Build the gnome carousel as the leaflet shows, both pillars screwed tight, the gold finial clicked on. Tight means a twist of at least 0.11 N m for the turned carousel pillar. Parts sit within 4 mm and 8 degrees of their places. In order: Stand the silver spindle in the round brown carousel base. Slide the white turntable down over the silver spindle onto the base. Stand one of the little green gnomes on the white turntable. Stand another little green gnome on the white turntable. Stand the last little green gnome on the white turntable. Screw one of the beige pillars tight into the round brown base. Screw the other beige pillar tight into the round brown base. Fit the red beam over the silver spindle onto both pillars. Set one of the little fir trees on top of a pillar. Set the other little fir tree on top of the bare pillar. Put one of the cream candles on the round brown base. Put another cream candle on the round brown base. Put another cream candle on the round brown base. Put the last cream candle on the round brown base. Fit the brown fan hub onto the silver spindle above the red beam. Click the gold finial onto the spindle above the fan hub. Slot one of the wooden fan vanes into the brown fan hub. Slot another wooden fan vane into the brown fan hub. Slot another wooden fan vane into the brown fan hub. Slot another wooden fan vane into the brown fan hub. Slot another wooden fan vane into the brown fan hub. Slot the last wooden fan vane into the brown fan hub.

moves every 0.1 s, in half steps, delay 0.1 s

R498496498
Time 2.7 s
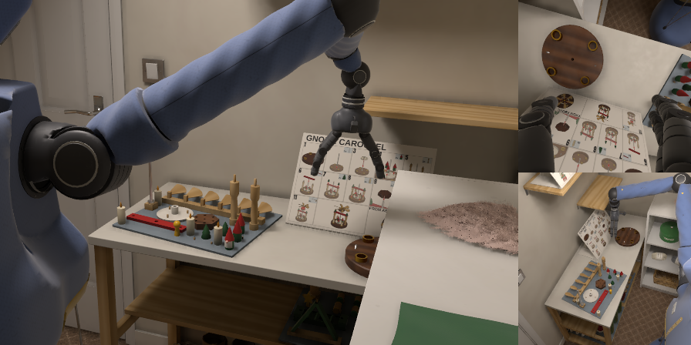C518 R565616620500600500401500513152t500408677i515590678m485590678e536501516

R498492498
R496482498e503492506
R496468498e503478506
R496456500e503466506
R498446498e501460506
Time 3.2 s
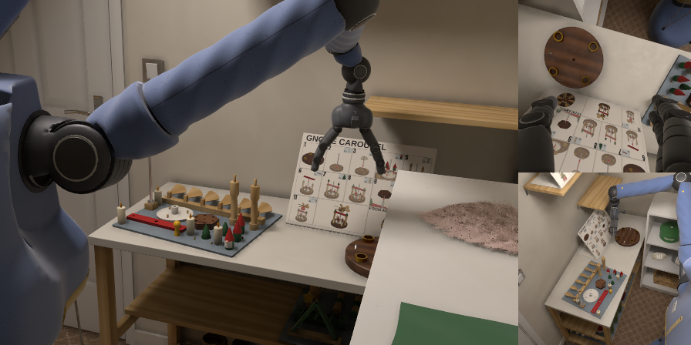C518 R565611620500600500401500513152t500408677i515590678m485590678e536498516

R498444498e499458506
R498450498e501462506
R496456500e503464506
R498456500e503464506
R498456498e503464506
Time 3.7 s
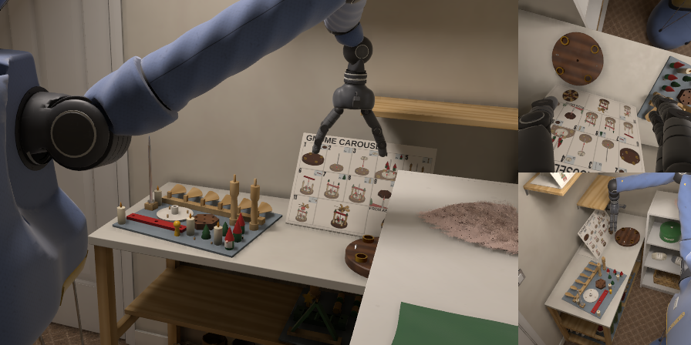C518 R565599621500600500401500513152t500408677i515590678m485590678e536486516

R496456498e503464506
R496454498e503462506
R496452498e503462506
R498454498e503462506
R498454498e503464506
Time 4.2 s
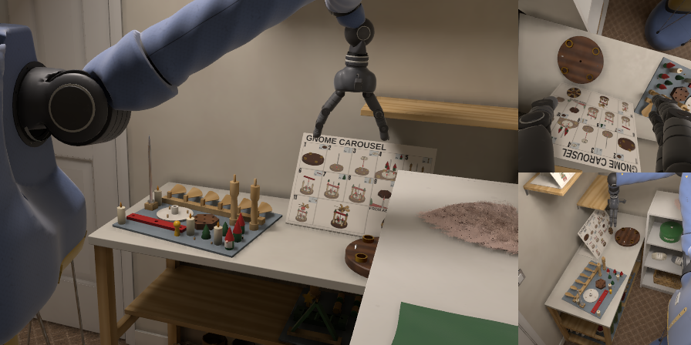C518 R565587621500600500401500513152t500408677i515590678m485590678e536474516

R498458498e505466507
R496468498e507472507
R496484498
hold
hold
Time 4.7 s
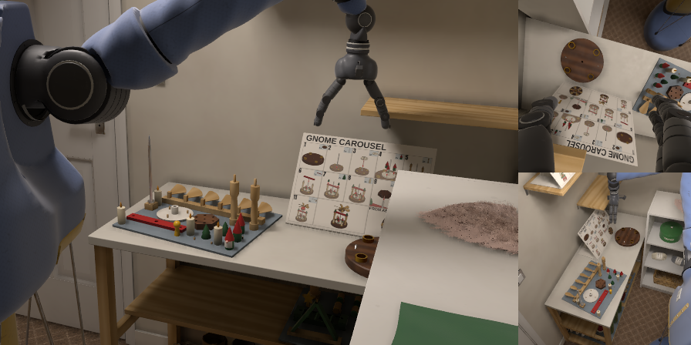C518 R565581620500600500401500513152t500408677i515590678m485590678e536466516

hold
hold
R484494500t500502500i500498500m500498500
R467494505t500511500i500489500m500489500
R443492511t500512500i500488500m500488500
R418492514t500511499i500489499m500489499
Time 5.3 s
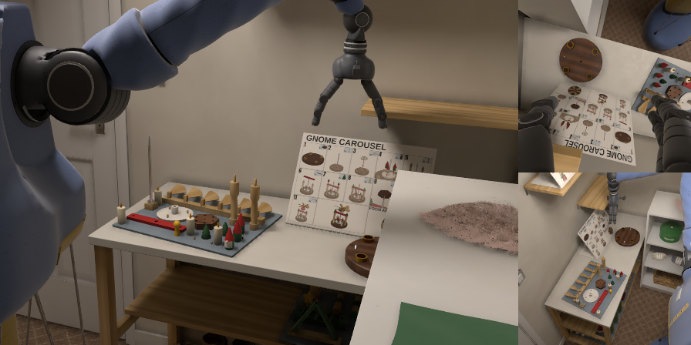C518 R563580621500600500401500514152t500412677i515586679m485586679e536465516

R402490519t500508499i500490499m500490499
R394490520t500506500i500489500m500489500
R390490520t500506500i500488500m500488500
R390492520t500506500i500488500m500488500
R390492520t500507500i500488500m500488500
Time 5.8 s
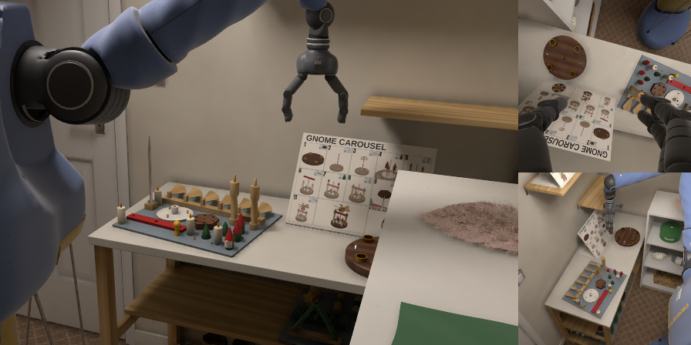C518 R535578627501600500401501514116t500427677i515566678m485566678e533461521

R389490522t500508500i500488500m500488500
R389490522t500508500i500488500m500488500
R389490522t500509500i500488500m500488500
R389490522t500509500i500488500m500488500
R391490522t500510500i500488500m500488500
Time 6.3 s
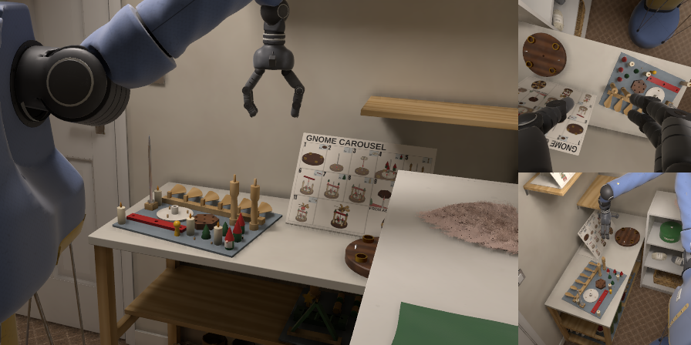C518 R509577633501600500401501514090t500438677i515550678m485550678e528456529

R396492520500498502500t500510500i500488500m500488500
R408492517t500510500i500488500m500488500
R433492512t500512500i500488500m500488500
R457494506t500512500i500488500m500488500
R480496502t500512500i500494500m500494500
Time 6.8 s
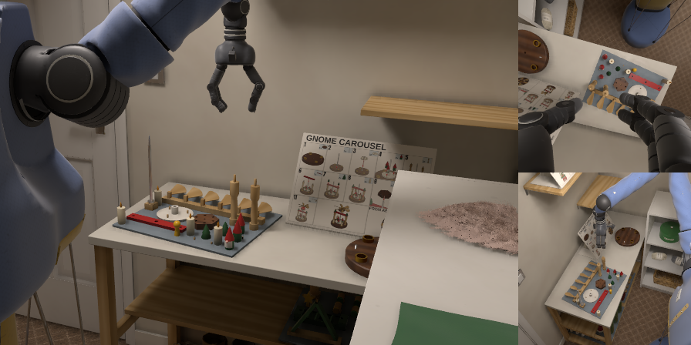C518 R484575639501600499401502513057t500453677i515533678m485533678e520450541

R492496499502500502500t500512500i500495500m500495500
Rt500512500i500496500m500496500
Rt500512500
Rt500505499i500494499m500494499
Rt500503500i500499500m500499500
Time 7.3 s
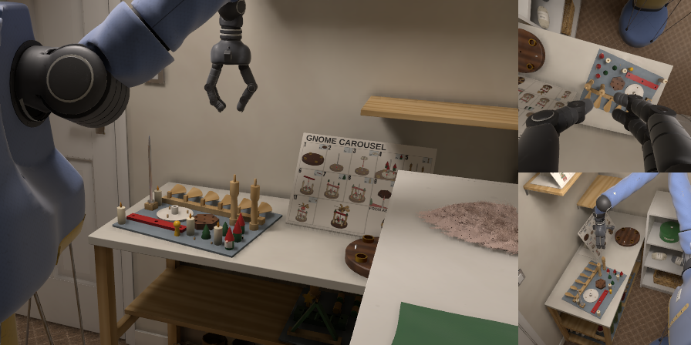C518 R482575639500600500401500513030t500471677i515523678m485523678e520451541

R496496498t500506498i500496499m500496499
R496494496t500501500i500502500m500502500
Rt500501500
R496496498t500499501
hold
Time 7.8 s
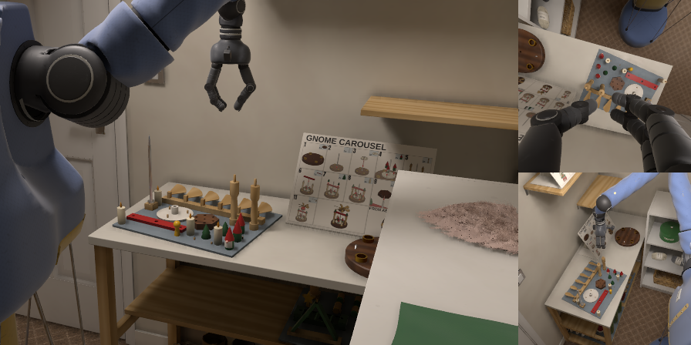C518 R482575639500600500401500513023t500476676i515522678m485522678e520450541

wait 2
R498496498
hold
R500496496
R502494496502502500500
R504494496502504500500
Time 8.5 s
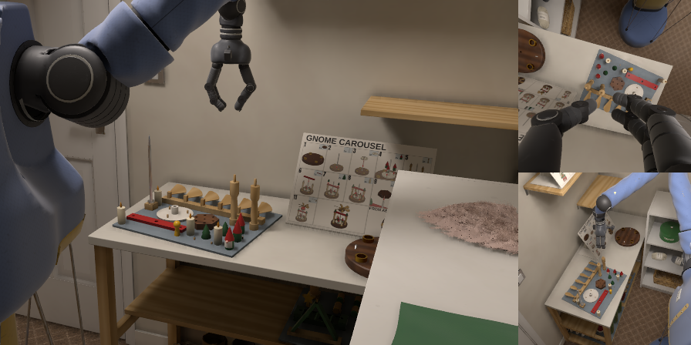C518 R482575639500600500401500513025t500476677i515523678m485523678e520450541

R504494496502504502500
R506494497502504502500
R508494497502504500500
R509494495504504500500e509504487
R509492495504504502500e512506481
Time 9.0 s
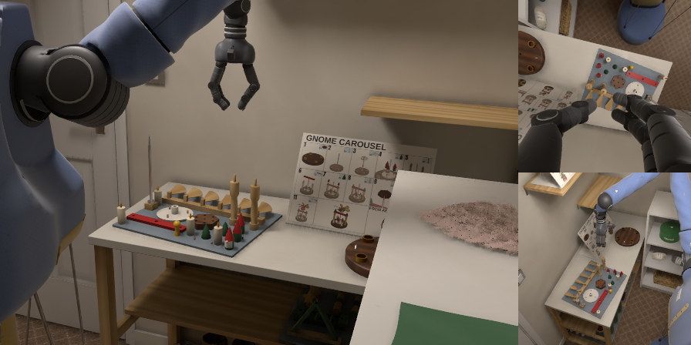C518 R484574638499600502401499517025t500476677i515523678m485523678e522452538

R511492493504506502500e514508479
R513492493504506502500e514512479
R515492493504506502500e516512479
R515492493504506502500e516514477
R515492493506508503500e516514475
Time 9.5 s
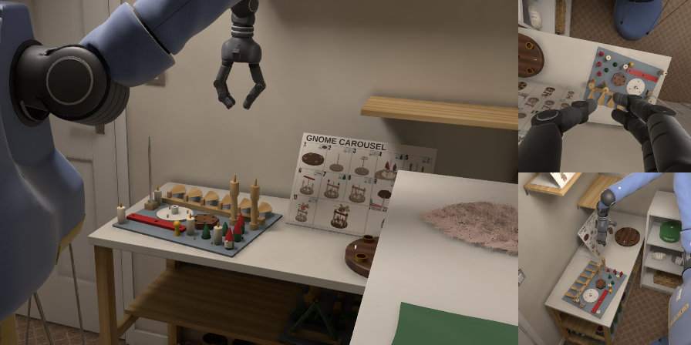C518 R488573637496600506403495522025t500476677i515523678m485523678e525453532

R515492493506508505500e519516474
R517492494506508505500e519516472
R517494492506508505500e519518472
R517494492506508505500e519520470
R517492492506510505500e521522468
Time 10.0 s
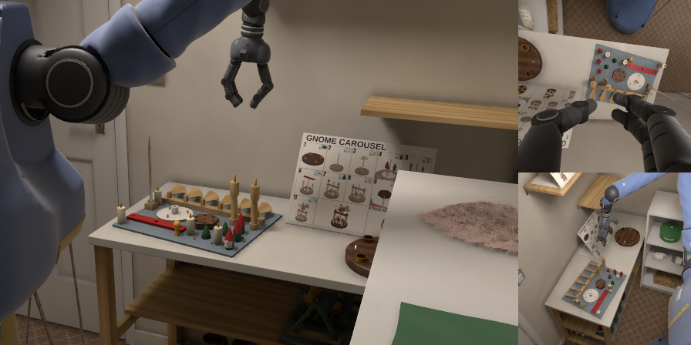C518 R493571636493599511405490529025t500476677i515523678m485523678e529456524

R517494492506510505500e521524468
R519494492505510507500e521524468
R519496492505510507500e521526466
R517496492507510507500e523530464
R515498491507510507500e523532464
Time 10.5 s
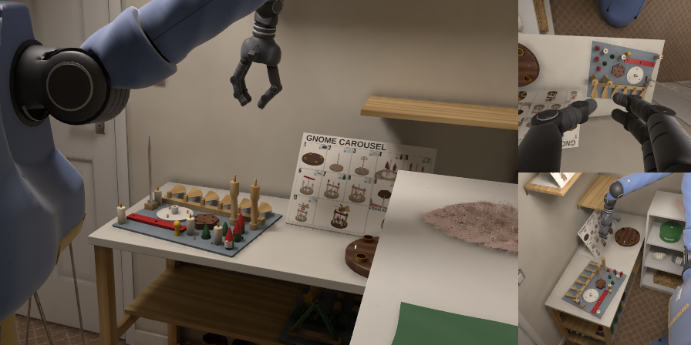C518 R499571634488598517409482537025t500476677i515523678m485523678e534461515

R517498492507510507500e523534464
R515498493507510509500e523536464
R515500493507510509500e523538466
R513500493507510509500e523542466
R511502495507510509500e523544466
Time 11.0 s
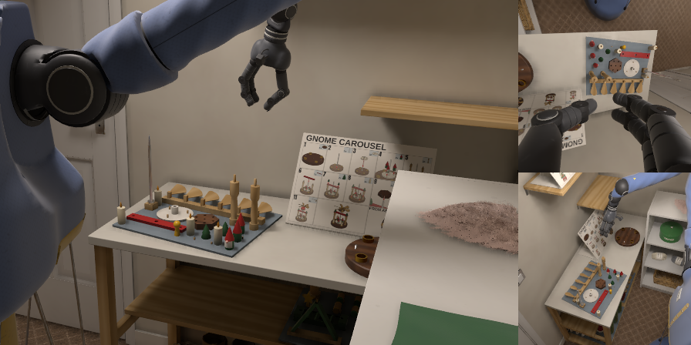C518 R504571633483595525414473543025t500476677i515523678m485523678e539469505

R511502495507512511500e523546466
R508504497507512511500e523548468
R506506497507510511500e523550470
R504506498507510513500
R502504502507510513500e523554472
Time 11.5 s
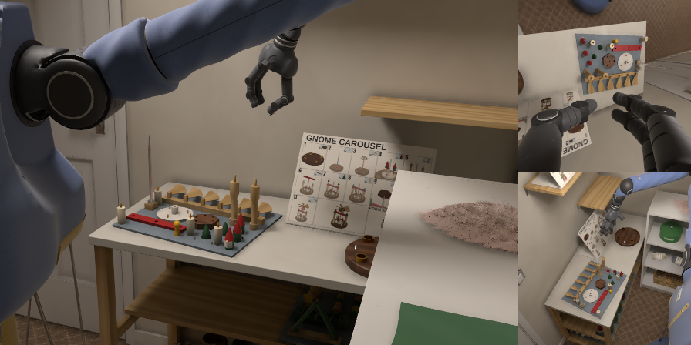C518 R507573633476591533422461550025t500476677i515523678m485523678e545481496

R500508502507508513500
R496508504507508513500
R493508507509508513500e520560480
R491508509509508513500
R489508509507508515500
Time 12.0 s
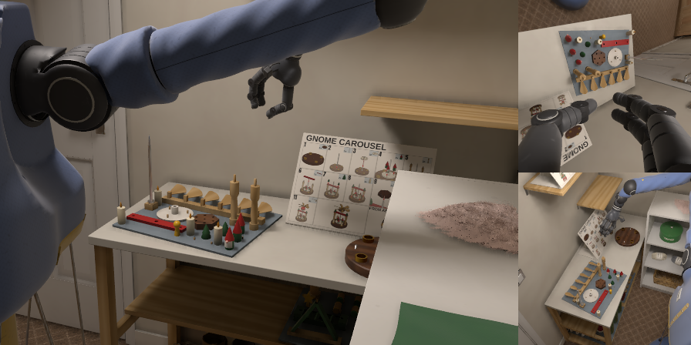C518 R506576635468585541432449552025t500476677i515523678m485523678e550495490

R485508513507508515500
R483508514507506515500
R478508516507506515500e516568498
R474508520507506515500e516570501
R472506521506504517500e513570507
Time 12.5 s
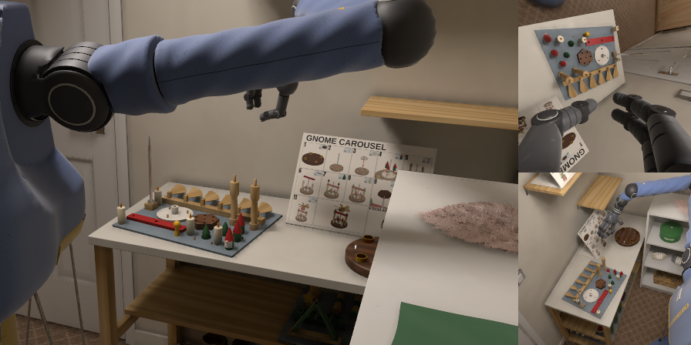C518 R501579640458576549445436553025t500476677i515523678m485523678e555514488

R470504523506504517500e512562505
R466504525507504515500e509558511
R464504525505502513500e508556519
R466504525505500513500e506554521
R465504527505500511500e506552523
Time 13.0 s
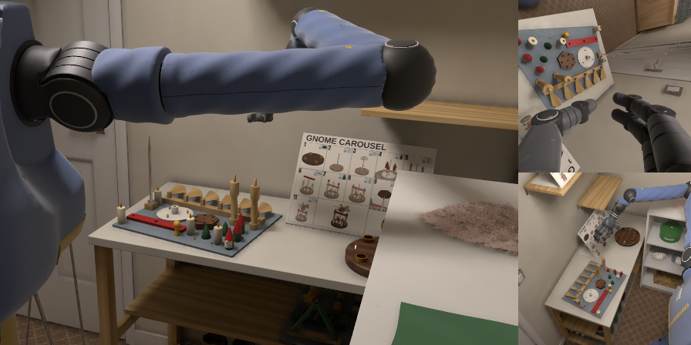C518 R494581646451569553454427551025t500476677i515523678m485523678e558529491

R465506527503498508500
R466506525503498506500
R466508525502496504500
R466508525502496502500e502544538
R468508525500494500500e498538540
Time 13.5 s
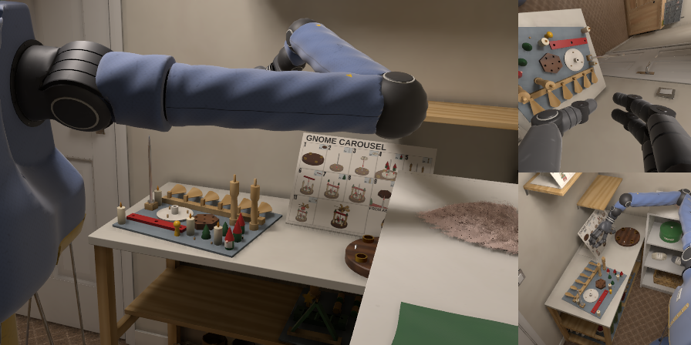C518 R485583653445564554458423548025t500476677i515523678m485523678e559544501

R468508523500492496500e498536546
R466508523501492494500e497536554
R462508523501490494500e495534554
R460506522499490494500e493532558
R460506522499490492500e492524562
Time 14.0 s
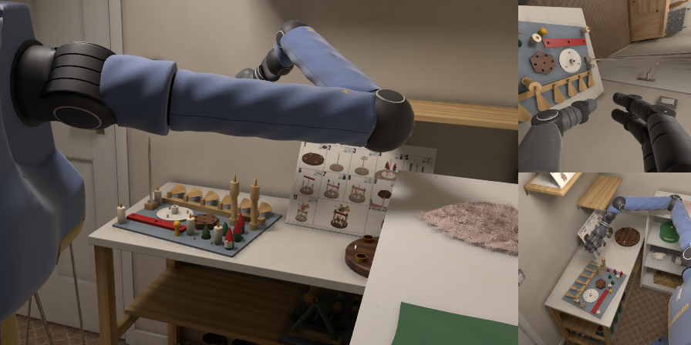C518 R476586660443565549452424545025t500476677i515523678m485523678e558555515

R456504522499488492500e490522563
R452502520499486492500e488520565
R450500519499486494500e488510563
R446500519498486496500e488504559
R444500515496486496500e486504561
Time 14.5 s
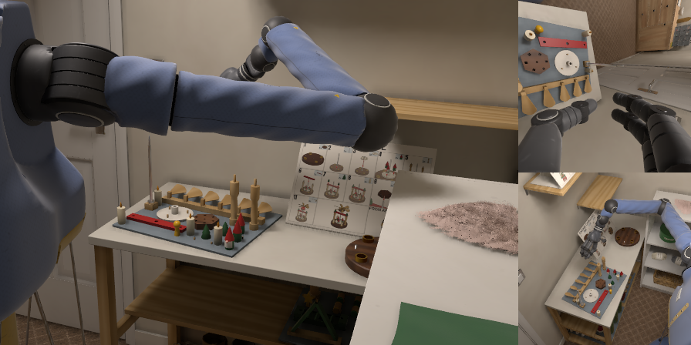C518 R463588666441570541442428539025t500476677i515523678m485523678e555560536

R441498513496486498500e484502563
R439498512496486500500e484494559
R439498510496486500500e485488555
R437498508494486499500e485482553
R439498506494486499500e483482555
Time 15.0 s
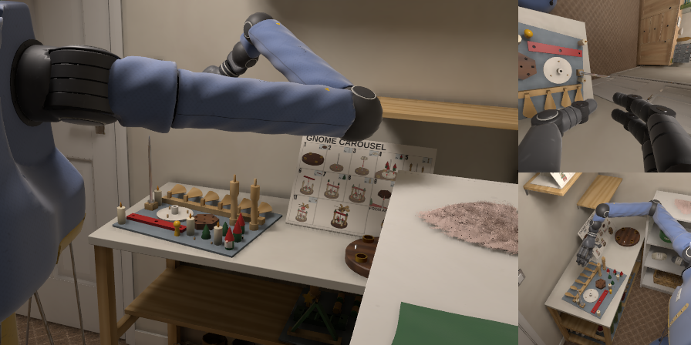C518 R449589670438572531437430534025t500476677i515523678m485523678e551559550

R439498504494486499500e483480551
R442498503494486499500e483474549
R444498501494486497500e481476548
R448496501494486497500e482470546
R450498499492488497500e482466546
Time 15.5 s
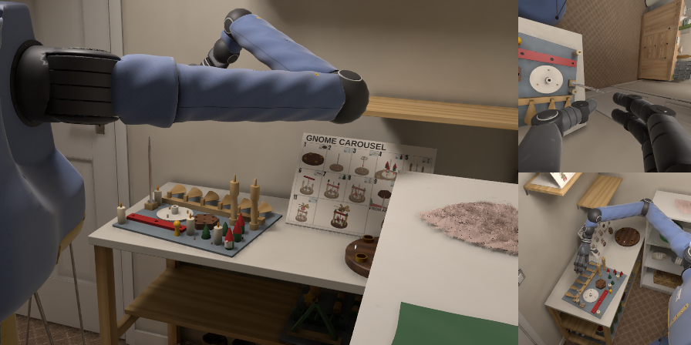C518 R434589671435574518432433529025t500476677i515523678m485523678e546553565

R452496499492488495500e478466546
R456494498494488495500e480464542
R460496498494490495500e481464536
R460494496495490493500e478458538
R464498495495490493500e479462534
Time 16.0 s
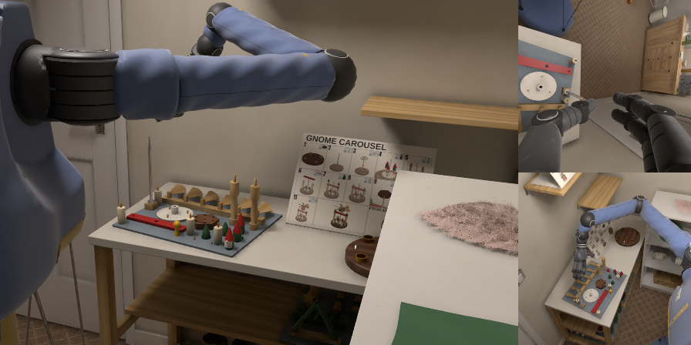C518 R422589671437577507427437526025t500476677i515523678m485523678e541543577

R466492497495490493500e477454534
R468496497495490491500e475456536
R470494499497492490500e475456534
R474496498497492490500e475454530
R476494498497494490500e473452528
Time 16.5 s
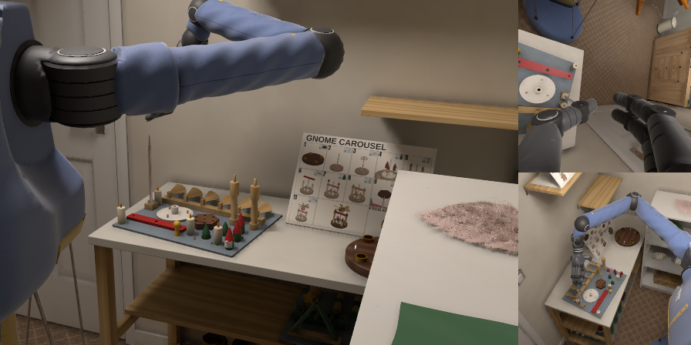C518 R414589670442581498420444522025t500476677i515523678m485523678e534531586

R478494500497494490500e471450527
R478494500497494488500e471450527
R480492500499494488500e471454525
R482492502499494486500e470452525
R486494503499496486500e470450521
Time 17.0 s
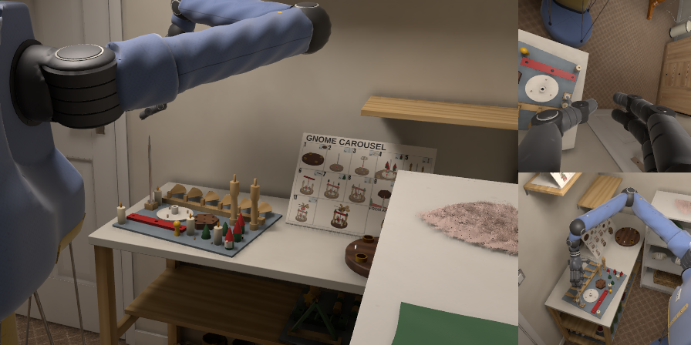C518 R409588671452587493413454518025t500476677i515523678m485523678e524515595

R488494503501496486500e470450517
R490492501501496486500e472454515
R492492501501496486500e468450515
R492490503501498486500e469450513
R494492503501498486500e469452511
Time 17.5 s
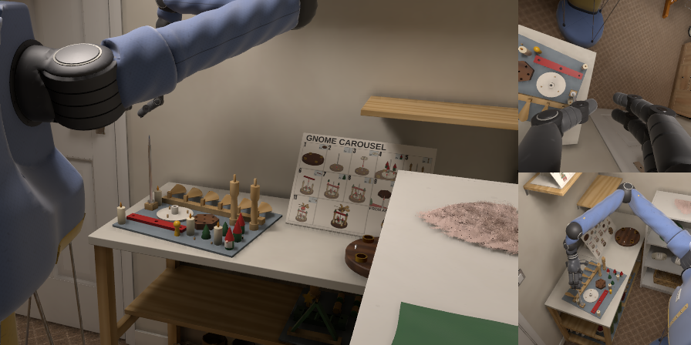C518 R408587672463592492408464515025t500476677i515523678m485523678e516501599

R498490504503498486500e469456511
R500490504503498486500e471458509
R500490504503498486500e469456507
R502490504503498488500e469458505
R502486504503500488500e471462505
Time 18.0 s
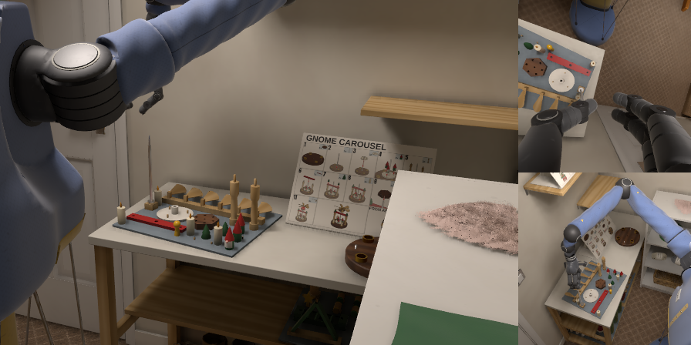C518 R408585674473596493404474512025t500476677i515523678m485523678e510491601

R506486505503500488500e472462503
R506488505501500488500e472462503
R506488505503500488500e472466503
R506488505503500488500e474468502
R506488503503500490500e476470500
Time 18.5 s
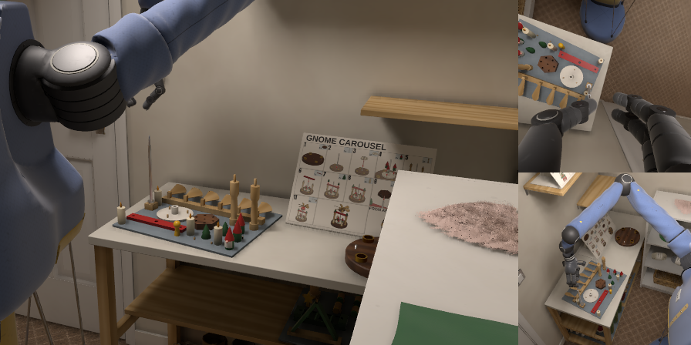C518 R411583675483598495402484512025t500476677i515523678m485523678e502480601

R508488503503500490500e478472500
R508486503503500490500e478472500
R506488503503502490500e478476500
R506488503503502492500e480478498
R506488501501500492500e482480500
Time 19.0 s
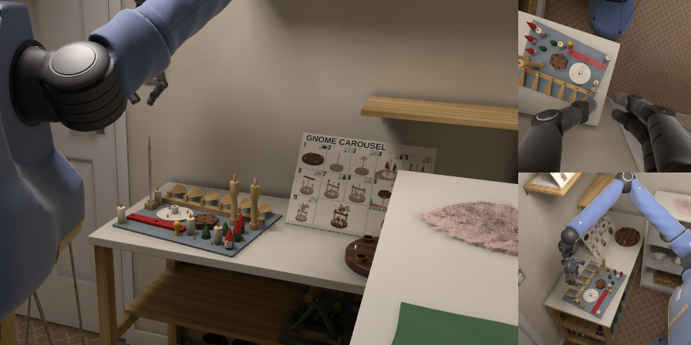C518 R414580677491600498401491512025t500476677i515523678m485523678e496472600

R506486503501500492500e484482500
R506490503503500494500e486484499
R504492500503500494500e488486499
R504490500503500494500e488488499
R502490500e490492501
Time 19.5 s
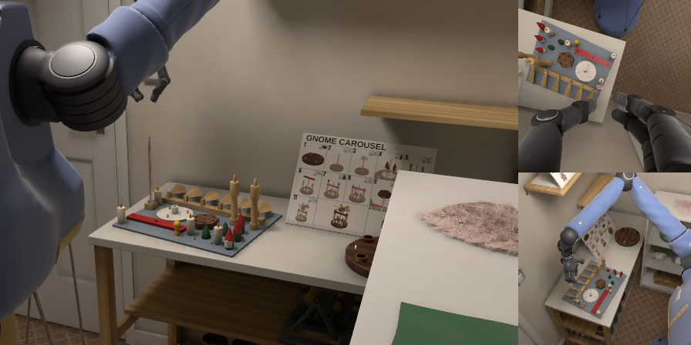C518 R416578678497600499401497512025t500476677i515523678m485523678e491465599

R502492500500502496500e492492501
R502492498500502496500e492492501
R500494498
R500494498500500498500
hold
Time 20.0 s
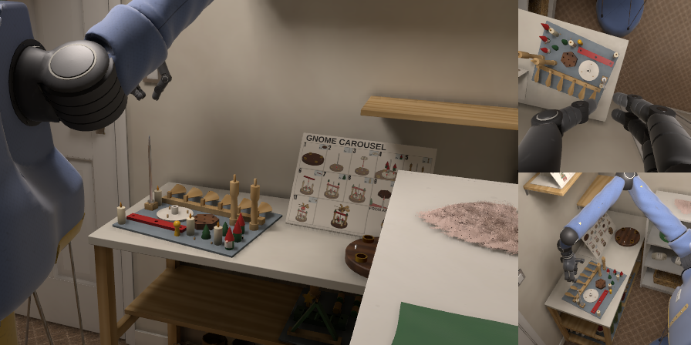C518 R417577678499600499401500513025t500476677i515523678m485523678e490463599

hold
hold
R494498499
R490498501 B500500498
R486498501502498500500 B500499496
R482496500 B501498495
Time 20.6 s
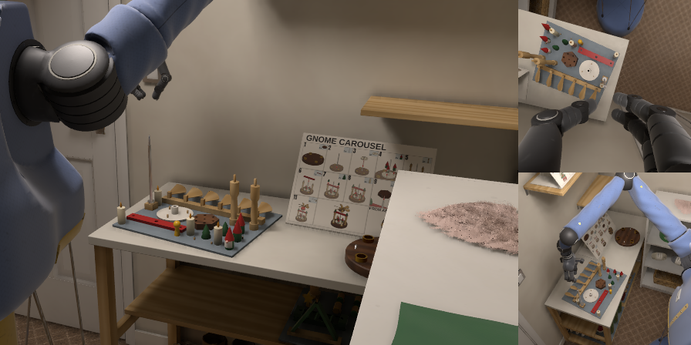C518 R417577678500600500401500513025t500476677i515523678m485523678e489463599

R476496502500496500500 B501498493
R467498505 B500497491
R461498506500496500500 B500496490
R459496506500494500500e470496517 B501496488
R455498508500494500500 B501496486
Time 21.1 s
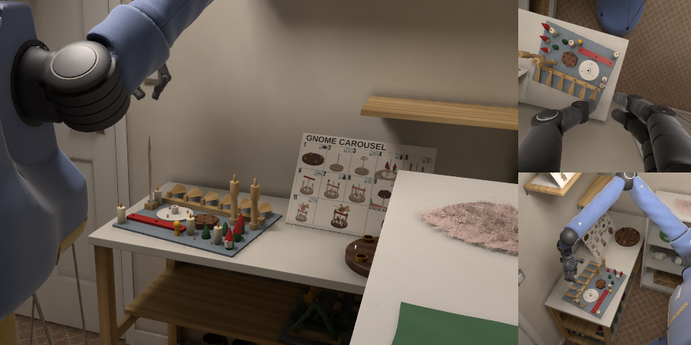C518 R417576678500600500401500513025t500476677i515523678m485523678e488462598

R449498507500494500500 B501496485
R445498507500494500500 B502495484
R441496511502494500500 B502494482
R437496512502492500500e455500528 B501494481
R435498510500492500500e451498530 B501494480
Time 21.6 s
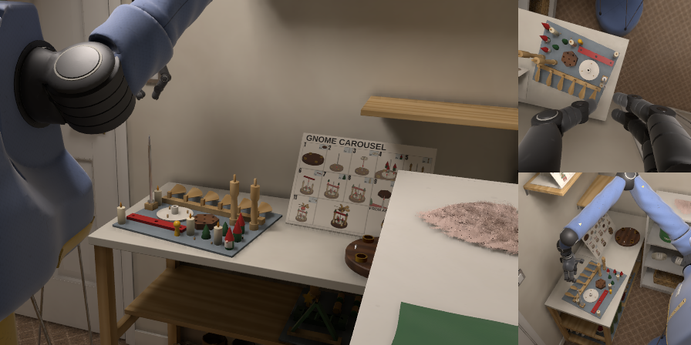C518 R417577679500600500401500513025t500476677i515523678m485523678e488462598

R429496509500492500500e449500531 B502493479
R426498513500490500500 B502493478
R424500515500490500500 B501493477
R422498515502490500500 B501493476
R420496513502490500500e447502531 B502493476
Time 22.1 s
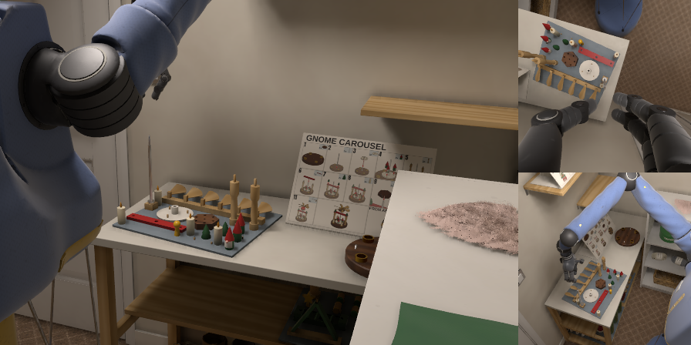C518 R417577679500600499401500513025t500476677i515523678m485523678e485461596

R420496513500490500500e443502531 B502492476
R420498515500490502500e443504531 B502492475
R420498515500490502500 B502493475
R420498515502490500500 B502493475
R418498514502492500500 B502492476
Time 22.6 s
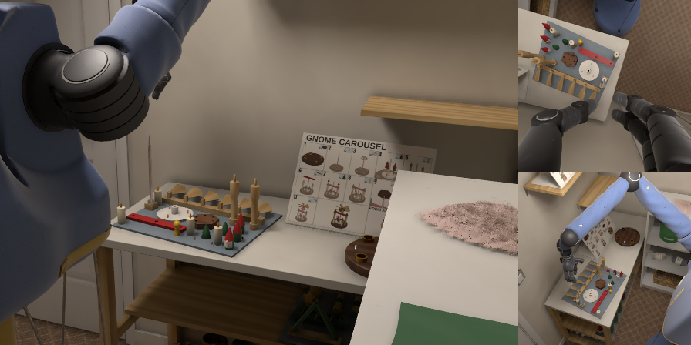C518 R417576679500600499401500512025t500476677i515523678m485523678e483461593

R420498513500492500500 B502492476
R424498513500490500500e441504529 B501492476
R424500513500490500500e441502527 B501493476
R424498513502492500500 B502493478
R426498513502492500500 B502493478
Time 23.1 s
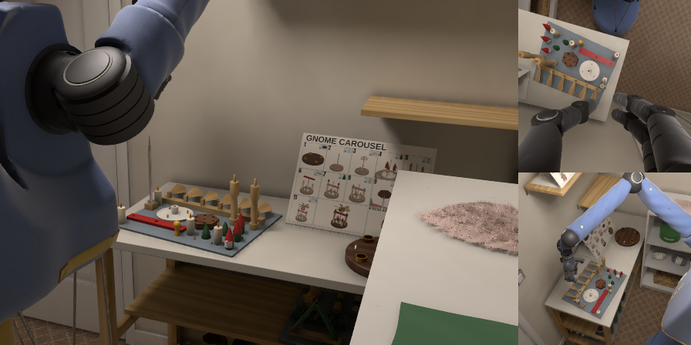C518 R417576678500600500401500513025t500476677i515523678m485523678e480461590

R434498514500492500500 B501494479
R437498512500492500500 B501494480
R437498510500492500500 B502494482
R443498509500492500500e458504518 B502495483
R449500509500494500500e460504516 B501495484
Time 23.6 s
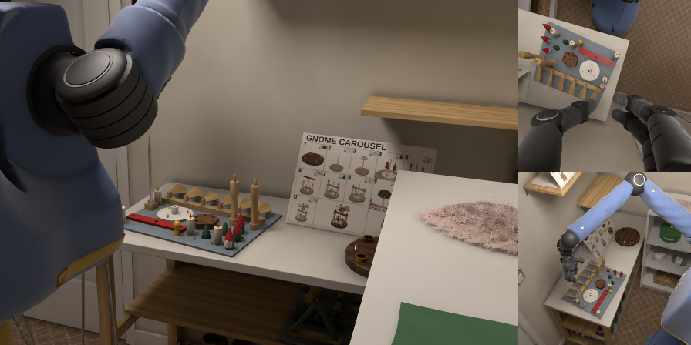C518 R417576678500600499401500513025t500476677i515523678m485523678e476463588

R453498510502494500500e466506515 B501495486
R455498506e470508515 B501496487
R463496507500496500500e473506514 B501497488
R467498507500496500500e477506512 B500497491
R473498506500496500500e481508510 B500497493
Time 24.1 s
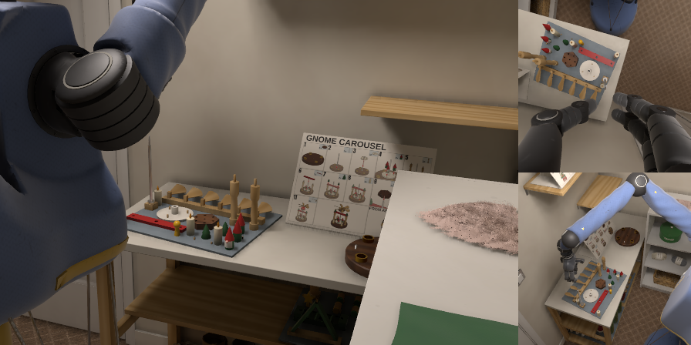C518 R418576678500600500401500513025t500476677i515523678m485523678e475463586

R478498502e487506507 B501498494
R486498501e491504505 B501499495
R492498501
hold
R496498498
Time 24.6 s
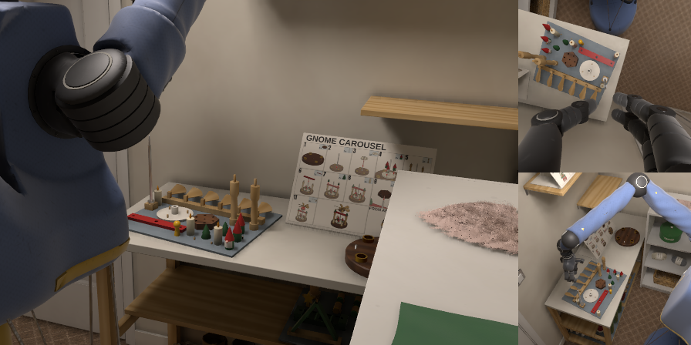C518 R418576678500600500401500513025t500476677i515523678m485523678e474463585

hold
hold
R500510500
R500528500
R500556502
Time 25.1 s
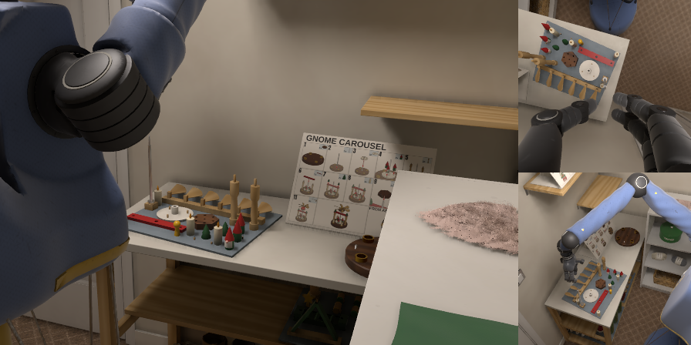C518 R418578679500600500401500513025t500476677i515523678m485523678e474464585

R502578504
R501590506e511554529
R502586504e510552527
R500564502e508542521
R498538500e507528513
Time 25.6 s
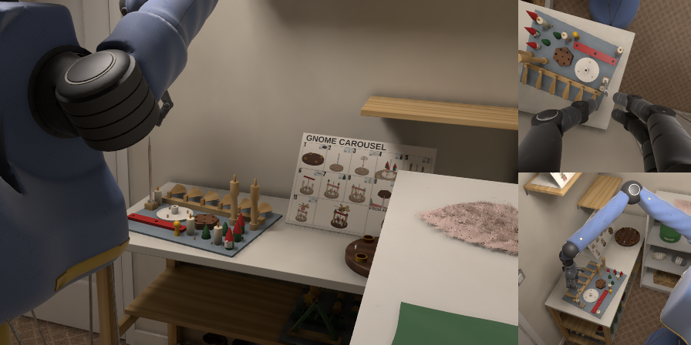C518 R418600680500600499401500513025t500476677i515523678m485523678e476475592

R498516498502500500500
hold
hold
hold
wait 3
R500498498
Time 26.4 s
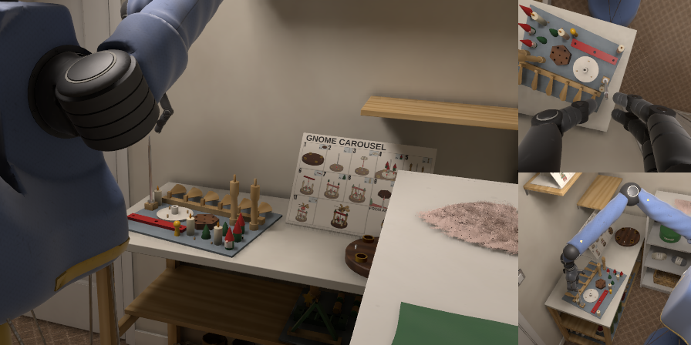C518 R418603680500600500401500513025t500476677i515523678m485523678e477479593

hold
R500498498
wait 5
R498508498
R496522500
R496544500
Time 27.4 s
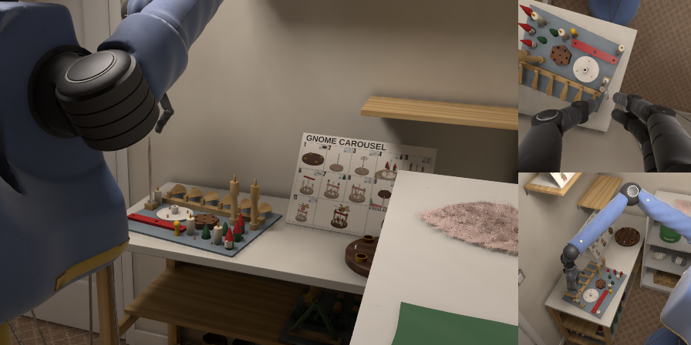C518 R419604680500600500401500513025t500476677i515523678m485523678e478479594

R496562502502500500500
R498570500e502546520
R498574498e500546520
R498560498
R498546498
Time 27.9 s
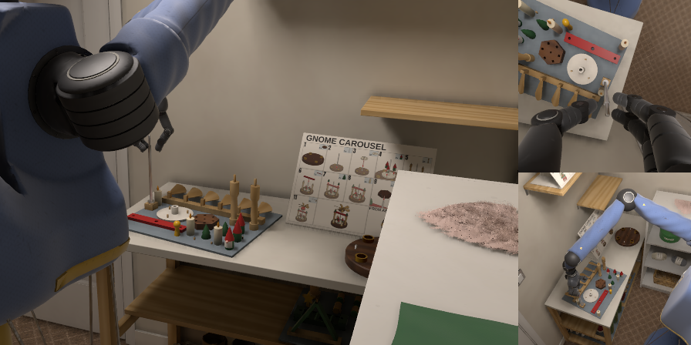C518 R418620680500600500401500513025t500476677i515523678m485523678e478489598

R500532500
R500524498
R498510498
R498500498
hold
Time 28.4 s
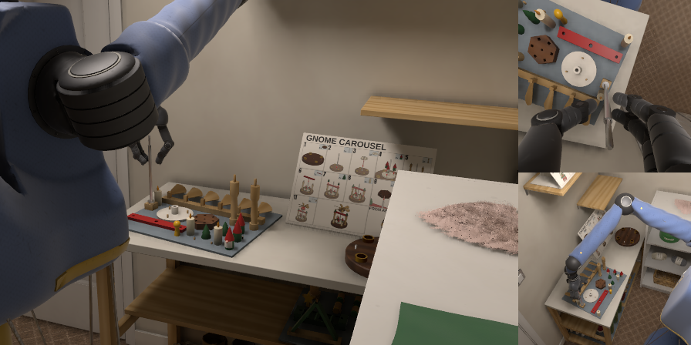C518 R418629681500600501401500513025t500476677i515523678m485523678e479495600

hold
hold
Rt500514499i500490500
hold
Rt500512499i500490499
Ri500491498
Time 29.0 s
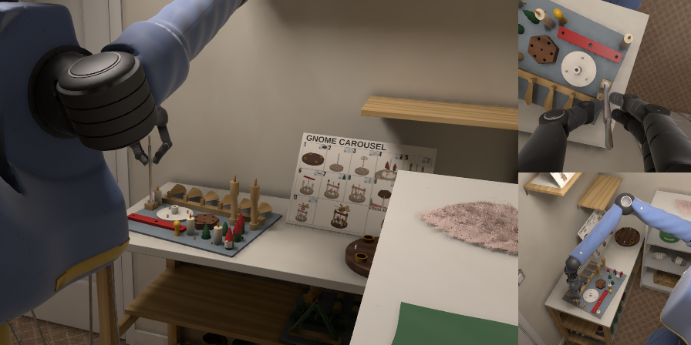C518 R418629681500600501401500513009t500487676i515515678m485523678e479495600

Rt500503499i500491498
Rt500504499i500488497
Rt500506498i500488497
Rt500507498i500487496
Rt500509497i500485494
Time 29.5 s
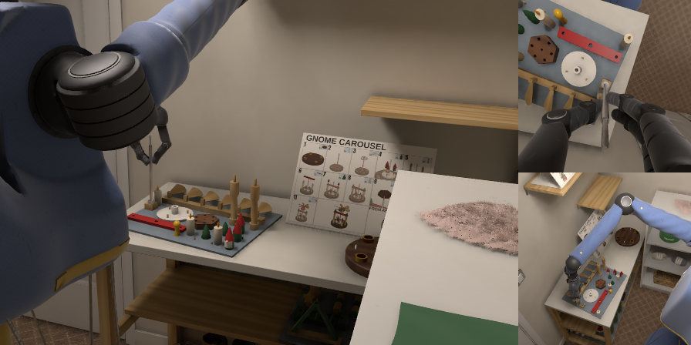C518 R418629681500600501401500513006t500488676i515511678m485523678e479495600

Rt500511496i500484493
hold
hold
R498488498
R498478498
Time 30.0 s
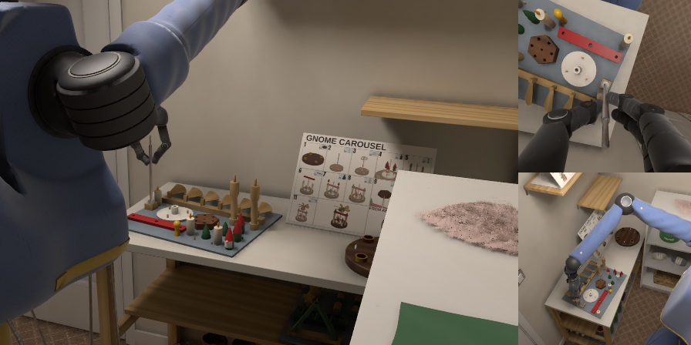C518 R418629680500600501401500513006t500489677i515511678m485523678e479495600

R498466498
R500458498
R502446496e497468488
R507440489
R523440470
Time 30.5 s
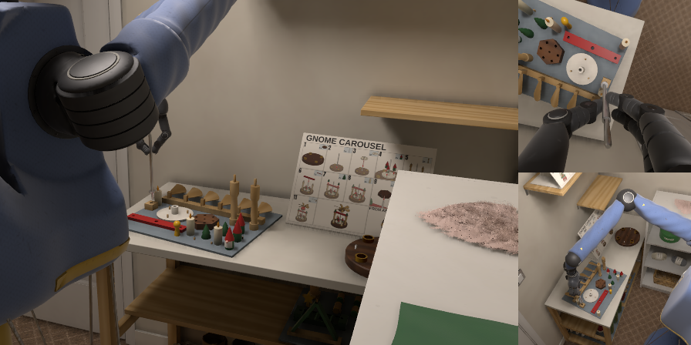C518 R419619680500600501401500513005t500489677i515511678m485523678e479489598

R541448452498500502500
R560462433e573466455
R570480422e583472448
R578488417e590480444
R578492419e588486442
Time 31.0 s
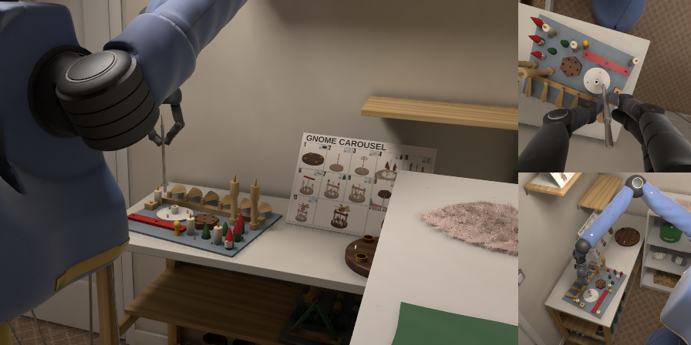C518 R435609662499600501401499513005t500489677i515511678m485523678e499477583

R583494425498500502500e584488440
R587494432e580492439
R594492443e574494439
R599494449496500500500e570494436
R600494457e566498438
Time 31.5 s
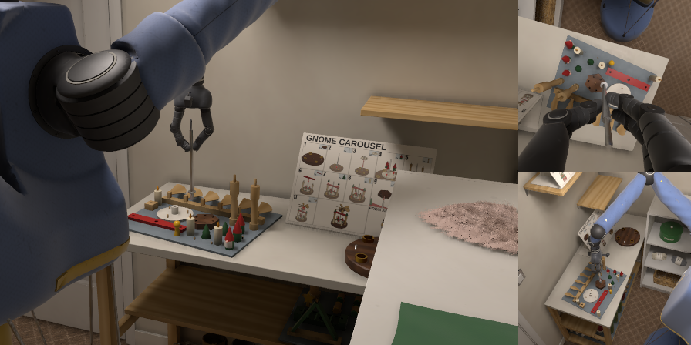C518 R457608646498600501401498513005t500489677i515511678m485523678e518474568

R602494461e560498439
R602494463498500500500e556498437
R604492464498500502500e554498435
R604492464e552500435
R604492464e546500438
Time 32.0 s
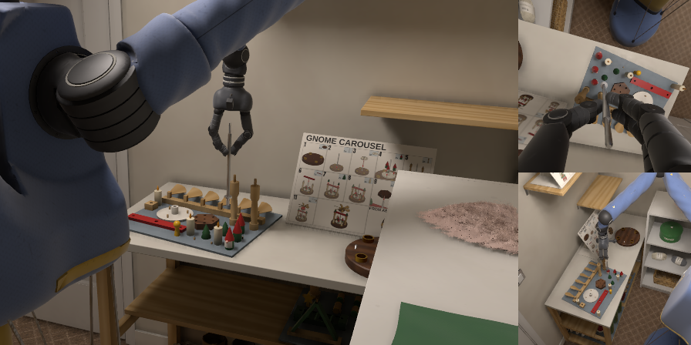C518 R485606636496600499401496513005t500489677i515511678m485523678e534473550

R604494464e544502438
R604492464498500500500e540502437
R602492463e550522438
R602490463e556538437
R604494464e546528440
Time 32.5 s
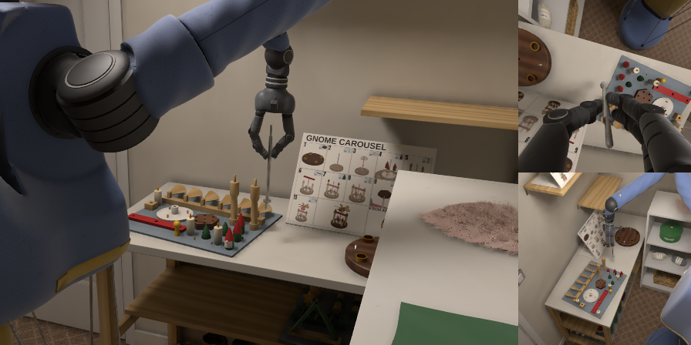C518 R517605625495600498401496513005t500489677i515511678m485523678e550476528

R604492464498500500500e535518443
R602490463e541534444
R602492463
R606494464498500500500
R602492465
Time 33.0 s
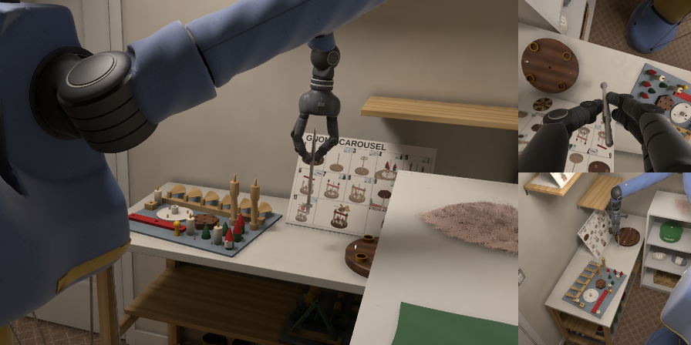C518 R543604615495600498401495513005t500489677i515511678m485523678e559482515

R602492465e516508461
R600492463e513506465
R604490464500500500500e511506471
R604492464e508506479
R602502465e509512487
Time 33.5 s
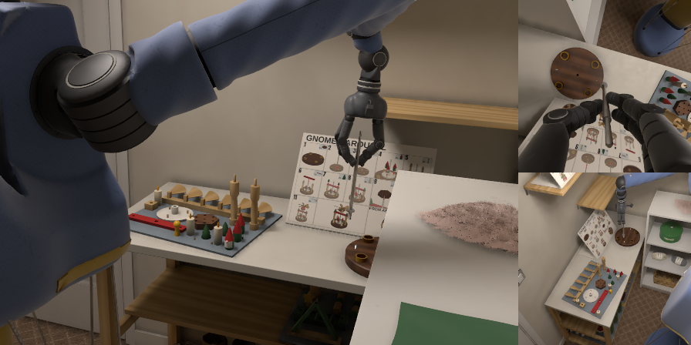C518 R572603606493600497401493513005t500489677i515511678m485523678e563483504

R591514468498500500500e511520495
R577536473e514532505
R556556481e520550506
R531566487e526568504
R513564493
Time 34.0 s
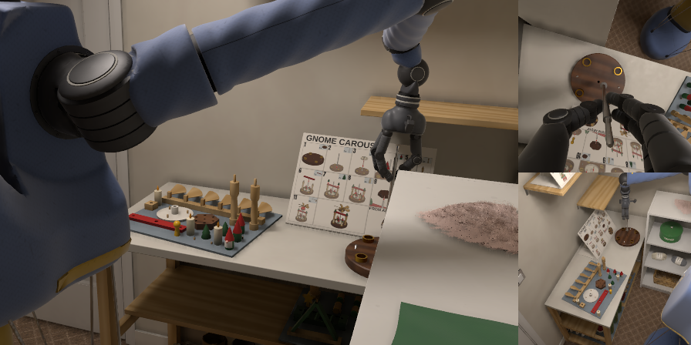C518 R593612598492600496401493513005t500489677i515511678m485523678e566489501

R500546498
R496526500
R494508499500500500500
R496500500
hold
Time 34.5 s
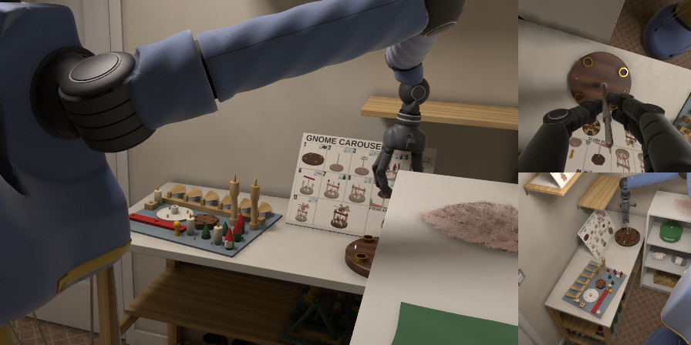C518 R594622598492600496401493513005t500489677i515511678m485523678e569498502

hold
hold
hold
hold
R496496500
hold
R496496500
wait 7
R496498498502502496500
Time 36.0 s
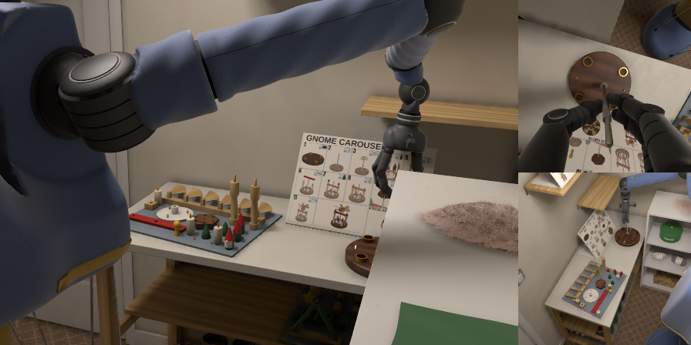C518 R594622598492600496401493513005t500489677i515511678m485523678e569498502

R496502496503502494500
R497502494503500492500
R496502498503500494500
R496500500502500496500
R496498500
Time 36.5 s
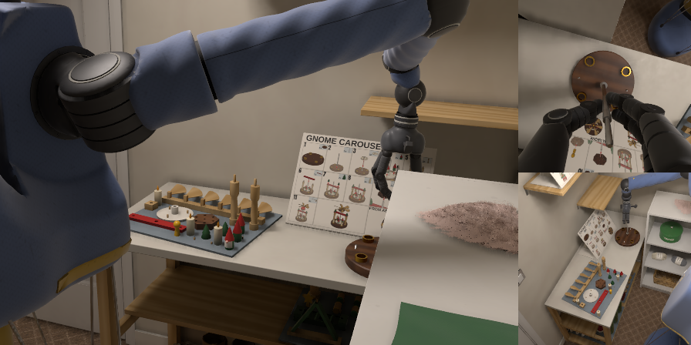C518 R594623597497600498401497514005t500489677i515511678m485523678e570498499

hold
hold
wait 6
R498498498
R498500498e506518505
R498502498e508526503
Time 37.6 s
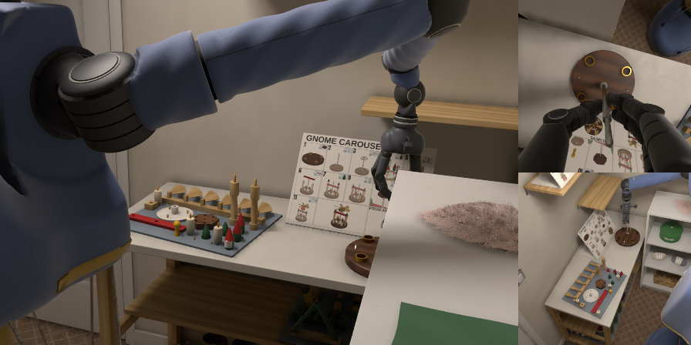C518 R594623597497600499401498514005t500489677i515511678m485523678e570499498

R498502498e508526503
R496502498e506520505
R496502500e503514506
R496502500
R496500500
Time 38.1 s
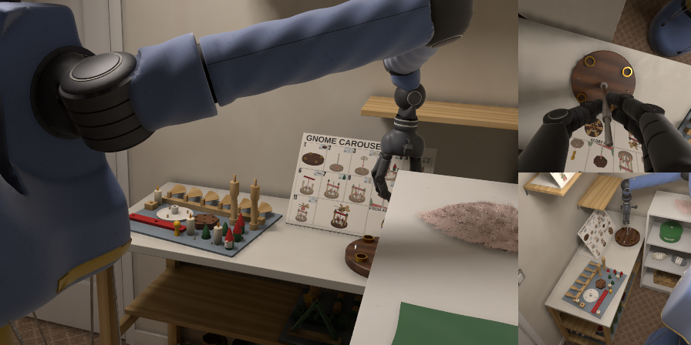C518 R594625597497600498401498514005t500489677i515511678m485523678e571502497

hold
hold
R498496500
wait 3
R496504500
R496512500
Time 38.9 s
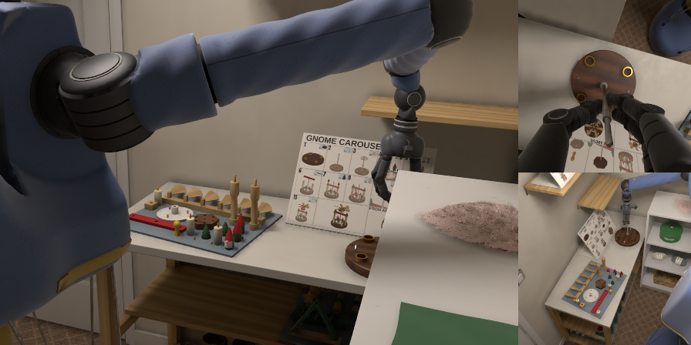C518 R594625597497600499401498514005t500489677i515511678m485523678e571503497

R496516500
R498514502
R498508500
R496500500
Rt500501499i500497498
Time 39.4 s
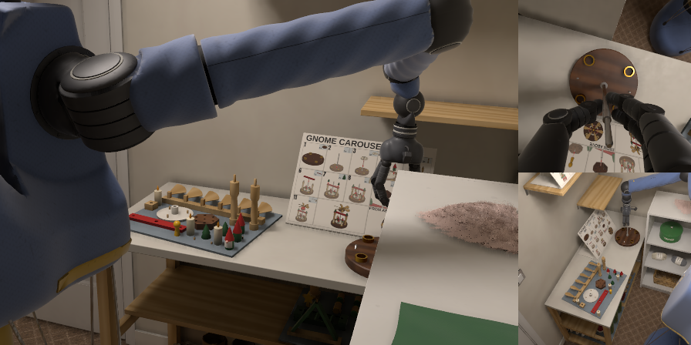C518 R594629597497600498401498514005t500489677i515511678m485523678e572505498

Rt500502498i500495496
Rt500504497
Rt500506496i500492495
Rt500503498i500496498
Rt500499501i500500501
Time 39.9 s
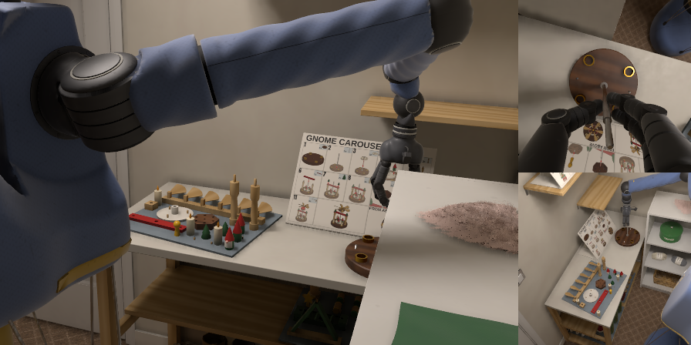C518 R594630597497600498401498514006t500489675i515512677m485523678e572505498

Rt500498501i500501501m500502500
Rt500496501i500502501m500503500
Rt500496500i500503500m500505500
Rt500488500i500511500m500508500
Rt500488500i500512500m500508500
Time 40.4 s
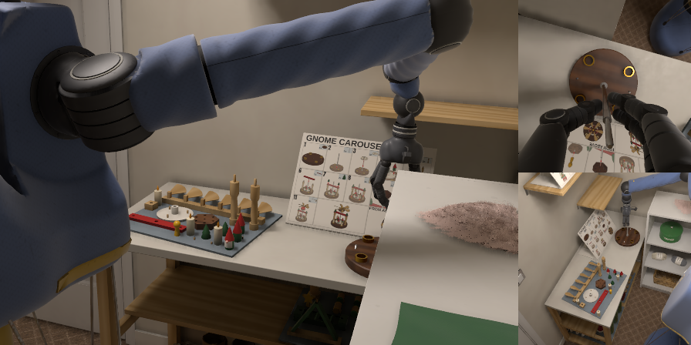C518 R594629597497600499401498514012t500485676i515514678m485525678e572505498

Ri500509500m500503500
Rm500499500
Rm500495500
Rm500494500
hold
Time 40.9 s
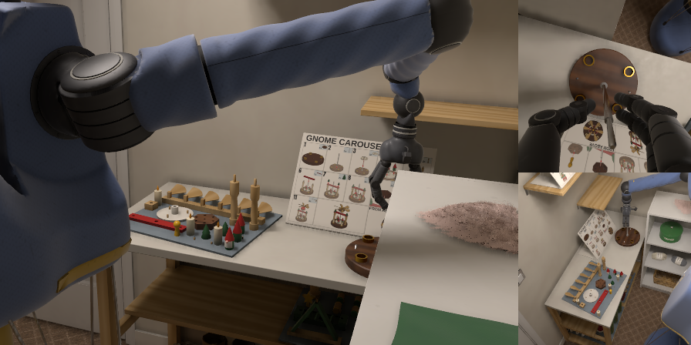C518 R594630597497600499401498514032t500473676i515525678m485530678e572505498

hold
hold
R499494512
R500490526
R498486544
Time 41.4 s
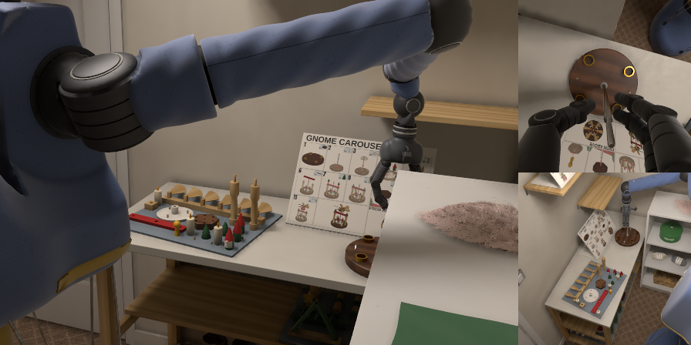C518 R594629598497600499401498514030t500473676i515525678m485525678e572505499

R495484554500498500500
R471484550500492500500
R442488537500488500500e489492533
R417488532502484502500e490490525
R400488533504480504500e492494523
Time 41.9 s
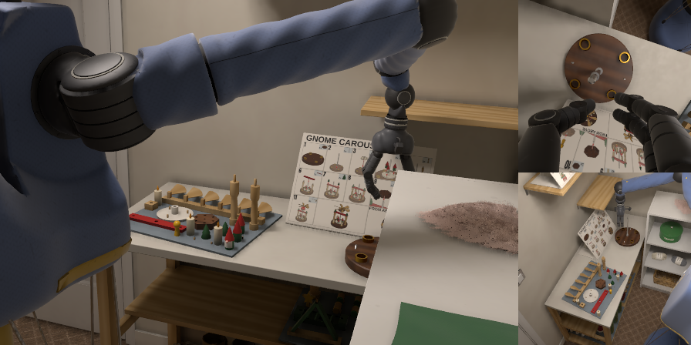C518 R589627610497600498400497509030t500473676i515525678m485525678e569504510

R396490534504480504500e492498525
R396490536504478504500e489496531
R396490536504478504500
R394490536504478504500
R392490536503478506500
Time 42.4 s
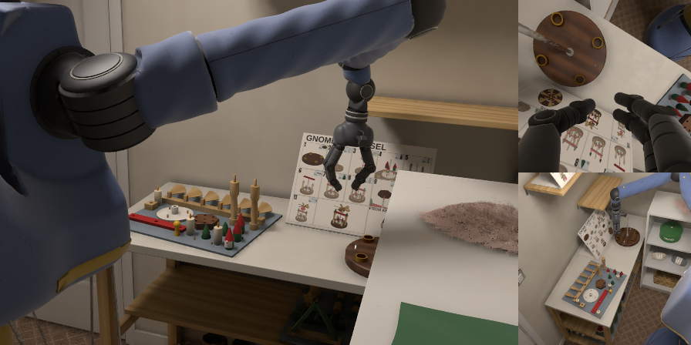C518 R559624621494600500401494487030t500473676i515525678m485525678e565500518

R396490536503480506500e484498543
R396490536504480504500e482494542
R396490536504478504500e480498546
R396490536504478504500e480502546
R394488536504478504500e480502546
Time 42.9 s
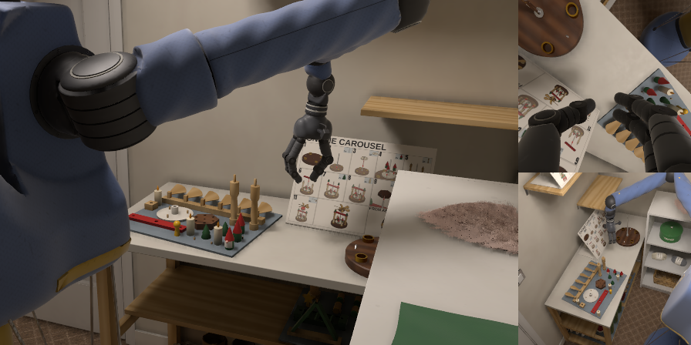C518 R534623630490600501405491470030t500473676i515525678m485525678e561499527

R394490536506480505500e478500546
R394490536506480505500
R396490534506478505500
R396490536506478505500
R394492536506480505500e467502555
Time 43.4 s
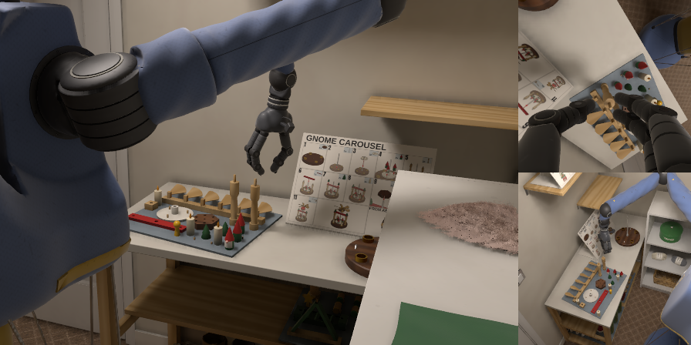C518 R507621640487599503413490451030t500473676i515525678m485525678e554497540

R396492536506480505500e463500557
R396490536506478505500e463502555
R396490536506478505500e461504555
R394490536506480503500
R394490536506480503500
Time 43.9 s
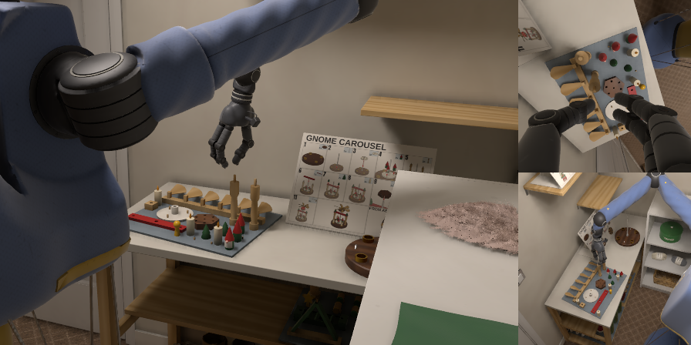C518 R476619652482598505426490433030t500473676i515525678m485525678e541496559

R396490534506480503500
R398492535508478505500e453504552
R398506535508476505500e451510554
R404522533508476503500e455520552
R423554527510474503500e467542547
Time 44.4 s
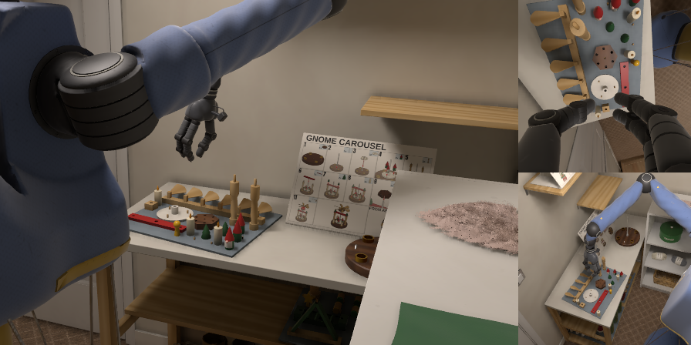C518 R449619661479598506442492419030t500473676i515525678m485525678e527498574

R448580519510474505500e485558537
R475598510510476505500e498568526
R492604501510478503500e506568517
R500600498510482503500
R500590498508484503500
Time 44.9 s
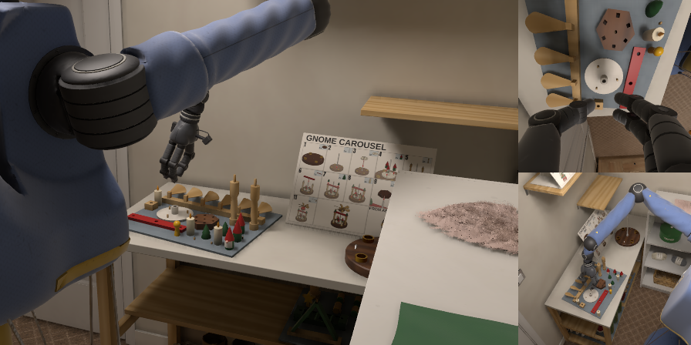C518 R439639665475597507460497408030t500473676i515525678m485525678e524510581

R502566498506488501500
R500538500504494500500
R500516498502498500500
hold
hold
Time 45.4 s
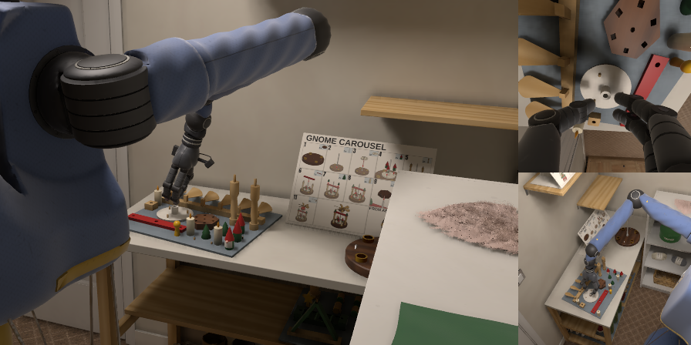C518 R440655665473596509469500405030t500473676i515525678m485525678e525520582

hold
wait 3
R498500500
hold
hold
hold
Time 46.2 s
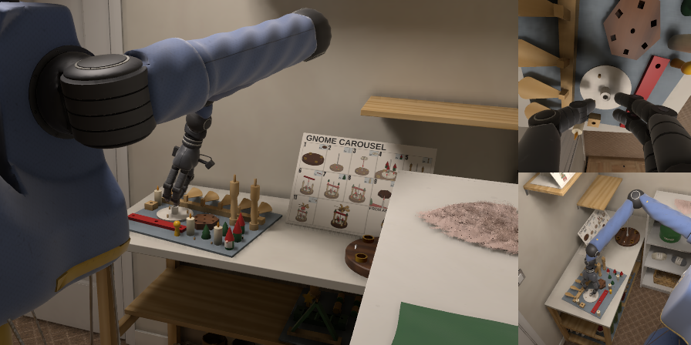C518 R440655665473596509469500405030t500473676i515525678m485525678e525521582

R496508502t500498500i500502500m500502500
R496520502502500500500
R496530502
R498534502e495524508
R496532502
R496522500
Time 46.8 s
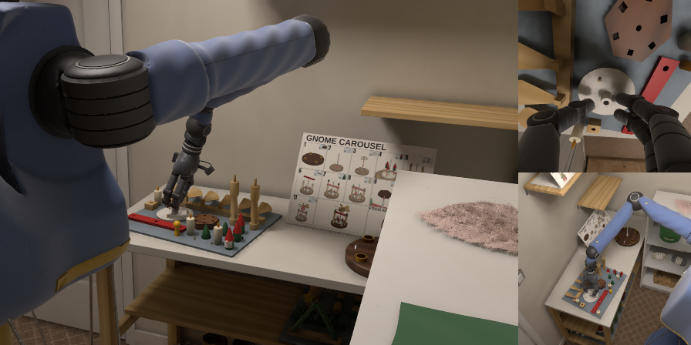C518 R440662665472596510469501405033t500471676i515527678m485527678e524526584

R498512500
hold
hold
hold
hold
Rt500508500i500492500m500492500
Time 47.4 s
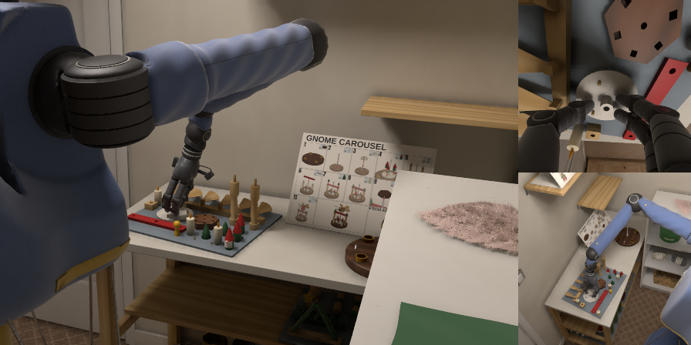C518 R439664666472596509469500405034t500471676i515528678m485527678e524527584

Rt500511500i500489500m500489500
Rt500511500i500488500m500489500
R498502500t500503499i500497499m500498499
Rt500509496i500492497m500493497
Rt500517492i500488495m500487494
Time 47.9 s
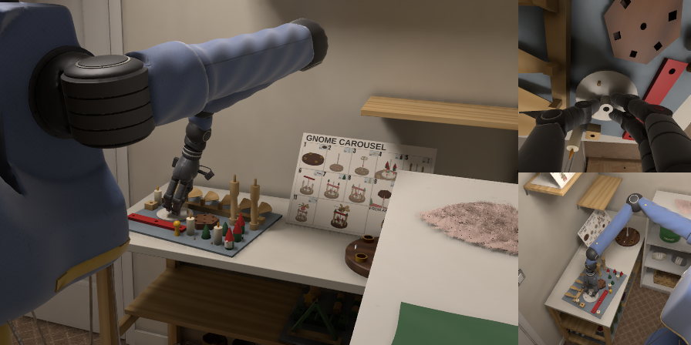C518 R439664665473596509469500405014t500482676i515519677m485518677e524527584

Rt500521490i500484494m500482493
Rt500520491i500487496m500482493
R498494498t500518492i500488496m500484494
R498484498t500513495i500492498m500488496
R496470500
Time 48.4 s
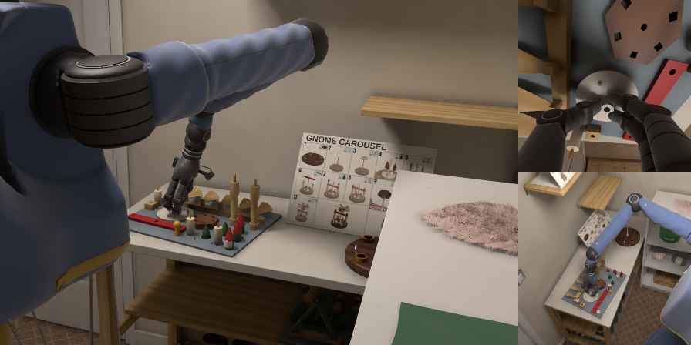C518 R440664665473596510469501405009t500485675i515515676m485517677e524527584

R496456500
R498436500t500512495i500493498
R498418498500498498500e501444488
R498402498e499434486
R498394498498498498500e498432484
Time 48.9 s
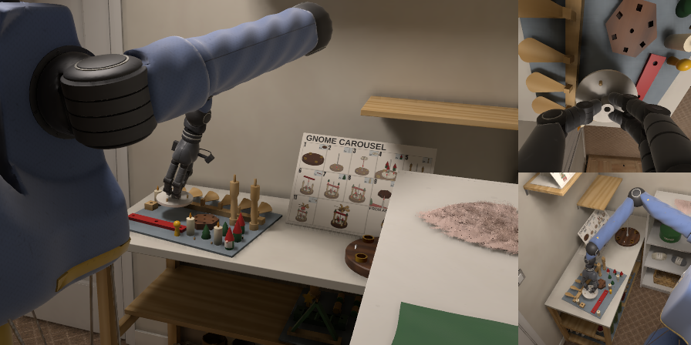C518 R440648665473596510470502405009t500484675i515515677m485517677e525517581

R509392493498498500500t500514494i500492497m500486495e504432474
R525398486498496500500t500515493i500490496m500484494
R548412476t500516493
R570434464498498498500
R587458456498498498500
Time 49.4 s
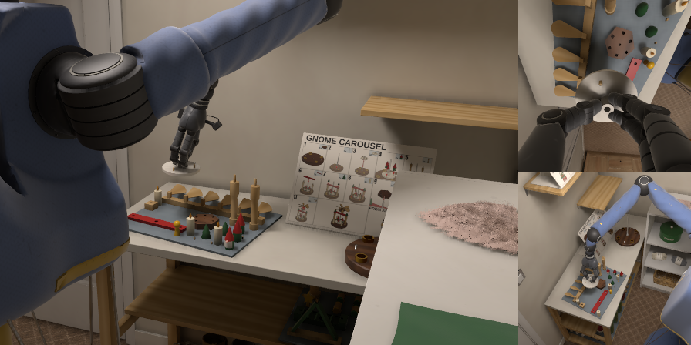C518 R450621660474596509472502404009t500485675i515515677m485517677e532497569

R591474454498496500500e550476434
R597480453
R593482452498498498500t500512495i500493497m500486495
R595482453498498498500t500509496i500496498m500489496
R593482454498498498500t500511496i500494498m500488496e540484433
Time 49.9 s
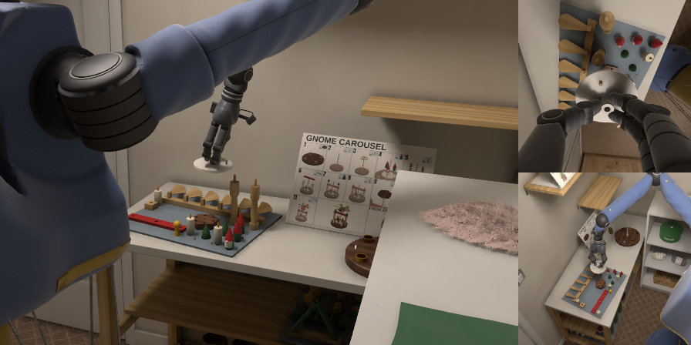C518 R476616648474596508474501403009t500484675i515515677m485517677e546492549

R595482453498498498500t500509496i500495498m500489496e536484433
R595480453498498498500t500510496m500488496e534486433
R595482453498498498500t500512495i500493498m500487495e532490433
R595482453498498498500t500510496i500495498m500488496e528490434
R595482453498498498500t500512495i500493498m500487495e526490436
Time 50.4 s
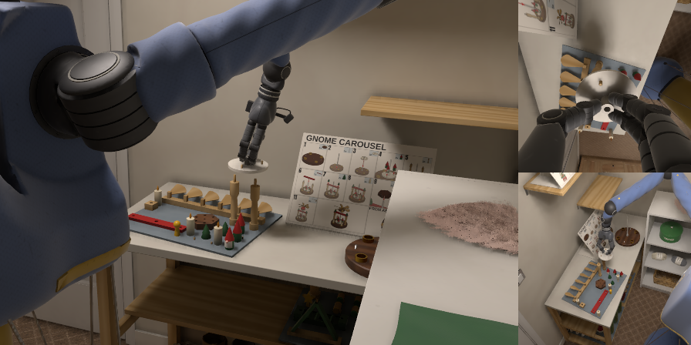C518 R502612635475597507476501403009t500484675i515515677m485517677e555487530

R595480453498498498500t500511496i500495498m500488496e524490436
R595480453t500512495i500494498m500487495e520490440
R593482452498498498500t500513494i500492497m500486494e522500442
R593480454498496498500t500514494e530522441
R595482453t500513494
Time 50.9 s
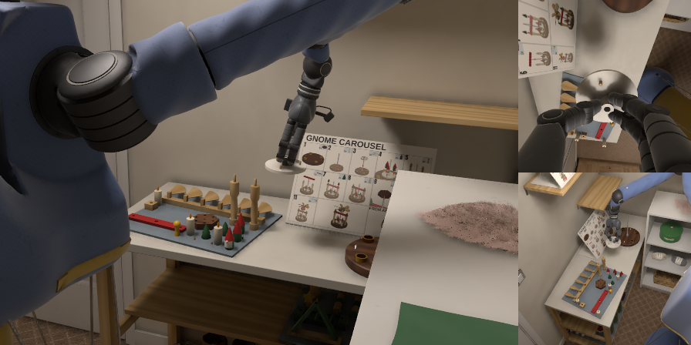C518 R526607623476597507477501403009t500484675i515515677m485517677e560485515

R595484453498498498500
R593480454e523522450
R593480454498498496500e523528452
R595482453e514514457
R593482452498498498500e503494466
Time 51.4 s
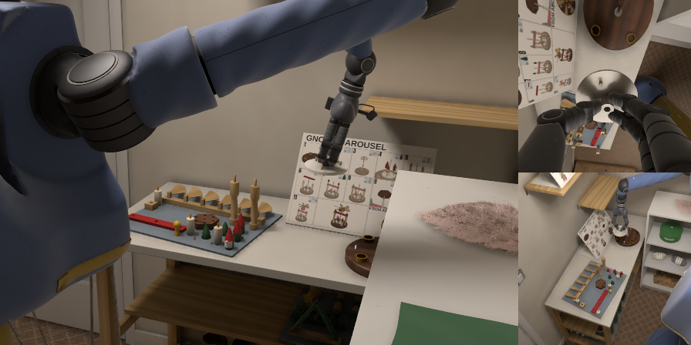C518 R552603610477597506479501402009t500484675i515515677m485517677e567491499

R591480454
R584482458498498498500
R572486465
R553488475498498496500
R534490483
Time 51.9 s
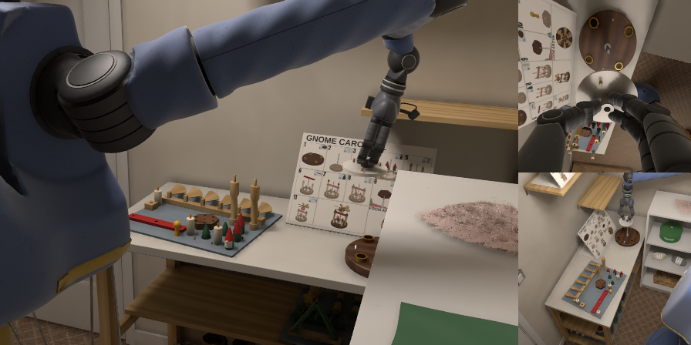C518 R575600599477597505481500402009t500484675i515515677m485517677e568490490

R517492490
Rt500508497i500496499m500490496
Ri500497499
hold
hold
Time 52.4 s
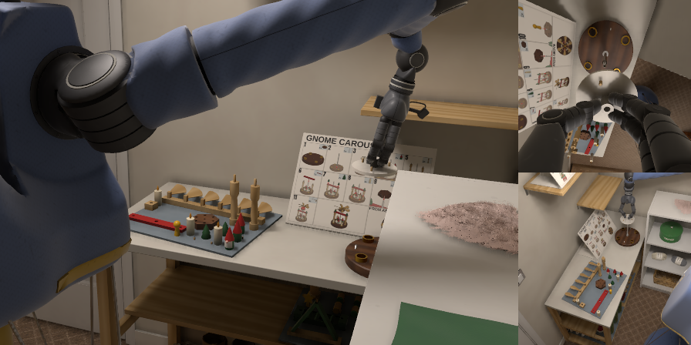C518 R579599597478598504481500402010t500484675i515515677m485517677e568489489

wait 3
R496496500
hold
hold
R496496500
hold
hold
R496496500
hold
hold
R510496499500498500500
R526496498
R540498498500496500500
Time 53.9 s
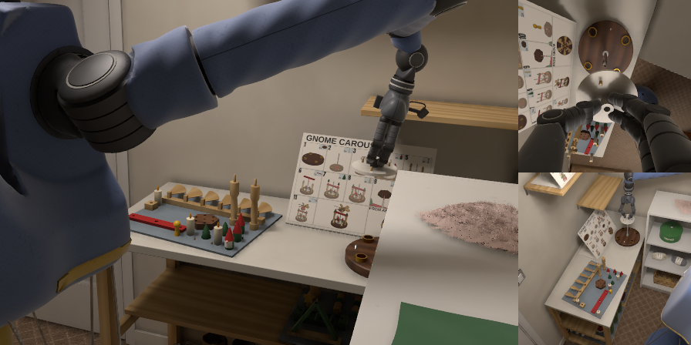C518 R580599597478598504482500402010t500484675i515515677m485517677e568489489

R550498499498496500500e495498530
R550498499498496500500e493496535
R542498500i500496498
R526508498500498498500t500507497i500497499
R508514499
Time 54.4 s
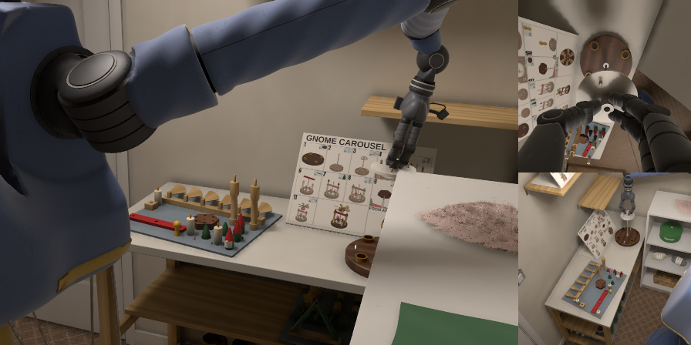C518 R593600597477597502485499401010t500484675i515515677m485517677e567488495

R498518498t500508497
R496520500
R496522500
R496524500
R498520500
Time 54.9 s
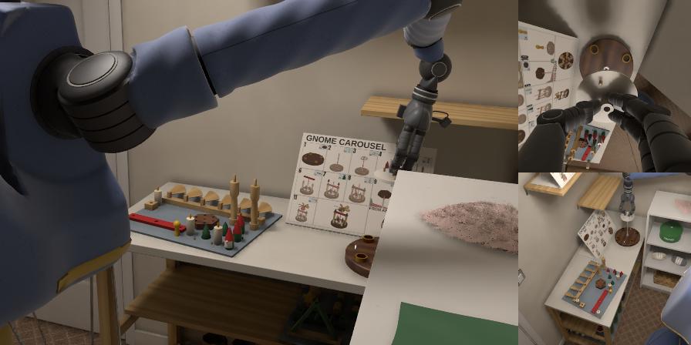C518 R594605597478598502486499401010t500484676i515515677m485517677e568491496

R498516500
R496508500
hold
hold
hold
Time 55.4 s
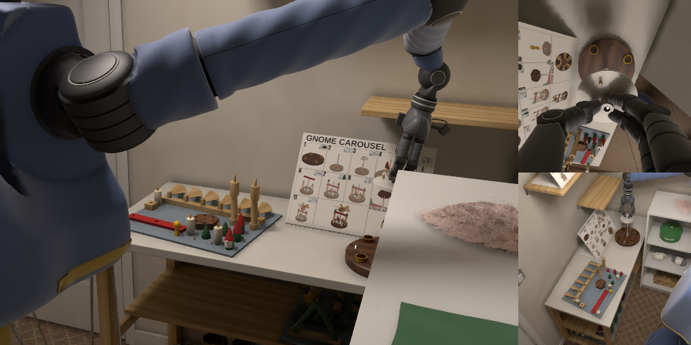C518 R594610597478598503486499401010t500484676i515515677m485517677e569494496

hold
R498496498
R498496496500500498500
R496496496
hold
R496500500
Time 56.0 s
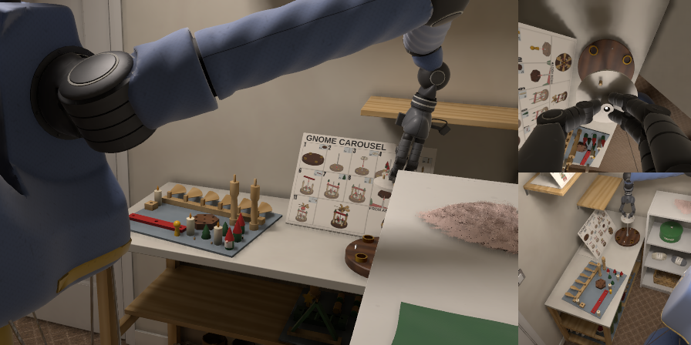C518 R594609596479598503486500401010t500484676i515515677m485517677e569493495

R498502500
R498504500
R498502500
hold
hold
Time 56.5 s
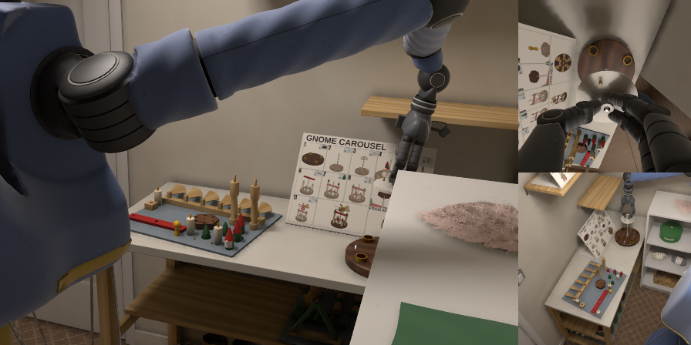C518 R594611596479598503486500401010t500484676i515515677m485517677e569494495

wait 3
R496506500
R494516499502500502500e510528503
R496528498503500508500e518552504
R500538498502500516500
R502550498504500524500
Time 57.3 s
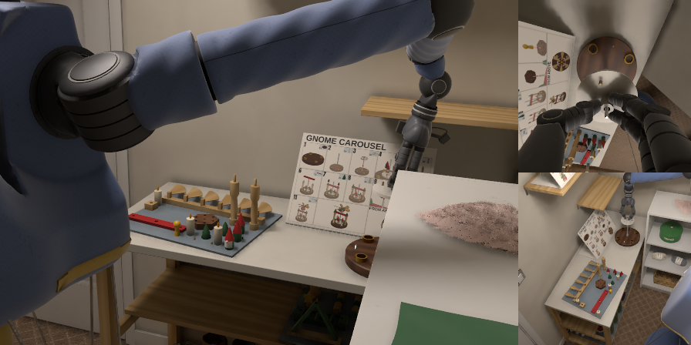C518 R594616596475597504486500401010t500484676i515515677m485517677e571499495

R502554500506500527500
R500558500504500522500t500510496i500496498m500489496
R498560500502500516500
R496566502t500513494i500494498m500487494
R496572500t500516493i500491498m500485493
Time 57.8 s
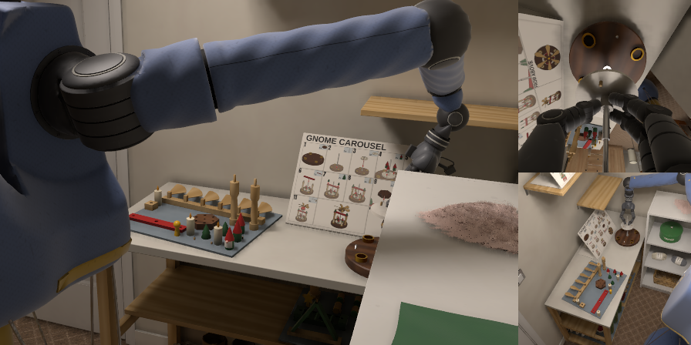C518 R595631596457590506486499401010t500483676i515516675m485517678e573512501

R494574499502500498500t500517492i500490498m500483493e509568511
R496570500t500518492i500489497
R496562500502500498500
R494550501t500517492m500483492
R494536501500500498500
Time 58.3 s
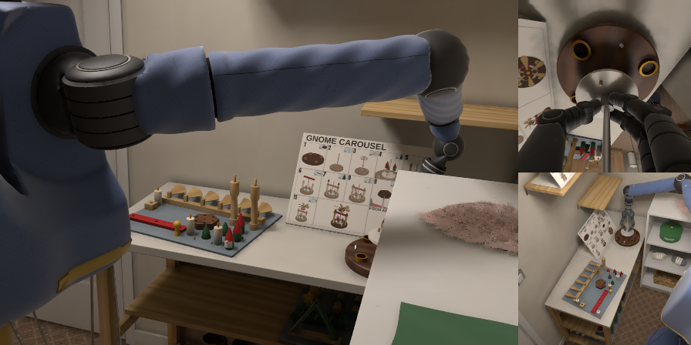C518 R595650596458591505486500401010t500484675i515516676m485517678e575525503

R496526502t500515493i500490497m500484493
R496520502
R496518500502502498500
hold
R496500502502500500500
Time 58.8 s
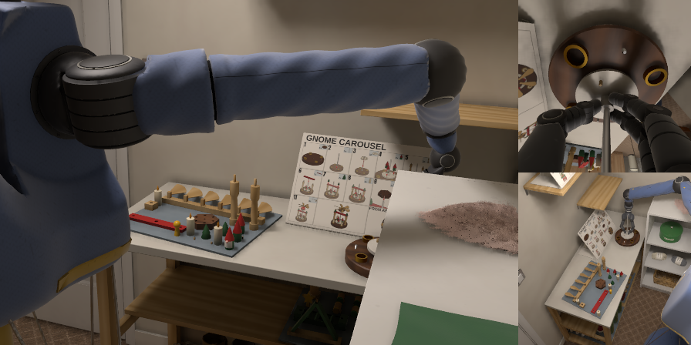C518 R595657596460591505486500401010t500484675i515516676m485517678e575530504

Rt500513495i500492498m500486494
Rt500515493i500491497m500484493
hold
Rt500514493
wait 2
Rt500507497i500495499m500492497
Rt500500501i500500501m500499500
Rt500499500i500502500m500501500
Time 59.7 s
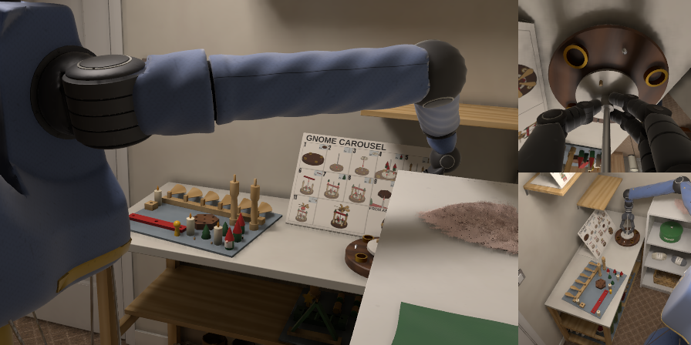C518 R595657596460591505486500401010t500484675i515516676m485517678e575530504

Rt500498500i500503500m500503500
Rt500497499i500504500m500503499
Rt500491500i500509501m500507500
R496498498i500511502m500507500
Rt500493501i500513502m500507500
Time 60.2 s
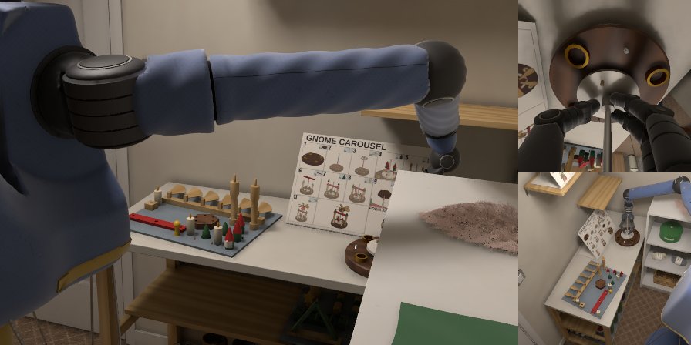C518 R595657596459591506486500401019t500480675i515519676m485522678e575530504

Ri500511502m500503500
Ri500509502m500501500
Ri500507502m500499500
Ri500505502
hold
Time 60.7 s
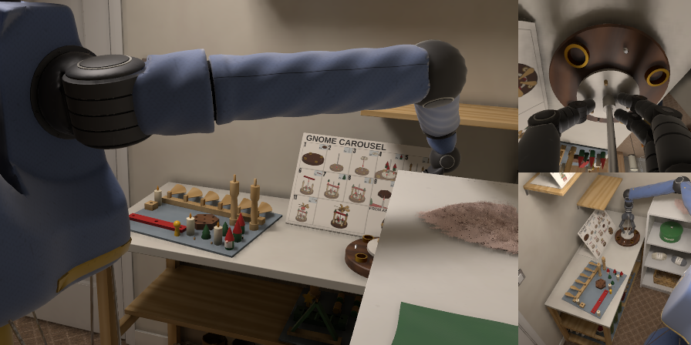C518 R595657596459591506486500401034t500473676i515531678m485527678e575530504

Rt500499500i500503502
hold
R500494498i500502501
R508486497i500501501
R520470496
R535452495i500496499
R541438494i500494499
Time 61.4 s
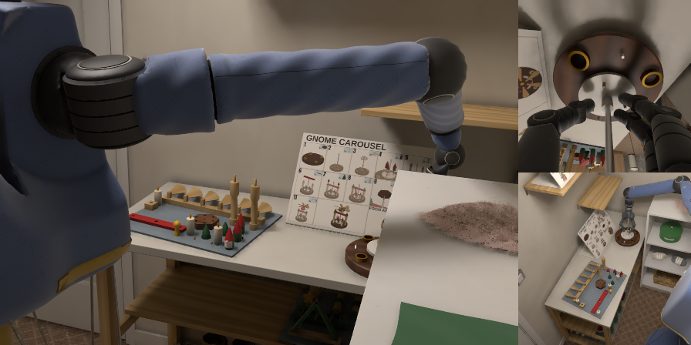C518 R598654596459591506486500401035t500472676i515532679m485527678e575528504

R537432493
R524422496
R508406499
R498394498
R494390497
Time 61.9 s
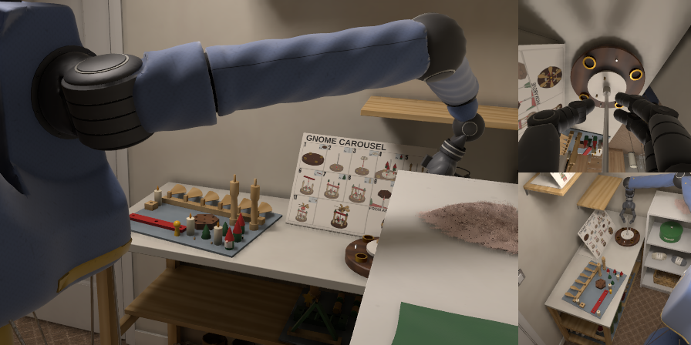C518 R606633595460591506486501401032t500472676i515527678m485527678e573518505

R494386499
R492390501
R480398502502494498500
R460418502504484496500e484448497
R438446502507474493500
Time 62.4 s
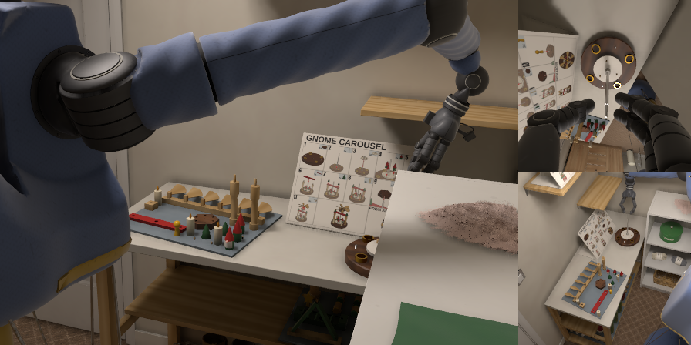C518 R604605595461592507488503401032t500472676i515527678m485527678e571502502

R413482508511466491500
R401512509513460489500
R399532509513458489500
R397538510513456489500
R397538510513456489500
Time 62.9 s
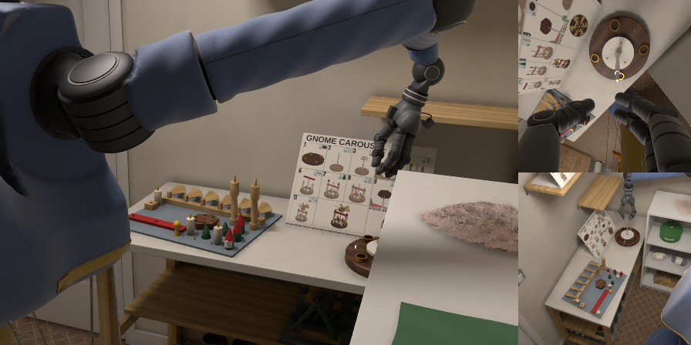C518 R578607598469595504528513405032t500472676i515527678m485527678e570497491

R395538510513456489500e502504496
R395538510513458489500e501506506
R395538510513456489500e509530509
R397540510511456489500e508534517
R399542511509456491500
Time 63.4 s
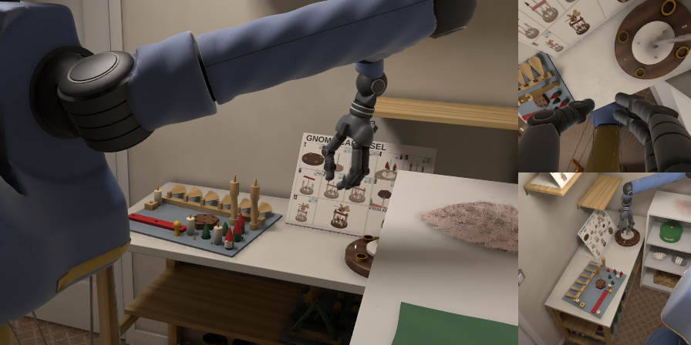C518 R551618601478598503565517426032t500472676i515527678m485527678e571500493

R395540510509456491500
R395538510507456491500
R395538510507456489500
R397538510507456489500e484500567
R399538511505456490500e479498574
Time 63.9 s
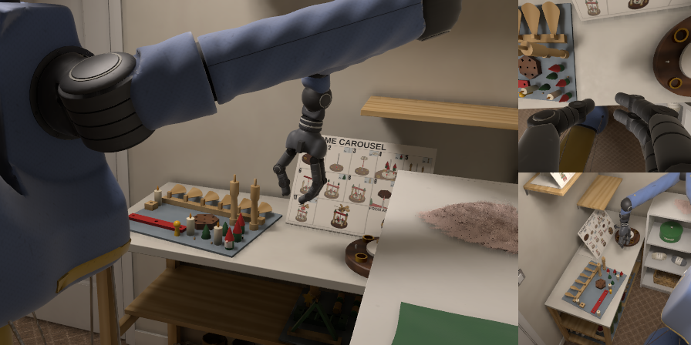C518 R523629604488599502591512460032t500472676i515527678m485527678e568500508

R397538510503454490500e476502582
R397540510503454490500e472506586
R397540510503456492500e465508591
R397542508501456492500
R405544507501460492500
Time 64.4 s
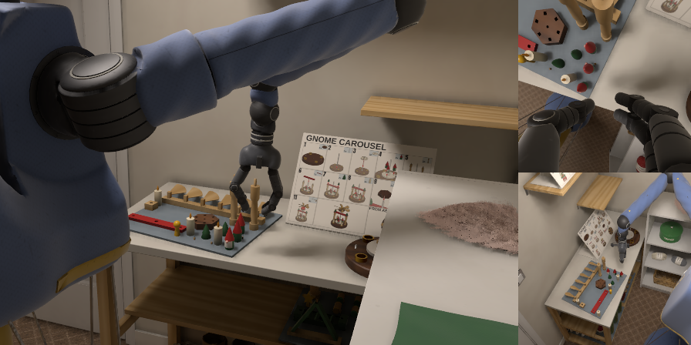C518 R499640606495600500600505496032t500472676i515527678m485527678e561500528

R417550508501464492500
R443544507501474494500
R468536501
R488522499502496500500
hold
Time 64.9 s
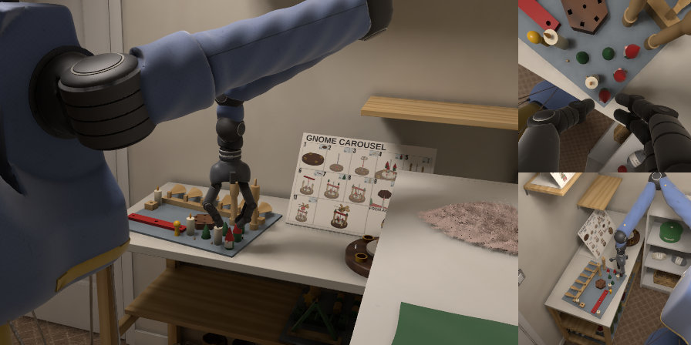C518 R484652608501600500598499521032t500472676i515527678m485527678e552506549

hold
hold
hold
hold
hold
hold
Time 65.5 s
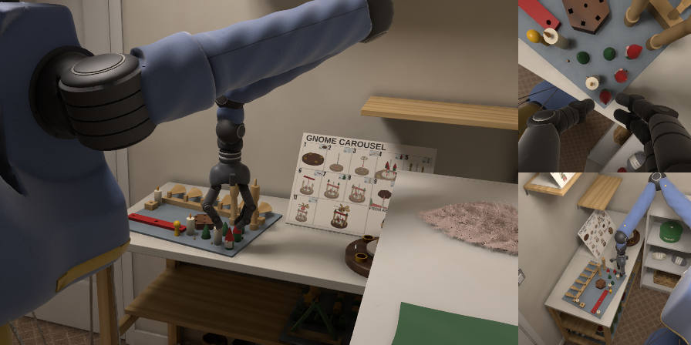C518 R484652608500600500598500521032t500472676i515527678m485527678e552506549

hold
R498498500
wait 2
R498506500t500498500i500502499m500502500
R496516500
R496532500i500502500e499522512
R496542502
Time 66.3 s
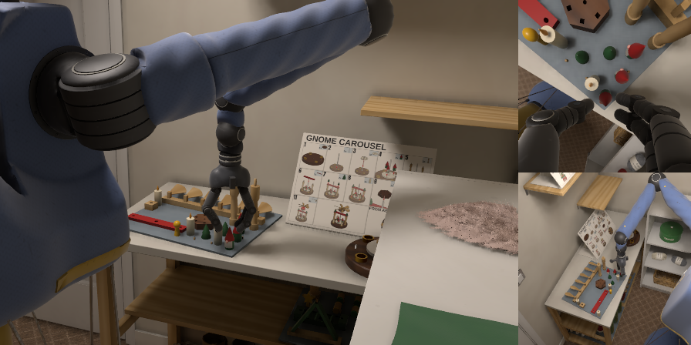C518 R484656608500600500598500521036t500470676i515528678m485528678e551509551

R496542500
R496534500
R498524500
R498516498500500500500
R498508500
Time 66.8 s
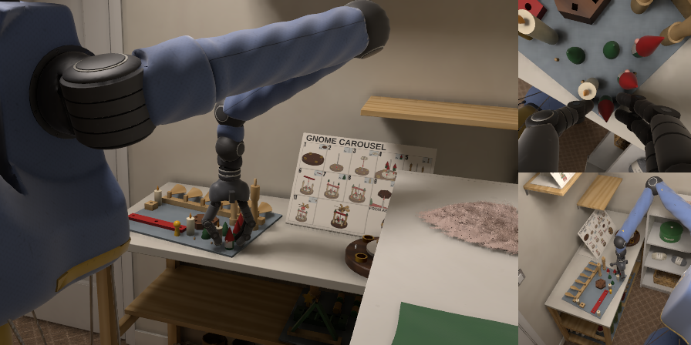C518 R483665608500600500598500521036t500470676i515529678m485529678e551515553

hold
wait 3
Rt500508500i500492500m500492500
Rt500502500i500498500m500498500
Rt500510497i500492498m500492498
Rt500504500i500495500m500495500
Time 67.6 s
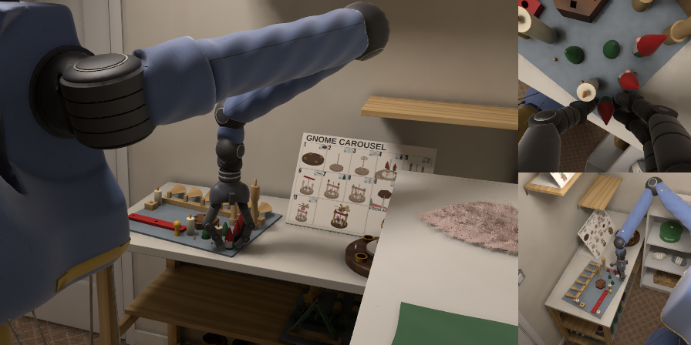C518 R483666608500600500598500521028t500474676i515525678m485525678e551516553

Rm500496500
Rt500501502i500497501m500498501
Ri500499500
Rt500509497i500492498m500492498
Rt500517493i500487495m500486495
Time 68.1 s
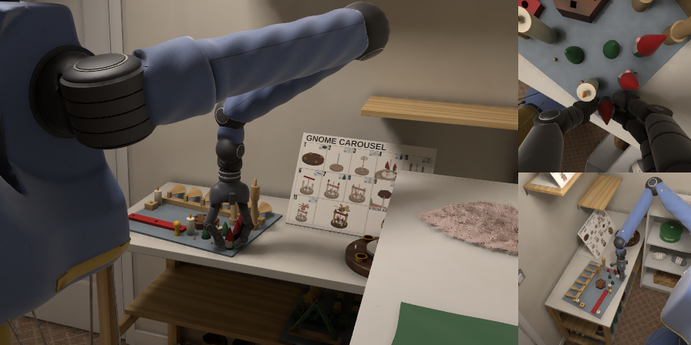C518 R483666608500600500598500521019t500479677i515519678m485520678e551516553

Rt500510496i500492497m500491497
R498492500i500493498
R498480500t500509497i500493498m500491497
R496466498500508500500
R496452498500520500500
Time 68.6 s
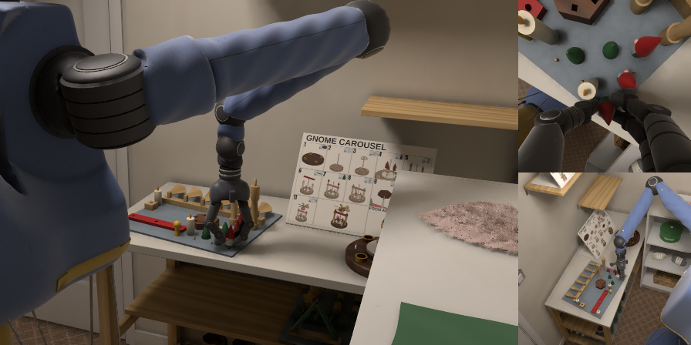C518 R484663608500600500598500520014t500481676i515517677m485519678e552515553

R496434500500538500500t500509497i500494498m500492498e506462476
R498416502498558500500
R493410505498570500500
R485420515498574500500
R477444526498576500500t500510496i500493497m500491496e491482505
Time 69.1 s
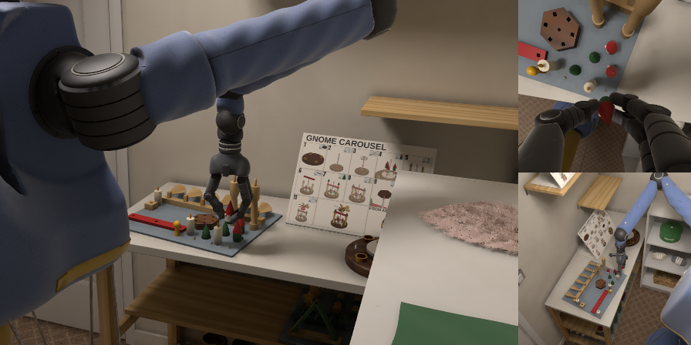C518 R483644609500600500596500473014t500481676i515517677m485519678e553504547

R470468541498576500500e483500527
R459490552498576500500t500509497i500494498m500492497e476518546
R450512564498576500500e468534561
R445526571500574500500e461546569
R443534577500574500500e457554572
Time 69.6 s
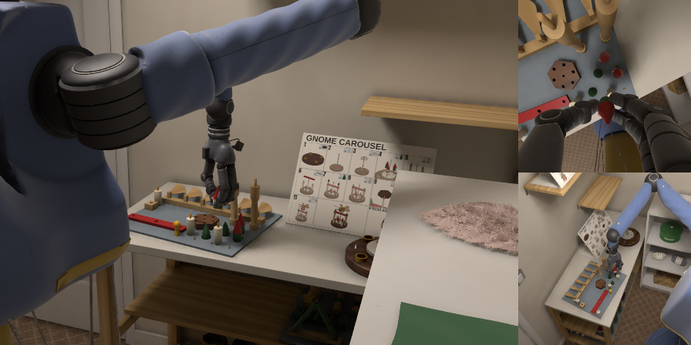C518 R472641625499600499549499413014t500481676i515517677m485518678e544508560

R441538577500576500500
R438538579500578500500
R441538577500576498500
R440538579500576498500
R443538577500574498500
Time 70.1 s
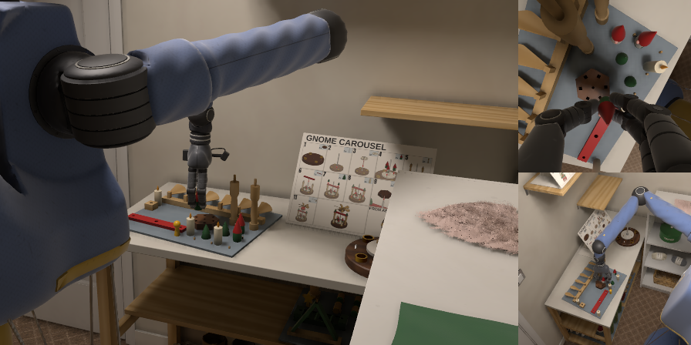C518 R458651644498600498487498401014t500481676i515517677m485518678e533521576

R443538577500574498500e440564557
R445536571500570498500e441554551
R452530562500560500500e440526545
R466524545502544500500e449504533
R479518528502526498500
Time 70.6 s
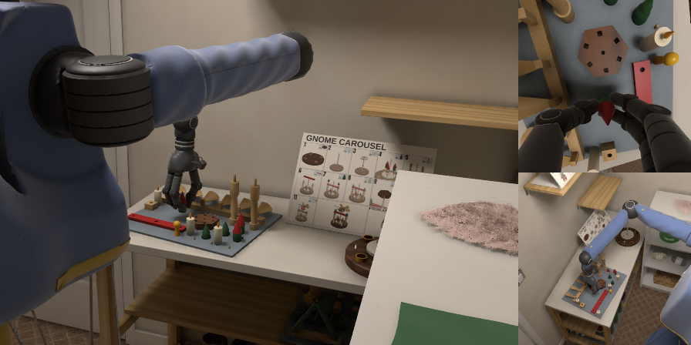C518 R444662664497600497430496429014t500481676i515517677m485518678e514533592

R491518511502512498500
R496518504502504500500
R498514500
hold
hold
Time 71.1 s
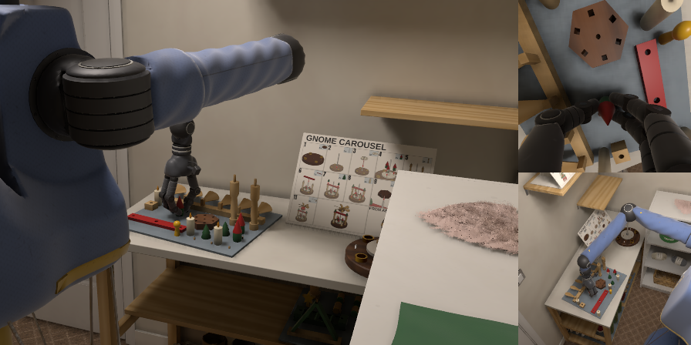C518 R443666665497600498426497433014t500481676i515517677m485518678e512536593

R498498500
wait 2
Rt500506498i500496499m500494498
Rt500502499i500498499m500498499
Rt500499500i500501500m500501500
Rt500498500i500502500m500502500
Rt500497500i500504500m500503500
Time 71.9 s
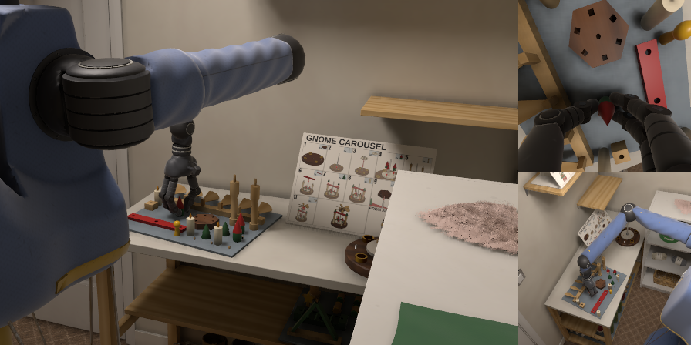C518 R443666665497600498426497433017t500479676i515518678m485520678e512536593

Rt500496500i500505500m500504500
Rt500493500i500508500m500507500
hold
Rm500504500
hold
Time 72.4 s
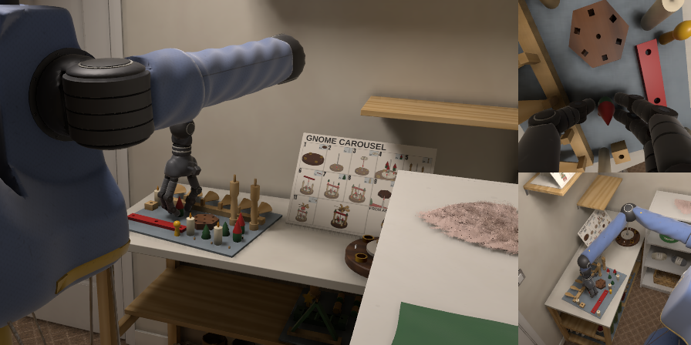C518 R443666665497600498426497433032t500472676i515526678m485527678e512536593

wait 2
R500486496
R503470494i500501500
R507450491
R507440487500498500500
R505448488498488500500
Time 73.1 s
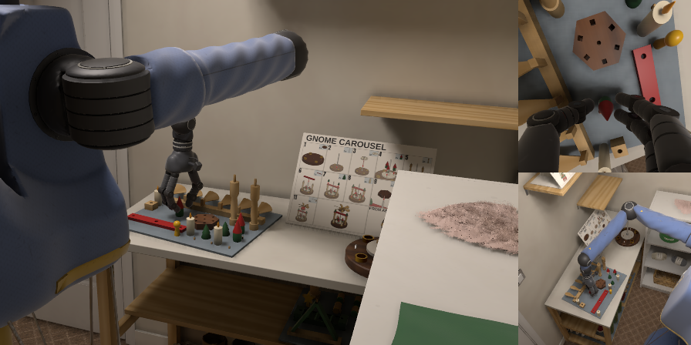C518 R444660664497600499426497433034t500471676i515527678m485528678e514533592

R503466492496472500500
R500478500496454500500
R498486502496438502500e477468510
R496486500494428503500e469462513
R496484500494422503500
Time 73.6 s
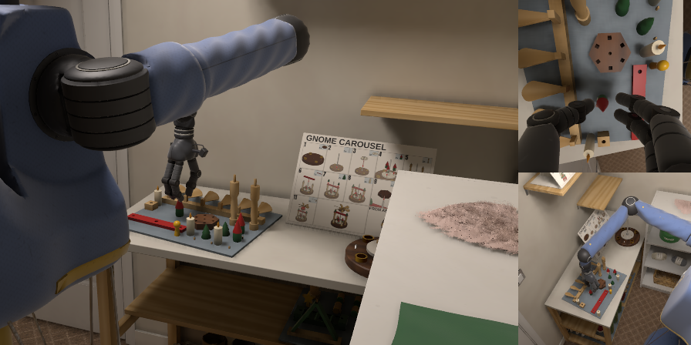C518 R445652663498600496451495413034t500471676i515528678m485528678e513524591

R496484500495422506500
R498486500495424506500
R496488502493424505500
R494492503493422507500e456466516
R494496503493424509500
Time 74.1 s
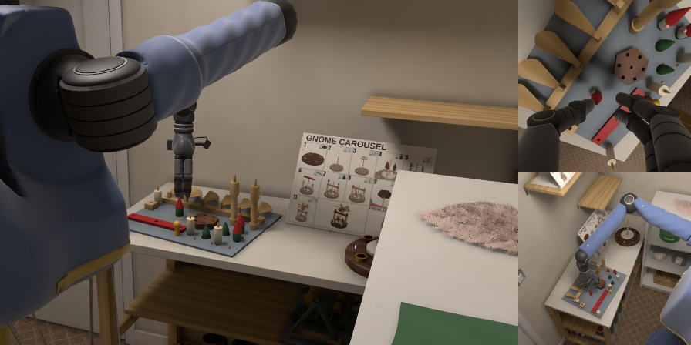C518 R445648663499599489521489403034t500471676i515528678m485528678e505513594

R492498503493424509500
R491504505493424511500
R489506505495424514500
R489508505495422514500e464502517
R489506505495424514500e470516517
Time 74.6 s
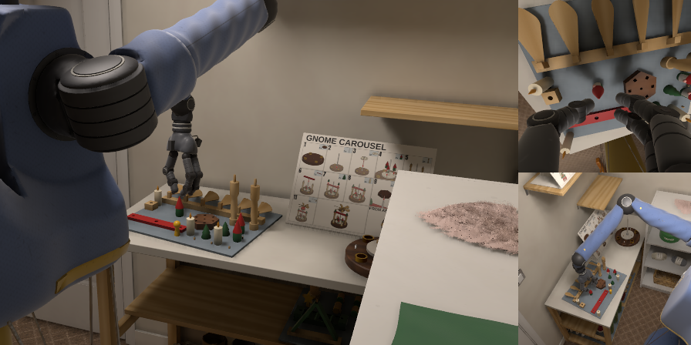C518 R443649664500598482580489441034t500471676i515528678m485528678e493506598

R491508505493430513500e478528516
R492506503495438514500e485532515
R494504501495454510500e493534511
R494502499497472506500
hold
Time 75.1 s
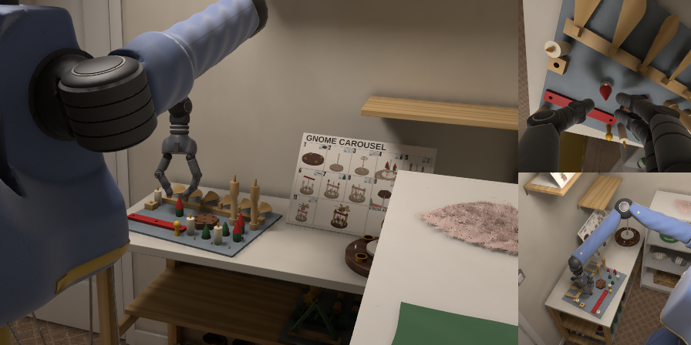C518 R441651665501597476600499500034t500471676i515528678m485528678e489512601

R498498500500496500500
hold
hold
hold
R498504500500510500500t500499500i500501500m500501500
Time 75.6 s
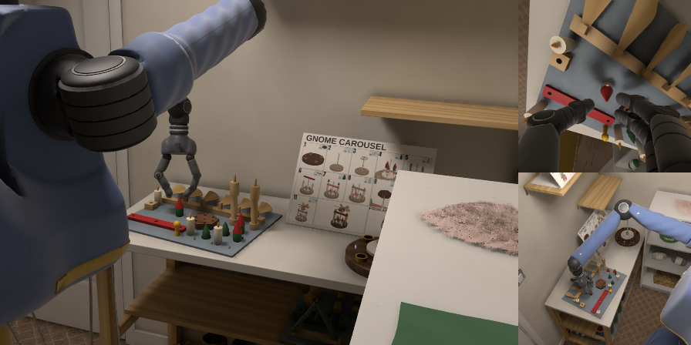C518 R441651666501597476600500504034t500471676i515528678m485528678e488512602

R498510500500518500500
R500522502500522500500
R502532502500522500500t500499500
R502542502500516500500
R500546500
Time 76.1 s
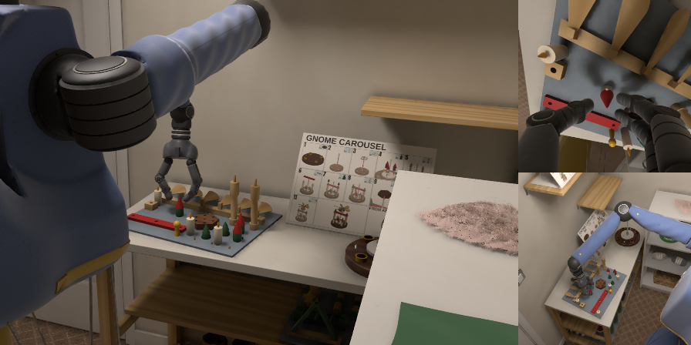C518 R441656666497597476599500489036t500470676i515528678m485528678e491518602

R496538498
R496528498
R498512500
hold
hold
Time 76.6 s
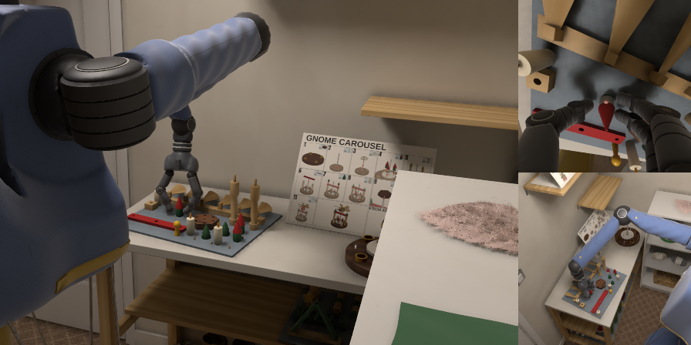C518 R441665666496597476599500486036t500470676i515529678m485528678e491525603

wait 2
Rt500508500i500492500m500492500
Rt500502500i500499500m500499500
Rt500510497i500493498m500493498
Rt500505500i500496500m500495500
Rt500504501m500496501
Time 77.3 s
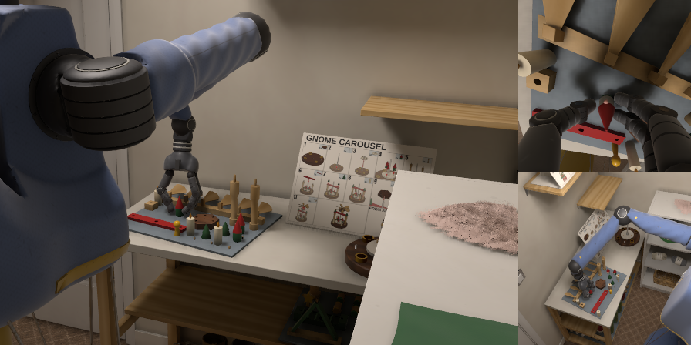C518 R441665666497597476599500486028t500475676i515525677m485525678e491525603

Rm500497501
Rt500502500i500496500m500496500
Rt500508497i500495498m500494498
Rt500516493i500488496m500488495
Rt500521491i500486495m500484494
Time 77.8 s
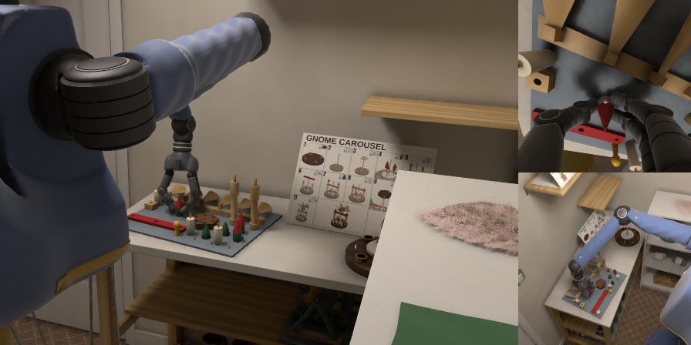C518 R441665666497597476599500486017t500480676i515519677m485519678e491525603

R498492498t500517493i500488496m500485494
R498482498i500490497
R498466500500502498500t500514494m500486495
R498450500500504498500t500513495i500491497m500487496
R498428498500508498500i500492497
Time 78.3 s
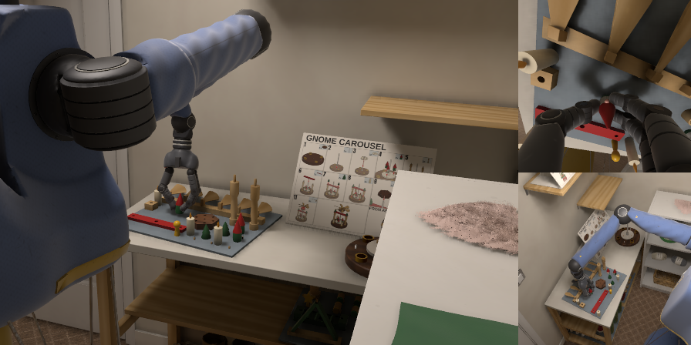C518 R441662666497597476599500485013t500482675i515517677m485519677e491522602

R498410496500514498500t500512495m500488495
R500394496502518498500t500511496i500493498m500489496
R503390494502518498500i500494498
R519392490500518498500t500510496m500490496
R536402481500520498500
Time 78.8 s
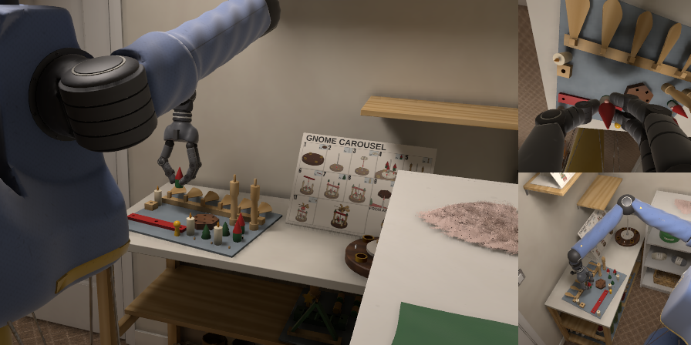C518 R442638666496598479596498473013t500482676i515517677m485519678e497507597

R561420474500522496500i500495498e547438452
R582444465500520498500t500509497m500491497e549440448
R592464458500518498500e559458445
R596474457500518498500
R596480457500518498500t500510496
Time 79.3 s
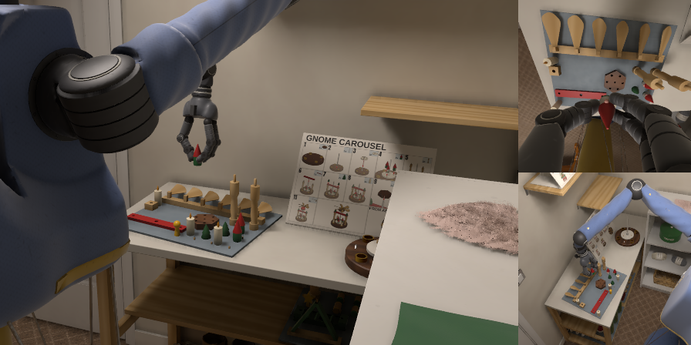C518 R459620658494598482590497456014t500482676i515517677m485519678e511492583

R600482457500518498500
R596482459500516498500
R594480459500516498500
R596480457500518498500
R599480455500518498500e552490437
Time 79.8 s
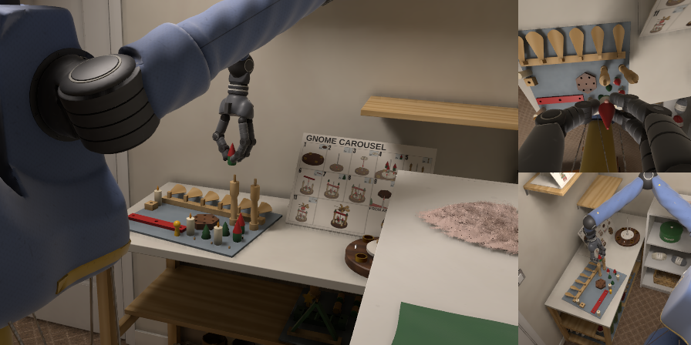C518 R486615647493598484581497442014t500482676i515517677m485519678e531489565

R596480457500518498500
R596480459500516498500
R598480457500516496500
R596480459500518498500
R596480459500518498500
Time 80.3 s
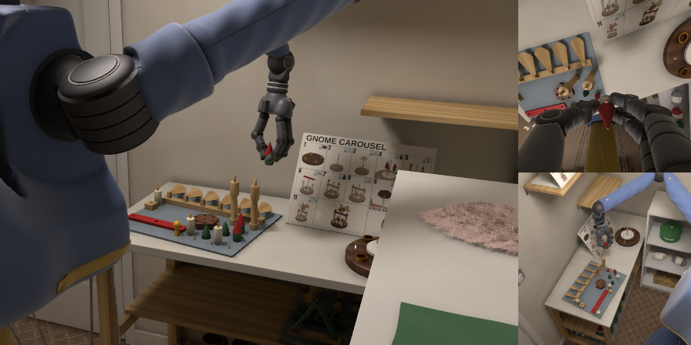C518 R513610635491599486571496429014t500482676i515517677m485519678e545486546

R596482459500516498500e531496443
R596480457500518498500
R596478457500518498500
R596480457500516498500
R596480459500516498500
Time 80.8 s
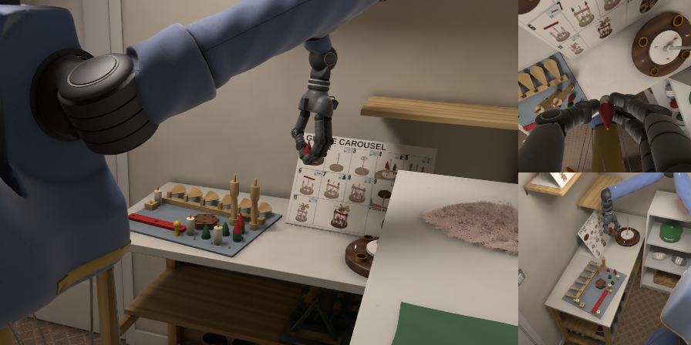C518 R540606624490599489558497418014t500482676i515517677m485519678e554485528

R598480459500518498500e518500456
R598480457500518498500
R596480459500518498500
R596480457500518498500
R596480457500518498500
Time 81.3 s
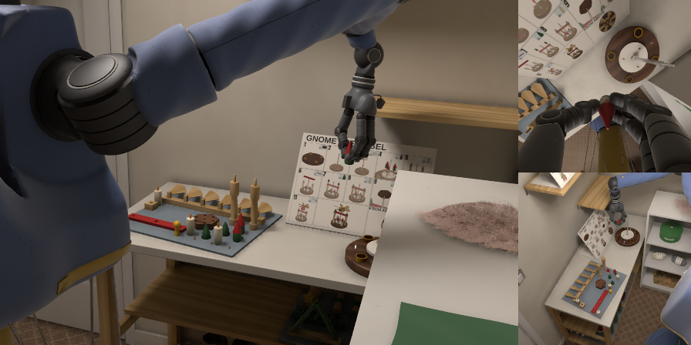C518 R570601612488599491542497409014t500482676i515517677m485519678e561486512

R596480459500516498500
R594486459500518498500e507506485
R592498458500520498500
R582524465500520498500
R563558474500522498500
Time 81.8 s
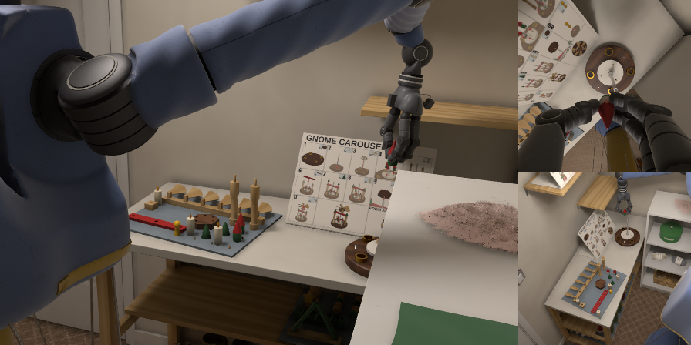C518 R594598601487599494528498404014t500482676i515517677m485519678e563487506

R538584483500522498500
R515600491500520500500
R500604498500518500500
R496606500500518498500
R496604502502518498500
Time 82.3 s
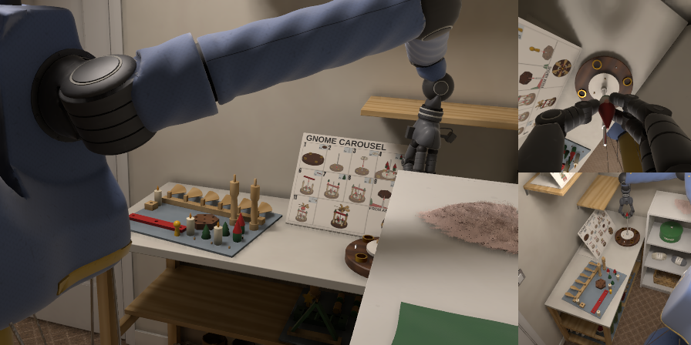C518 R604621597485599496509497400014t500482676i515517677m485519678e569502505

R496594502502516500500
R498568498502512500500
R498530500
hold
Rt500509497m500490496
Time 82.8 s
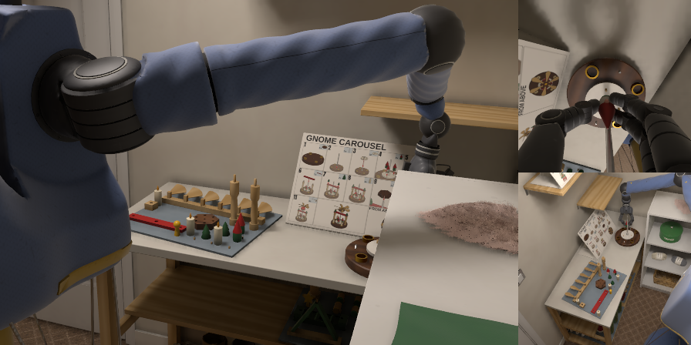C518 R604642597485599498497498400014t500482676i515517677m485519678e573515505

hold
hold
R498510500500502500500
R496520500500504500500
R496516498
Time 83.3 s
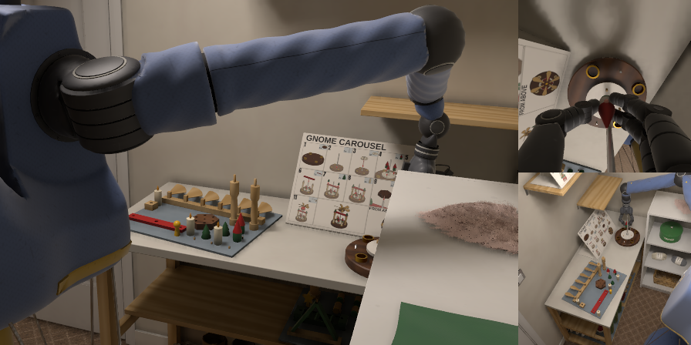C518 R604643598485599499497498400014t500481676i515517677m485518677e573516505

hold
hold
hold
hold
hold
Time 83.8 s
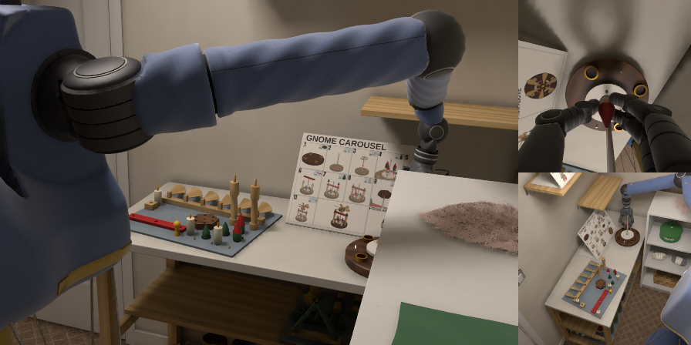C518 R604645597485599499496498400014t500481676i515517677m485518677e573517505

R498506498500494498500
R496518498502488498500e504526504
R496528498e508546501
R498532498
R498528498
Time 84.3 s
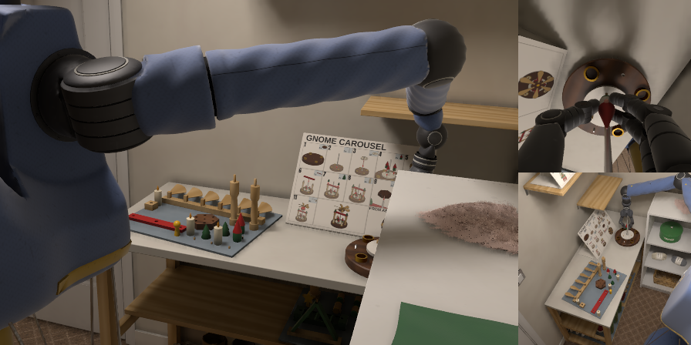C518 R604650597486599499501499400014t500481676i515517677m485518677e574521504

R496520500
R496516500
R496514498
R498508498
hold
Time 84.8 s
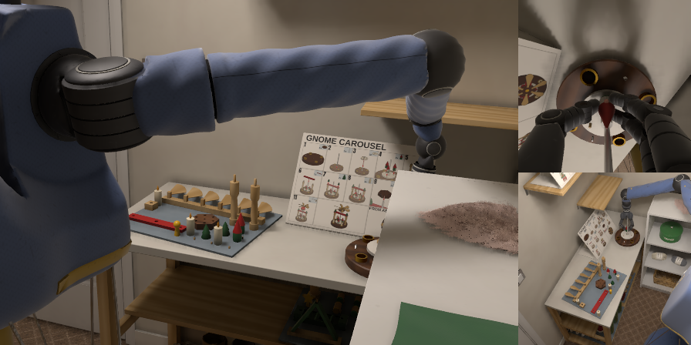C518 R604656597486599499501499400014t500481676i515517677m485518677e574525505

hold
hold
hold
hold
Rt500507498i500497499m500493498
Rt500502499i500499499m500498499
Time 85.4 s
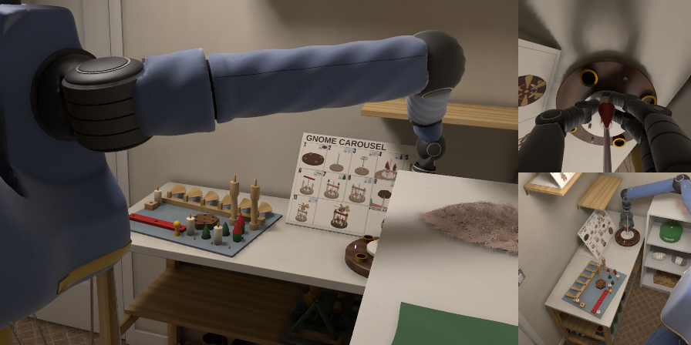C518 R604656597486599499501499400014t500481676i515517677m485518677e574526505

Rt500499500i500501500m500501500
Rt500498500i500502500m500502500
Rt500497500i500503500m500503500
Rt500496500i500505500m500504500
Rt500492500i500508501m500507500
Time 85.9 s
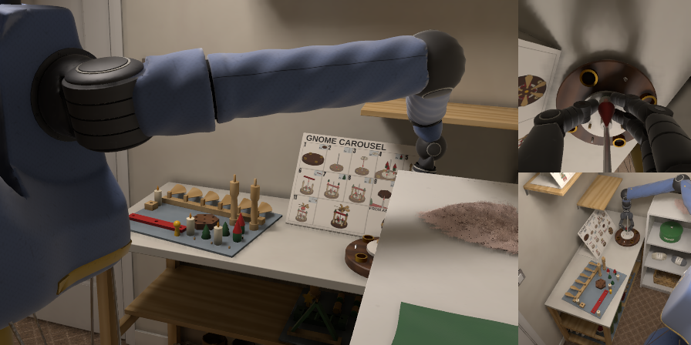C518 R604656597486599499501499400018t500479676i515519677m485521678e574526505

hold
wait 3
Ri500501500
hold
hold
R500484500
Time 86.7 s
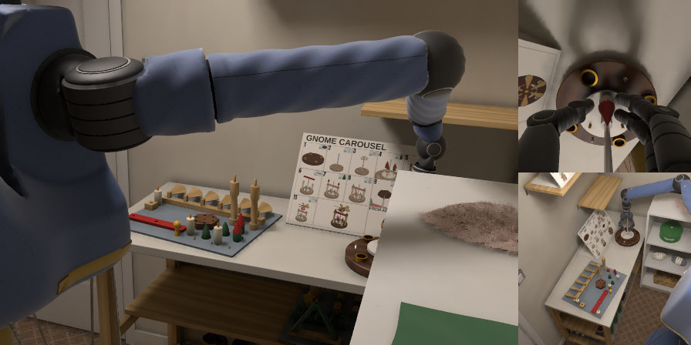C518 R604656597486599499501499400034t500471676i515527678m485528678e574526505

R504470500
R508448499
R512432497500498500500
R510416499500494498500
R504406500500488498500
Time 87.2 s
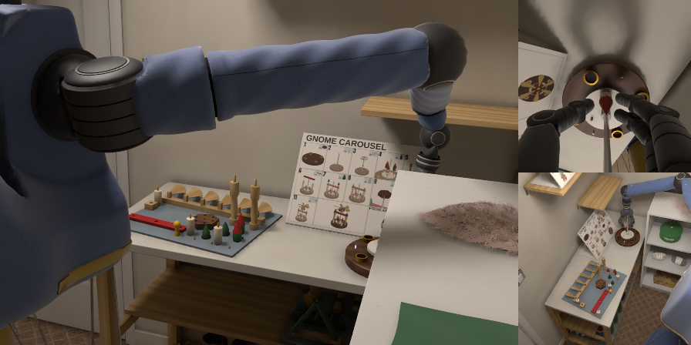C518 R606647597486599499502500400034t500471676i515527678m485528678e574521504

R498396500502484498500
R496390500502482498500
R494390497502482498500e486444503
R494388499502480498500e481438506
R486390501500478498500
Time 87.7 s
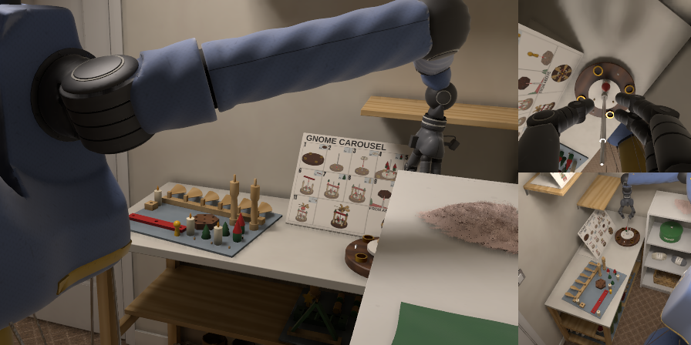C518 R607620597488599500516502401034t500471676i515527678m485528678e572506500

R471398505500478498500
R449426509500476498500
R426458513502474498500
R406490517502476498500
R398514521500478498500
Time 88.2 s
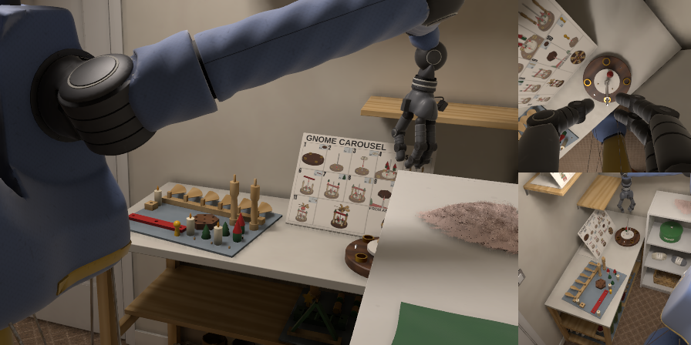C518 R595598599491600500539503408034t500471676i515527678m485528678e568493496

R394528520500480498500e499504512
R396532520502480498500e501506512
R394530520502480498500e500510516
R396530520502482500500e500512522
R396530518502482500500
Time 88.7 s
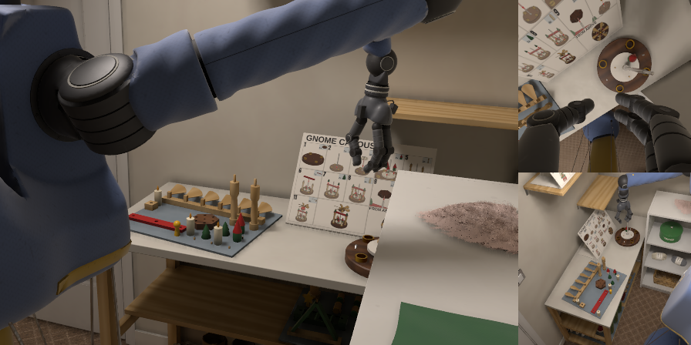C518 R570606605494600499554503416034t500471676i515527678m485528678e567493499

R396528520502480498500
R396530520502480498500
R396530520502480500500
R398530519502482500500e492510545
R396530520502482498500e487506553
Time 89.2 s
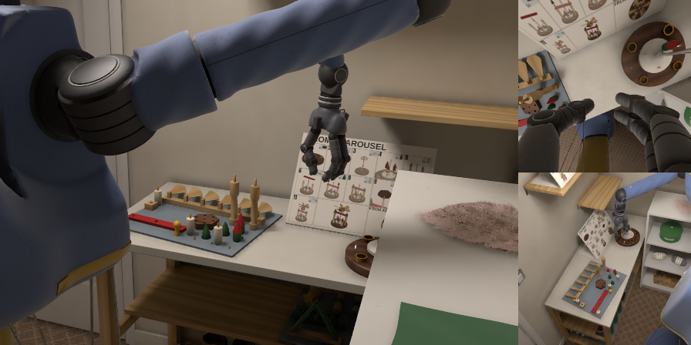C518 R543615610496600499568502427034t500471676i515527678m485528678e566495508

R394532520502480498500e485508557
R396530518500480500500
R398528521500480500500
R398530521502482498500
R398536519502480498500
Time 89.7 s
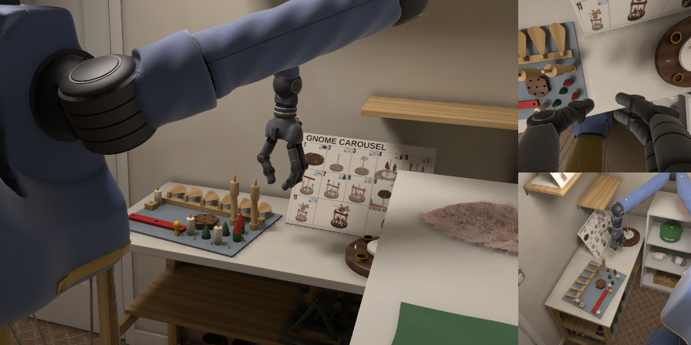C518 R515623616498600499580501440034t500471676i515527678m485528678e560496525

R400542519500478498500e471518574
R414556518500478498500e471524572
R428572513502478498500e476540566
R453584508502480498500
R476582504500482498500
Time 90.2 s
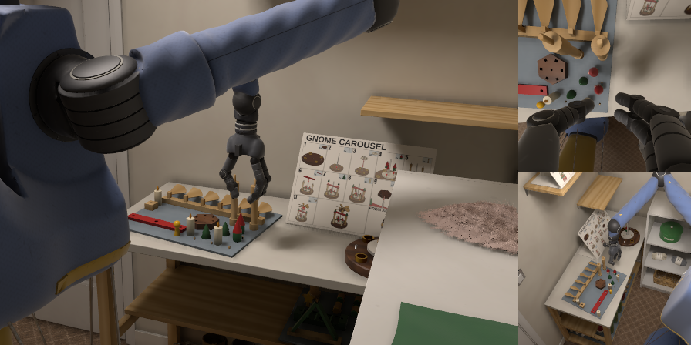C518 R492638621500600500590500457034t500471676i515527678m485528678e552502546

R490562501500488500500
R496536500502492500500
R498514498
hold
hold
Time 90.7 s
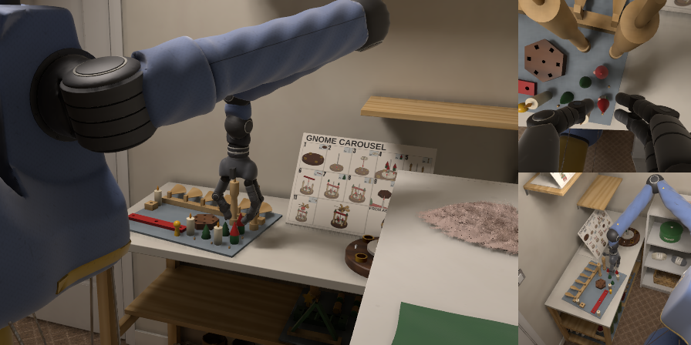C518 R489652621501600500594499467034t500471676i515527678m485528678e551511552

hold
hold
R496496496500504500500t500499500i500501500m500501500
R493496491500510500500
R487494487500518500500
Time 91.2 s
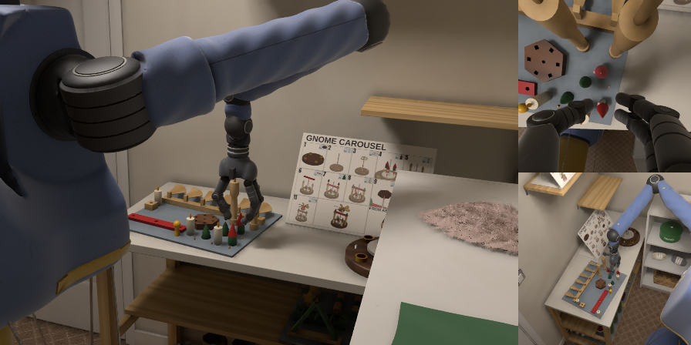C518 R489652621501600500594499465035t500471676i515528678m485528678e551511552

R486494483500522500500
R487494485500518500500
R491496489502512500500
hold
R496498498500502500500
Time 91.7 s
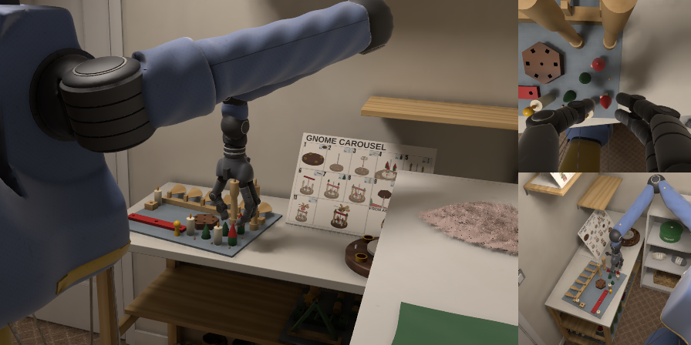C518 R486651617501600501587500451036t500470676i515528678m485529678e553512550

hold
hold
hold
R498502500500508500500
R496510498500518500500e502512502
R496522498500524500500e502518504
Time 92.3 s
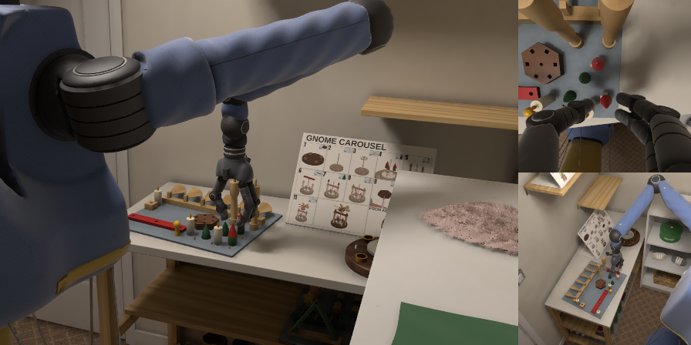C518 R486652617500600501586500449036t500470676i515528678m485529678e553513550

R496532498498524500500e503530506
R496542498498514500500e508540505
R496544498e503536508
R498538500
R498526500
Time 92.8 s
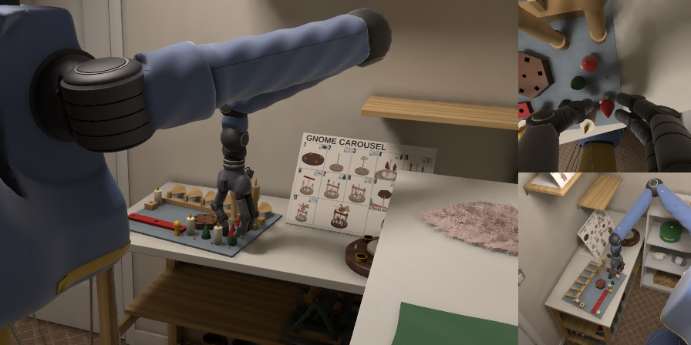C518 R486661617500600500578500437036t500470676i515528678m485529678e553520553

R498512498
hold
hold
R496498500
hold
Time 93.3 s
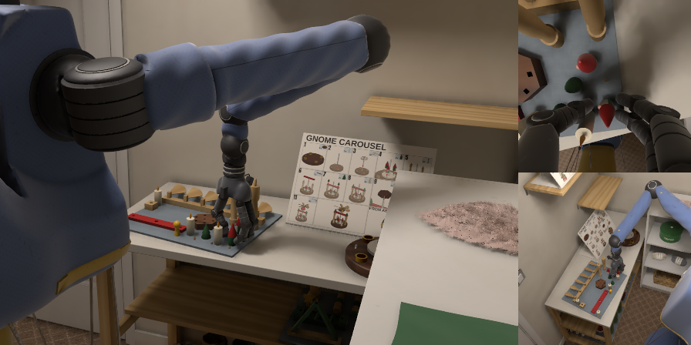C518 R486665617500600500578500437036t500470676i515528678m485529678e552522553

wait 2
R496498498
R496498496502500500500
R495498493
R495498493
R496498496
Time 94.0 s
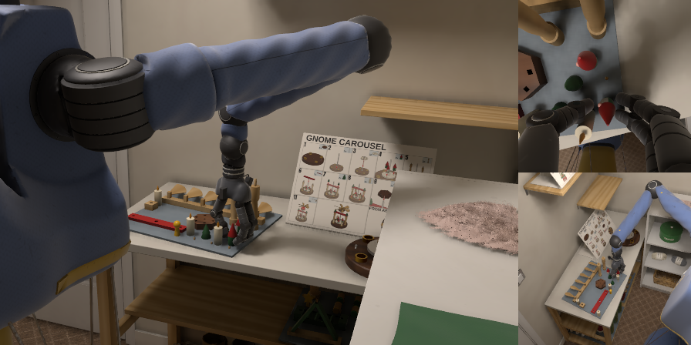C518 R485665616500600501578500437036t500470676i515528678m485529678e553522553

hold
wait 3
Rt500508500i500492500m500492500
Rt500502500i500499500m500499500
Rt500510497i500493498m500493498
Rt500505500i500495500m500495500
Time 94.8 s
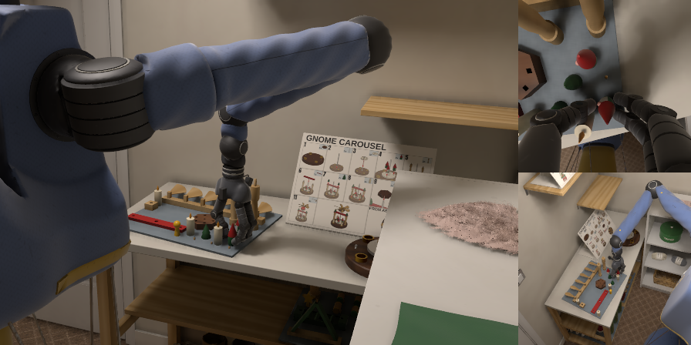C518 R486665615500600501578500437027t500475676i515524678m485525677e553523553

Rt500504501i500496501m500496501
Rt500501501i500498501m500498501
hold
Rt500510496i500492497m500492497
Rt500518493i500486495m500486495
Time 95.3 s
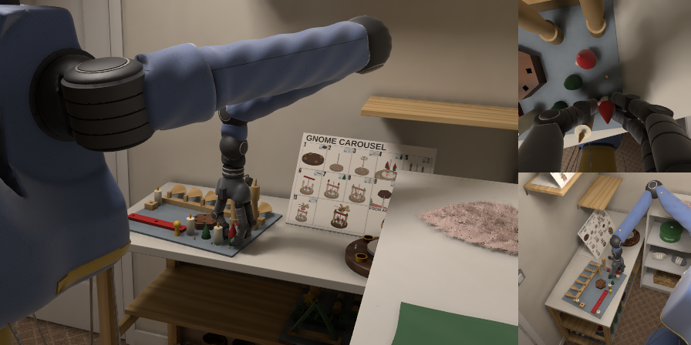C518 R486665615500600501578500437019t500479676i515520678m485521678e553523553

Rt500513496i500490497m500490497
R496492500t500511496i500491497m500491497
R496480500
R498464500500502500500t500510496
R498450500500504500500t500509496i500492497m500492497
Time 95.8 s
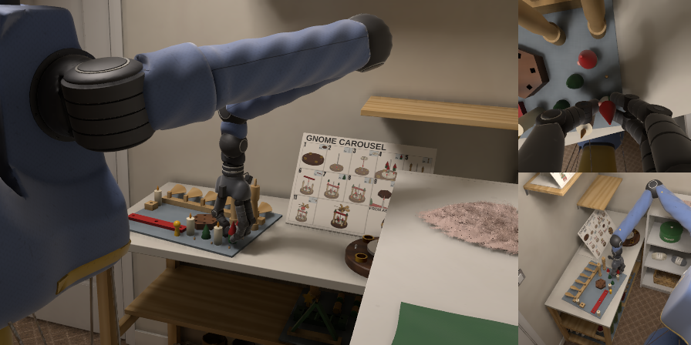C518 R485663616500600501577500437014t500482676i515518677m485519677e553522552

R501440514500508500500
R503434534498514500500t500508497e490462503
R504444563498516500500t500510496m500491497e476466522
R500464588498516500500e466486543
R481482597498516498500
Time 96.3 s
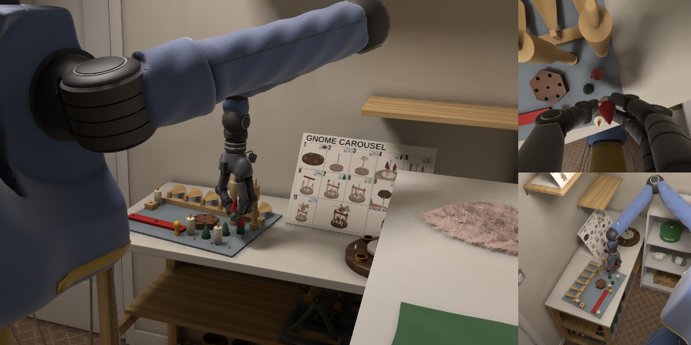C518 R487649625500600500570500429014t500482675i515518677m485519677e551512552

R453486592498518498500t500511496i500491497m500490497
R426486579500518498500
R413486566500516498500
R406486557500514498500
R404486557502516498500e427506568
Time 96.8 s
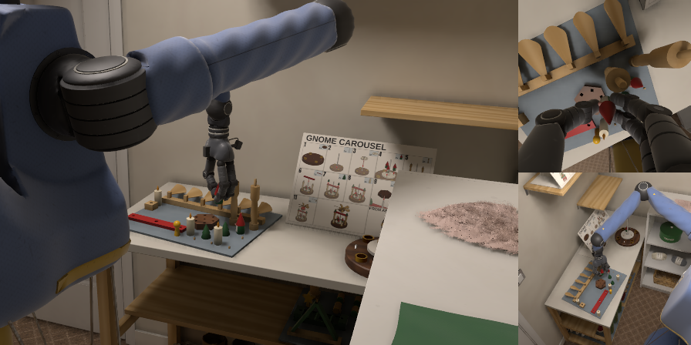C518 R469645649501600498557498418014t500482676i515518677m485519677e532514575

R404490557502516500500
R402496557500516500500t500510496i500492497m500492497
R411516552500518500500
R426546543500520498500
R449568529500518498500
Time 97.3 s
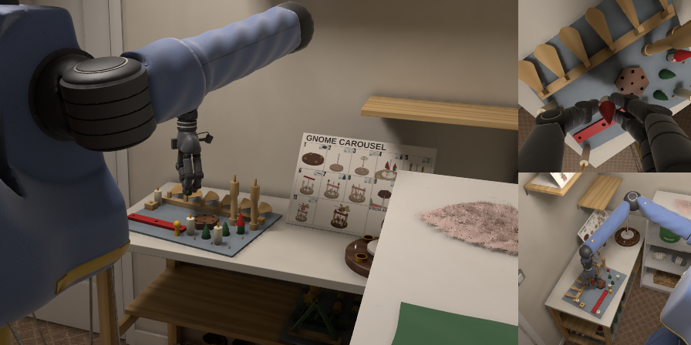C518 R445649663501600498543497410014t500482676i515518677m485519677e512521591

R474574516500514500500
R492564503502510500500
R498544498
R498526498502502500500
R498518500
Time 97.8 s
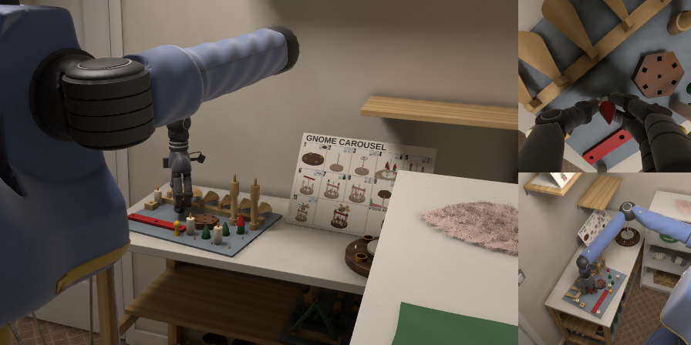C518 R442663665501600497536497407014t500482676i515518677m485519677e509531595

R498514500
hold
hold
hold
Rt500505498i500496499m500496499
Rt500499500i500499500m500499500
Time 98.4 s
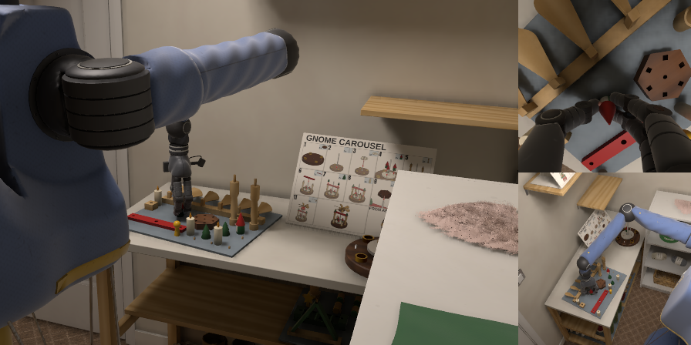C518 R442665665501600498536498407014t500482676i515518677m485519678e509533595

Rt500498500i500502500m500502500
Rt500498500i500503500m500503500
Rt500497500i500504500m500504500
Rt500493500i500507500m500507500
Rt500493500
Ri500505500
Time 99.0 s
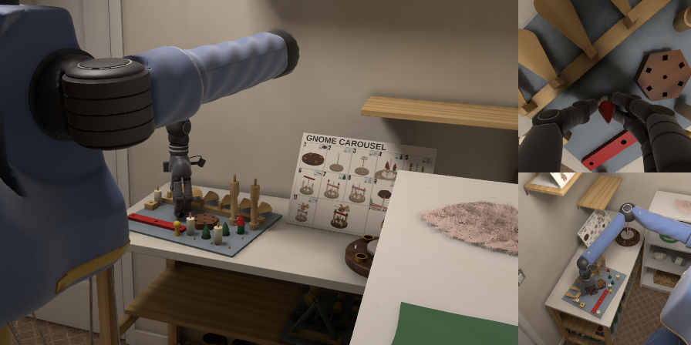C518 R442665665501600498536498407023t500477676i515522678m485523678e509533595

Rt500497500
hold
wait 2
R500488500
R504476502
R510458503e498470498
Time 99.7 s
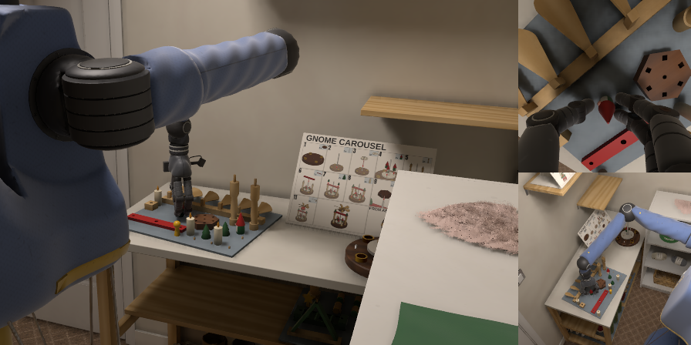C518 R442665665501600498536498407033t500471676i515527678m485527678e509533595

R512444505e503460494
R508446505498492500500e500468496
R504462502496482502500e492476501
R498480500492468503500e483482506
R494490499489454505500
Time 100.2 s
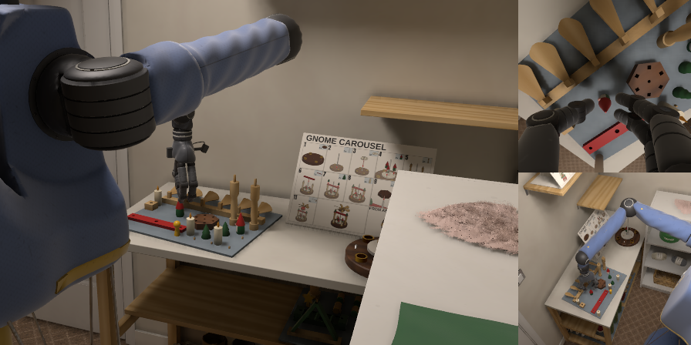C518 R445654666501600497541497409034t500471676i515527678m485527678e509524594

R490494499489442507500
R490494497487434509500
R488494497487432513500
R488494497487434513500
R492494499489438513500
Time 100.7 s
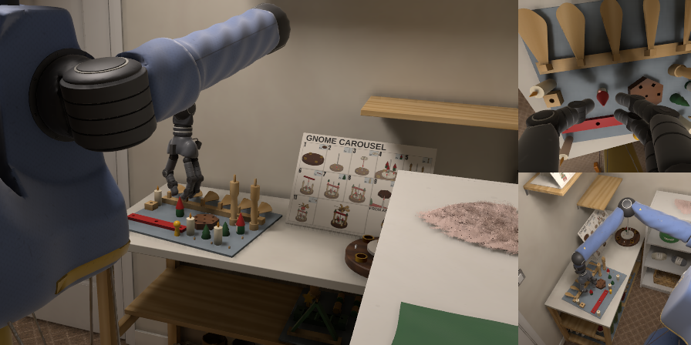C518 R443652666498599485582493444034t500471676i515527678m485527678e502519597

R492494499491448513500
R494496497493464511500
R494496497495478508500
R498498498498490502500
hold
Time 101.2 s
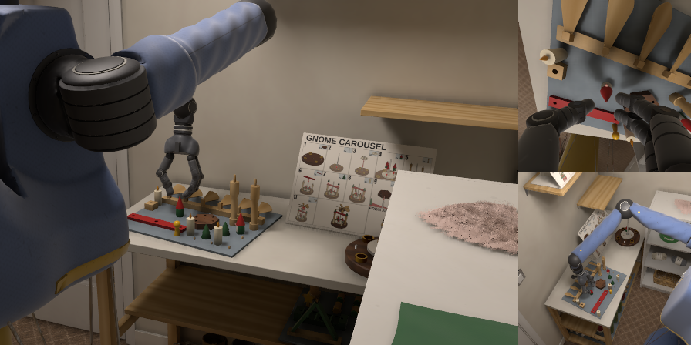C518 R442651665496597476598500483034t500471676i515527678m485527678e494515600

hold
hold
hold
R498506500t500499500i500501500m500501500
R498518500
R498536500
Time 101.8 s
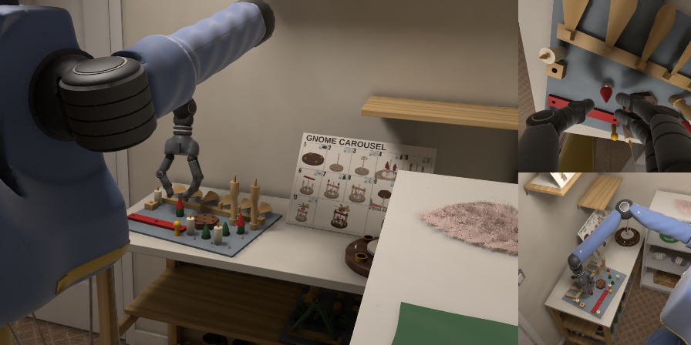C518 R442652665496597476599500484034t500471676i515528678m485528678e493515600

R498548500
R498546500
R498536500
R498526498
R498518498
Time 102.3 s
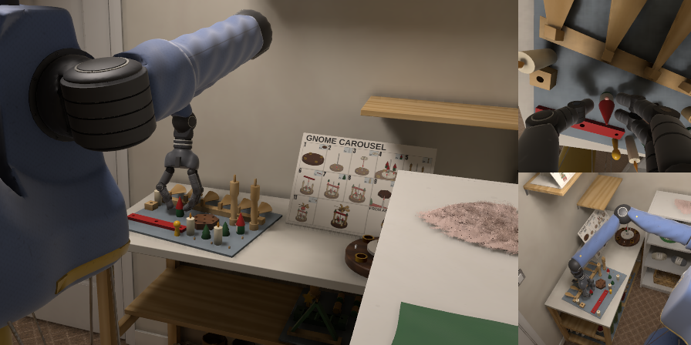C518 R442664665496597476599500484035t500470676i515528678m485528678e492524603

hold
hold
R500498500
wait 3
Rt500507500i500492500m500492500
Rt500501500i500499500m500499500
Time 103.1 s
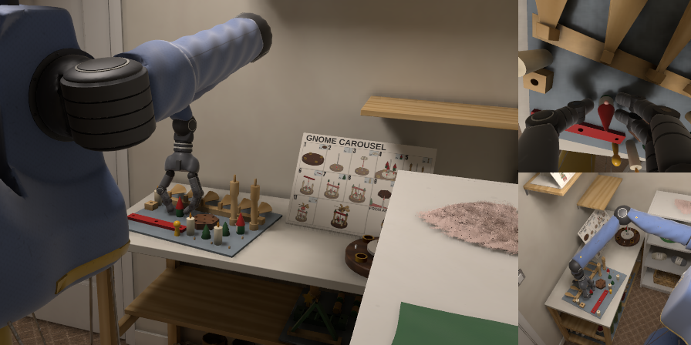C518 R442666666496597476599500484035t500470676i515528678m485528678e492525603

Rt500509497i500493498m500493498
Rt500504500i500496500m500495500
Rt500503501m500496501
Rt500500502m500498501
Rt500503501i500496500m500497500
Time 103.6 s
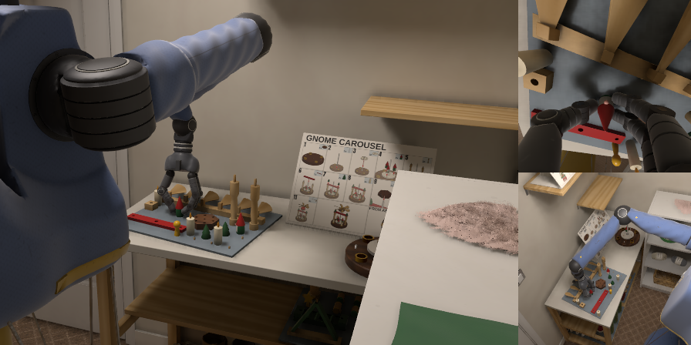C518 R442666666496597476599500484021t500478676i515521677m485521678e492525603

Rt500505498i500497499m500495498
Rt500514495i500489497m500488496
Rt500521490i500484493m500482493
R498492498t500519492i500485494
R498480498i500487495m500484494
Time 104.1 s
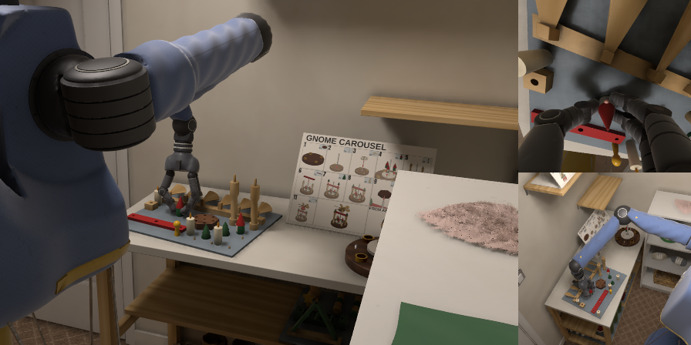C518 R442666666496597476599500484013t500481675i515517677m485518677e492525603

R498464498502504498500t500516493i500489496
R498450498502514496500t500516494m500485495
R501434488503530492500t500515494i500490497m500486495
R504416474503550488500
R515416451503562486500t500514494m500487495
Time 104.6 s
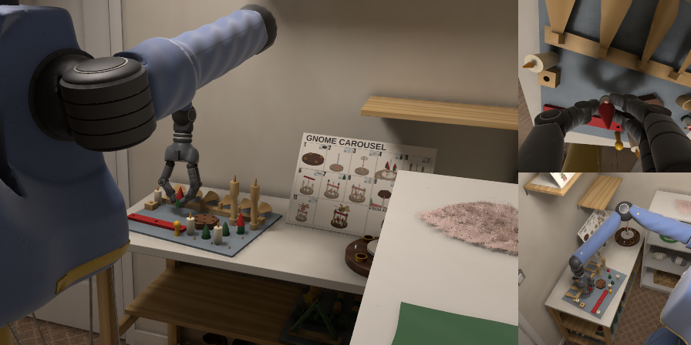C518 R442656665497598478596497473013t500482675i515516677m485518677e496519600

R523438424503566486500t500513495i500491497e585474448
R531466404503562486500i500492497m500488496
R534486397503558488500t500512495
R534500395503554492500i500493497m500489496
R538502397503554492500t500511496e578494435
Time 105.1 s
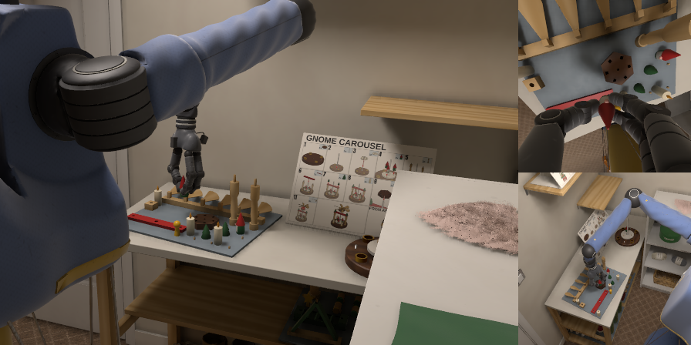C518 R449642645498599485565490425013t500481675i515516677m485518678e519513585

R549502402503556492500i500494498e564470434
R562500413503560492500
R579500427503560492500
R594502443503558494500t500510496m500490497
R598502459503556494500e572508414
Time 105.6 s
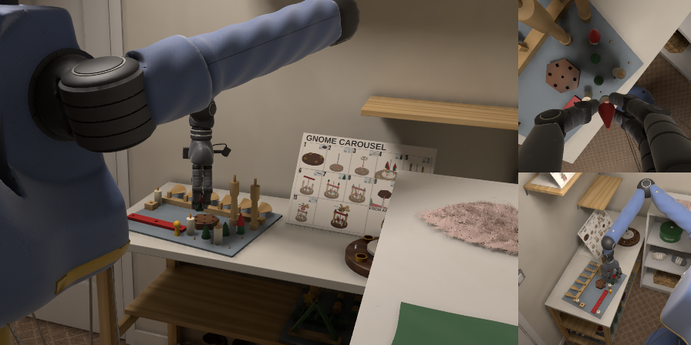C518 R467643619498600492512492401013t500481676i515516677m485518678e545511560

R603502468503556494500e566508414
R603500472505554494500e563510411
R601498473504552496500e559512409
R603498472504554496500e555514407
R605500472504554496500e549514408
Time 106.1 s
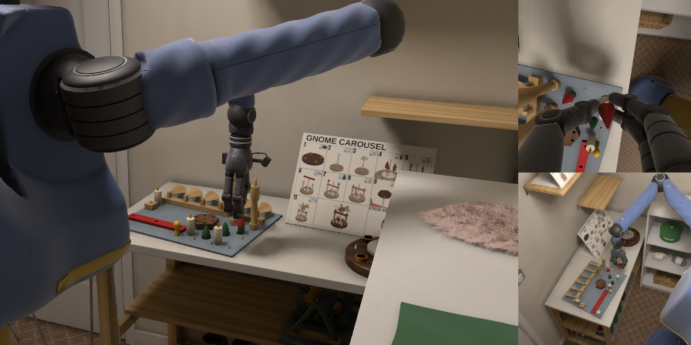C518 R492643611498600496466496406013t500481676i515516677m485518678e558513541

R607500472504554496500
R603500474506552497500t500509496i500495498
R601500473506552499500
R603498472506554499500t500509497e531516410
R603498472504554498500e526516416
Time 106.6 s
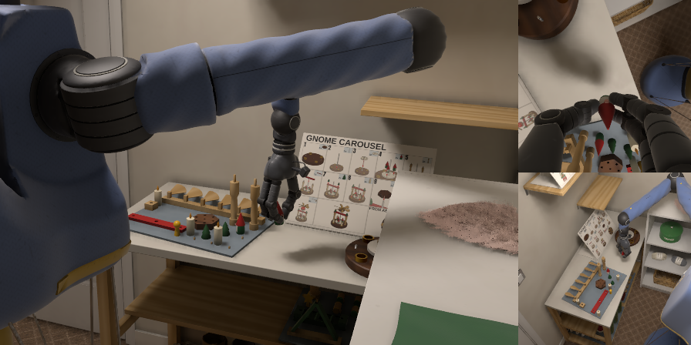C518 R521644604499600502425500434014t500481676i515516677m485518678e570517515

R603498474506552501500t500511496i500494498m500490496e522518418
R603500472506552501500e520520417
R603500472506554501500t500510496e515518423
R601500473506554503500i500495498
R603498474506552503500
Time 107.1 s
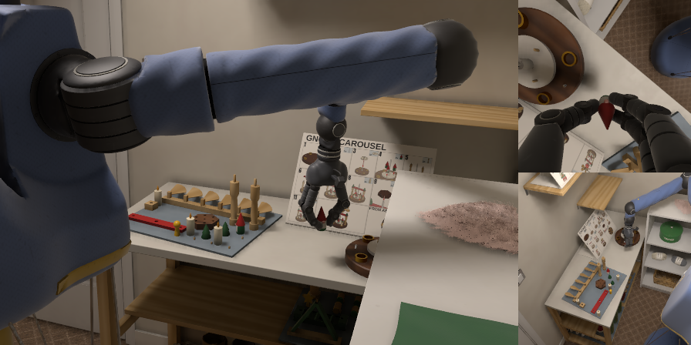C518 R550645597500600507402501479013t500481676i515516677m485518678e576521493

R605498472506552503500
R605500472506554503500e506518440
R601498473506552503500e505526444
R591496474506548503500
R572498479506538503500
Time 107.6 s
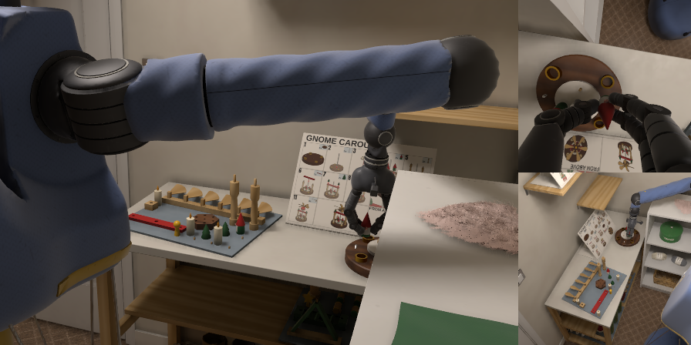C518 R578645590500599512404497527013t500481676i515516677m485517678e578527476

R547498486504526502500
R523498494502514500500
hold
R498496498
hold
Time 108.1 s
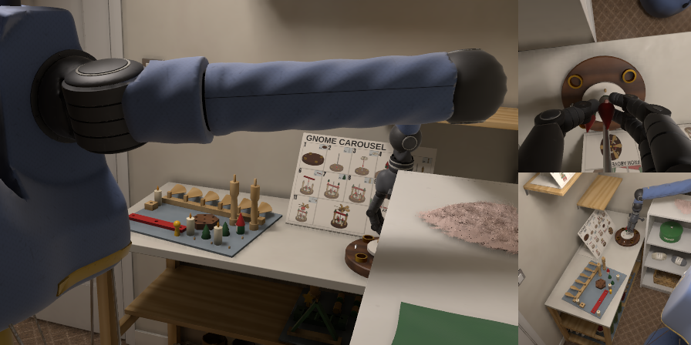C518 R590646586501599515412494547013t500481676i515516677m485517678e578530470

hold
hold
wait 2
R496496502
hold
hold
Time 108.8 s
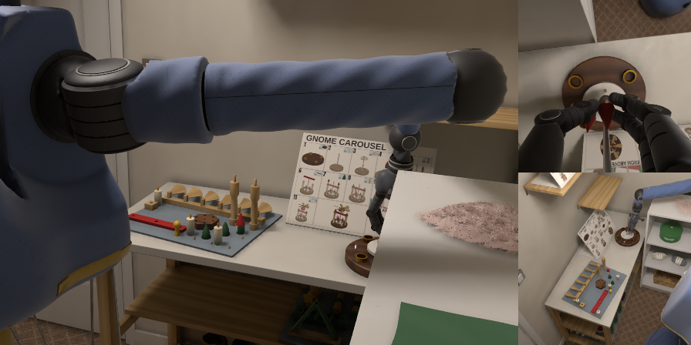C518 R590645586501599515412494547013t500481676i515516677m485517678e578530470

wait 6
R496506496498498500500
R495518493498494500500
R494526495
R494528497
R496528500
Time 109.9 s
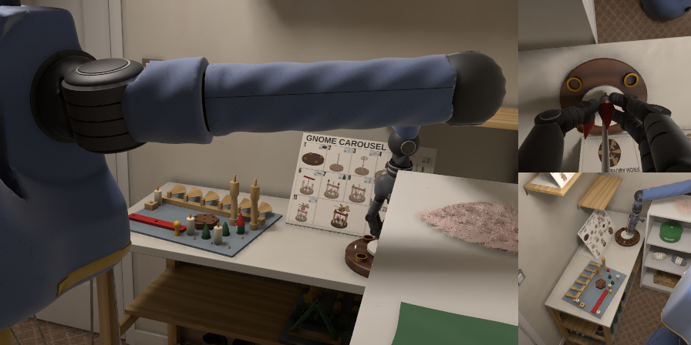C518 R590650585501599514411494545013t500481676i515516677m485517678e578532471

R496524500
R496518500
R496514500
R498506500
hold
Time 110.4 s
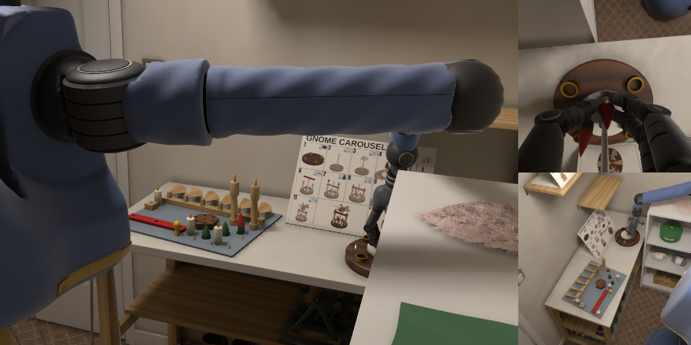C518 R589656585501599514411495545013t500481676i515516677m485517678e579535472

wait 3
Rt500505498i500498499m500495498
Rt500499500i500499500m500499500
Rt500498500i500501500m500501500
Rt500497500i500503500m500503500
Rt500497500i500504500m500504500
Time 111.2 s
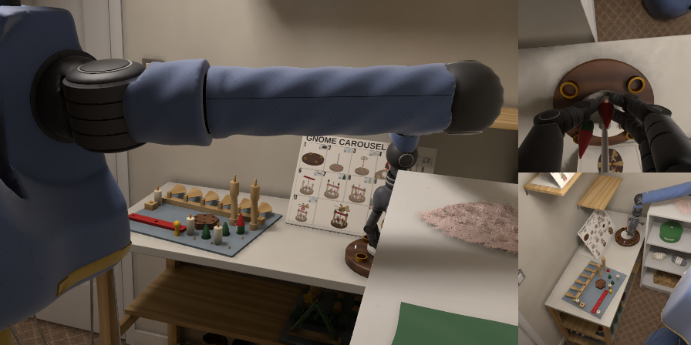C518 R590656585501599514411494545017t500478676i515517677m485519678e579535471

Rt500493500i500509500m500508500
Rt500494500i500508501m500507500
hold
Ri500503501
hold
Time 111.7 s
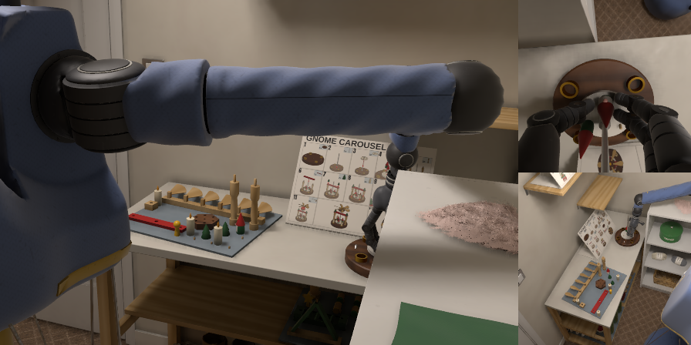C518 R590656585501599514411494545032t500472676i515525678m485526678e579535471

Ri500501500
Ri500501500
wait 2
R494486495e500494500
R493470491e499484492
R491450487
R489438485498498498500
R491432489498490498500
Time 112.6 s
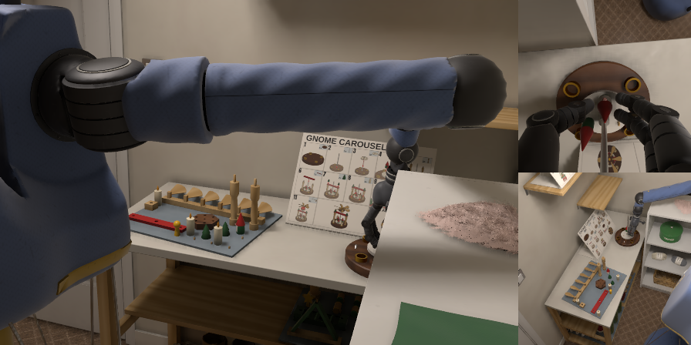C518 R589651584501599514411494545033t500471676i515527678m485527678e578532469

R486440497498480498500
R471454511496466496500
R447464525497452494500
R424474541497440494500e497472554
R409478548495434491500
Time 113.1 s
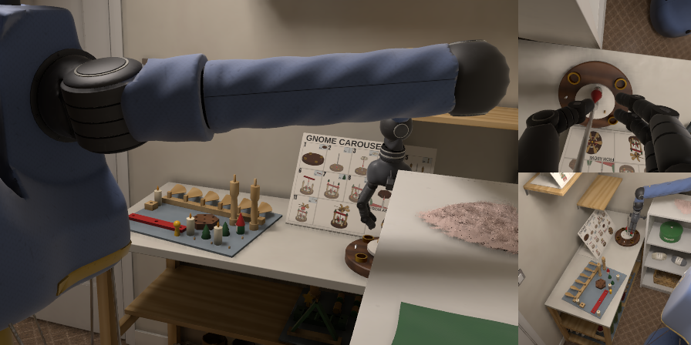C518 R580637586501599513401499516033t500471676i515527678m485527678e578524472

R403480551495434491500
R401482551497434494500
R405482547497434494500e491478570
R405482547497434494500e487472577
R401482551496434496500e482472585
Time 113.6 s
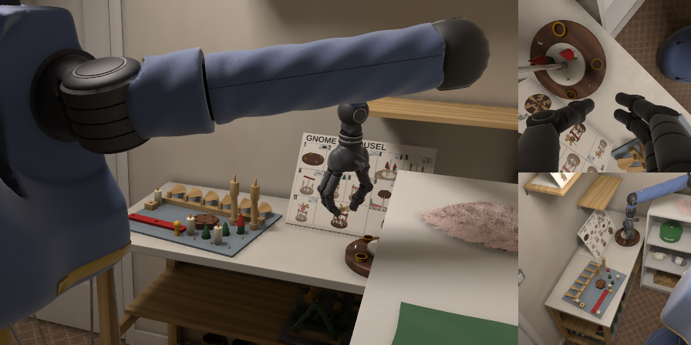C518 R558633598501599510408505461033t500471676i515527678m485527678e576518487

R401484551496434496500
R403484551496434496500
R405482549496434496500
R403482549496434496500e468474589
R403484549496434496500e464472589
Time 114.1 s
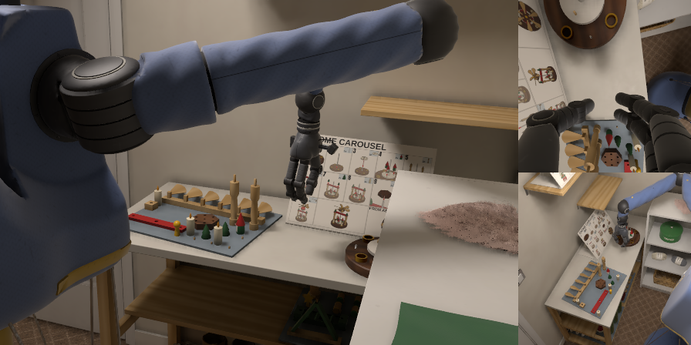C518 R530629613501600507454507412033t500471676i515527678m485527678e568509516

R401482551496434498500e462476587
R403482549496434498500e458478584
R403486549498432498500e456480580
R405492549498432500500e452484582
R415510544496428500500e452494580
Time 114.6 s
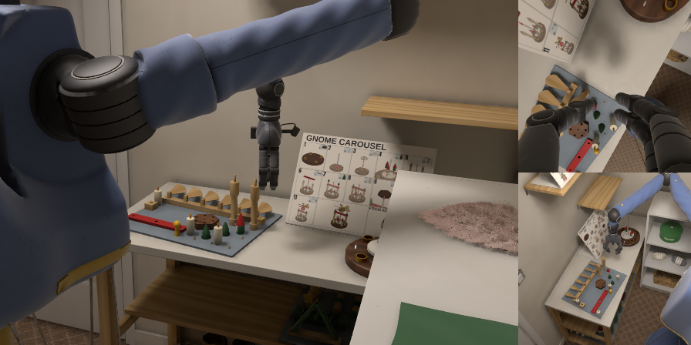C518 R507626626501600504508504400033t500471676i515527678m485527678e558503535

R428530535496424498500e457506572
R447558525498424500500e468522559
R468576517498428500500
R485586507498434500500
R496582502498444500500
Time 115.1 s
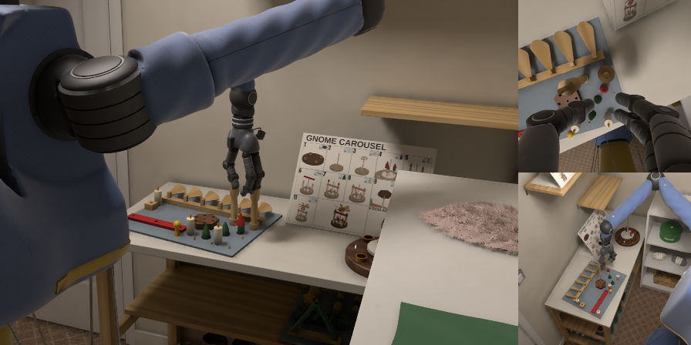C518 R491637635501600501570500429033t500471676i515527678m485527678e547504554

R498560498500462500500
R498536498500476500500
R498514500
R498502500
hold
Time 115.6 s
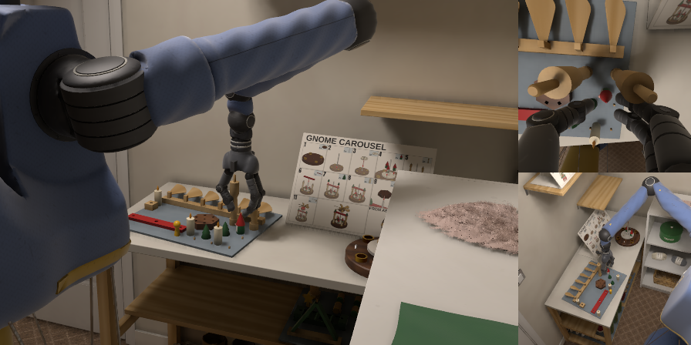C518 R490652635500600499589499455033t500471676i515527678m485527678e546511559

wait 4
R498498498
hold
hold
hold
R498506502t500499500i500501500m500501500
R500516502502500500500
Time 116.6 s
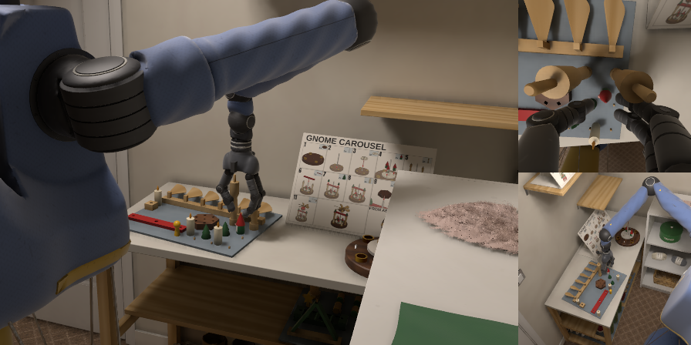C518 R490652635501600500589499455033t500471676i515527678m485527678e546511559

R500532502
R498544500i500501500
R496544502e499532512
R496534502e497522510
R496524500
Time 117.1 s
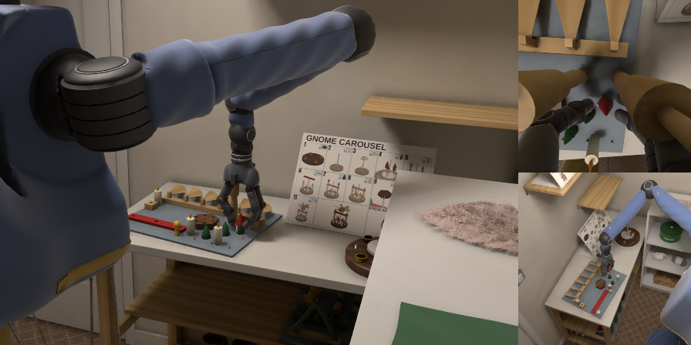C518 R491662635500600500589500455035t500470676i515528678m485528678e546518561

R498516498
R500506500
R498500500
hold
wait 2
Rt500507500i500492500m500492500
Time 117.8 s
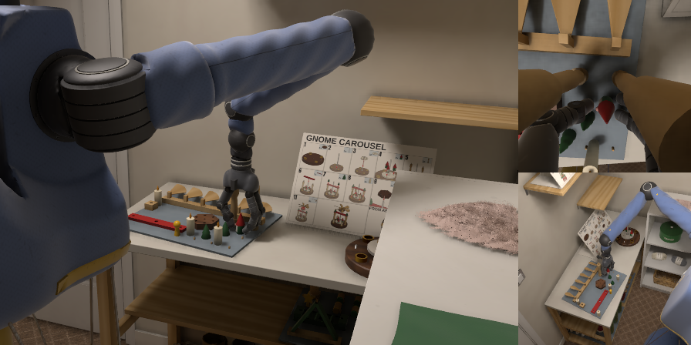C518 R491665635500600500589500455035t500470676i515529678m485528678e546520562

Rt500501500i500498500m500498500
Rt500509498i500492498m500493498
Rt500504500i500495500m500495500
Rt500503501m500496501
Rt500502501i500497501
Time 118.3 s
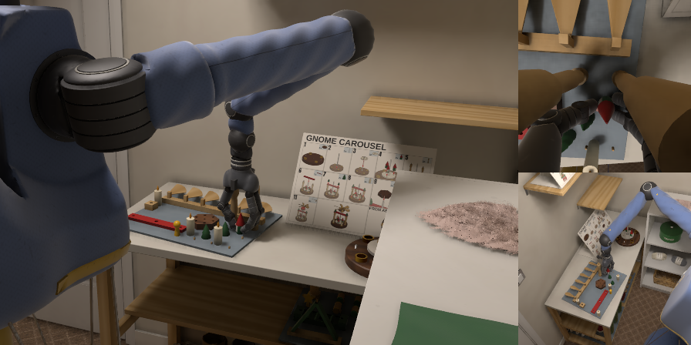C518 R491665635500600500589500455021t500478675i515521677m485521677e546520562

Rt500503501i500497500m500497500
R498498500t500509497i500493498m500492497
Rt500516494i500487496m500486495
hold
R498492500t500512495i500491497m500488496
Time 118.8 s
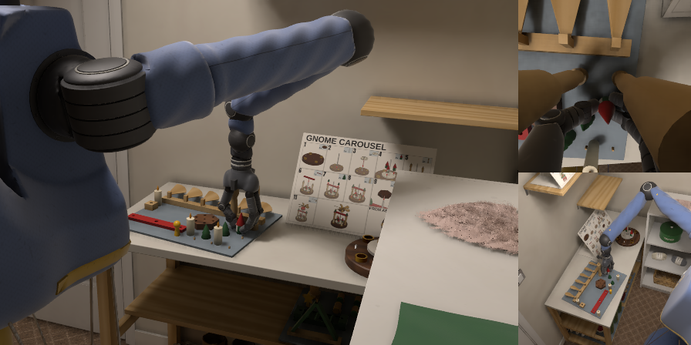C518 R491665635500600500589500455013t500481676i515516677m485518678e546520562

R498480500t500511496i500493498m500490497
R496462500500504500500t500510496i500494498m500491497
R494446501500514500500t500509497i500495498
R477440510498530500500t500508497m500492497
R453442526498544500500t500507497i500495498
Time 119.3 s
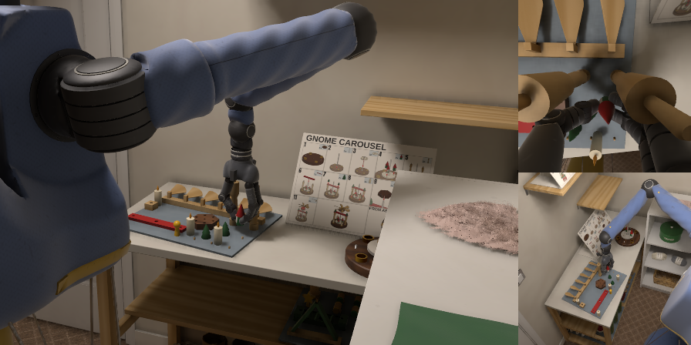C518 R490657636500600501585500448013t500481676i515516678m485518678e546516560

R428454541498552500500t500507498i500496499m500493498
R411474552498552500500e446510563
R402490557498550500500
R400496559498548500500
R402500557498546500500t500505498i500496499m500494498
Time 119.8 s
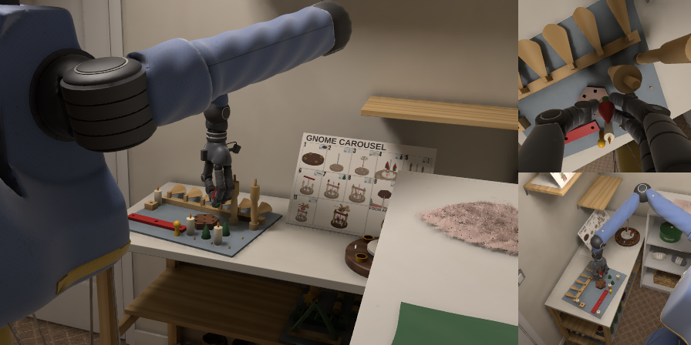C518 R469649648500600499553499415014t500481676i515516678m485518678e535516573

R400498559498546500500i500497499m500495498
R404506555500548498500t500504498i500498499
R409520554500552498500e422536561
R421538545500552498500t500504499e425522553
R449554527500546498500t500506498i500497499m500494498e446528537
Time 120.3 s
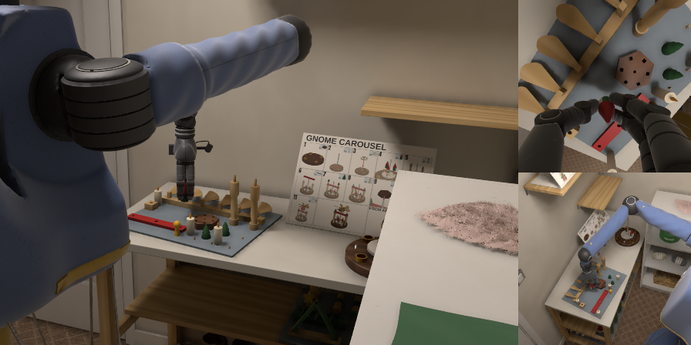C518 R444652664499600497509497400014t500481676i515516678m485518678e515525590

R477552514500532500500t500507498i500496499m500493498e474536520
R494540503500518500500e491538509
R500526500
R498520498502502500500
R496514498t500505498i500497499m500494498
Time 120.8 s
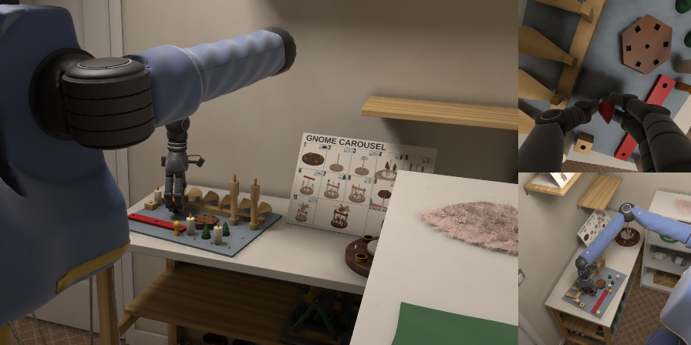C518 R440664667499600497488497401014t500481676i515516678m485518678e507533596

R498506498m500495498
Rt500504498i500498499
hold
hold
Rt500503499i500499499m500498499
Rt500501500i500500501m500500501
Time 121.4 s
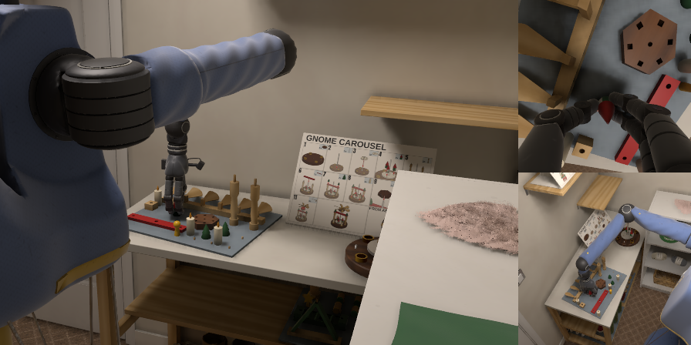C518 R440665666499600497488497401014t500480676i515516678m485518678e507534596

Rt500499500i500502500m500502500
Rt500497500i500503500m500503500
Rt500496500i500504500m500504499
Rt500492500i500509500m500507500
Rm500506500
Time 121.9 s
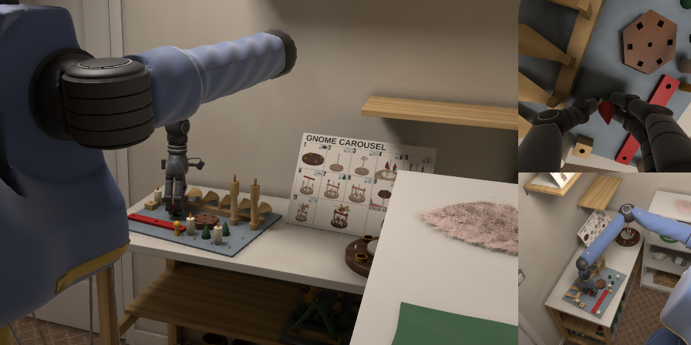C518 R440665666499600497488497401022t500477676i515520678m485522678e507534596

hold
hold
hold
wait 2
R500484498
R504470498
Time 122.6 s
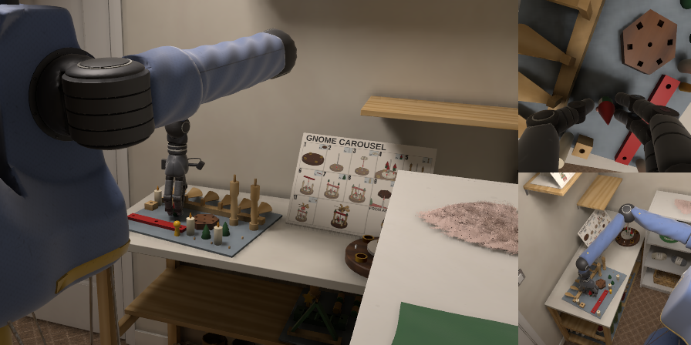C518 R440665666499600497488497401034t500471676i515527678m485527678e507534596

R510450499
R514440497500496500500
R510450497498484500500
R502472498496470500500
R496488500494452499500
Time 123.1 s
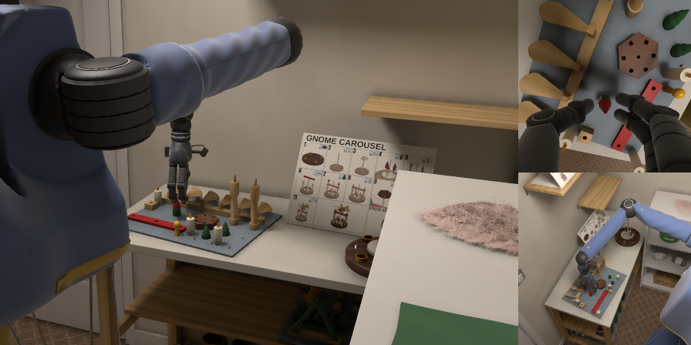C518 R443654666499600497493497400034t500471676i515527678m485527678e510526594

R492494501492436501500e462472517
R490494501492424503500e456466518
R492494501491422505500e454468518
R492496499489422505500
R490496499491422507500
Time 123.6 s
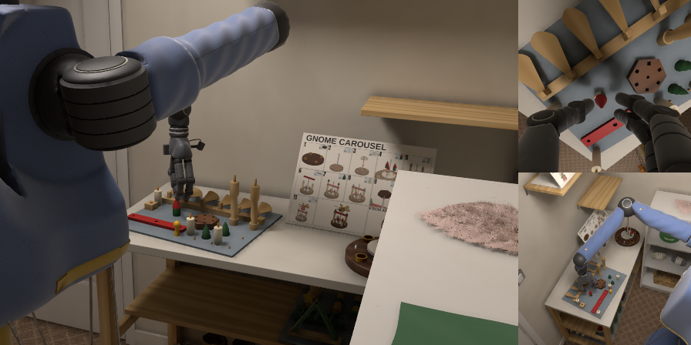C518 R442652666501600490550491414034t500471676i515527678m485527678e501517597

R490494499491422509500
R492494499489422509500
R492496499489424509500
R492496501489424511500e457490514
R492496501489428513500e479518512
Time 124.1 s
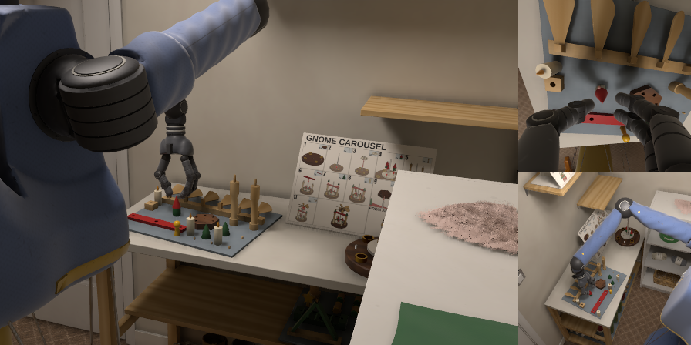C518 R440651666504598482597492477034t500471676i515527678m485527678e486509602

R494496499491434513500e487528513
R496498498493452509500
R496496498495472506500
R494496497498486502500
hold
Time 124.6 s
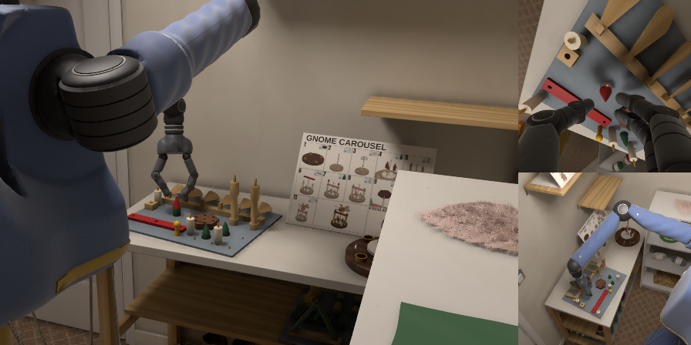C518 R439651666505597477598500521034t500471676i515527678m485527678e484510603

hold
hold
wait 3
R500498498
hold
hold
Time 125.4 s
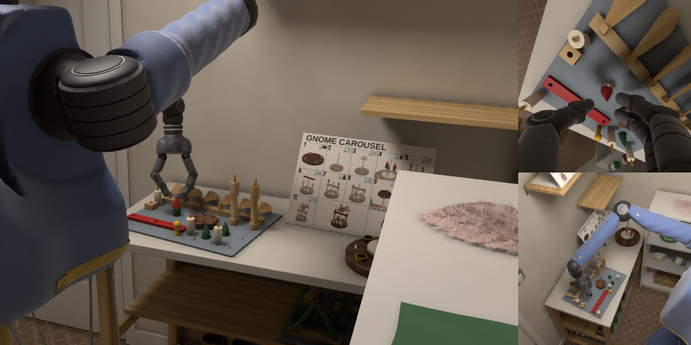C518 R439651666505597477597500523034t500471676i515527678m485527678e483510603

hold
R498504500500510500500t500499500i500501500m500501500
R498512500500518500500
R500522502500522498500
R502530502500522498500i500501500
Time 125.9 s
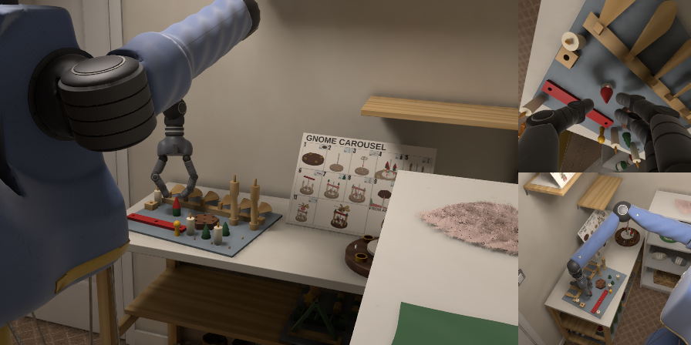C518 R439653666503597476599500515035t500470676i515528678m485528678e484512603

R500542500500516500500
R498548500
R496542500
R498526500
R498512498
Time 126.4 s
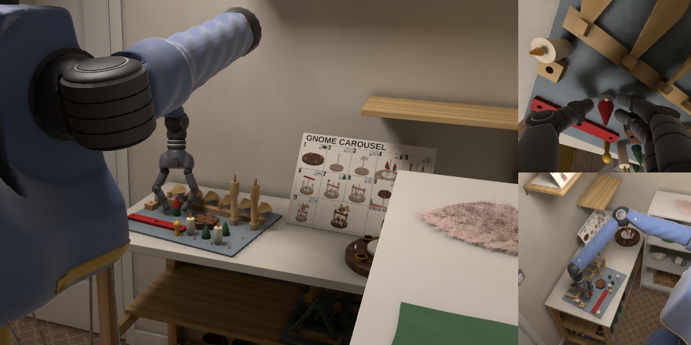C518 R439665667501597476600500506036t500470676i515528678m485528678e485523605

hold
hold
hold
hold
Rt500507500i500492500m500491500
Rt500502500i500498500m500498500
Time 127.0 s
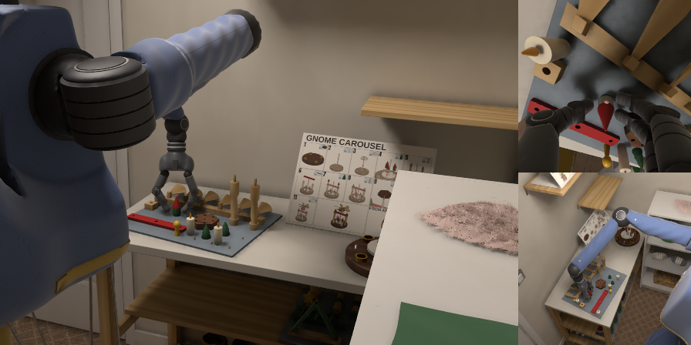C518 R439665666501597476600500506034t500471676i515527678m485527678e485523605

Rt500509498i500492498m500492498
Rt500504500i500495500m500494500
Ri500496500m500495500
Rt500502501i500497501m500497501
Rt500503501i500497501m500498500
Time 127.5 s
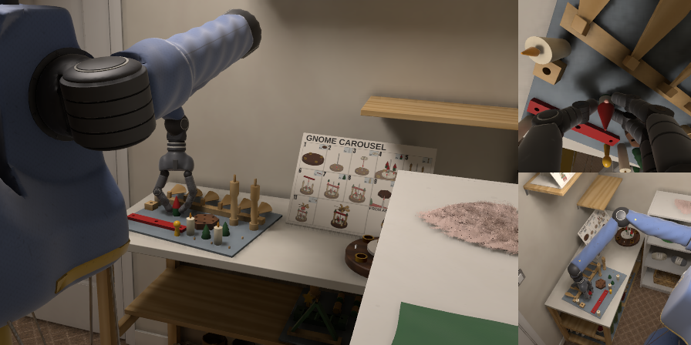C518 R439665666501597476600500506019t500478676i515520678m485519678e485523605

Rt500508497i500494498m500493497
Rt500516493i500487495m500486494
Rt500518492i500486494m500485494
R498492498t500514494i500489496m500488496
R498482498i500488496m500487496
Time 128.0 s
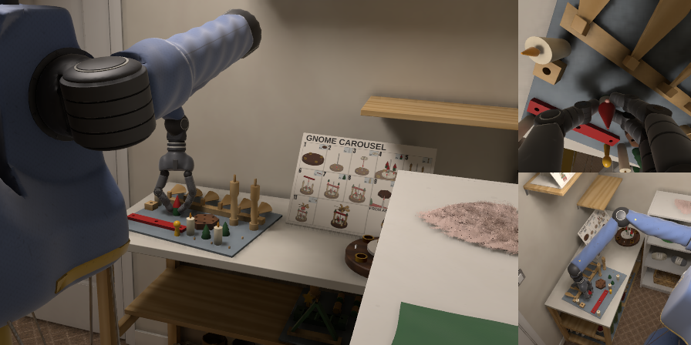C518 R439665666501597476600500506013t500481675i515517677m485517677e486523605

R500464498500508498500
R500448498501524494500
R500428498501542488500i500489496m500488496
R498408498501560484500t500513495i500490496
R498394498502572482500t500512495m500489496e512446483
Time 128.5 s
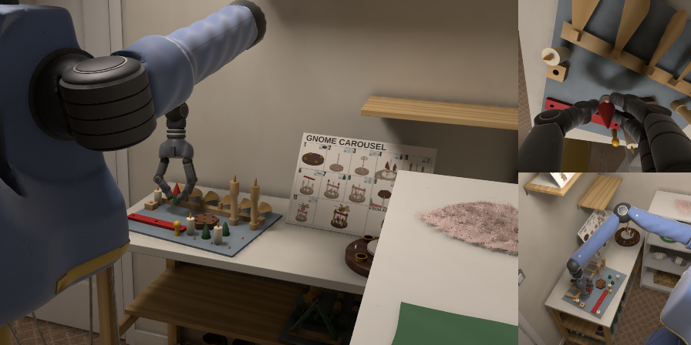C518 R439652666502597477598494483013t500481675i515517677m485517678e488518603

R498392498502574482500e502434482
R498392496502576482500t500511496i500491497e492420481
R500396496502576482500e490422479
R511406493502576482500m500490497e496430476
R523424488502578482500e503434472
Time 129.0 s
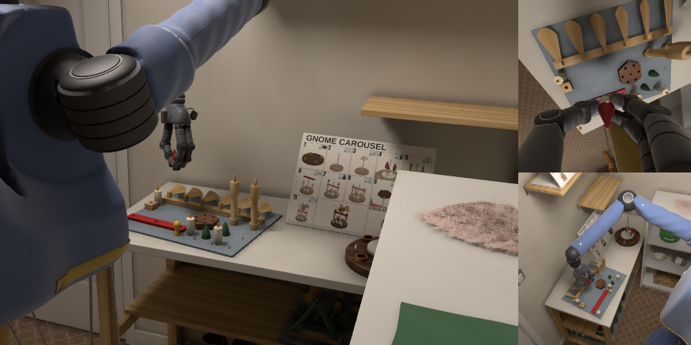C518 R440624666502598479562482424014t500481676i515517677m485517678e490498597

R540444480502576482500e523454470
R557462473504576482500t500510496i500492497m500491497e535462467
R571482469503576484500e554480463
R584496464503576484500e572504463
R592506460503576484500i500493498e580514459
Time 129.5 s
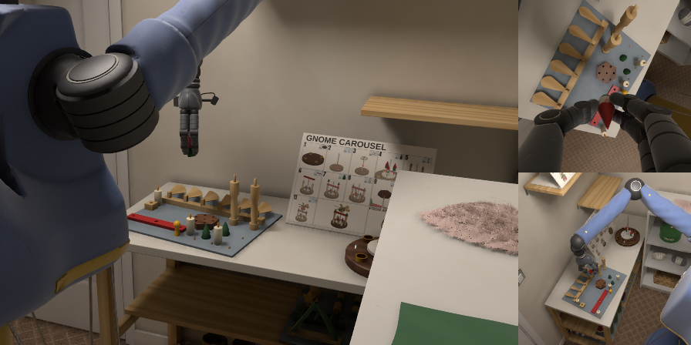C518 R454614660503598481494481402014t500481676i515517677m485517678e498485587

R596510459503576484500e568498456
R596512457501576484500t500509497e567502454
R592510458503576486500i500493497e573518455
R594512459503578484500m500492497e579528451
R594510459503576484500e573528453
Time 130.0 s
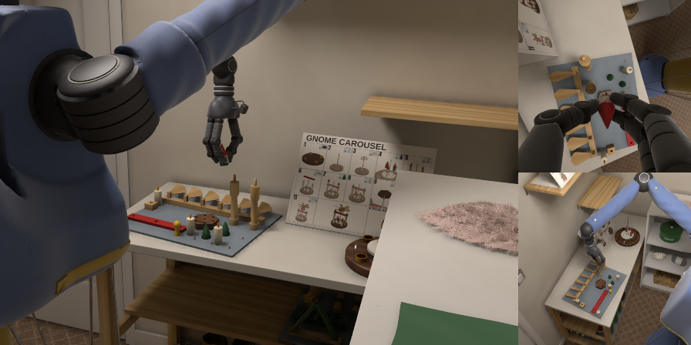C518 R481617649503598483429490431014t500480676i515517677m485517678e520487574

R592514460503574484500e555508453
R594512461503576484500e547496450
R594508459503578486500e553508447
R594510459503578486500e562524444
R596512459505576486500e562530444
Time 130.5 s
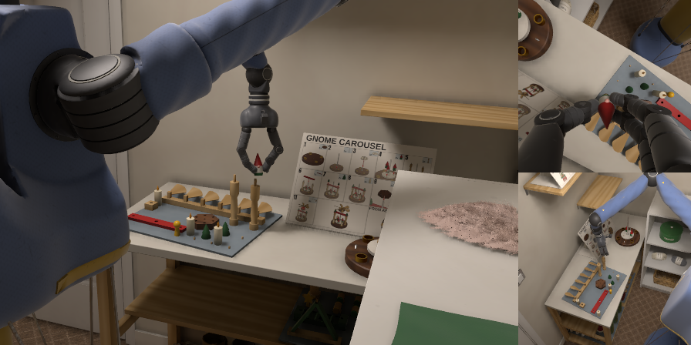C518 R506621638503599484400502494014t500480676i515517677m485517678e536489559

R596512459505576486500e558528441
R594510459505576486500
R594512459503578486500
R594510461503576486500
R594512461505576486500e543530444
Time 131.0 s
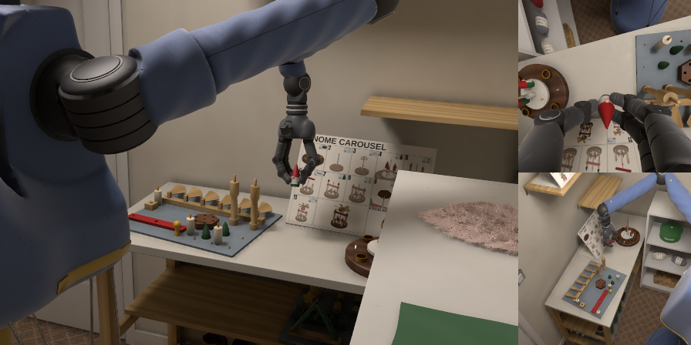C518 R536625626504599486427512567014t500480676i515517677m485517678e555498539

R594510459505576488500e540526441
R594510457505578488500e527506450
R594512459505578488500e522502454
R592508460505576488500e527516452
R594512459505576488500e531532449
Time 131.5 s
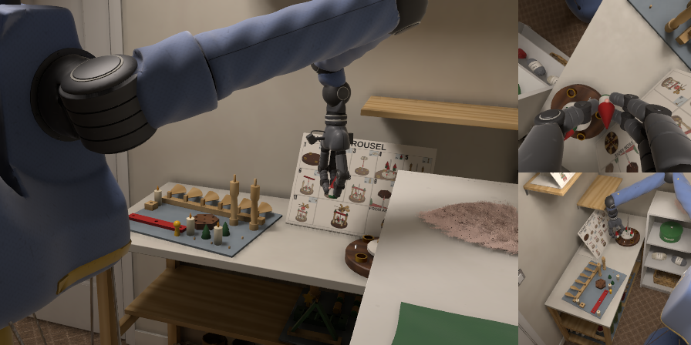C518 R562629614504599488491513599014t500480676i515517677m485517678e563501524

R594512461505576488500e529536452
R588518462505576488500e526540458
R578526465505578488500e523542464
R561536474505574490500e521548472
R542548482505568490500e515548485
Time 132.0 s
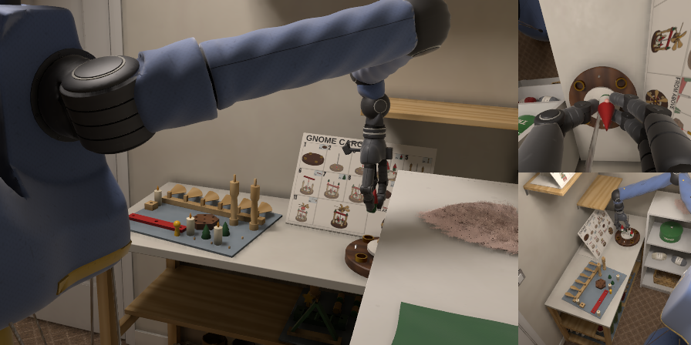C518 R585636605505599489559506581014t500480676i515517677m485517678e570511513

R521550490505554492500
R506538497505538494500
R500520498502522496500
R496506498
R496498500
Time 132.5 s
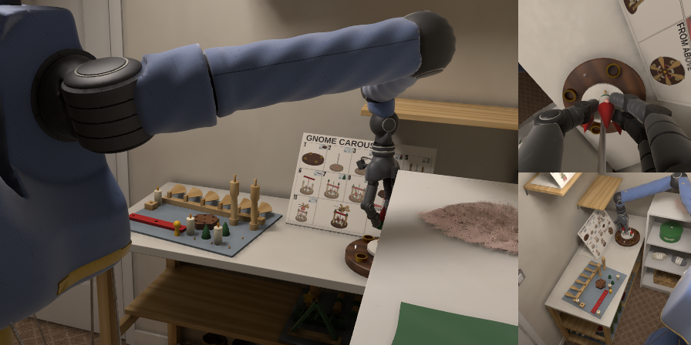C518 R588645604505599490581502559014t500480676i515517677m485517678e571518512

hold
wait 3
R496496502
hold
hold
R498496500
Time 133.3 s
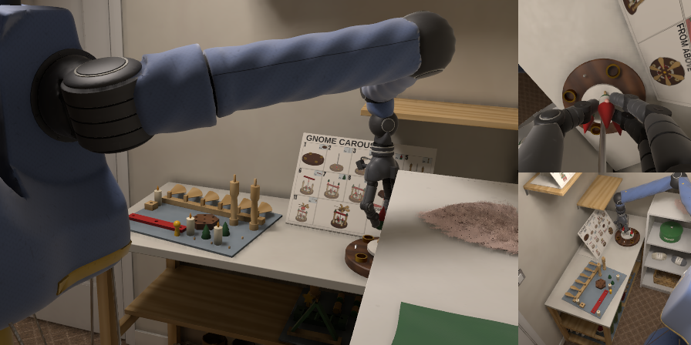C518 R588645604505599490581501559014t500480676i515517677m485517678e571518512

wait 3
Ri500494498
hold
hold
R496506498500498498500
R494518495500496498500
R494526495
R496528498
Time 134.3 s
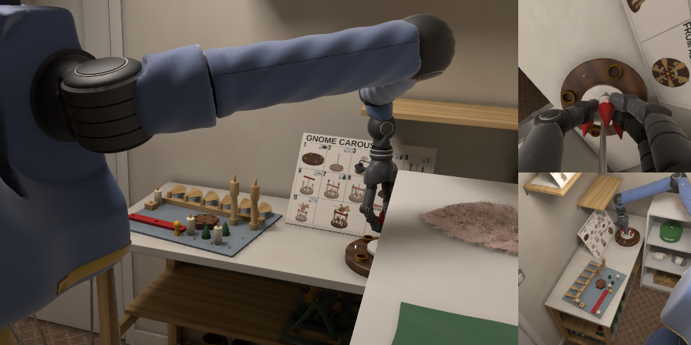C518 R587649603506599490580501560014t500480676i515517677m485517678e572520512

R496526500
R496522500e499514512
R496516500
R496514500
hold
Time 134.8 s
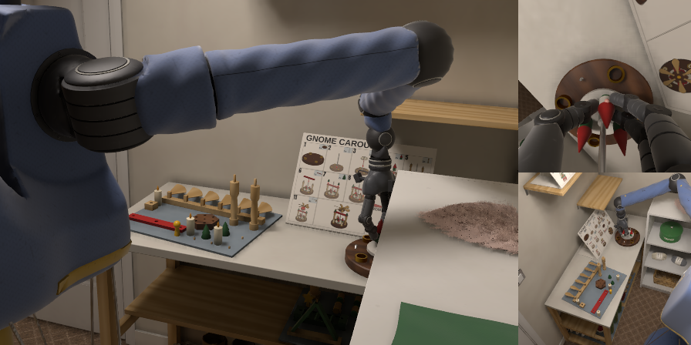C518 R587655603506599490580501560014t500480676i515517677m485517678e572522513

hold
hold
hold
hold
R496498500500496500500
R496498498500492500500
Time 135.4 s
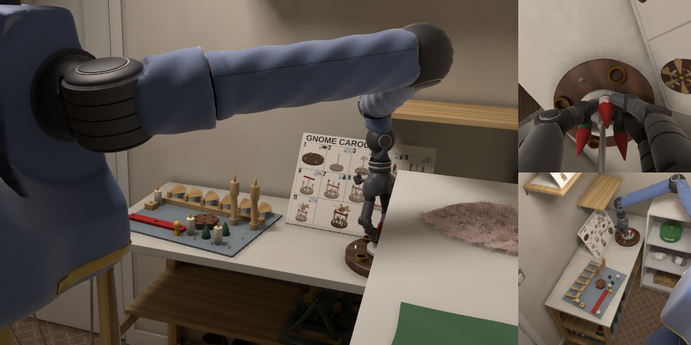C518 R587656603506599490579501561014t500480676i515517677m485517678e572523514

R494496497500488500500
R494496497500490498500
R496496498500494498500
R498496498500498500500
hold
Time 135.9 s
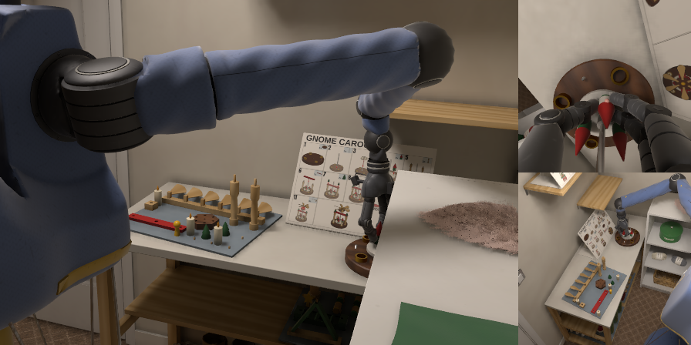C518 R587656603508599491575500567014t500480676i515517677m485517678e572523513

hold
hold
Rt500505498i500497499m500496498
Rt500499500i500499500m500499500
Rt500498500i500502500m500501500
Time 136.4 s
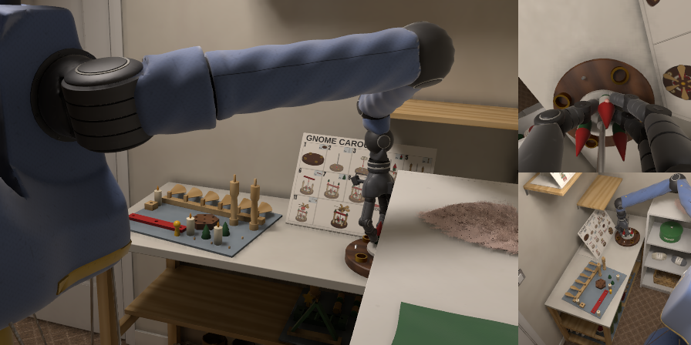C518 R587656603507599491575501567014t500480676i515517677m485517678e572523513

Rt500497500i500503500m500503500
Rt500497500i500504500m500504500
Rt500493500i500508500m500510500
Rt500494500m500508500
hold
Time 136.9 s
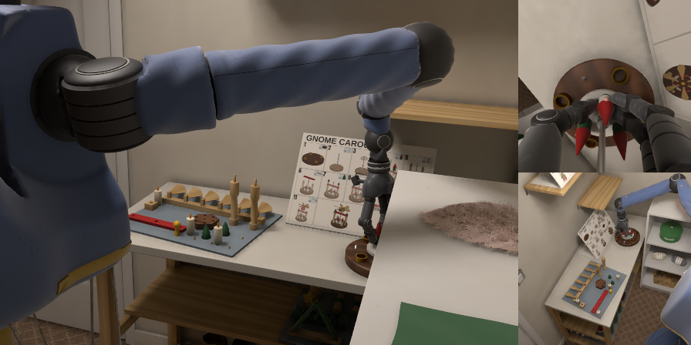C518 R587656603507599491575501567027t500474676i515523678m485523678e572523513

hold
hold
hold
hold
R494486501
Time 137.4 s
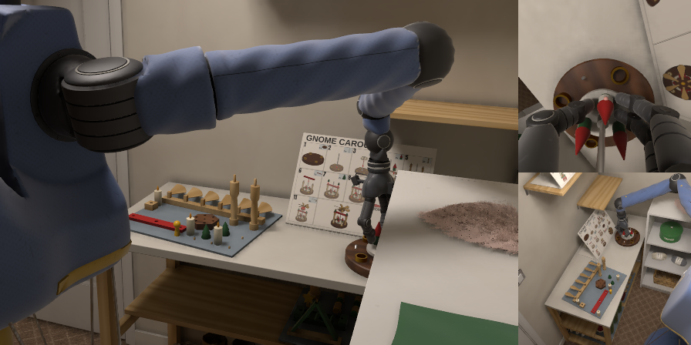C518 R587656603507599491575501567033t500471676i515527678m485527678e572523513

R491470505
R489450509
R485434511500498500500e491466509
R485432511500490502500e491464507
R485440509498480502500
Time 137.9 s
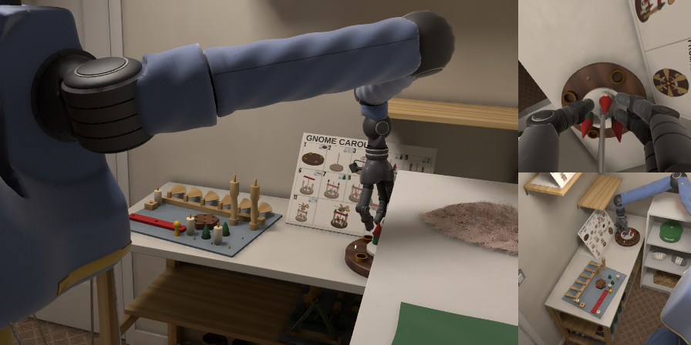C518 R585645605507599491573500568033t500471676i515527678m485527678e571518512

R469456513498466504500
R445464525497452506500
R422470535497440506500e483474535
R408474542497434506500e478472544
R400476543497434506500e478476546
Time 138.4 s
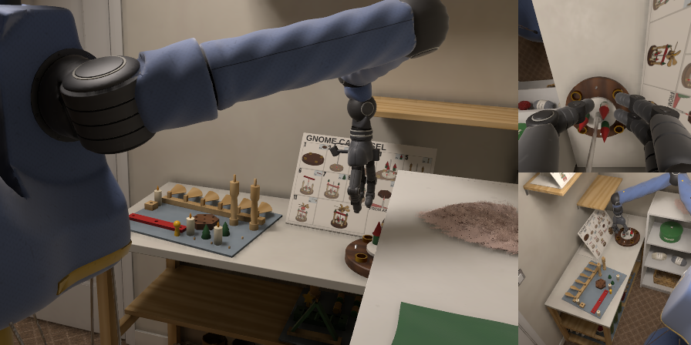C518 R569635613507600493534505594034t500471676i515527678m485527678e567507518

R398480543497432508500e475478548
R404480543499434508500e476480546
R404482543499436506500e473482550
R400482543499434506500e471482552
R399480545499434506500e467480555
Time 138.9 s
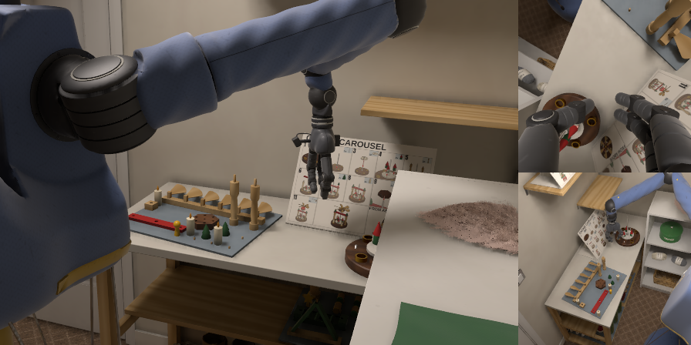C518 R546631623505600495479506597034t500471676i515527678m485527678e561501528

R399480545499434506500e465480555
R401478545499434506500e461480557
R402480543499434506500e461484555
R400480543501434506500e457480554
R402482543502434504500
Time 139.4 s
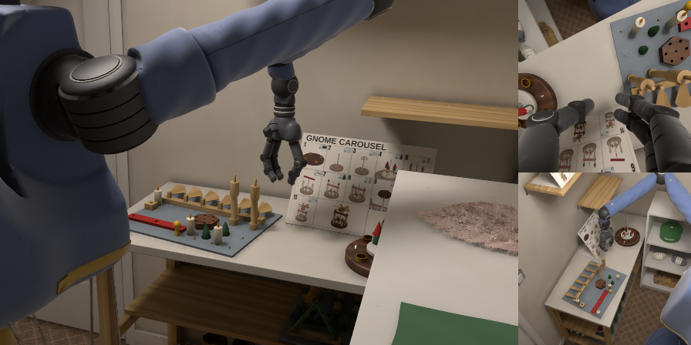C518 R519626636503600496425505566034t500471676i515527678m485527678e551495544

R402482543502434504500
R402482543502434504500e449482555
R404486543502432504500e445480555
R414496538502434502500e451490550
R429508529502440502500e460500542
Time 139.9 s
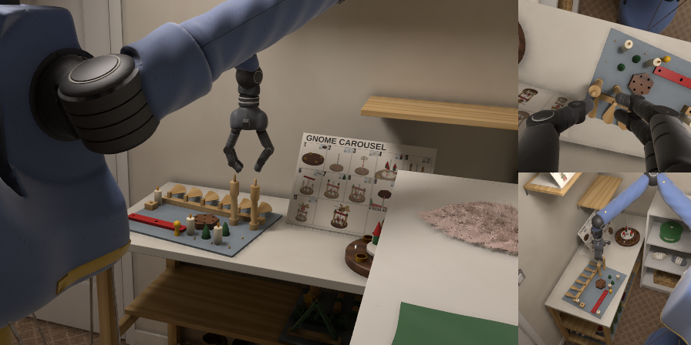C518 R492623649502600499400502503034t500471676i515527678m485527678e533487561

R456518518502456502500e477506528
R481520508502472502500
R496512500502488502500
hold
hold
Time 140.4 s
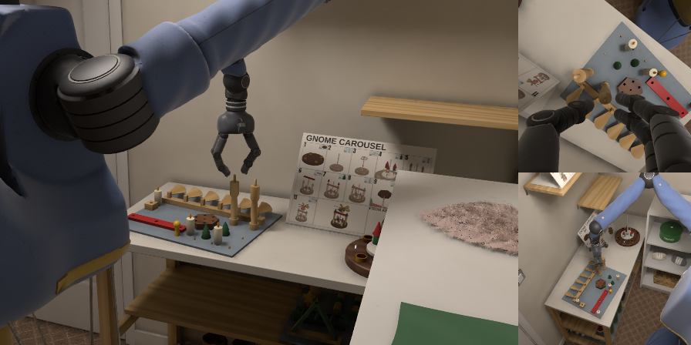C518 R486627651500600500402500480034t500471676i515527678m485527678e530488565

R496498500500500500500
hold
hold
hold
hold
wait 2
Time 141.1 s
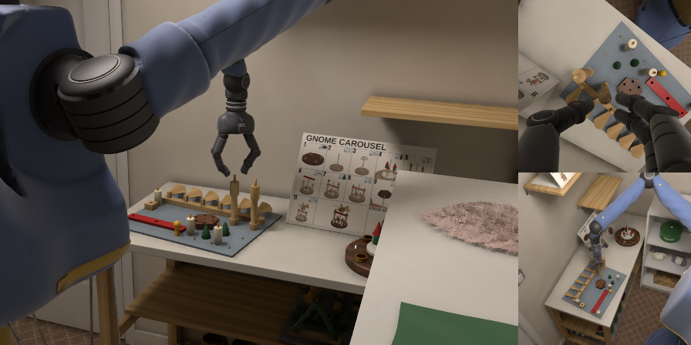C518 R486627651500600500402500480034t500471676i515527678m485527678e530488565

hold
R498504498500492500500t500498500i500503500m500502500
R498510498500484500500
R498518498500478500500
R500524498502476500500
R500534498502484500500
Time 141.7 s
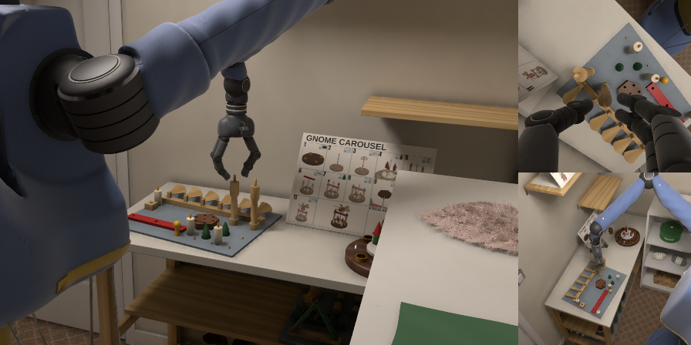C518 R486630651500600500405500467038t500469676i515530678m485529678e530489566

R498538500500494498500
R498534502e497522516
R496524500e497516512
R496510498
R496502498
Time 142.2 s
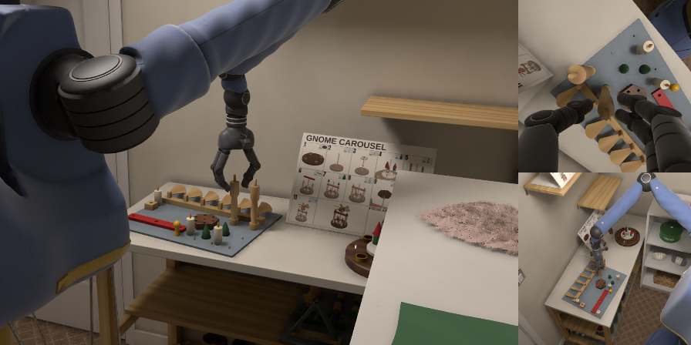C518 R486639651501600500407501463038t500469676i515530678m485529678e530493568

hold
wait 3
Rt500503500i500497500m500496500
Rt500510500i500489500m500490500
Rt500505499i500496499m500496499
Rt500501500i500499500m500498500
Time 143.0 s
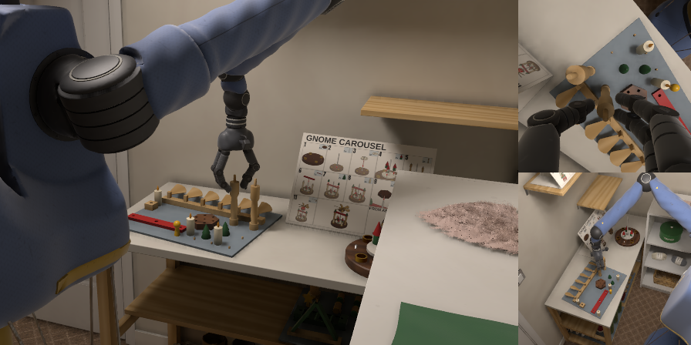C518 R486639651501600500407501463027t500475676i515525678m485524678e530494568

Rt500503500i500496500m500496500
Rt500503501i500497501m500497501
Rm500496501
Rt500502499i500498499m500498499
Rt500509496i500493497m500492496
Ri500494498m500493497
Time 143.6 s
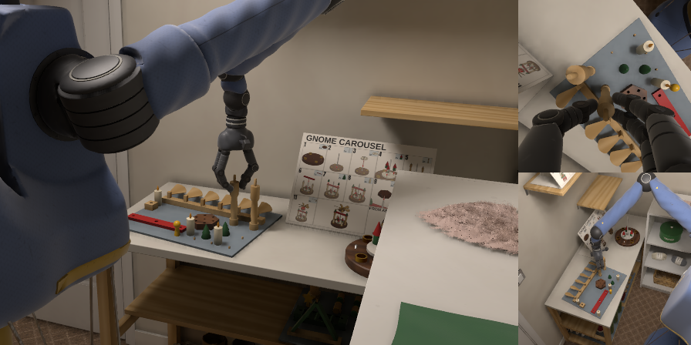C518 R486639651501600500407501463021t500478676i515521678m485521678e530494568

R498496500t500507498m500493498
R498486500t500510497i500494498m500490497
R496472500t500512496i500492498m500488496
R496452500500496500500t500513495i500492497m500487496
R496434498500490500500
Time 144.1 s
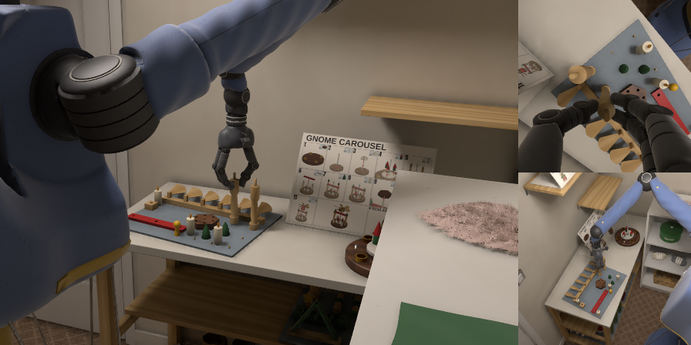C518 R486636651501600500407501463017t500480675i515518677m485520678e530492568

R498410498500484500500t500511496i500493498m500488496e488442475
R498394498500482500500i500494498m500489496e483432472
R496384500500480500500e481430468
R496386498498480500500t500512496i500493498m500488496e481434468
R505388494498480500500t500513495i500492497m500487495e481436466
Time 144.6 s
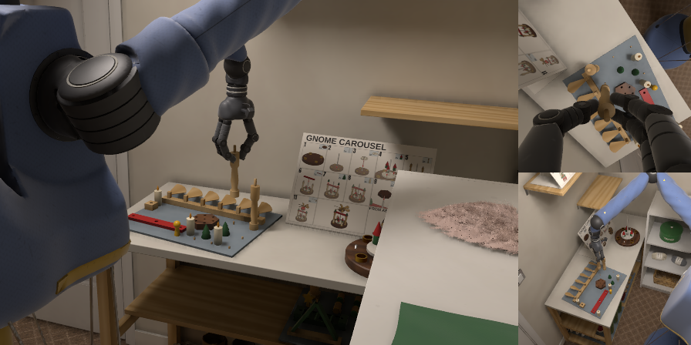C518 R486613651500600501413501450017t500480675i515518677m485520678e527476560

R515392487498478500500t500514495i500491497e488438459
R537412471498476500500t500513495i500492497e503448446
R558438457500474500500e518460437
R577468445500476500500m500487496e532478433
R586490440500478500500t500512496m500488496e554508435
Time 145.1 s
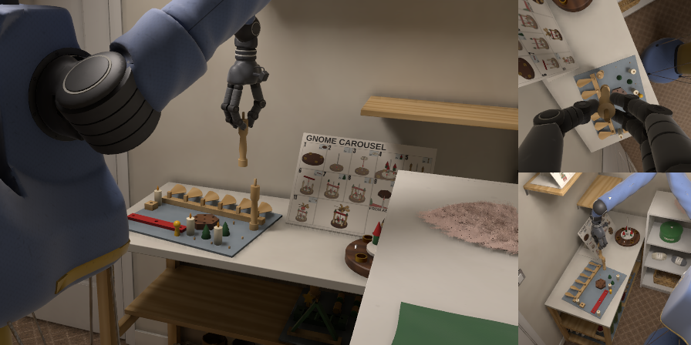C518 R497587643500600501428501431016t500480676i515518677m485520678e529459541

R590506438498480500500i500493498e568530436
R590508440498480500500e572542436
R588508436498480498500t500511496e569542432
R586508436500480498500m500489496e555528433
R586506438500480498500t500510496i500494498e542518434
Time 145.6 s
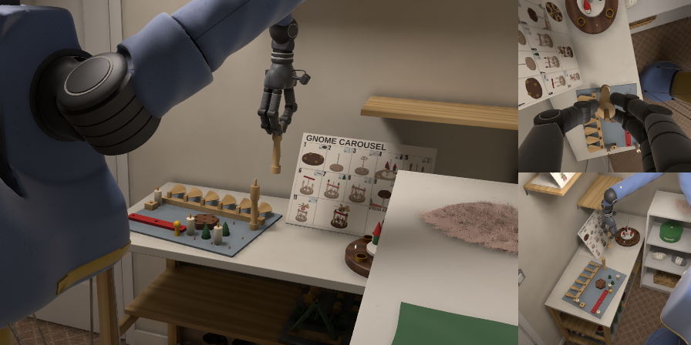C518 R519589628500600501441501420016t500480676i515518677m485520678e544466526

R588504438498482498500t500509497e551536432
R588506438498482498500i500495498m500490497e551542432
R590510438498480500500e538528433
R588508440500480498500e526514436
R590506436500480498500t500509497e522512436
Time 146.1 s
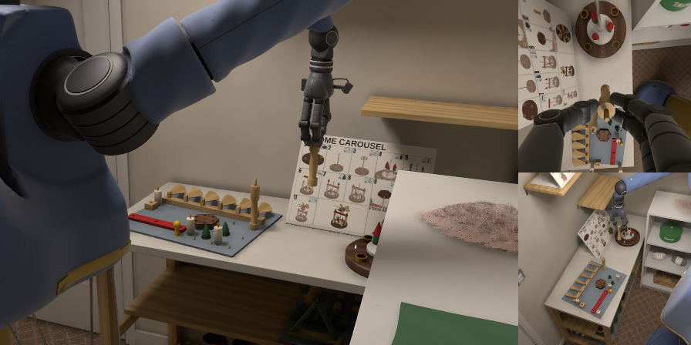C518 R543592611500600501456501410017t500480676i515518677m485520678e556473506

R588506436500480498500e520514440
R588506438500482498500e522522442
R590506442498482498500t500508497m500491497e531542445
R593508446498480498500i500496499e529544450
R596508457500480500500e517530465
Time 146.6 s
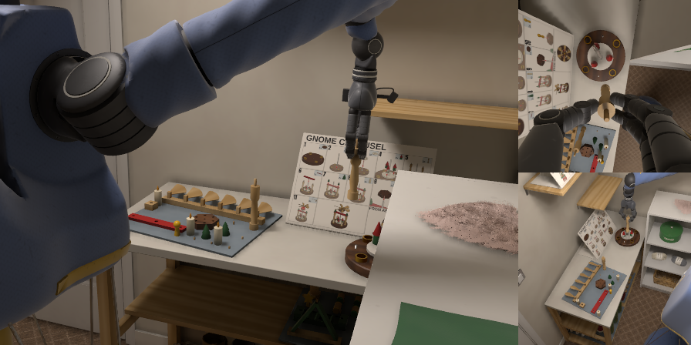C518 R569594595500600501473501404017t500480676i515518677m485520678e562478488

R600506467500480498500e510516483
R602504481500480498500e506512505
R605508494498478498500e508520525
R602522504500478498500e517544532
R594540507500478496500e519550536
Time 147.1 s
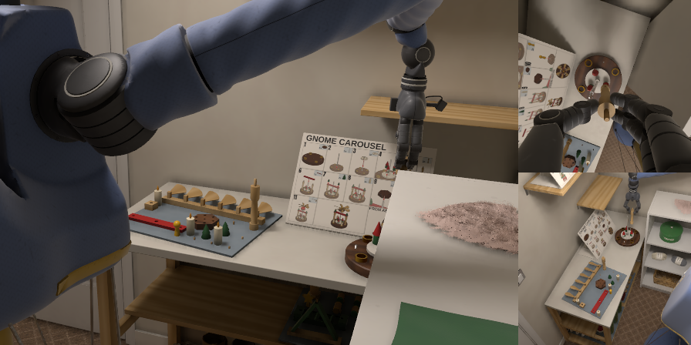C518 R597597587499600501493501400017t500480676i515518677m485520678e565483484

R572570505500476496500e523566532
R542588506500476496500e526574525
R518596502500478498500e525574516
R504588502502482498500e523574508
R496564502502488498500e518560504
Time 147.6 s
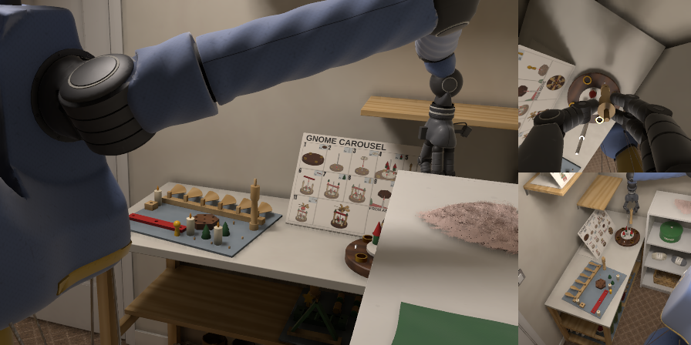C518 R614617588500600500514500401017t500480676i515518677m485520678e571499491

R496540500
R496514502502498498500
Rt500504498i500498499m500494498
hold
Rt500505498
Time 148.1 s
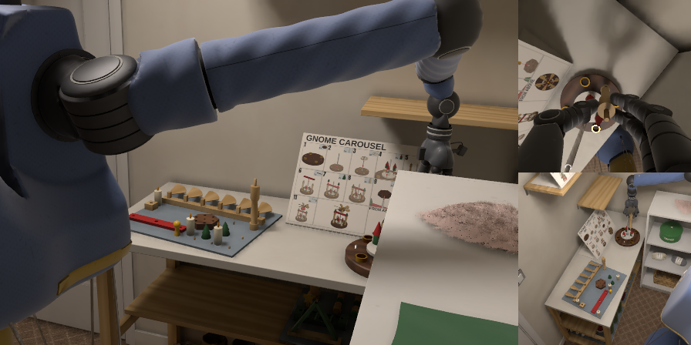C518 R614627588500600501520501402017t500479676i515518677m485520678e573506490

Rt500507498i500497499m500493498
Rt500508497i500496498m500492497
Rm500491497
Rt500508497
Ri500496499
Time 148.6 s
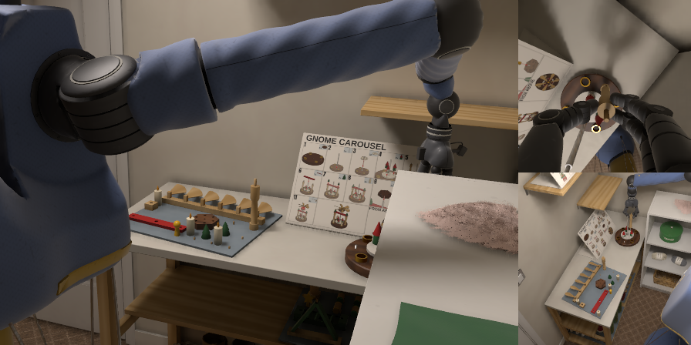C518 R614627588500600501520501402017t500479676i515518677m485520678e573506490

Rt500509497i500495499m500490497
R496496500
hold
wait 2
Rt500508498i500496499m500491497
hold
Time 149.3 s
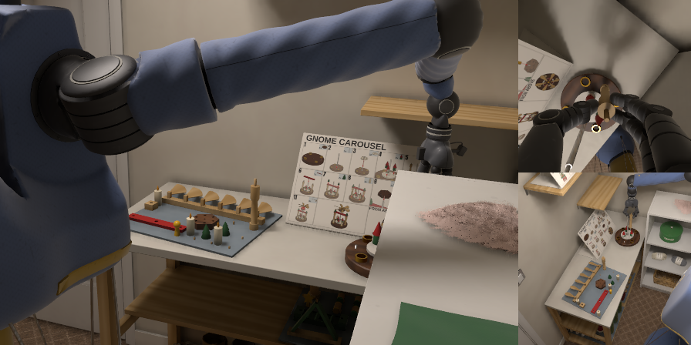C518 R614627588500600501520501402017t500479676i515518677m485520678e573506490

hold
R496502502498500500500t500507498i500497499m500492498
R496510502496500500500t500506498m500493498
R496514504496500500500t500505498i500498499
R498512504
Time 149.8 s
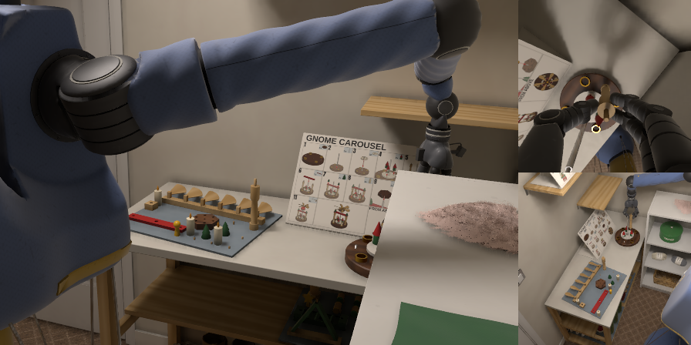C518 R614629588500600500520500402017t500479676i515518677m485520678e573507492

R498506502498500500500m500494498
Rt500504499i500499500
hold
Rt500505498i500498499
R496496500
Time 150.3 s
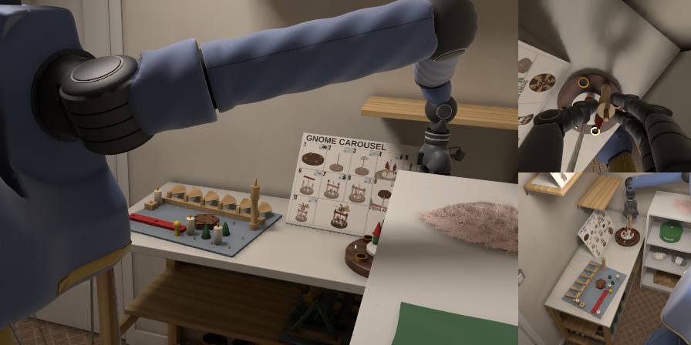C518 R614631589500600498520498402018t500479676i515518677m485520678e573508494

hold
hold
Rt500506498m500493497
Ri500497499
hold
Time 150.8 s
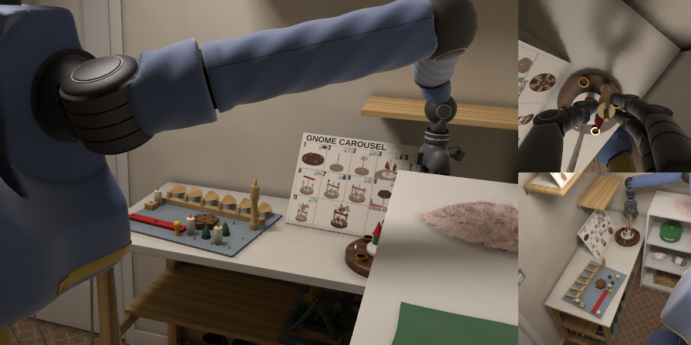C518 R614631589500600498520498402018t500479676i515518677m485520678e573508494

Rt500507498m500492498
hold
hold
R498496502m500492497
R500494502
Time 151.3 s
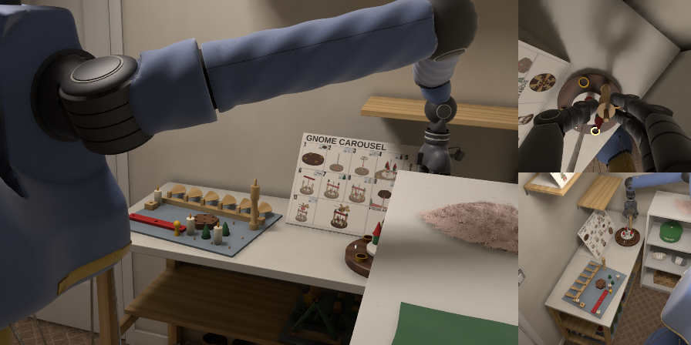C518 R614631589500600498520498402017t500479676i515518677m485520678e573508494

R500496502t500506498
Rm500493498
R496500500i500498500
hold
R496500498
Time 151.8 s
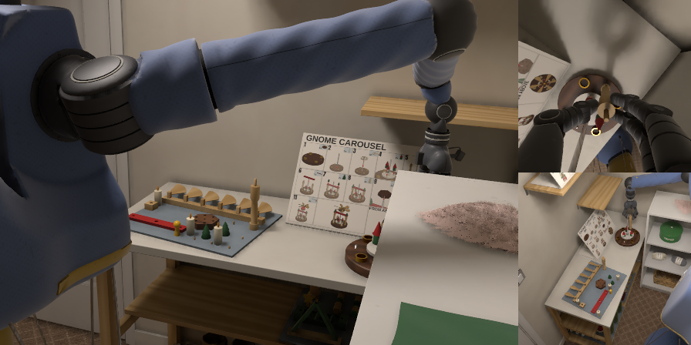C518 R614631589500600498520498402018t500479676i515518677m485520678e573508495

R498502498
R498504498502500500500t500505498
R498504496504500500500
R496506496i500498499
R496506498m500494498
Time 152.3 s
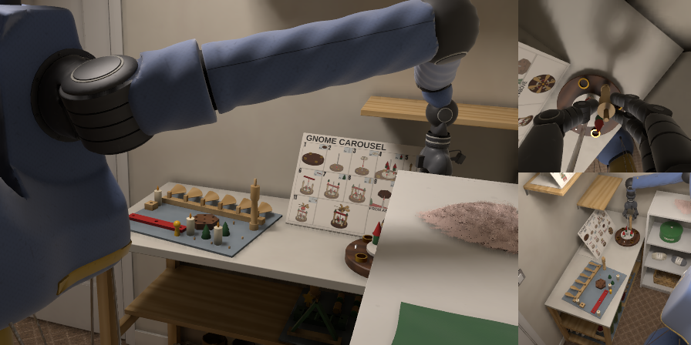C518 R614633589500600500520500402018t500479676i515518677m485520678e573509493

hold
R496502500t500507498i500497499m500492497
Rt500509497i500495499m500490497
Rt500511496i500494498m500489496
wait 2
R496500500500520500500
R498500500500544500500
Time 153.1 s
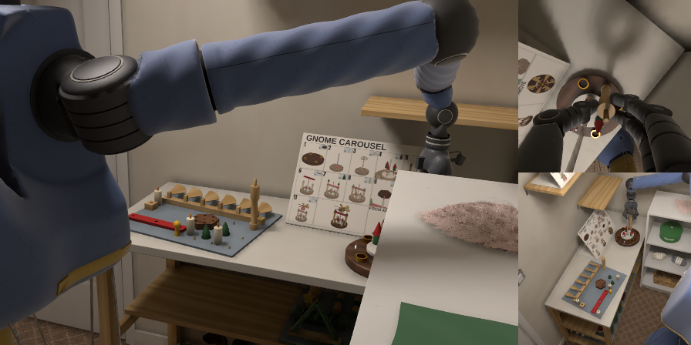C518 R614633589500600500519500402016t500479676i515517677m485519678e574510493

R498500498500570500500t500511496i500494498
R498500498500592500500m500489496
R498500498502600500500e507528493
R498500498500600500500
R498500498500600500500
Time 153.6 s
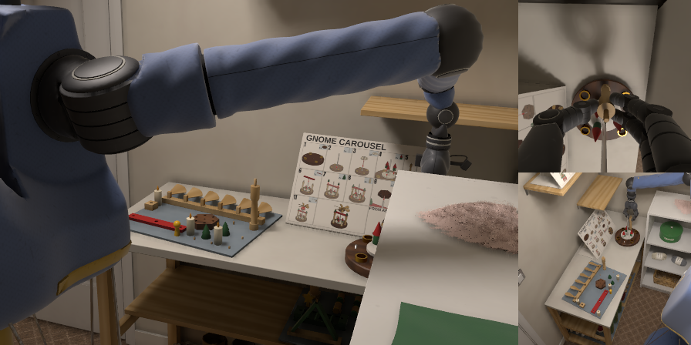C518 R615634588500600501448501414016t500479676i515517677m485519678e575515490

R498500498500602500500
R498500498500600500500e504524498
R496500498500598502500
R496500498500598500500
R498500498500600500500
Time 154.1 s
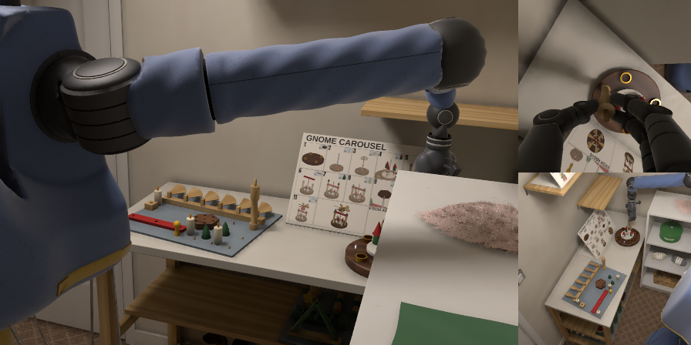C518 R615634588500600501402500480016t500479676i515517677m485519678e576520488

R496500498500600500500e504524500
R496500500500600500500
R496500500500598500500t500512496i500493498m500488496
R496500500500598500500e502522502
R496500500500598500500
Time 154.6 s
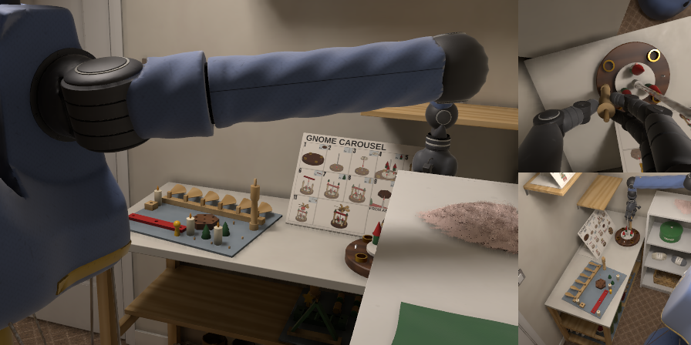C518 R614634587501600501430500572016t500480676i515517677m485519678e577526486

R496500500500598500500
R498500500500600500500e501518506
R498500500500598500500
R498500500500598500500
R498500500500600500500
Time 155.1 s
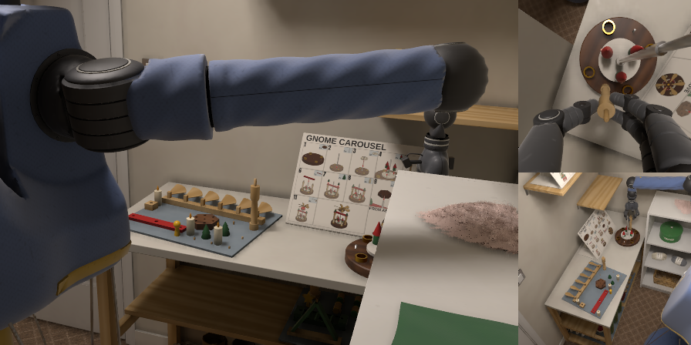C518 R614634587502600500504500600016t500480676i515517677m485519678e578529487

R498500500500600500500e501518508
R498500500500600500500t500511496i500495498m500489496
R498500500500600500500e499508506
R498500500502596500500e499504508
R498500500500580500500e499494512
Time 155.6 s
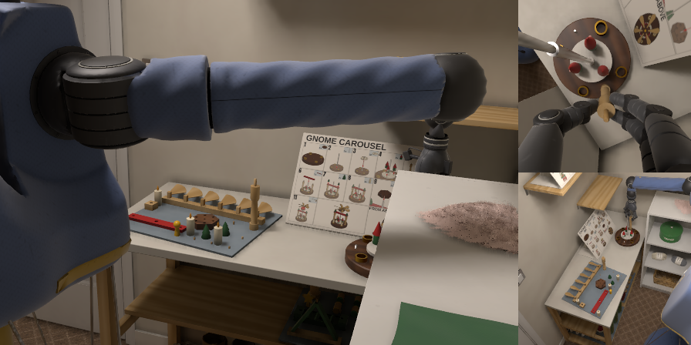C518 R613634588501600499582500557016t500480676i515517677m485519678e578533487

R498500500500560500500e497476512
R498500500500534500500
hold
hold
Rt500510497i500495499m500491497
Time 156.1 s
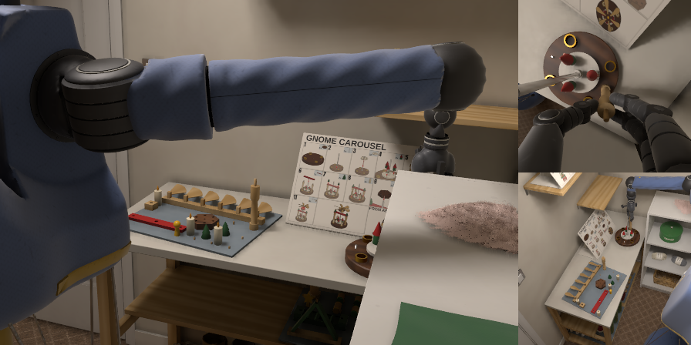C518 R613634588500600499599500515016t500480676i515517677m485519677e578529488

Rt500504499i500498500m500497499
Rt500499500i500501500m500501500
Rt500498500i500502500m500502500
Rt500497500i500504500m500503500
Rt500497500m500503500
Ri500503500
hold
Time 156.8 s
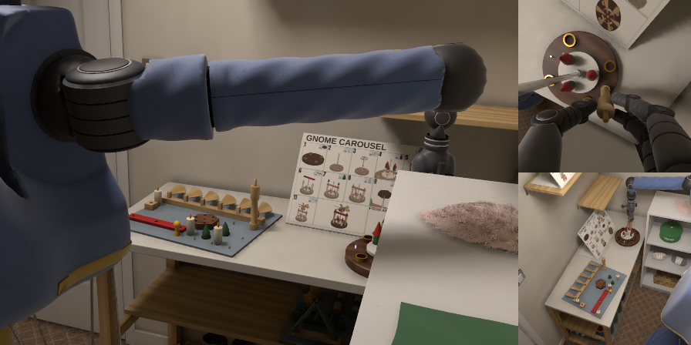C518 R614634588500600499599500515024t500475676i515521677m485523678e578529488

Rt500499500i500502500m500502500
R498496500500482498500t500499500i500503501e497486506
R498496498500460498500t500499500
R496496498500434500500t500499500
R498496498500412500500e498486504
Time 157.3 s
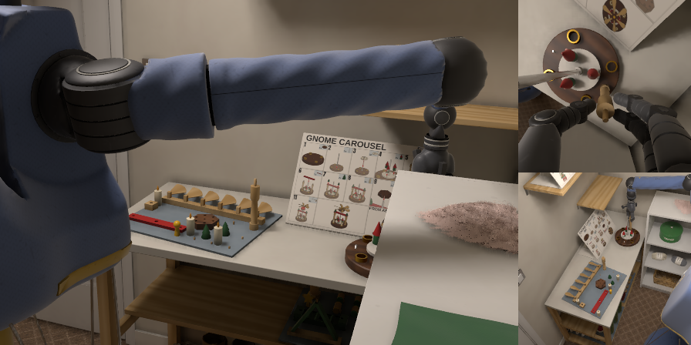C518 R614634588501600499596499529028t500474676i515524678m485525678e577526488

R500496498500402500500
R498496498500400500500i500501500
R498496498500400500500e497488508
R498496498500400500500
R498496500500400500500e497486514
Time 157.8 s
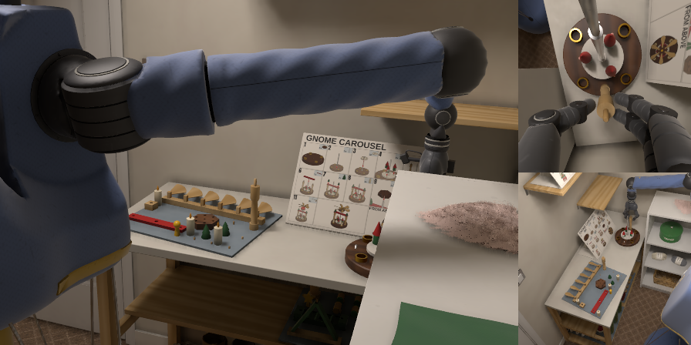C518 R614634587501600500530500595029t500473676i515525678m485525678e577521488

R498496500500400500500
R498496502500400500500e495482514
R498498502500400500500
R498496502500402498500
R498496500500402498500e495482512
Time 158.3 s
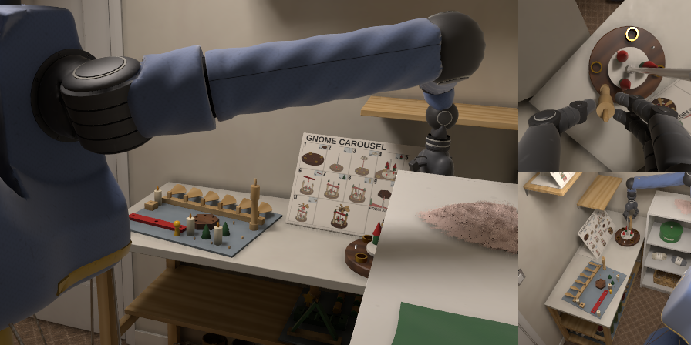C518 R614634588500600500449500586029t500473676i515526678m485525678e576516490

R498494498500400500500
R498496500500400500500e493478515
R498496502500400498500
R496496502500402498500
R496496502500402500500e492480517
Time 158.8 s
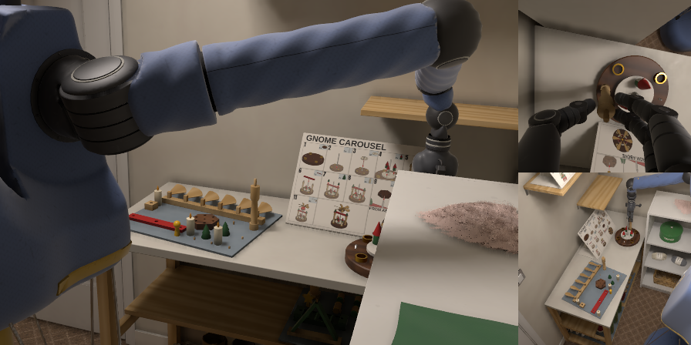C518 R615634588501600500401501511029t500473676i515526678m485525678e574510492

R496496500500400500500
R496496502500396500500
R496496500500396500500e490478521
R496496500500396500500
R496496502502398498500e488474523
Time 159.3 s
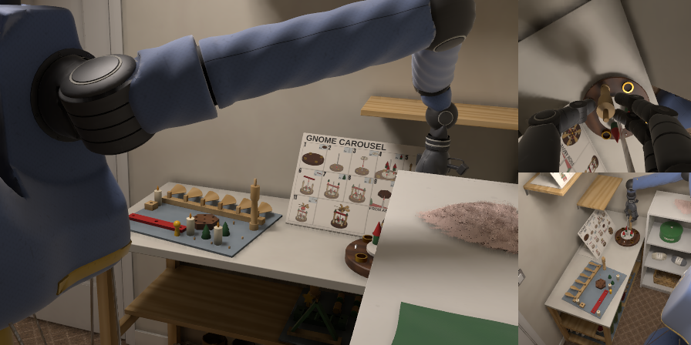C518 R614634588500600500433500425029t500473676i515526678m485525678e571503496

R496498500500398498500
R496494500500404498500e495492514
R496494500500406500500e501506506
R496498498500404500500e502508504
R496498498500404500500e501508506
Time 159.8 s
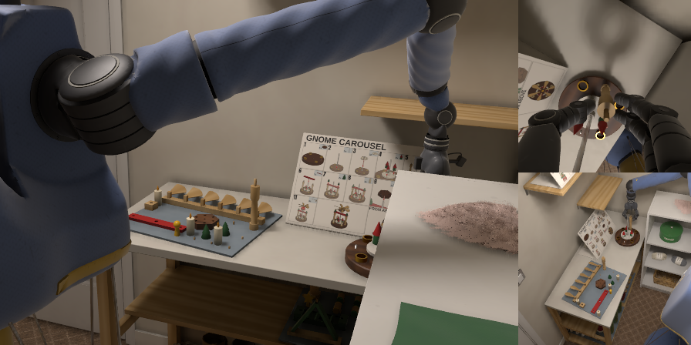C518 R614634588501600500527500404029t500473676i515526678m485525678e569497499

R496496500500404500500e502510504
R496494500500410500500e504512502
R496496498500428500500e508524497
R496496498500450500500e511530493
R496498498500474500500
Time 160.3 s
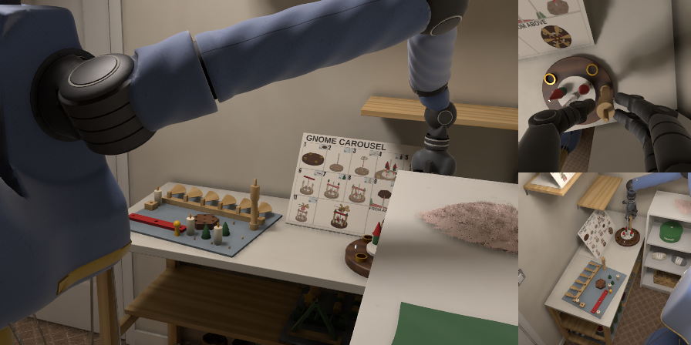C518 R614634588501600500585500447029t500473676i515526678m485525678e570498497

hold
hold
Rt500501500i500499500m500499500
R498496500t500504500i500495500m500496500
hold
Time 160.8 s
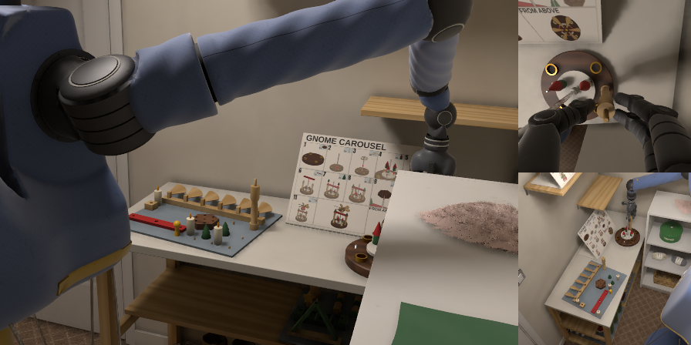C518 R614634588500600500590500457029t500474676i515526678m485525678e570500496

Rt500504500i500495500m500496500
Rt500501500i500499500m500499500
Rt500507498i500496499m500496499
Rt500514494i500490496m500490496
Rt500520492i500486495m500486495
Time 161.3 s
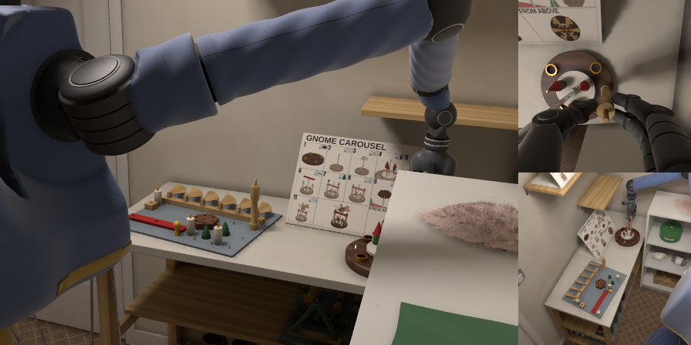C518 R614634588500600500590500457020t500478676i515520678m485520678e570500497

Rt500517492i500488495
R498494500500514500500t500518493i500488496m500487496e508524499
R498494500500536500500
R498494500500562500500
R498494500500586500500t500517493i500489496m500489496
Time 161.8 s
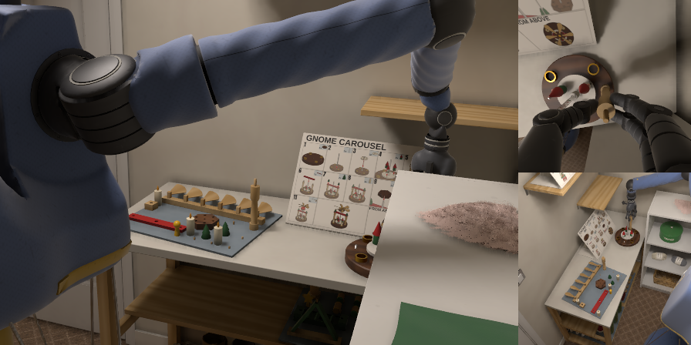C518 R614634588500600500581500442016t500479676i515518677m485518677e571503495

R498496500500600500500t500516494i500490496
R498496500500604500500t500515494m500490496
R498494500500604500500t500514495i500491497m500490497e508532501
R498494498500604500500
R498494498500604500500i500492497m500491497
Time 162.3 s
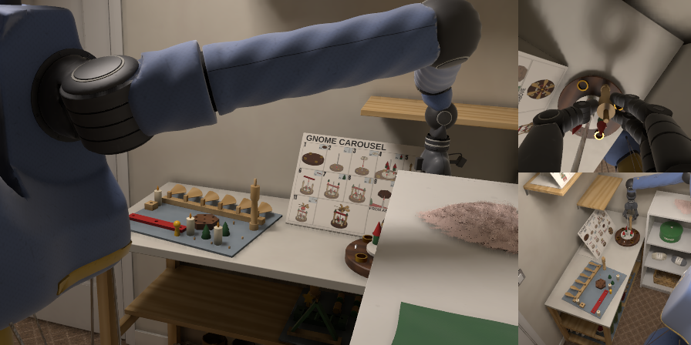C518 R614634588500600500493500400017t500479676i515518677m485519677e574512492

R498496498500602500500t500513495
R498496500500600500500t500512495i500493497m500492497e504522500
R498496500500598500500i500494498
R498496498500598500500t500511496m500493497
R496494498500598500500i500493498m500492497
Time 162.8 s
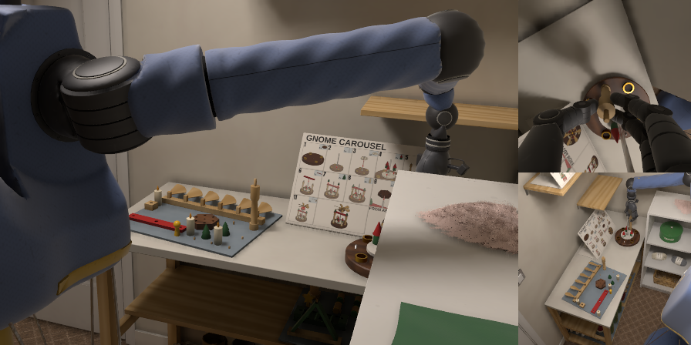C518 R615634588501600500421501439017t500479676i515518677m485519677e576516490

R496494498500598500500t500512496
R496496500500598500500e503524506
R496494500500600500500
R496494500500596500500
R496496500500598502500e502520502
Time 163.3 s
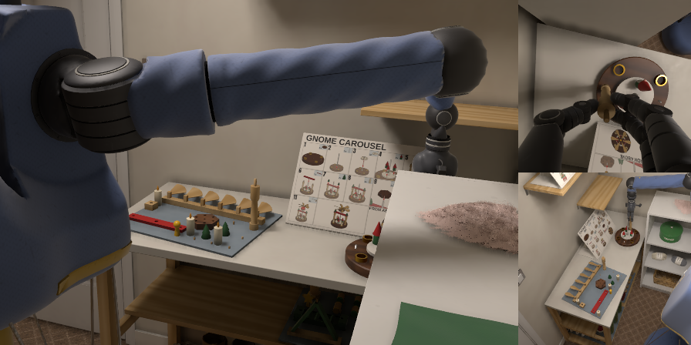C518 R615634588501600500403501526017t500479676i515518677m485519677e577523488

R496494500500598502500
R496494500500598500500t500510496
R496496500500600500500i500493498m500493498
R496496500500598500500i500494498e502518504
R496496500500598500500
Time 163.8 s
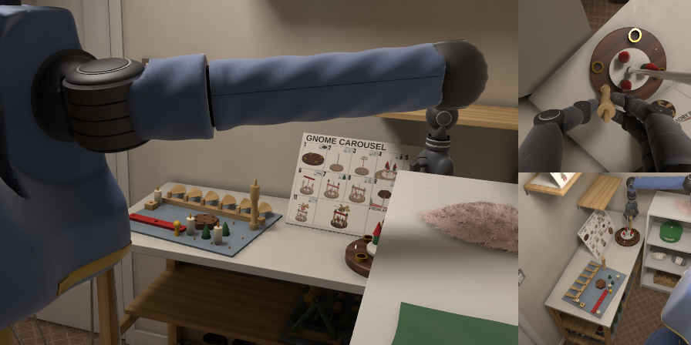C518 R614635587500600500462500592017t500480676i515519678m485519677e578528487

R496496502500598500500
R496496500500600500500t500509497e502520504
R496496500500598500500
R498496502500598500500
R498496500500596500500e500512502
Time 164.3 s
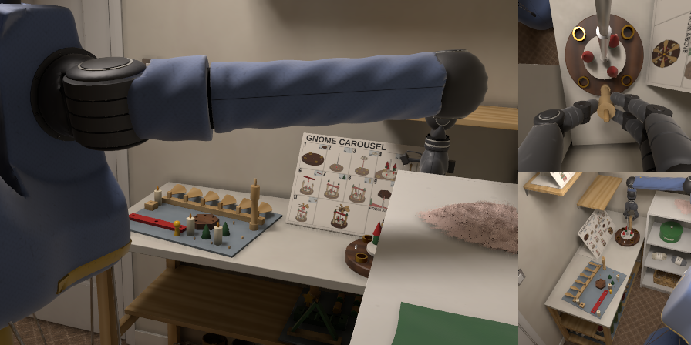C518 R614634588500600500558500582017t500479676i515518678m485519677e578533487

R498496500500596500500
R498496500500588500500e500504504
R498496500500570500500t500509497i500495498m500494498e499488510
R498496500500548500500m500495498e497476508
R498496500500522498500t500508497i500496499
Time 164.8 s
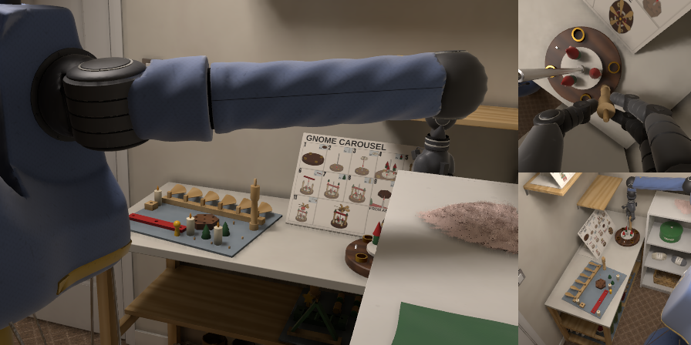C518 R614635588500600500596500528017t500479676i515518677m485519677e578532487

R498496498500506498500
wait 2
Rt500505498i500497499m500497499
Rt500501500i500499500m500499500
Rt500499500i500501500m500501500
Rt500498500i500503500m500503500
R498496498t500497500i500504500m500504500
Rt500497500i500504500m500504500
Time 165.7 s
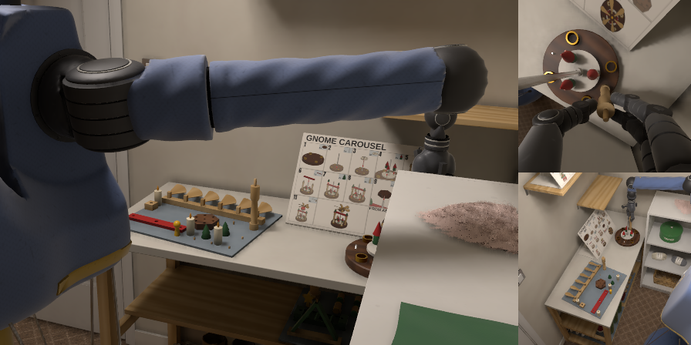C518 R614634588501600500598499522021t500477677i515520678m485520678e578530487

Rt500497500i500503500
Ri500503500
Rm500501500
Rm500501500
R496496500500492500500i500501500m500501500e499498510
R496496500500474500500e497486508
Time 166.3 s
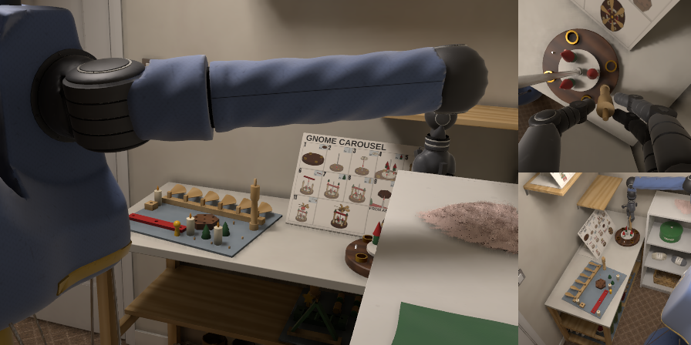C518 R614634588501600500597499523029t500473677i515525678m485524678e578529487

R498494500500450500500m500501500
R498496500500426500500
R498496498500408500500e497486508
R498496498500402500500
R498496498500400498500
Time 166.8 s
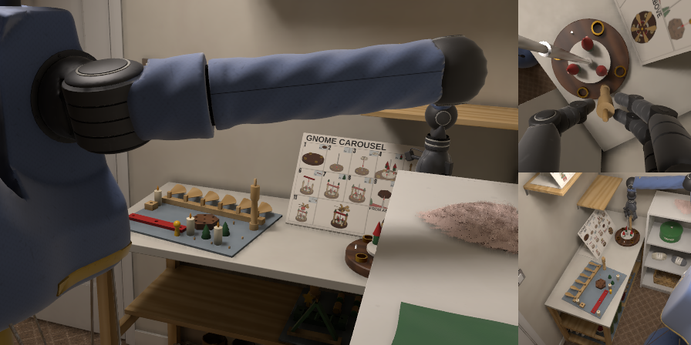C518 R614634588500600500573500568030t500473677i515525678m485525678e577525488

R498496498500402498500e497486506
R498496498500402500500
R498496500500402500500
R498496500500402500500e497488514
R498494502500400500500
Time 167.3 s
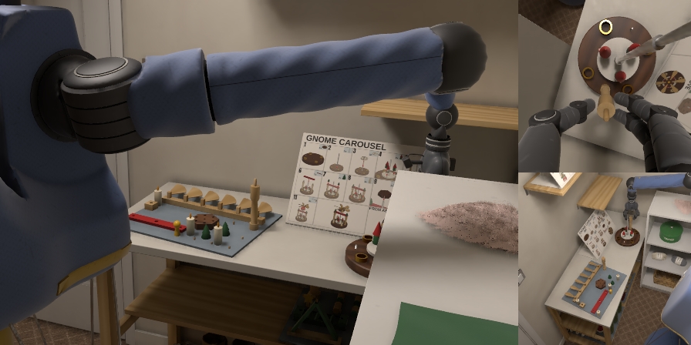C518 R614634587500600500481500598030t500473677i515525678m485525678e576520489

R498496502500402498500e495480516
R496496500500400498500
R496496500500402498500
R498496500500404500500e495484516
R498496502500402500500
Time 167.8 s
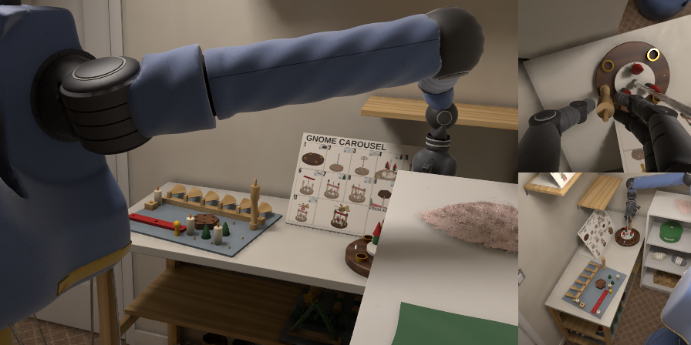C518 R614634588501600500414501552030t500473677i515525678m485525678e575515490

R498496502500400498500
R496496502500398498500e492478517
R496496500500398500500
R498494502500398500500
R496498500500398500500e490476521
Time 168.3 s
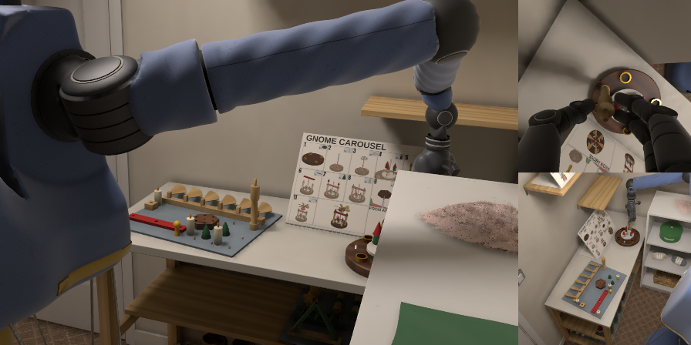C518 R614634588500600500407500462030t500473677i515525678m485525678e573508493

R496496502500396498500
R496494500500396498500
R496496500500398500500
R494498499500404500500e488476521
R496496500502404500500e492484517
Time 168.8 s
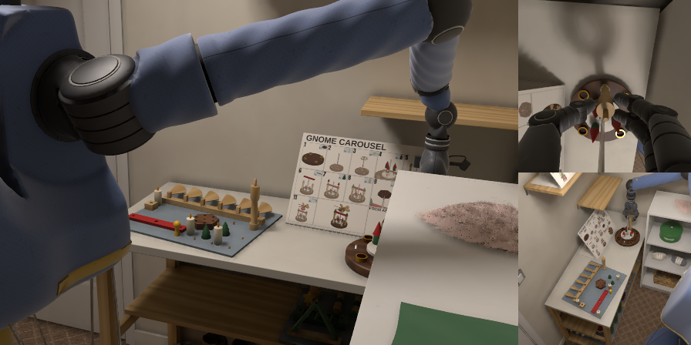C518 R614634588500600500477500403030t500473677i515525678m485525678e570500497

R496494500500406500500e497498510
R496496498500406500500e501508506
R496498498500406498500e502508504
R496496498500406498500e502508504
R496496498500420500500e506518501
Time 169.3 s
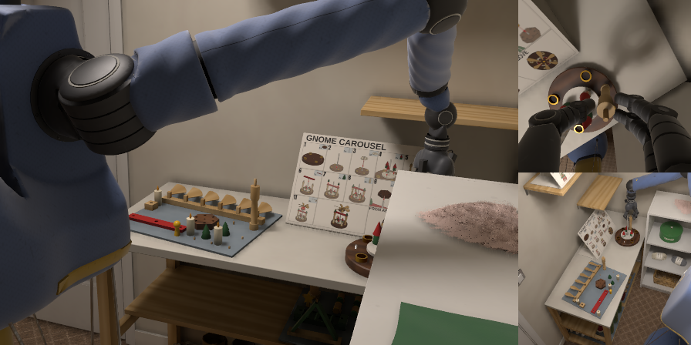C518 R614634588501600500568499426030t500473677i515525678m485525678e569497498

R496496500500438500500e511528495
R496496500500462500500e510528497
hold
R498496500
hold
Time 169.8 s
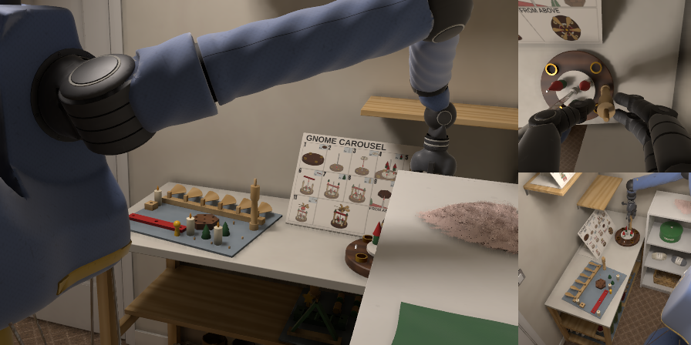C518 R614634588501600500591499458030t500473677i515525678m485525678e570500496

R498496500500500500500t500502500i500499500m500499500
Rt500505500i500495500m500496500
Rt500505500
Rt500505500i500495500m500496500
Rt500501500i500499500m500501500
Rt500506498i500496499m500497499
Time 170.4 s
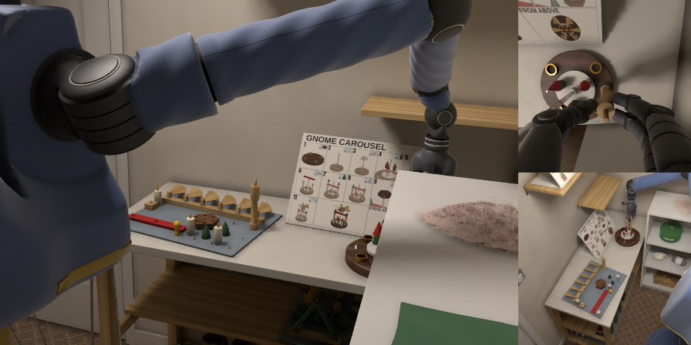C518 R614634588501600500591500458022t500477677i515521678m485522678e570500497

Rt500511495i500493497m500493497
Rt500508497i500495498m500495499
hold
R498494498500514500500t500509497i500495498m500495499e506520499
R498496498500536500500t500511496i500493498m500493498
R498496500500562500500t500512496i500492498
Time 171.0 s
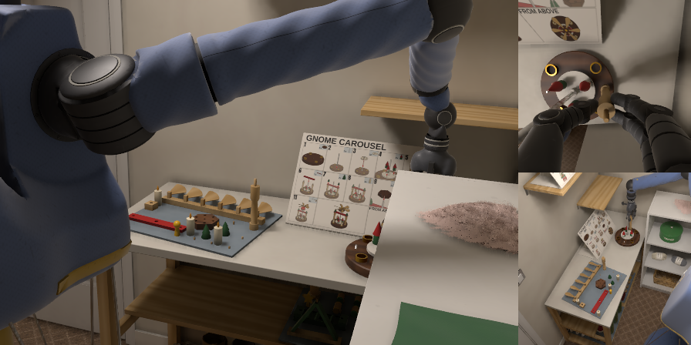C518 R614634588501600500589499454018t500479676i515519677m485520677e571501496

R498494500500586500500t500514495m500493498
R498496500500600500500t500515494i500491497m500492497
R498496498500606500500m500491497
R498494498500604500500t500513495i500492497m500493498
R498494498500600500500t500512496e506528497
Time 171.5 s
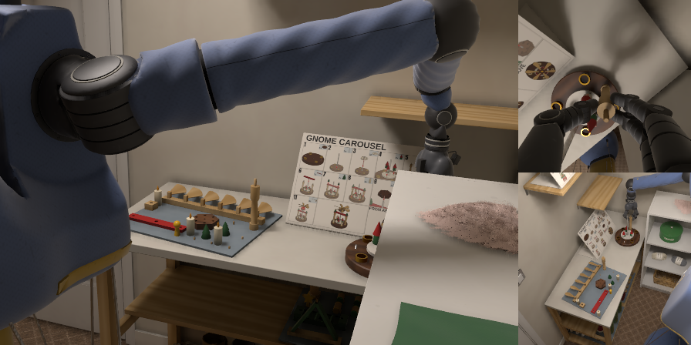C518 R614634589500600500531500405017t500479676i515518677m485519677e574509493

R498494500500600500500t500511496i500493498m500494498
R496496500500598500500i500494498
R496496498500598500500m500495498
R496496498500598500500t500510496i500494498e506528503
R496496498500598500500i500495498
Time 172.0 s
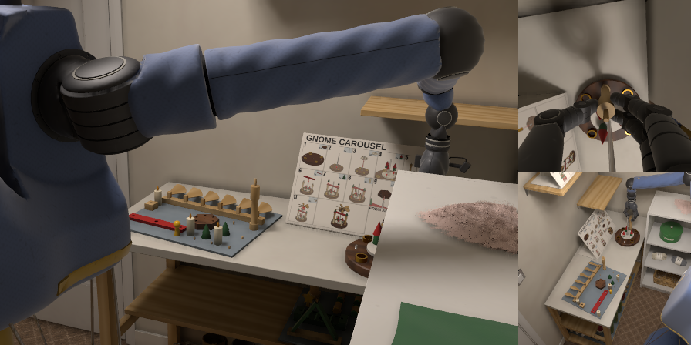C518 R614634588501600500442501418017t500479676i515518678m485519677e575516490

R496496498500600500500t500510497
R496494498500598502500e503524506
R496494500500596502500
R496496500500598500500
R496496500500600500500e504524504
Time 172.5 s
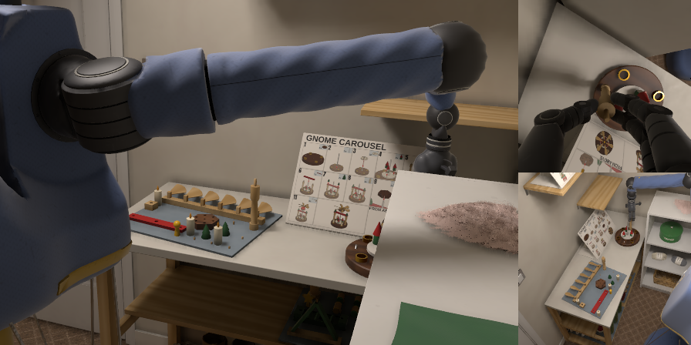C518 R615634588500600500400500505017t500479677i515519677m485519677e577523488

R496494500500598500500t500509497m500495499
R494494499500600500500
R494496499500600500500t500508497e502522502
R496496500500600500500i500495499m500496499
R496494500500598500500i500496499
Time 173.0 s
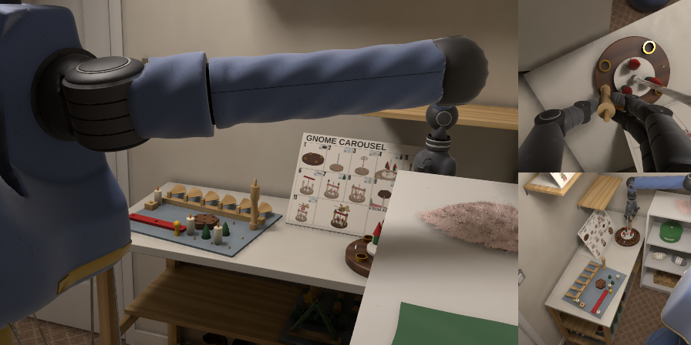C518 R614635587501600500436501577017t500479677i515519677m485519677e577526487

R496496502502600500500t500507497e502518504
R496496502502600500500m500497499
R496494502500598500500t500506498i500497499
R496496502500598502500t500507498
R496496502500598502500t500508497i500496498m500496498e501516508
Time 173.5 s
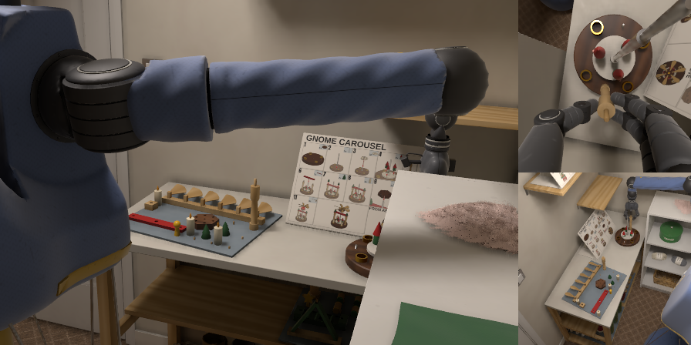C518 R614634587501600500522500597018t500479677i515519678m485520678e578531486

R498496502500596500500i500496499
R498496502500594500500m500496499
R498494500500590500500t500509497i500496499m500496499e500508504
R498496500500574500500t500510496i500495498m500495498e497482508
R498496502500550498500e497474512
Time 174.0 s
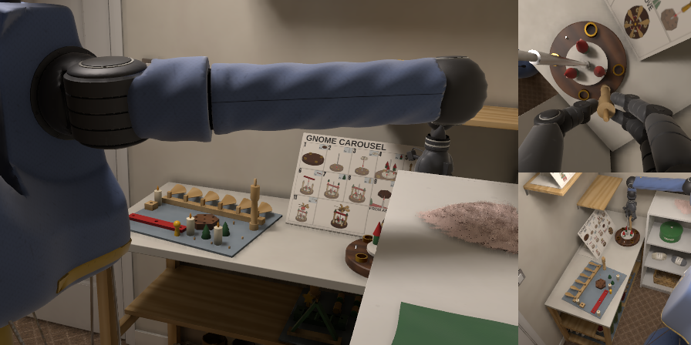C518 R614635588500600500590500544018t500479677i515519678m485519677e578534487

R498496500500526498500t500509497
Rt500510497
Rt500511496i500494498m500494498
hold
Rt500507498i500496499m500496499
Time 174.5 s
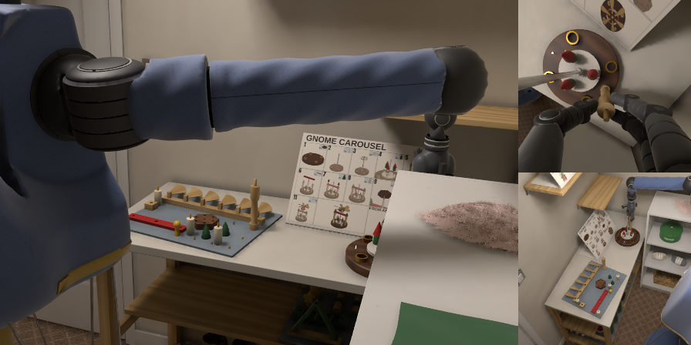C518 R614634588501600500598499522019t500478677i515519678m485520677e578530487

Rt500502500i500499500m500499500
Rt500499500i500501500m500501500
Rt500498500i500503500m500503500
Rt500497500i500504500m500504500
Rt500497500i500504500m500504500
R496496500m500502500
Rt500498499i500502500
Ri500502500m500501500
hold
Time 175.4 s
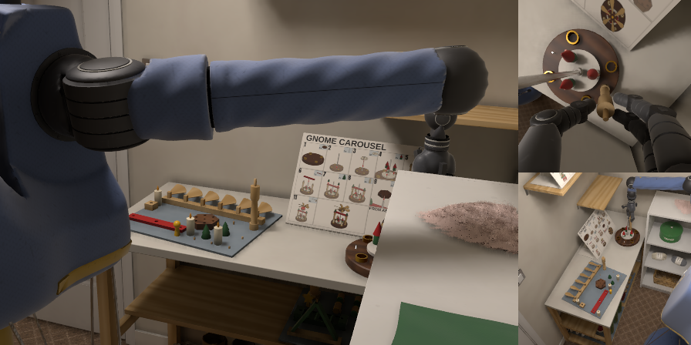C518 R614634588501600500597499522028t500474677i515524678m485524677e578530487

R496496500500494500500m500502501e499496510
R498496500500476500500e497484510
R498494500500454500500
R498494498500428500500
R498496498500410500500e497486506
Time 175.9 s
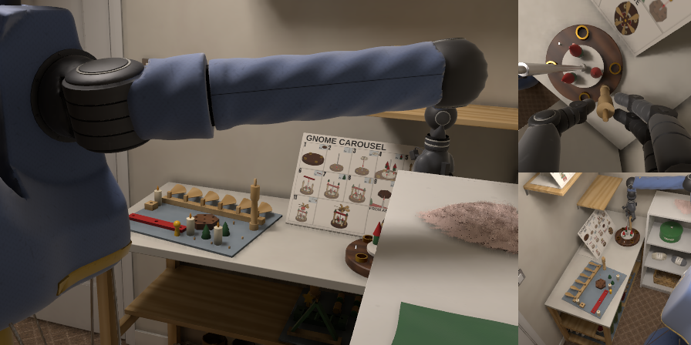C518 R614634588501600500589499546030t500473676i515525678m485525678e577527487

R498496498500404500500
R498494500500402498500
R498496498500404498500e497488508
R498496498500404500500
R498496500500404500500
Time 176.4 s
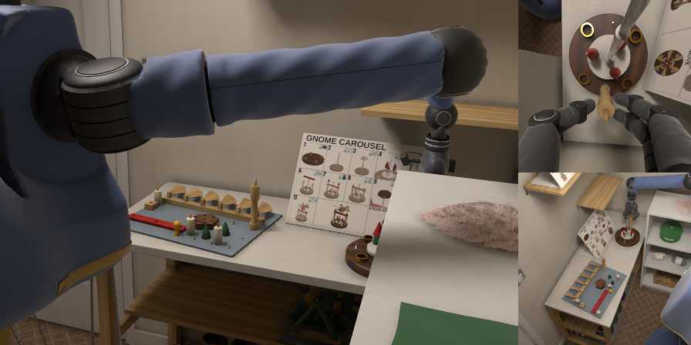C518 R614634587501600500520500598030t500473676i515525678m485526678e577523488

R498496500500404500500e497486516
R498496500500402498500
R498494502500402498500e495480514
R496496500500404500500
R496496502500400500500
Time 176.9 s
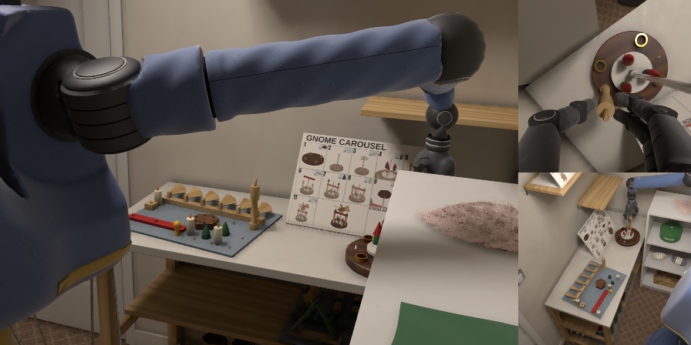C518 R614634588501600500435500576030t500473676i515525678m485526678e576517489

R498496500500400498500e495482516
R498496500500398498500
R498496502500398500500e492478519
R498496502500398500500
R496496502500400498500
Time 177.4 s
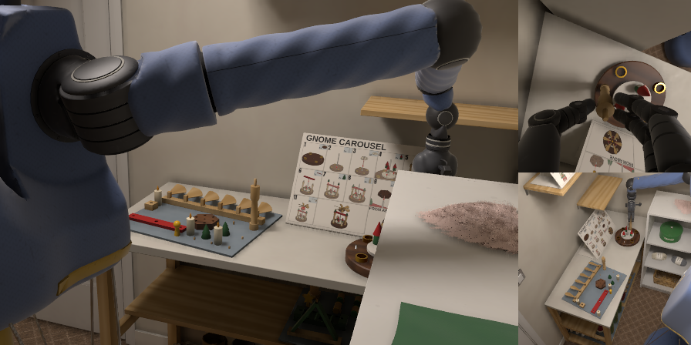C518 R614634588500600500400500492030t500473676i515525678m485526678e574511492

R496496500500420498500e499502506
R496496500500442500500e506524503
R498498498500468500500
hold
hold
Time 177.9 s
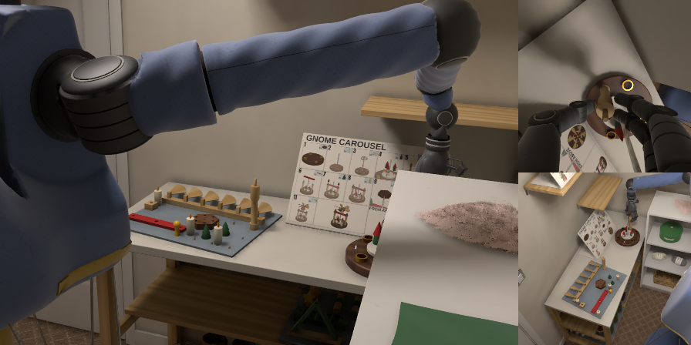C518 R615634588501600500420500440030t500473676i515525678m485526678e574510492

hold
hold
Rt500503500i500497500m500496500
Rt500504500i500496500m500495500
Ri500496500m500495500
Rt500504500i500496500m500495500
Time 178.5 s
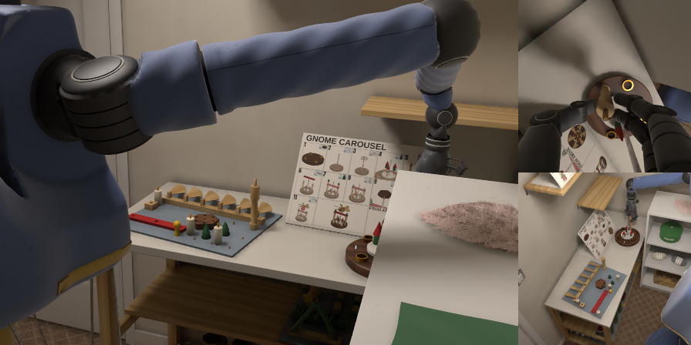C518 R614634588501600500420501440025t500475676i515523678m485523678e574510492

Rt500499500i500499500m500499500
Rt500505498i500497499m500496498
Rt500514494i500490496m500489495
Rt500523490i500483493m500483493
R496494500500502500500t500523490m500484494
R496494500500518500500i500485494m500484494
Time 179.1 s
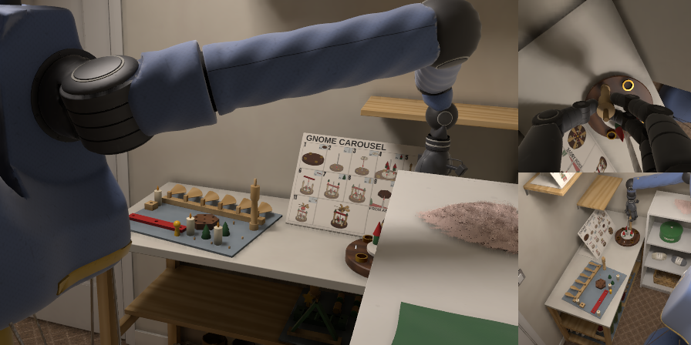C518 R615634588501600500420500441016t500479675i515518677m485517677e574510492

R496494498500538500500i500485494m500484494
R496494498500564500500
R496494498500586500500t500521491m500485494
R496494498500596500500t500522491m500484494
R496494500500598500500e504524498
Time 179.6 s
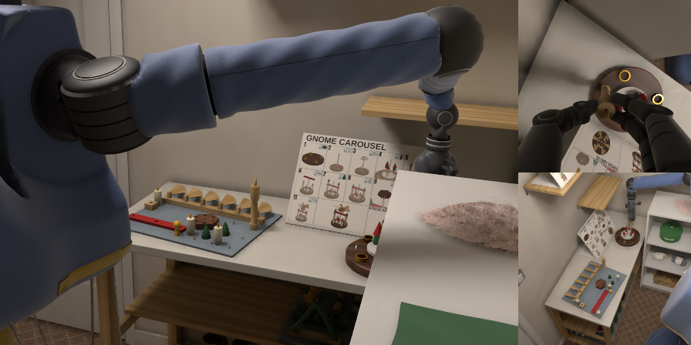C518 R615635588501600500401501490016t500479675i515518677m485517677e575514491

R496494500500600500500
R494494499500600500500
R494494499500598500500e504524502
R494494499500598500500
R494494499500598502500
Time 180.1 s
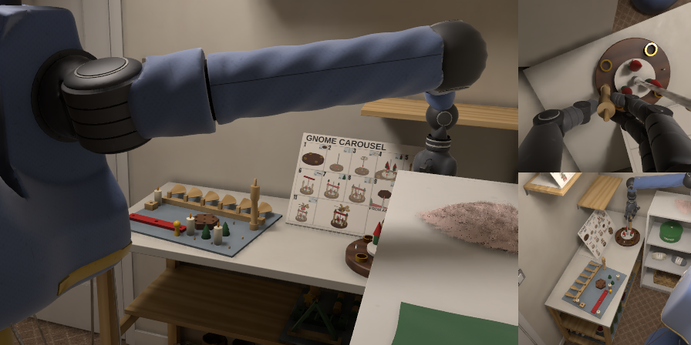C518 R615635588501600500432501573016t500480676i515518677m485517677e576520488

R494494499500598502500e503524506
R496494502500598500500
R496494502500598500500
R494494501502600500500e502518502
R496494502502598500500
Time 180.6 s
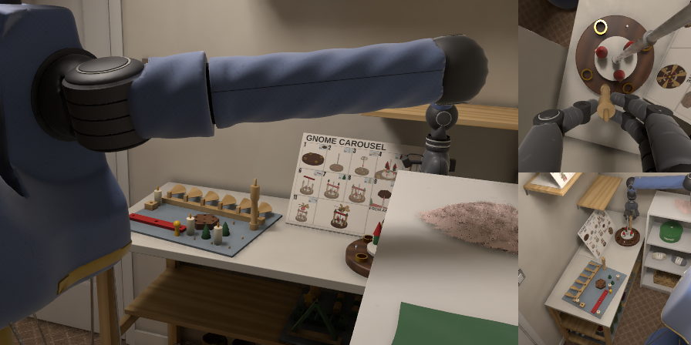C518 R614635587501600500526500597016t500480676i515518677m485518677e577526487

R496494502500592500500e501516508
R496494502500574500500e499496514
R496494502500550500500e497480514
R496494502500524500500
R498494500502508500500t500520491i500487495
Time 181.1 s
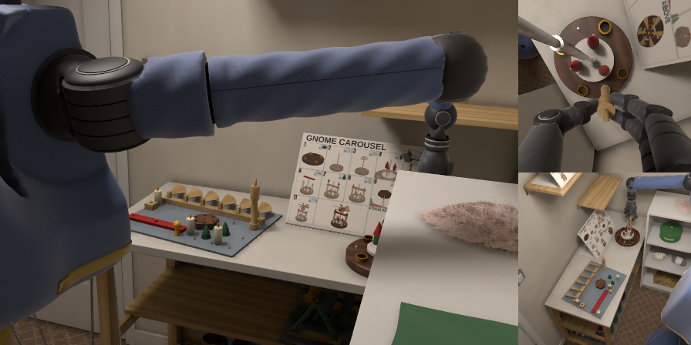C518 R614635588501600500574500568015t500480676i515517676m485518677e577525488

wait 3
Rt500513495i500492497m500489496
Rt500503499i500498499m500497499
Rt500499500i500501500m500501500
Rt500498500i500503500m500502500
Rt500497500i500503500m500503500
Ri500503500m500503500
hold
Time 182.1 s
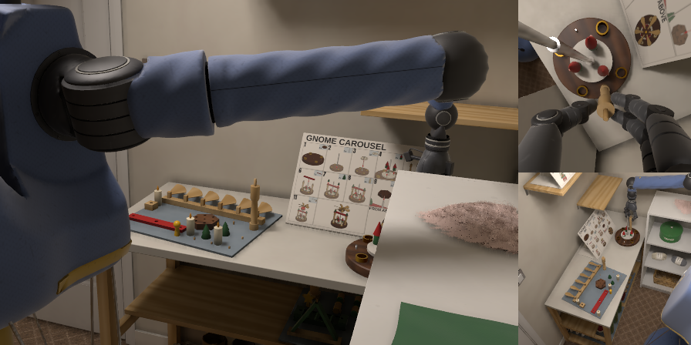C518 R614634588501600501575499567022t500476676i515520677m485521678e577524487

Ri500502500m500503500
Rt500499500i500503500
Rt500498500i500503501m500502500
Rm500502500
Ri500502501
hold
R496492500e497492510
R496482500e495476512
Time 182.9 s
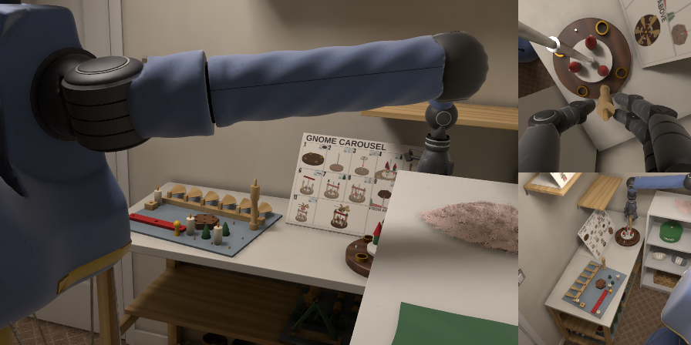C518 R614634588501600501575499566030t500473676i515525678m485526678e577524487

R496464500e493460513
R496444500e491448513
R496428500500498500500e489448511
R494414499500490500500e489454507
R488410503498482500500e485444515
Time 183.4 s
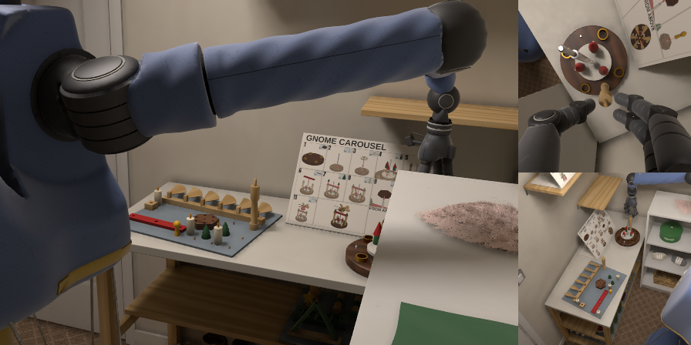C518 R614622588501600501574499567030t500473676i515525678m485526678e575512488

R473410512498474500500e480434520
R452422522500468500500e482446518
R427446533500466500500e486466521
R412472540498466500500e489480529
R405494545498470500500e492490537
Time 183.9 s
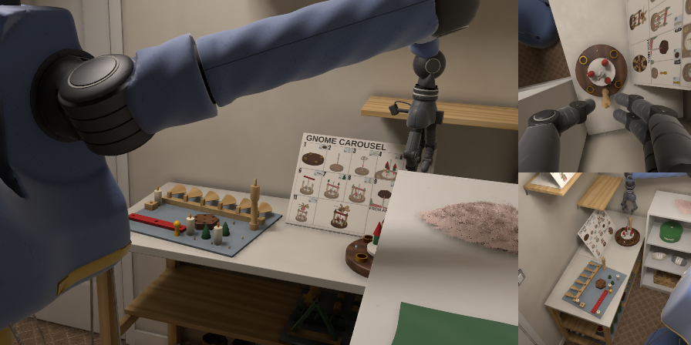C518 R602603594501600501553499585030t500473676i515525678m485526678e571498489

R403506547500472500500e494498540
R403510545500472502500e492498539
R401508545500472502500e492500543
R401506545500474500500e490496545
R401506547500474500500e489498549
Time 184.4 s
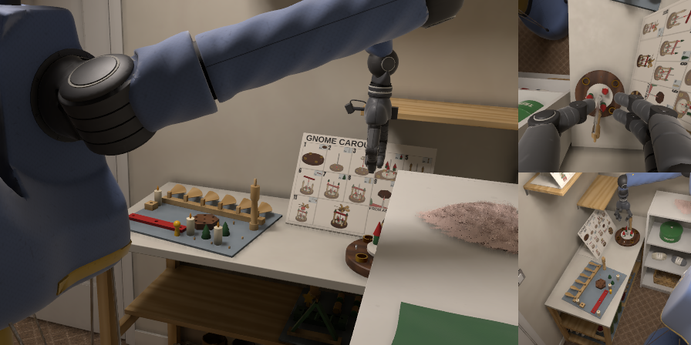C518 R574606607501600500527500596030t500473676i515525678m485526678e567494501

R401506547500472502500e487500553
R401508547500472502500e485500555
R401510547500474502500e483500557
R401508547502474502500e482502559
R401506545502472500500e480500558
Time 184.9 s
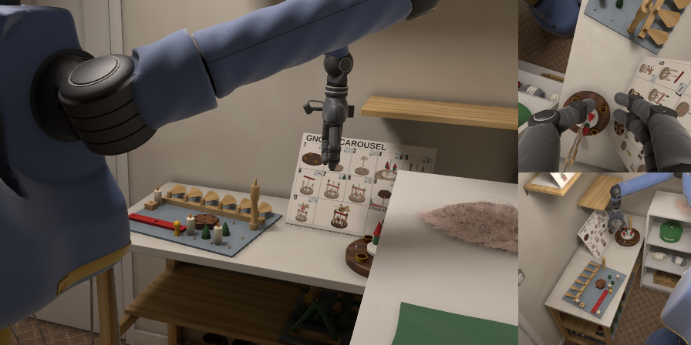C518 R550609619501600500504500600030t500473676i515525678m485526678e563492513

R402508543500472500500e476500562
R401508545500474502500e474502566
R403508547500474502500e472504566
R401508547502472500500e468502567
R403512545502472500500e466504567
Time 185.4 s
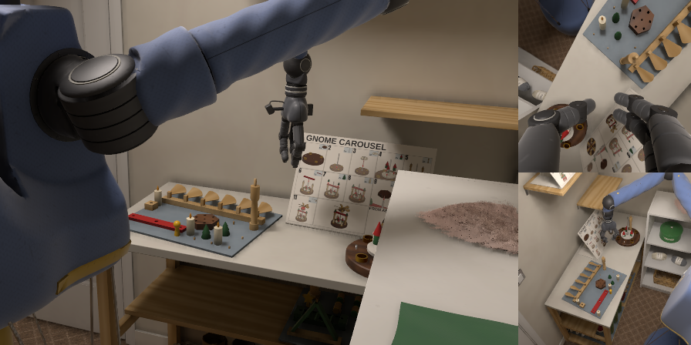C518 R525611632501600500479500598030t500473676i515525678m485526678e556491531

R403518545500470500500e463508571
R412530542500470502500e465518569
R433548532500470502500
R458556520502474500500
R479546508502482500500e506546521
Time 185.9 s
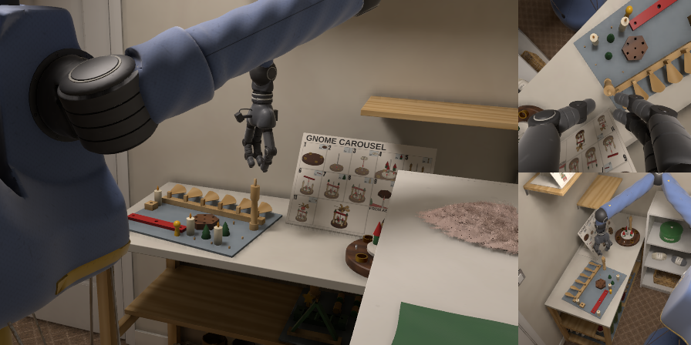C518 R503622643501600500451500587030t500473676i515525678m485526678e546495551

R492528499
R498512498502498500500
hold
hold
hold
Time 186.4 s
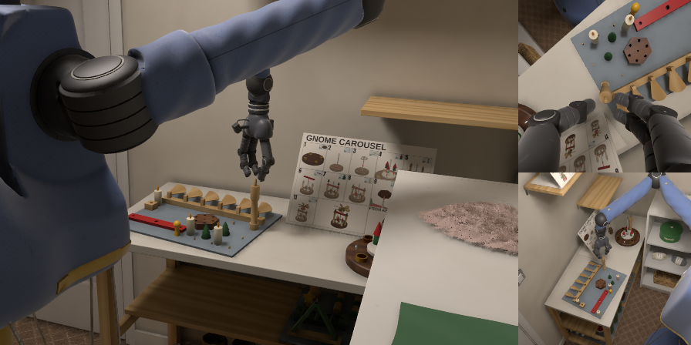C518 R502626643500600501448500585030t500473676i515525678m485526678e547499552

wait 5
R498498500
hold
hold
R496504498500492500500t500497500i500503500m500502500
R494510497498482500500t500496500i500504500m500504500
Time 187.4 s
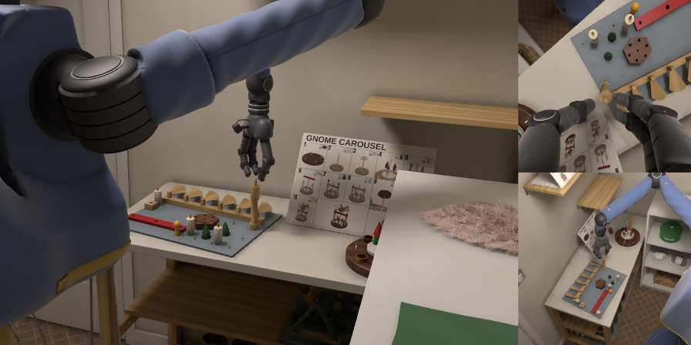C518 R502626643500600501448499585030t500473676i515525678m485526678e547499552

R494518497498476500500
R494526499500476500500
R496536500500486500500
R496542500
R496536500
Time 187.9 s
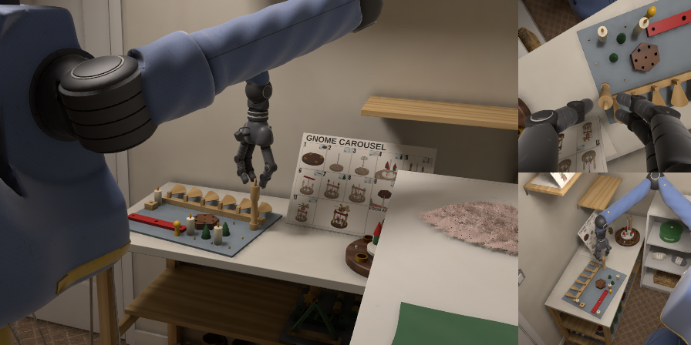C518 R502634643500600500434500575038t500469676i515529678m485529678e547504555

R498522500e499516508
R498510498e500508504
Re500504502
hold
hold
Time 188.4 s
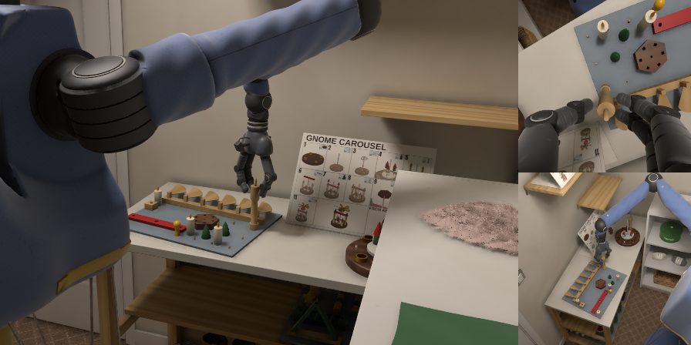C518 R502639642500600500434500575038t500469676i515529678m485530678e547505555

hold
Rt500507500i500492500m500492500
Rt500501500i500498500m500499500
R496496500t500509498i500492498m500493499
Rt500504500i500495500m500496500
hold
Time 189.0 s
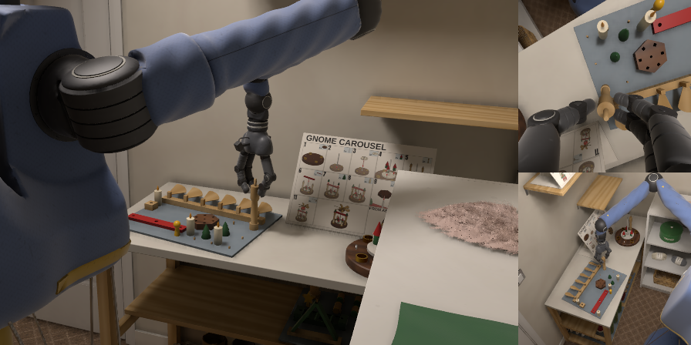C518 R502639643500600500434500575027t500475675i515524677m485525677e547505555

Rt500502502i500497501m500497501
Rt500501501i500499500m500499500
Rt500509497i500492498m500492498
Rt500518492i500486495m500486495
Rt500519492i500485495m500485495
R498492500t500516493i500487495
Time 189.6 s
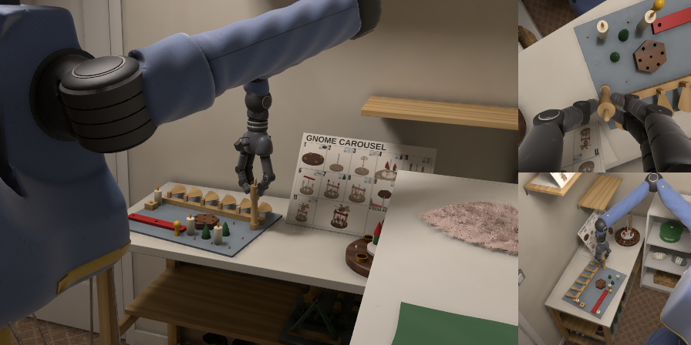C518 R502639643500600500434500575016t500480676i515518677m485520677e547505555

R498482500500498500500t500514495i500489496m500488496
R507476495500494500500t500513495i500490496m500489496
R521480486500486500500t500512496i500491497m500490497
R543484474500476500500t500511496
R564486464500464500500i500492497m500491497e527482452
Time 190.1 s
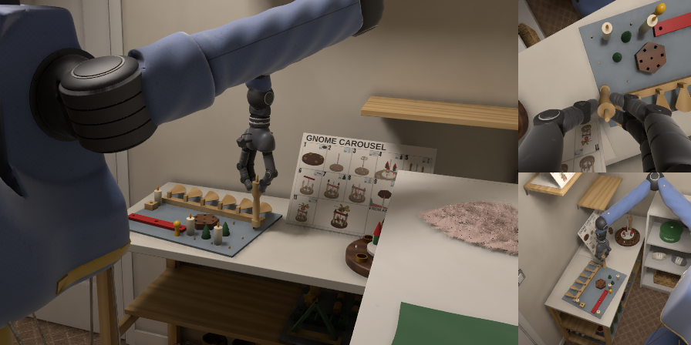C518 R505635641500600500428500570016t500480676i515517677m485520678e549502550

R577486455500456500500t500510496e527478444
R583488450500452498500t500510497i500493498e530480439
R587486450500450498500t500509497m500492498e528480436
R585486452500450500500e534500435
R587486452500450500500e541516430
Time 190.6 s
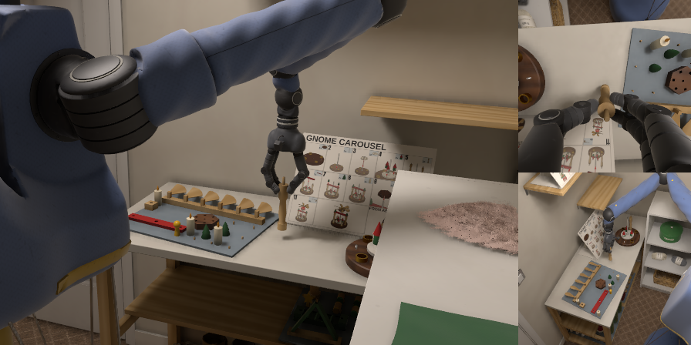C518 R525633630500600500408500538017t500479676i515518678m485520678e555497537

R589488450500450498500t500508497i500494498m500493498e543528428
R587486450500450498500e537526431
R587486450498448498500t500507498i500495498m500494498
R587486450498448498500
R585486452500450498500t500506498e522508440
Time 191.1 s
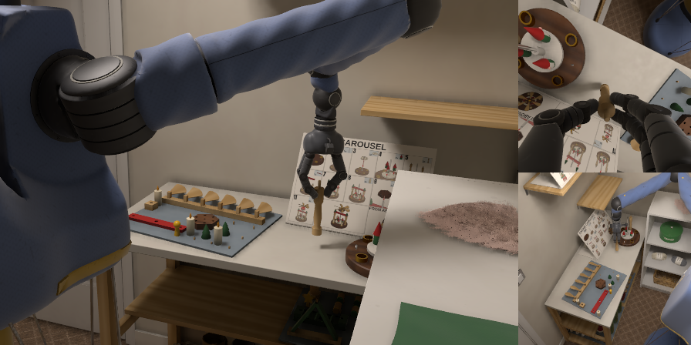C518 R549630616500600501400500492017t500479676i515518678m485520678e565500517

R583486454500452498500i500496499e524520440
R574488457500458500500m500495498
R559490465498466498500
R538492477498476498500t500506498
R515494489500486498500
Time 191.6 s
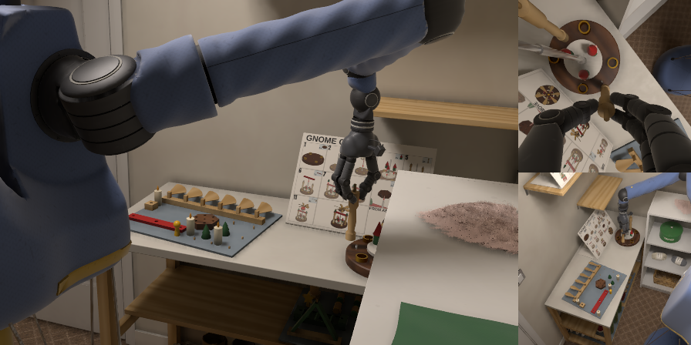C518 R572627604500600500413500451017t500479676i515518678m485520678e570501501

hold
R498496498
R498496500
hold
hold
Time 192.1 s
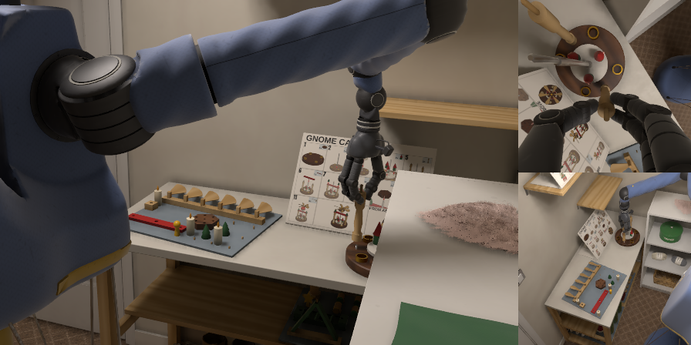C518 R573627603501600501415501447017t500479676i515518678m485520678e570501500

hold
hold
hold
R496496500
hold
hold
hold
R496496500
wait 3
R498502500498500502500
R500506500
R500510500498500502500
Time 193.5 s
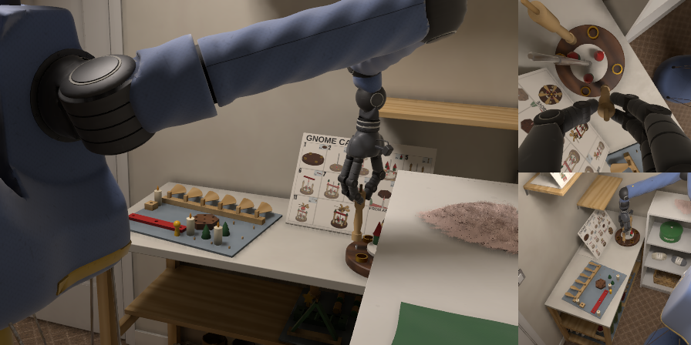C518 R573628603500600500415500447017t500479676i515518678m485520678e570502502

R500508498
R498504498
hold
hold
hold
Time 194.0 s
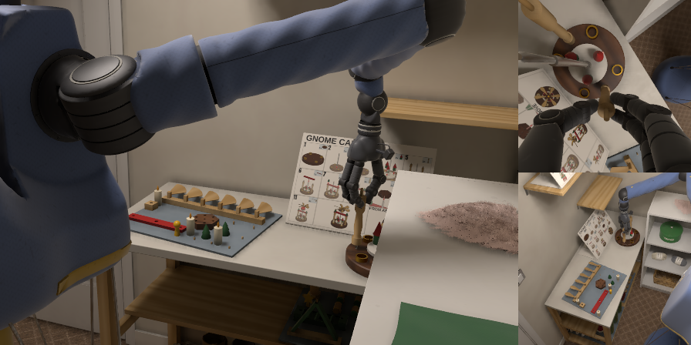C518 R573630603499600499415499447017t500479676i515518678m485520678e570502502

R498496500
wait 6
R498500500
R498502498
R498502498
R496502498
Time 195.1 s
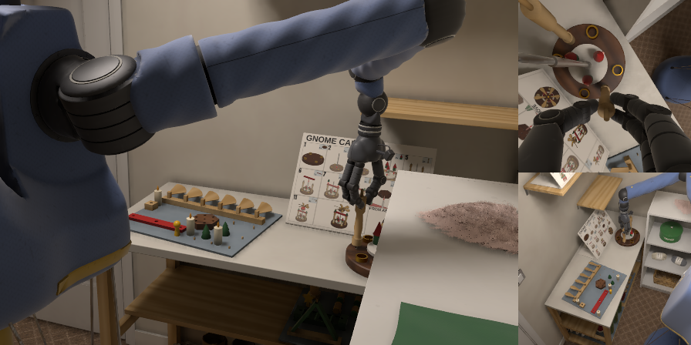C518 R574631603499600499415499447017t500479676i515518678m485520678e570503502

R496502500
R496502500
R498502502498502500500
R496504502
R496506500
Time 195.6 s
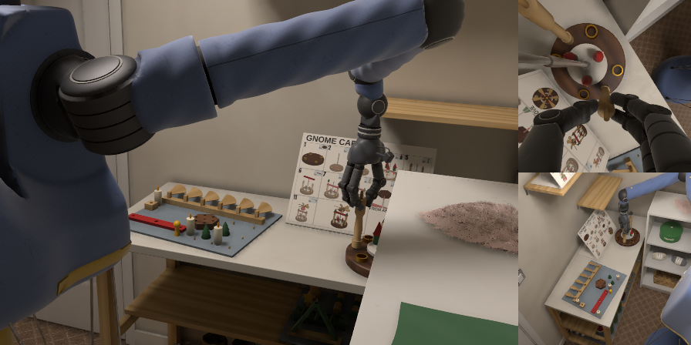C518 R574632603499600498414498448017t500479676i515518678m485520678e570504503

R496508498
hold
hold
Ri500495498m500494498
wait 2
R498500500500520498500t500506498
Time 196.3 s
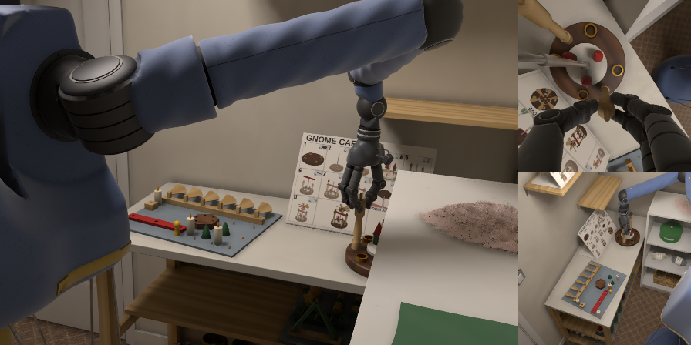C518 R573633603499600498414498448017t500479676i515518678m485520678e570504503

R498500498500544500500t500507498i500494498e504512500
R498500498500568500500m500493498
R498500498500588500500
R496500498500598500500e509530493
R496500498498602500500
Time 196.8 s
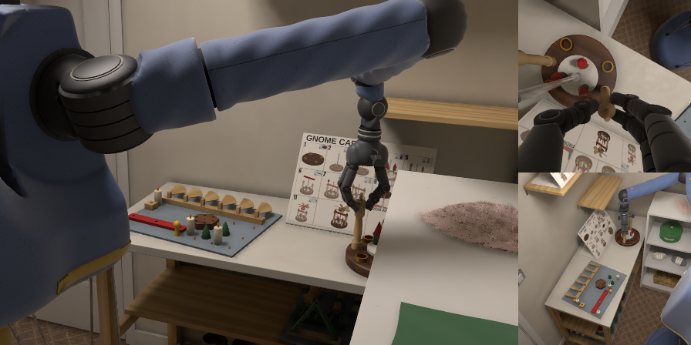C518 R573633602499600499401499511017t500480676i515518678m485520678e572509501

R496500498498600500500
R496500498500600500500
R496500500500600500500e507524493
R496500500500598500500
R496500500500598500500
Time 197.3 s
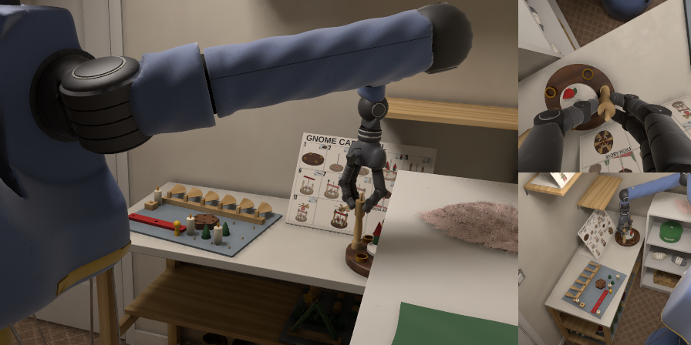C518 R573633602498600500441499581017t500479676i515518678m485520678e574514499

R496500500500598500500e507528493
R496500500500596500500
R496500500500596500500
R498500500500594500500t500506498i500495498m500495498e504522498
R498500502498596500500
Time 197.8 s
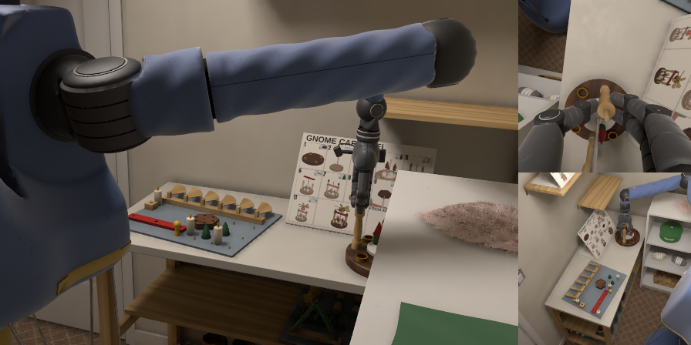C518 R572634602499600502534499594017t500479676i515518678m485520678e575520496

R498500502500596500500e502516502
R498500502500590500500e502512500
R498500500500572500500t500508497i500495498m500494498e498490504
R498500500500550500500t500509496i500494498m500493498e493470509
R498498500500524498500t500510496
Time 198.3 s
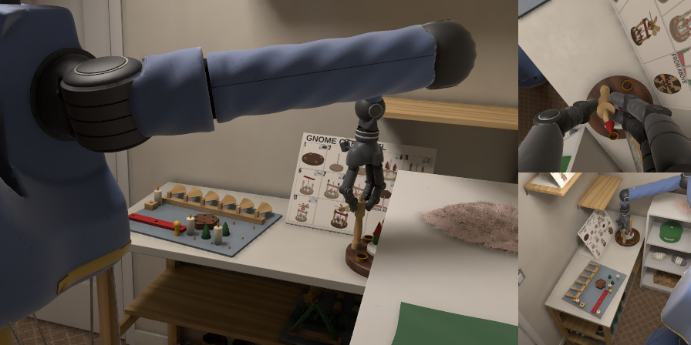C518 R572634603500600502585499552017t500479676i515517677m485519677e575521497

Rt500511496i500493498m500492498
Rt500512496i500492498m500491498
hold
Rt500507497i500495498m500495498
R498500498t500501499i500499499m500499499
Rt500499500i500502500m500502500
Rt500498500i500503500m500503500
Rt500497500i500504500m500504500
Rt500497500i500503500
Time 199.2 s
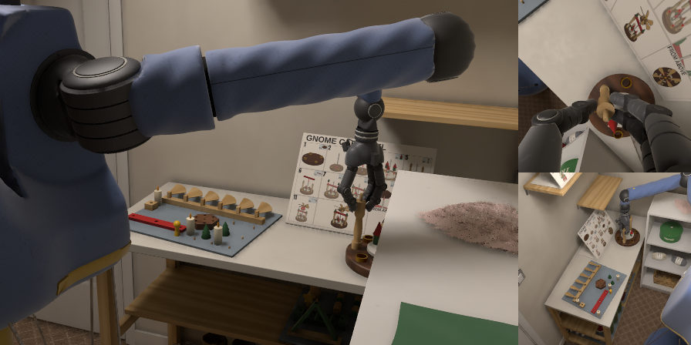C518 R572634603501600502588499547020t500477676i515518677m485521677e575518497

Ri500503500
Ri500503500
R496496500500492500500i500503500m500501500
R498496500500474500500i500503501m500502501
R498496500500450500500
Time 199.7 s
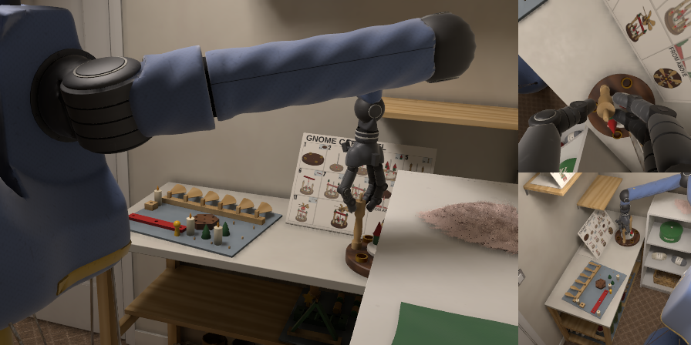C518 R572634602500600502586499551027t500474676i515523677m485524677e575518497

R498496500498424500500t500499501e497490508
R498496500498410500500i500501500e495482512
R500494500500406500500t500499500
R500496498500404500500e495484506
R500498498500404500500
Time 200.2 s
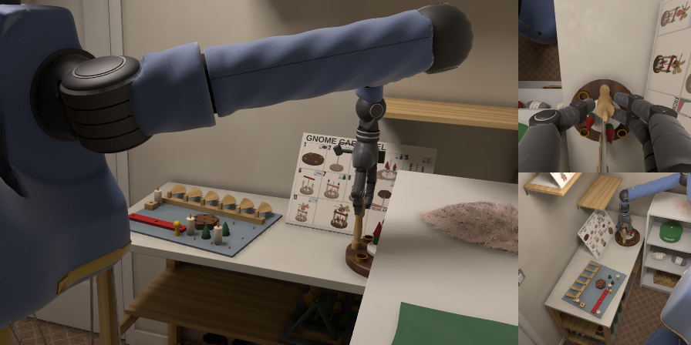C518 R573634602499600501528500596030t500473677i515525678m485525678e574514498

R498496500500404498500e493480513
R498496500500404498500
R498496502500402498500e491476515
R498496502500398500500
R498496500500398500500
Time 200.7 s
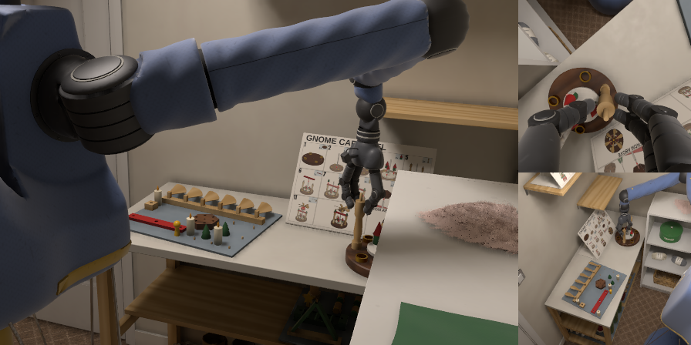C518 R573634603500600500433500575030t500473676i515525678m485525678e571506501

R498496500500400500500e493482509
R498498500500400500500
R498496502500400500500e489474515
R498496502502400500500
R496496502502400500500e489476515
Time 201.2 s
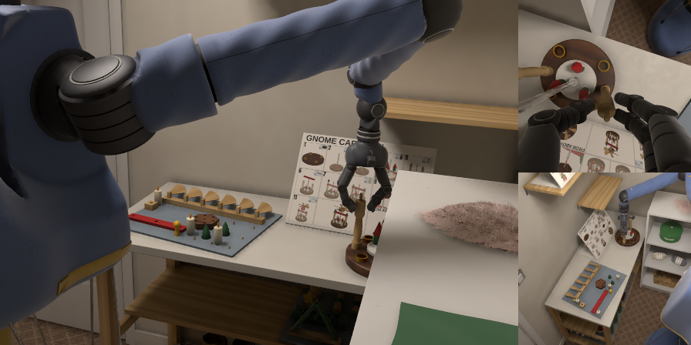C518 R573634603499600500400499500030t500473676i515525678m485525678e569501504

R496496500500398498500
R496496500500400498500
R496496502502400500500e486476517
R496498500502398500500
R496496500500402500500
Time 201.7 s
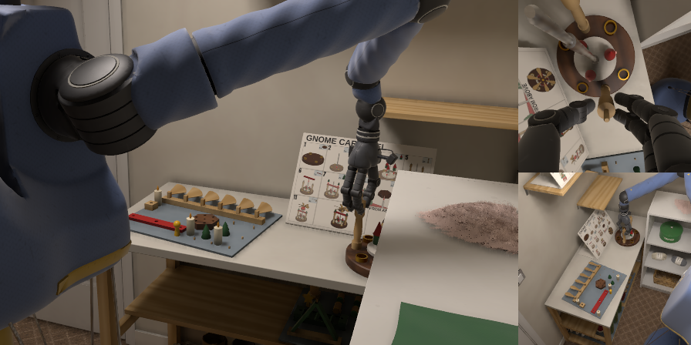C518 R573634603500600500449500414030t500473676i515525678m485525678e565491508

R496496498500402500500e482472522
R494496501500404500500
R496496500502402500500e493490511
R496498500502402500500e502506502
R498498498500406500500e504510500
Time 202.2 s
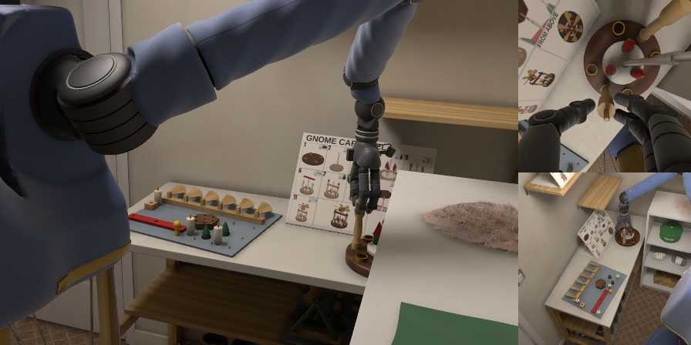C518 R573634603500600500529500404030t500473676i515525678m485525678e561485511

R496496498500406500500e502508504
R496496500500404500500e502506502
R496496500500404500500e504508500
R496496498500406500500e504508500
R496498498500422500500e511518493
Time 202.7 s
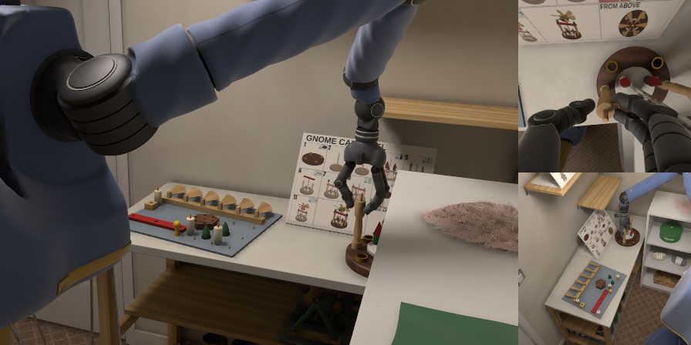C518 R573634603500600500592500462030t500473676i515525678m485525678e561486511

R496498500500444500500e519534488
R498498500500470500500
R498496500500490500500
R496496500
hold
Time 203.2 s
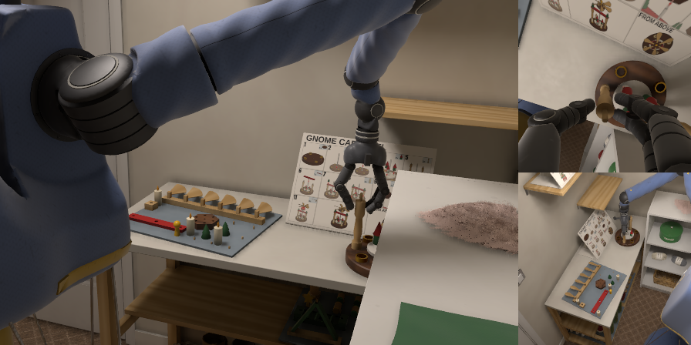C518 R573634603500600500600500496030t500473676i515525678m485525678e564489509

Rt500504500i500496500m500496500
Ri500495500m500495500
Rt500504500m500495500
Rt500504500i500496500m500496500
Rt500505499i500497499m500496499
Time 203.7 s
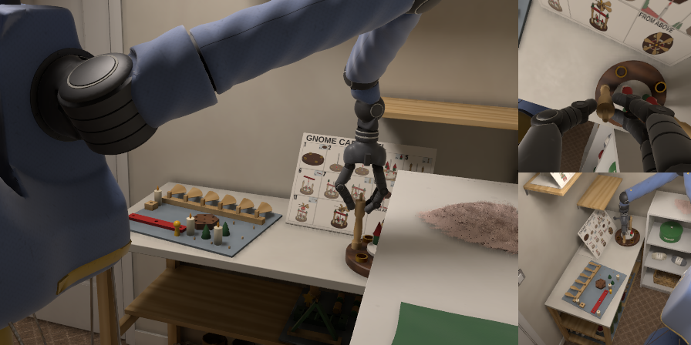C518 R572634603500600500600500496022t500476676i515521678m485521678e564489509

Rt500512496i500492497m500491497
R498496500500504500500t500517493i500488495m500487495e506514497
R498496500500520500500t500514494i500490497m500489496e515530489
R498496500500542500500t500515494i500490497m500489496
R500494500500568500500t500514495i500491498m500490497
R500494500500588498500t500513496i500492498m500491497
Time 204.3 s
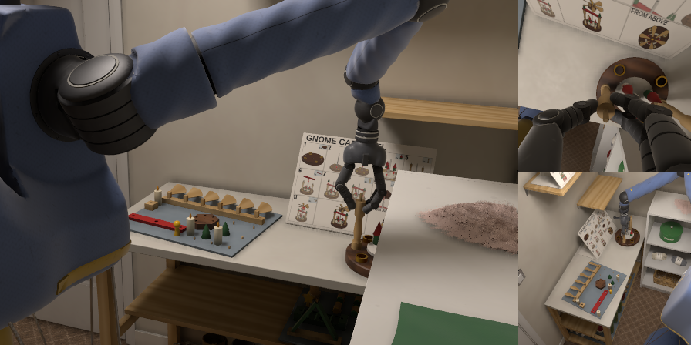C518 R572634603500600500598500481017t500479676i515518677m485518677e566493507

R498496502500598498500t500512495
R498496502500602500500t500511496i500494498m500493498e513534495
R500496500500600500500t500510497i500495498m500494498
R500496500500600500500t500509497i500496498
R500496500500600500500t500508497m500495498e508526497
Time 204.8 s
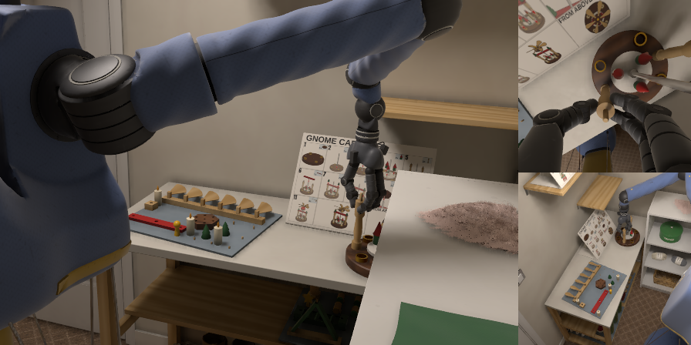C518 R573634603500600500548500412017t500478676i515518678m485518678e569501504

R500496500498600500500t500507498i500497499
R498496500498600500500m500496498
R498496500500600498500t500508497i500496499m500495498
R498496498500598498500t500507497e509528495
R498496498500598500500
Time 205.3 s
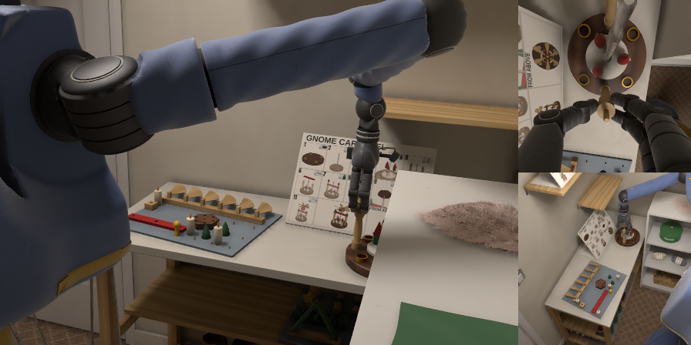C518 R573634603500600500450500413018t500479676i515519678m485519678e572509501

R498496498500600500500
R498496498500600500500t500508497i500495498m500494498e506524499
R498496498498598500500t500509497i500494498m500493498
R498494498498598500500
R496494498500600500500e504522498
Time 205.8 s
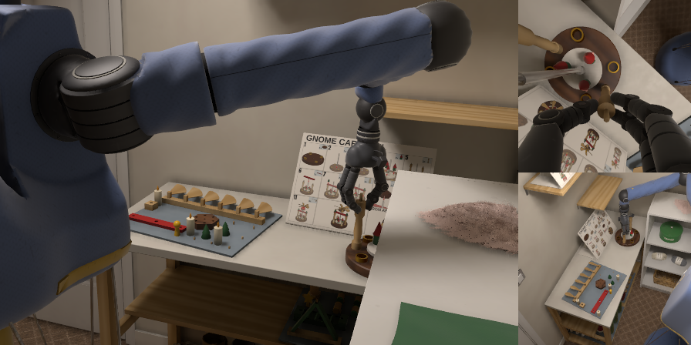C518 R573634603500600500402500479017t500479676i515519678m485519678e574514500

R496496498500600500500t500508497
R496494498500600500500
R496494500500598500500i500495498
R496496500500598500500t500507497e504522500
R496496500498600500500m500494498
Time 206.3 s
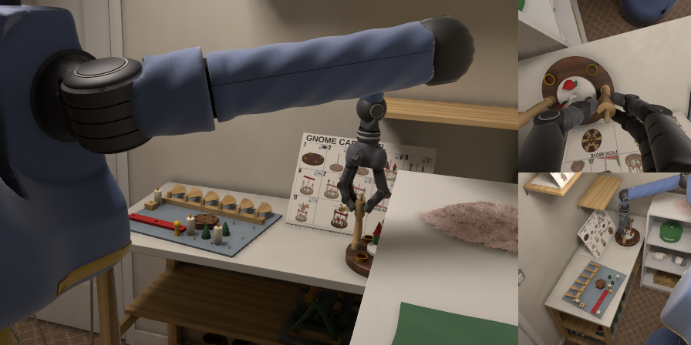C518 R573634602500600500424500565017t500479676i515519678m485519678e575520498

R496496500498600500500e502514504
R498496500500600500500t500508497
R498494500500596498500t500509497i500494498m500493498
R498494500500596500500t500510496i500493498m500492497
R498496500500596500500e502516502
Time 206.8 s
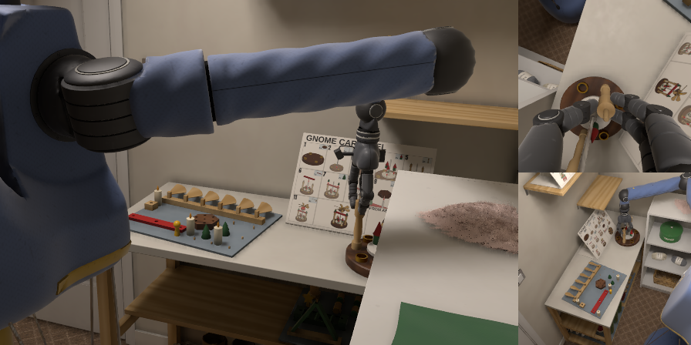C518 R573634602500600500507500600017t500479676i515518677m485519678e576524497

R498496500500596500500
R498494500500588500500e499508506
R498496500500572500500e498488504
R498496500500550500500e495472508
R498494500500526500500
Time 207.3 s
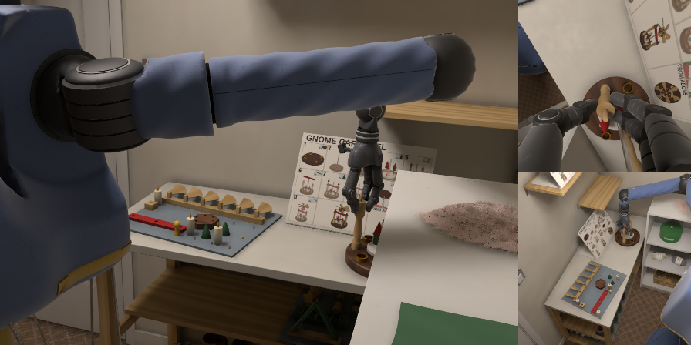C518 R572634603500600500577500564017t500478676i515518677m485518677e576525497

hold
hold
R500494498500500498500t500506498i500497499m500497499
Rt500501500i500499500m500499500
Rt500499500i500501500m500501500
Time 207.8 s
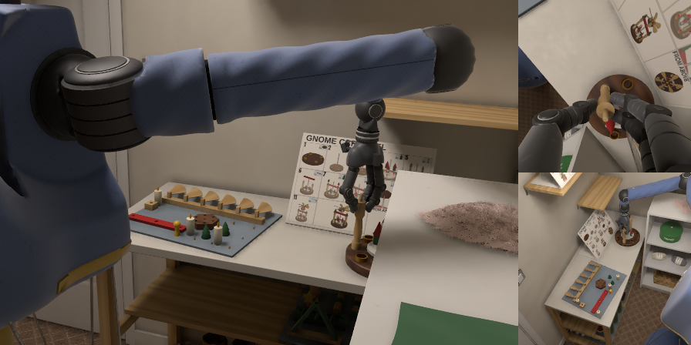C518 R572634603500600500584500554018t500478676i515518677m485518678e576522497

Rt500498500i500503500m500503500
Rt500497500i500504500m500504500
Ri500504500m500504500
hold
Ri500503500m500503500
Rm500503500
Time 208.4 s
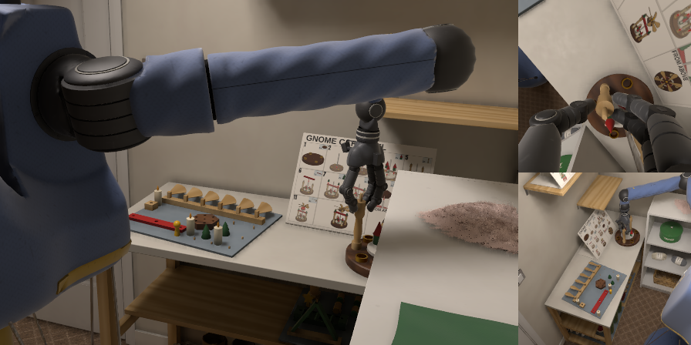C518 R573634602500600500584500555027t500474677i515524678m485523678e576522497

Ri500502500
R496498500500494500500e497494508
R496498500500476500500t500499500e493470511
R496494500500454500500i500501500
R496494500500428500500e493474511
R498498498500408500500
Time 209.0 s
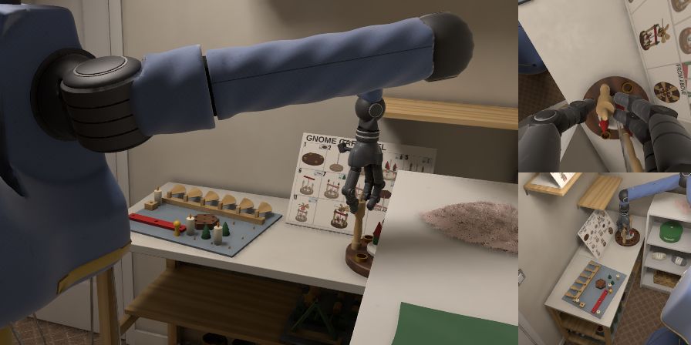C518 R572634602500600500568500573030t500473677i515525678m485525678e575517498

R500496500500402500500
R498496498500402500500e495484506
R498496498500402500500
R498494500500400500500e495484508
R498496502500404500500
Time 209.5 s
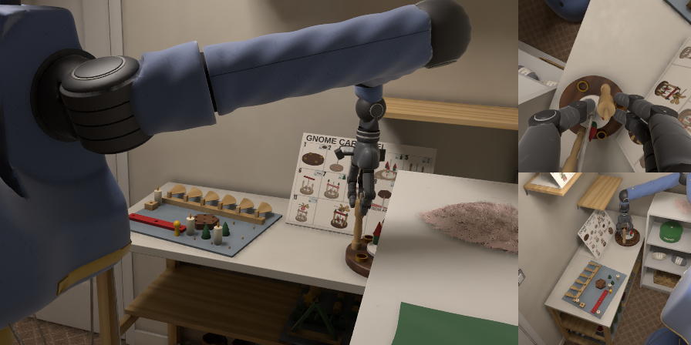C518 R573634602500600500483500599030t500473677i515526678m485525678e573512500

R498496502500410500500
R498498500502412500500
R498496500502408500500
R498496498500406500500e493484509
R498496502500404500500
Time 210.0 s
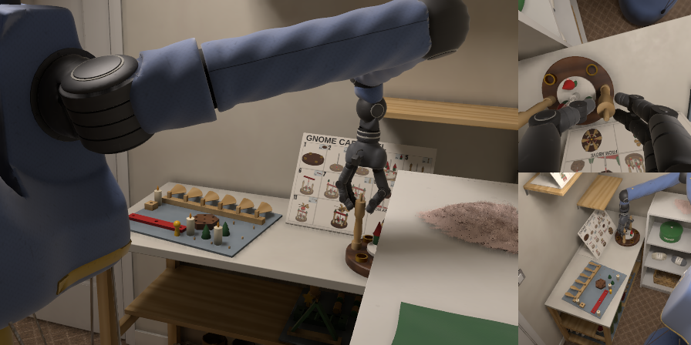C518 R573634602500600500414500551030t500473677i515526678m485525678e572508500

R498496502500402500500e491478513
R498496502500400498500
R496496502502402498500
R496496500502400500500e491480513
R496498500500400500500
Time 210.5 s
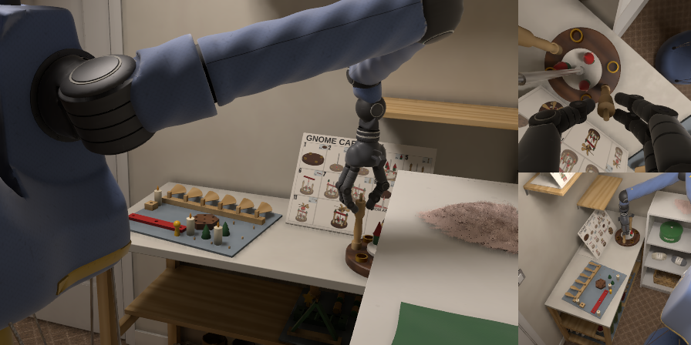C518 R573634603500600500407500463030t500473677i515526678m485525678e570502503

R496496502500402500500e488478519
R496496502500402500500
R496496500502400500500e486474517
R496496498502400500500
R496496500500398500500
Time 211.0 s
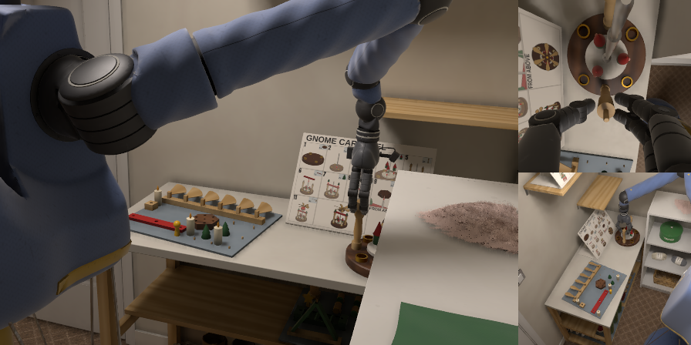C518 R573634603500600500483500401030t500473677i515526678m485525678e565492507

R496496500500396500500e482474522
R494498499500396500500
R496496498502400500500e489484513
R496496498502402500500e498498504
R496496498502404500500e502506502
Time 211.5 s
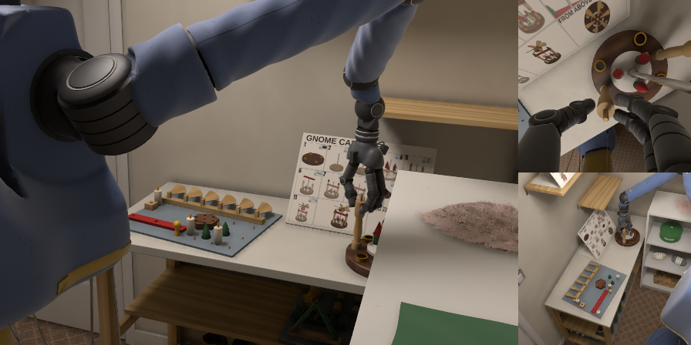C518 R573634603500600500563500422030t500473677i515526678m485525678e561486511

R496498498500406500500e504508502
R498496500500414500500e508516501
R498496500500430500500e515528491
R496498500500452500500e517532488
R498498498500476500500
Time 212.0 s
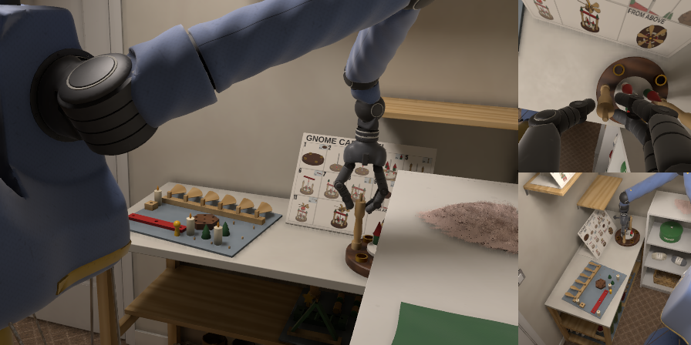C518 R572634603500600500600500490030t500473677i515526678m485525678e563489509

R498496500
hold
hold
Rt500505500i500495500m500496500
hold
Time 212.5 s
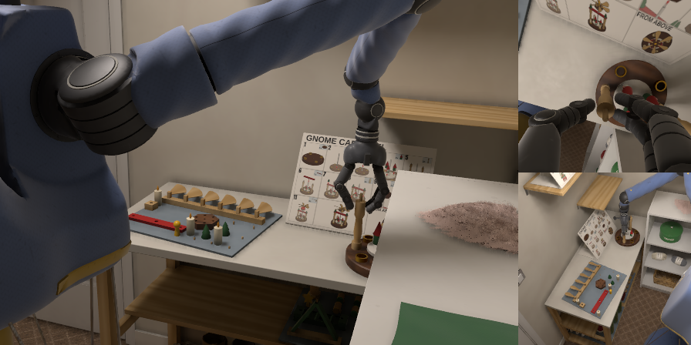C518 R572634603500600500600500493030t500473677i515526678m485525678e564489509

Rt500505500m500496500
Rt500501500i500499500m500499500
Rt500505498i500498499m500498499
Rt500511496i500493498m500493498
Rt500518493i500488496m500488496
Rt500520491i500487495m500487495
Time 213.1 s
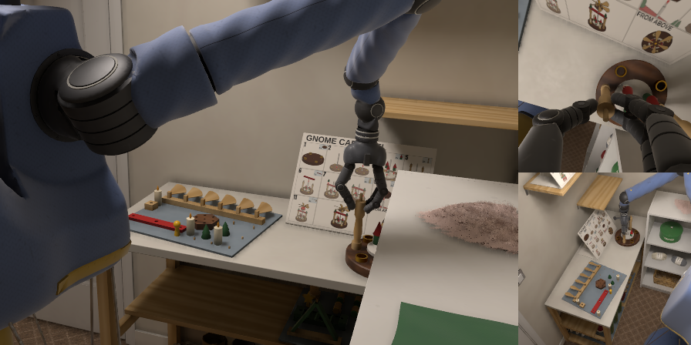C518 R572634603500600500600500493017t500479676i515519677m485519677e564490509

R498496500500508498500t500518492i500489496m500490496e508518497
R498496500500526498500t500517493m500489496e515530489
R500494500500550500500m500490497
R500494500500576500500t500516494i500490497
R500496500500592500500
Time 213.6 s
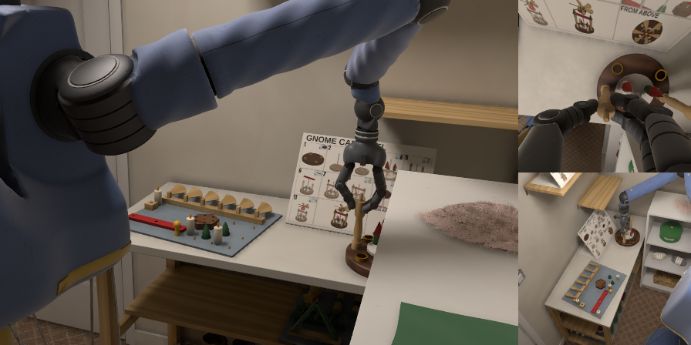C518 R572634603500600500592500460016t500479676i515518677m485518677e567495506

R498496500500600500500
R500494500500600500500t500515494i500492497m500491497e513532493
R500496500500598500500t500514495m500492497
R498496500500598500500t500513496i500493498m500493498
R500496498498600500500e508526499
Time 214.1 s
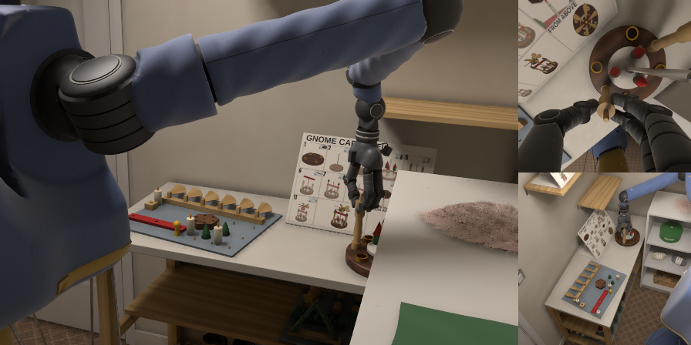C518 R573634603500600500533500405017t500479676i515518677m485518677e569501503

R500496498498600500500t500512496i500494498
R498496498498600498500m500494498
R498496498500598498500t500510496i500495498m500494498
R498496498500600500500t500508497i500496499m500496499e509528493
R498496496500600500500
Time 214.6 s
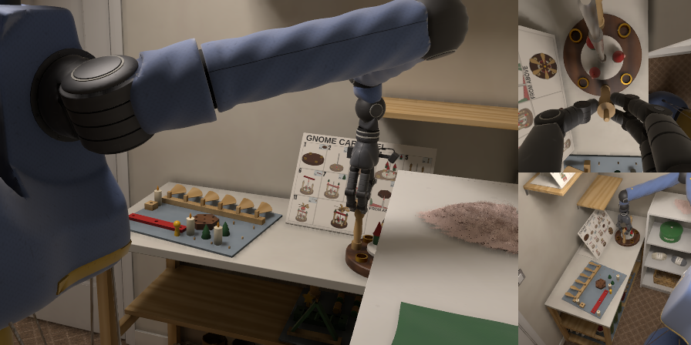C518 R573634603500600500444500417017t500479677i515519677m485519677e572508501

R498496498498598500500
R498496498498600500500t500507497e506526499
R496496498500600500500i500496498
R496496498500598500500t500506498e504518498
R496496498500598500500t500507497
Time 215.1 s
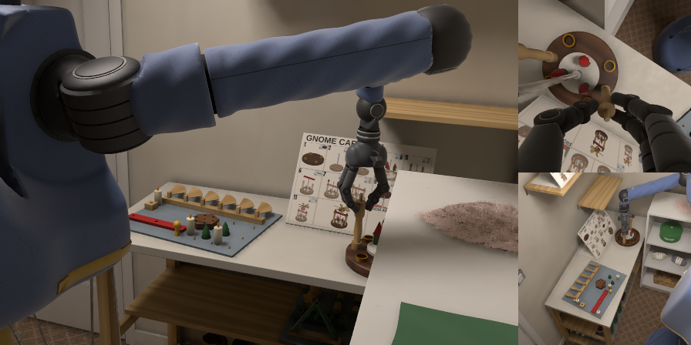C518 R573634603500600500400500495018t500479676i515519678m485520678e574514499

R496496500498600500500t500508497i500495498m500495498
R496496498498598500500t500509497m500494498
R496496500500600500500i500494498e504522498
R496496500500600500500t500510497m500493498
R496496500500600500500
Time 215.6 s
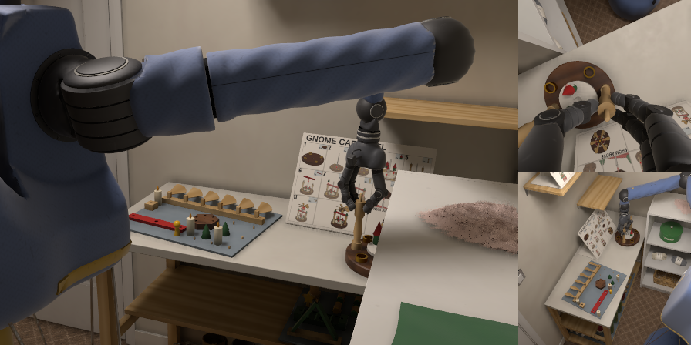C518 R573634602500600500436500576017t500479676i515519677m485519678e575519498

R498496500498600500500t500509497e502518504
R498496500498600500500
R498496502500598498500t500508497i500495498m500494498
R498496502500598498500t500507497m500495498e504522496
R498496500500600500500
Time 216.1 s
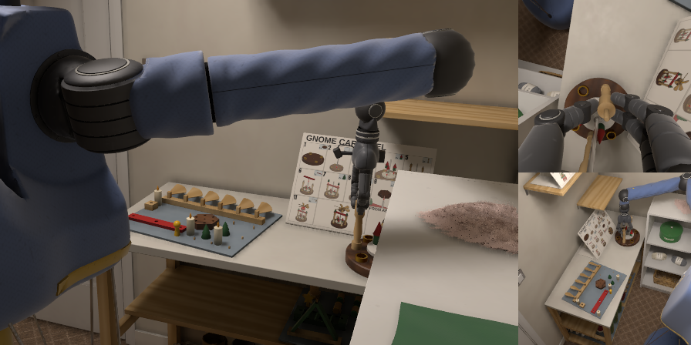C518 R572634602500600500531500595017t500479677i515519677m485519677e576525497

R500496500500598500500t500508497i500496499e502514498
R500496500500586500500t500509497i500495499e498494504
R498494500500564500500t500510496i500494498m500494498e495472506
R500494498500538500500t500511496e495474506
hold
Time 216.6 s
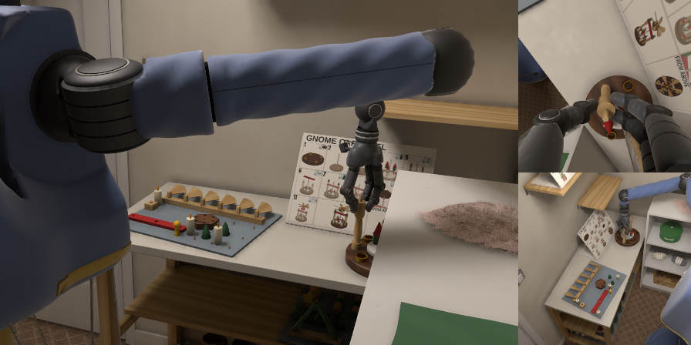C518 R572634603500600500583500555017t500479676i515518677m485519677e575522498

Rt500510496
R500496498
hold
Rt500507498i500497499m500496499
Rt500502500i500499500m500499500
Rt500499500i500501500m500501500
Rt500498500i500503500m500503500
Rt500497500i500504500m500504500
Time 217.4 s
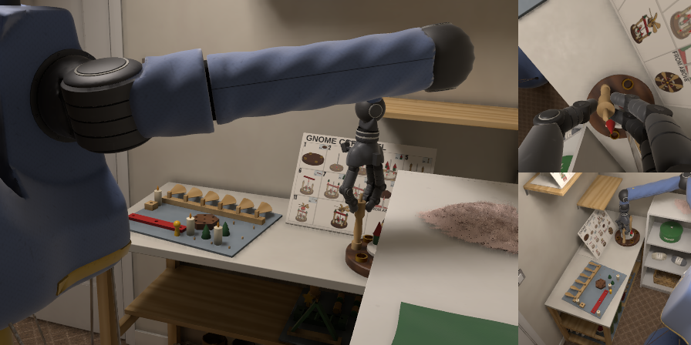C518 R572634603500600500584500554019t500477677i515519678m485519677e575522498

Rt500497500
Rt500498499i500502500
Ri500502500m500502500
Ri500502500m500502500
Rt500499500i500502500
R496496500500494500500e500498504
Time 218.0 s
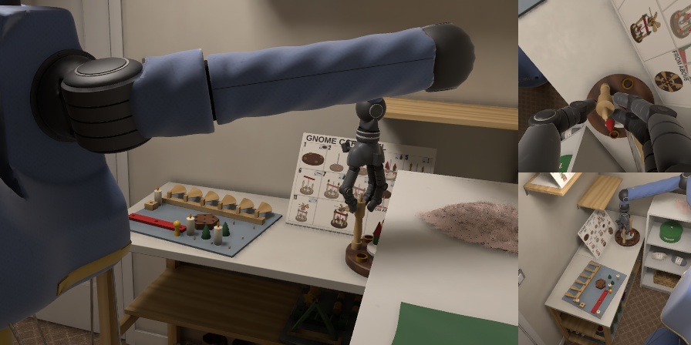C518 R573634602500600500584500554028t500474676i515524678m485524678e575522497

R496496500500476500500e493470511
R496496500500452498500m500501500
R498496500500426498500e495480506
R498496498500408500500
R500496498500402500500e495482506
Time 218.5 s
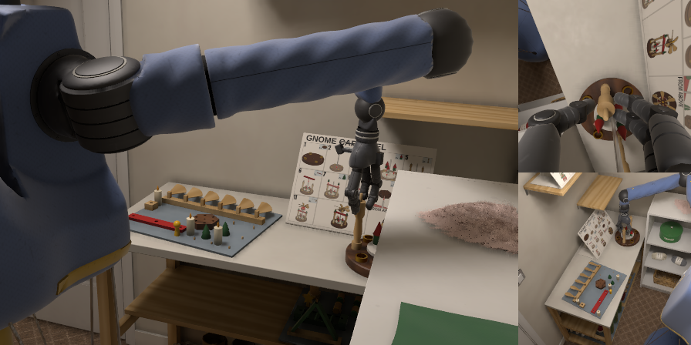C518 R573634602500600500554500584029t500473676i515525678m485525678e574516499

R498498498500402500500
R498496500500406500500e493480509
R498494502500408500500
R498494500500410500500i500501500e497494506
R498496500500408500500
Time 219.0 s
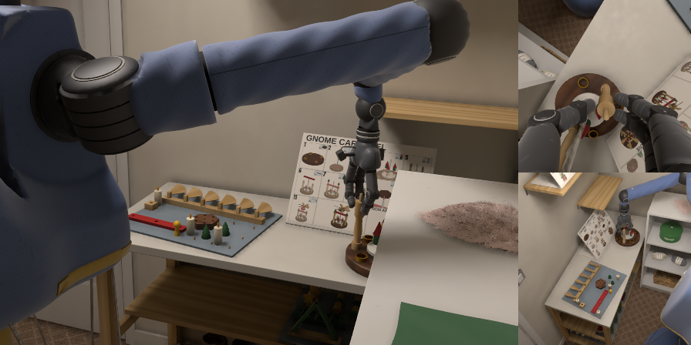C518 R573634602500600500468500595030t500473676i515525678m485525678e573510500

R498498500502406500500
R498496502502402500500e495486508
R498496500500402500500
R498496502500402500500e490478517
R498498502500402500500
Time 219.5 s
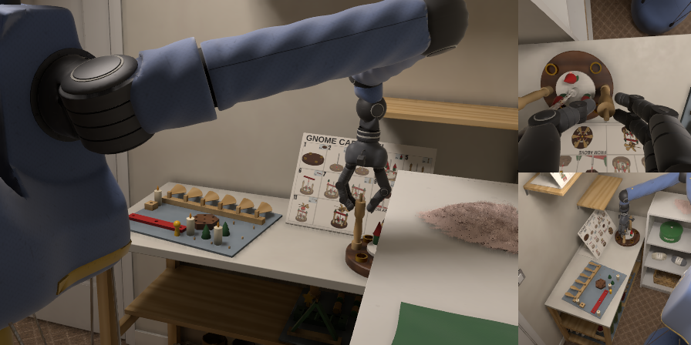C518 R573634603500600500406500534030t500473676i515526678m485525678e571507501

R498496500500402498500
R496496500502400498500e491478511
R496496500502400500500
R496496500500402500500
R496496502500402500500e488480519
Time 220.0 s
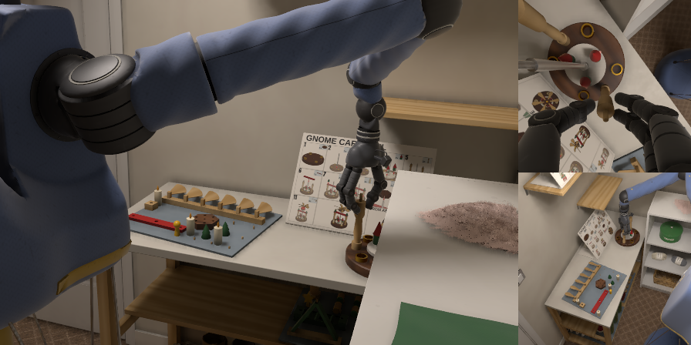C518 R573634603500600500416500446030t500473676i515526678m485525678e569500504

R496496502500400500500
R496496500500396500500e484472519
R496496500502398500500
R494496499502398500500e484474519
R496496498500398500500
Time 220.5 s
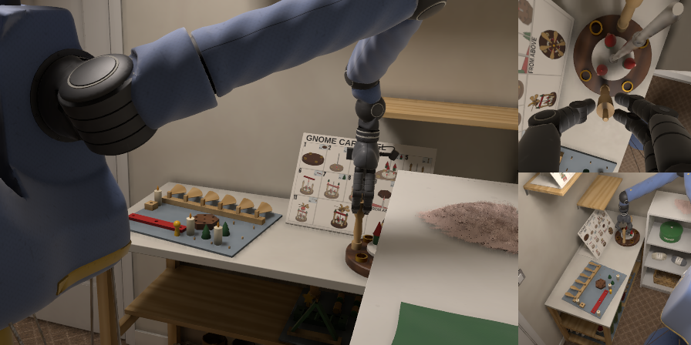C518 R573634603500600500504500400030t500473676i515526678m485525678e564490509

R496496500500400500500
R496496500502402500500e491488511
R496498500502418500500e504510500
R496498498500438500500e517532490
R498498498500462500500e517532490
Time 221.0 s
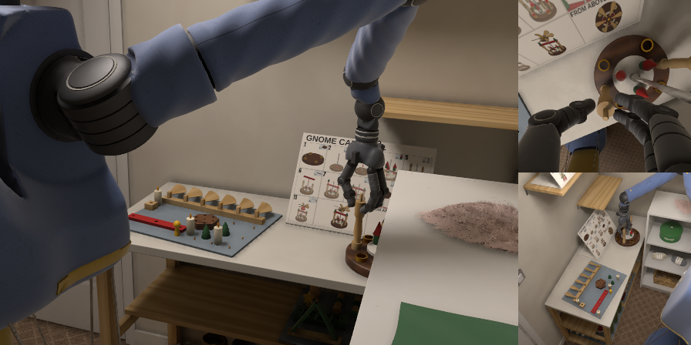C518 R573634603500600500571500430030t500473676i515526678m485525678e562486510

R498496498500484500500
hold
R496496502
Rt500501500i500499500m500499500
Rt500504500i500496500m500496500
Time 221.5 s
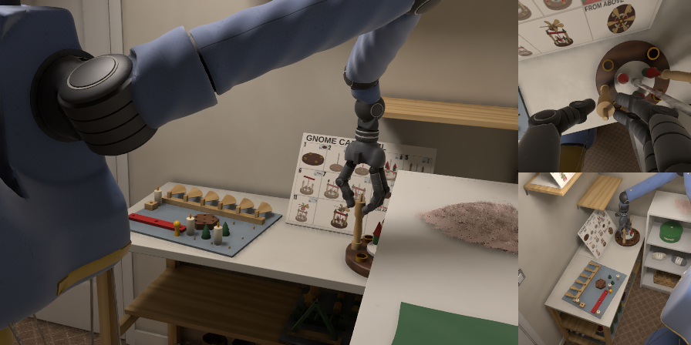C518 R572634603500600500579500439030t500473676i515526678m485525678e564490509

hold
Rt500504500i500496500m500496500
Rt500499500i500496500m500496500
Rt500499500i500496500m500496500
Rt500502500i500500499m500501500
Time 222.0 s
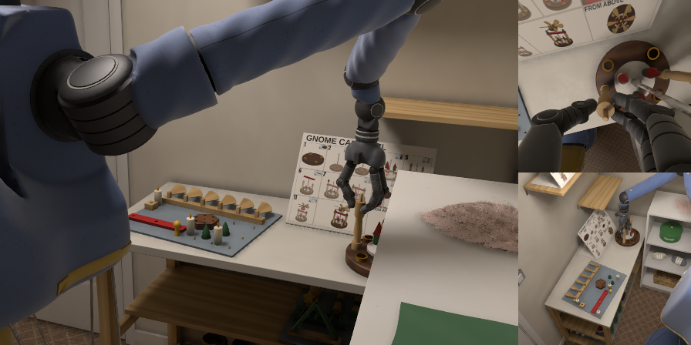C518 R573634603500600500579500439022t500476676i515521678m485520678e564490509

Rt500511497i500495498m500495498
Rt500520493i500488496m500488496
Rt500525489i500483494m500483493
R498496498m500484494
R498496498500514500500i500484494m500484494e515528491
R498496498500536500500t500522490e528554479
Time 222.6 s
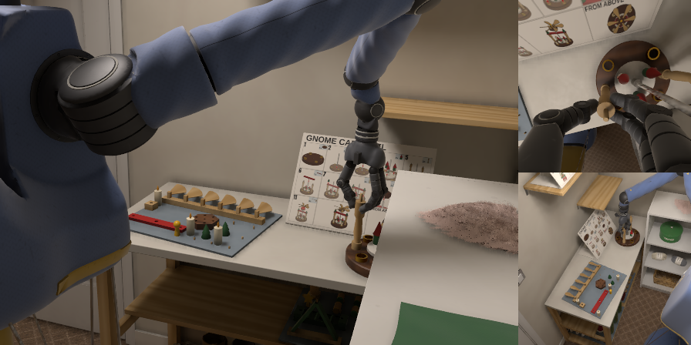C518 R572634603500600500579500439016t500479676i515518677m485518677e564490509

R500496498500562500500i500485494e528560479
R500496498500586498500t500522491i500485495m500485495
R498496498500600498500
R498496498498602500500t500521491i500486495m500486495
R500496498498602500500t500520491i500487495m500487495e510532497
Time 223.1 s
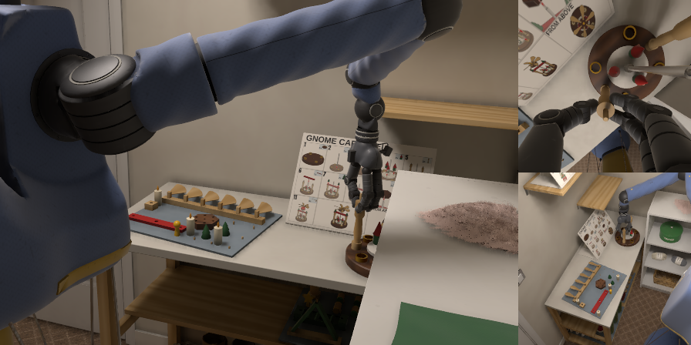C518 R573634603500600500529500404016t500479676i515517677m485517677e569501503

R500496498500602500500t500519492i500488495m500488495
R500496498500598500500i500489496m500489496e509526495
R500496498500598500500t500518493
R498496498498596500500
R498496498498598500500i500489496e506524497
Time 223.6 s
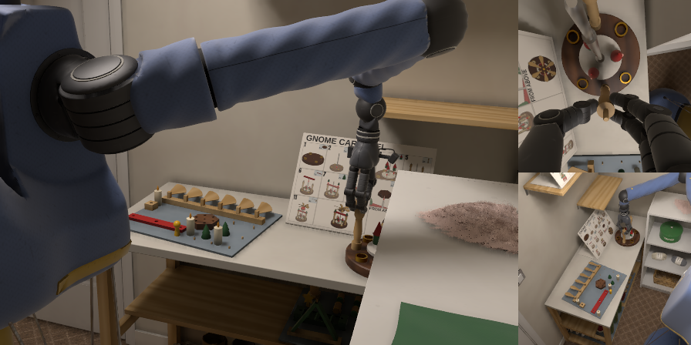C518 R573634603500600500440500420016t500479676i515517677m485518677e572508501

R498496498500598498500t500517493m500489496
R498496498500598498500
R498496496500598500500i500489496e506526499
R498496498500598500500t500516494m500489496
R498496498498596500500
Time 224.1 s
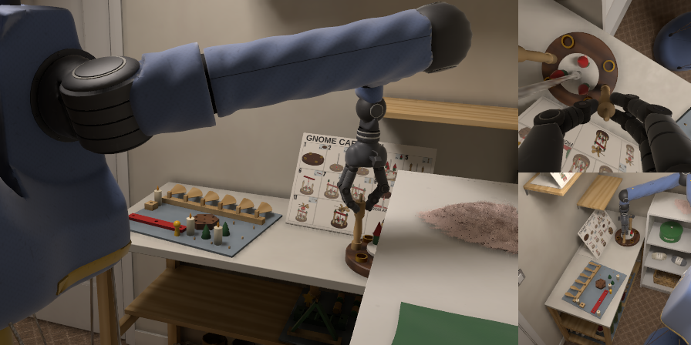C518 R573634603500600500400500498016t500479676i515518677m485518677e574514499

R496496498498598500500e504522500
R496496498500598500500
R496496498500598500500e504520498
R498496500498598500500
R496496500498598498500
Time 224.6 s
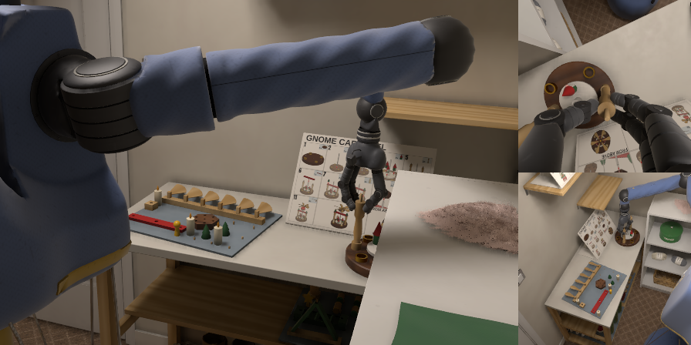C518 R573634602499600500444500583016t500480676i515518677m485519677e575520498

R496496500500596498500t500514494i500489496m500489496e502516500
R498496500500596500500
R498496500500594500500
R498496500500580500500e497494506
R498496500500560500500e493468513
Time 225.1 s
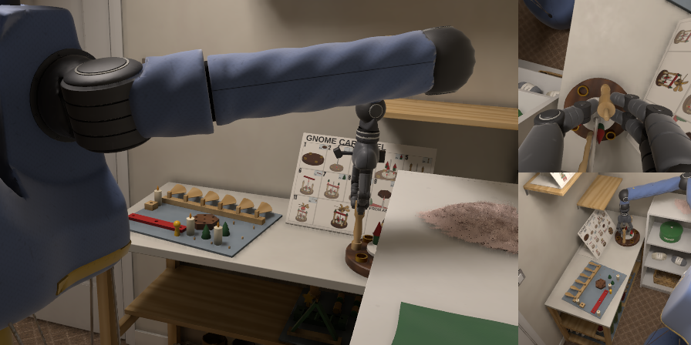C518 R573634602500600500521500598016t500480676i515518677m485518677e576524497

R500494500498534500500
Rt500516494i500489496m500489496
hold
hold
hold
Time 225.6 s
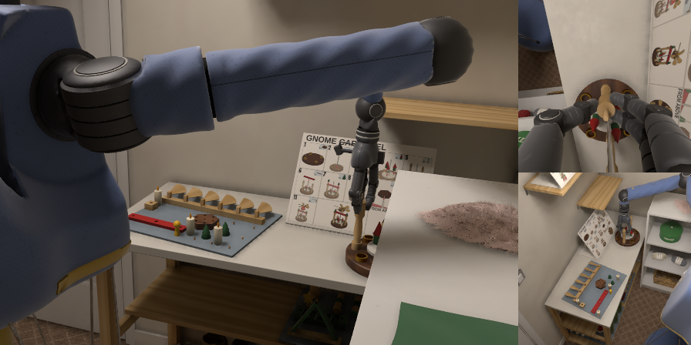C518 R572634602499600500548501588016t500480676i515517677m485518677e575519498

R498496500500500498500t500513495i500491497m500491497
Rt500505498i500497499m500496499
Rt500499500i500501500m500501500
Rt500498500i500502500m500502500
Rt500497500i500503500m500503500
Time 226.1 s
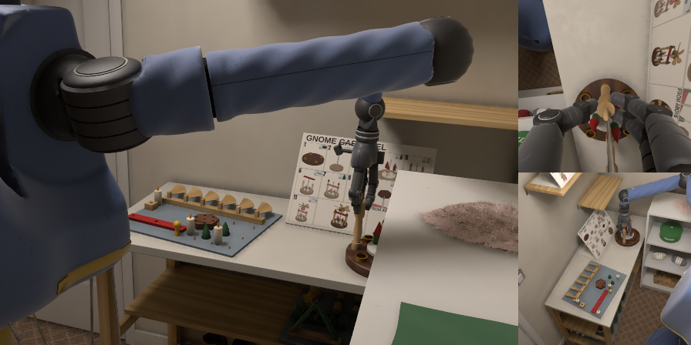C518 R573634602500600500548500588019t500478677i515519678m485520678e575519498

Rt500497500i500503500m500504500
Rt500497500i500503500
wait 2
Ri500501500m500501500
Ri500502500m500501500
Rm500502500
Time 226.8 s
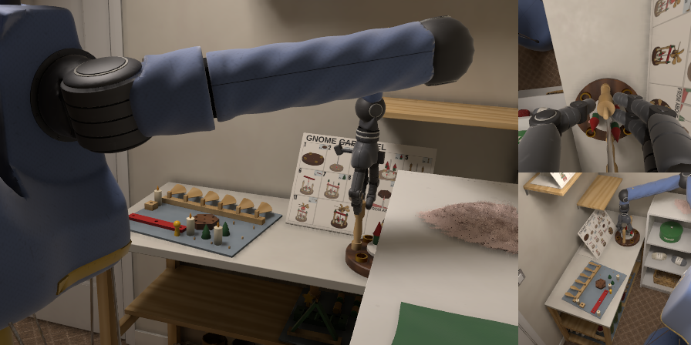C518 R573634602500600500548500588028t500474677i515524678m485524678e575519498

Rt500499500
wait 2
R498486500e498488502
R498472500e494470501
R496450500e488444503
R494440497e484434502
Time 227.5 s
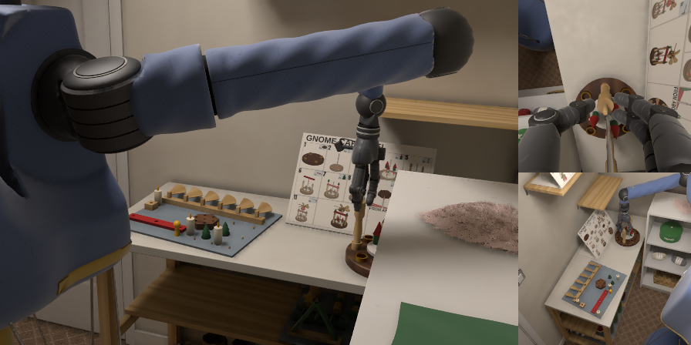C518 R573631602500600500548500588030t500473677i515525678m485526678e574516498

R498446500e488450501
R498464500e494478501
R498482500
hold
hold
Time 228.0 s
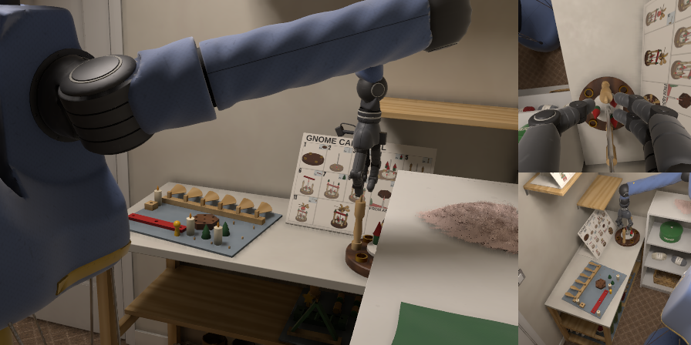C518 R573621602500600500548500588030t500473677i515525678m485526678e571504498

hold
Ri500501500
Rt500491503i500510503m500509503
Rt500472506i500529506m500529506
Rt500452504i500551503m500551503
Rt500447498i500553498m500553498
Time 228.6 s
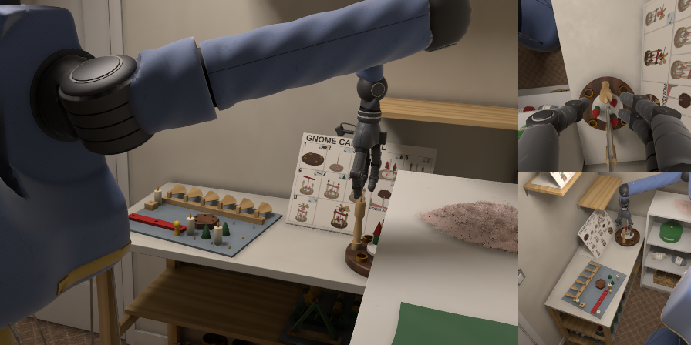C518 R573621602500600500548500588082t500448683i515552684m485552684e571504498

Rt500461494i500535495m500535495
Rt500480495i500520495m500520495
Rt500491497
hold
R496498500t500503499i500497499m500497499
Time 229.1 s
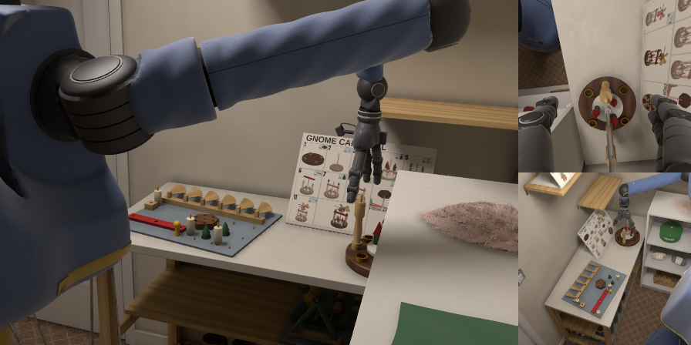C518 R573621602500600500548500588152t500408677i515590678m485590678e571504498

R490500501500496500500t500512500i500488500m500488500
R479500506500490500500t500512500
R461504510500480500500t500511500i500489500m500489500
R442508515500470500500t500508500i500489500m500489500
R428514519500460500500t500506500i500489500m500489500e493498531
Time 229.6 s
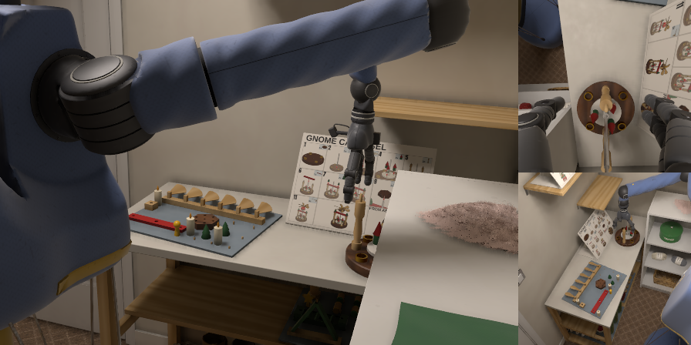C518 R565623605500600500534500594129t500423677i515574678m485574678e571504501

R417516524500454500500t500505500i500489500m500489500e490496539
R413516526500452500500t500506500i500489500m500489500e488496545
R411516526500452500500t500507500i500489500m500489500e488500545
R413516524500450500500t500508500i500489500m500489500e488502547
R411516524502450502500t500509500i500489500m500489500e485502549
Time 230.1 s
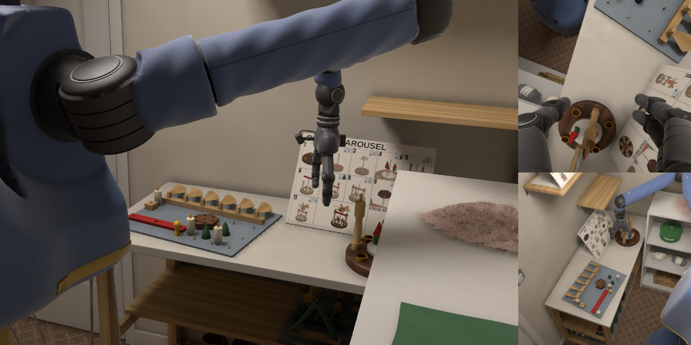C518 R545627611501600499495501600105t500432677i515559678m485559678e568503511

R413516526502452502500t500509499i500489499m500489499e483500551
R411516526500452500500t500509499i500488494m500488494
R413516526500452500500t500509500i500488489m500488489
R413516524500452502500t500509500i500487483m500487483
R411518524500450502500t500510498i500489487m500489487e474502558
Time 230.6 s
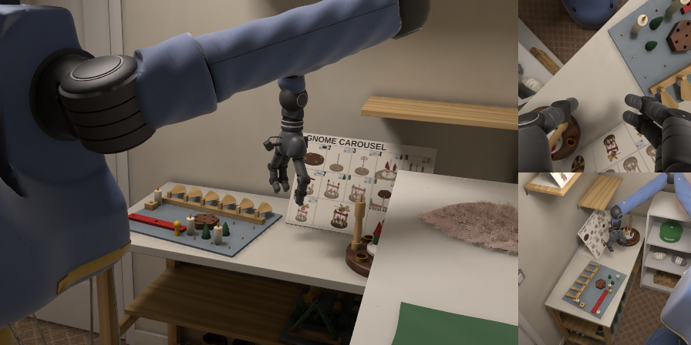C518 R523632618501600500452501587073t500445677i515540670m485540670e562502526

R411518526500450500500t500511492i500497493m500497493e470498561
R413516526502452500500t500512487i500497498m500497498e468502561
R411516524500452500500t500512484e468504561
R413516524500452500500t500511491i500498499m500498499e464504563
R415516526500452502500t500506501i500494498m500494498e462506561
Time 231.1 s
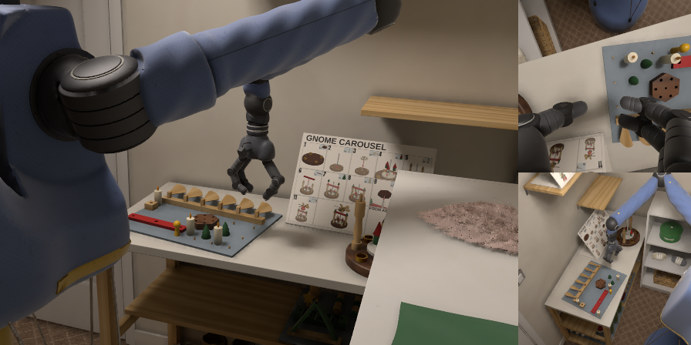C518 R497638625501600500415501553044t500465660i515532660m485532660e551501547

R413518526500450502500t500497503i500499500m500499500e458506562
R413516524502452500500t500499497e456506562
R411516524502452500500t500501495e454508562
R411518526500450500500t500501497e452508562
R411518526500450502500t500504498i500496498m500496498e446510563
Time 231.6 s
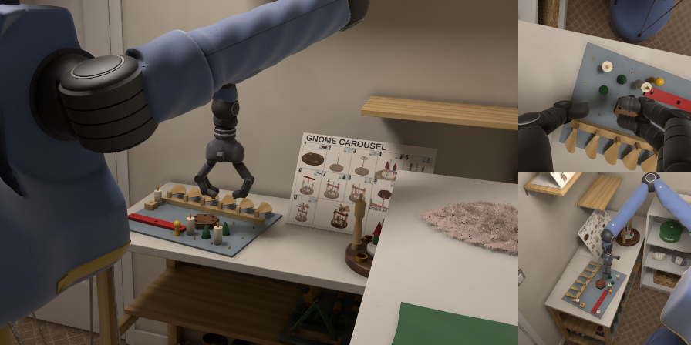C518 R477643632500600500401500514041t500466659i515530660m485530660e541501561

R411516526500452500500t500502500i500501500m500501500e446508559
R413516524502452500500i500501500m500501500e442508557
R413516524502452500500i500502501e438508556
R413516524500452500500e439508555
R411518524500450502500e435512554
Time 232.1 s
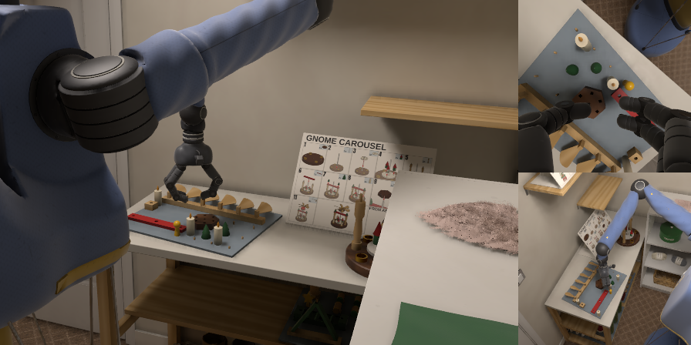C518 R452649640501600500407500464040t500468659i515530660m485530660e521503581

R411520526500450502500e431510552
R417522526502450500500e429510550
R422534523502446500500e431518548
R428546519502444500500e433526546
R449554513500450500500e446530537
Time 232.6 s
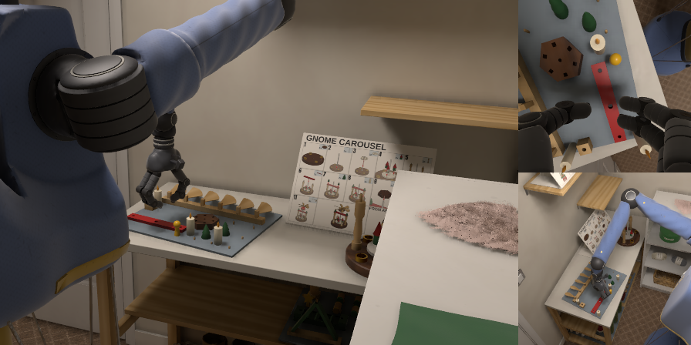C518 R432656646500600500431500427040t500468659i515531660m485531660e505505592

R469550509502458500500e466528525
R488538503502472502500e483524514
R496524498502484502500
R500510496
R498502498
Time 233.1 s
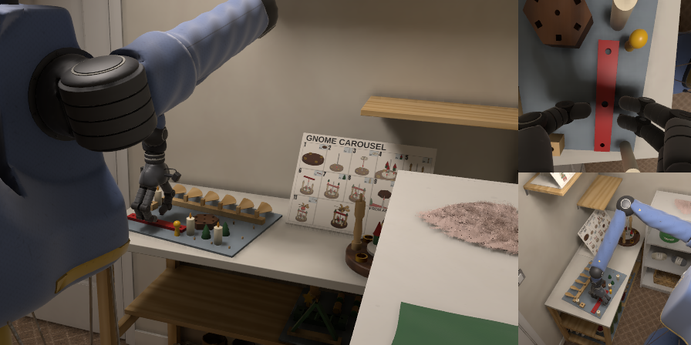C518 R426667647500600500455500411040t500468659i515531660m485531660e495511598

hold
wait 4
R500498498
hold
hold
R498498500
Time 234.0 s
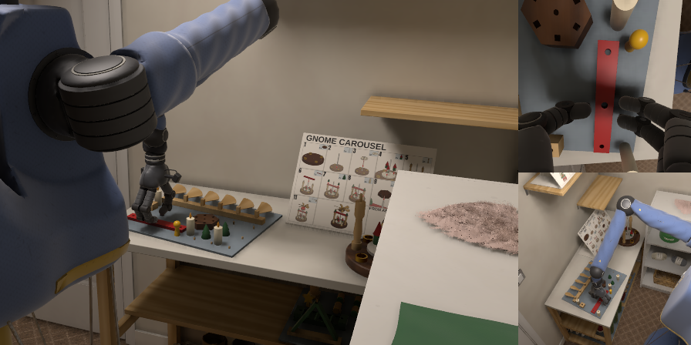C518 R427667647500600500455500411040t500468659i515531660m485531660e496511598

hold
R498500500
R498510500
R498520498
R498524498
R498522498
R498512500
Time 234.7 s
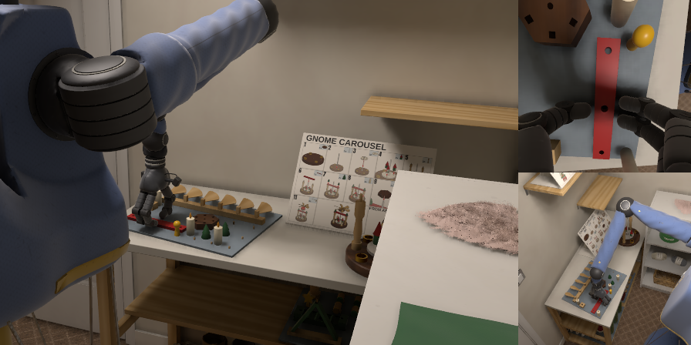C518 R427671647500600500455500411040t500468659i515531660m485531660e495515599

hold
Rt500499500
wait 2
Rt500505500i500495500m500496500
hold
Rm500496500
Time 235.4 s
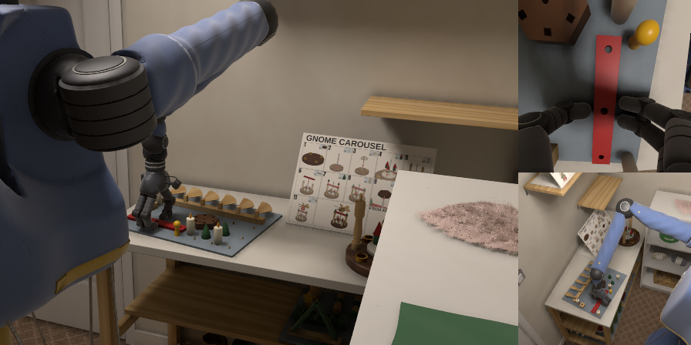C518 R427672647500600500455500411037t500470658i515529660m485529660e495515599

Ri500496501m500496501
Rt500502501i500496501m500496501
Ri500496500m500496500
R500502500t500498500i500495500m500495500
Rt500500499i500499499m500499499
Rt500502499i500498499m500498499
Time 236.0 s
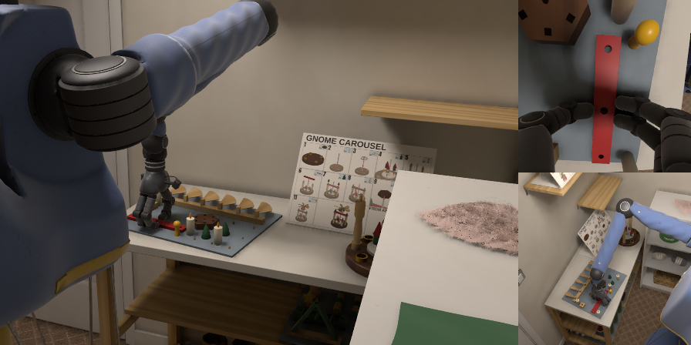C518 R426672647500600500455500411030t500472658i515524660m485524660e495515599

hold
Rt500503499
Ri500498500
hold
Rm500498500
hold
R500496498
R500490498
R498484500
R498478500
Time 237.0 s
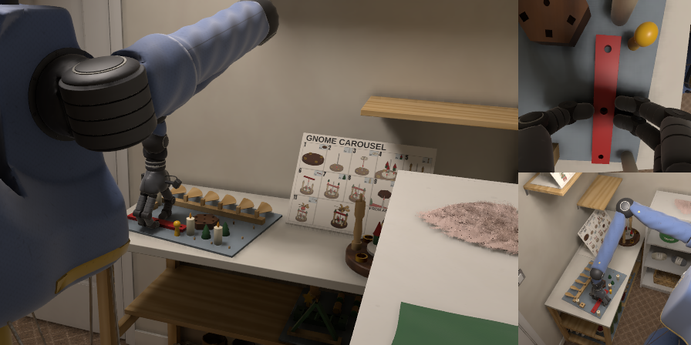C518 R427671647500600500455500411029t500473658i515524660m485524660e496515599

R498470498500498498500
R498456498
R504438496e510454483
R517418492500498500500e519438472
R538412483e536432459
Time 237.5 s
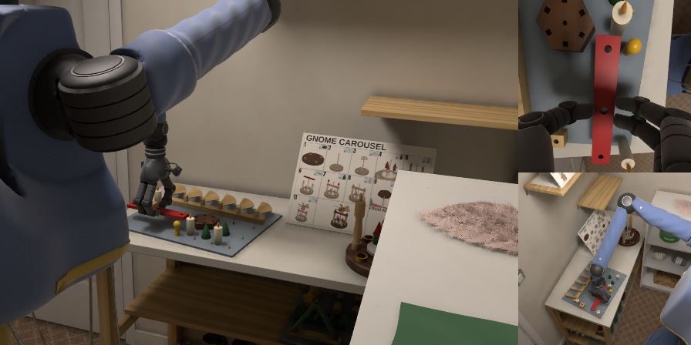C518 R428657646500600501456501410029t500473658i515524660m485524660e498503595

R563420476500498500500e557438447
R583438468498498500500e566450442
R598454465498498500500e572460436
R602466463498498500500e574468435
R600470463498498500500e570472434
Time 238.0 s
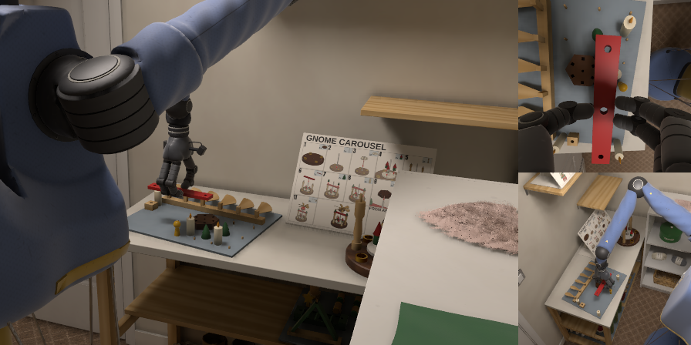C518 R448643639500600501457501410029t500473658i515524660m485524660e511491582

R602470463e567472432
R600470463498498500500e563474430
R600470463e561476427
R602470463500498498500t500503500i500497499m500497499e557478425
R602470463500498498500e559484423
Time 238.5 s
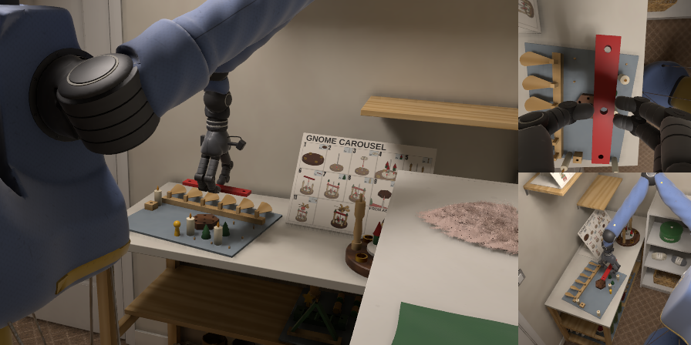C518 R476635629499600501459500409029t500473658i515524660m485524660e529483563

R600470463e578518417
R600470463498498500500e593546410
R604472462e579536409
R602470463500498498500e562528413
R598468465500498498500e556528415
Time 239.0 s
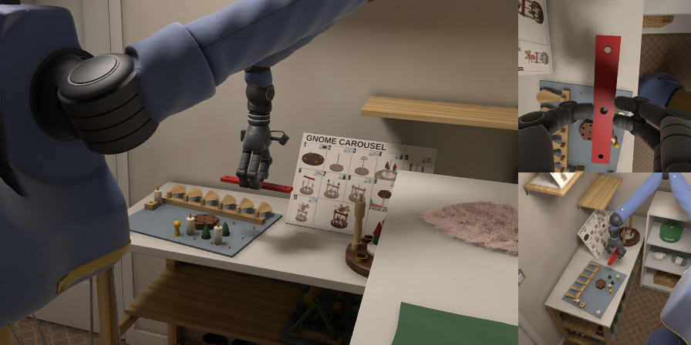C518 R507627618499600501461501408028t500473659i515524660m485524660e553487533

R598470463498498498500
R602470463498498498500e544522420
R602470463e544532420
R602470463500498498500e533518423
R602470463e520500432
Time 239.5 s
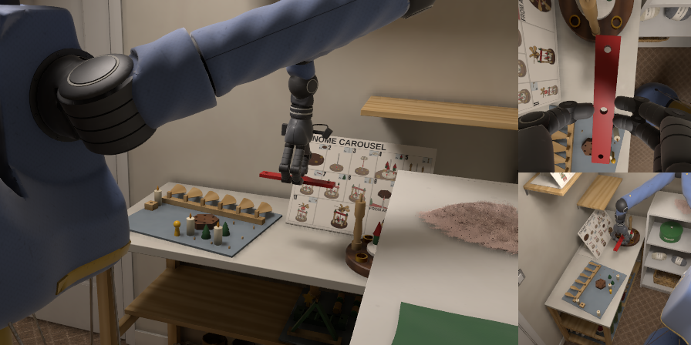C518 R532621609499600501463501407028t500473659i515524660m485524660e563492515

R598468463498498498500e514496439
R598468463e511498443
R602468463498498498500e511498445
R600470465500498500500e509498451
R600470463e506498454
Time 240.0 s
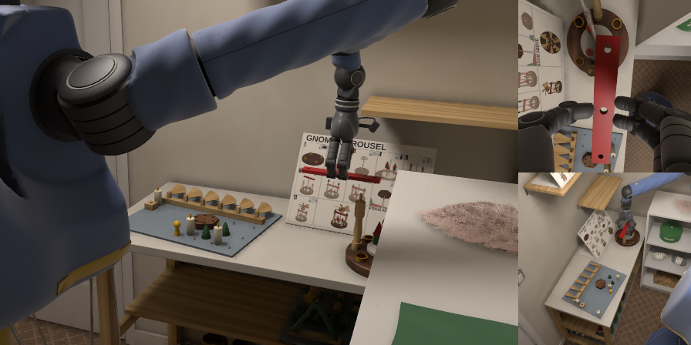C518 R560613599499600501465500406028t500473659i515524660m485524660e567491497

R592472466500498498500
R579474471
R558480479
R536486485
R517490492
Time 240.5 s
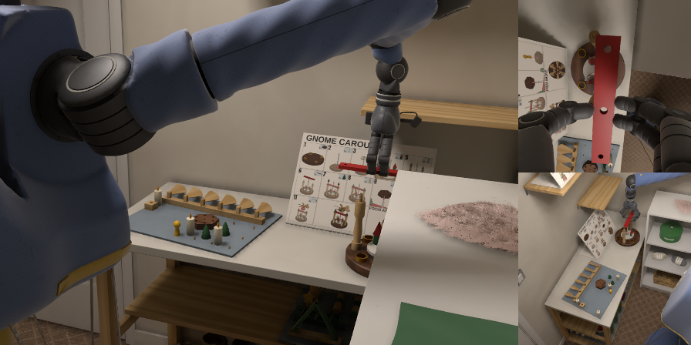C518 R582607591499600501466501406028t500473659i515524660m485524660e568490486

R504494496
R498496500
hold
hold
hold
hold
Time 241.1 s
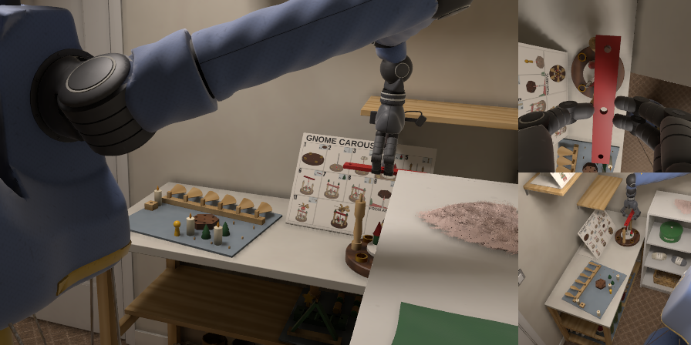C518 R583607591500600501466501406028t500473659i515524660m485524660e568490486

hold
R494496499
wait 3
R498496500
hold
hold
R496496500
hold
hold
R506498505
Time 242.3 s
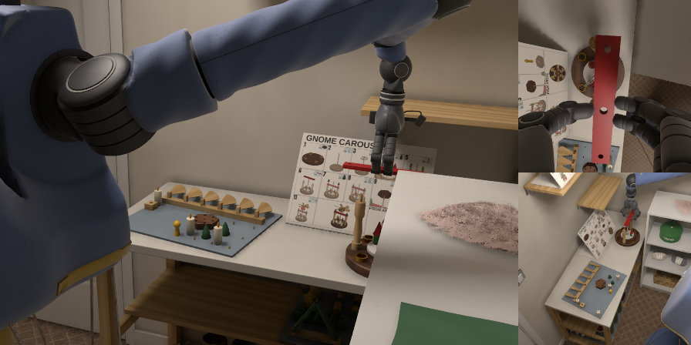C518 R583607591500600501466501406028t500473659i515524660m485524660e568490486

R519498510
R531500517502498498500e500504520
R538500520504498498500e500504520
R533502517
R521506510
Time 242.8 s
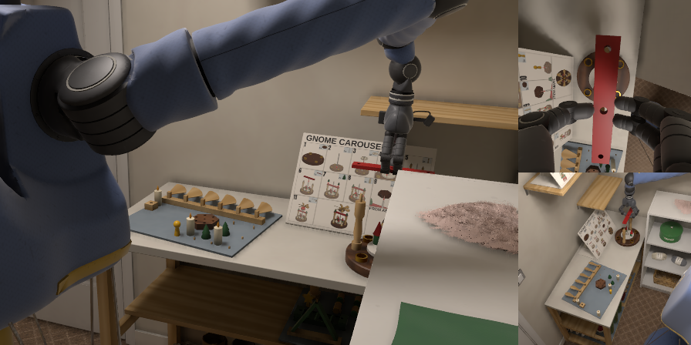C518 R591607594500600502467502406028t500473659i515524660m485524660e568490489

R510512505
R500514502
R496516500502502498500
R496518500
R498520498
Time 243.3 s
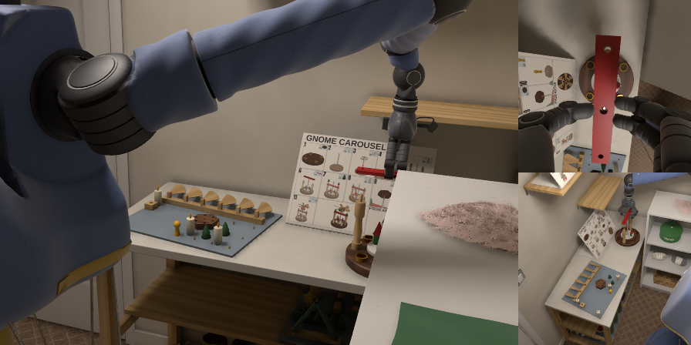C518 R593612596501600503466503406028t500473659i515524660m485524660e569493491

R498520500e510530505
R498518500e512536503
R496516500e512534501
hold
hold
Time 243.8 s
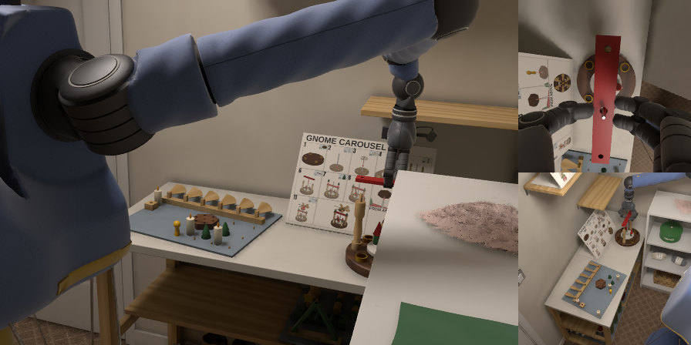C518 R593618596501600503466503406028t500473659i515524660m485524660e571499490

R496496500
hold
hold
Rt500504498
hold
hold
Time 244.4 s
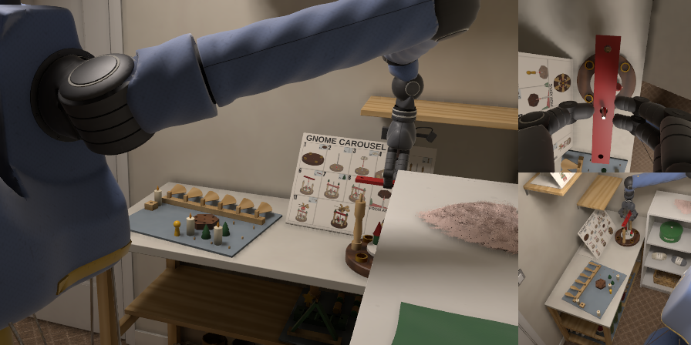C518 R593618596501600503466503406028t500473659i515524660m485524660e571499490

hold
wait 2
R498496498
hold
hold
R496500500
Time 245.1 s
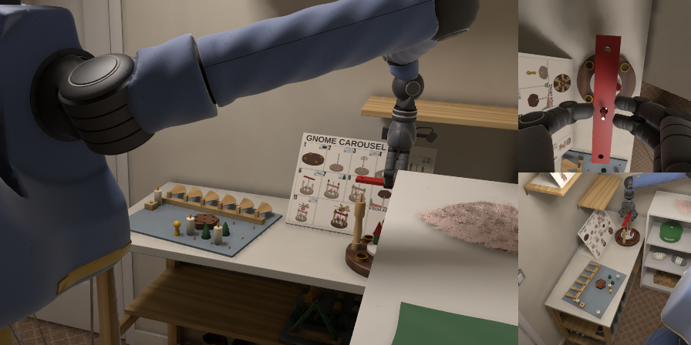C518 R593618595501600503466503406028t500473659i515524660m485524660e571499490

R496502500
R496504500
R498502500
hold
hold
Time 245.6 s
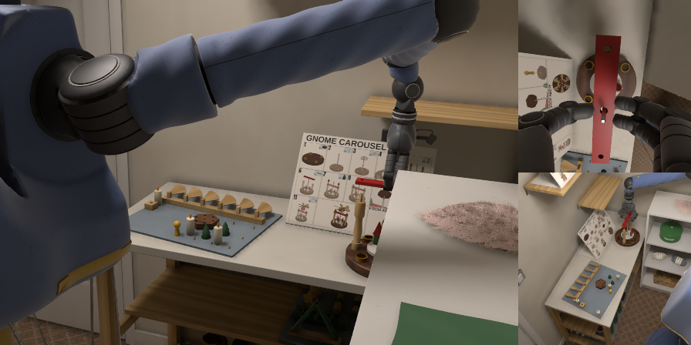C518 R593619595501600503466503406028t500473659i515524660m485524660e571500490

R496496500
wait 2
R498506498498500498500
R498516498
R496520500
R498518500500500500500
R498516498
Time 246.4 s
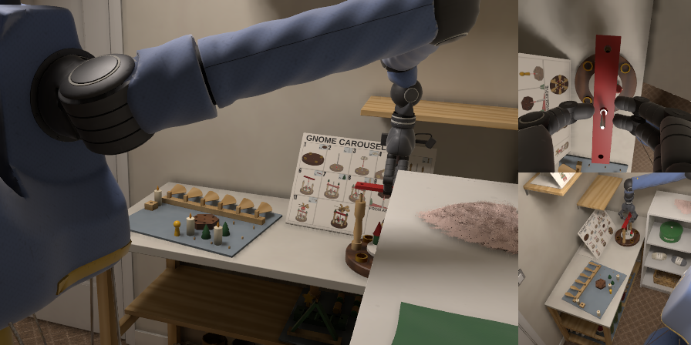C518 R593622595501600502466503406028t500473659i515524660m485524660e572501491

R498516498
R496514500
R496514500
R496516500
R498518500e508530505
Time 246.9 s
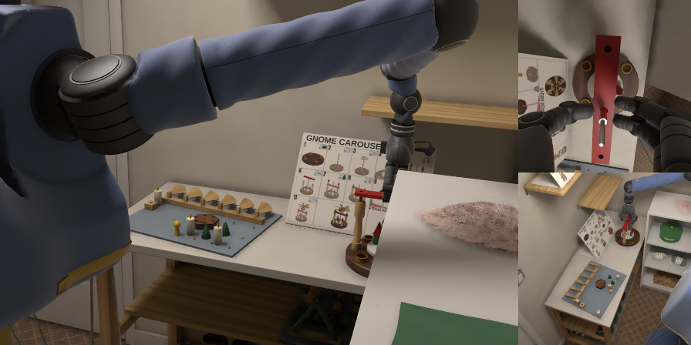C518 R593628595501600502466502406028t500473659i515524660m485524660e572505492

R498518500e508532503
R498516500e508532503
Re506524503
R496500500
hold
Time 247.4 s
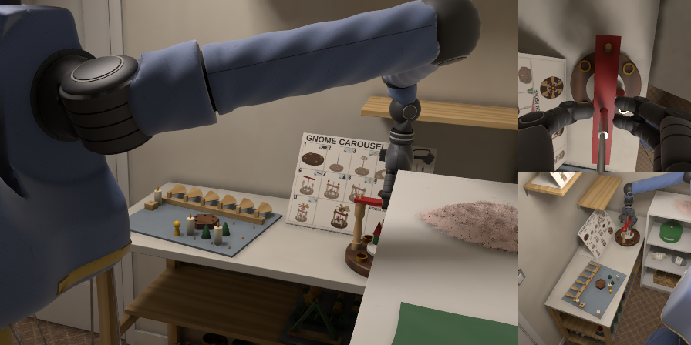C518 R594632595501600502466502406028t500473659i515524660m485524660e574510492

hold
hold
R496498498
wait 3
Rt500502499i500499500m500499500
Rt500500499i500499500m500499500
Rt500498500i500502500m500502500
Rt500497500i500503500m500503500
R496496500t500496500i500505500m500505500
R496496500t500495501i500505500m500505500
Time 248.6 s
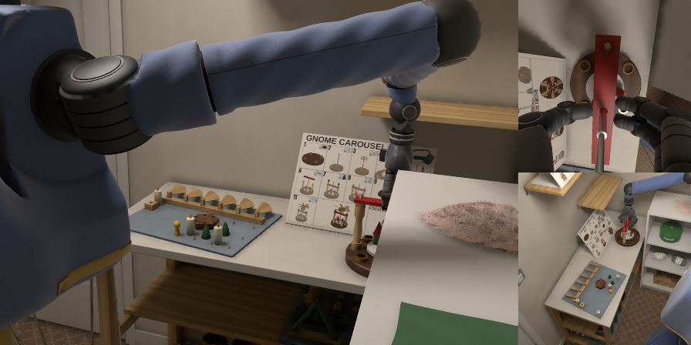C518 R593633595501600502466502406032t500471658i515525660m485526660e574510492

Rt500498500i500504500m500504500
hold
hold
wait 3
R496486500
R496470500
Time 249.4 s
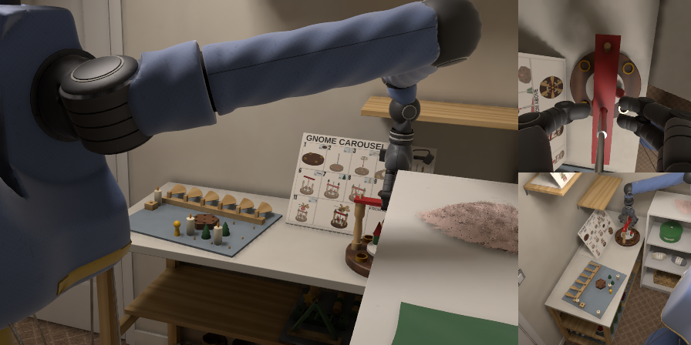C518 R593632595501600502466502406040t500468658i515530660m485530660e574510491

R496448500
R496430500
R496422498e490464499
R496422500
R496440500
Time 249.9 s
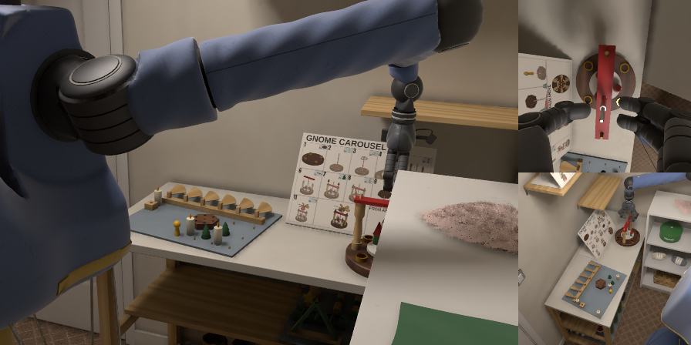C518 R593617595502600503466503406040t500468658i515530660m485530660e573504489

R498464500
R498482500
hold
hold
Ri500501500m500501500
Rt500493507i500508507m500507507
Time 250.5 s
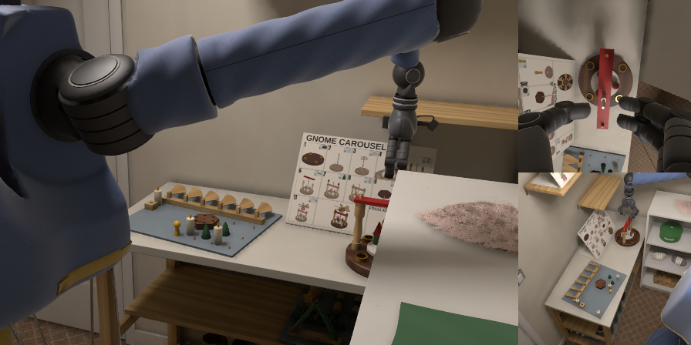C518 R593610595501600502466502406040t500468658i515530660m485530660e571499489

Rt500478517i500526517m500526517
Rt500455520i500546519m500546519
Rt500454512i500550510m500551510
Rt500463502
Rt500480497i500516498
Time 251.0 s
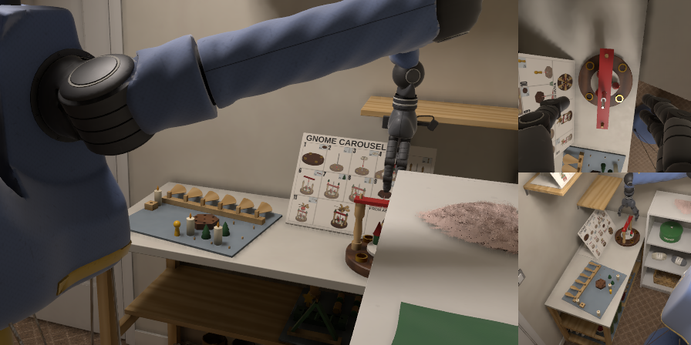C518 R593610595501600502466502406137t500422679i515581680m485581680e571499489

Rt500491498i500506499m500505499
hold
R496498500t500504500i500495500m500496500
R490500501500496500500t500512500i500488500m500488500
R482502504500492500500i500488500m500488500
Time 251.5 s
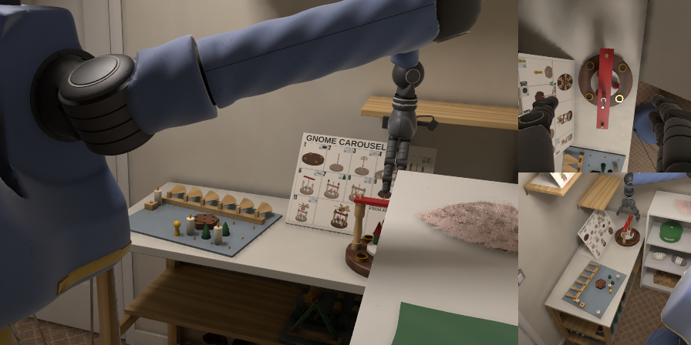C518 R593611595501600502466502406152t500411677i515587678m485587678e571499489

R467508509500486500500t500510499i500489499m500489499
R453516514500480500500t500507500i500489500m500489500
R440520518498476500500t500507500i500488500m500489500
R434522520498474498500t500506500i500488500m500488500
R432522520500472498500t500507500i500488500m500488500e498504526
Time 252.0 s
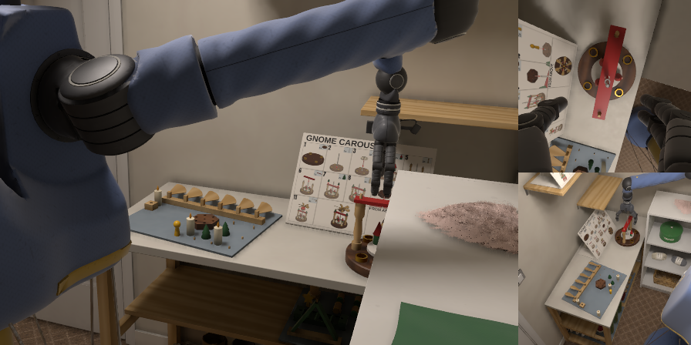C518 R582615599501600501483502402120t500426677i515568678m485568678e571500492

R430524520500470500500t500507500i500488500m500488500e498504524
R432524520500470502500t500508500i500488500m500488500e497506530
R432524520500472502500t500508500i500488500m500488500e497508532
R432524520500472500500t500509500i500488500m500488500e495506534
R432522520500472500500t500509500i500488500m500488500
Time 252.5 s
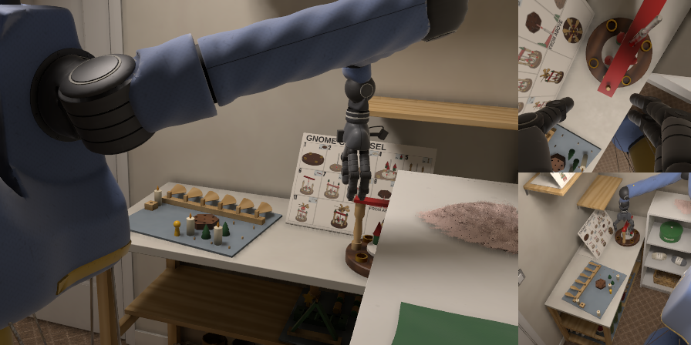C518 R564622604501600501509501400091t500437677i515550678m485551678e570500499

R430522520500470500500t500510500i500488500m500488500
R432524520500470500500t500510500i500488500m500488500
R434524520500472500500t500510500i500489500m500489500
R432524522500472500500t500511500i500495500m500495500
R432522522500472500500t500512500i500496500m500495500e488506547
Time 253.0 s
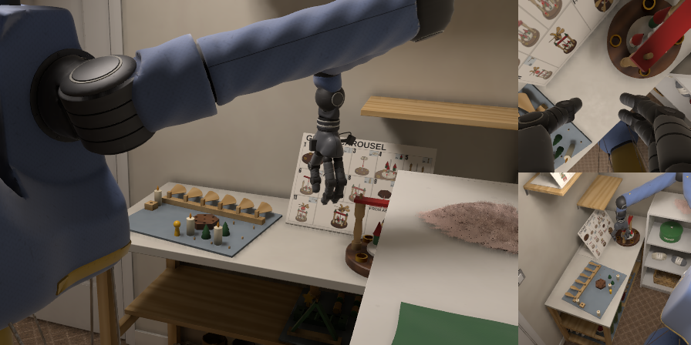C518 R544630611501600501539500408057t500453677i515533678m485533678e567502512

R432524520500472500500t500512500e488506545
R430524520500470502500t500501499m500499500e488508545
R432524520500470502500t500503499i500496499m500496499
R432522520500472500500t500505500i500499500m500499500
R432524520500472500500t500504500i500499500m500498500
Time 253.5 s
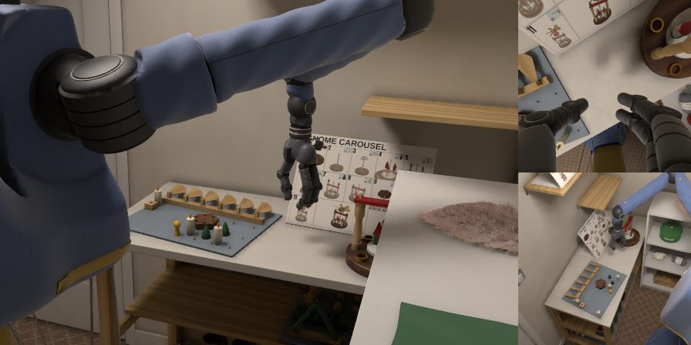C518 R529637616501600501560500420046t500462676i515530678m485530678e564502523

R432524520500470500500t500506499i500497499m500497499
R432524522500470500500t500503500i500501500m500501500
R432524520500472500500t500502500e479510548
R432524520500472500500e475510552
R432524520500472500500e475514552
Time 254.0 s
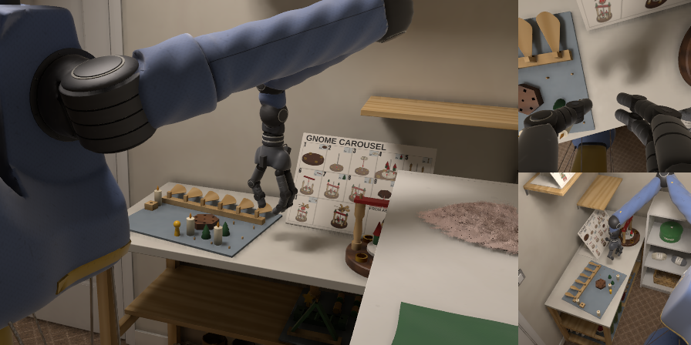C518 R511644621501600500579499439039t500468676i515530678m485529678e558505537

R430524520500470500500e475516552
R432524520500470502500e473518552
R432524522500472502500e471516552
R432524520500472500500
R434522520502472500500
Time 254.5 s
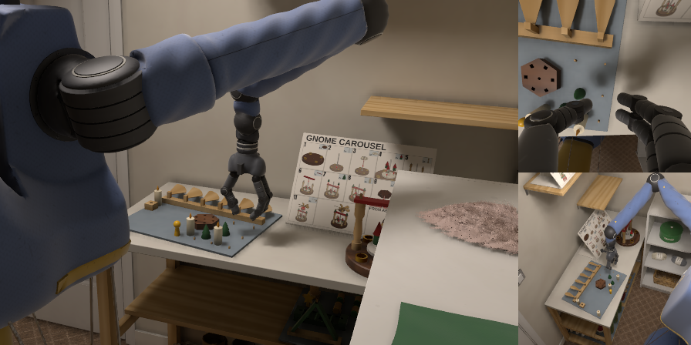C518 R493651627501600500593499462040t500468676i515530678m485530678e550507552

R438520518502474500500
R446518515500478500500
R461514510500484500500
R475508506500490500500
R488502503
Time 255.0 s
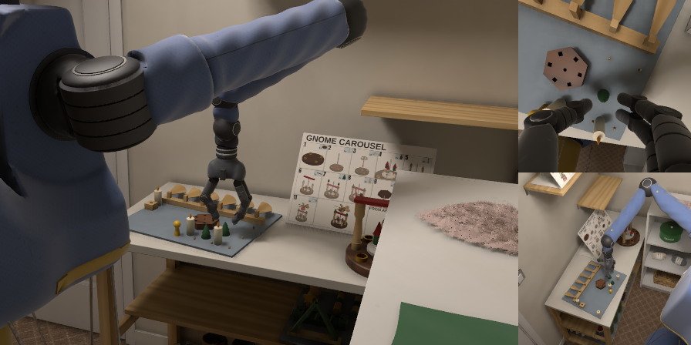C518 R480657631501600500598499482040t500468676i515530678m485530678e542511564

hold
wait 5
R498498498
hold
hold
hold
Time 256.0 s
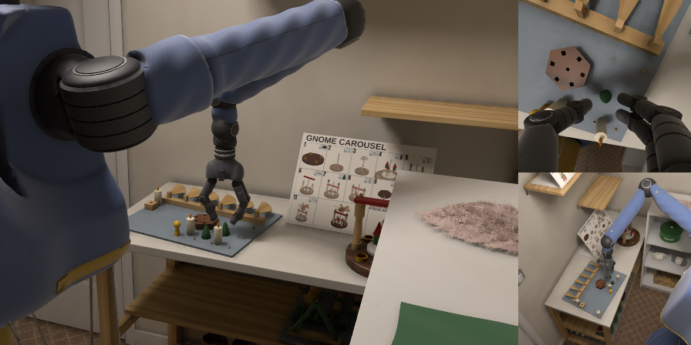C518 R479657631501600500598499483040t500468676i515530678m485530678e541511565

R498508502
R496522502502500502500
R496534500
R498540500
R496534500e495524512
R496522500
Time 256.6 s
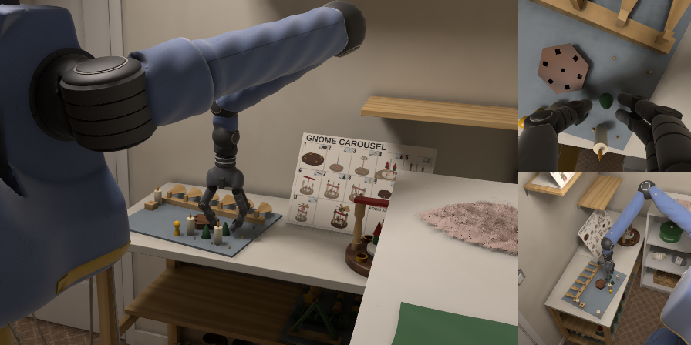C518 R479665631500600500598500483040t500468676i515530678m485530678e541517567

R498510500
hold
R498498500
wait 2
Rt500508500i500492500m500492500
Rt500512500i500489500m500489500
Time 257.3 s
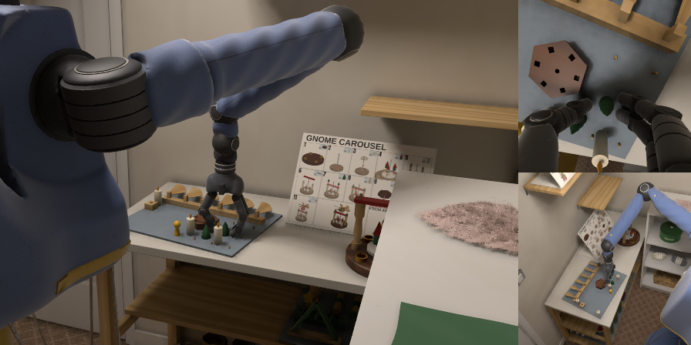C518 R479667631500600501598500483040t500468676i515530678m485530678e541518567

Rt500512500i500489500m500488500
Rt500503499i500498499m500498499
Rt500510496i500492497m500491497
Rt500519492i500485495m500485495
Rt500524490i500481494m500481494
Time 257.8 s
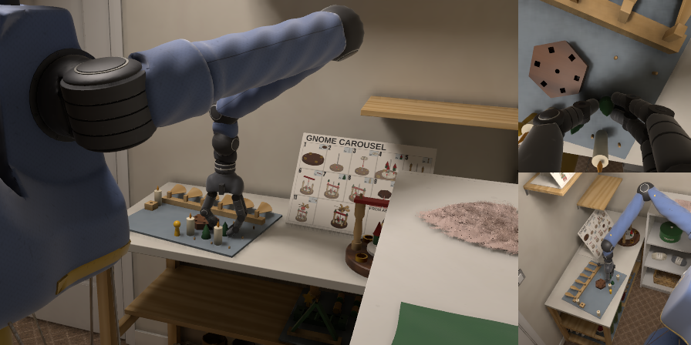C518 R479667632500600501598500483017t500480675i515520677m485520677e541518567

Rm500483494
R498492500t500518492
R498482500t500515494i500486495m500484494
R500462498500502500500t500513494i500487495m500486494
R502444496498508500500t500512495i500489496m500487495
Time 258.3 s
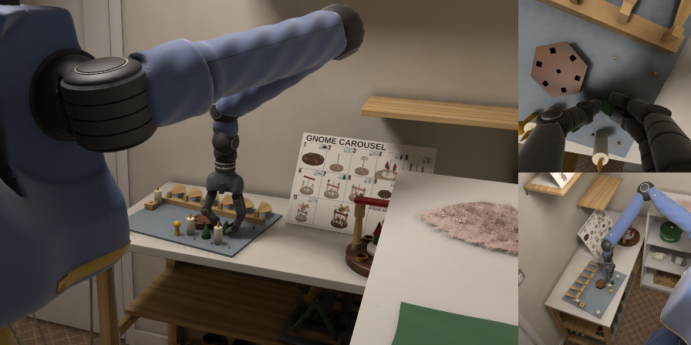C518 R479666632500600501598500483010t500485674i515517677m485518677e541517566

R519428492498514498500t500511496i500490496m500488496
R542420486498520498500t500510496i500491496m500489496
R568424478498522500500t500509496m500490496
R583438474498522500500i500492497e543464428
R591446470498522500500t500508497i500493497m500491497e541468426
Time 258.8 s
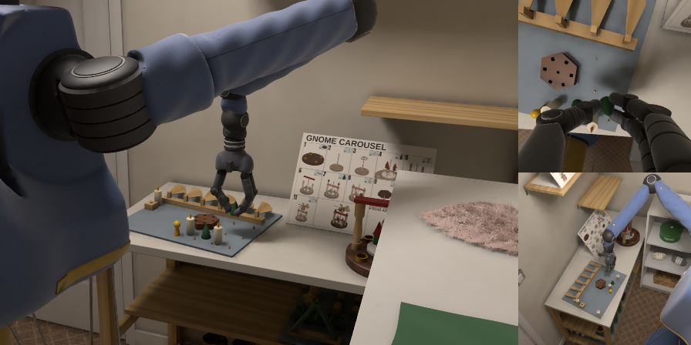C518 R488648629500600500595500469011t500484675i515516677m485517677e547506556

R593450471498522500500e539474425
R593452471498522500500e537480425
R595452471498522498500e533480427
R595452469498520498500e529482430
R593452471498520498500e526484432
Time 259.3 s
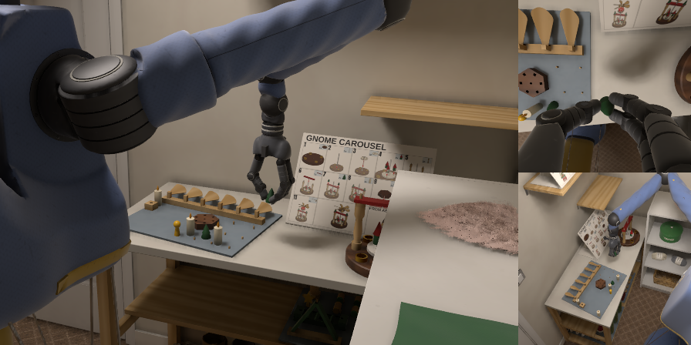C518 R514635620500600499587500450011t500484675i515516677m485517677e557498534

R595454469498522498500e524486432
R595454471498522498500e520486438
R593454471498520500500e516486441
R595450471498520498500
R593452469498520498500
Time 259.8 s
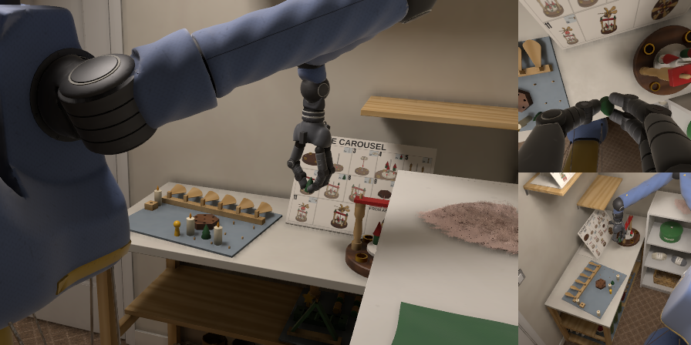C518 R541623612500600499575499434011t500484675i515516677m485517677e563493515

R593452469498522498500
R593452471498522498500
R593452471498520498500e503488466
R593452471498520498500
R595452469498522498500
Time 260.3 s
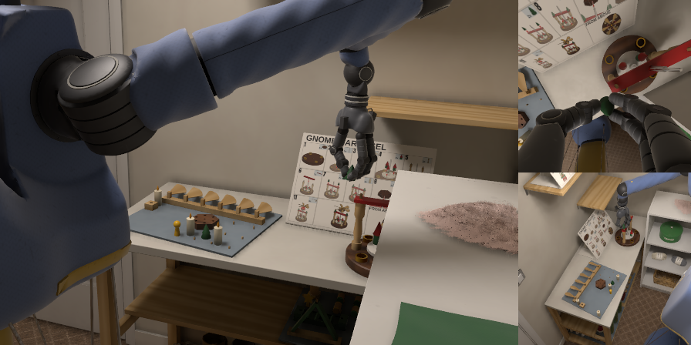C518 R570610603500600498560498420011t500484675i515516677m485517677e566489500

R595450471498522498500
R595452471498520498500
R593454471498520496500e497490494
R595454471498522496500e496490500
R589468472498524498500e499500506
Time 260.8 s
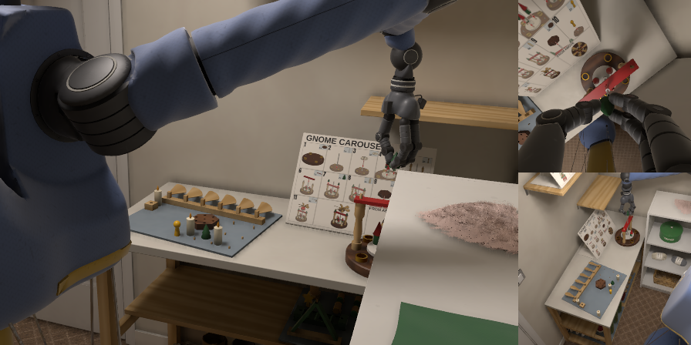C518 R594599596500600497545497411011t500484675i515516677m485517677e566488495

R583494474498526498500
R564528480498526496500
R539560488498524496500
R517566494498518496500
R502548498498512498500
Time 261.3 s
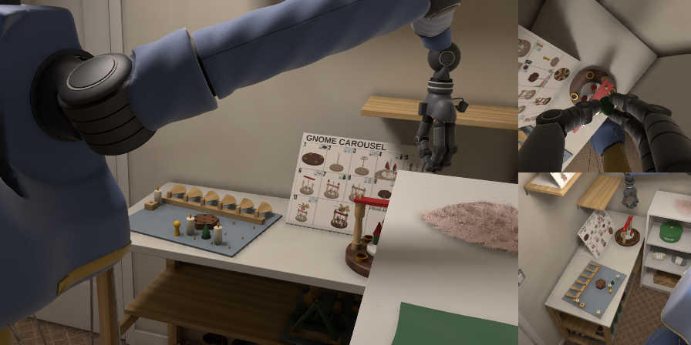C518 R614604590500600496521496402011t500484675i515516677m485517677e568494496

R496524500500506498500
hold
R496498498
hold
hold
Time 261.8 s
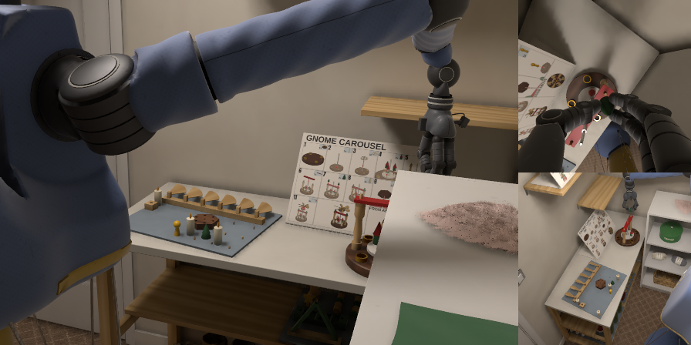C518 R614609589501600495518495402011t500484675i515516677m485517677e569496496

hold
hold
hold
hold
R496496500
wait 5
R496494500
hold
hold
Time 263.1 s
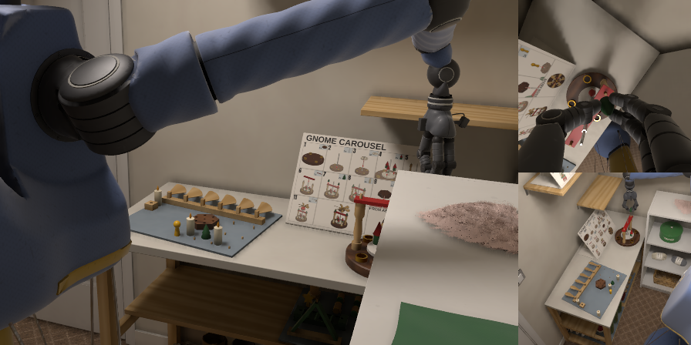C518 R614609589501600495518495402011t500484675i515516677m485517677e569496496

hold
R498508498502500498500
R498520496506500497500
R498536496
R496544498
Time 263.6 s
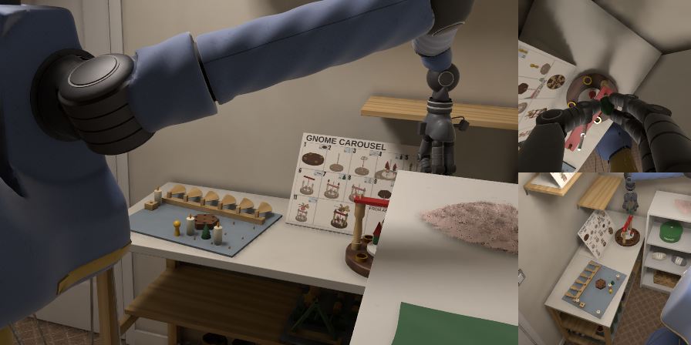C518 R614612589503600498518497402011t500484675i515516677m485517677e570497493

R496540500
R496526500
R496518500
R496520498e501510508
R498518498e501510508
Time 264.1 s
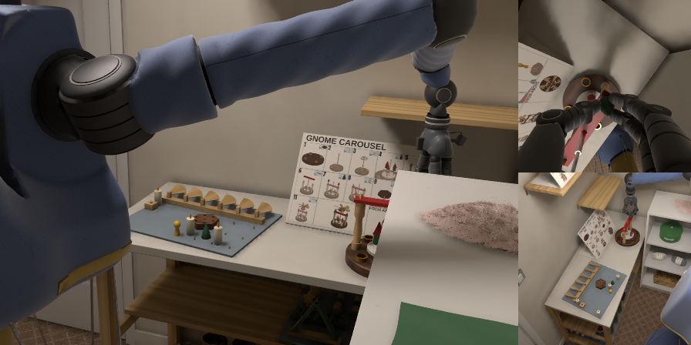C518 R614623589503600498518498402011t500484675i515516677m485517677e572502494

R498512500
R498506500
hold
R496496500
hold
hold
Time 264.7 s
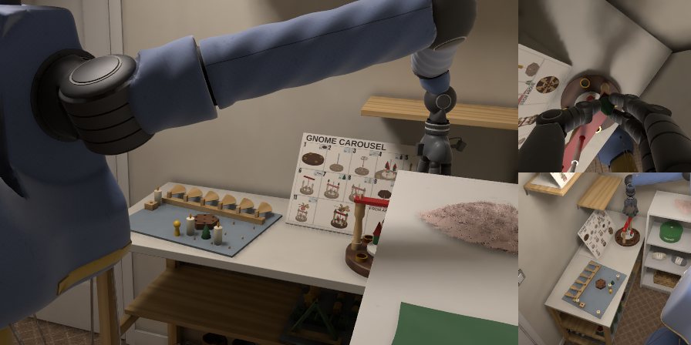C518 R614625589503600498518498402011t500484675i515516677m485517677e572503494

Rt500506498i500495498m500493497
Rt500502499i500498499m500498499
Rt500499500i500501500m500501500
Rt500498500i500502500m500502500
Rt500497500i500504500m500503500
Rt500496500i500505500m500504500
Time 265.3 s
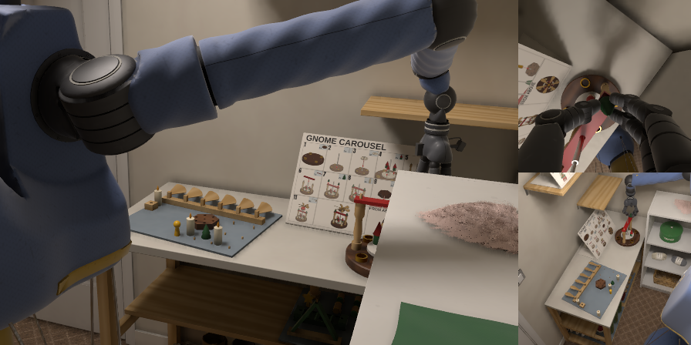C518 R614625589503600498518498402014t500482675i515518677m485519677e572503494

Rt500489500i500511500m500511500
Rt500490501i500509501m500509501
hold
Rt500497501
hold
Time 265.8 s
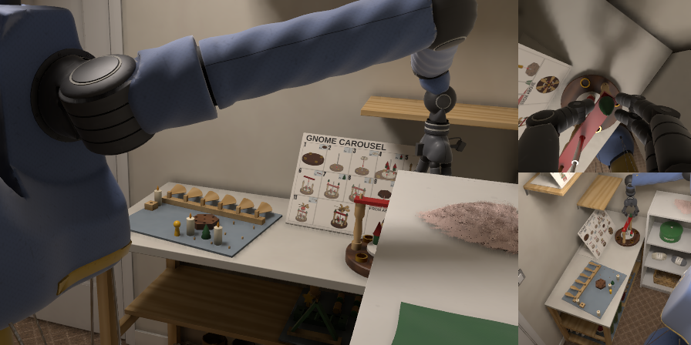C518 R614625589503600498518498402036t500470676i515529678m485529678e572503494

Rt500499500
Rt500499500
hold
Ri500501500
R498494500
R496484500
R496468500
R496446498
R494426497
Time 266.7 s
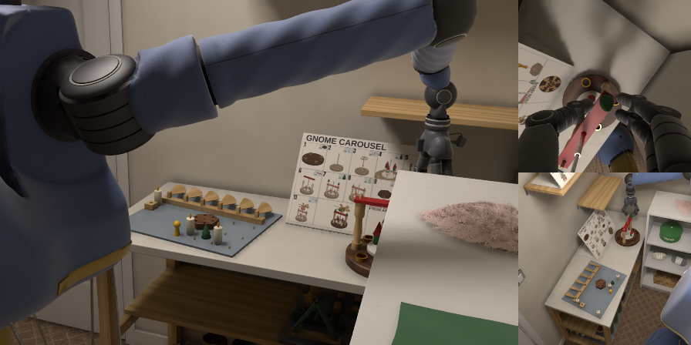C518 R614621589503600498518498402038t500469676i515529678m485529678e571502493

R488410501500504500500
R478404504500506500500
R453424510500506500500
R430454516500506500500e490474503
R412488522498508500500
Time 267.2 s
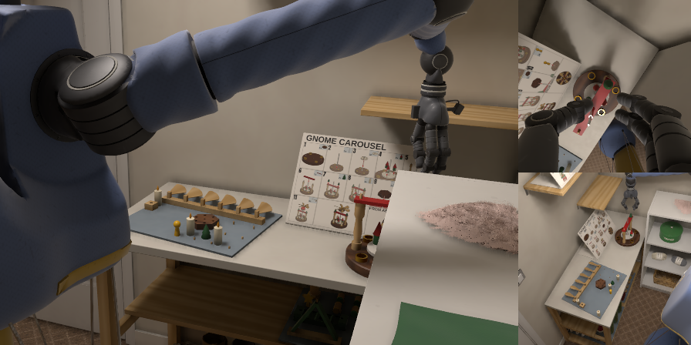C518 R607600590503600499514499401038t500469676i515530678m485529678e569493490

R397514526498508502500
R393528526500506502500
R393532524500506502500
R393532524500506502500e502514522
R395532524502504502500e499510528
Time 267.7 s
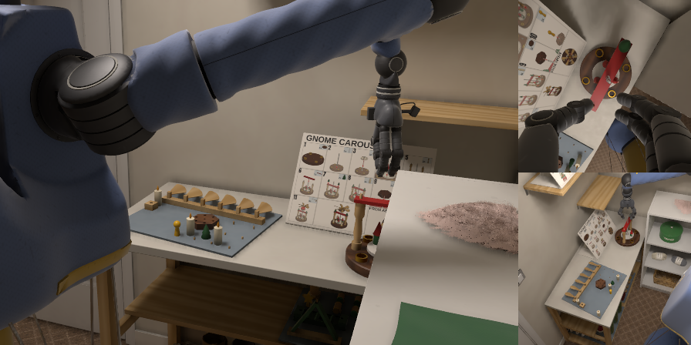C518 R581606597503600498507498400038t500469676i515530678m485529678e568492492

R395532526502504500500e501516530
R395532524500506502500e501520536
R393534524500506502500e498518542
R393532526502506502500e496516546
R395532526502506502500
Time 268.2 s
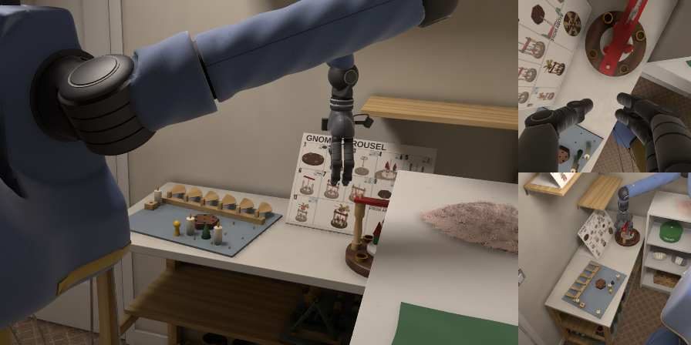C518 R553615604503600499502499400038t500469676i515530678m485529678e567494502

R395532524502506502500
R397532525500506502500
R395532524500506500500e486518563
R393532526500506500500e484518567
R395530524502504502500e482520565
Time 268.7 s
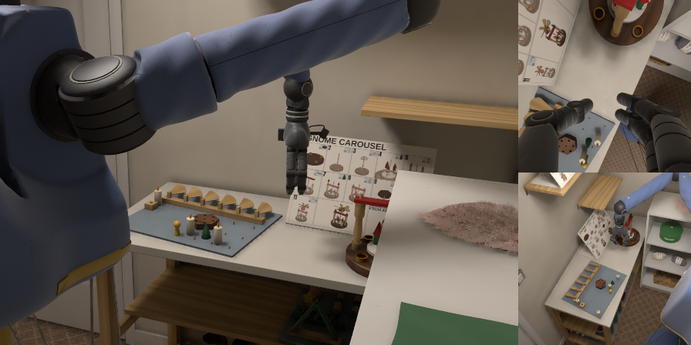C518 R525625611503600499496499400038t500469676i515530678m485529678e564498518

R397532525502504502500e480522566
R395534524502506502500e475526572
R395532524500506502500e471528576
R395532524500506502500e467530577
R393532526502506500500e465530577
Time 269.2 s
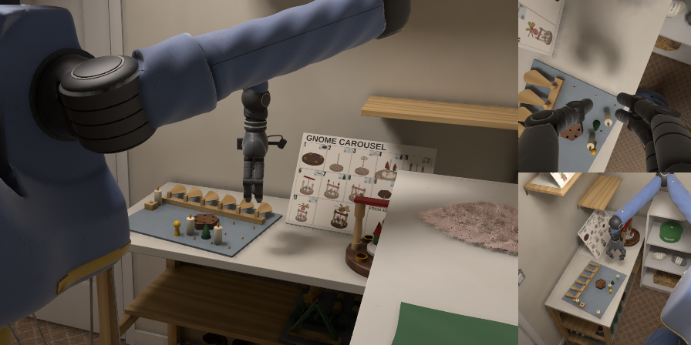C518 R498634618502600499491499400038t500469676i515530678m485529678e557503538

R395534526502506500500e461532577
R399540523502506502500e459538574
R408548521502506502500e459544570
R426560517502506500500
R449568513
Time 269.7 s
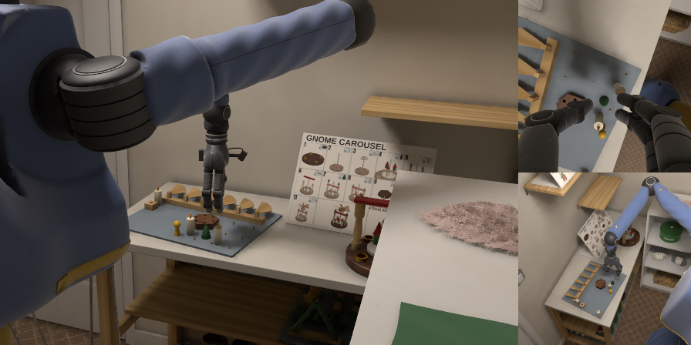C518 R472646625501600500485500401038t500469676i515530678m485529678e545511560

R471556505502504502500
R488538501
R500514498
hold
R498498500
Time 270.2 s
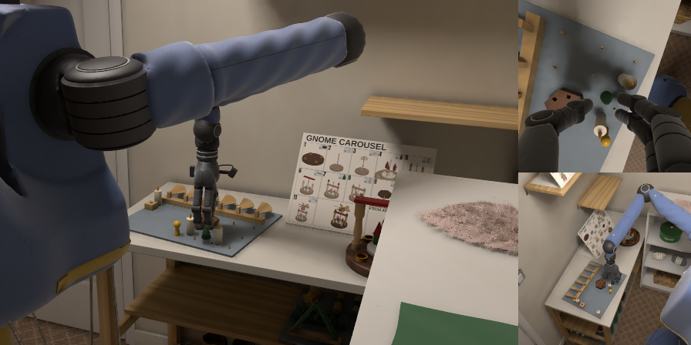C518 R467657626500600500483500401038t500469676i515530678m485529678e542521567

hold
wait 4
R498498500
hold
hold
R498510500t500499500i500501500m500501500
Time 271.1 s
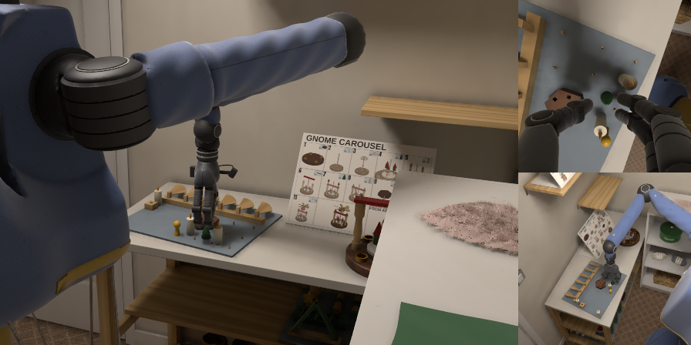C518 R467657626500600501483501401038t500469676i515530678m485529678e542522566

R496522500
R496534500
R496538500
R496534500e495524508
R496522502500500500500
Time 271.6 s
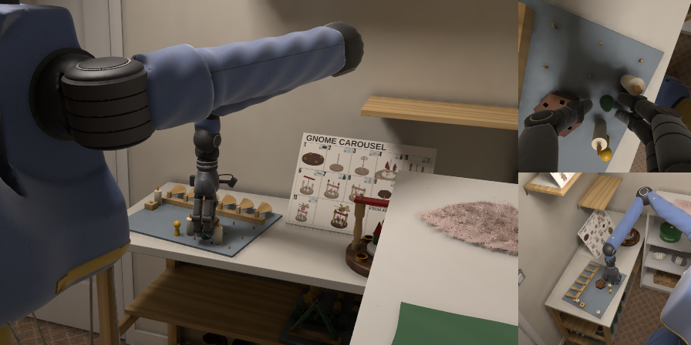C518 R467666626500600500483500401040t500468676i515530678m485530678e541528568

R498508500
hold
hold
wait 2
Rt500508500i500492500m500491500
Rt500512500i500488500m500488500
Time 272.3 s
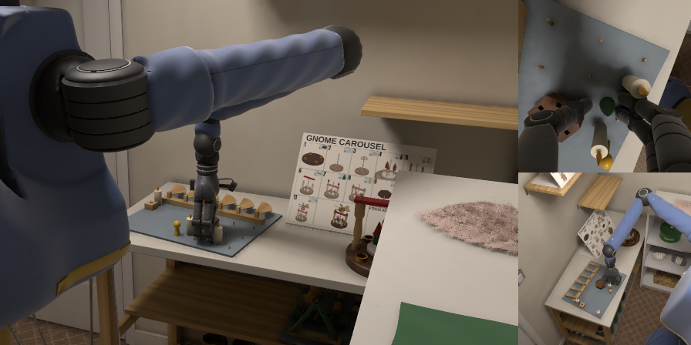C518 R467667626500600500483500401040t500468676i515530678m485530678e541528569

Rt500512500i500488500m500487500
R498500500t500503499i500497499m500497499
Rt500510496i500492497m500492497
Rt500517493i500487495m500486495
R496492500t500521491i500483494m500483494
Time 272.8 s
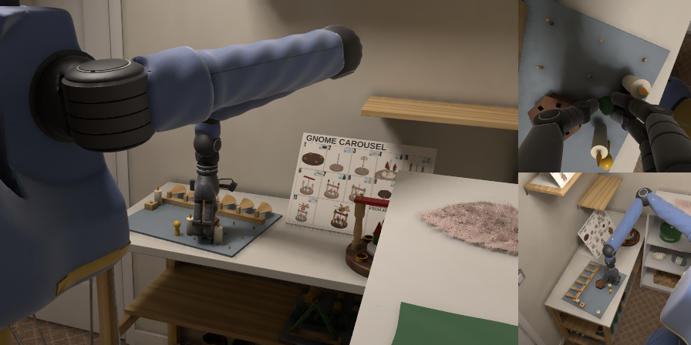C518 R467667626500600500483500401016t500480675i515519677m485519677e541528569

R496480500t500521491i500483494m500482493
R498464500500502500500t500519492i500485495m500484494
R500448500500506500500t500516493i500486495m500485494
R500428498500510500500t500514494i500487495m500486495
R500408498498512502500t500512496i500489496m500488496e508444479
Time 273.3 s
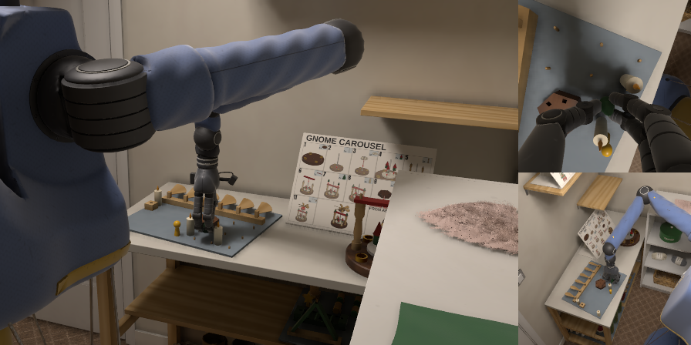C518 R467661626500600500481500402010t500485675i515517677m485517677e542524567

R514396495498516502500t500510496i500490496m500489496e513436467
R533398493498518500500t500509496i500491496m500490496e522438454
R556416485498518500500t500508497i500492497m500492497e534454439
R578434483498518502500t500507497i500493498e541466430
R594452481498518502500i500494498e547478422
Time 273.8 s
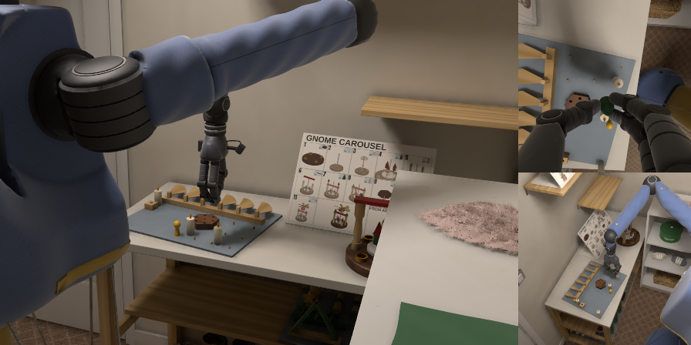C518 R476634624499600500465500406011t500483675i515516677m485517677e550507552

R600466479498516502500m500493498e545486422
R601474477496516500500
R598474479498516500500t500507498i500495498
R600472479498516500500t500506498
R601472477498514500500m500494498
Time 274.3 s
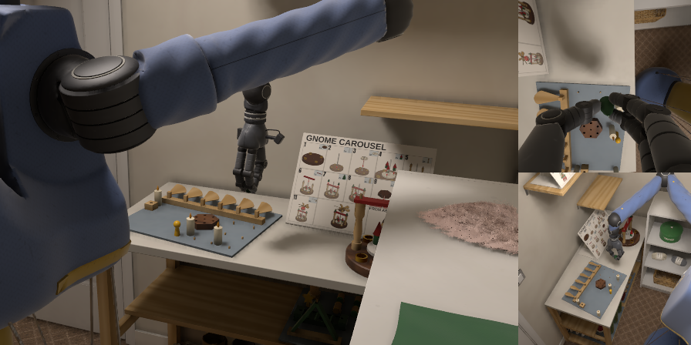C518 R504626619497600499451498413011t500483675i515516677m485517678e561504531

R601474477498514500500e522486438
R600474479498516498500t500506498i500496499e509458443
R600472479498516498500t500505498m500495498e505460450
R601470477498516498500e511480449
R601472477498516500500e515496449
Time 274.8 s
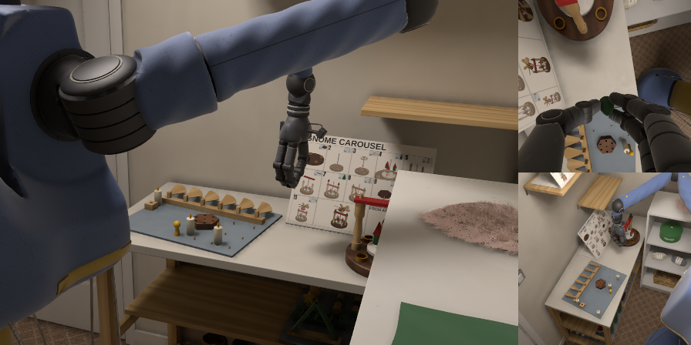C518 R532620612497600497440496420011t500483676i515516677m485517678e565497515

R603472477498516500500e514500455
R601474477498516500500e512500461
R600472479498516498500e509500467
R594472481498514498500e506502474
R588476482498512498500e504500480
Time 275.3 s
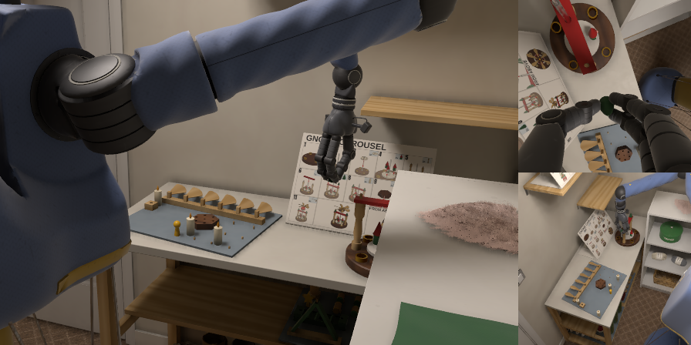C518 R557614607495600497430494429011t500483676i515516677m485517678e567496505

R570480484498510498500e503502488
R545484490498508498500e503504494
R523490494e500502500
R506494499500502498500e500500504
R498496500
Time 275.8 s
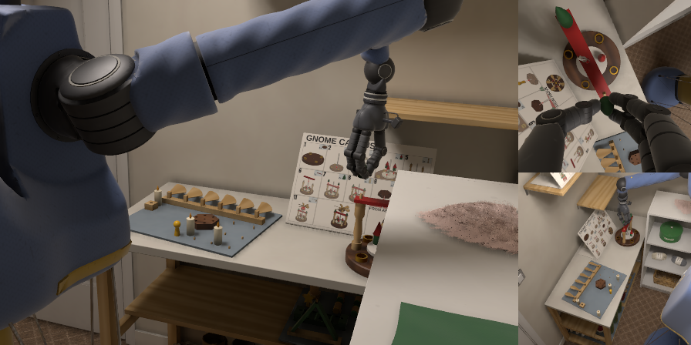C518 R574610603495600496424494435011t500483676i515516677m485517678e568496501

hold
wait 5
R496496500
hold
R496496500
hold
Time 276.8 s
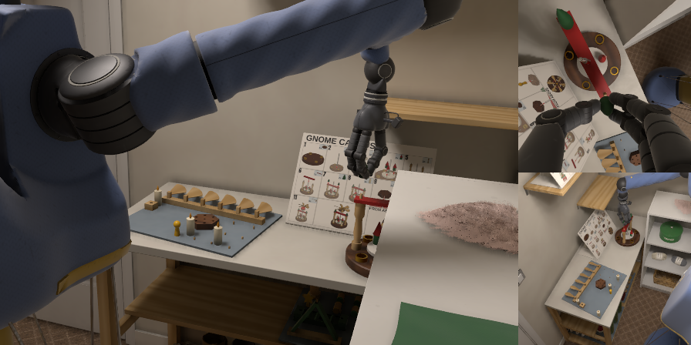C518 R574610604496600496424494436011t500483676i515516677m485517678e568495501

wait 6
R496508500502500500500
R494520501504500498500
R494534499
R496542500
R496540500
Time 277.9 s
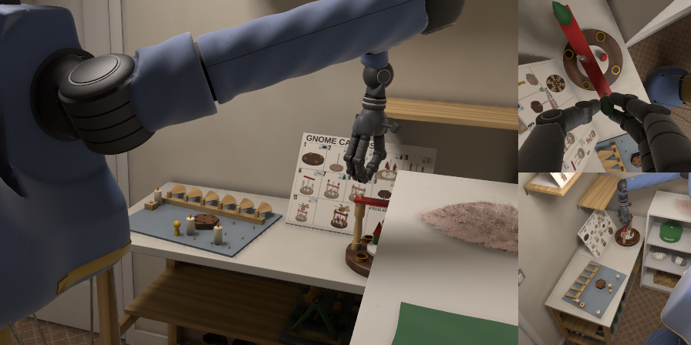C518 R574614604496600498423496436011t500483676i515516677m485517678e569498500

R496526500
R496520500
R496518500
R498516500
R498514500
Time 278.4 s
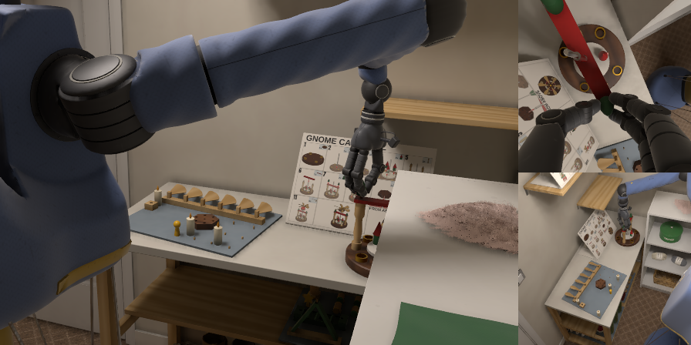C518 R574623604496600498424496436011t500483675i515516677m485517678e570503502

hold
R496500500
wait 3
Rt500502499i500498499m500497499
Rt500499500i500499500m500499500
Rt500499500i500502500m500502500
Rt500497500i500503500m500503500
Rt500496500i500505500m500504500
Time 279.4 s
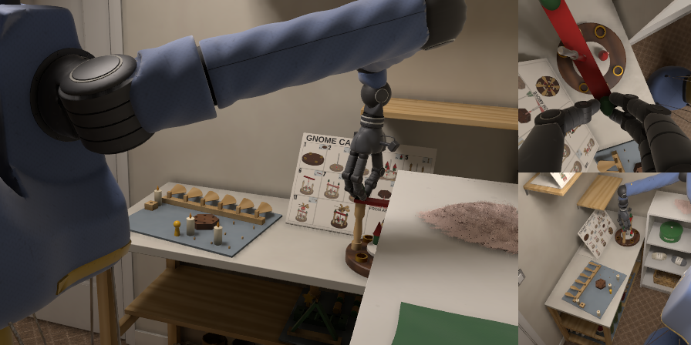C518 R574625604496600498424496436015t500481676i515518677m485519678e571504502

Rt500491500i500509500m500509500
Rt500490501i500513501m500512501
Rm500513501
Ri500505500m500506500
Rm500501500
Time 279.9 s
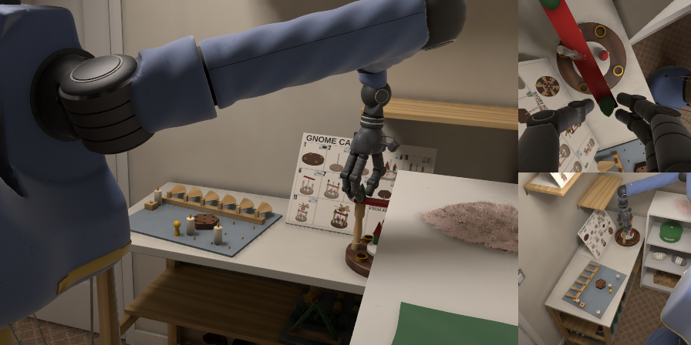C518 R574625604496600498424496436038t500471676i515530678m485531678e571504502

Rt500499500i500499500m500498500
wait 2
R498484500
R498470500e494482499
R496448500e492474497
R494434499500502498500e492474495
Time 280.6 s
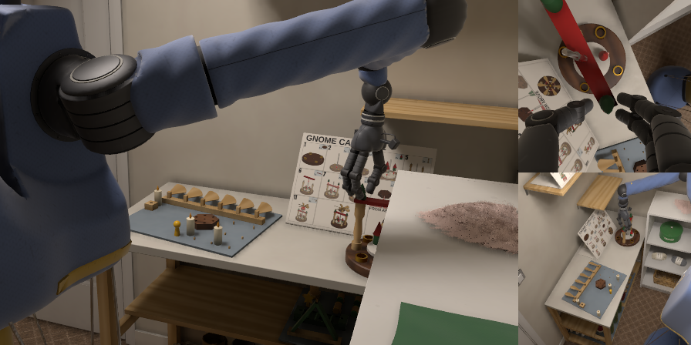C518 R574623604496600498424496436038t500469676i515530678m485530678e570502501

R490440499500506498500
R482460500498508500500
R457488504498512500500
R431510510500516498500
R411526510500518498500
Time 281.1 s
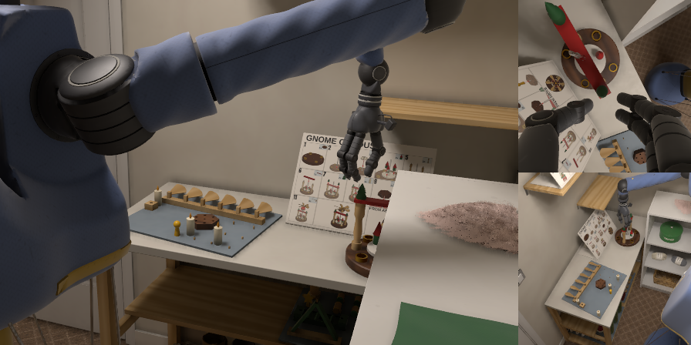C518 R569612604497600498420497441038t500469676i515530678m485530678e569497500

R401536509500520500500e499518528
R399540511500520500500
R399540511500518500500
R397542510500518500500
R399540511500520500500
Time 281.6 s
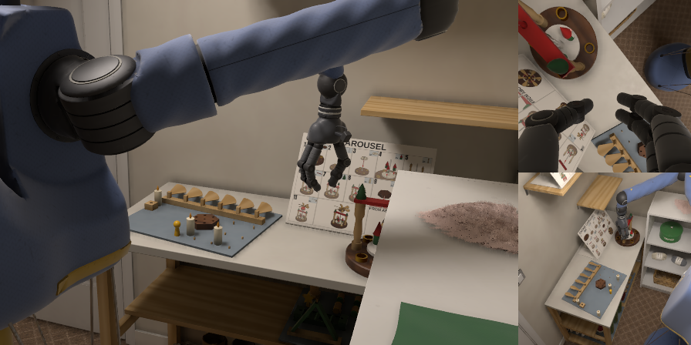C518 R542623608499600499410498457038t500469676i515530678m485530678e568503510

R399540511500520500500e493524550
R399540511502518500500e489522553
R399542511500518500500
R399542511500520500500
R399540511502520500500
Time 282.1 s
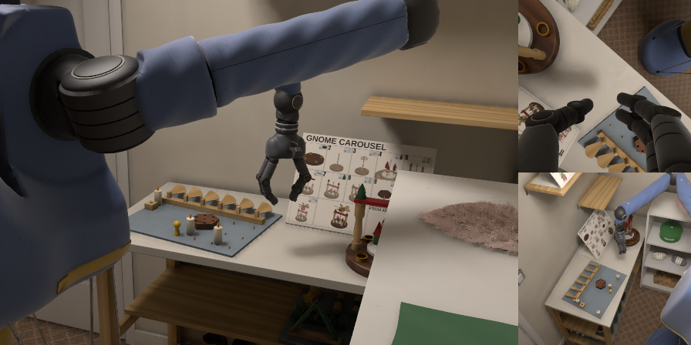C518 R517633610499600499404499472038t500469676i515530678m485530678e565507523

R399540511502518500500e478530564
R399540511500518500500
R399540511500520498500
R409536510502518498500
R417534506502516500500
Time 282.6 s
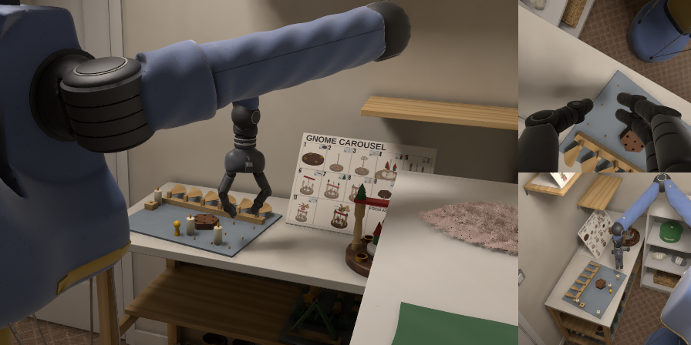C518 R491645614501600499400501491038t500469676i515530678m485530678e558515543

R439524504502512500500e478526542
R461514504500506500500e485512527
R482502502
hold
hold
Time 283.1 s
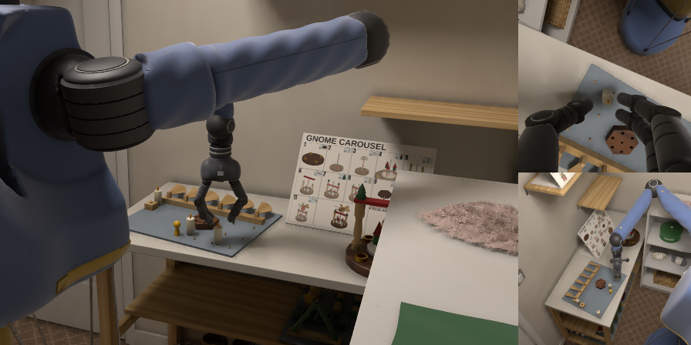C518 R477651615501600500400501500038t500469676i515530678m485530678e552520553

hold
hold
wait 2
R498500500
hold
hold
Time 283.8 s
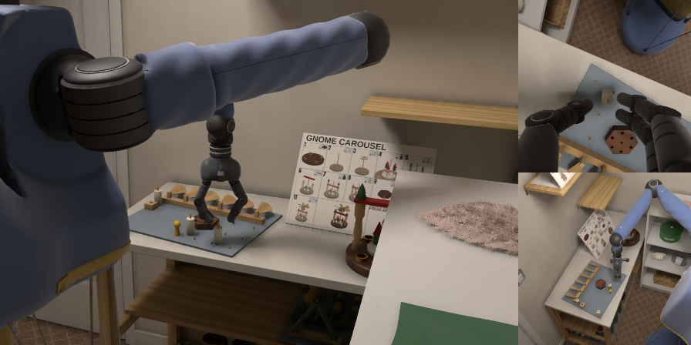C518 R477651615501600500400501500038t500469676i515530678m485530678e552520553

hold
R496508498t500502500i500499500m500498500
R496520498500500502500t500505499i500496499m500496499
R496534498t500501500i500499500m500498500
R496540498t500499500m500501500
R496534500502500500500m500501500
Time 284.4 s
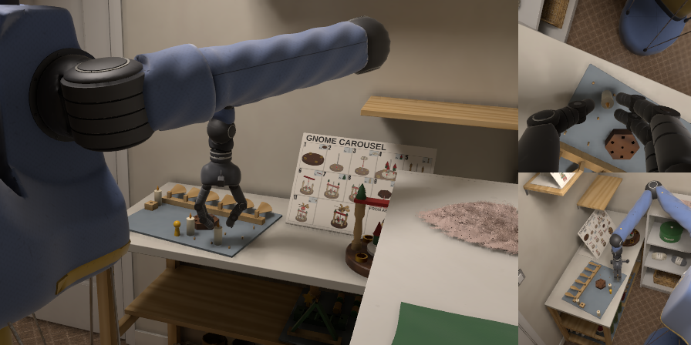C518 R477657615500600500400500500033t500472676i515528678m485527678e553526554

R498522500m500501500
R498510500
hold
hold
hold
hold
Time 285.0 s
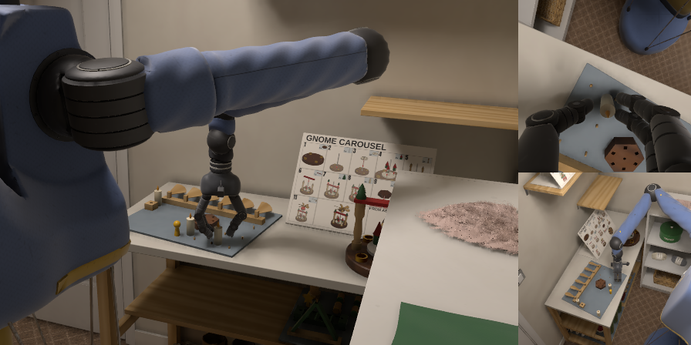C518 R477661615500600500400500500036t500470676i515528678m485528678e553529554

Rt500508500i500492500m500492500
Rt500511500i500488500m500488500
Rt500505500i500497500m500497500
Rt500506498i500495498m500495498
Rt500502500i500497500m500497500
Rt500506499i500494499m500494499
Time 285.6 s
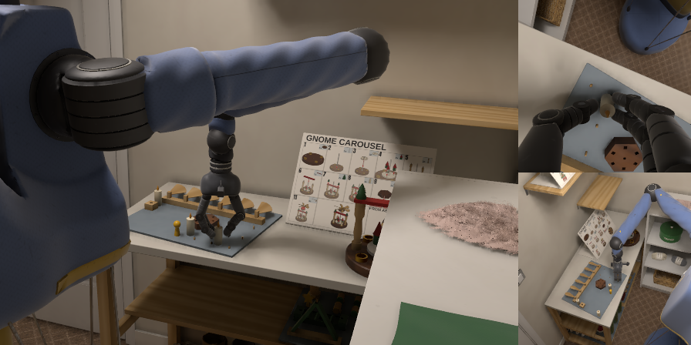C518 R477661615500600501400500500017t500480675i515519677m485520677e553529554

Rt500514495i500489497m500488497
Rt500522490i500483493m500483493
R498492500t500519491i500485494
R498482500t500518492
R500470498500502498500t500516493i500486495m500485494e501476494
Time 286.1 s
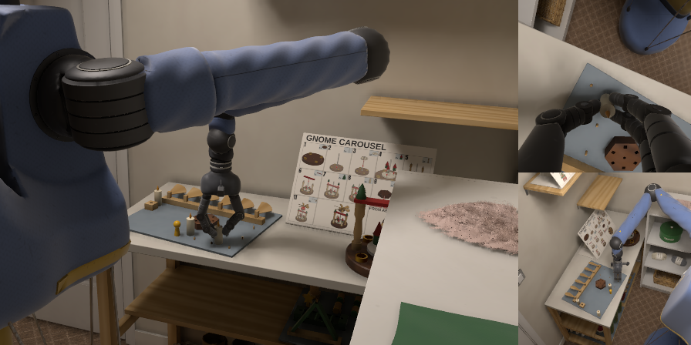C518 R477660615500600501400500500011t500483675i515516677m485517677e553528554

R504460496500504500500i500487495
R523458490500508500500t500515494m500486495
R554466481500512500500i500488496
R581476475500514500500
R593486471500516502500e544492418
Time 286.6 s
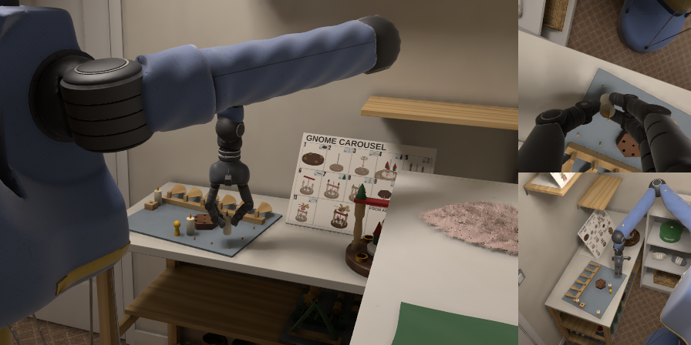C518 R485652612500600501400500507011t500483675i515516677m485517677e557522547

R595492469500516502500t500514494i500489496m500487495
R595492471500514500500t500513495
R597494469500514500500i500490496m500488496
R599492469500514500500e532500415
R595494469500514500500t500512495e525498422
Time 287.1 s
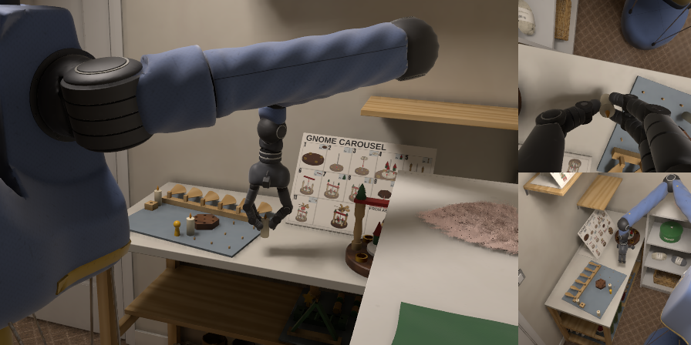C518 R515650603498600501402498522011t500483675i515516677m485517678e570521519

R595492471500514498500i500491497m500489496e523500424
R597492469500516500500e521506424
R599492469500516500500e519508425
R595494471500514500500t500511496e514506435
R597494471500514500500e512504437
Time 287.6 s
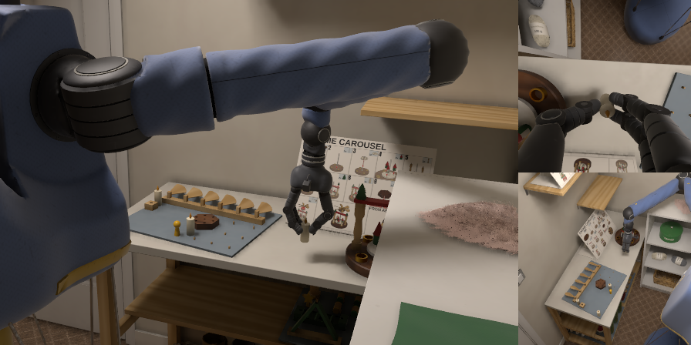C518 R539649595498600502406497534012t500483675i515516677m485517678e574521502

R595492471500514500500e509504443
R597492469500514498500i500492497m500490496
R591492470500514498500
R585492474500514500500
R566494480500510500500e502504474
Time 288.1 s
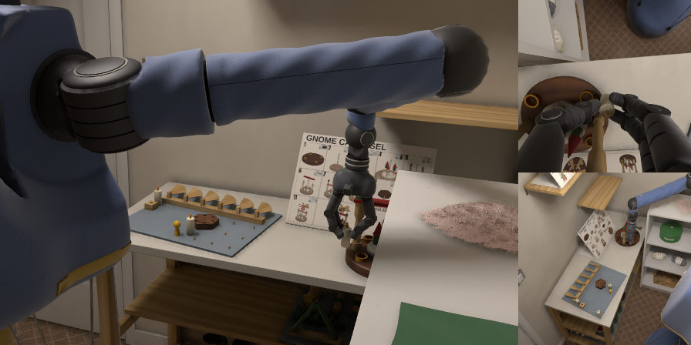C518 R565648587497600502411496546012t500483676i515516677m485517678e577522486

R543496486500506498500
R521494492
R504496496498502498500
hold
hold
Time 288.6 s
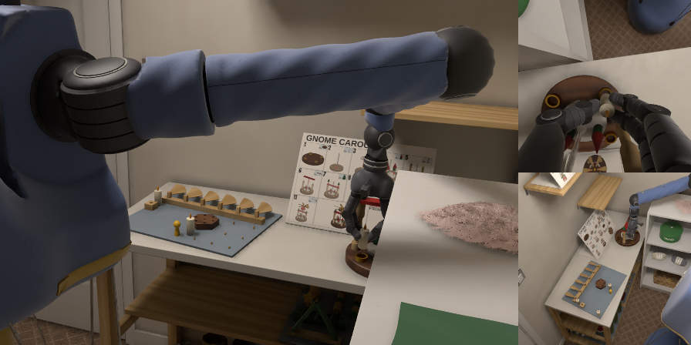C518 R574647585497600502413497550012t500483676i515516677m485517678e577522482

hold
hold
R498496498
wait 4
R496506502498500500500
R494516503494500497500
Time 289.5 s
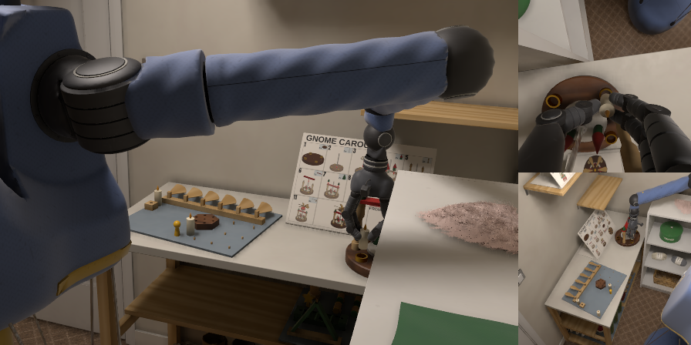C518 R574648585498600502413497550012t500483676i515516677m485517678e577522482

R496520504
R498518504
R498518500
R496518498
R496518500
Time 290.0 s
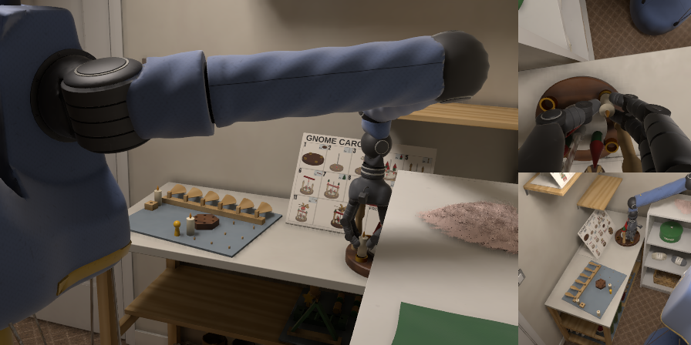C518 R574654585498600499413499550012t500483676i515516677m485517678e577524486

R498514502
hold
hold
hold
hold
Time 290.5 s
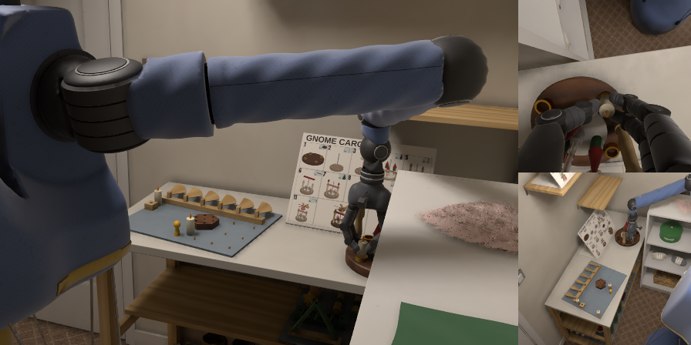C518 R574656585499600499413499550012t500483676i515516677m485517677e577526487

hold
Rt500505498i500496499m500495498
Rt500499500i500499500m500499500
Rt500498500i500502500m500501500
Rt500498500i500503500m500503500
Rt500497500i500504500m500504500
Rt500494500i500507500m500506500
Ri500507500m500506500
Ri500505500m500504500
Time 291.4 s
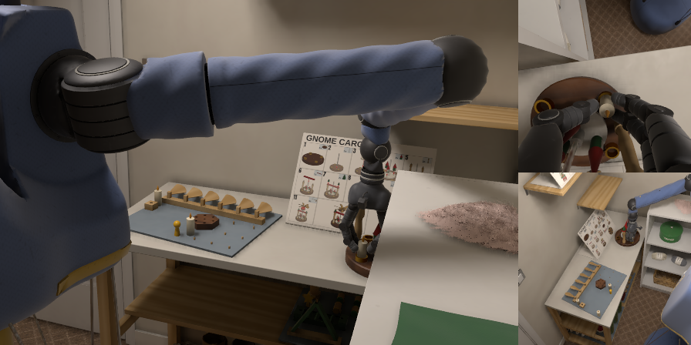C518 R574657585499600499413499550023t500477676i515522678m485523678e577526487

Rt500498501
hold
R498498498
Rt500499500
hold
hold
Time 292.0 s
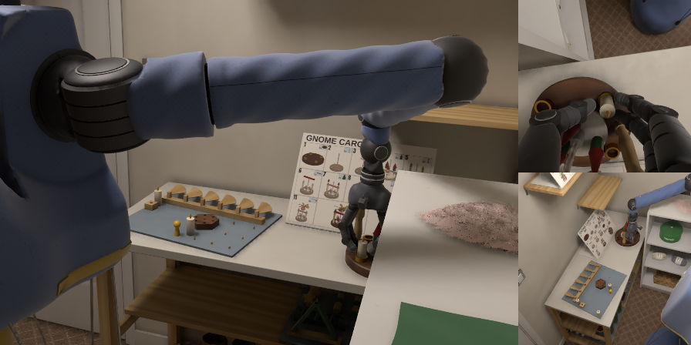C518 R574657585499600499413499550030t500473677i515526678m485525678e577526487

R496482500e500494500
R496466500e498484498
R498446500500498500500e496474496
R494436499500496500500
R484440504500492500500
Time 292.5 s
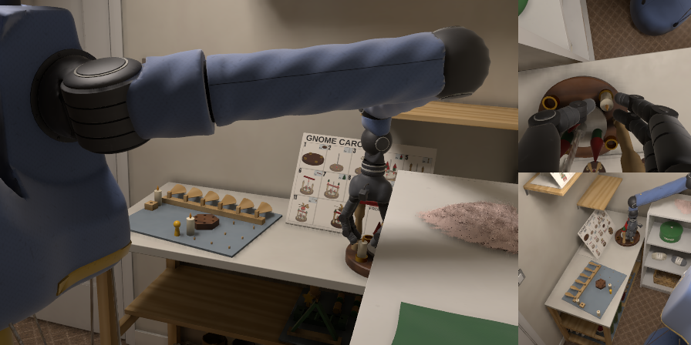C518 R574649585499600499413499549030t500473677i515526678m485525678e577523485

R467460511500488500500
R440476522500484500500
R413486532498480500500e494490548
R396494536498476500500e493490556
R392496536500476500500e490494559
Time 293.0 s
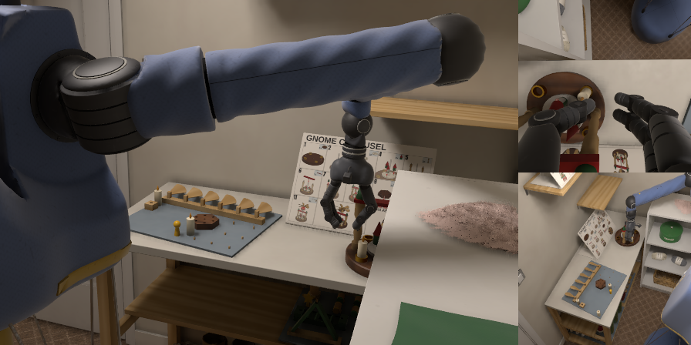C518 R556641592499600499406499534030t500473677i515526678m485525678e575517493

R390500536500478500500e490500561
R390500536500478500500e488498565
R392500536500476502500e483498571
R390498538502476502500e479498574
R390498538502478500500e477500576
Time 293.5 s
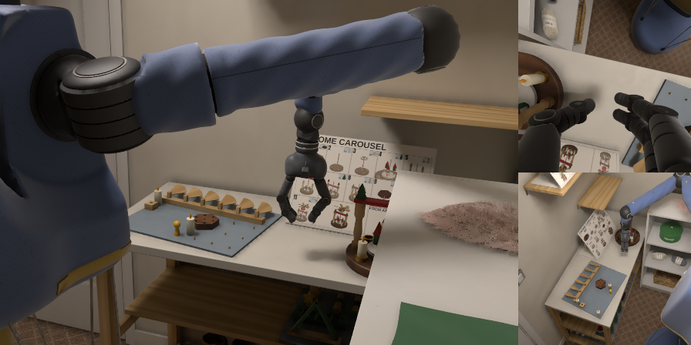C518 R530642601499600499401499515030t500473677i515526678m485525678e572515508

R390500538500476500500e474500580
R390500538500476502500e470502582
R390500538500478502500e466502583
R392500536502478500500e460502585
R388500536502476500500e456502586
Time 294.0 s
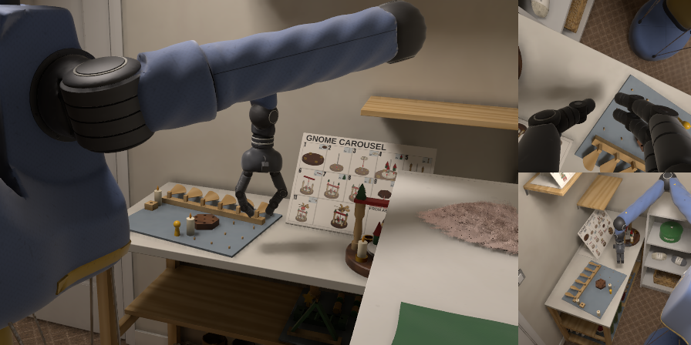C518 R502642611499600499400499494030t500473677i515526678m485525678e564514531

R390498538500476500500e454506586
R392498538500478500500e450506584
R392500536500478500500e446504581
R390500536502476500500e440502581
R390500538502476502500e436502578
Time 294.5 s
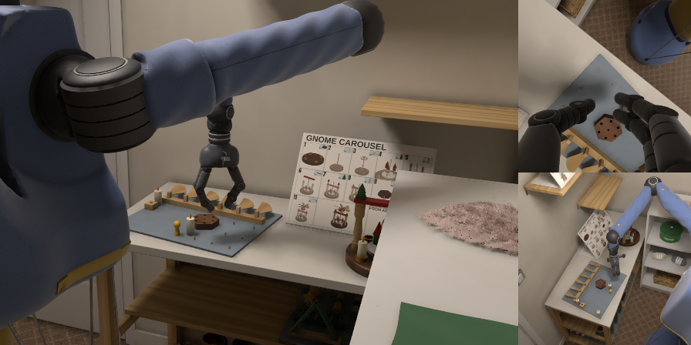C518 R472643622500600499404500472030t500473677i515526678m485525678e549514555

R392500536500478502500e435508576
R390500536500478500500e428510578
R390500538502476500500e425508573
R390500538502476500500e423508569
R390500538500478500500e419506567
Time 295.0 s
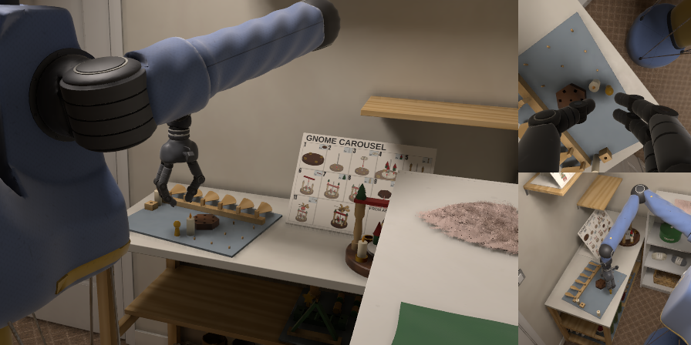C518 R444644632500600500412500452030t500473677i515526678m485525678e529514577

R390500536500478500500e414506564
R390500536502476500500e410504560
R390500538502476500500
R392502536502476500500
R400514533500476500500
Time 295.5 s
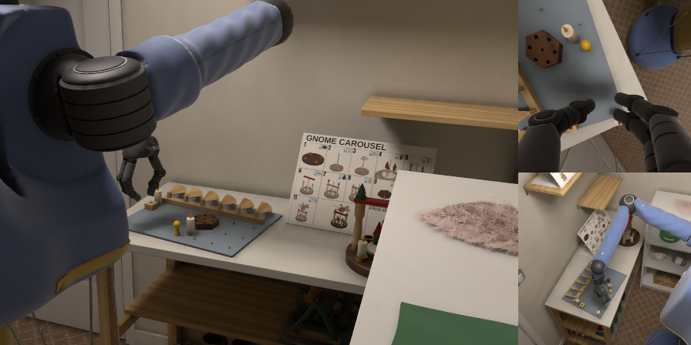C518 R412644643501600500426500433030t500473677i515526678m485525678e499515597

R415522528500478500500
R446528517502484500500
R475524506502490500500
R494514501
R500504498502498502500
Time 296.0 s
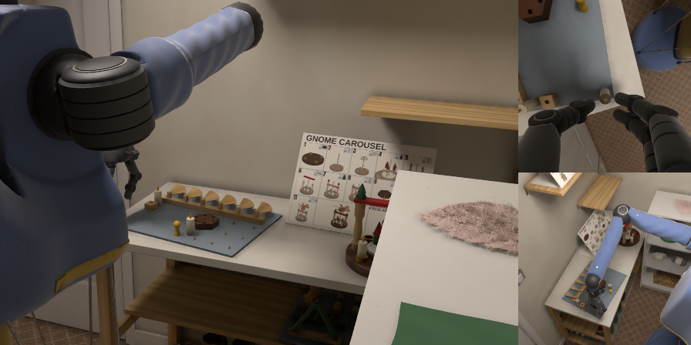C518 R399651648501600499436500423030t500473677i515526678m485525678e487520604

R500498498
hold
hold
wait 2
R500498498
hold
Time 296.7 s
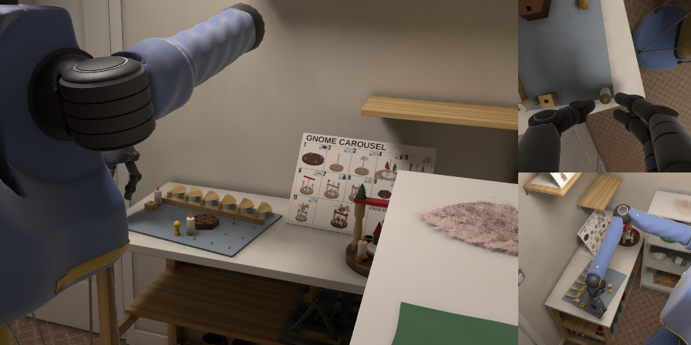C518 R399651648500600500436500423030t500473677i515526678m485525678e488520604

R500498498
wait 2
R498498498
R498500498t500497500i500503500m500503500
R500504498500494500500e498494500
R500508500500486500500e494496501
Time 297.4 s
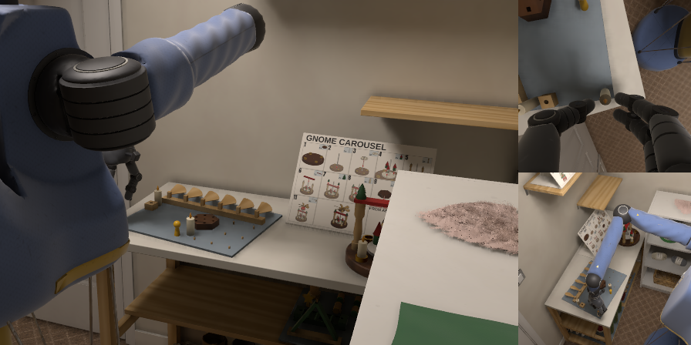C518 R400651648500600500436500423033t500471677i515527678m485527678e488520603

R502514500500478500500
R502522500500476500500
R502530500502484500500
R500534500502492500500
R500530498500498500500
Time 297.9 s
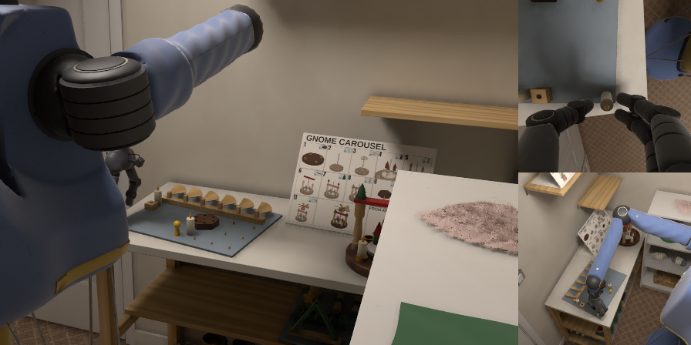C518 R401657648500600500450500414036t500470677i515528678m485528678e487521604

R498520500
R498508500
hold
hold
hold
hold
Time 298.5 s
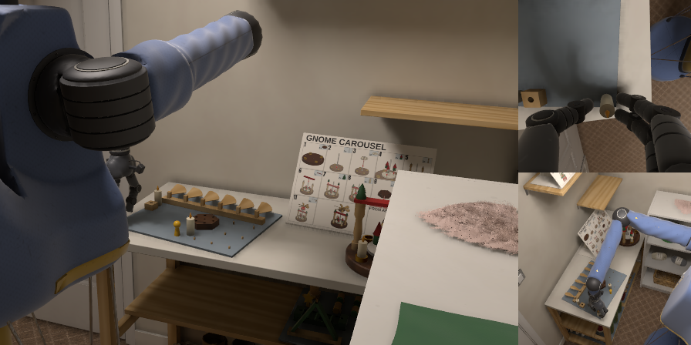C518 R401661648500600500450500413036t500470677i515528678m485528678e486524605

Rt500508500i500492500m500492500
Rt500512500i500489500m500489500
Ri500489500m500489500
Rt500506498i500496499m500496499
Rt500502500i500498500m500500501
Rt500506498i500497499m500495499
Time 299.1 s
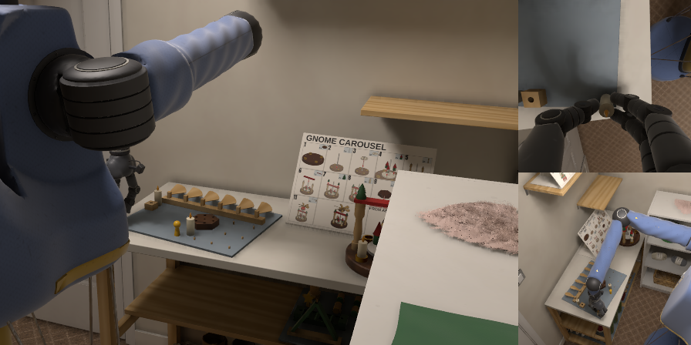C518 R401661648500600500450500413016t500481676i515518677m485519678e486524605

Rt500512496i500491498m500489497
Rt500513494i500490496m500487495
R498492498t500511496i500492497m500490496
R498480498t500509497
R504468498500496500500i500494498m500491497
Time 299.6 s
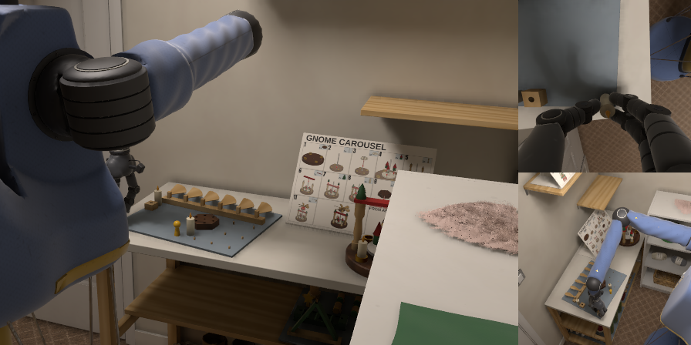C518 R400659648500600500450500413012t500483676i515516677m485518678e486523605

R512456497500490500500t500508497m500492497
R537452491500482500500i500495498
R570458484500476500500t500507498i500495499m500493498e555452467
R596466483500472500500t500508497
R606472480500472500500
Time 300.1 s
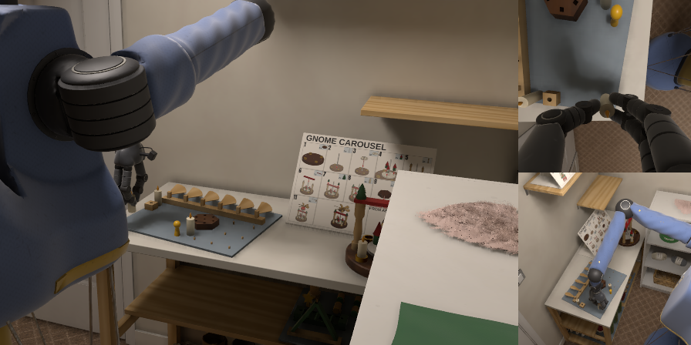C518 R412650646500600501463501407013t500482676i515517677m485518678e494515600

R606476480498472500500m500492497
R608478480498472498500e575466447
R608480482498472498500e572464444
R606480480498472500500e568466442
R608478482500472500500t500507498e564468440
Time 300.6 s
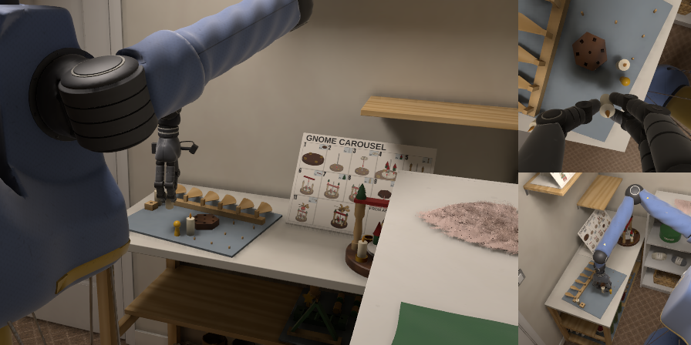C518 R444644640500600500492500400013t500482676i515517678m485518678e518502583

R608478480500472498500
R608478482498472498500
R606478482498472498500t500506498i500496499m500493498
R606478482500472498500m500494498e552470435
R608478480500472498500t500505498i500497499e546470436
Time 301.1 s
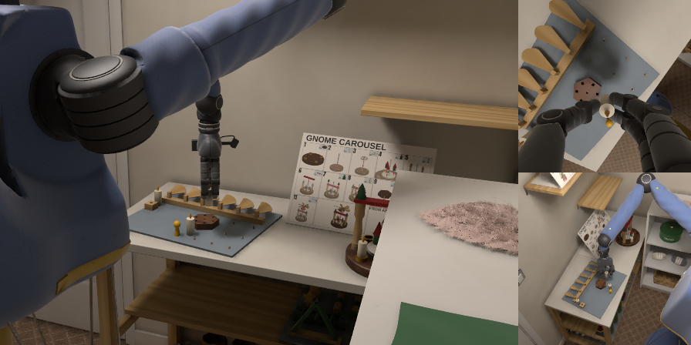C518 R474639635501600501518500402013t500482676i515517678m485518678e534494565

R606478480498472498500m500495498e544478438
R606478482498474500500t500504498e542482438
R604478482498474500500e542488438
R606476482500472498500e555510433
R606478480500472498500t500506498i500496498m500494498e557522433
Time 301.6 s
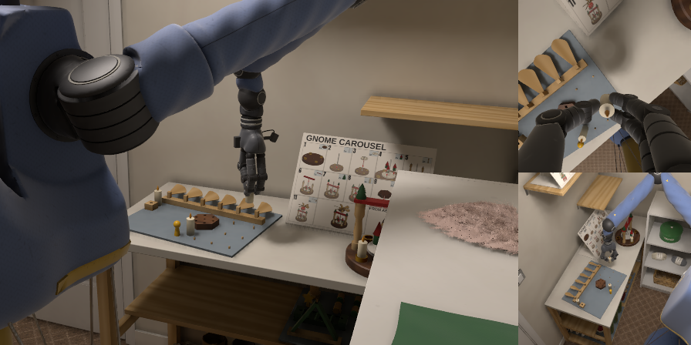C518 R503633630501600500543500410013t500481676i515516678m485518678e546490547

R608478480498472498500t500508498i500495498m500493498e557530433
R608478482498472498500t500509497m500492497e544520440
R604480482498472498500i500495498e533508445
R606476482500472498500t500508497e535520443
R604478482500474498500t500507497m500493497e533520447
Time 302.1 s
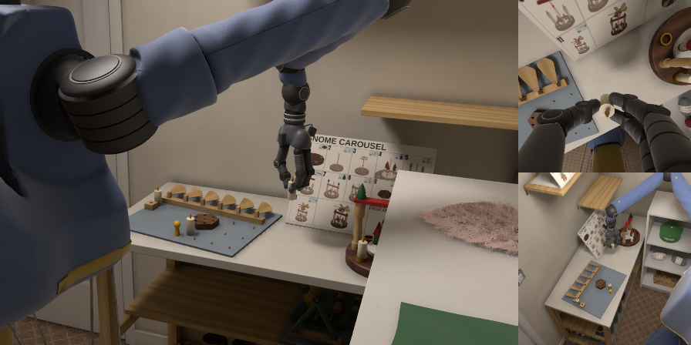C518 R530628625501600500563499422012t500482676i515516677m485518678e556493533

R606480480498474498500t500507498i500496499m500493498
R606476482498472498500t500506498m500494498e520510460
R606478482500472498500t500507498e524524458
R606478480500472498500t500506498
R604486482498470498500
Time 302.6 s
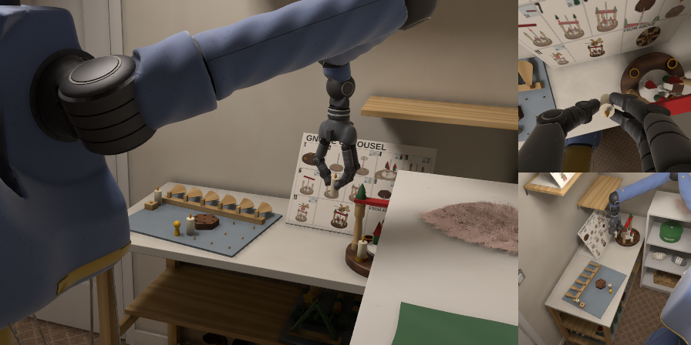C518 R559623620501600500581499441013t500482677i515516678m485518678e563497519

R600502483498468498500t500505498
R584530488500466498500i500497498m500494498
R561564490500464498500m500495498e520560500
R535586493500468496500e519570510
R512594497500474496500t500506498i500496499m500494498
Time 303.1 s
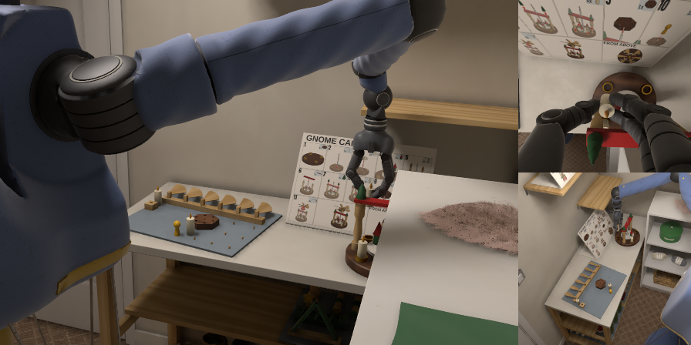C518 R582632616502600499595498469013t500482676i515517677m485518678e566502515

R498576502500478498500t500507497i500495498m500492497
R494552501500486498500t500508497i500494498
R494526499502492498500
Rt500507498i500495499m500493498
Rt500505498i500496499m500494498
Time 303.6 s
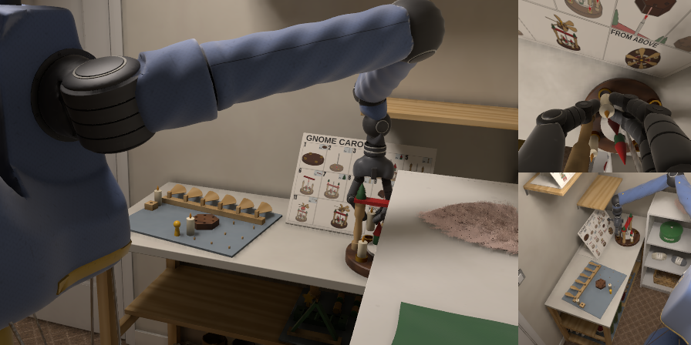C518 R583648616503600500599497483013t500482676i515516677m485518678e568512518

R498498500
hold
Ri500497499
hold
hold
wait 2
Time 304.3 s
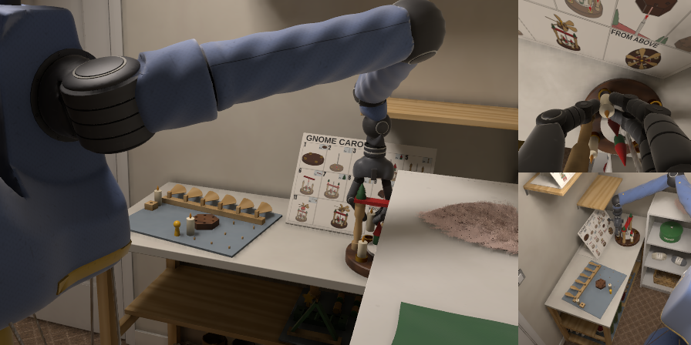C518 R583648616503600500599497483013t500482676i515516677m485518678e568512518

R496494500
R494494499
hold
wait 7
R498506498502500502500
R500514498
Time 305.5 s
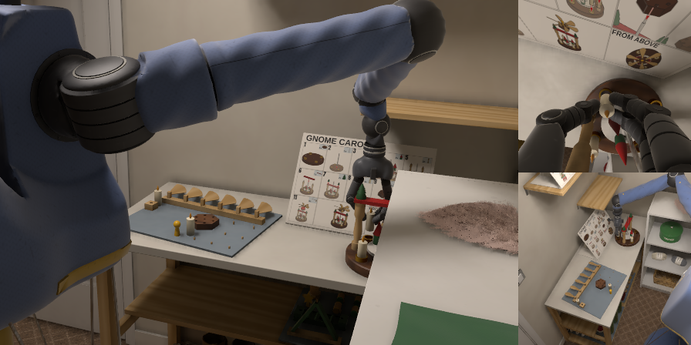C518 R583648616502600501599498483013t500482676i515516677m485518678e568512518

R500518498
R498518500502500500500
R496518500
R496516500
R496516500
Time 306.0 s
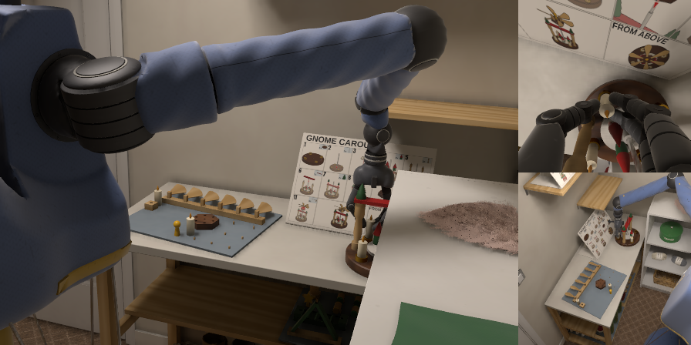C518 R583654616502600502599499483013t500482676i515516677m485518678e569516518

R496514500
hold
R498498500
Rt500507498i500495498m500493498
Rt500506498
hold
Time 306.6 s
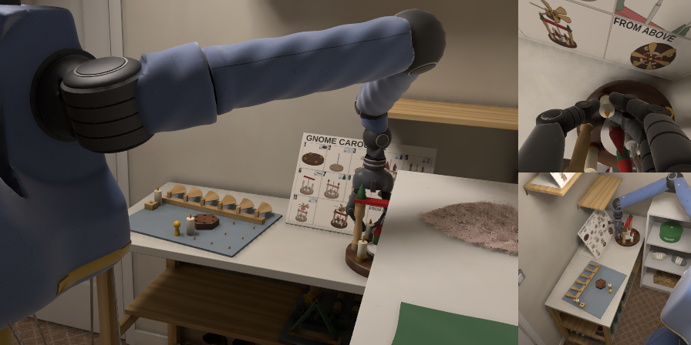C518 R583656616502600502599499483013t500482676i515516677m485518678e569517518

Ri500496499m500494498
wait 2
Rt500503499i500498499m500497499
Rt500499500i500500499m500499500
Rt500498500i500501500m500501500
Rt500497500i500503500m500503500
Rt500497500i500504500m500504500
Rt500494500i500508500m500507500
Ri500506501
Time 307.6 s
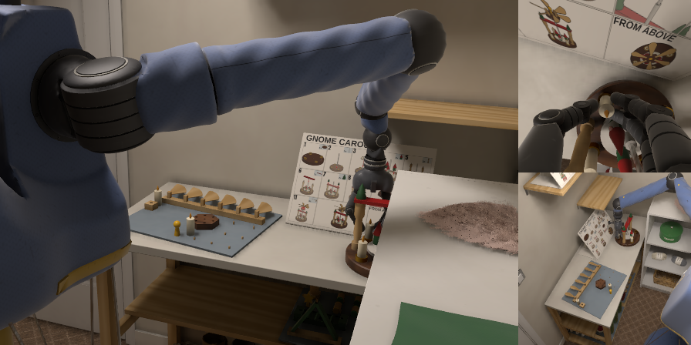C518 R583656616502600502599499483020t500478677i515520677m485521678e569517518

Rt500496500
Ri500502501m500501500
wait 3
R496484500
R496468500
R496446500
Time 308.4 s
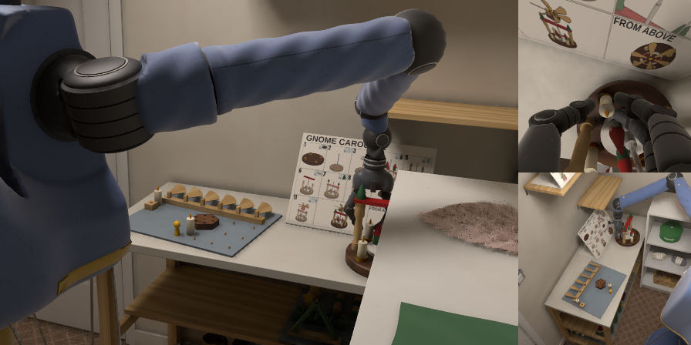C518 R583655616502600502599499483030t500473677i515525678m485526678e569516518

R496430498
R498408500
R494396499
R482396502500504500500e489450493
R464408503498508500500e486454499
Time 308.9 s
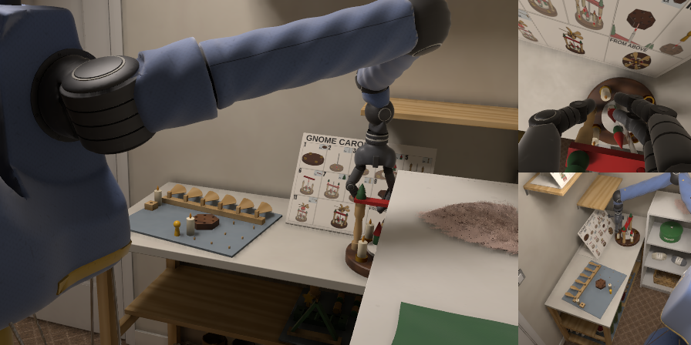C518 R583636616502600502599498483030t500473677i515525678m485526678e568506513

R437436506498512500500e489472505
R411466510498516502500e493490513
R399498511498518502500e494504524
R394516512498520502500e495512530
R390524512500520502500e495518534
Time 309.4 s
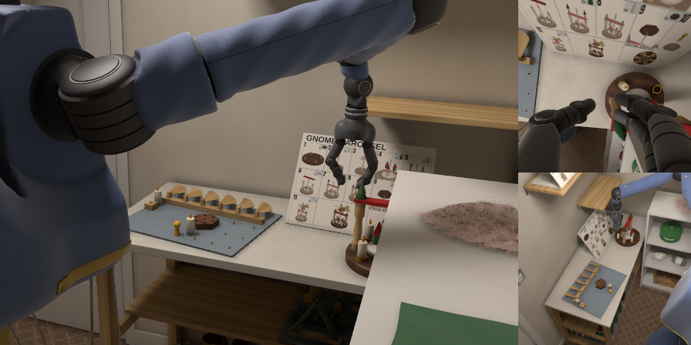C518 R565623618502600502596498471030t500473677i515525678m485526678e566499514

R391524510500520502500
R393524510500520500500
R393524510500520502500
R392524512500520502500
R395524510500520502500
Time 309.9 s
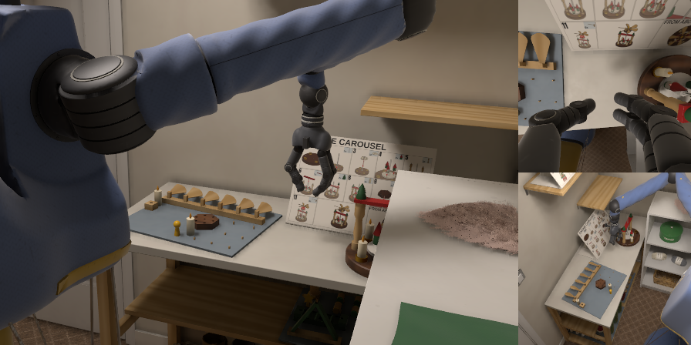C518 R537630621502600501588499453030t500473677i515525678m485526678e564503524

R394522512500520500500e481518554
R393524510500520502500e479518556
R392524512500520502500
R395524510500520502500
R393526510500520500500
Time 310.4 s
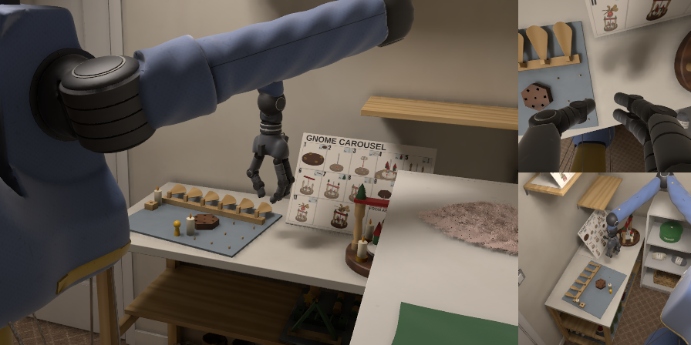C518 R508637625501600500578499437030t500473677i515525678m485526678e558507539

R390524512500520500500
R391524510500520502500e464528565
R392524512502522502500e460526565
R393524510500522500500
R393524510500520500500
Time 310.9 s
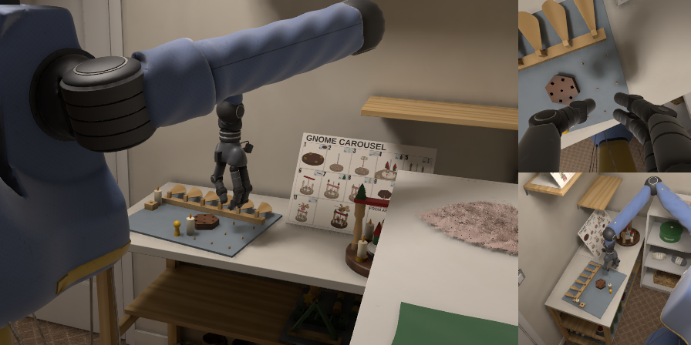C518 R480644628501600500564500423030t500473677i515525678m485526678e548514557

R403522511500518500500
R411520508500516502500
R435514506500512502500
R460508502500508500500
R482500500
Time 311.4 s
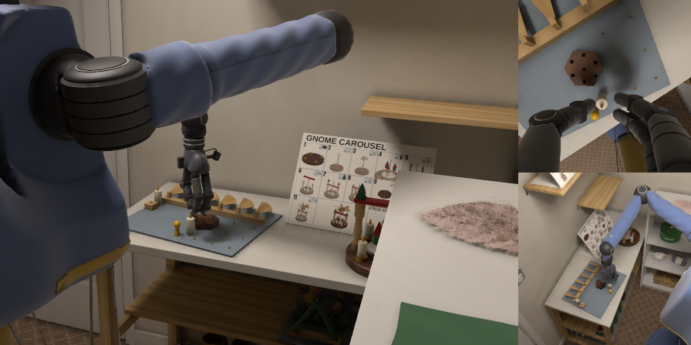C518 R456650630501600499551499414030t500473677i515525678m485526678e536521573

hold
R498498500
hold
hold
hold
hold
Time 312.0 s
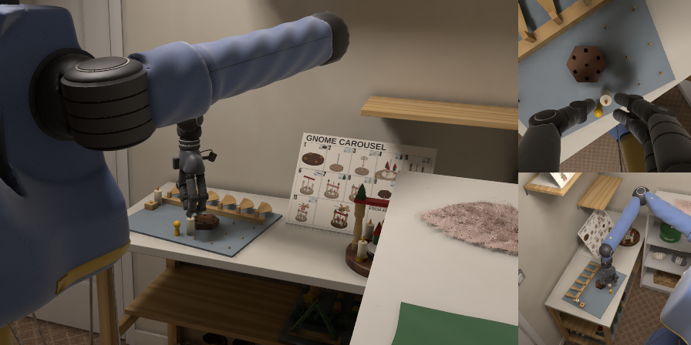C518 R454651630501600499550499413030t500473677i515525678m485526678e535522574

hold
R498498500
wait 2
R496510502502500500500t500497500i500504500m500503500
R496524502502500502500
R498536500i500503500
R498540500
R496534500
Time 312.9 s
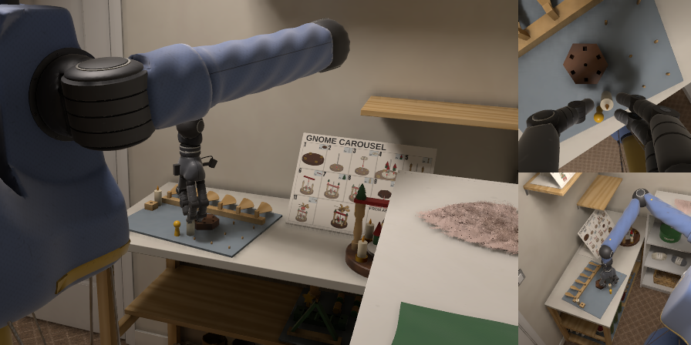C518 R454657631500600500550500413035t500471677i515528678m485528678e535526574

R496524500
Re498506502
R498502500
hold
hold
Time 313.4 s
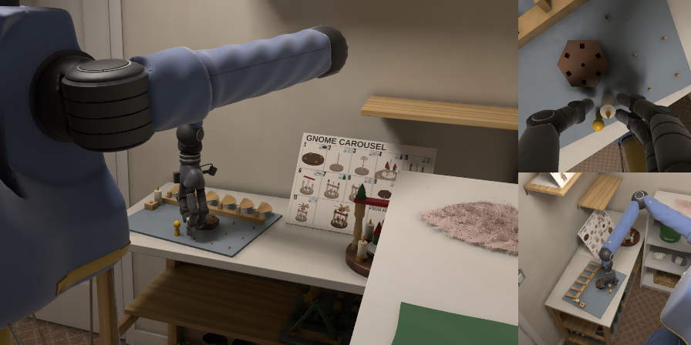C518 R454661631500600500550500413036t500470677i515528678m485528678e535529575

hold
Rt500508500i500491500m500492500
Rt500503499i500498499m500498499
Rt500510497i500492498m500492498
Rt500505500i500495500m500495500
Rt500503501i500496501m500497501
Rt500501502i500497501m500498501
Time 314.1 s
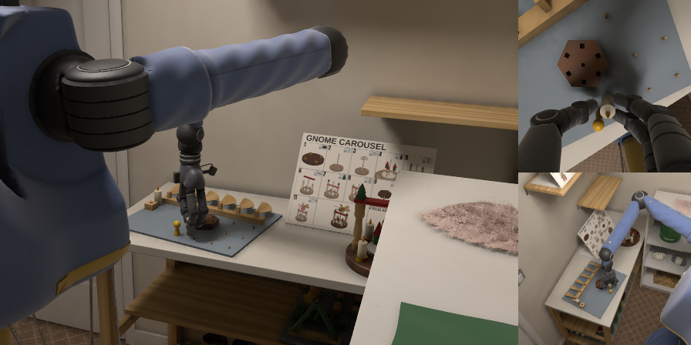C518 R454661631500600500550500413019t500479675i515521678m485521677e535529575

Rt500503500i500496500m500496500
Rt500508497i500493498m500493498
Rt500502500i500498500m500497500
Rt500505499i500496499m500496499
Rt500511496i500492497m500491497
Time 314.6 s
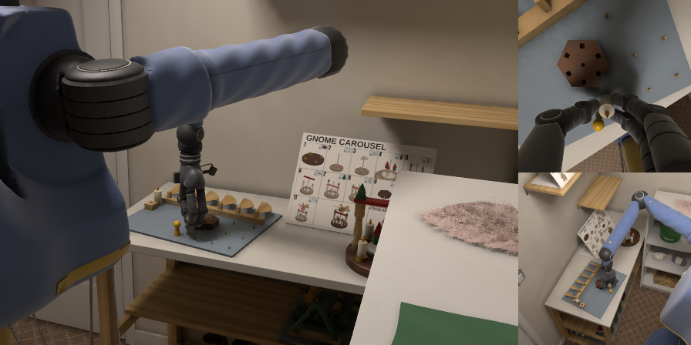C518 R454661631500600500550500413014t500481676i515517678m485519678e535529575

Rt500516493i500488495m500488495
R496492498t500512495i500490496m500490496
R496482498t500511496i500491497
R502468498t500510496m500491497
R510456499500498500500i500492497
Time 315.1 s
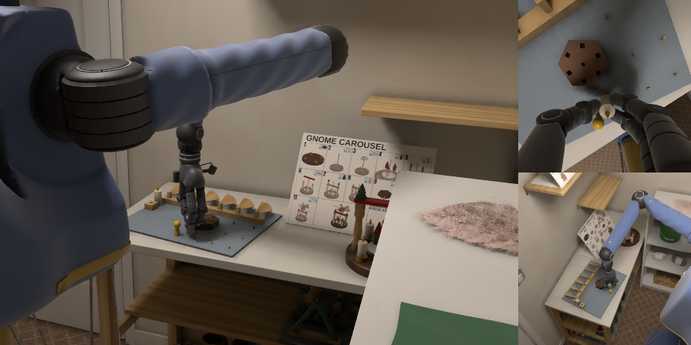C518 R454660631500600500550500413012t500483676i515516677m485518678e535528575

R534454499500494500500
R564460498500492498500t500509497i500493498
R589468496500492500500m500492497
R601476497500492500500e550478438
R609480498498492500500t500509497e546474438
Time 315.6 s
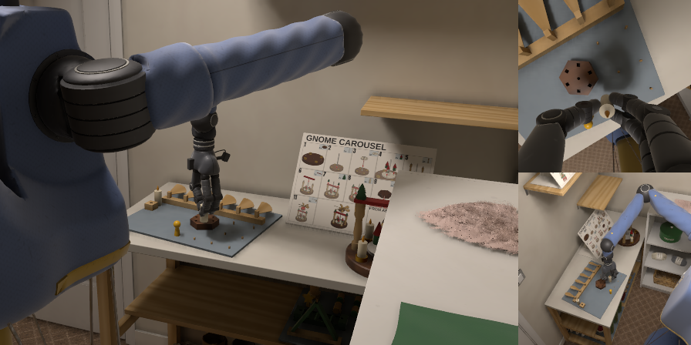C518 R470649630500600501555501416012t500482676i515516678m485518678e545519562

R605482498498492498500t500508497m500493498
R605482496500490498500i500494498
R603480496500490498500t500507497
R607480496500492498500t500507498i500495498
R607482498500492498500m500494498
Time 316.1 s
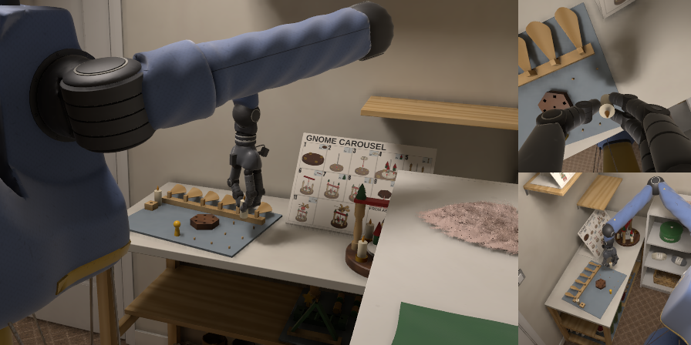C518 R499645629500600500562500422012t500482676i515516678m485518678e556514546

R607482498500492498500t500506498e525486452
R605480498500492498500
R605480496498492498500i500496499m500495498
R605482496498492498500t500505498
R605480496500492498500
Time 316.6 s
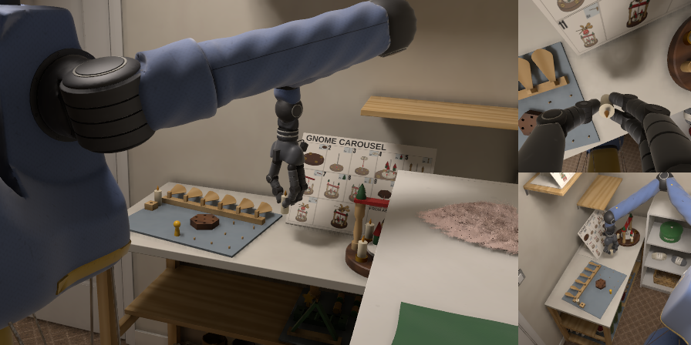C518 R526641628501600500567499426013t500482676i515516678m485518678e561511536

R605480496500492498500e513492469
R607480498500492498500e508490475
R605480498500492498500e506492482
R607480496500492498500
R603480496500492498500
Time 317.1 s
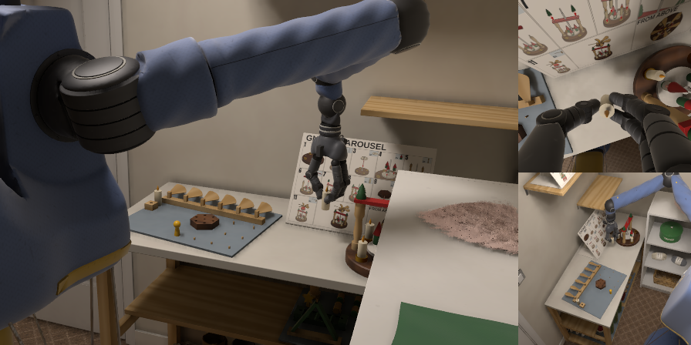C518 R555637628501600499573499431013t500482676i515516678m485518678e564509527

R603482490500492498500
R604480482500490498500
R599480471500490498500
R596480463500492498500
R593484450500492498500e508496475
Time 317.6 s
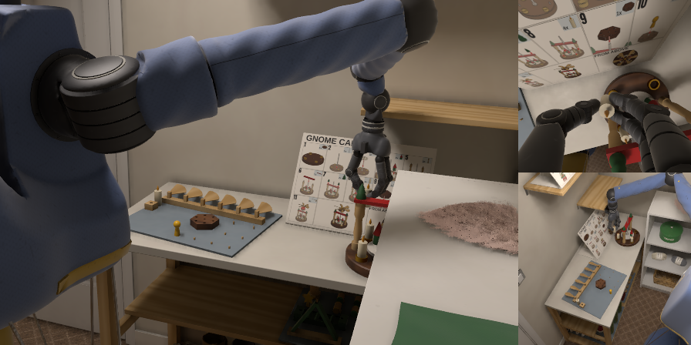C518 R584632624501600499578499438013t500482676i515516678m485518678e566507522

R590486444500492498500
R582500443500490496500
R573524445498490498500
R556550459498490498500e515548491
R532570475498490498500e516568498
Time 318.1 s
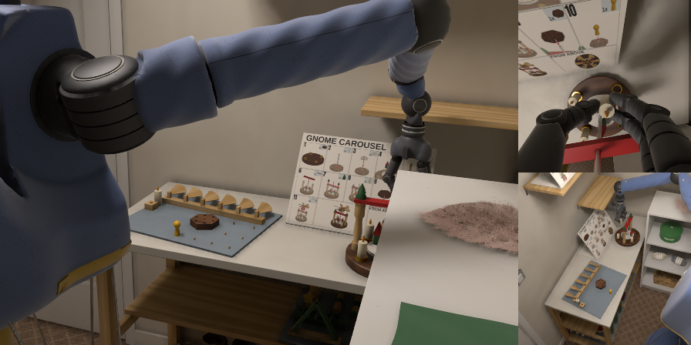C518 R608633609502600499583498445013t500482676i515516678m485518678e569507513

R513570489500492498500
R502550496
R496522500500498498500
hold
R496496500
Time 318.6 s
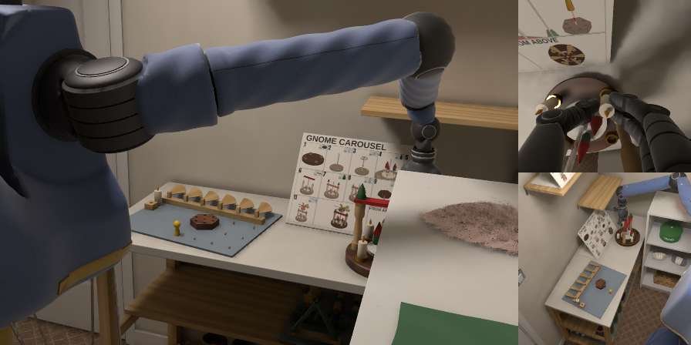C518 R613648606502600499587497450013t500482676i515516678m485518678e571518513

hold
hold
hold
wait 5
R496494498
hold
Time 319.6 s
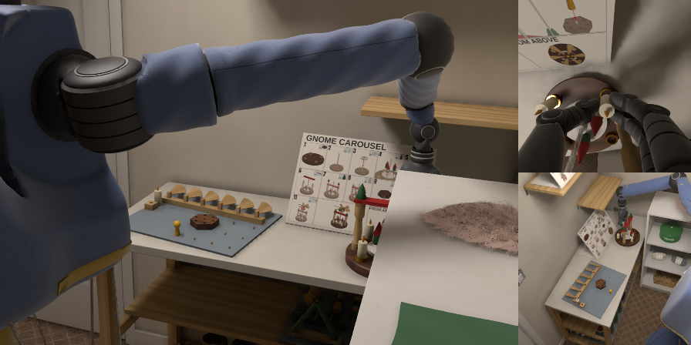C518 R613648606503600499587497450013t500482676i515516678m485518678e571518513

hold
hold
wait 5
R500504498506500501500
R504512496512500501500
R502518496510500501500
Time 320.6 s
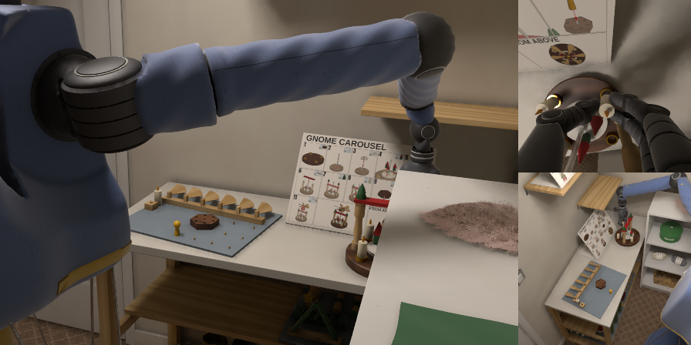C518 R613648606503600500587498450013t500482676i515516678m485518678e572519511

R498518500
R496520502
R496520500
R498516498
R498512498
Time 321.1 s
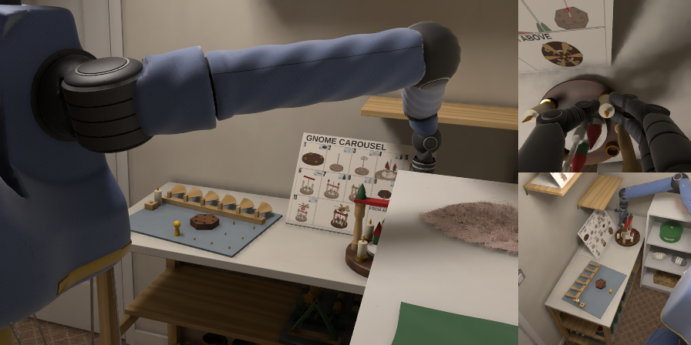C518 R613654606502600504587500450013t500482676i515516678m485518678e573523509

R498506500
hold
hold
Rt500506498
hold
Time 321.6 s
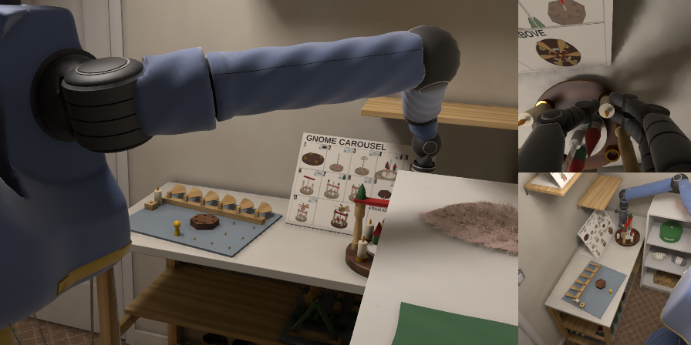C518 R613657606502600504587500450013t500482676i515517678m485519678e573524509

hold
Rt500503499i500498499m500498499
Rt500499500i500499500m500499500
Rt500498500i500502500m500501500
Rt500497500i500503500m500503500
Rt500496500i500505500m500504500
Rt500494500i500509500m500508500
Ri500507500m500506500
Rt500496500m500503500
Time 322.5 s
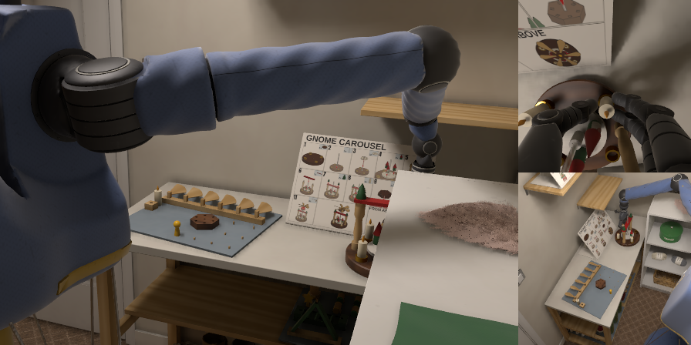C518 R613657606502600504587500450028t500475677i515524678m485525678e573524509

Ri500501500
hold
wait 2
R496484500
R496466500
R496446498
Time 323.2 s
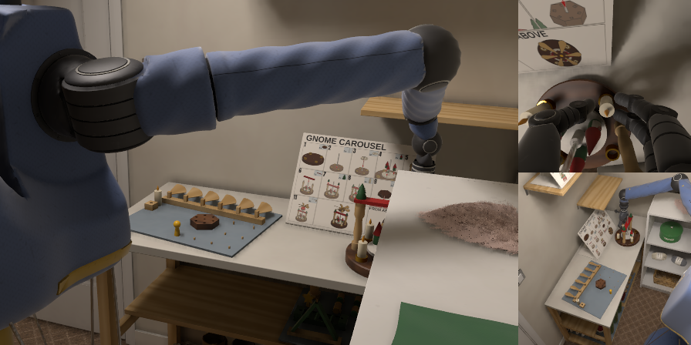C518 R613655606502600504587500450030t500473677i515526678m485526678e573523509

R494434499
R484442504
R469456513
R440476522
R414486534
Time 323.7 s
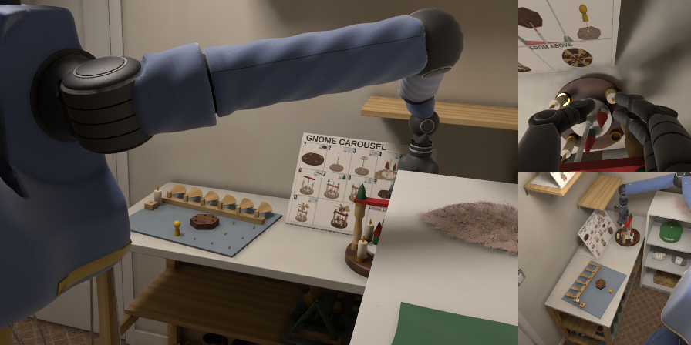C518 R609642607502600505587500450030t500473677i515526678m485526678e573516506

R398492543e491496535
R394496542498500500500e488496541
R391498544e488502543
R392500542e486502547
R394498542
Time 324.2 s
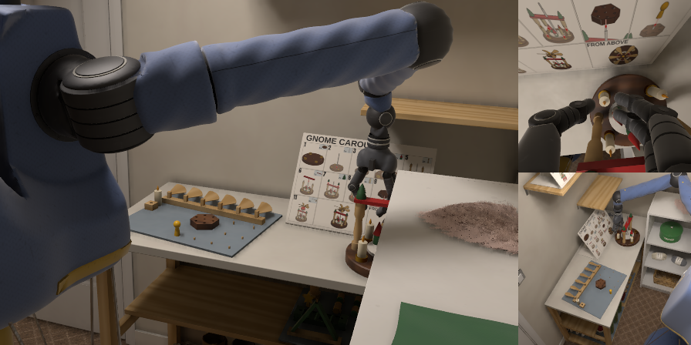C518 R579642620503600504587499450030t500473677i515526678m485526678e569514515

R392498542500500502500
R394498542
R393500544498500502500
R391500544
R391500544
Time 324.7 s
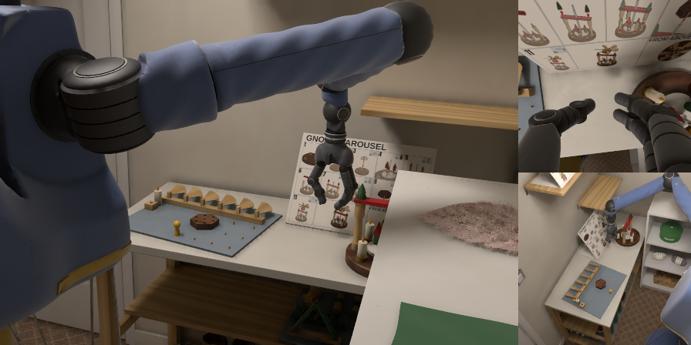C518 R551642632502600503586500450030t500473677i515526678m485526678e564514530

R392500542e470502563
R394498542
R394498542
R392500542
R391500544
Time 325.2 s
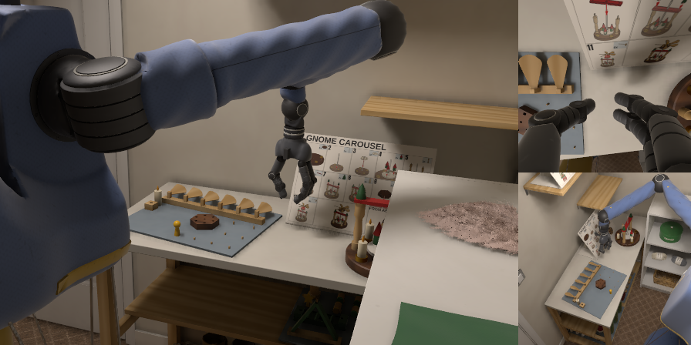C518 R526643642502600503586500450030t500473677i515526678m485526678e557514543

R393500544498500500500
R393498544
R391498544
R394500542500500502500e445508567
R392500542
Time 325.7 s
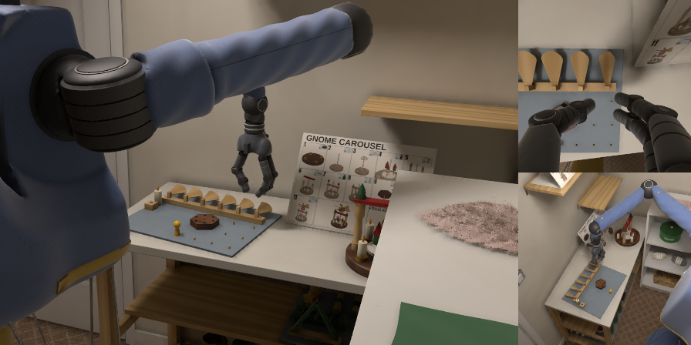C518 R495643656501600502586499450030t500473677i515526678m485526678e541516566

R392500542
R394500542
R394500542500500500500
R394500542
R394500542
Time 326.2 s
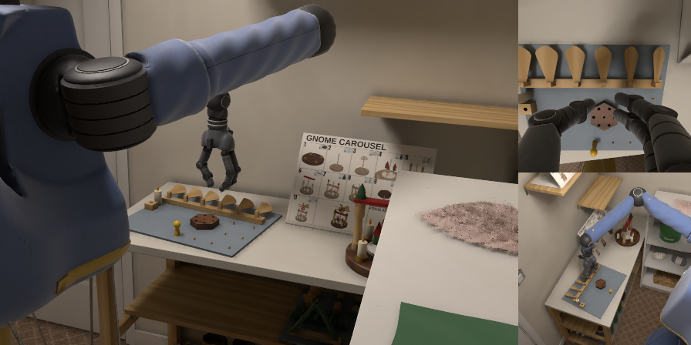C518 R466644667501600501586499450030t500473677i515526678m485526678e523519583

R394500542500500500500
R394500542
R391500544
R391500544500500500500
R396504540
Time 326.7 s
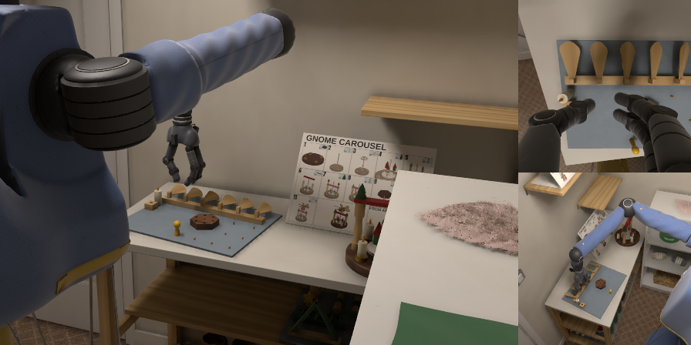C518 R441644678501600500586499450030t500473677i515526678m485526678e505522596

R404512537
R415522532
R446526521500500502500
R475526510
R496514502
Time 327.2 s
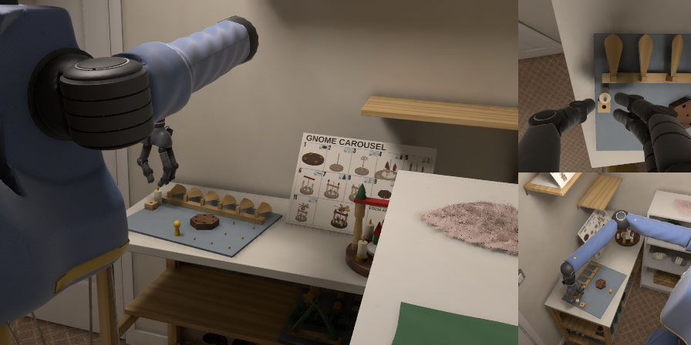C518 R421650687501600499586499450030t500473677i515526678m485526678e484528606

hold
hold
hold
R498498498
hold
hold
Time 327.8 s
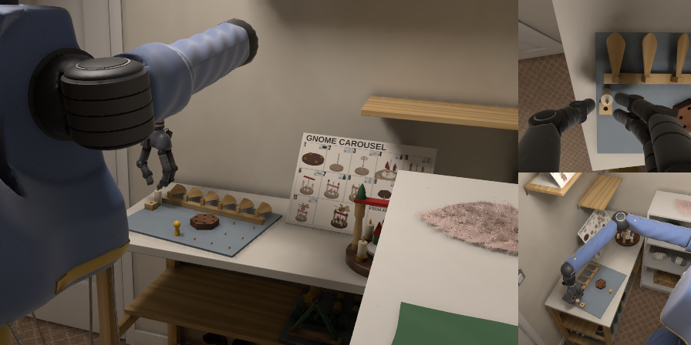C518 R420651687500600500586500450030t500473677i515526678m485526678e484529606

hold
hold
hold
R502500498
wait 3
R500508498t500497500i500503500m500503500
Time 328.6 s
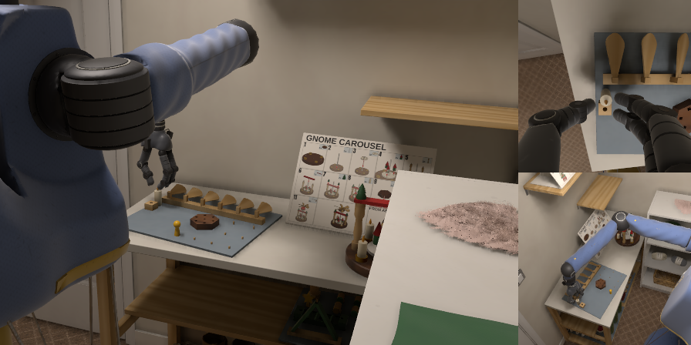C518 R421651687500600500586500450030t500473677i515526678m485526678e484529606

R500520500
R500532500502500500500
R500536500
R500532498
R498522500
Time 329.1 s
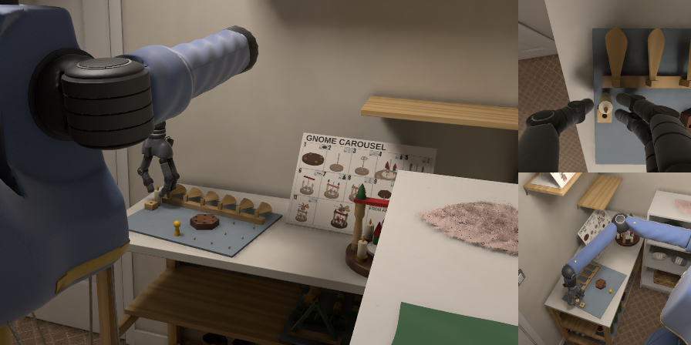C518 R421659687500600500586500450036t500470677i515528678m485529678e484534607

R498510498
R498502498
hold
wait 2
Rt500509500i500491500m500492500
Rt500512500i500488500m500488500
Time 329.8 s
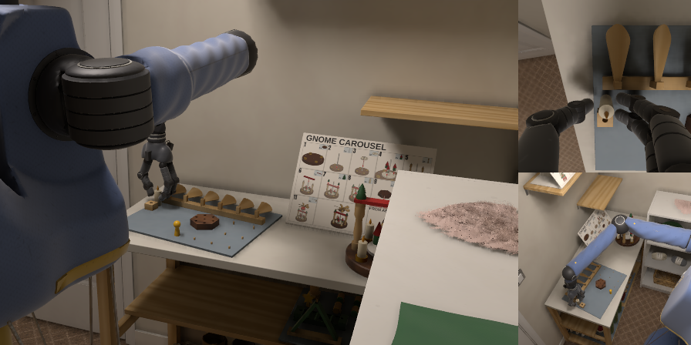C518 R421661687500600501586500450034t500471677i515527678m485528678e484536607

Rt500508500i500493500m500493500
Rt500506498i500494498m500495499
Rt500514494i500489496m500489496
Rt500515494i500488496m500488496
R500492498t500507498i500495499m500492498
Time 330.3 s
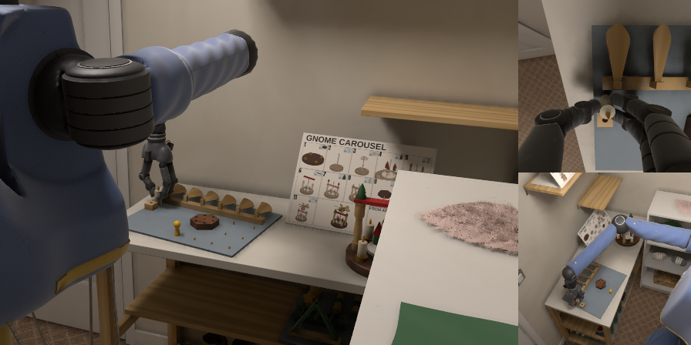C518 R421661687500600501586500450012t500483675i515516677m485519678e484536607

R500480498t500508497i500495498m500490497
R502468496t500510496i500493497m500489496
R507458491500498498500e509470495
R524456478i500494498e527464486
R550462460500498500500
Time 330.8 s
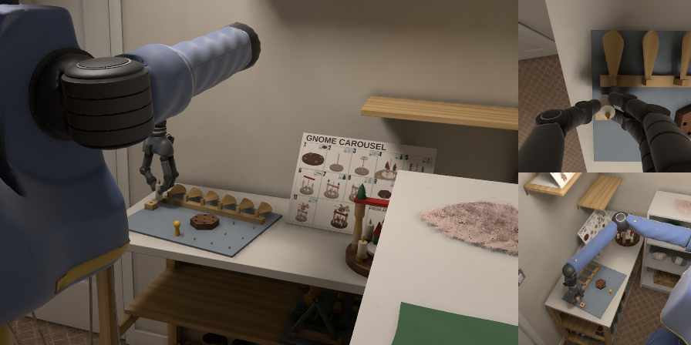C518 R424653685501600501587499450012t500483675i515515676m485519678e487529605

R572472444
R584478436498498500500t500512495i500492497m500488496
R589484434498496500500t500514495i500491497m500487496
R589486432t500514494m500486495
R585488434498498500500
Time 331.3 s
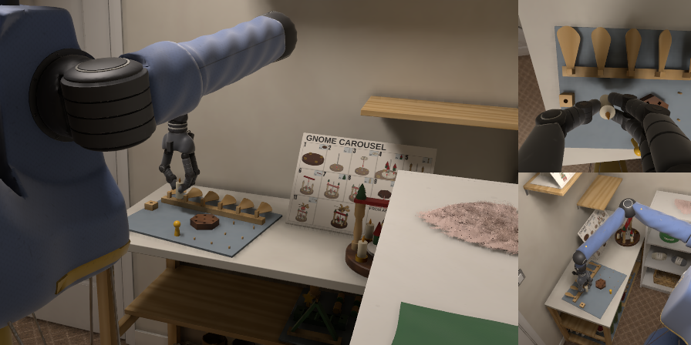C518 R443649671501600501588500452011t500483675i515514677m485519678e507524595

R587486434t500513495m500487495
R587486434498498500500
R584486436t500511495i500493497
R584488436498498498500e568482436
R582488435498496498500t500509496i500494498m500490496e564478434
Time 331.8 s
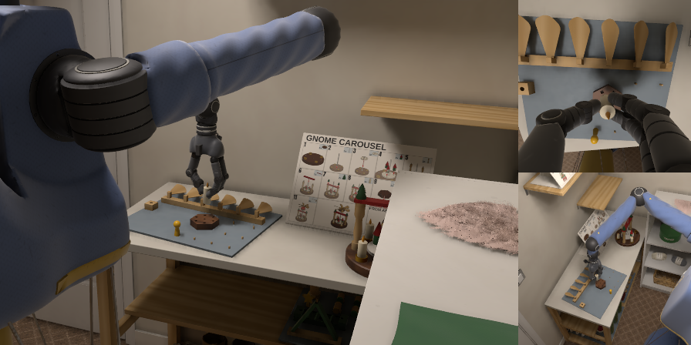C518 R467646653501600501589500454011t500483675i515514677m485519678e530519578

R582486435t500508498i500496499m500491497
R583486433498498500500
R582486435498498500500t500508497
R584486436m500492497
R586486436498498498500t500506498i500497499e554486419
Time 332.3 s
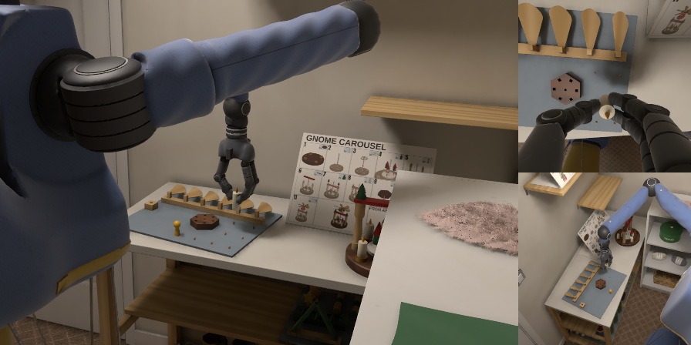C518 R492642634501600501590499456012t500482676i515515677m485519678e551514553

R585486434m500493498e552486415
R584486436498496500500t500505498e548490414
R582486435i500498499e544494414
R584486436498498498500e540492413
R585486434m500494498e539494409
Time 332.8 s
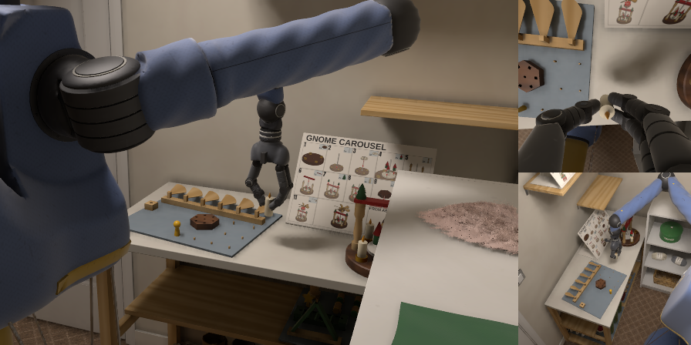C518 R515639616502600500591499458012t500482676i515515677m485519678e563510529

R584486436498498498500e534496411
R582486435e533500409
R582486435498498500500e529500408
R585486434500498500500e523500410
R586486436500498498500
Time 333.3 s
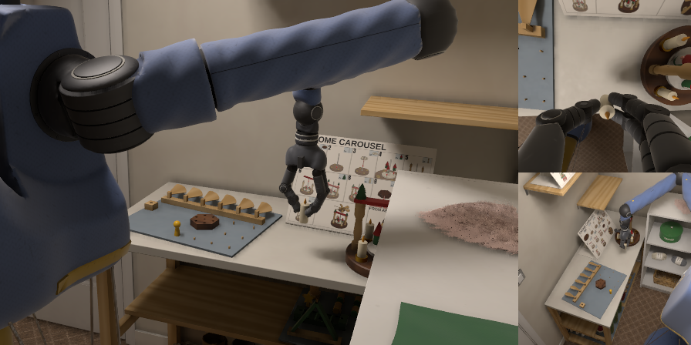C518 R536637600502600500591499460012t500482676i515515677m485519678e570509509

R586486438498498498500
R588486444498498498500t500506498i500497499m500492497
R593486450498498498500m500493497e508502432
R598484459498496498500
R600484467
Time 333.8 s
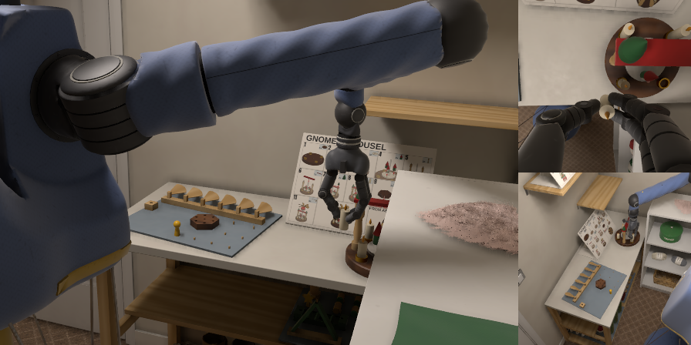C518 R561634585502600500592498462012t500482676i515515677m485519678e574510486

R601486473500498498500t500508497i500496498m500491497
R601486477t500509497i500494498m500490497e503504472
R602490479500498498500t500510496e501502484
R600498481i500494498m500490496e501504492
R588516484498498498500e504518504
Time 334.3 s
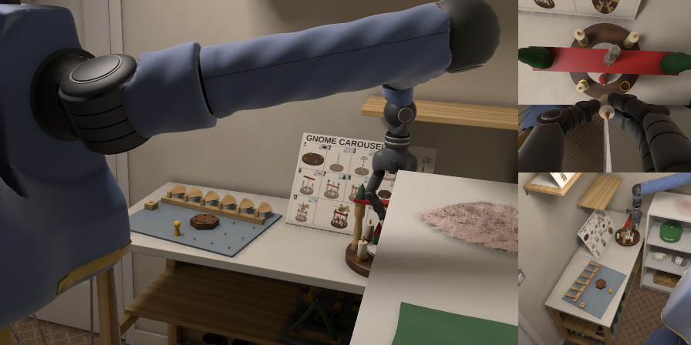C518 R592632577502600500593498464012t500482676i515514677m485519678e575510475

R563538488e505524511
R537546493500498498500
R514538499
R500522500
Rt500508497i500496498m500492497
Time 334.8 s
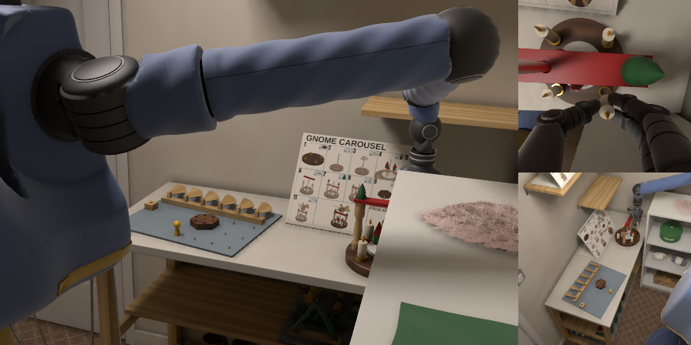C518 R603641576502600499594498465012t500482676i515514677m485518677e576515477

Rt500506498i500497499m500493498
hold
R496498500
hold
hold
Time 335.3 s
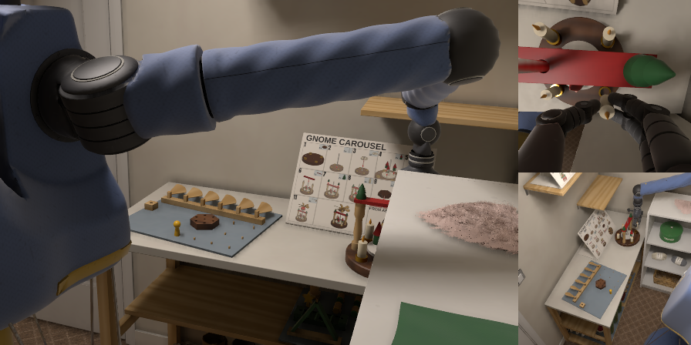C518 R602642576503600500594497465012t500482676i515515677m485519678e576515477

hold
hold
R496494502
hold
R496496500
hold
hold
R496496500
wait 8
R498506500
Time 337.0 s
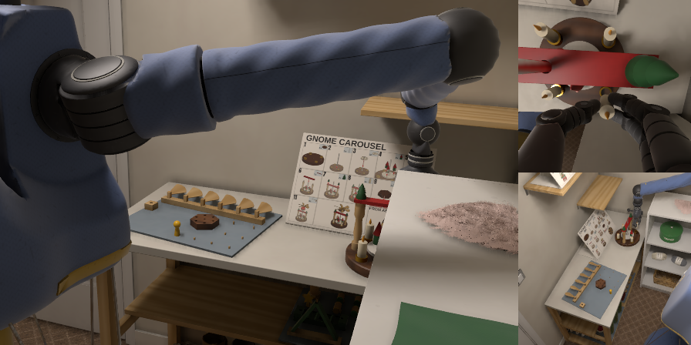C518 R602642576503600500594497465012t500482676i515515677m485519678e576515477

R500520500500498498500
R500534500
R498542500
R498536500
R496528500
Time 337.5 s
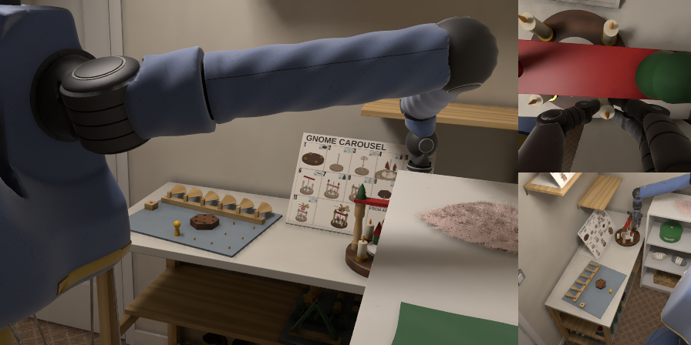C518 R602650576503600499594497466012t500482676i515515677m485519678e577518479

R496518500
R496518500
R498516500
R498514500
hold
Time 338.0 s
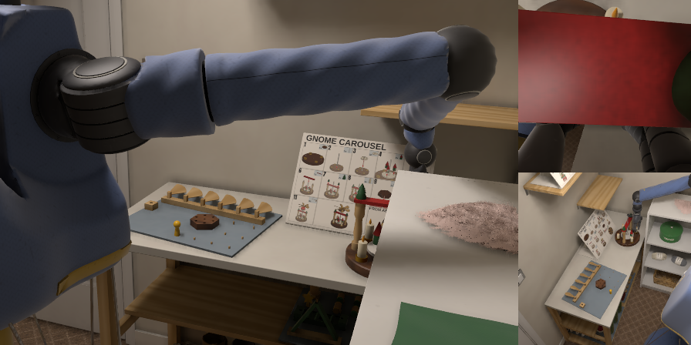C518 R602656576503600500594497466012t500482676i515515677m485519678e577522480

hold
R498498500m500492497
Rt500505499i500497499m500493498
hold
Rt500506498i500496499m500492498
Rt500507497i500496498m500491497
Rt500508497i500495498
Rt500505498i500497499m500494498
Rt500502500i500499500m500498500
Rt500499500i500501500m500501500
Rt500498500i500502500m500502500
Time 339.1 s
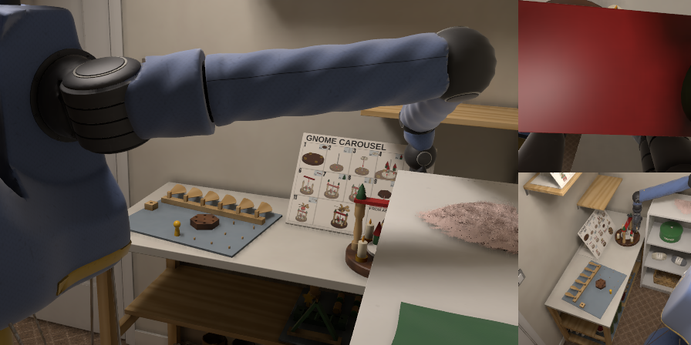C518 R602657576504600500594497466012t500482676i515515677m485519678e577523480

Rt500497500i500504500m500504500
Rt500496500i500505500m500504500
Rt500493500i500509501m500507500
Rm500504500
Rm500502500
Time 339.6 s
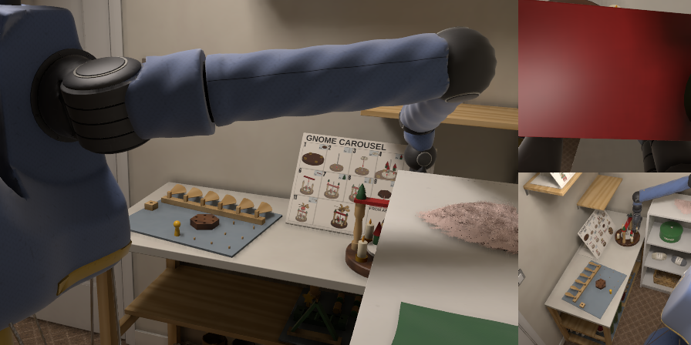C518 R602657576504600500594497466023t500477677i515520677m485524678e577523480

hold
hold
hold
R498488500
R496478500
R496464498
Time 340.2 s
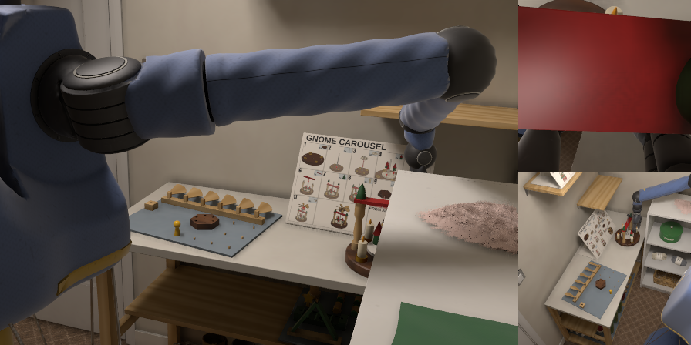C518 R603656576504600500594497466030t500473677i515525678m485526678e577522480

R498454498e497478494
R498460500
R496472502
R496486500
hold
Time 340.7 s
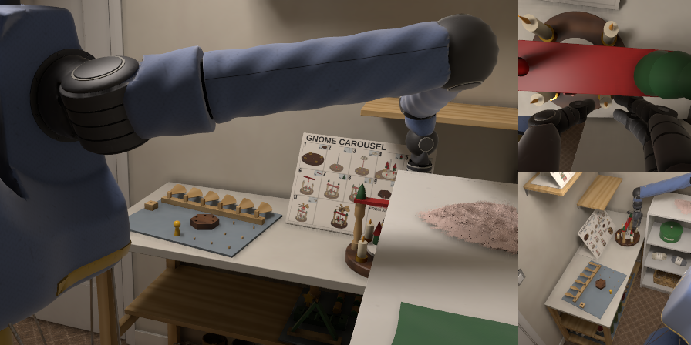C518 R602647576504600500594497466030t500473677i515525678m485526678e577518478

hold
R496496500
R496494500t500496500i500505500m500504500
R496484500t500487500i500514500m500513500
R496468500t500479500i500521500m500521500
R490444499500502500500t500475500i500526500m500526500
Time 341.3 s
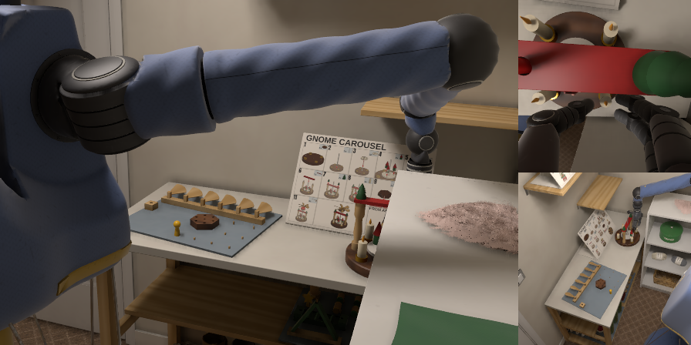C518 R602647576504600500594497466038t500469677i515529678m485530678e577517478

R478426500t500480500i500520500m500520500
R454428500500502502500
R428444499500502502500
R408474499i500502500e497486494
R396498500498502500500
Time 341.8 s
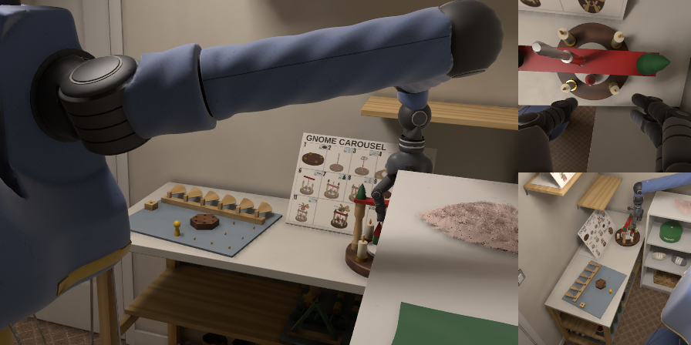C518 R591630576503600501593497464091t500442677i515556678m485556678e575510473

R391512508498504502500
R392516516
R395520526500502502500
R400518537e499504556
R403518547500502502500e495500570
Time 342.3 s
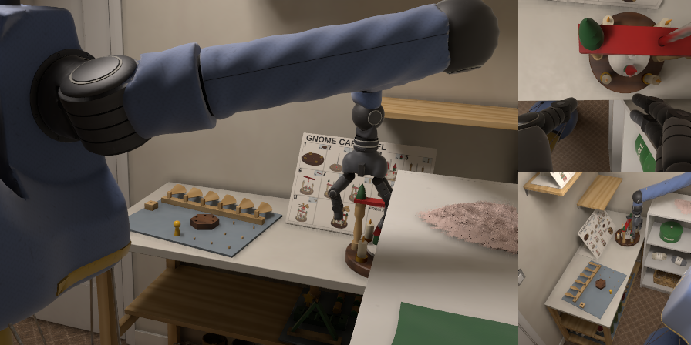C518 R563635580503600500593497462092t500442677i515556678m485556678e575511482

R407518554e493502580
R408518558500502502500
R410516562
R410518558502502502500
R410516558e482512583
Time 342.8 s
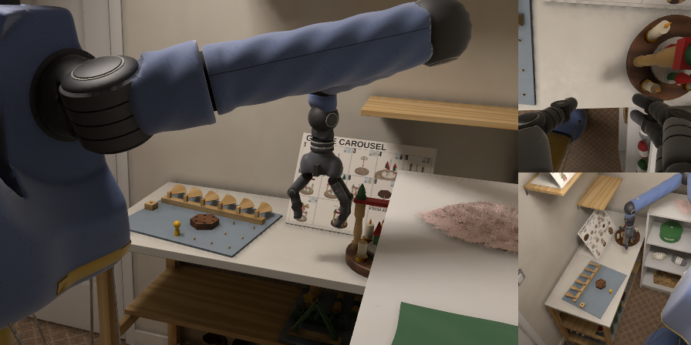C518 R541640594502600499592497461092t500442677i515556678m485556678e573511501

R412518558e478510586
R410516560500502500500e473514592
R410518560e471518590
R410518562502502502500e468518587
R412518560502502502500
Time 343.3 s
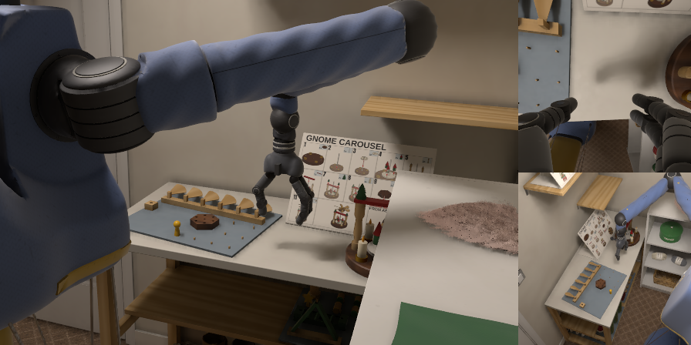C518 R518645610502600499591498459092t500442677i515556678m485556678e565513526

R410516560
R410516560502502500500
R410518558
R408518560500502500500e450522584
R410518560500502500500e444520583
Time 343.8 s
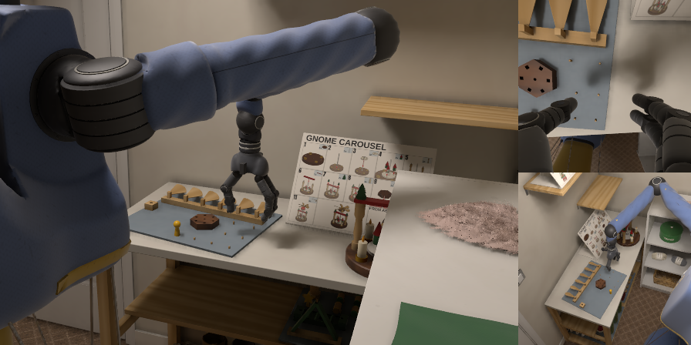C518 R495650627501600500591499457092t500442677i515556678m485556678e554519550

R412516560502502500500e445520575
R410518558502502502500
R419516553
R427514547502502500500
R447510533
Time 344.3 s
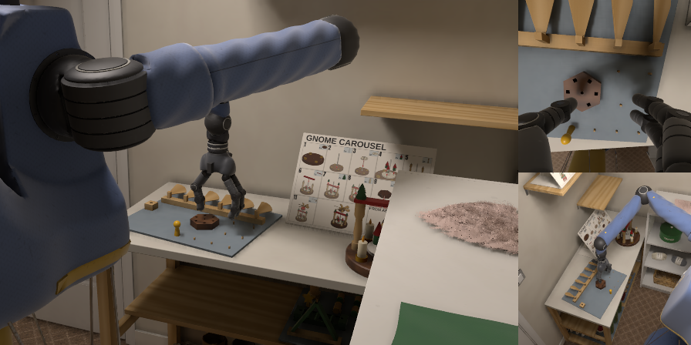C518 R471656643500600499590499456092t500442677i515556678m485556678e538524571

R466506521
hold
R496498502
hold
R496496500500500500500
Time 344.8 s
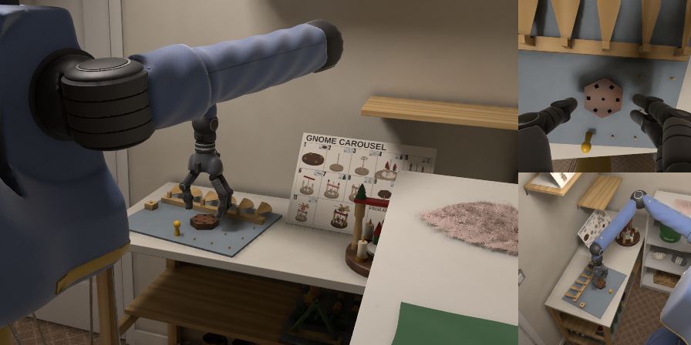C518 R464658648501600500589500455092t500442677i515556678m485556678e532526577

hold
hold
R498498500
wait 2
R498498500
R498500500
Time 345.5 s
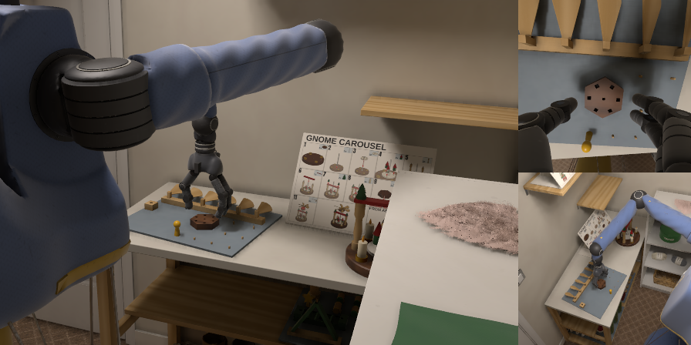C518 R464658648500600500589500455092t500442677i515556678m485556678e532526577

R500500500
hold
hold
hold
R496508500
R496520502
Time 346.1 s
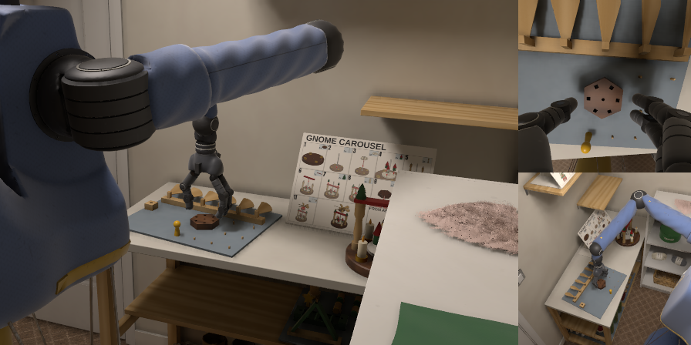C518 R464658648500600500589500455092t500442677i515556678m485556678e532527577

R496532502
R496536500
R496532500
R498520500
R498510500
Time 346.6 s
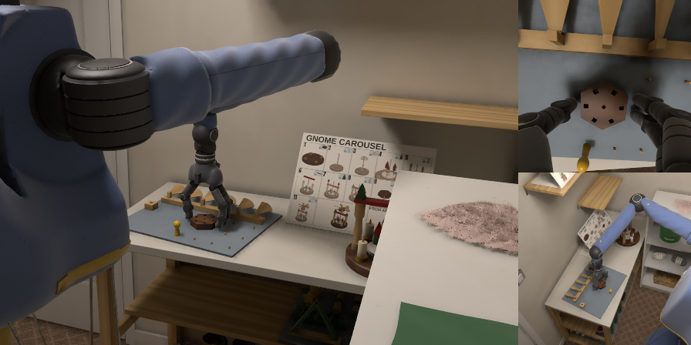C518 R464667648500600500589499455092t500442677i515556678m485556678e531533579

hold
hold
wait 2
Rt500508500i500495500m500492500
Rt500510500m500490500
Rt500505500m500495500
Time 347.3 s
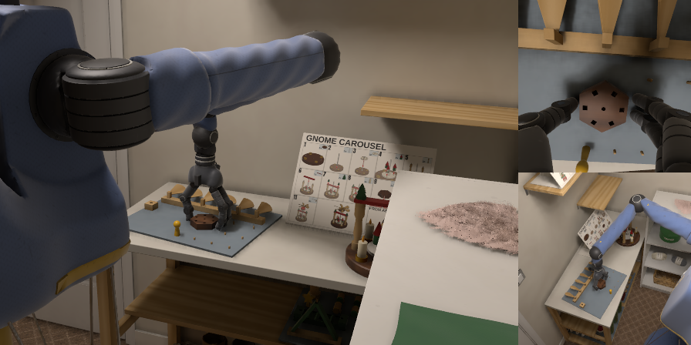C518 R464667648501600500589499455087t500445677i515555678m485555678e531533579

R496498500t500504500i500495500m500495500
Rt500499500i500495500m500495500
Ri500495500
Rt500505500
Rt500517498i500489499m500489499
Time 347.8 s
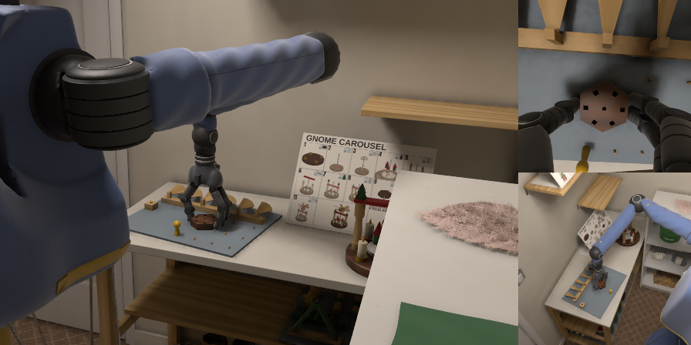C518 R464667648501600500589499455078t500449677i515549678m485549678e531533579

Rt500526495i500483497m500482497
Rt500522496i500484498m500484498
R498494500t500519496i500486498m500485498
R498484498t500514498i500489499m500489499
R507474495t500511498i500492499m500491499
R521468488t500509499i500493500m500493500
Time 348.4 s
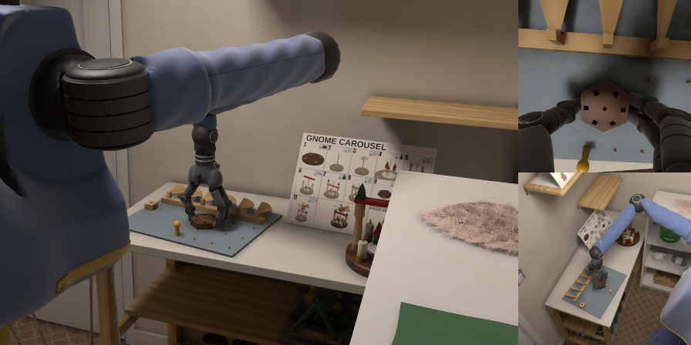C518 R464666648501600500589500455073t500452676i515547678m485547678e531532579

R542464478t500508500i500494500m500494500e533470465
R561460468500498502500
R574454463t500508499
R582450459500498500500i500493499m500493499
R582450458t500509499
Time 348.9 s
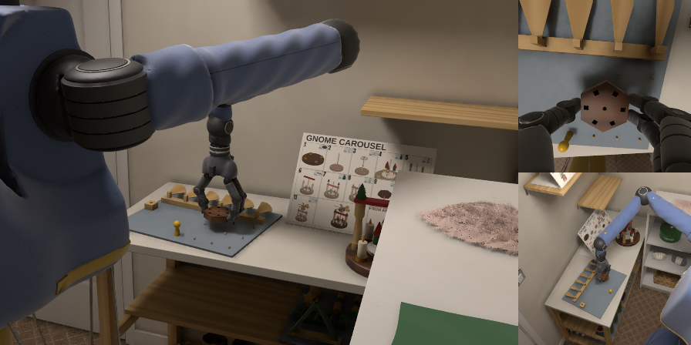C518 R477657642500600501590501456074t500452677i515548678m485548678e542524568

R584448458498496500500
R585448456498496500500e547462424
R584450458e541464428
R584450458498498498500e539468425
R585450456e537470423
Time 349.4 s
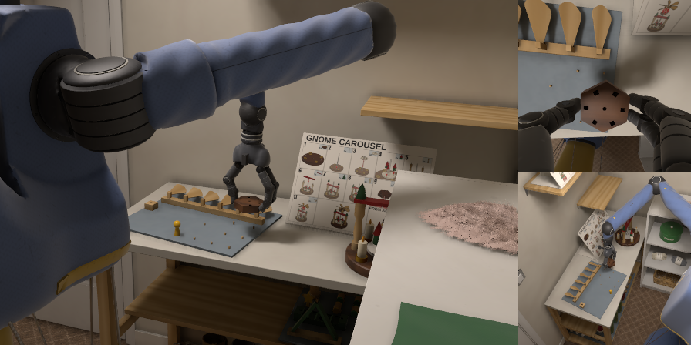C518 R500644630500600501591501458073t500452677i515548678m485547678e555514547

R585450456498498500500e536474421
R584450458500498500500e532474421
R584450458500498500500
R584448458498496498500
R582450458
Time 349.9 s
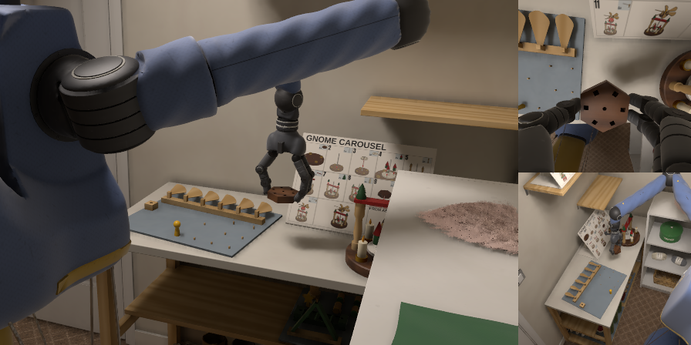C518 R524631619499600501592501460073t500452677i515548678m485547678e564506525

R582450458498498500500
R585448456e515478429
R584448458500498498500
R582448458500496498500
R583448456
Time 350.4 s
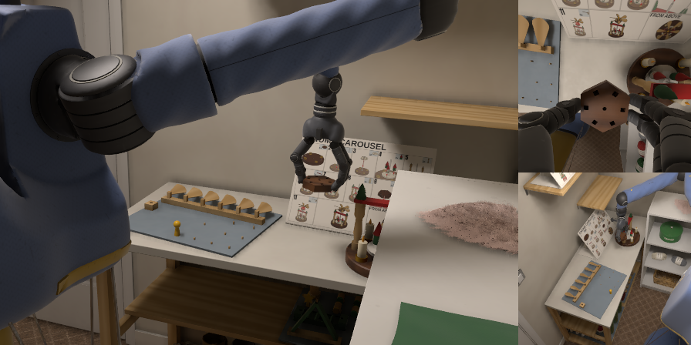C518 R549617606500600501593500463073t500452677i515548678m485547678e569499501

R582450458e499470450
R582450459498498498500e490452457
R582448459e492464459
R582450458498498500500e498482458
R574464461500498500500e501496466
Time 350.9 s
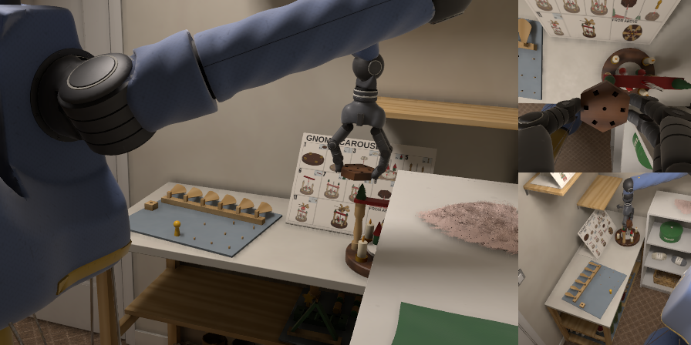C518 R570605596500600501593500464073t500452677i515548678m485547678e568492489

R563480468500498498500
R540500480498498498500
R519510492498498498500
R502512498
hold
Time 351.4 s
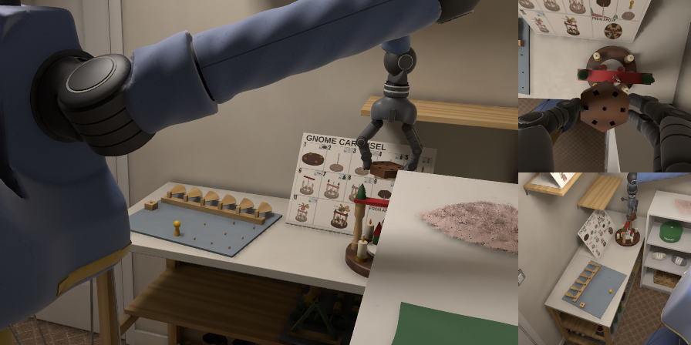C518 R585602588500600500594501466073t500452677i515548678m485547678e569492483

hold
hold
hold
hold
hold
hold
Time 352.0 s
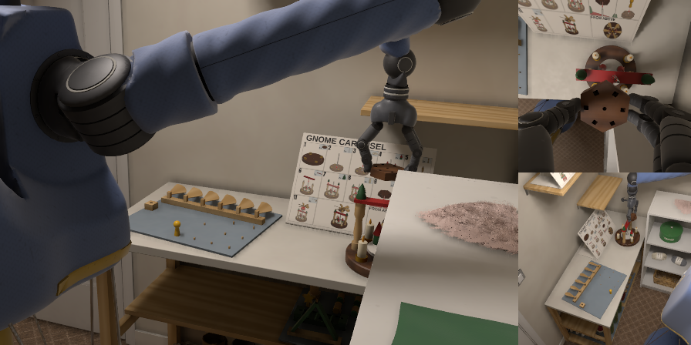C518 R585603588500600500594500466073t500452677i515548678m485547678e569492483

R494496499
hold
R496496500
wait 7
R504496504
R511496511
R518496520
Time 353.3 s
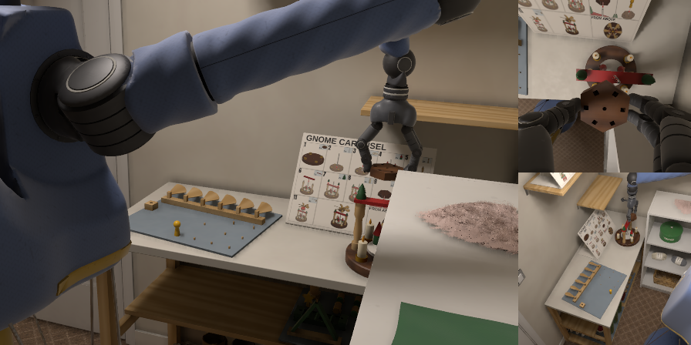C518 R585603589500600500594500466073t500452677i515548678m485547678e569492483

R526496525500500498500
R530496525
R526496523
R515500515500500498500
R507504509
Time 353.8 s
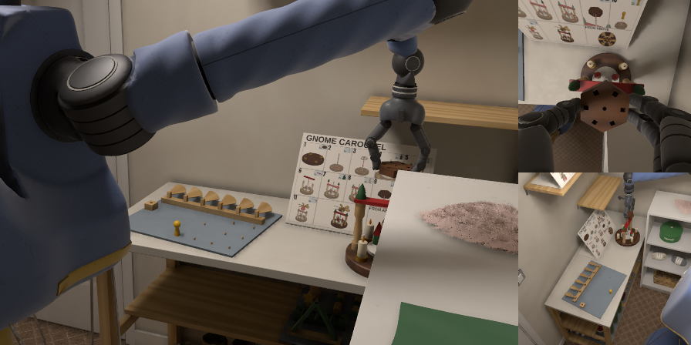C518 R592603595501600500594499466073t500452677i515548678m485547678e568492490

hold
hold
R496496500
hold
hold
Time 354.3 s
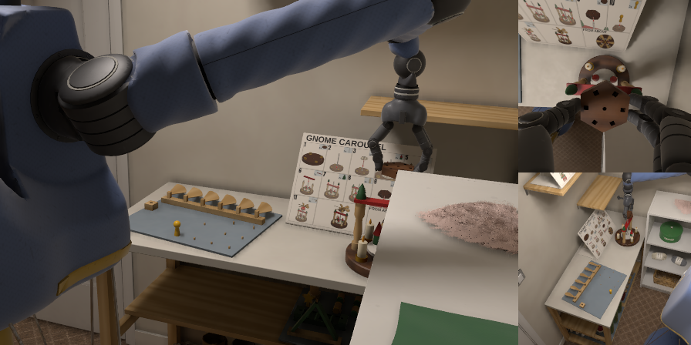C518 R594604596501600500594499466073t500452677i515548678m485547678e568493492

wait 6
R498498498
R498500498
R498502500
R496502500
R496502500
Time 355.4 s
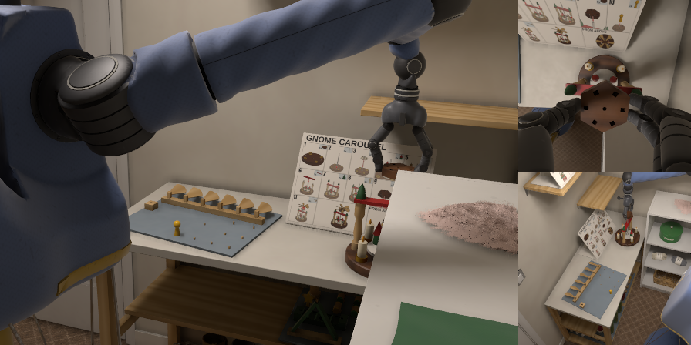C518 R594605596501600500594499466073t500452677i515548678m485547678e569493492

R496500500
hold
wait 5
R498504500498500500500
R496510500
R496520500e501506510
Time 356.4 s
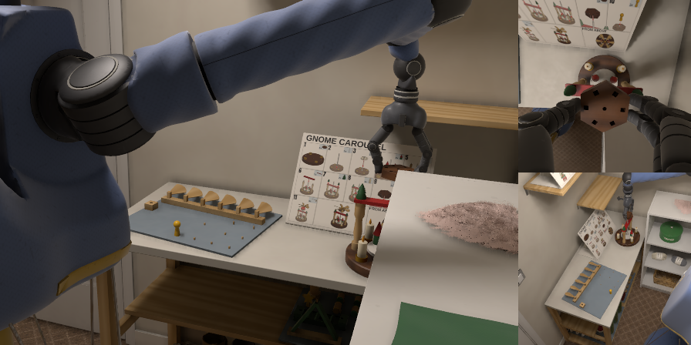C518 R594607596501600499594499466073t500452677i515548678m485547678e569494492

R496524500e503512508
R496522500
R496520498
hold
R496500500
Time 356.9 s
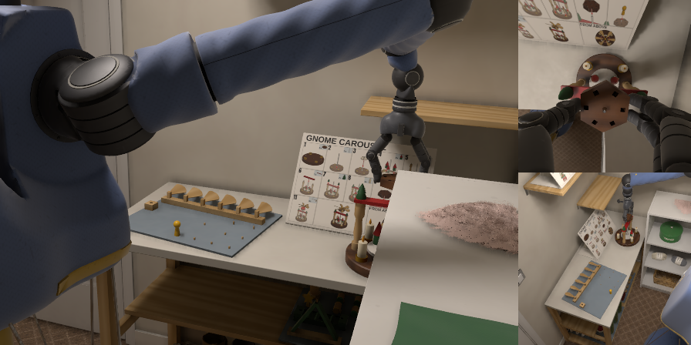C518 R594613596501600499594498466073t500452677i515547678m485547678e570496494

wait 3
Rt500504500i500497500m500497500
Rt500499500i500499500m500500501
Rt500498500i500502500m500502500
Rt500497500i500503500m500503500
R498498498t500497500i500504500m500504500
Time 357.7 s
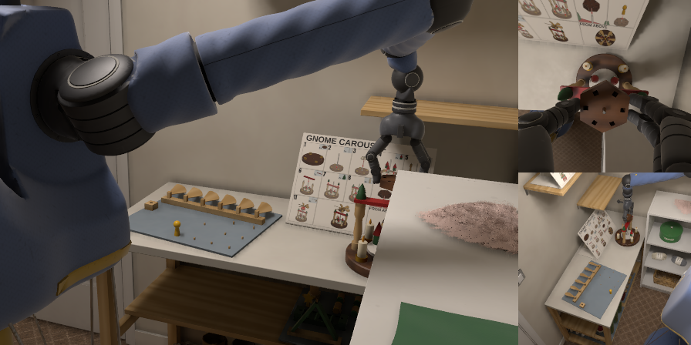C518 R593613596501600499594498466076t500450677i515548678m485548678e570496494

Rt500496500i500505500m500504500
Ri500503500
Ri500502500
hold
hold
R496490500
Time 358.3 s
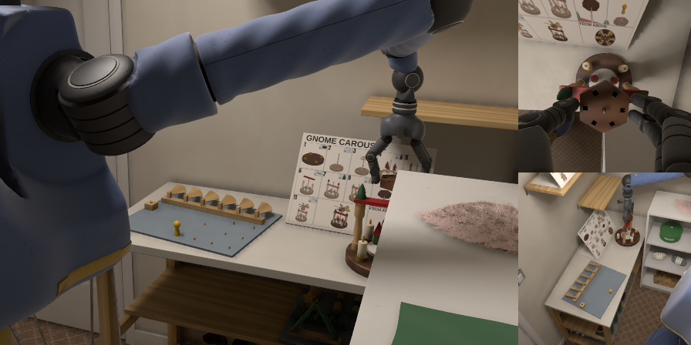C518 R594614596501600499594498466085t500445677i515553678m485553678e570496494

R496482500
R496470500
R496464500
R496468500
R498478500
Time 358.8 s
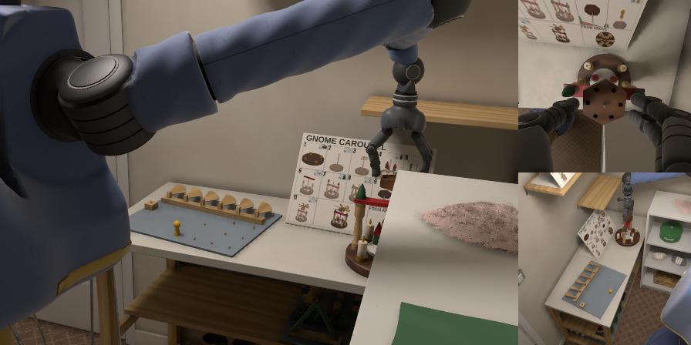C518 R593608596501600499594498466085t500445677i515553678m485553678e569494493

R498488500
hold
hold
R496482500t500508500i500491500m500492500
R492468501t500512500i500488500m500488500
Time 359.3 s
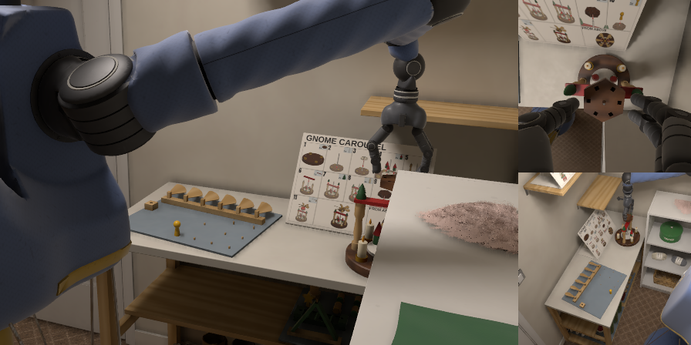C518 R594606596501600499594498466085t500446677i515553678m485553678e569493493

R476456504t500512500i500488500m500488500
R455458508500498500500t500512500i500488500m500488500
R428478513t500512500i500488500m500488500e493486511
R406506519t500512500i500488500m500488500
R395526522t500503499i500498499m500497499
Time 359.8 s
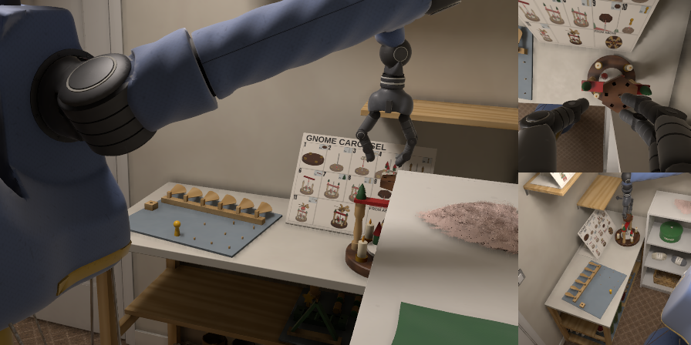C518 R582599598502600499594498467048t500464677i515535678m485535678e567489492

R395536522t500511497i500492498m500491498
R398536521t500502500i500499500m500498500
R394536520t500511498i500492499m500491499e499514536
R394536520t500499501i500500501m500500501e496512542
R393538522t500504499i500497500m500497499e496516546
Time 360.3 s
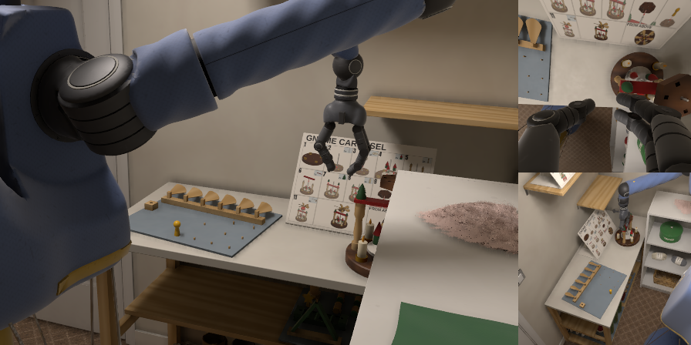C518 R555609604502600499594498467030t500475675i515527677m485526677e566491500

R396538520t500496501i500501501m500502501e496520548
R396536520t500497501e493520552
R396536520e491520557
R395538522e488522561
R398538521e486524563
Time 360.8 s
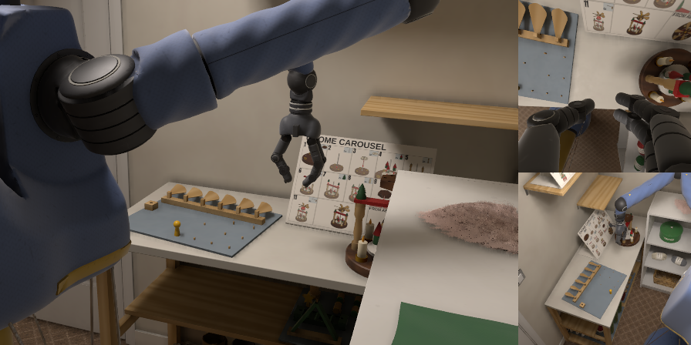C518 R527619610502600499594498467033t500472676i515528678m485527678e563494515

R396538520e484524565
R396536520e480524568
R396536520e475526572
R395536522e473530574
R395538522e469528575
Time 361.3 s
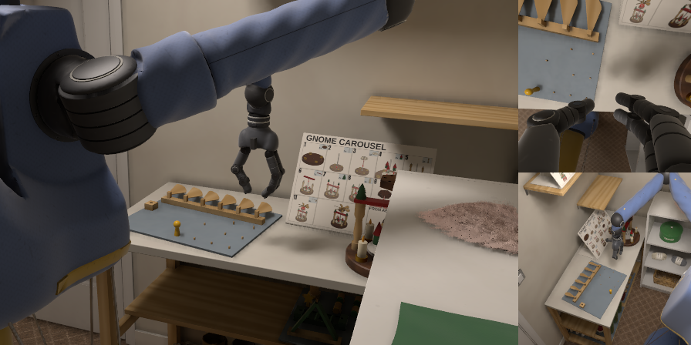C518 R500630616501600499594499467033t500471676i515528678m485527678e557499535

R398538521
R396536520
R396538520
R395538522
R393538522
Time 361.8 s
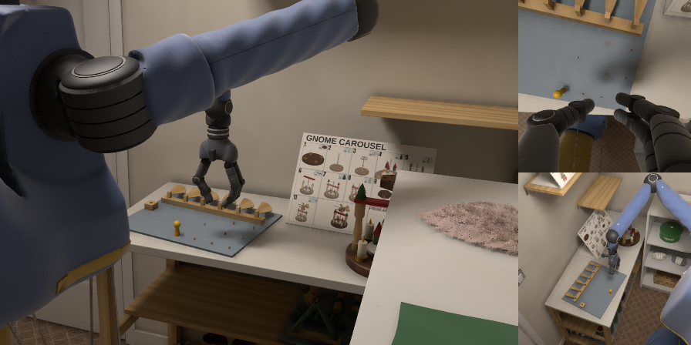C518 R469642623501600499594499467033t500471676i515528678m485527678e543508562

R396536520e445536573
R404534519e443530567
R412532518e450530558
R437522512e466528539
R459512506e480516522
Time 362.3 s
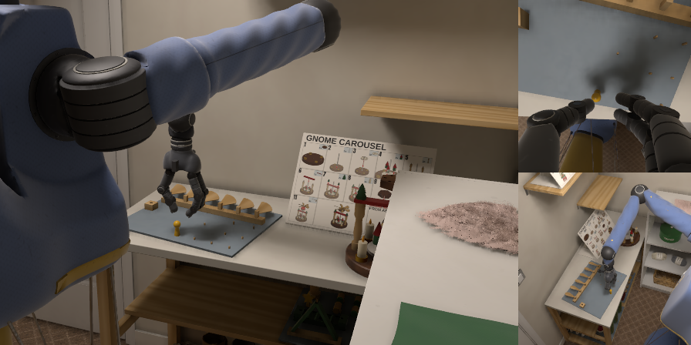C518 R447651628501600499594499467033t500471676i515528678m485527678e530515577

R482504502
hold
hold
hold
hold
hold
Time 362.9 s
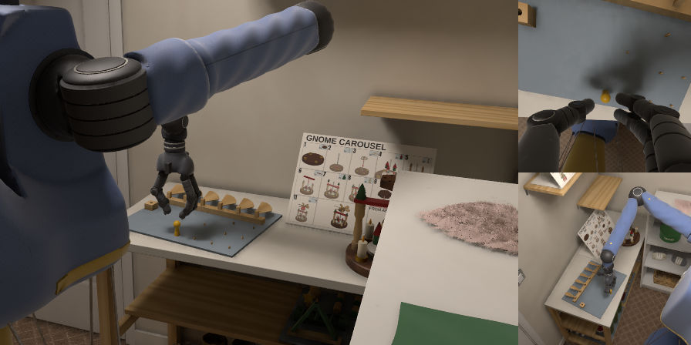C518 R444652628501600499594499467033t500471676i515528678m485527678e526516580

hold
R498500498
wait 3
R498508502502500500500
R496518502
R496530502
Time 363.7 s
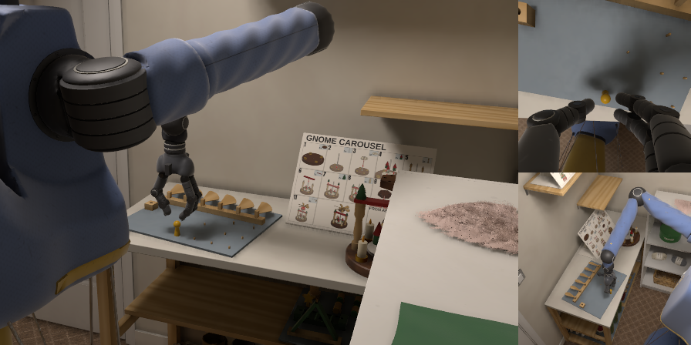C518 R444654628500600500594500467033t500471676i515528678m485527678e527517580

R496534502
R496530500500500502500
R498520500
R500510500
R498502498
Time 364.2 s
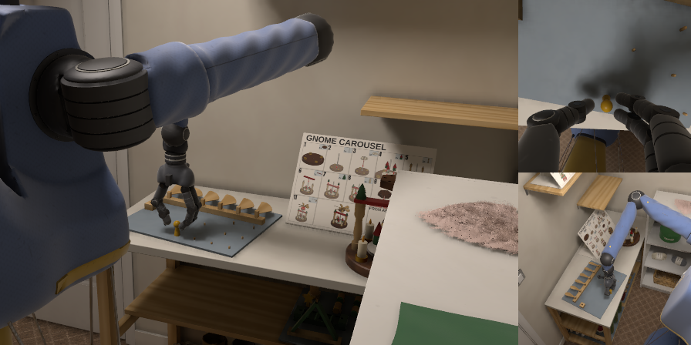C518 R444661629499600500594500467033t500471676i515528678m485527678e527523581

hold
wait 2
Rt500508500i500492500m500491500
Rt500512500i500488500m500488500
Rt500508500i500492500m500493500
Rt500506498i500495499m500495498
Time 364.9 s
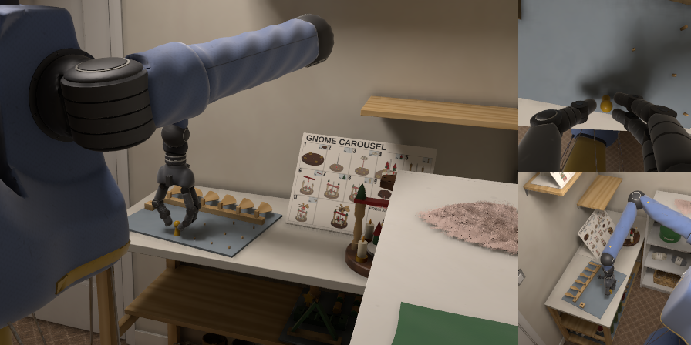C518 R444661628499600500594501467022t500477677i515522678m485521678e527524581

Rt500502500i500497500m500497500
Rt500506498i500496498m500495498
Rt500513496i500490497m500490497
Rt500520491i500485494m500484494
R496492500t500517492i500486495m500487495
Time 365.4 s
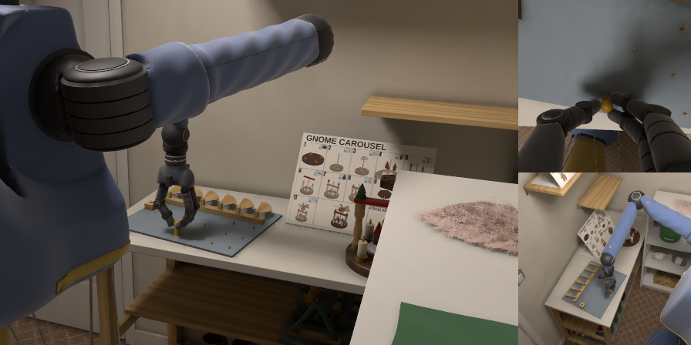C518 R444661628500600500594500467010t500484676i515517677m485515677e527524581

R496482500t500514494i500487496
R500466500t500512495i500490496m500490496
R502448498t500510496i500491497m500491497
R516434496t500509496i500492497m500492497
R541428490500500498500t500508497i500493498m500493498e528444460
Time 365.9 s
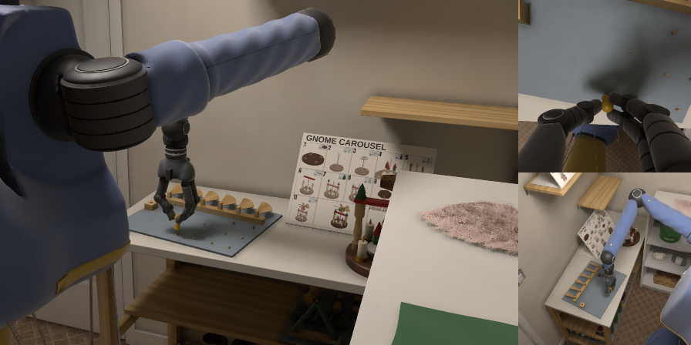C518 R445653628499600500594501467008t500485675i515515677m485515677e529517578

R568430484i500494498
R584442480t500507497m500494498
R594456479i500495498
R596462479t500506498m500495498
R594464479e551474424
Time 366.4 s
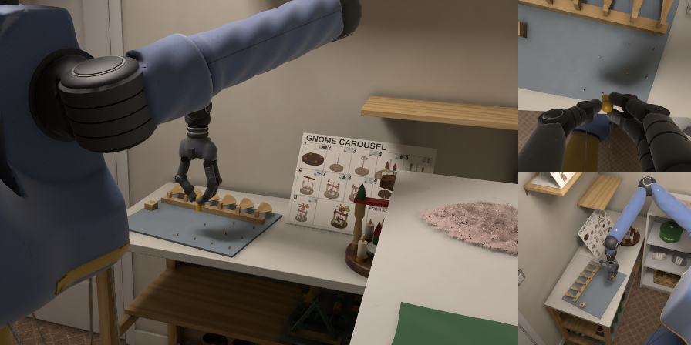C518 R463639624500600501594500467008t500484676i515516678m485515678e540507564

R594464479t500505498e545472426
R597462477i500496499
R596464479m500496499
R599464477498500498500
R599464477
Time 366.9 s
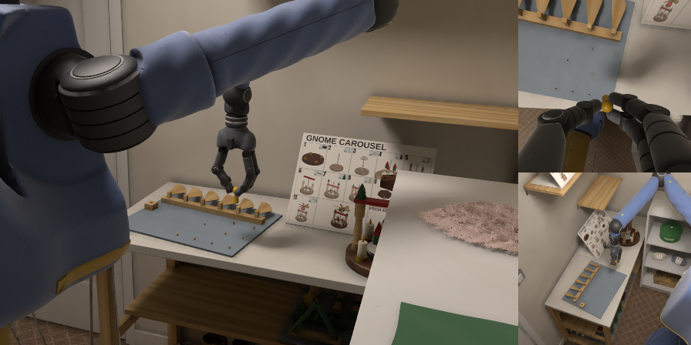C518 R490630618500600501594500467009t500484676i515516678m485515678e554500542

R596464479e529480426
R594464479t500504498
R594462479
R594462479i500497499m500496499
R598462479
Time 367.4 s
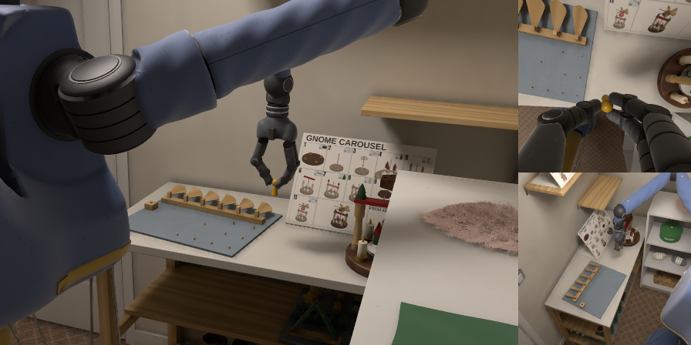C518 R519619612500600500594500467009t500484676i515516678m485515678e563495518

R596464479t500506498i500496498m500496498e513488443
R595464477e509486449
R594462479e509490451
R597462477t500507498e508494455
R596462479t500507497i500494498m500494498
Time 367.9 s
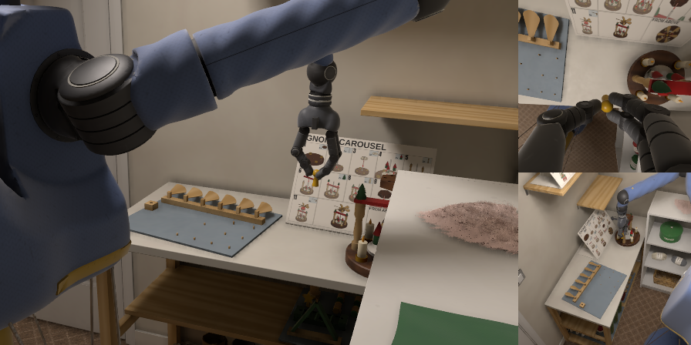C518 R544611606500600500594500467009t500484676i515516677m485515677e566492505

R596462479t500508497
R596464479t500507497
R596464479498500496500
R595462477e500490482
R592464479e499492486
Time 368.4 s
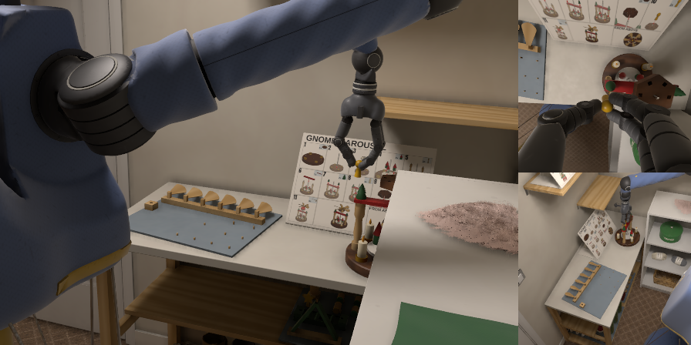C518 R571602600501600500595499467008t500484676i515516677m485515677e567491494

R584466482e499494490
R566474484e498496496
R543480490e496490504
R520488496e493488507
Re495492508
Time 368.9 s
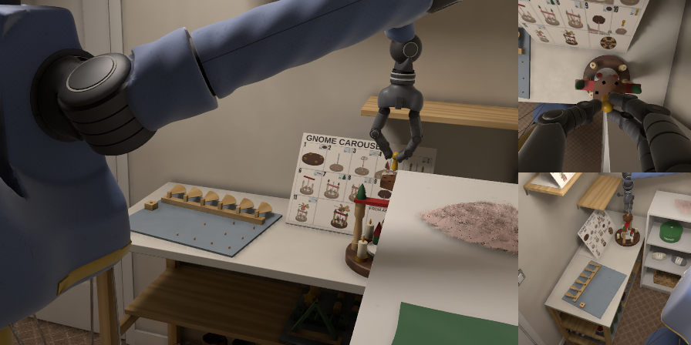C518 R591595596501600499594499467008t500484676i515516677m485515677e566488491

R498496500
hold
hold
hold
hold
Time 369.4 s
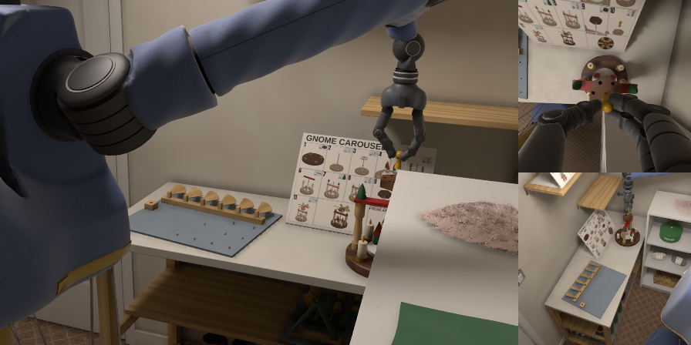C518 R593595596502600499594498467008t500484676i515516677m485515677e566486492

hold
hold
R494494499
hold
hold
hold
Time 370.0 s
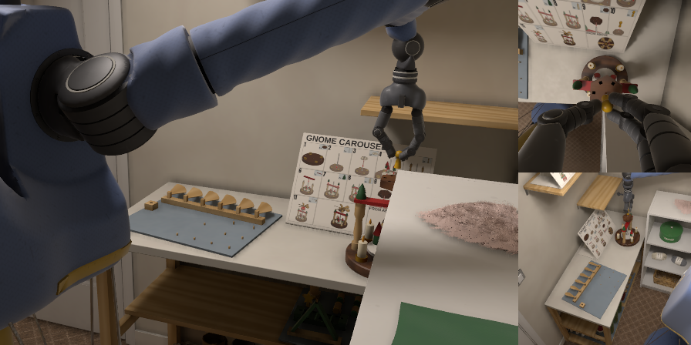C518 R592594596502600499594498467008t500484676i515516677m485515677e566486492

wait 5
R498502500500502498500
R500510502
R498514502498500498500
R496516500
R496516500
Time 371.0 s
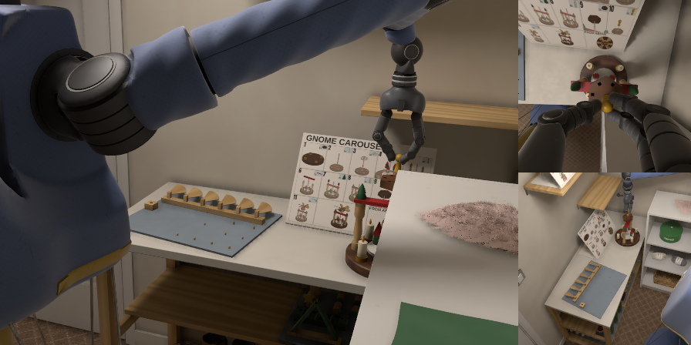C518 R593597596503600498594496467008t500484676i515516677m485515677e566487493

R498516500
R498514500
R496512500
R496506500
hold
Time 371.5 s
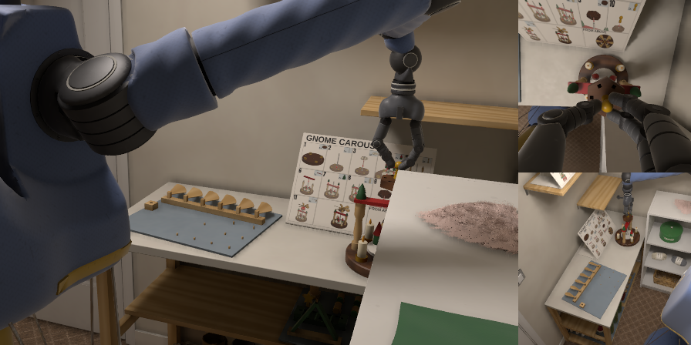C518 R593602596503600498594496467008t500484676i515516677m485515677e567489493

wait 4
R496500500t500509497i500493498m500492497
R496504500t500515494i500488496m500487495
R496508498t500517492i500486495m500486494
R498510498i500487495
R498512498
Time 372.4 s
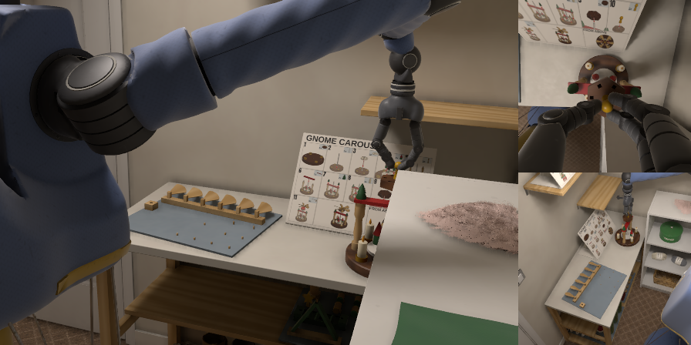C518 R592602596504600499594496467007t500485675i515515677m485514677e567490493

hold
Rt500517492i500486495m500486494
hold
R496504498t500518492m500485494
R496500498
R496496498i500485494m500484494
R496492500
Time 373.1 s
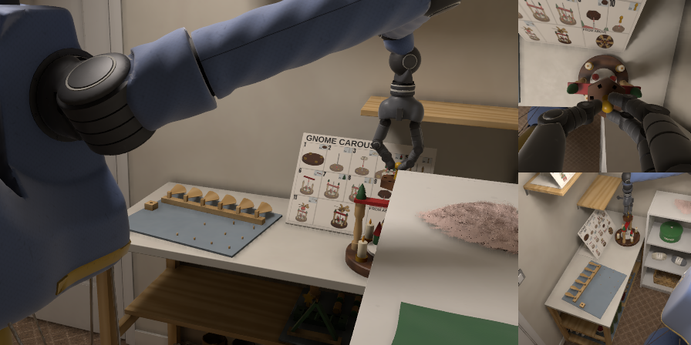C518 R593603596504600499594496467007t500485675i515515677m485514677e567490493

R496488500
R496486500
Rt500517492i500487495m500485494
R496492500
hold
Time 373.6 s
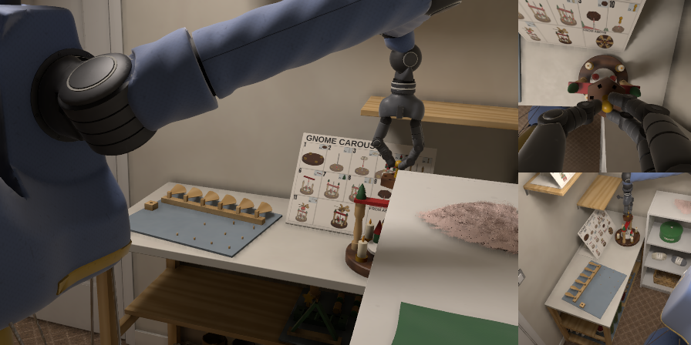C518 R593601596504600498594496467007t500485675i515515677m485514677e567489493

Rm500486494
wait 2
R494498499
R494500499
R494500499t500516493
R494500499
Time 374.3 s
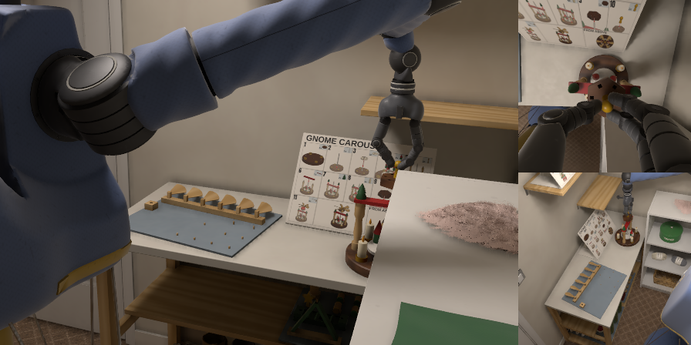C518 R592602596504600498594496467007t500485675i515515677m485514677e567489493

hold
Rm500487495
R496494500
hold
Rt500495500i500509500m500509500
Rt500488499i500508498m500508498
Rt500490498
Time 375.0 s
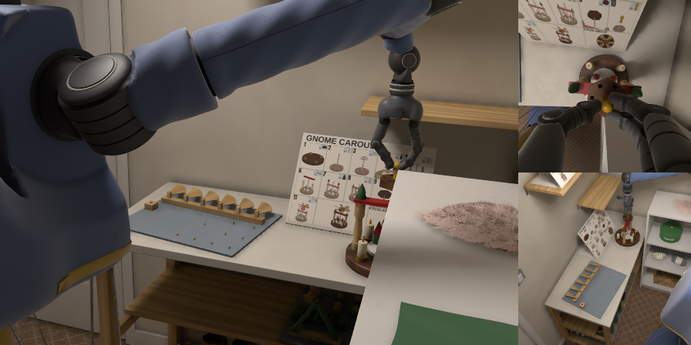C518 R592602596504600498594496467015t500481675i515519677m485518677e567489493

Rt500488499i500509499m500508499
R496498500t500496501i500505501m500513501
Rt500500502i500502502m500515502
Rt500502502i500499502m500516502
Rm500512502
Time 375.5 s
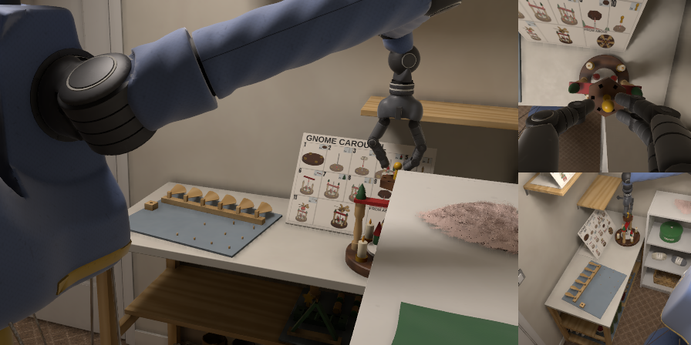C518 R592602596503600498594496467034t500473675i515526677m485533677e567489493

Rm500507501
hold
hold
hold
hold
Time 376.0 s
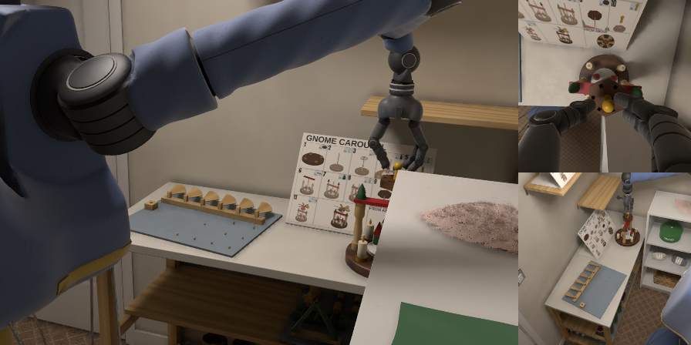C518 R592602596503600498594496467037t500474676i515525678m485542678e567489493

hold
hold
hold
R496484500
R496470500500502500500
R496456500502510500500e492482501
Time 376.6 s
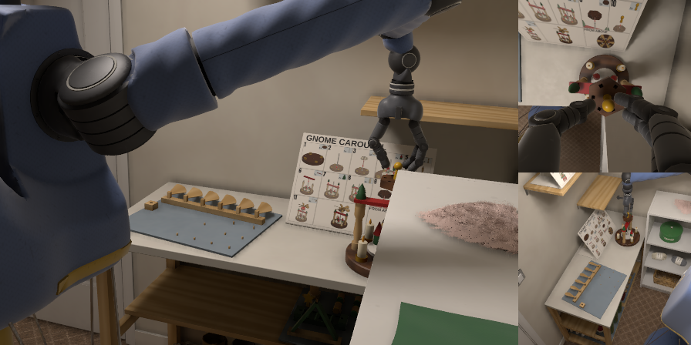C518 R592601596503600498594496467037t500474676i515525678m485542678e567489493

R494452499502522500500e492482501
R483464508500536500500e497496508
R470484519502550500500e502510518
R453510532502562498500
R440524541502570498500
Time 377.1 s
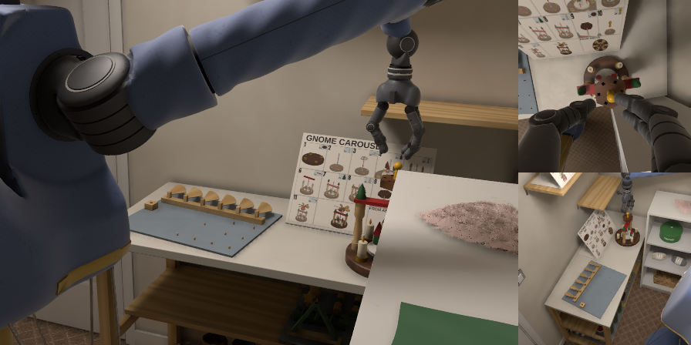C518 R589593598503600499582497443037t500474676i515525678m485542678e566486493

R431534546502576500500
R429538546504576500500
R432538544504576500500
R429538546504576500500e502534546
R429540548504576500500e499532550
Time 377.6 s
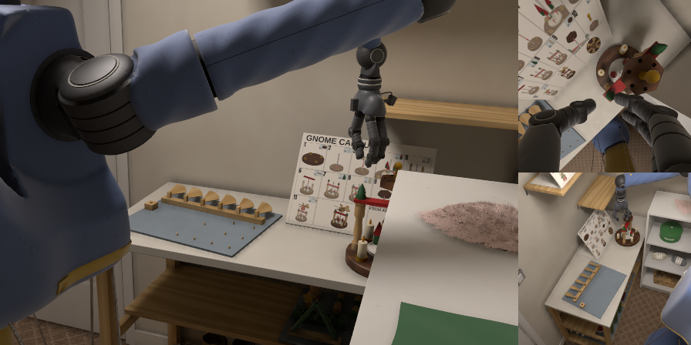C518 R572602610503600500528499404037t500474676i515525678m485542678e567494504

R429540548504576500500e499536548
R429540546504576500500e499542550
R429540546504576502500e495536552
R431538546506574503500e485512555
R434536544504572500500e483512555
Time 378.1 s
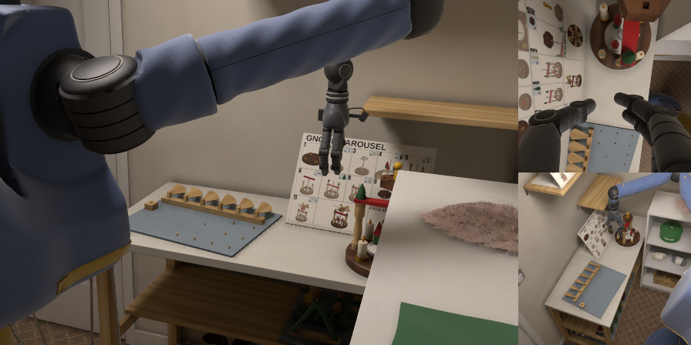C518 R554614623503600501459502409037t500474676i515525678m485542678e565502518

R429536546504574500500e487530557
R431538546504576502500e491546553
R433538546506576503500e480526558
R429542546504576502500e474516562
R427538547504576502500e476528560
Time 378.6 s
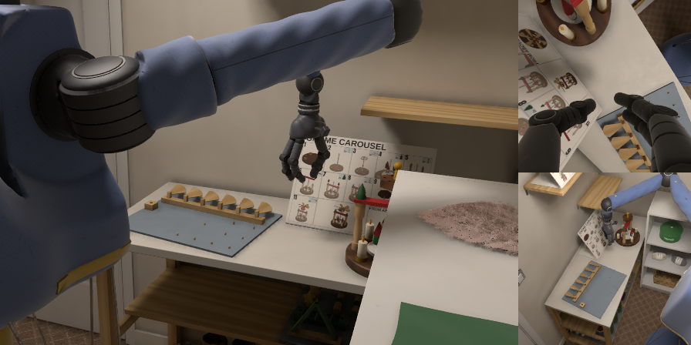C518 R536625635503600502410503457037t500474676i515525678m485542678e560507533

R429540546504576502500e480548558
R431540546504576502500e472532560
R429540546504576502500e468522559
R431540546504576502500e470536557
R434542544504574502500e477554550
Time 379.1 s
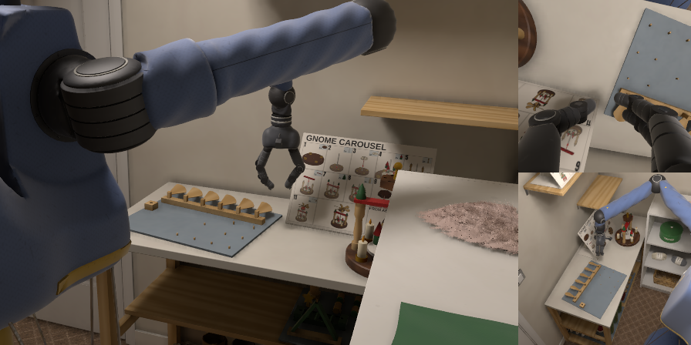C518 R518636648503600503403502526037t500474676i515525678m485542678e552513551

R448544535504570502500e480560544
R459544526504562502500e487558531
R475536514504546502500e494546518
R487526505504530502500
R496512500502514500500
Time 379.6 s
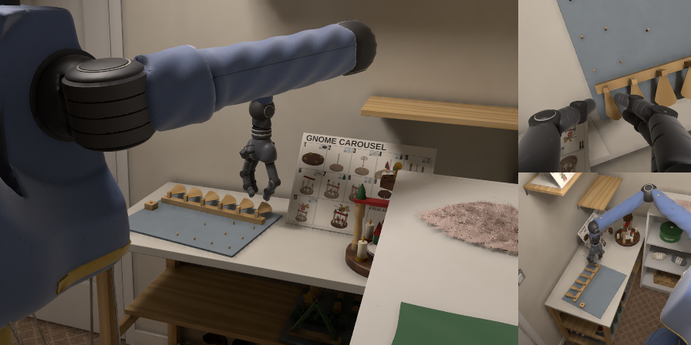C518 R506649657502600504435499576037t500474676i515525678m485542678e547526561

hold
hold
hold
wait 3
R500498500
hold
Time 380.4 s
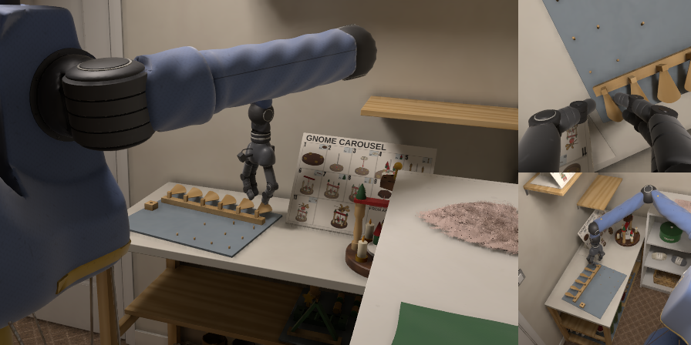C518 R505650657502600505440498580037t500474676i515525678m485542678e547528561

hold
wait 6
R494508497500502500500
R492522495
R492536497500502500500
R494542499
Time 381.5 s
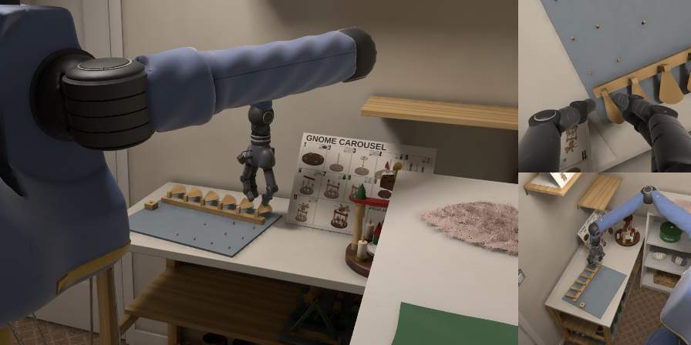C518 R505654657502600504441498580037t500474676i515525678m485542678e548531562

R496536500
R498524498
R498510498
R498502500
hold
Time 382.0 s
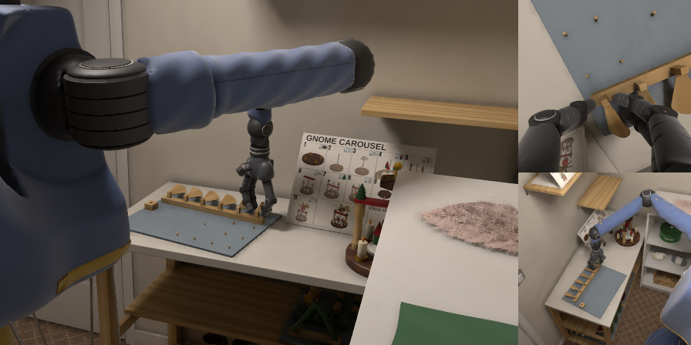C518 R505661656502600504441498581037t500474676i515525678m485542678e547535562

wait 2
Rt500511501i500491501
hold
Rt500512500i500490500
Ri500489498
hold
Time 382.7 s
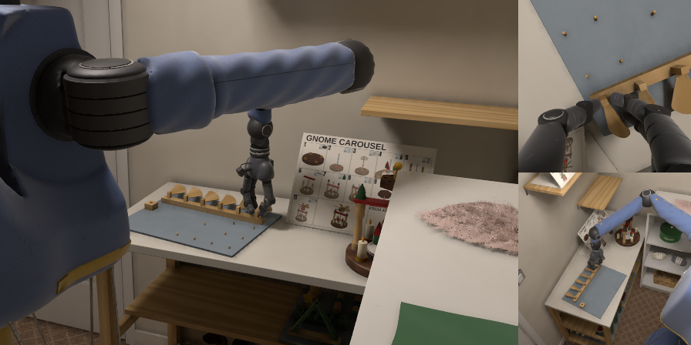C518 R505662657502600505441498581023t500484677i515517679m485542678e547535562

Rt500504499i500493498
Rt500506499i500489497
Rt500509498i500487496
Rt500510498i500486496
Rt500512496i500485494
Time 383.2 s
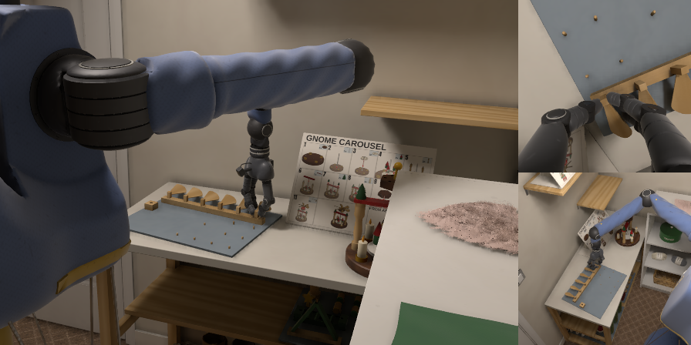C518 R505662657502600505441498581018t500486678i515512678m485542678e547535562

Rt500513495i500483493
Rt500513493
R498496500
R496490500
R496484500
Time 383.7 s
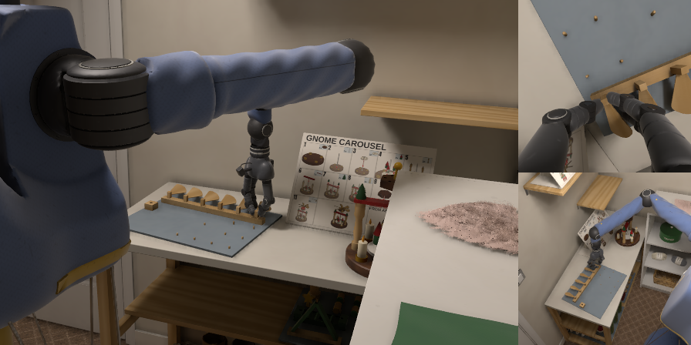C518 R505661656502600505441498581017t500487677i515512679m485542678e547535562

R498478500e498488502
R498474500e500484498
R502472496500502500500e500486498
R509474489500506500500
R528464479500512500500
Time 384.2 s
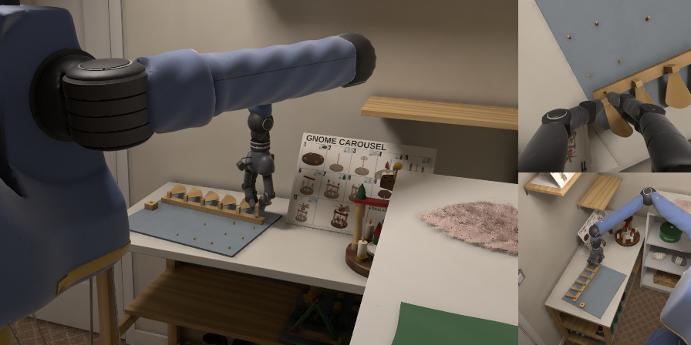C518 R506656656502600505442497581017t500488677i515512679m485543678e548532562

R547458466500518500500
R562448458500524500500e531458449
R569442448500528500500e530440443
R571436448500530500500e532448435
R571438446500530502500e535468431
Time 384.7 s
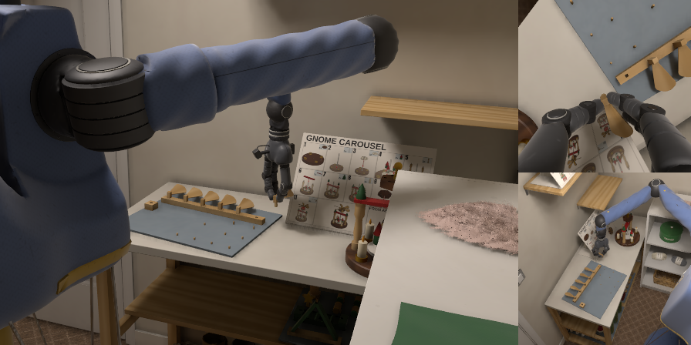C518 R521644646503600505460497591017t500488677i515512679m485543678e555522549

R573438449498530500500e526456436
R575438449498530500500e520446438
R573438449500530500500e520454434
R573438447500530500500e523470430
R575438447500530500500e520474432
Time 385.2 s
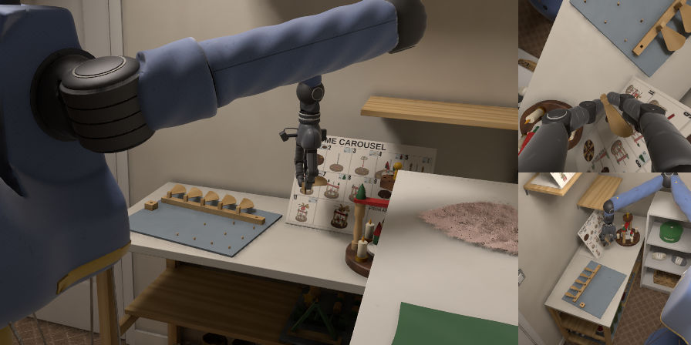C518 R541628632504600505487496599017t500488677i515512679m485543678e563509530

R573438449498528500500e507452442
R571438450498528500500e505452444
R571436450500530500500e508466440
R573438447500530500500
R573438447500530500500e503470444
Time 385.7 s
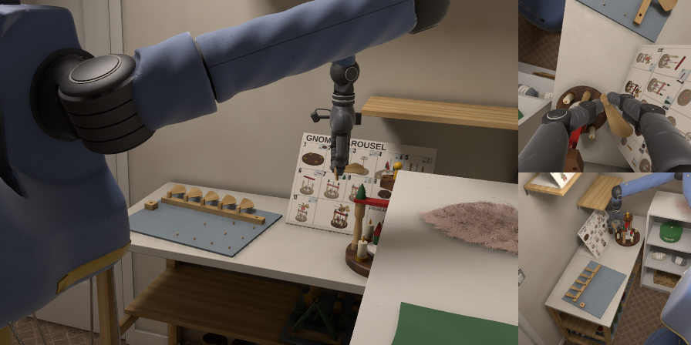C518 R562612618504600504514495599017t500488677i515512679m485543678e566498511

R573438449500530498500e497458449
R573436449500530498500e497464451
R571438448500530500500e502484454
R573438449500530500500e504492454
R573442449500530498500e495476463
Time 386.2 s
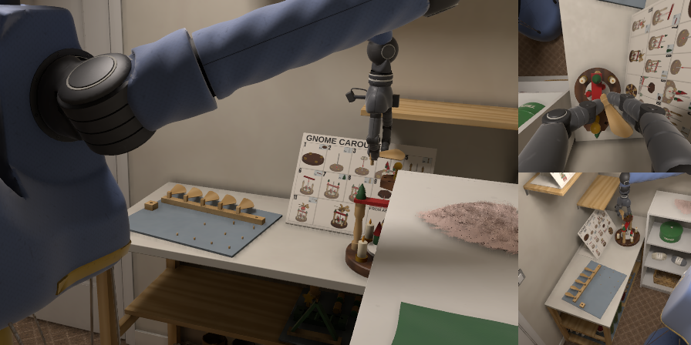C518 R582596604505600504541494591017t500488677i515512679m485543678e567490495

R571450448500532498500e489466469
R560472455500534498500e496486476
R550504464500534500500e507514485
R534540477500532500500
R519562488500530498500
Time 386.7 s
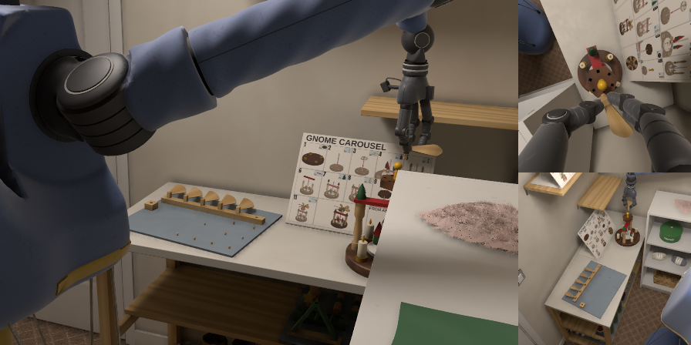C518 R599590592506600503566493574017t500488677i515512679m485543678e566486485

R507556495500522498500
R498534498500512498500
R494512497
R494500499
R496496500
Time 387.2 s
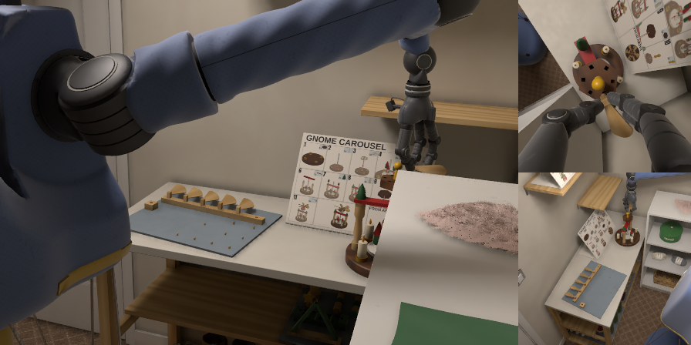C518 R601601591507600502576493565017t500488677i515512679m485543678e569493485

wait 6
R496496500
hold
R494496499
hold
hold
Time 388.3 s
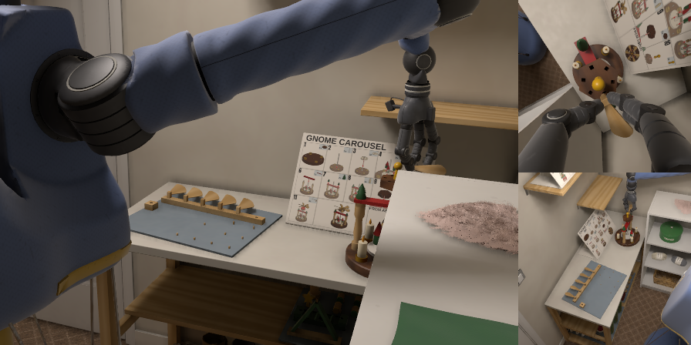C518 R601601591507600503576493565017t500488677i515512679m485543678e569493484

R498496500
R498496500502500500500
R498498500504502498500
R498500500506504497500
R498504500506504497500
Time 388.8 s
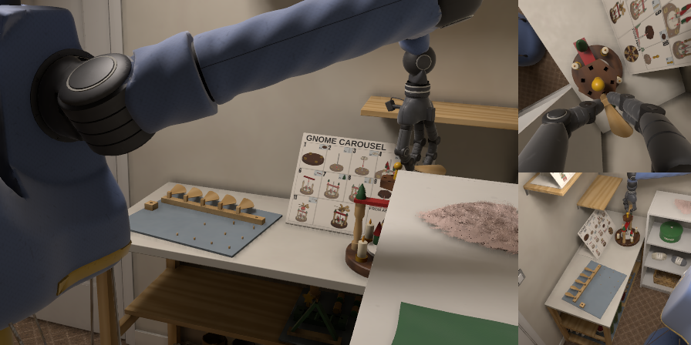C518 R601601591508600505577490564017t500488677i515512679m485543678e570494482

R498510500e504510498
R498512500e502506504
R496510502
R496504500
hold
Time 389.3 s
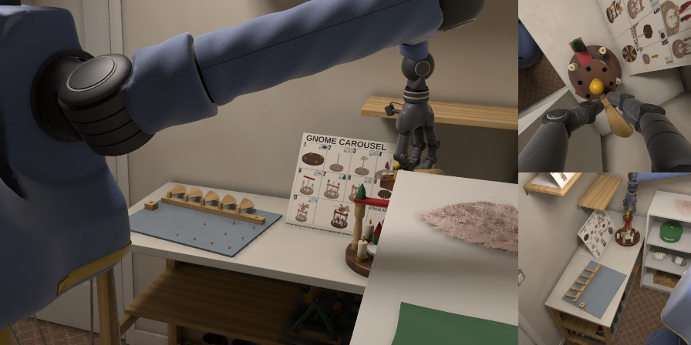C518 R601605591509599506577489563017t500488677i515512679m485543678e570495482

hold
hold
hold
R496500500500498500500
R496504500
R496506500500496500500
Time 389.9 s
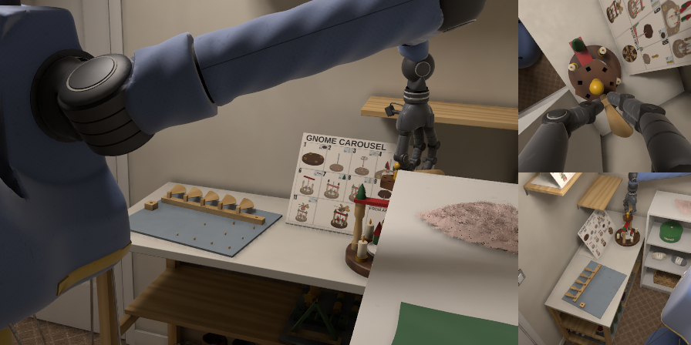C518 R601605591509599507577489563017t500488677i515512679m485543678e570495481

R496508500
R498506500
R498502500
R496496500
hold
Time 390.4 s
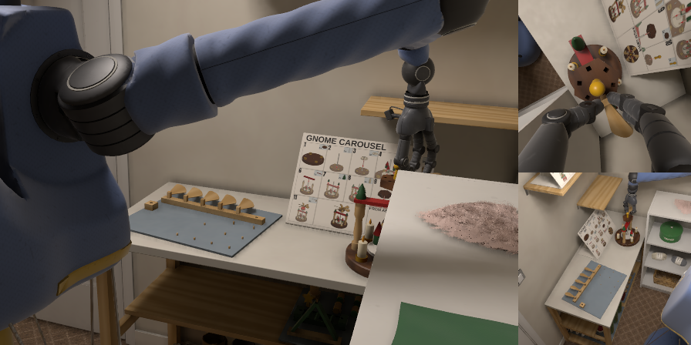C518 R602607591509599507576489564017t500488677i515512679m485543678e571496482

R496494500
hold
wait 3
Rt500490500i500507500
Rt500489499i500509500
Rt500491498i500508499
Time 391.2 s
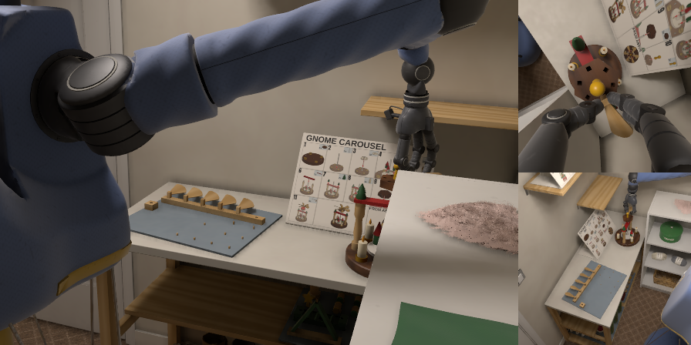C518 R601607591509599507576489564018t500487676i515513679m485543678e571496482

Rt500494499i500506500
Rt500501501i500501500
Rt500503502i500499500
Rt500504501i500498500
hold
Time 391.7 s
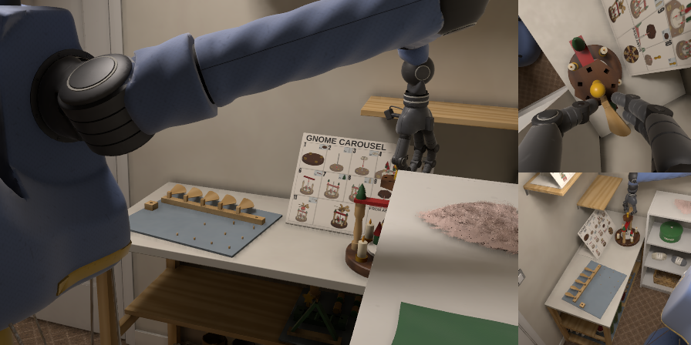C518 R601607591509599507576489564030t500479676i515520678m485543678e571496482

Rt500502500
hold
hold
R496484500
R496468500500498498500
R496444500500494498500
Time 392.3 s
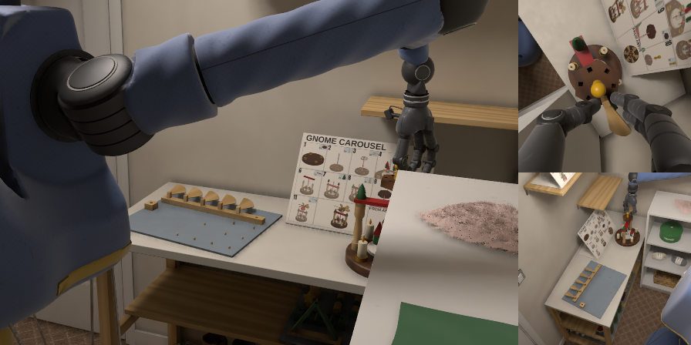C518 R601606591509599507576489564026t500482677i515519678m485543678e571496481

R490430501498490500500e487468505
R471436513498484500500
R449460527496480500500
R428490541496478500500
R415510552498478500500e493492552
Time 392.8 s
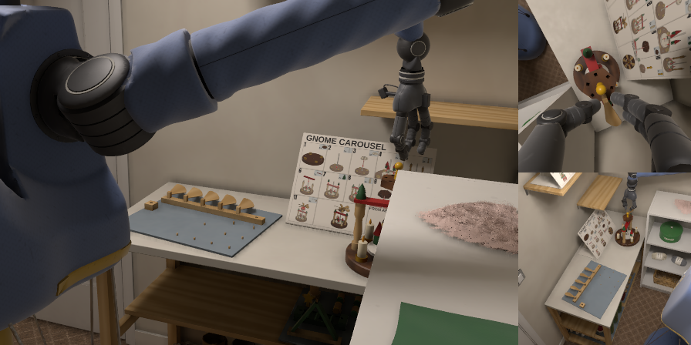C518 R596592594509599507568489573026t500482677i515519678m485543678e568488483

R409526554498478500500e493496556
R409528554498478500500e493502558
R407530552498478500500e492508560
R409528550498480500500e493508558
R409530552500478500500e490508563
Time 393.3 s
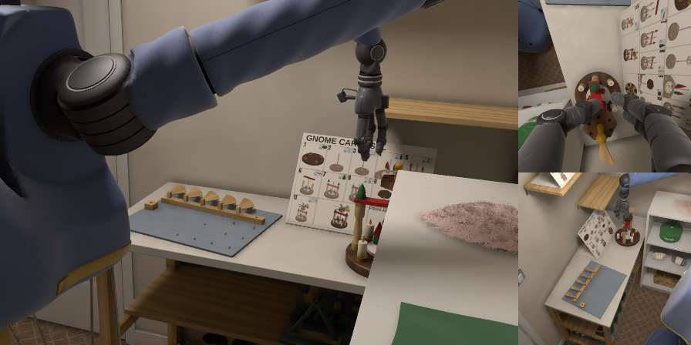C518 R573599608508599506551491585026t500482677i515519678m485543678e565486497

R409528554500478500500e488508565
R407530554498480500500e485510569
R407530554498480502500e483514573
R409530552500478502500e479512572
R411528552500478500500e477512570
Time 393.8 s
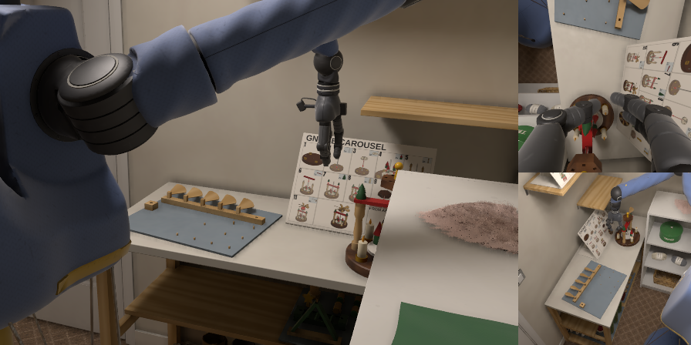C518 R549608623507600505534493594026t500482677i515519678m485543678e560487517

R411528552500480500500e475514574
R411530552500480500500e473518576
R409530552500478500500e469518577
R407532554500478500500e465518577
R407530554500478500500e460520579
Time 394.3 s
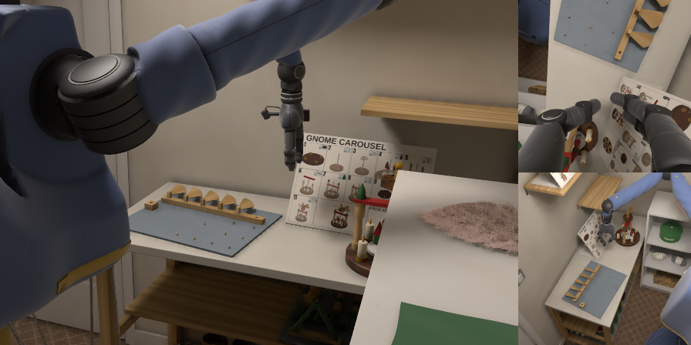C518 R523618639506600505512494599026t500482677i515519678m485543678e550490541

R407530552500480500500e458522578
R409530552500480500500e457524576
R411530552500478500500e453524576
R409530552498478500500e449526576
R407530552500478500500e445526573
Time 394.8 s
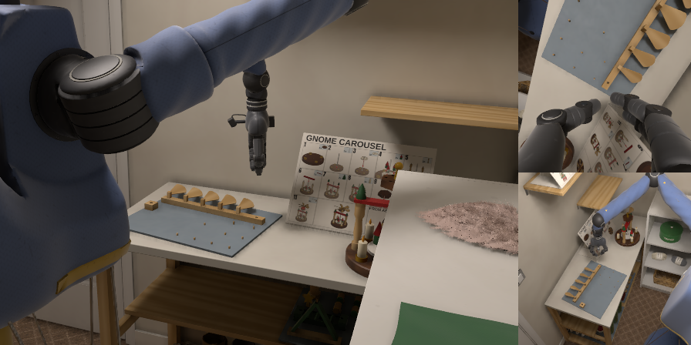C518 R501626652506600505495495600026t500482677i515519678m485543678e540494558

R409530554500480500500e443526571
R409530552500480500500e439528571
R409530552500478500500e435528568
R409530552500478500500e434530564
R407530552500480500500e430532564
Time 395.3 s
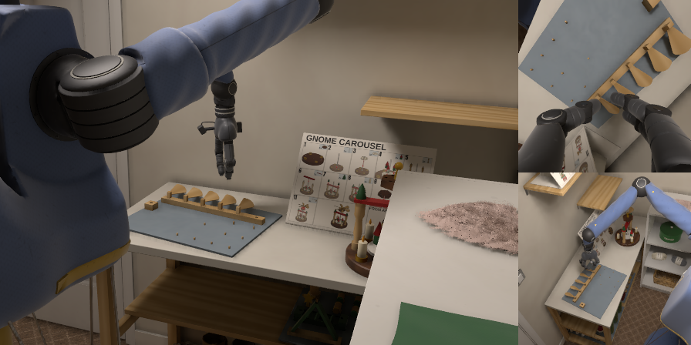C518 R477634666505600505475497597026t500482677i515519678m485543678e523499578

R409530552500480500500e426534563
R411530554500478500500e424534559
R409532552500478500500e420536557
R407532552502478500500e417532552
R409530552502480500500e415532548
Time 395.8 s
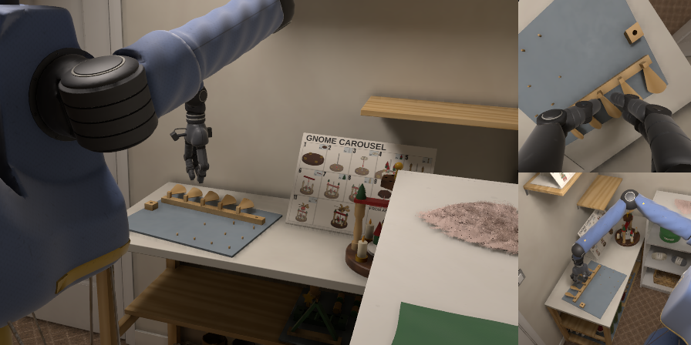C518 R451644682504600504455498589026t500482677i515519678m485543678e497508597

R415528548500482500500
R426526541500484500500e434548536
R447518531502486500500e462550525
R468510517502492500500e481538514
R487502507e491520507
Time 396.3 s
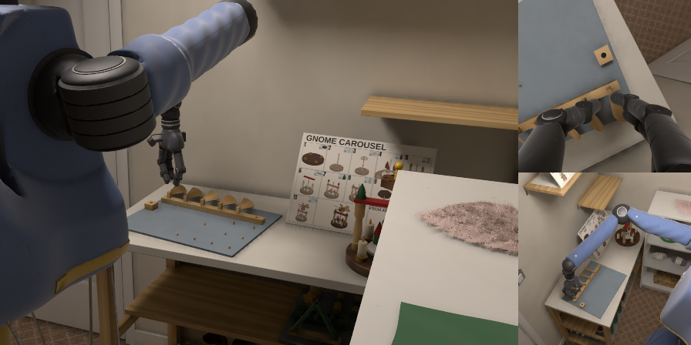C518 R433651693503600504442499582026t500482677i515519678m485543678e483517605

hold
hold
R498496498
hold
hold
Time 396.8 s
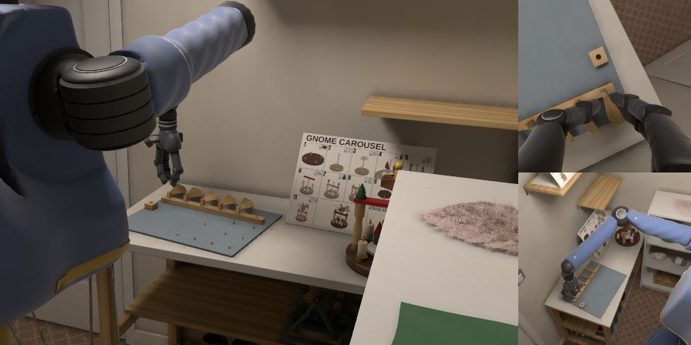C518 R431651694503600505441498581026t500482677i515519678m485543678e482519606

hold
hold
R500498498
R502498498
hold
R500498498
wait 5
R498508498500498500500
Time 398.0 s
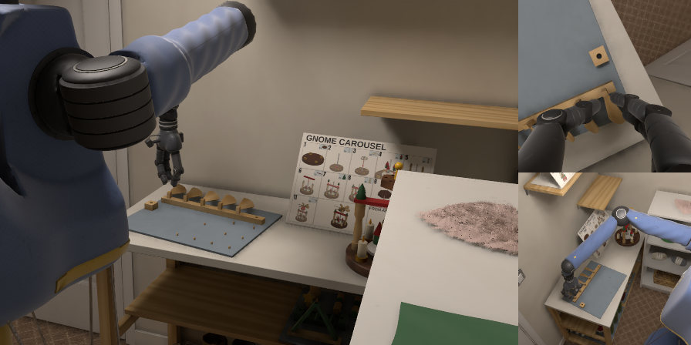C518 R432652694503600505442498581026t500482677i515519678m485543678e482519605

R498520498
R498532500
R498536500
R496532500
R498522500
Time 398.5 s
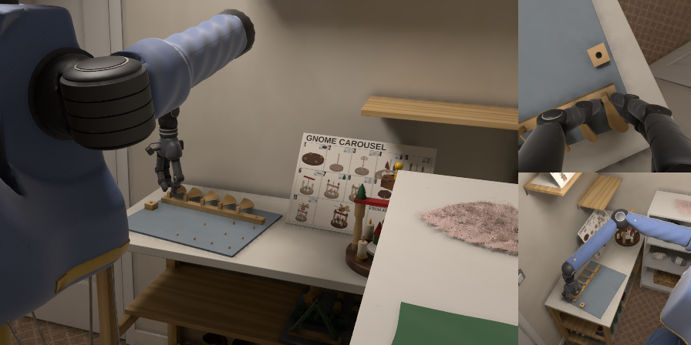C518 R432659694503600504441498581026t500482677i515519678m485543678e482523606

R498510498
hold
hold
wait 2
Rt500506500i500490498
hold
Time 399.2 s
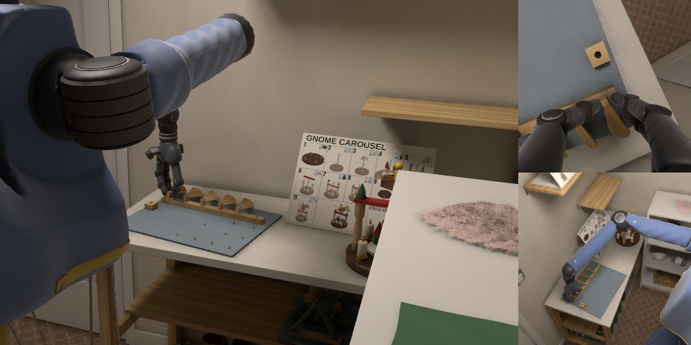C518 R431661694503600505441498581026t500482677i515518678m485543678e481526607

hold
Rt500504500i500492499
Rt500506499i500488498
Rt500508498i500488497
Rt500510496i500485494
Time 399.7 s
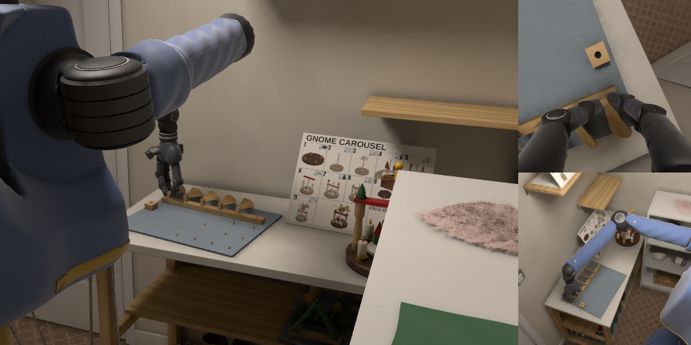C518 R431661694503600505441498581019t500486678i515512679m485543678e481526607

Rt500512495i500484493
Rt500514493
hold
hold
R500492500
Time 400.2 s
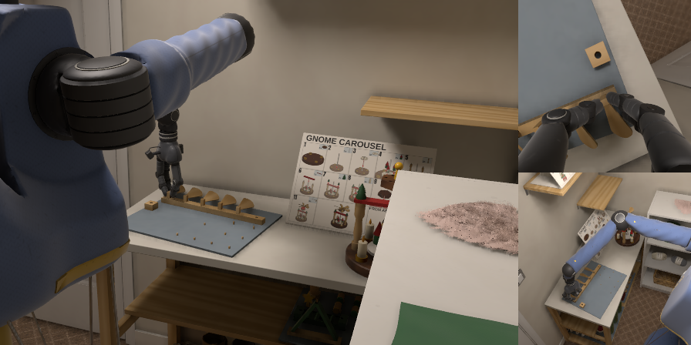C518 R431661694503600505441498581018t500487677i515511679m485543678e481526607

R500484500
R500478498
R498474498
R498472498500496500500e494482499
R500470496500492498500
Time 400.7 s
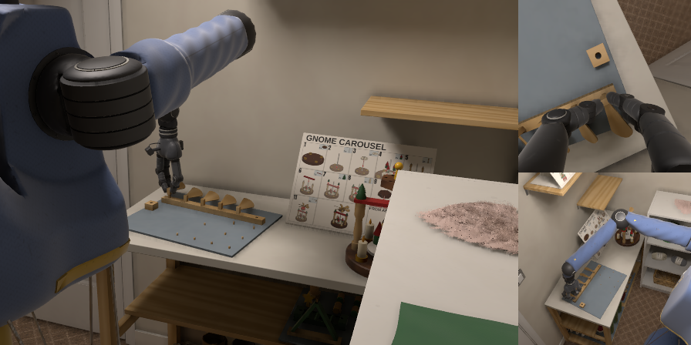C518 R431658694503600505441498580017t500488677i515512679m485543678e482524606

R513460487500480498500
R532450477498468498500
R558446461496456498500
R575452449496450498500e556432461
R584456442496448498500e560432455
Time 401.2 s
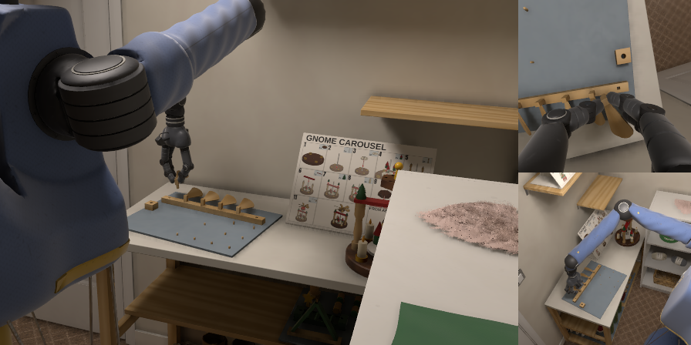C518 R440646688504600505421500561017t500488676i515512679m485543678e488511602

R588458440496448498500e559434451
R586462442494450497500
R586460442494450497500
R586460442494448497500e549442446
R584460444496448500500e557458445
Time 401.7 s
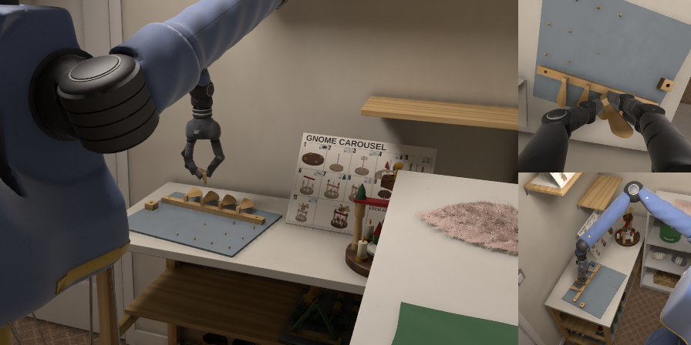C518 R466635671504600503401504512017t500488676i515512679m485543678e506489585

R584460444496450498500e566474442
R586462442494450497500e562476442
R586460442494450497500e566484438
R584460444494450497500e564484436
R584462444494450497500e566494434
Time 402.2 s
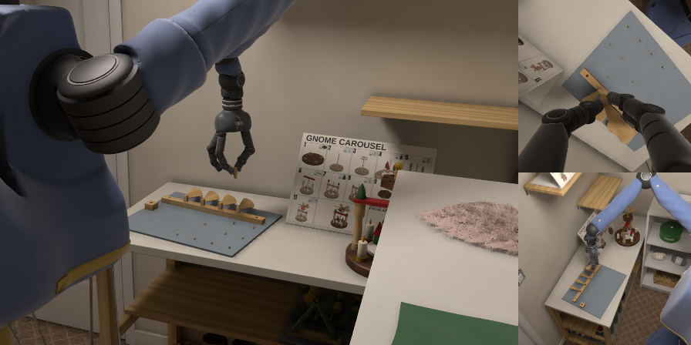C518 R487626657504600502405505470017t500488676i515512679m485543678e521483570

R586460444494450497500e561490431
R584462442494450499500e563500430
R584460444494448499500e557496429
R586460442496448498500e559504425
R584460444496450498500e551500428
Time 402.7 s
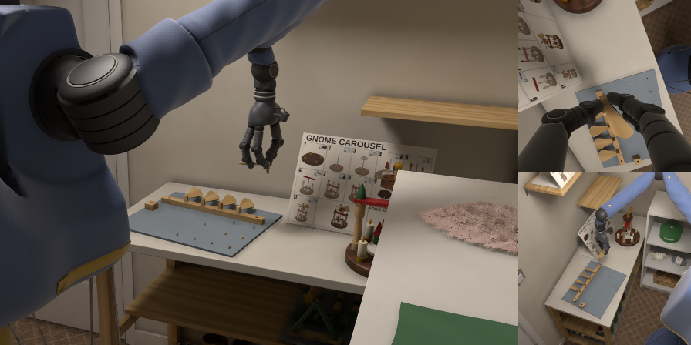C518 R511616641504600501429504429017t500488676i515512679m485543678e538480550

R584460442494450497500e551510426
R584460442494448497500e541502430
R584462442494448499500e528486432
R584458444494450499500e520478434
R580460443494450499500e530502433
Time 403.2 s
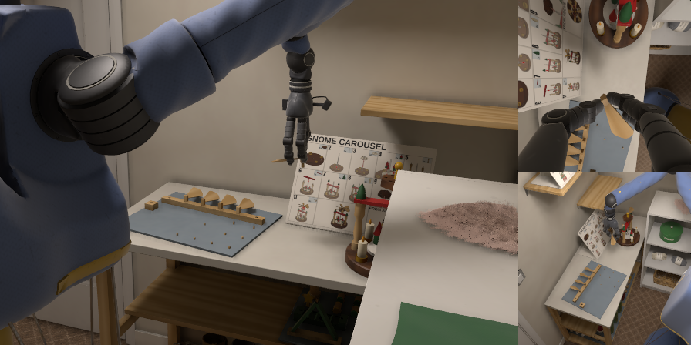C518 R536605624505600499474501403017t500488676i515512679m485543678e552477525

R584460442494448499500e530504433
R586462442494450499500e518490437
R584462444496450498500e507480442
R582460443496450500500
R582458443494448499500
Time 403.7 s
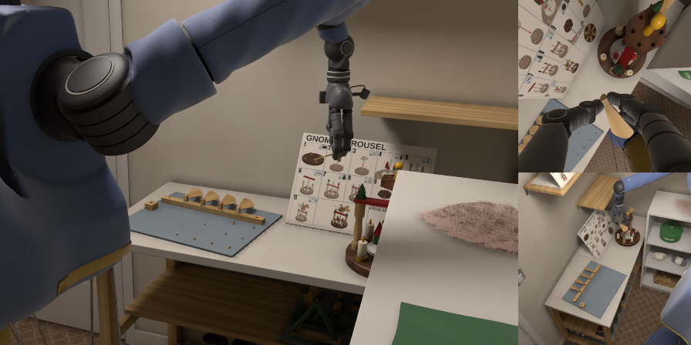C518 R560595608505600498521497402017t500488676i515512679m485543678e556473505

R584460444494450499500
R582462443494450499500e498480458
R584462444494448499500e498484460
R581468445494446499500e512508459
R575492449494442499500e519522468
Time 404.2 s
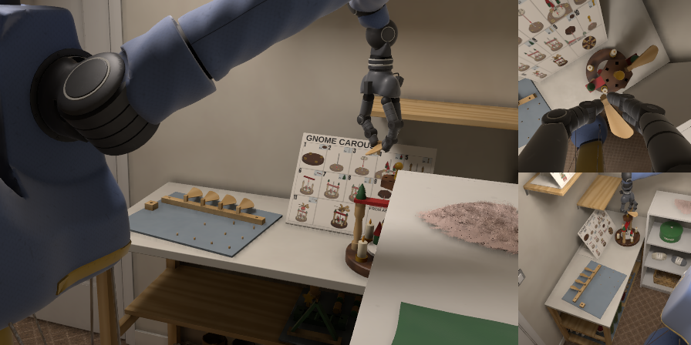C518 R583586593506600496565493424017t500488676i515512679m485543678e557470491

R562520458494438499500e514518483
R541550472494440501500e516530498
R521566486494448499500e528552505
R507556495496464500500e526548506
R500536498498480500500
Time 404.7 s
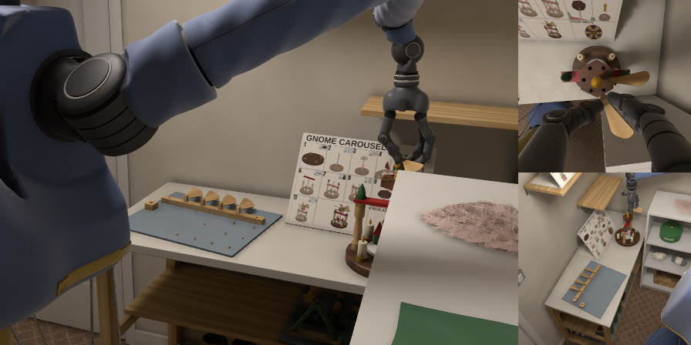C518 R594597586507600495592492462017t500488676i515512679m485543678e561476489

R496514500500492498500
hold
hold
hold
hold
hold
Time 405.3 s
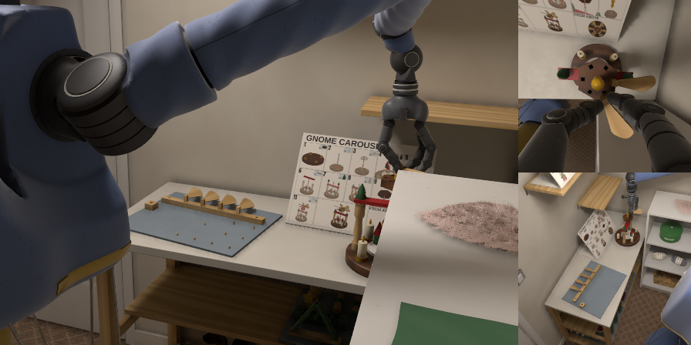C518 R594601586508600495594491467017t500488676i515512679m485543678e563479489

hold
R494494499
hold
R494496499
hold
hold
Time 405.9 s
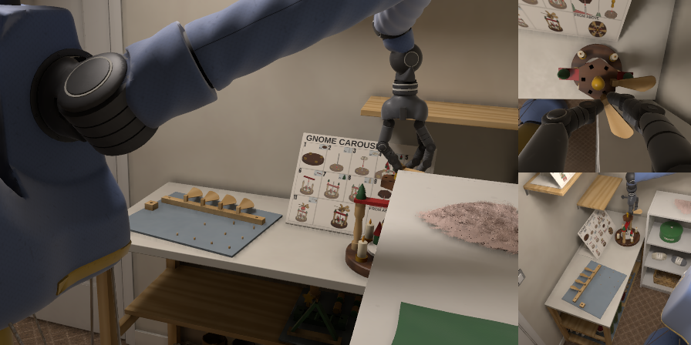C518 R594600586508600495594491467017t500488676i515512679m485543678e563479489

hold
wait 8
R500498500504504498500
R502502498508506499500
R500508496508506499500e516526479
R498514498e517532488
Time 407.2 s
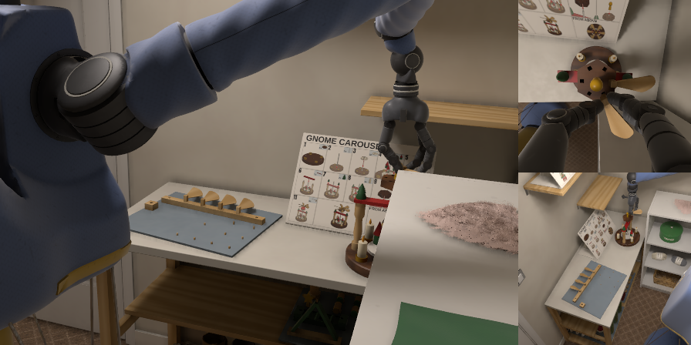C518 R594601586508600498593492464017t500488676i515512679m485543678e564480486

R498514502e516534498
R498512500e514532499
R496504500
hold
hold
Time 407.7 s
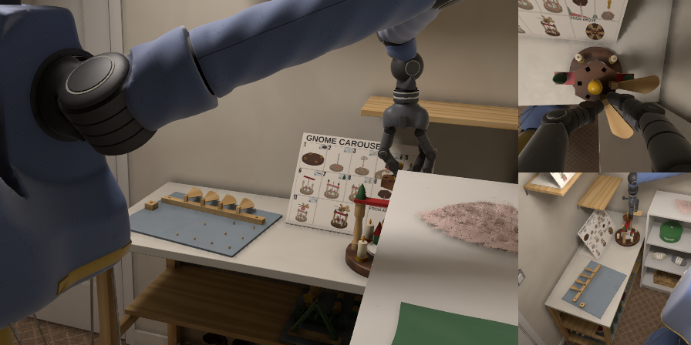C518 R594605586508600499593492463017t500488676i515512679m485543678e567486484

hold
hold
R498500500500498500500
R498504500
R496506500500498500500
R496506500
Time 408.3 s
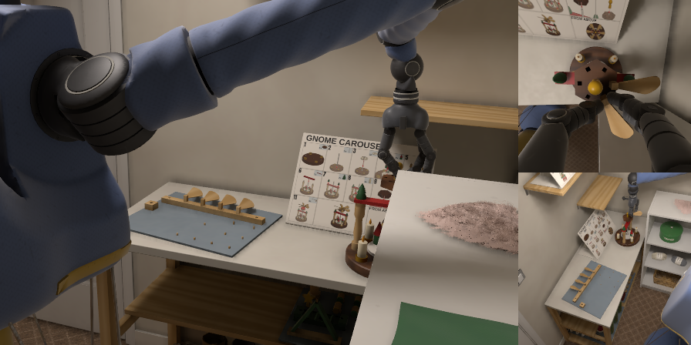C518 R594606586508600499593492464017t500488676i515512679m485543678e567487484

R496504500500498498500
R498502498
R498496498
hold
R496494500
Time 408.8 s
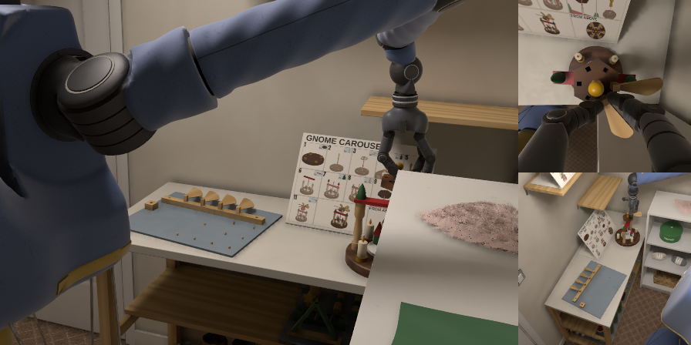C518 R594607586509600499593491465017t500488676i515512679m485543678e567487484

hold
hold
hold
hold
Rt500490500i500507500
Rt500489499i500509500m500499500
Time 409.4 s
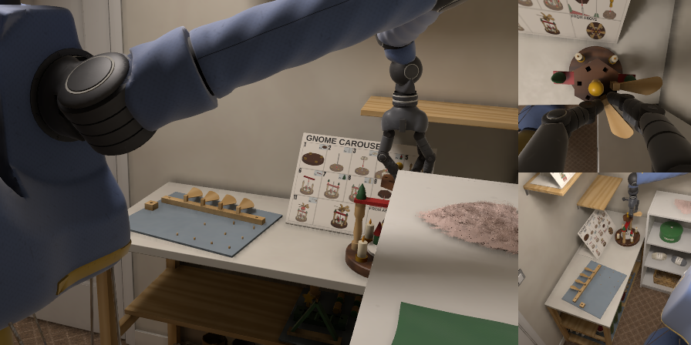C518 R594607586509600499593491465017t500488676i515512679m485543678e567487484

Rt500491498
Rt500494499i500506500
Rt500501501i500500499
Rt500503502
Rt500504502
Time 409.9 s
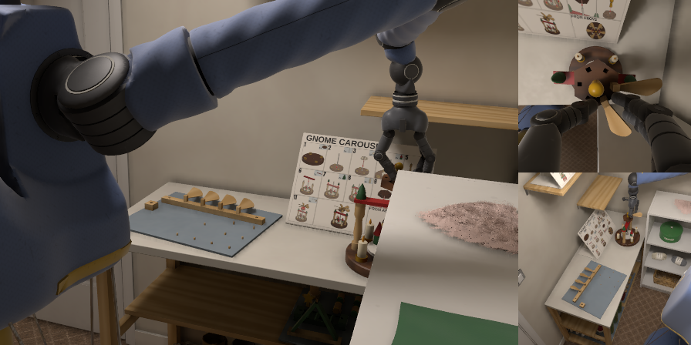C518 R594607586509600499593491465031t500478676i515520678m485542678e567487484

hold
Rt500502500i500499500
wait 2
R498484500
R496468500500502500500
R494444501502512500500
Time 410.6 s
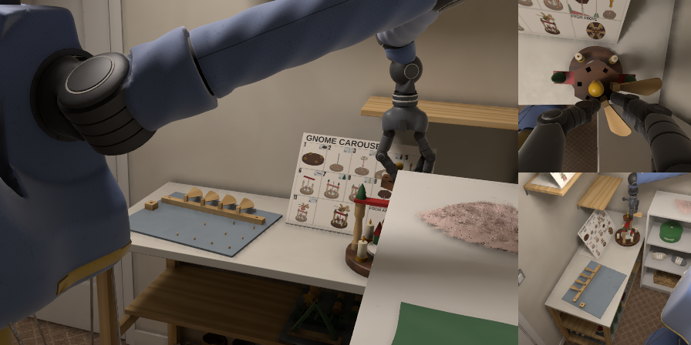C518 R595606586509600499593491465026t500482677i515519678m485542678e567487484

R489430505502526500500
R472440515504544500500
R451462530504558500500
R429492546504564502500e496502542
R414516556506564503500e499510552
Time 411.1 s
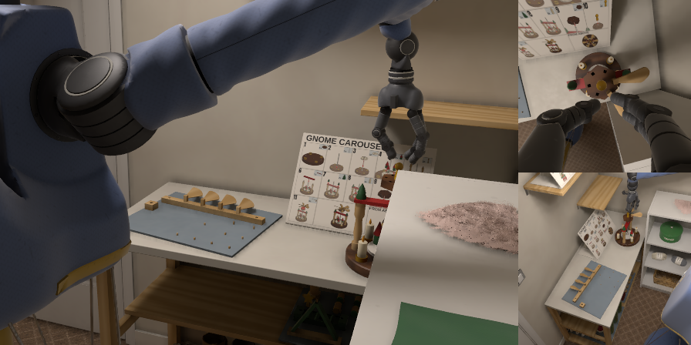C518 R589593589509600500578493438026t500482677i515519678m485542678e565483484

R410528558506562501500e501518556
R410532558506560501500
R410534558506560503500
R410534558506560503500
R410534558506558503500e496526568
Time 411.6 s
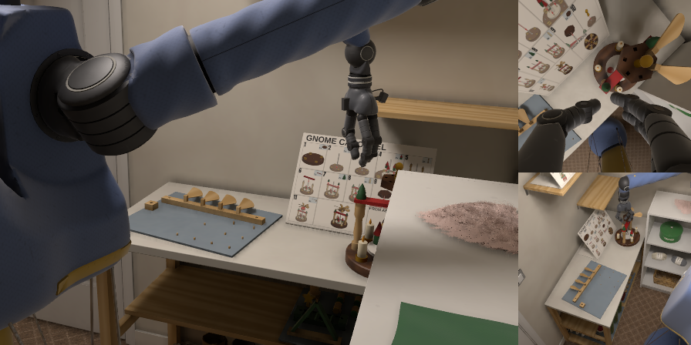C518 R564601607507600500526498403026t500482677i515519678m485542678e564488503

R410534556506558503500e492524568
R408532558506560503500
R410532558506558503500
R410534558506558503500e485528573
R412534558506558503500e471506578
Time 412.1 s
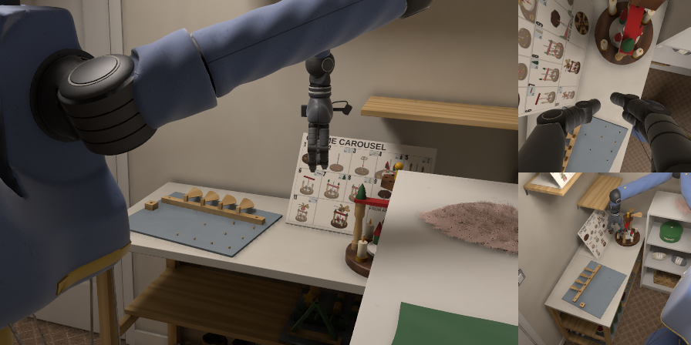C518 R543610621506600501477502403026t500482677i515519678m485542678e562493519

R410532558504558502500e466506581
R408532558504560502500e470524580
R410534558506560503500e475540576
R412534556506558503500e473544574
R412534556504558502500
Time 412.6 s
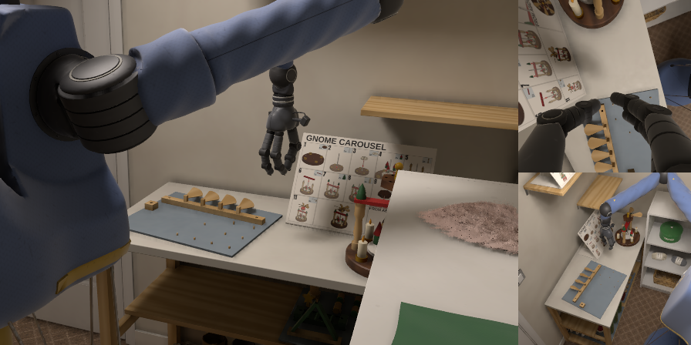C518 R519620637505600502429505429026t500482677i515519678m485542678e553497541

R410534558504560502500
R410534558506560503500e455528574
R410534558506558503500e445514575
R408532558504558502500e445526575
R410534556504558502500e449546572
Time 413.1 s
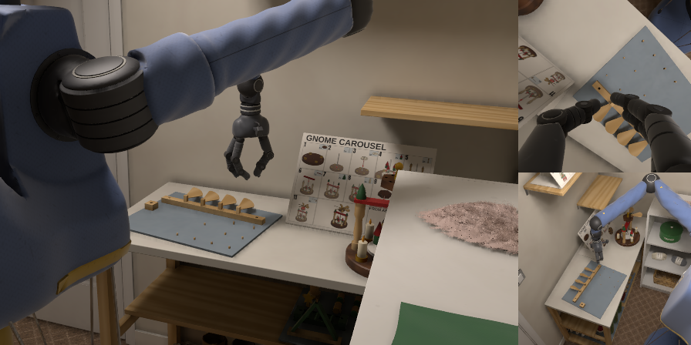C518 R496630653504600502403505477026t500482677i515519678m485542678e541505562

R412534556504558502500e449552568
R412534558504558502500e439540569
R410532558506560503500e429524568
R410532556506558503500e432536564
R410534558504558502500e432552562
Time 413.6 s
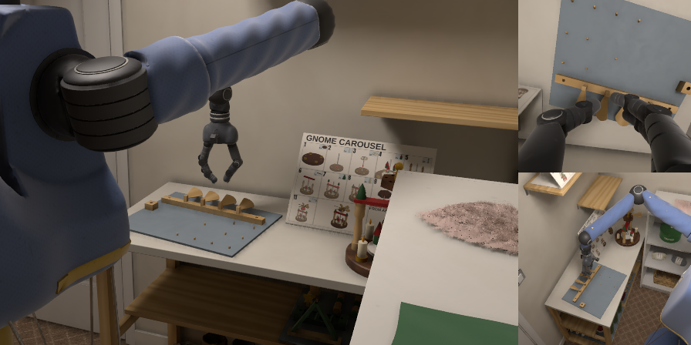C518 R470640670503600503407502538026t500482677i515519678m485542678e521516585

R414534556504558502500
R417532552504556502500e435554550
R425528547504548502500e429528546
R444520535504536502500e441510535
R464510521504522500500
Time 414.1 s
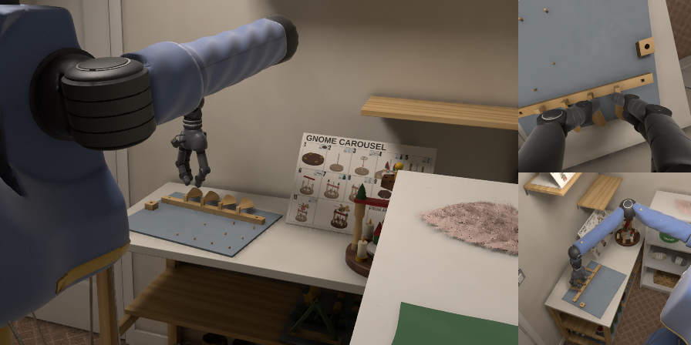C518 R450649684503600503434499575026t500482677i515519678m485542678e505525596

R485502507502510500500
hold
hold
hold
hold
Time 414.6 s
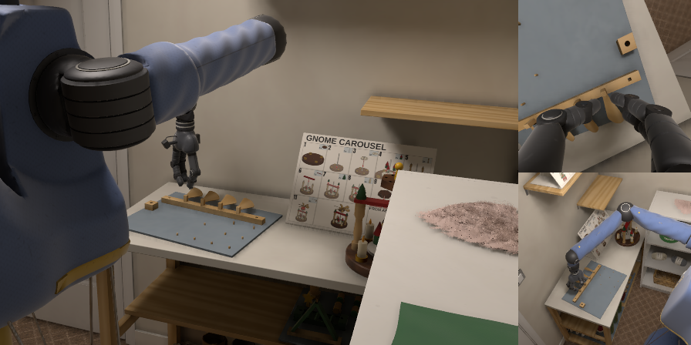C518 R446650687503600504442498581026t500482677i515519678m485542678e501526599

hold
hold
hold
R500500498
hold
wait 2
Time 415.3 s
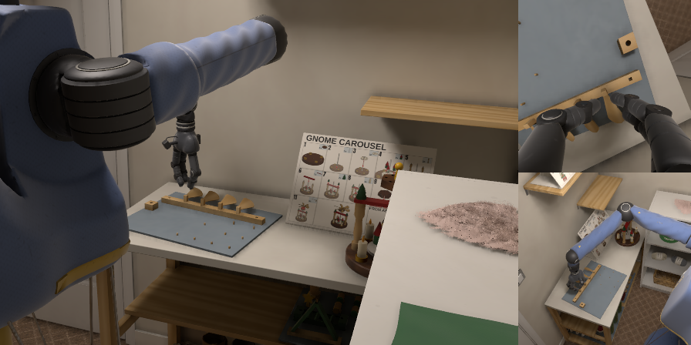C518 R446651687502600504442498581026t500482677i515519678m485542678e501526598

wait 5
R498508500
R498522500502498500500
R498536500
R498542500
R498536500
R498524500
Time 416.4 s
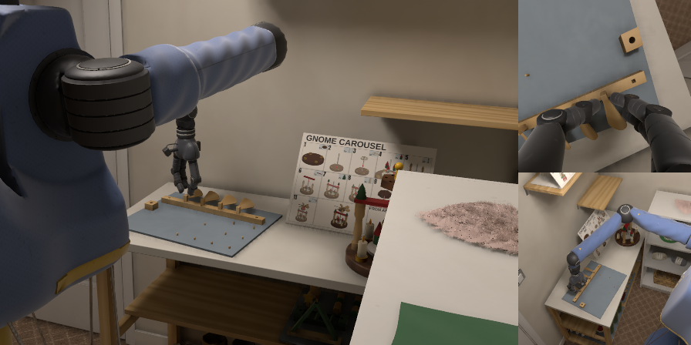C518 R446658687502600505441497581026t500482677i515519678m485542678e501531599

hold
R498502498
hold
hold
hold
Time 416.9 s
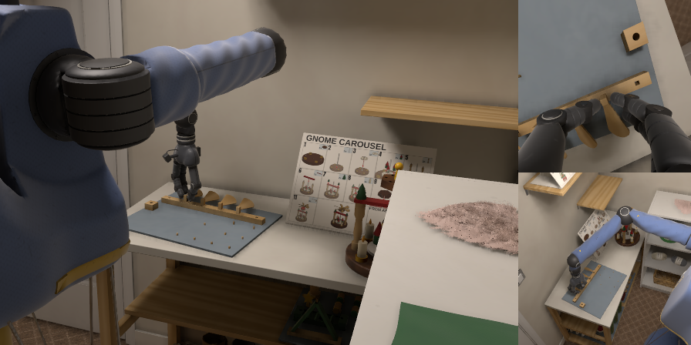C518 R446661687502600505441497581026t500482677i515519678m485542678e501533599

Rt500506500i500490499
hold
hold
Rt500504499i500493498
Rt500506498i500489496
Rt500508498i500486495
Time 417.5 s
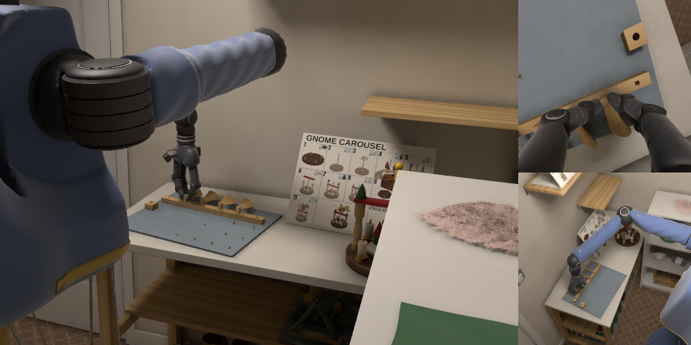C518 R446661687502600505441497581019t500485677i515512678m485542678e501533599

Rt500510497i500484493
Rt500512496i500483492
Rt500514494
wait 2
R498492500
R496484500
R496478500
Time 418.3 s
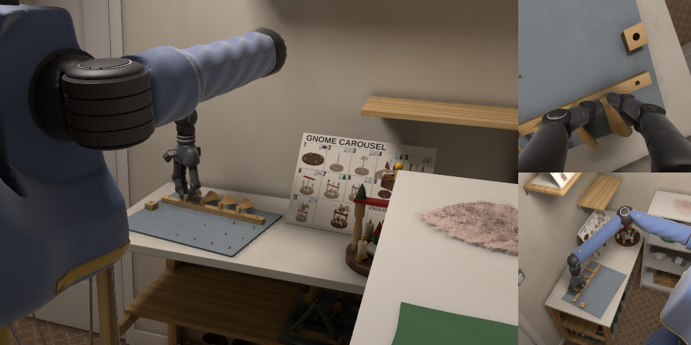C518 R446661687502600505441497581017t500487677i515511678m485542678e501533599

R498474500
R498472500500498500500
R500470496498494500500e494480501
R513462489498484498500e505468494
R528452479498472498500e524458482
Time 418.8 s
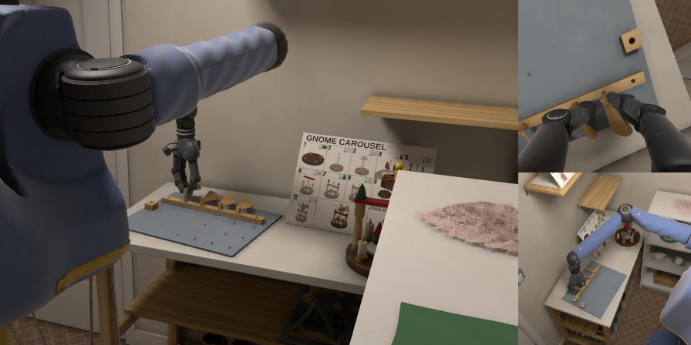C518 R447654686502600505438498579017t500487677i515512678m485542678e502527598

R552450461498462500500e547450466
R573452449496456500500e563448454
R582458441496456500500e565448448
R584462440496456500500
R584464440496454500500
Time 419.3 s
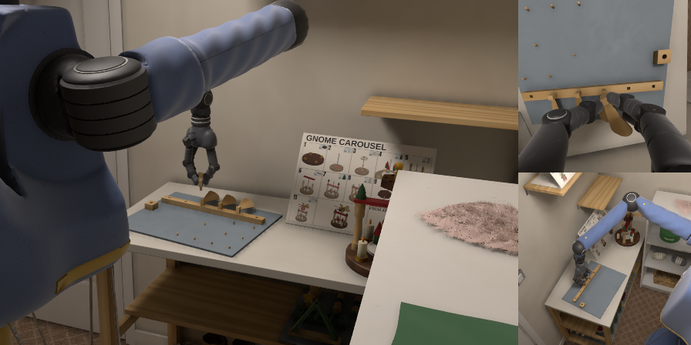C518 R461643676502600504416499555017t500487677i515512678m485542678e515515589

R582464441496456500500
R584464442496456500500e556458439
R584464442496456500500e550452436
R584464440496456500500e546456436
R582464441496456500500e546460434
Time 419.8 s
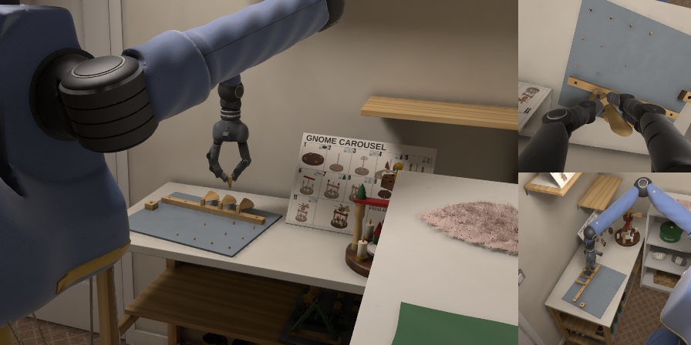C518 R484634660501600503401501516017t500487677i515512678m485542678e531501571

R584462440496456502500e545460432
R584462440496456500500e539460431
R582464441498456500500e534464433
R582464443498456500500e532466433
R584462442496456502500e532472433
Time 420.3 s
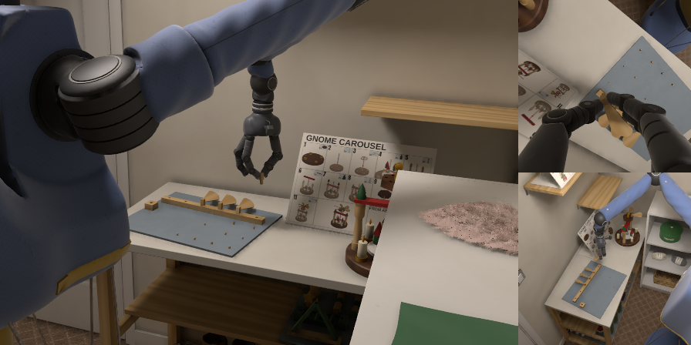C518 R507625644500600501403500474017t500487677i515512678m485542678e543490551

R582464439496456502500e545496426
R582464441498456500500e547506426
R584462442498456500500e547514424
R582462441498456500500e537506429
R584464440498456502500e524490432
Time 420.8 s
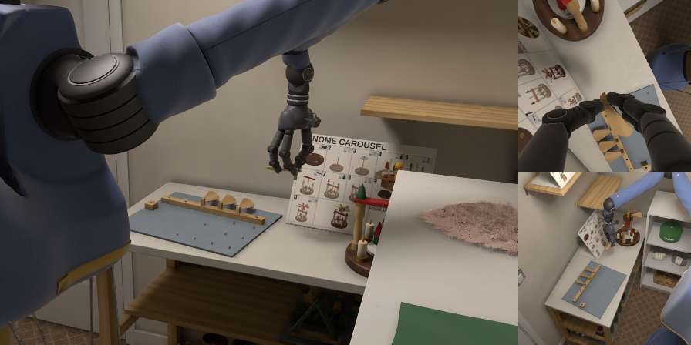C518 R533615626499600499425498434017t500487677i515512678m485542678e557487525

R580462441498456502500
R582462443498456500500
R582462441498456500500
R582464441498456502500
R584462442498456502500e517502443
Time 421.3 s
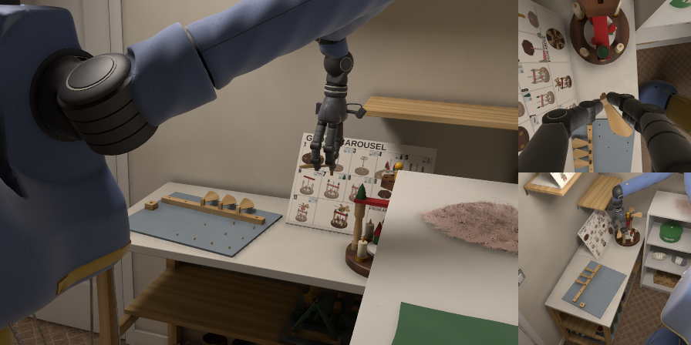C518 R553607612498600498454497411017t500487677i515512678m485542678e560482511

R584464442498456502500e517506447
R582466441498456502500e508496455
R580468441498454502500e500486462
R571478448498454500500
R558492457500458500500
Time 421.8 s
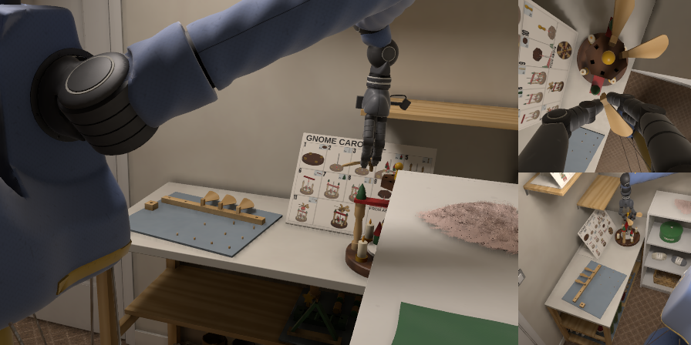C518 R579598594496600495498495400017t500487677i515512678m485542678e562479494

R537506473500468502500
R515516487498480500500
R502514498
hold
R496496500500500500500
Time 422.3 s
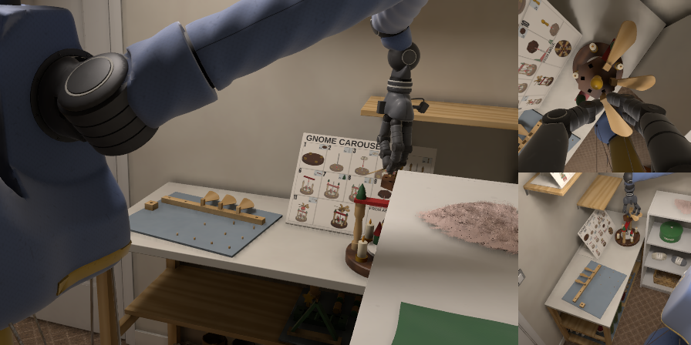C518 R586600590497600494519495402017t500487677i515512678m485542678e563480492

hold
hold
hold
hold
hold
R494496499
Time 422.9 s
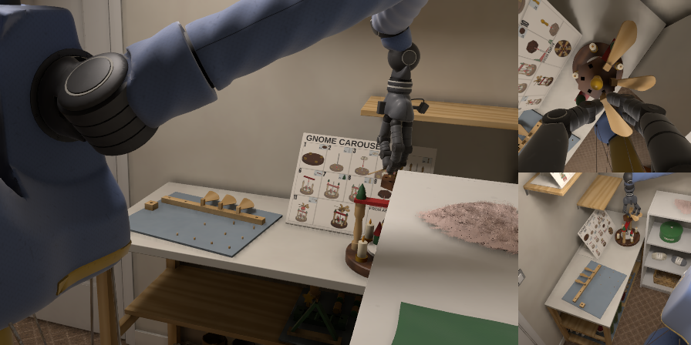C518 R586600590496600494519495402017t500487677i515512678m485542678e563480492

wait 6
R496496500
hold
hold
R498500498506504503500
R500504496510508503500e521534468
R503510494e523542474
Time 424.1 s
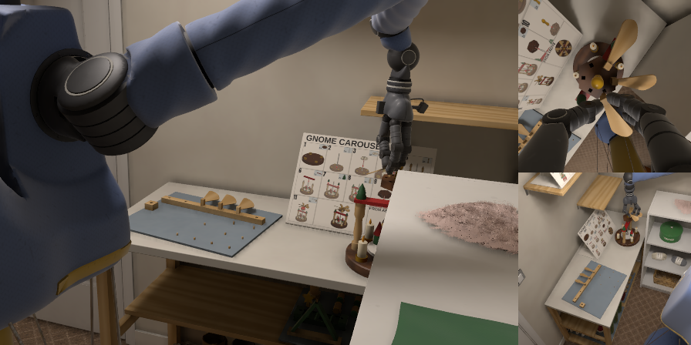C518 R586600590496600495518496402017t500487677i515512678m485542678e563480491

R500512498504502500500e517536490
R496514502e510522501
R494512501e508516505
hold
hold
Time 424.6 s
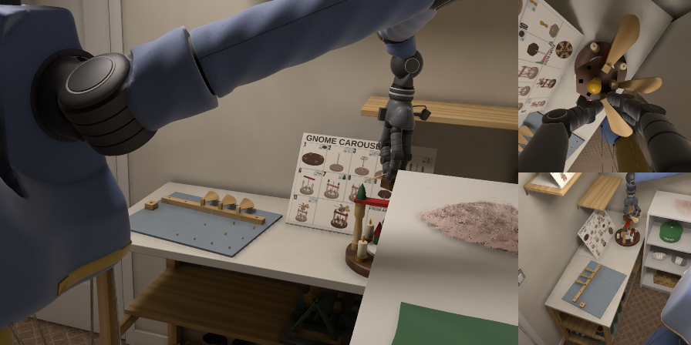C518 R586604590495600499515500401017t500487677i515512678m485542678e567487487

hold
hold
hold
R498500500500498500500
R498504500
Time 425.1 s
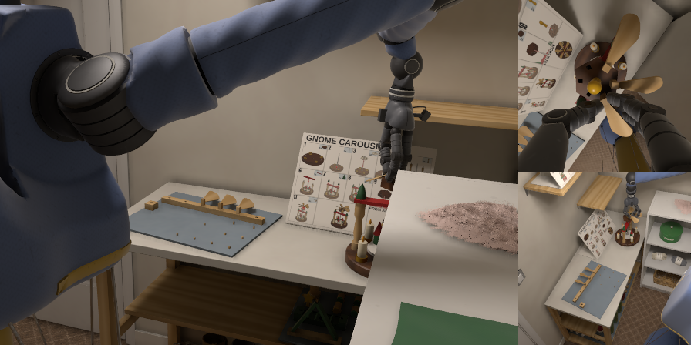C518 R586604589495600499515500401017t500487677i515512678m485542678e567487487

R498508500500496500500
R496510500
R496508498500498500500
hold
hold
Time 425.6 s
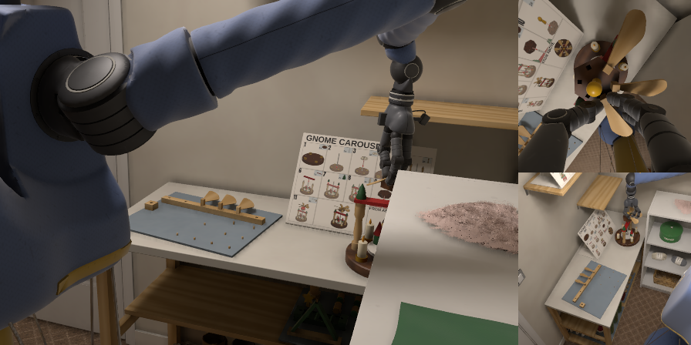C518 R586607589495600499518500402017t500487677i515512678m485542678e567488487

R498496500
hold
hold
R496496500
hold
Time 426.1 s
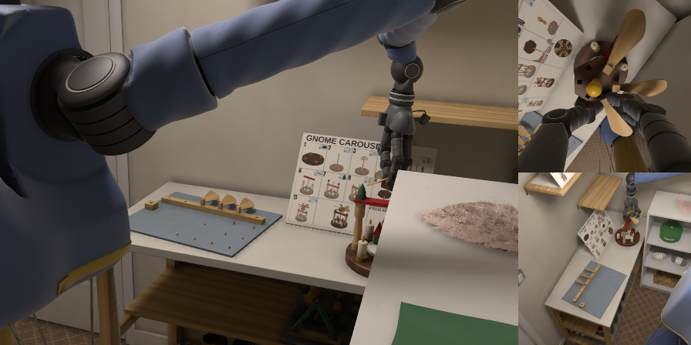C518 R586607589495600499518500402017t500487677i515512678m485542678e567488487

hold
hold
Rt500493500i500506500
Rt500488500i500508500
Rt500489499i500508499
Rt500492500i500508500
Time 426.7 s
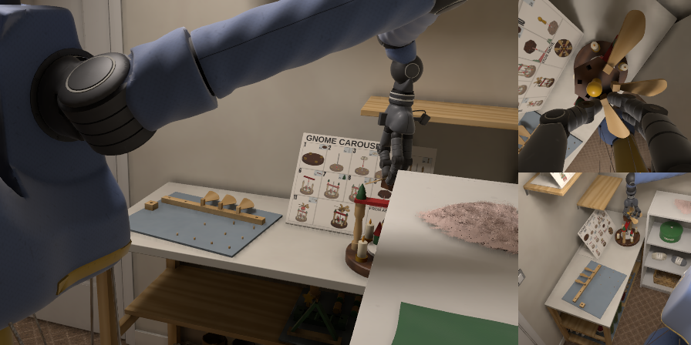C518 R586607589495600499518500402024t500483677i515515678m485542678e567488487

Rt500501500i500502500
Rt500505500i500499501
hold
Rt500504500
hold
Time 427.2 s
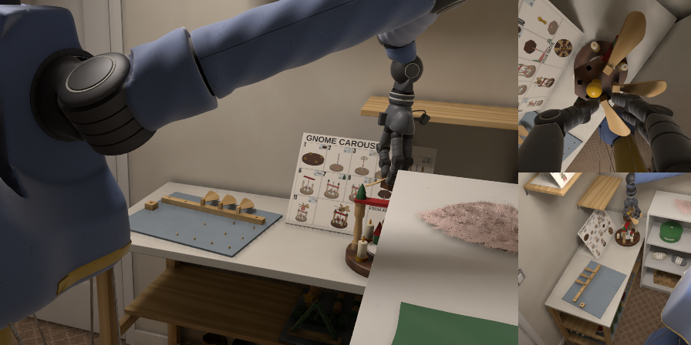C518 R586607589495600499518500402027t500481677i515519678m485542678e567488487

hold
hold
R496484500
R496470500
R496454500500506500500
R492448501500514500500
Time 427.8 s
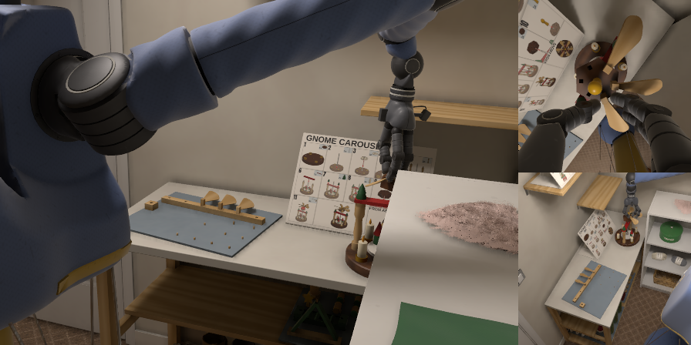C518 R586603589495600499517500402026t500482677i515519678m485542678e567487487

R477462514498524498500
R457486528498534498500
R436512544498542498500e500512540
R421524555498550498500e499516550
R412532560498550500500e501522558
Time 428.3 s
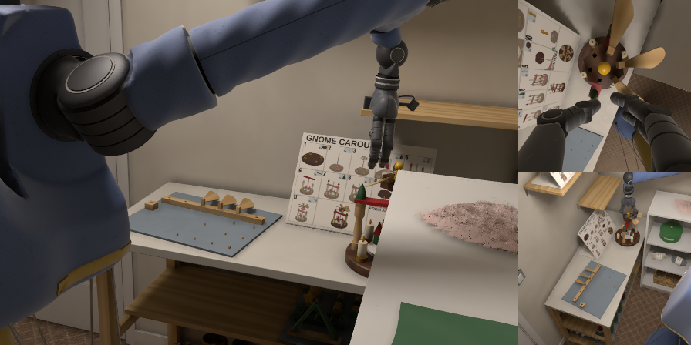C518 R574600598496600499483499402026t500482677i515519678m485542678e566486493

R410534560500550500500e501526558
R412534560500550498500
R414534558500550498500
R412534558500552500500
R410536560500552500500e491530570
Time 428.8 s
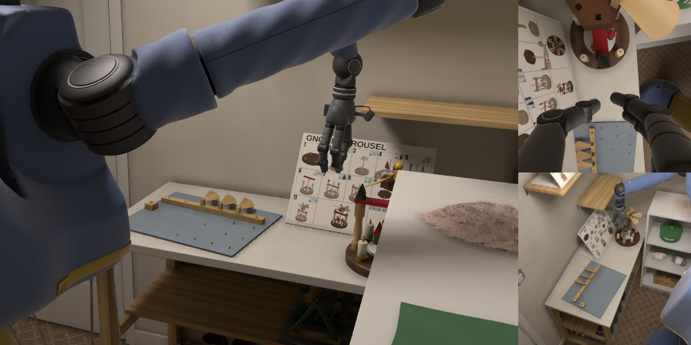C518 R553609613497600500443498418026t500482677i515519678m485542678e565491507

R414534560502550500500e487528571
R410534562502550500500
R412534558500552498500
R412536560500552498500
R414534560502550500500e477538576
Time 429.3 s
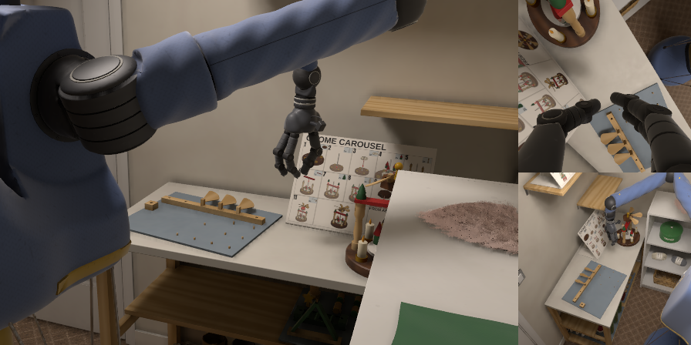C518 R528620631499600501410499457026t500482677i515519678m485542678e559500531

R412536560502550500500e473536576
R412534560502550500500e469540577
R410536558502552500500e467544577
R412534560502552500500e463544577
R414534560502550500500e459546576
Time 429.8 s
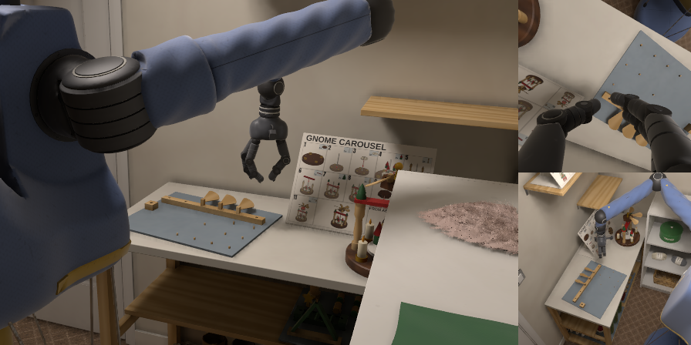C518 R507630646500600502400500499026t500482677i515519678m485542678e552508549

R412536558502550500500e446530579
R412536558502550498500e438516579
R412534560504550498500e439524575
R412534560504550500500e441542571
R414534558504550500500e441554569
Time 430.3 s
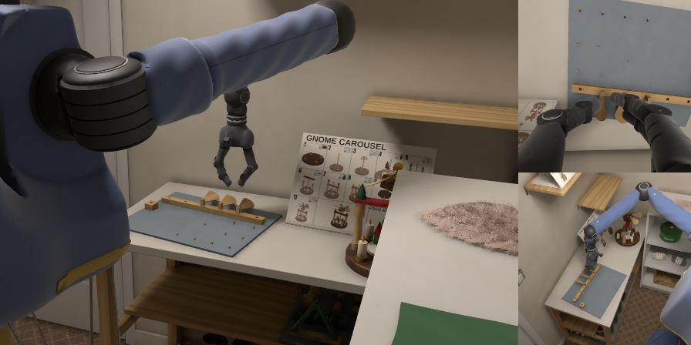C518 R484640663501600503410500545026t500482677i515519678m485542678e537515570

R414536556502550500500e440556565
R419532555504546500500e436544560
R427530549504542500500e430518556
R446518535502530500500e446504539
R464510521502518500500e466508525
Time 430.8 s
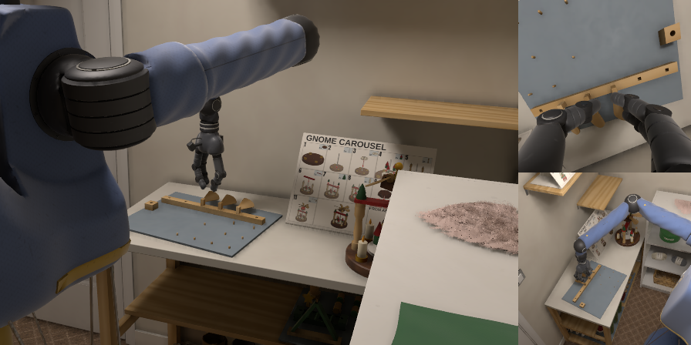C518 R464649677502600504437498577026t500482677i515519678m485542678e519524587

R485504509502508500500
R496500502
hold
hold
hold
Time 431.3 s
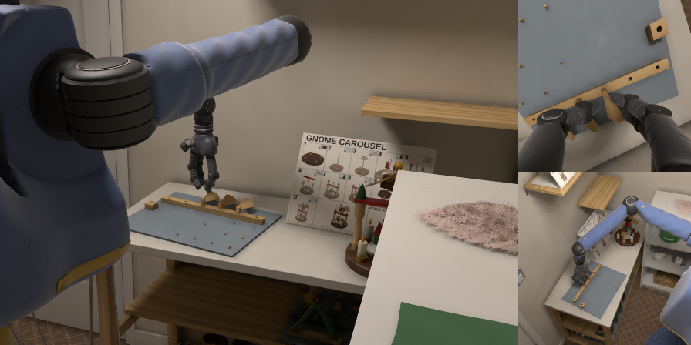C518 R461650679502600505441498581026t500482677i515519678m485542678e515525591

R498510500
R498524502502500500500
R498538502
R498542500
R498538498
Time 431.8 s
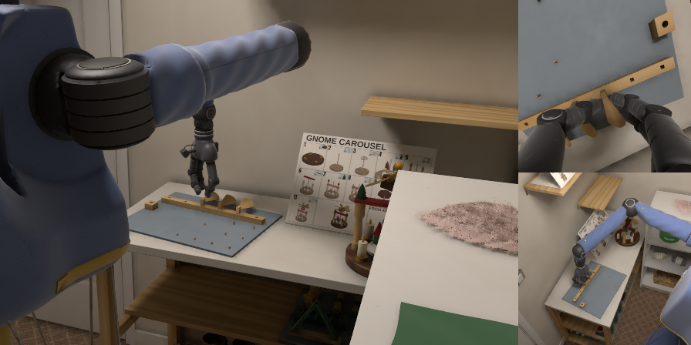C518 R461656680502600505441497581026t500482677i515519678m485542678e515529591

R498526500
R496512500
hold
hold
hold
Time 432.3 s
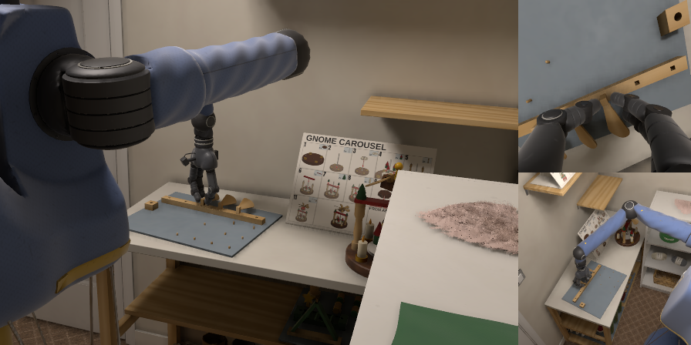C518 R461662679502600505441497581026t500482677i515519678m485542678e515533592

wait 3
R498498500
hold
hold
R498498498t500506500i500490499
hold
R498498500
Rt500504500i500493498
Rt500506498i500489496
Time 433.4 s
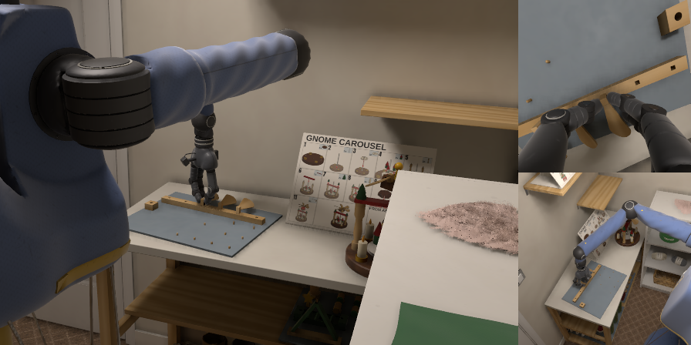C518 R461662679502600505441497581019t500485678i515513678m485542678e515533591

Rt500508497i500486494
Rt500510496i500483493
Rt500512495i500483492
Rt500513494
hold
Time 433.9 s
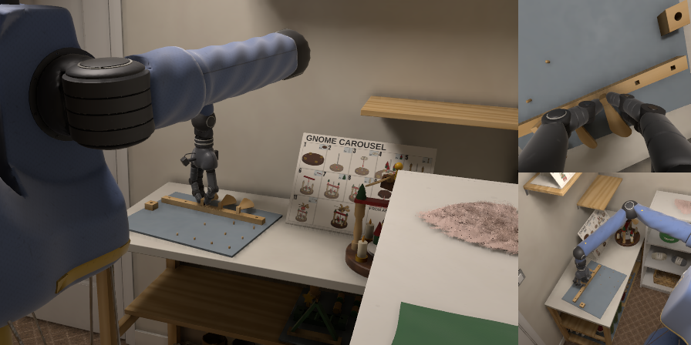C518 R461662679502600505441497581018t500486677i515511678m485542678e515533591

hold
R498490500
R498484500e496488502
R498478500
R498474500500498498500
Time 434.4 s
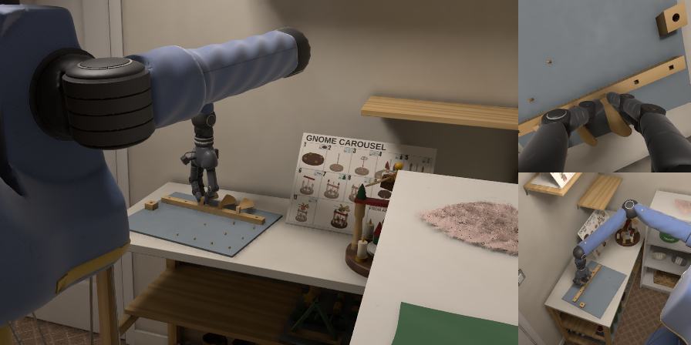C518 R461660679502600506441497581017t500487677i515511678m485542678e515531591

R498472500
R500470498500496500500
R513462489500488500500
R530450477498480500500
R554446461498474500500
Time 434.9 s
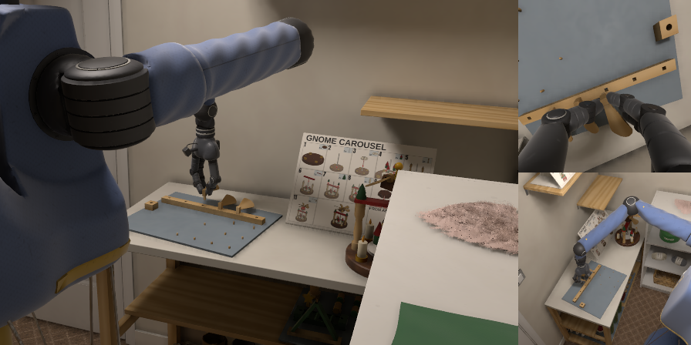C518 R465650677502600506434497575017t500487677i515512678m485542678e519524588

R573450451498470500500e557452447
R583454446498468500500e562450438
R583456446498470502500e560460437
R586458444498470502500e560464433
R586458444498468500500e555464433
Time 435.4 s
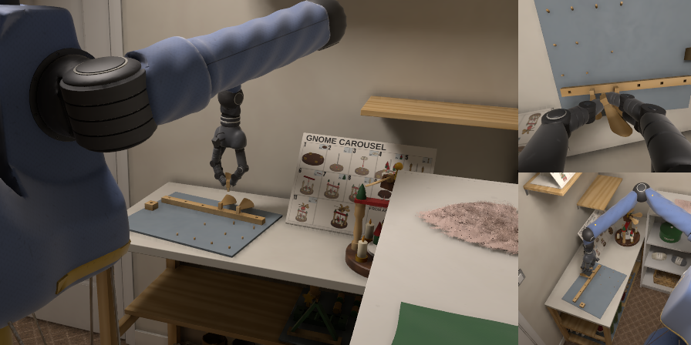C518 R486638663500600505416497554017t500487677i515512678m485542678e536511570

R584460444498470500500e551466432
R584460444498470500500e547466432
R586458444498470500500e545468430
R583458446498470500500e541470430
R584458444498470500500e537470429
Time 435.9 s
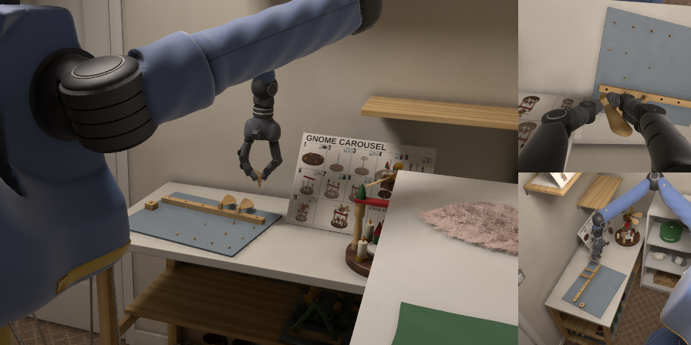C518 R510628648499600505404497528017t500487677i515512678m485542678e549501550

R584458444498470500500e533470429
R586458444498470500500e531470429
R583458446498470502500e529476430
R583458446498470502500e524474432
R583458446500470500500e520476434
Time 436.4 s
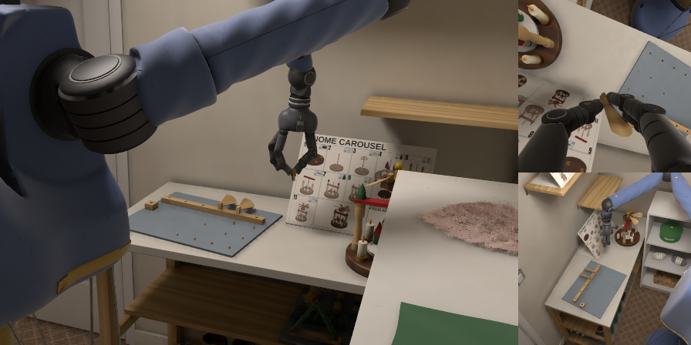C518 R531618634496600503400496502017t500487677i515512678m485542678e556494533

R582458443500470500500e516476435
R582458443498470500500
R581458445500470500500
R583458446500470500500
R586458444500470500500e515496445
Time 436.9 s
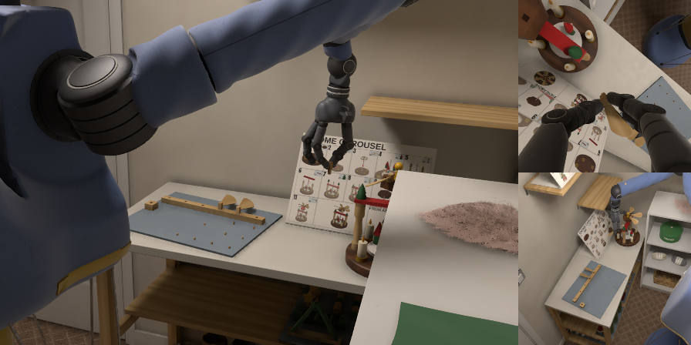C518 R554608619495600503404496474017t500487677i515512678m485542678e561487514

R583458446500470500500e517506447
R584460444500470500500
R581462445500470500500
R575472451500468500500
R560490459500470500500
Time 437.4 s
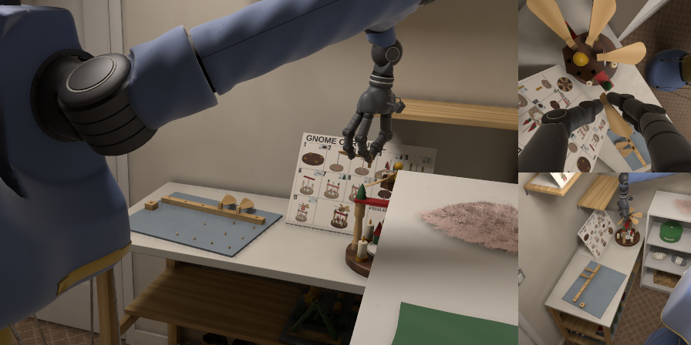C518 R577598604493600502415495448017t500487677i515512678m485542678e564485497

R538506475500478498500
R517516488498488498500
R500512496498494498500
hold
R496496500
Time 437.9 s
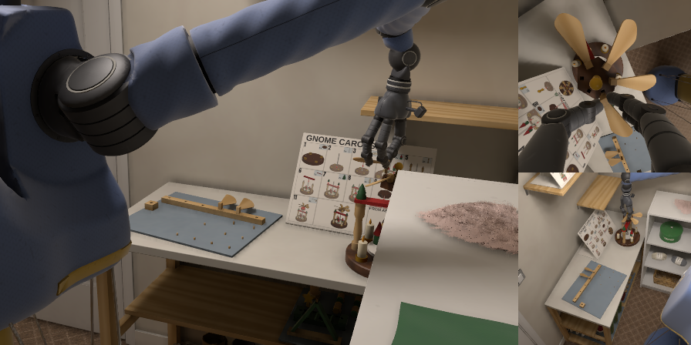C518 R585600599493600501424495436017t500487677i515512678m485542678e565486494

hold
hold
hold
hold
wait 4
R498500496504504502500
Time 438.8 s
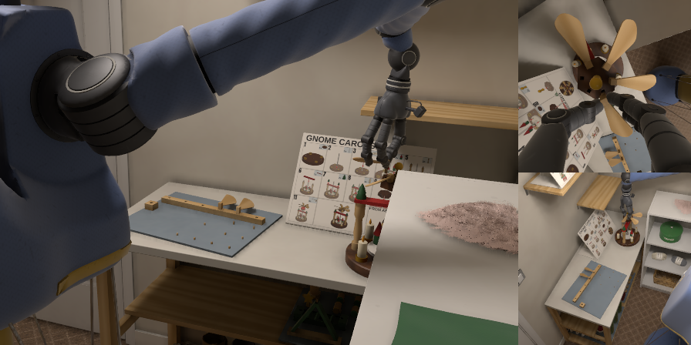C518 R585600599493600501424495436017t500487677i515512678m485542678e565486495

R499502494506506503500
R501508494e507510491
R498510500502502500500
R496512504
R496510502
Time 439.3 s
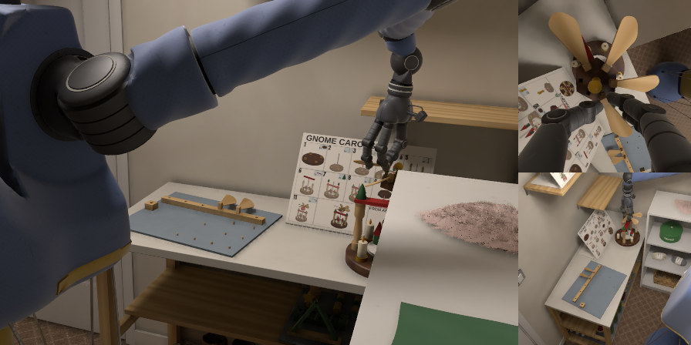C518 R585603599492600504422496438017t500487677i515512678m485542678e566487492

R498504500
hold
hold
hold
hold
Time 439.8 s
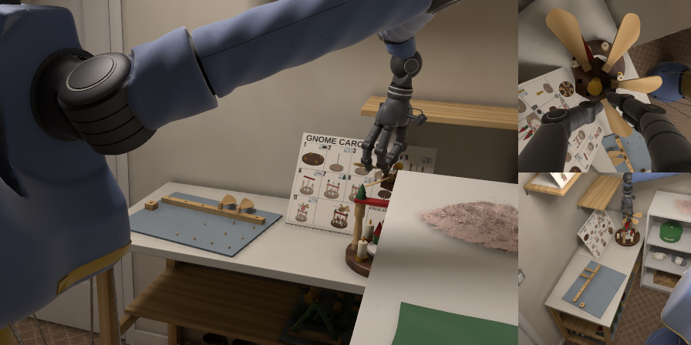C518 R585604599492600504422496438017t500487677i515512678m485542678e567488492

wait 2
R496500498500498500500
R496504498500494500500
R496510498500494500500
R496510498500494500500e508522503
R496508498e512532501
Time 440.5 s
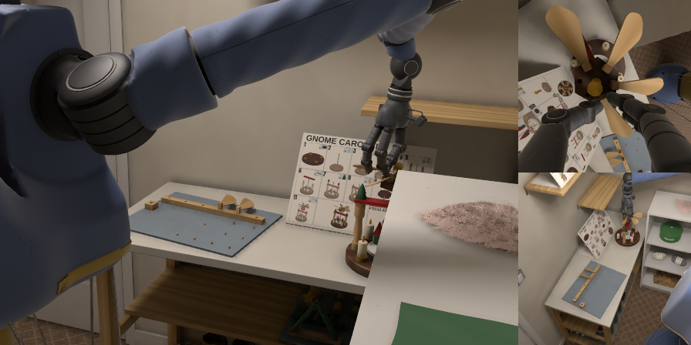C518 R585606599491600503424496436017t500487677i515512678m485542678e567489492

Re510526501
hold
R496494500
hold
hold
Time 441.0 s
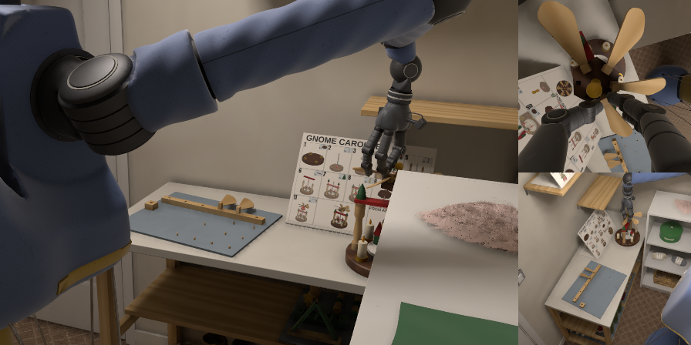C518 R585607598491600503425496434017t500487677i515512678m485542678e569493491

hold
hold
hold
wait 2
R496496500
hold
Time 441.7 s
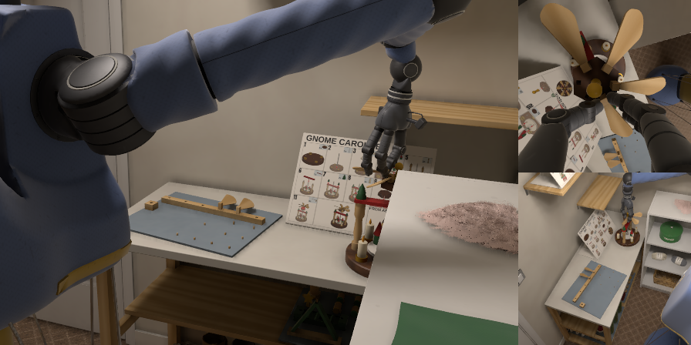C518 R585607598491600503425496434017t500487677i515512678m485542678e569492491

hold
R496496500t500493500i500507500
Rt500488499i500508499
Rt500490499
Rt500492500i500507500
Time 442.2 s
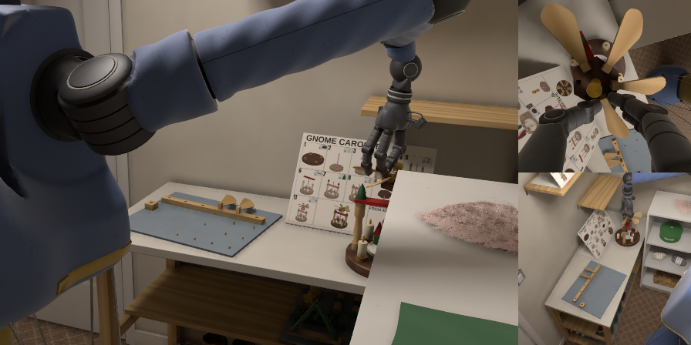C518 R585607599491600503425496434024t500483676i515515677m485542678e568492491

Rt500501501i500502501
Rt500504501i500500501
Rt500506501i500498501
Rt500504500
hold
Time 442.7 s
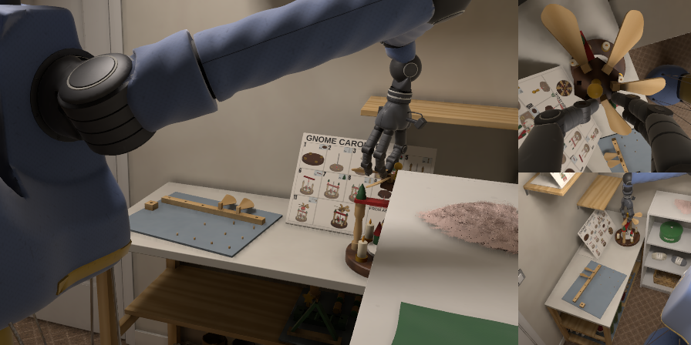C518 R585607599491600503425496434029t500480677i515520678m485542678e568492491

hold
R496484500
R496470500
R494448499500506500500
R492432501498514498500
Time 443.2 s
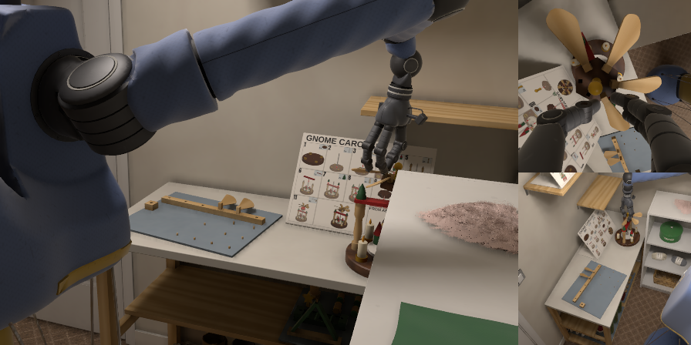C518 R585603598491600503424496435026t500482677i515519678m485542678e568491491

R477440512498524498500
R458464524498530500500
R440494539496534500500e495502536
R427518547496534500500e496508548
R419534551498532498500
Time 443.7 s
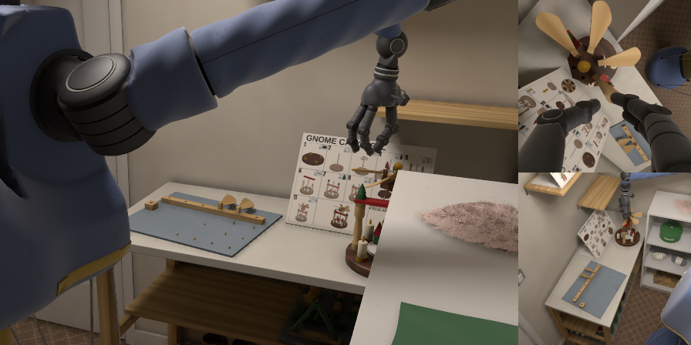C518 R573595606493600503409495459026t500482677i515519678m485542678e566488496

R417538552498532498500
R417542552500532500500
R415542552500532500500e496528560
R415544552500532500500e492526564
R415542554500532500500e490528567
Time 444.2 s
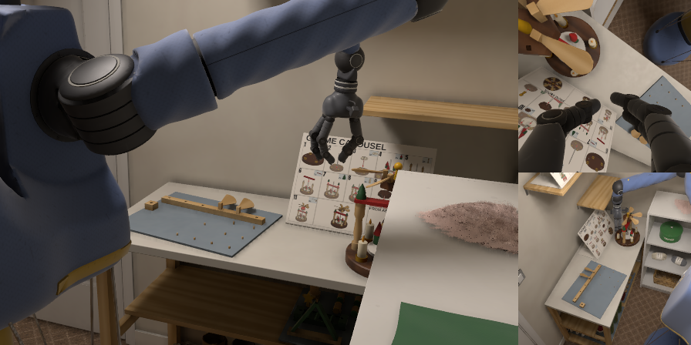C518 R552607621496600504401496488026t500482677i515519678m485542678e564493512

R417544554500532500500e490534567
R419542553500532500500e487534569
R417542550500532500500e485534569
R417542552502532500500e481536571
R417544552502532498500
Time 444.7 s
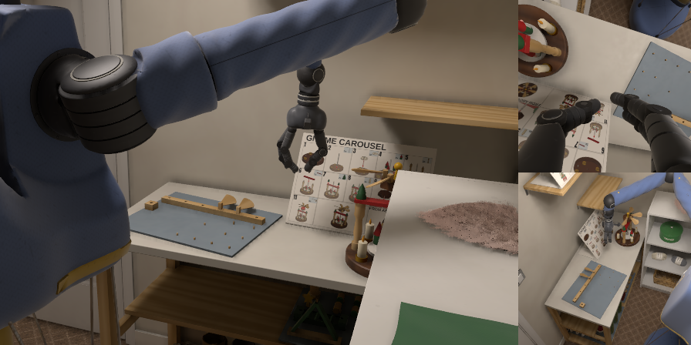C518 R530619635498600504402497518026t500482677i515519678m485542678e560501531

R417542552500532498500
R417542552500532500500
R417542552502532500500e469540571
R417542552502532500500e463536573
R415542554502532500500
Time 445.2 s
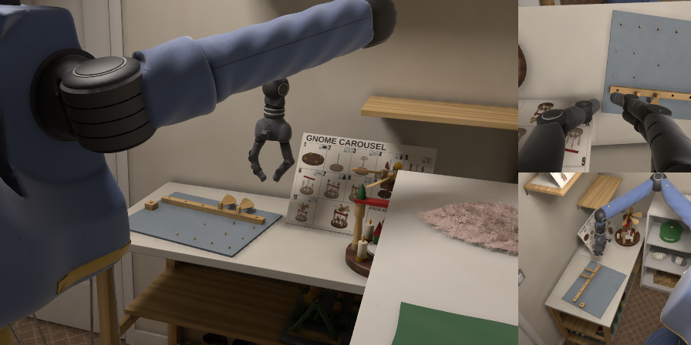C518 R508632650499600504412497547026t500482677i515519678m485542678e550510552

R417544552502530498500
R417544552502532498500
R417542552502532498500e447546573
R417542552502532500500e443544571
R423538549502528500500
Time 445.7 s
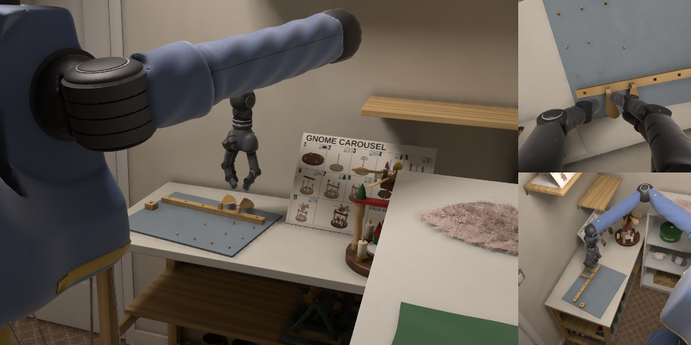C518 R489643663502600505427498569026t500482677i515519678m485542678e540519568

R434534540502524500500
R451524530502518498500
R470514517502512498500
R483504506
hold
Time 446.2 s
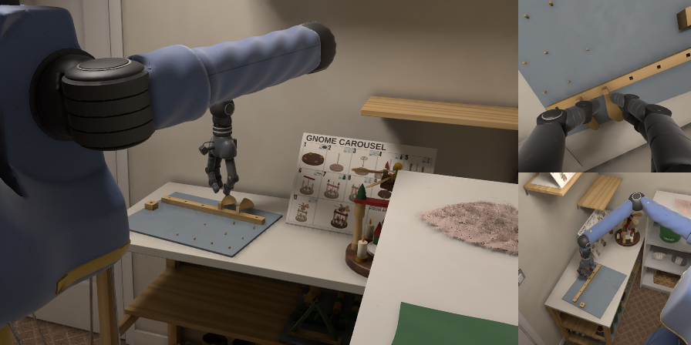C518 R476650672503600505441498580026t500482677i515519678m485542678e528528581

hold
hold
hold
hold
R498498500
hold
hold
R498498500
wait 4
R498510500500502500500
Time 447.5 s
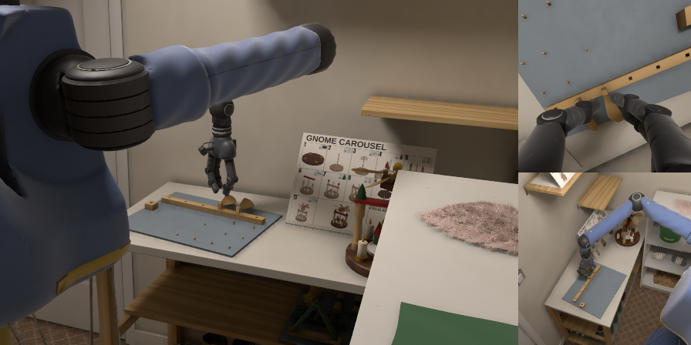C518 R476650672503600505440497580026t500482677i515519678m485542678e528528581

R496524500
R496538500
R498544502e493530509
R498538500e493520507
R496526498500500500500e498518504
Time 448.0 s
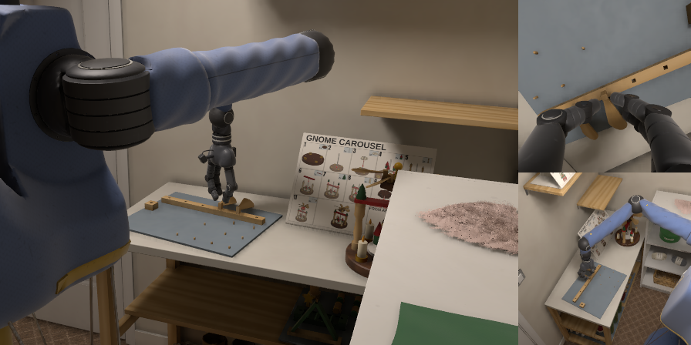C518 R476658672503600505441497581026t500482677i515519678m485542678e528533582

R496510498
hold
hold
R498498500
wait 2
Rt500506500i500490498
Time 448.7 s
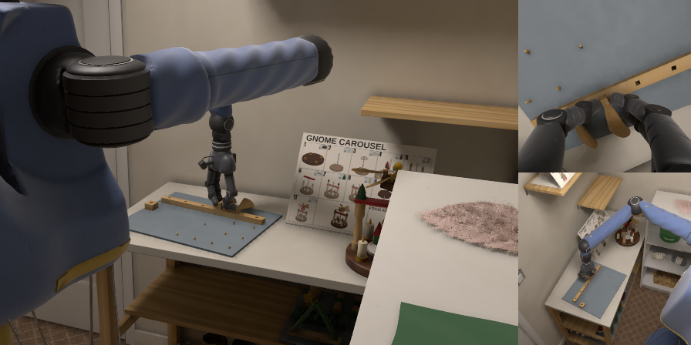C518 R476662672503600505441497581026t500482677i515519678m485542678e527535582

hold
hold
Rt500504500i500492499
Rt500506499i500489498
Rt500509498i500487497
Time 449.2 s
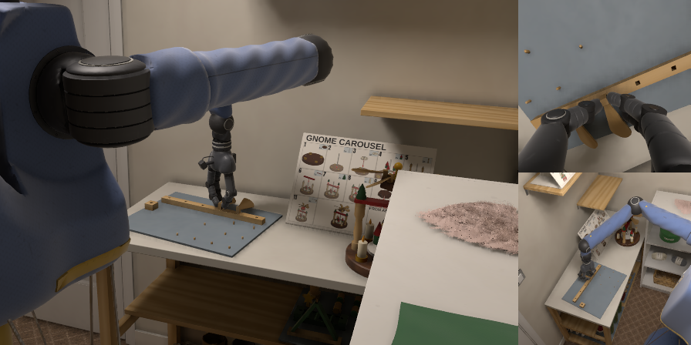C518 R476662672503600505441497581019t500486678i515512679m485542678e527535582

Rt500510496i500485495
Rt500512494i500484493
Rt500513492
hold
hold
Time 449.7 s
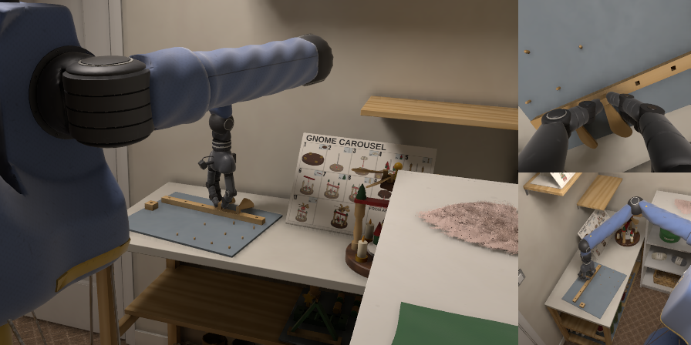C518 R476662672502600505441497581018t500487676i515511679m485542678e527535582

hold
R498490500
R498484500
R498478500
R498476500
R498472498
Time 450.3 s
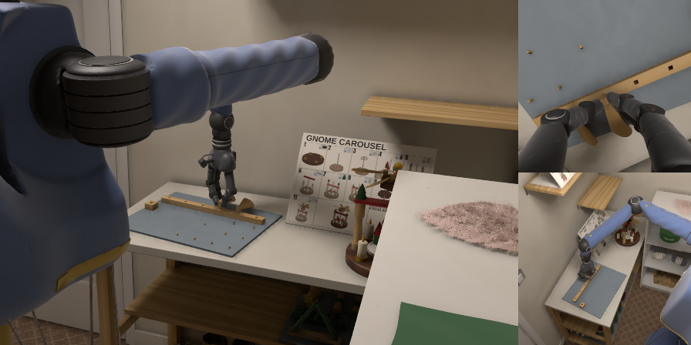C518 R476660672502600505441497581017t500487676i515511679m485542678e528534582

R500470496
R513460489500496500500
R530450481500490500500
R555444467500488500500e543458454
R575446455500488500500e554460441
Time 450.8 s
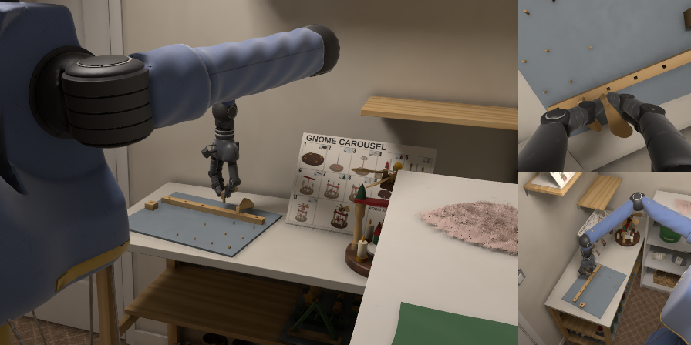C518 R479650670502600506439497579017t500488676i515512679m485542678e532528578

R585452450500488502500e561464429
R587454450500488502500
R587456450500488500500
R585456450498488500500
R585454450498488500500e545474430
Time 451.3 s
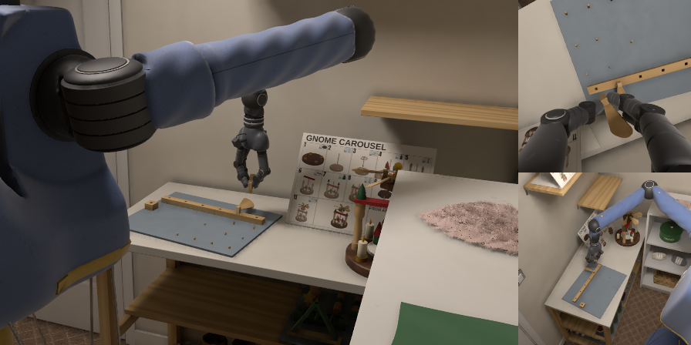C518 R504637655501600507429496570017t500488676i515512679m485542678e550516555

R585456448500486500500e543472426
R585454448500488502500e541474424
R587456448500488502500e537478425
R587456450500488500500e533478425
R585456450500488500500e529482430
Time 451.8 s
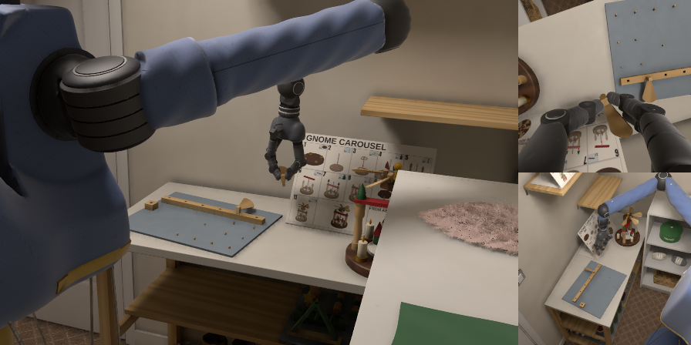C518 R526626643499600507422495562017t500488675i515512679m485542678e559509537

R585454452500488500500e524480432
R585456450500488500500
R585454448500488500500
R585454448500488500500
R585454450500488498500e514484439
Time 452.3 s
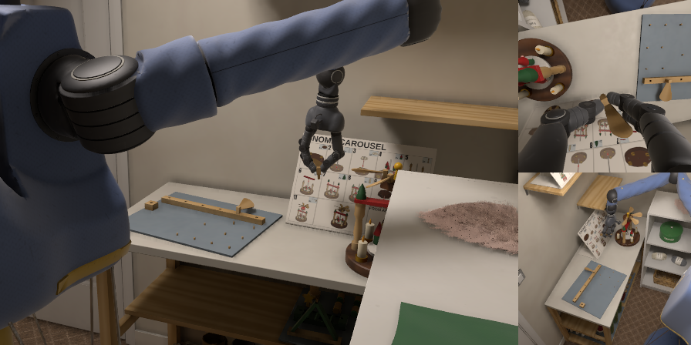C518 R549615629497600508415493553017t500488675i515512679m485542678e566504517

R585456448500488500500e509480445
R585454450500488500500
R585456450500488500500
R585458450500488498500e500474456
R583460450500486498500e493460463
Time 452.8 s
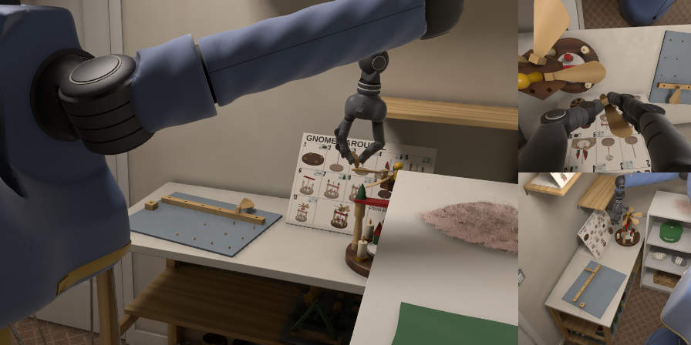C518 R573603615496600509410492542017t500488675i515512679m485542678e569499500

R577468455500488500500e495474469
R562486462502488500500e502496478
R540506476500492498500
R517514490500494498500
R500512498
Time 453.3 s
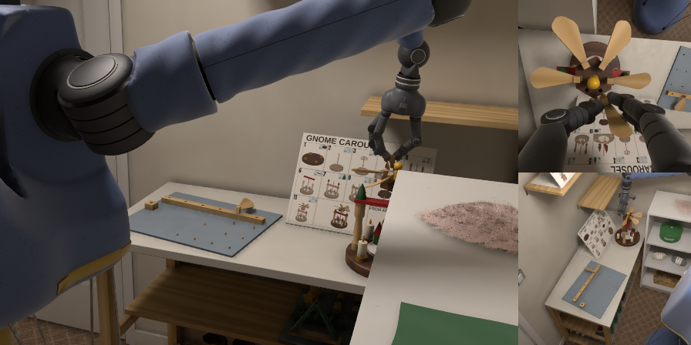C518 R592599604494599509406492532017t500488675i515512679m485542678e569494492

hold
hold
hold
hold
hold
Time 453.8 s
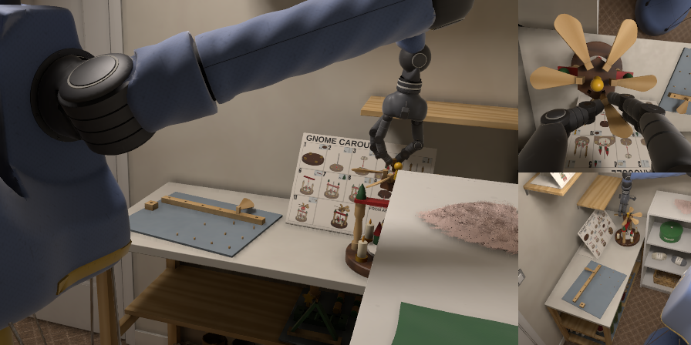C518 R593601604495599509405492531017t500488675i515512679m485542678e569495491

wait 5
R496496500
hold
hold
R496496500497502506500
R498498500497502512500
R498506500497502512500
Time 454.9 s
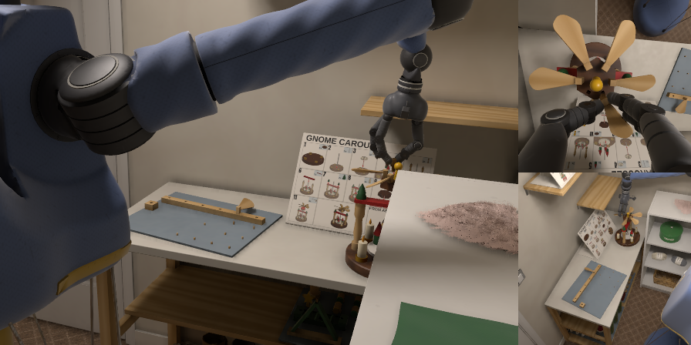C518 R593600604492599508406490532017t500488675i515512679m485542678e569495492

R498512500
R496512500
R496510500500500500500
hold
hold
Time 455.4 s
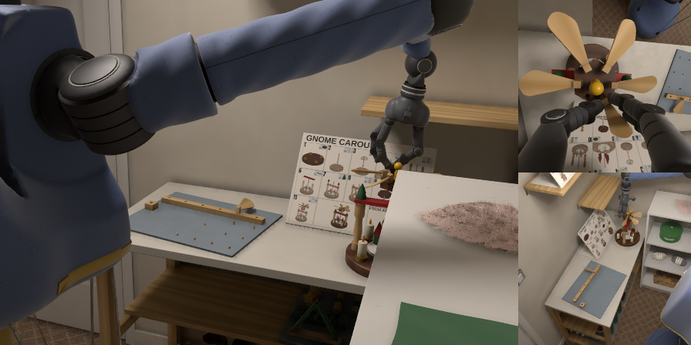C518 R593604604488599507406486533017t500488675i515512679m485543678e570497494

hold
hold
hold
R496500500
R498506502500498500500
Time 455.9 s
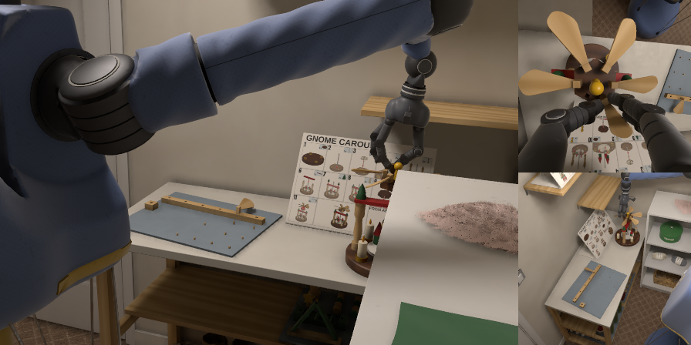C518 R593604604488599507406486533017t500488675i515512679m485543678e570497494

R498510502
R498510502
R496506500
hold
hold
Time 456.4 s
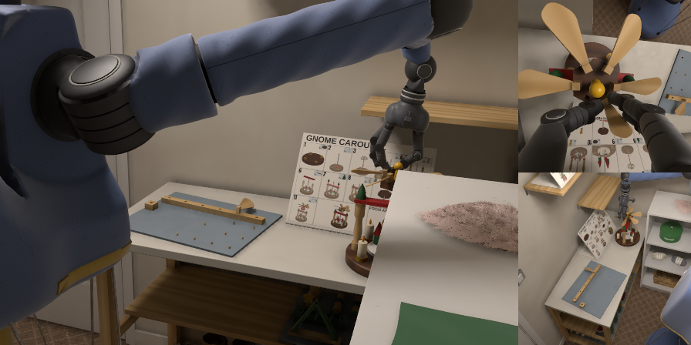C518 R593607604488599507406486532017t500488675i515512679m485542678e570499495

R496494500
hold
hold
hold
hold
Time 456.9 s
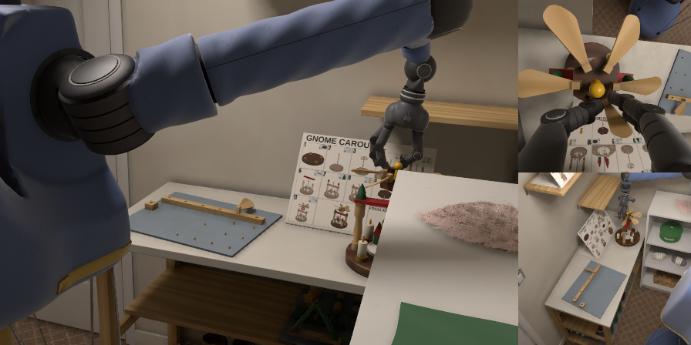C518 R593607605488599507406486532017t500488675i515512679m485542678e570499495

hold
Rt500493500i500507500
Rt500489500i500509500
Rt500488499i500509499
Rt500493500i500506500
Rt500501501i500501500
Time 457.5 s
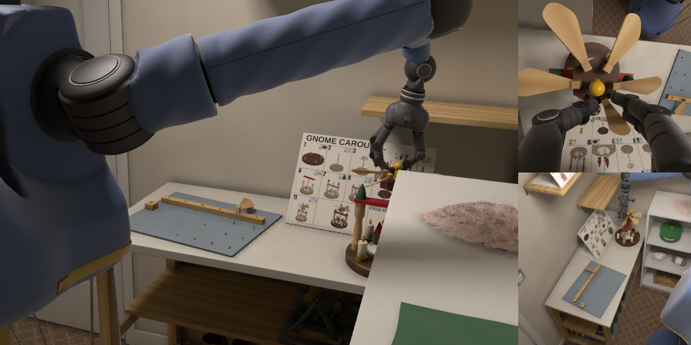C518 R593607605488599507406486532031t500477675i515520678m485542678e570499495

Rt500505502i500498500
hold
hold
hold
Rt500501500
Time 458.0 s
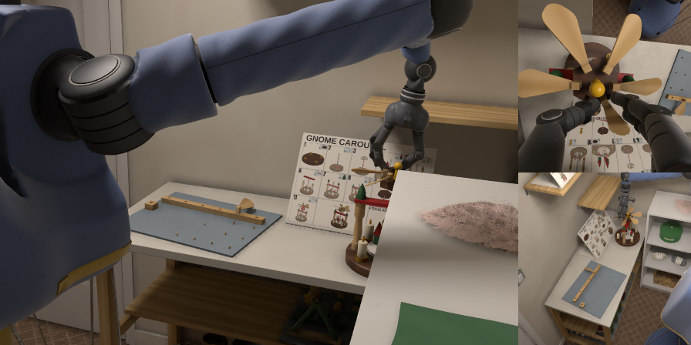C518 R593607605488599507406486532027t500481677i515519678m485542678e570499495

hold
hold
hold
R498484498
R496470498
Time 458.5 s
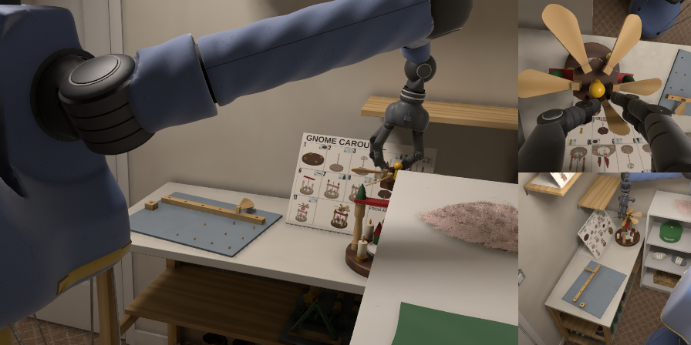C518 R593606604488599507406486532026t500482677i515519678m485542678e570498495

R496454500500502500500
R492448501e491478511
R477464510498506498500e491482515
R458484522498510498500
R434508536498512498500
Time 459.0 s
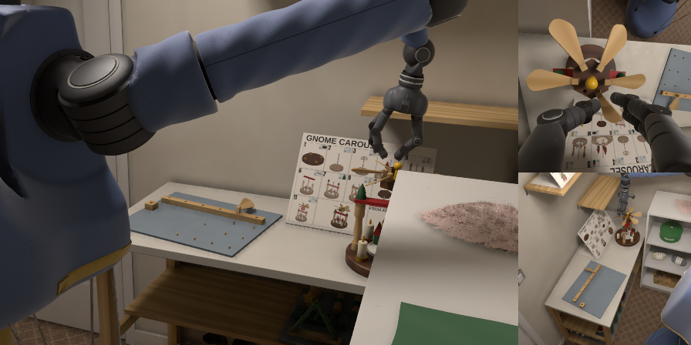C518 R589597607489599507408487536026t500482677i515519678m485542678e568494496

R419522545498512498500
R413530548498512498500e496514546
R407534550498512498500e493512554
R407534550498512498500
R409534550498514498500
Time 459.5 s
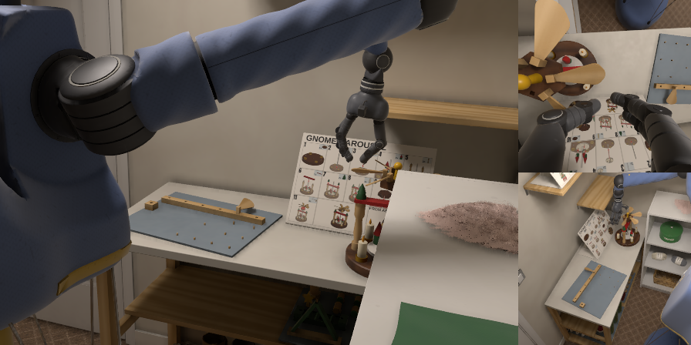C518 R569605619492599506412490546026t500482677i515519678m485542678e567496505

R409536550500514498500
R407534552500512498500e488522559
R409534550500512498500e484518563
R409534550500514498500e482520567
R409536550500514498500e482526567
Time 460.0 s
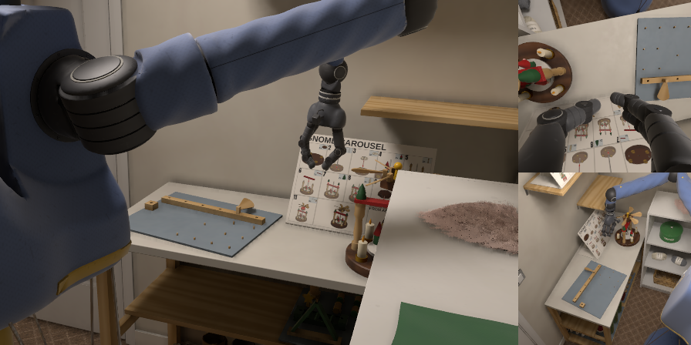C518 R545615632495600506418493556026t500482677i515519678m485542678e564500521

R409534550500512498500e477526570
R409536550500512498500e473528574
R409534550500514498500e469528575
R409536550500514498500e465528577
R409534550500512498500
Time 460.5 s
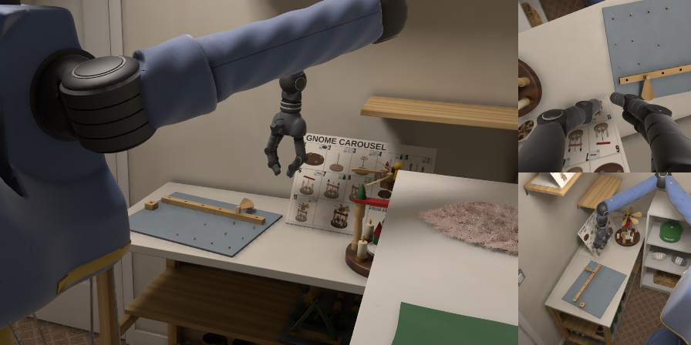C518 R521625646498600505426495567026t500482677i515519678m485542678e556505541

R409534550500512498500
R411536550500514498500
R413544546500514498500e451536576
R420552543500514496500e451538570
R437562534502514496500e460546559
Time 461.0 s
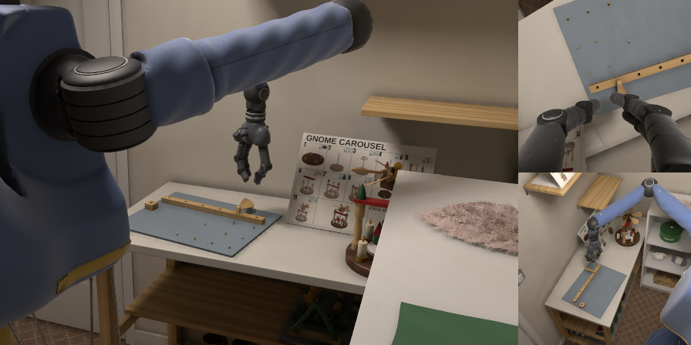C518 R498637659501600504434497575026t500482677i515519678m485542678e544513562

R456566524502512498500
R479552510502508498500
R492536501
R498514500502502500500
hold
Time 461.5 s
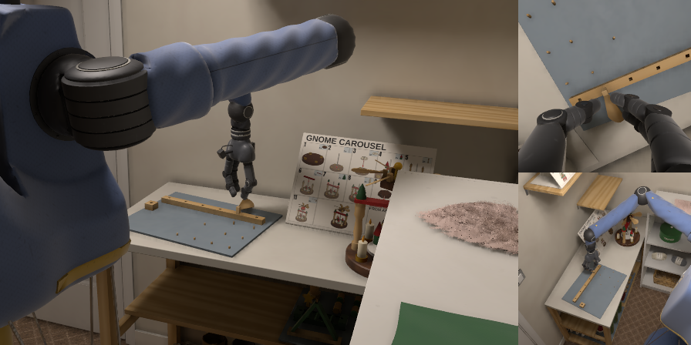C518 R491651664502600505441497580026t500482677i515519678m485542678e538524572

hold
hold
hold
hold
hold
R498498498
hold
hold
R498498500
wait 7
R498510500
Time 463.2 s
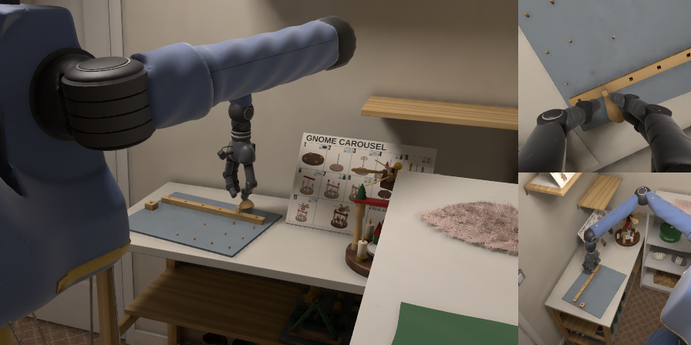C518 R491651664502600505441497581026t500482677i515519678m485542678e538524571

R496522502498500498500
R496536502
R496540502
R498536500
R498524500e500516502
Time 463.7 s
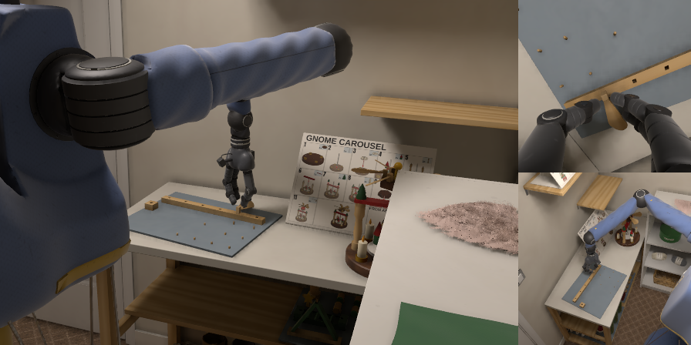C518 R490658664503600504441498581026t500482677i515519678m485542678e537529574

R498510500e498510504
Re498502502
R498498500
hold
hold
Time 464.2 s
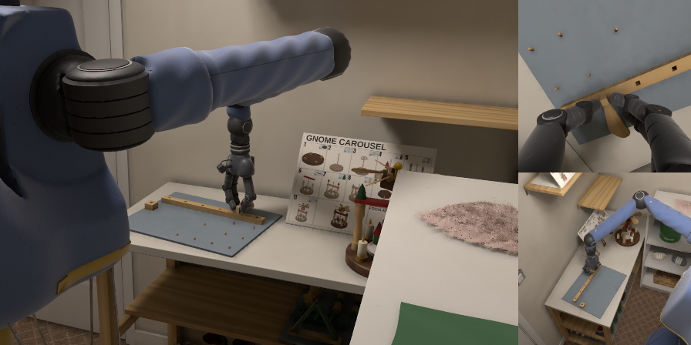C518 R490662664503600505441498581026t500482677i515519678m485542678e536530574

Rt500506500i500490499
hold
hold
Rt500504500i500492498
Rt500506499i500488496
Rt500508497i500484493
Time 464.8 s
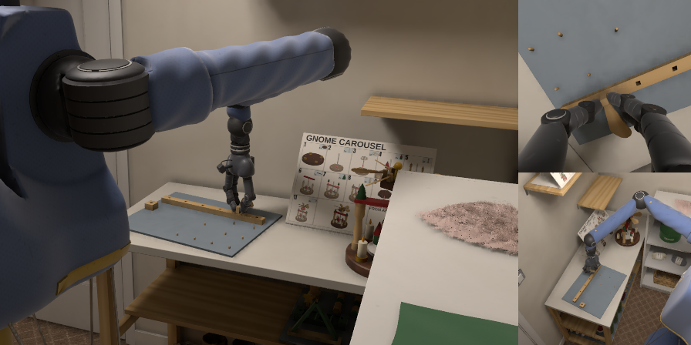C518 R491662664503600505441498581019t500486678i515513679m485542678e536530574

Rt500509496i500483493
Rt500510494i500483492
Rt500511494
hold
hold
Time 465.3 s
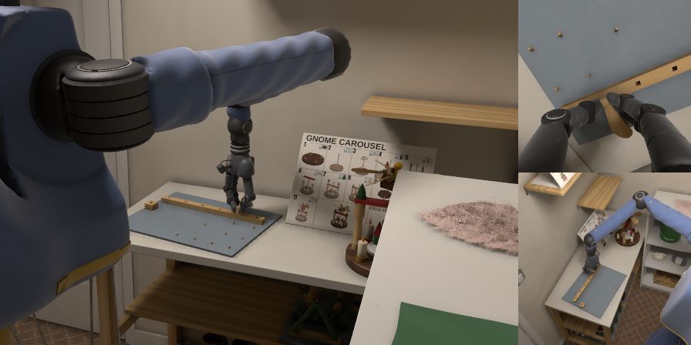C518 R490662664503600505441498581018t500487677i515511678m485542678e536530574

R498488500
R498482500
R498478500
R498476498
R500476496
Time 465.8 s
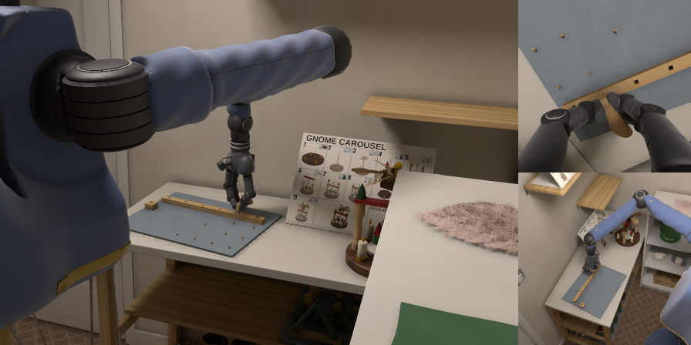C518 R491658664503600505441498581018t500487676i515511678m485542678e537528573

R507474493500500500500
R524470484500502500500
R545462474500504500500
R564454462502508500500e543472448
R573448455502508500500e548464436
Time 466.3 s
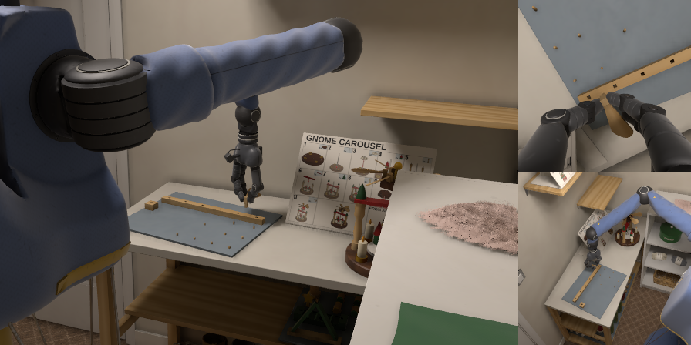C518 R498651660503600505443498582017t500487676i515511678m485542678e541525568

R579442453500508500500
R577444453500508500500
R577442455500508500500
R579444453500508500500e539472429
R579442451500508500500e535470431
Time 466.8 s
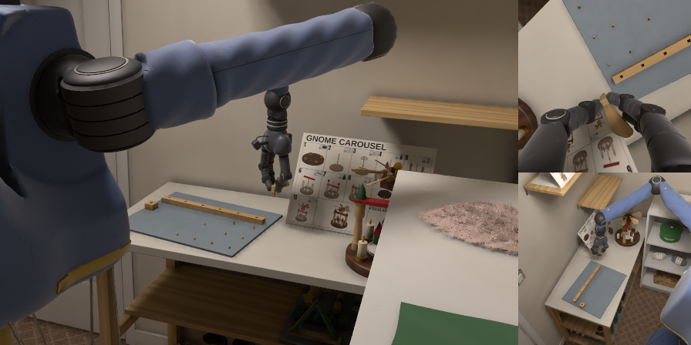C518 R519637648503600507449496586017t500487676i515511678m485542678e554515549

R579440451500508500500e533472429
R579442453500508500500e528476432
R575446455500508500500e524478436
R579442453500508500500e522478434
R579442453500508500500e514462437
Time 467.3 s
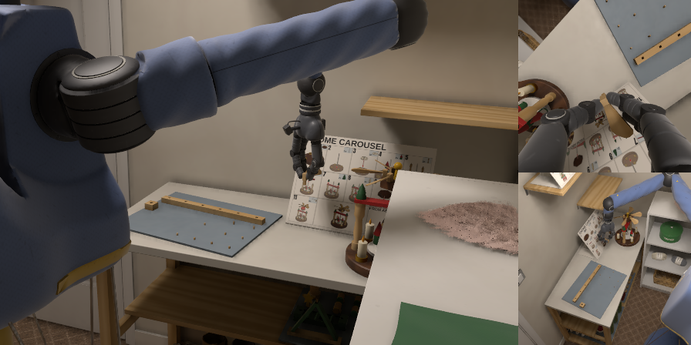C518 R543621633503600508456495590017t500487676i515511678m485542678e564506525

R577440453500508500500e506448440
R577440453500508500500e508460440
R577442453500508500500e512478441
R577444453500508500500e511486443
R581442453500508498500e509486447
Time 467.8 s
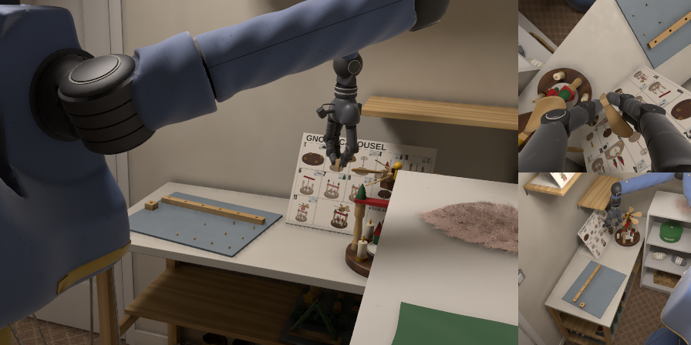C518 R565606621503600508463493593017t500487676i515511678m485542678e567496507

R577442453500508498500e507486450
R577442455500508500500e504486456
R575442455500508500500e496472461
R577444453500510500500e489460465
R577450453500510498500e495474467
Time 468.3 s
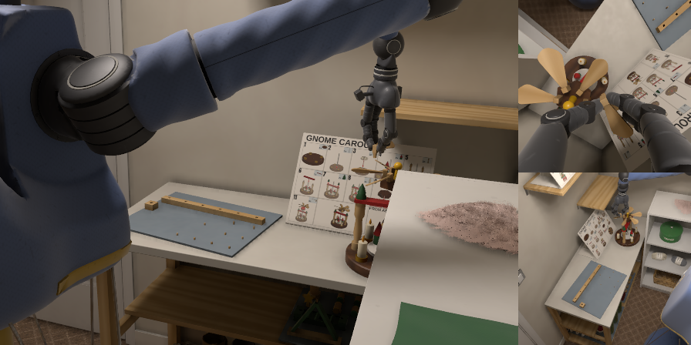C518 R585592609503600509469492595017t500487676i515511678m485542678e567491496

R570476458500510498500e505500472
R558508465500510500500e510518481
R538542477500508500500e513532491
R521562488500508500500e514538495
R507556495500506498500
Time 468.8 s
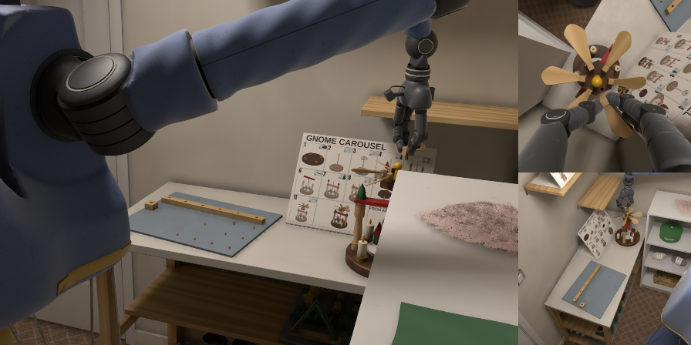C518 R601594600503600509478492597017t500487676i515511678m485542678e568490488

R498532500
R494512499
hold
hold
hold
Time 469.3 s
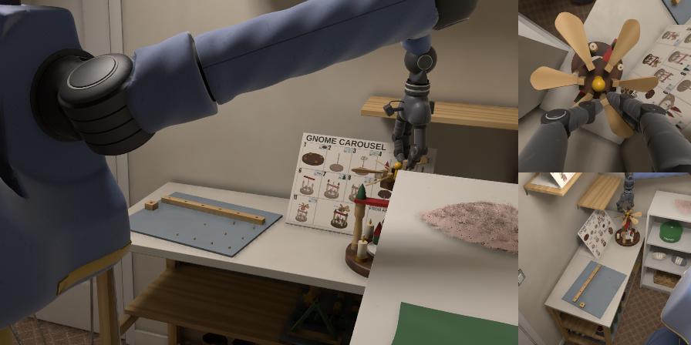C518 R601601600504599509480492598017t500487676i515511678m485542678e570495488

hold
hold
hold
R494496499
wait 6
R498496504498506502500
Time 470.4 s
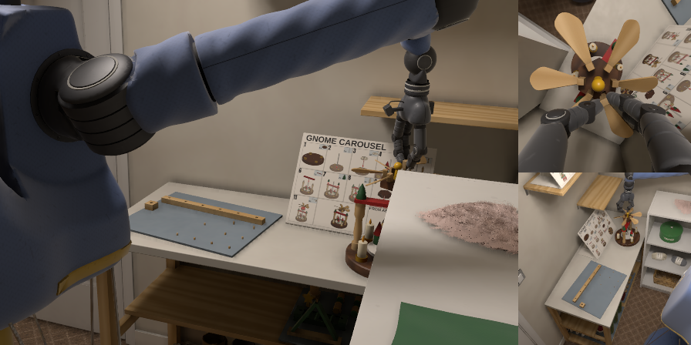C518 R601601600504599510479492598017t500487676i515511678m485542678e570495488

R497498506494510503500
R495506506494508503500
R496512504
R498512500
R498510498
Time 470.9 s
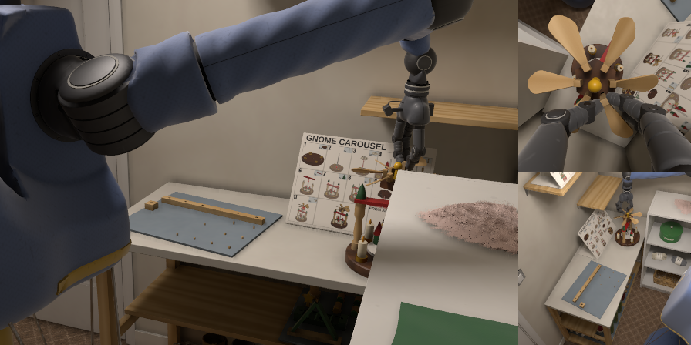C518 R601603601502600506485494599017t500487676i515511678m485542678e569495492

hold
hold
R496496500
hold
hold
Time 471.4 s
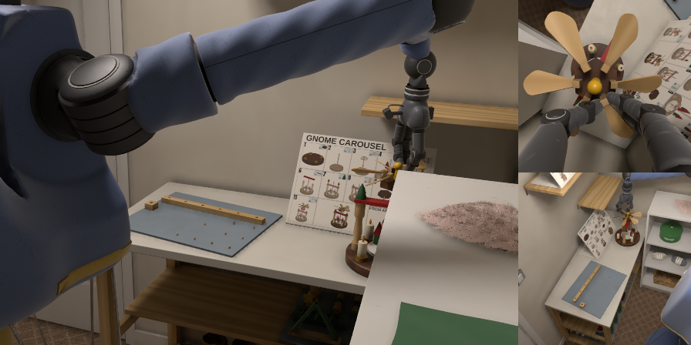C518 R601605601503600506485494599017t500487676i515511678m485542678e570496492

R496498500
R496502500500498500500
R496502500
R498502500
hold
R496498500
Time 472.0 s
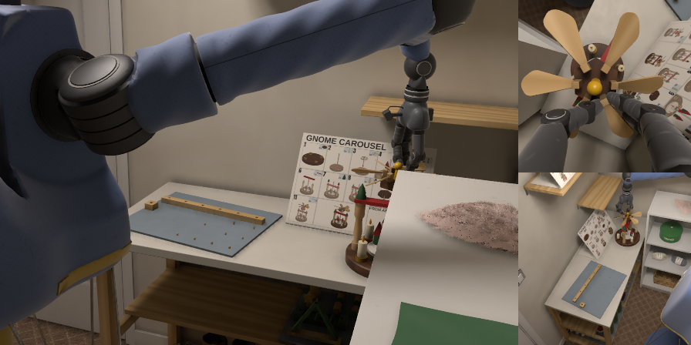C518 R601606601502600506484494599017t500487676i515511678m485542678e570497492

hold
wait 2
Rt500498501i500509500
Rt500497501i500508499m500501500
Rt500496501
Ri500507500
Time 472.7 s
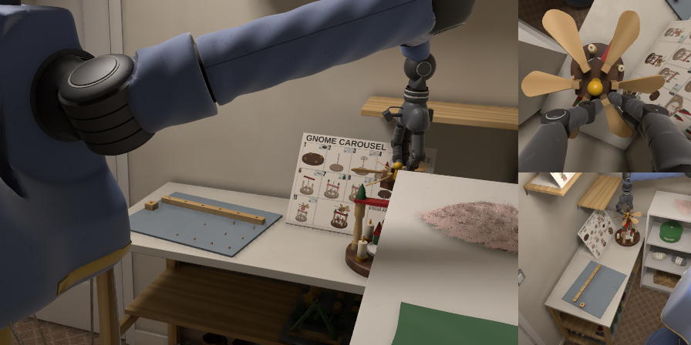C518 R601606601502600506484494599022t500485677i515517677m485543678e570497492

Rt500499500i500501501m500500499
Rt500502500i500499501m500499500
Ri500497501
hold
Rt500501499i500498500
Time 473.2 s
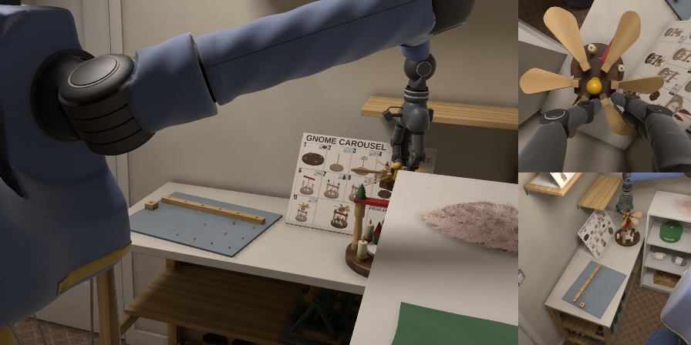C518 R601606601502600506484494599024t500485677i515519678m485542678e570497492

hold
hold
R496484500
R496470500
R496458500500498502500e494484503
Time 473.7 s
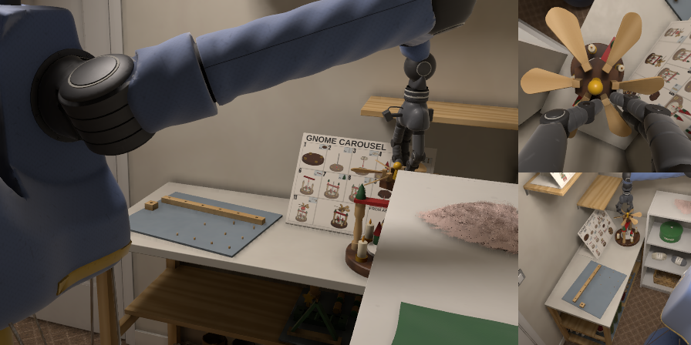C518 R601604601502600506484494599022t500486676i515518678m485542678e570496492

R494458499502498504500i500501500e494484501
R489470505509494511500
R487486509514490519500
R487498509514490521500m500501500
R489500507512492517500
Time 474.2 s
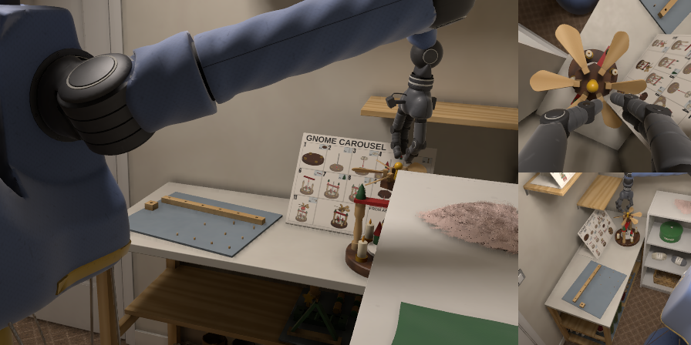C518 R599597602494599512480487597022t500486676i515518678m485542678e570495489

R491498505
hold
R494496501502500500500
hold
hold
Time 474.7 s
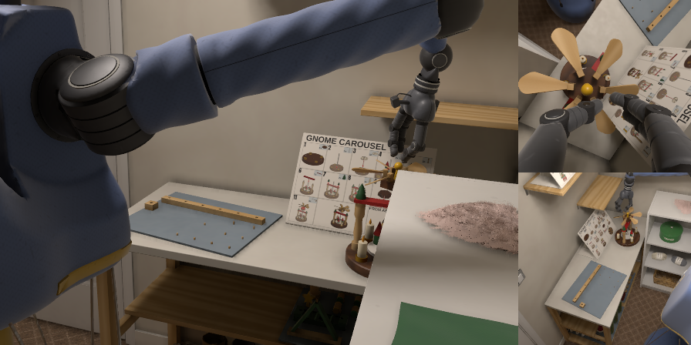C518 R598598604486597517478480595022t500486676i515518678m485543678e571498486

hold
hold
hold
R498506498500502500500
R500514496498506500500
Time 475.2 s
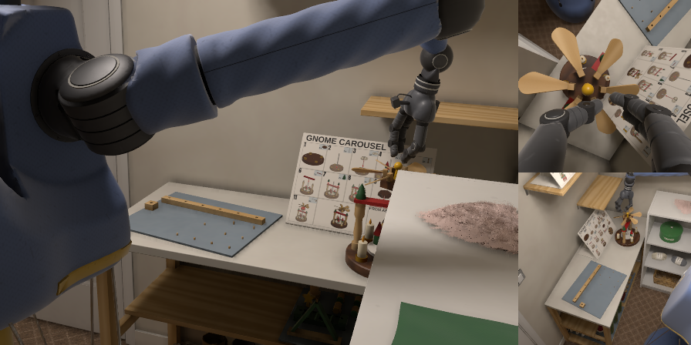C518 R598598604486597518478480595022t500486676i515518678m485543678e571498486

R498516496
R496512500
R496510500
R496506500
R496502500t500500501
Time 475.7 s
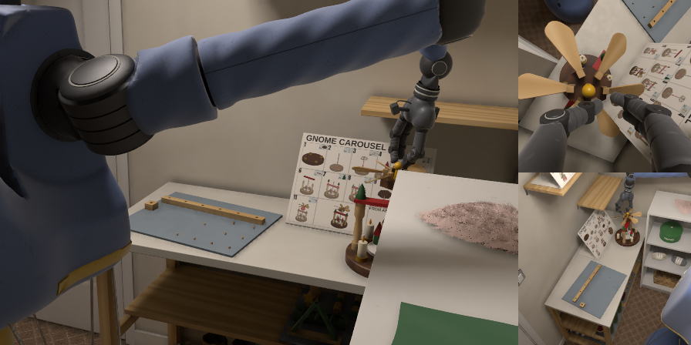C518 R599602603486598517480481596021t500487676i515518678m485543678e572500486

Rt500498502
R496496500t500496503
R496490500t500493504
R496480500t500492504
R496470500t500493502
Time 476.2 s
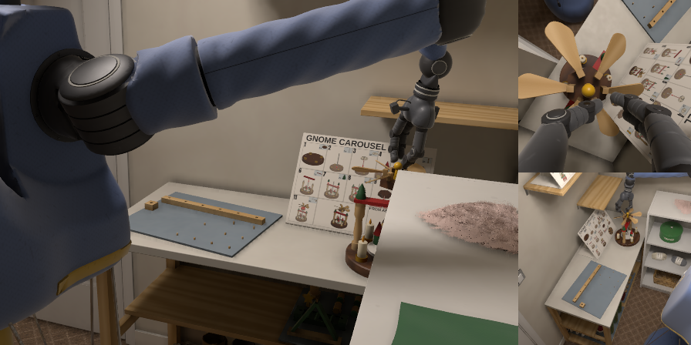C518 R599602603486598517480481596024t500484678i515518678m485543678e572500486

R496470500t500499499e496488504
R496476500t500504498e495490506
R496486500t500505498e497496506
Rt500504498
hold
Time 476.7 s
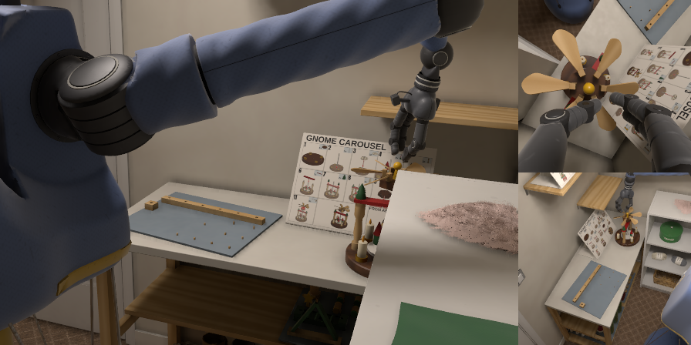C518 R598597603486598517480480596023t500485677i515518678m485543678e571497486

hold
hold
hold
hold
R496494500t500497500i500504500m500495500
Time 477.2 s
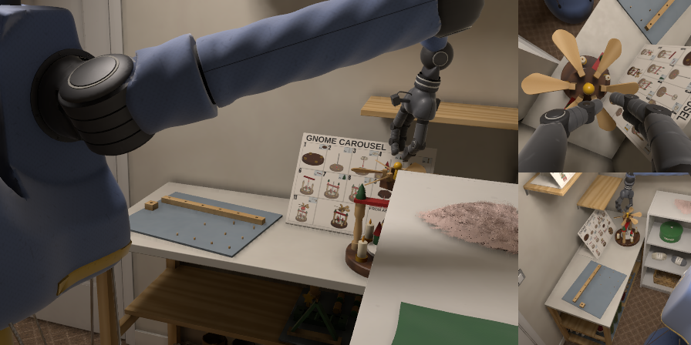C518 R598597603486598517480480596022t500486677i515518678m485543678e571497486

R496484498t500482500i500512500m500488500
R494468495498500498500t500475500i500520500m500497500
R486446483493500493500t500477500i500519500m500502500
R477426470485500487500
R472416459481500484500e473436514
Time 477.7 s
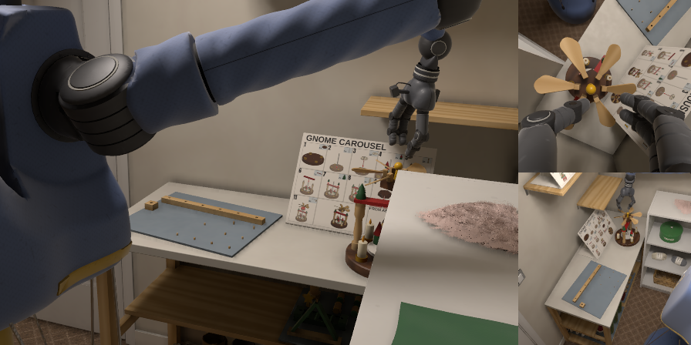C518 R597587600491599512480486597057t500460677i515539679m485539678e569491485

R472422459479500484500t500498500e470434517
R479442470483500486500e470440519
R486462481487500491500e472448521
R493482489e482470518
hold
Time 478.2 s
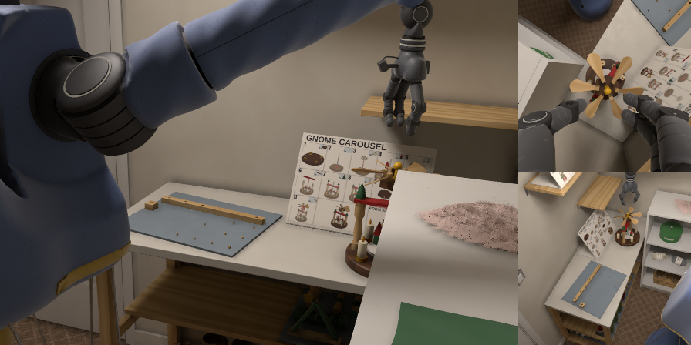C518 R593574593501600501479500598060t500458677i515541678m485540678e562476487

hold
hold
hold
hold
hold
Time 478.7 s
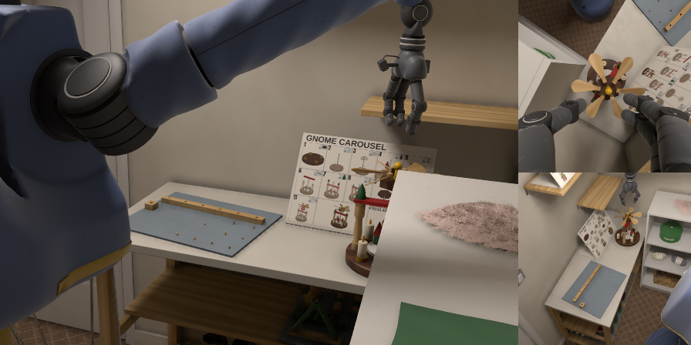C518 R593574592501600500479500598060t500458677i515541678m485540678e561476487

R496496500
hold
hold
hold
hold
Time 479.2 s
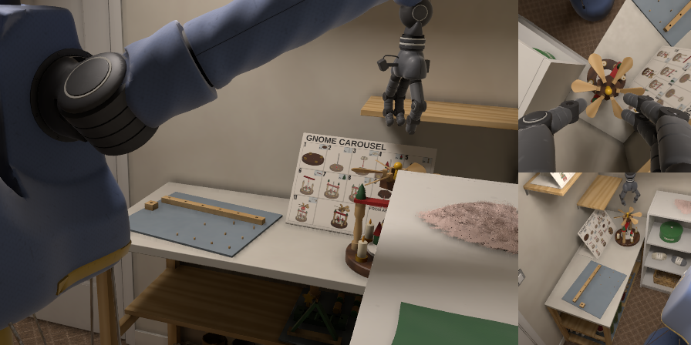C518 R593574592501600500479500598060t500458677i515541678m485540678e561476487

hold
hold
hold
hold
hold
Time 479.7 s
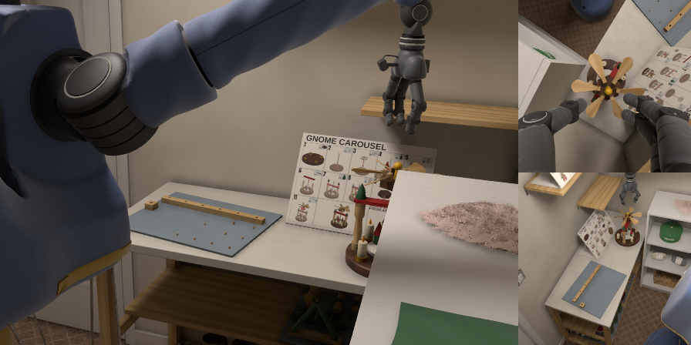C518 R593574592501600500479500598060t500458677i515541678m485540678e561476487

done
